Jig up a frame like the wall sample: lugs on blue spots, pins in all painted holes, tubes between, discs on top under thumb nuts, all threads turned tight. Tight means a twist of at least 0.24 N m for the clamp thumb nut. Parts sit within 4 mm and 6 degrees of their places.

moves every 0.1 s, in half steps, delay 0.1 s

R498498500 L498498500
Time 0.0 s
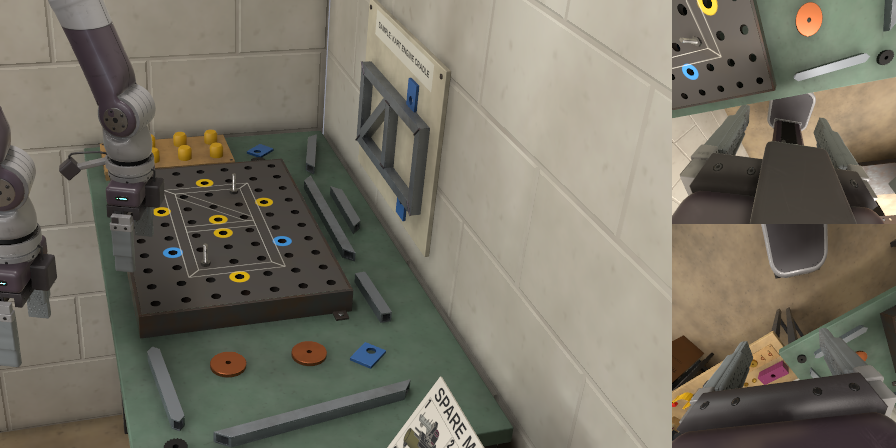C530 R410694503499600500510500599094e382573501 L436699567500600500491500400094e401581577

B502502502
B507509508
B513518516
B520528523
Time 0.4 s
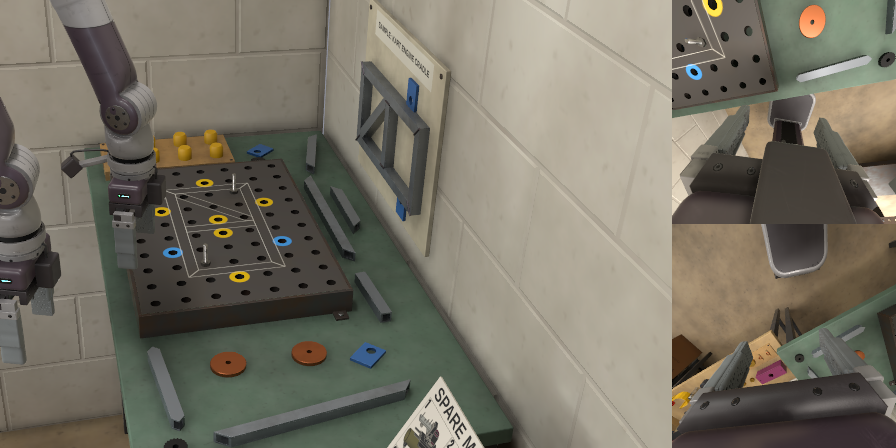C530 R412694506500600500509500600094e384573503 L437698570500600500493500400094e402581579

B526536530
B531543536
B534548541
B536553544
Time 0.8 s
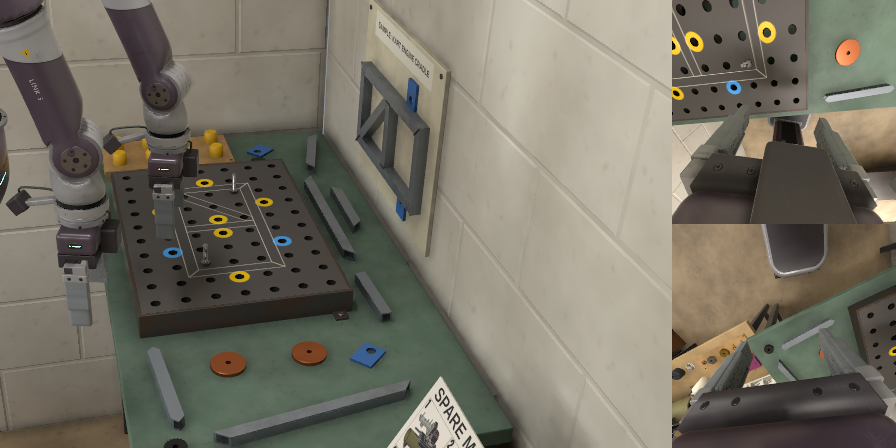C530 R429694529499600500499500600094e399573521 L447699596500600500502500400094e411581598

B538556546
B539556547
B538555547
B536553544
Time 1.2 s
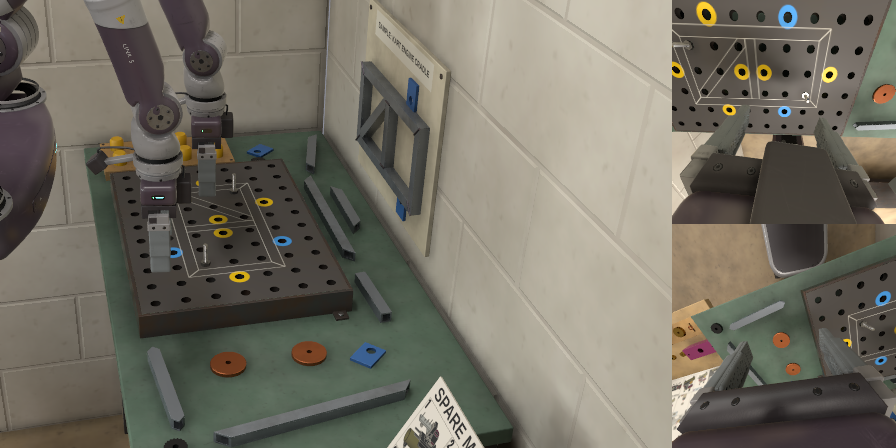C530 R448694565499600500486500599094e419573551 L457699633500600500516500401094e421581629

B533548540
B530542536
B525535530
B520527523
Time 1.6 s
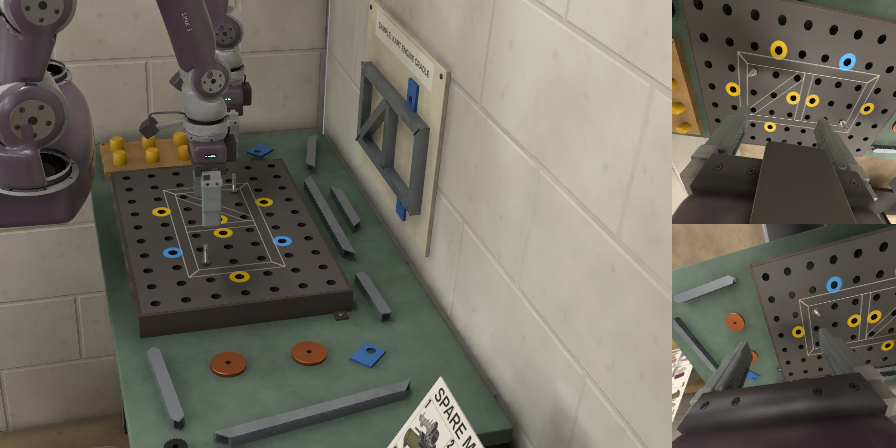C530 R460694597499600499475501597094e433573581 L461699665500600500527500404094e425581659

B513518515
B506508507
hold
hold
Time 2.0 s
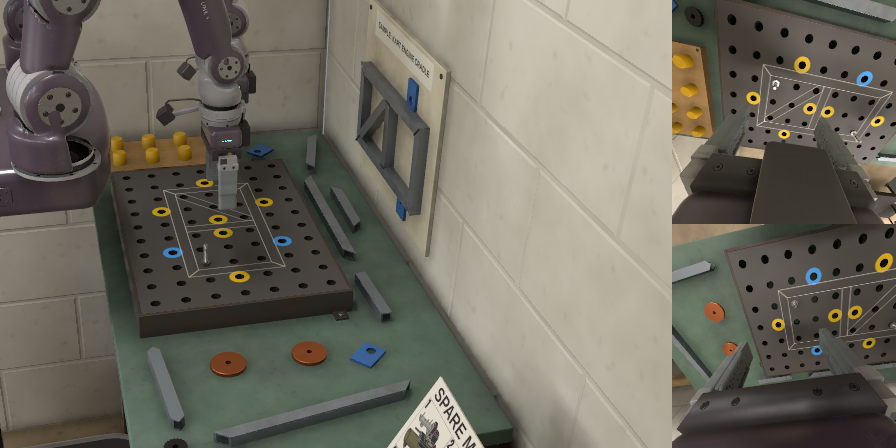C530 R464694607499600499471501596094e438573593 L462699676500600500530500405094e426581671

hold
hold
hold
hold
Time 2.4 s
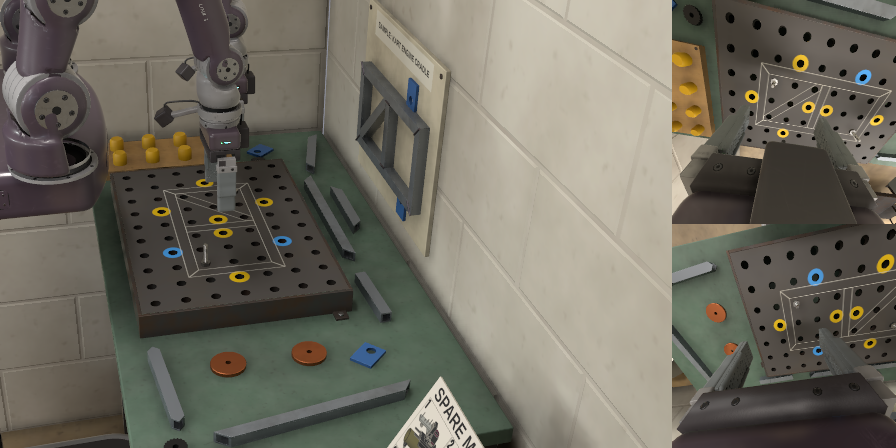C530 R464694606499600500471500596094e438573593 L462699675500600500530500405094e427581671

hold
hold
R514506488500506500473 L500498516500496500462
R535518477500514500500 L504500542500488500500
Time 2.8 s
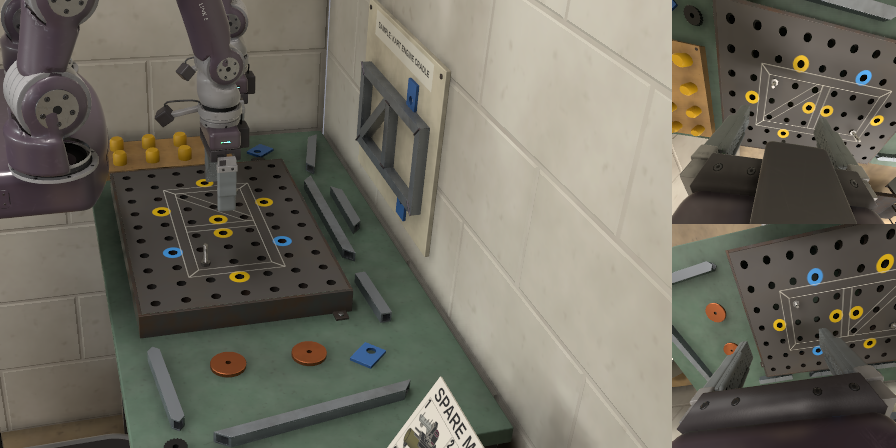C530 R464694606499600500471500596094e438573593 L462698675500600500530500405091e427581671

R567540460500526500500 L509508579500480500500
R593558442500534500500 L511520609500472500500
R610568432500540498500 L514540627502468500500
R615572427498544498500 L515560633502466500500
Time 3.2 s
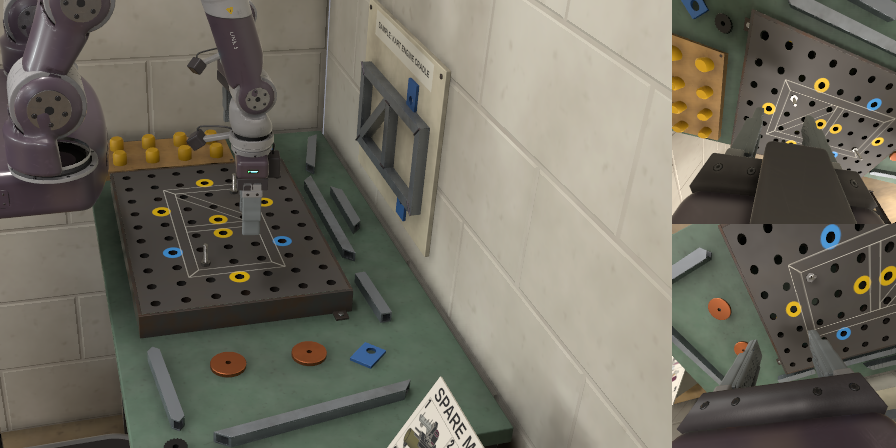C530 R479704597498600500491499600067e451581590 L464702694500600499546499411056e429584680

R614572423498546498500 L513572635502464500500
R614572423497546496500 L513576637502464500500
R615572425497544496500 L511576636504464499500
R613572425497544496500 L511576636504464497500
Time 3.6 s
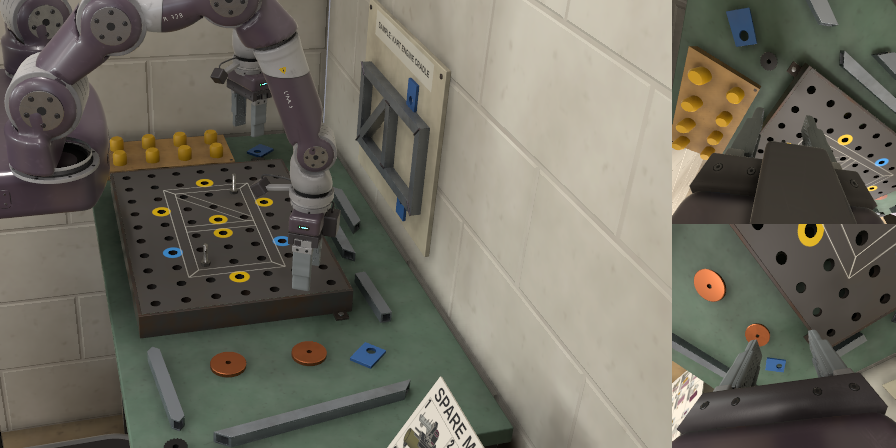C530 R504720581498600500524500597067e469598580 L468717722499600498567499426056e434600699

R605568431497540496500 L512574628504466497500
R589560443499534496500 L510570616504470499500
R559542461499524496500 L508552586504478499500
R533524475499514496500 L504534554504486497500
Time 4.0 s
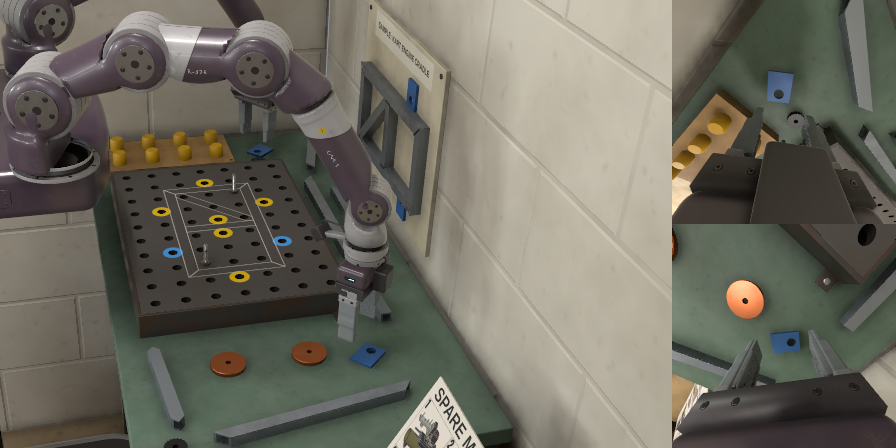C530 R524734568498600500549501587067e480620571 L470732748499600499582500443056e435622715

R514510488 L500514526
hold
hold
hold
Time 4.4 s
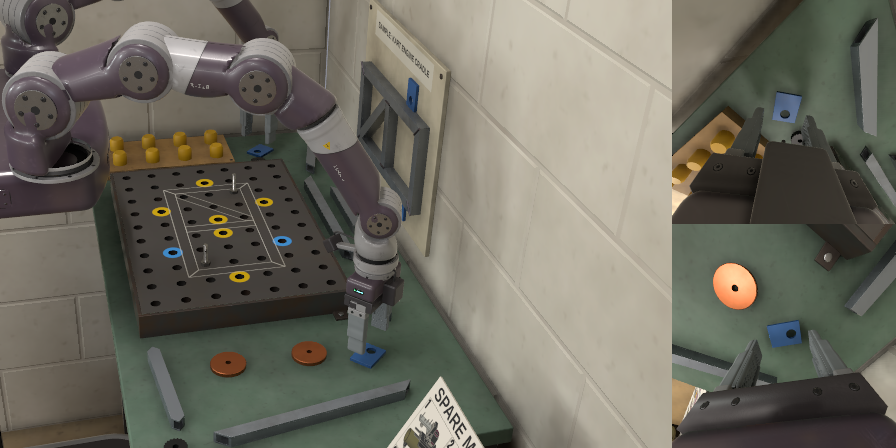C530 R527736566499600500552500585067e482626569 L471735753500600500584500446056e434630718

L500500498500500500500
hold
R496496501
hold
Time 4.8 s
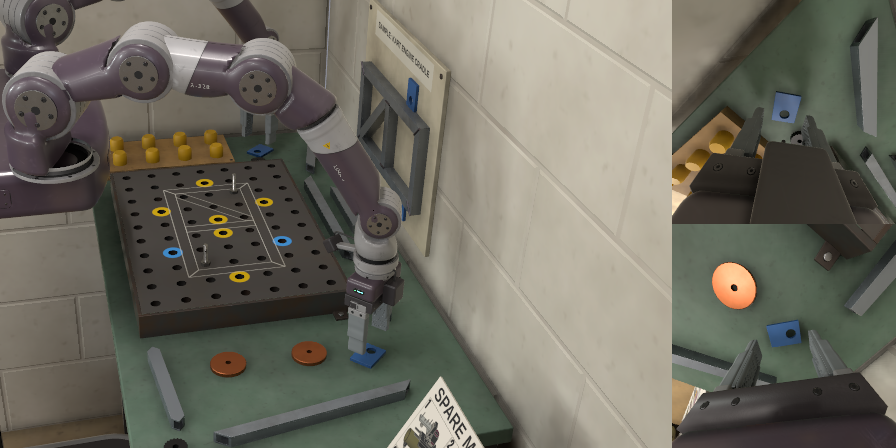C530 R527736566499600500552500585067e482626570 L471736753500600500584500446056e434630718

hold
hold
L500508500
L502520500
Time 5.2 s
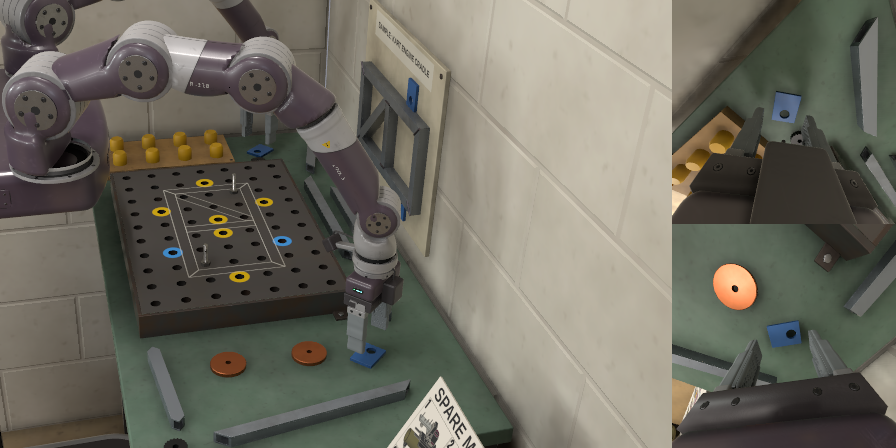C530 R527736566499600500552500585067e482625570 L471736753500600500584500446056e434630718

L502530500
L502532500
L500526500
L500516498
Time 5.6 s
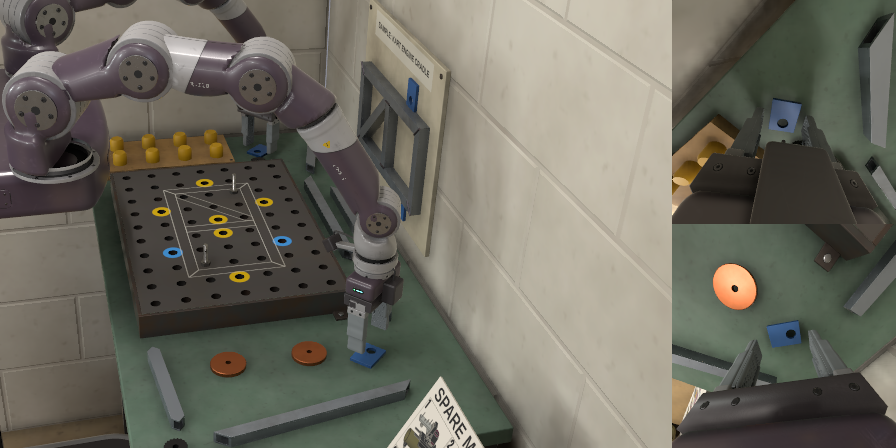C530 R527736566499600500552500585067e482625570 L472742753500600500584500446056e435636718

hold
L498500498502500500476
hold
hold
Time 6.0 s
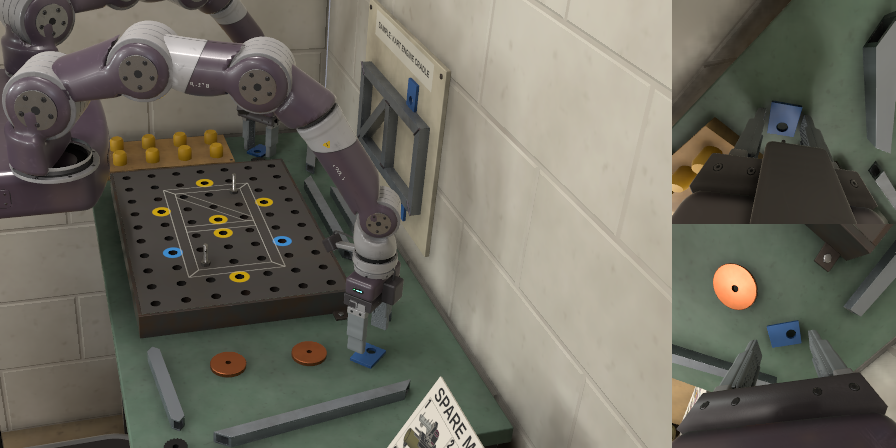C530 R527736566499600500552500585067e482625570 L472744753500600500585500447039e435638718

hold
L498494500
L500478498
L500458488500502500490
L505438461500506500500
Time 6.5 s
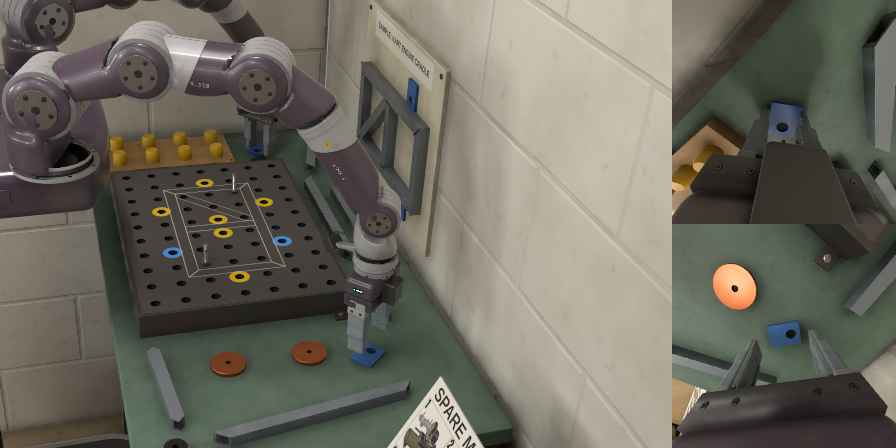C530 R527736566499600500552500585067e482625570 L472742753500600501584500446039e435636718

L510432430498512500500
L516448397498518500500
L521472374498522502500
R500498498 L521490364498524502500
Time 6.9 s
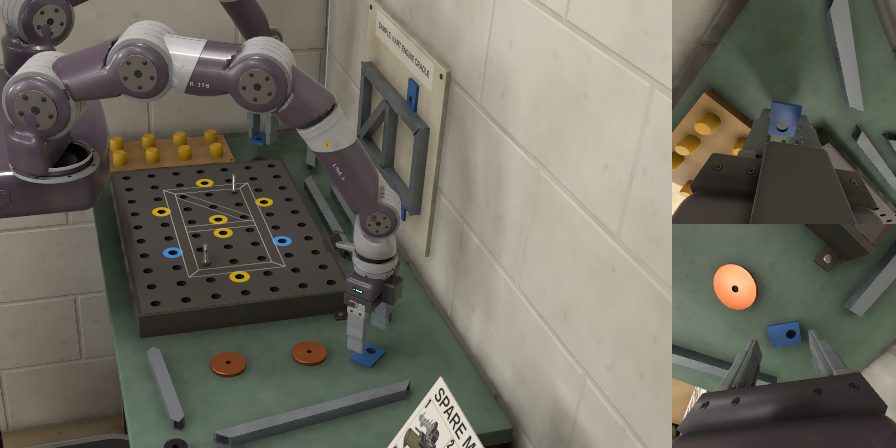C530 R527736566499600500552500585067e482625570 L474731739501600501580500440039e438621711

L521496364498524500500
L521498364498524500500
L521498362498524500500
L521498362498524500500
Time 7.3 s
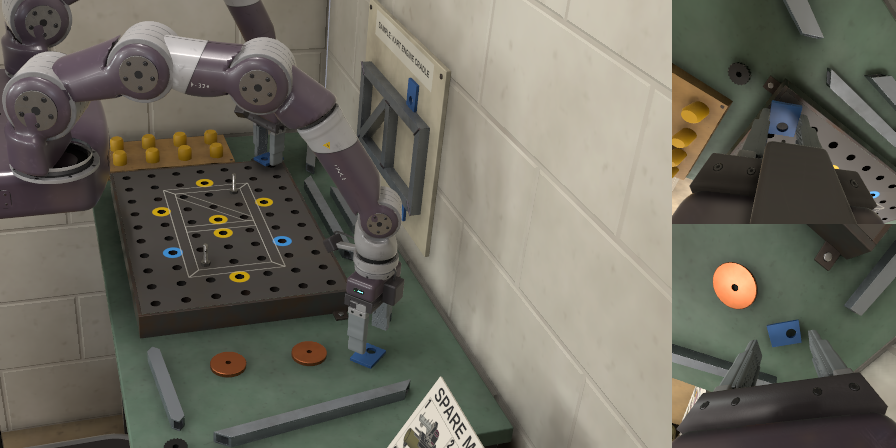C530 R527736566499600500552500585067e482625570 L479730711500600501568501427039e444614694

L521500364498524498500
L521500364498524498500
L521500364498526500500
L521498364498526500500
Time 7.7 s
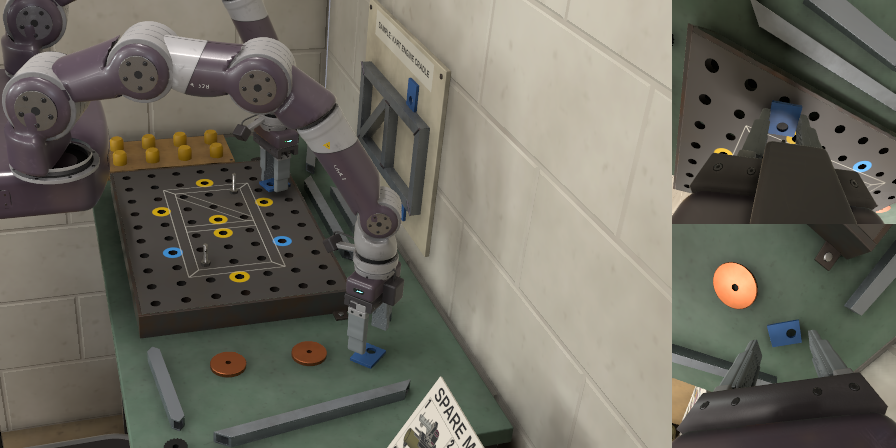C530 R527736566499600500552500585067e482625570 L484730682501600501554501416039e448613676

L521498366498524500500
L520500368498522500500
L521500374496522501500
L514500401496518499500
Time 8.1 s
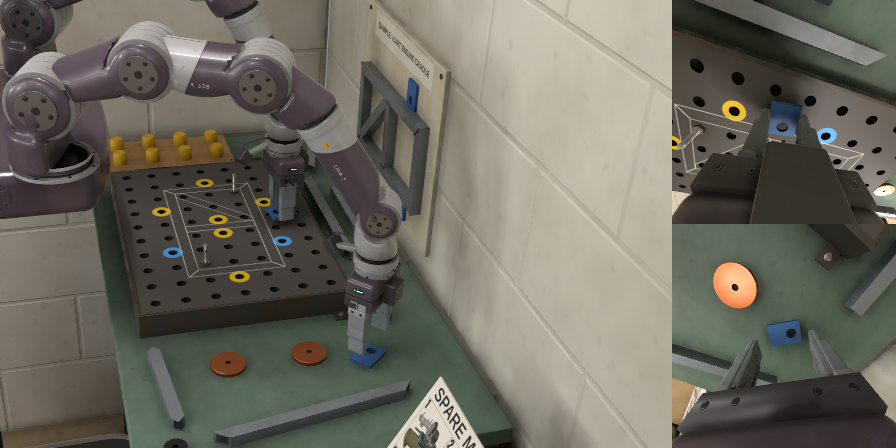C530 R527736566499600500552500585067e482625570 L489730654500600501539501408039e450615657

L510498430498512498500
L505498463
L500498486498504500500
hold
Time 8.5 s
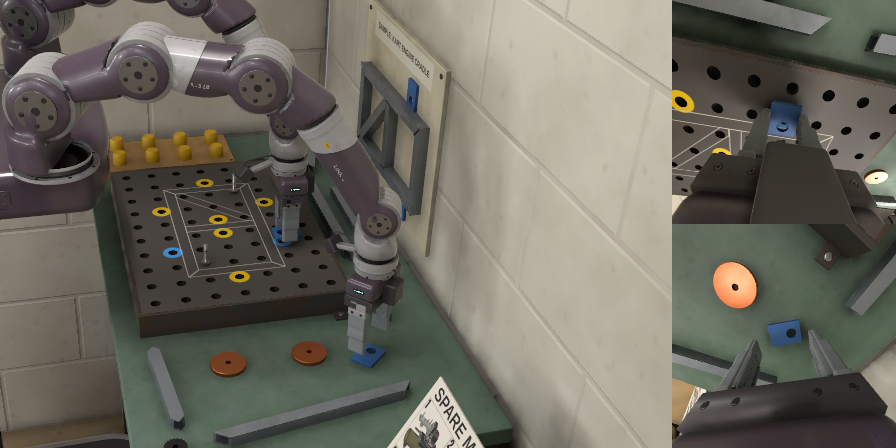C530 R527736566499600500552500585067e482625570 L492730638500600500530500405039e449618648

L498498500500500500500
hold
hold
hold
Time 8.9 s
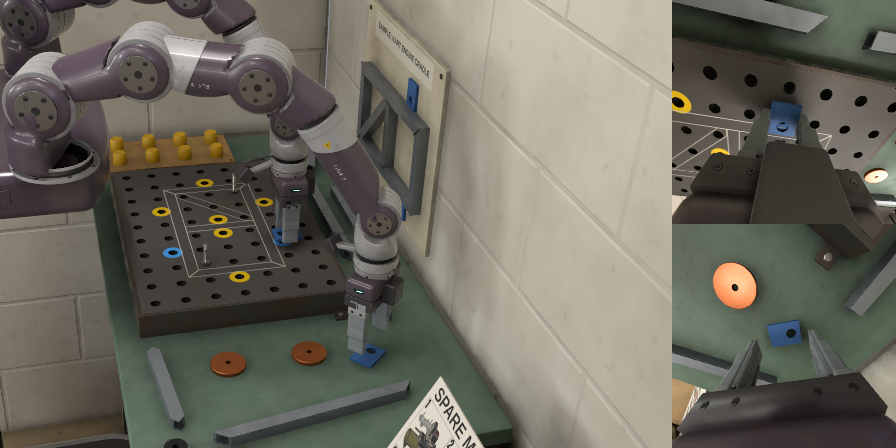C530 R527736566499600500552500585067e482625570 L492730638500600500529500404039e449618647

hold
L496496503
L495496505
hold
hold
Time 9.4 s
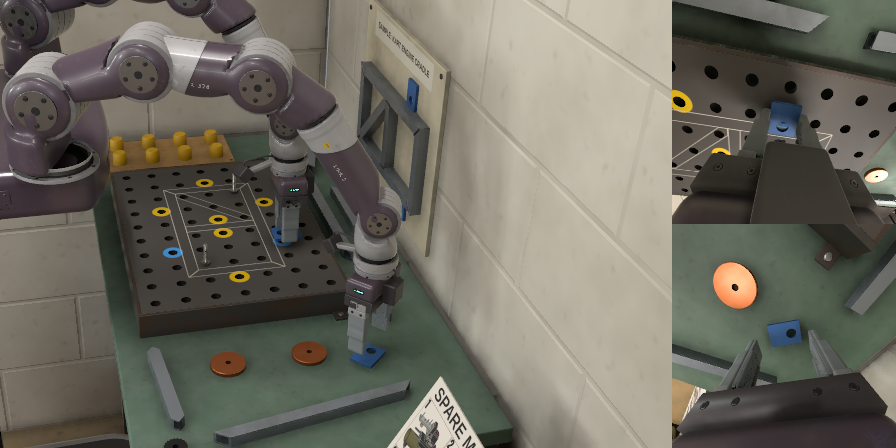C530 R527736566499600500552500585067e482625570 L492730638500600500529500404039e449618647

hold
L500498500
L502498500
L502502500
L500504500
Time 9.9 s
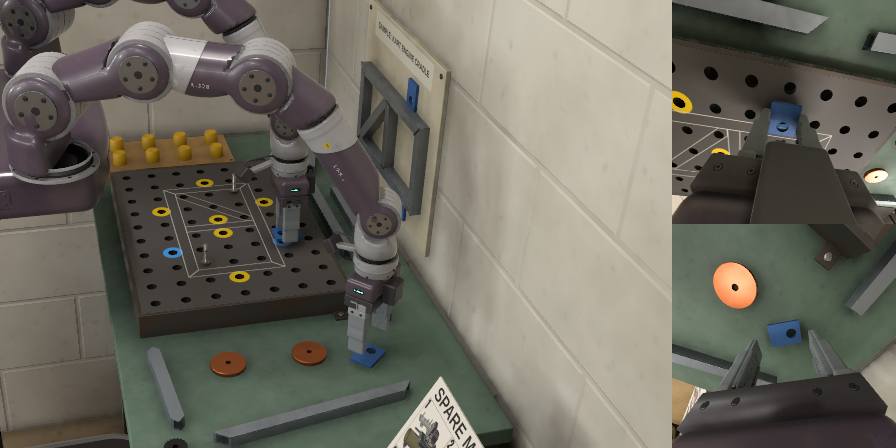C530 R527736566499600500552500585067e482625570 L492730638500600500529500404039e449618647

L498508500
L496510501
L496508503
L498504502
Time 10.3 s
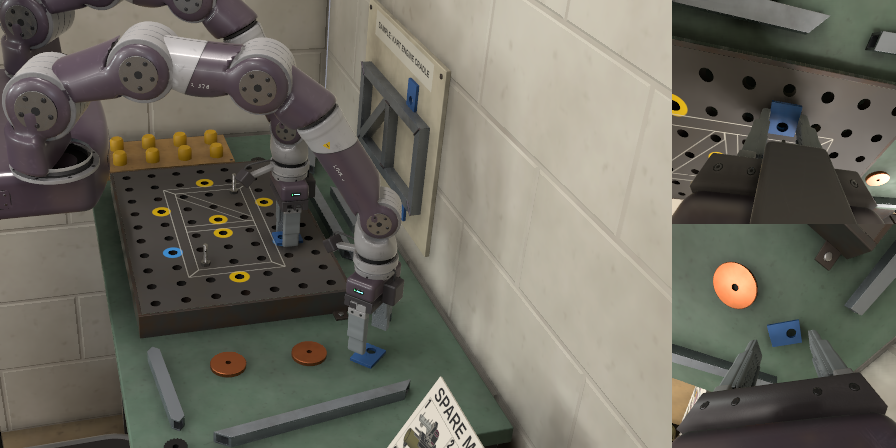C530 R527736566499600500552500585067e482625570 L492732638500600500529500404039e450620647

hold
hold
hold
L498498500500500500510
L498498500500500500509
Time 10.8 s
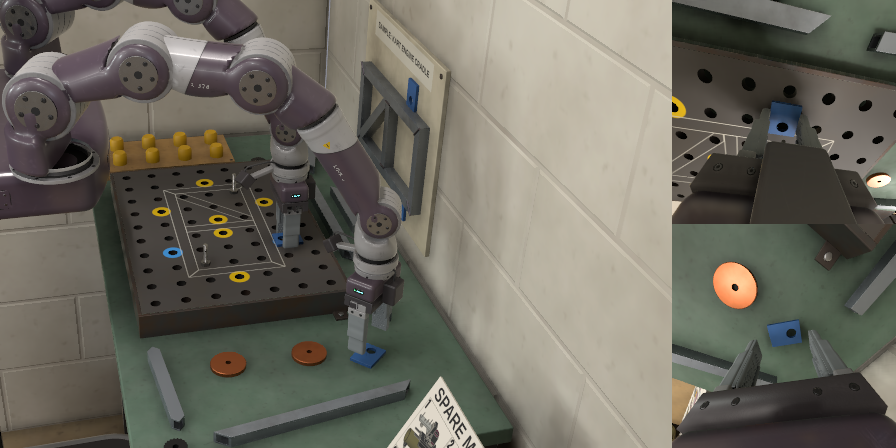C530 R527736566499600500552500585067e482625570 L492733638500600500529500404039e450621647

hold
hold
R498504500 L496488503
R498514500 L496470503
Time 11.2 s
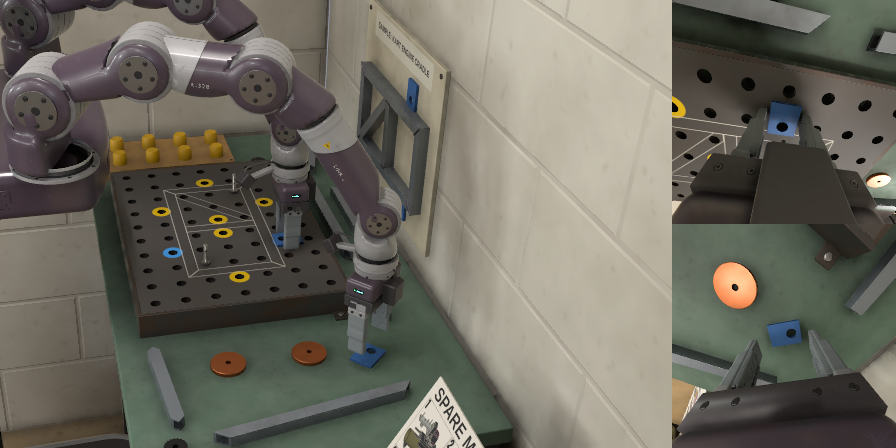C530 R527736566499600500552500585067e482625570 L492733638500600500529500404048e450621647

R498526500 L490450516500498498500
R500534500 L479436537500492500500
R500532500 L465444566500482500500
R498522502 L449466596500474502500
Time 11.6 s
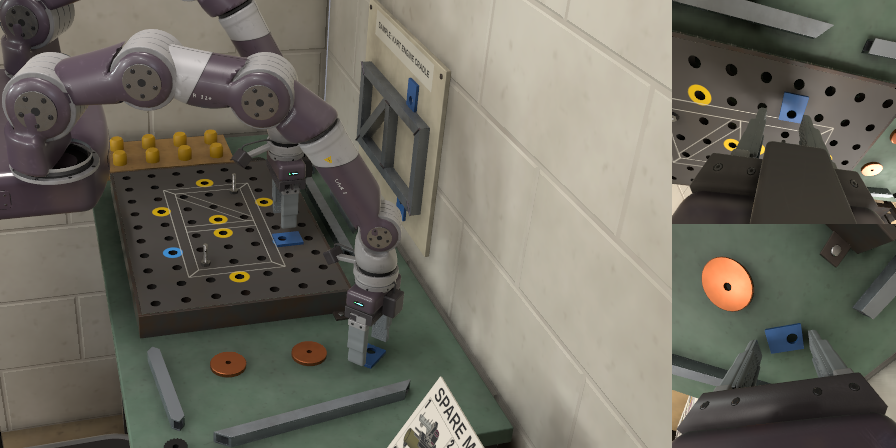C530 R527742566499600500552500585067e483630569 L490722643501600500533500406048e447612650

R496510503 L440486616500470502500
L437496624500468502500
R498500500500500500476 L435500624502468500500
L435500624502468500500
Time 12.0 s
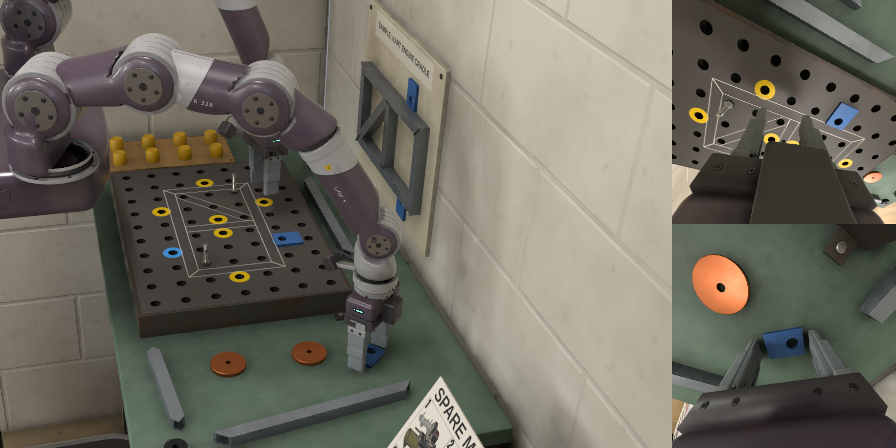C530 R527745566499600500552500585067e483633569 L478719667501600499553499415048e443602664

L435500624502468502500
L435502624502468502500
L433506625502468502500
L435512624502468502500
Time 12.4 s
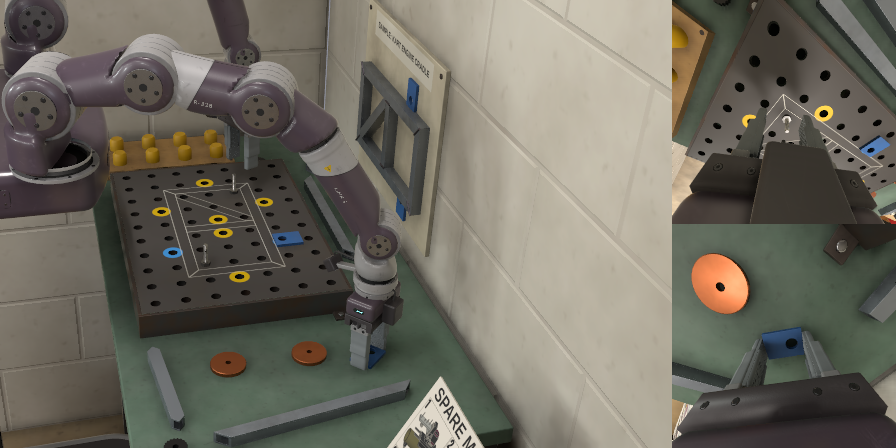C530 R527745566499600500552500585050e483634569 L465720693501600500571499429048e438599682

R496486501500500500490 L436516622500470502500
R496468501e498490500 L438518618502470502500e472516587
R485444508500502498500 L446516601502474502500
R465420521500508498500 L458512573502480502500
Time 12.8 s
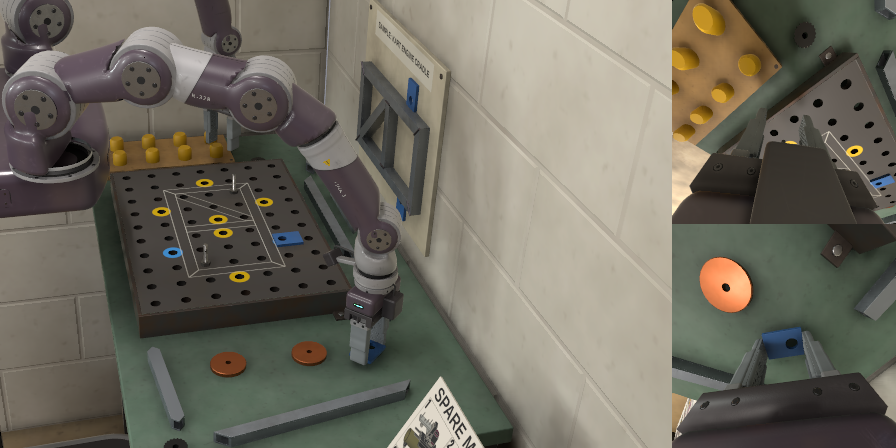C530 R527741566499600500552500585050e482632569 L453723717500600500585500447048e431601700

R435410538500516500500 L474508544502488500500
R407410556500522502500 L487502520
R388430566501526504500 L495500505
R381458571501526504500
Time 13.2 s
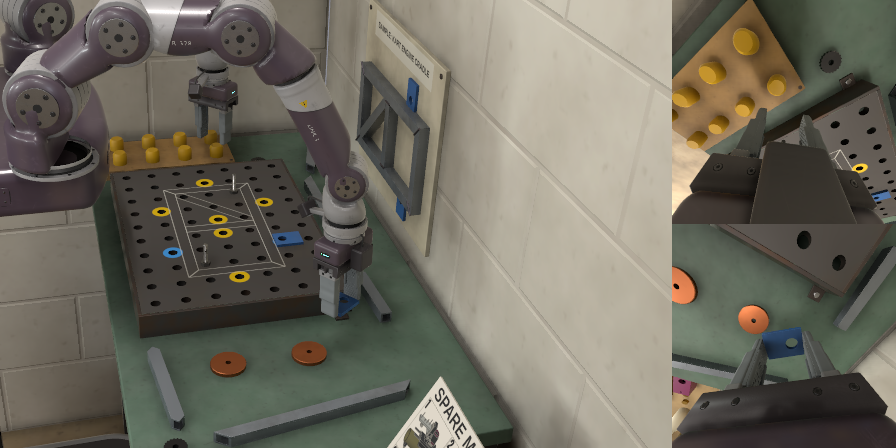C530 R512723575501600500563500578050e475610574 L448725725500600500588500453048e428603708

R379482572501528504500
R379494570500528502500
R379498570502528502500
R377500570502528502500
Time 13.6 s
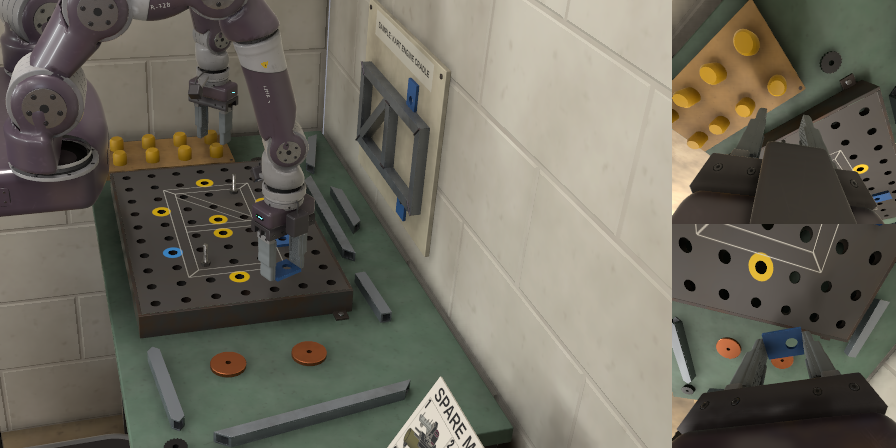C530 R488720590500600499577501564050e464597585 L448725726500600500588500453048e428603708

R379498572502528502500
R379498572502528502500
R379500570500528502500
R381500569500528502500
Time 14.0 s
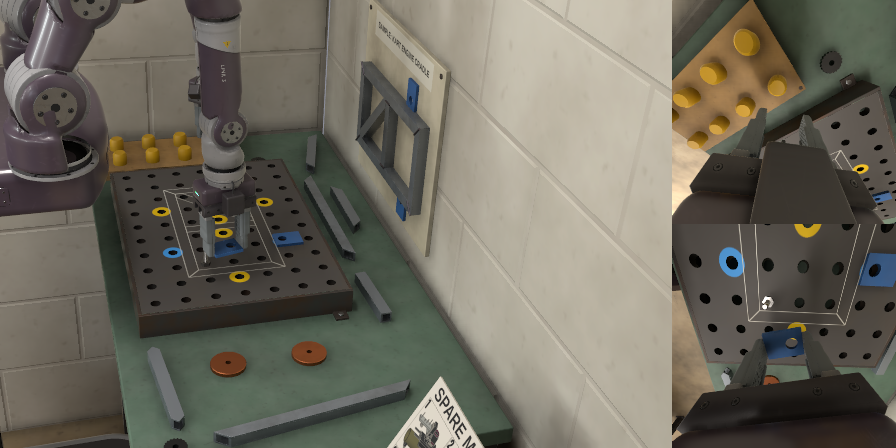C530 R462720606500600500589500547050e454593599 L448725726500600500588500453048e428603708

R392500566500526502500
R405502558502522502500
R429516542502516502500
R459536526
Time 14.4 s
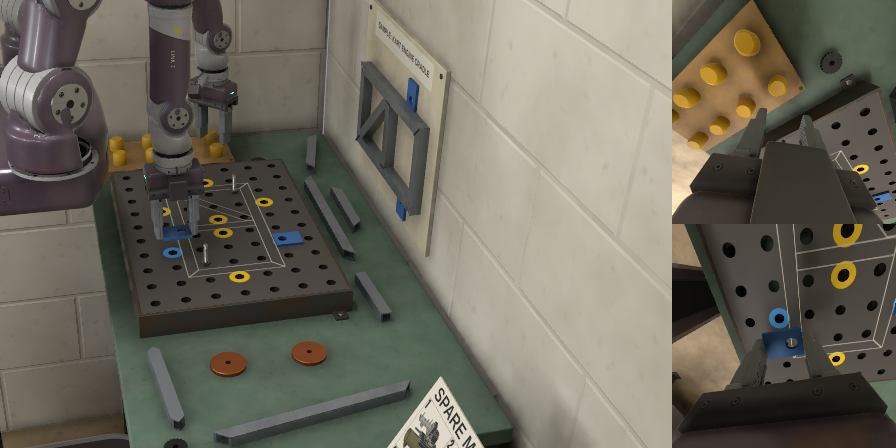C530 R441721618501600499595500530050e438594613 L448725726500600500588500453048e428603708

R484544512503504504500
R497536505
R498520500
hold
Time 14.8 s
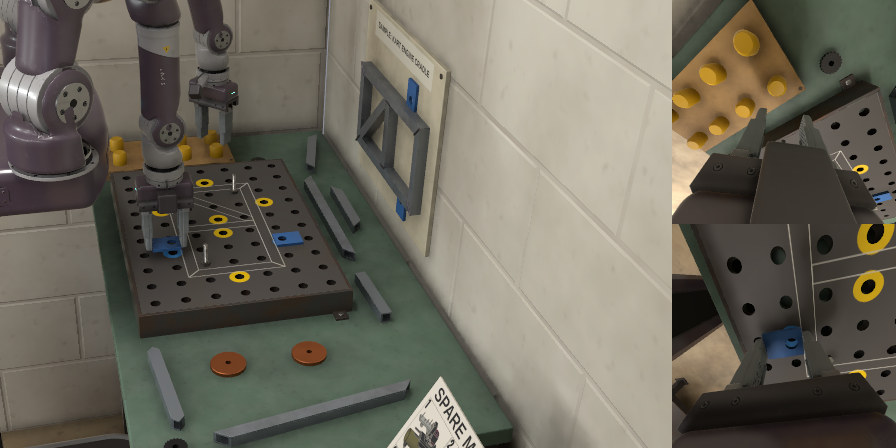C530 R438730621499600499596501528050e433603614 L449725726500600500588500453048e428603708

hold
hold
R500500498
hold
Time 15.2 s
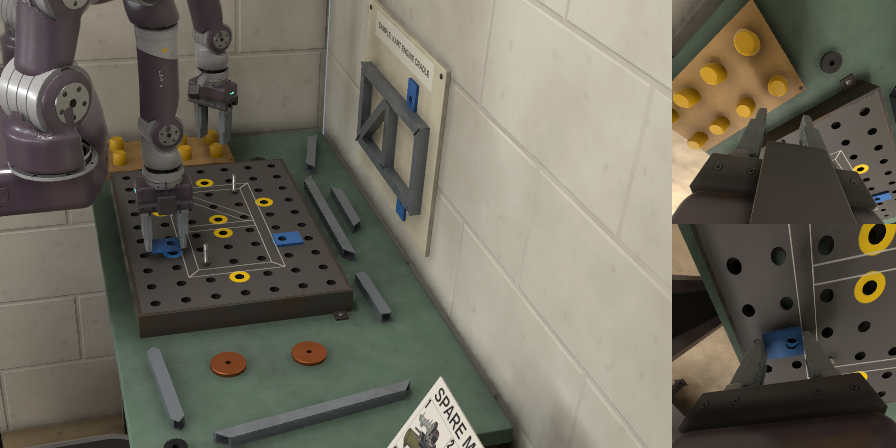C530 R438730621499600500596501528050e432603613 L448725726500600500588500453048e428603708

hold
L499498494
hold
L499496496
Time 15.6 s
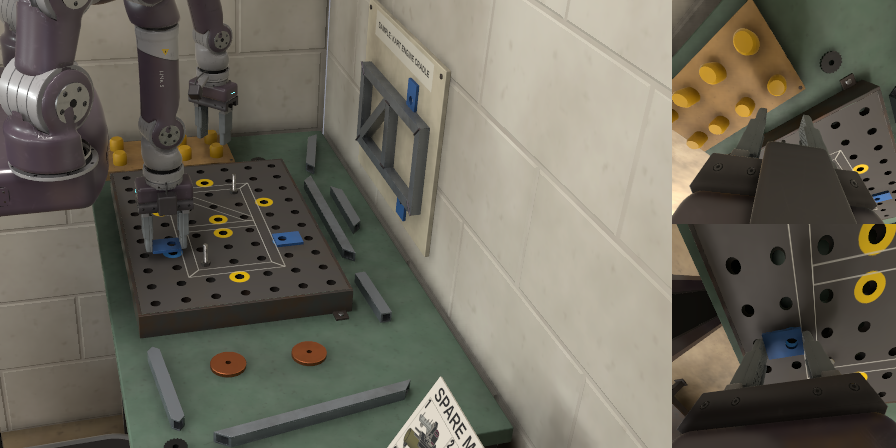C530 R438730621499600500596501528050e432604613 L448725725500600500588500453048e428603708

hold
L500498498
hold
R499498496
R501500496500500498500
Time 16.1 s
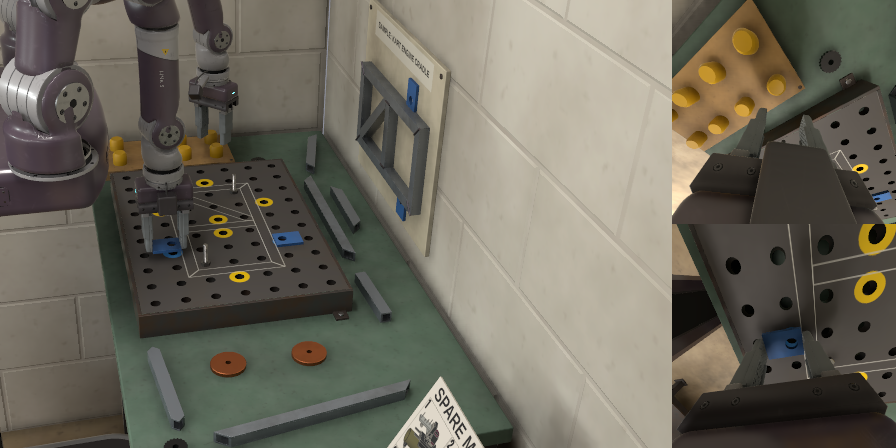C530 R438730621499600500596501528050e432604613 L449725725500600500588500453048e428603707

R501502496
R500504498
R500508498
R498510498
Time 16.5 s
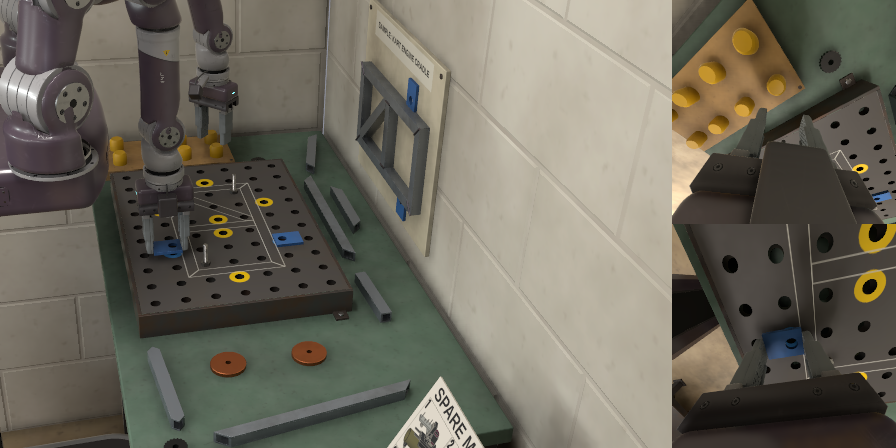C530 R438731621500600499596500528050e433604614 L449725725500600500588500453048e428603707

R498510498
R497506496
R500502498
hold
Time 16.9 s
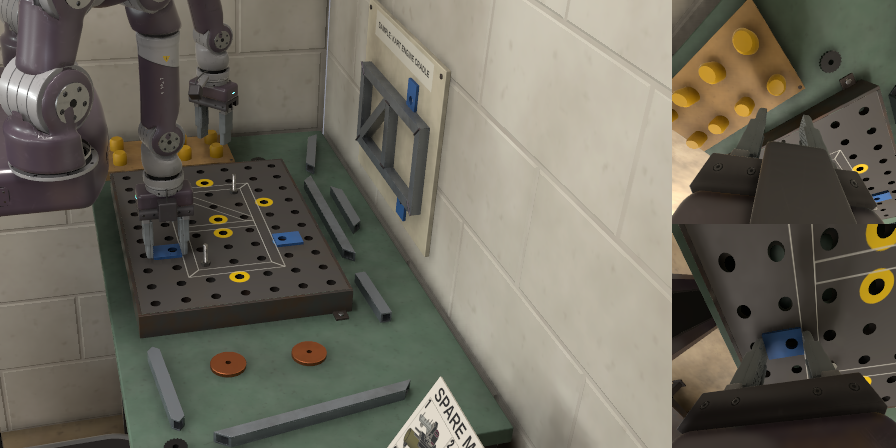C530 R438733621500600499596500528050e433606614 L449725725500600500588500453048e428603707

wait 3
R497500496
hold
hold
R499500496500500500510
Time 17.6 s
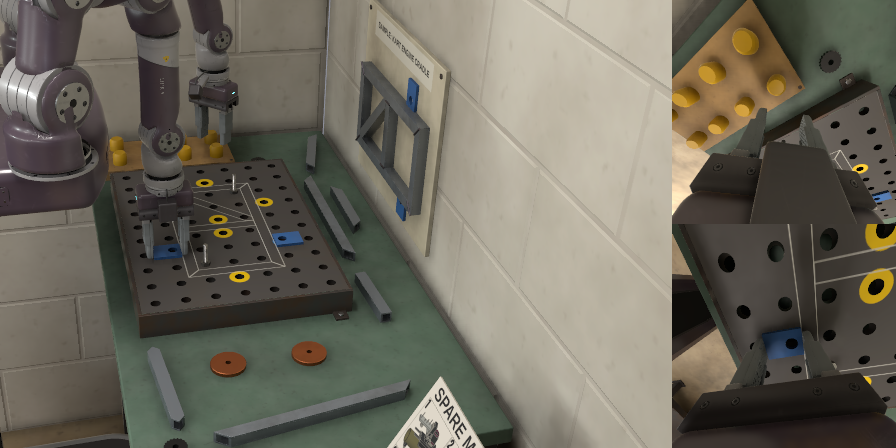C530 R438733621500600500596500528050e433607614 L449725725500600500588500453048e428603707

R499500496500500500508
hold
hold
R500492498 L496498499500494500500
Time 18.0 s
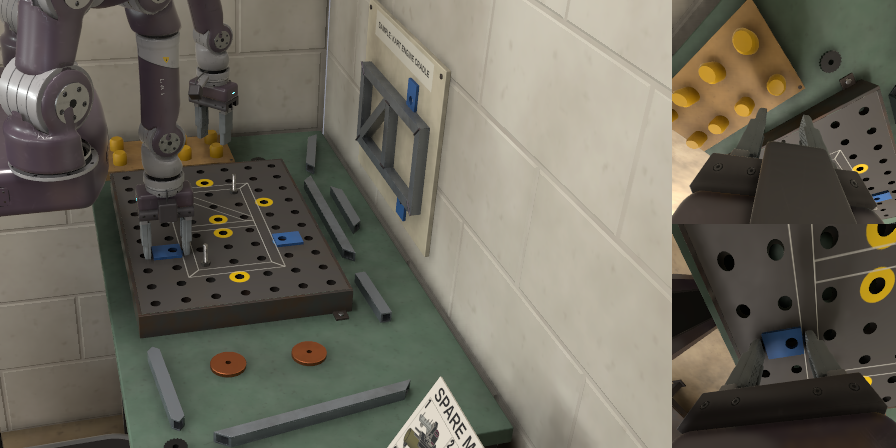C530 R438733620500600500596500528058e433607613 L449725725500600500588500453048e428603707

R498474498 L486498502500482500500
R503454492500502500500 L471498506500464500500
R513438480500508500500 L451496511500438500500
R518440473500512500500 L449496511500432500500
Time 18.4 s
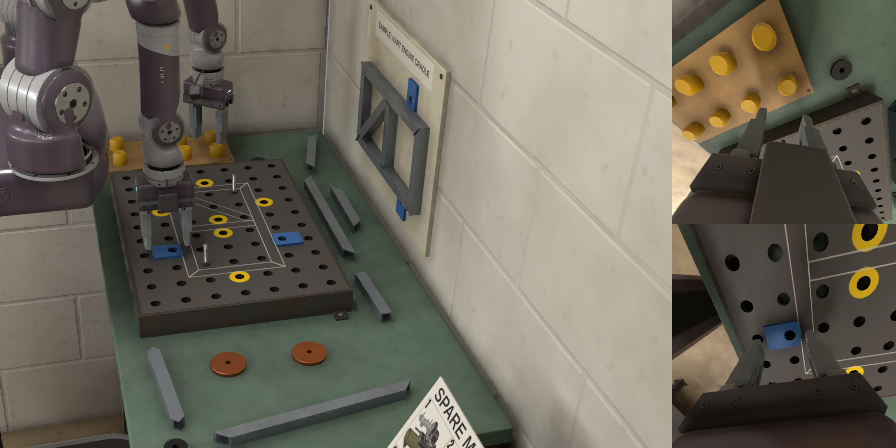C530 R439727619500600500596500527058e433602613 L444725726500600500596500471048e427603709

R511466480 L470498504502460500500
hold
R499500496e513498518 L500498498e501500496
Re518498524 L500498500500500500500
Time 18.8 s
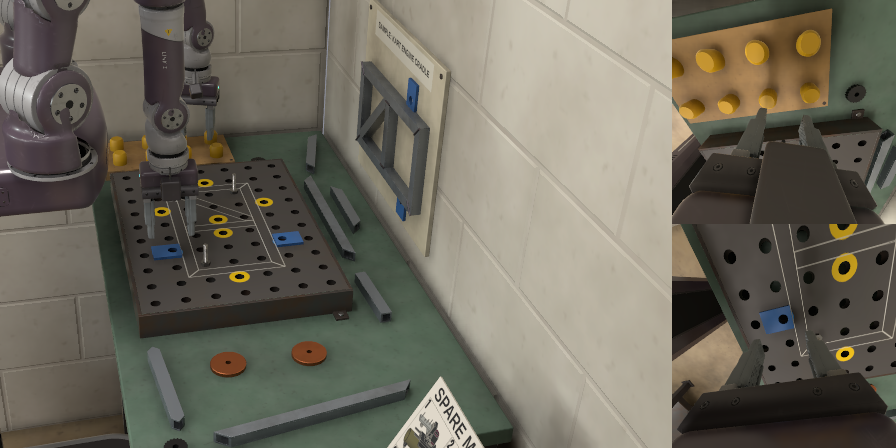C530 R441720616500600500598500522058e435594610 L439725728500600501600500496048e423602711

hold
hold
hold
hold
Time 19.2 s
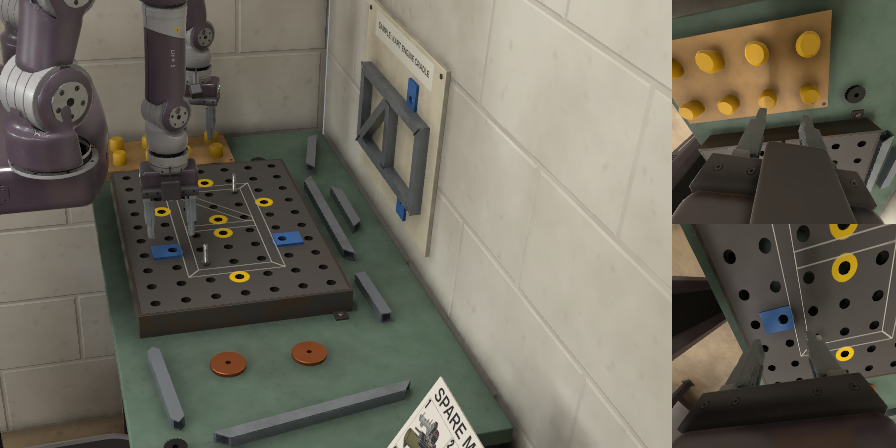C530 R441720617500600499598500522058e436594612 L439725728500600500600500496048e423602711

hold
hold
R515498480500508500478 L488498502500486500500
R544492441500526500500 L467498507500458500500
R570490407500540500500 L459498508500446500500
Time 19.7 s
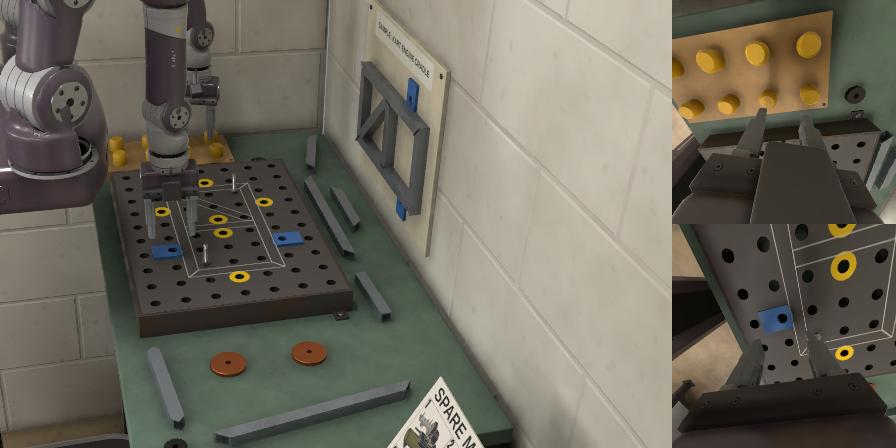C530 R442720615500600499598500520046e437594610 L438725728500600500600500500048e422602711

R577496390500548500500 L468498503500460500500
R579500386500550498500 L484498500500478500500
R579502388500550498500 L494498501
R579504390500550498500
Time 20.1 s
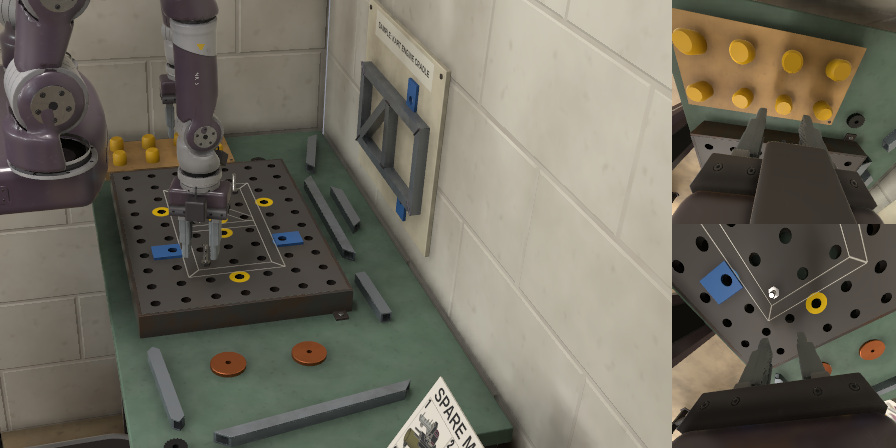C530 R458719595499600500599501488036e448592591 L432725730500600500596500529048e419601714

R577504390500550498500
R572504393500546498500
R565502400498542498500
R560500411496538499500
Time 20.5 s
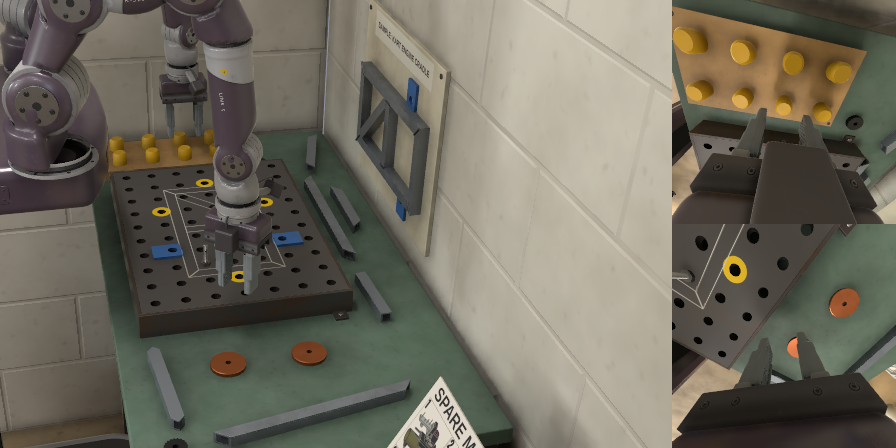C530 R475719573499600501589501455036e460593573 L432725730500600500596500529048e419601714

R564498408496538501500
R575496399498544500500
R582496391498548498500
R583498389498550498500
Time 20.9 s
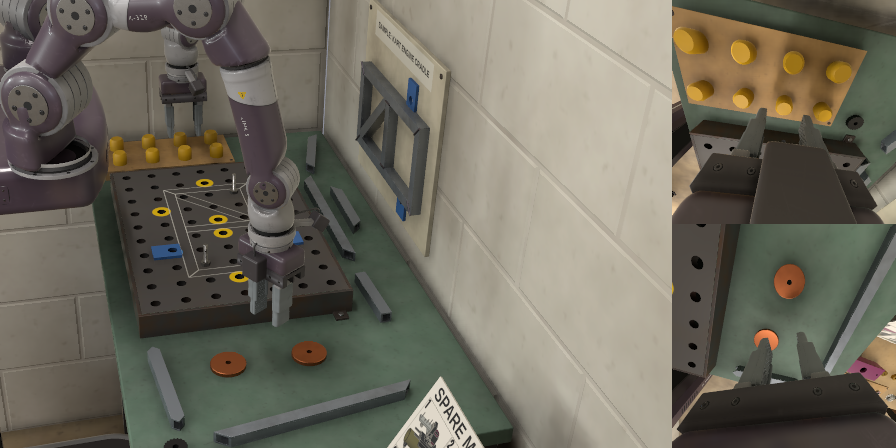C530 R489719553499600501572501431036e464597559 L432725730500600500596500529048e419601714

R573498401498544498500
R559498419498536498500
R539496444498524498500
R520496471498512498500
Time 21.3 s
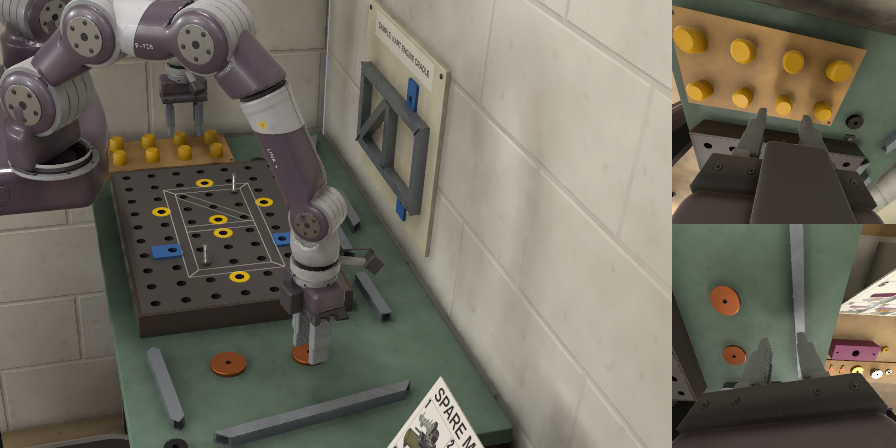C530 R505719533499600501547501412036e468605548 L432725729500600500596500529048e419601714

R507496489498506498500
R502498498
hold
hold
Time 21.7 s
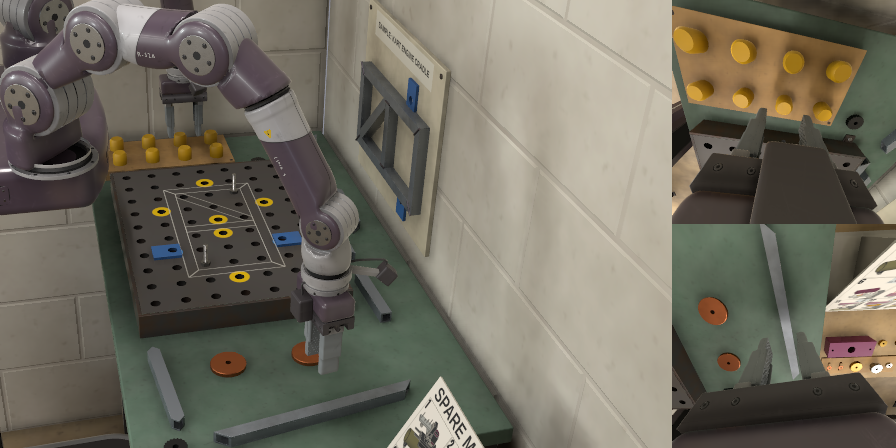C530 R507719529500600500541500409036e468607547 L432725730500600500596500529048e419601714

hold
hold
R496498501
R496498503 L496500503
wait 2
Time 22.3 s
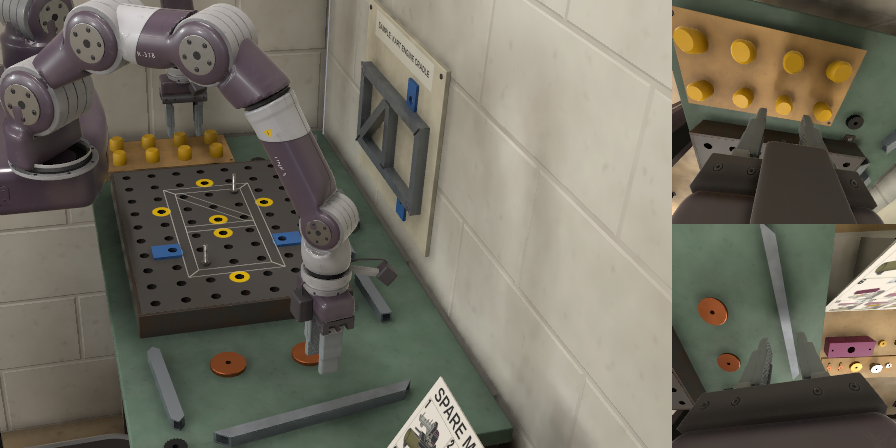C530 R507719529500600500541500409036e468606547 L432725730500600500596500529048e418601714

hold
L498508500
L498520500
L498532500
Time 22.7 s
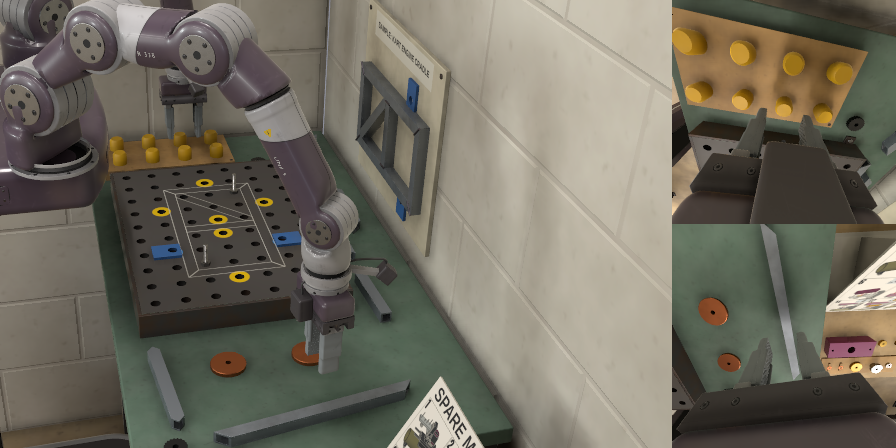C530 R507719529500600500541500409036e468606547 L432726730500600500596500529048e419602714

L498542498
L498542500
L498536500
L498524500
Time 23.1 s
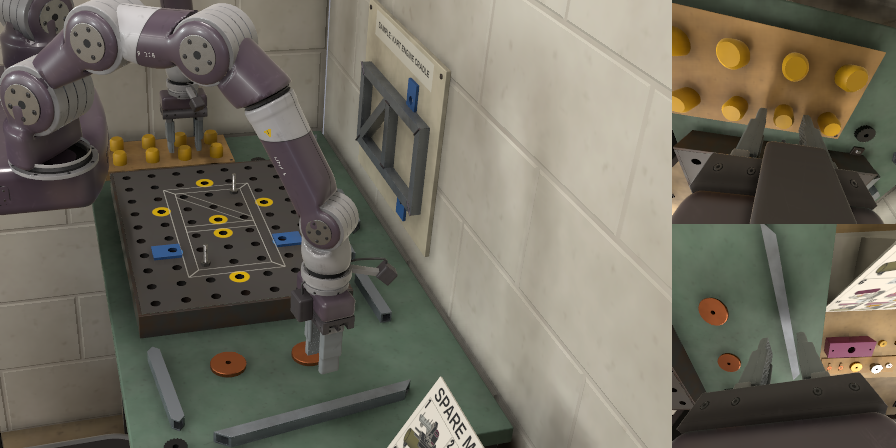C530 R507719529500600500541500409036e468607547 L432735730500600500596500529048e421609717

L498514498502500500460
L498506498502500500460
L498500498500500500460
L498498500500500500490
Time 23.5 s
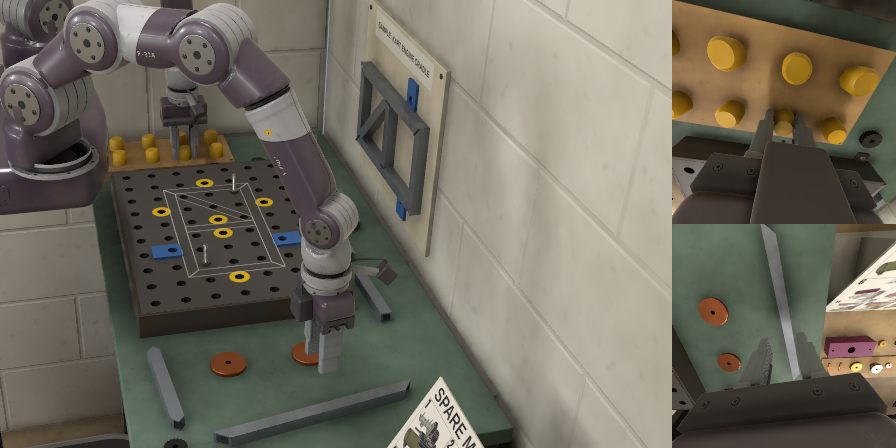C530 R507719529500600500541500409036e468606547 L432738730500600501596500529029e422613717

L498494500500500500490
L498478500500500500490
L498458500
L498432500
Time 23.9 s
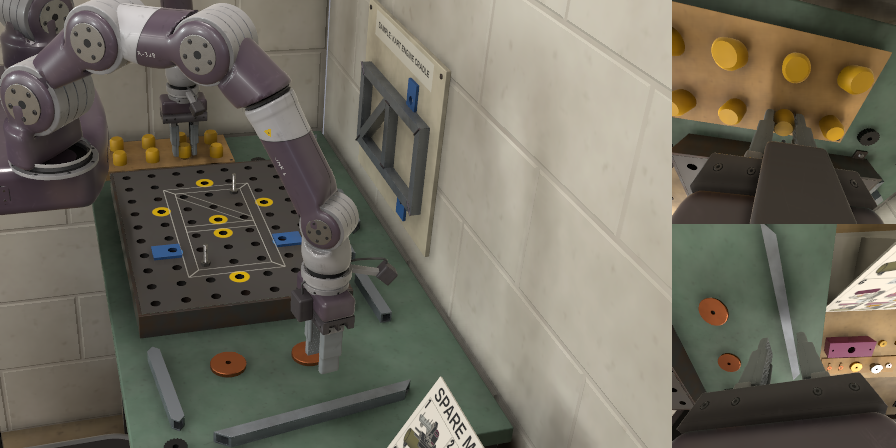C530 R507719529500600500541500409036e468606547 L432735730500600501596500529029e421611717

L501414496
L513412476498506500500
L528424454498516500500
L548452423498524500500
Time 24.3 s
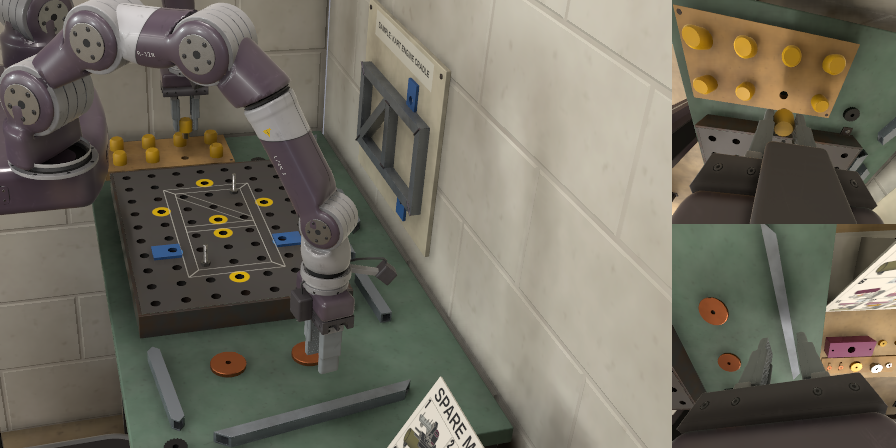C530 R507719529500600500541500409036e468606547 L434718727500600501596499526029e418597711

L564476398500530500500
L571492385500534500500
L570496383498536500500
L570498383496536499500
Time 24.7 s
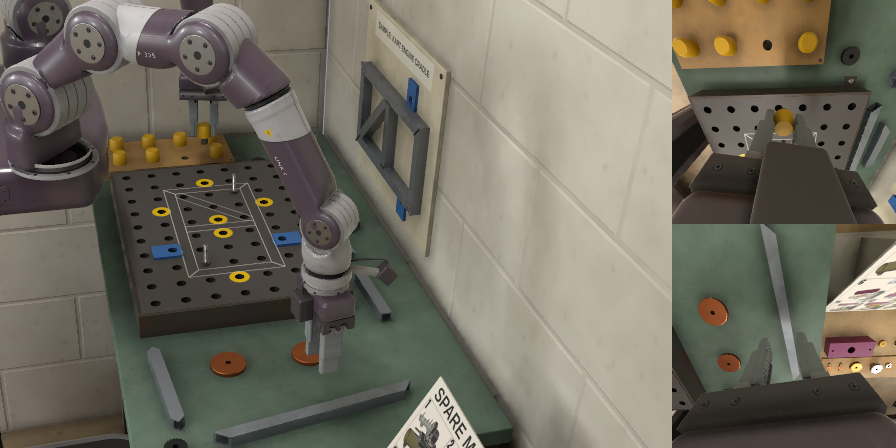C530 R508719529500600500541500409036e468607547 L447714706499600502600500504029e426591695

L570500383496536499500
L570500383498536498500
L572498383498536498500
L572498383498536498500
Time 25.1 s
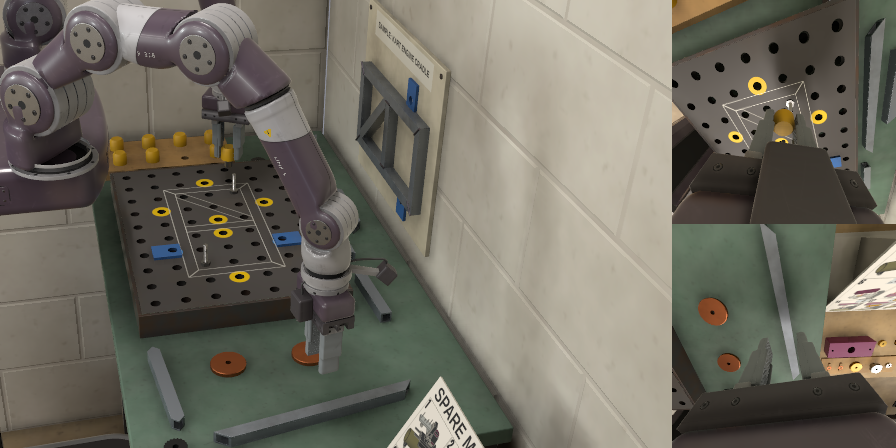C530 R507719529500600500541500409036e468606547 L462714681500600502598501478029e434592677

L572500383498536498500
L572502383498536498500
L571508385496536499500
L565526392496534499500
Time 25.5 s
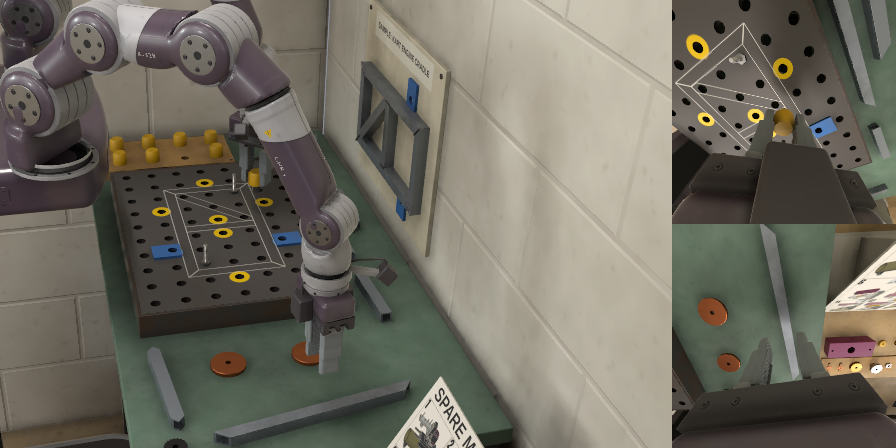C530 R507719529500600500541500409036e468606547 L478714657500600501589501454029e440597661

L559542403498530498500
L542542427498522498500
L526532456498514498500
R496496503 L511516480
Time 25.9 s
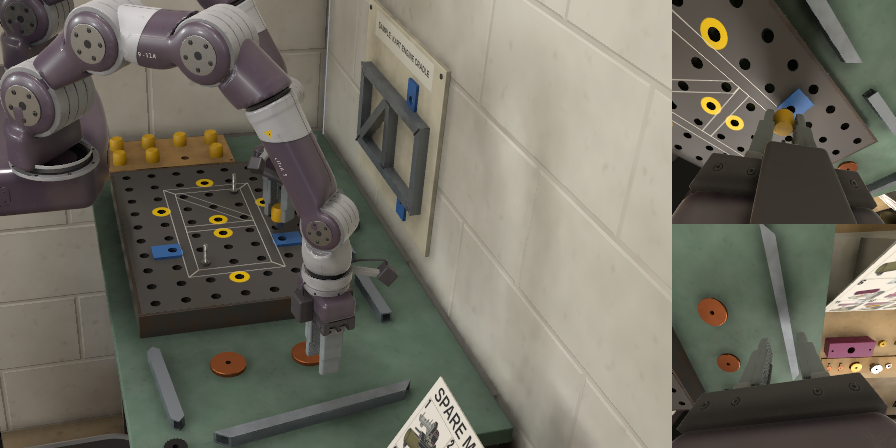C530 R508719529500600500541500409036e468606547 L489722639499600500579501438029e446609649

hold
L498500500
hold
L498498500
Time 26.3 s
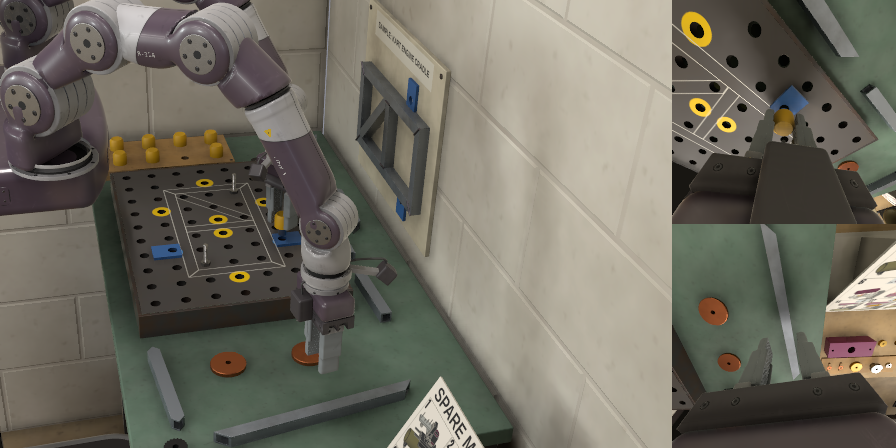C530 R507719529500600500541500409036e468606547 L490724637500600500577500437029e447612647

hold
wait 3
L496496503
hold
hold
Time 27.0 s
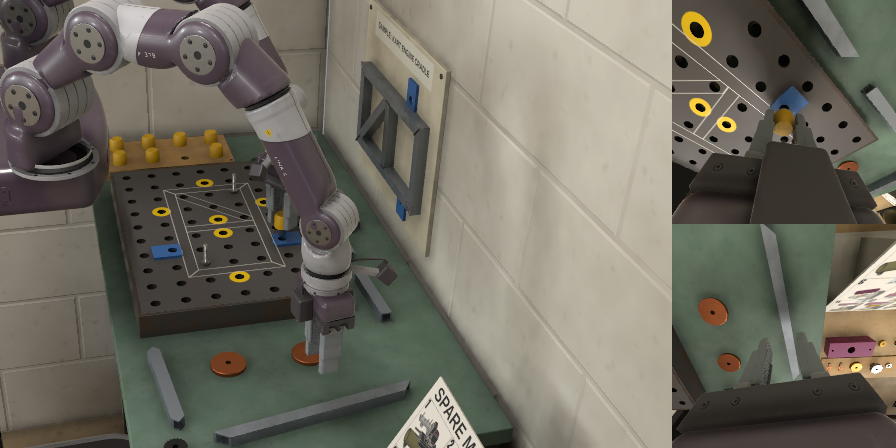C530 R507719529500600500541500409036e468606547 L490724637500600500577500437029e447612647

hold
L498498500
L500500500
L498504500
L498508502
L496512503
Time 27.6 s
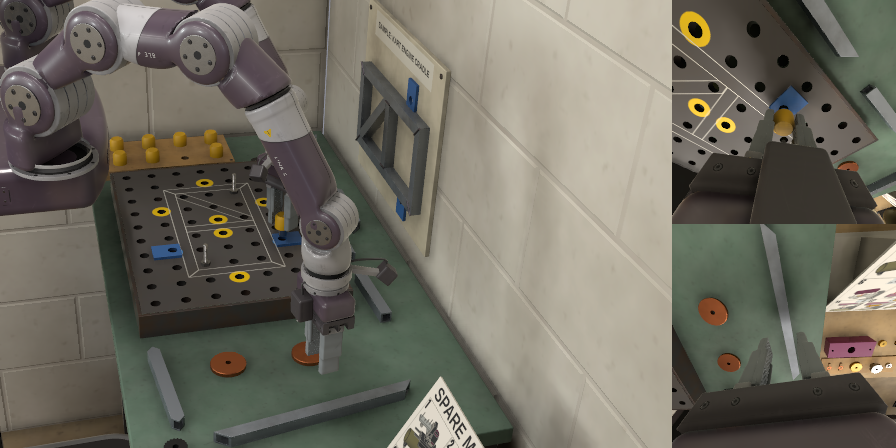C530 R507719529500600500541500409036e468606547 L490724637500600500577500437029e448613647

L498516500
L498518500
L498518500
L496514503
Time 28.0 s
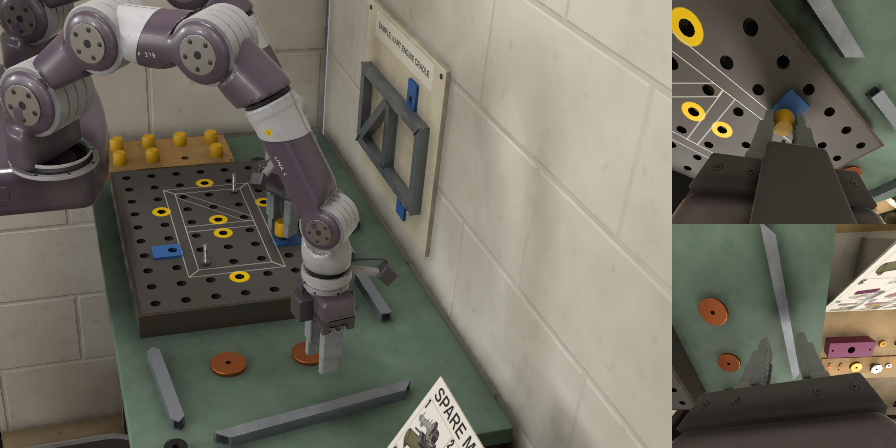C530 R507719529500600500541500409036e468606547 L490728637500600500578500437029e448616647

L496508503
hold
hold
L498500500500500500510
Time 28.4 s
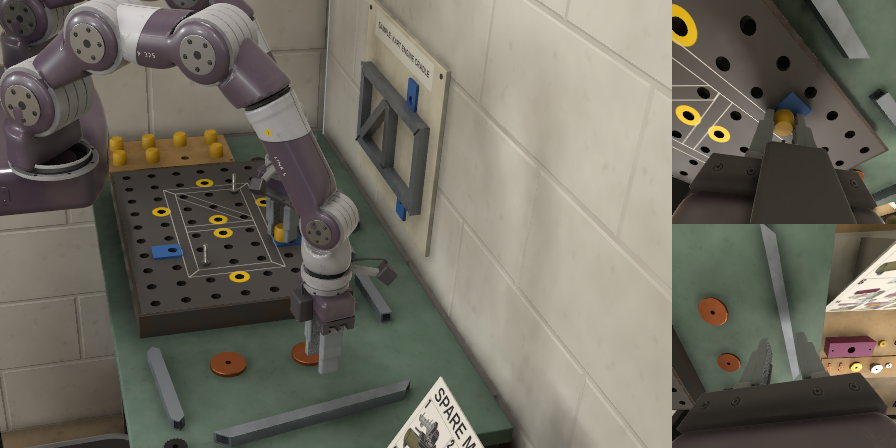C530 R507719529500600500541500409036e468606547 L490730637500600500578500437029e449617647

L498500500500500500509
hold
hold
L496488503
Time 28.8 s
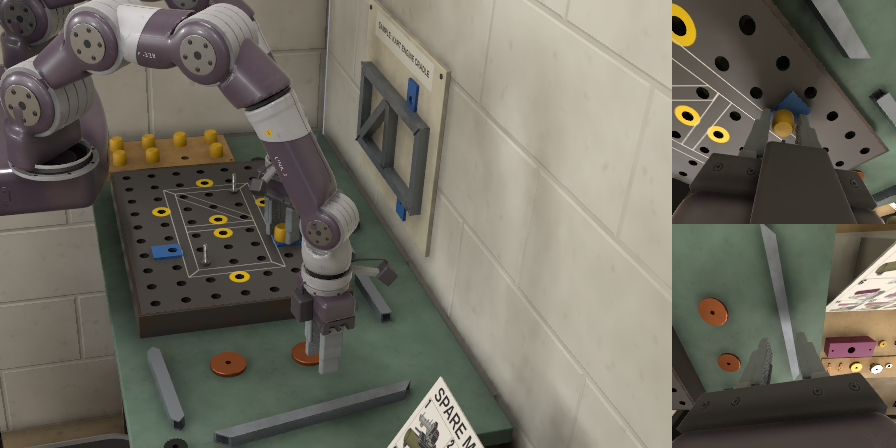C530 R507719529500600500541500409036e468606547 L490731637500600500578500437038e449618647

L496470503
L497454505
L495446509500498500500
L484454531500492500508
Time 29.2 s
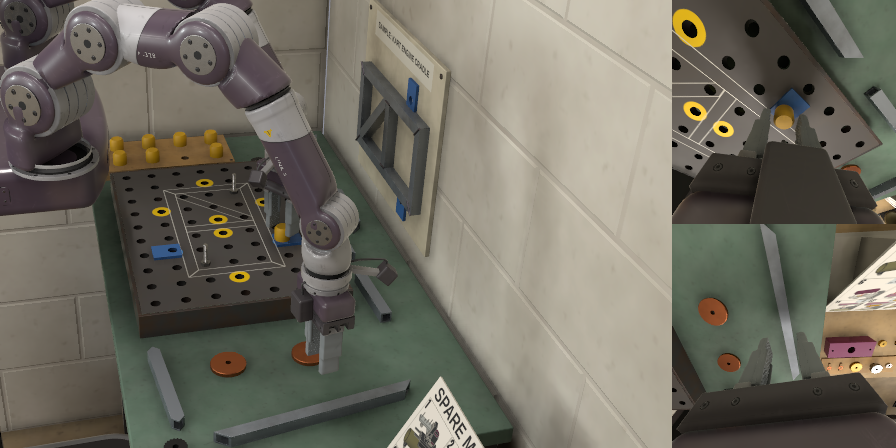C530 R507719529500600500541500409036e468606547 L490725637500600500577500437038e448613647

L471476563500482500500
L457492593500474500500
L448498614500470502500
L445498623500468502500
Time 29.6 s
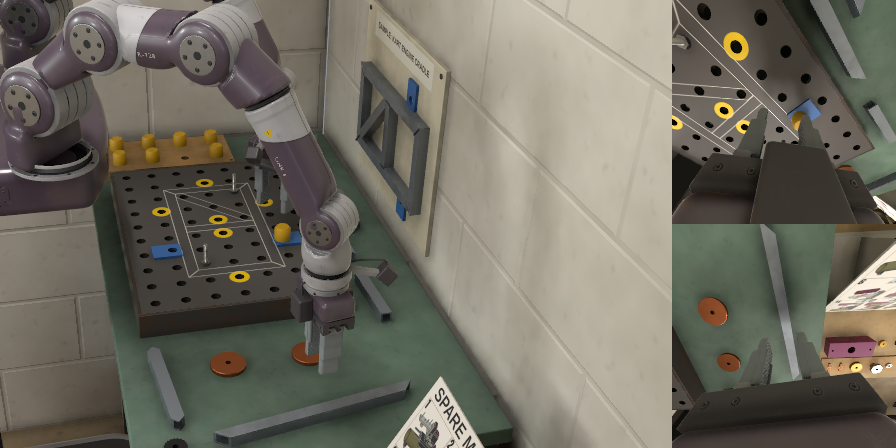C530 R507719529500600500541500409036e468606547 L485720649501600500584499446046e445605655

L443498625502466500500
L441498627502466500500
L439498628502466502500
L441500627502466502500
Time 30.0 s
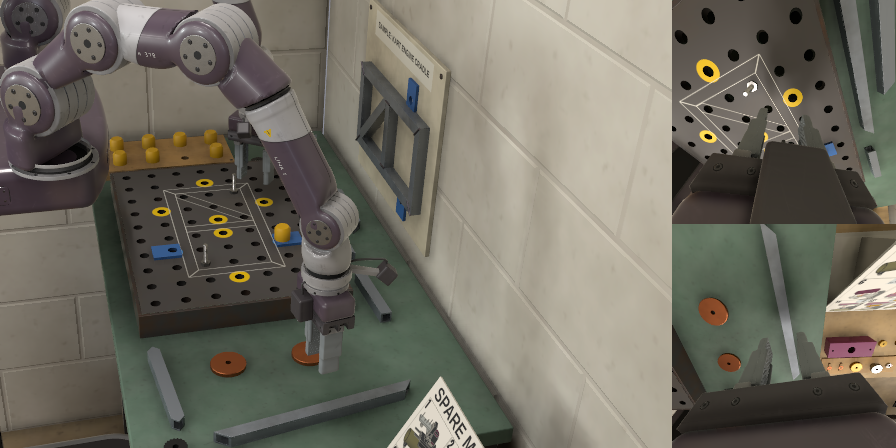C530 R507719529500600500541500409036e468606547 L473719675501600500595499468046e441600672

L441502627502466502500
L441506627502466502500
L441510627502466500500
L441512627502466500500
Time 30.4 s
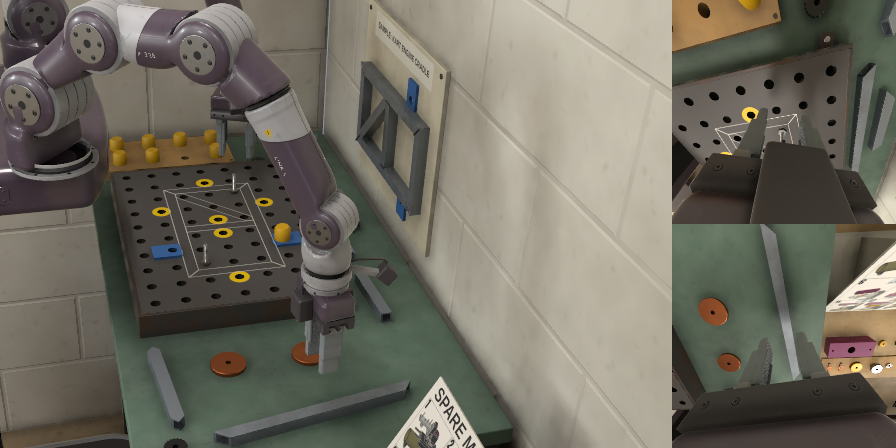C530 R507719529500600500541500409036e468606547 L463720698500600500599500489046e435599690

L441514627502468502500
L445514623502468502500
L450514614502470502500
L458510591502476502500
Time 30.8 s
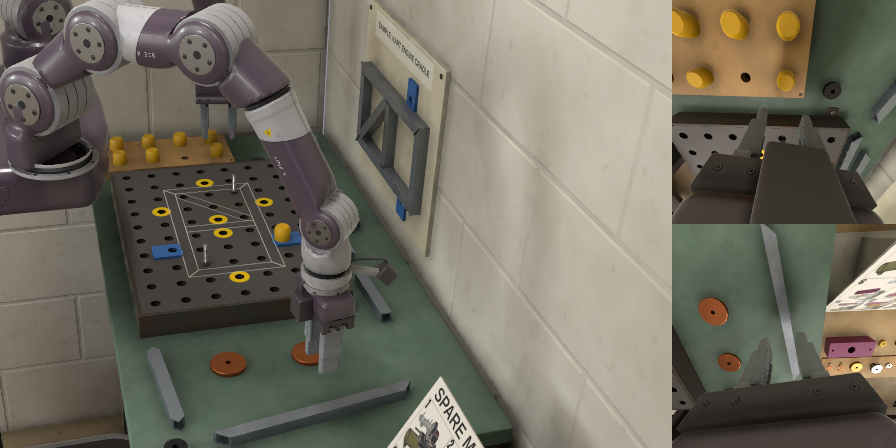C530 R507719529500600500541500409036e468606547 L450723728500600499599500517046e427603708

L470506561502484502500
L484502533504492499500
hold
hold
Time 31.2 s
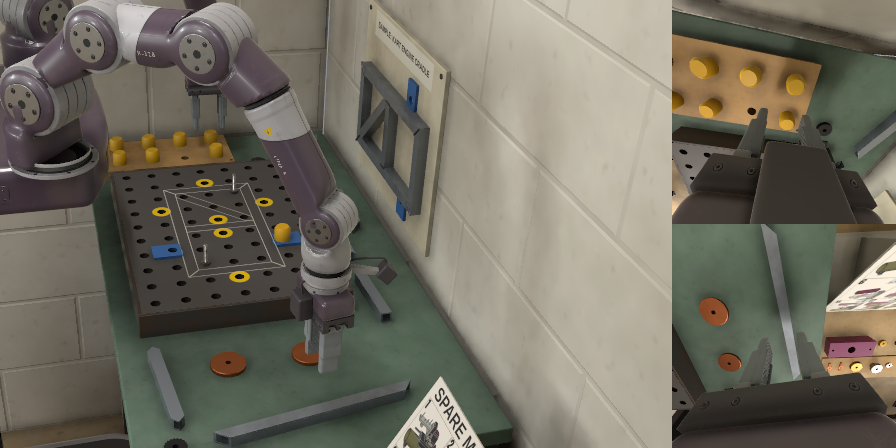C530 R507719529500600500541500409036e468606547 L444725742500600500596500529046e422606716

hold
L498500500500500500500
hold
hold
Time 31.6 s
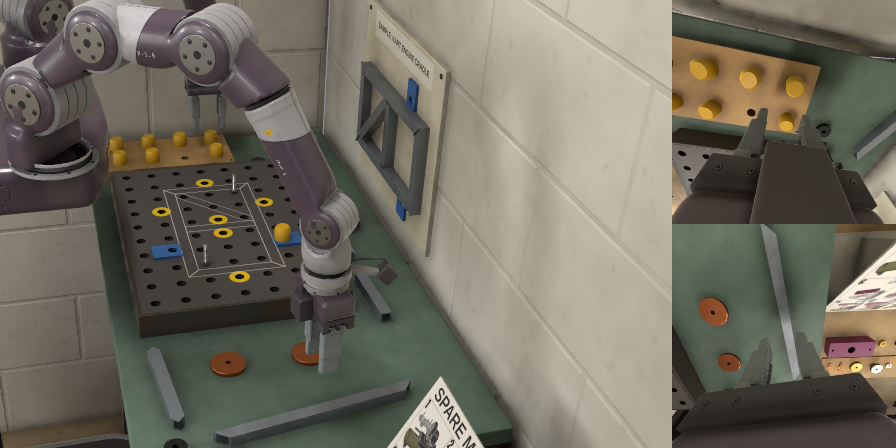C530 R507719529500600500541500409036e468606547 L444725742500600501596500529046e422606716

hold
hold
L500498500
hold
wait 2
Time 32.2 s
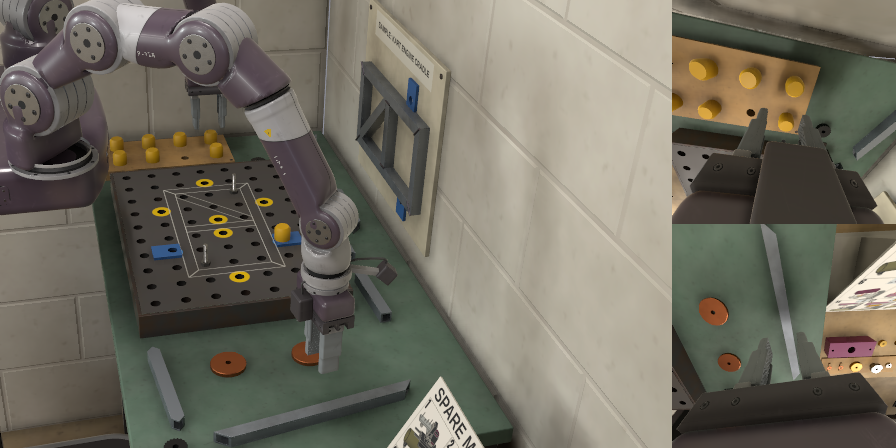C530 R507719529500600500541500409036e468606547 L444725742500600501596500529046e422606716

L501498494
L506498485
L515500476
L520500471
L516498473
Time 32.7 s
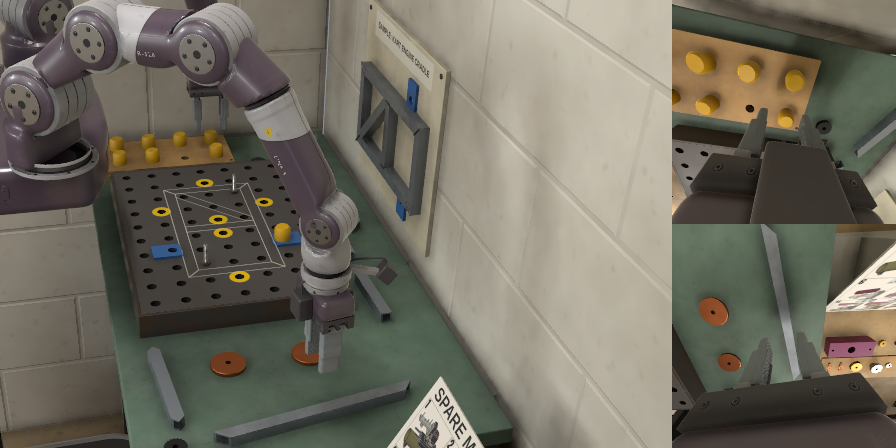C530 R507719529500600500541500409036e468606547 L446725739500600501596500529046e424606715

L511498478
L507500489
L501500496
hold
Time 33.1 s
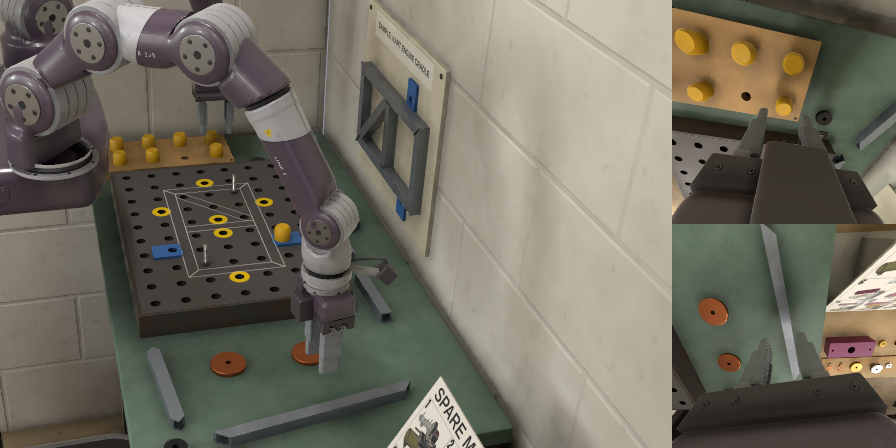C530 R507719529500600500541500409036e468606547 L449725735500600501596500529046e426606712

hold
L498508500
L498520500
L496534501
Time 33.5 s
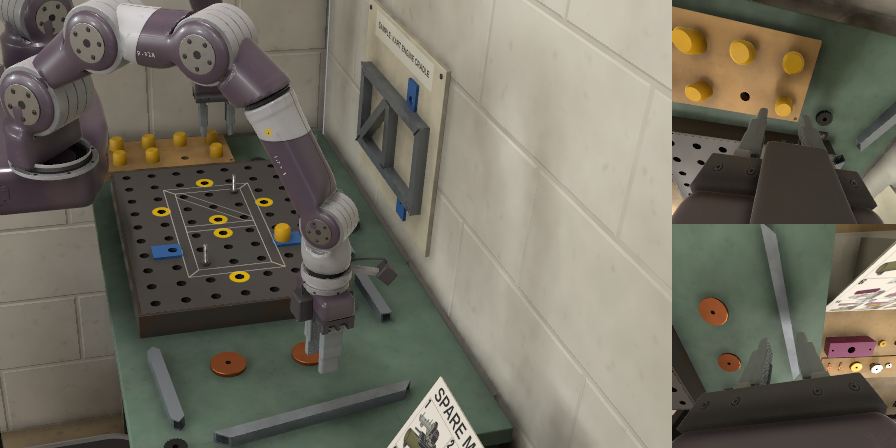C530 R507719529500600500541500409036e468606547 L449726735500600501596500529046e426606712

L496542501
L498540500
L498534500
L498524500
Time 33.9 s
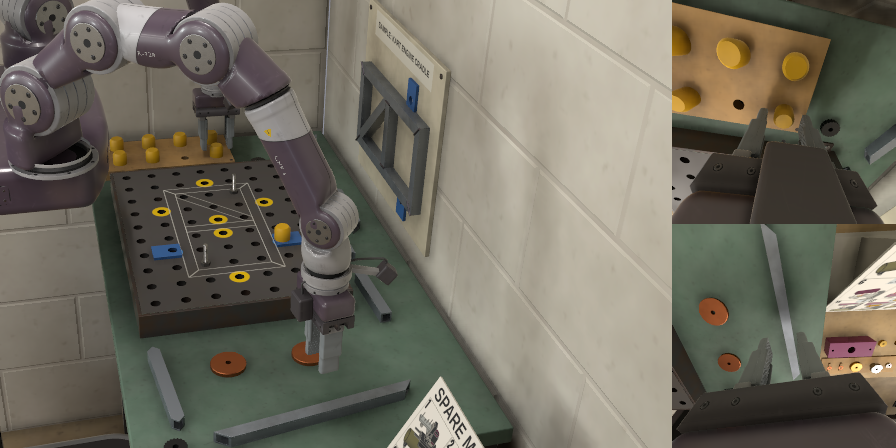C530 R507719529500600500541500409036e468606547 L449735735500600500596500529046e428613714

L498514500500500500460
L498506500500500500460
L498500500500500500469
L498500498
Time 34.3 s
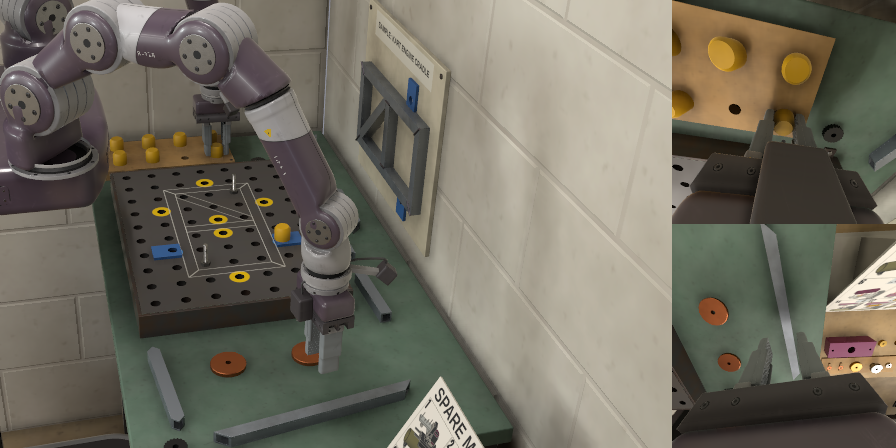C530 R507719529500600500541500409036e468606547 L449737735500600500596500529029e429617715

L498498498
L498482498
L500458498
L505432489500504498500
L510418474500508500500
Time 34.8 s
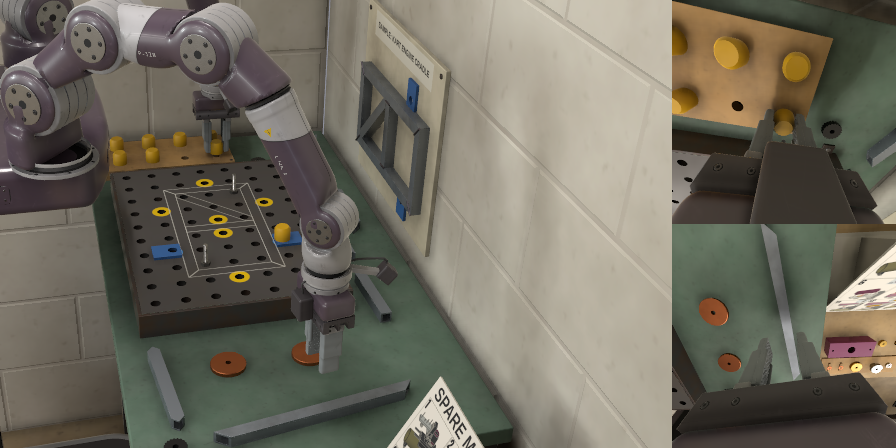C530 R507719529500600500541500409036e468606547 L449734735500600500596500529029e428613714

L526430444500516500500
L542454413500524500500
L553478389498530500500
L560492380498532500500
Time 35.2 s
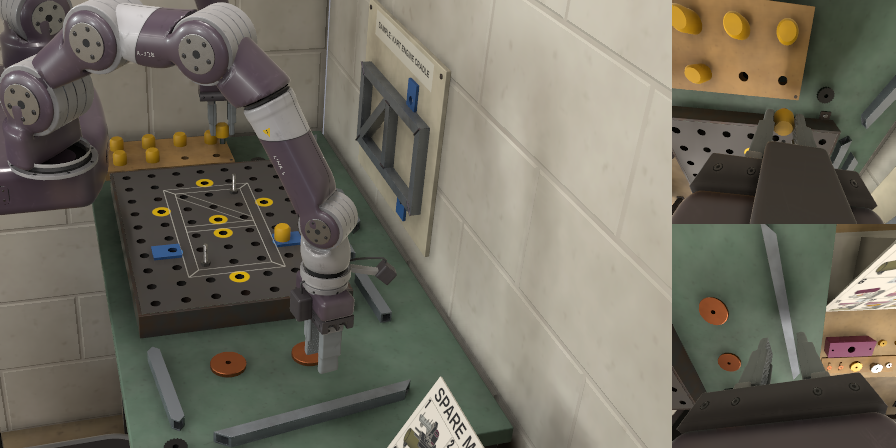C530 R507719529500600500541500409036e468606547 L454720724500600501598499518029e429601704

L559498376498534500500
L559498376498534498500
L559498376498534498500
L558500381498532500500
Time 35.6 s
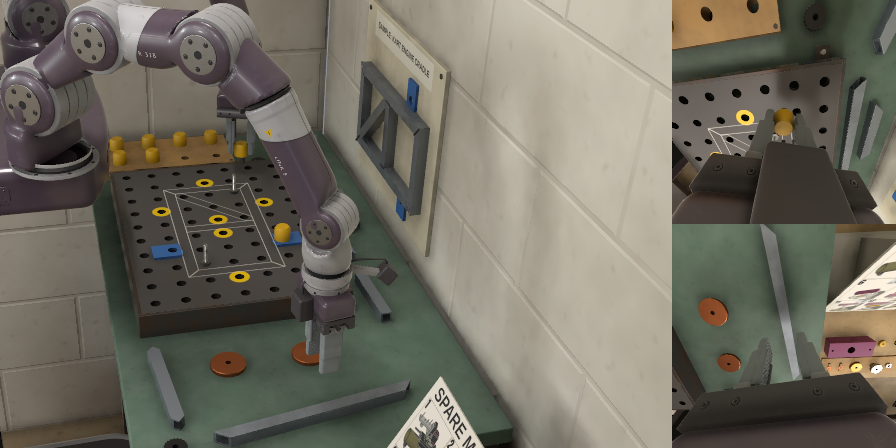C530 R507719529500600500541500409036e468606547 L467719698500600501600500494029e437600686

L548508398498528500500
L537516422498522498500
L524524452498514498500
L511524478498508498500
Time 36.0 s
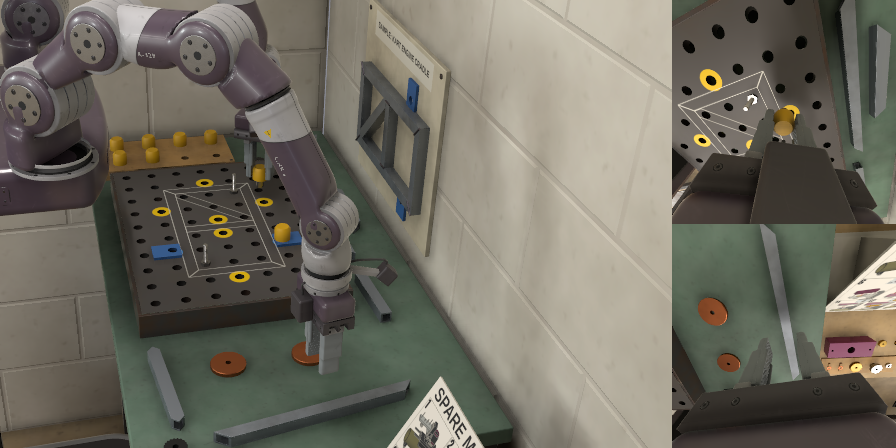C530 R507719529500600500541500409036e468606547 L477721677499600501597501474029e443603672

L501516494
L498506498
hold
L498498500
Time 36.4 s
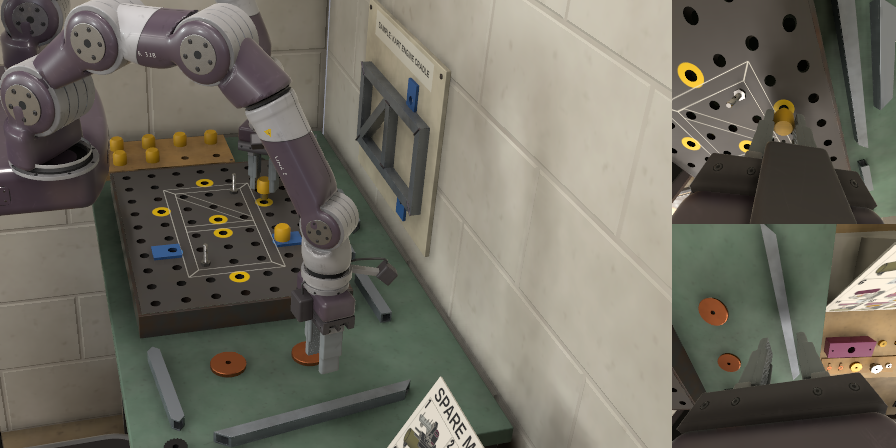C530 R507719529500600500541500409036e468606547 L479725674500600500596500471029e445607670

hold
hold
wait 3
L496498503
hold
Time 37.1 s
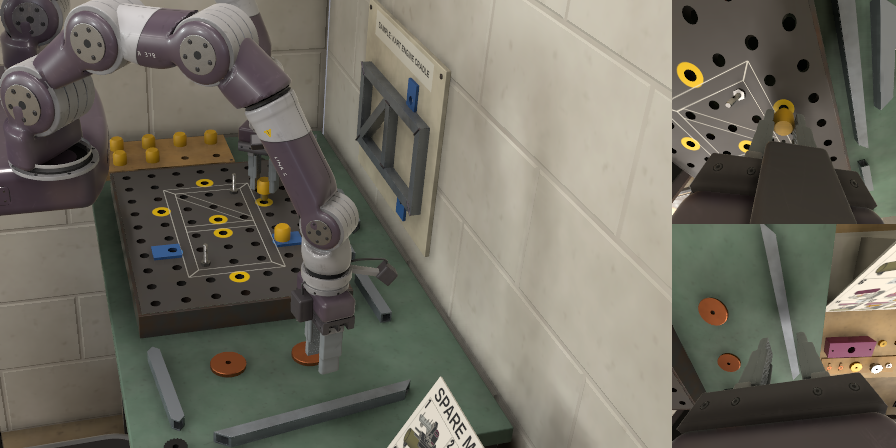C530 R507719529500600500541500409036e468606547 L479725674500600500596500471029e445607670

hold
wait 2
L498500500
L498504500
L498506500
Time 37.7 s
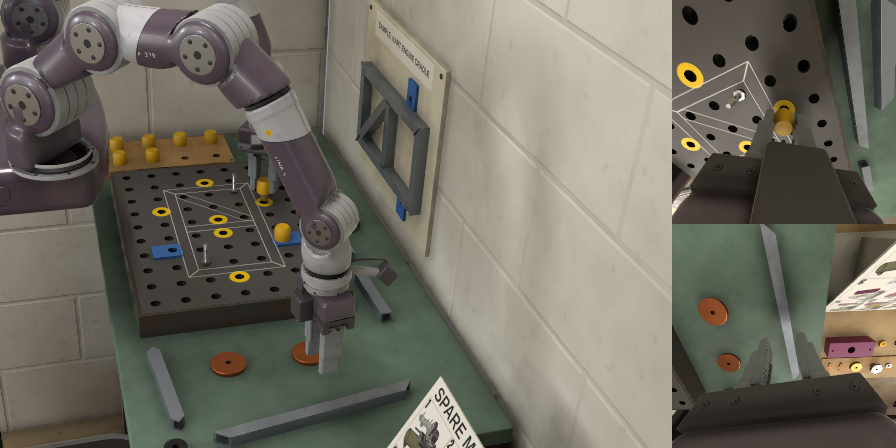C530 R507719529500600500541500409036e468606547 L479726674500600500596500471029e445607670

L498510500
L498516502
L498518502
L496518501
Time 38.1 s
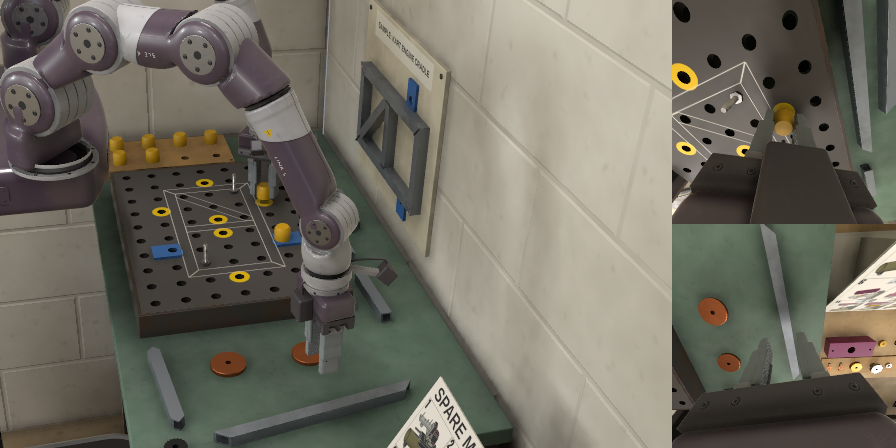C530 R507719529500600500541500409036e468606547 L479729674500600500596500471029e446610670

L496512501
L498508500
hold
hold
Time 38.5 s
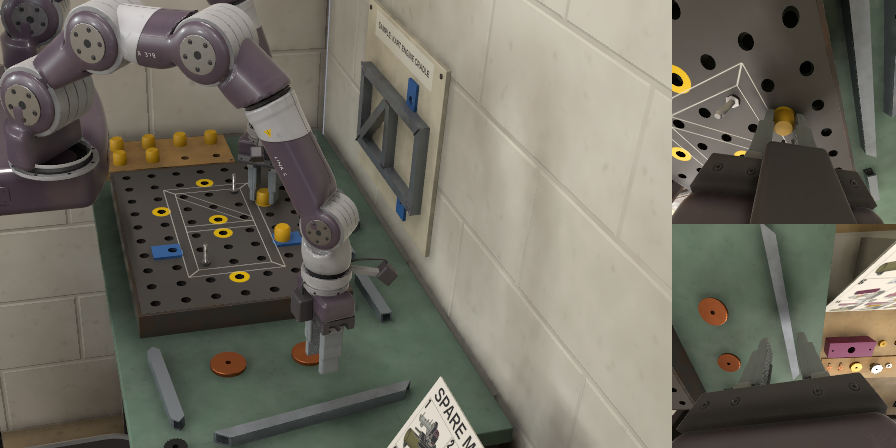C530 R507719529500600500541500409036e468606547 L479732674500600500596500471029e447612670

hold
hold
L498502502500500500510
L498502502500500500509
hold
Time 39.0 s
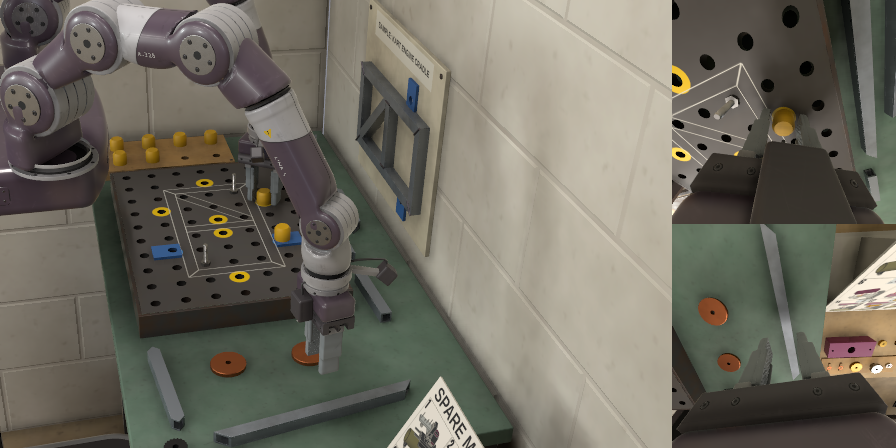C530 R507719529500600500541500409036e468606547 L479732674500600500596500471039e447613670

hold
L496486501
L496468501
L493452505500498500500
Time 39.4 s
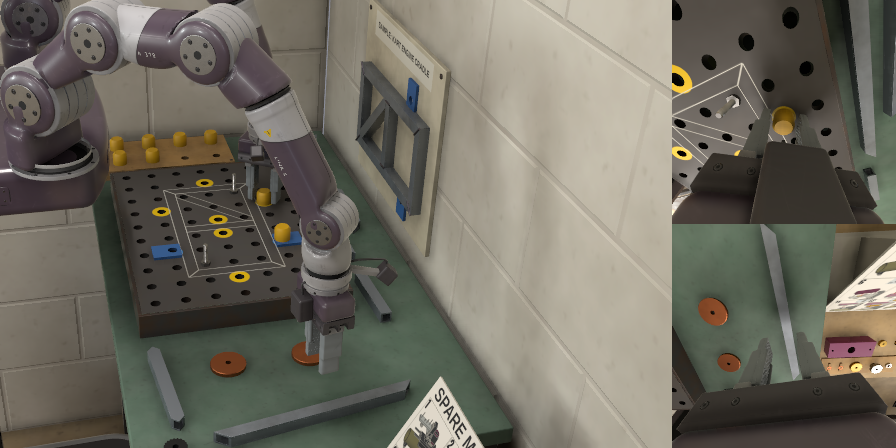C530 R507719529500600500541500409036e468606547 L479730674500600500596500471038e447612671

L486442514500494500500
L466448533500488500508
L440472559500480500500
L418492580500472500500
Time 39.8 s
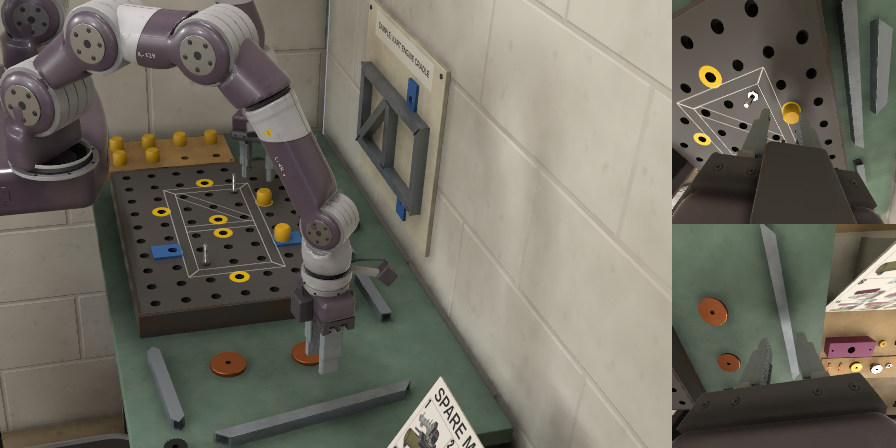C530 R507719529500600500541500409036e468606547 L474720678500600501597500477046e442602672

L406500592500466500500
L401504597500464502500
L399510597500464502500
L398514595500466502500
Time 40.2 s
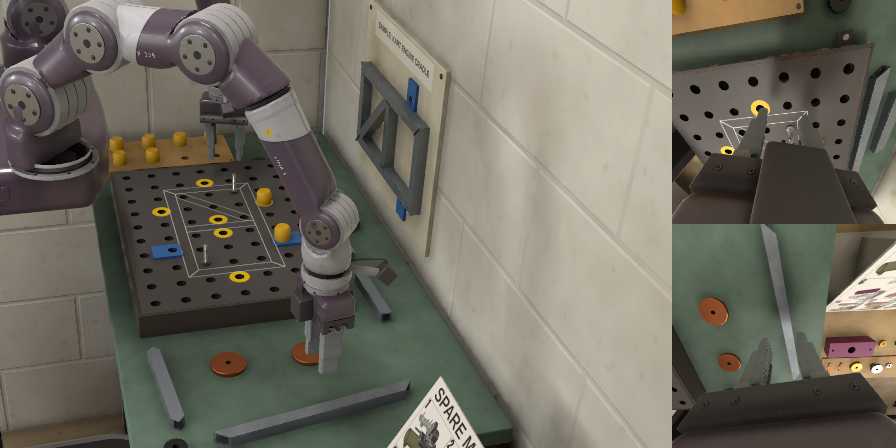C530 R507719529500600500541500409036e468606547 L455720698501600500600499501046e435598686

L400516595502466502500
L413516585502468502500
L431514566500474500500
L452510545500484500500
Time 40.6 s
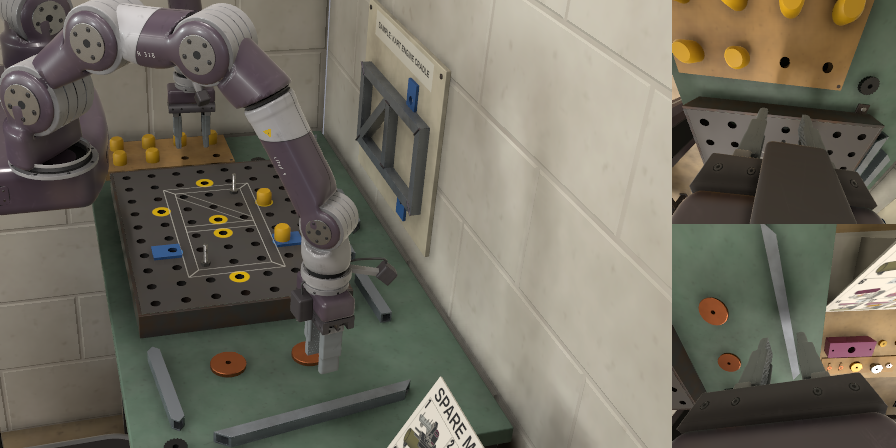C530 R507719529500600500541500409036e468606547 L436724716500600500597500524046e425599703

L475504524502492502500
L489502510
hold
hold
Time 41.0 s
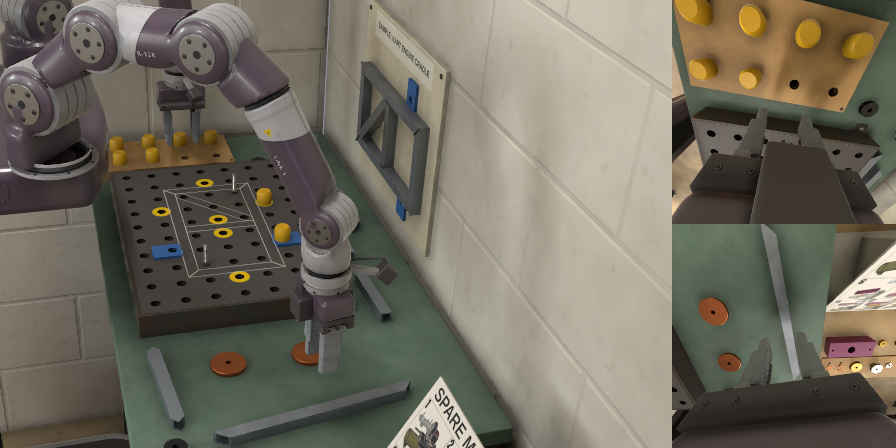C530 R507719529500600500541500409036e468606547 L432725720500600500596500529046e421600708

hold
L480498499
L456498500
L419498499
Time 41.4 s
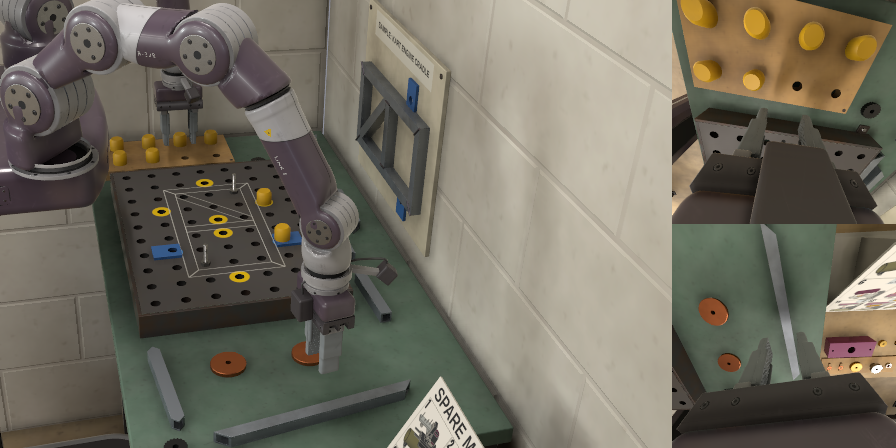C530 R507719529500600500541500409036e468606547 L429725720500600500596500529046e420600709

L391498499
L381500499
L389498498
L419498499
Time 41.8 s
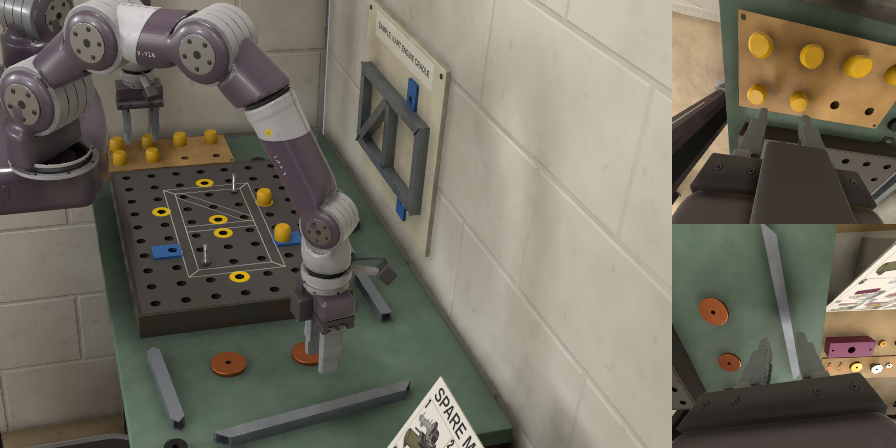C530 R507719529500600500541500409036e468606547 L407725720501600500596499529046e406599713

L450496501
L478496503
L492498503
L499498504
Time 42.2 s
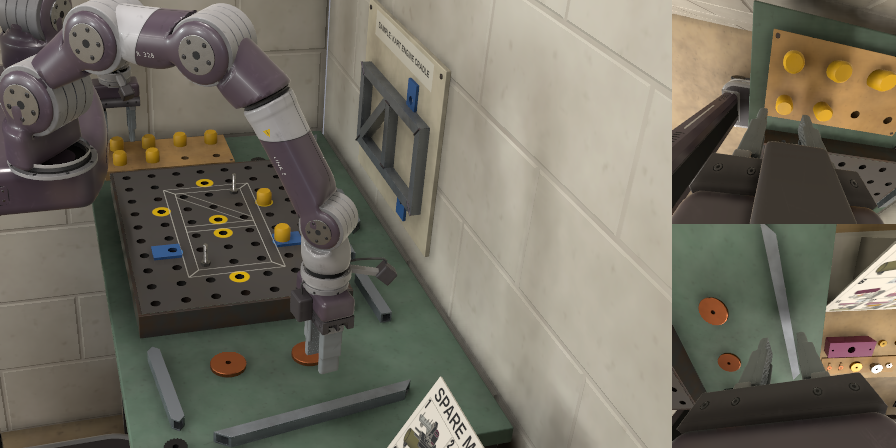C530 R507719529500600500541500409036e468607547 L398725720500600501596500529046e395599711

hold
hold
L498508500
L498520500
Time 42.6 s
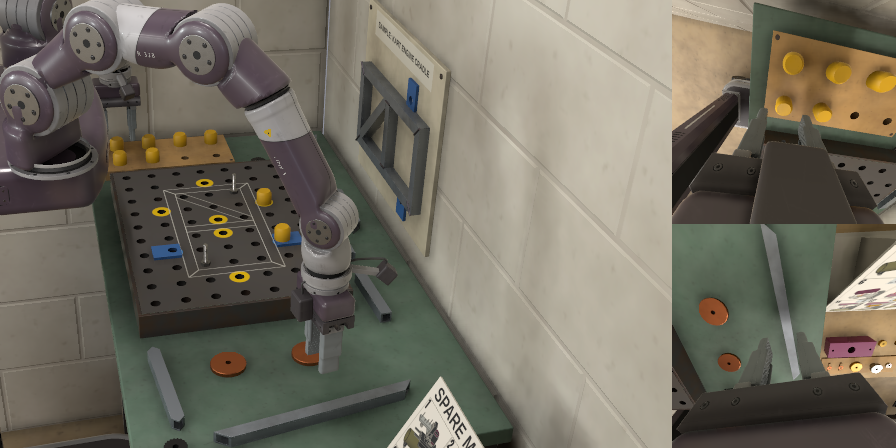C530 R507719529500600500541500409036e468607547 L398725720500600501596500529046e395599710

L496534501
L496542501
L498542500
L498534500
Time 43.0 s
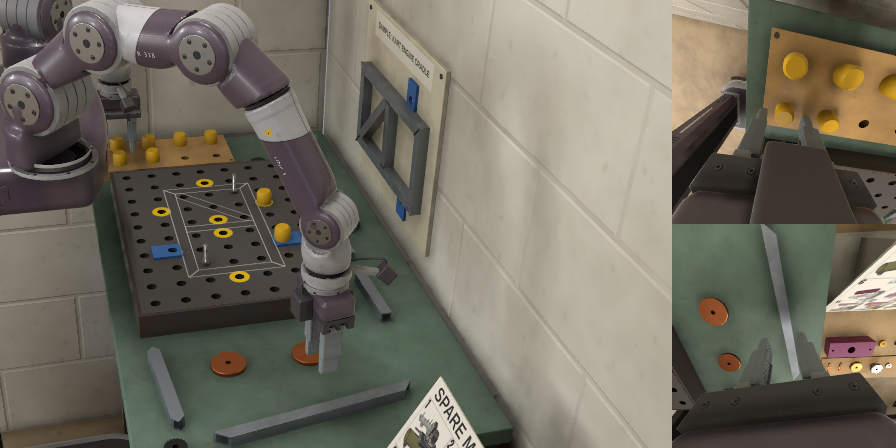C530 R507719529500600500541500409036e468607547 L398733720499600500596500529046e395606711

L498522500
L498514500500500498460
L498506500500500498460
L498502500500500500463
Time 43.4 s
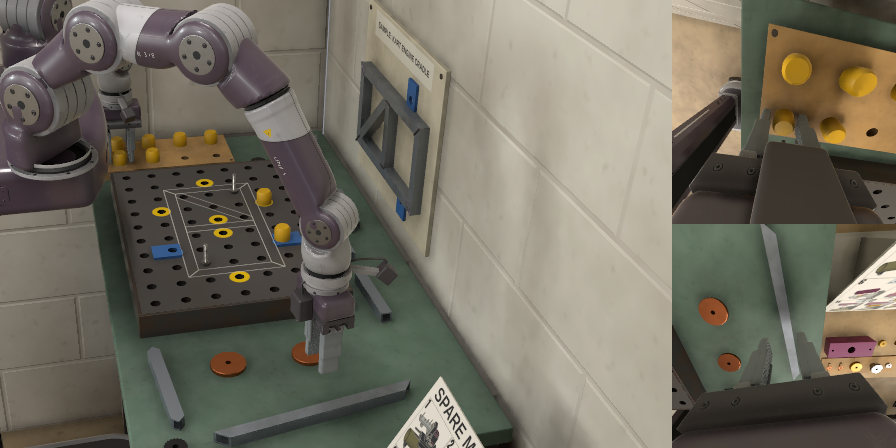C530 R507719529500600500541500409036e468607547 L398738720500600500596500529029e395611712

hold
L498496500
L498480500
L498458502
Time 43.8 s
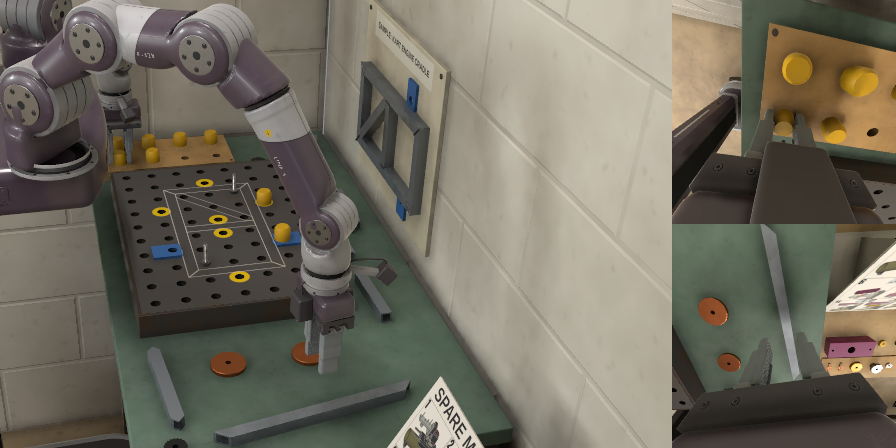C530 R507719529500600500541500409036e468607547 L398737720500600500596500529029e395611711

L498434500
L501422494500502500500
L513434476500508500500
L528456454500514500500
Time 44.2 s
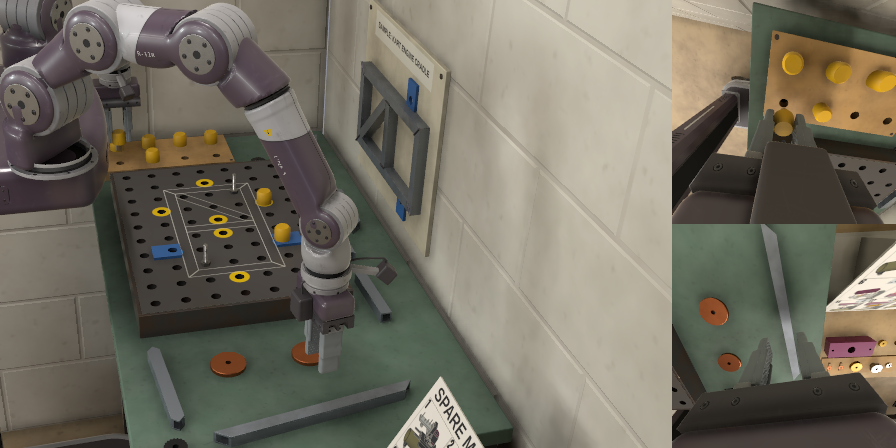C530 R507719529500600500541500409036e468606547 L399723719500600501596500528029e395599710

L548478423498522500500
L564494398498528498500
L571500385500534498500
L568502383500536498500
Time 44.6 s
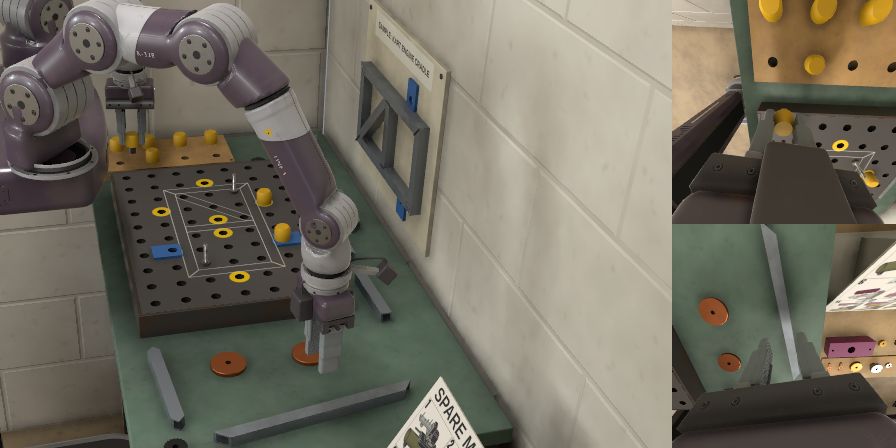C530 R507719529500600500541500409036e468606547 L411719702499600501599501512029e401593695

L566502384500536498500
Re498500500 L566504382498534498500e598496438
L568504381498534500500e590500423
L570504383500534500500e552508408
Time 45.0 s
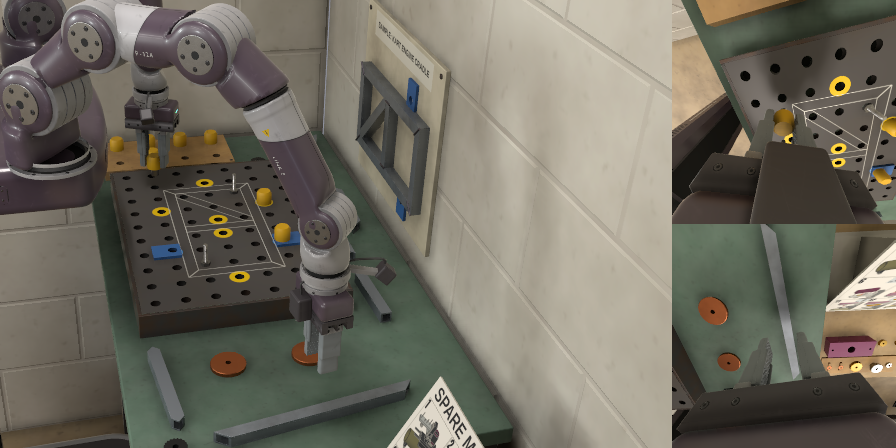C530 R507719529500600500541500409036e468607547 L426719678501600500599500486029e413593677

L575498384500536500500e515510407
Re500502500 L574496380500536498500e516514415
L572496379498534498500
L574498380496534499500
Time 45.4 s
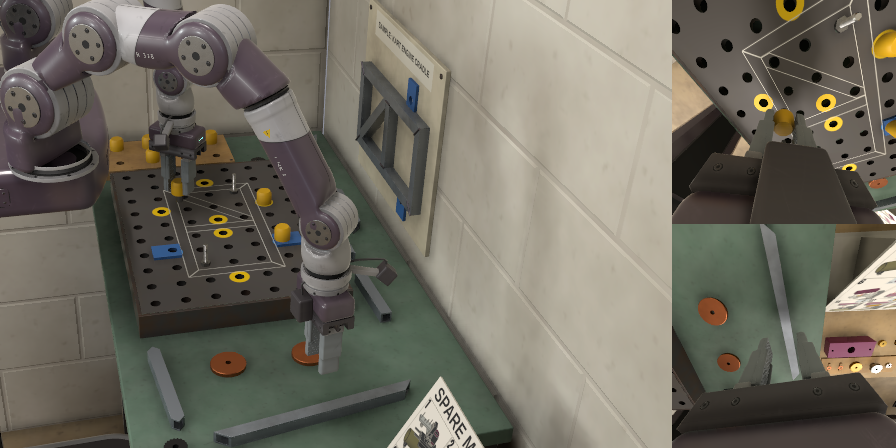C530 R507719529500600500541500409036e468607547 L442720654500600502593501462029e421595659

L574500382496536501500
L575500384496536501500
L573498385496534499500
L573496385498534498500
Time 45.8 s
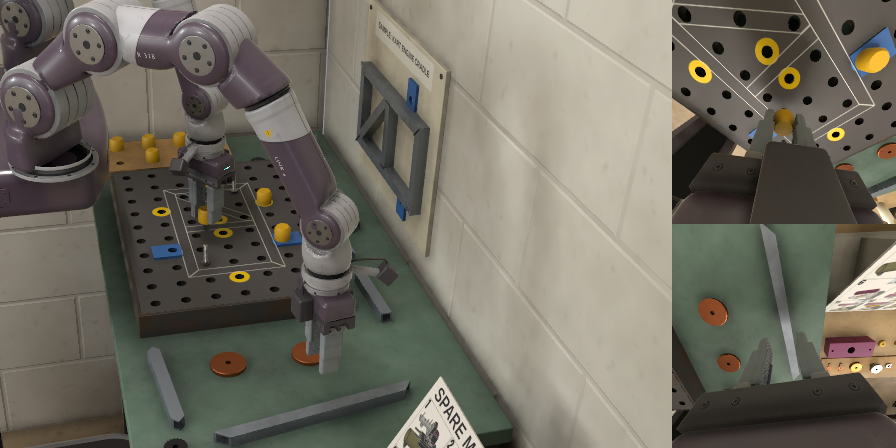C530 R508719529500600500541500409036e468607547 L457720629500600501580501440029e426600644

L566500394498532498500
L556506409498526498500
L540516438498518498500
L521524465498512498500
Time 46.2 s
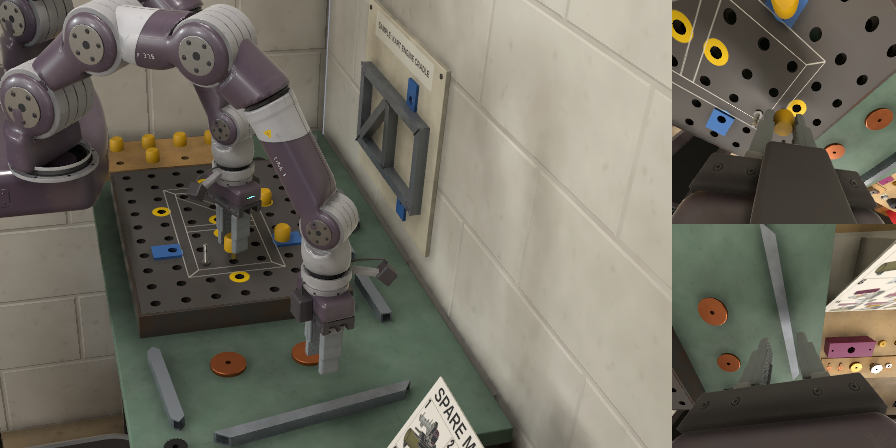C530 R507719529500600500541500409036e468606547 L471721609500600501566501425029e432609632

L508522485
L501514496
hold
hold
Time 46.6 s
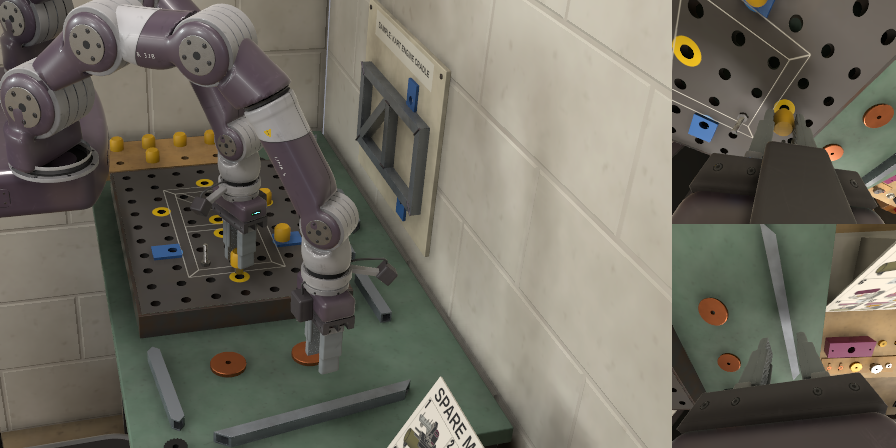C530 R507719529500600500541500409036e468606547 L473725606500600500564500423029e434615629

L498498500
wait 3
L498500500
L500502500
L498506500
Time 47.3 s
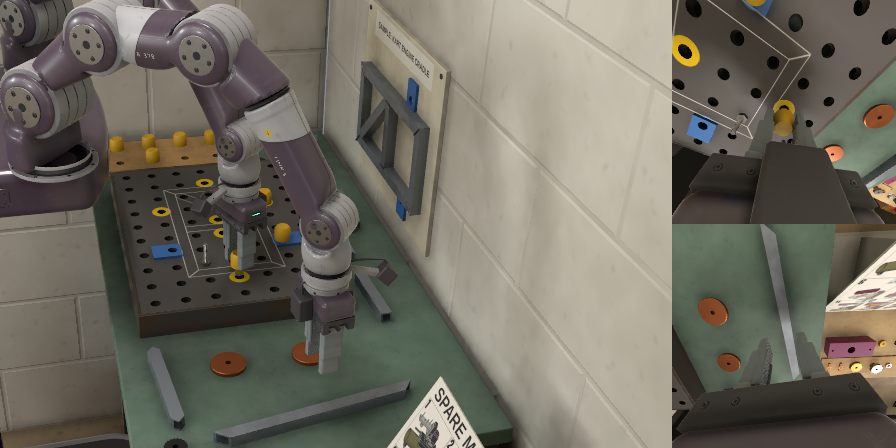C530 R507719529500600500541500409036e468606547 L473726605500600500564500423029e434616629

L498512502
L498516502
L498518502
L496518501
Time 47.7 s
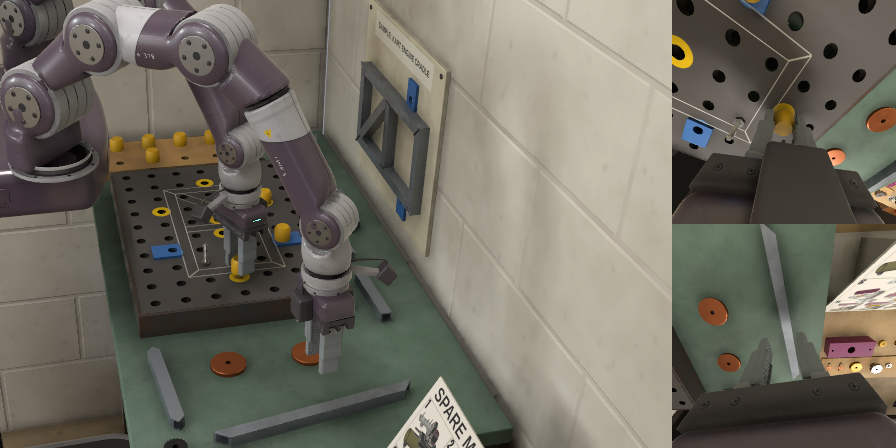C530 R507719529500600500541500409036e468606547 L473729605500600500564500423029e435618629

L498512500
L498506500
L498502502
hold
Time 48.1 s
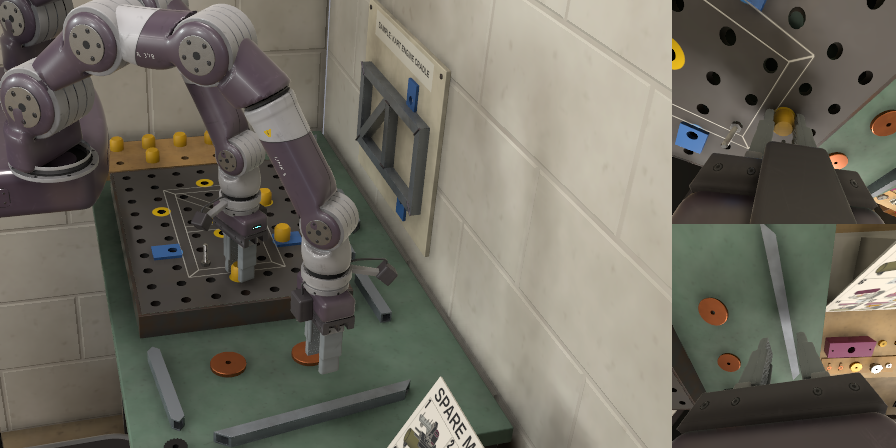C530 R507719529500600500541500409036e468606547 L473732605500600500564500423029e435620628

hold
L498500500500500500510
L498500500500500500509
L496500503
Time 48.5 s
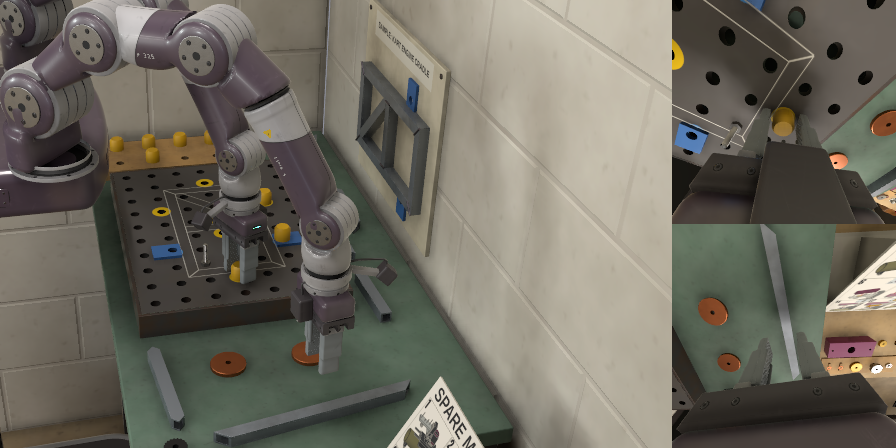C530 R507719529500600500541500409036e468607547 L473732605500600500564500423038e435621628

hold
L496490503
L498476500
L498464500
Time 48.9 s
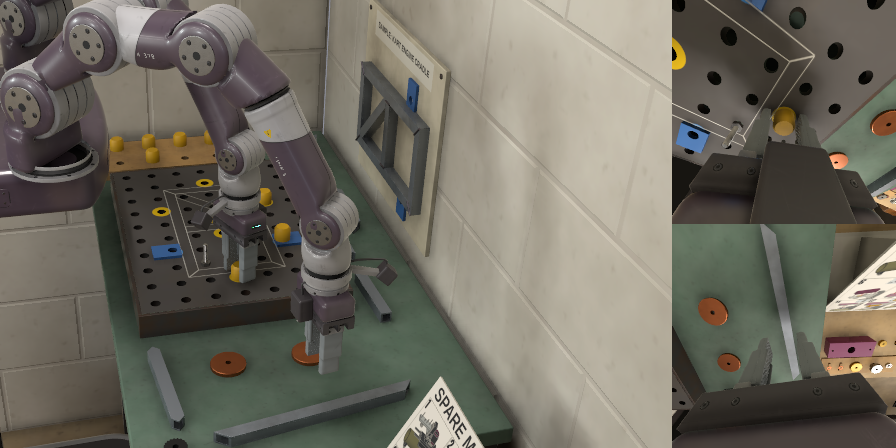C530 R507719529500600500541500409036e468606547 L473732605500600500564500423038e435620629

L498460500
L495466507500498500500
L492480517500494500500
L482494545500484500508
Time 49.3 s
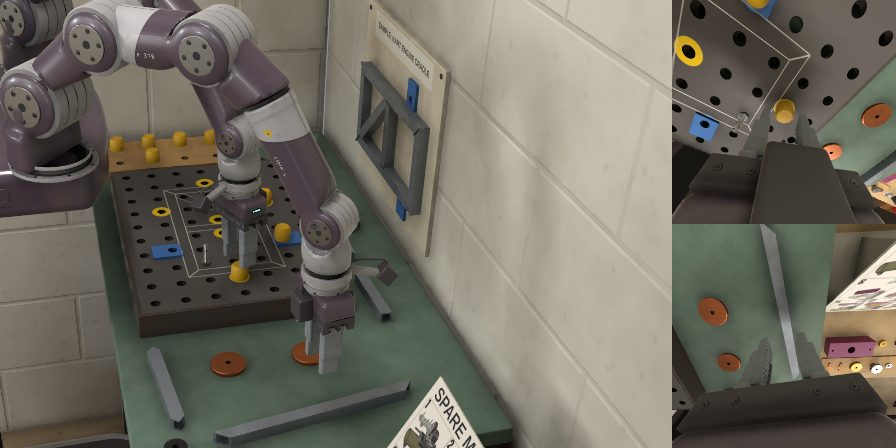C530 R507719529500600500541500409036e468607547 L472724606500600500564500424038e434614630

L473498579500474500500
L461498607500466500500
L455498624500458500500
L452498630502456500500
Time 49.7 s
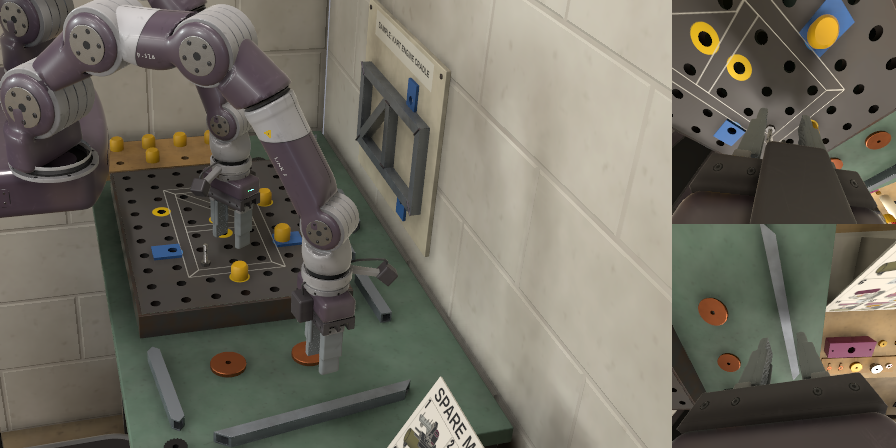C530 R507719529500600500541500409036e468607547 L467724624501600499579499438046e432608638

L452498630502456502500
L452498630502456502500
L452500630502456502500
Re502502500 L452500630502456500500e481490581
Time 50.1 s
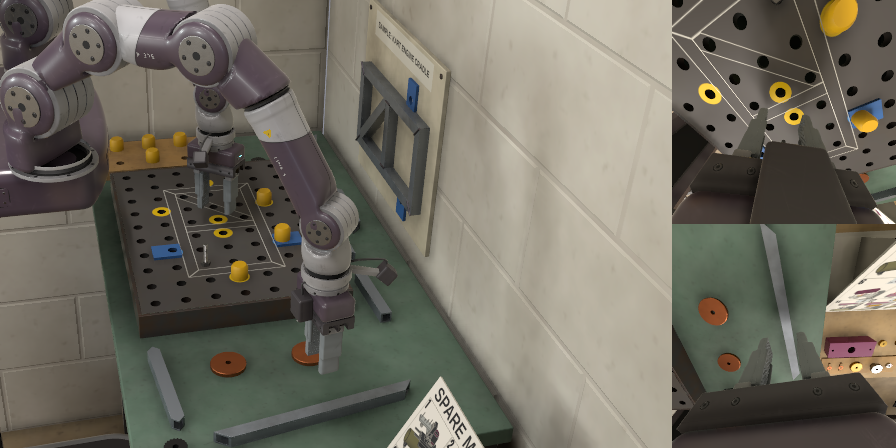C530 R507719529500600500541500409036e468607547 L457723651500600499594499467046e431602654

L452500630502456500500e480492584
L450500632502456502500e480494586
L452502632502456502500e480498590
L452502632502454502500e474502590
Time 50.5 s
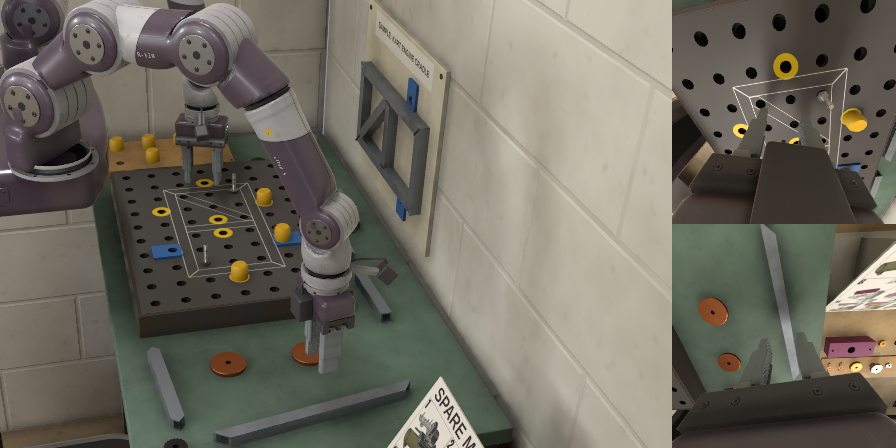C530 R507719529500600500541500409036e468606547 L448724678501600499600499499046e427600672

L452502632504454501500e470504587
L452502632504456501500e466506586
Re502500500 L450502632502456502500e461510580
L452500632502456502500
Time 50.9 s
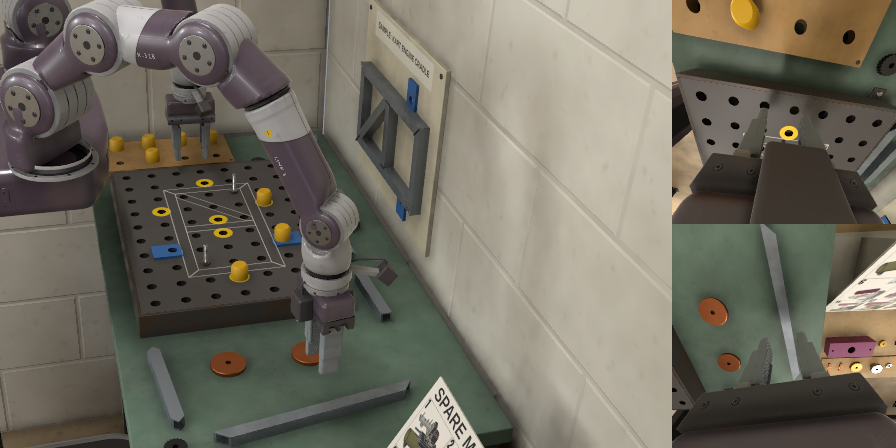C530 R507719529500600500541500409036e468607547 L438724706500600499595500531046e421601691

L452500630504456501500
L458500617504462501500
L465500596502468502500
L477500564502478502500
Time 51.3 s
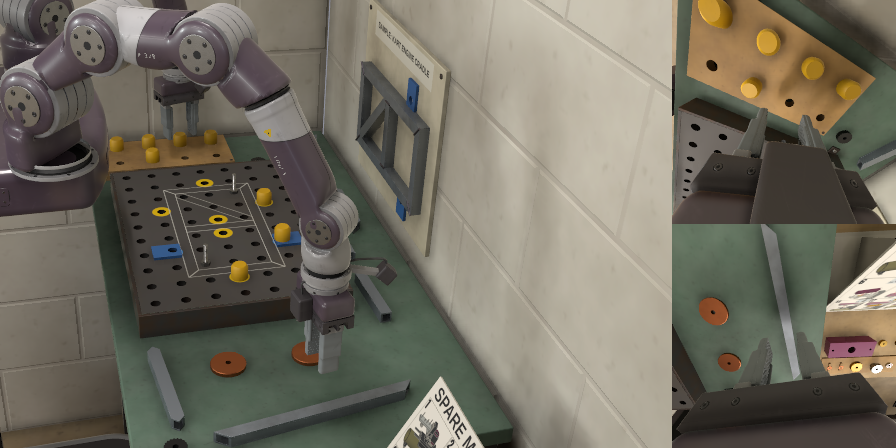C530 R507719529500600500541500409036e468606547 L429725731501600499582500558046e412604707

L487500534
hold
L498498502502500500500
hold
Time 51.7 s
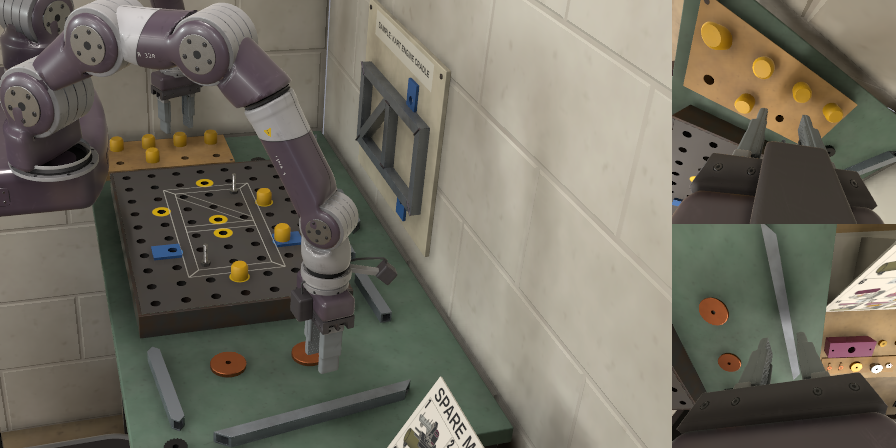C530 R507719529500600500541500409036e468606547 L427725737500600500578500563046e409605712

hold
hold
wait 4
R496498499 L490500489500508500500
L479500477500520500500
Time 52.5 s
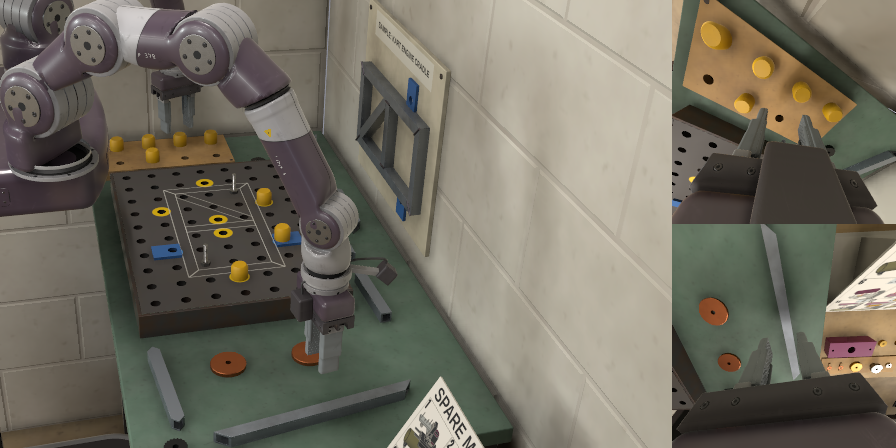C530 R507719529500600500541500409036e468606547 L427725737500600500577500563046e409605711

R496500499 L460498461500536500500
R496500499 L448498449500546500500
R496502499 L453498452500542500500
L465500465500532500500
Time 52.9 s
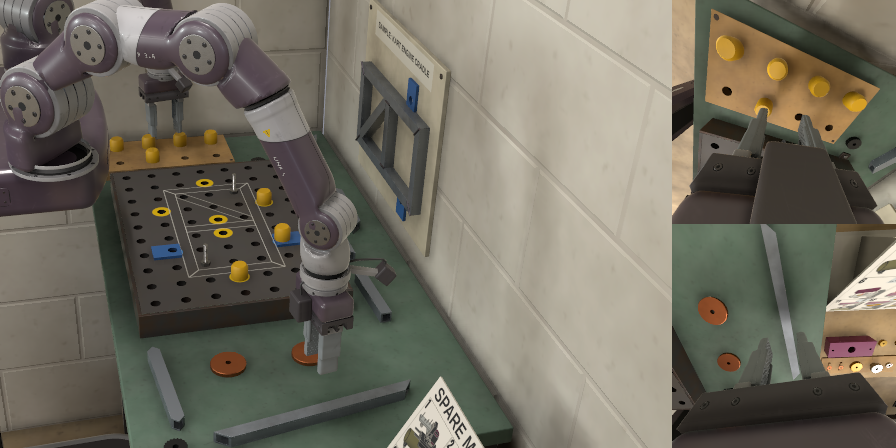C530 R507719529500600500541500409036e468606547 L420725730500600501590499543046e406602709

L479500481498518500500
hold
hold
hold
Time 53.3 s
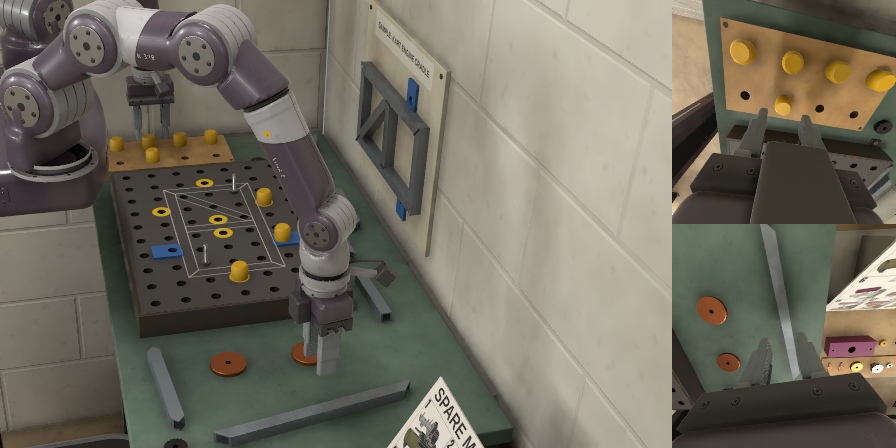C530 R507720529500600500541500409036e468607547 L415725725500600500596499529046e404601707

hold
L496510501
L496522501
L498534500
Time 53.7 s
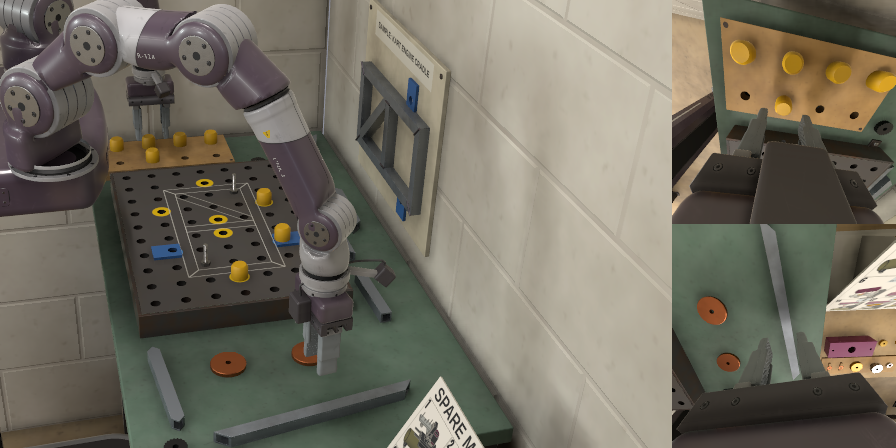C530 R507720529500600500541500409036e468607547 L415726725500600500596500529046e404602708

L498540500
L498540500
L498534500502500500500
L498526500
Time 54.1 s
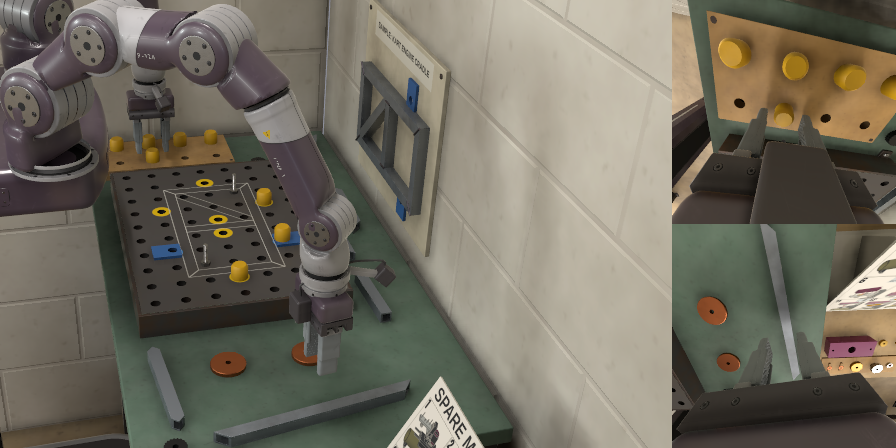C530 R507720529500600500541500409036e468607547 L415734725500600500596500529046e406609711

L498516500500500500460
L498506498500500500460
L498500500500500500471
hold
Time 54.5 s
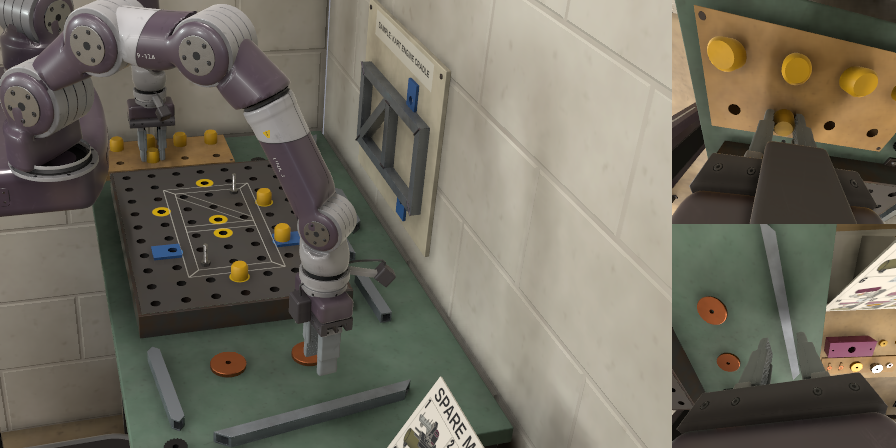C530 R507720529500600500541500409036e468607547 L415738725500600500596500529029e407612712

L498496500
L498480500
L498460500
L498440498
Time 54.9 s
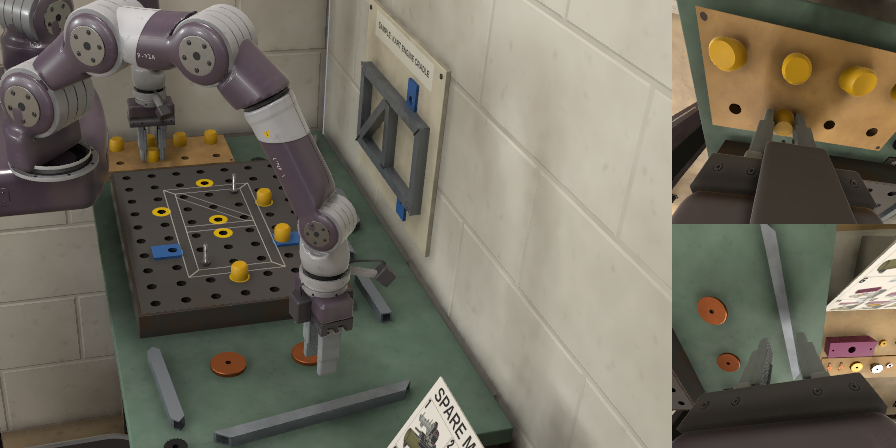C530 R507720529500600500541500409036e468607547 L415736725500600500596500529029e407611712

L498432498
L501450494500502500500
L508474485500506500500
L524490458500512500500
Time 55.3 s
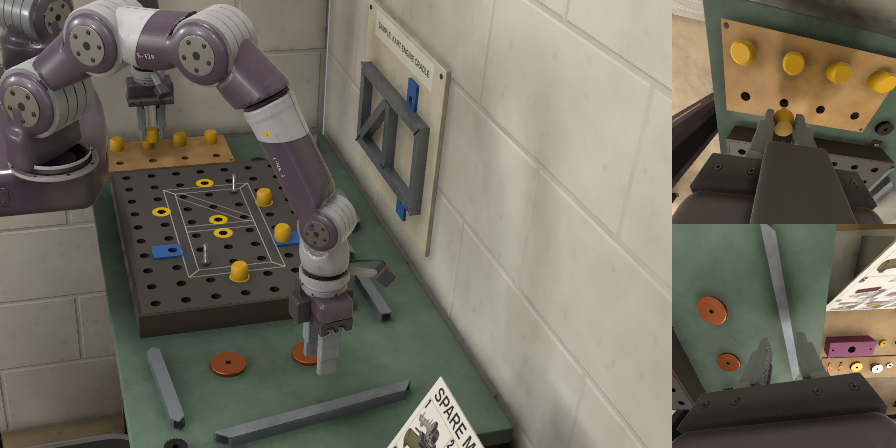C530 R507720529500600500541500409036e468607547 L415725724500600501596500529029e404601707

L540496428500520500500
L555498401500526500500
L563498386498530498500
L565500378498532498500
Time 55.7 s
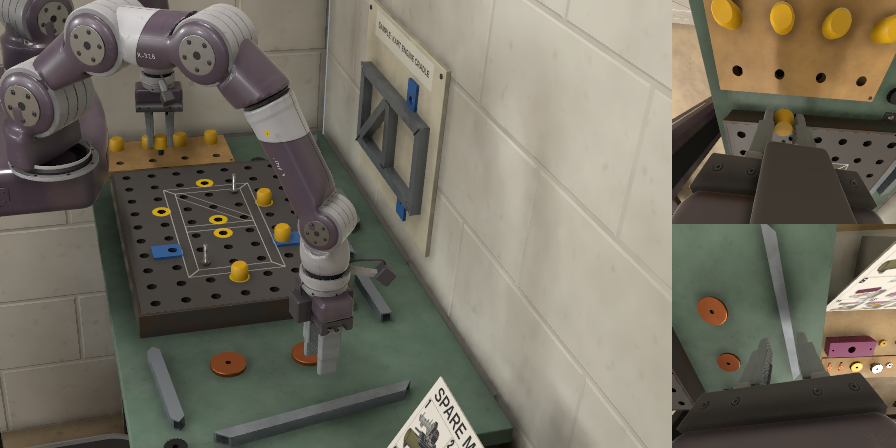C530 R507719529500600500541500409036e468607547 L423724711499600502599501516029e411599698

L565500378498534498500
L566498380498534498500
L564500378496532499500
L564500378496532499500
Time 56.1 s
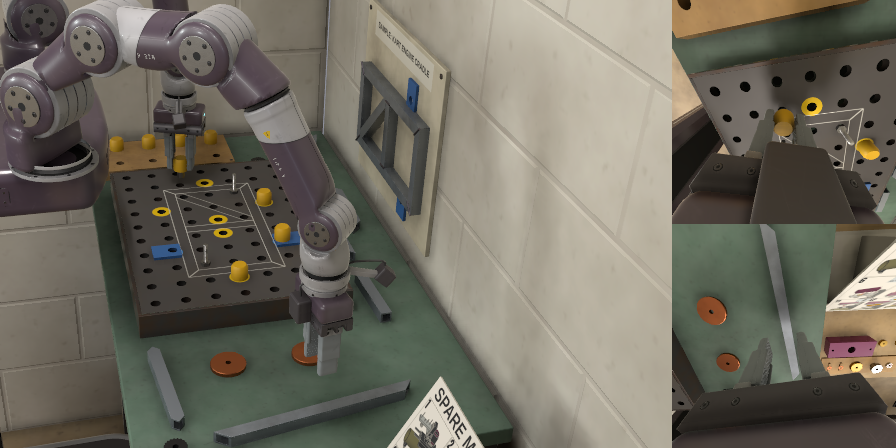C530 R507720529500600500541500409036e468607547 L438724686499600502600501492029e422599679

L566498380496534499500
L568498379496534499500
L566498384496532499500
L556500397496528499500
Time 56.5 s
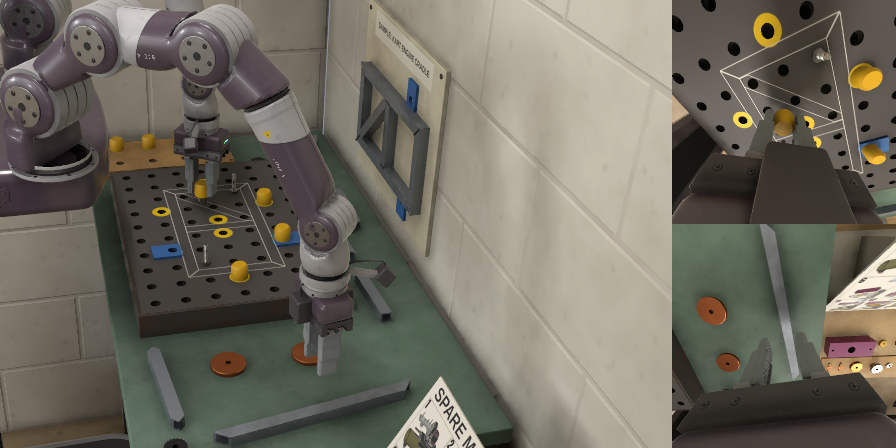C530 R507720529500600500541500409036e468607547 L452724660500600501595501469029e429601661

L543502419498522498500
L527506450498514498500
Re504502499 L513506476e502518488
L505502491498502498500
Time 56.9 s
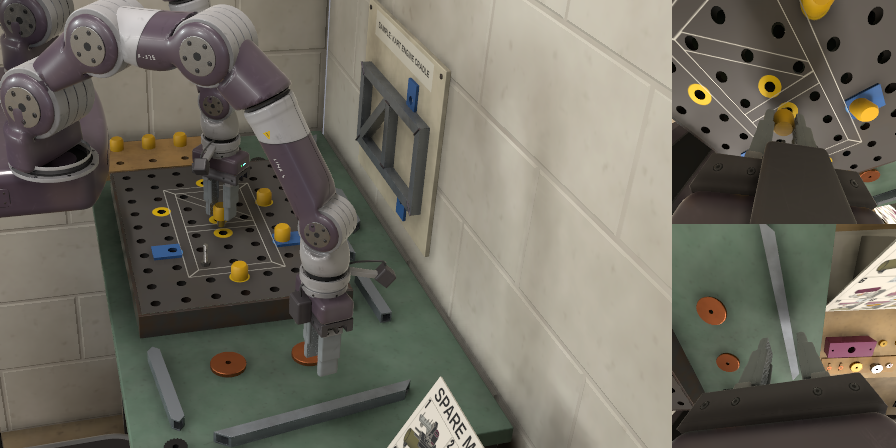C530 R507720529500600500541500409036e468606547 L461725643500600501589501454029e432605650

L500500498
hold
hold
hold
L498498502
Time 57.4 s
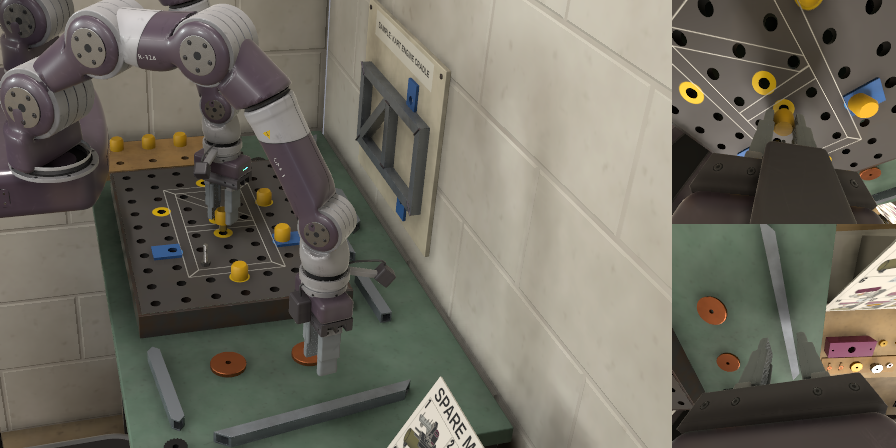C530 R507720529500600500541500409036e468606547 L462726642500600500588500453029e432606650

L498500502
L498502502
L498506500
L498512500
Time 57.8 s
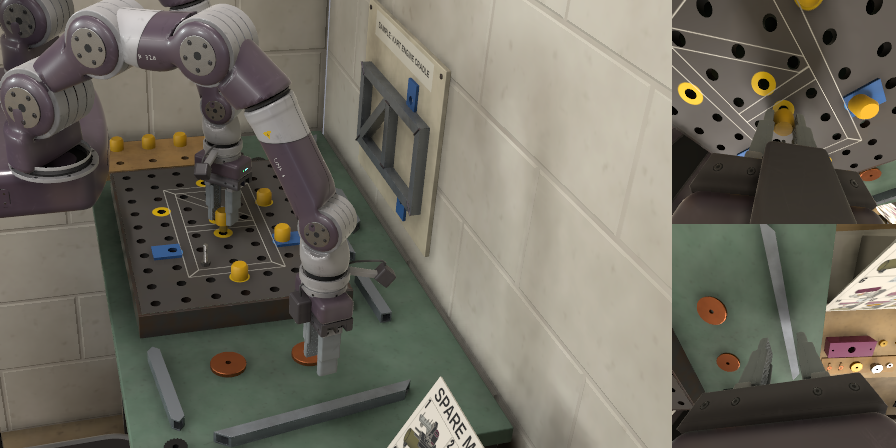C530 R507720529500600500541500409036e468606547 L462726642500600500588500453029e432606650

L498516500
L498518502
L498520500
L498514500
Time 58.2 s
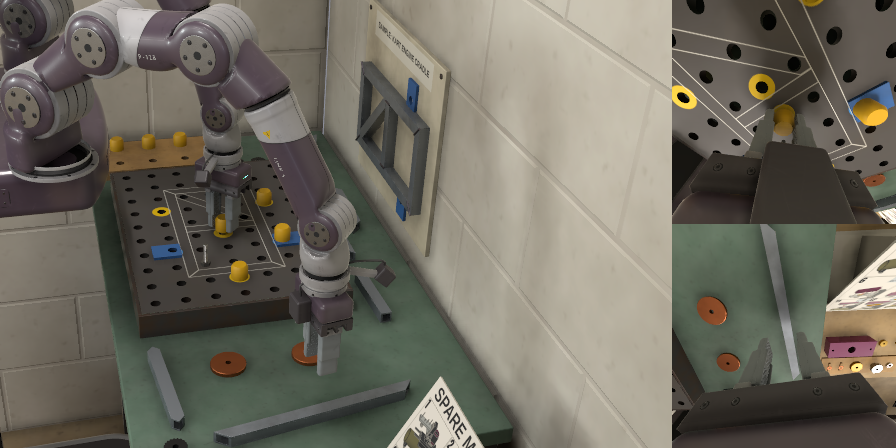C530 R507720529500600500541500409036e468606547 L462730642500600500588500453029e433609649

L498508500
hold
hold
hold
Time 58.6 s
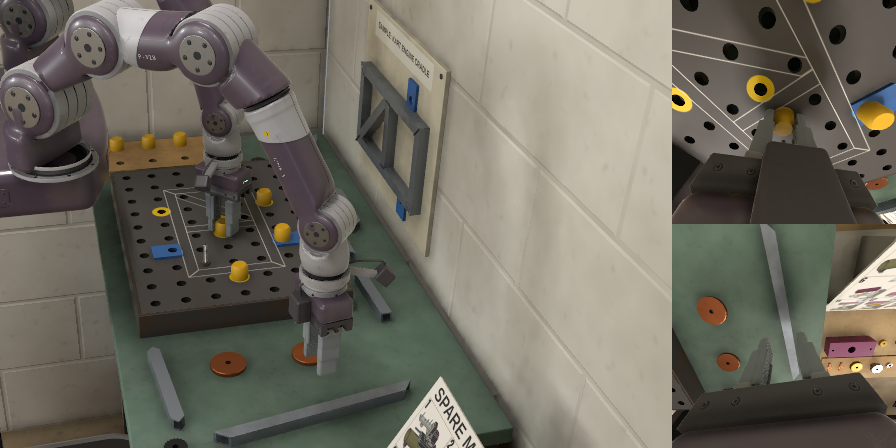C530 R507720529500600500541500409036e468606547 L462732642500600500588500453029e434611649

L498502500500500500510
L498502500500500500509
L498498500
L496482503
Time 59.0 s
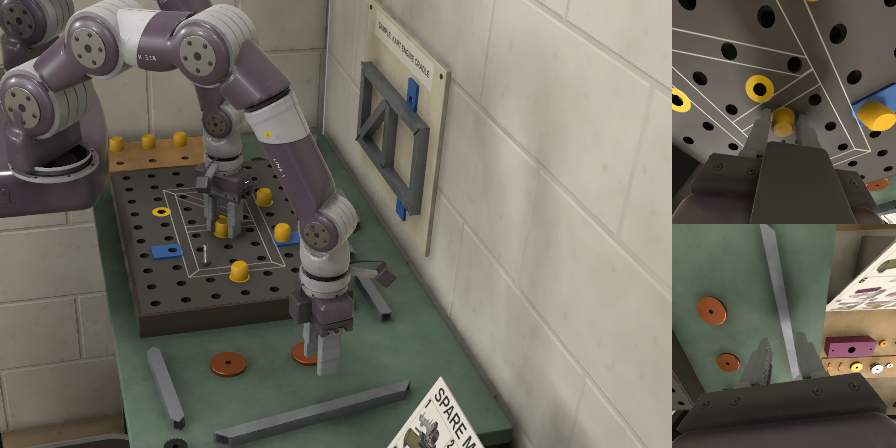C530 R507720529500600500541500409036e468606547 L462732642500600500588500453038e434612649

L496468503
L496460501
L496460503
L493474511500496500500
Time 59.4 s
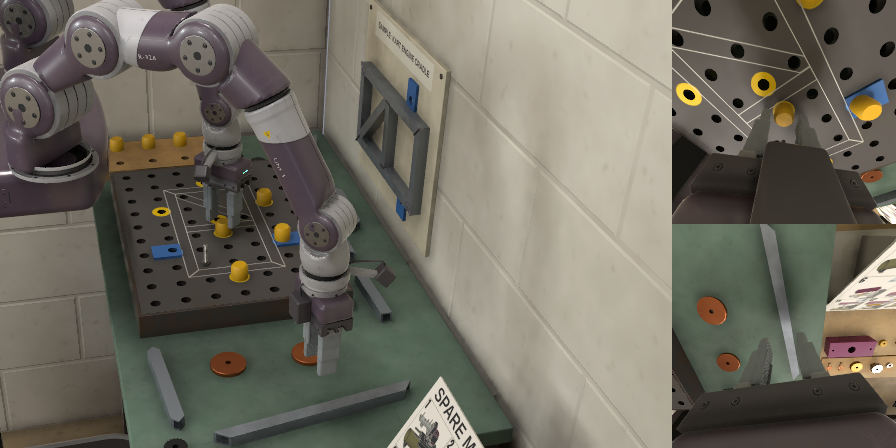C530 R507720529500600500541500409036e468606547 L462726642500600500588500453038e432607650

L483490525500492500508
L463498554500484500500
L445498585500476500500
R496496503500500500500 L432498605500468500500
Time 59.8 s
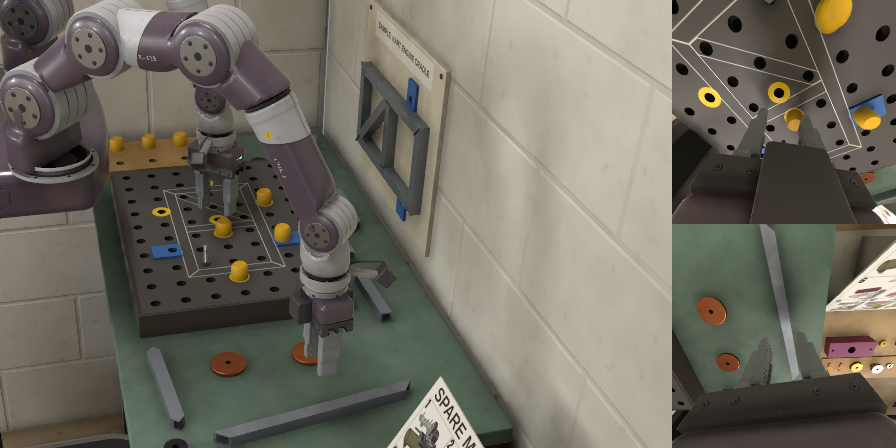C530 R507720529500600500541500409036e468606547 L457724650501600500592499461046e430603653

L425498614500464500500
L423500616502464502500
L423502616502464502500
L423502616502464502500
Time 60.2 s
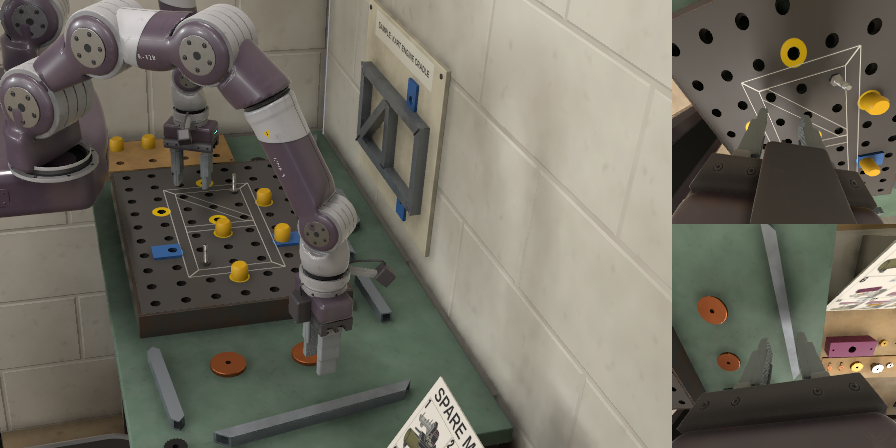C530 R507719529500600500541500409036e468606547 L442724673501600500599499485046e425599669

Re502500500 L422502616502464502500e454500587
L422502618502464500500e448502590
L425502616500466500500e441504585
L432500607500468502500
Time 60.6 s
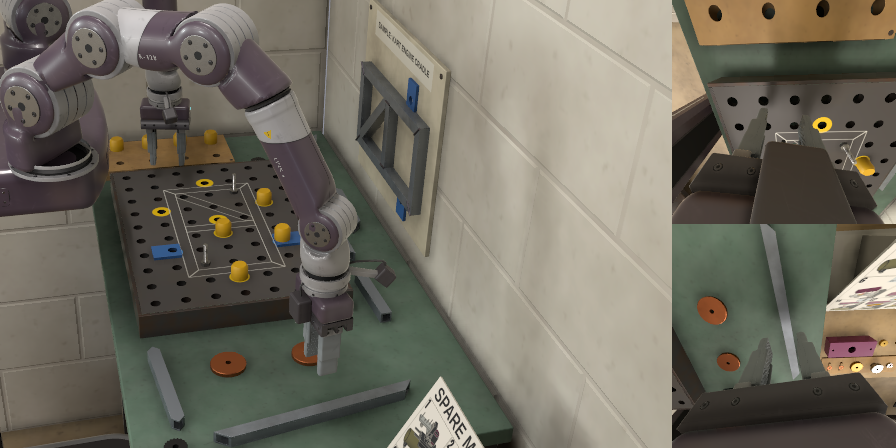C530 R507719529500600500541500409036e469606546 L426725698501600500599499511046e418599689

L444500593502472500500
L459500564502482500500
L475498538500490500500
L488498518
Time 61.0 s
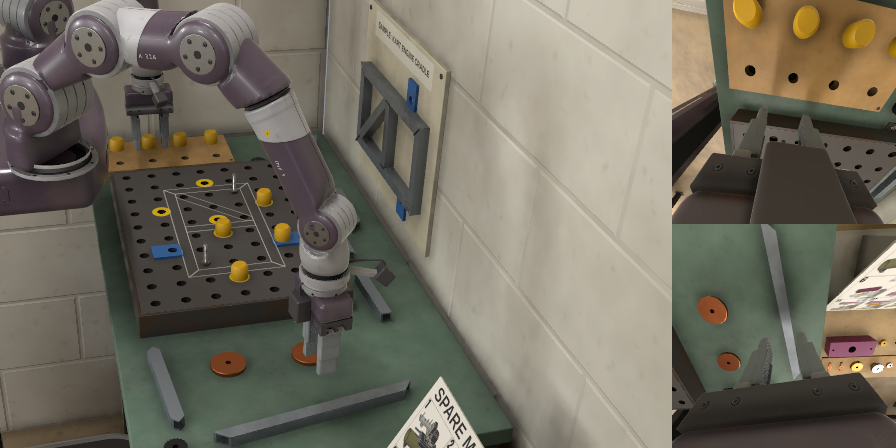C530 R507719529500600500541500409036e469606546 L416725714501600500596499528046e408600703

L495498507502498502500
hold
hold
hold
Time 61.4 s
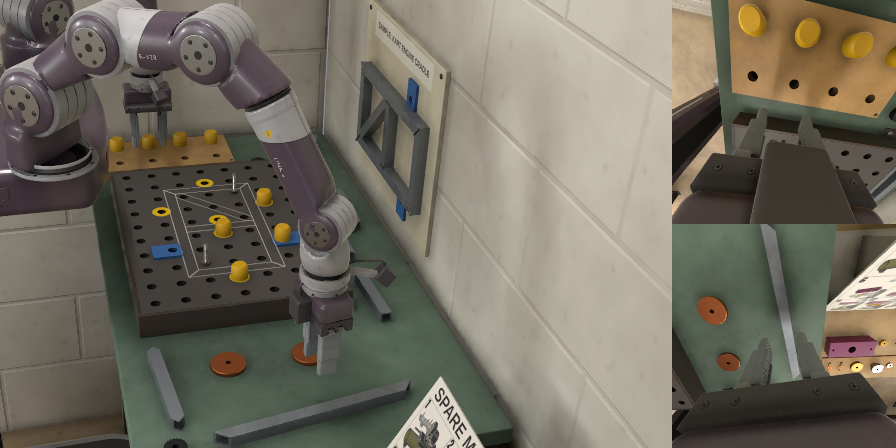C530 R507720529500600500541500409036e469606546 L415725715500600500596500529046e406600703

L510500515
L527500533
L551500559
L572498583
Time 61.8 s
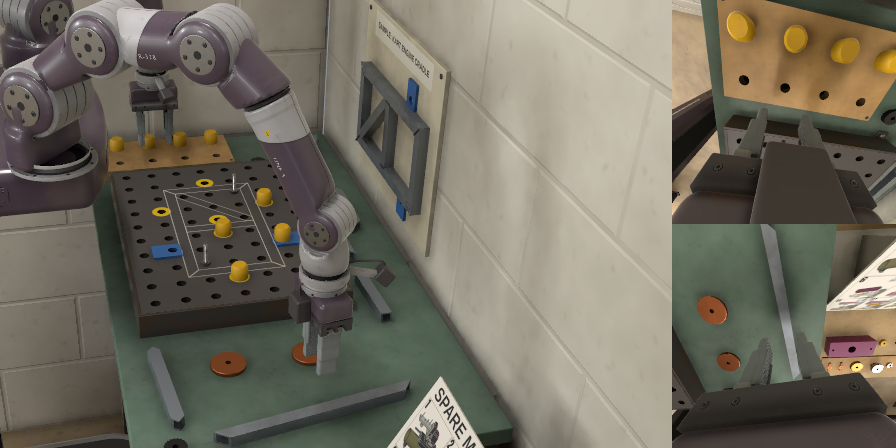C530 R507719529500600500541500409036e469606546 L419725720500600500596500529046e408600704

L582498593
L580498592
L563498574
L544498552
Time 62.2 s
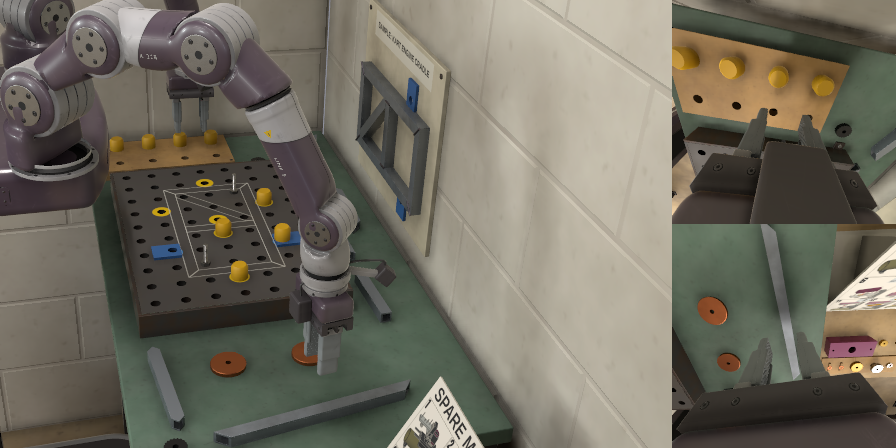C530 R507720529500600500541500409036e469606546 L436725739499600500596501529046e414606711

L522498529
L508498511
hold
hold
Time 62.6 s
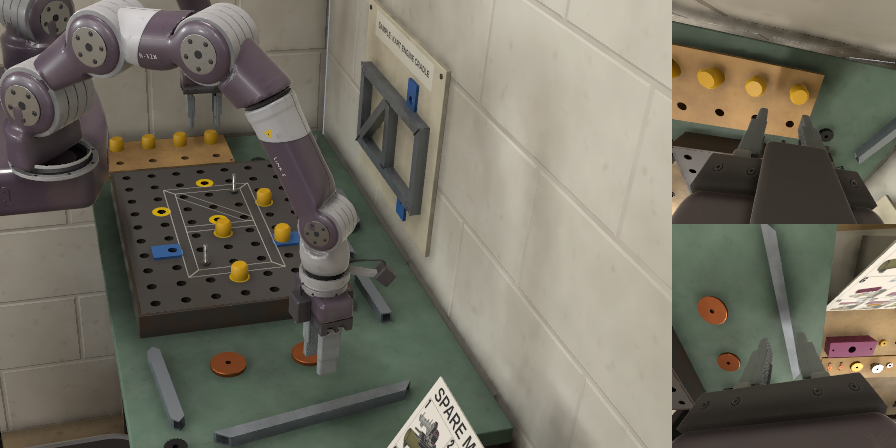C530 R507719529500600500541500409036e469606546 L441725744500600500596500529046e417610714

L480498499
L455498496
L420500493
L392498491
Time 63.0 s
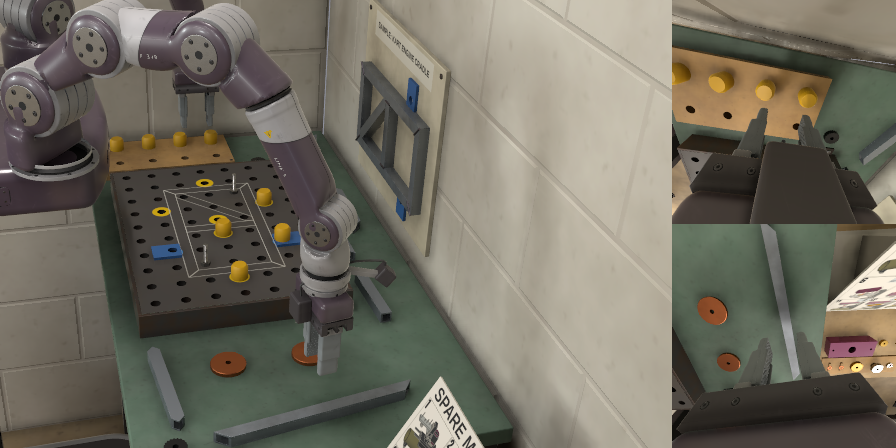C530 R507720529500600500541500409036e469606546 L435725744500600500596500529046e414609714

L386498492
L400500492
L432500493
R500500500 L463500497
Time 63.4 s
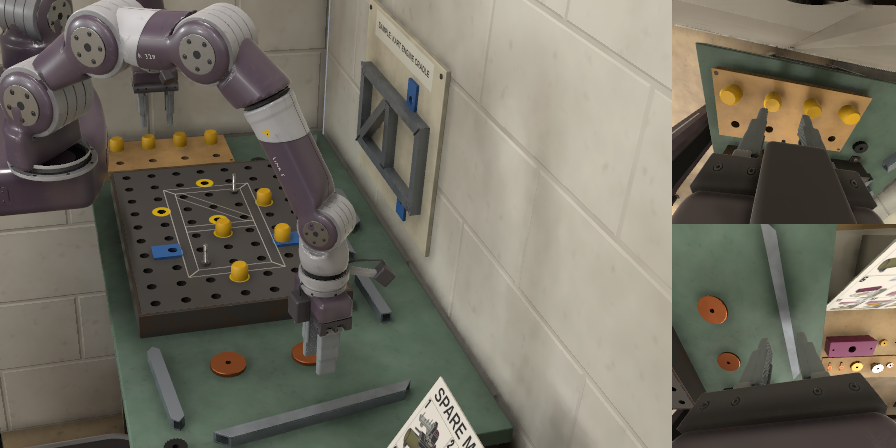C530 R506719529500600500541500409036e469606546 L413725742501600500596499529046e402604716

L484500498
hold
hold
hold
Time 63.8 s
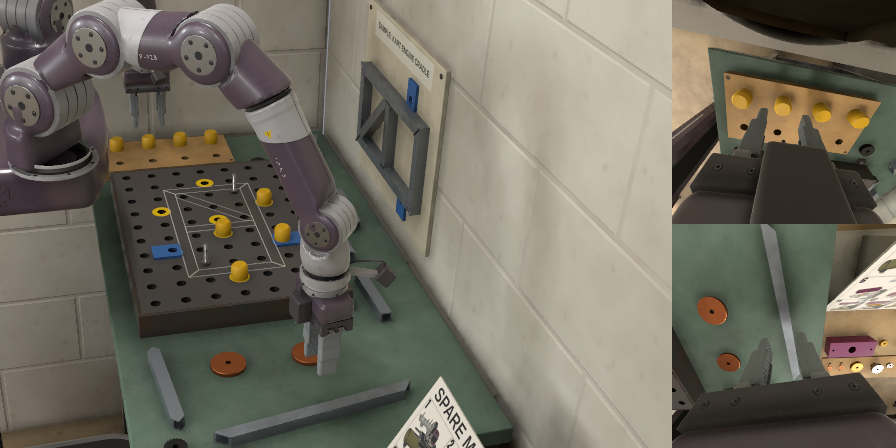C530 R507720529500600500541500409036e469606546 L410725742500600500596500529046e400604716

L498508500
L498520500
L496534501
L496540501
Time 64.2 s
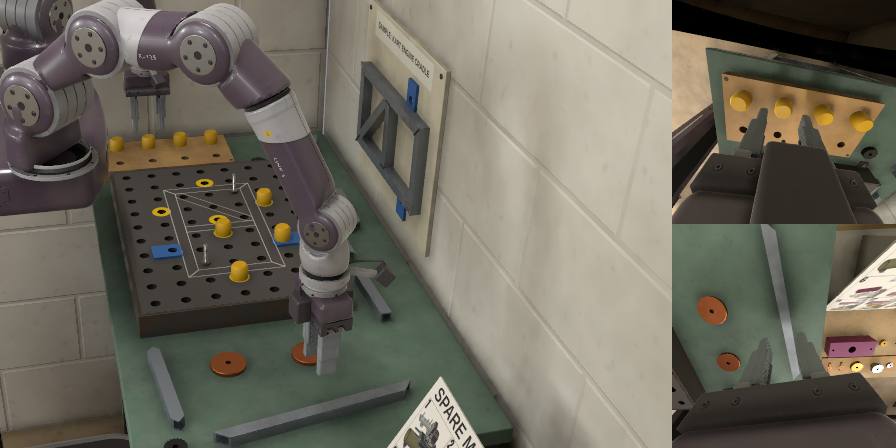C530 R507720529500600500541500409036e469606546 L410728742500600500596500529046e400606717

L498540500
L498534500
L498524500
L498514498500500500460
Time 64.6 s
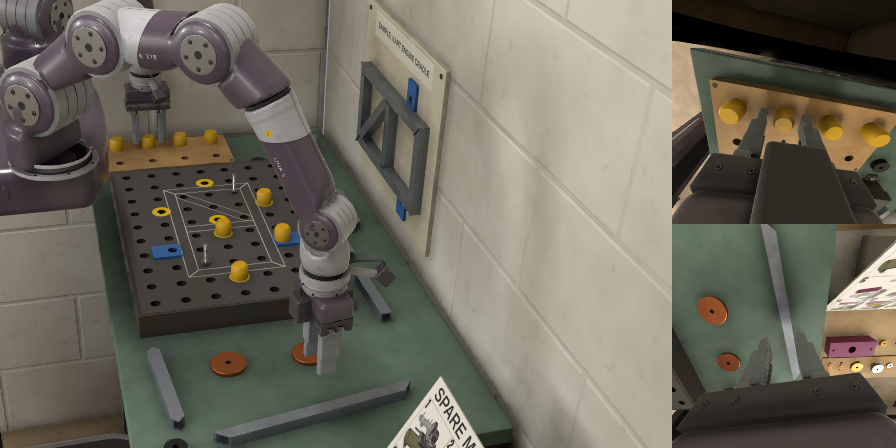C530 R507720529500600500541500409036e469606546 L410736742500600500596500529046e401613720

L498506498500500500460
L498502500502500500469
hold
L500498500
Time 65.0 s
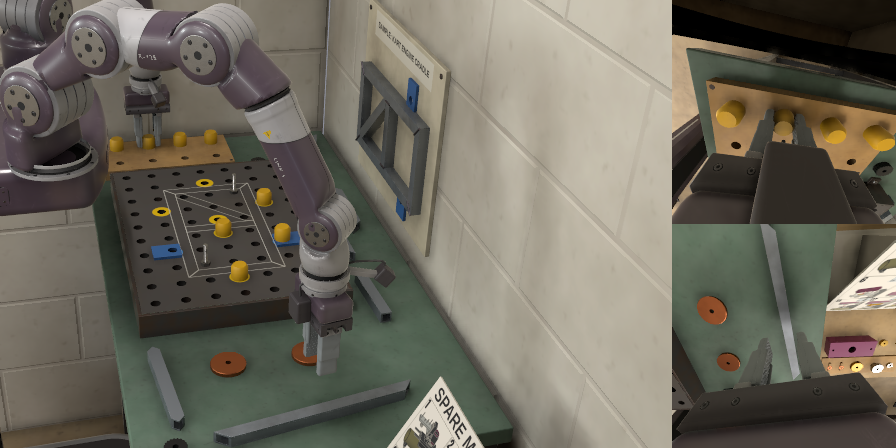C530 R507720529500600500541500409036e469606546 L410738742500600501596500529029e401615721

L500482500
L498460500
L498440498e487450478
L499432496e488450469
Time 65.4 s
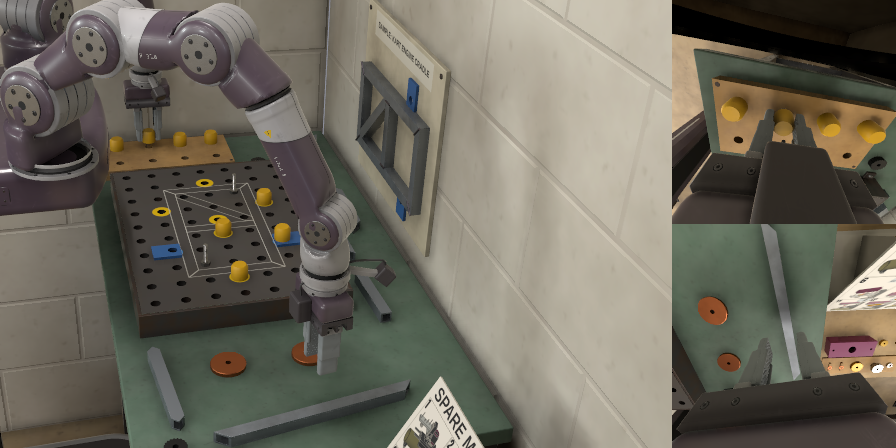C530 R507720529500600500541500409036e469606546 L410732742500600501596500529029e401611719

L508448483498504500500e498462470
Re498504502 L519472463498508500500e511472476
L537490432498516500500e529482466
L551498406500526498500
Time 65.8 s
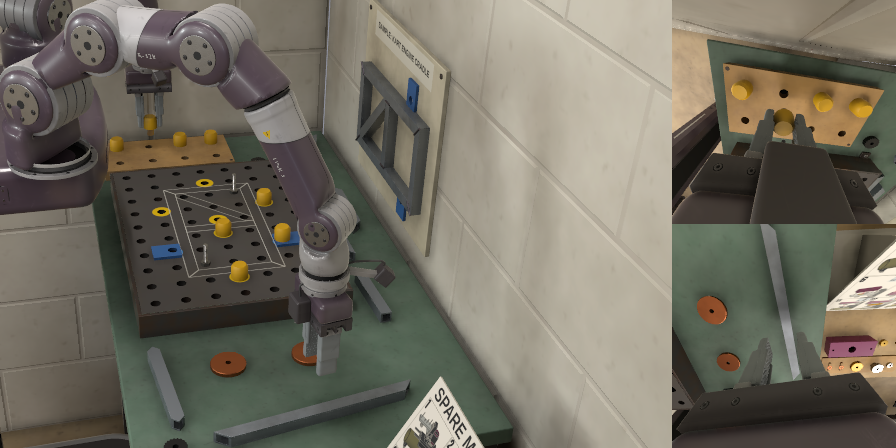C530 R507720529500600500541500409036e469606546 L413724736499600501597500525029e401602713

L559498389500530498500
L562498380498530498500
L563498376498530498500
L564498378498532498500
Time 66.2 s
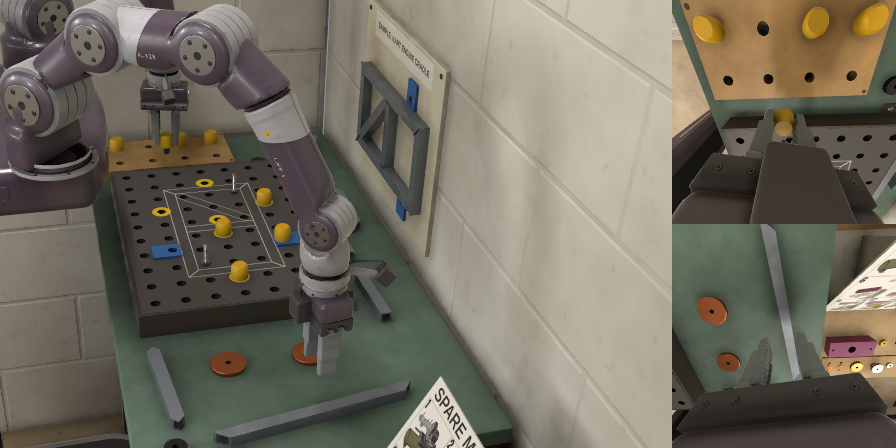C530 R507720529500600500541500409036e468607547 L426724713500600501600500504029e411600701

L565498378498532498500
L565500378496532499500
L564500378496532499500
L564498380498532498500
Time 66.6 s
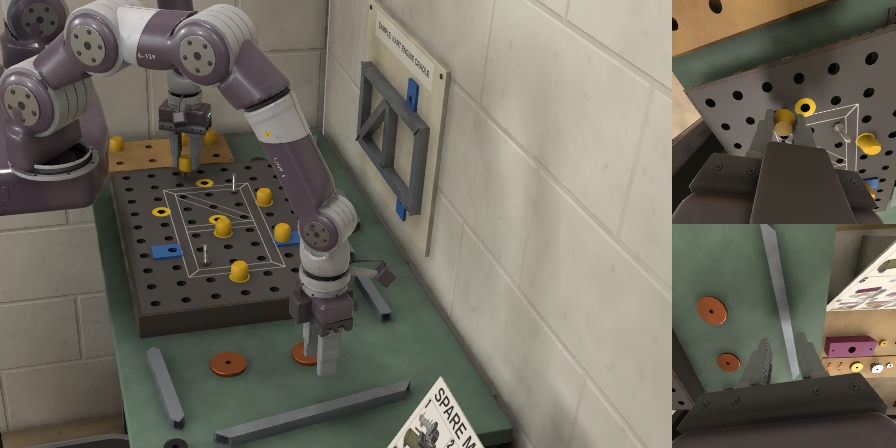C530 R507720529500600500541500409036e468607547 L440724687500600501598500481029e422599683

L564498380498530498500
L562498384496530499500
L552500400496526499500
L540502424496520501500
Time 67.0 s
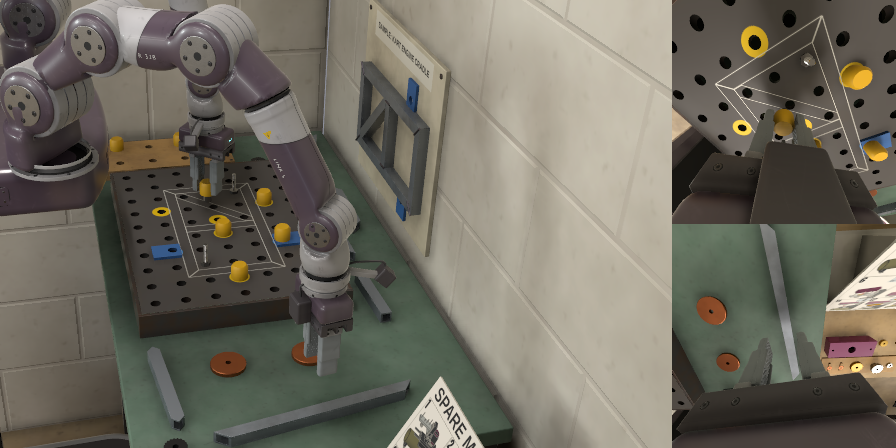C530 R507720529500600500541500409036e468607547 L453724663500600501592500460029e429601665

L524506454498512500500
L511506478
L503504493498502498500
hold
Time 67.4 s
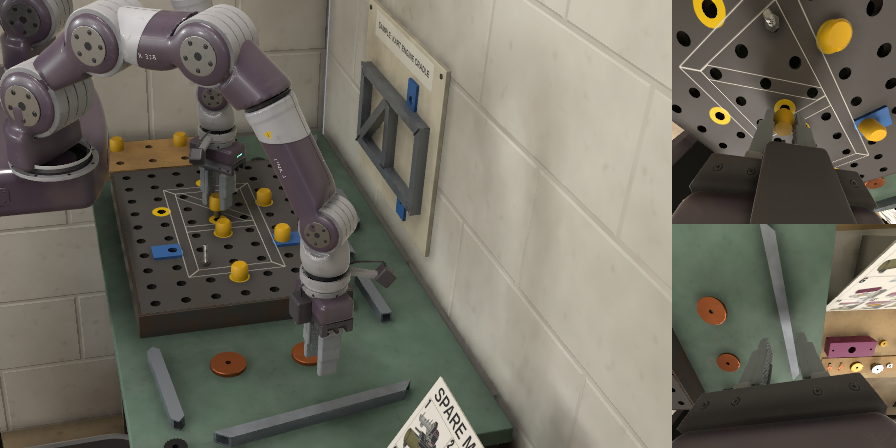C530 R507720529500600500541500409036e468606547 L458725654500600500588500453029e432603657

hold
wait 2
L500500502
L500504502
L498508502
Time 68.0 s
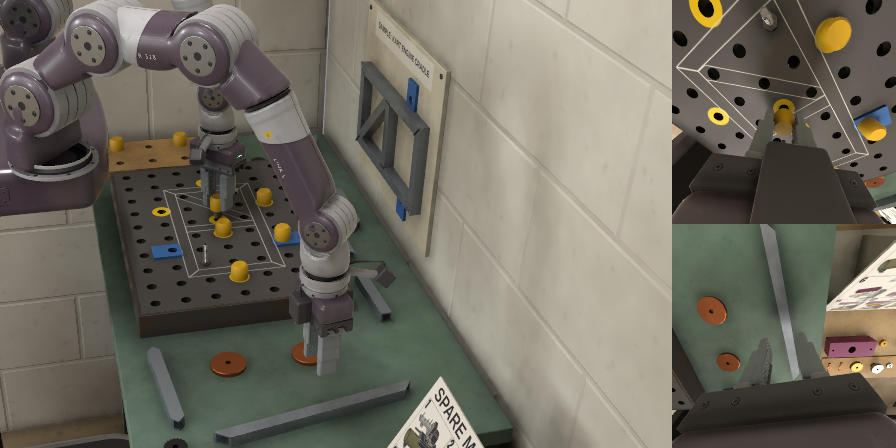C530 R507720529500600500541500409036e468607547 L458726654500600500588500453029e432604657

L496512503
L496516501
L498518500
L498518500
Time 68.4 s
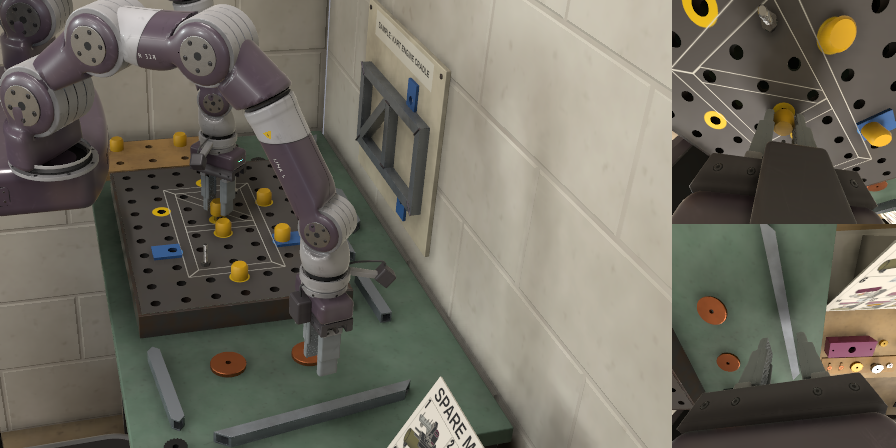C530 R507720529500600500541500409036e468606547 L458729654500600500588500453029e433606657

L498514500
L498506500
L498502500
hold
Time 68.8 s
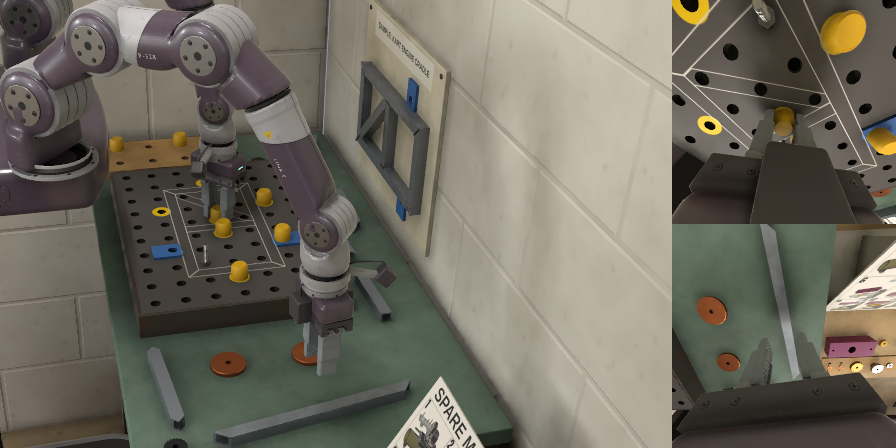C530 R507720529500600500541500409036e468606547 L458732654500600500588500453029e435609657

hold
L498502500500500500510
L498502500500500498509
hold
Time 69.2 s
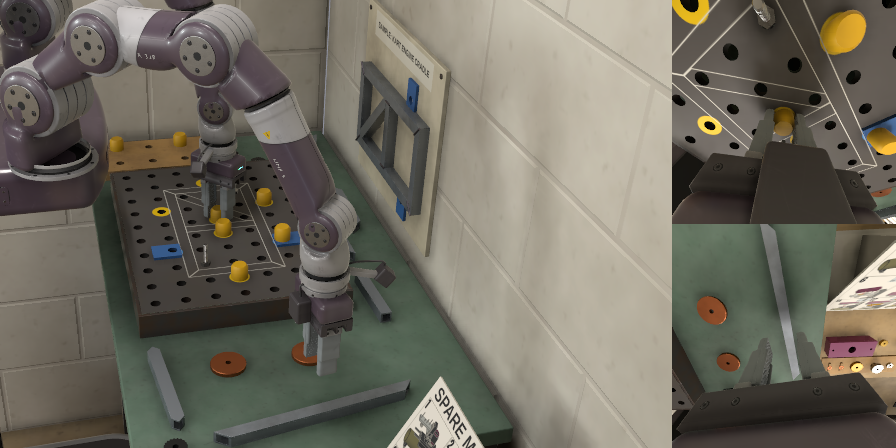C530 R507720529500600500541500409036e468607547 L459732654500600500588500453034e435609657

L496498503500500500500
L496494503
L498484502
L498470500e484478502
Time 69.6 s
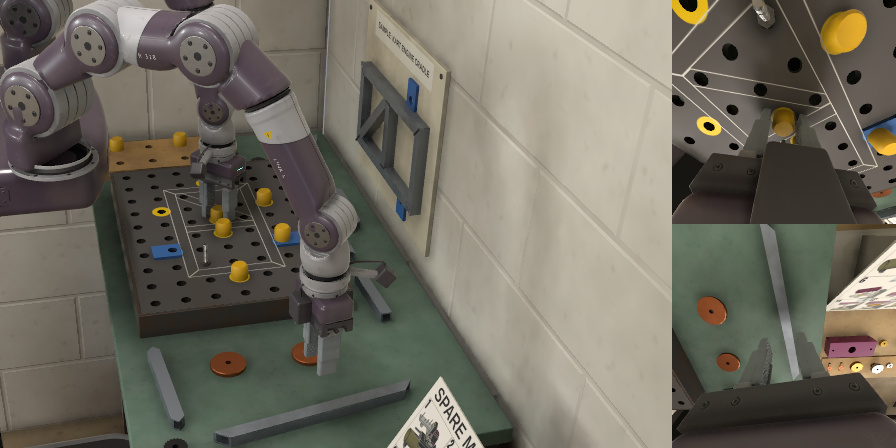C530 R507720529500600500541500409036e468606547 L458732654500600500588500453038e435609657

L498462500e480470503
L496460503e480472503
L492474511500496500500
L481490525500492500508
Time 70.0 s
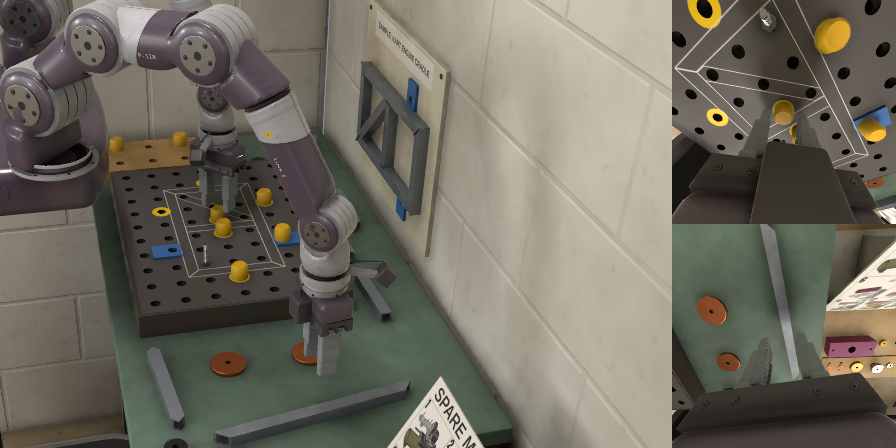C530 R507720529500600500541500409036e468606547 L458725654501600500588500453038e431603658

L465498555500484500500
L447498584500476500500
L432498607500470500500
L427498615500468500500
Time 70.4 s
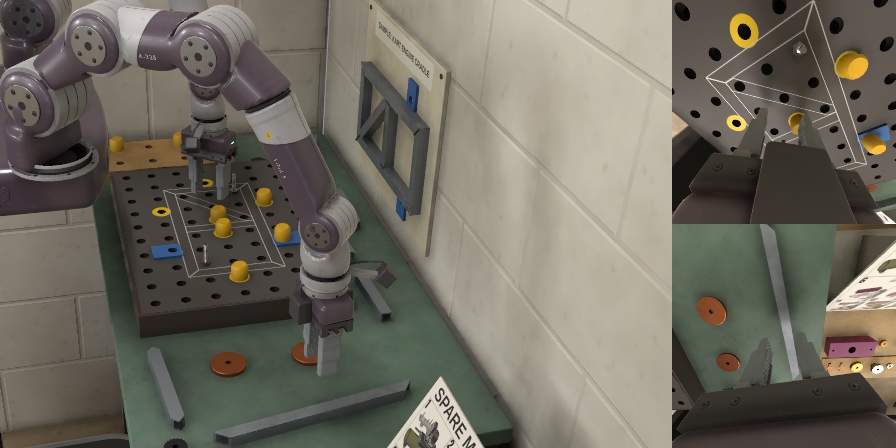C530 R507720529499600500541500409036e469606547 L452724665501600500593499463046e428601665

L426500618502466502500
L423502616502466502500
L423502616502466502500
L424502620502466502500
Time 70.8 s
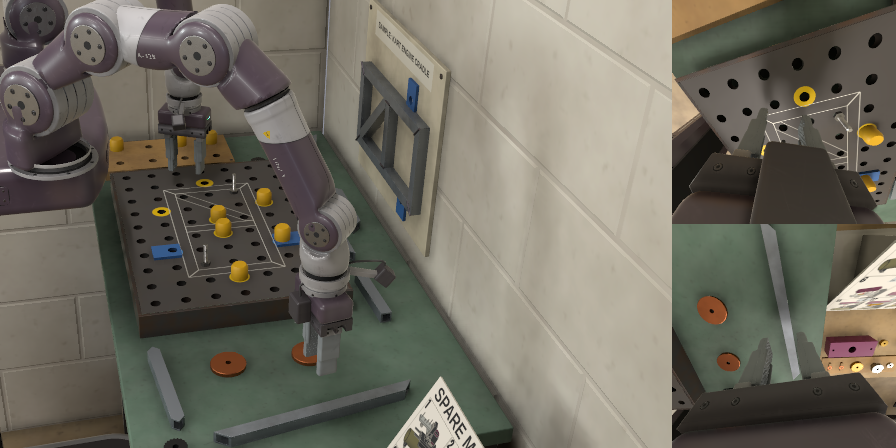C530 R507720529500600500541500409036e468607546 L437724689501600499599499486046e421599683

L424502620502466502500
L426502618502466502500
L427500615502468502500
L432500607502470502500
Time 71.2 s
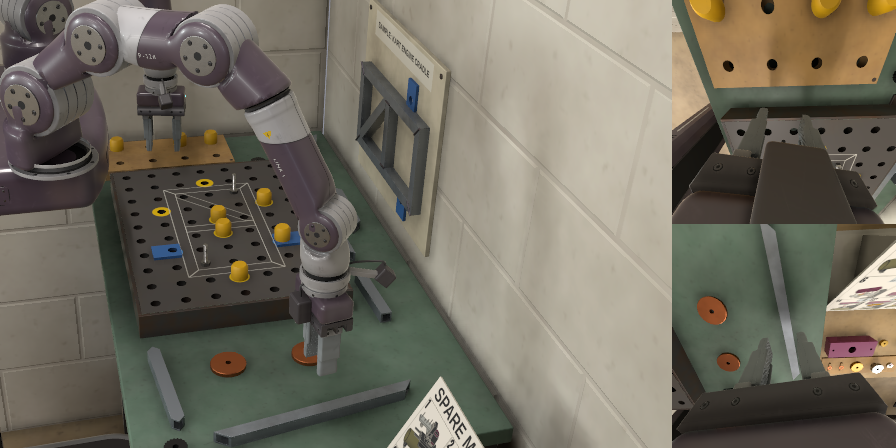C530 R507720529500600500541500409036e469607546 L422724713501600500599499511046e411599702

L447500582502476502500
L463500556502484502500
Re502500500 L480500529502492502500e485508506
hold
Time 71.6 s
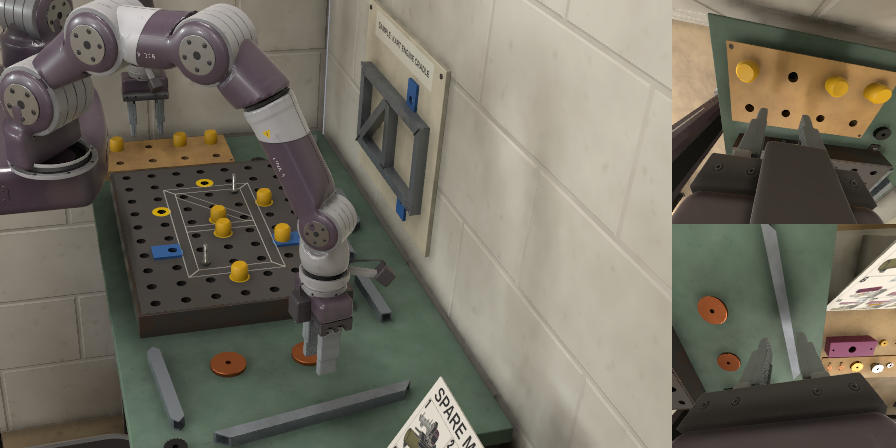C530 R507720529500600500541500409036e469607546 L411725731501600500596499528046e401601712

hold
hold
L512498512
L528500528
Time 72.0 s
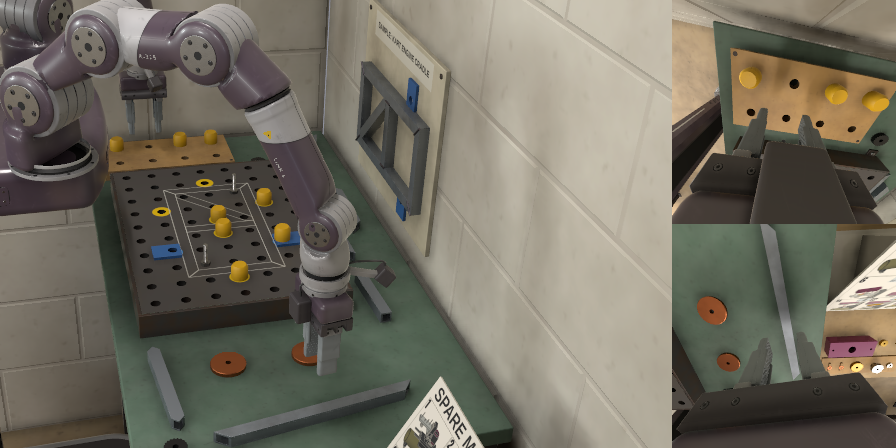C530 R507720529500600500541500409036e469606546 L410725732500600500596500529046e400602711

L551500547
L567500561
L562498556
L546498542
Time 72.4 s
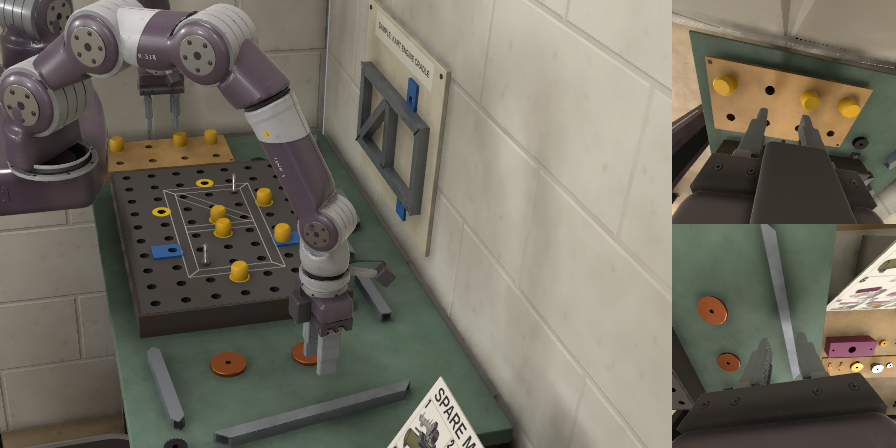C530 R507720529500600500541500409036e469606546 L420725741499600500596500529046e406605714

L523498523
L507498507
L500498500
hold
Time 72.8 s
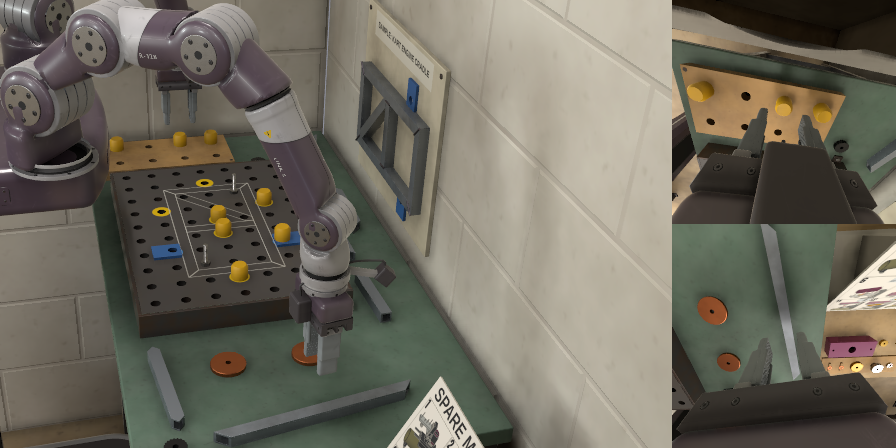C530 R507720529500600500541500409036e469606546 L427725747500600500596500529046e409608716

hold
L498510500
L498520500
L496532501
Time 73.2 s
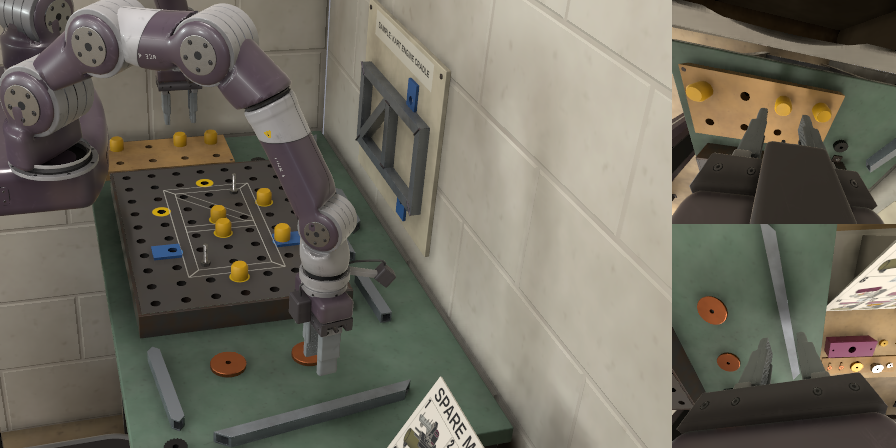C530 R507720529500600500541500409036e469606546 L427726747500600500596500529046e409608716

L498540500
L498542498
L498536498
L498526498
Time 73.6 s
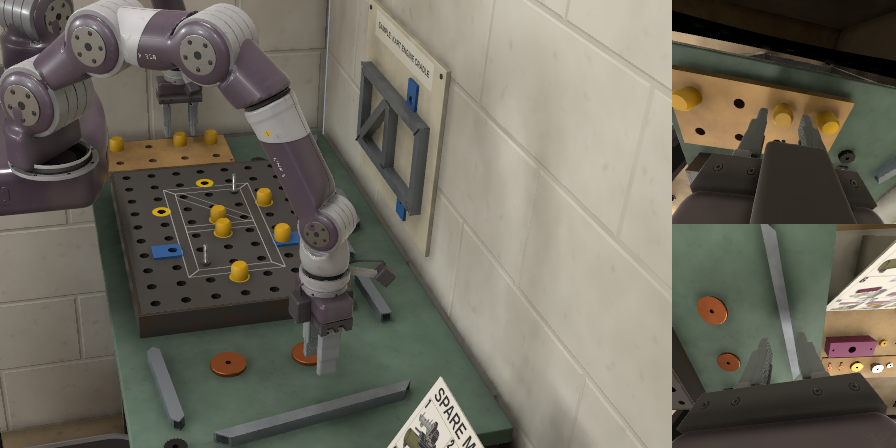C530 R507720529500600500541500409036e469606546 L427734747500600500596500529046e410615719

L498516500502500500460
L498504500502500500460
L498500498500500500466
hold
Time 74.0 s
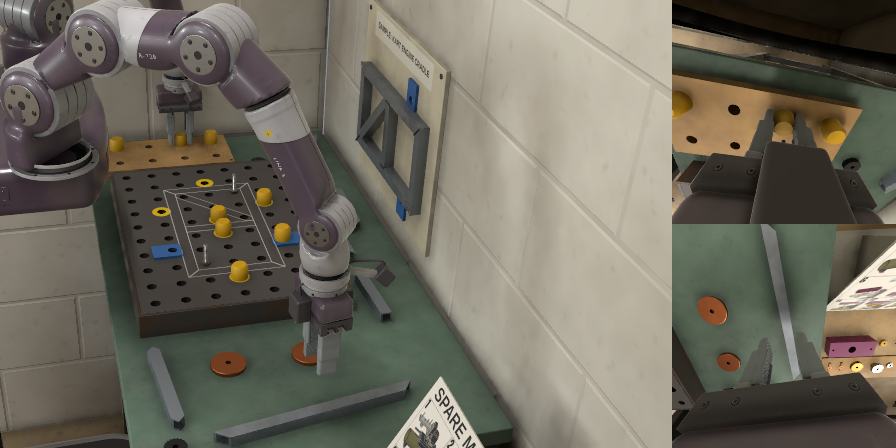C530 R507720529500600500541500409036e469606546 L427738747500600501596500529029e411618720

L498496500
L498480500
L500458498
L502440488500506500500
L508434473500514500500
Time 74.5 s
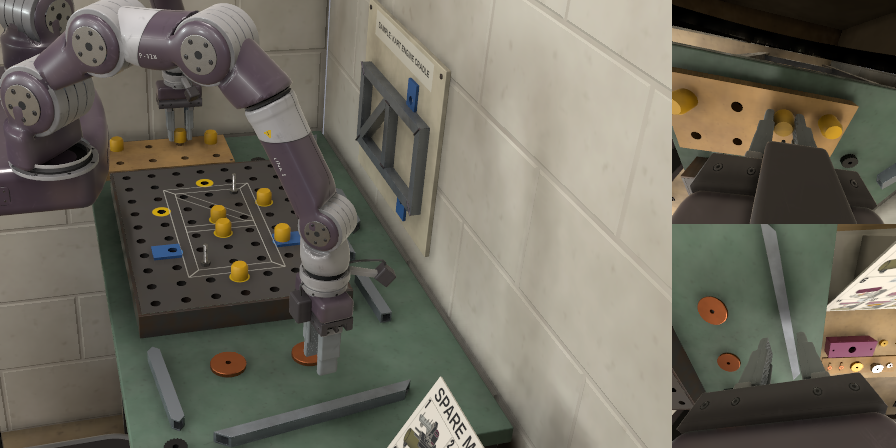C530 R507720529500600500541500409036e469606546 L427734747500600501596500529029e410615718

L520454441500530500500
L533478408498546500500
L542492385498558500500
L545496376498562498500
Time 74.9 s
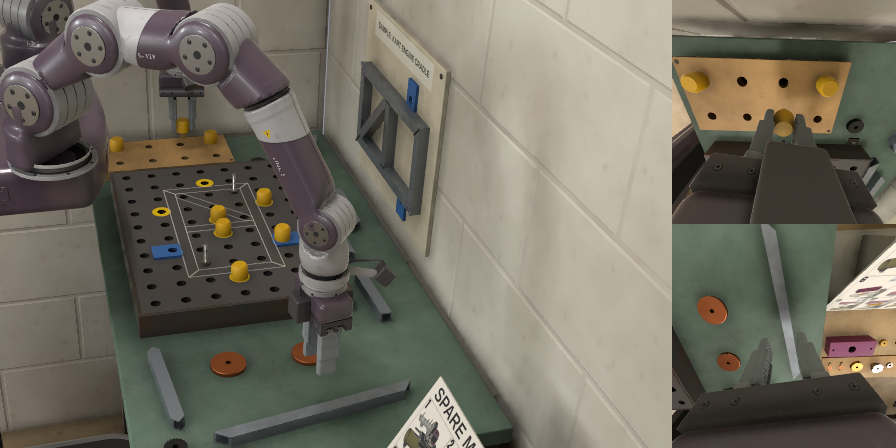C530 R507720529500600500541500409036e469606546 L431725735500600501600500509029e413605710

L544498371498564498500
L544500371498564500500
L542500381498562500500
L535500394496554499500
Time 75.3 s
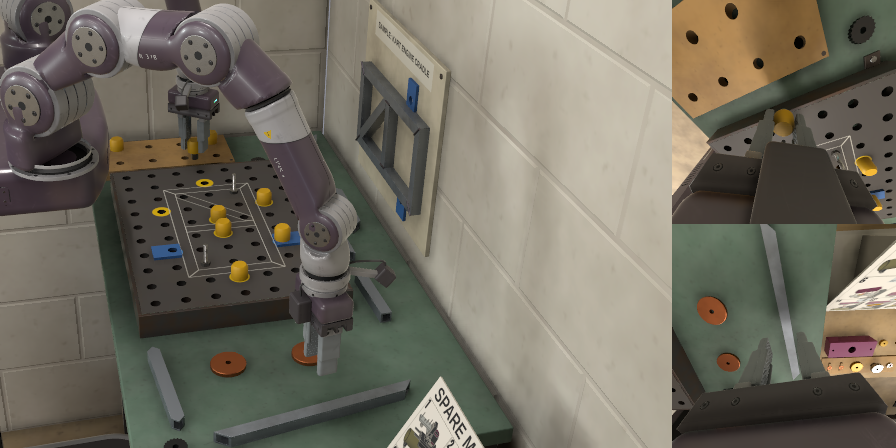C530 R507720529500600500541500409036e469606546 L441724708500600502593501464029e421602694

L526498424496538499500
L516500455498524498500
L507502481
hold
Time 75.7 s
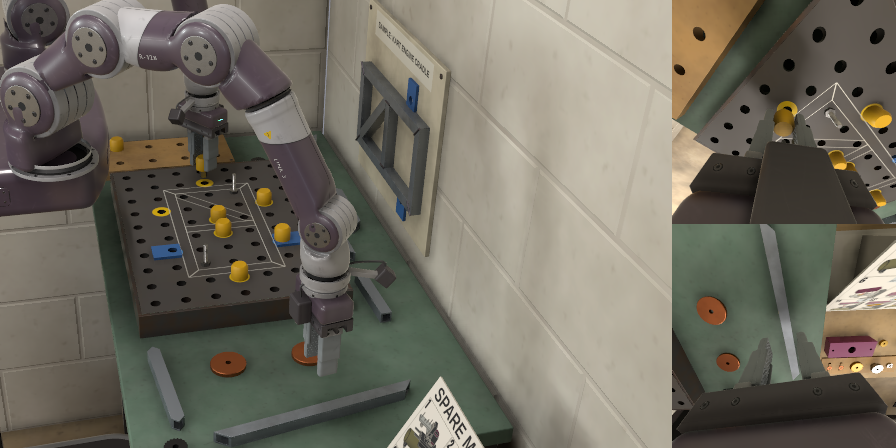C530 R507720529500600500541500409036e469606546 L447724692500600501578500438029e426601683

L498502500
L498502500
hold
hold
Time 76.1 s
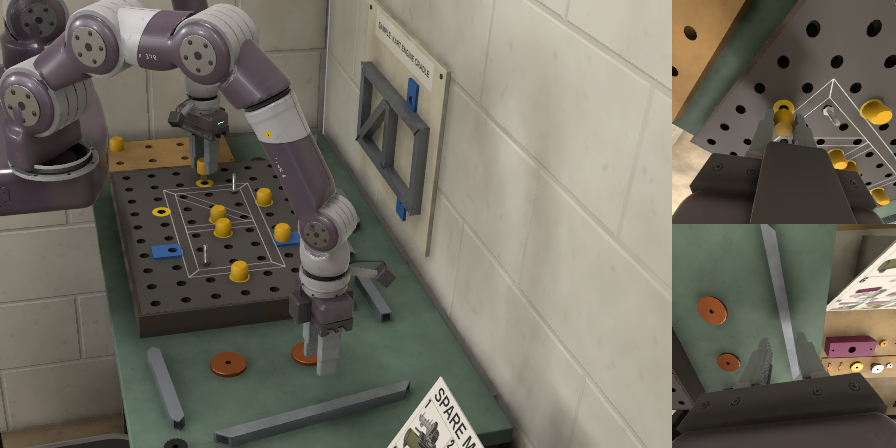C530 R507720529500600500541500409036e469606546 L448725691501600500578500437029e427602683

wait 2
L498500502
L498504500
L496508501
L498512500
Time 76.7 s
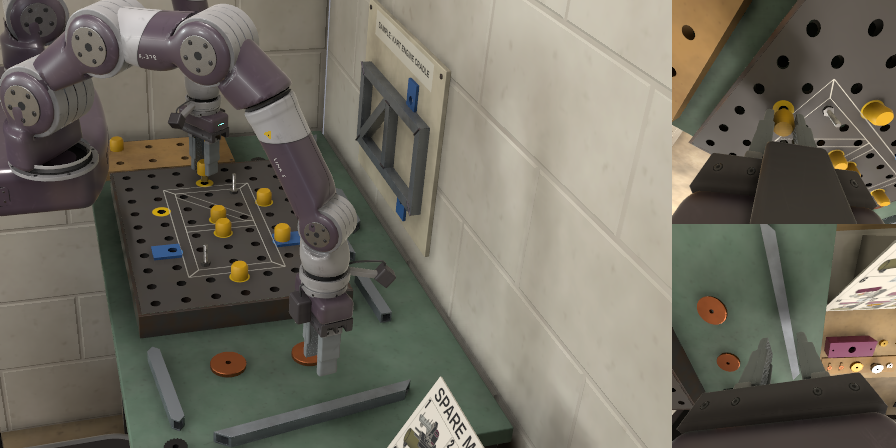C530 R507720529500600500541500409036e469606546 L448726691500600500578500437029e427602683

L498516502500500500500
L498520502
L498520500
L498514500
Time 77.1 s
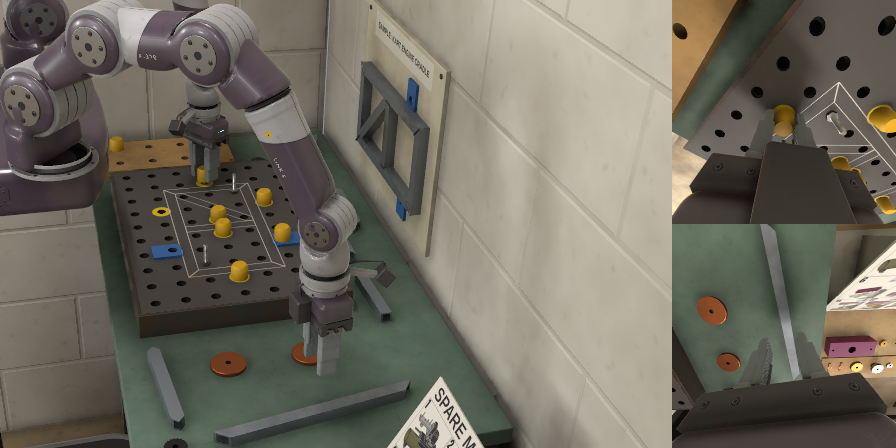C530 R507720529500600500541500409036e469606546 L448730691500600500578500437029e429606684

L498508500
hold
hold
hold
L496500501500500500510
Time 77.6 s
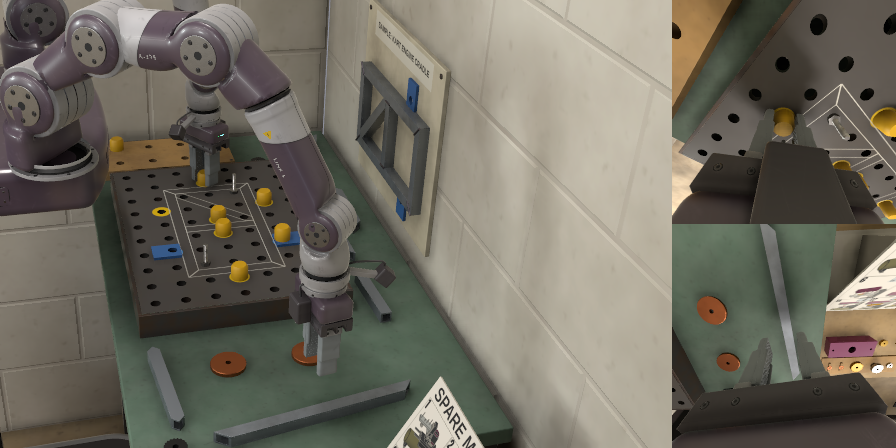C530 R507720529500600500541500409036e469606546 L448732691500600501578500437029e430608684

L496500501500500500509
hold
hold
L498492500
L498478500
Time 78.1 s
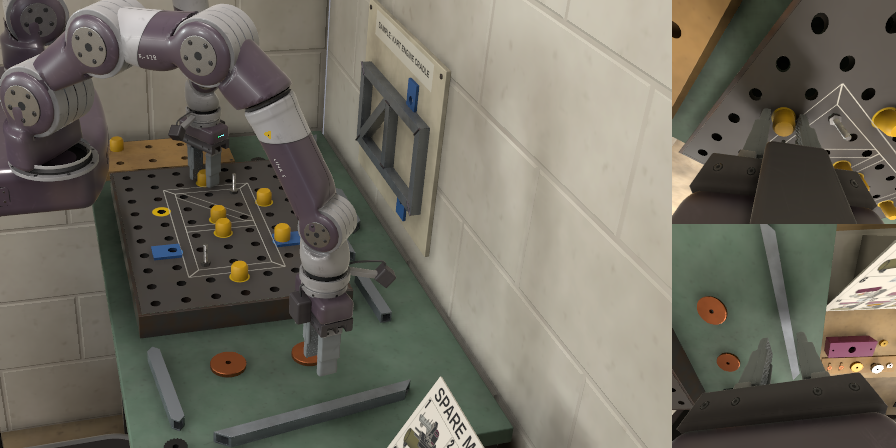C530 R507720529500600500541500409036e469606546 L447732691500600501578500437038e430608684

L498464502e483474494
L498458502e477468493
L492466503
L487482508500502500500
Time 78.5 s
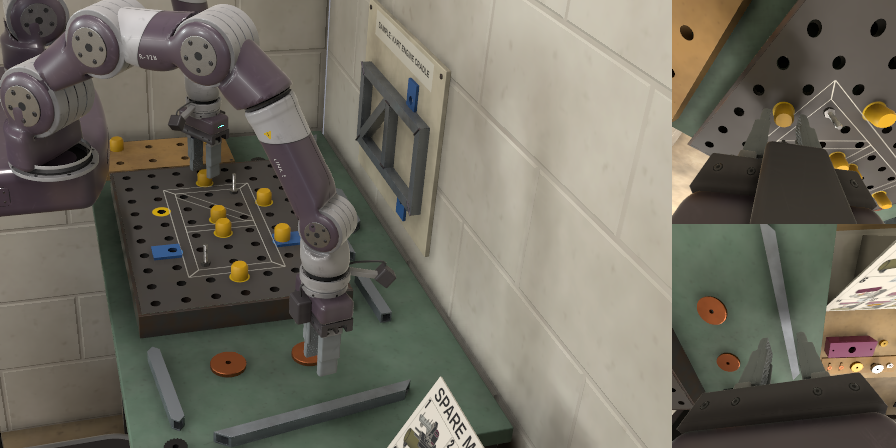C530 R507720529499600500541500409036e469606546 L447726691500600501578500437038e426603683

L469494521500504500508
L441498537500508500500
L412500547500512500500
L390500550500514500500
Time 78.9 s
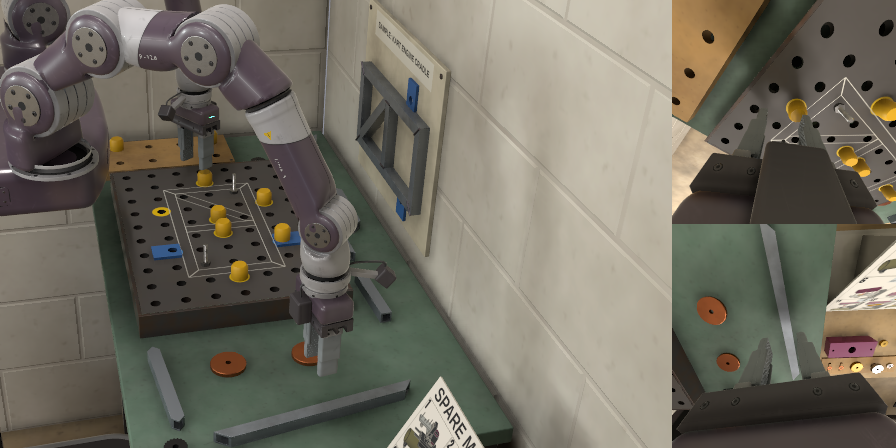C530 R507720529499600500541500409036e469606546 L441724695501600501576500434046e422600686

L376502550500514502500
L365504547500514502500
L372504540500514502500
L392502534500512502500
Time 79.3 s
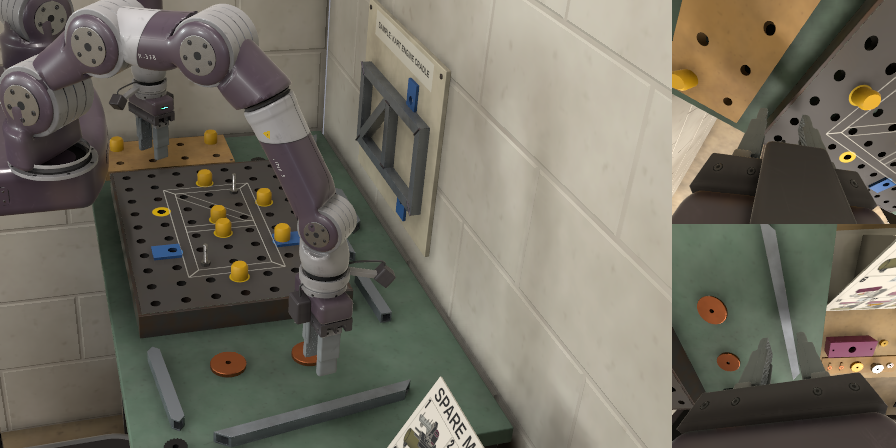C530 R507720529500600500541500409036e469606546 L416724705501600501568500427046e410598699

L423498525500508502500
L456498514
L483498508
hold
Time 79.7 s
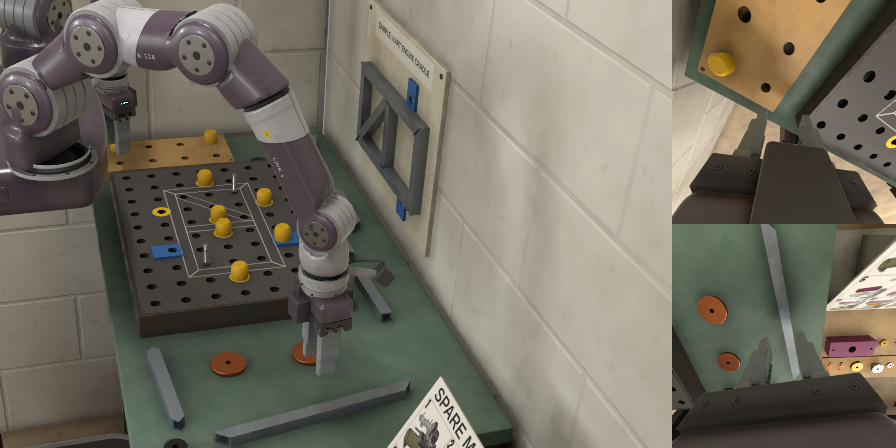C530 R506720529500600500541500409036e469607546 L399725710501600500564499423046e396599704

hold
hold
hold
L496480501
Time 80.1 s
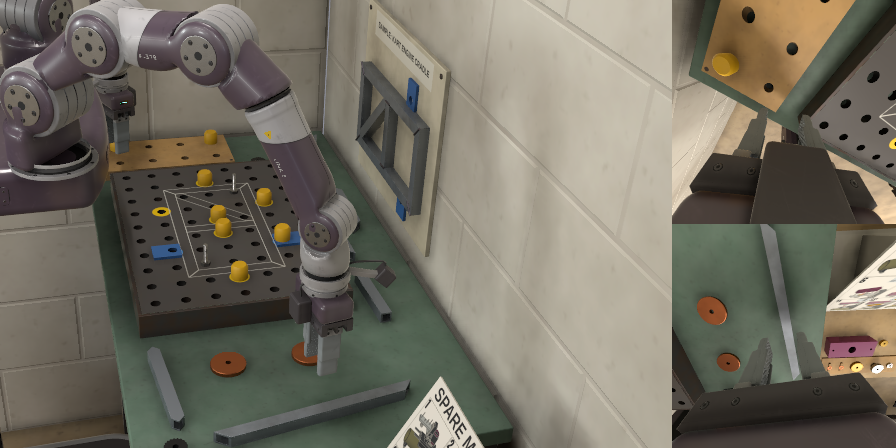C530 R507720529500600500541500409036e469606546 L399725710500600500564500423046e395599702

L496458501
L496436501
L498424500
L498438498500500500500
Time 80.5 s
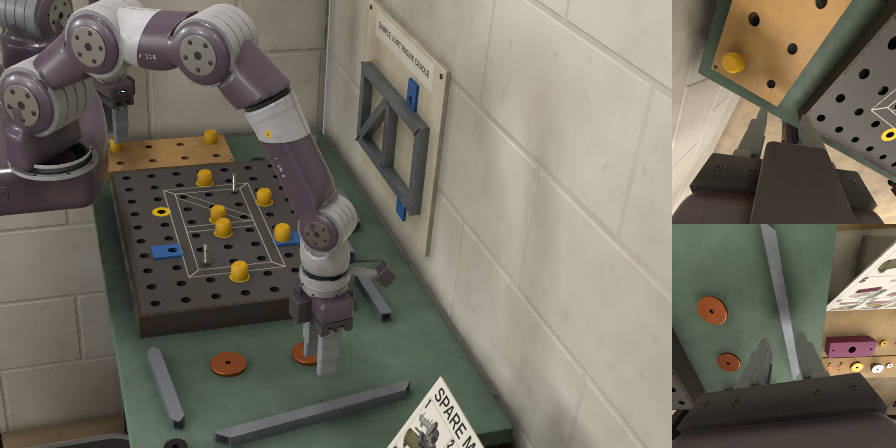C530 R507720529500600500541500409036e469607546 L398717710500600501564500423046e394591702

L498462498
L496482501
hold
hold
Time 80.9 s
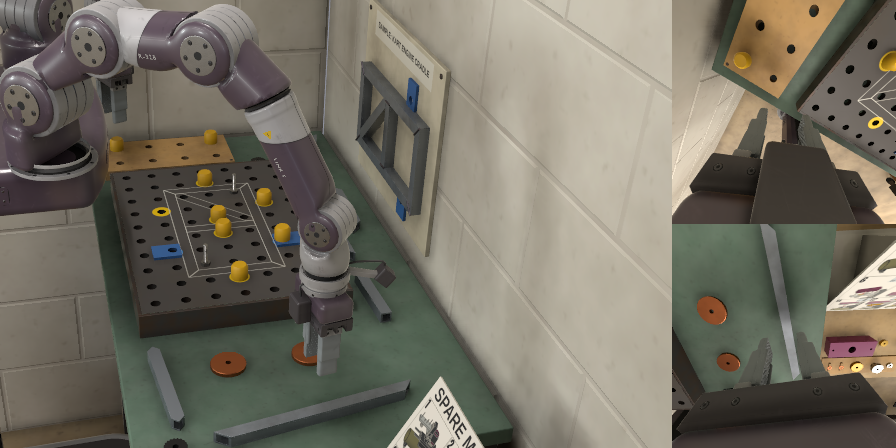C530 R507720529500600500541500409036e469607546 L398707710500600501564501423046e394581701

hold
L494512517500488500500
L489528540500474500500
L485548577500452500500
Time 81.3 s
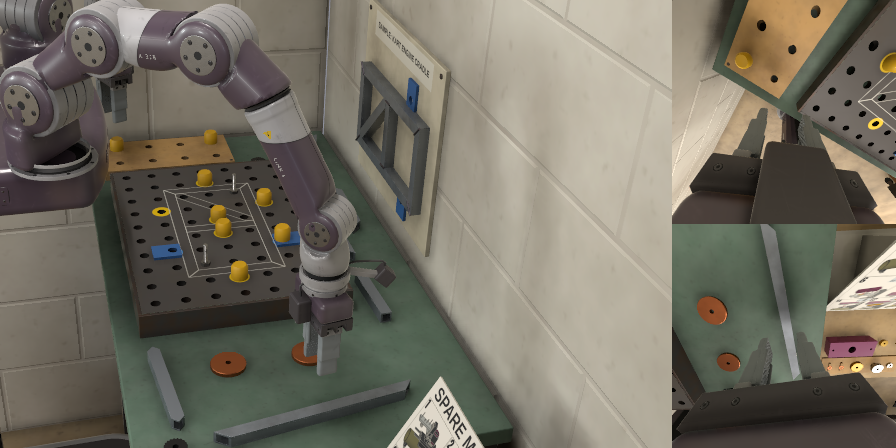C530 R507720529500600500541500409036e469606546 L398708712500600501566501425046e394582703

L478564604500436500500
L478564602500436500500
L482552585502446500500
L489528554502468500500
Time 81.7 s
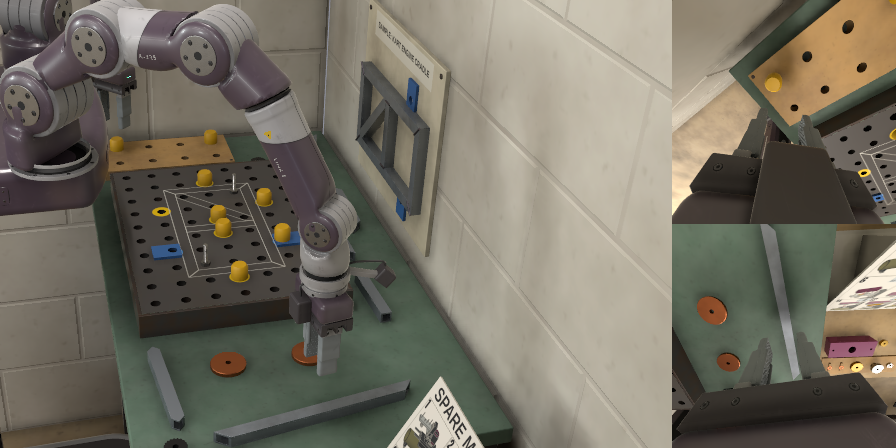C530 R507720529499600500541500409036e469607546 L394721729500600499590500456046e392595721

L493510525502486500500
hold
L498498502502498500500
hold
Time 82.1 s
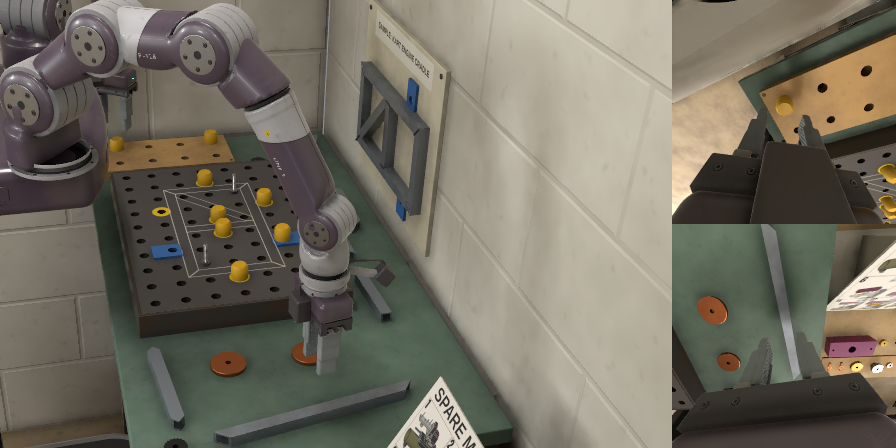C530 R507720529500600500541500409036e469606546 L393725736499600500596500471046e391599725

hold
L498508500
L500520500
L500534500
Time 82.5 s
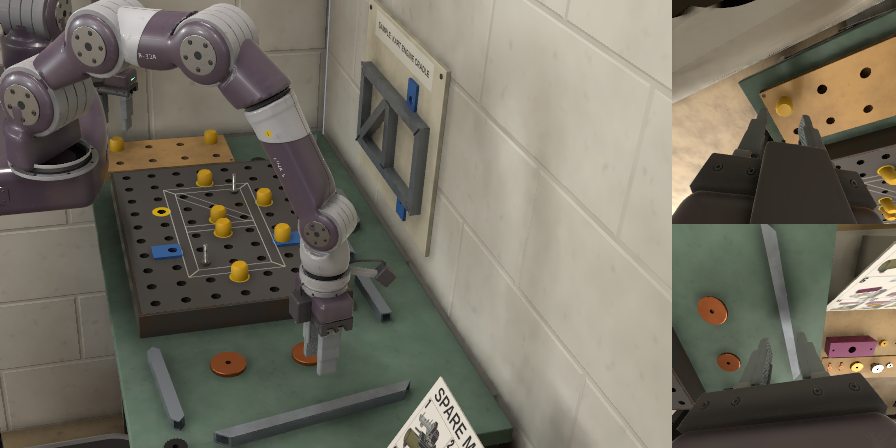C530 R507720529500600500541500409036e469606546 L393726737500600500596501471046e391600725

L498542500
L498540500
L498534500
L498524500
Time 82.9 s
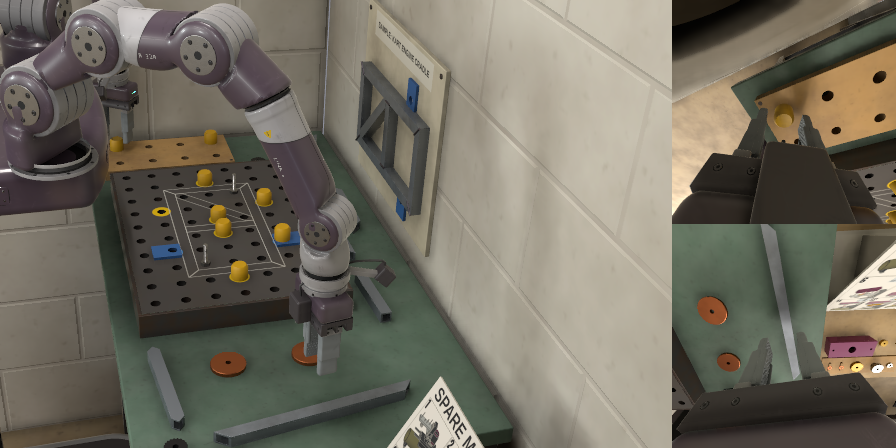C530 R507720529500600500541500409036e469606546 L393734737500600500596500471046e391608727

L498514498502500500460
L498504500502500500460
L498500500500500500463
hold
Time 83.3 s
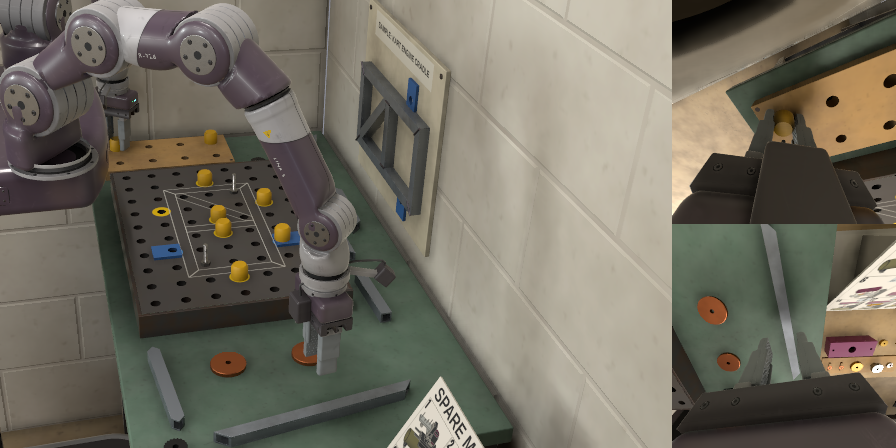C530 R507720529500600500541500409036e469606546 L393738737500600501596501471028e391612726

L500496500
L500480500
L498460498
L499438496
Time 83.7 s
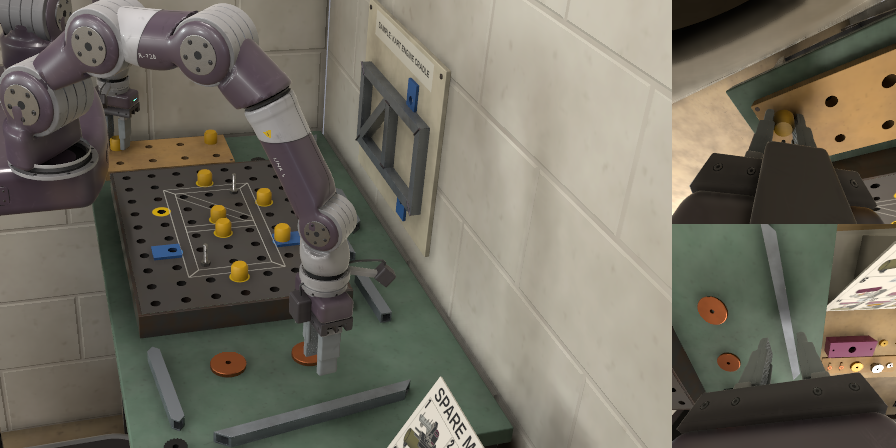C530 R507720529500600500541500409036e469606546 L393736737499600500596501471028e391610726

L503430490
L517446465
L533472437
L548490408
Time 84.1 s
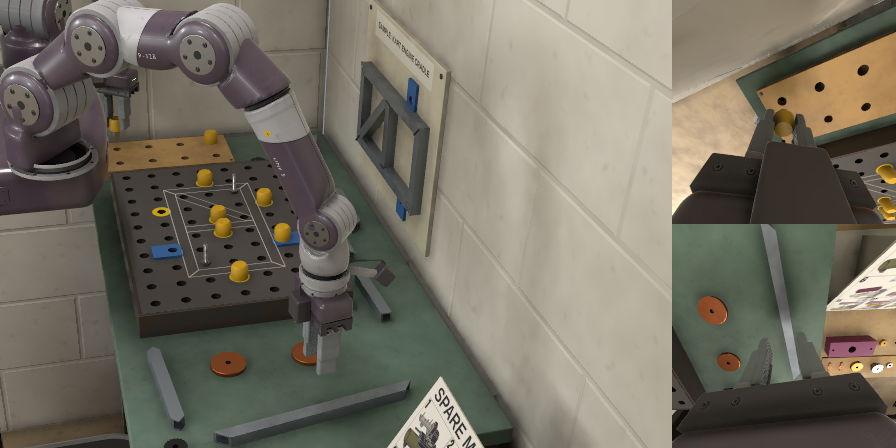C530 R507719529500600500541500409036e469606546 L395724734500600501596501471028e392598721

L557496387
L559498374
L559500374
L557498375
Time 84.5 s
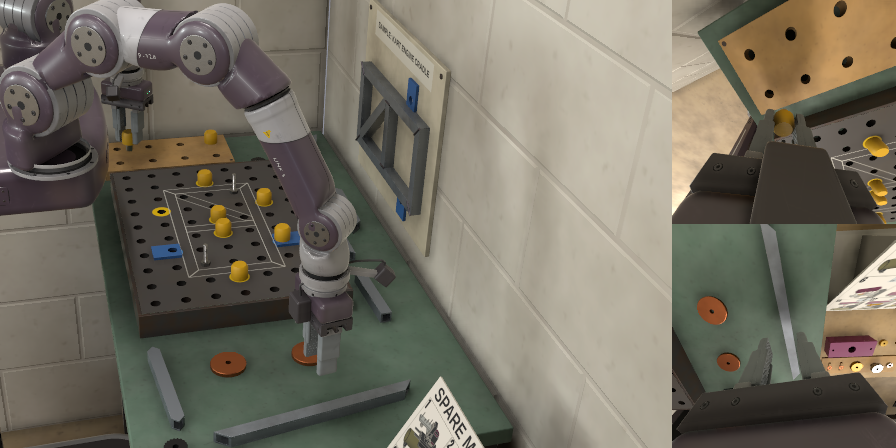C530 R507720529500600500541500409036e469606546 L407723712499600501596502471028e406596710

L553498373
L551498374
L551500376
L549500374
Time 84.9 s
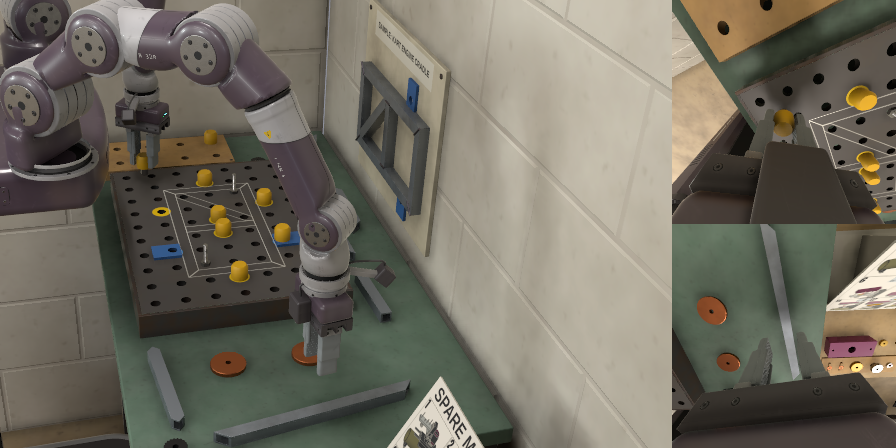C530 R507720529500600500541500409036e469606546 L419723686499600502596502471028e423596686

L547498374
L547498374
L545500374
L543500375
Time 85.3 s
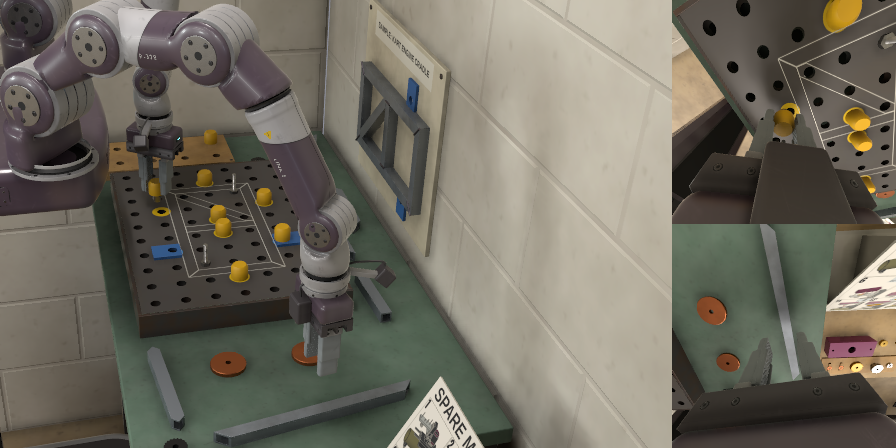C530 R507720529500600500541500409036e469606546 L429723658499600502596501471028e428596658

L541498377
L537498388
L532496400
Re498502500 L520498430e503504451
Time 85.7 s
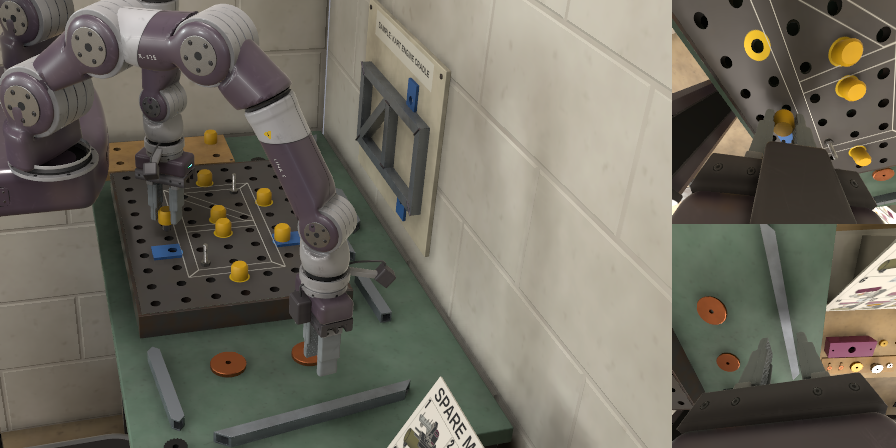C530 R507720529500600500541500409036e469606547 L438723633499600501596501471028e427597638

L509498460
L504502483
L501504496
L500502500
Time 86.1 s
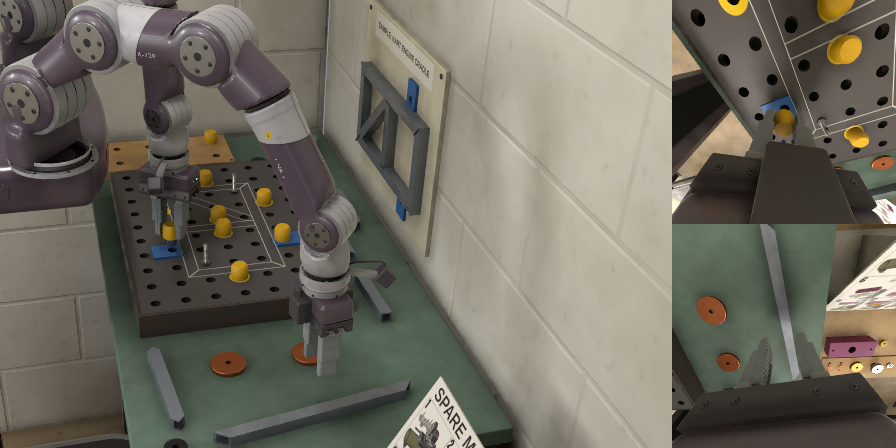C530 R507720529499600500541500409036e468607547 L441724623499600500596501471028e428598631

L498500500
hold
hold
L498498502
L500500502
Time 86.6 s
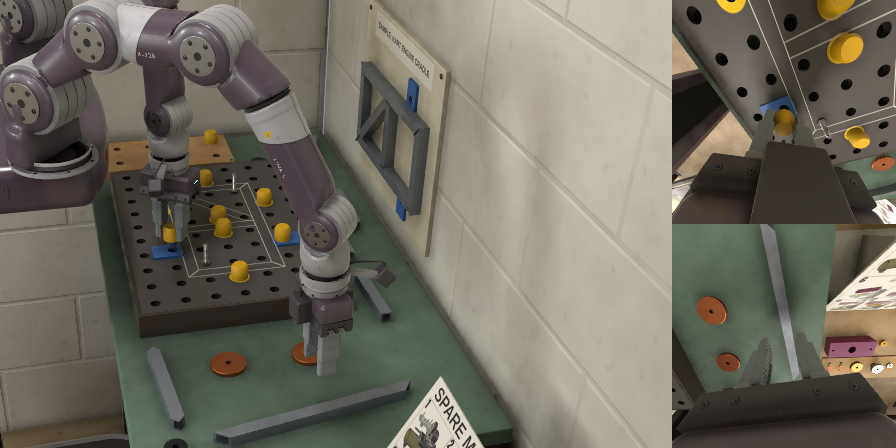C530 R507720529500600500541500409036e468606547 L441724622500600500596500471028e428599631

L500504502
L498508502
L496512503
L496516503
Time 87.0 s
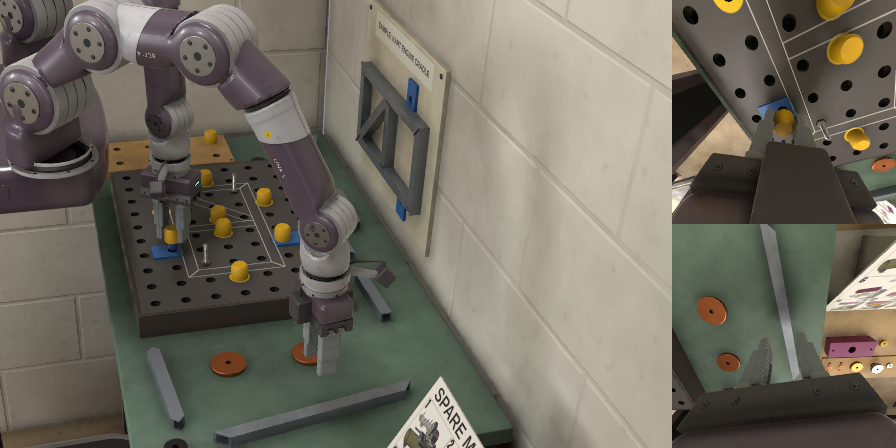C530 R507720529500600500541500409036e468606547 L442725623500600500596500471028e428600631

L498518500
L498518500
L498514500500500498500
L498508500
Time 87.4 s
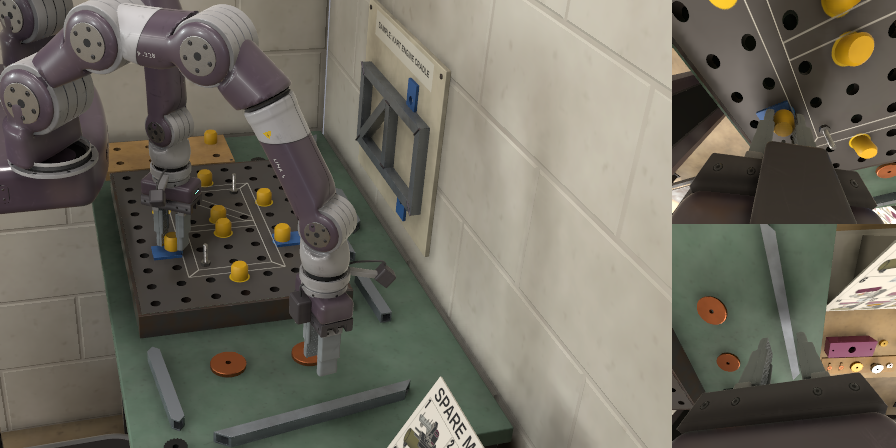C530 R507720529500600500541500409036e468606547 L441730623500600500596500471028e430604630

hold
hold
L498502500500500500510
hold
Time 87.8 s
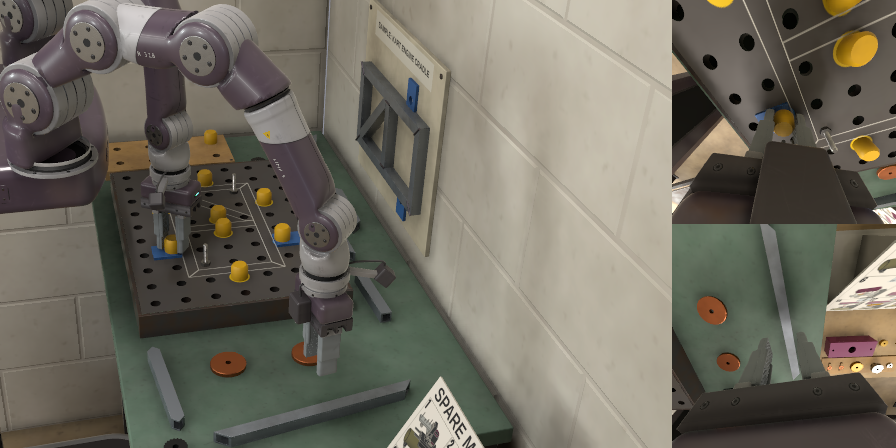C530 R507720529500600500541500409036e468607547 L441731623500600500596500471028e430605629

hold
hold
L496496503
L496484503
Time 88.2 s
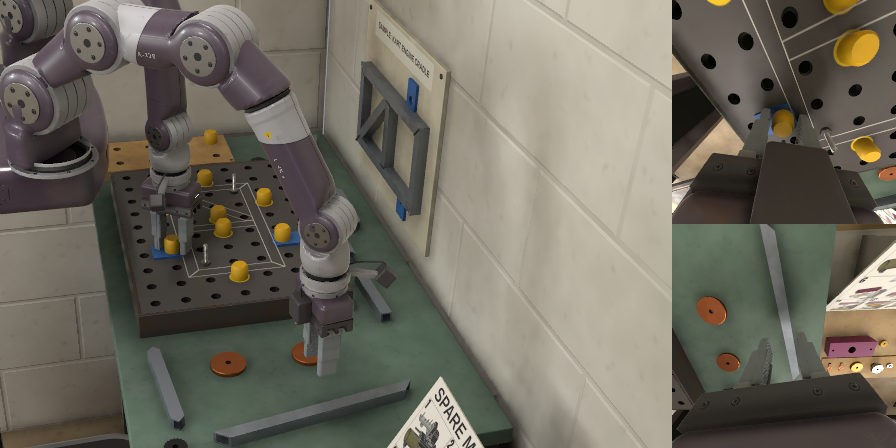C530 R507720529500600500541500409036e468607547 L441731622500600500596500471038e430605629

L498470502
L498460502
L496460503
L496474513
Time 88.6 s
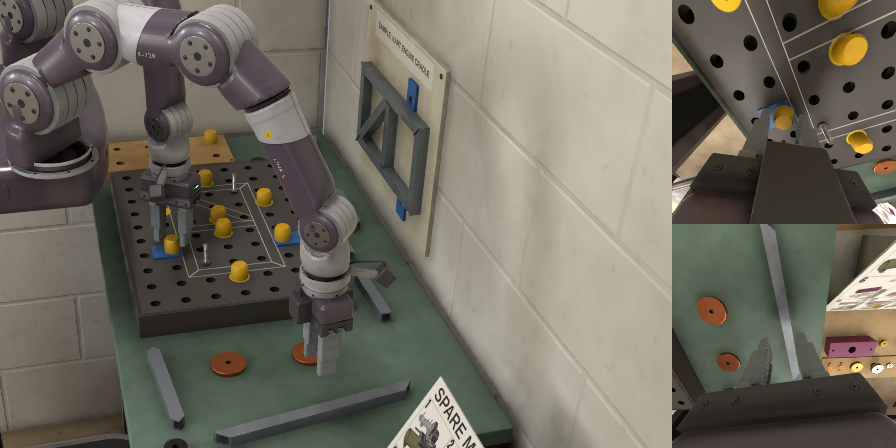C530 R507720529500600500541500409036e468606547 L441726623500600500596500471038e428600631

L494488527500500500507
L487496562
L477498594
L468500618
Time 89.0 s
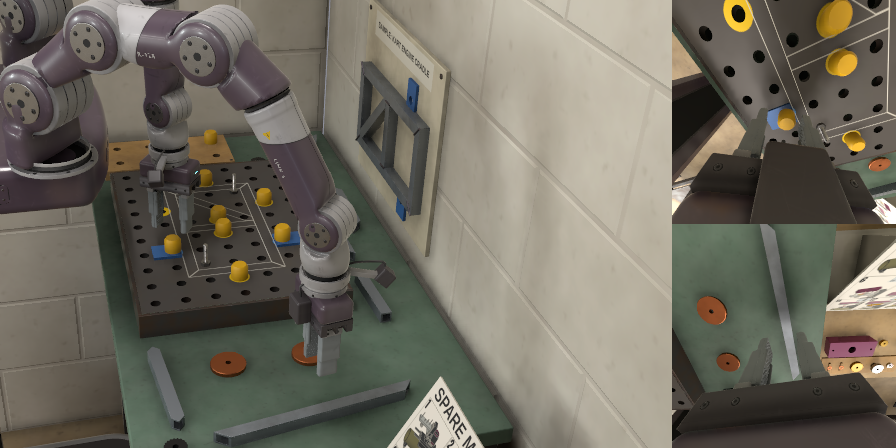C530 R507720529500600500541500409036e468607547 L440722629500600500596500471045e428597636

L463498626
L460498629
L455498628
L449500624
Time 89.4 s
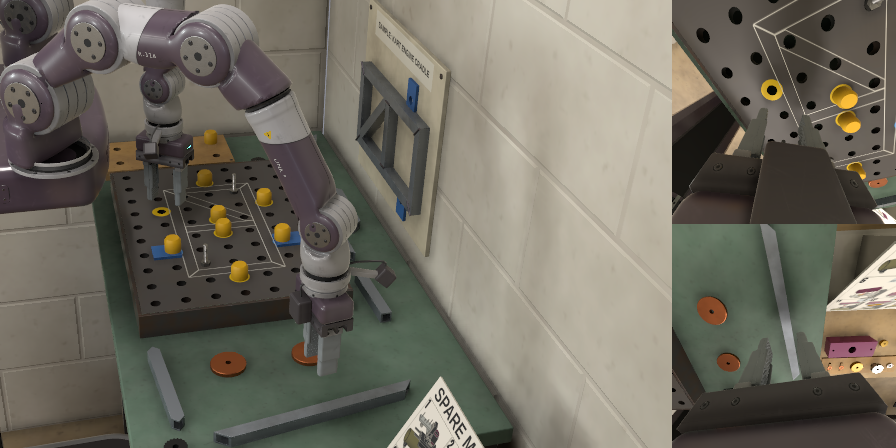C530 R507720529499600500541500409036e468607547 L433722655500600499596500471045e430595656

L445502623
L441504624
L436504622
L432504621
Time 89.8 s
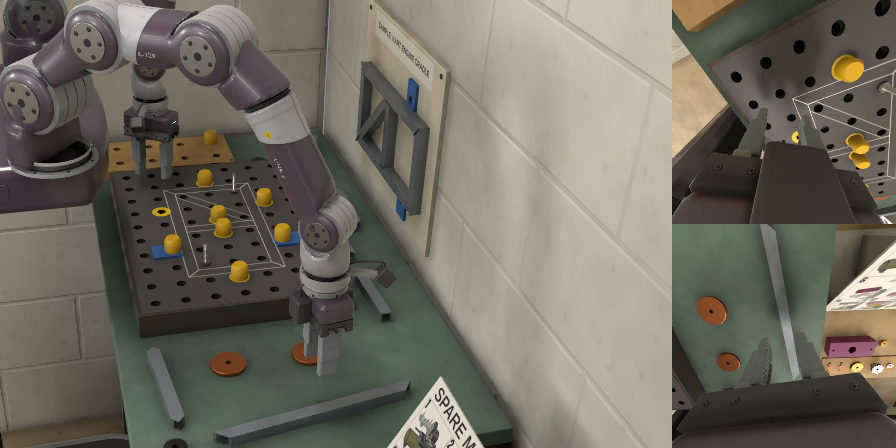C530 R507720529499600500541500409036e468607546 L423723681501600499596499471045e426596683

L430504621
L426506620
L423506616
L426504605
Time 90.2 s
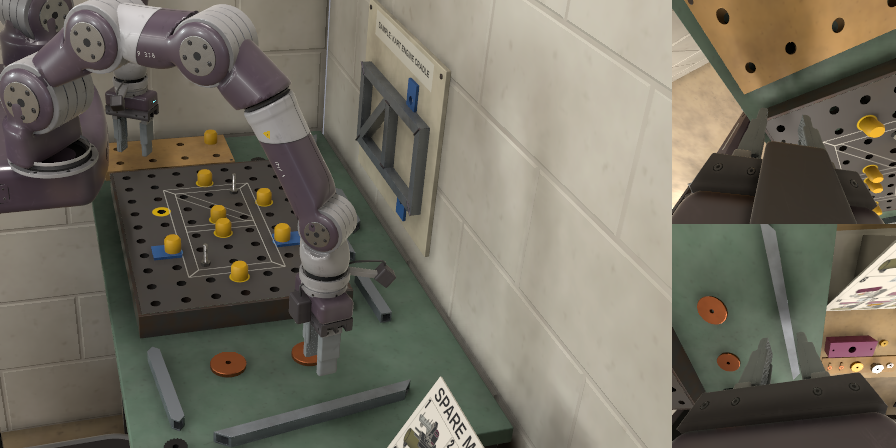C530 R507720529499600500541500409036e468607546 L408724707501600499596499471045e408597709

L434504590
L454502563
L475500536
L490500516
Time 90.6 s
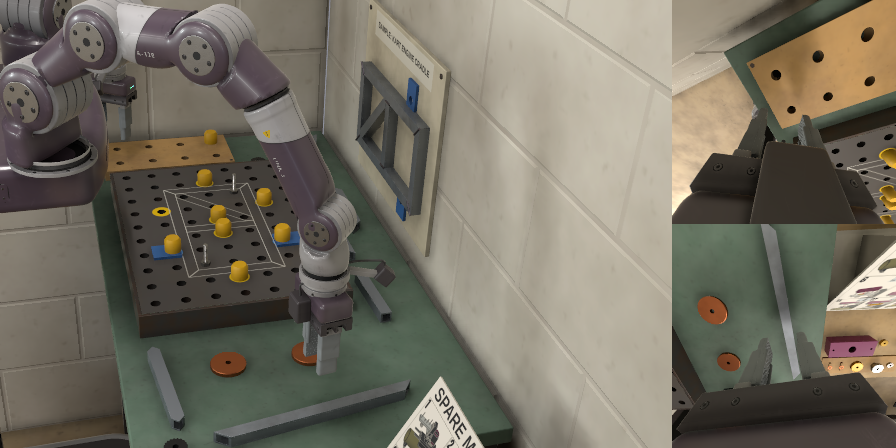C530 R507719529500600500541500409036e469607546 L394725725500600500596500471045e393598719

L497500505
hold
hold
L498480498e491486465
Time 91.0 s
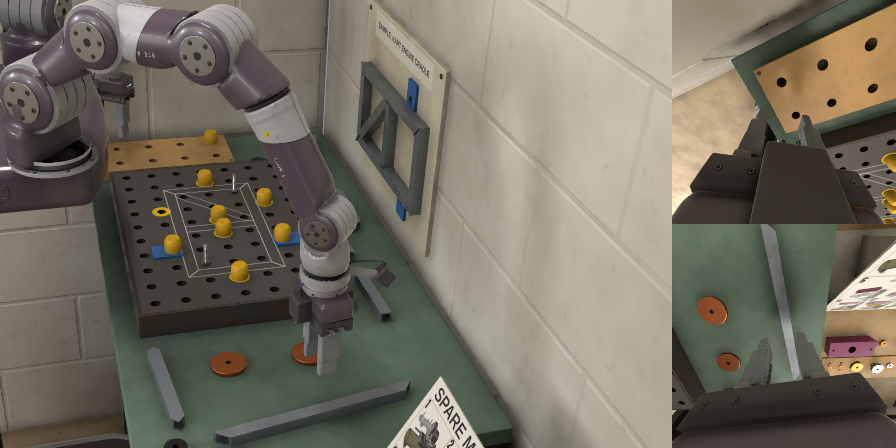C530 R507720529500600500541500409036e469607547 L393725727500600500596500471045e391598720

L498458498e487466449
L498434498e486446445
L498420500
L498438500
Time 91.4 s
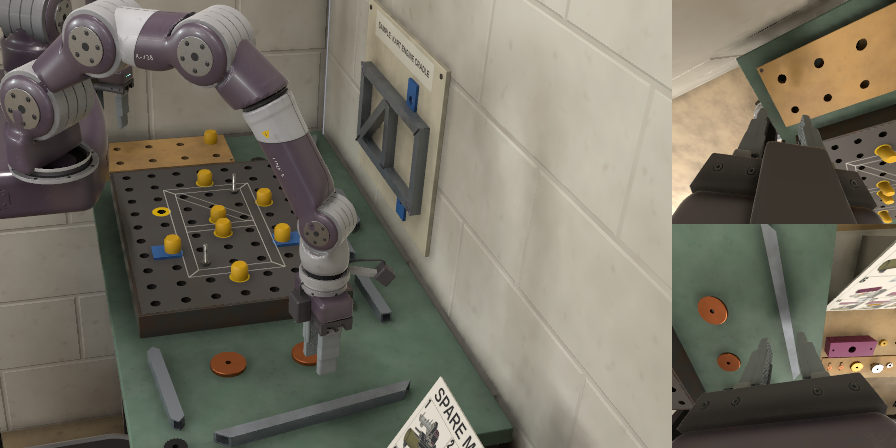C530 R507719529500600500541500409036e468607547 L393717727500600501596500471045e389592712

L498460500
L498482502
hold
L498498500
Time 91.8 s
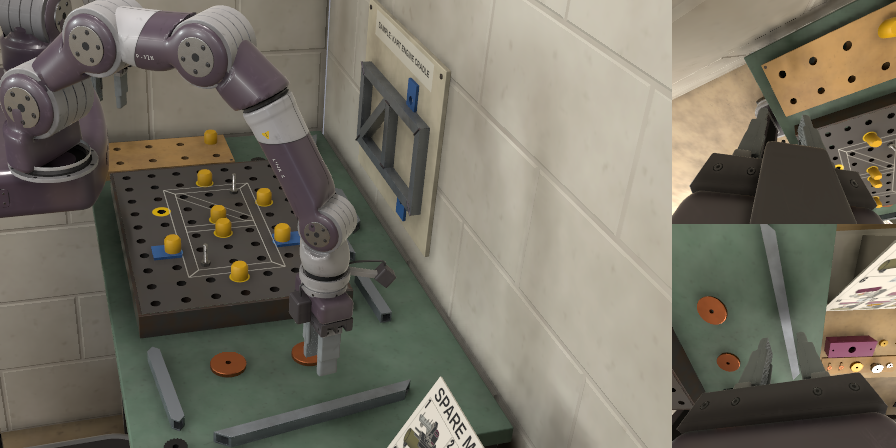C530 R507720529500600500541500409036e468607547 L393708727500600501596500471045e388584705

hold
L500500502
L515506508
L535514519
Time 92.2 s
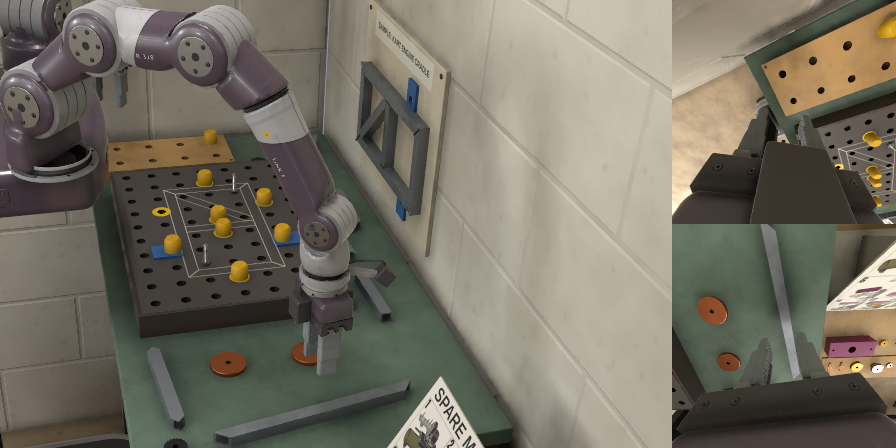C530 R507720529500600500541500409036e468607547 L393708727500600500596500471045e388584705

L568524535
L596532549
L615536556500500498500
L622538560
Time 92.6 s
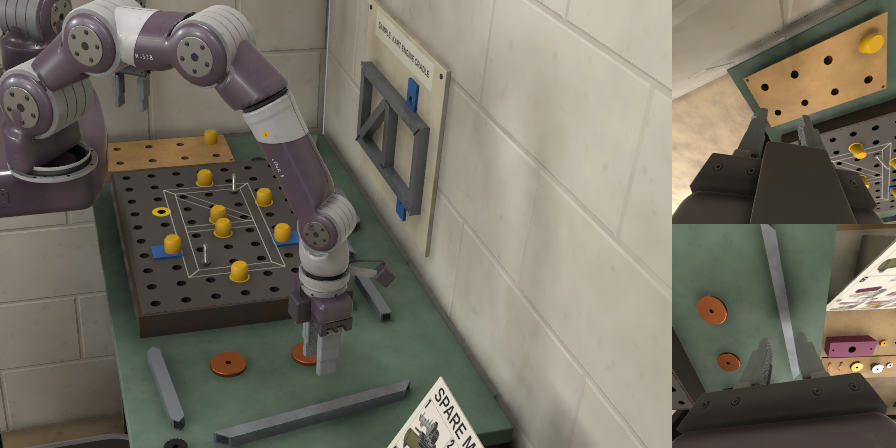C530 R507720529500600500541500409036e468607547 L407712734499600500596501471045e397590710

L622538560
L617536558
L600532550
L576526540
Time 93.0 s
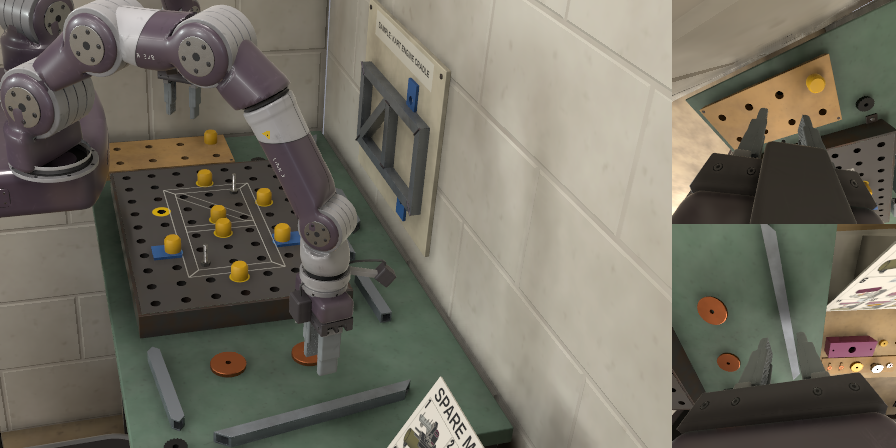C530 R507720529500600500541500409036e468607547 L432721746499600500596501471045e413604717

L544516524
L520506511
L505500503
hold
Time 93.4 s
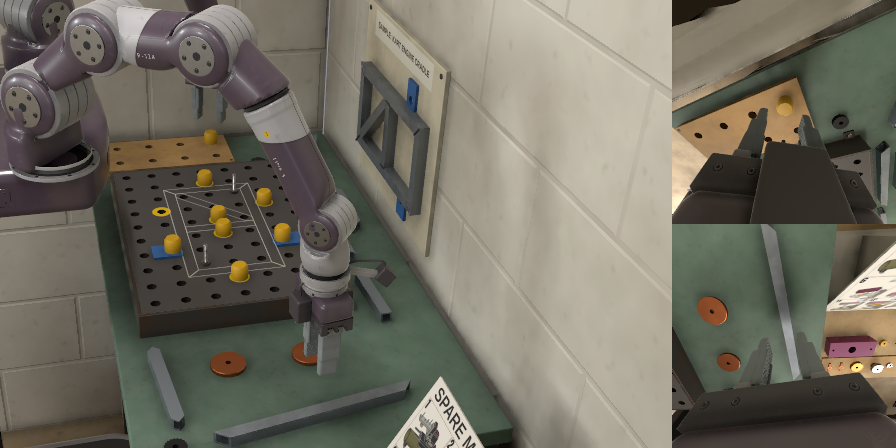C530 R507720529500600500541500409036e468607547 L443725752500600500596500471045e419611719

hold
hold
L500508500
L498520500
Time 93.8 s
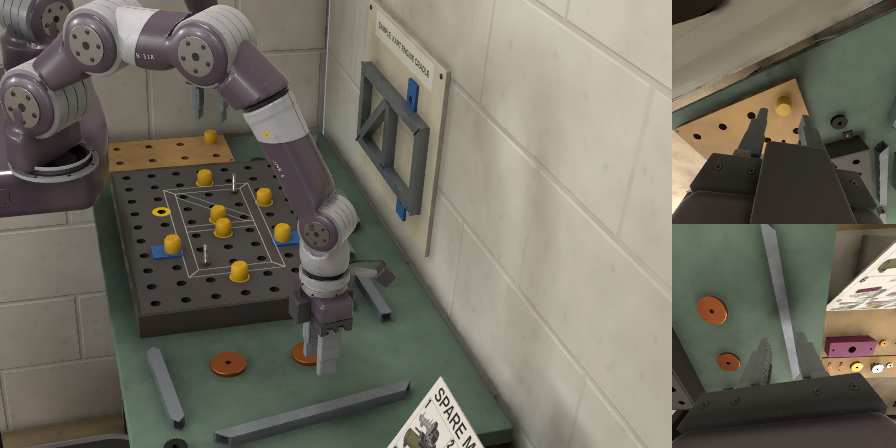C530 R507720529500600500541500409036e468607547 L444725752500600500596500471045e419611719

L498534498
L498542498
L498542500
L498536500
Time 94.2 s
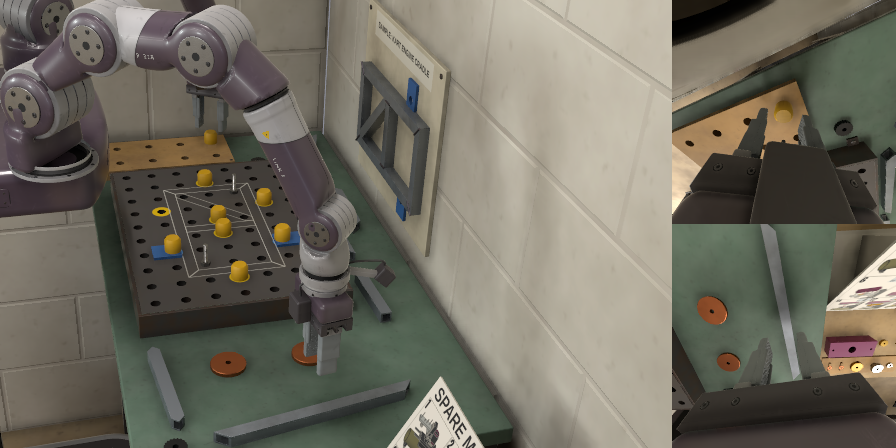C530 R507720529500600500541500409036e468607547 L444731752500600500596500471045e420617720

L498524500
L498514500502500500460
L498506498502500500460
L498500498500500500469
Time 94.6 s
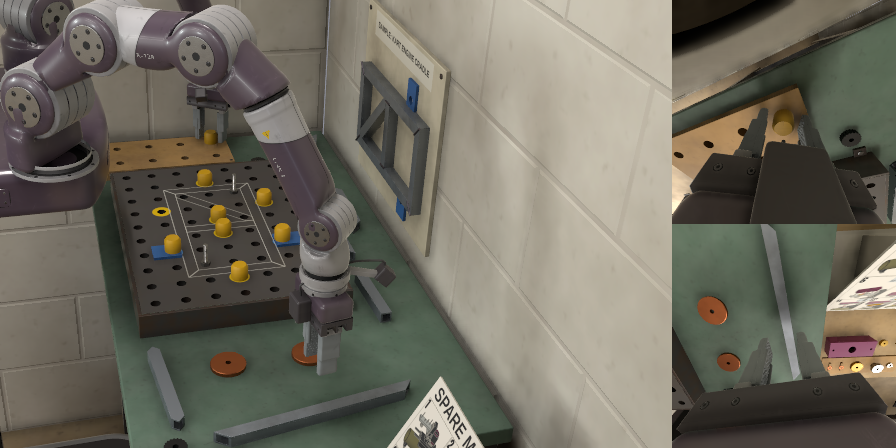C530 R507720529500600500541500409036e468607547 L444737752500600500596500471031e421622722

hold
L498496500
L498480500
L498460498
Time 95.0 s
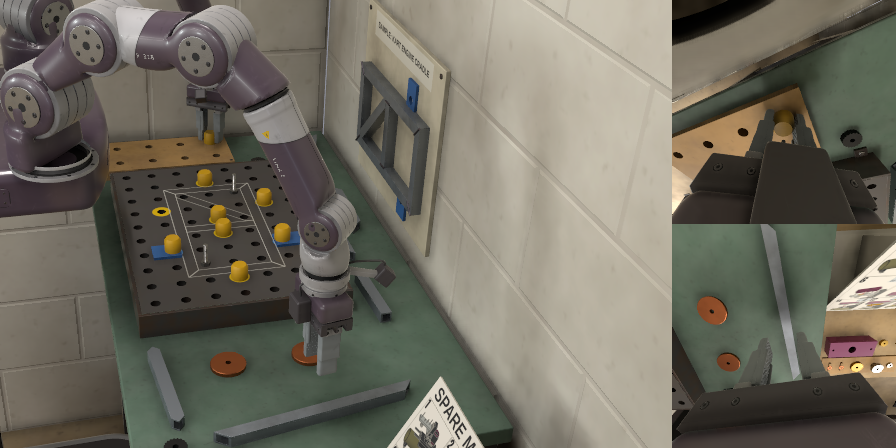C530 R507720529500600500541500409036e468607547 L444737752500600500596500471028e421622721

L496442488500508500500
L494434471500520500500
L491452435500542500500
L486476403500564500500
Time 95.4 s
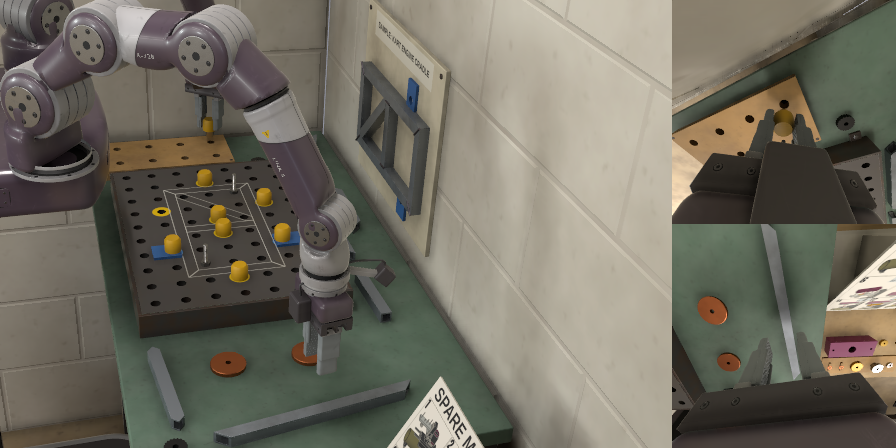C530 R507720529500600500541500409036e468607547 L443727749501600501594500465028e419612718

L481492379498580500500
L479496368498588500500
L479498364498590500500
L478498362498592500500
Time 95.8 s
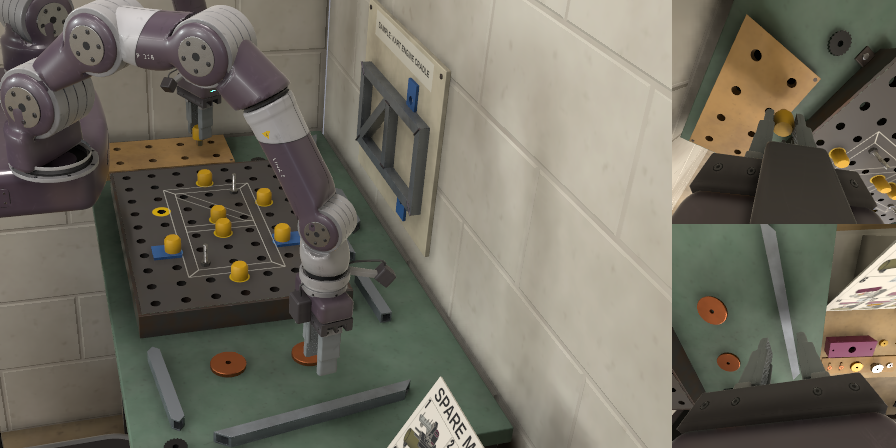C530 R507720529500600500541500409036e468607547 L440724726501600501562500422028e420603706

L479498364498592500500
L479498364498592502500e514490415
Re502502500 L479498364498592502500e500496401
Re504500499 L479498366500592500500e493498394
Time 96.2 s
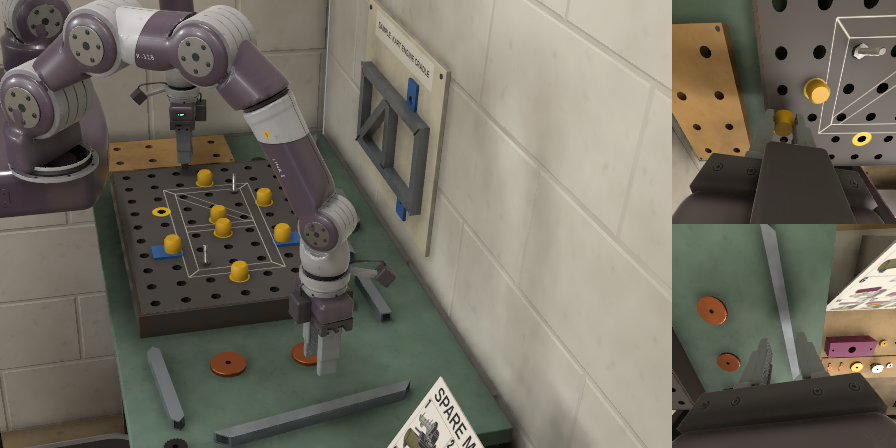C530 R507720529500600500541500409036e468607547 L436724697501600501500501400028e424599690

L480498370500588500500
Re500500500 L480498376500584500500e518496400
L482500400500568500500e528498415
L486502431500548500500e522500438
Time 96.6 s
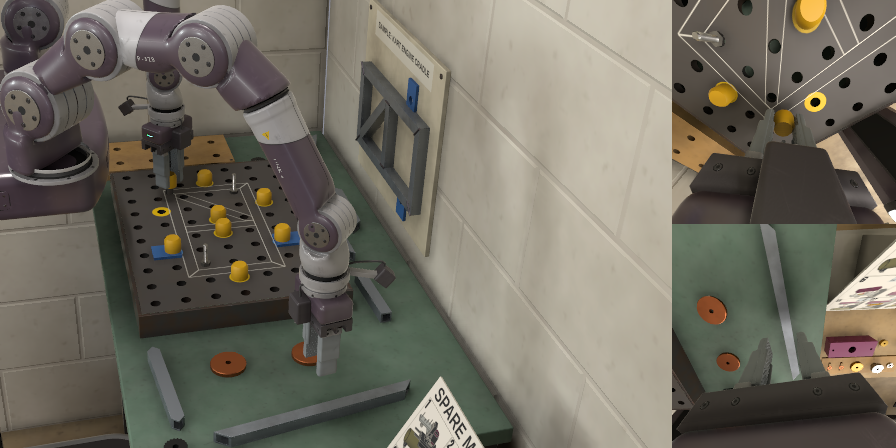C530 R507720529500600500541500409036e468607547 L432724669501600500440501420028e423598668

L493502465498528500500
L496502488
L498502498
L498502500
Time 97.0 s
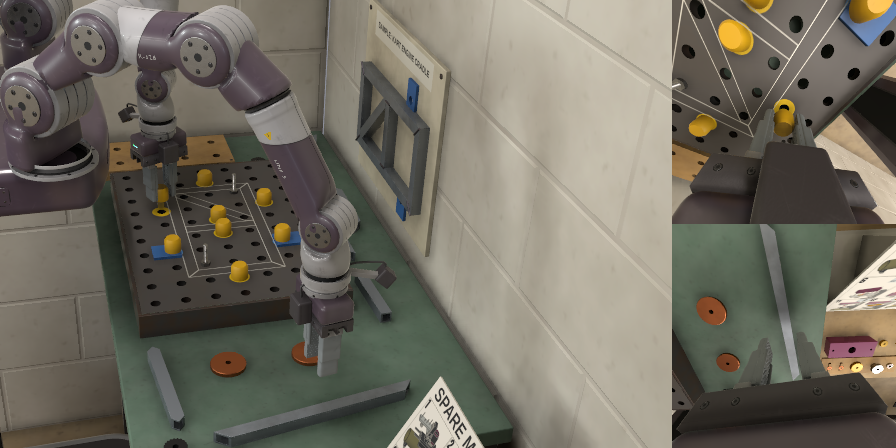C530 R507720529500600500541500409036e468607547 L431725659501600500423501436028e426598659

hold
hold
hold
hold
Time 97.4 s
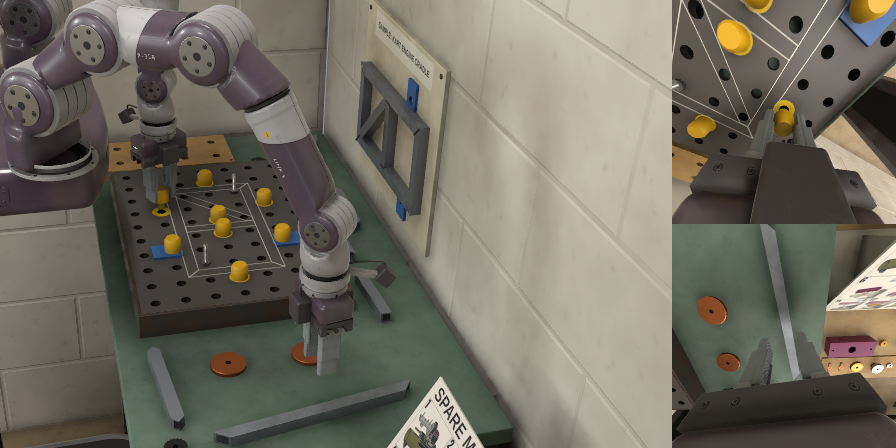C530 R507720529500600500541500409036e468607547 L431725659501600500423500436028e426599659

hold
hold
hold
L496500503
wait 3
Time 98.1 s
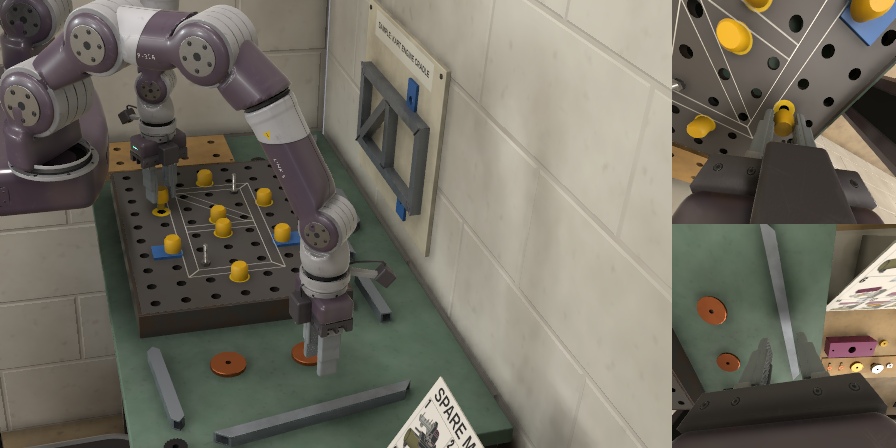C530 R507720529500600500541500409036e468607547 L430726659501600500423501436028e427599659

L498498500
L500500498
L500502500
L498506500
L496512501
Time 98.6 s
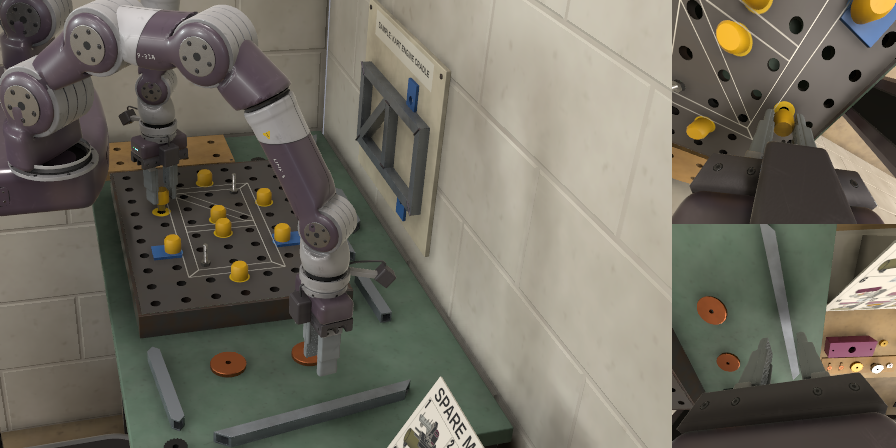C530 R507720529500600500541500409036e468607547 L431726659501600500423501436028e427599659

L496516501
L498518502
L498518502
L498514502
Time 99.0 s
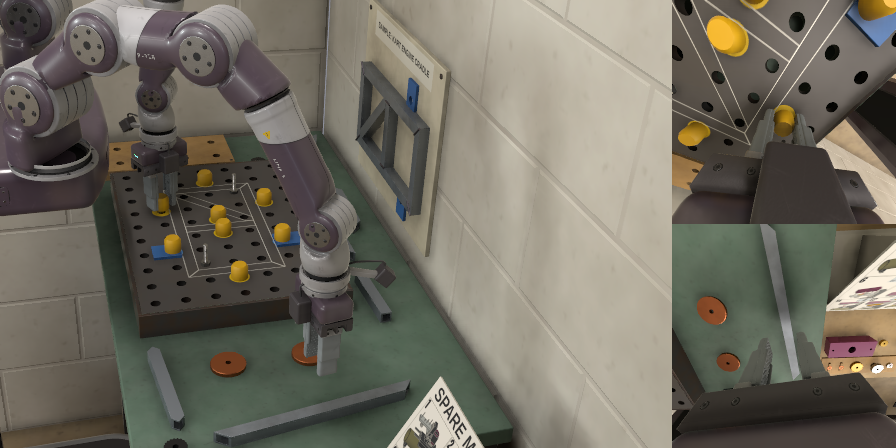C530 R507720529500600500541500409036e468607547 L431730659500600500423500436028e429603659

L498508500
hold
hold
hold
L496500503500500500510
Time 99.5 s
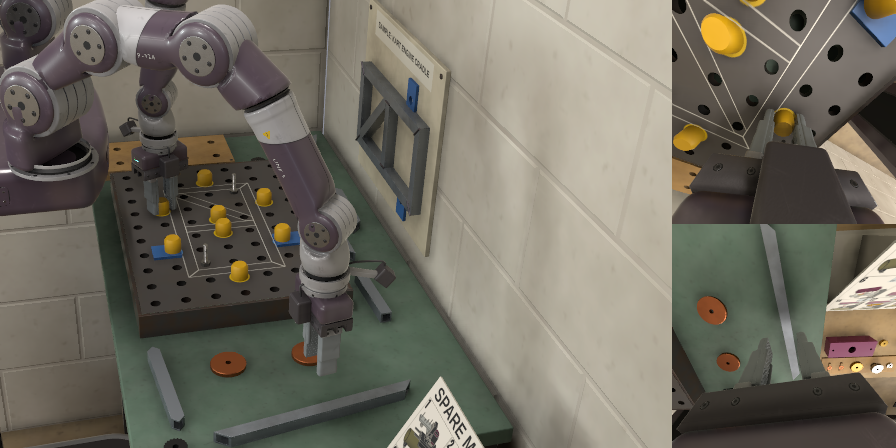C530 R507720529500600500541500409036e468607547 L431732659501600500423501436028e430605659

hold
L498500500
hold
R498504500 L498488500
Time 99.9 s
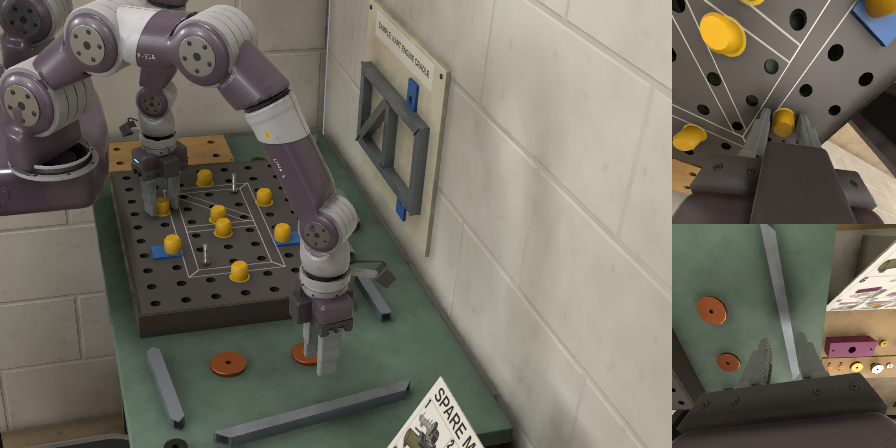C530 R507720529500600500541500409036e468607547 L431732659500600500423500436038e430605659

R498518498 L496470503
R499534496 L501448508500498500500
R499550494 L508428515500494500500
R499558496 L523430537500486500500
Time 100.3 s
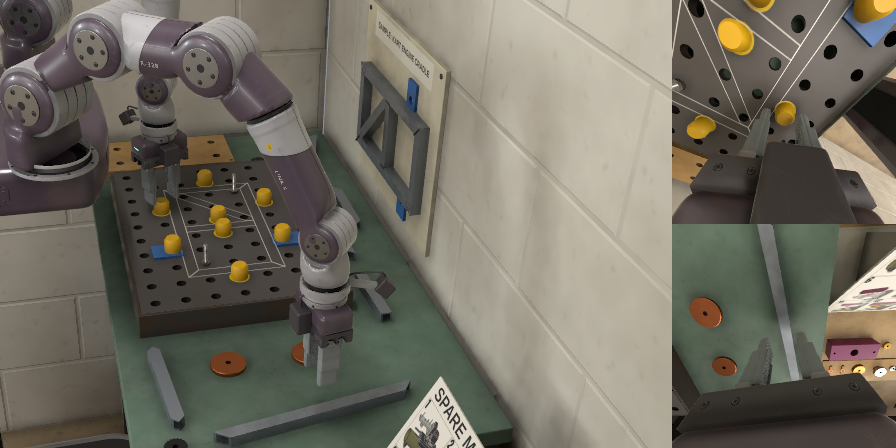C530 R507725528499600500541500409036e470610546 L431724660501600500424501435038e427599660

R498562498 L546454566500476500500
R498560502 L564476594500468500500
R498552502 L572492609500462502500
R498540502 L577496614500460500500
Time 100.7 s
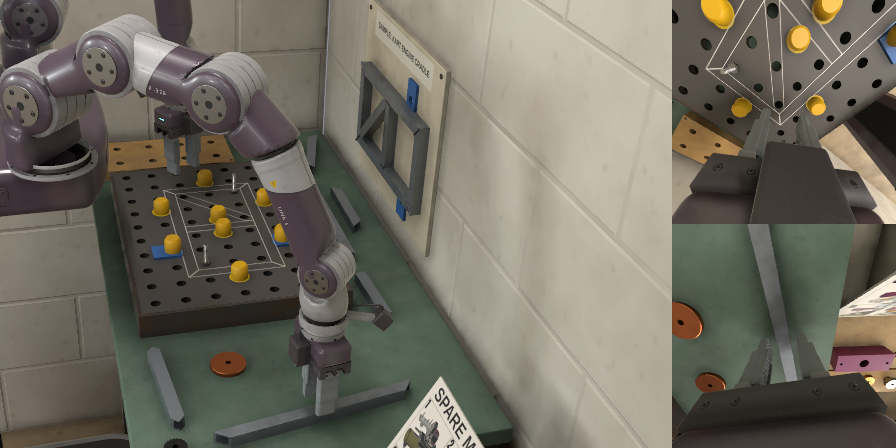C530 R507738527499600500541501409036e472621544 L442715674501600500437500422038e424590670

R498526500 L577498614502460500500
R496512501 L567498604502464500500
L554498585504470499500
R498498500500500500464 L537498559504478499500
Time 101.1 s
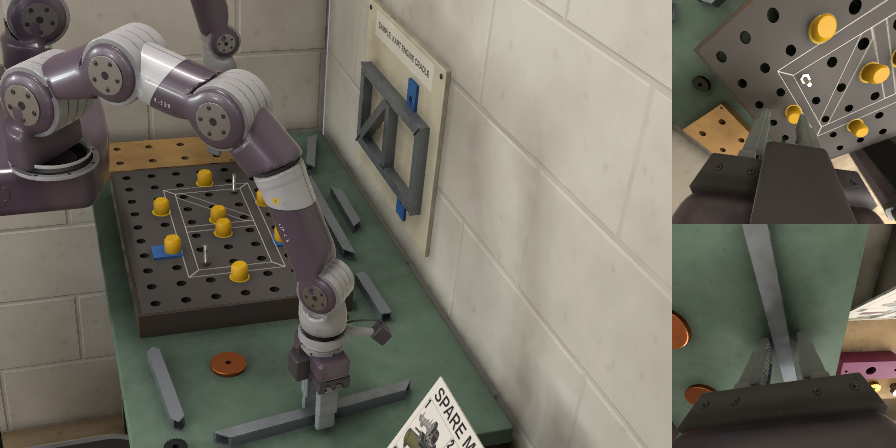C530 R507744527499600500541500409036e473627543 L457715696500600499460499408038e428595684

L519500532
L506500511502496498500
L501498504
hold
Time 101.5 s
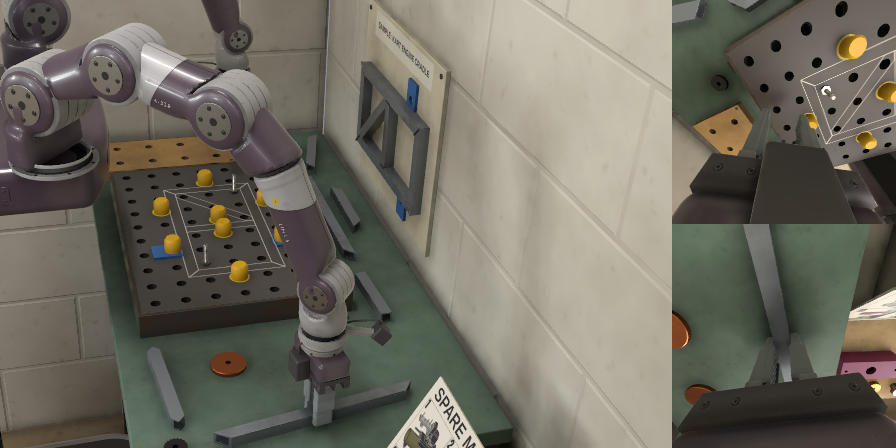C530 R507744527499600500541500409020e473627543 L461715702500600500467500406038e430597688

hold
R498488502
R497468505500498500500
R487440520500492498500
R471414549500482500500
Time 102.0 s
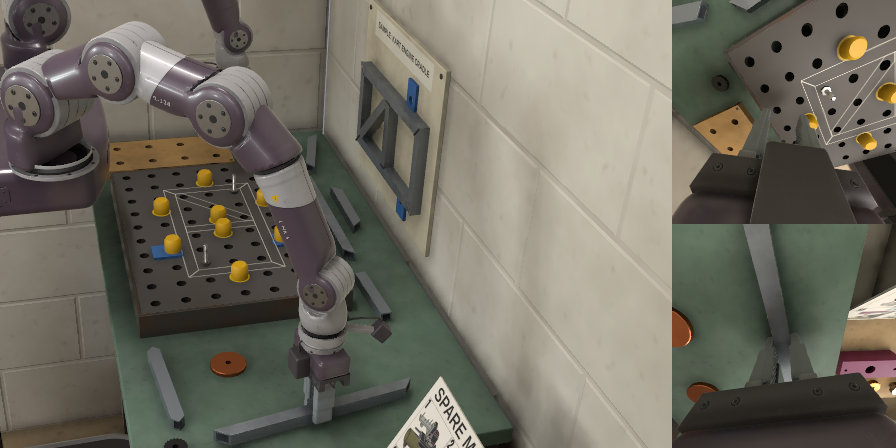C530 R507742528499600500542500409020e473625544 L461715702501600501467501405038e430597688

R452404577500474500500
R438408602500466502500
R429430615500460502500
R428458619500458502500
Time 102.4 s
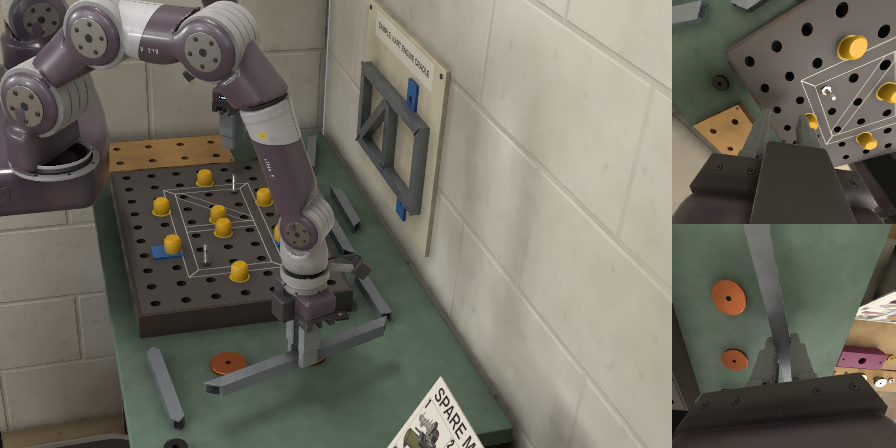C530 R499724542501600499557499418020e468604554 L461715702501600500467501405038e430597688

R426480622503456504500
R426492620503456504500
R428496619502458502500
R426496620502458502500
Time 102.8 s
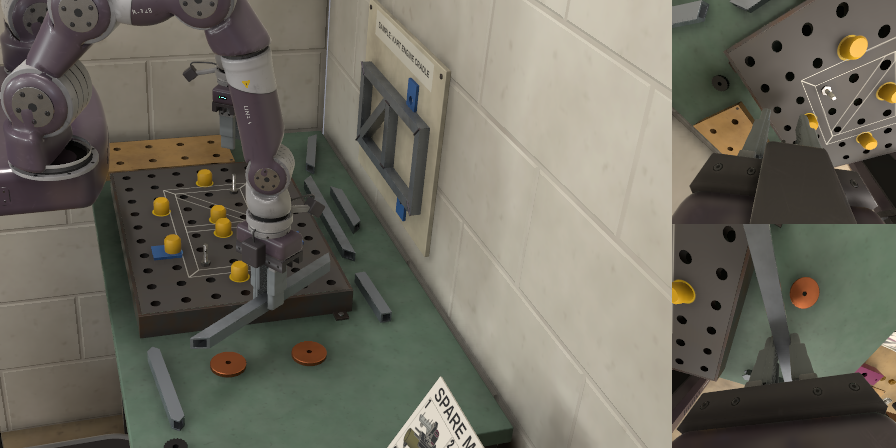C530 R484719567500600499580500440020e463595570 L461715702501600500467501405038e430597688

R426496620500458502500
R426496620500458502500
R426496620502458500500e451500596
R424498620502456500500
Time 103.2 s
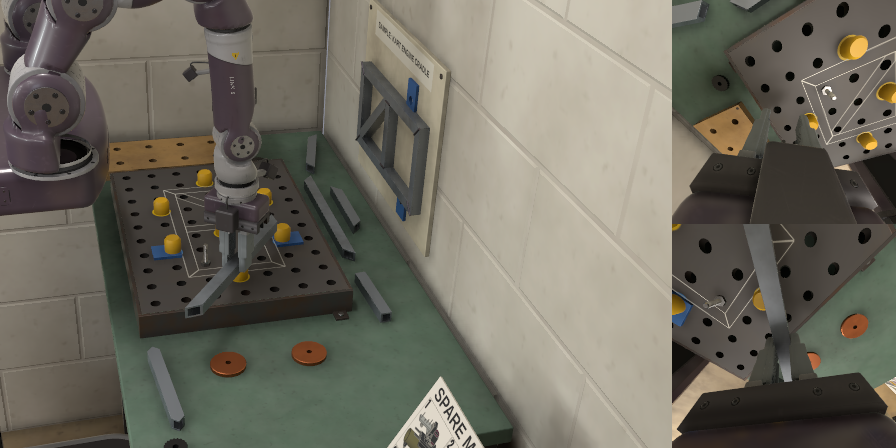C530 R470718593500600499594500467020e457592590 L461715702501600500467501405038e430597688

R424498620500456502500e431504586 Le513494508
R428494619500456502500e429504583
R428496617502458502500
R429496615502460502500
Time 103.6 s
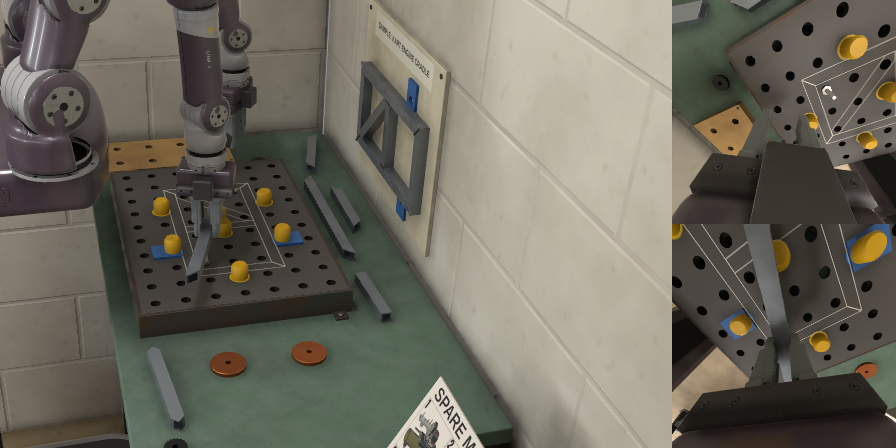C530 R455719618500600499600500498020e444593609 L461715702501600500467501405038e431596689

R438496602502464500500
R450496578502472502500
R466502547502482502500
R485510522
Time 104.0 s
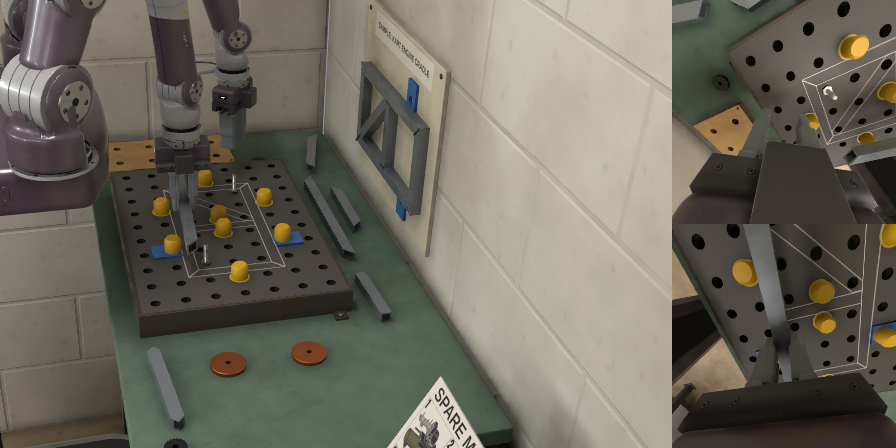C530 R443719639500600499597500524020e432594622 L461715703501600500467501405038e431596689

R497514507
R498512500
R498506498
R498502498500498500500
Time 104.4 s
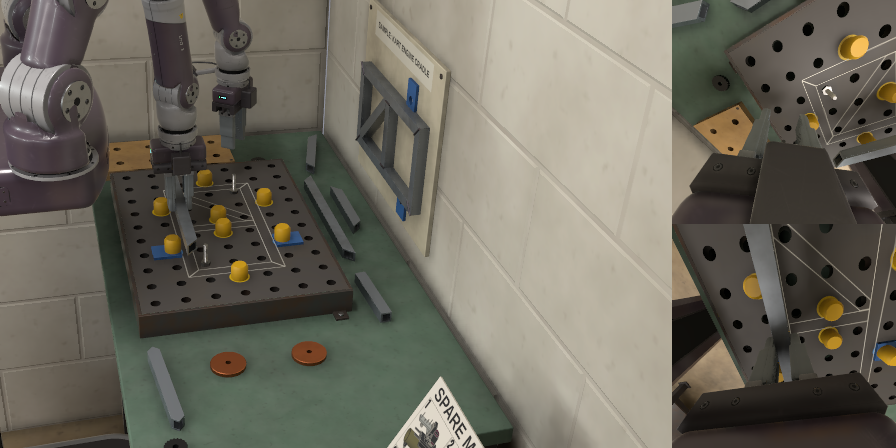C530 R441722642500600499596501527020e432597625 L461715703501600500467501405038e431596689

hold
hold
hold
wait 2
R499496496 L499498494
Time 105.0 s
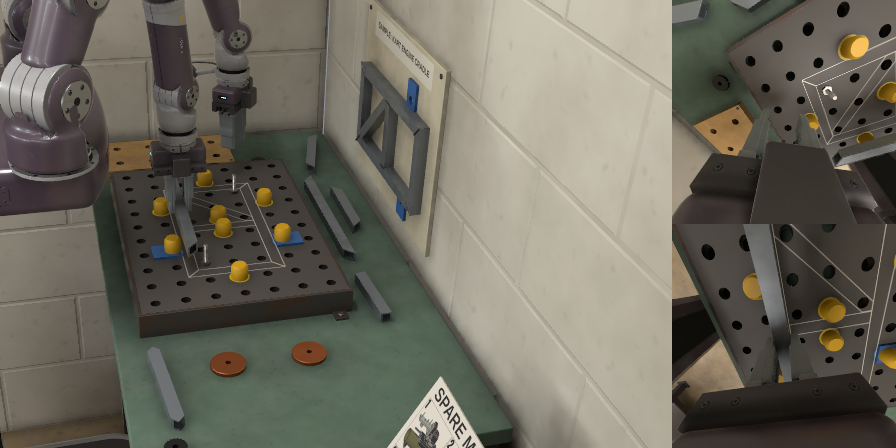C530 R441723642499600499596501528020e432598625 L461715703501600500467501405038e431596689

hold
hold
hold
R499496496
R501498496
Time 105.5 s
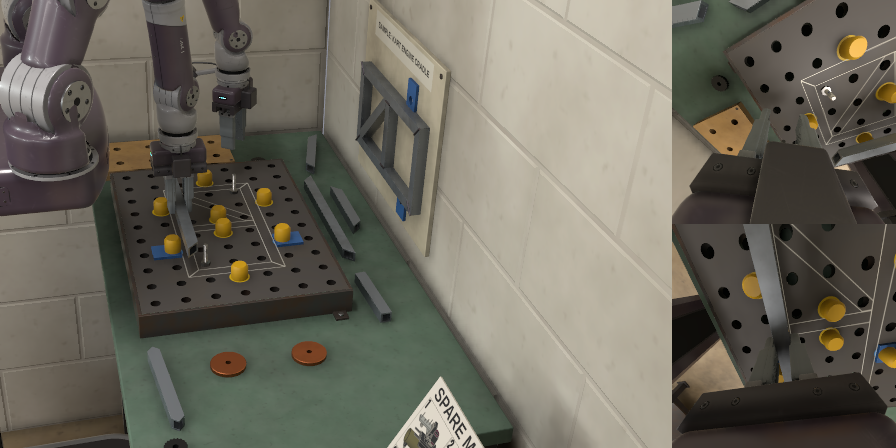C530 R441723642499600499596501528020e432598625 L461715702501600500467501405038e432596689

R501504496
R499510496
R498516498
R498522498
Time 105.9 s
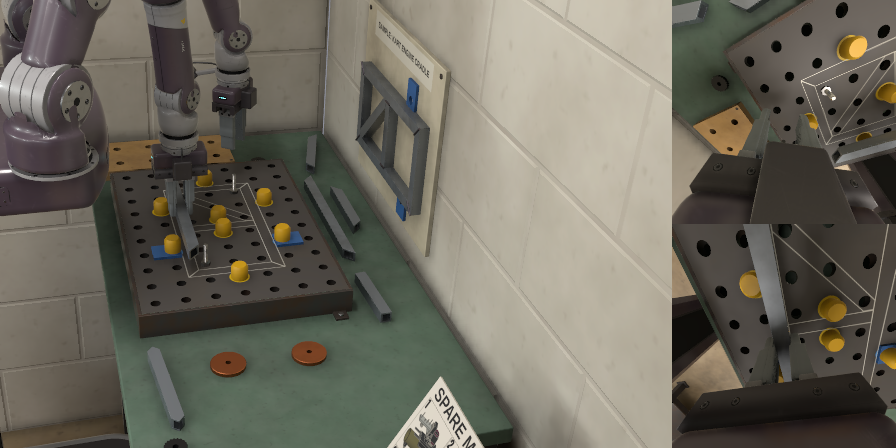C530 R442724641499600499596501528020e433599626 L461715702501600500467501405038e432596689

R498526498
R497526496
R498518498
R498508498
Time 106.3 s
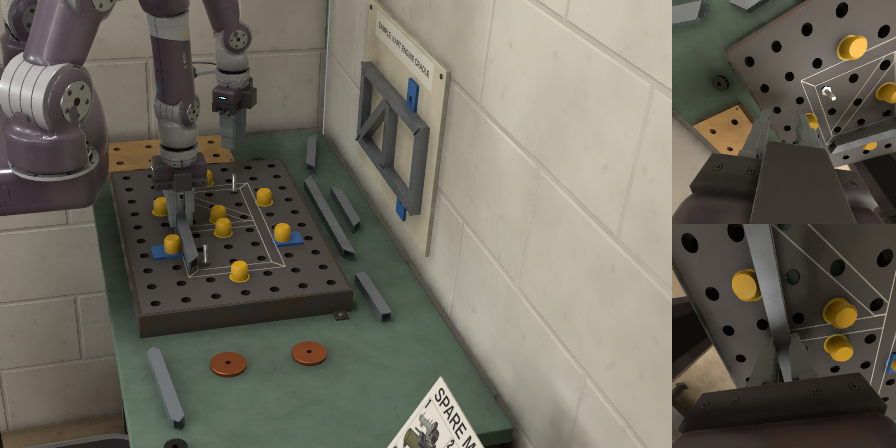C530 R442730641499600499596501528020e434605628 L461715702501600500467501405038e432596689

R498502498
R495498497
hold
hold
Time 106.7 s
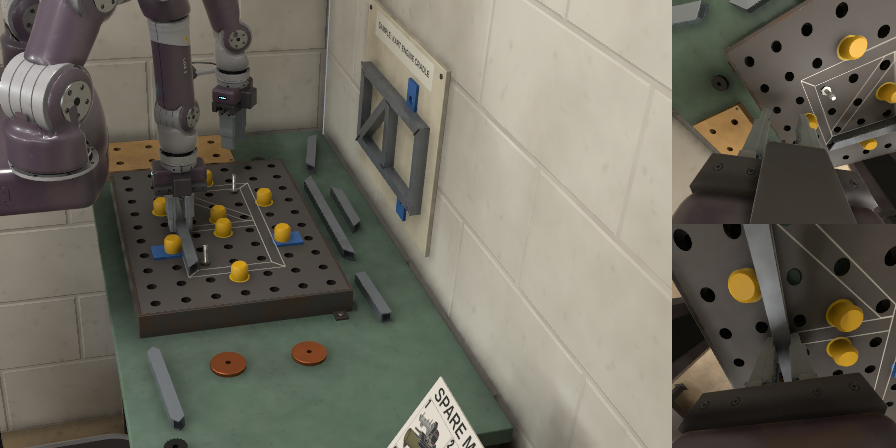C530 R441732641500600499596501528020e434606629 L461715702501600500467501405038e432596689

hold
hold
R498498498502500500510
R498498498500500500508
R498498498500500500500
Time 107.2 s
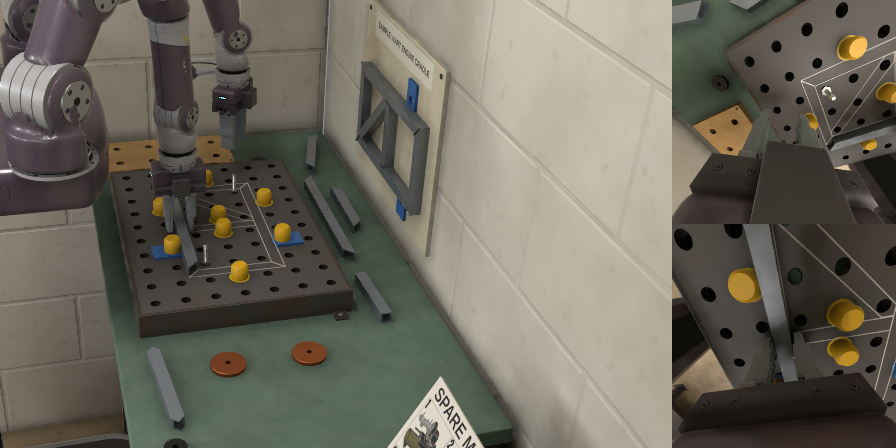C530 R441732641500600500596500528030e434606629 L461715702501600500467501405038e432596689

R500500498
R500492498 L509496493500504500500
R500478498 L524496486500514500500
R501466496 L553498472500528500500
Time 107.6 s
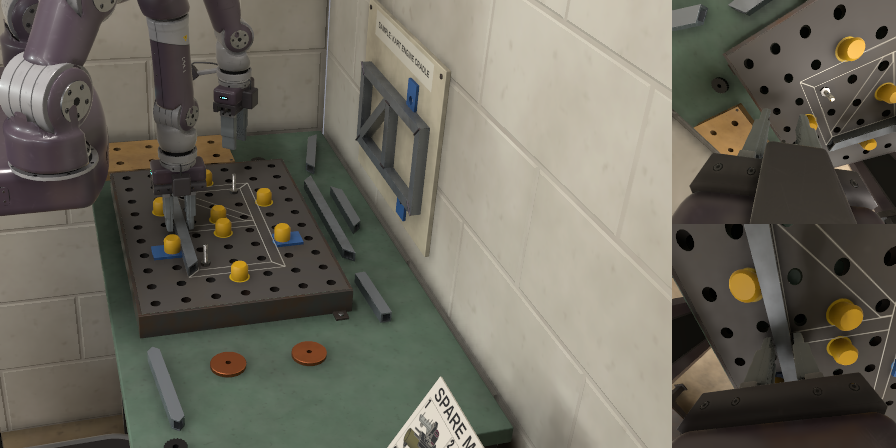C530 R441731641500600499596500528028e434606629 L462715701501600500465500406038e432596688

R507460493 L585498460500544500500
R530468484500500500508 L608498448500558500500
R562484469 L619502443500564500500
R591496455500498500500 L625506440500566498500
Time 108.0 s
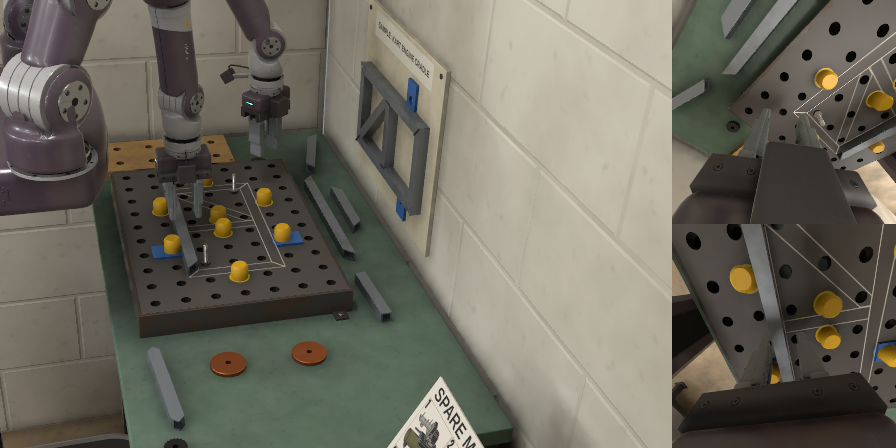C530 R446724639500600500596500528036e435600625 L481715693500600500435500424038e439601683

R612500446 L625510440500566498500
R621500440 L611510444500558498500
R625498438 L591510455499548496500
R625498438498498498500 L562506469499534496500
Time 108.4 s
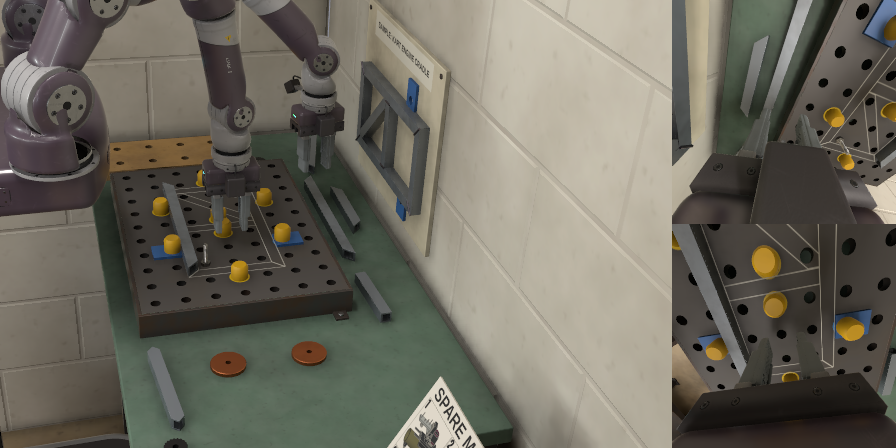C530 R469724628499600500596501529036e449601615 L506717681499600500409499459038e450616675

R623500440 L532502483499518496500
R623500440497498496500 L511500494500508498500
R625498440499498496500
R625498440
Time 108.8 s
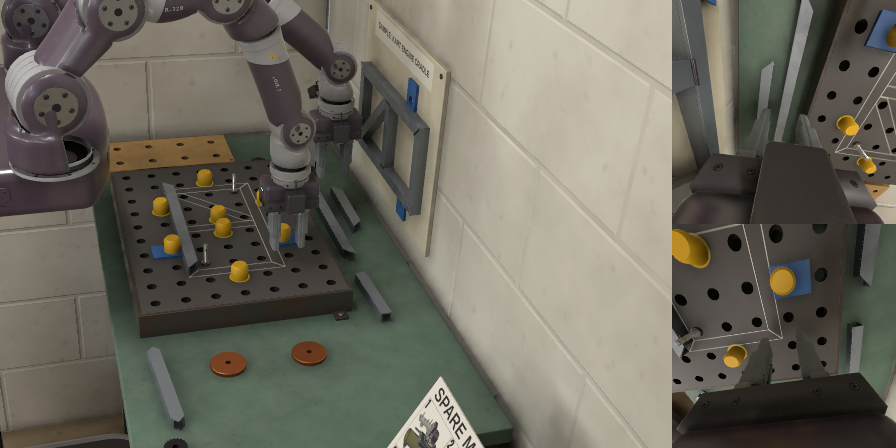C530 R495725615499600500595501530036e463605603 L512718678500600500404500471038e454624672

R625502440498498498500
R619512443498498498500
R610526448
R587534459499498496500
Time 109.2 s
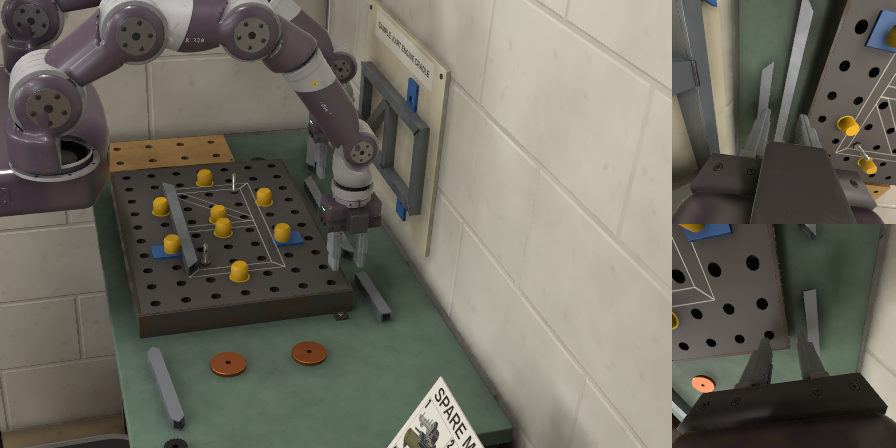C530 R521726603498600500595502531036e474615593 L512718678500600500404501471038e454624672

R557534472
R530524484
R511512494
hold
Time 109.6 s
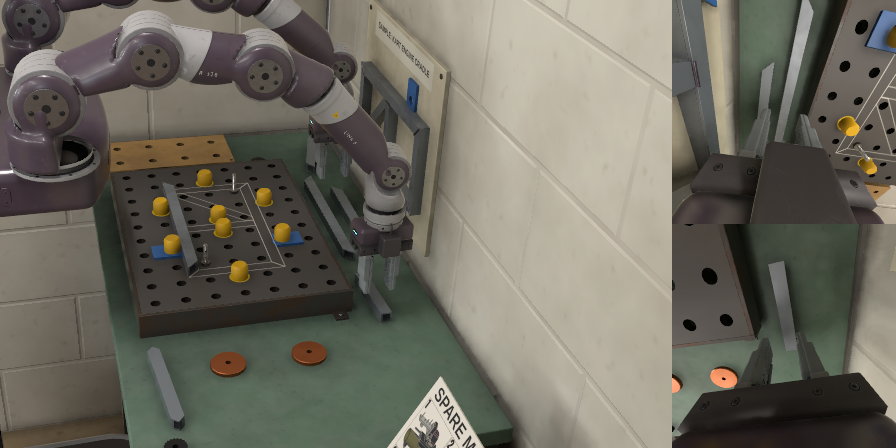C530 R532733597499600500595501532036e480628589 L512718678500600500404500471038e454623672

hold
L498498500
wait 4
R496496503 L496498503
hold
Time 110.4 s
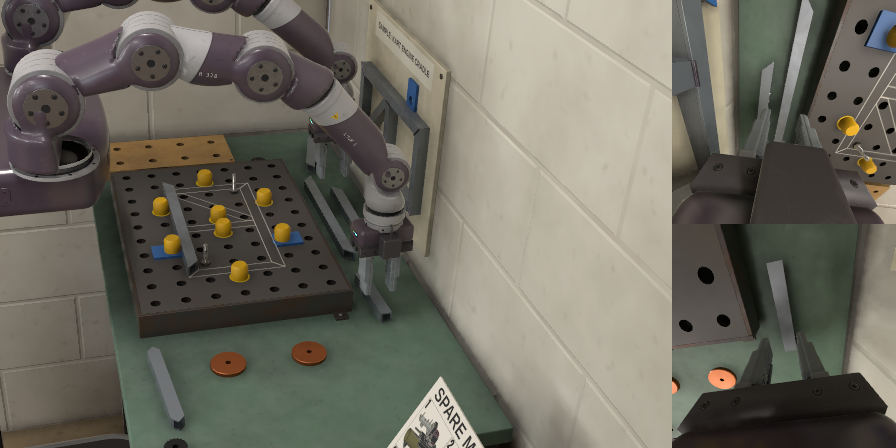C530 R532733598500600500595500532036e480629589 L512718678500600500404500471038e454624672

L496498503
hold
hold
L494512499
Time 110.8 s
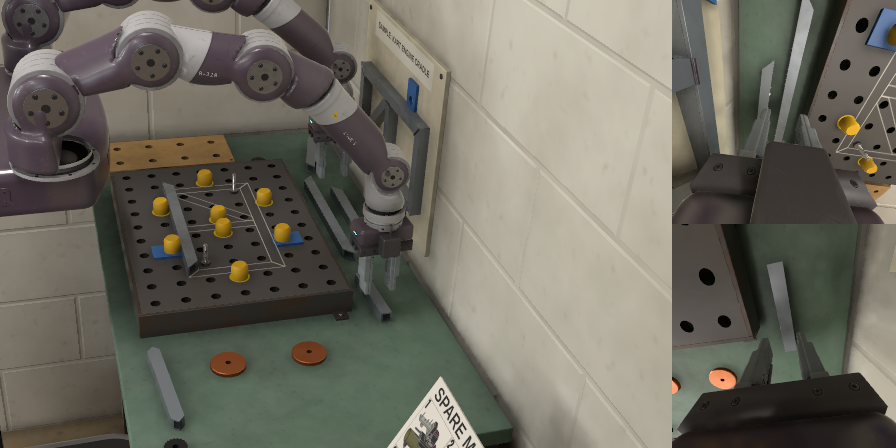C530 R532733598500600500595500532036e480629589 L512718679500600500404500471038e454623672

L492526499
L490544497
L492556497
L494562499500500498500
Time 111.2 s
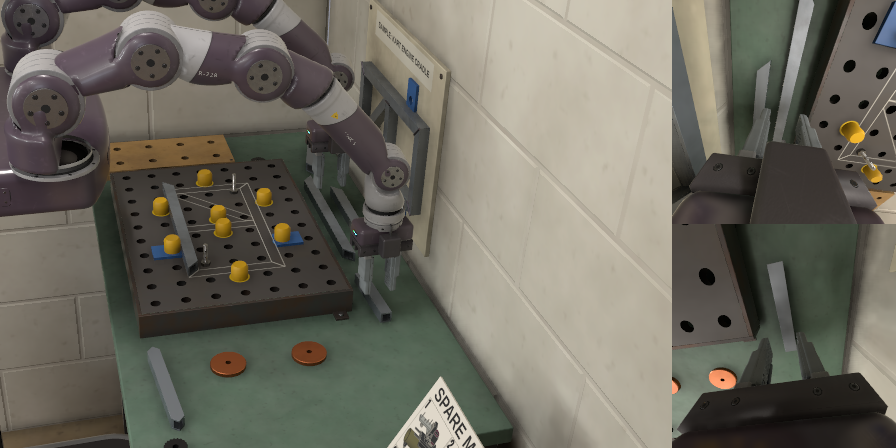C530 R532733598500600500595500532036e480629589 L511725678500600500404500471038e454627672

L496562501
L496556501
L496546501
L498532500
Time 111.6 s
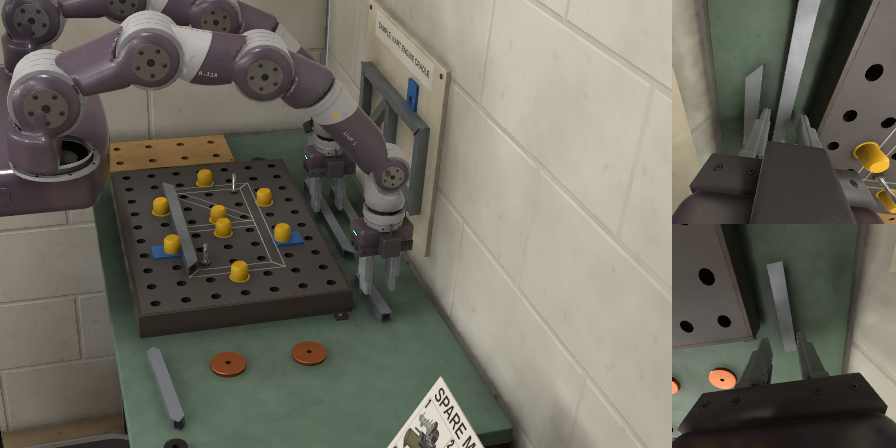C530 R532733598500600500595500532036e480629589 L511738678500600500404500471038e455638672

L498520500
hold
L498500500500500500461
hold
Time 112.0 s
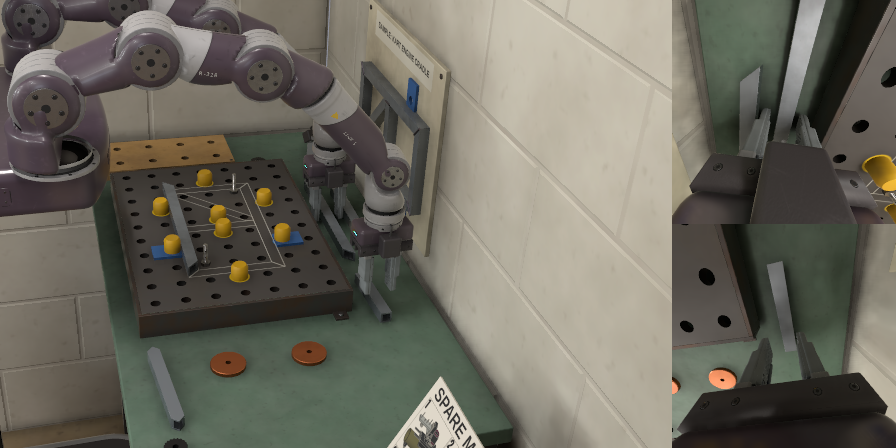C530 R532733598500600500595500532036e480629589 L511742678501600500404501471038e455643672

hold
hold
L498496500
L498480500
L496456499
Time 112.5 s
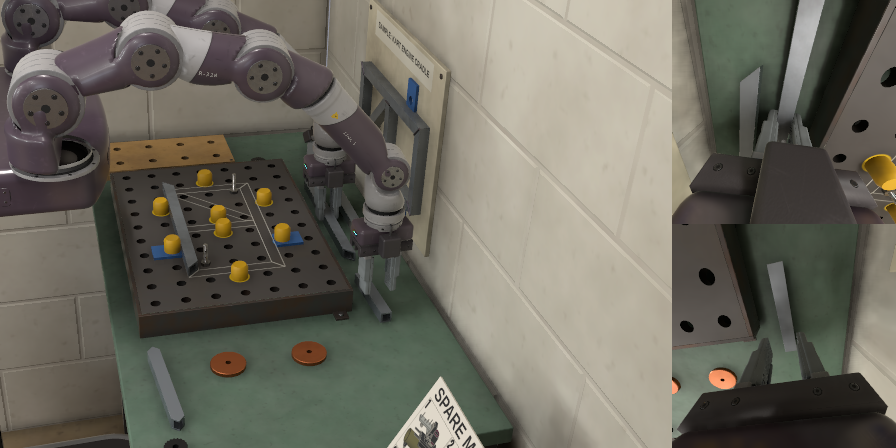C530 R532733598500600500595500532036e480629589 L511742678500600500404500471020e455643672

L484426488
L464410475
L435408453
L410422434
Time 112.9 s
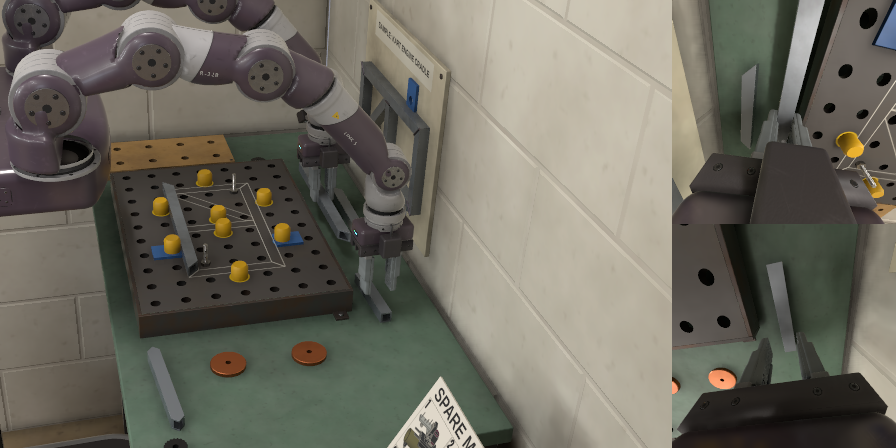C530 R532733598500600500595500532036e480629589 L506728674501600500404501471020e454628671

L394452424
L394478424
L410492434
L430496451
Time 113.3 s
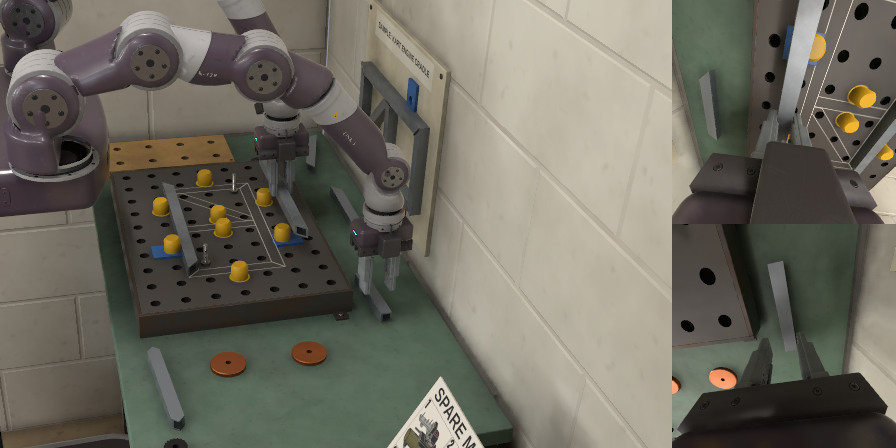C530 R532733598500600500595500532036e480629589 L485720659501600500404501470020e445607662

L458498472
L480500489
L495500497
L498502500
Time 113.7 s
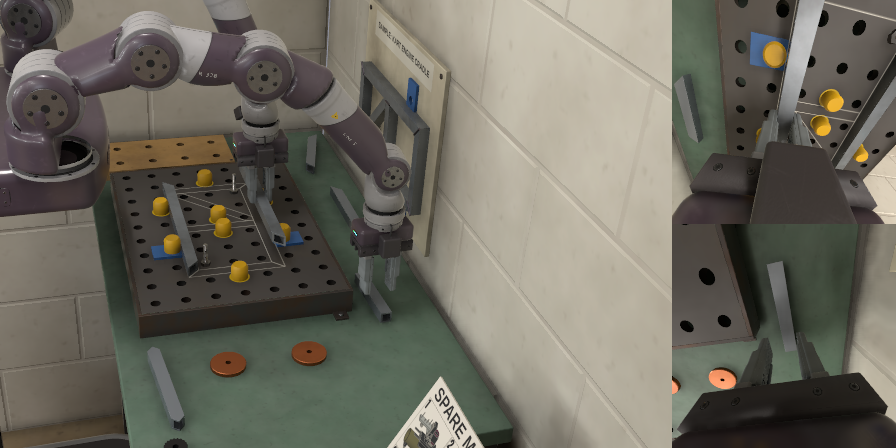C530 R532733598500600500595500532036e480629589 L478721654500600500404500471020e442604657

L498500500
R496498501
hold
hold
L498496500
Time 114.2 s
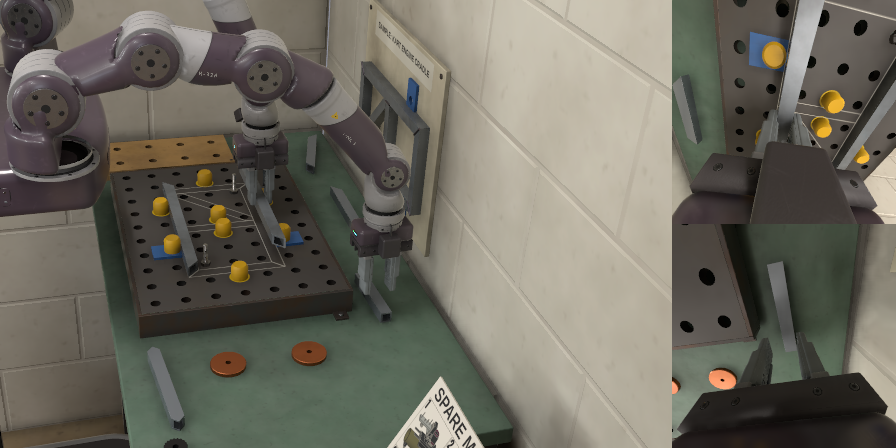C530 R532733598500600500595500532036e480629589 L478722654500600500404500471020e442605657

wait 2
L496496503
L497498505
L496504503
L498510500
L498518500
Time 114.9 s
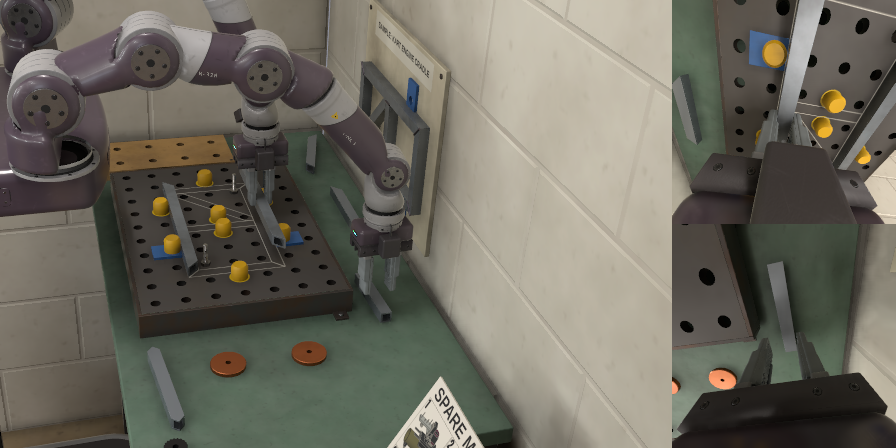C530 R532733598500600500595500532036e480629589 L478722654500600500404500471020e442605657

L498522500
L498526500
L496526501
L496518503
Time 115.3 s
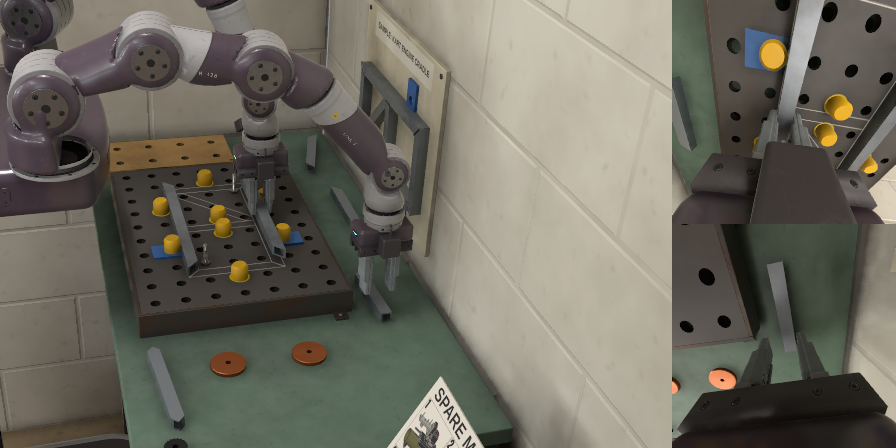C530 R532733598500600500595500532036e480629589 L478728654500600500404500471020e444610657

L498510502
L500502502
L500500500
hold
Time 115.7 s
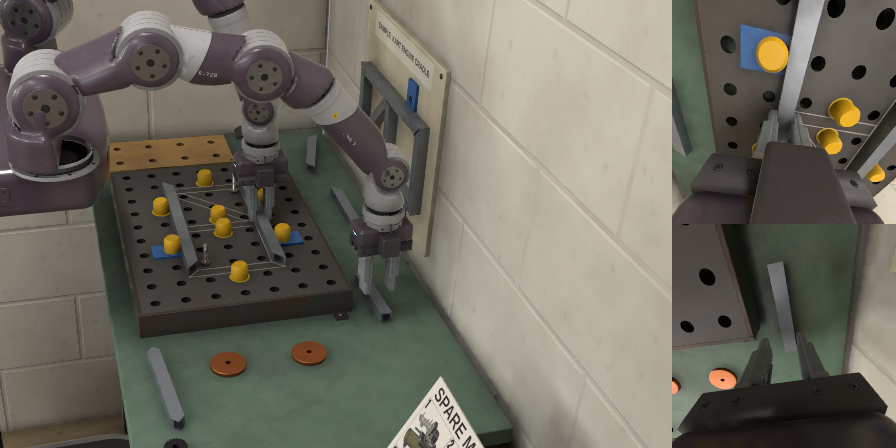C530 R532733598500600500595500532036e480629589 L478731654500600500404500471020e445612657

hold
L498502500500500498510
L498502500500500498508
hold
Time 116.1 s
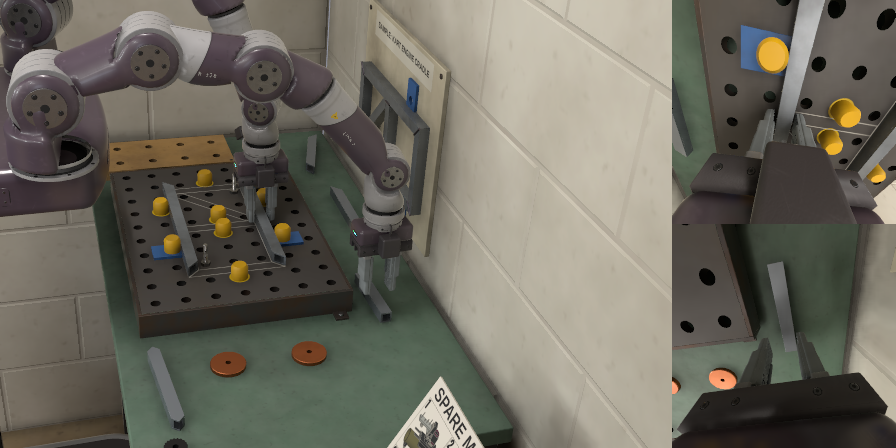C530 R532733598500600500595500532036e480629589 L479731654501600500404501471030e445612657

hold
R498504500 L498488500
R502518502 L498470500
R505532503 L500448512500498500500
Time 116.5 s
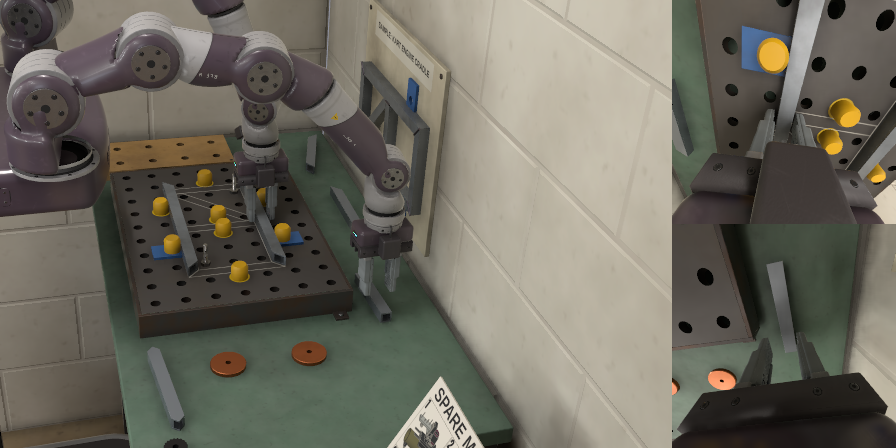C530 R532734598500600500595500532036e480630589 L479730654501600500404501471028e445612657

R505540503500500500500 L506428527500492500500
R504538501 L516430556500486502540
R500528502 L527452591500478502540
R500514502 L535476616500470502529
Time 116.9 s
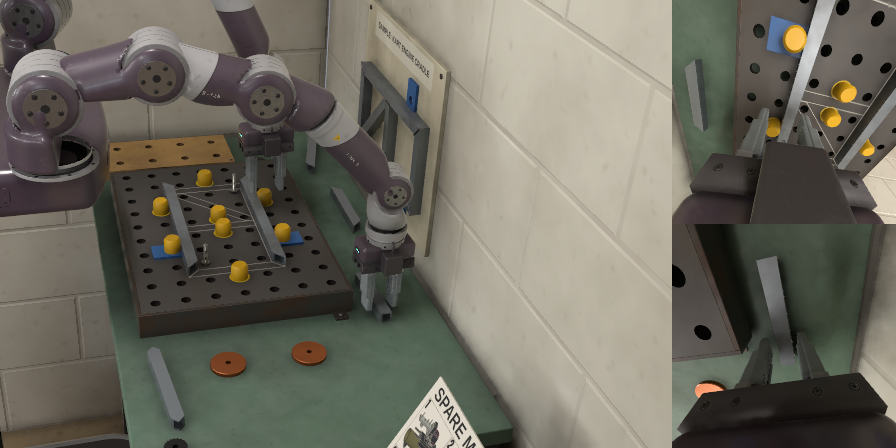C530 R533742598499600500595501532036e481639589 L481717662501600500407501464058e442603662

L539490630500468500500
R498498500500500500464 L538496628500468500500
L535498620502470500500
L528498597502476500500
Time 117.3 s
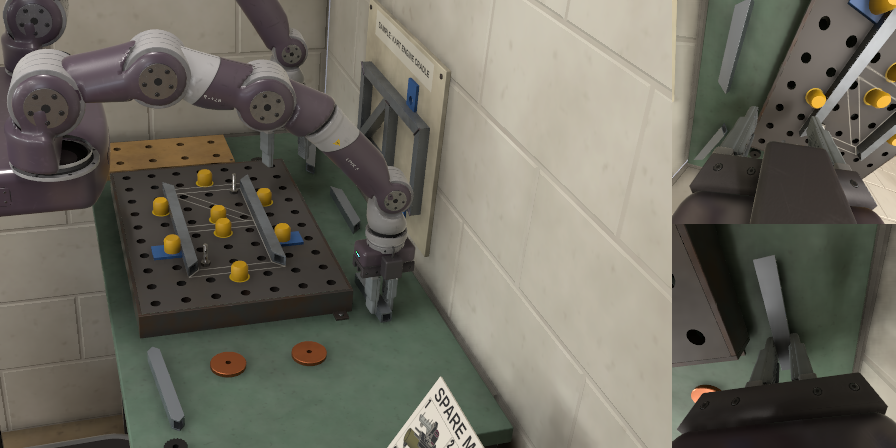C530 R533744598499600500595501532019e481641589 L490715688500600499417500444072e443605677

L519498566502484500500
L509500537502490500500
L502500516
R498486500
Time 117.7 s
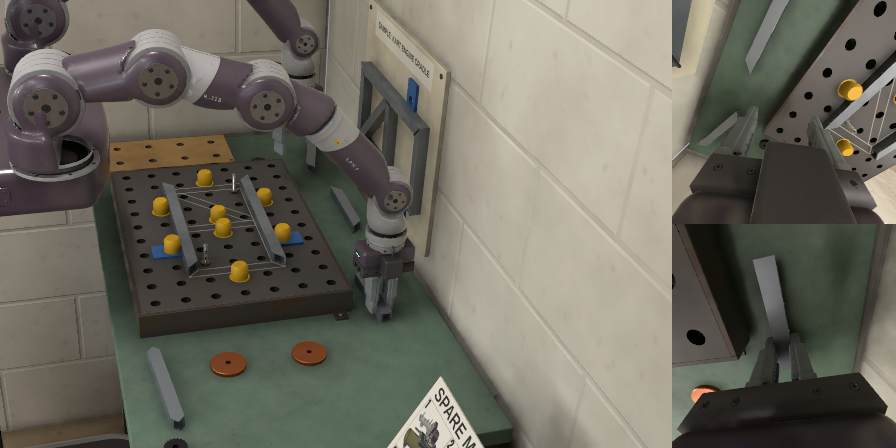C530 R533744598499600500595501532020e481641589 L494715701500600499424500435072e445610685

R498468500
R491442505500494498500
R474418516500486500500
R448410536500470502500
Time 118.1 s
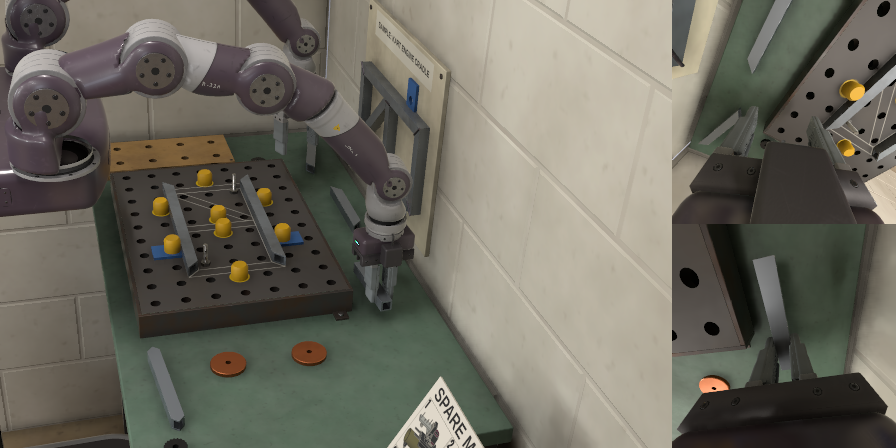C530 R532736599500600500594500535020e481634590 L494715701500600500424500435072e445610686

R420420560500450502500
R400444575500436502500
R390468580500430502500
R386488583500428502500
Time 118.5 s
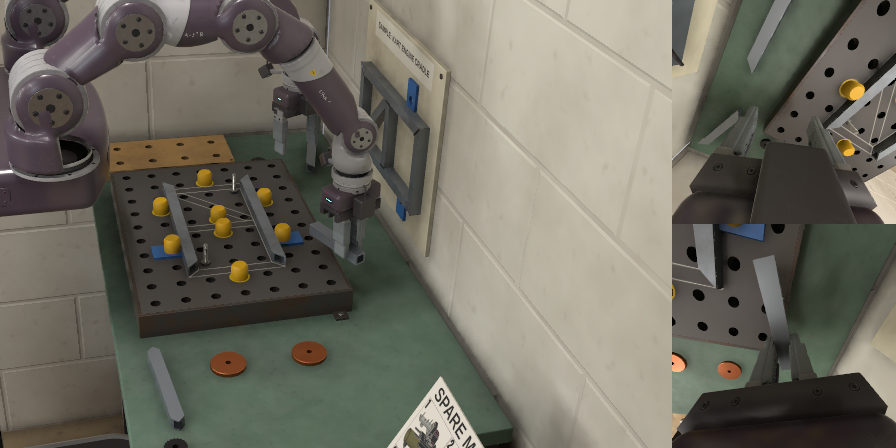C530 R516722612500600500574500567020e473613596 L494715701500600500424500435072e445610685

R386496583500428502500
R386498583500428502500
R385498583501426504500
R386498581501428504500
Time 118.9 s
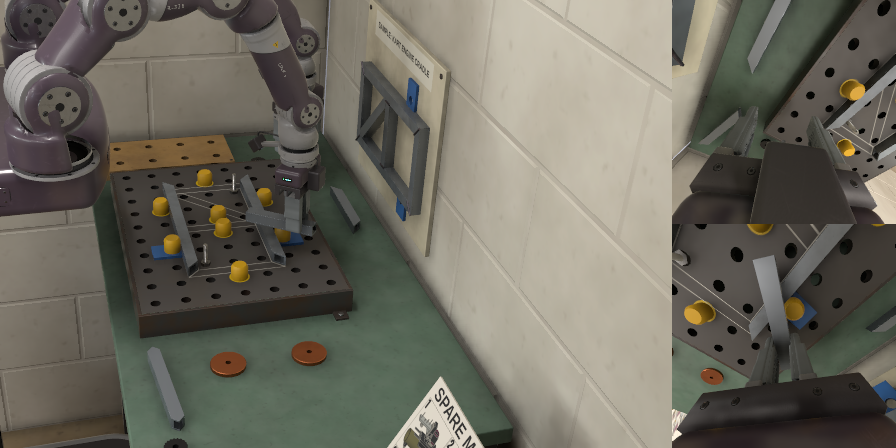C530 R493721630501600499531501595020e462605608 L494715701500600500424500435072e445610685

R388498580500430502500
R401500571500436502500
R421502556500450502500
R447504536502468502500
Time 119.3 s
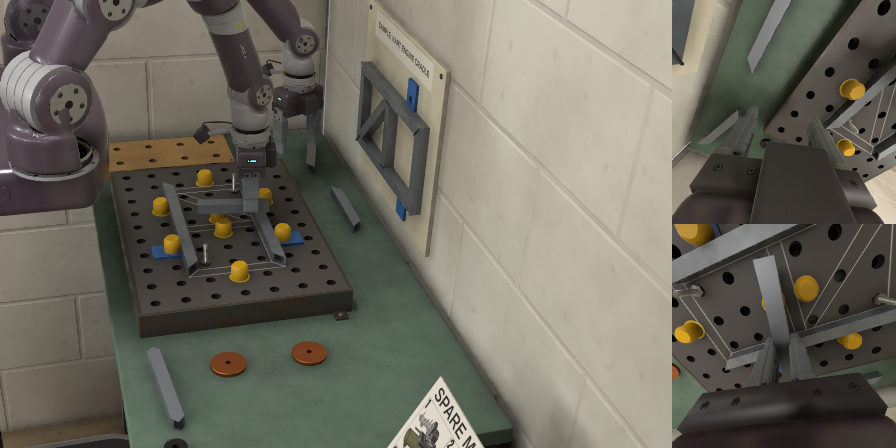C530 R472721646500600499483501599020e449603620 L494715701500600500424500435072e445610685

R472506516502484502500
R490504503500494502500
hold
hold
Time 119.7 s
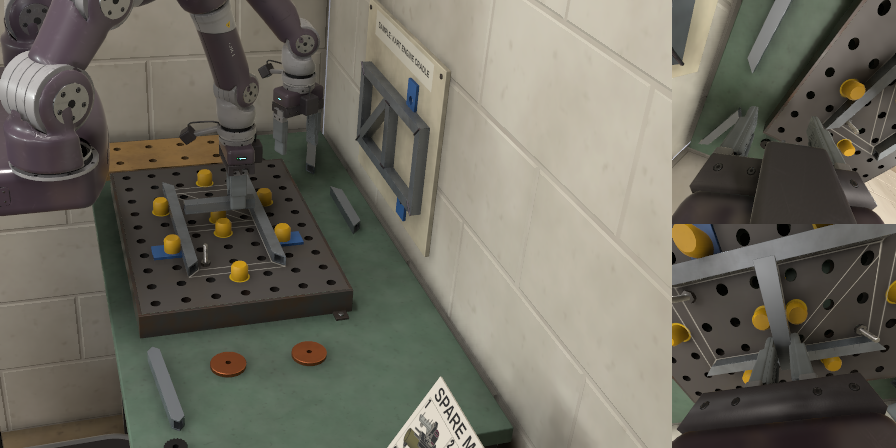C530 R467723649500600499473501596020e445604624 L494715701500600500424500435072e445610685

hold
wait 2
L499498496
R499498496 L499498494
hold
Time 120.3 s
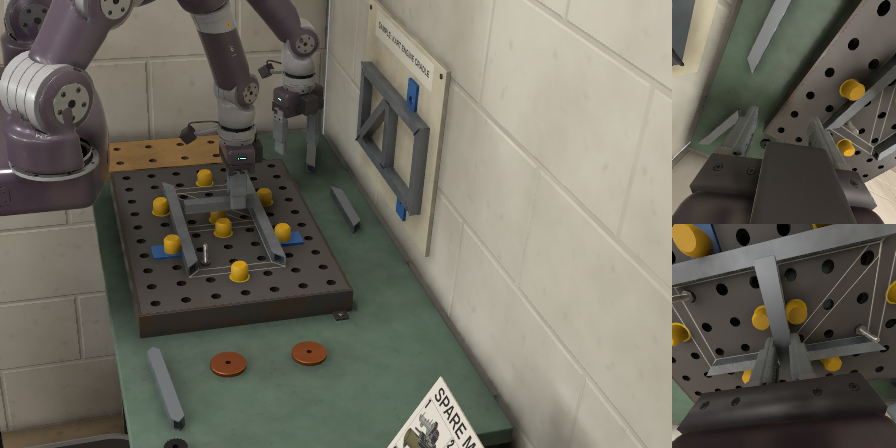C530 R467723649500600499473501596020e445604624 L494715701500600500424500435072e445610685

hold
R498496498
hold
R498498498
R498500498
R498506498
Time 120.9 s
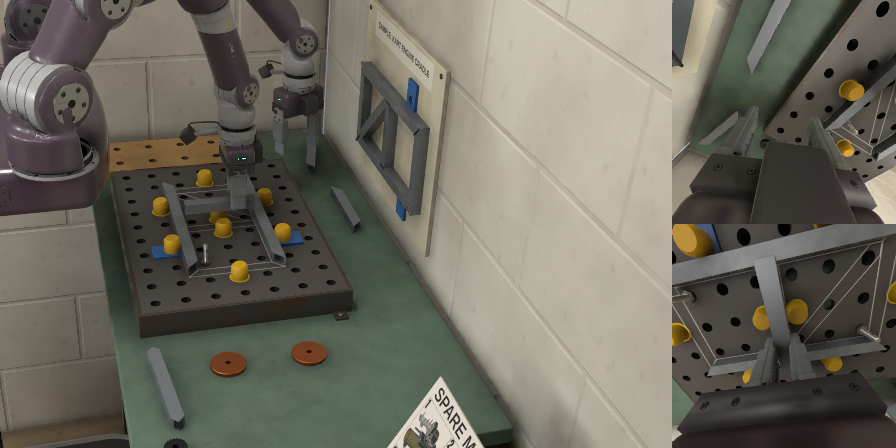C530 R467723649500600499473501596020e446604624 L494715700500600500424500435072e445610685

R500510498
R500518498
R498524498
R498528498
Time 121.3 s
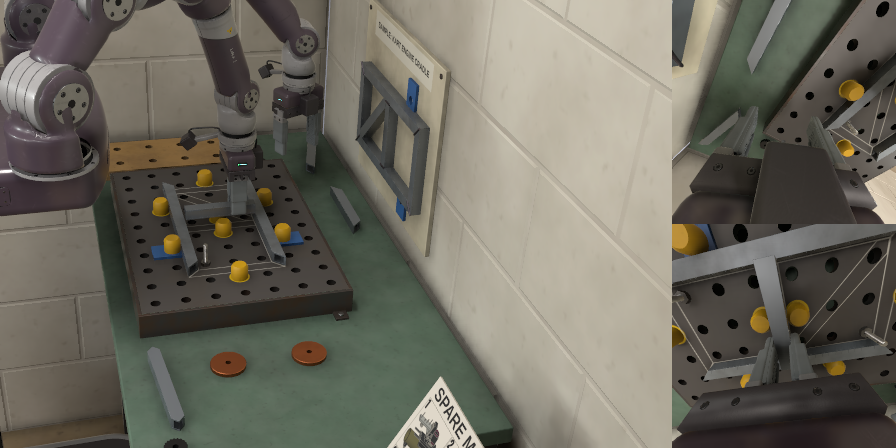C530 R467726649500600499473501596020e446606625 L494715700500600500424500435072e445610685

R498526498
R498520498
R500512498
hold
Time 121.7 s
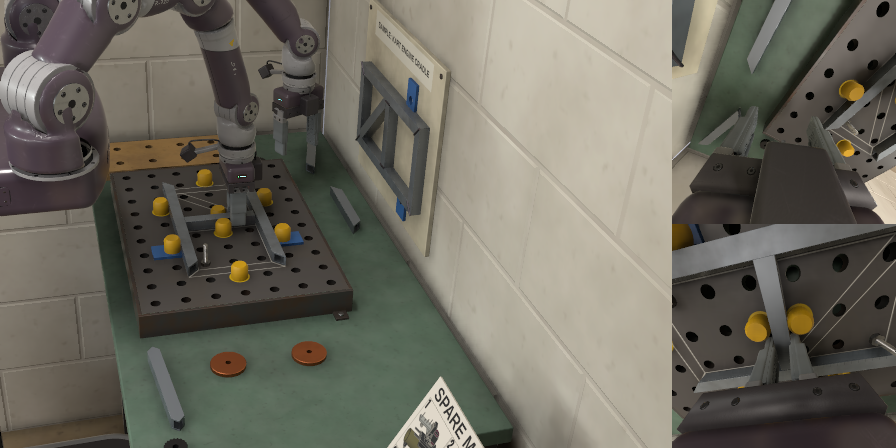C530 R467732649500600499473501596020e448611627 L494715701500600500424500435072e445610685

hold
R497498496
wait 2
R500500498500498500510
R500500498500498500508
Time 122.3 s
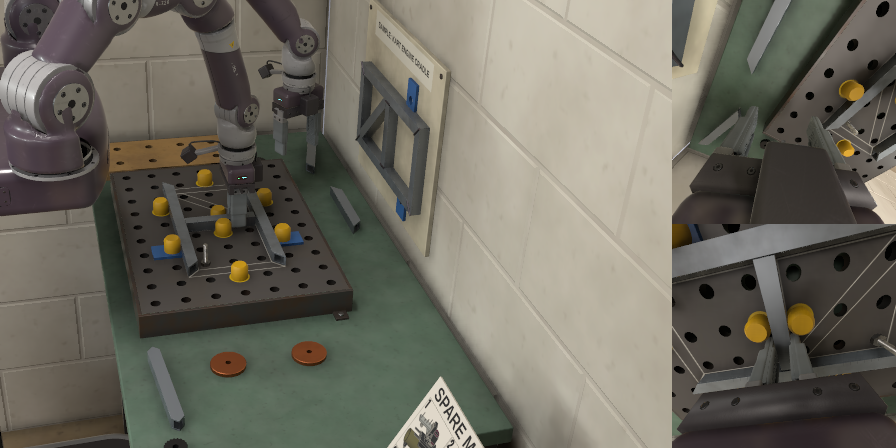C530 R467732649500600499473501596020e448611627 L494715701500600500424500435072e445610685

R498496498
R498484498
R498472498
R500462498
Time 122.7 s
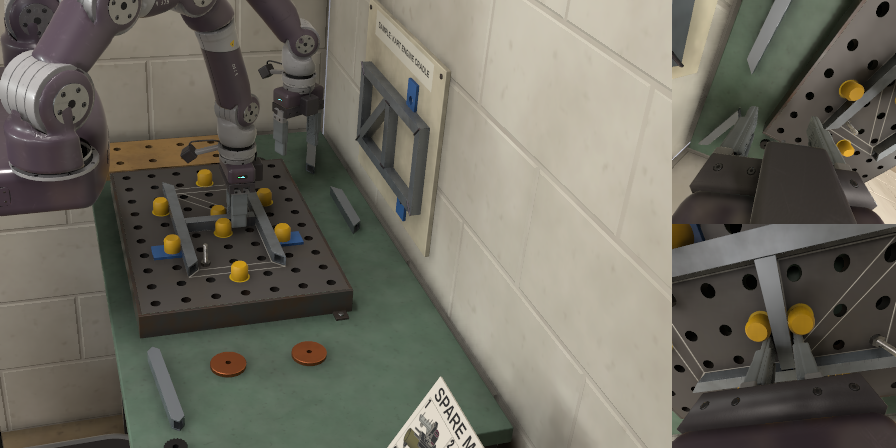C530 R467731649499600499472501596028e448611626 L494715701500600500424500435072e445610685

R497462496500502500500 L499496496
R498474486500504500500 L501496480500504498500
R498490470500508500508 L506498457500510498500
R497498434500520500500 L513498421502518500500
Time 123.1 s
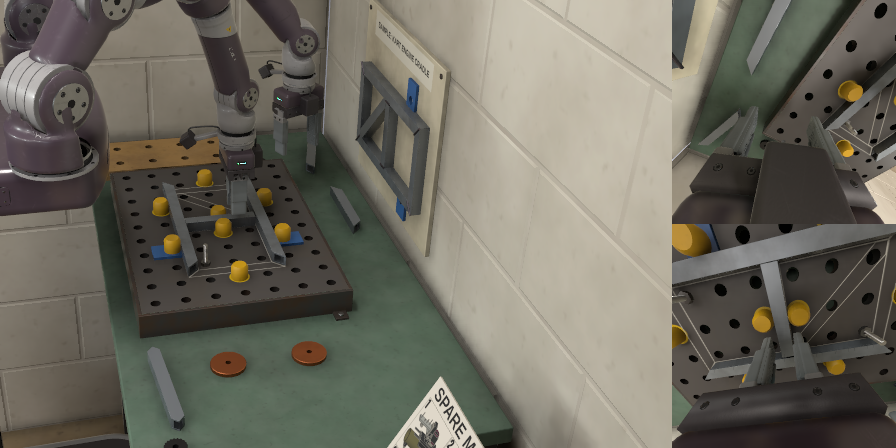C530 R467725648500600499473501596028e446605624 L494715699501600500423500436072e445610684

R494498400500532500500 L517496395502524500500
R492498374500538500500 L517496389500526500500
R491498364500540500500 L515498403498524500500
R490500360498542500500 L509498438498516500500
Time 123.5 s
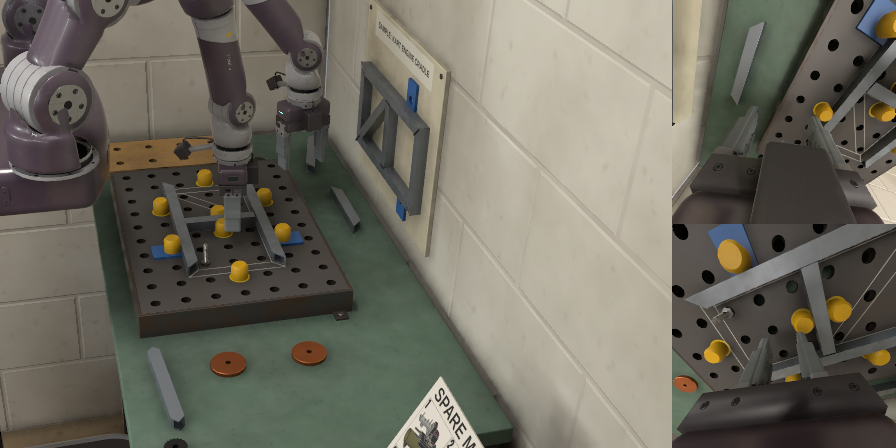C530 R466724629500600500493500600036e449601615 L497715680501600500414501449072e447609673

R491500362498544500500 L504498469
R491500364498544500500e506496400 Le501500496
R491500362498544500500
R490502360498542500500 L498498500500502500500
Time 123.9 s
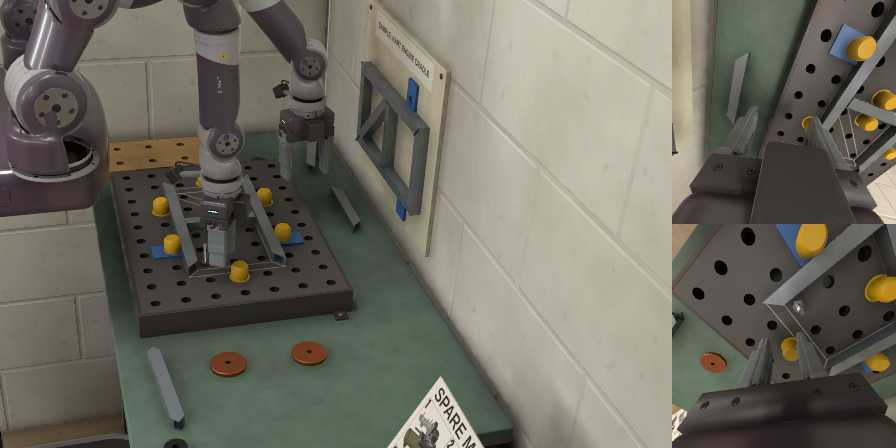C530 R464724601500600500524500597036e454598596 L499715671501600500411501455072e448610668

R491506362500542500500 L500496498
R493512364500544500500 L498500500500500500500
R495512361498544500500
R496512359496544501500
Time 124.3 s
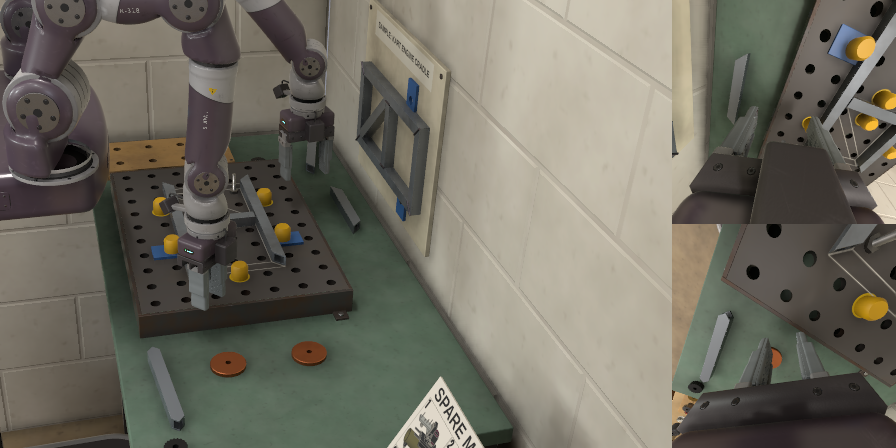C530 R461727572499600501553499585036e458599572 L499715671501600500410500455072e448610668

R496510361498542500500
R497510363498542500500
R498512371498540500500
R499508395498532498500
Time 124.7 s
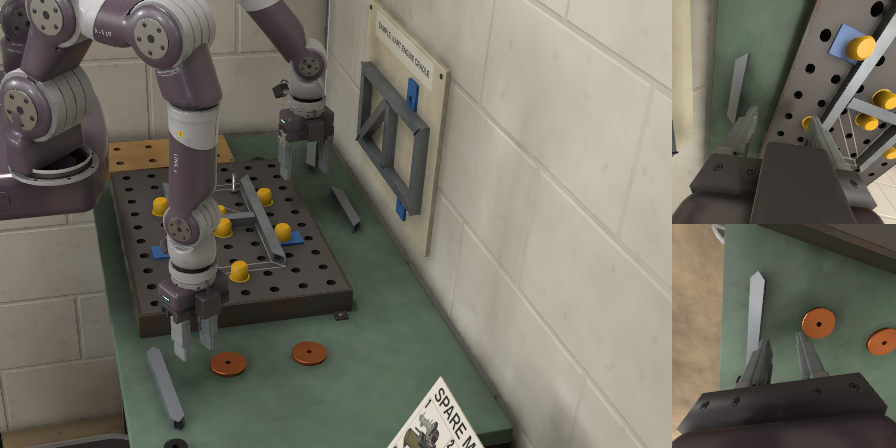C530 R459730543499600501577500564036e454604547 L499715671501600500411501455072e448610668

R498504426498522498500
R498500460498512498500
R500498484
R499498496
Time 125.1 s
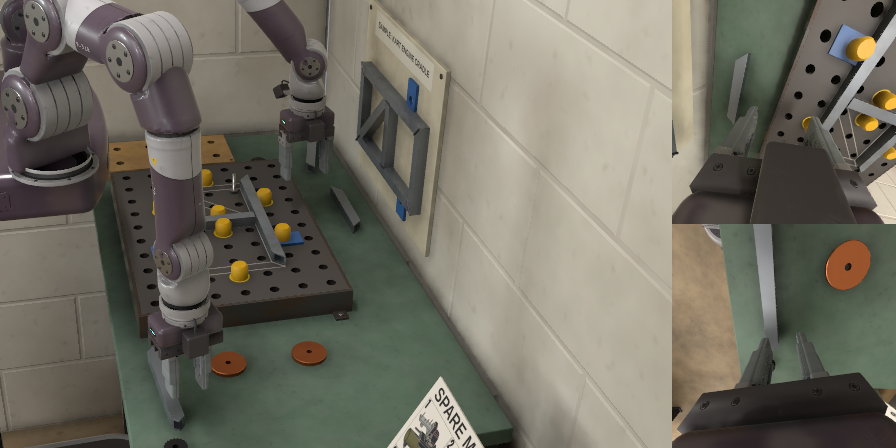C530 R459732527499600501587500550036e449606536 L499715671501600500411501455072e448610668

hold
hold
hold
hold
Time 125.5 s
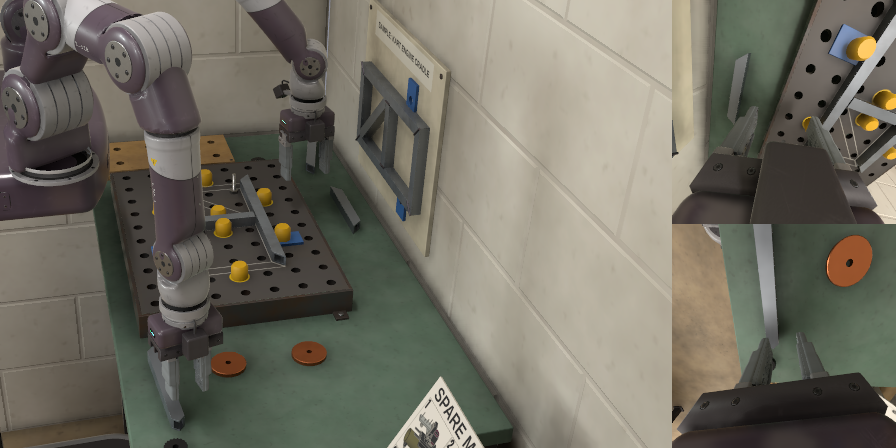C530 R459732527500600500587500550036e448606536 L499715671501600500411500455072e448610668

hold
R499498504 L499500504
hold
L496498503
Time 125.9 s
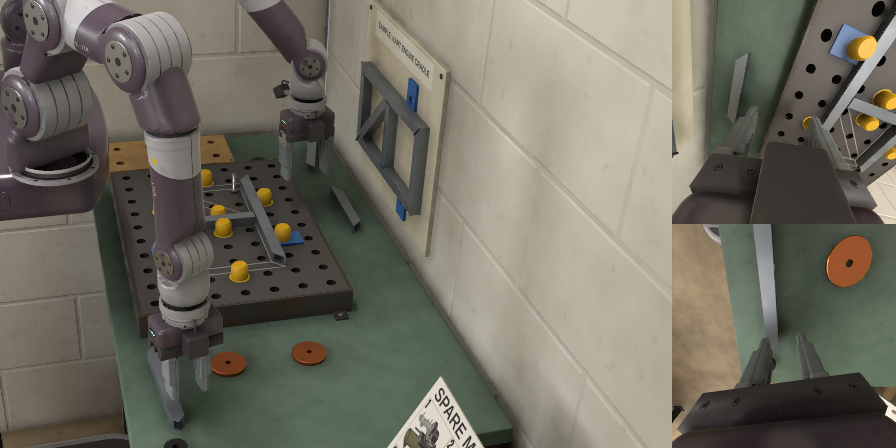C530 R459732527500600500587500550036e448606537 L499715672501600500411500455072e448610668

hold
hold
B500501499
B503509492
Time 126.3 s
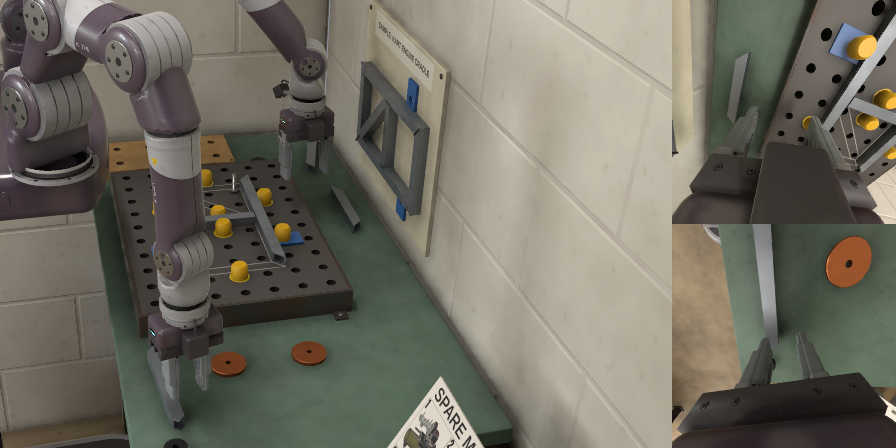C530 R459732527500600500587500550036e448606537 L499715672501600500411501455072e448610669

B509523479
B514536466
B517544459
B516544459
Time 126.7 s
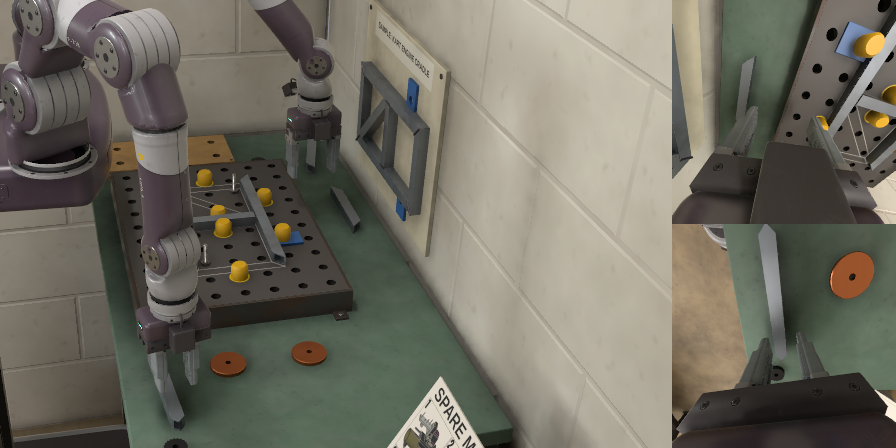C530 R453732533500600500590500543036e445606542 L503715674501600500408501462072e452610674

B513536467
B508521480
hold
hold
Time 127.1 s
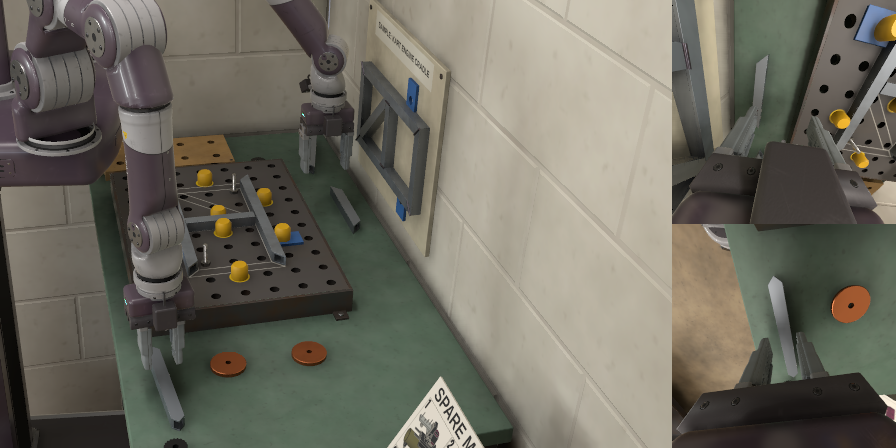C530 R447732542500600499593501536036e438606551 L509715679501600499405500469072e458610682

hold
hold
hold
hold
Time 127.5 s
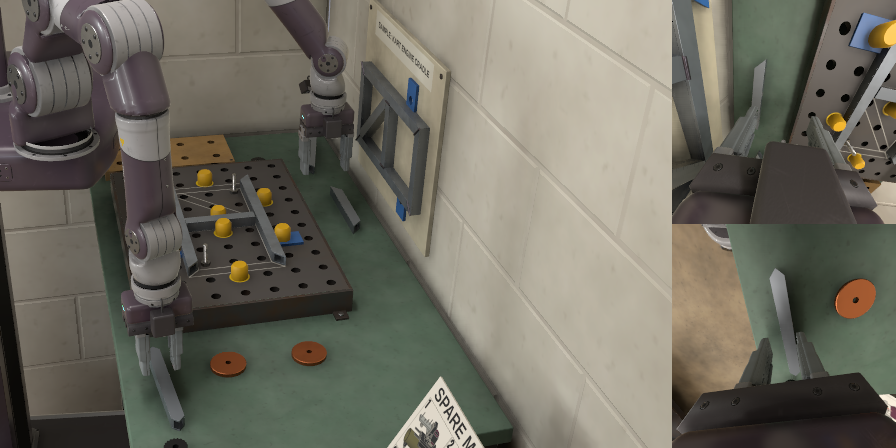C530 R447732540500600500593500536036e438606551 L508715677501600500405501469072e458610682

hold
hold
L506512499
L516530502
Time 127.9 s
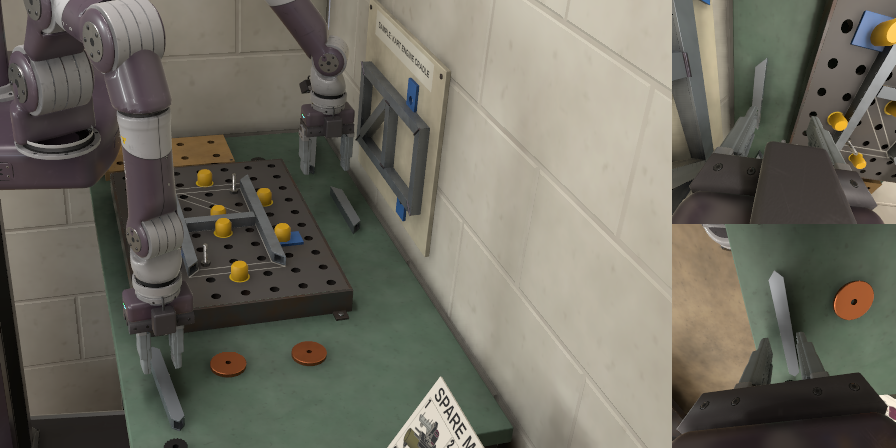C530 R447732540500600500593500536036e438606551 L509715677501600500405501469072e458610682

L531550502500502500500
L540566500
L536562501500502498500
L526546500500502498500
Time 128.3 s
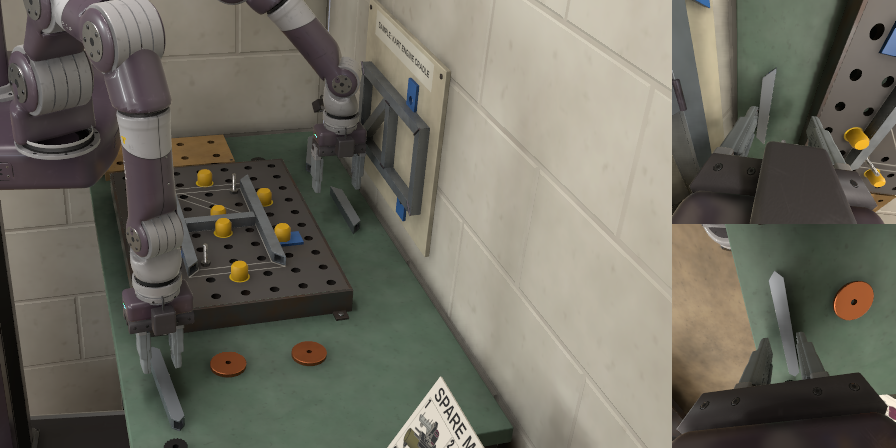C530 R447732540500600500593500536036e438606551 L516727677500600500405500470072e463622682

L514524500
hold
hold
hold
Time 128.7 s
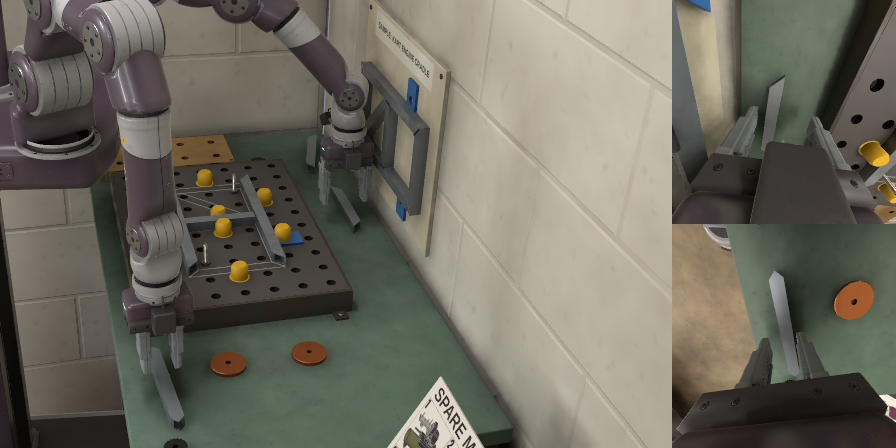C530 R447732540500600500593500536036e438606551 L519732677500600500404500471072e465631682

hold
L498514502
L498528502
L499540504
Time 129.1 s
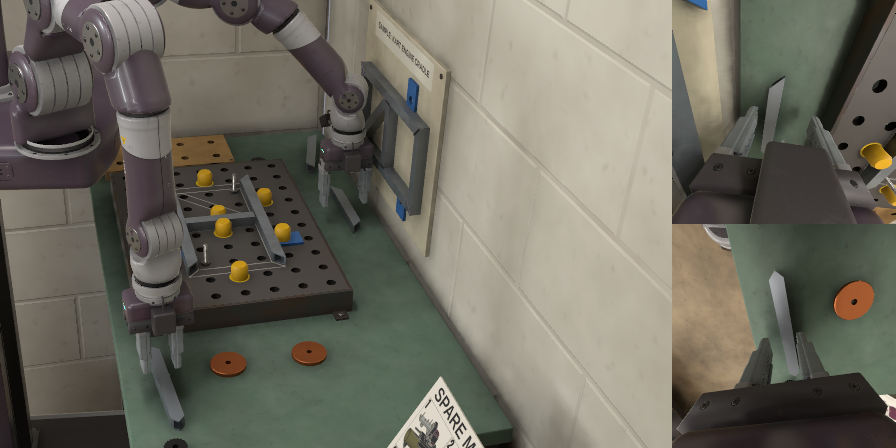C530 R447732540500600500593500536036e438606551 L519734677500600500404500471072e465632682

L499542504
L498534502
L498522500
hold
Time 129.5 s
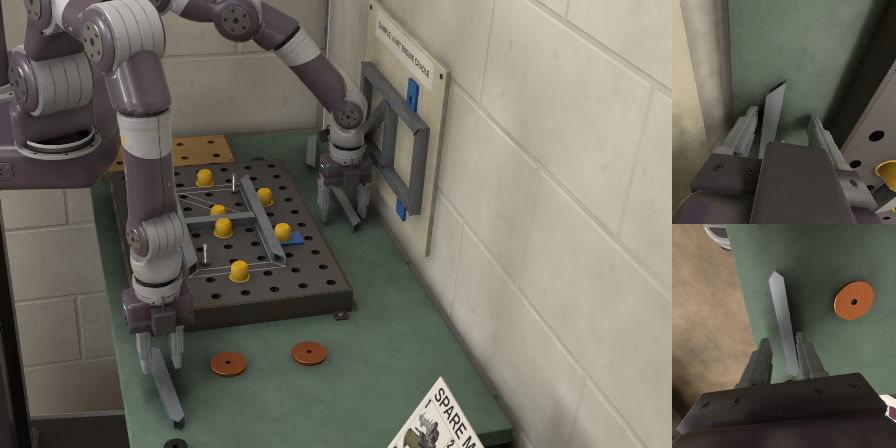C530 R447732540500600500593500536036e438606551 L519742677500600500404500471072e465640682

L496502501500502500460
L498498502500502500460
L498498502500500500460
L498498502500500498468
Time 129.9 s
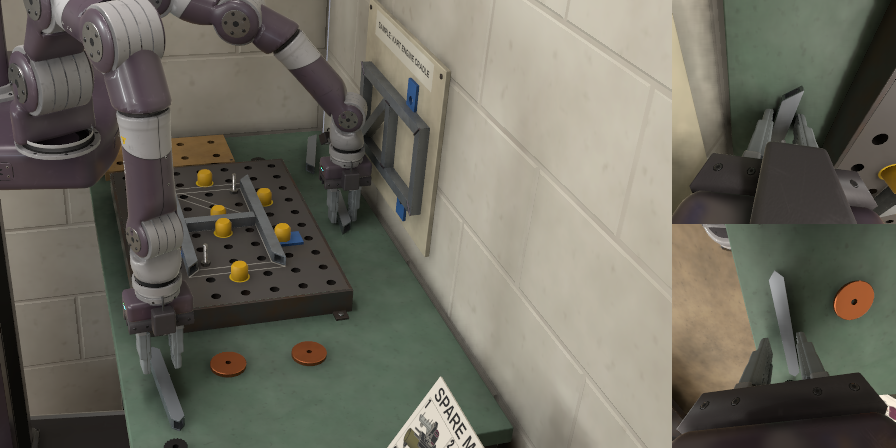C530 R447732540500600500593500536036e438606551 L519743677500600500404500472029e465641682

hold
L496498501500500500500
L496494501
L494478503500502500500
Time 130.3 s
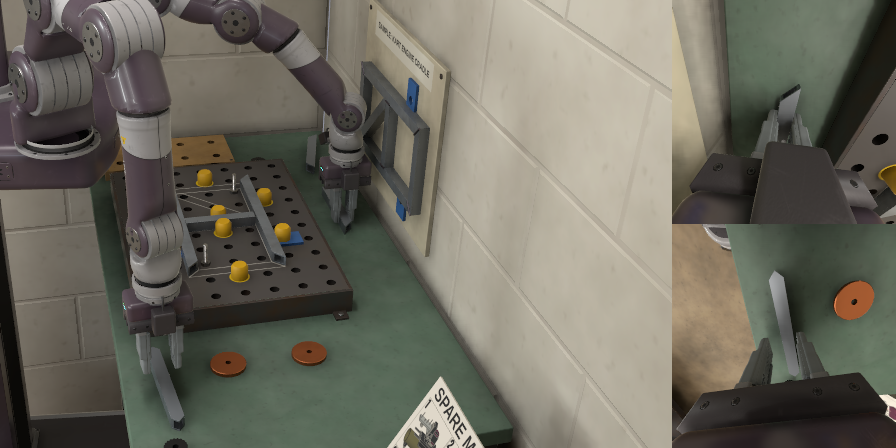C530 R447732540500600500593500536036e438606551 L519743677500600500404500472020e465641682

L488456504500506500500
L462430503500522500500
L428412506500540500500
L394408509500558502500
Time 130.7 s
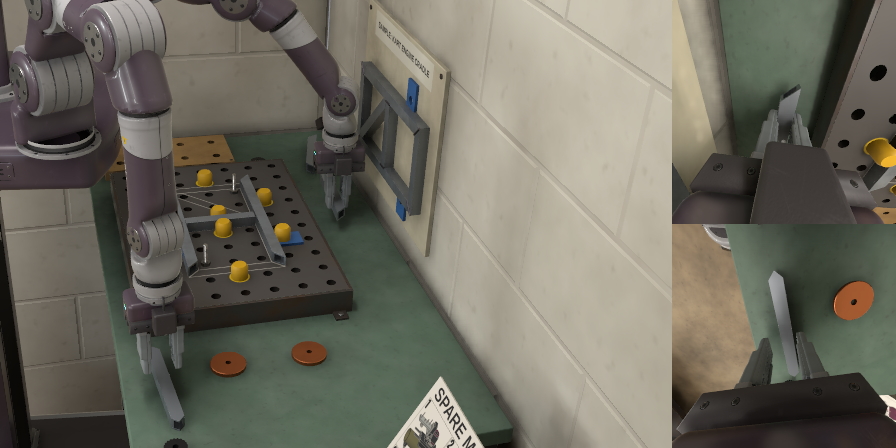C530 R447732540499600500593501536036e438606551 L514733677502600500402501483020e464630682

L370418510503572504500
L362446509503578504500
L360472510501580504500
L360490512501580504500
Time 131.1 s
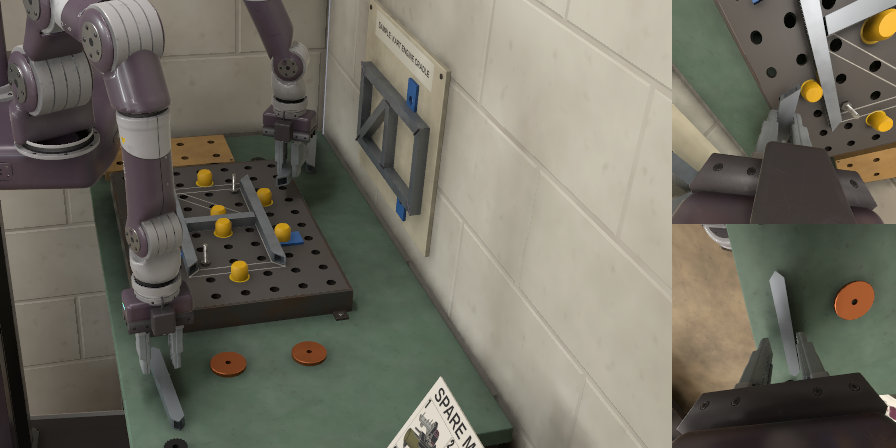C530 R447732540500600500593500536036e438606551 L487719679502600500406502534020e452604682

L360496512500580502500
L360498512500580502500
L362498511500578502500
L380498511500566502500
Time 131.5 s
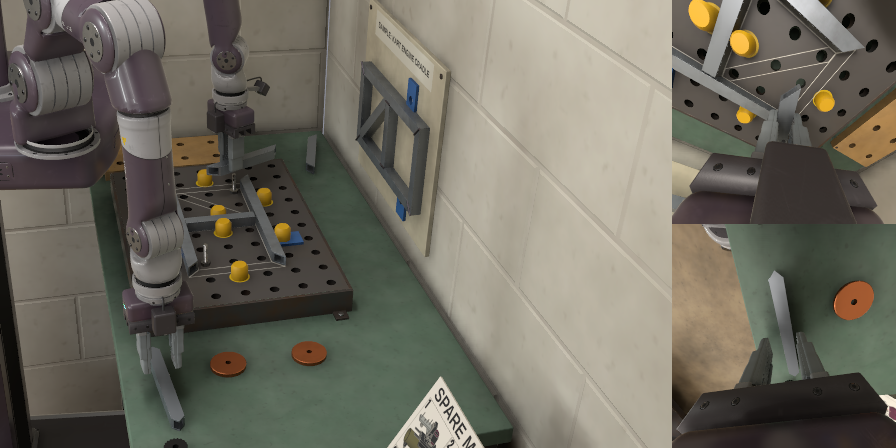C530 R447732540499600500593500536036e438607551 L459718681501600500441501580020e442594683

L406500509500552502500
L442506506500532502500
L472510504500516500500
L490514501
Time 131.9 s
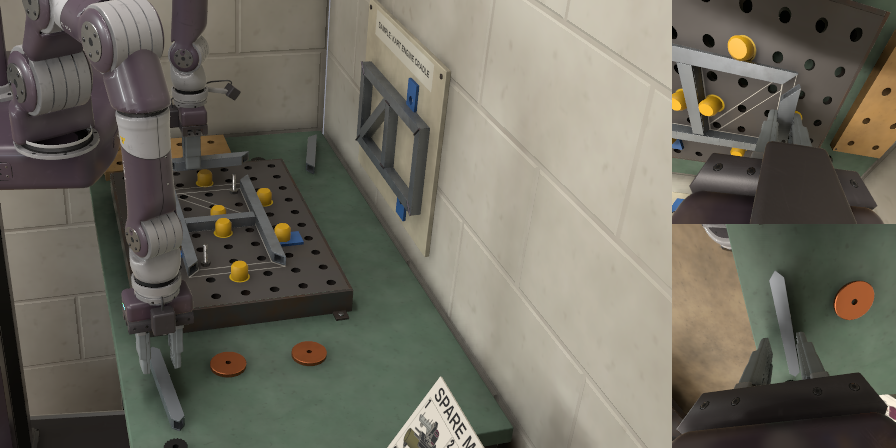C530 R447732540500600500593500536036e438607551 L442719683501600500470500595020e436592683

L496514501
L498510500
L498504502500500500500
L498500502
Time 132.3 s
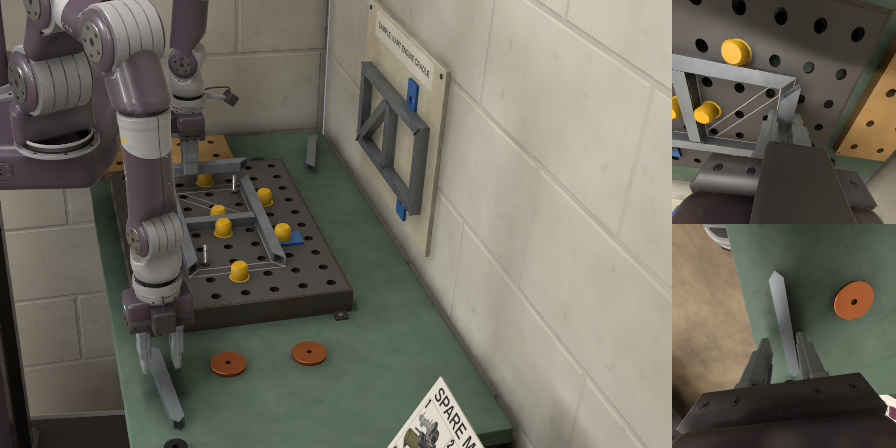C530 R447732540500600500593500536036e438607551 L441722682500600500471500596020e438595683

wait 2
L498498500
L498500500
L498506500
L498512502
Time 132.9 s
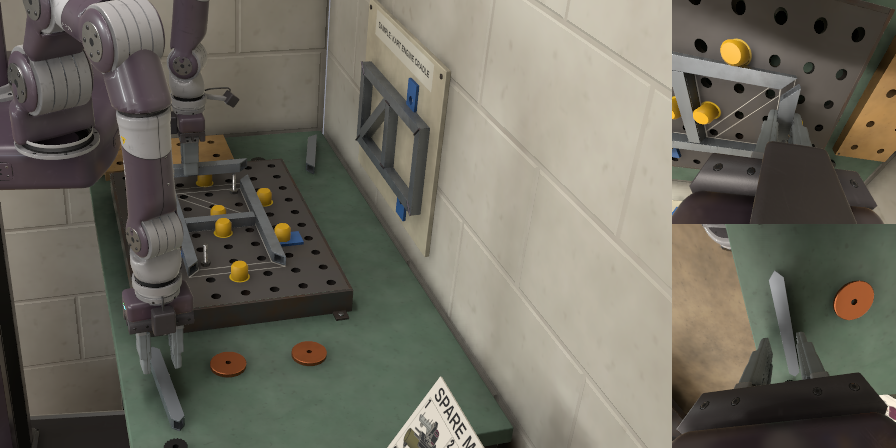C530 R447732540500600500593500536036e438607551 L441723682500600500471500596020e438596683

L498518502
L500522502
L500526500
L498526500
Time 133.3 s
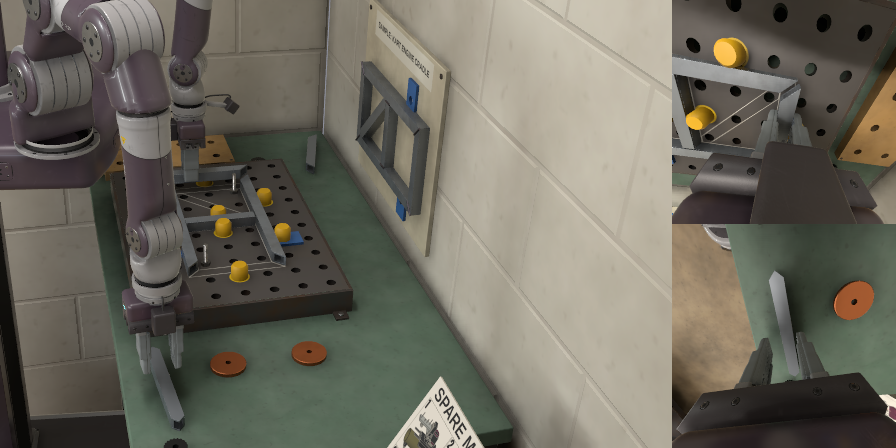C530 R447732540500600500593500536036e438607551 L442727682500600500471500596020e441600682

L498520502
L498512502
hold
hold
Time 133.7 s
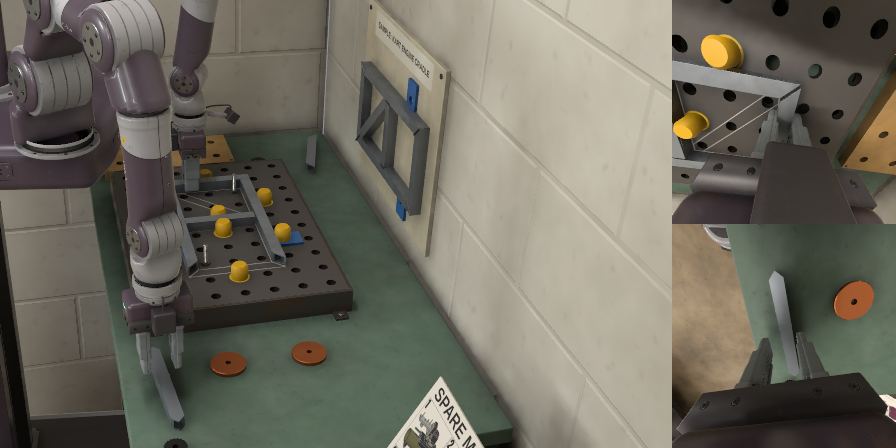C530 R447732540500600500593500536036e438607551 L442732682500600500471500596020e443605682

hold
hold
L498500502500500500510
L498500502500500500508
hold
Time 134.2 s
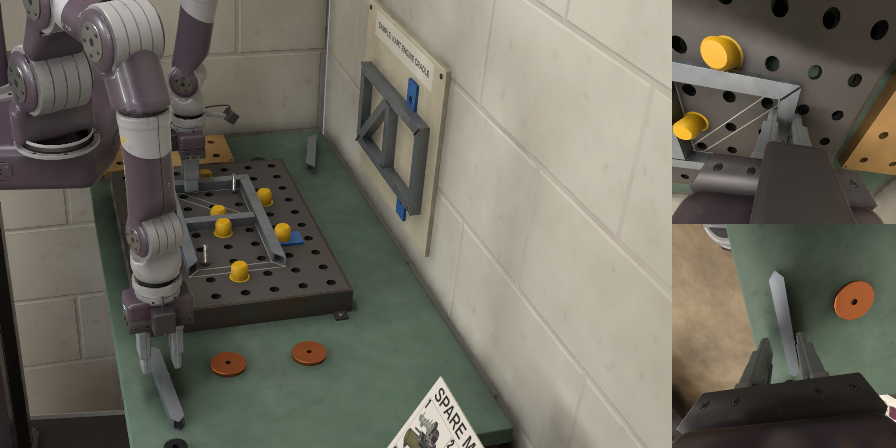C530 R447732540500600500593500536036e438607551 L441732682500600500471500596030e443605682

hold
R500506502 L498492500
R502518500 L498480500
R502532500 L498468502
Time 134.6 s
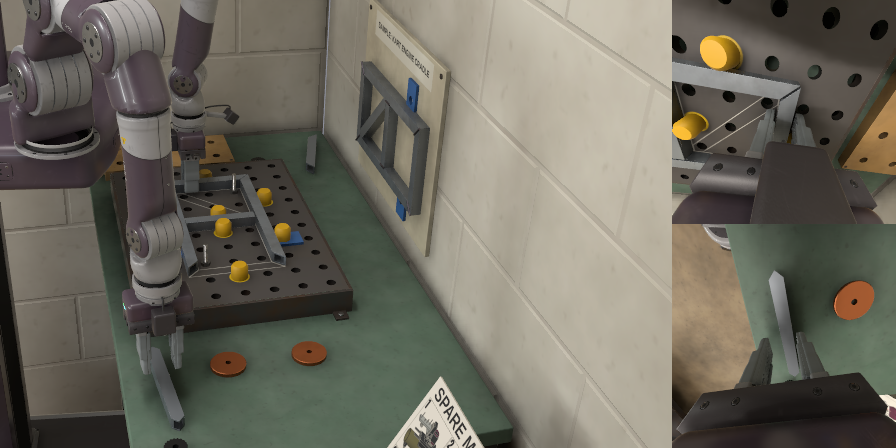C530 R447733540500600500593500536036e439607551 L441732683500600500471500596028e443604682

R504542497 L498462502
R504540499 L503468506500498500500
R500528500e500530500 L508484515500492500500e495486505
R498514502e495516505 L528494538500482500508e513496535
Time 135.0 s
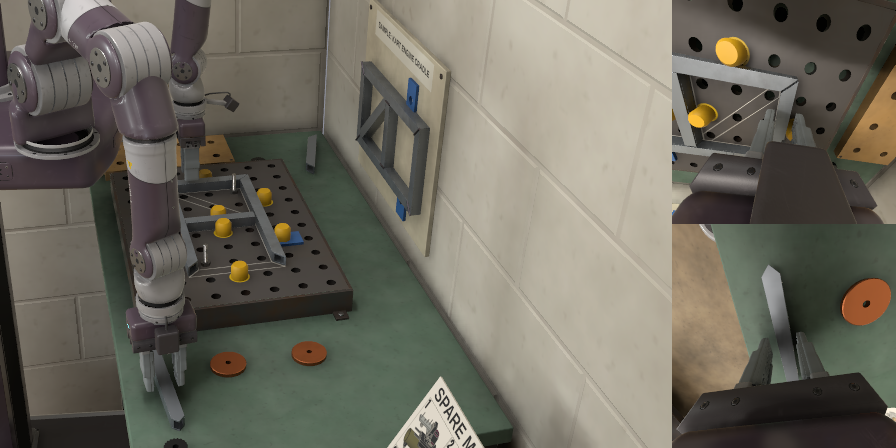C530 R448741540499600500593500536036e441615549 L442724683500600500470500596028e440598683

R498502502e495506505 L550500568500470500500e531500560
R500496502500500500464 L569500589500458500500
L579502600500450500500
L583500603500448500500
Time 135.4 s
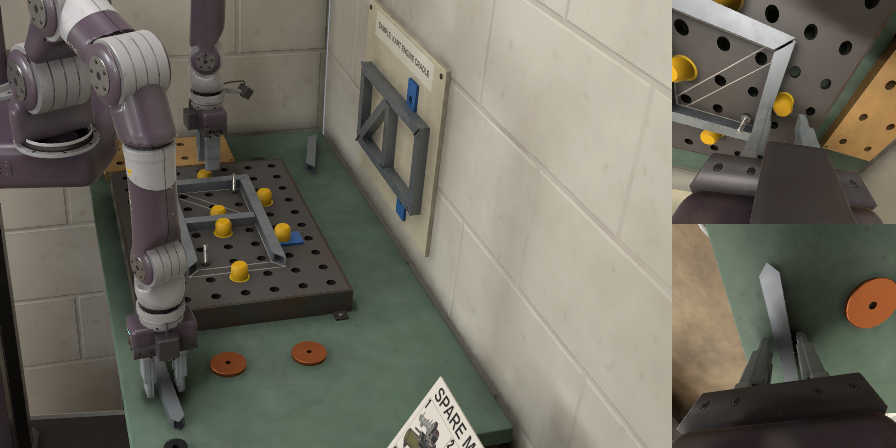C530 R448743540499600500593500536030e441617550 L452724695500600500452500587036e444597694

L582502608500448500500
L584504611502448500500
L584506609502446498500
R498488502 L584508611504446497500
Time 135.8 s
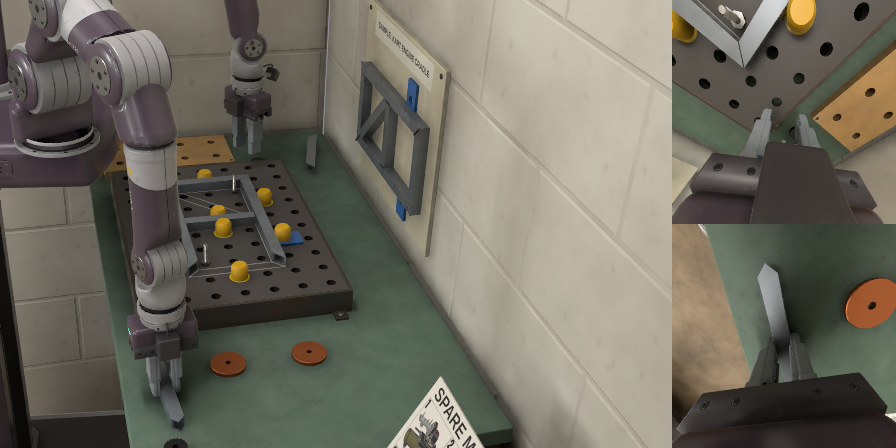C530 R448743540499600500593500536020e441617550 L470724717500600499423500563036e447602710

R499470506 L584508611504446499500
R499444524500496498500 L584510609502448500500
R500420555500490500500 L584510607502448498500
R500410589500486500500 L574508597502454498500
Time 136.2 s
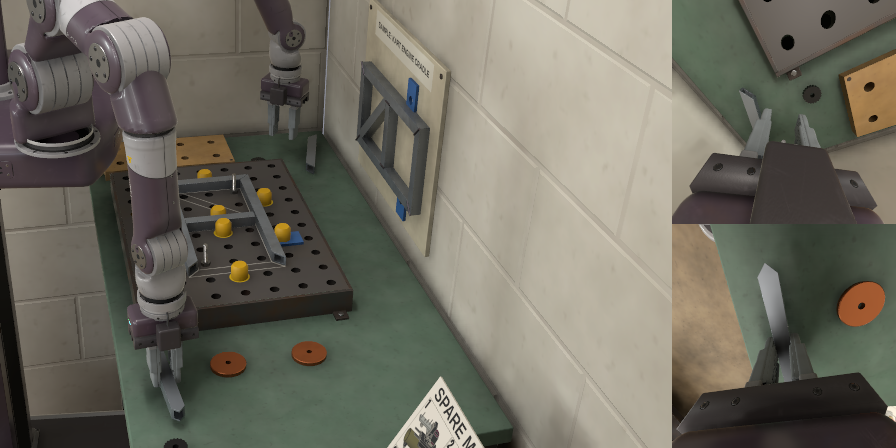C530 R449737542500600500593500537020e440611552 L488726740500600499404500529036e451613721

R501412619500482500500e494418600 L560508578502462498500
R501434635502480502500e490438613 L540506553502474498500
R502462641502478502500e497464609 L520502527
R502484641502478502500e506484602 L507498507502496500500
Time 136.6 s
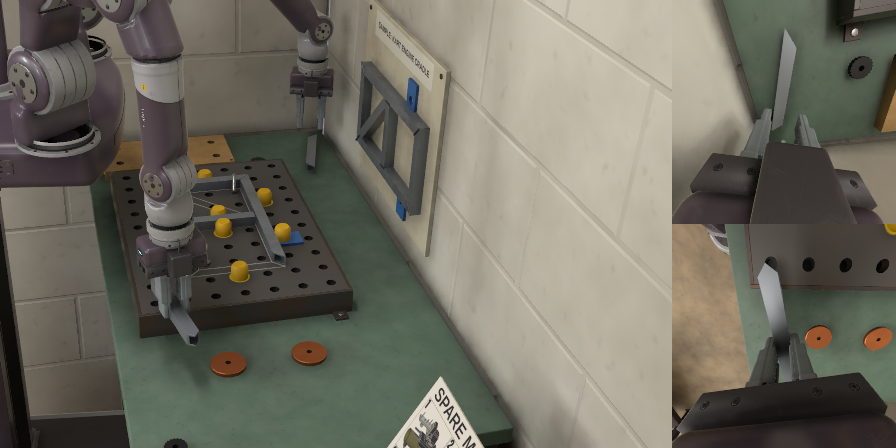C530 R450720564500600499588500548020e438594572 L501728756500600499400500502036e454627728

R502494639502476500500e510494602 L502496500
R502500641504478499500e506498602 Le508488503
R502500641504480499500e506500600 Le509484505
R498500642502480502500e500506599
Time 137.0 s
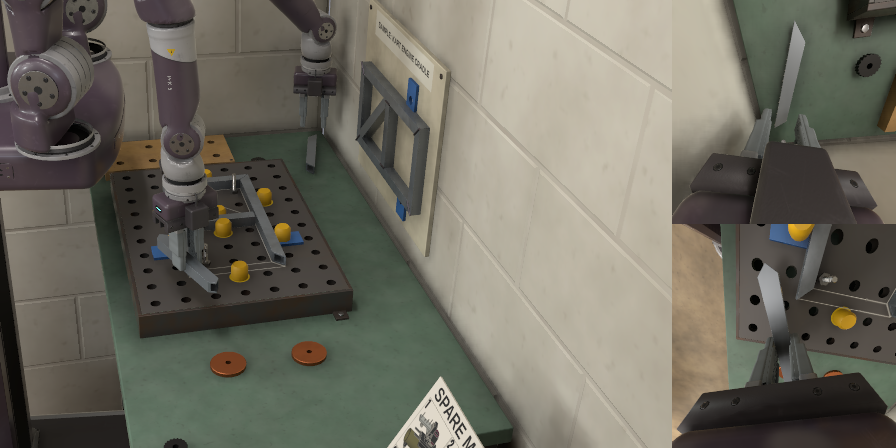C530 R452718593500600499578500562020e438592594 L502728757500600500400500500036e455628729

R502498641502480500500
R500498641502480500500
R500500641502480502500
R500504641504478501500 Le507488503
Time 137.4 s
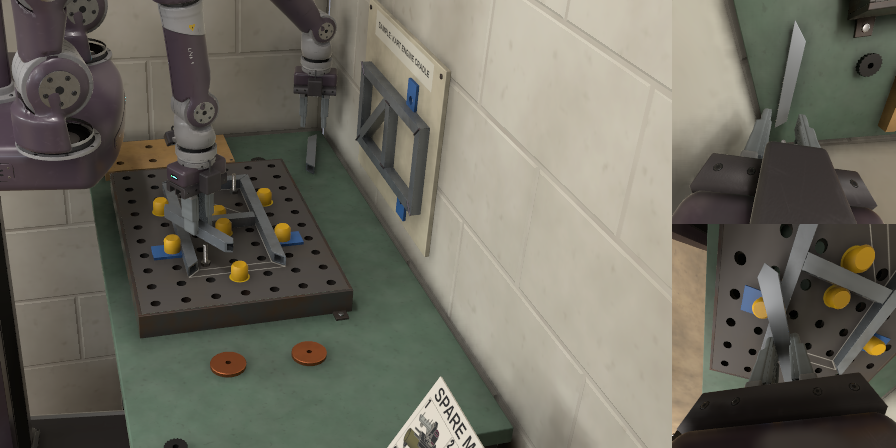C530 R453719622500600498568501573020e437594615 L502728758500600500400500500036e455628729

R502508639504478501500
R502512631504478501500 Le507488503
R501512619504480501500 Le507488503
R499510593502486500500 Le507488503
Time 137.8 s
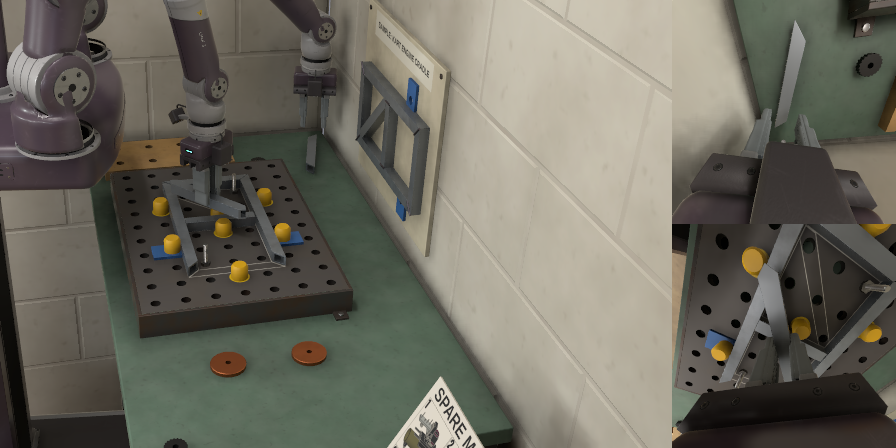C530 R454721651500600498555502583020e435599632 L502728758500600500400500500036e455628729

R498504559502492500500 Le507488503
R498500529502494500500
R499498510
R500498500502500500500
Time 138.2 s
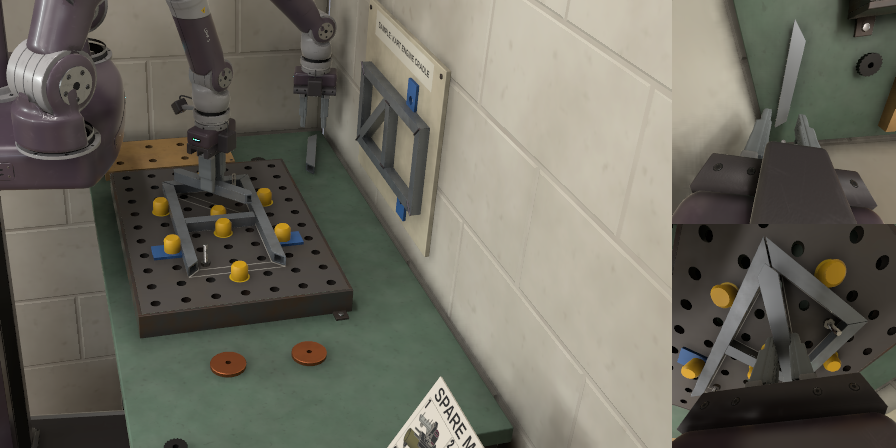C530 R454723665500600499549501587020e434603639 L502728758500600500400500500036e455628729

hold
hold
hold
Le507488503
R497498496 L499496494
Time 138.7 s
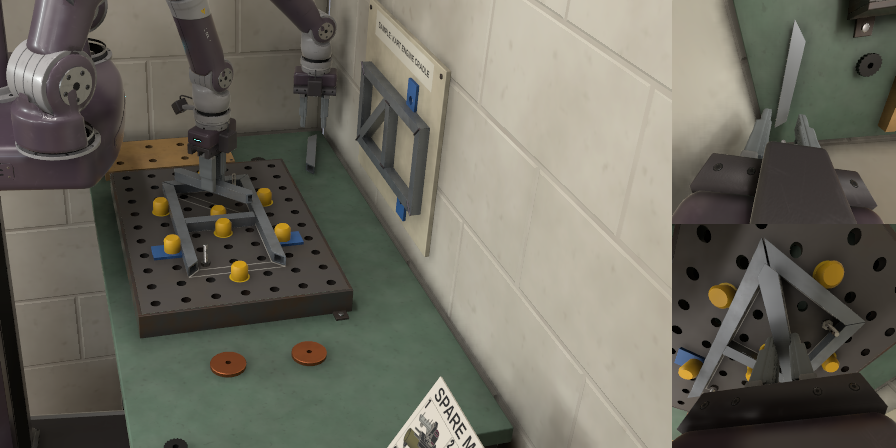C530 R454723665500600500549501587020e434604639 L502728758500600500400500500036e455628729

Le506486501
hold
R499496496 Le507488503
Le507488503
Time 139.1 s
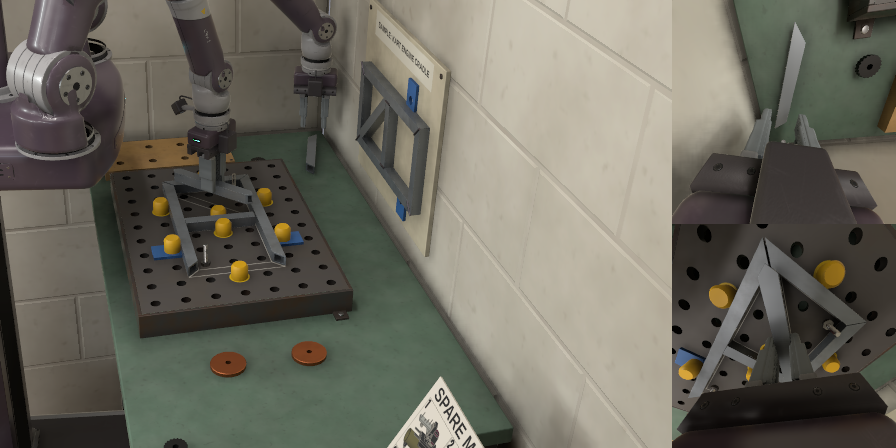C530 R454723665500600500549501587020e434604639 L502728757500600500400500500036e455628728

hold
hold
R498498498
R498500500
R498506500
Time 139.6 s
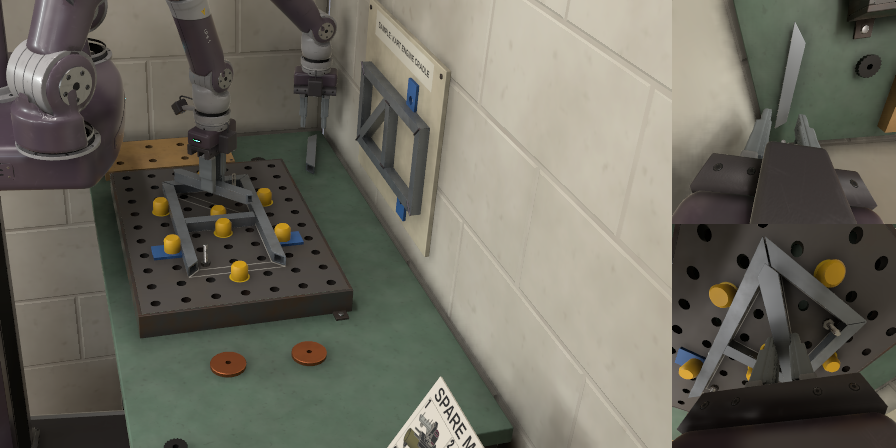C530 R454723665500600499549501587020e434604639 L502728757500600500400500500036e455628728

R498510498
R498516498
R500522498
R499528496
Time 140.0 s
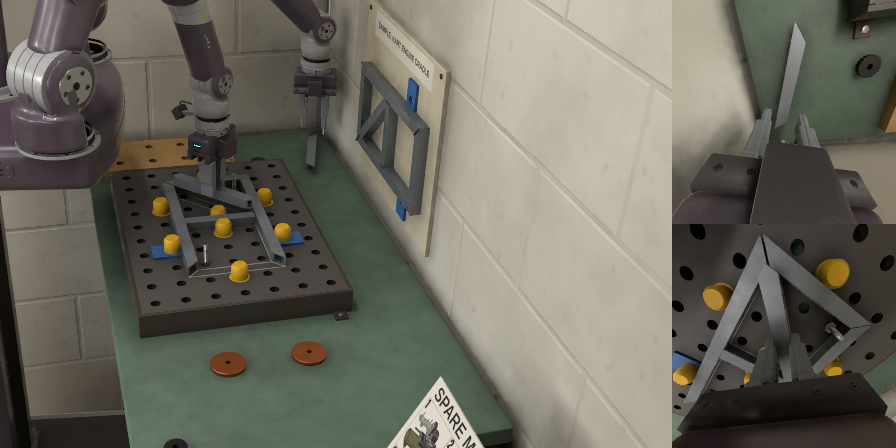C530 R454726665500600499549501587020e435606640 L502728757500600500400500500036e455628728

R498526498
R498520498
R497512496
hold
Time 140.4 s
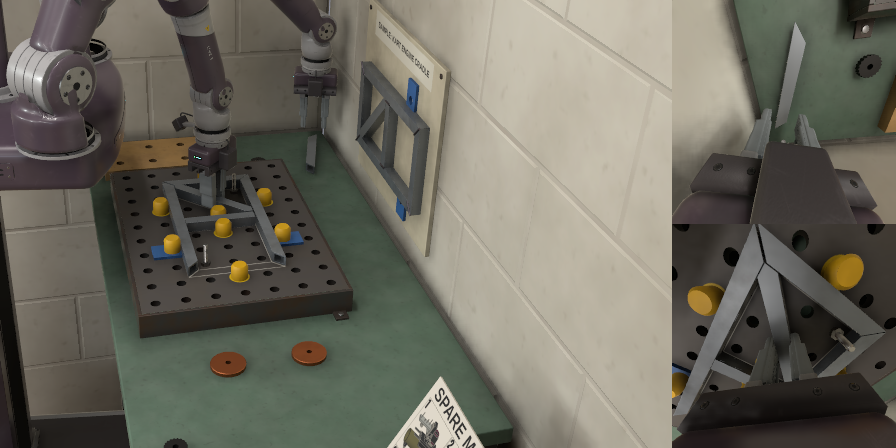C530 R454732665500600499548501587020e436611642 L502728757500600500400500500036e455628728

L497498496
hold
hold
R498502498500500500510
R498502498500500500508
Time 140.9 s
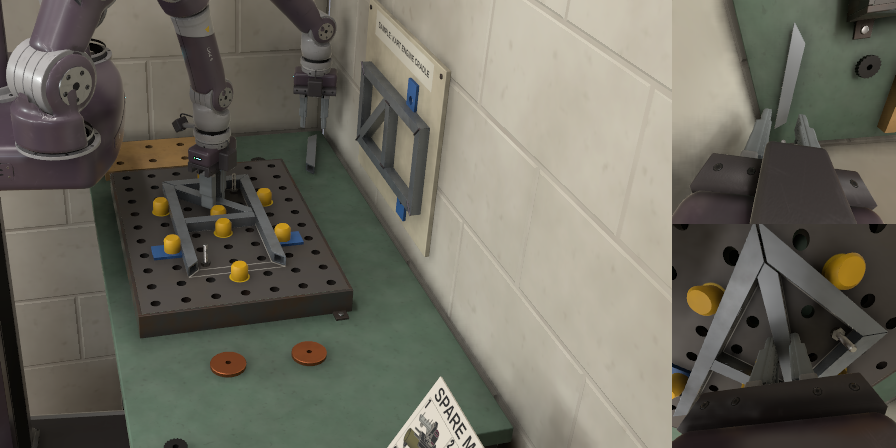C530 R454732665500600499549501587022e437611642 L502728757500600500400500500036e455628728

R498496498 L498498498
R500478498 L498508498
R499460496 L498520498
R500446486 L498536498
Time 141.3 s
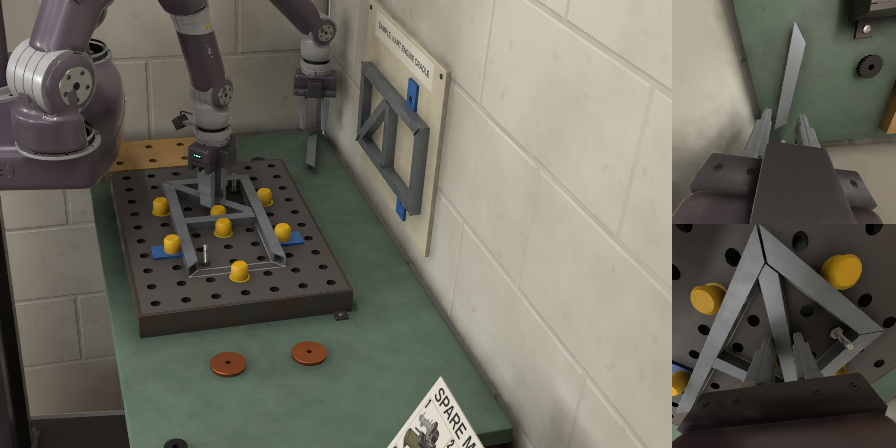C530 R454730665500600499549501587028e436610642 L502730757500600500400500500036e455629728

R504444469500498500540 L498546498
R509462436500496500540 L495546497
R516484401500494500538 L497540496
R521496376498494500500 L500528498502500498500
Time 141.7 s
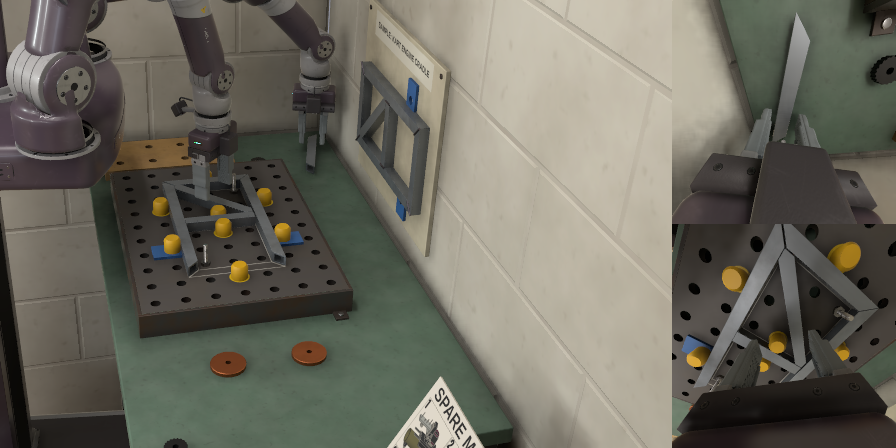C530 R456721656500600500547500588068e435601635 L501739757500600500400500500036e456637729

R521498366498494500500 L500516498
R521498360498494500500 L498504498
R520500358498492498500 L498500498500500500464
R523500359498492498500
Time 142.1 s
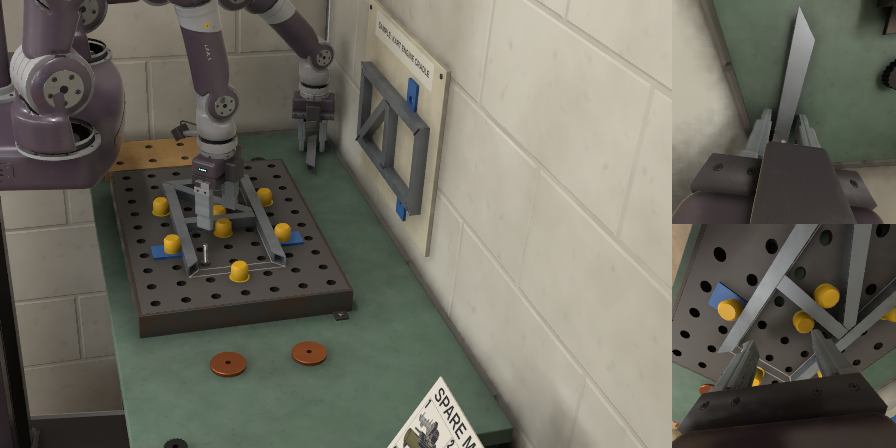C530 R460720628499600501543500591074e440597620 L501743757500600500400500500033e456641729

R521500360496494501500
R521500360496494501500
R520502358496492499500
R520512358496492499500
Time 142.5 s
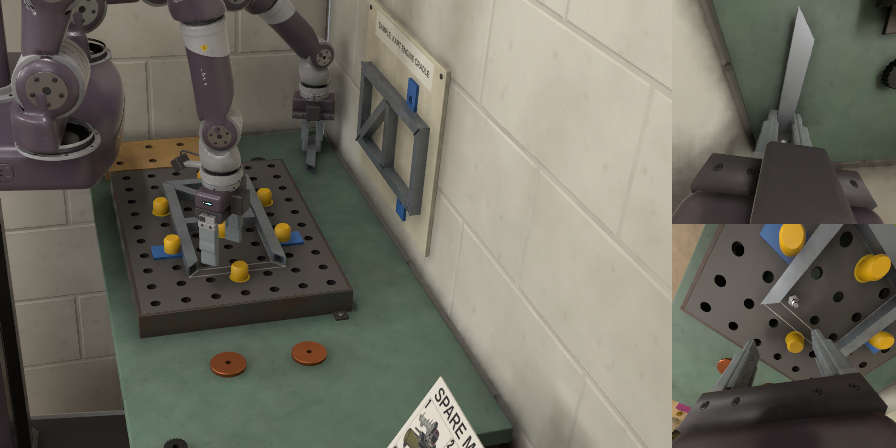C530 R465720600499600501538499593074e446596601 L501743757500600500400500500020e456641729

R522526357496494501500 L498494498
R521544362496494501500 L497478494
R520556368496494499500 L498456488500502498500
R514554387498494498500e510560426 L492428461500510500500
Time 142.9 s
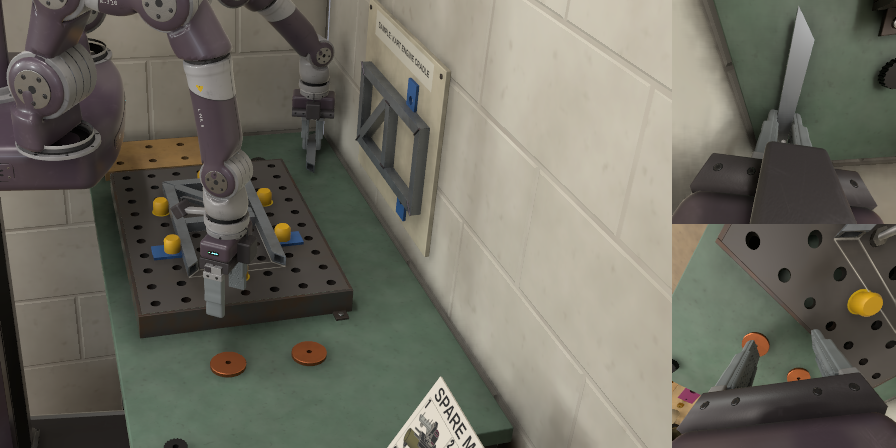C530 R469727572499600501533499594074e450601580 L501740756500600500400500500020e456639729

R508542414e501552447 L488408431500518500500
R503524449496498501500 L481406398498526500500
R501510478 L478416376498532502500
R499502492 L475444366498534502500
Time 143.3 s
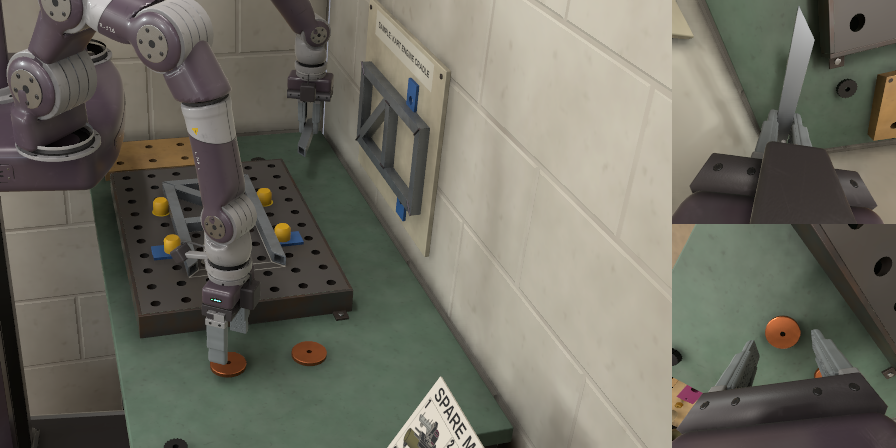C530 R471735557499600501531500595074e451611568 L499723740502600501401501515020e455618721

R500500498 L477470364498534502500
L477488364496536503500
L476494362496536501500
L474496362498536500500
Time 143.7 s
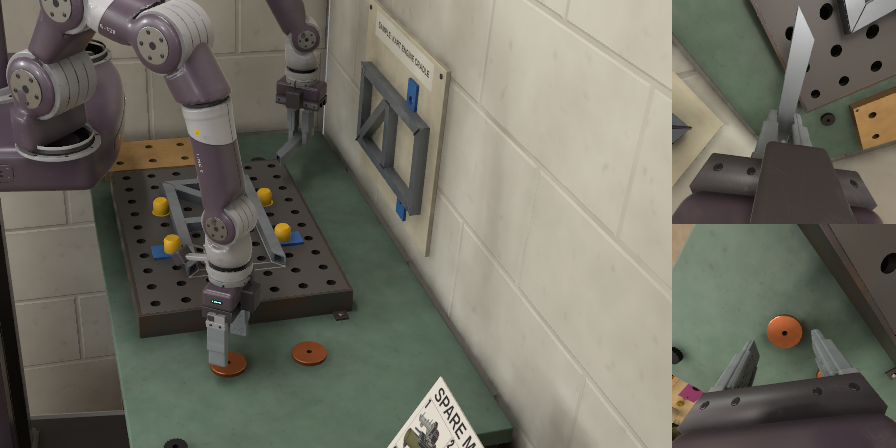C530 R471735556499600500530501595074e452612568 L494718711501600501408500540020e454605704

L475496364498534500500
L477496364498534500500
R498498500 L477498364498536502500
L477498364498536502500
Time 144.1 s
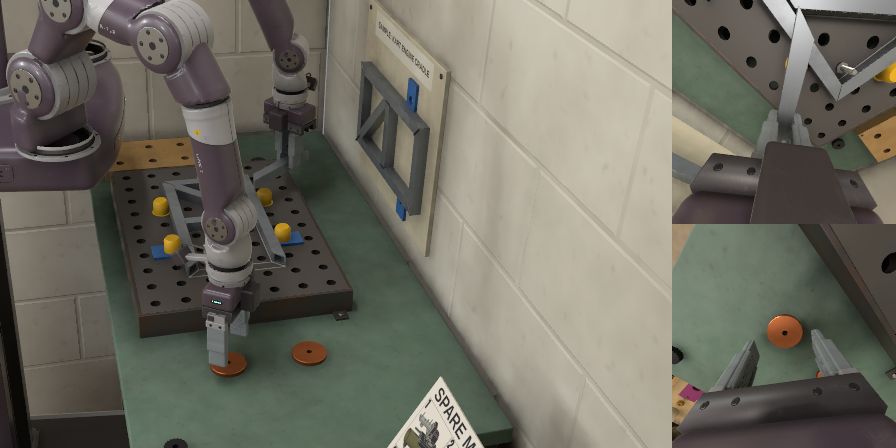C530 R471735556499600500530501595074e452612568 L490718682501600501421500561020e452602687

L477498364496534501500
L477498364496534501500
L477498366498534500500
L477498366498536500500
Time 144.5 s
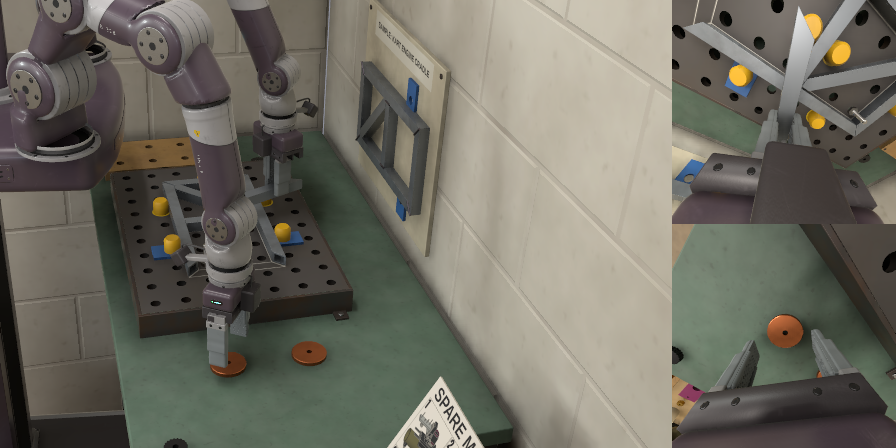C530 R471736556499600500530501595074e452612568 L485718654500600501439500579020e449602669

L477498364498536500500
L477496368496534501500
L478498376496532501500
L482498402498526500500
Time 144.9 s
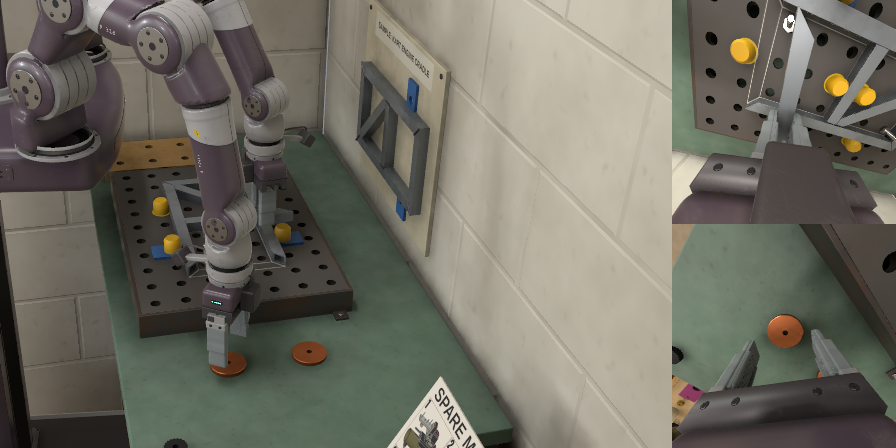C530 R471736556499600500530501595074e452612568 L481718626500600500460500592020e445606652

L486500431498518500500
L493508465
L496514488498504500500
L498514498
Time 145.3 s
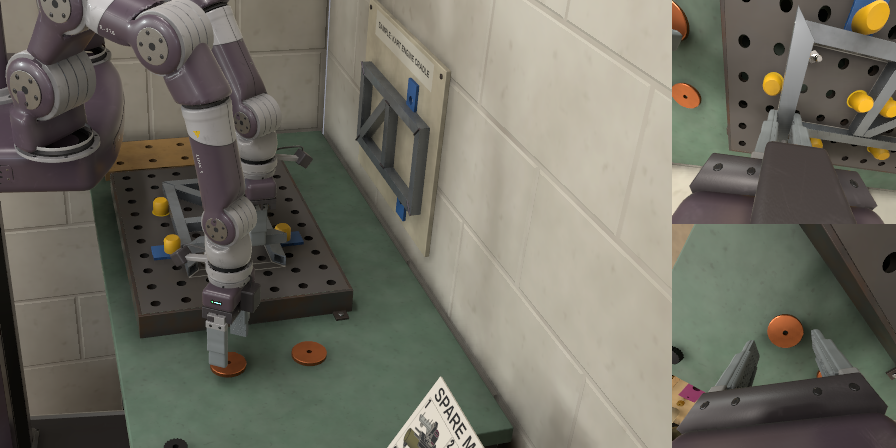C530 R471736556499600500530500595074e452612568 L479719613500600500470500595020e442611644

L498510500
L498506500
hold
hold
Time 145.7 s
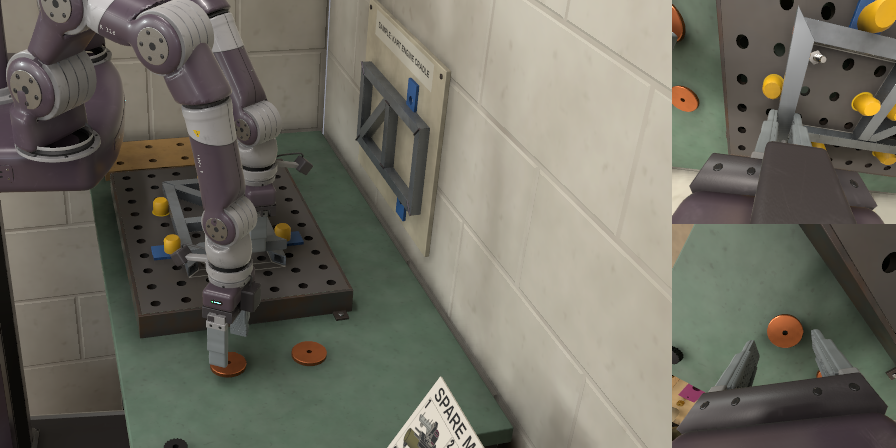C530 R471736556499600500530500595074e452612568 L479722613500600500471500596020e443613643

L496496503
hold
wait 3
R496498503 L499498504
R497496505
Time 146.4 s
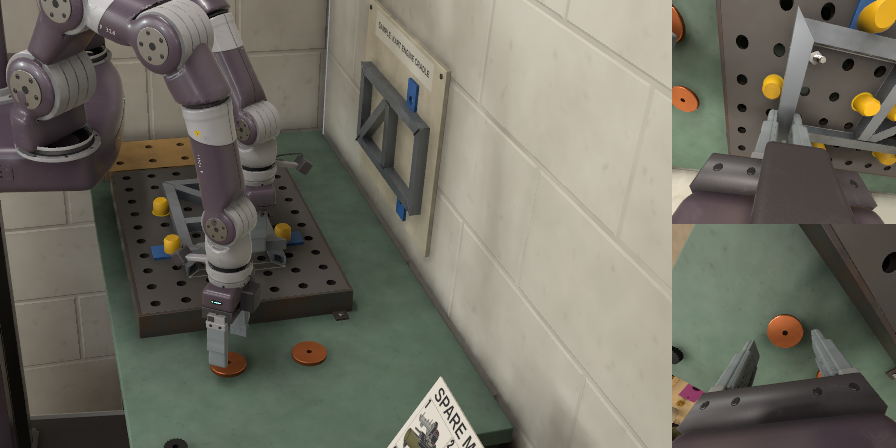C530 R471736556499600500530500595074e452612568 L479722613501600500471501596020e443613643

hold
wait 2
L496496503
L496498503
L496504503
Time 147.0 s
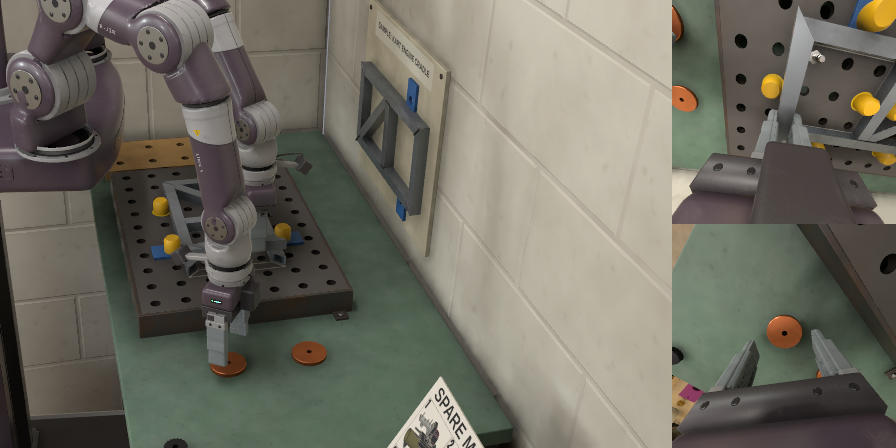C530 R471735556499600500530500595074e452612568 L479722613501600499471501596020e443613643

L496512503
L498518502
L498524502
L498526500
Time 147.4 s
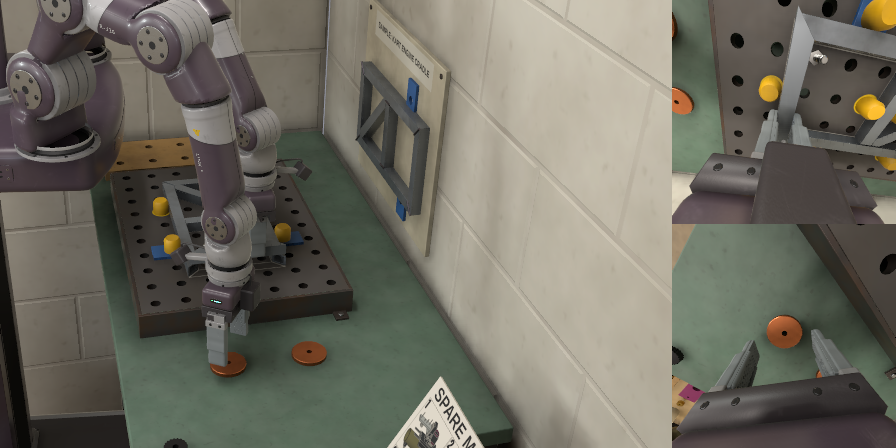C530 R471735556499600500530500595074e452612568 L479726614500600500471500596020e443615643

L498526500
L498520502
L498512502
hold
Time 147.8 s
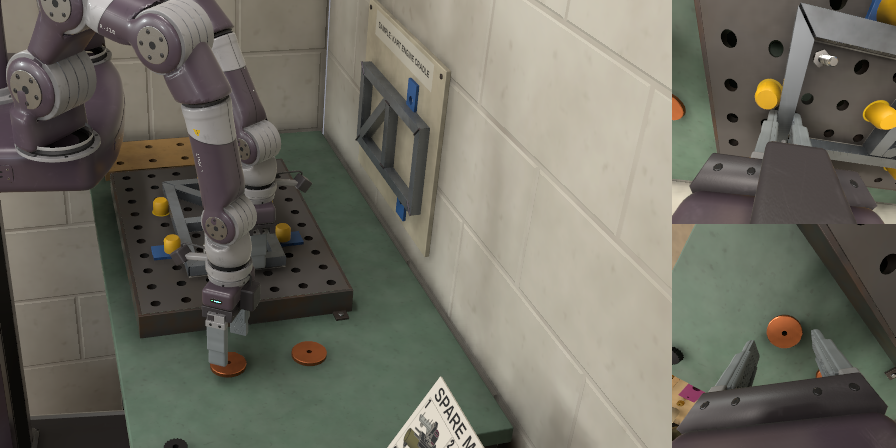C530 R471735556499600500530500595074e452612568 L479731614500600500471501596020e444620642

hold
hold
L498500500500500500510
L498500500500500500508
hold
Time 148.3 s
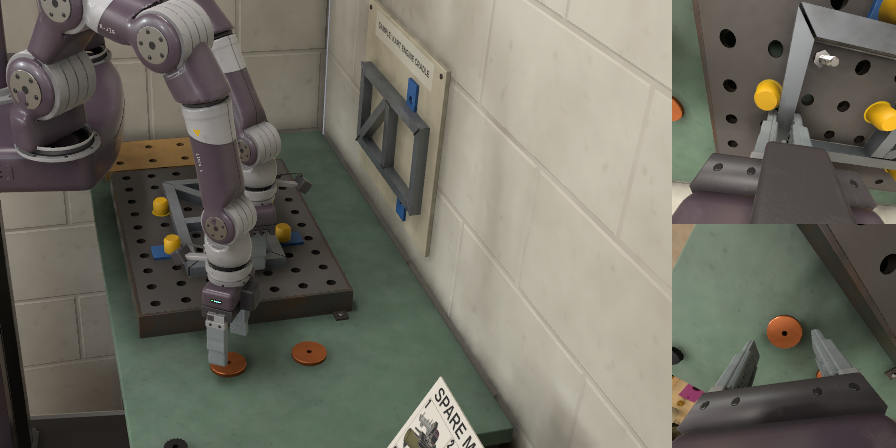C530 R471735556499600500530500595074e452612568 L479732614500600500471501596030e445620642

hold
R498504502 L496488503
R496516503 L496472503
R496528503 L497460507500496500500
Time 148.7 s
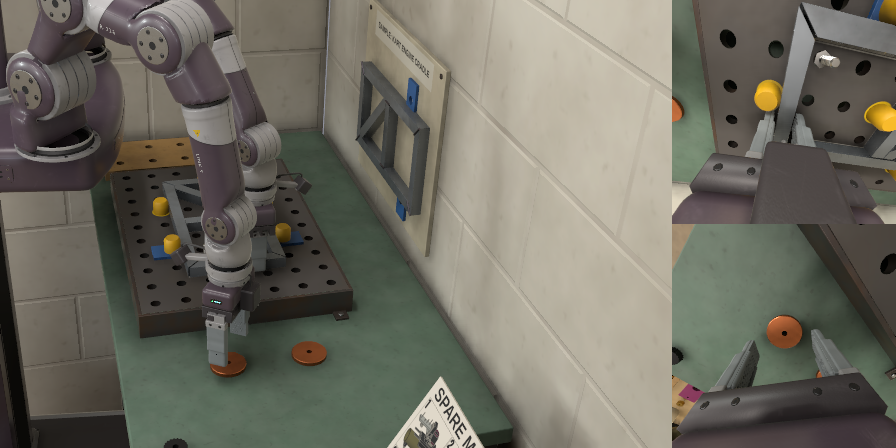C530 R471736556499600500530500595074e452612568 L479731613500600500471501596028e444620642

R496534503500500498500 L498454514500486500500
R496532503 L497462533500468500521
R496522503 L496480557500442500500
R498512502 L493494580500420500500
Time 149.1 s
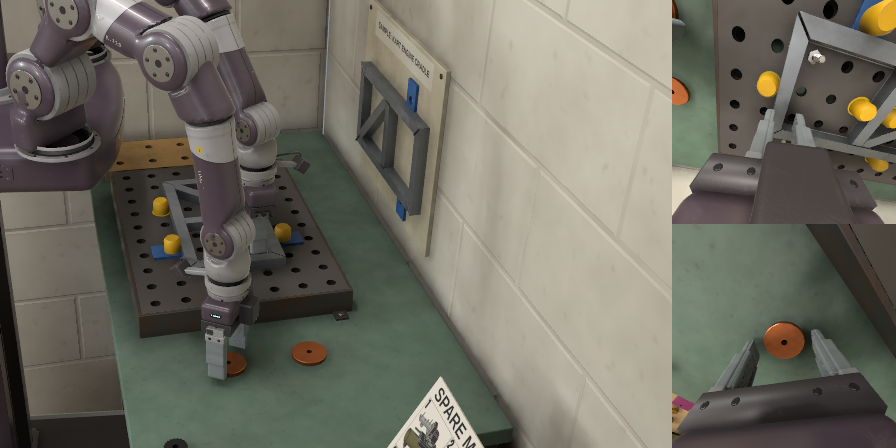C530 R471743557499600500531500595074e454618567 L479723617501600499460501592028e443612645

L493498592500410500500
R496498503500500500477 L491498596500404502500
L492498598502402502500
R498498500 L492498598502402502500
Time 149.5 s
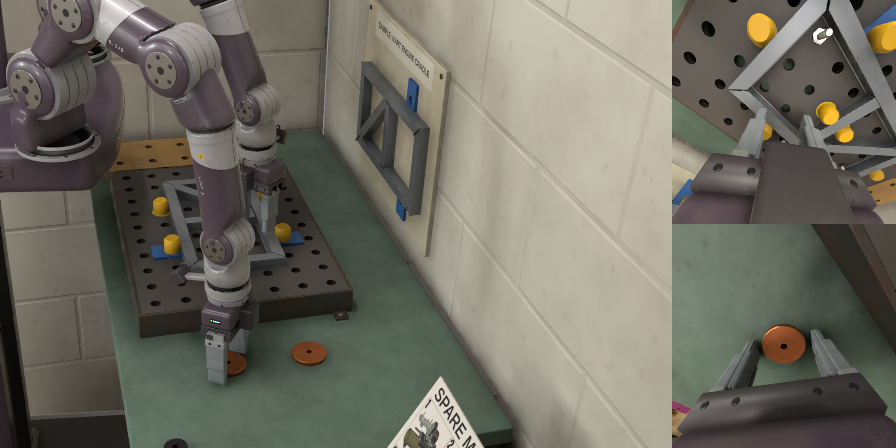C530 R471745557500600500531500595060e454620567 L478722635501600499413501550049e445606654

L492498598502404500500
L494500598502402500500
R498498500500500500493 L494500598500402500500
R498488502 L492500598500402500500
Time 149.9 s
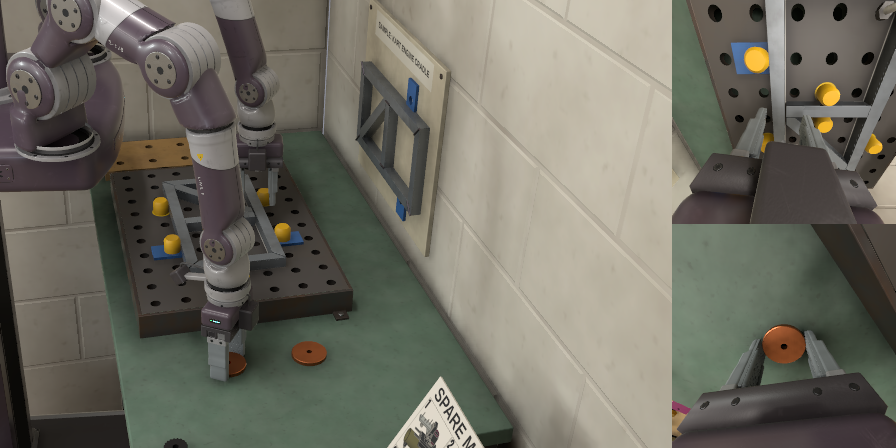C530 R471745557499600500531500595057e454620566 L477722655501600500402501480049e447602666

R497468507500498500500 L494498598502402500500
R491444523500486500504 L492498598502402502500
R485420553500468500500 L492498598500402502500
R476410586500450500500 L492500600500402500500
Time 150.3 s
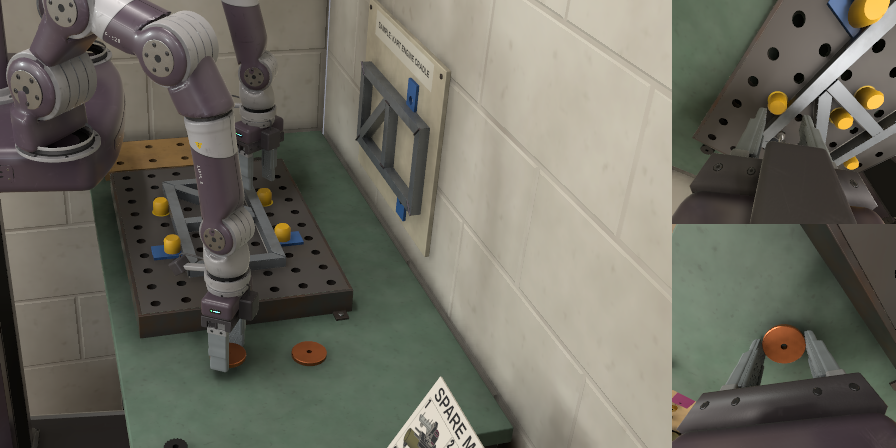C530 R470739558499600500527500596057e453614569 L476722675500600500439500421049e449600679

R468412616500434500500 L492500600502404500500
R462432631502422502500 L492498598502402500500
R461460635502420502500 L494498598502402500500
R460482633502422502500 L494500598502402500500
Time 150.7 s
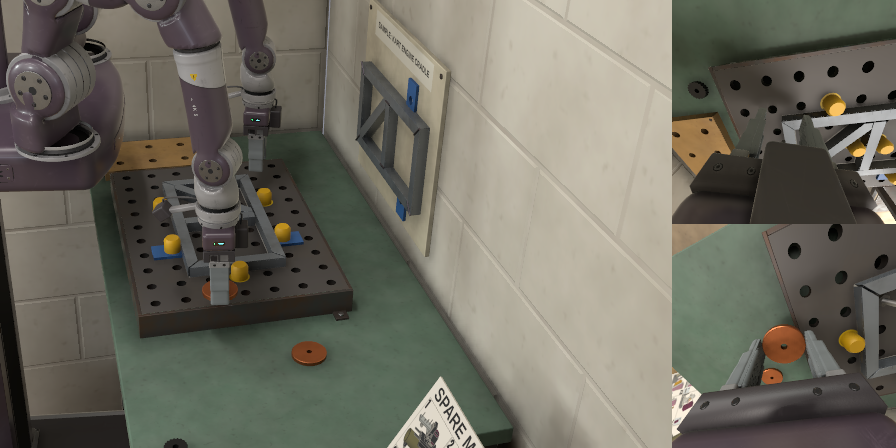C530 R465722580500600499482501598057e446597586 L474722696501600499507499400049e449600694

R462494631502422502500 L494500598502402500500
R467498612504432501500 L493506596502402500500
R474498585504450501500 L493518596502404500500
R481500553502470502500 L493534592500408500500
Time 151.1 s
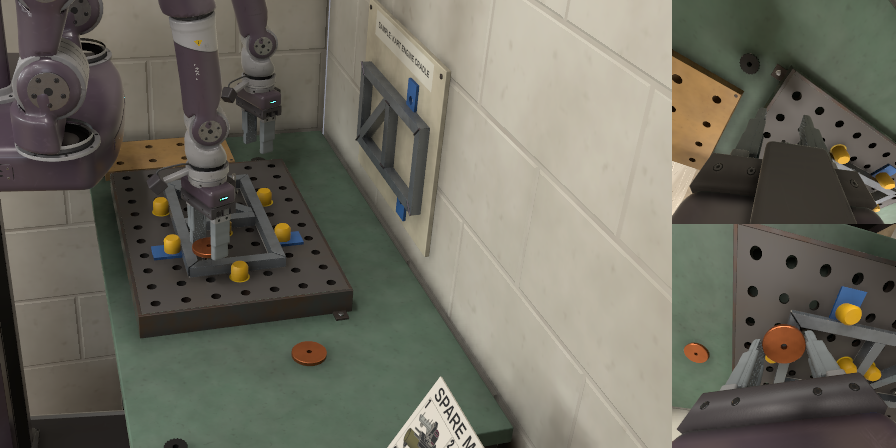C530 R458719606500600499434501575057e443594604 L473723716501600500571499430049e447601708

R493502525502486500500 L495548581500416500500
R497502508 L497548563502436500500
R500502500500498500500 L498532541504460499500
R498502498 L497514521502480500500
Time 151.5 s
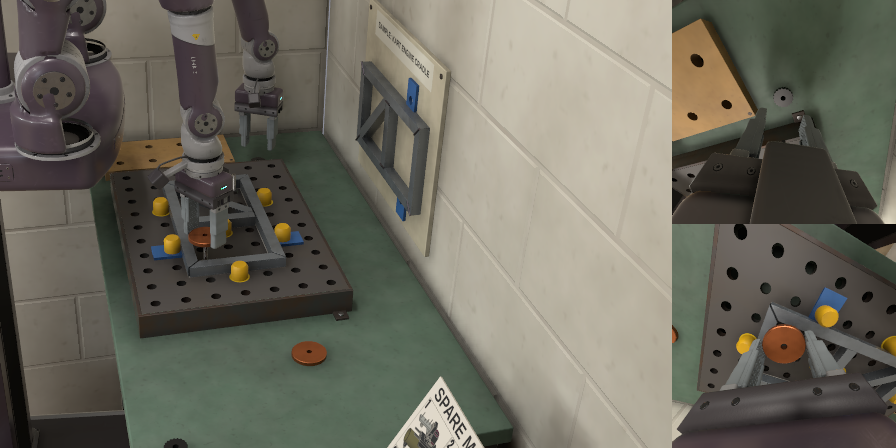C530 R456720614500600500424500565057e442595609 L472732733500600499598500481049e447610720

L497504507
hold
L500500498502500500500
hold
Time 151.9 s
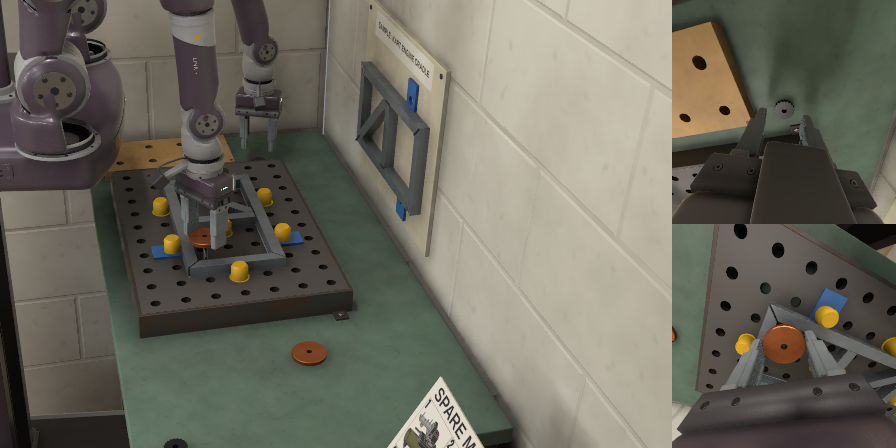C530 R456721613499600500423500564057e442595609 L472734736500600500600500490049e448613722

hold
hold
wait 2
R499498496 L499496496
hold
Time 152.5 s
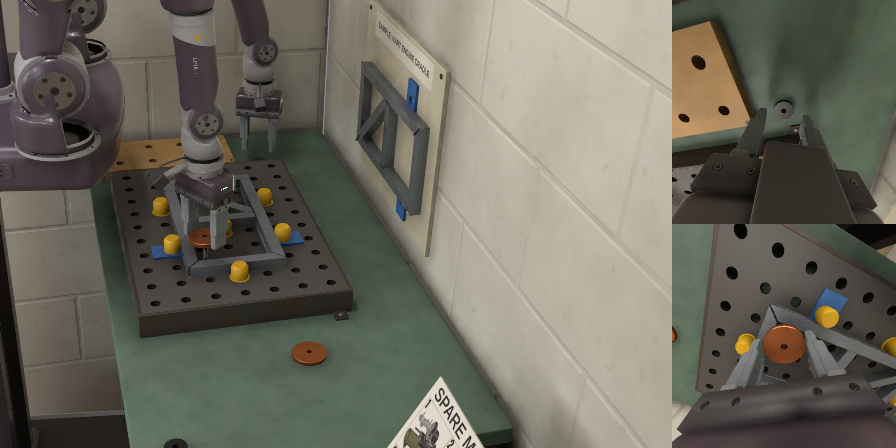C530 R456721613499600500423500564057e442595609 L472734736500600500600500491049e448613722

hold
hold
R498500498
hold
R497504496
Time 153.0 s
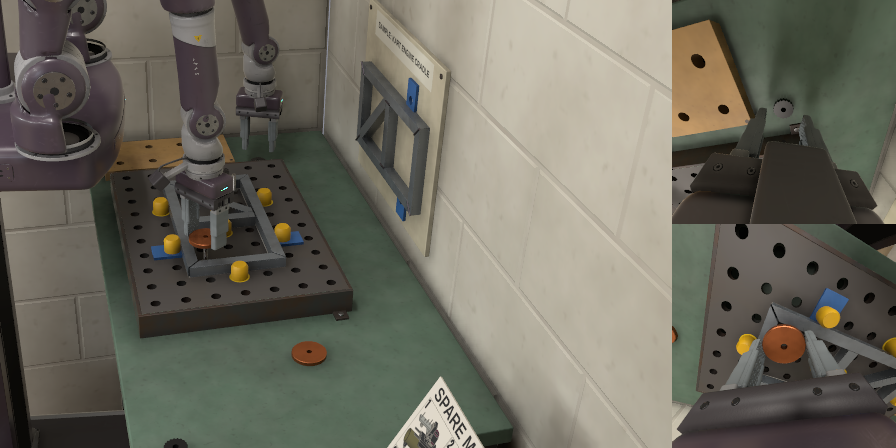C530 R456721613499600500423500564057e442595609 L472734736500600500600500491049e448613722

R498508498e500512498 Le502500500
R498514498e500518500 Le504500499
R498518498
R498522498
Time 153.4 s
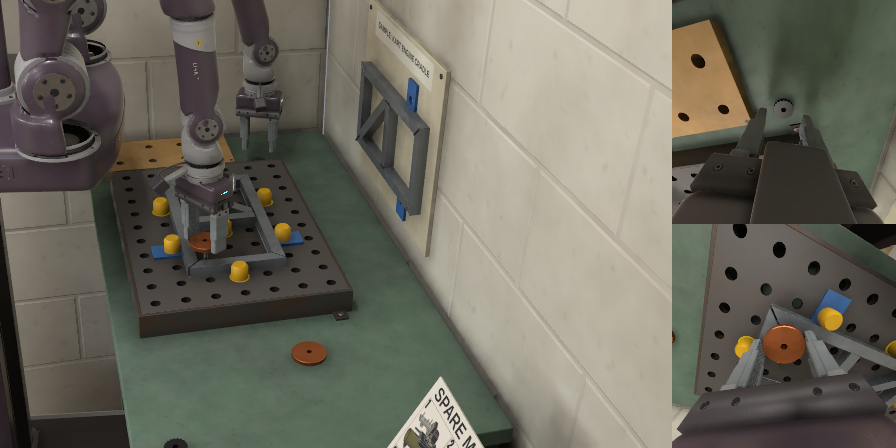C530 R456723613499600500423500564057e443597609 L472734736500600500600500491049e448612722

R498522498
R498516498
R498508498
R498502498
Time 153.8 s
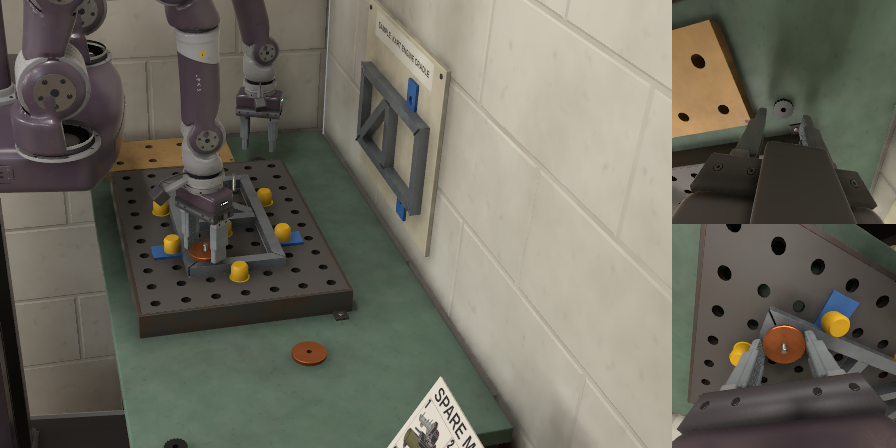C530 R456728613499600500423500564057e445601610 L472734736500600500600500491049e448612722

hold
hold
R498500498500500500510
R498500498500500500509
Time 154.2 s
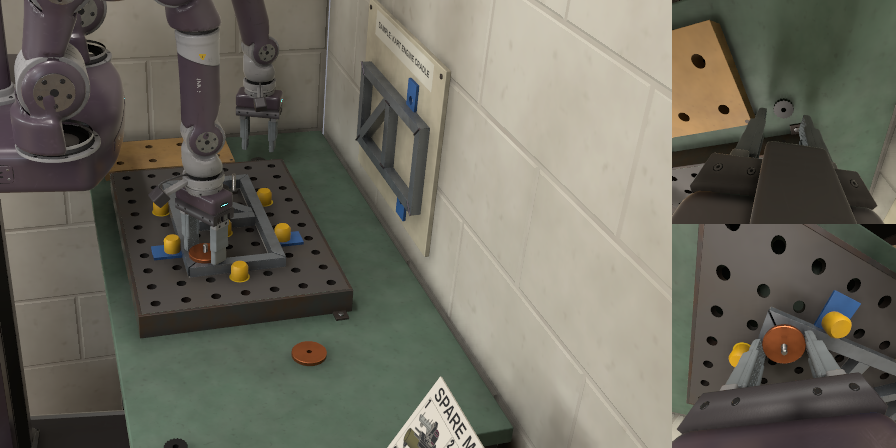C530 R456728613500600500423500564057e445602610 L472734736500600500600500491049e448612722

hold
hold
R498492500
R498478500
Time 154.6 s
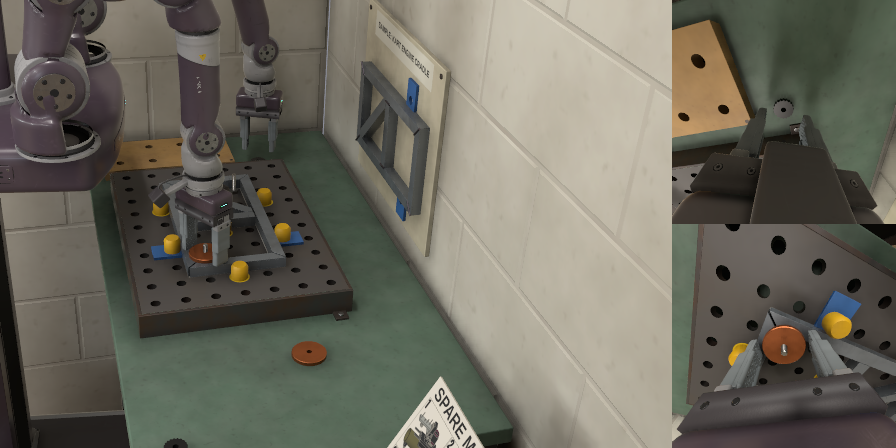C530 R456728613499600500423500564066e445602610 L472734736500600500600500491049e448612722

R501466496
R507460491
R523468475500500500508 L498498498
R548484451
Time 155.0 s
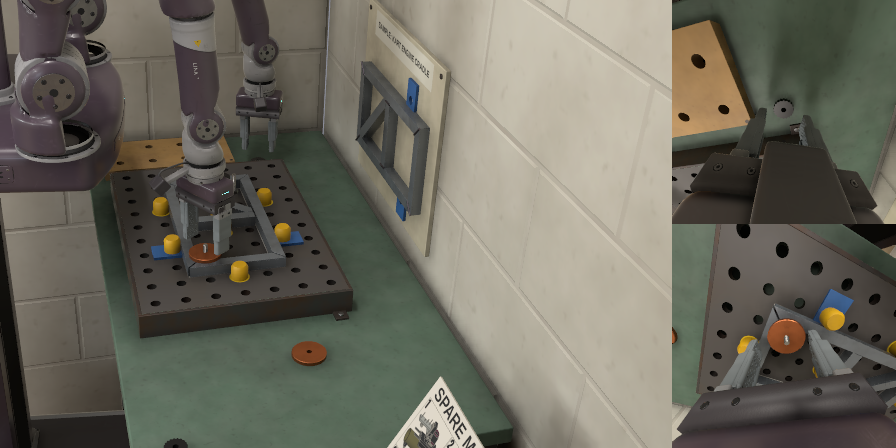C530 R457721612500600500423500564067e442597608 L472734736500600500600500491049e448612722

R571496427
R586500411
R595502404
R597508399
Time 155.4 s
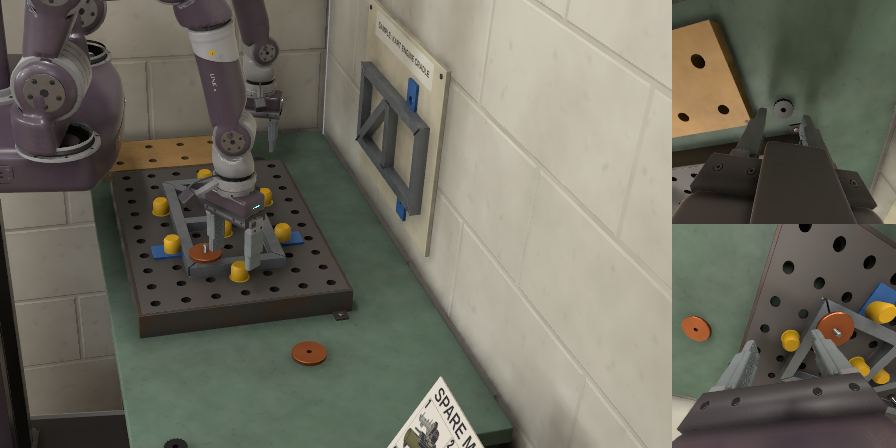C530 R472720596499600501423499564074e448597598 L472734736500600500600500491049e448613722

R597524399
R597544401
R590556408
R578558420
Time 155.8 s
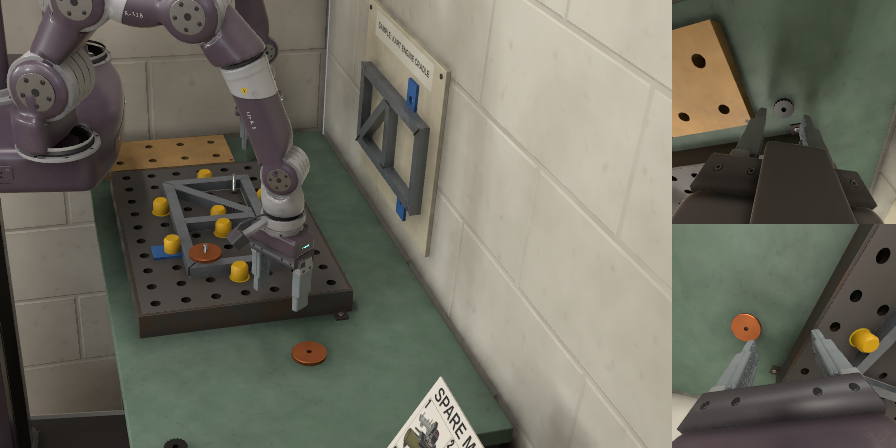C530 R493727576499600501423498564074e458607585 L472734736500600500600500491049e448612722

R554546442
R529528466
R512510486
R503502495
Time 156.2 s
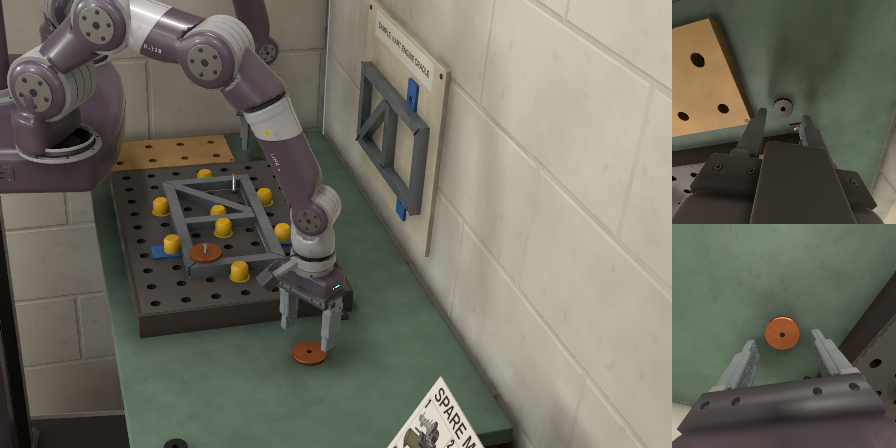C530 R503736565499600501423499564074e465620577 L472734735500600500600500491049e448612722

hold
hold
hold
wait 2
R498498502
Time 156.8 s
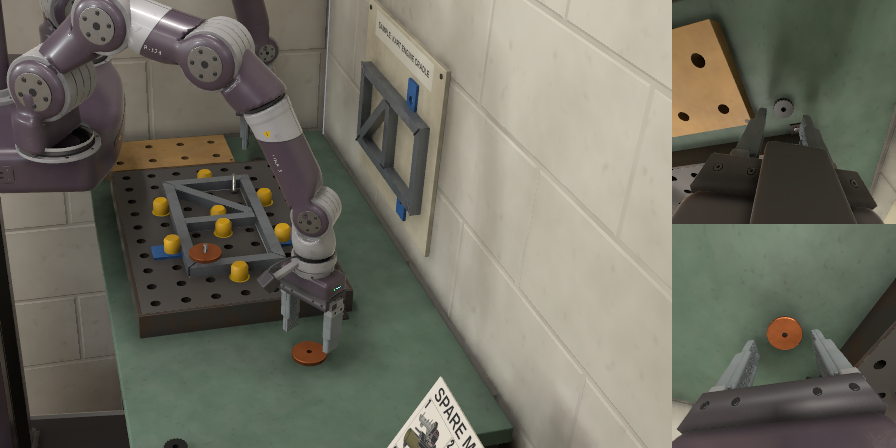C530 R503736565500600500423500564074e466621577 L472734735500600500600500491049e448612722

hold
hold
hold
R498508500
R498522500
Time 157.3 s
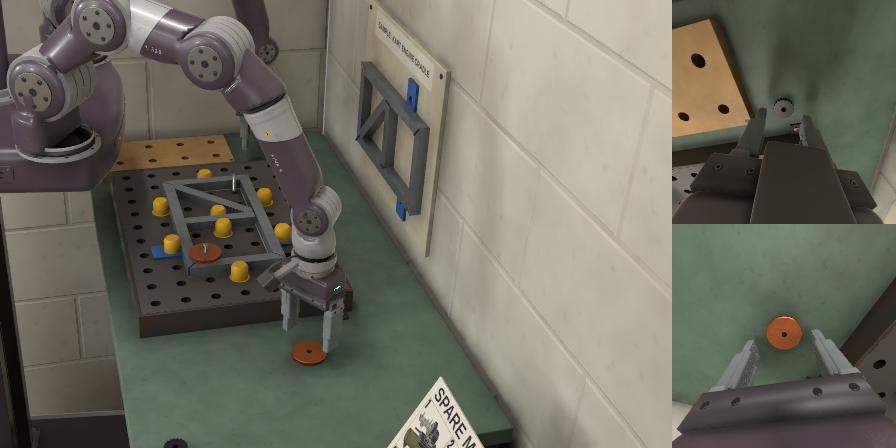C530 R503736566500600500423500564074e466621577 L472734735500600500600500491049e448612722

R498532498
R498534498
R498528498
R498516500
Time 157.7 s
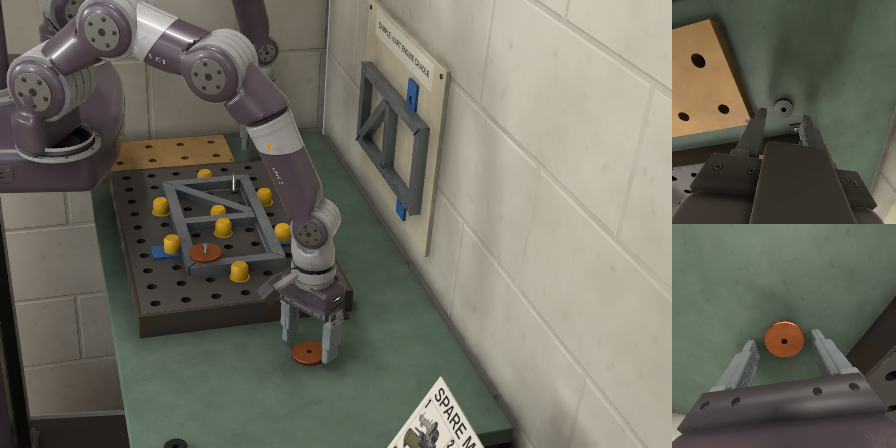C530 R503742565499600500423499564074e467626576 L472734735500600500600500491049e448612722

R498506500
R498500500500500500477
R498498500
hold
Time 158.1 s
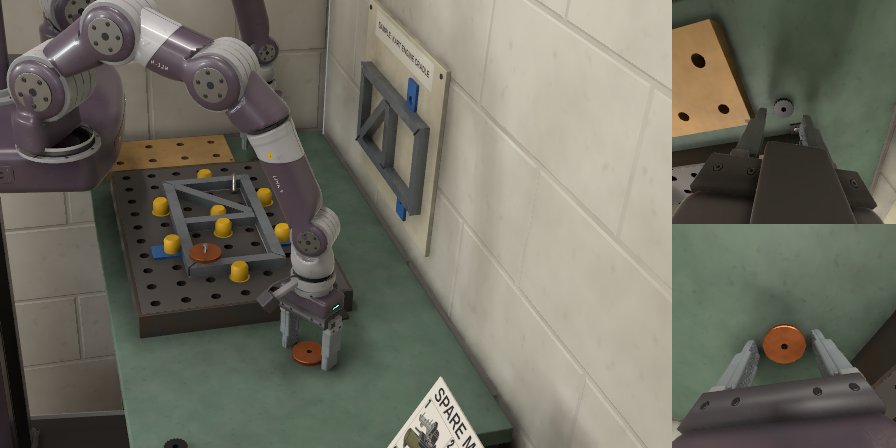C530 R503745565499600500423499564065e468628576 L472734735500600500600500491049e448612722

hold
R498496500
R496478503500500500494
R495456511500498500500
R485432536500490500500
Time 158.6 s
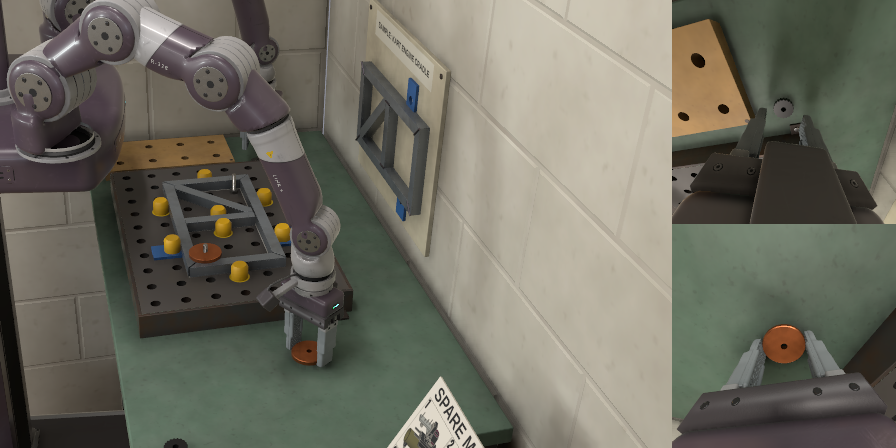C530 R503743566499600500423499564056e467627576 L472734735500600500600500491049e448612722

R473414566500480500500
R463410598500472500500
R455418622500464502500
R450446630503462504500
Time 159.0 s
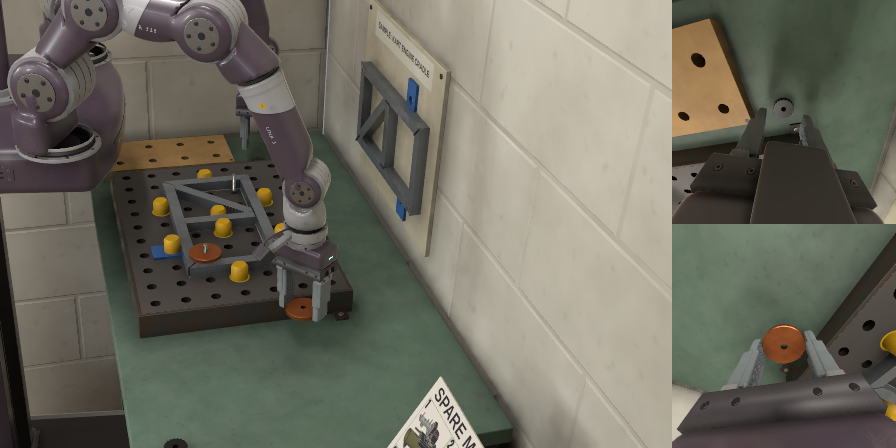C530 R499727578501600499416501554056e462610585 L472734735500600500600500491049e448612722

R450472630502462502500
R450490630502462502500
R452496630502462502500
R450498630502460502500
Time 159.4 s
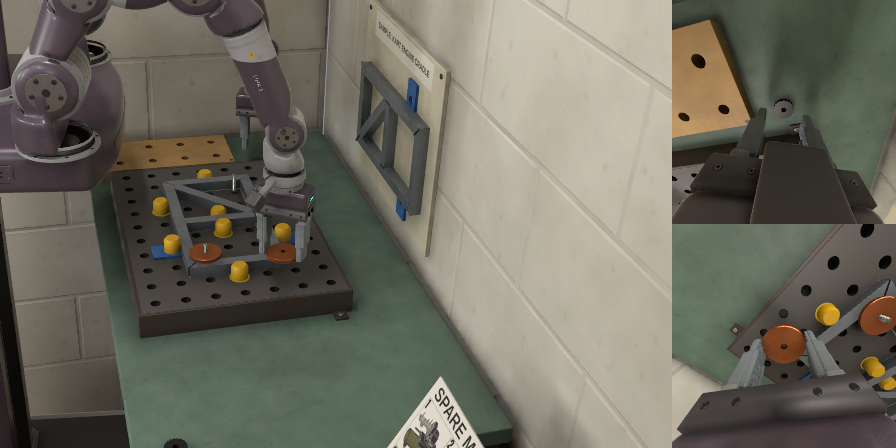C530 R489720605500600499404500529056e455601602 L472734736500600500600500491049e448612722

R450498630502460502500
R450498630502462502500
R450498630502462502500
R450498630502462502500
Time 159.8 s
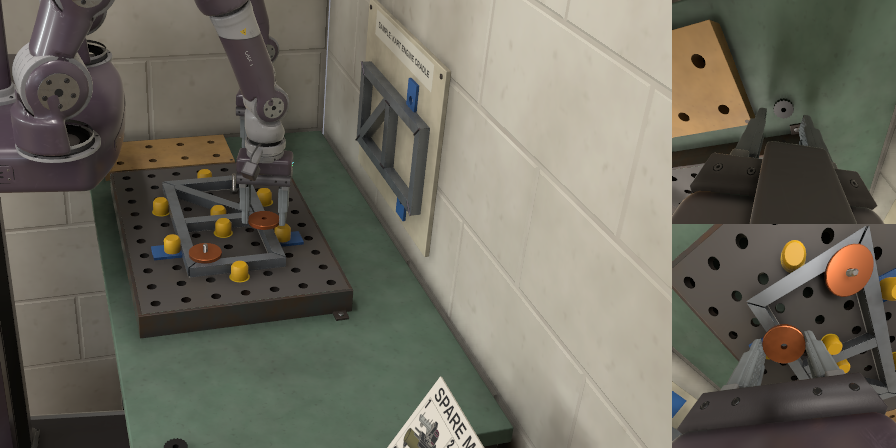C530 R480720633500600498400500502056e450601620 L472734736500600500600500491049e448612722

R450498630504460501500
R450496630504462501500
R451498626502462502500
R457498611502466500500
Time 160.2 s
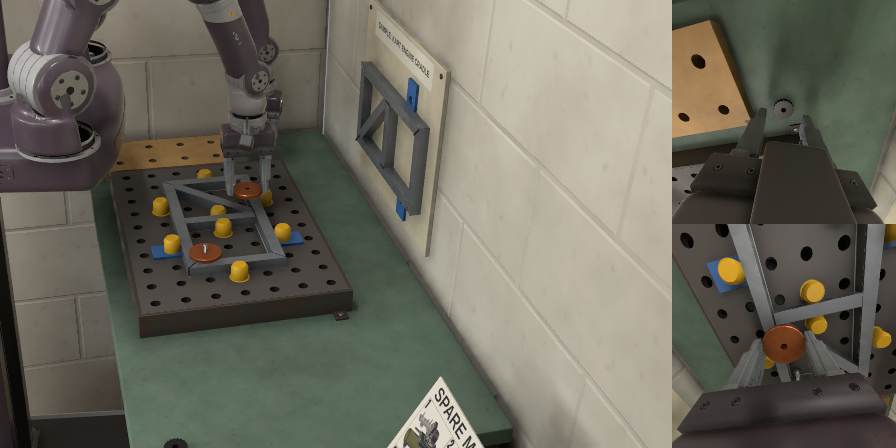C530 R470720660500600499403499474056e443603635 L472734736500600500600500491049e448612722

R464498590502472500500
R476498558502482500500
R488500528502492502500
R495502509
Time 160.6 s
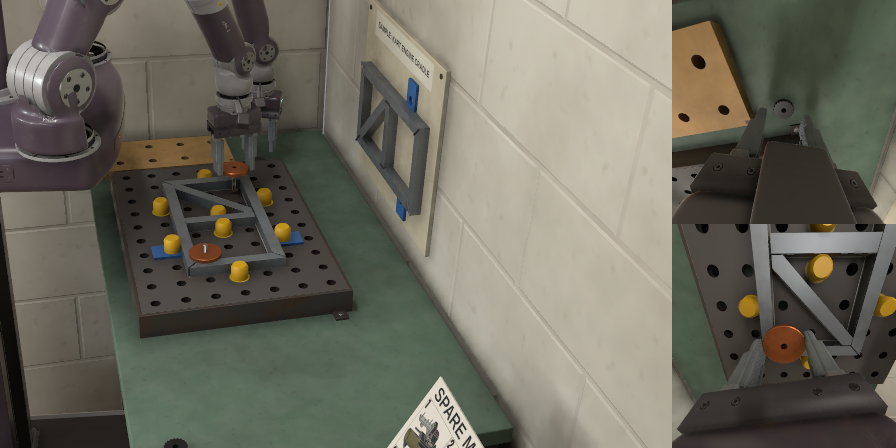C530 R463720679500600498411499455056e438607646 L472734736500600500600500491049e448612722

R498504500
hold
R498500500
hold
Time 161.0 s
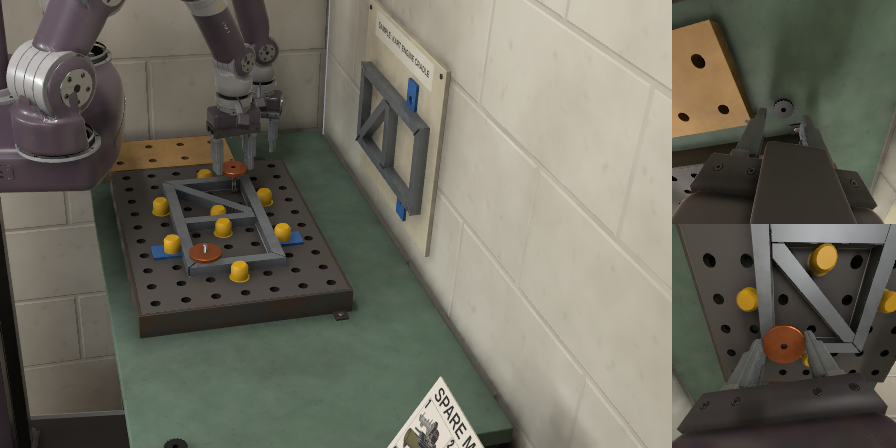C530 R463721681499600499411499454056e438608647 L472734736500600500600500491049e448612722

hold
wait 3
R497498496
R497498494
hold
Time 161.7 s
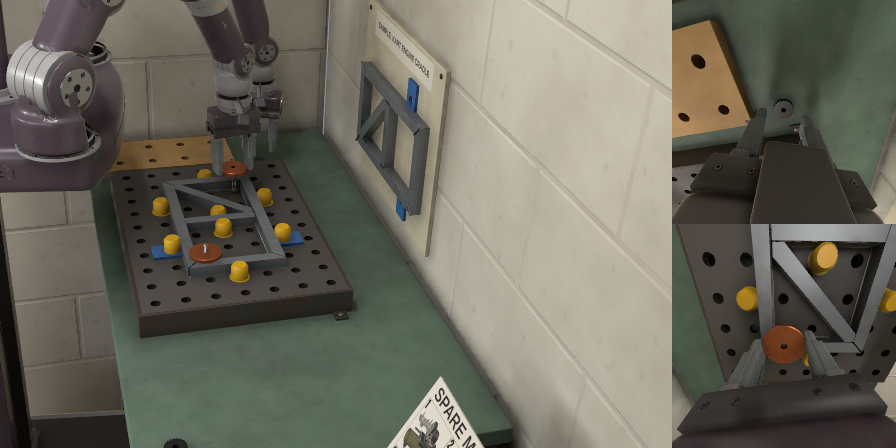C530 R463721681499600499411499454056e438609647 L472734736500600500600500491049e448612722

hold
R500496498
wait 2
R502498498
R502502498
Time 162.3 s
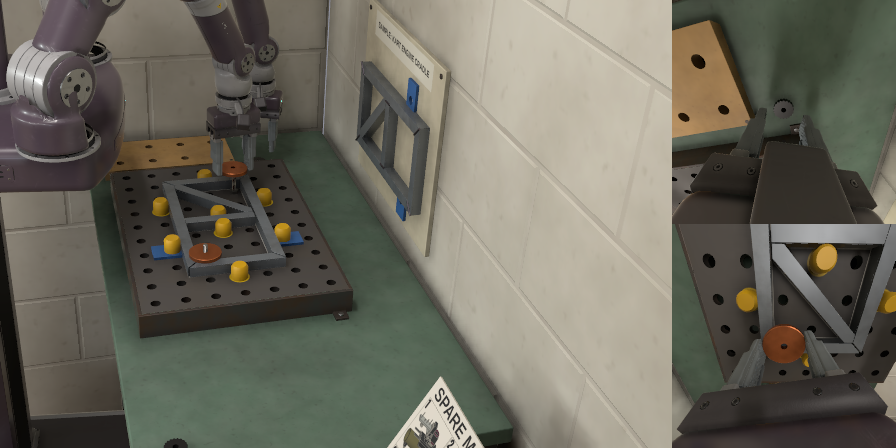C530 R463721681499600499411499454056e438608647 L472734736500600500600500491049e448612722

R500506498
R500510498
R498514498
R498520498
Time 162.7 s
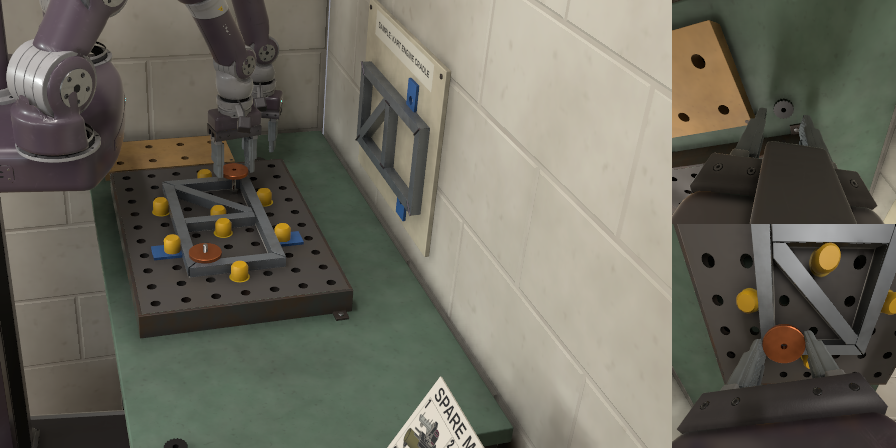C530 R463723681499600499411499454056e438610647 L472734736500600500600500491049e448612722

R498522498
R500516498
R499510496
R500504498
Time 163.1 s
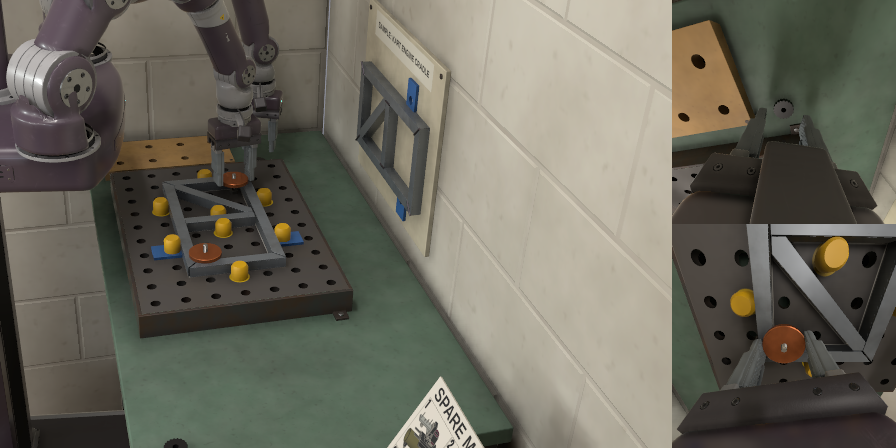C530 R463727681499600499411499454056e439613648 L472734736500600500600500491049e448612722

hold
R498498498
hold
hold
R498498498500500500510
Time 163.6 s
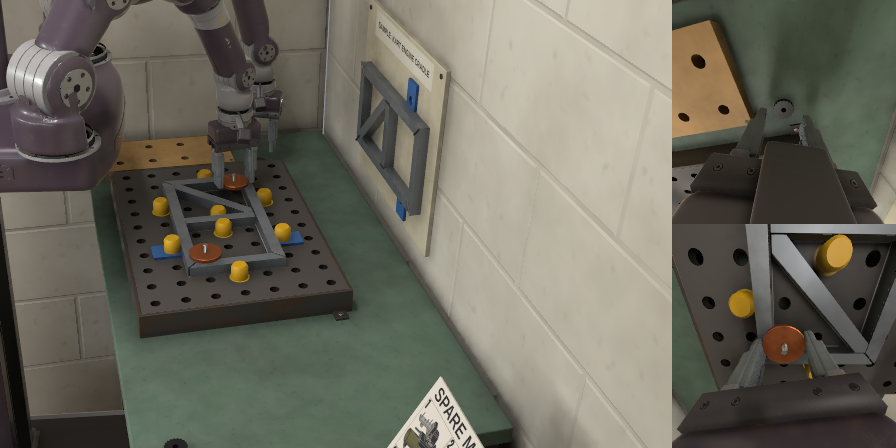C530 R463728681499600499411499454056e439614649 L472734736500600500600500491049e448612722

hold
hold
hold
R499494496 L498506498
R499484496 L498518498
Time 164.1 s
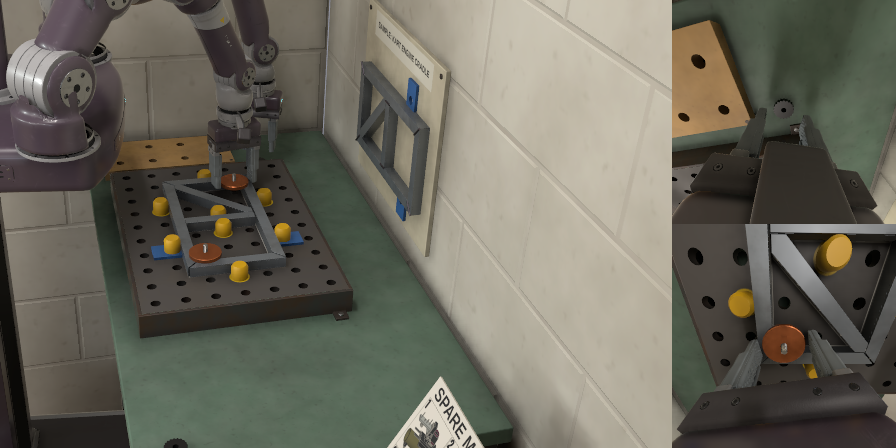C530 R463728681499600499411499454066e439614649 L472734736500600500600500491049e448612722

R499476492 L498530498
R501472482 L497540496
R508478454500502500483 L497536496
R517488417 L497524496
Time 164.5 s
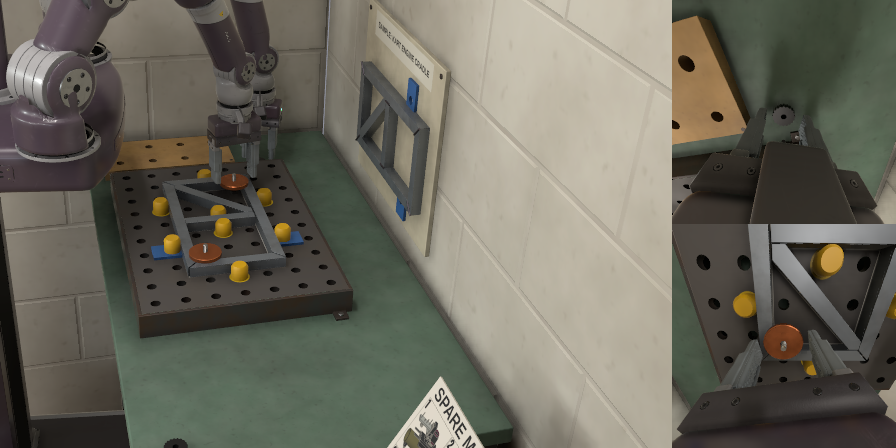C530 R464724679499600499411499455066e439610647 L472740736500600500600500491049e450618723

R522496388500504500500 L500512498
R526498371500504498500
R525500365500504498500 L498498498500500498476
R525500363498504500500
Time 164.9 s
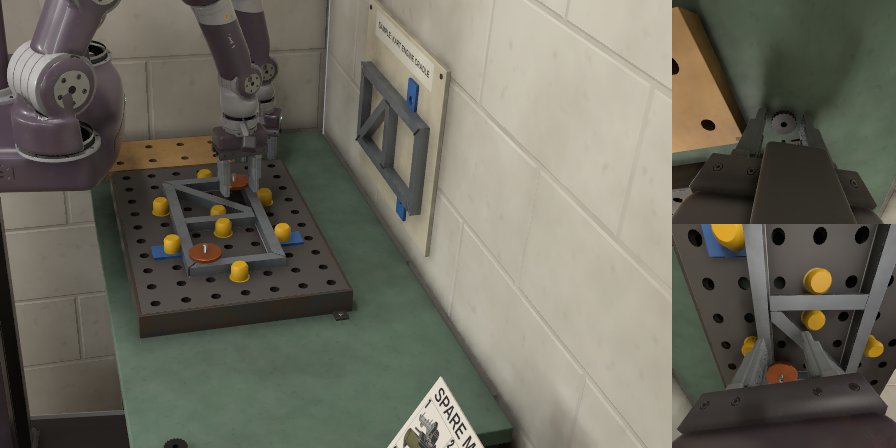C530 R468723658499600500410500457049e443604635 L472744736500600500600500491049e451621723

R527500363498504500500 L498498498500500500500
R529500361498506500500
R527500361498506498500
R525500361496504499500
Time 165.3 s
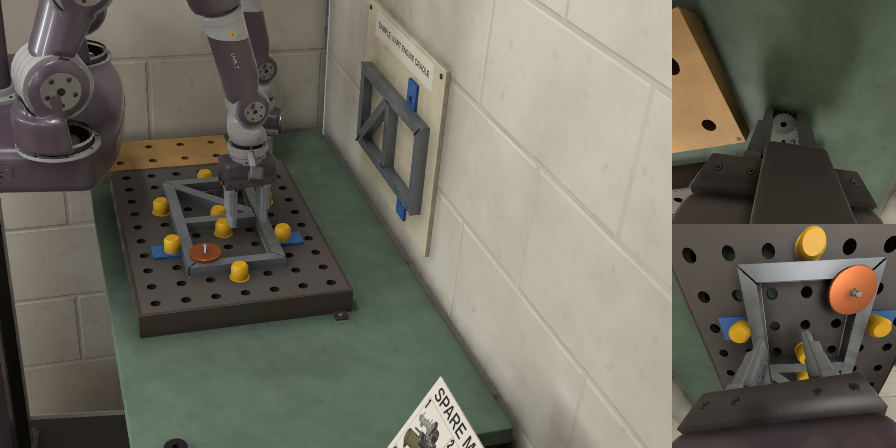C530 R473723633499600501409500459049e450601618 L472744736500600500600500491032e451621723

R527498363496504499500 L498488498500500500490
R527500363498504500500 L498468498
R527504361498504500500 L493444497
R527508361496504499500 L486422498
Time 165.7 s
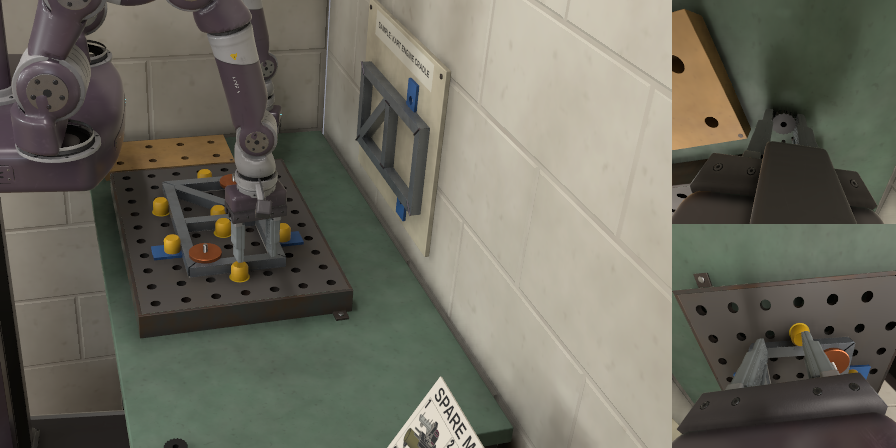C530 R479723602499600501407500463049e454601599 L472741735500600500600500491032e450619723

R527514361496506499500 L481408497500498500500
R527518361 L481404497
R527520361498504500500 L484420498500498502500
R527518363496504501500 L490442497
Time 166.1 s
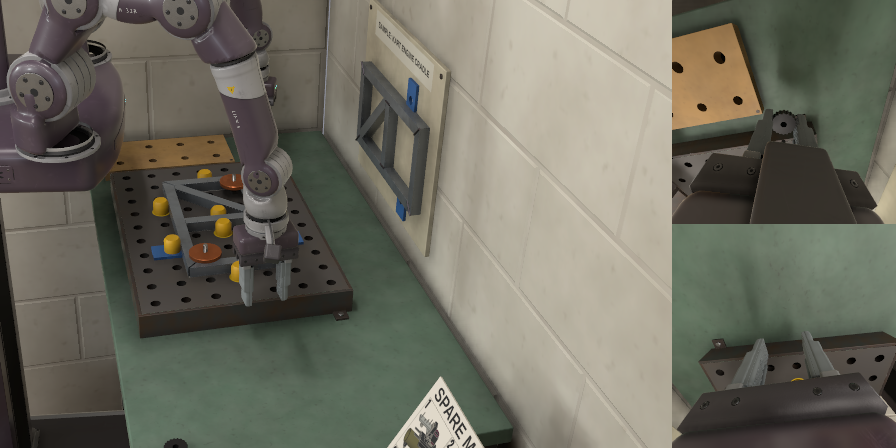C530 R485726573499600501406500466049e457605580 L469724735502600500600499491032e443603720

R527520363496506499500 L494466499
R527520363
R528518367498504498500 L498496500
R526518371498504500500
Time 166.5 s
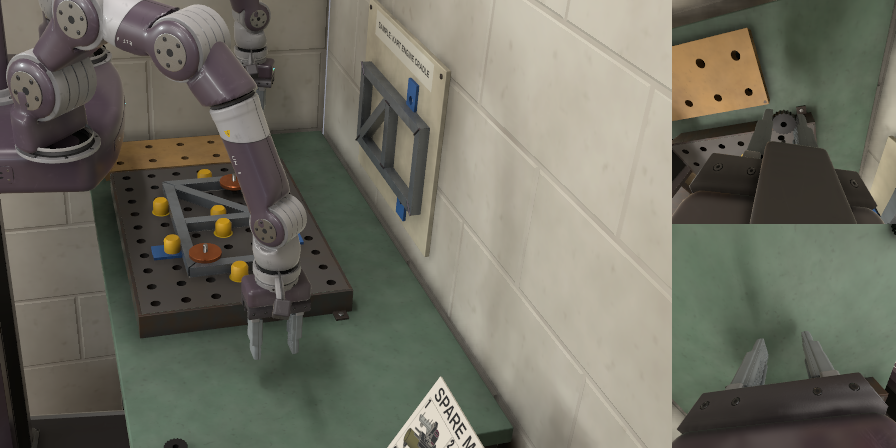C530 R490731544499600501405500469049e458614563 L467716734500600500600500492032e440596718

R521516390496504501500
R515512419496504499500
R509506450
R503500479
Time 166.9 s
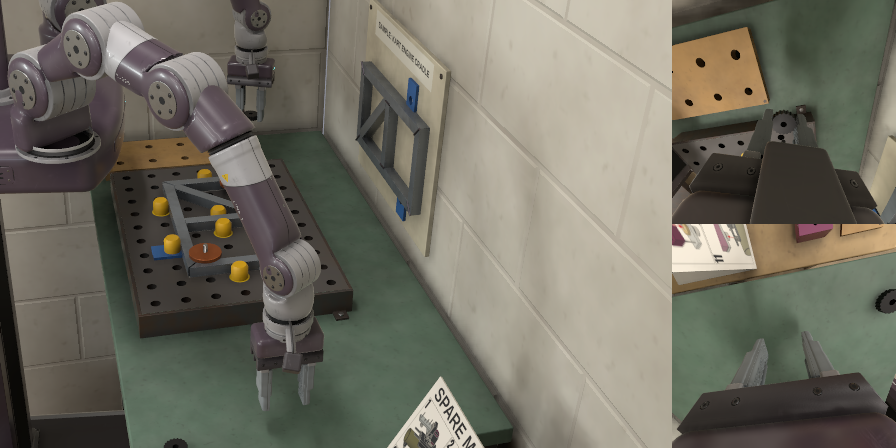C530 R495734522499600501404499472049e458626551 L468715734500600500600500492032e440596718

R501498496
hold
hold
hold
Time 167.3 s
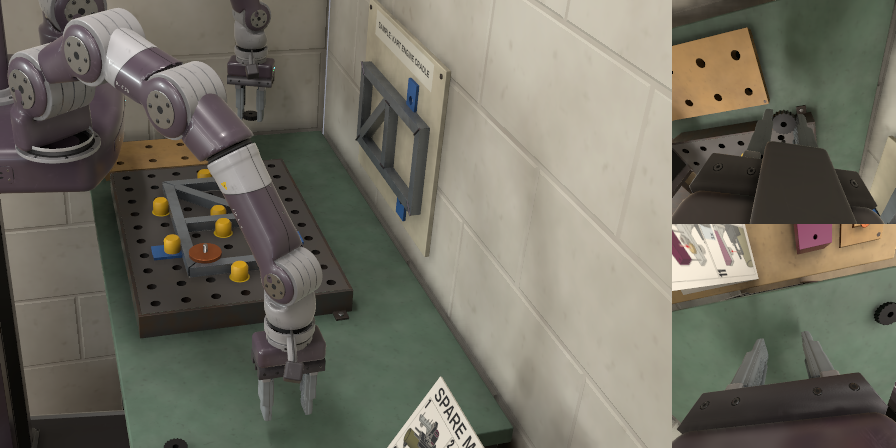C530 R495735519499600500404499472049e458627550 L468715734500600500600500492032e440596718

hold
hold
R496498503 L496500503
R497498505 L497500505
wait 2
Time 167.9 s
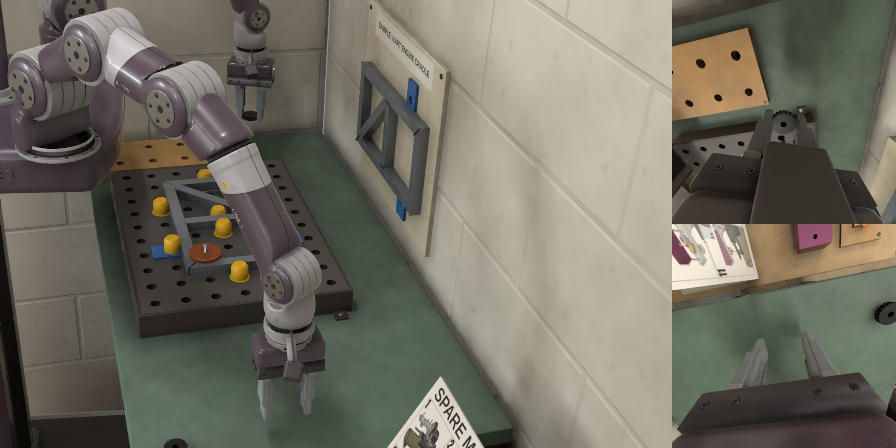C530 R495735519499600500404499472049e458627550 L467716735500600500600500492032e440597719

hold
B496500500
B486498500
R496496501 B471495500
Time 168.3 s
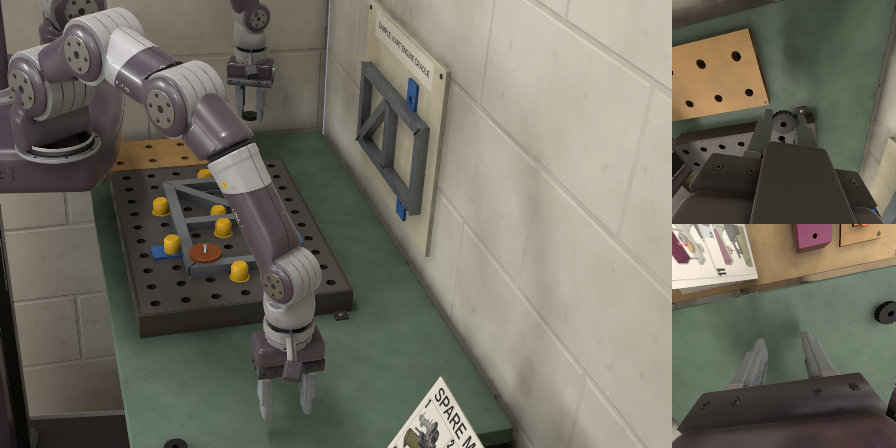C530 R495735519499600500404499472049e457627550 L467716735500600500600500492032e439597719

B457493500
B447491500
B443491500
B445491500
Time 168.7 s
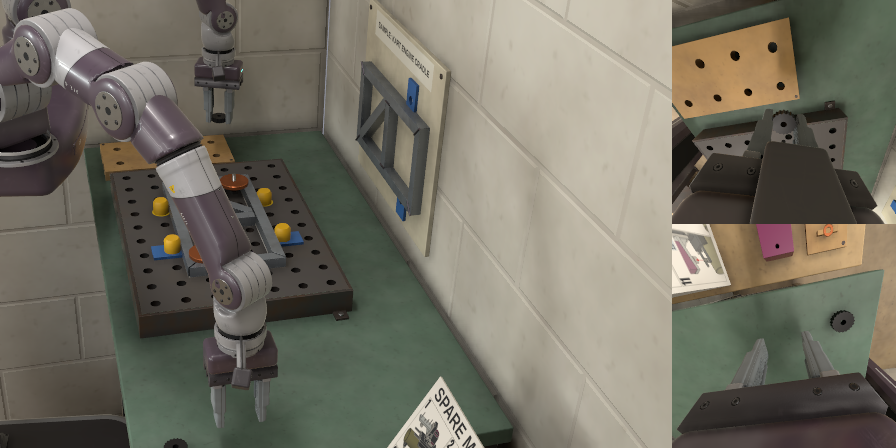C530 R476734513500600500404500472049e441626545 L448715729500600500600500492032e423596713

B452492499
B462494500
B477497500
hold
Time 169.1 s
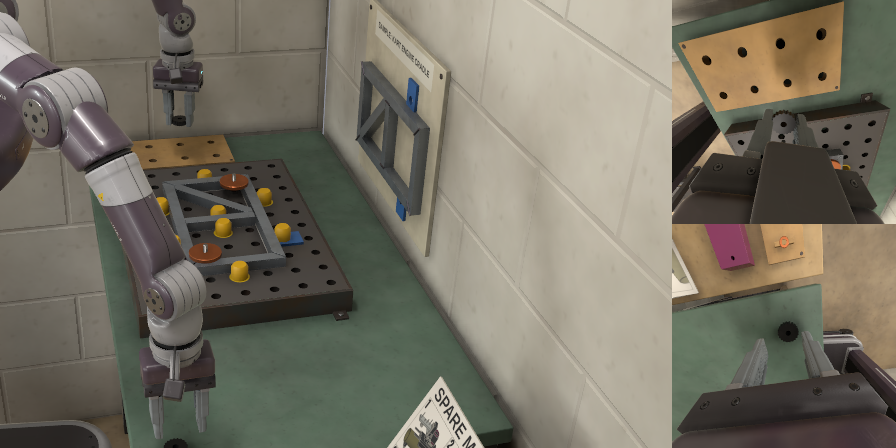C530 R457734507500600500404500472049e422627539 L429715723501600501600499492032e404597707

hold
hold
hold
hold
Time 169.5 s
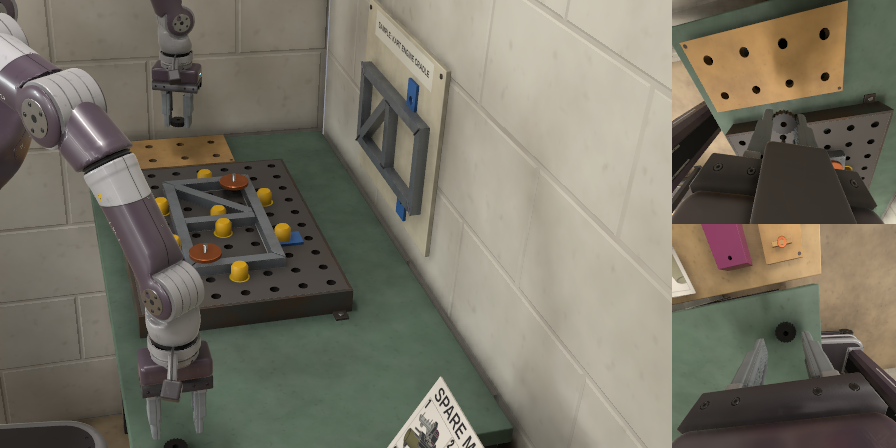C530 R458735508499600500404499472049e420627538 L430716723500600500600500492032e402597707

hold
hold
hold
hold
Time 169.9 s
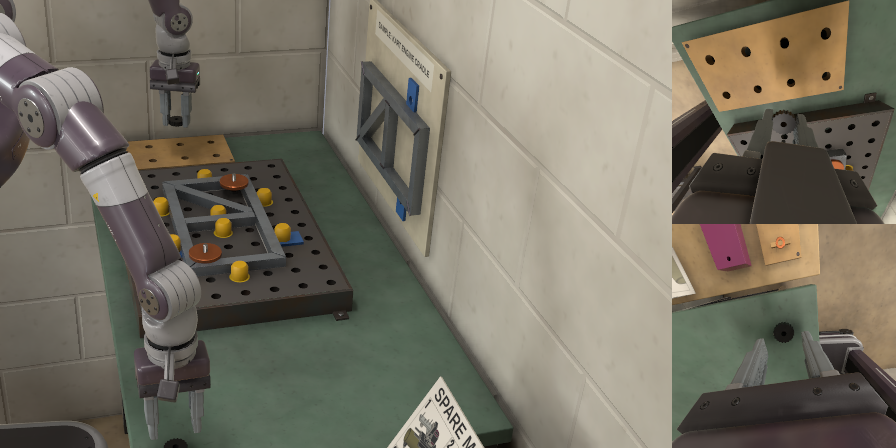C530 R457735507499600500404500472049e420627538 L429716723500600500600500492032e401596707

hold
R496510501 L508498487500486500500
R496524499 L524498468500470500500
R498538498 L550498440500446500500
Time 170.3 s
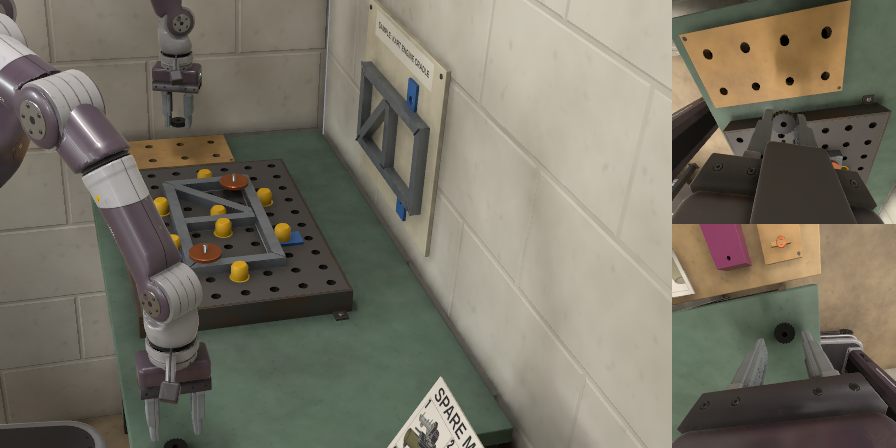C530 R457736507499600500404499472049e420628538 L431716721500600500600500499032e402597706

R499540496 L571498417500424498500
R500532498 L581498402500410498500
R498520498 L582500397498406498500
L583504399497406496500
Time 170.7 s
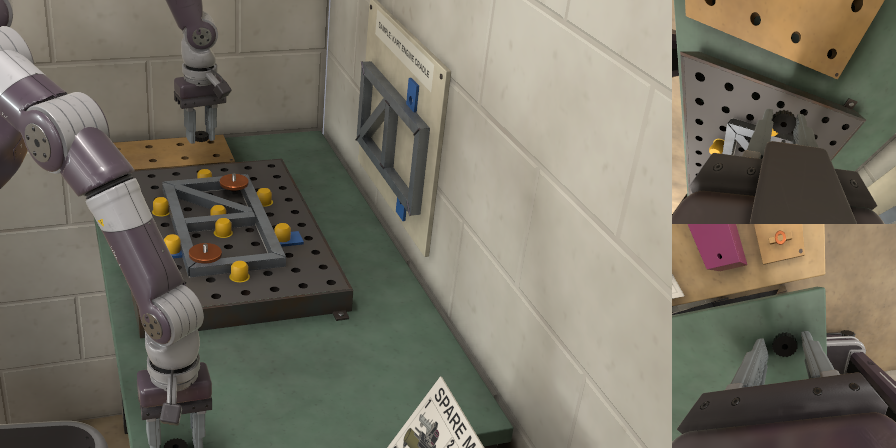C530 R457744507499600500404499472049e421635537 L446716703499600501585500553032e409599695

R496500503500500498476 L579508404499410496500
L562516423500428498500
R498498502500500500500 L545520445498448498500
R498496502 L524516472498472498500
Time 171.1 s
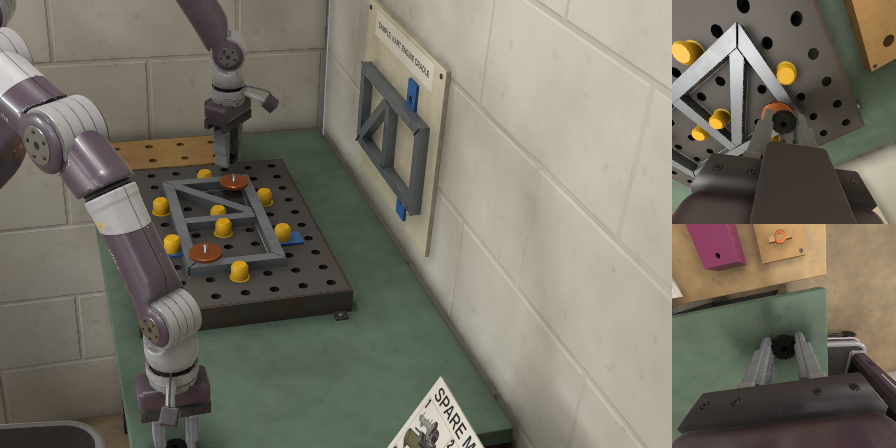C530 R457745507500600500404500472031e421636537 L461719685499600501542499591031e417606682

L509508491500490498500
L498504500500498498500
R496494503500500500490 L496500503
R499478504
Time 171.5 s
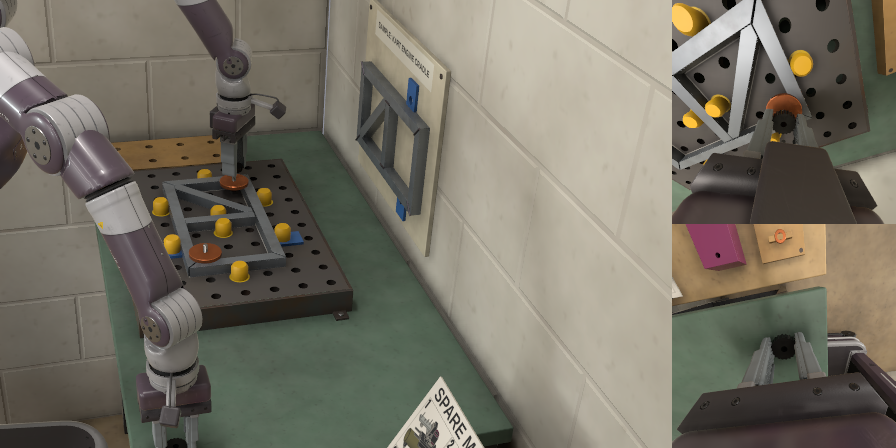C530 R457745507499600500404500472031e421636537 L463721682500600501534499594031e419609680

R498456512500496500500
R497430539500488500500
R496414571500478500500
R497410605500466500500
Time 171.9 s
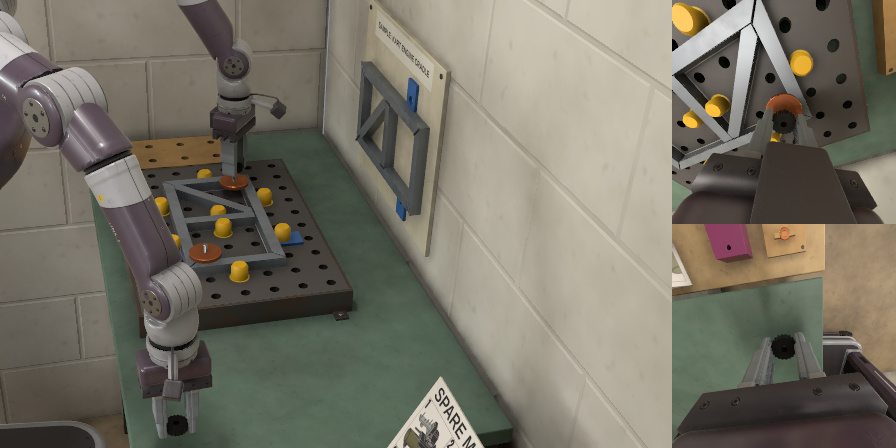C530 R457735512500600500406500467031e420627539 L464720682500600501534499594031e419609680

R496418630502458502500
R496444640503456504500
R494472640502456502500
R494490640502454502500
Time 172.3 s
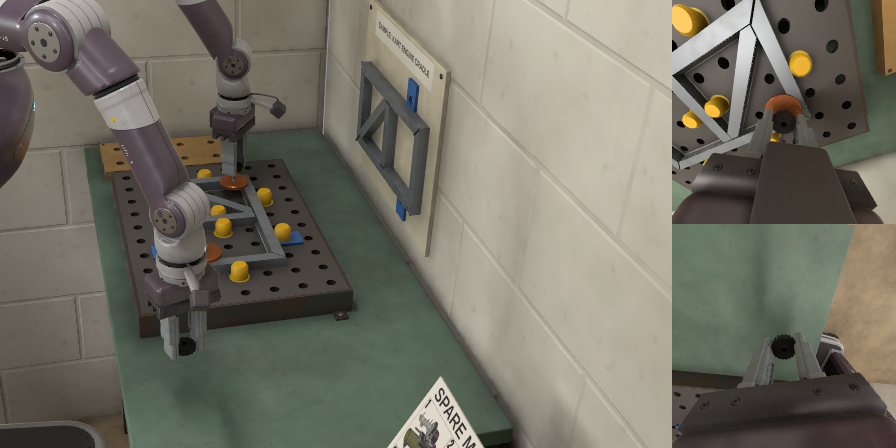C530 R457720538500600499419499441031e419608555 L463721683500600500534500594031e419609680

R496496640502454502500
R496498640502454500500
R494498642502456500500
R494498642502456500500
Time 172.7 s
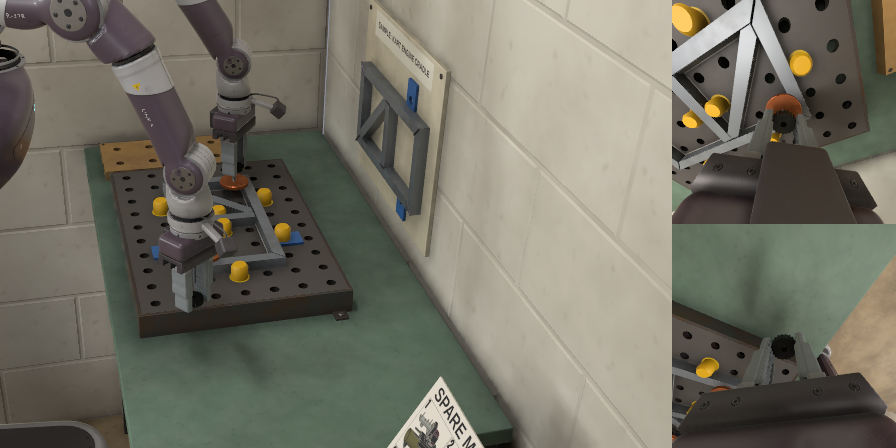C530 R457720567500600499443499418031e421603572 L463721682500600501534499594031e419609680

R496498642504454501500
R495498638504454501500
R495498634502456500500
R494500616502462500500
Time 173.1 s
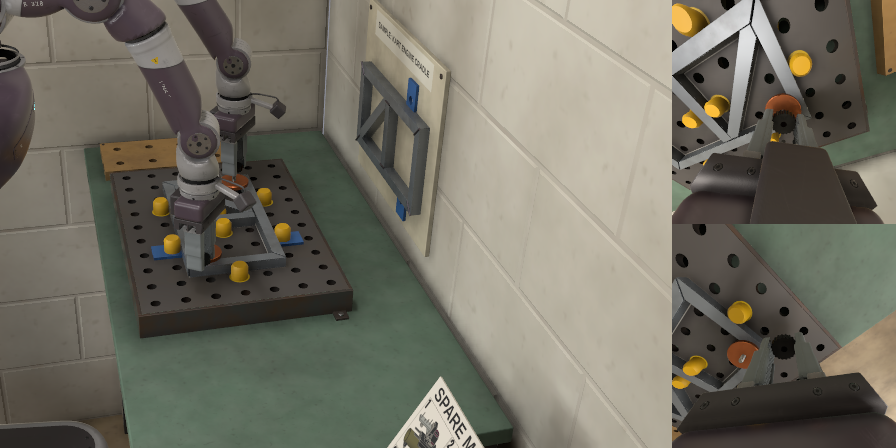C530 R456720596499600499472499404031e421602590 L463721683500600500534500594031e419609680

R497498591502472500500
R498500557504482499500
R498502527 L498498498
R499502508502496500500
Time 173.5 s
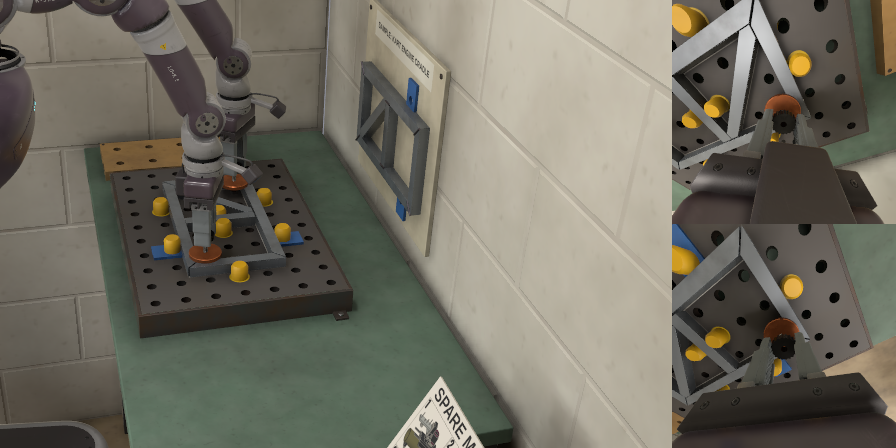C530 R456720612500600499490499400031e420604602 L463721683500600500534500594031e419609680

R498502502
R498502500500500500500
R498502500
hold
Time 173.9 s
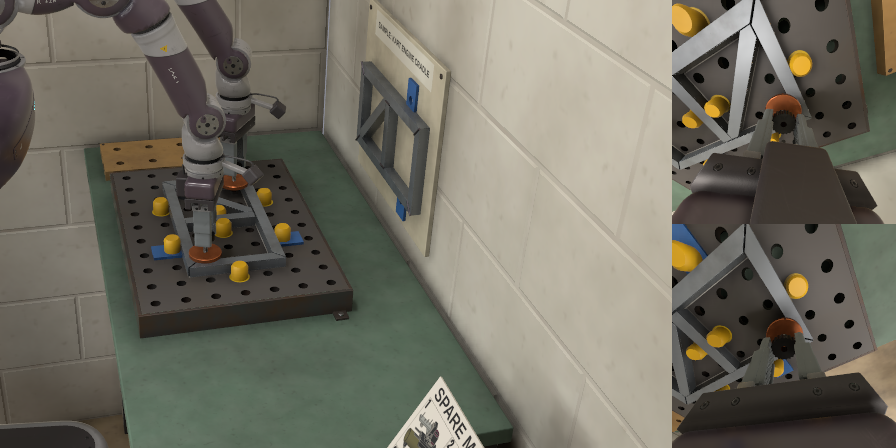C530 R456721613500600500491500400031e420604602 L463721683500600500534500594031e419609680

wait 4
R498498498 L498496498
hold
R498498498 L498498498
hold
hold
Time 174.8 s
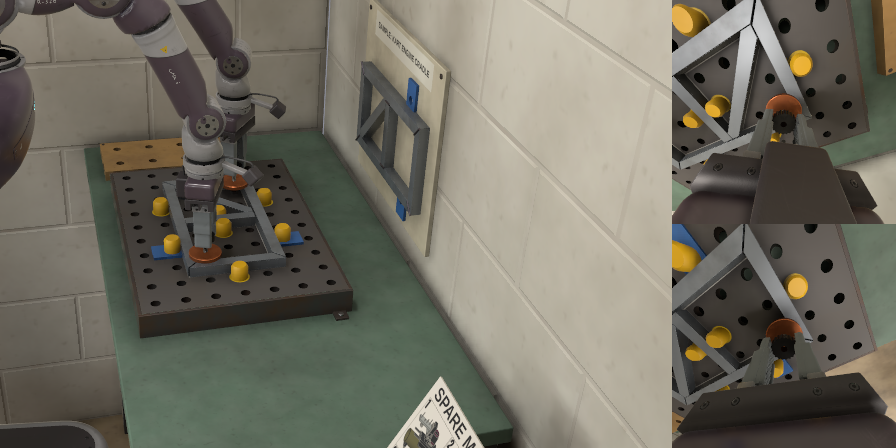C530 R456721613500600500491500400031e420605602 L463721682500600500534500594031e419609680

hold
R500500500 L500500500
R500504500 L500504500
R498508500 L498508500500500498500
R498512500 L498512498
R498516500 L498514498
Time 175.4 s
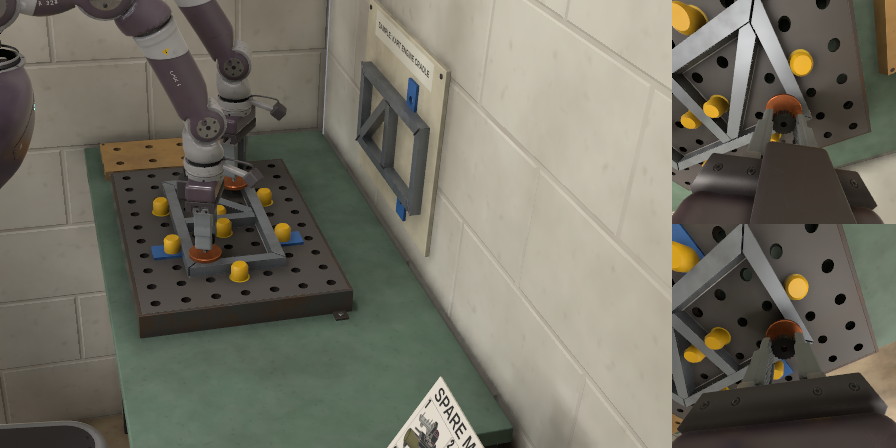C530 R456722613499600500491500400031e421606602 L464722682500600500534500594031e419610680

R498514498 L498512500
R498508498 L498508500
hold
hold
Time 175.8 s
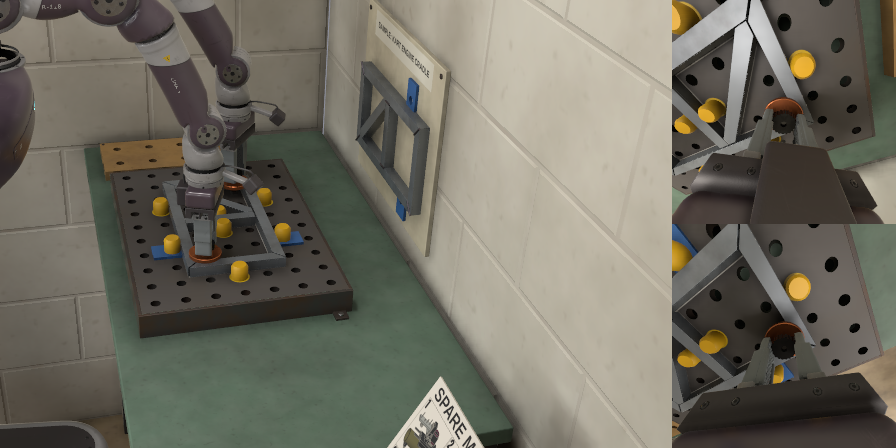C530 R456725613500600500491500400031e422608603 L463725682501600500534499594031e420612680

R498502498500524500500 L498500498500524500500
R498502498500550500500 L498500498500550500500
R498502500500580500500 L498500500500580500500
R498502500500602500500 L498500500500602500500
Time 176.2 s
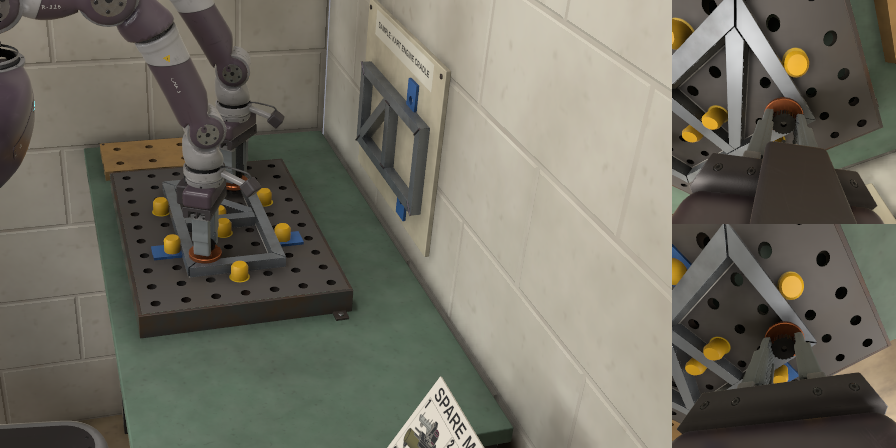C530 R456725613499600500474500403031e422608603 L463725682501600500550499587031e420612680

R500502500500612500500 L498500500500612500500
R500502500500614500500 L498500500500612500500
R500502500500616500500 L500502500500614500500
R500502500500616500500 L500502500502614500500
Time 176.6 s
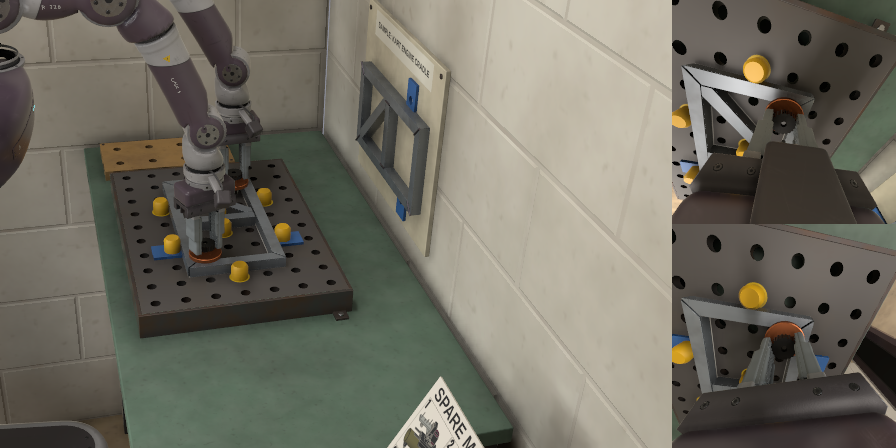C530 R456725613499600500414499449031e422608603 L463725682501600500597499526031e420612680

R500502500500616500500 L500502500502614500500
R500502500500616500500 L500502500502614500500
R500502500500616500500 L500502500500614500500
R502502500500616500500 L500502500500614500500
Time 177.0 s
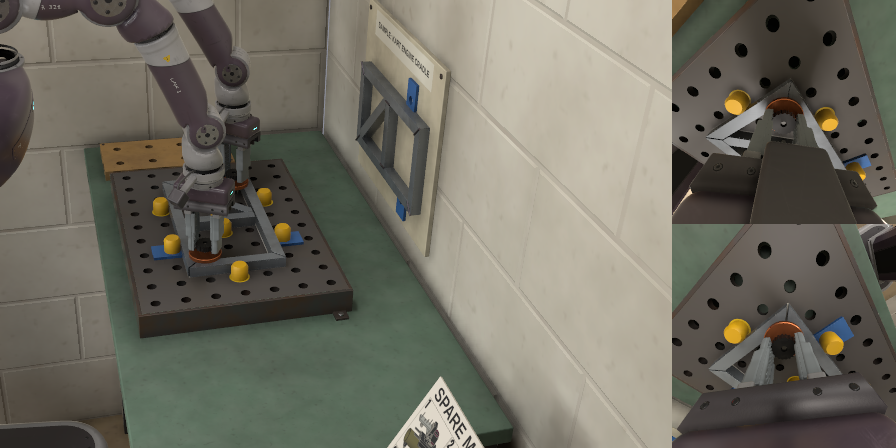C530 R456725613499600500405499531031e422608603 L463725682501600500584499446031e420613680

R502502500500616500500 L500502500502616500500
R502502500500614500500 L500502500502614500500
R502502500500614498500 L500502500502614500500
R502502500500616498500 L500502500502614500500
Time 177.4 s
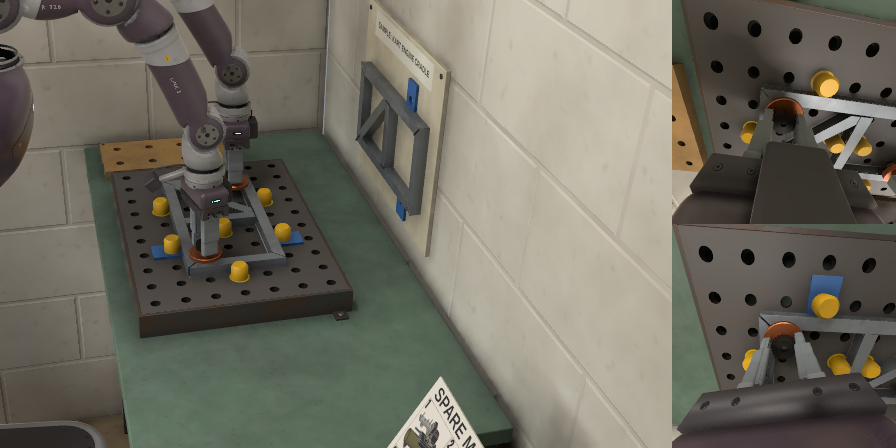C530 R456725613499600500459500591031e422608603 L463725682501600500515499401031e420613680

R502502500500616500500 L500502500502614500500
R502502500500616498500 L500502498502614500500
R502502500500616498500 L500502498502614500500
R502502498500616498500 L500502498502614500500
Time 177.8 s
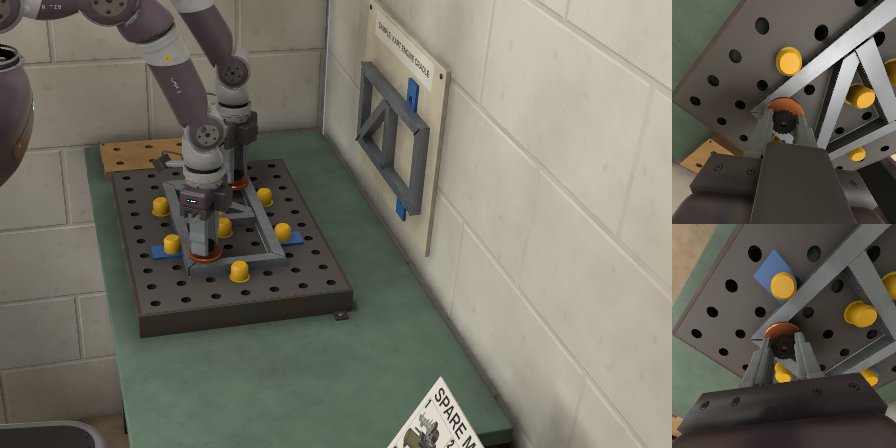C530 R456725613499600500541501591031e422608603 L463725682500600499436500423031e420613680

R502502498500614498500 L500502498502614498500
R502502498500614500500 L500502498502614498500
R502502498500616500500 L500502498502614498500
R502502498500616498500 L500502498500614500500
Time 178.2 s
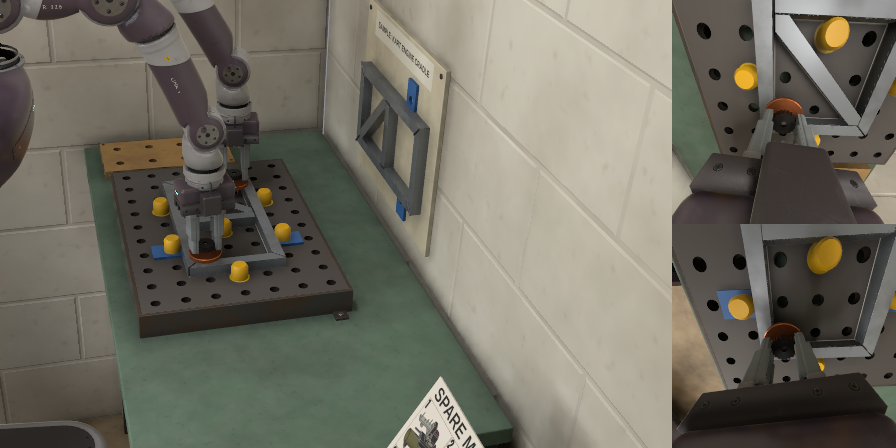C530 R456725613499600500595501531031e423608603 L463725683500600500400500496031e420613680

R502502498500616498500 L500502498500614500500
R502502498500612500500 L500502498500610500500
R500502498500592500500 L500502498500592500500
R500502498500568498500 L500500498500568498500
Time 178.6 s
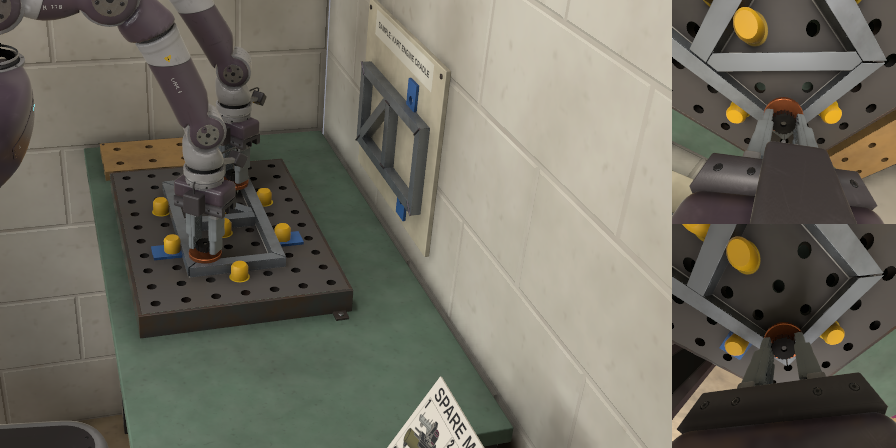C530 R456726613499600500586501450031e423608603 L463725682500600500429500571031e420613680

R500502498500538500500 L500500498500536498500
hold
L500500498500502500500
hold
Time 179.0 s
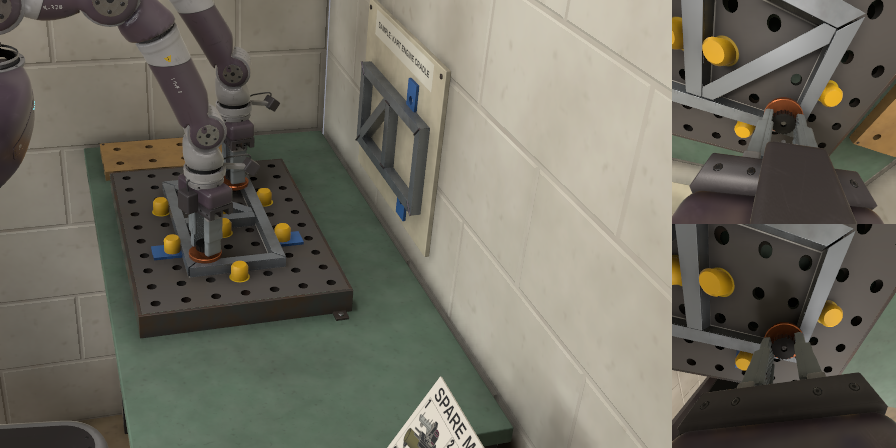C530 R456726613499600500567501425031e423608603 L463725682501600500455500589031e420613680

hold
R500502498500500500510 L500502498500498500510
hold
hold
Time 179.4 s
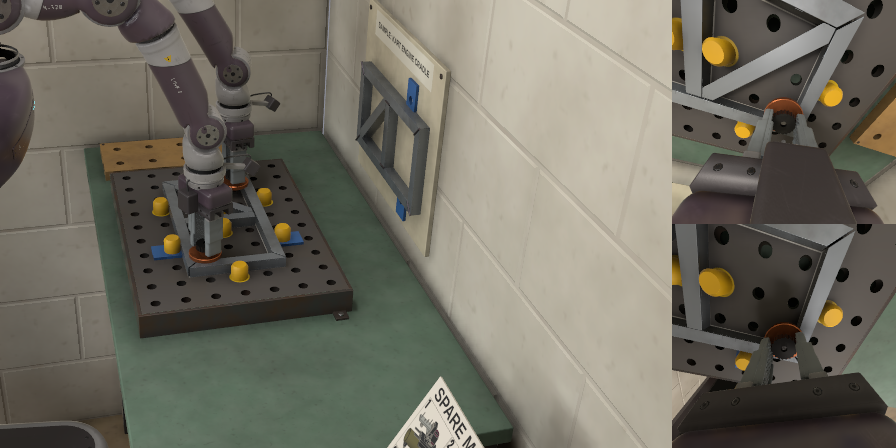C530 R456726613499600500566501425041e423608603 L463725682500600500455500589033e420613680

hold
R496498499500496498500e494504499 L496496501500496500500e502502500
R496498499500476498500 L496496501500476500500e502498500
R498498500500452500500 L496498501500452500500
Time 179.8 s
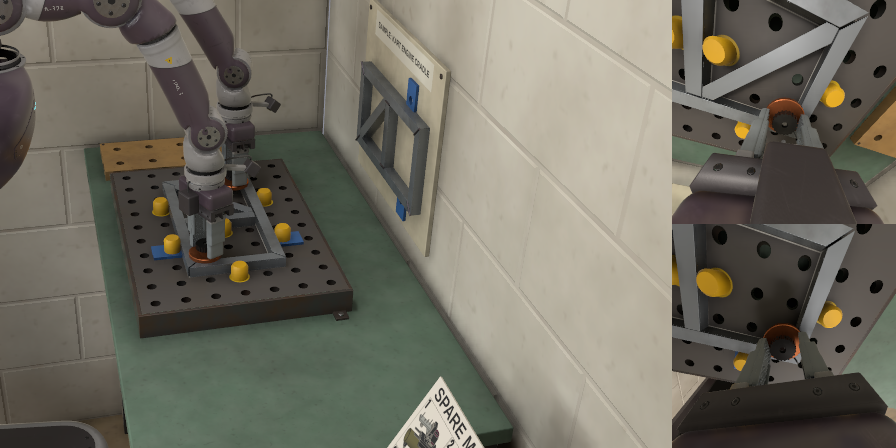C530 R456726613499600500567500426041e422608603 L464725682500600500454500589041e420613680

R500498500500422500500 L500498500500422498500
R498500500500400500500 L500500500500400500500
R498498500500388500500 L498496500500388500500
R498498500500386500500 L496496499500386500500
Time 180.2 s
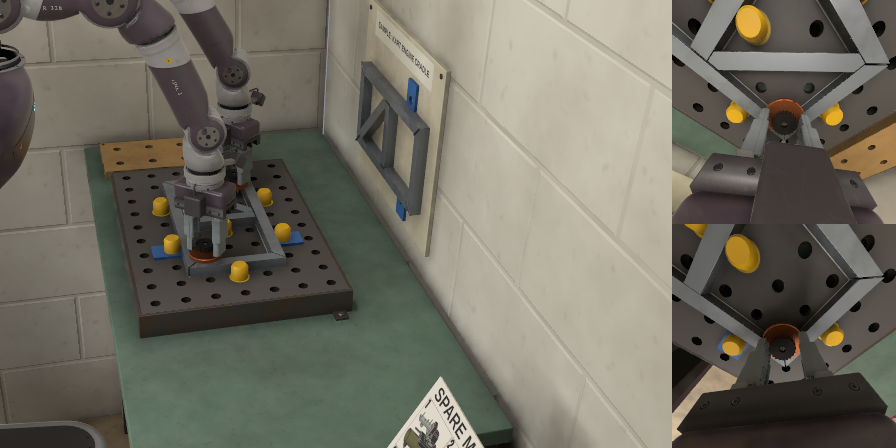C530 R456726613500600500595500470041e422608603 L464725682501600500415501553041e420613680

R496498499500386500500 L498498498500386500500
R496498499500386500500 L498500498500386500500
R498498500500386500500 L498498500500386500500
R500498500500384500500 L498498500500386500500
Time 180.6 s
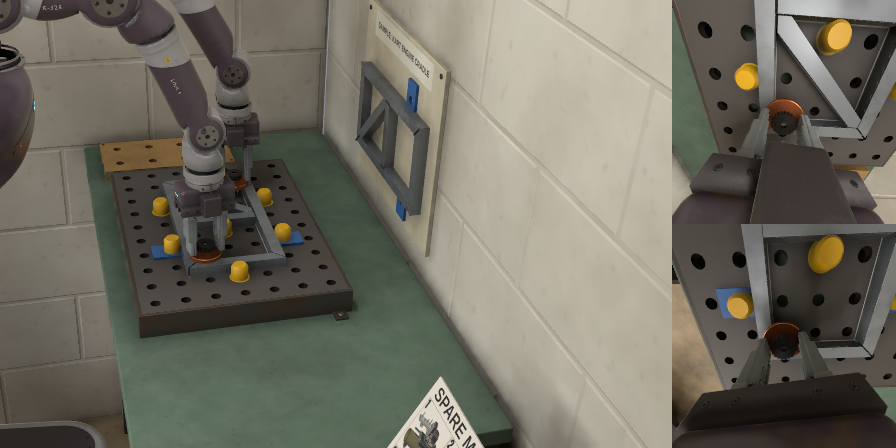C530 R456726613500600500586500551041e422608603 L463725682501600500404501473041e420613680

R498498500500386500500 L498498500500386500500
R498498498500386500500 L498498500500386500500
R498498500500386500500 L498498500500386500500
R498498500500386500500 L498498498500386500500
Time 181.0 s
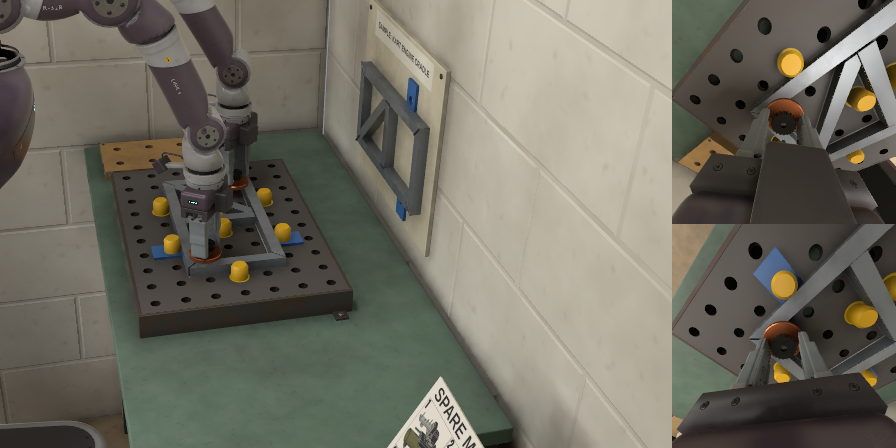C530 R456726613499600500519500598041e422608603 L464725682500600500456501410041e420613680

R498498500500386500500 L498498498500386498500
R498498498500386500500 L498498500500386498500
R498498498500386498500 L498498500498386500500
R498498500500386498500 L498496500498386500500
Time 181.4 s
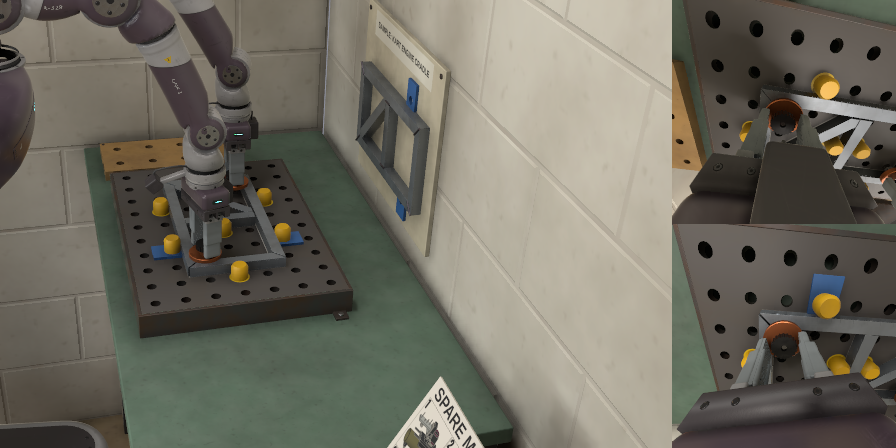C530 R456726613499600500440499580041e422608603 L463725682501600501538500407041e420613680

R498498500500386500500 L498498500500386500500
R498498500498386500500 L498498500500386500500
R498498498500386500500 L498498498500386498500
R498498500500386500500 L498498500500384498500
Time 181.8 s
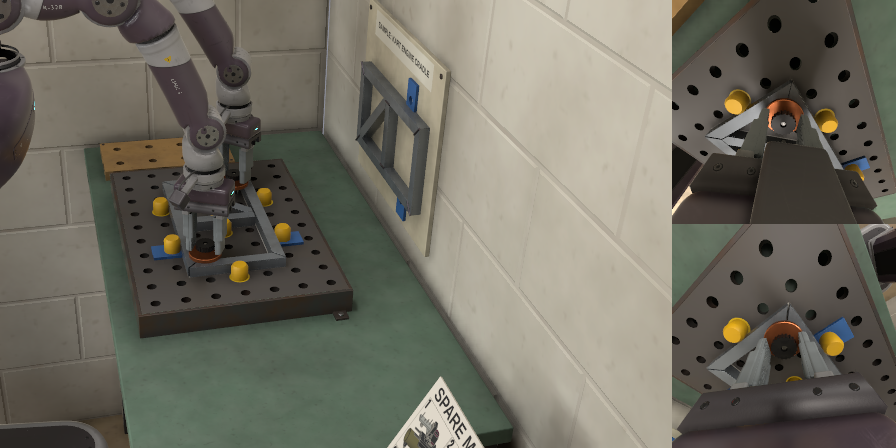C530 R456726613499600500400499509041e422608603 L463725682500600500594500466041e420613680

R498498500500386500500 L498498500500386500500
R498498500500386498500 L498496500500386500500
R498500498500386498500 L498496498500386500500
R498498498500388500500 L498498498500390498500
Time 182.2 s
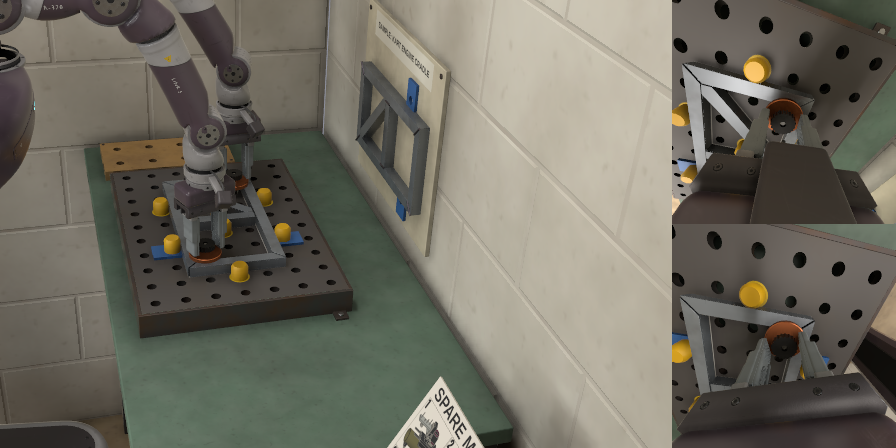C530 R456726613499600500427499431041e422608603 L463725683500600500588500548041e420613680

R498498500500408500500 L498498500500410498500
R498498500500434500483 L498498500500434500483
R496500499500466500500 L498498500500464500500
R498498498500488500500
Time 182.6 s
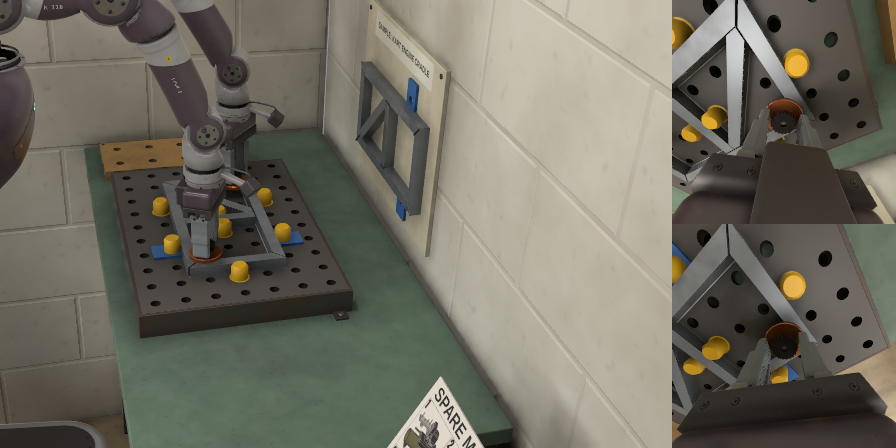C530 R456726613500600500486499401039e422608603 L463725682500600500539500592031e420613680

hold
R498498500500504500500 L500498500500504500500
R498498500500524500500 L500498500500524500490
R498498500500550500490 L500498500500548500500
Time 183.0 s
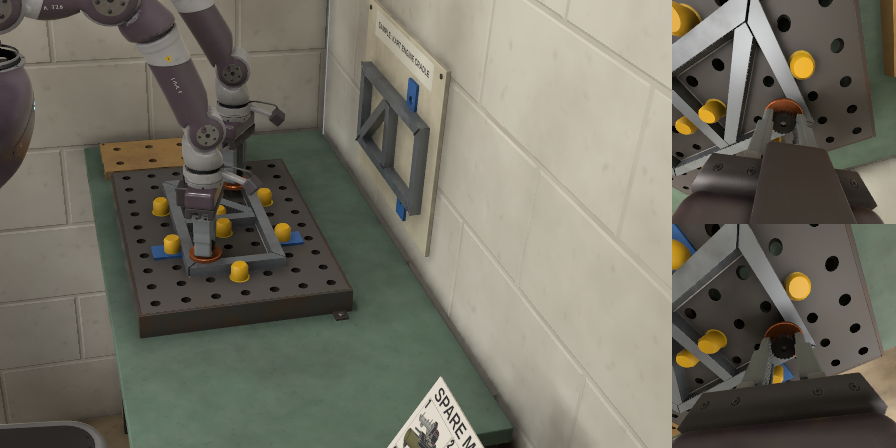C530 R456726613499600500491500400032e422608603 L463725682500600500535500594031e420613680

R498498500500580500500 L500498500500578500500
R498498500500602500500 L500498500500602500500
R498498500500610500500 L500498500500614498500
R498498500500612500500 L500498500500616498500
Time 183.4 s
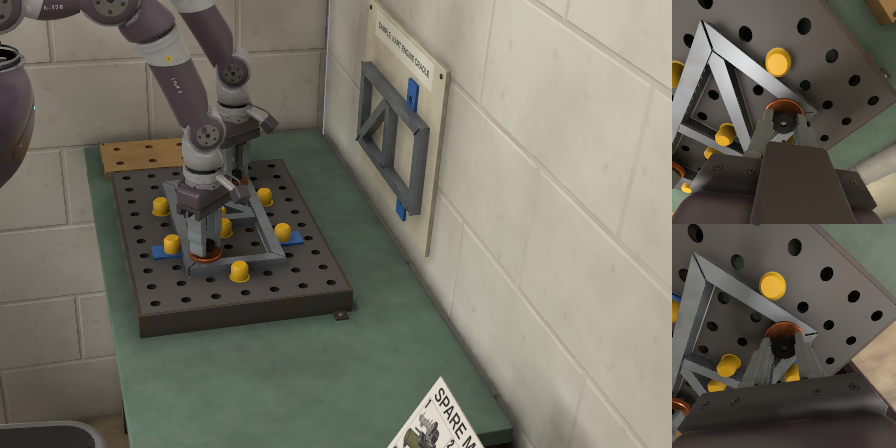C530 R456726613499600500441499419032e423608603 L463725682500600500578500563031e420613680

R498498500500614500500e495506497 L500498500500614500500e502502500
R498498500500616500500 L498498500502614500500
R498498500500616500500 L498498500502614500500
R498498500500614500500 L498498500500614500500
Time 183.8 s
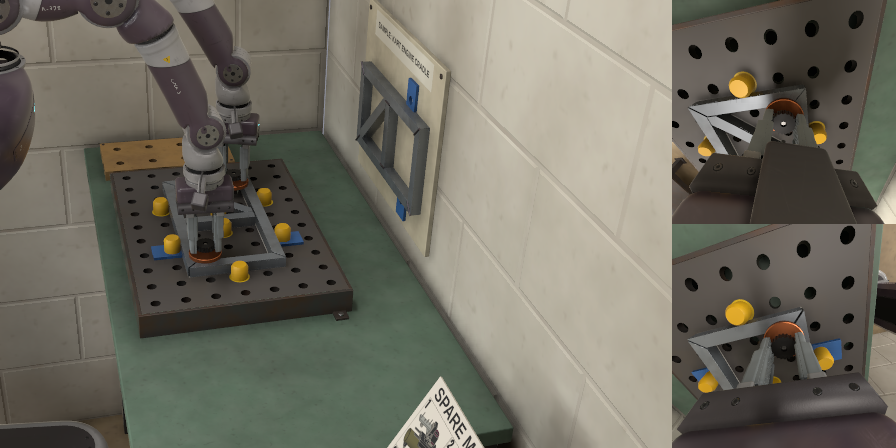C530 R456726613499600500401499490032e422608603 L463725682500600500599500484031e420613680

R498498500500614500500 L498498500500614500500
R498500500500614500500 L498498500500614500500
R498500500500614498500 L498498500500614500500
R498500500500614500500 L498498500500614500500
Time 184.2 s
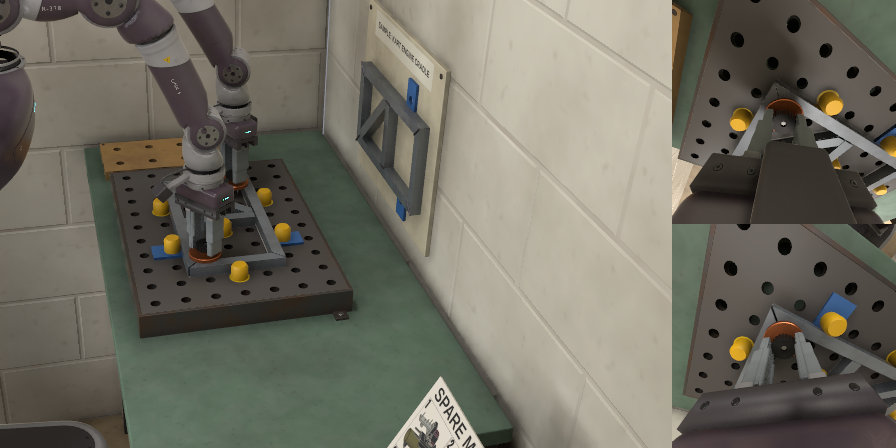C530 R456726613499600500426500567032e422608603 L463725682501600500554500416031e420613680

R498500500500614500500 L498498500500614500500
R498500500500614500500 L498498500502614500500
R498500500500614500500 L498498500502614500500
R498500500500614500500 L498498500500616500500
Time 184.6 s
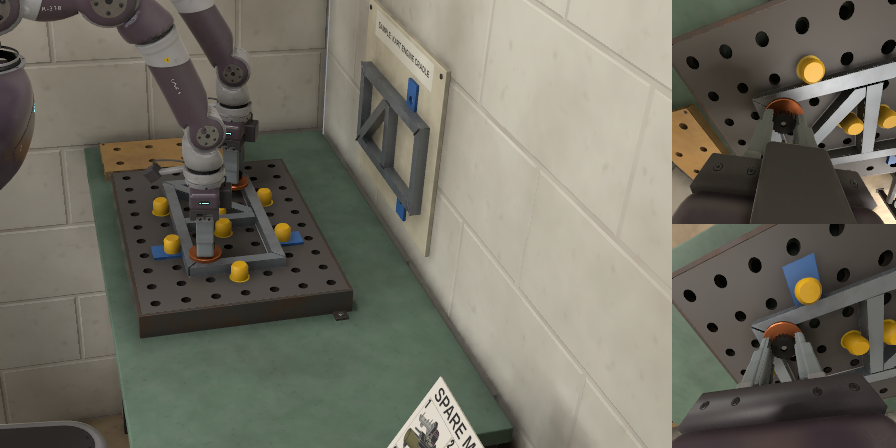C530 R456726613499600500501500600032e422608603 L463725682501600500474500404031e420613680

R498500500500614500500 L498498500500616500500
R498500500500614500500 L498498500502614500500
R498500500500614500500 L498498500502614500500
R498500500500614500500 L498498500500614500500
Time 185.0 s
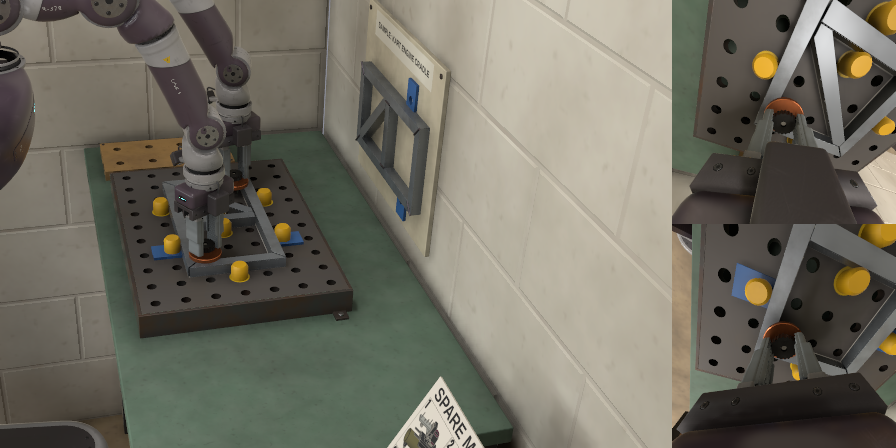C530 R456726613499600500575501566032e422608603 L463725682500600500410500456031e420613680

R498500500500614500500 L498498500500614500500
R498500500500614500500 L498498500502614500500
R498500500500616500500 L498498500500614500500
R498500500500612500500 L498498500500610500500
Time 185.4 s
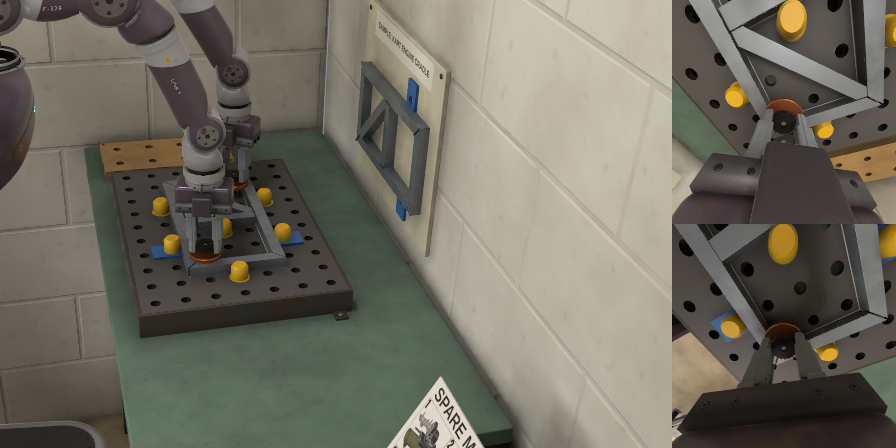C530 R456726613499600500599501488032e422608603 L463725682500600500407500537031e420613680

R498500500500590500500 L498498500500592500500
R498500500500566500500 L500498500500566500500
R498498500500536500500 L500498500500536498500
R498498500500512500500
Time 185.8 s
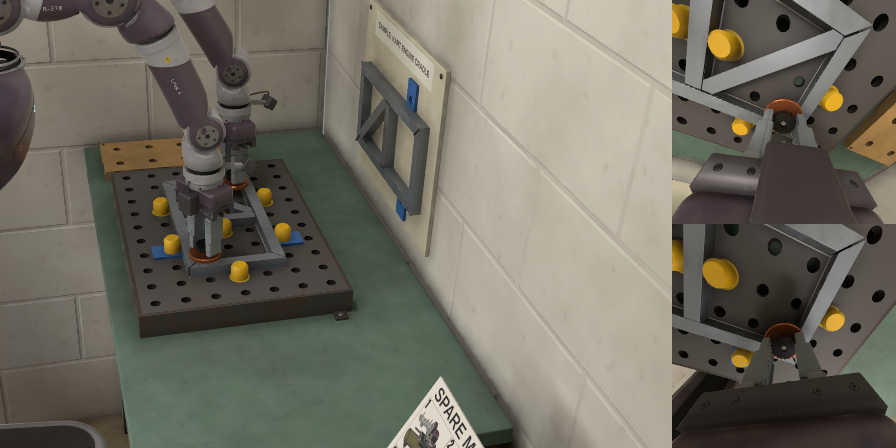C530 R456726613499600500570500429032e422608603 L463725682500600500450500587031e420613680

L500498500500502500500
hold
hold
R498498500500500500510 L500498500500500498510
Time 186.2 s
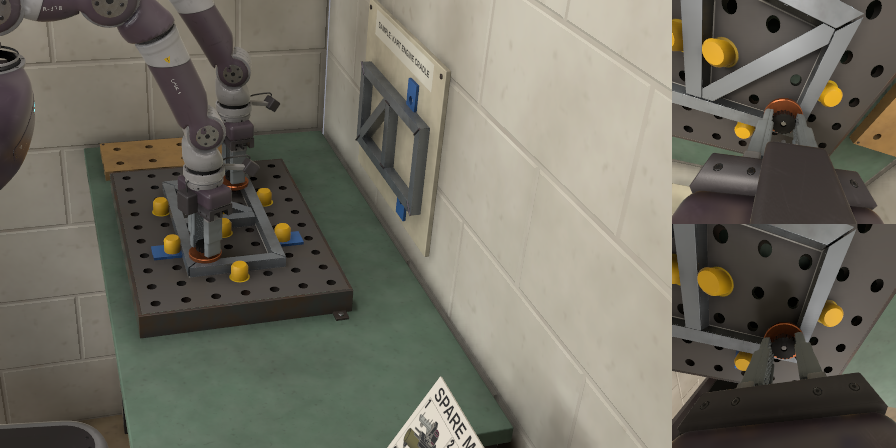C530 R456726613500600500567500425032e422608603 L463725682500600500455500590031e420613680

R498498500500500500509
hold
hold
R498498498500496500500 L496498501500496500500
R498500498500476500500 L496498501500476500500
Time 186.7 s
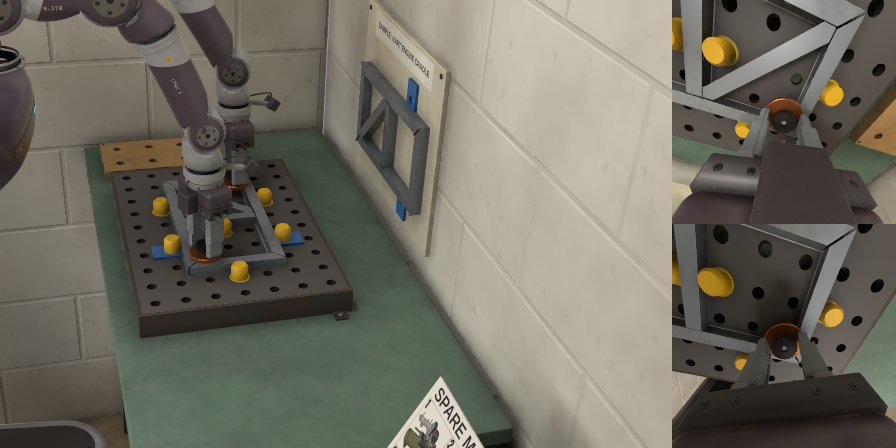C530 R456726613499600500567500425041e422608603 L464725682501600500456501590041e420613680

R498500500500452500500 L498498500500450500500
R498498500500422500500 L498498498500420500500
R498498500500400500500 L498498498500400500500
R498498498500388500500 L498498500500388500500
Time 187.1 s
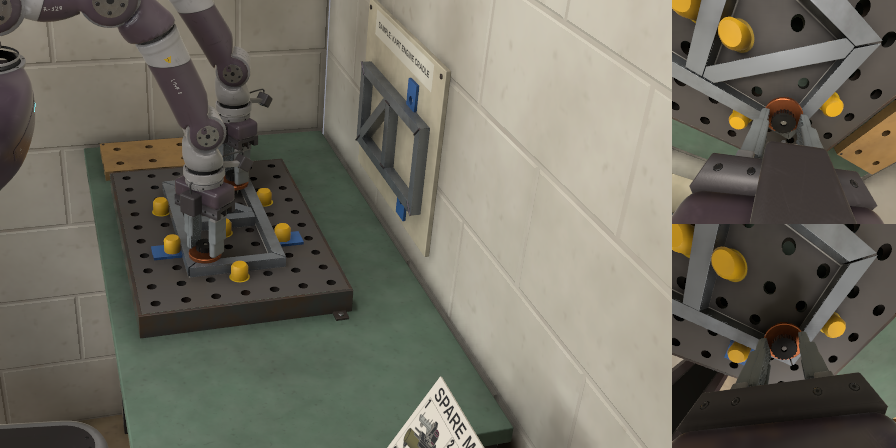C530 R456726613499600500588500452041e422608603 L463725683501600500428501569041e420613680

R498498498500386500500 L498498500500386500500
R498498500500386500500 L498498500500386500500
R498498500500386500500 L498498498500386500500
R498498498500384500500 L498498498500386500500
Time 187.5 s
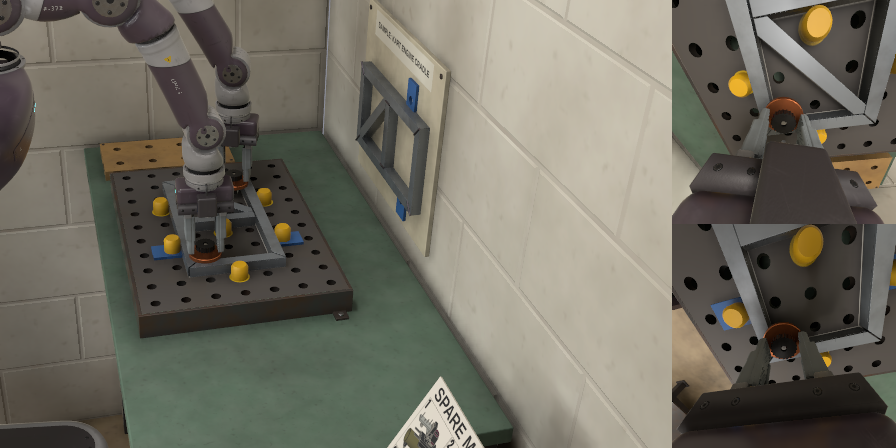C530 R456726613500600500595501532041e422608603 L463725683501600500400501494041e420613680

R498498498500386500500 L498498500500386500500
R498500500500386500500 L500498500500384500500
R498500500500386500500 L498498500498386500500
R498498500500386500500 L498498500500386498500
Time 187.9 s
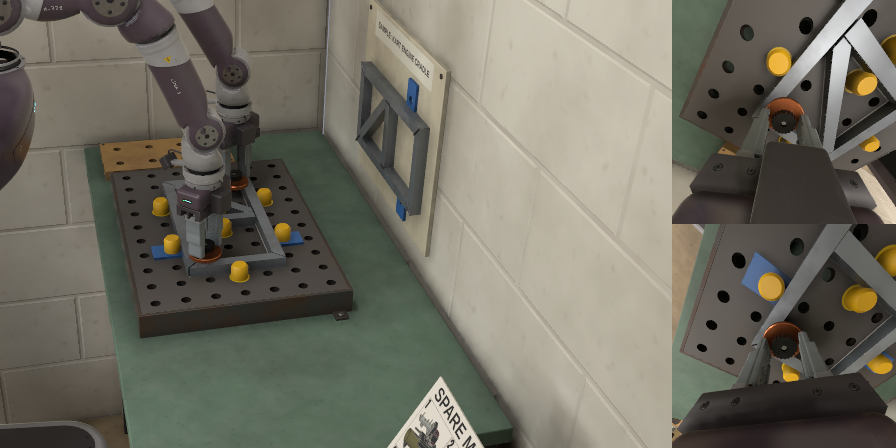C530 R456726613500600500539500592041e422608603 L463725683500600501439501421041e420613680

R498498498500386500500 L498498500500386498500
R498498498500386500500 L498498498500386500500
R498498498498384500500 L498500498498386500500
R498498500498384500500 L498500498500386500500
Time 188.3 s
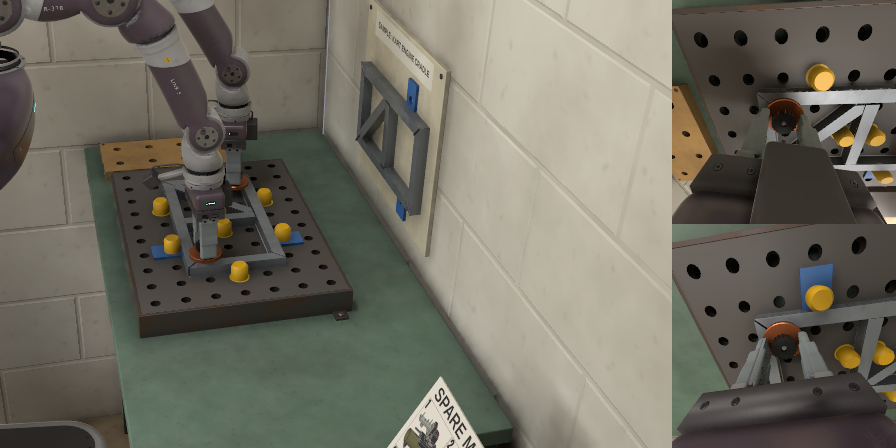C530 R456726613500600500458500591041e423608603 L463725683501600500518500402041e420613680

R498498500500386500500 L498498500500386500500
R498498500500386500500 L498498500500386498500
R498498500500386500500 L498498500500386498500
R498498500500386500500 L498498500500386500500
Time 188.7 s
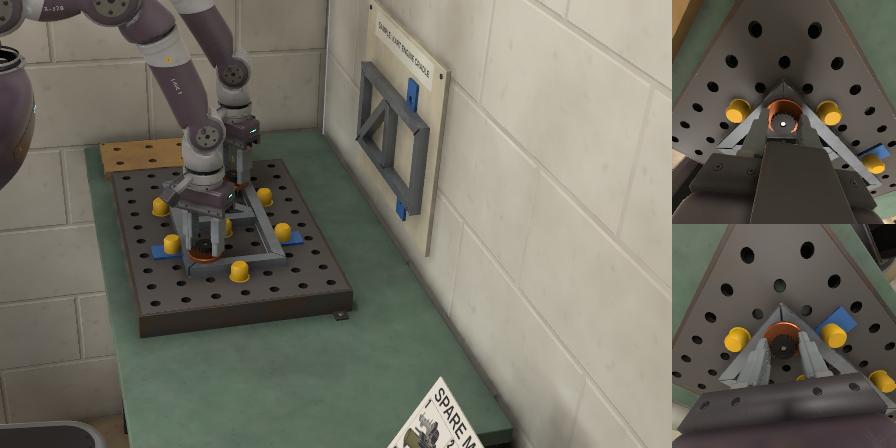C530 R456726613499600500404499528041e423608603 L464725683501600500585500447041e420613680

R500498500500386500500 L498498500498386500500
R500498498500386498500 L498498498500384498500
R498498500500386498500 L498498498500386498500
R498498498500386500500 L498498498500386500500
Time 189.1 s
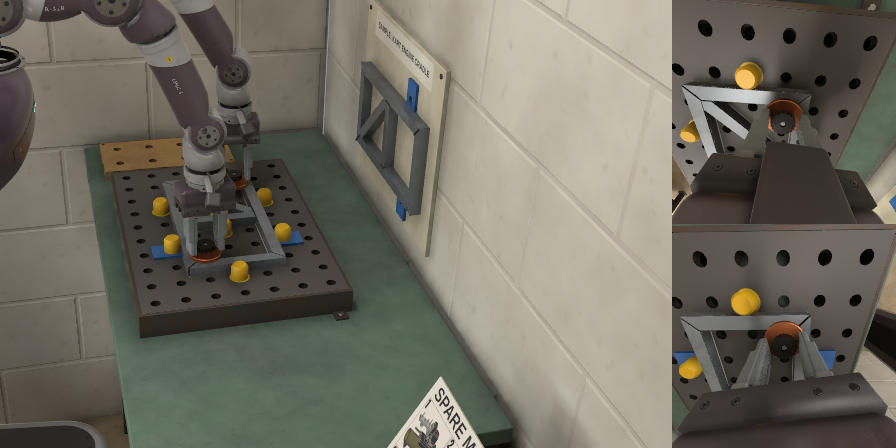C530 R456726613499600500415499447041e423608603 L464725683501600500596499529041e420613680

R498498498500390500500 L498498500500390500500
R498498500500410500500e495506497 L498498500500410500500e508498501
R498498500500434500484 L498498500500434500483
R498498500500464500500 L498498500500464498500
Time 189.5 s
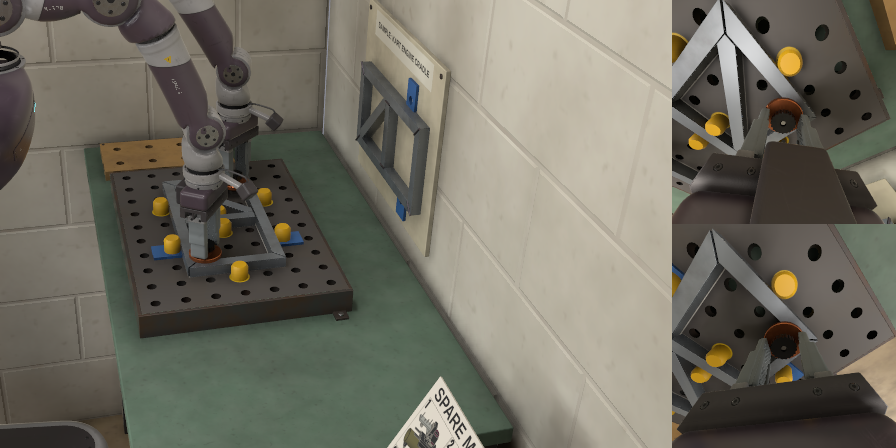C530 R456726613499600500476499403041e422608603 L463725682500600500549500587041e420613680

hold
R498500500
R498500500500504500500 L498500500500504500500
R498500500500524500500 L498500500500524500490
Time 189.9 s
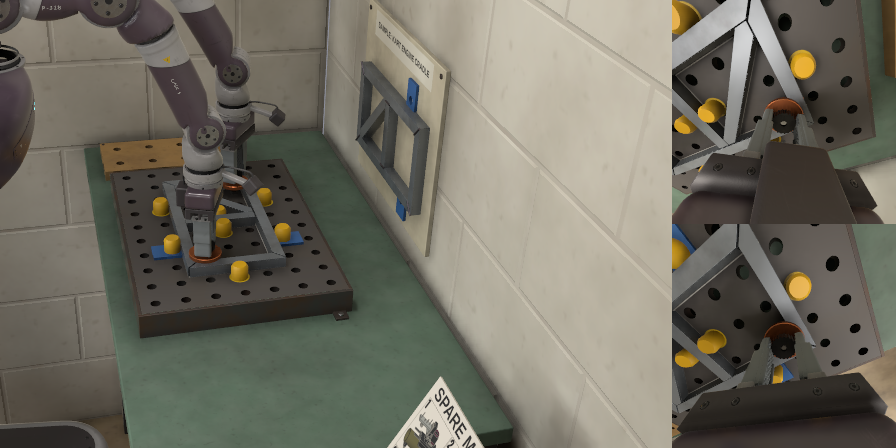C530 R456726613499600499492499400031e422608603 L463725682501600500534500594032e420612680

R498500500500550500490 L498500500500548500500
R498500500500580500500 L498500500502578500500
R498500500500602500500 L498500500502602500500
R498500500500612500500 L498500500500612500500
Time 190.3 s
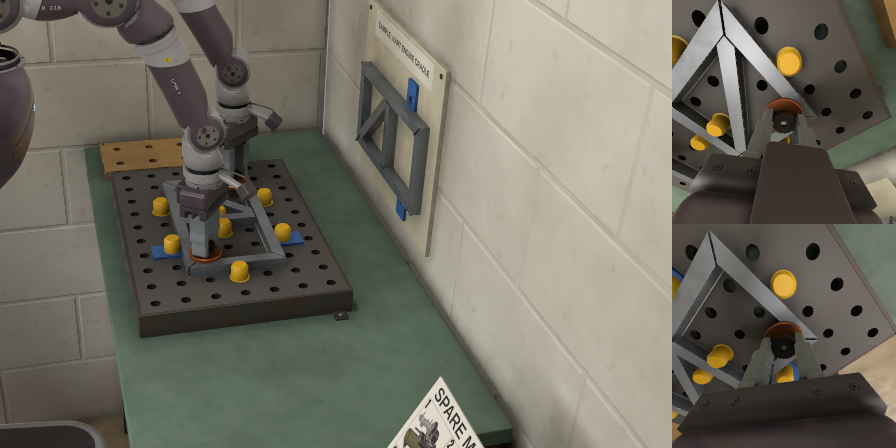C530 R456726613499600499459499409031e422608603 L463725682501600500563500578032e420612680

R498500500500614500500 L498500500500614500500
R498500500500614500500 L498500500502614500500
R498500500500614500500 L498500500502614500500
R498500500500614500500 L498500500500614500500
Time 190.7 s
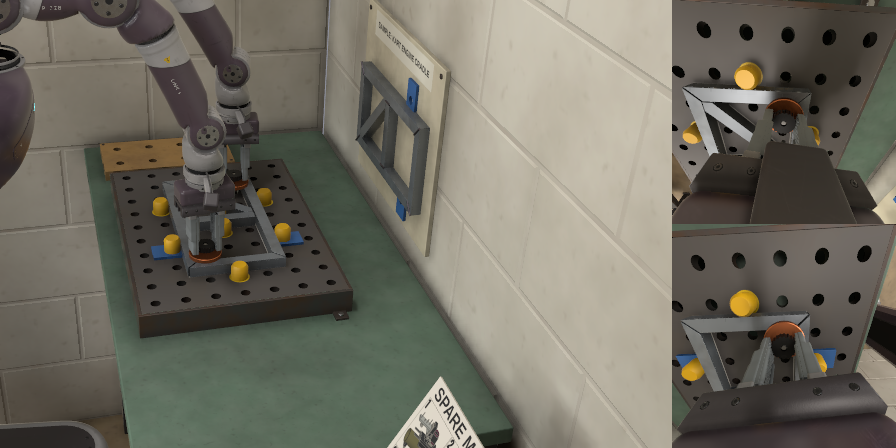C530 R456726613499600500405499469031e422608603 L463725682501600500600499505032e420613680

R498500500500614500500 L498500500500616500500
R498500500500614500500 L498500500502614500500
R498500500500614500500 L500500500502614500500
R498500500500614500500 L500500500500614500500
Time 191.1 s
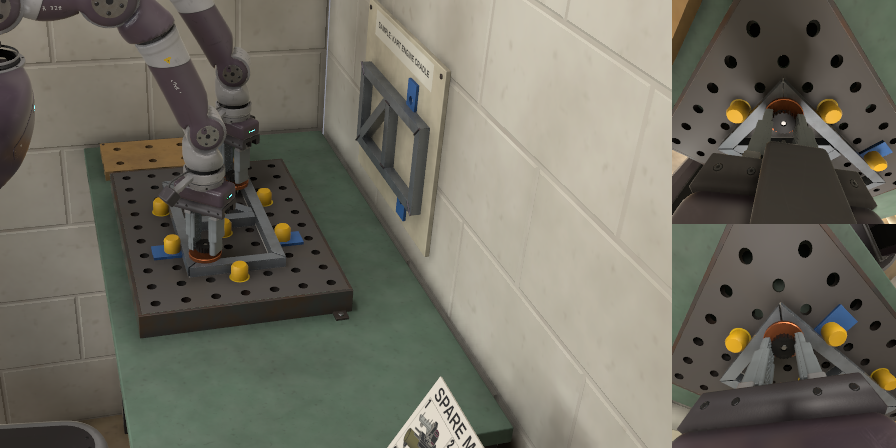C530 R456726613499600500413499550031e422608603 L463725682501600500571500429032e420613680

R498500500500614500500 L500500500500614500500
R498500500500614500500 L500500500502614500500
R498500500500614500500 L500500500502614500500
R498500500500614500500 L500500500500614500500
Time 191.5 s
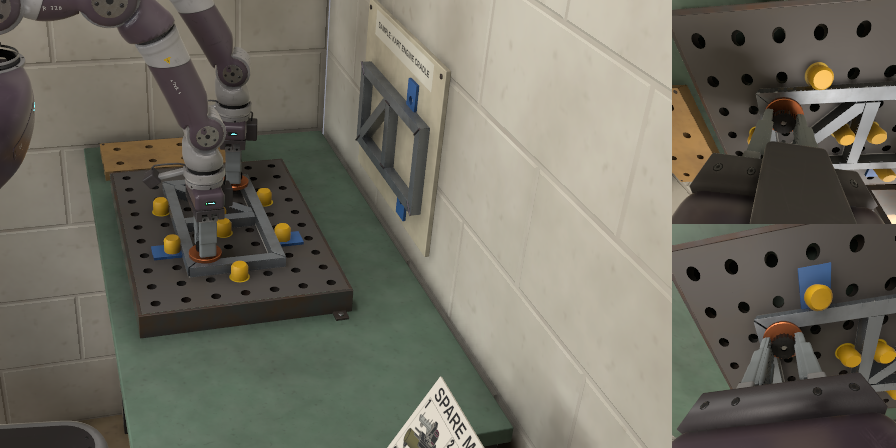C530 R456726613499600500480500598031e422608603 L463725682501600500494500400032e420613680

R498500500500614500500 L500500500502616500500
R498500500500614500500 L500500500502614500500
R498500500500616500500 L500500500502614500500
R498500500500616500500 L500500500500616500500
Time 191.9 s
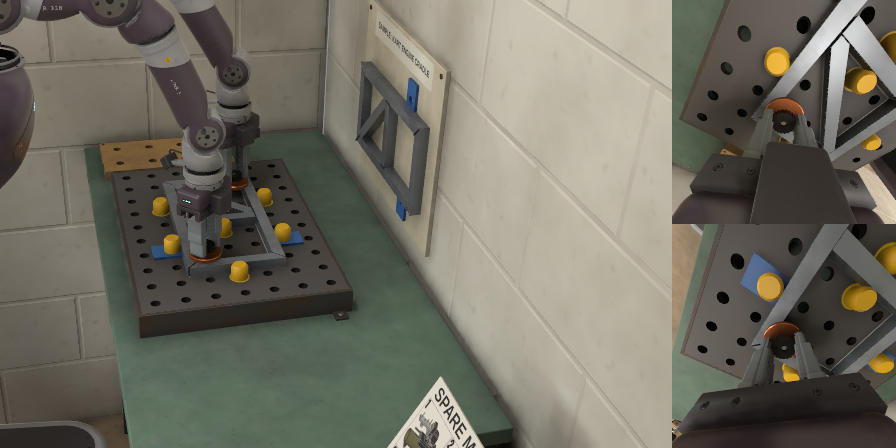C530 R456726613500600500559500581031e422608603 L463725682500600500422500437032e420613680

R498500500500614500500 L500500500500614500500
R498500500500614500500 L500500500500614500500
R498500500500614500500 L498500500500614500500
R498500500500614500500 L498500500500614500500
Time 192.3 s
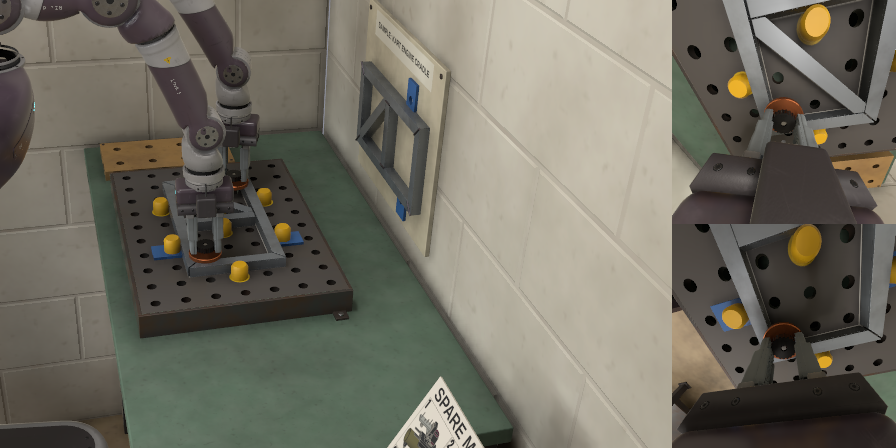C530 R456726613500600500600500509031e422608603 L463725683500600500401500517032e420613680

R498500500500610500500 L498500500500612500500
R498500500500592500500 L498500500500592500500
R498500500500566500500 L498500500500566500500
R498500500500536500500 L498500500500536500500
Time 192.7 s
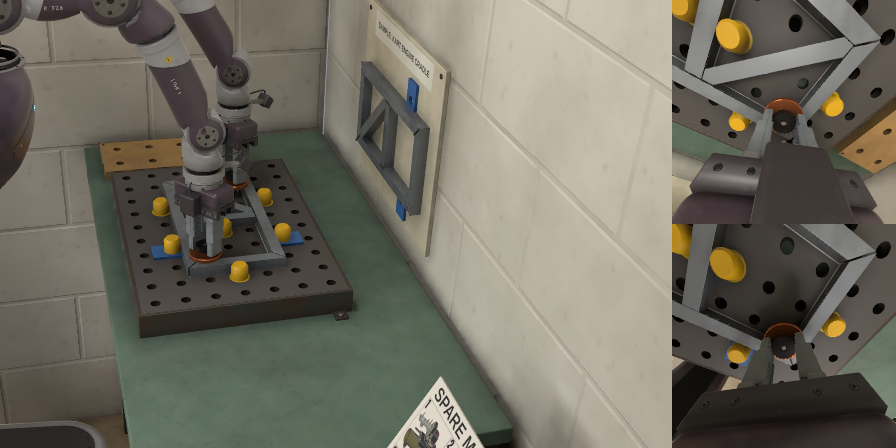C530 R456726613500600500578500437031e423608603 L463725682500600500441500581032e420613680

hold
hold
R498500500500500500500
R498500500500500500510 L498500500500500500510
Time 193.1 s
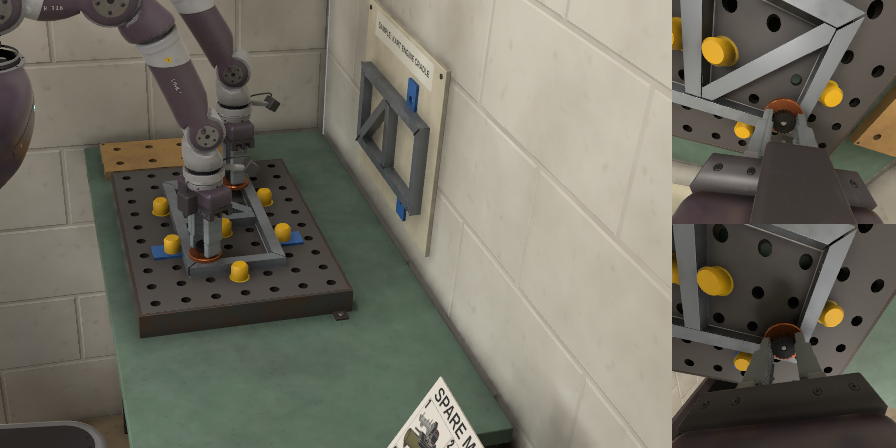C530 R456726613500600500567500426031e423608603 L463725682500600500455500589032e420613680

L498500500500500500509
hold
hold
R498498498500496500500 L498496498500496498500
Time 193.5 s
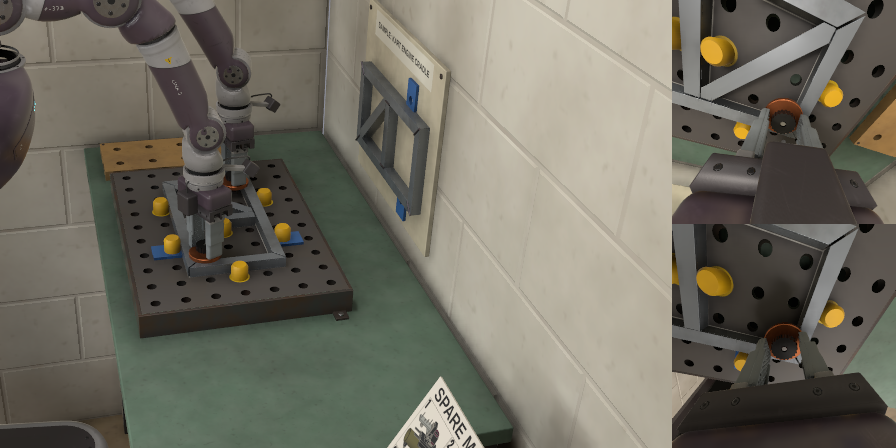C530 R456726613499600500567500426041e423608603 L463725683500600500455500589041e420613680

R498498498500476500500 L498496498500476498500
R498498500500452500500 L498498500500452500500
R498498500500422500500 L498500500500422500500
R498498500500398500500 L498498500500398500500
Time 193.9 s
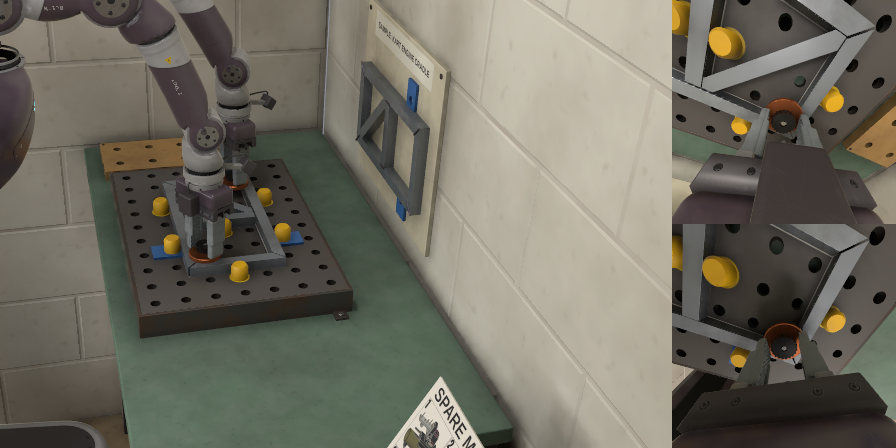C530 R456726613499600499579500438041e423608603 L463725682501600500440501580041e420613680

R498498500500388500500e495506497 L498498498500388500500e502502500
R498498498500386500500 L498498498500386500500
R500498498500386500500 L498498498500386500500
R500498500500388500500 L498498500500386500500
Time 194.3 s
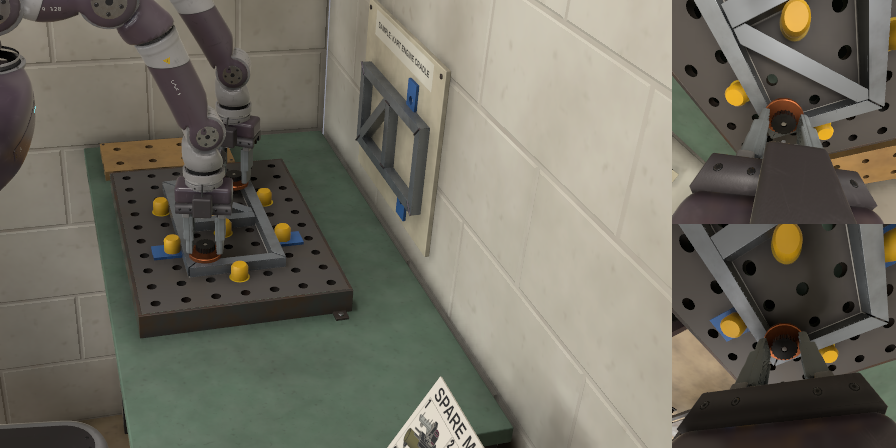C530 R456726613500600499599501513041e422609603 L463725682501600500401501514041e420613680

R498500500500386500500 L498500500500386500500
R498498500500386500500 L498498500500386500500
R498498498500386500500 L498498500498386500500
R498498498500386500500 L498498500498386498500
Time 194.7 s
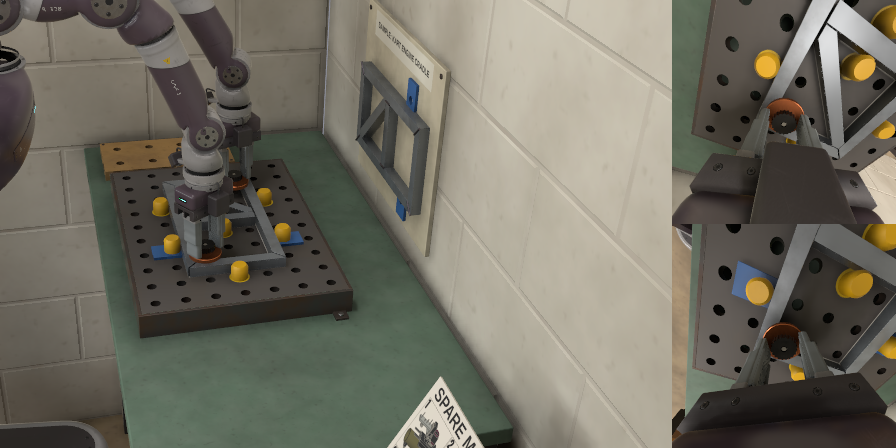C530 R456726613500600500557500582041e422609603 L463725682500600501424501435041e420613680

R498498500500386500500 L498498500500386500500
R498498500500386500500 L498498498500386500500
R498498500500386500500 L498498498500386500500
R498498500498386500500 L498498500500386500500
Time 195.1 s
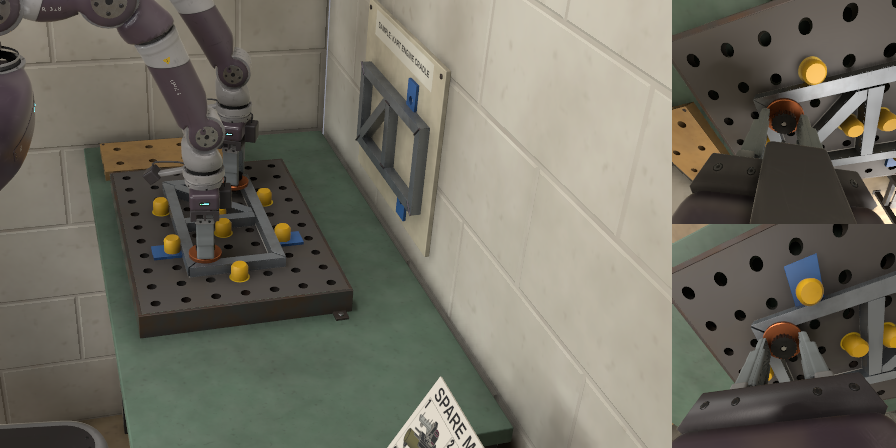C530 R456726613500600500477500597041e422608603 L463725683501600500497500400041e420613680

R498498500498386500500 L498498500500386500500
R498498500500386500500 L498498500500386498500
R498498498500386500500 L498498498500386498500
R500498498500386500500 L498498498500386500500
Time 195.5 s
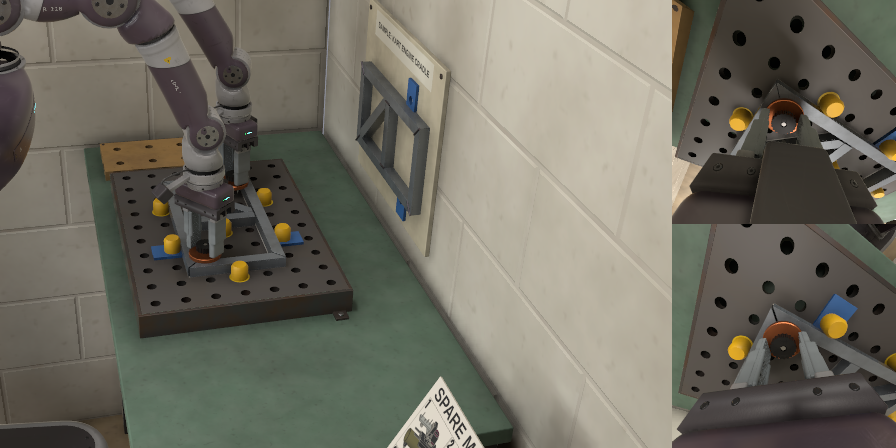C530 R456726613499600500418500557041e422609603 L463725683500600500565500424041e420613680

R500498500500384500500 L498498500498386500500
R498500500500386500500 L500498500500386498500
R498500500500386500500 L498498500500386498500
R498498498500386500500 L498498498500386500500
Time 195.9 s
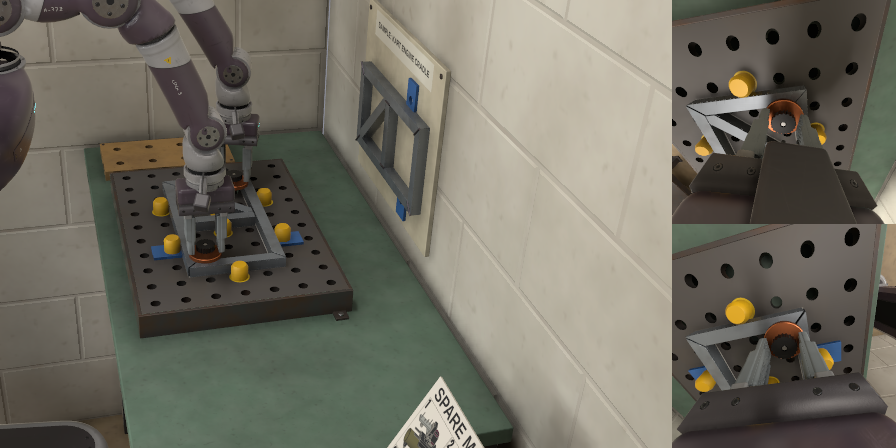C530 R456726613499600500406499466041e422609603 L463725683500600500600500508041e420613680

R498498498500386498500 L498498500500386500500
R498498498500390500500 L498498500500390500500
R498498500500410500500 L498498500500410498500
R498498500500434500483 L498498498500434498484
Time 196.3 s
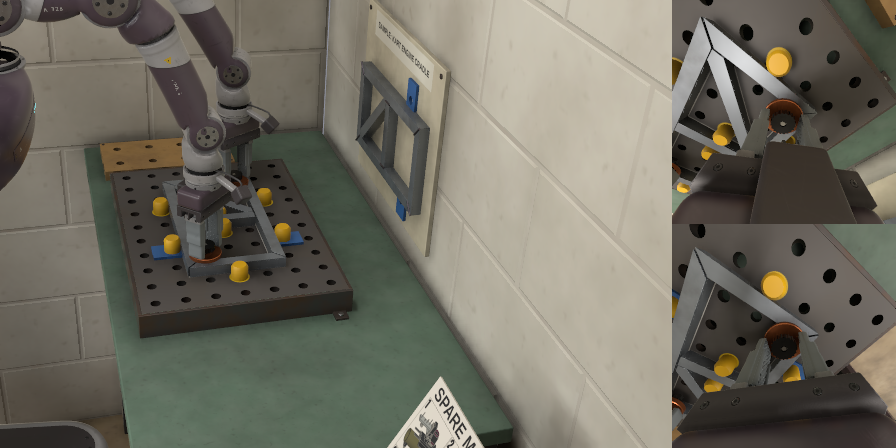C530 R456726613499600499462499408041e422608603 L463725683500600500561500579041e420613680

R496500501500464500500 L498498498500464500500
hold
hold
R498500500502504500500 L498498500500504500500
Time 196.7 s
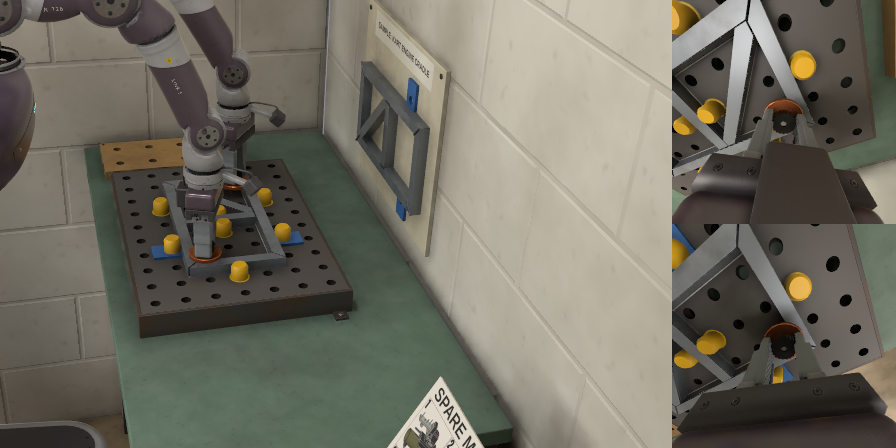C530 R456726613499600499492499400031e422608603 L463725682500600500534500594031e420613680

R498500500502524500500 L498498500500524500500
R498498500500550500490 L498498500500550500490
R498500500500580500500 L498498500500578500500
R498500500500602500500 L498498500500600500500
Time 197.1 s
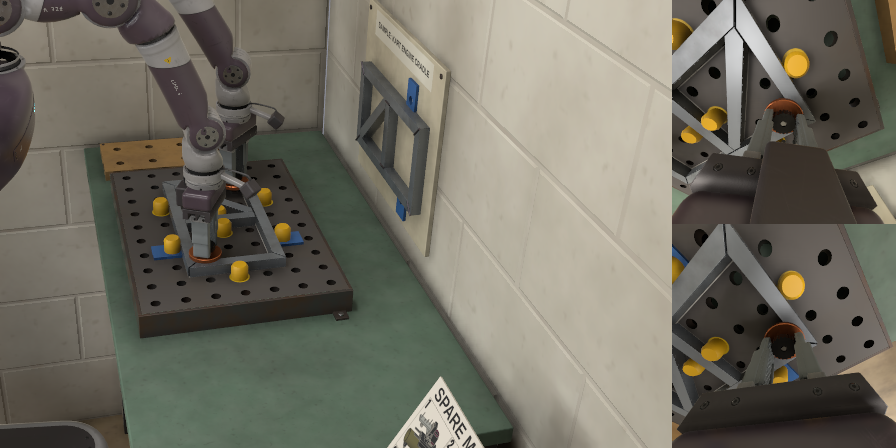C530 R456726613499600500475500403031e422608603 L463725682500600500550500587031e420613680

R498500500500612500500 L498498500500612500500
R498500500500614500500 L498498500500614500500
R498500500500614500500 L498498500500614500500
R498500500500614500500 L498498500500614500500
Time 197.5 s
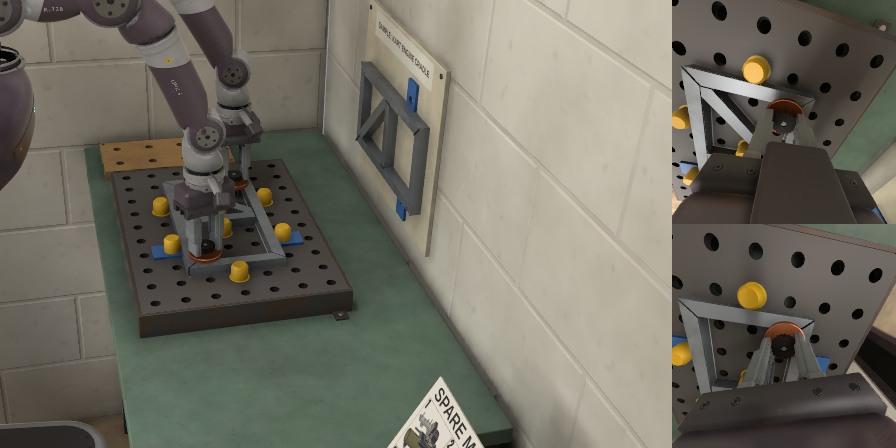C530 R456726613499600500413499450031e423608603 L463725682500600500597500526031e420613680

R498500500500616500500 L498498500500616500500
R498500500500614500500 L498498500500614500500
R498500500500614500500 L498498500500614500500
R498500500500614500500 L498498500500614500500
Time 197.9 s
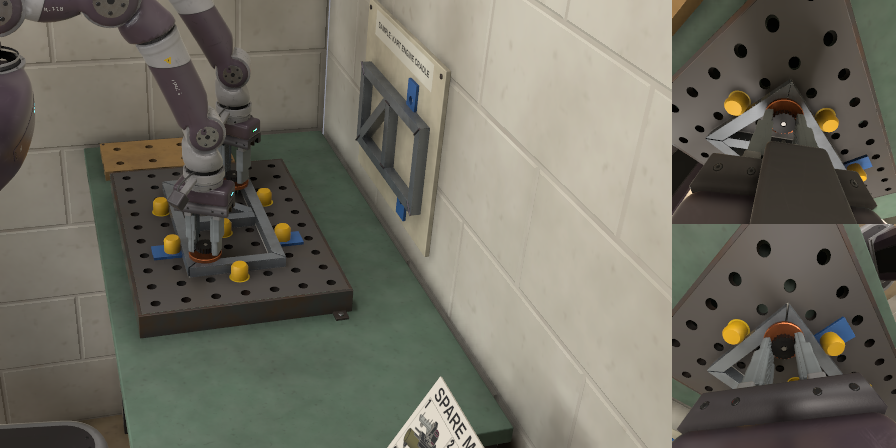C530 R456726613499600500405500531031e423608603 L463725682500600500584500446031e420613680

R498500500500614500500 L498498500500614500500
R498500500500614500500 L498498500500614500500
R498500500500614500500 L498498500502614500500
R498500500500616500500 L498498500502616500500
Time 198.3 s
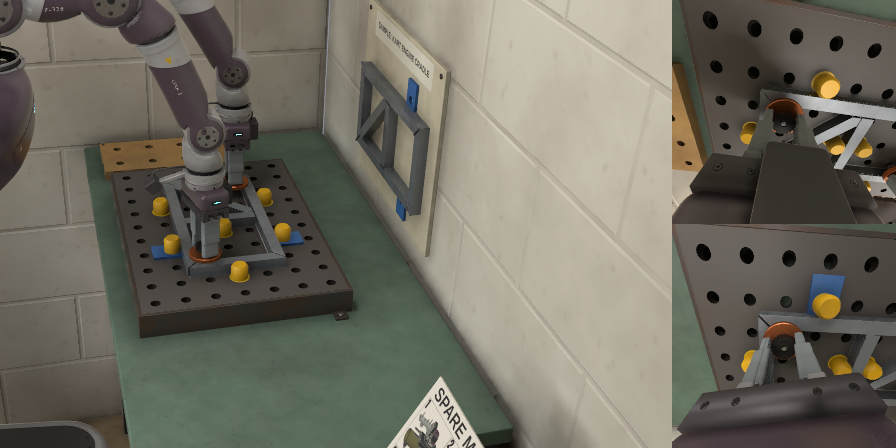C530 R456726613499600500459500591031e423608603 L463725682500600500516500401031e420613680

R498500500500616500500 L498498500500616500500
R498500500500614498500 L498498500500614500500
R498500500500614498500 L498498500502614500500
R498500500500614500500 L498500500502614500500
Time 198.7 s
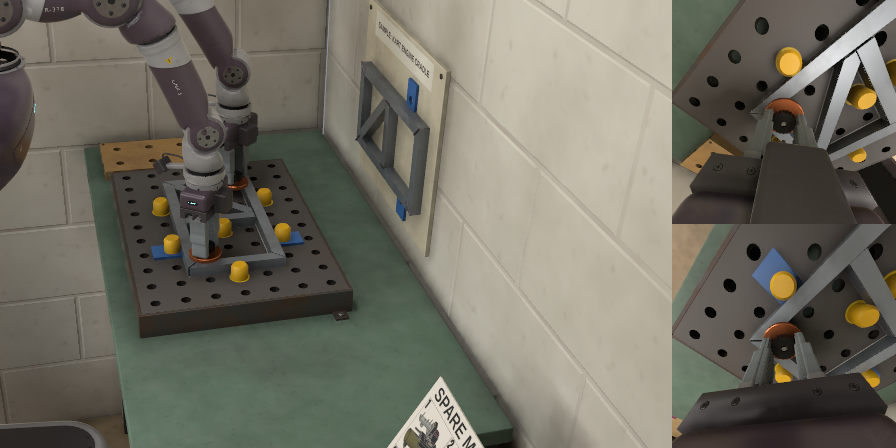C530 R456726613499600500541501591031e423608603 L463725682500600500436500423031e420613680

R498500500500614500500 L498500500500614500500
R498500500500614500500 L498500500500614500500
R498500500500614500500 L498500500500614500500
R498500500500614500500 L498500500500614500500
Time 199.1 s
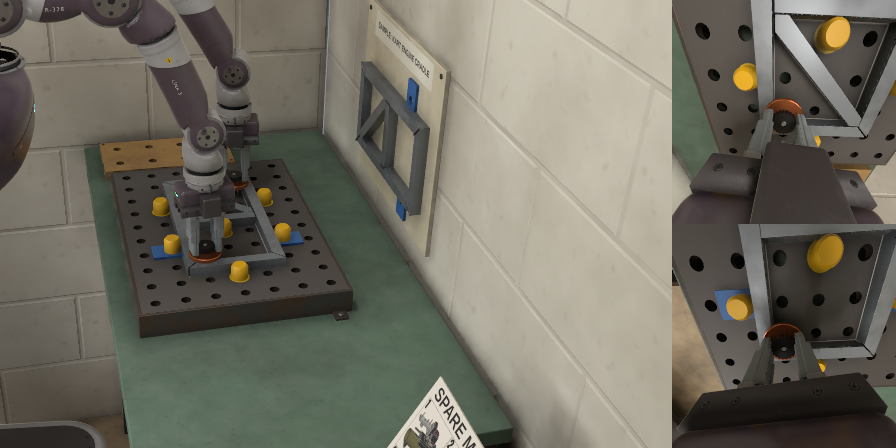C530 R456726613499600499595501530031e423608603 L463725682500600500400500496031e420613680

R498500500500614500500 L498500500500614500500
R498500500500612500500 L498500500500612500500
R498500500500592500500 L498500500500592500500
R498500500500566500500 L498498500500566500500
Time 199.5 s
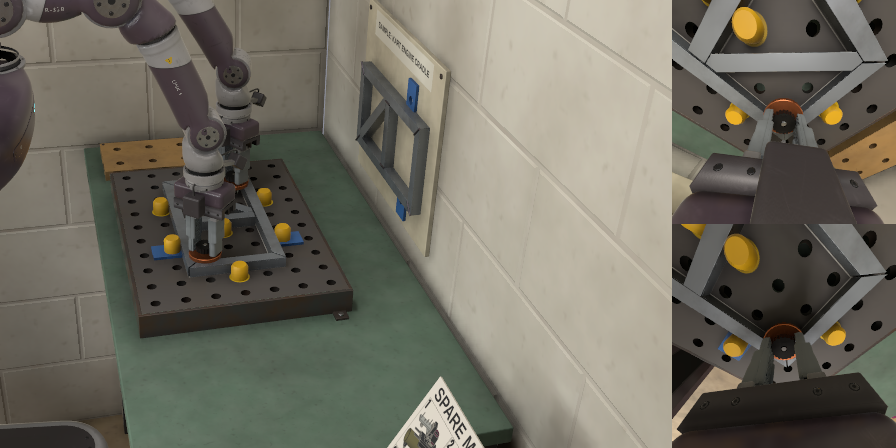C530 R456726613499600500586501450031e423608603 L463725682500600500430500571031e420614680

R498500500500536500500 L498498500500536498500
hold
hold
hold
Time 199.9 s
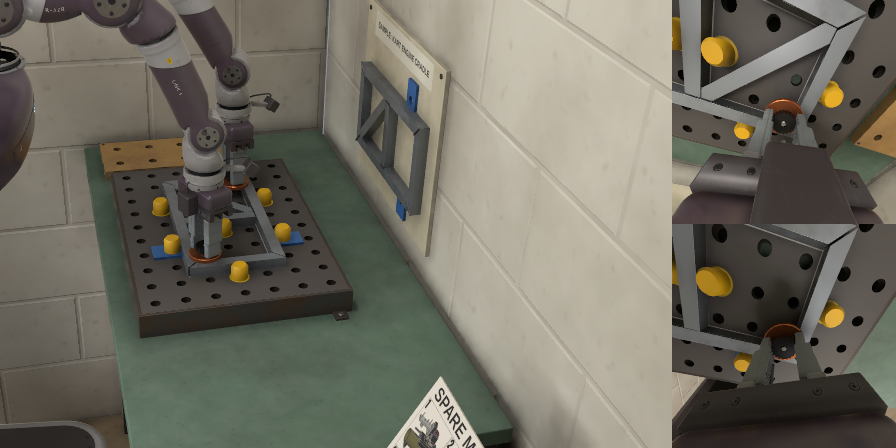C530 R456726613499600500567500425031e423608603 L463725682501600500455500589031e420613680

R498500500500500500510 L498498500500500500510
hold
hold
hold
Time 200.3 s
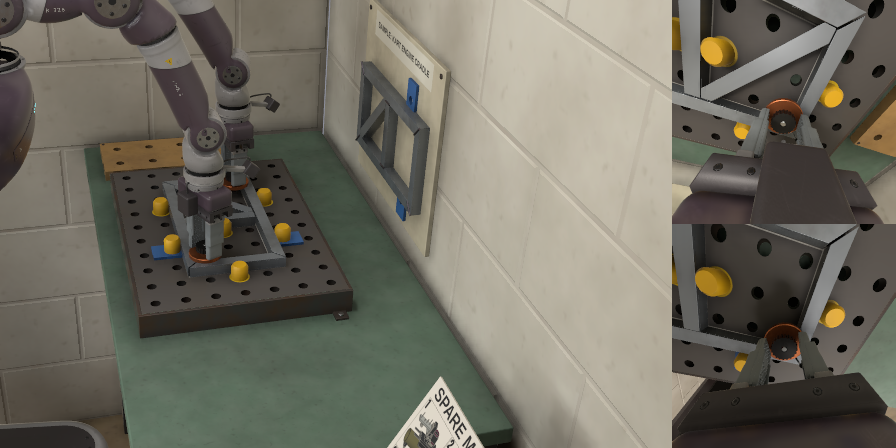C530 R456727613499600500566500425041e423609603 L463725683501600500455500589041e420613680

R498496498500486498500 L498498498500486500500
R498496498500464498500 L498498498500464500500
R498498500500436500500 L498498500500436500500
R498500500500408500500 L498500500500410500500
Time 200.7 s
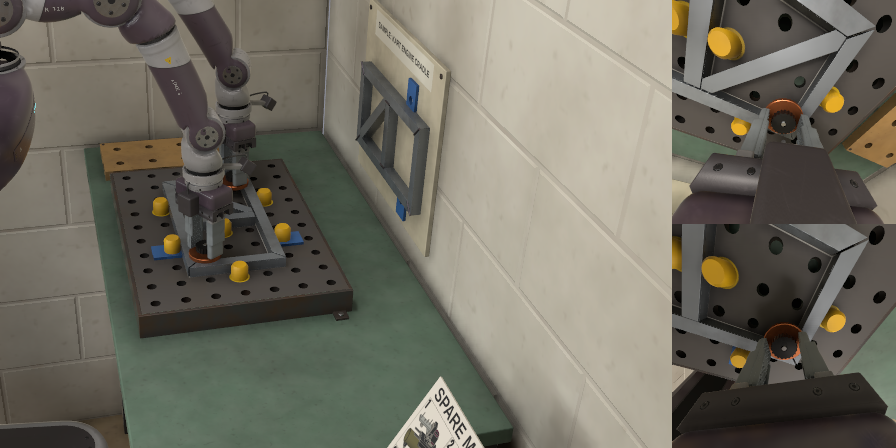C530 R456726613500600499579500438041e423608603 L463725682501600500440500580041e420613680

R498498500500392500500 L500500500500392500500
R498498498500386500500 L498498500500386500500
R500498498500386500500e495508497 L498498500500386500500e508494501
R498498498500386500500 L498498498500386500500
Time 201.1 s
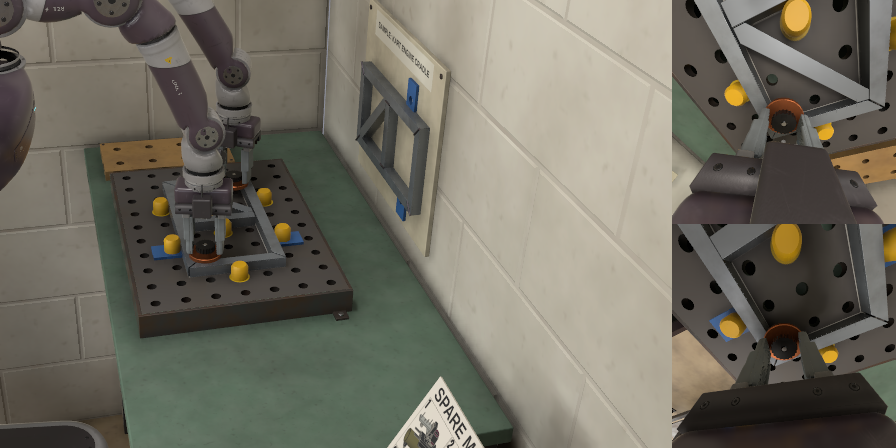C530 R456727613500600500599500512041e423608603 L463725683500600500401500514041e420614680

R498498500500386500500 L498498498500386500500
R498500500500386500500 L498498500500386500500
R498498500500386500500 L498498500500386500500
R498498500500386500500 L498498500500386500500
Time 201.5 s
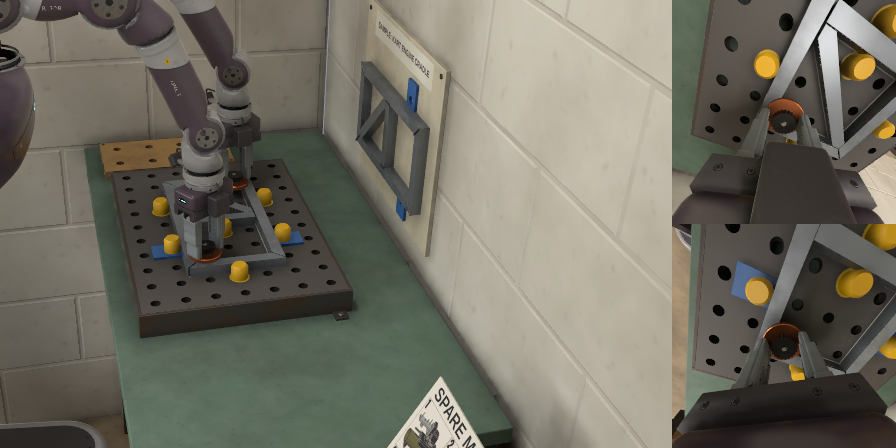C530 R456727613500600500557500582041e422609603 L463725683500600500424500436041e421613680

R498498500500386500500 L498498498500386498500
R498498498498386500500 L498498498500386498500
R498498498498386500500 L498498500500386500500
R498498500500386500500 L500498500498386500500
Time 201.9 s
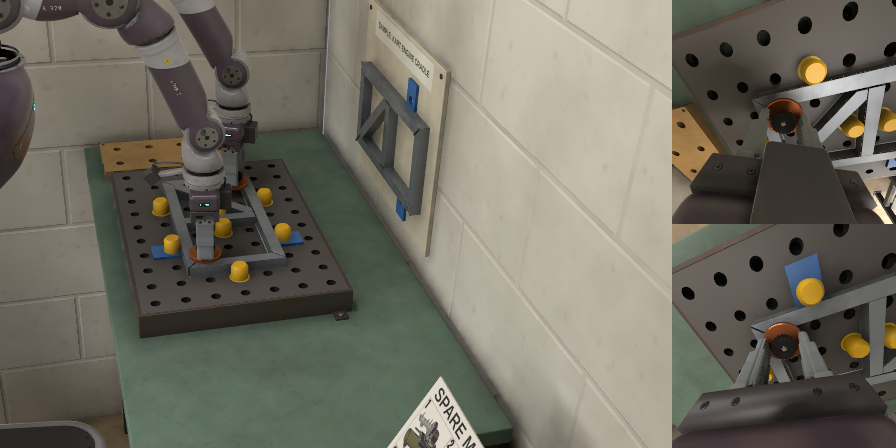C530 R456727613500600500477500597041e422609603 L463725682501600500497500400041e421613680

R498498500500386500500 L500498500498386500500
R498498500500386500500 L498498500500386500500
R498500500500386500500 L496498501500386500500
R498500498500386500500 L496498499500386498500
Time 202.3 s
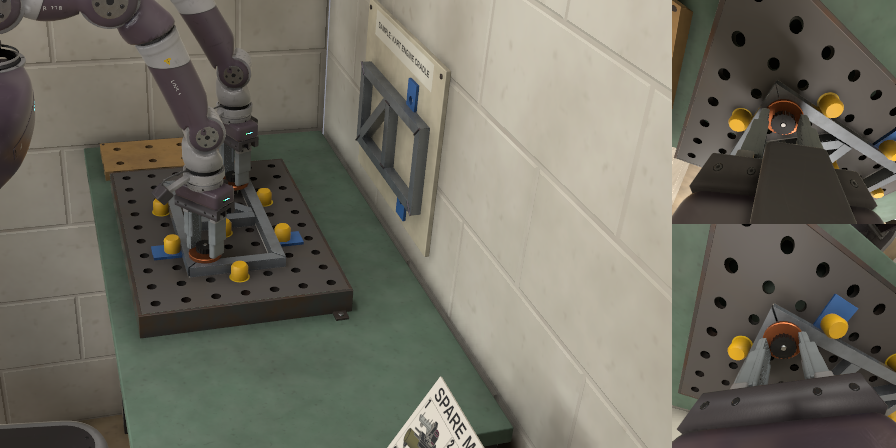C530 R456726613499600500412500548041e422609603 L464725683500600500572500431041e421613680

R498498498500386500500 L498498498500386498500
R498498498500386500500 L498498498500386500500
R498498500500386498500 L498498500500386500500
R498498500500386498500 L498498500500386500500
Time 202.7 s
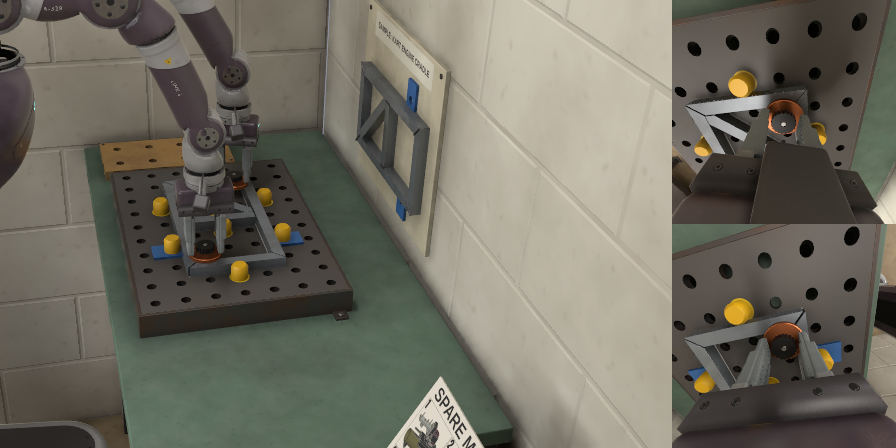C530 R456727613499600500406499467041e422609603 L463725682500600500600500508041e421613680

R498498500500386500500 L498498500500386498500
R498498498500386500500 L498500500500386498500
R498498498500398500500 L498498498500398500500
R498500500500420500500 L498498498500420500500
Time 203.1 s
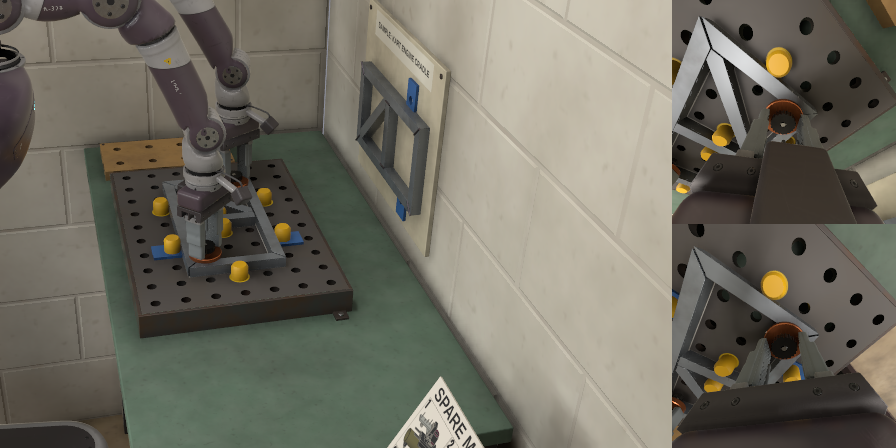C530 R456727613499600500461500408041e422609603 L463726683501600500561499579041e420613680

R498500500500450500483 L498498500500450500483
R498498500500478498500 L498498500500478500500
hold
hold
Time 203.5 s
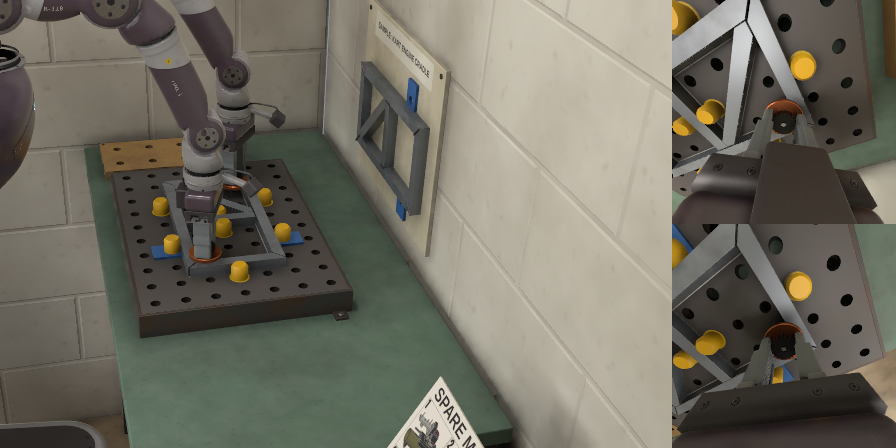C530 R456727613500600500492500400032e422609603 L463725682500600500534500594032e421613680

R498498500500514500500 L500498500500514498500
R498498500500536500490 L500498500500536500490
R498498500500564500500 L500498500500564500500
R498498500500592500500 L500498500500592500500
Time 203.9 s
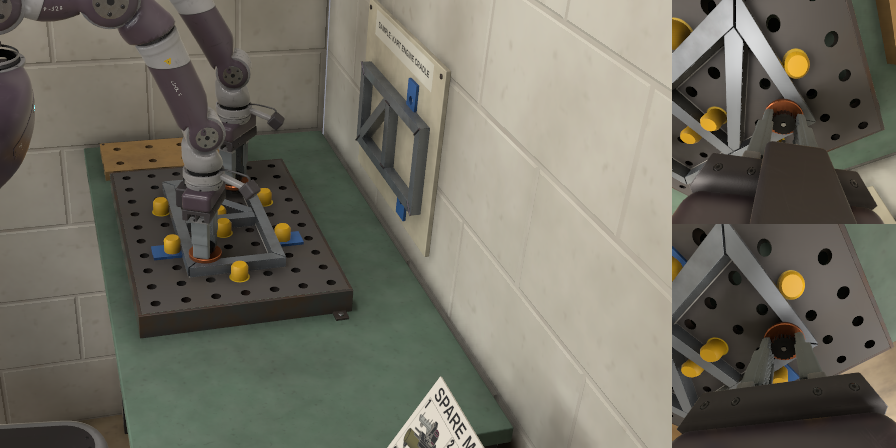C530 R456727613500600500474499403032e422609603 L463725682500600500550500587031e421613680

R498498500500608500500 L500498500500608500500
R498498500500612500500 L500498500500614500500
R498498500500614500500 L498498500500616500500
R498498500500616500500 L498498500500616500500
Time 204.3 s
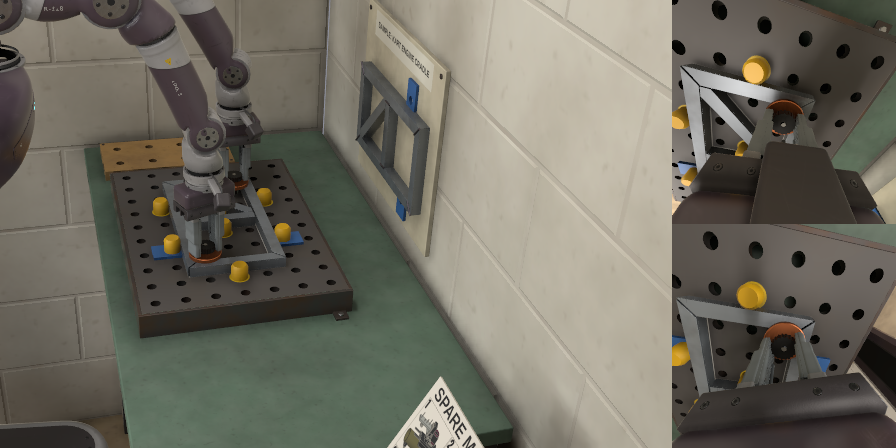C530 R456727613499600499414499449032e423609603 L463726682500600500596500526031e420613680

R498498500500614500500 L498498500500614500500
R498498498500614500500 L498498500500614500500
R498498498500614500500 L498498500500614500500
R498498498500616500500 L498498500500614500500
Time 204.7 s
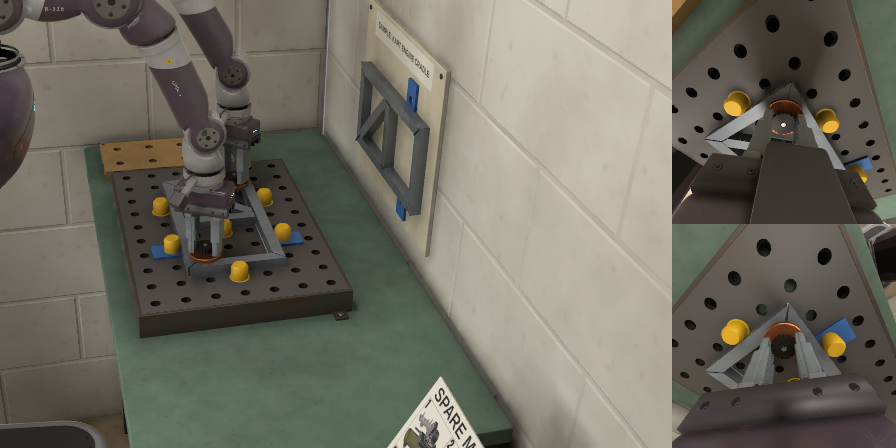C530 R456727613499600500405499531032e423609603 L463726682501600500584500445031e420613680

R498498500500614498500 L498498500500614500500
R498498500500614498500 L498498500500614500500
R498498500500614500500 L498498500500614500500
R498498500500616500500 L498498500500616500500
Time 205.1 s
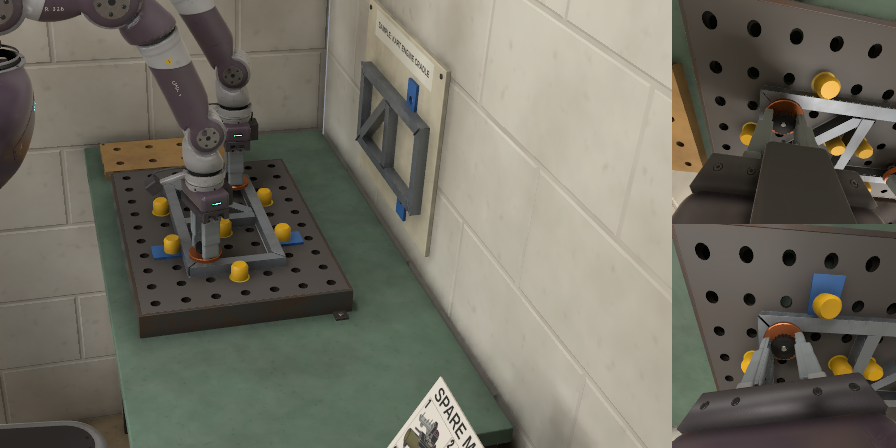C530 R456727613499600500459500591032e423609603 L463726682501600500515500401031e420613680

R498498500500616498500 L498498500502614500500
R498498500500614498500 L498498500502614500500
R498498500500614500500 L498498500502614500500
R498498500500614500500 L498498500502616500500
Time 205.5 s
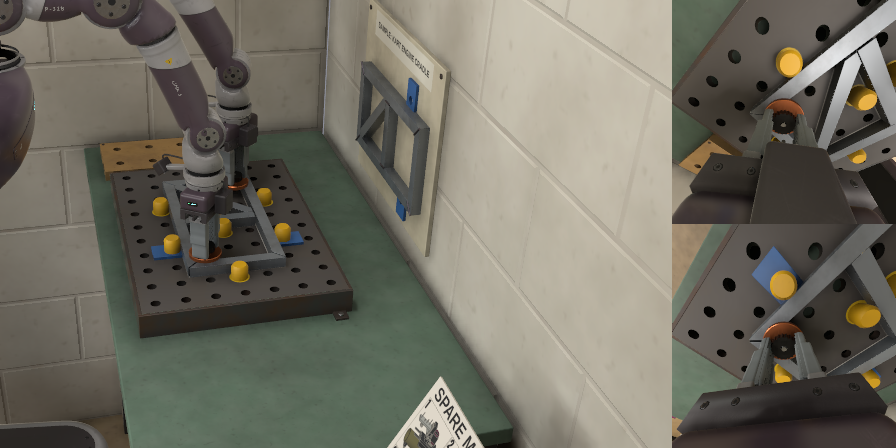C530 R456727613499600499541501591032e423609603 L463726682500600500437500423031e420613680

R498498500500614500500 L498498500502616500500
R498498500500616500500 L498498500500614500500
R498498500500616500500 L498498500500614500500
R498498500500616498500 L498498500500616500500
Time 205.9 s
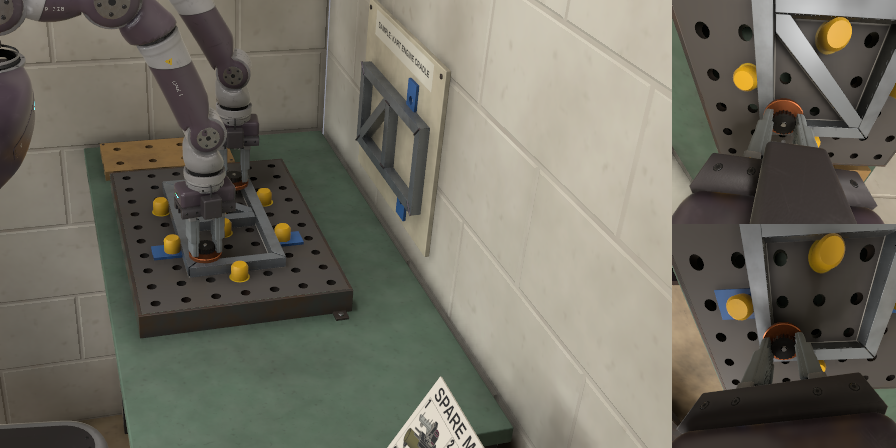C530 R456727613499600500595501531031e423609603 L463726682500600500400500494031e420613680

R498498500500616498500 L498498500500618500500
R498498500500618498500 L498498500500620500490
R498498498500606500490 L498498500500606500490
R498500498500584500490 L498500500500582500490
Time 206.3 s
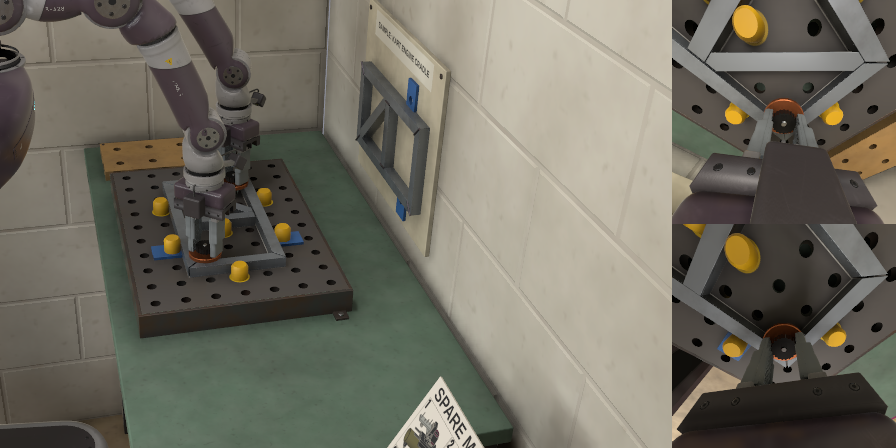C530 R456727613499600499587501451032e423609603 L463726683500600500429500570032e420613680

R498498498500554498490e493506497 L498498498500554500500e504504499
R498498500500526498500
hold
hold
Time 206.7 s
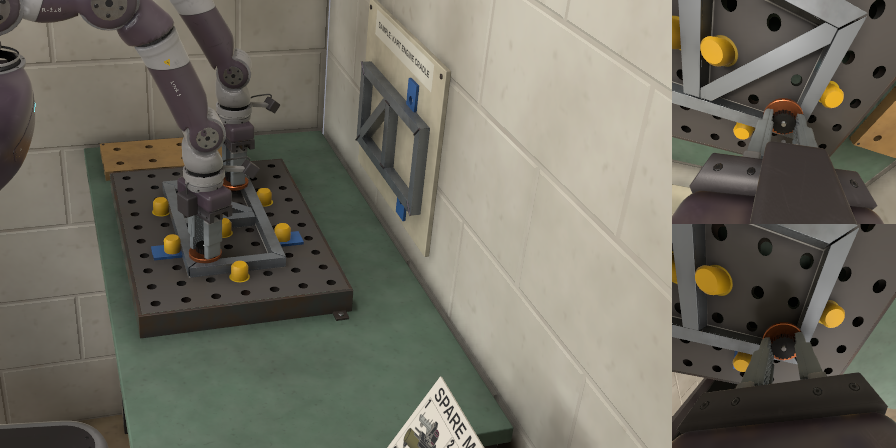C530 R456727613499600500567500426032e422609603 L463726682500600500455500589031e420613680

hold
hold
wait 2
R498498500500508500500 L498498500500510498500
R498498500500518500500 L498498500500518498500
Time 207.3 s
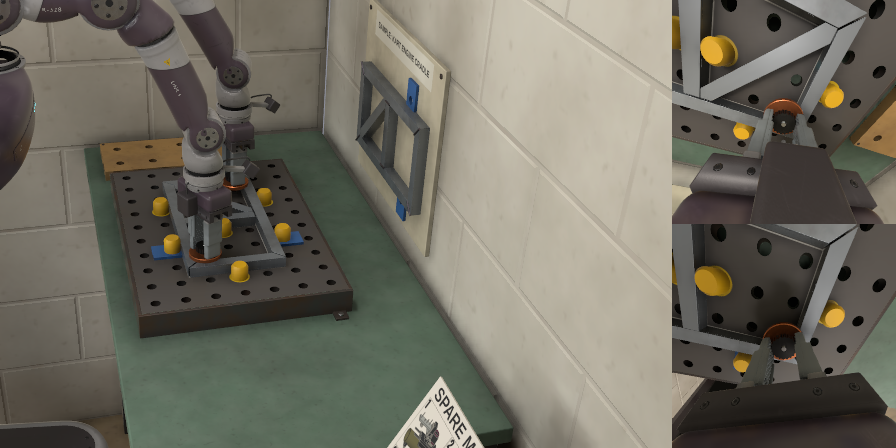C530 R456727613499600499567500425032e422609603 L463726682500600500455500589031e421613680

R498498500500522500500 L498498500500522500500
R498498500500522500500 L498498500500524500500
hold
L496498499500508500500
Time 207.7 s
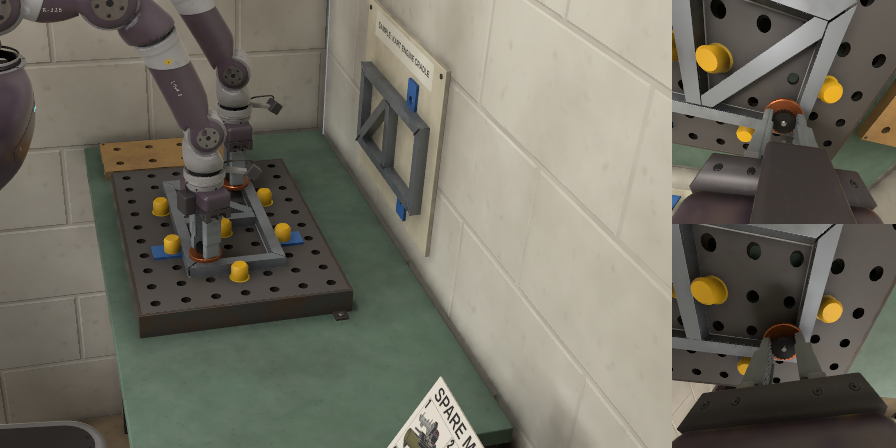C530 R456727613499600499556500417031e422609603 L464726683501600500466500594031e420613680

hold
hold
R498498500500502498514 L496498501500504500513
hold
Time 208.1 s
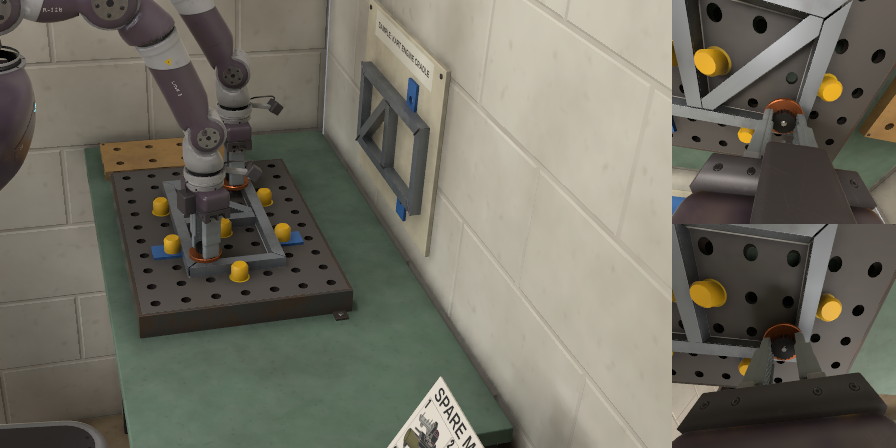C530 R456727613499600499554500416031e422609603 L464726683501600500468500595037e420613680

R498500500500500500500
hold
R498488498 L500488498
R498470498 L500470498
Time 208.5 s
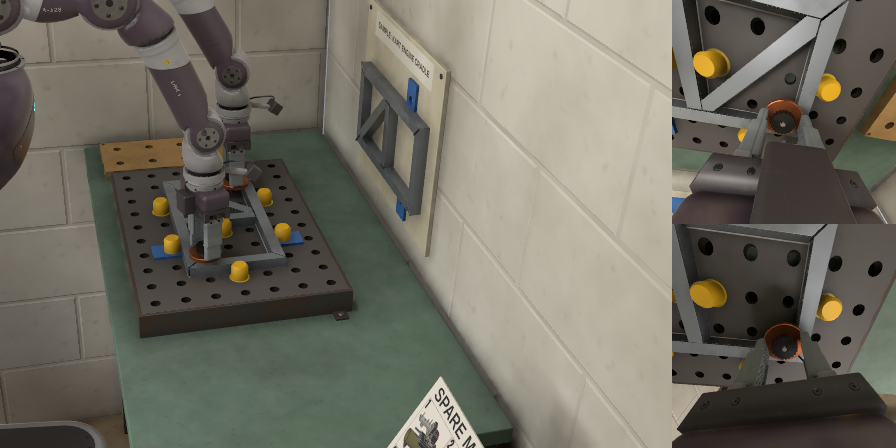C530 R456727613499600499554500416045e422609603 L463726683501600500470500595044e420613680

R497446490 L493446505
R495422477 L482422517
R492410455500500500525 L469410535500500500526
R488412429 L451412555
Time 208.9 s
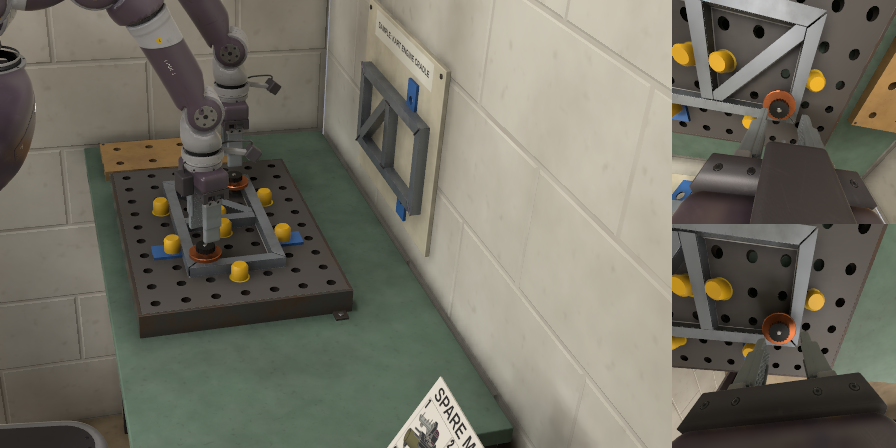C530 R456714610500600500554500416046e418601600 L461713685501600500470501595044e416605681

R487432425 L448432558
R492460443e485480478 L462458544e477460523
R496480458 L474480532503498504500
R498492474 L485492520
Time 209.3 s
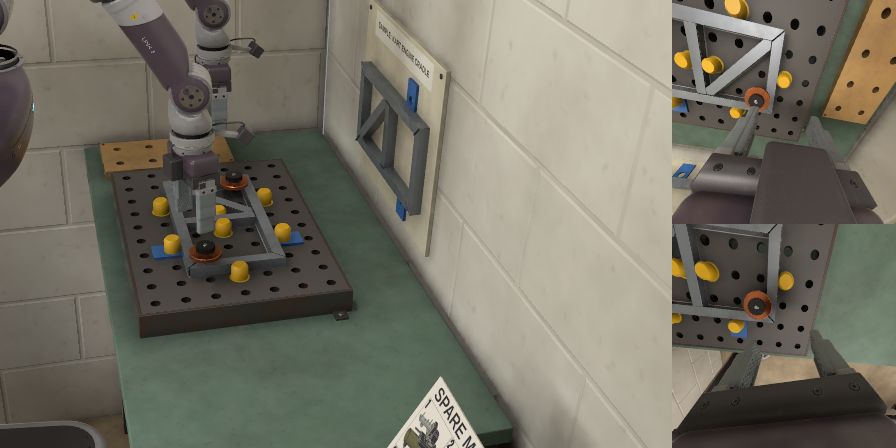C530 R454702597500600500554500416070e411591591 L452701695501600500470501595070e407592687

R496498488 L491498507
hold
hold
hold
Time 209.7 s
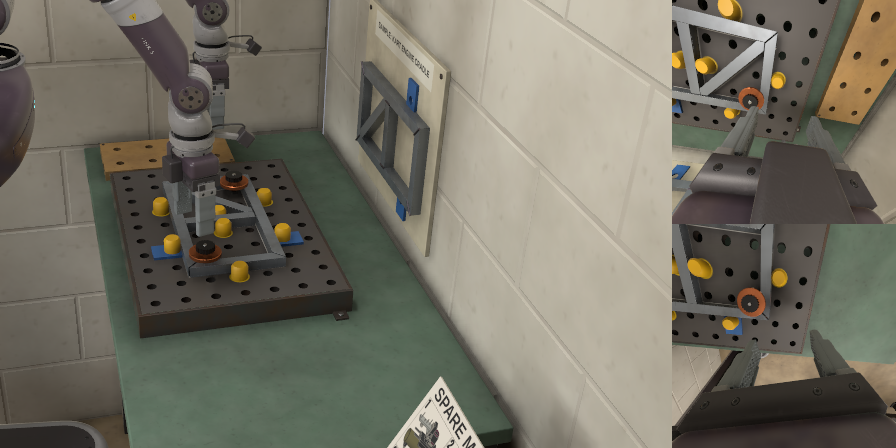C530 R454701594499600500554500416070e410590590 L451700697500600501469499595070e406590688

hold
hold
hold
hold
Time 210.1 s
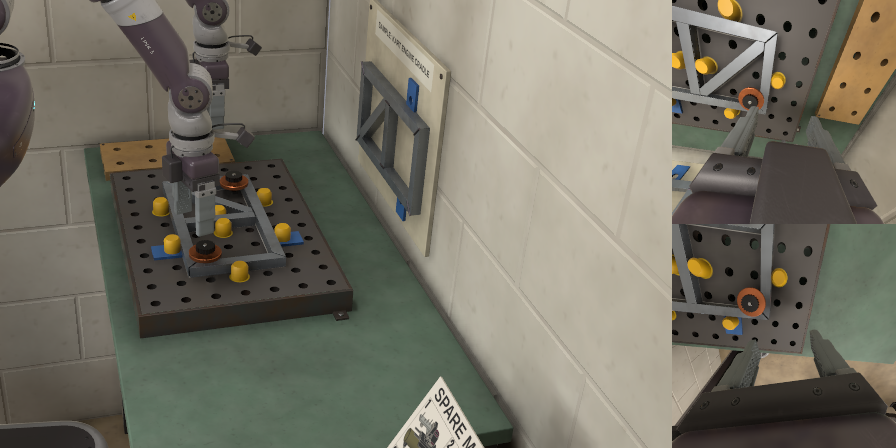C530 R454701594499600500554500416070e410590590 L451700697500600501469499595070e407590688

hold
hold
hold
hold
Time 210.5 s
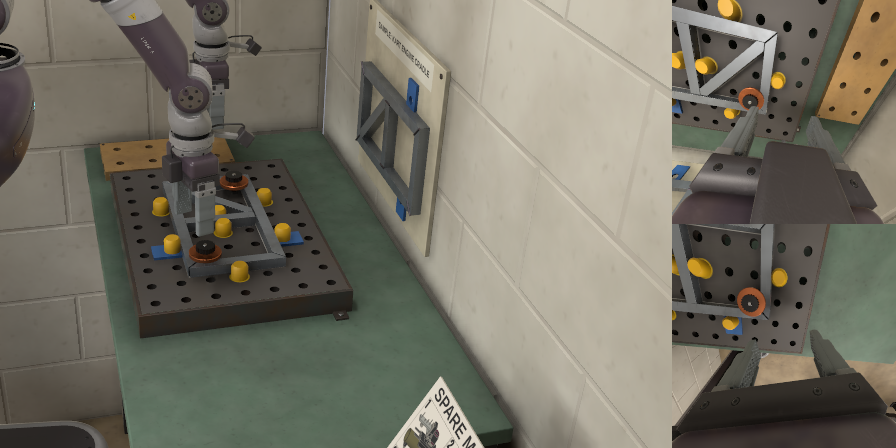C530 R454701594499600500554500416070e410590590 L451700697500600501469499595070e407590688

done
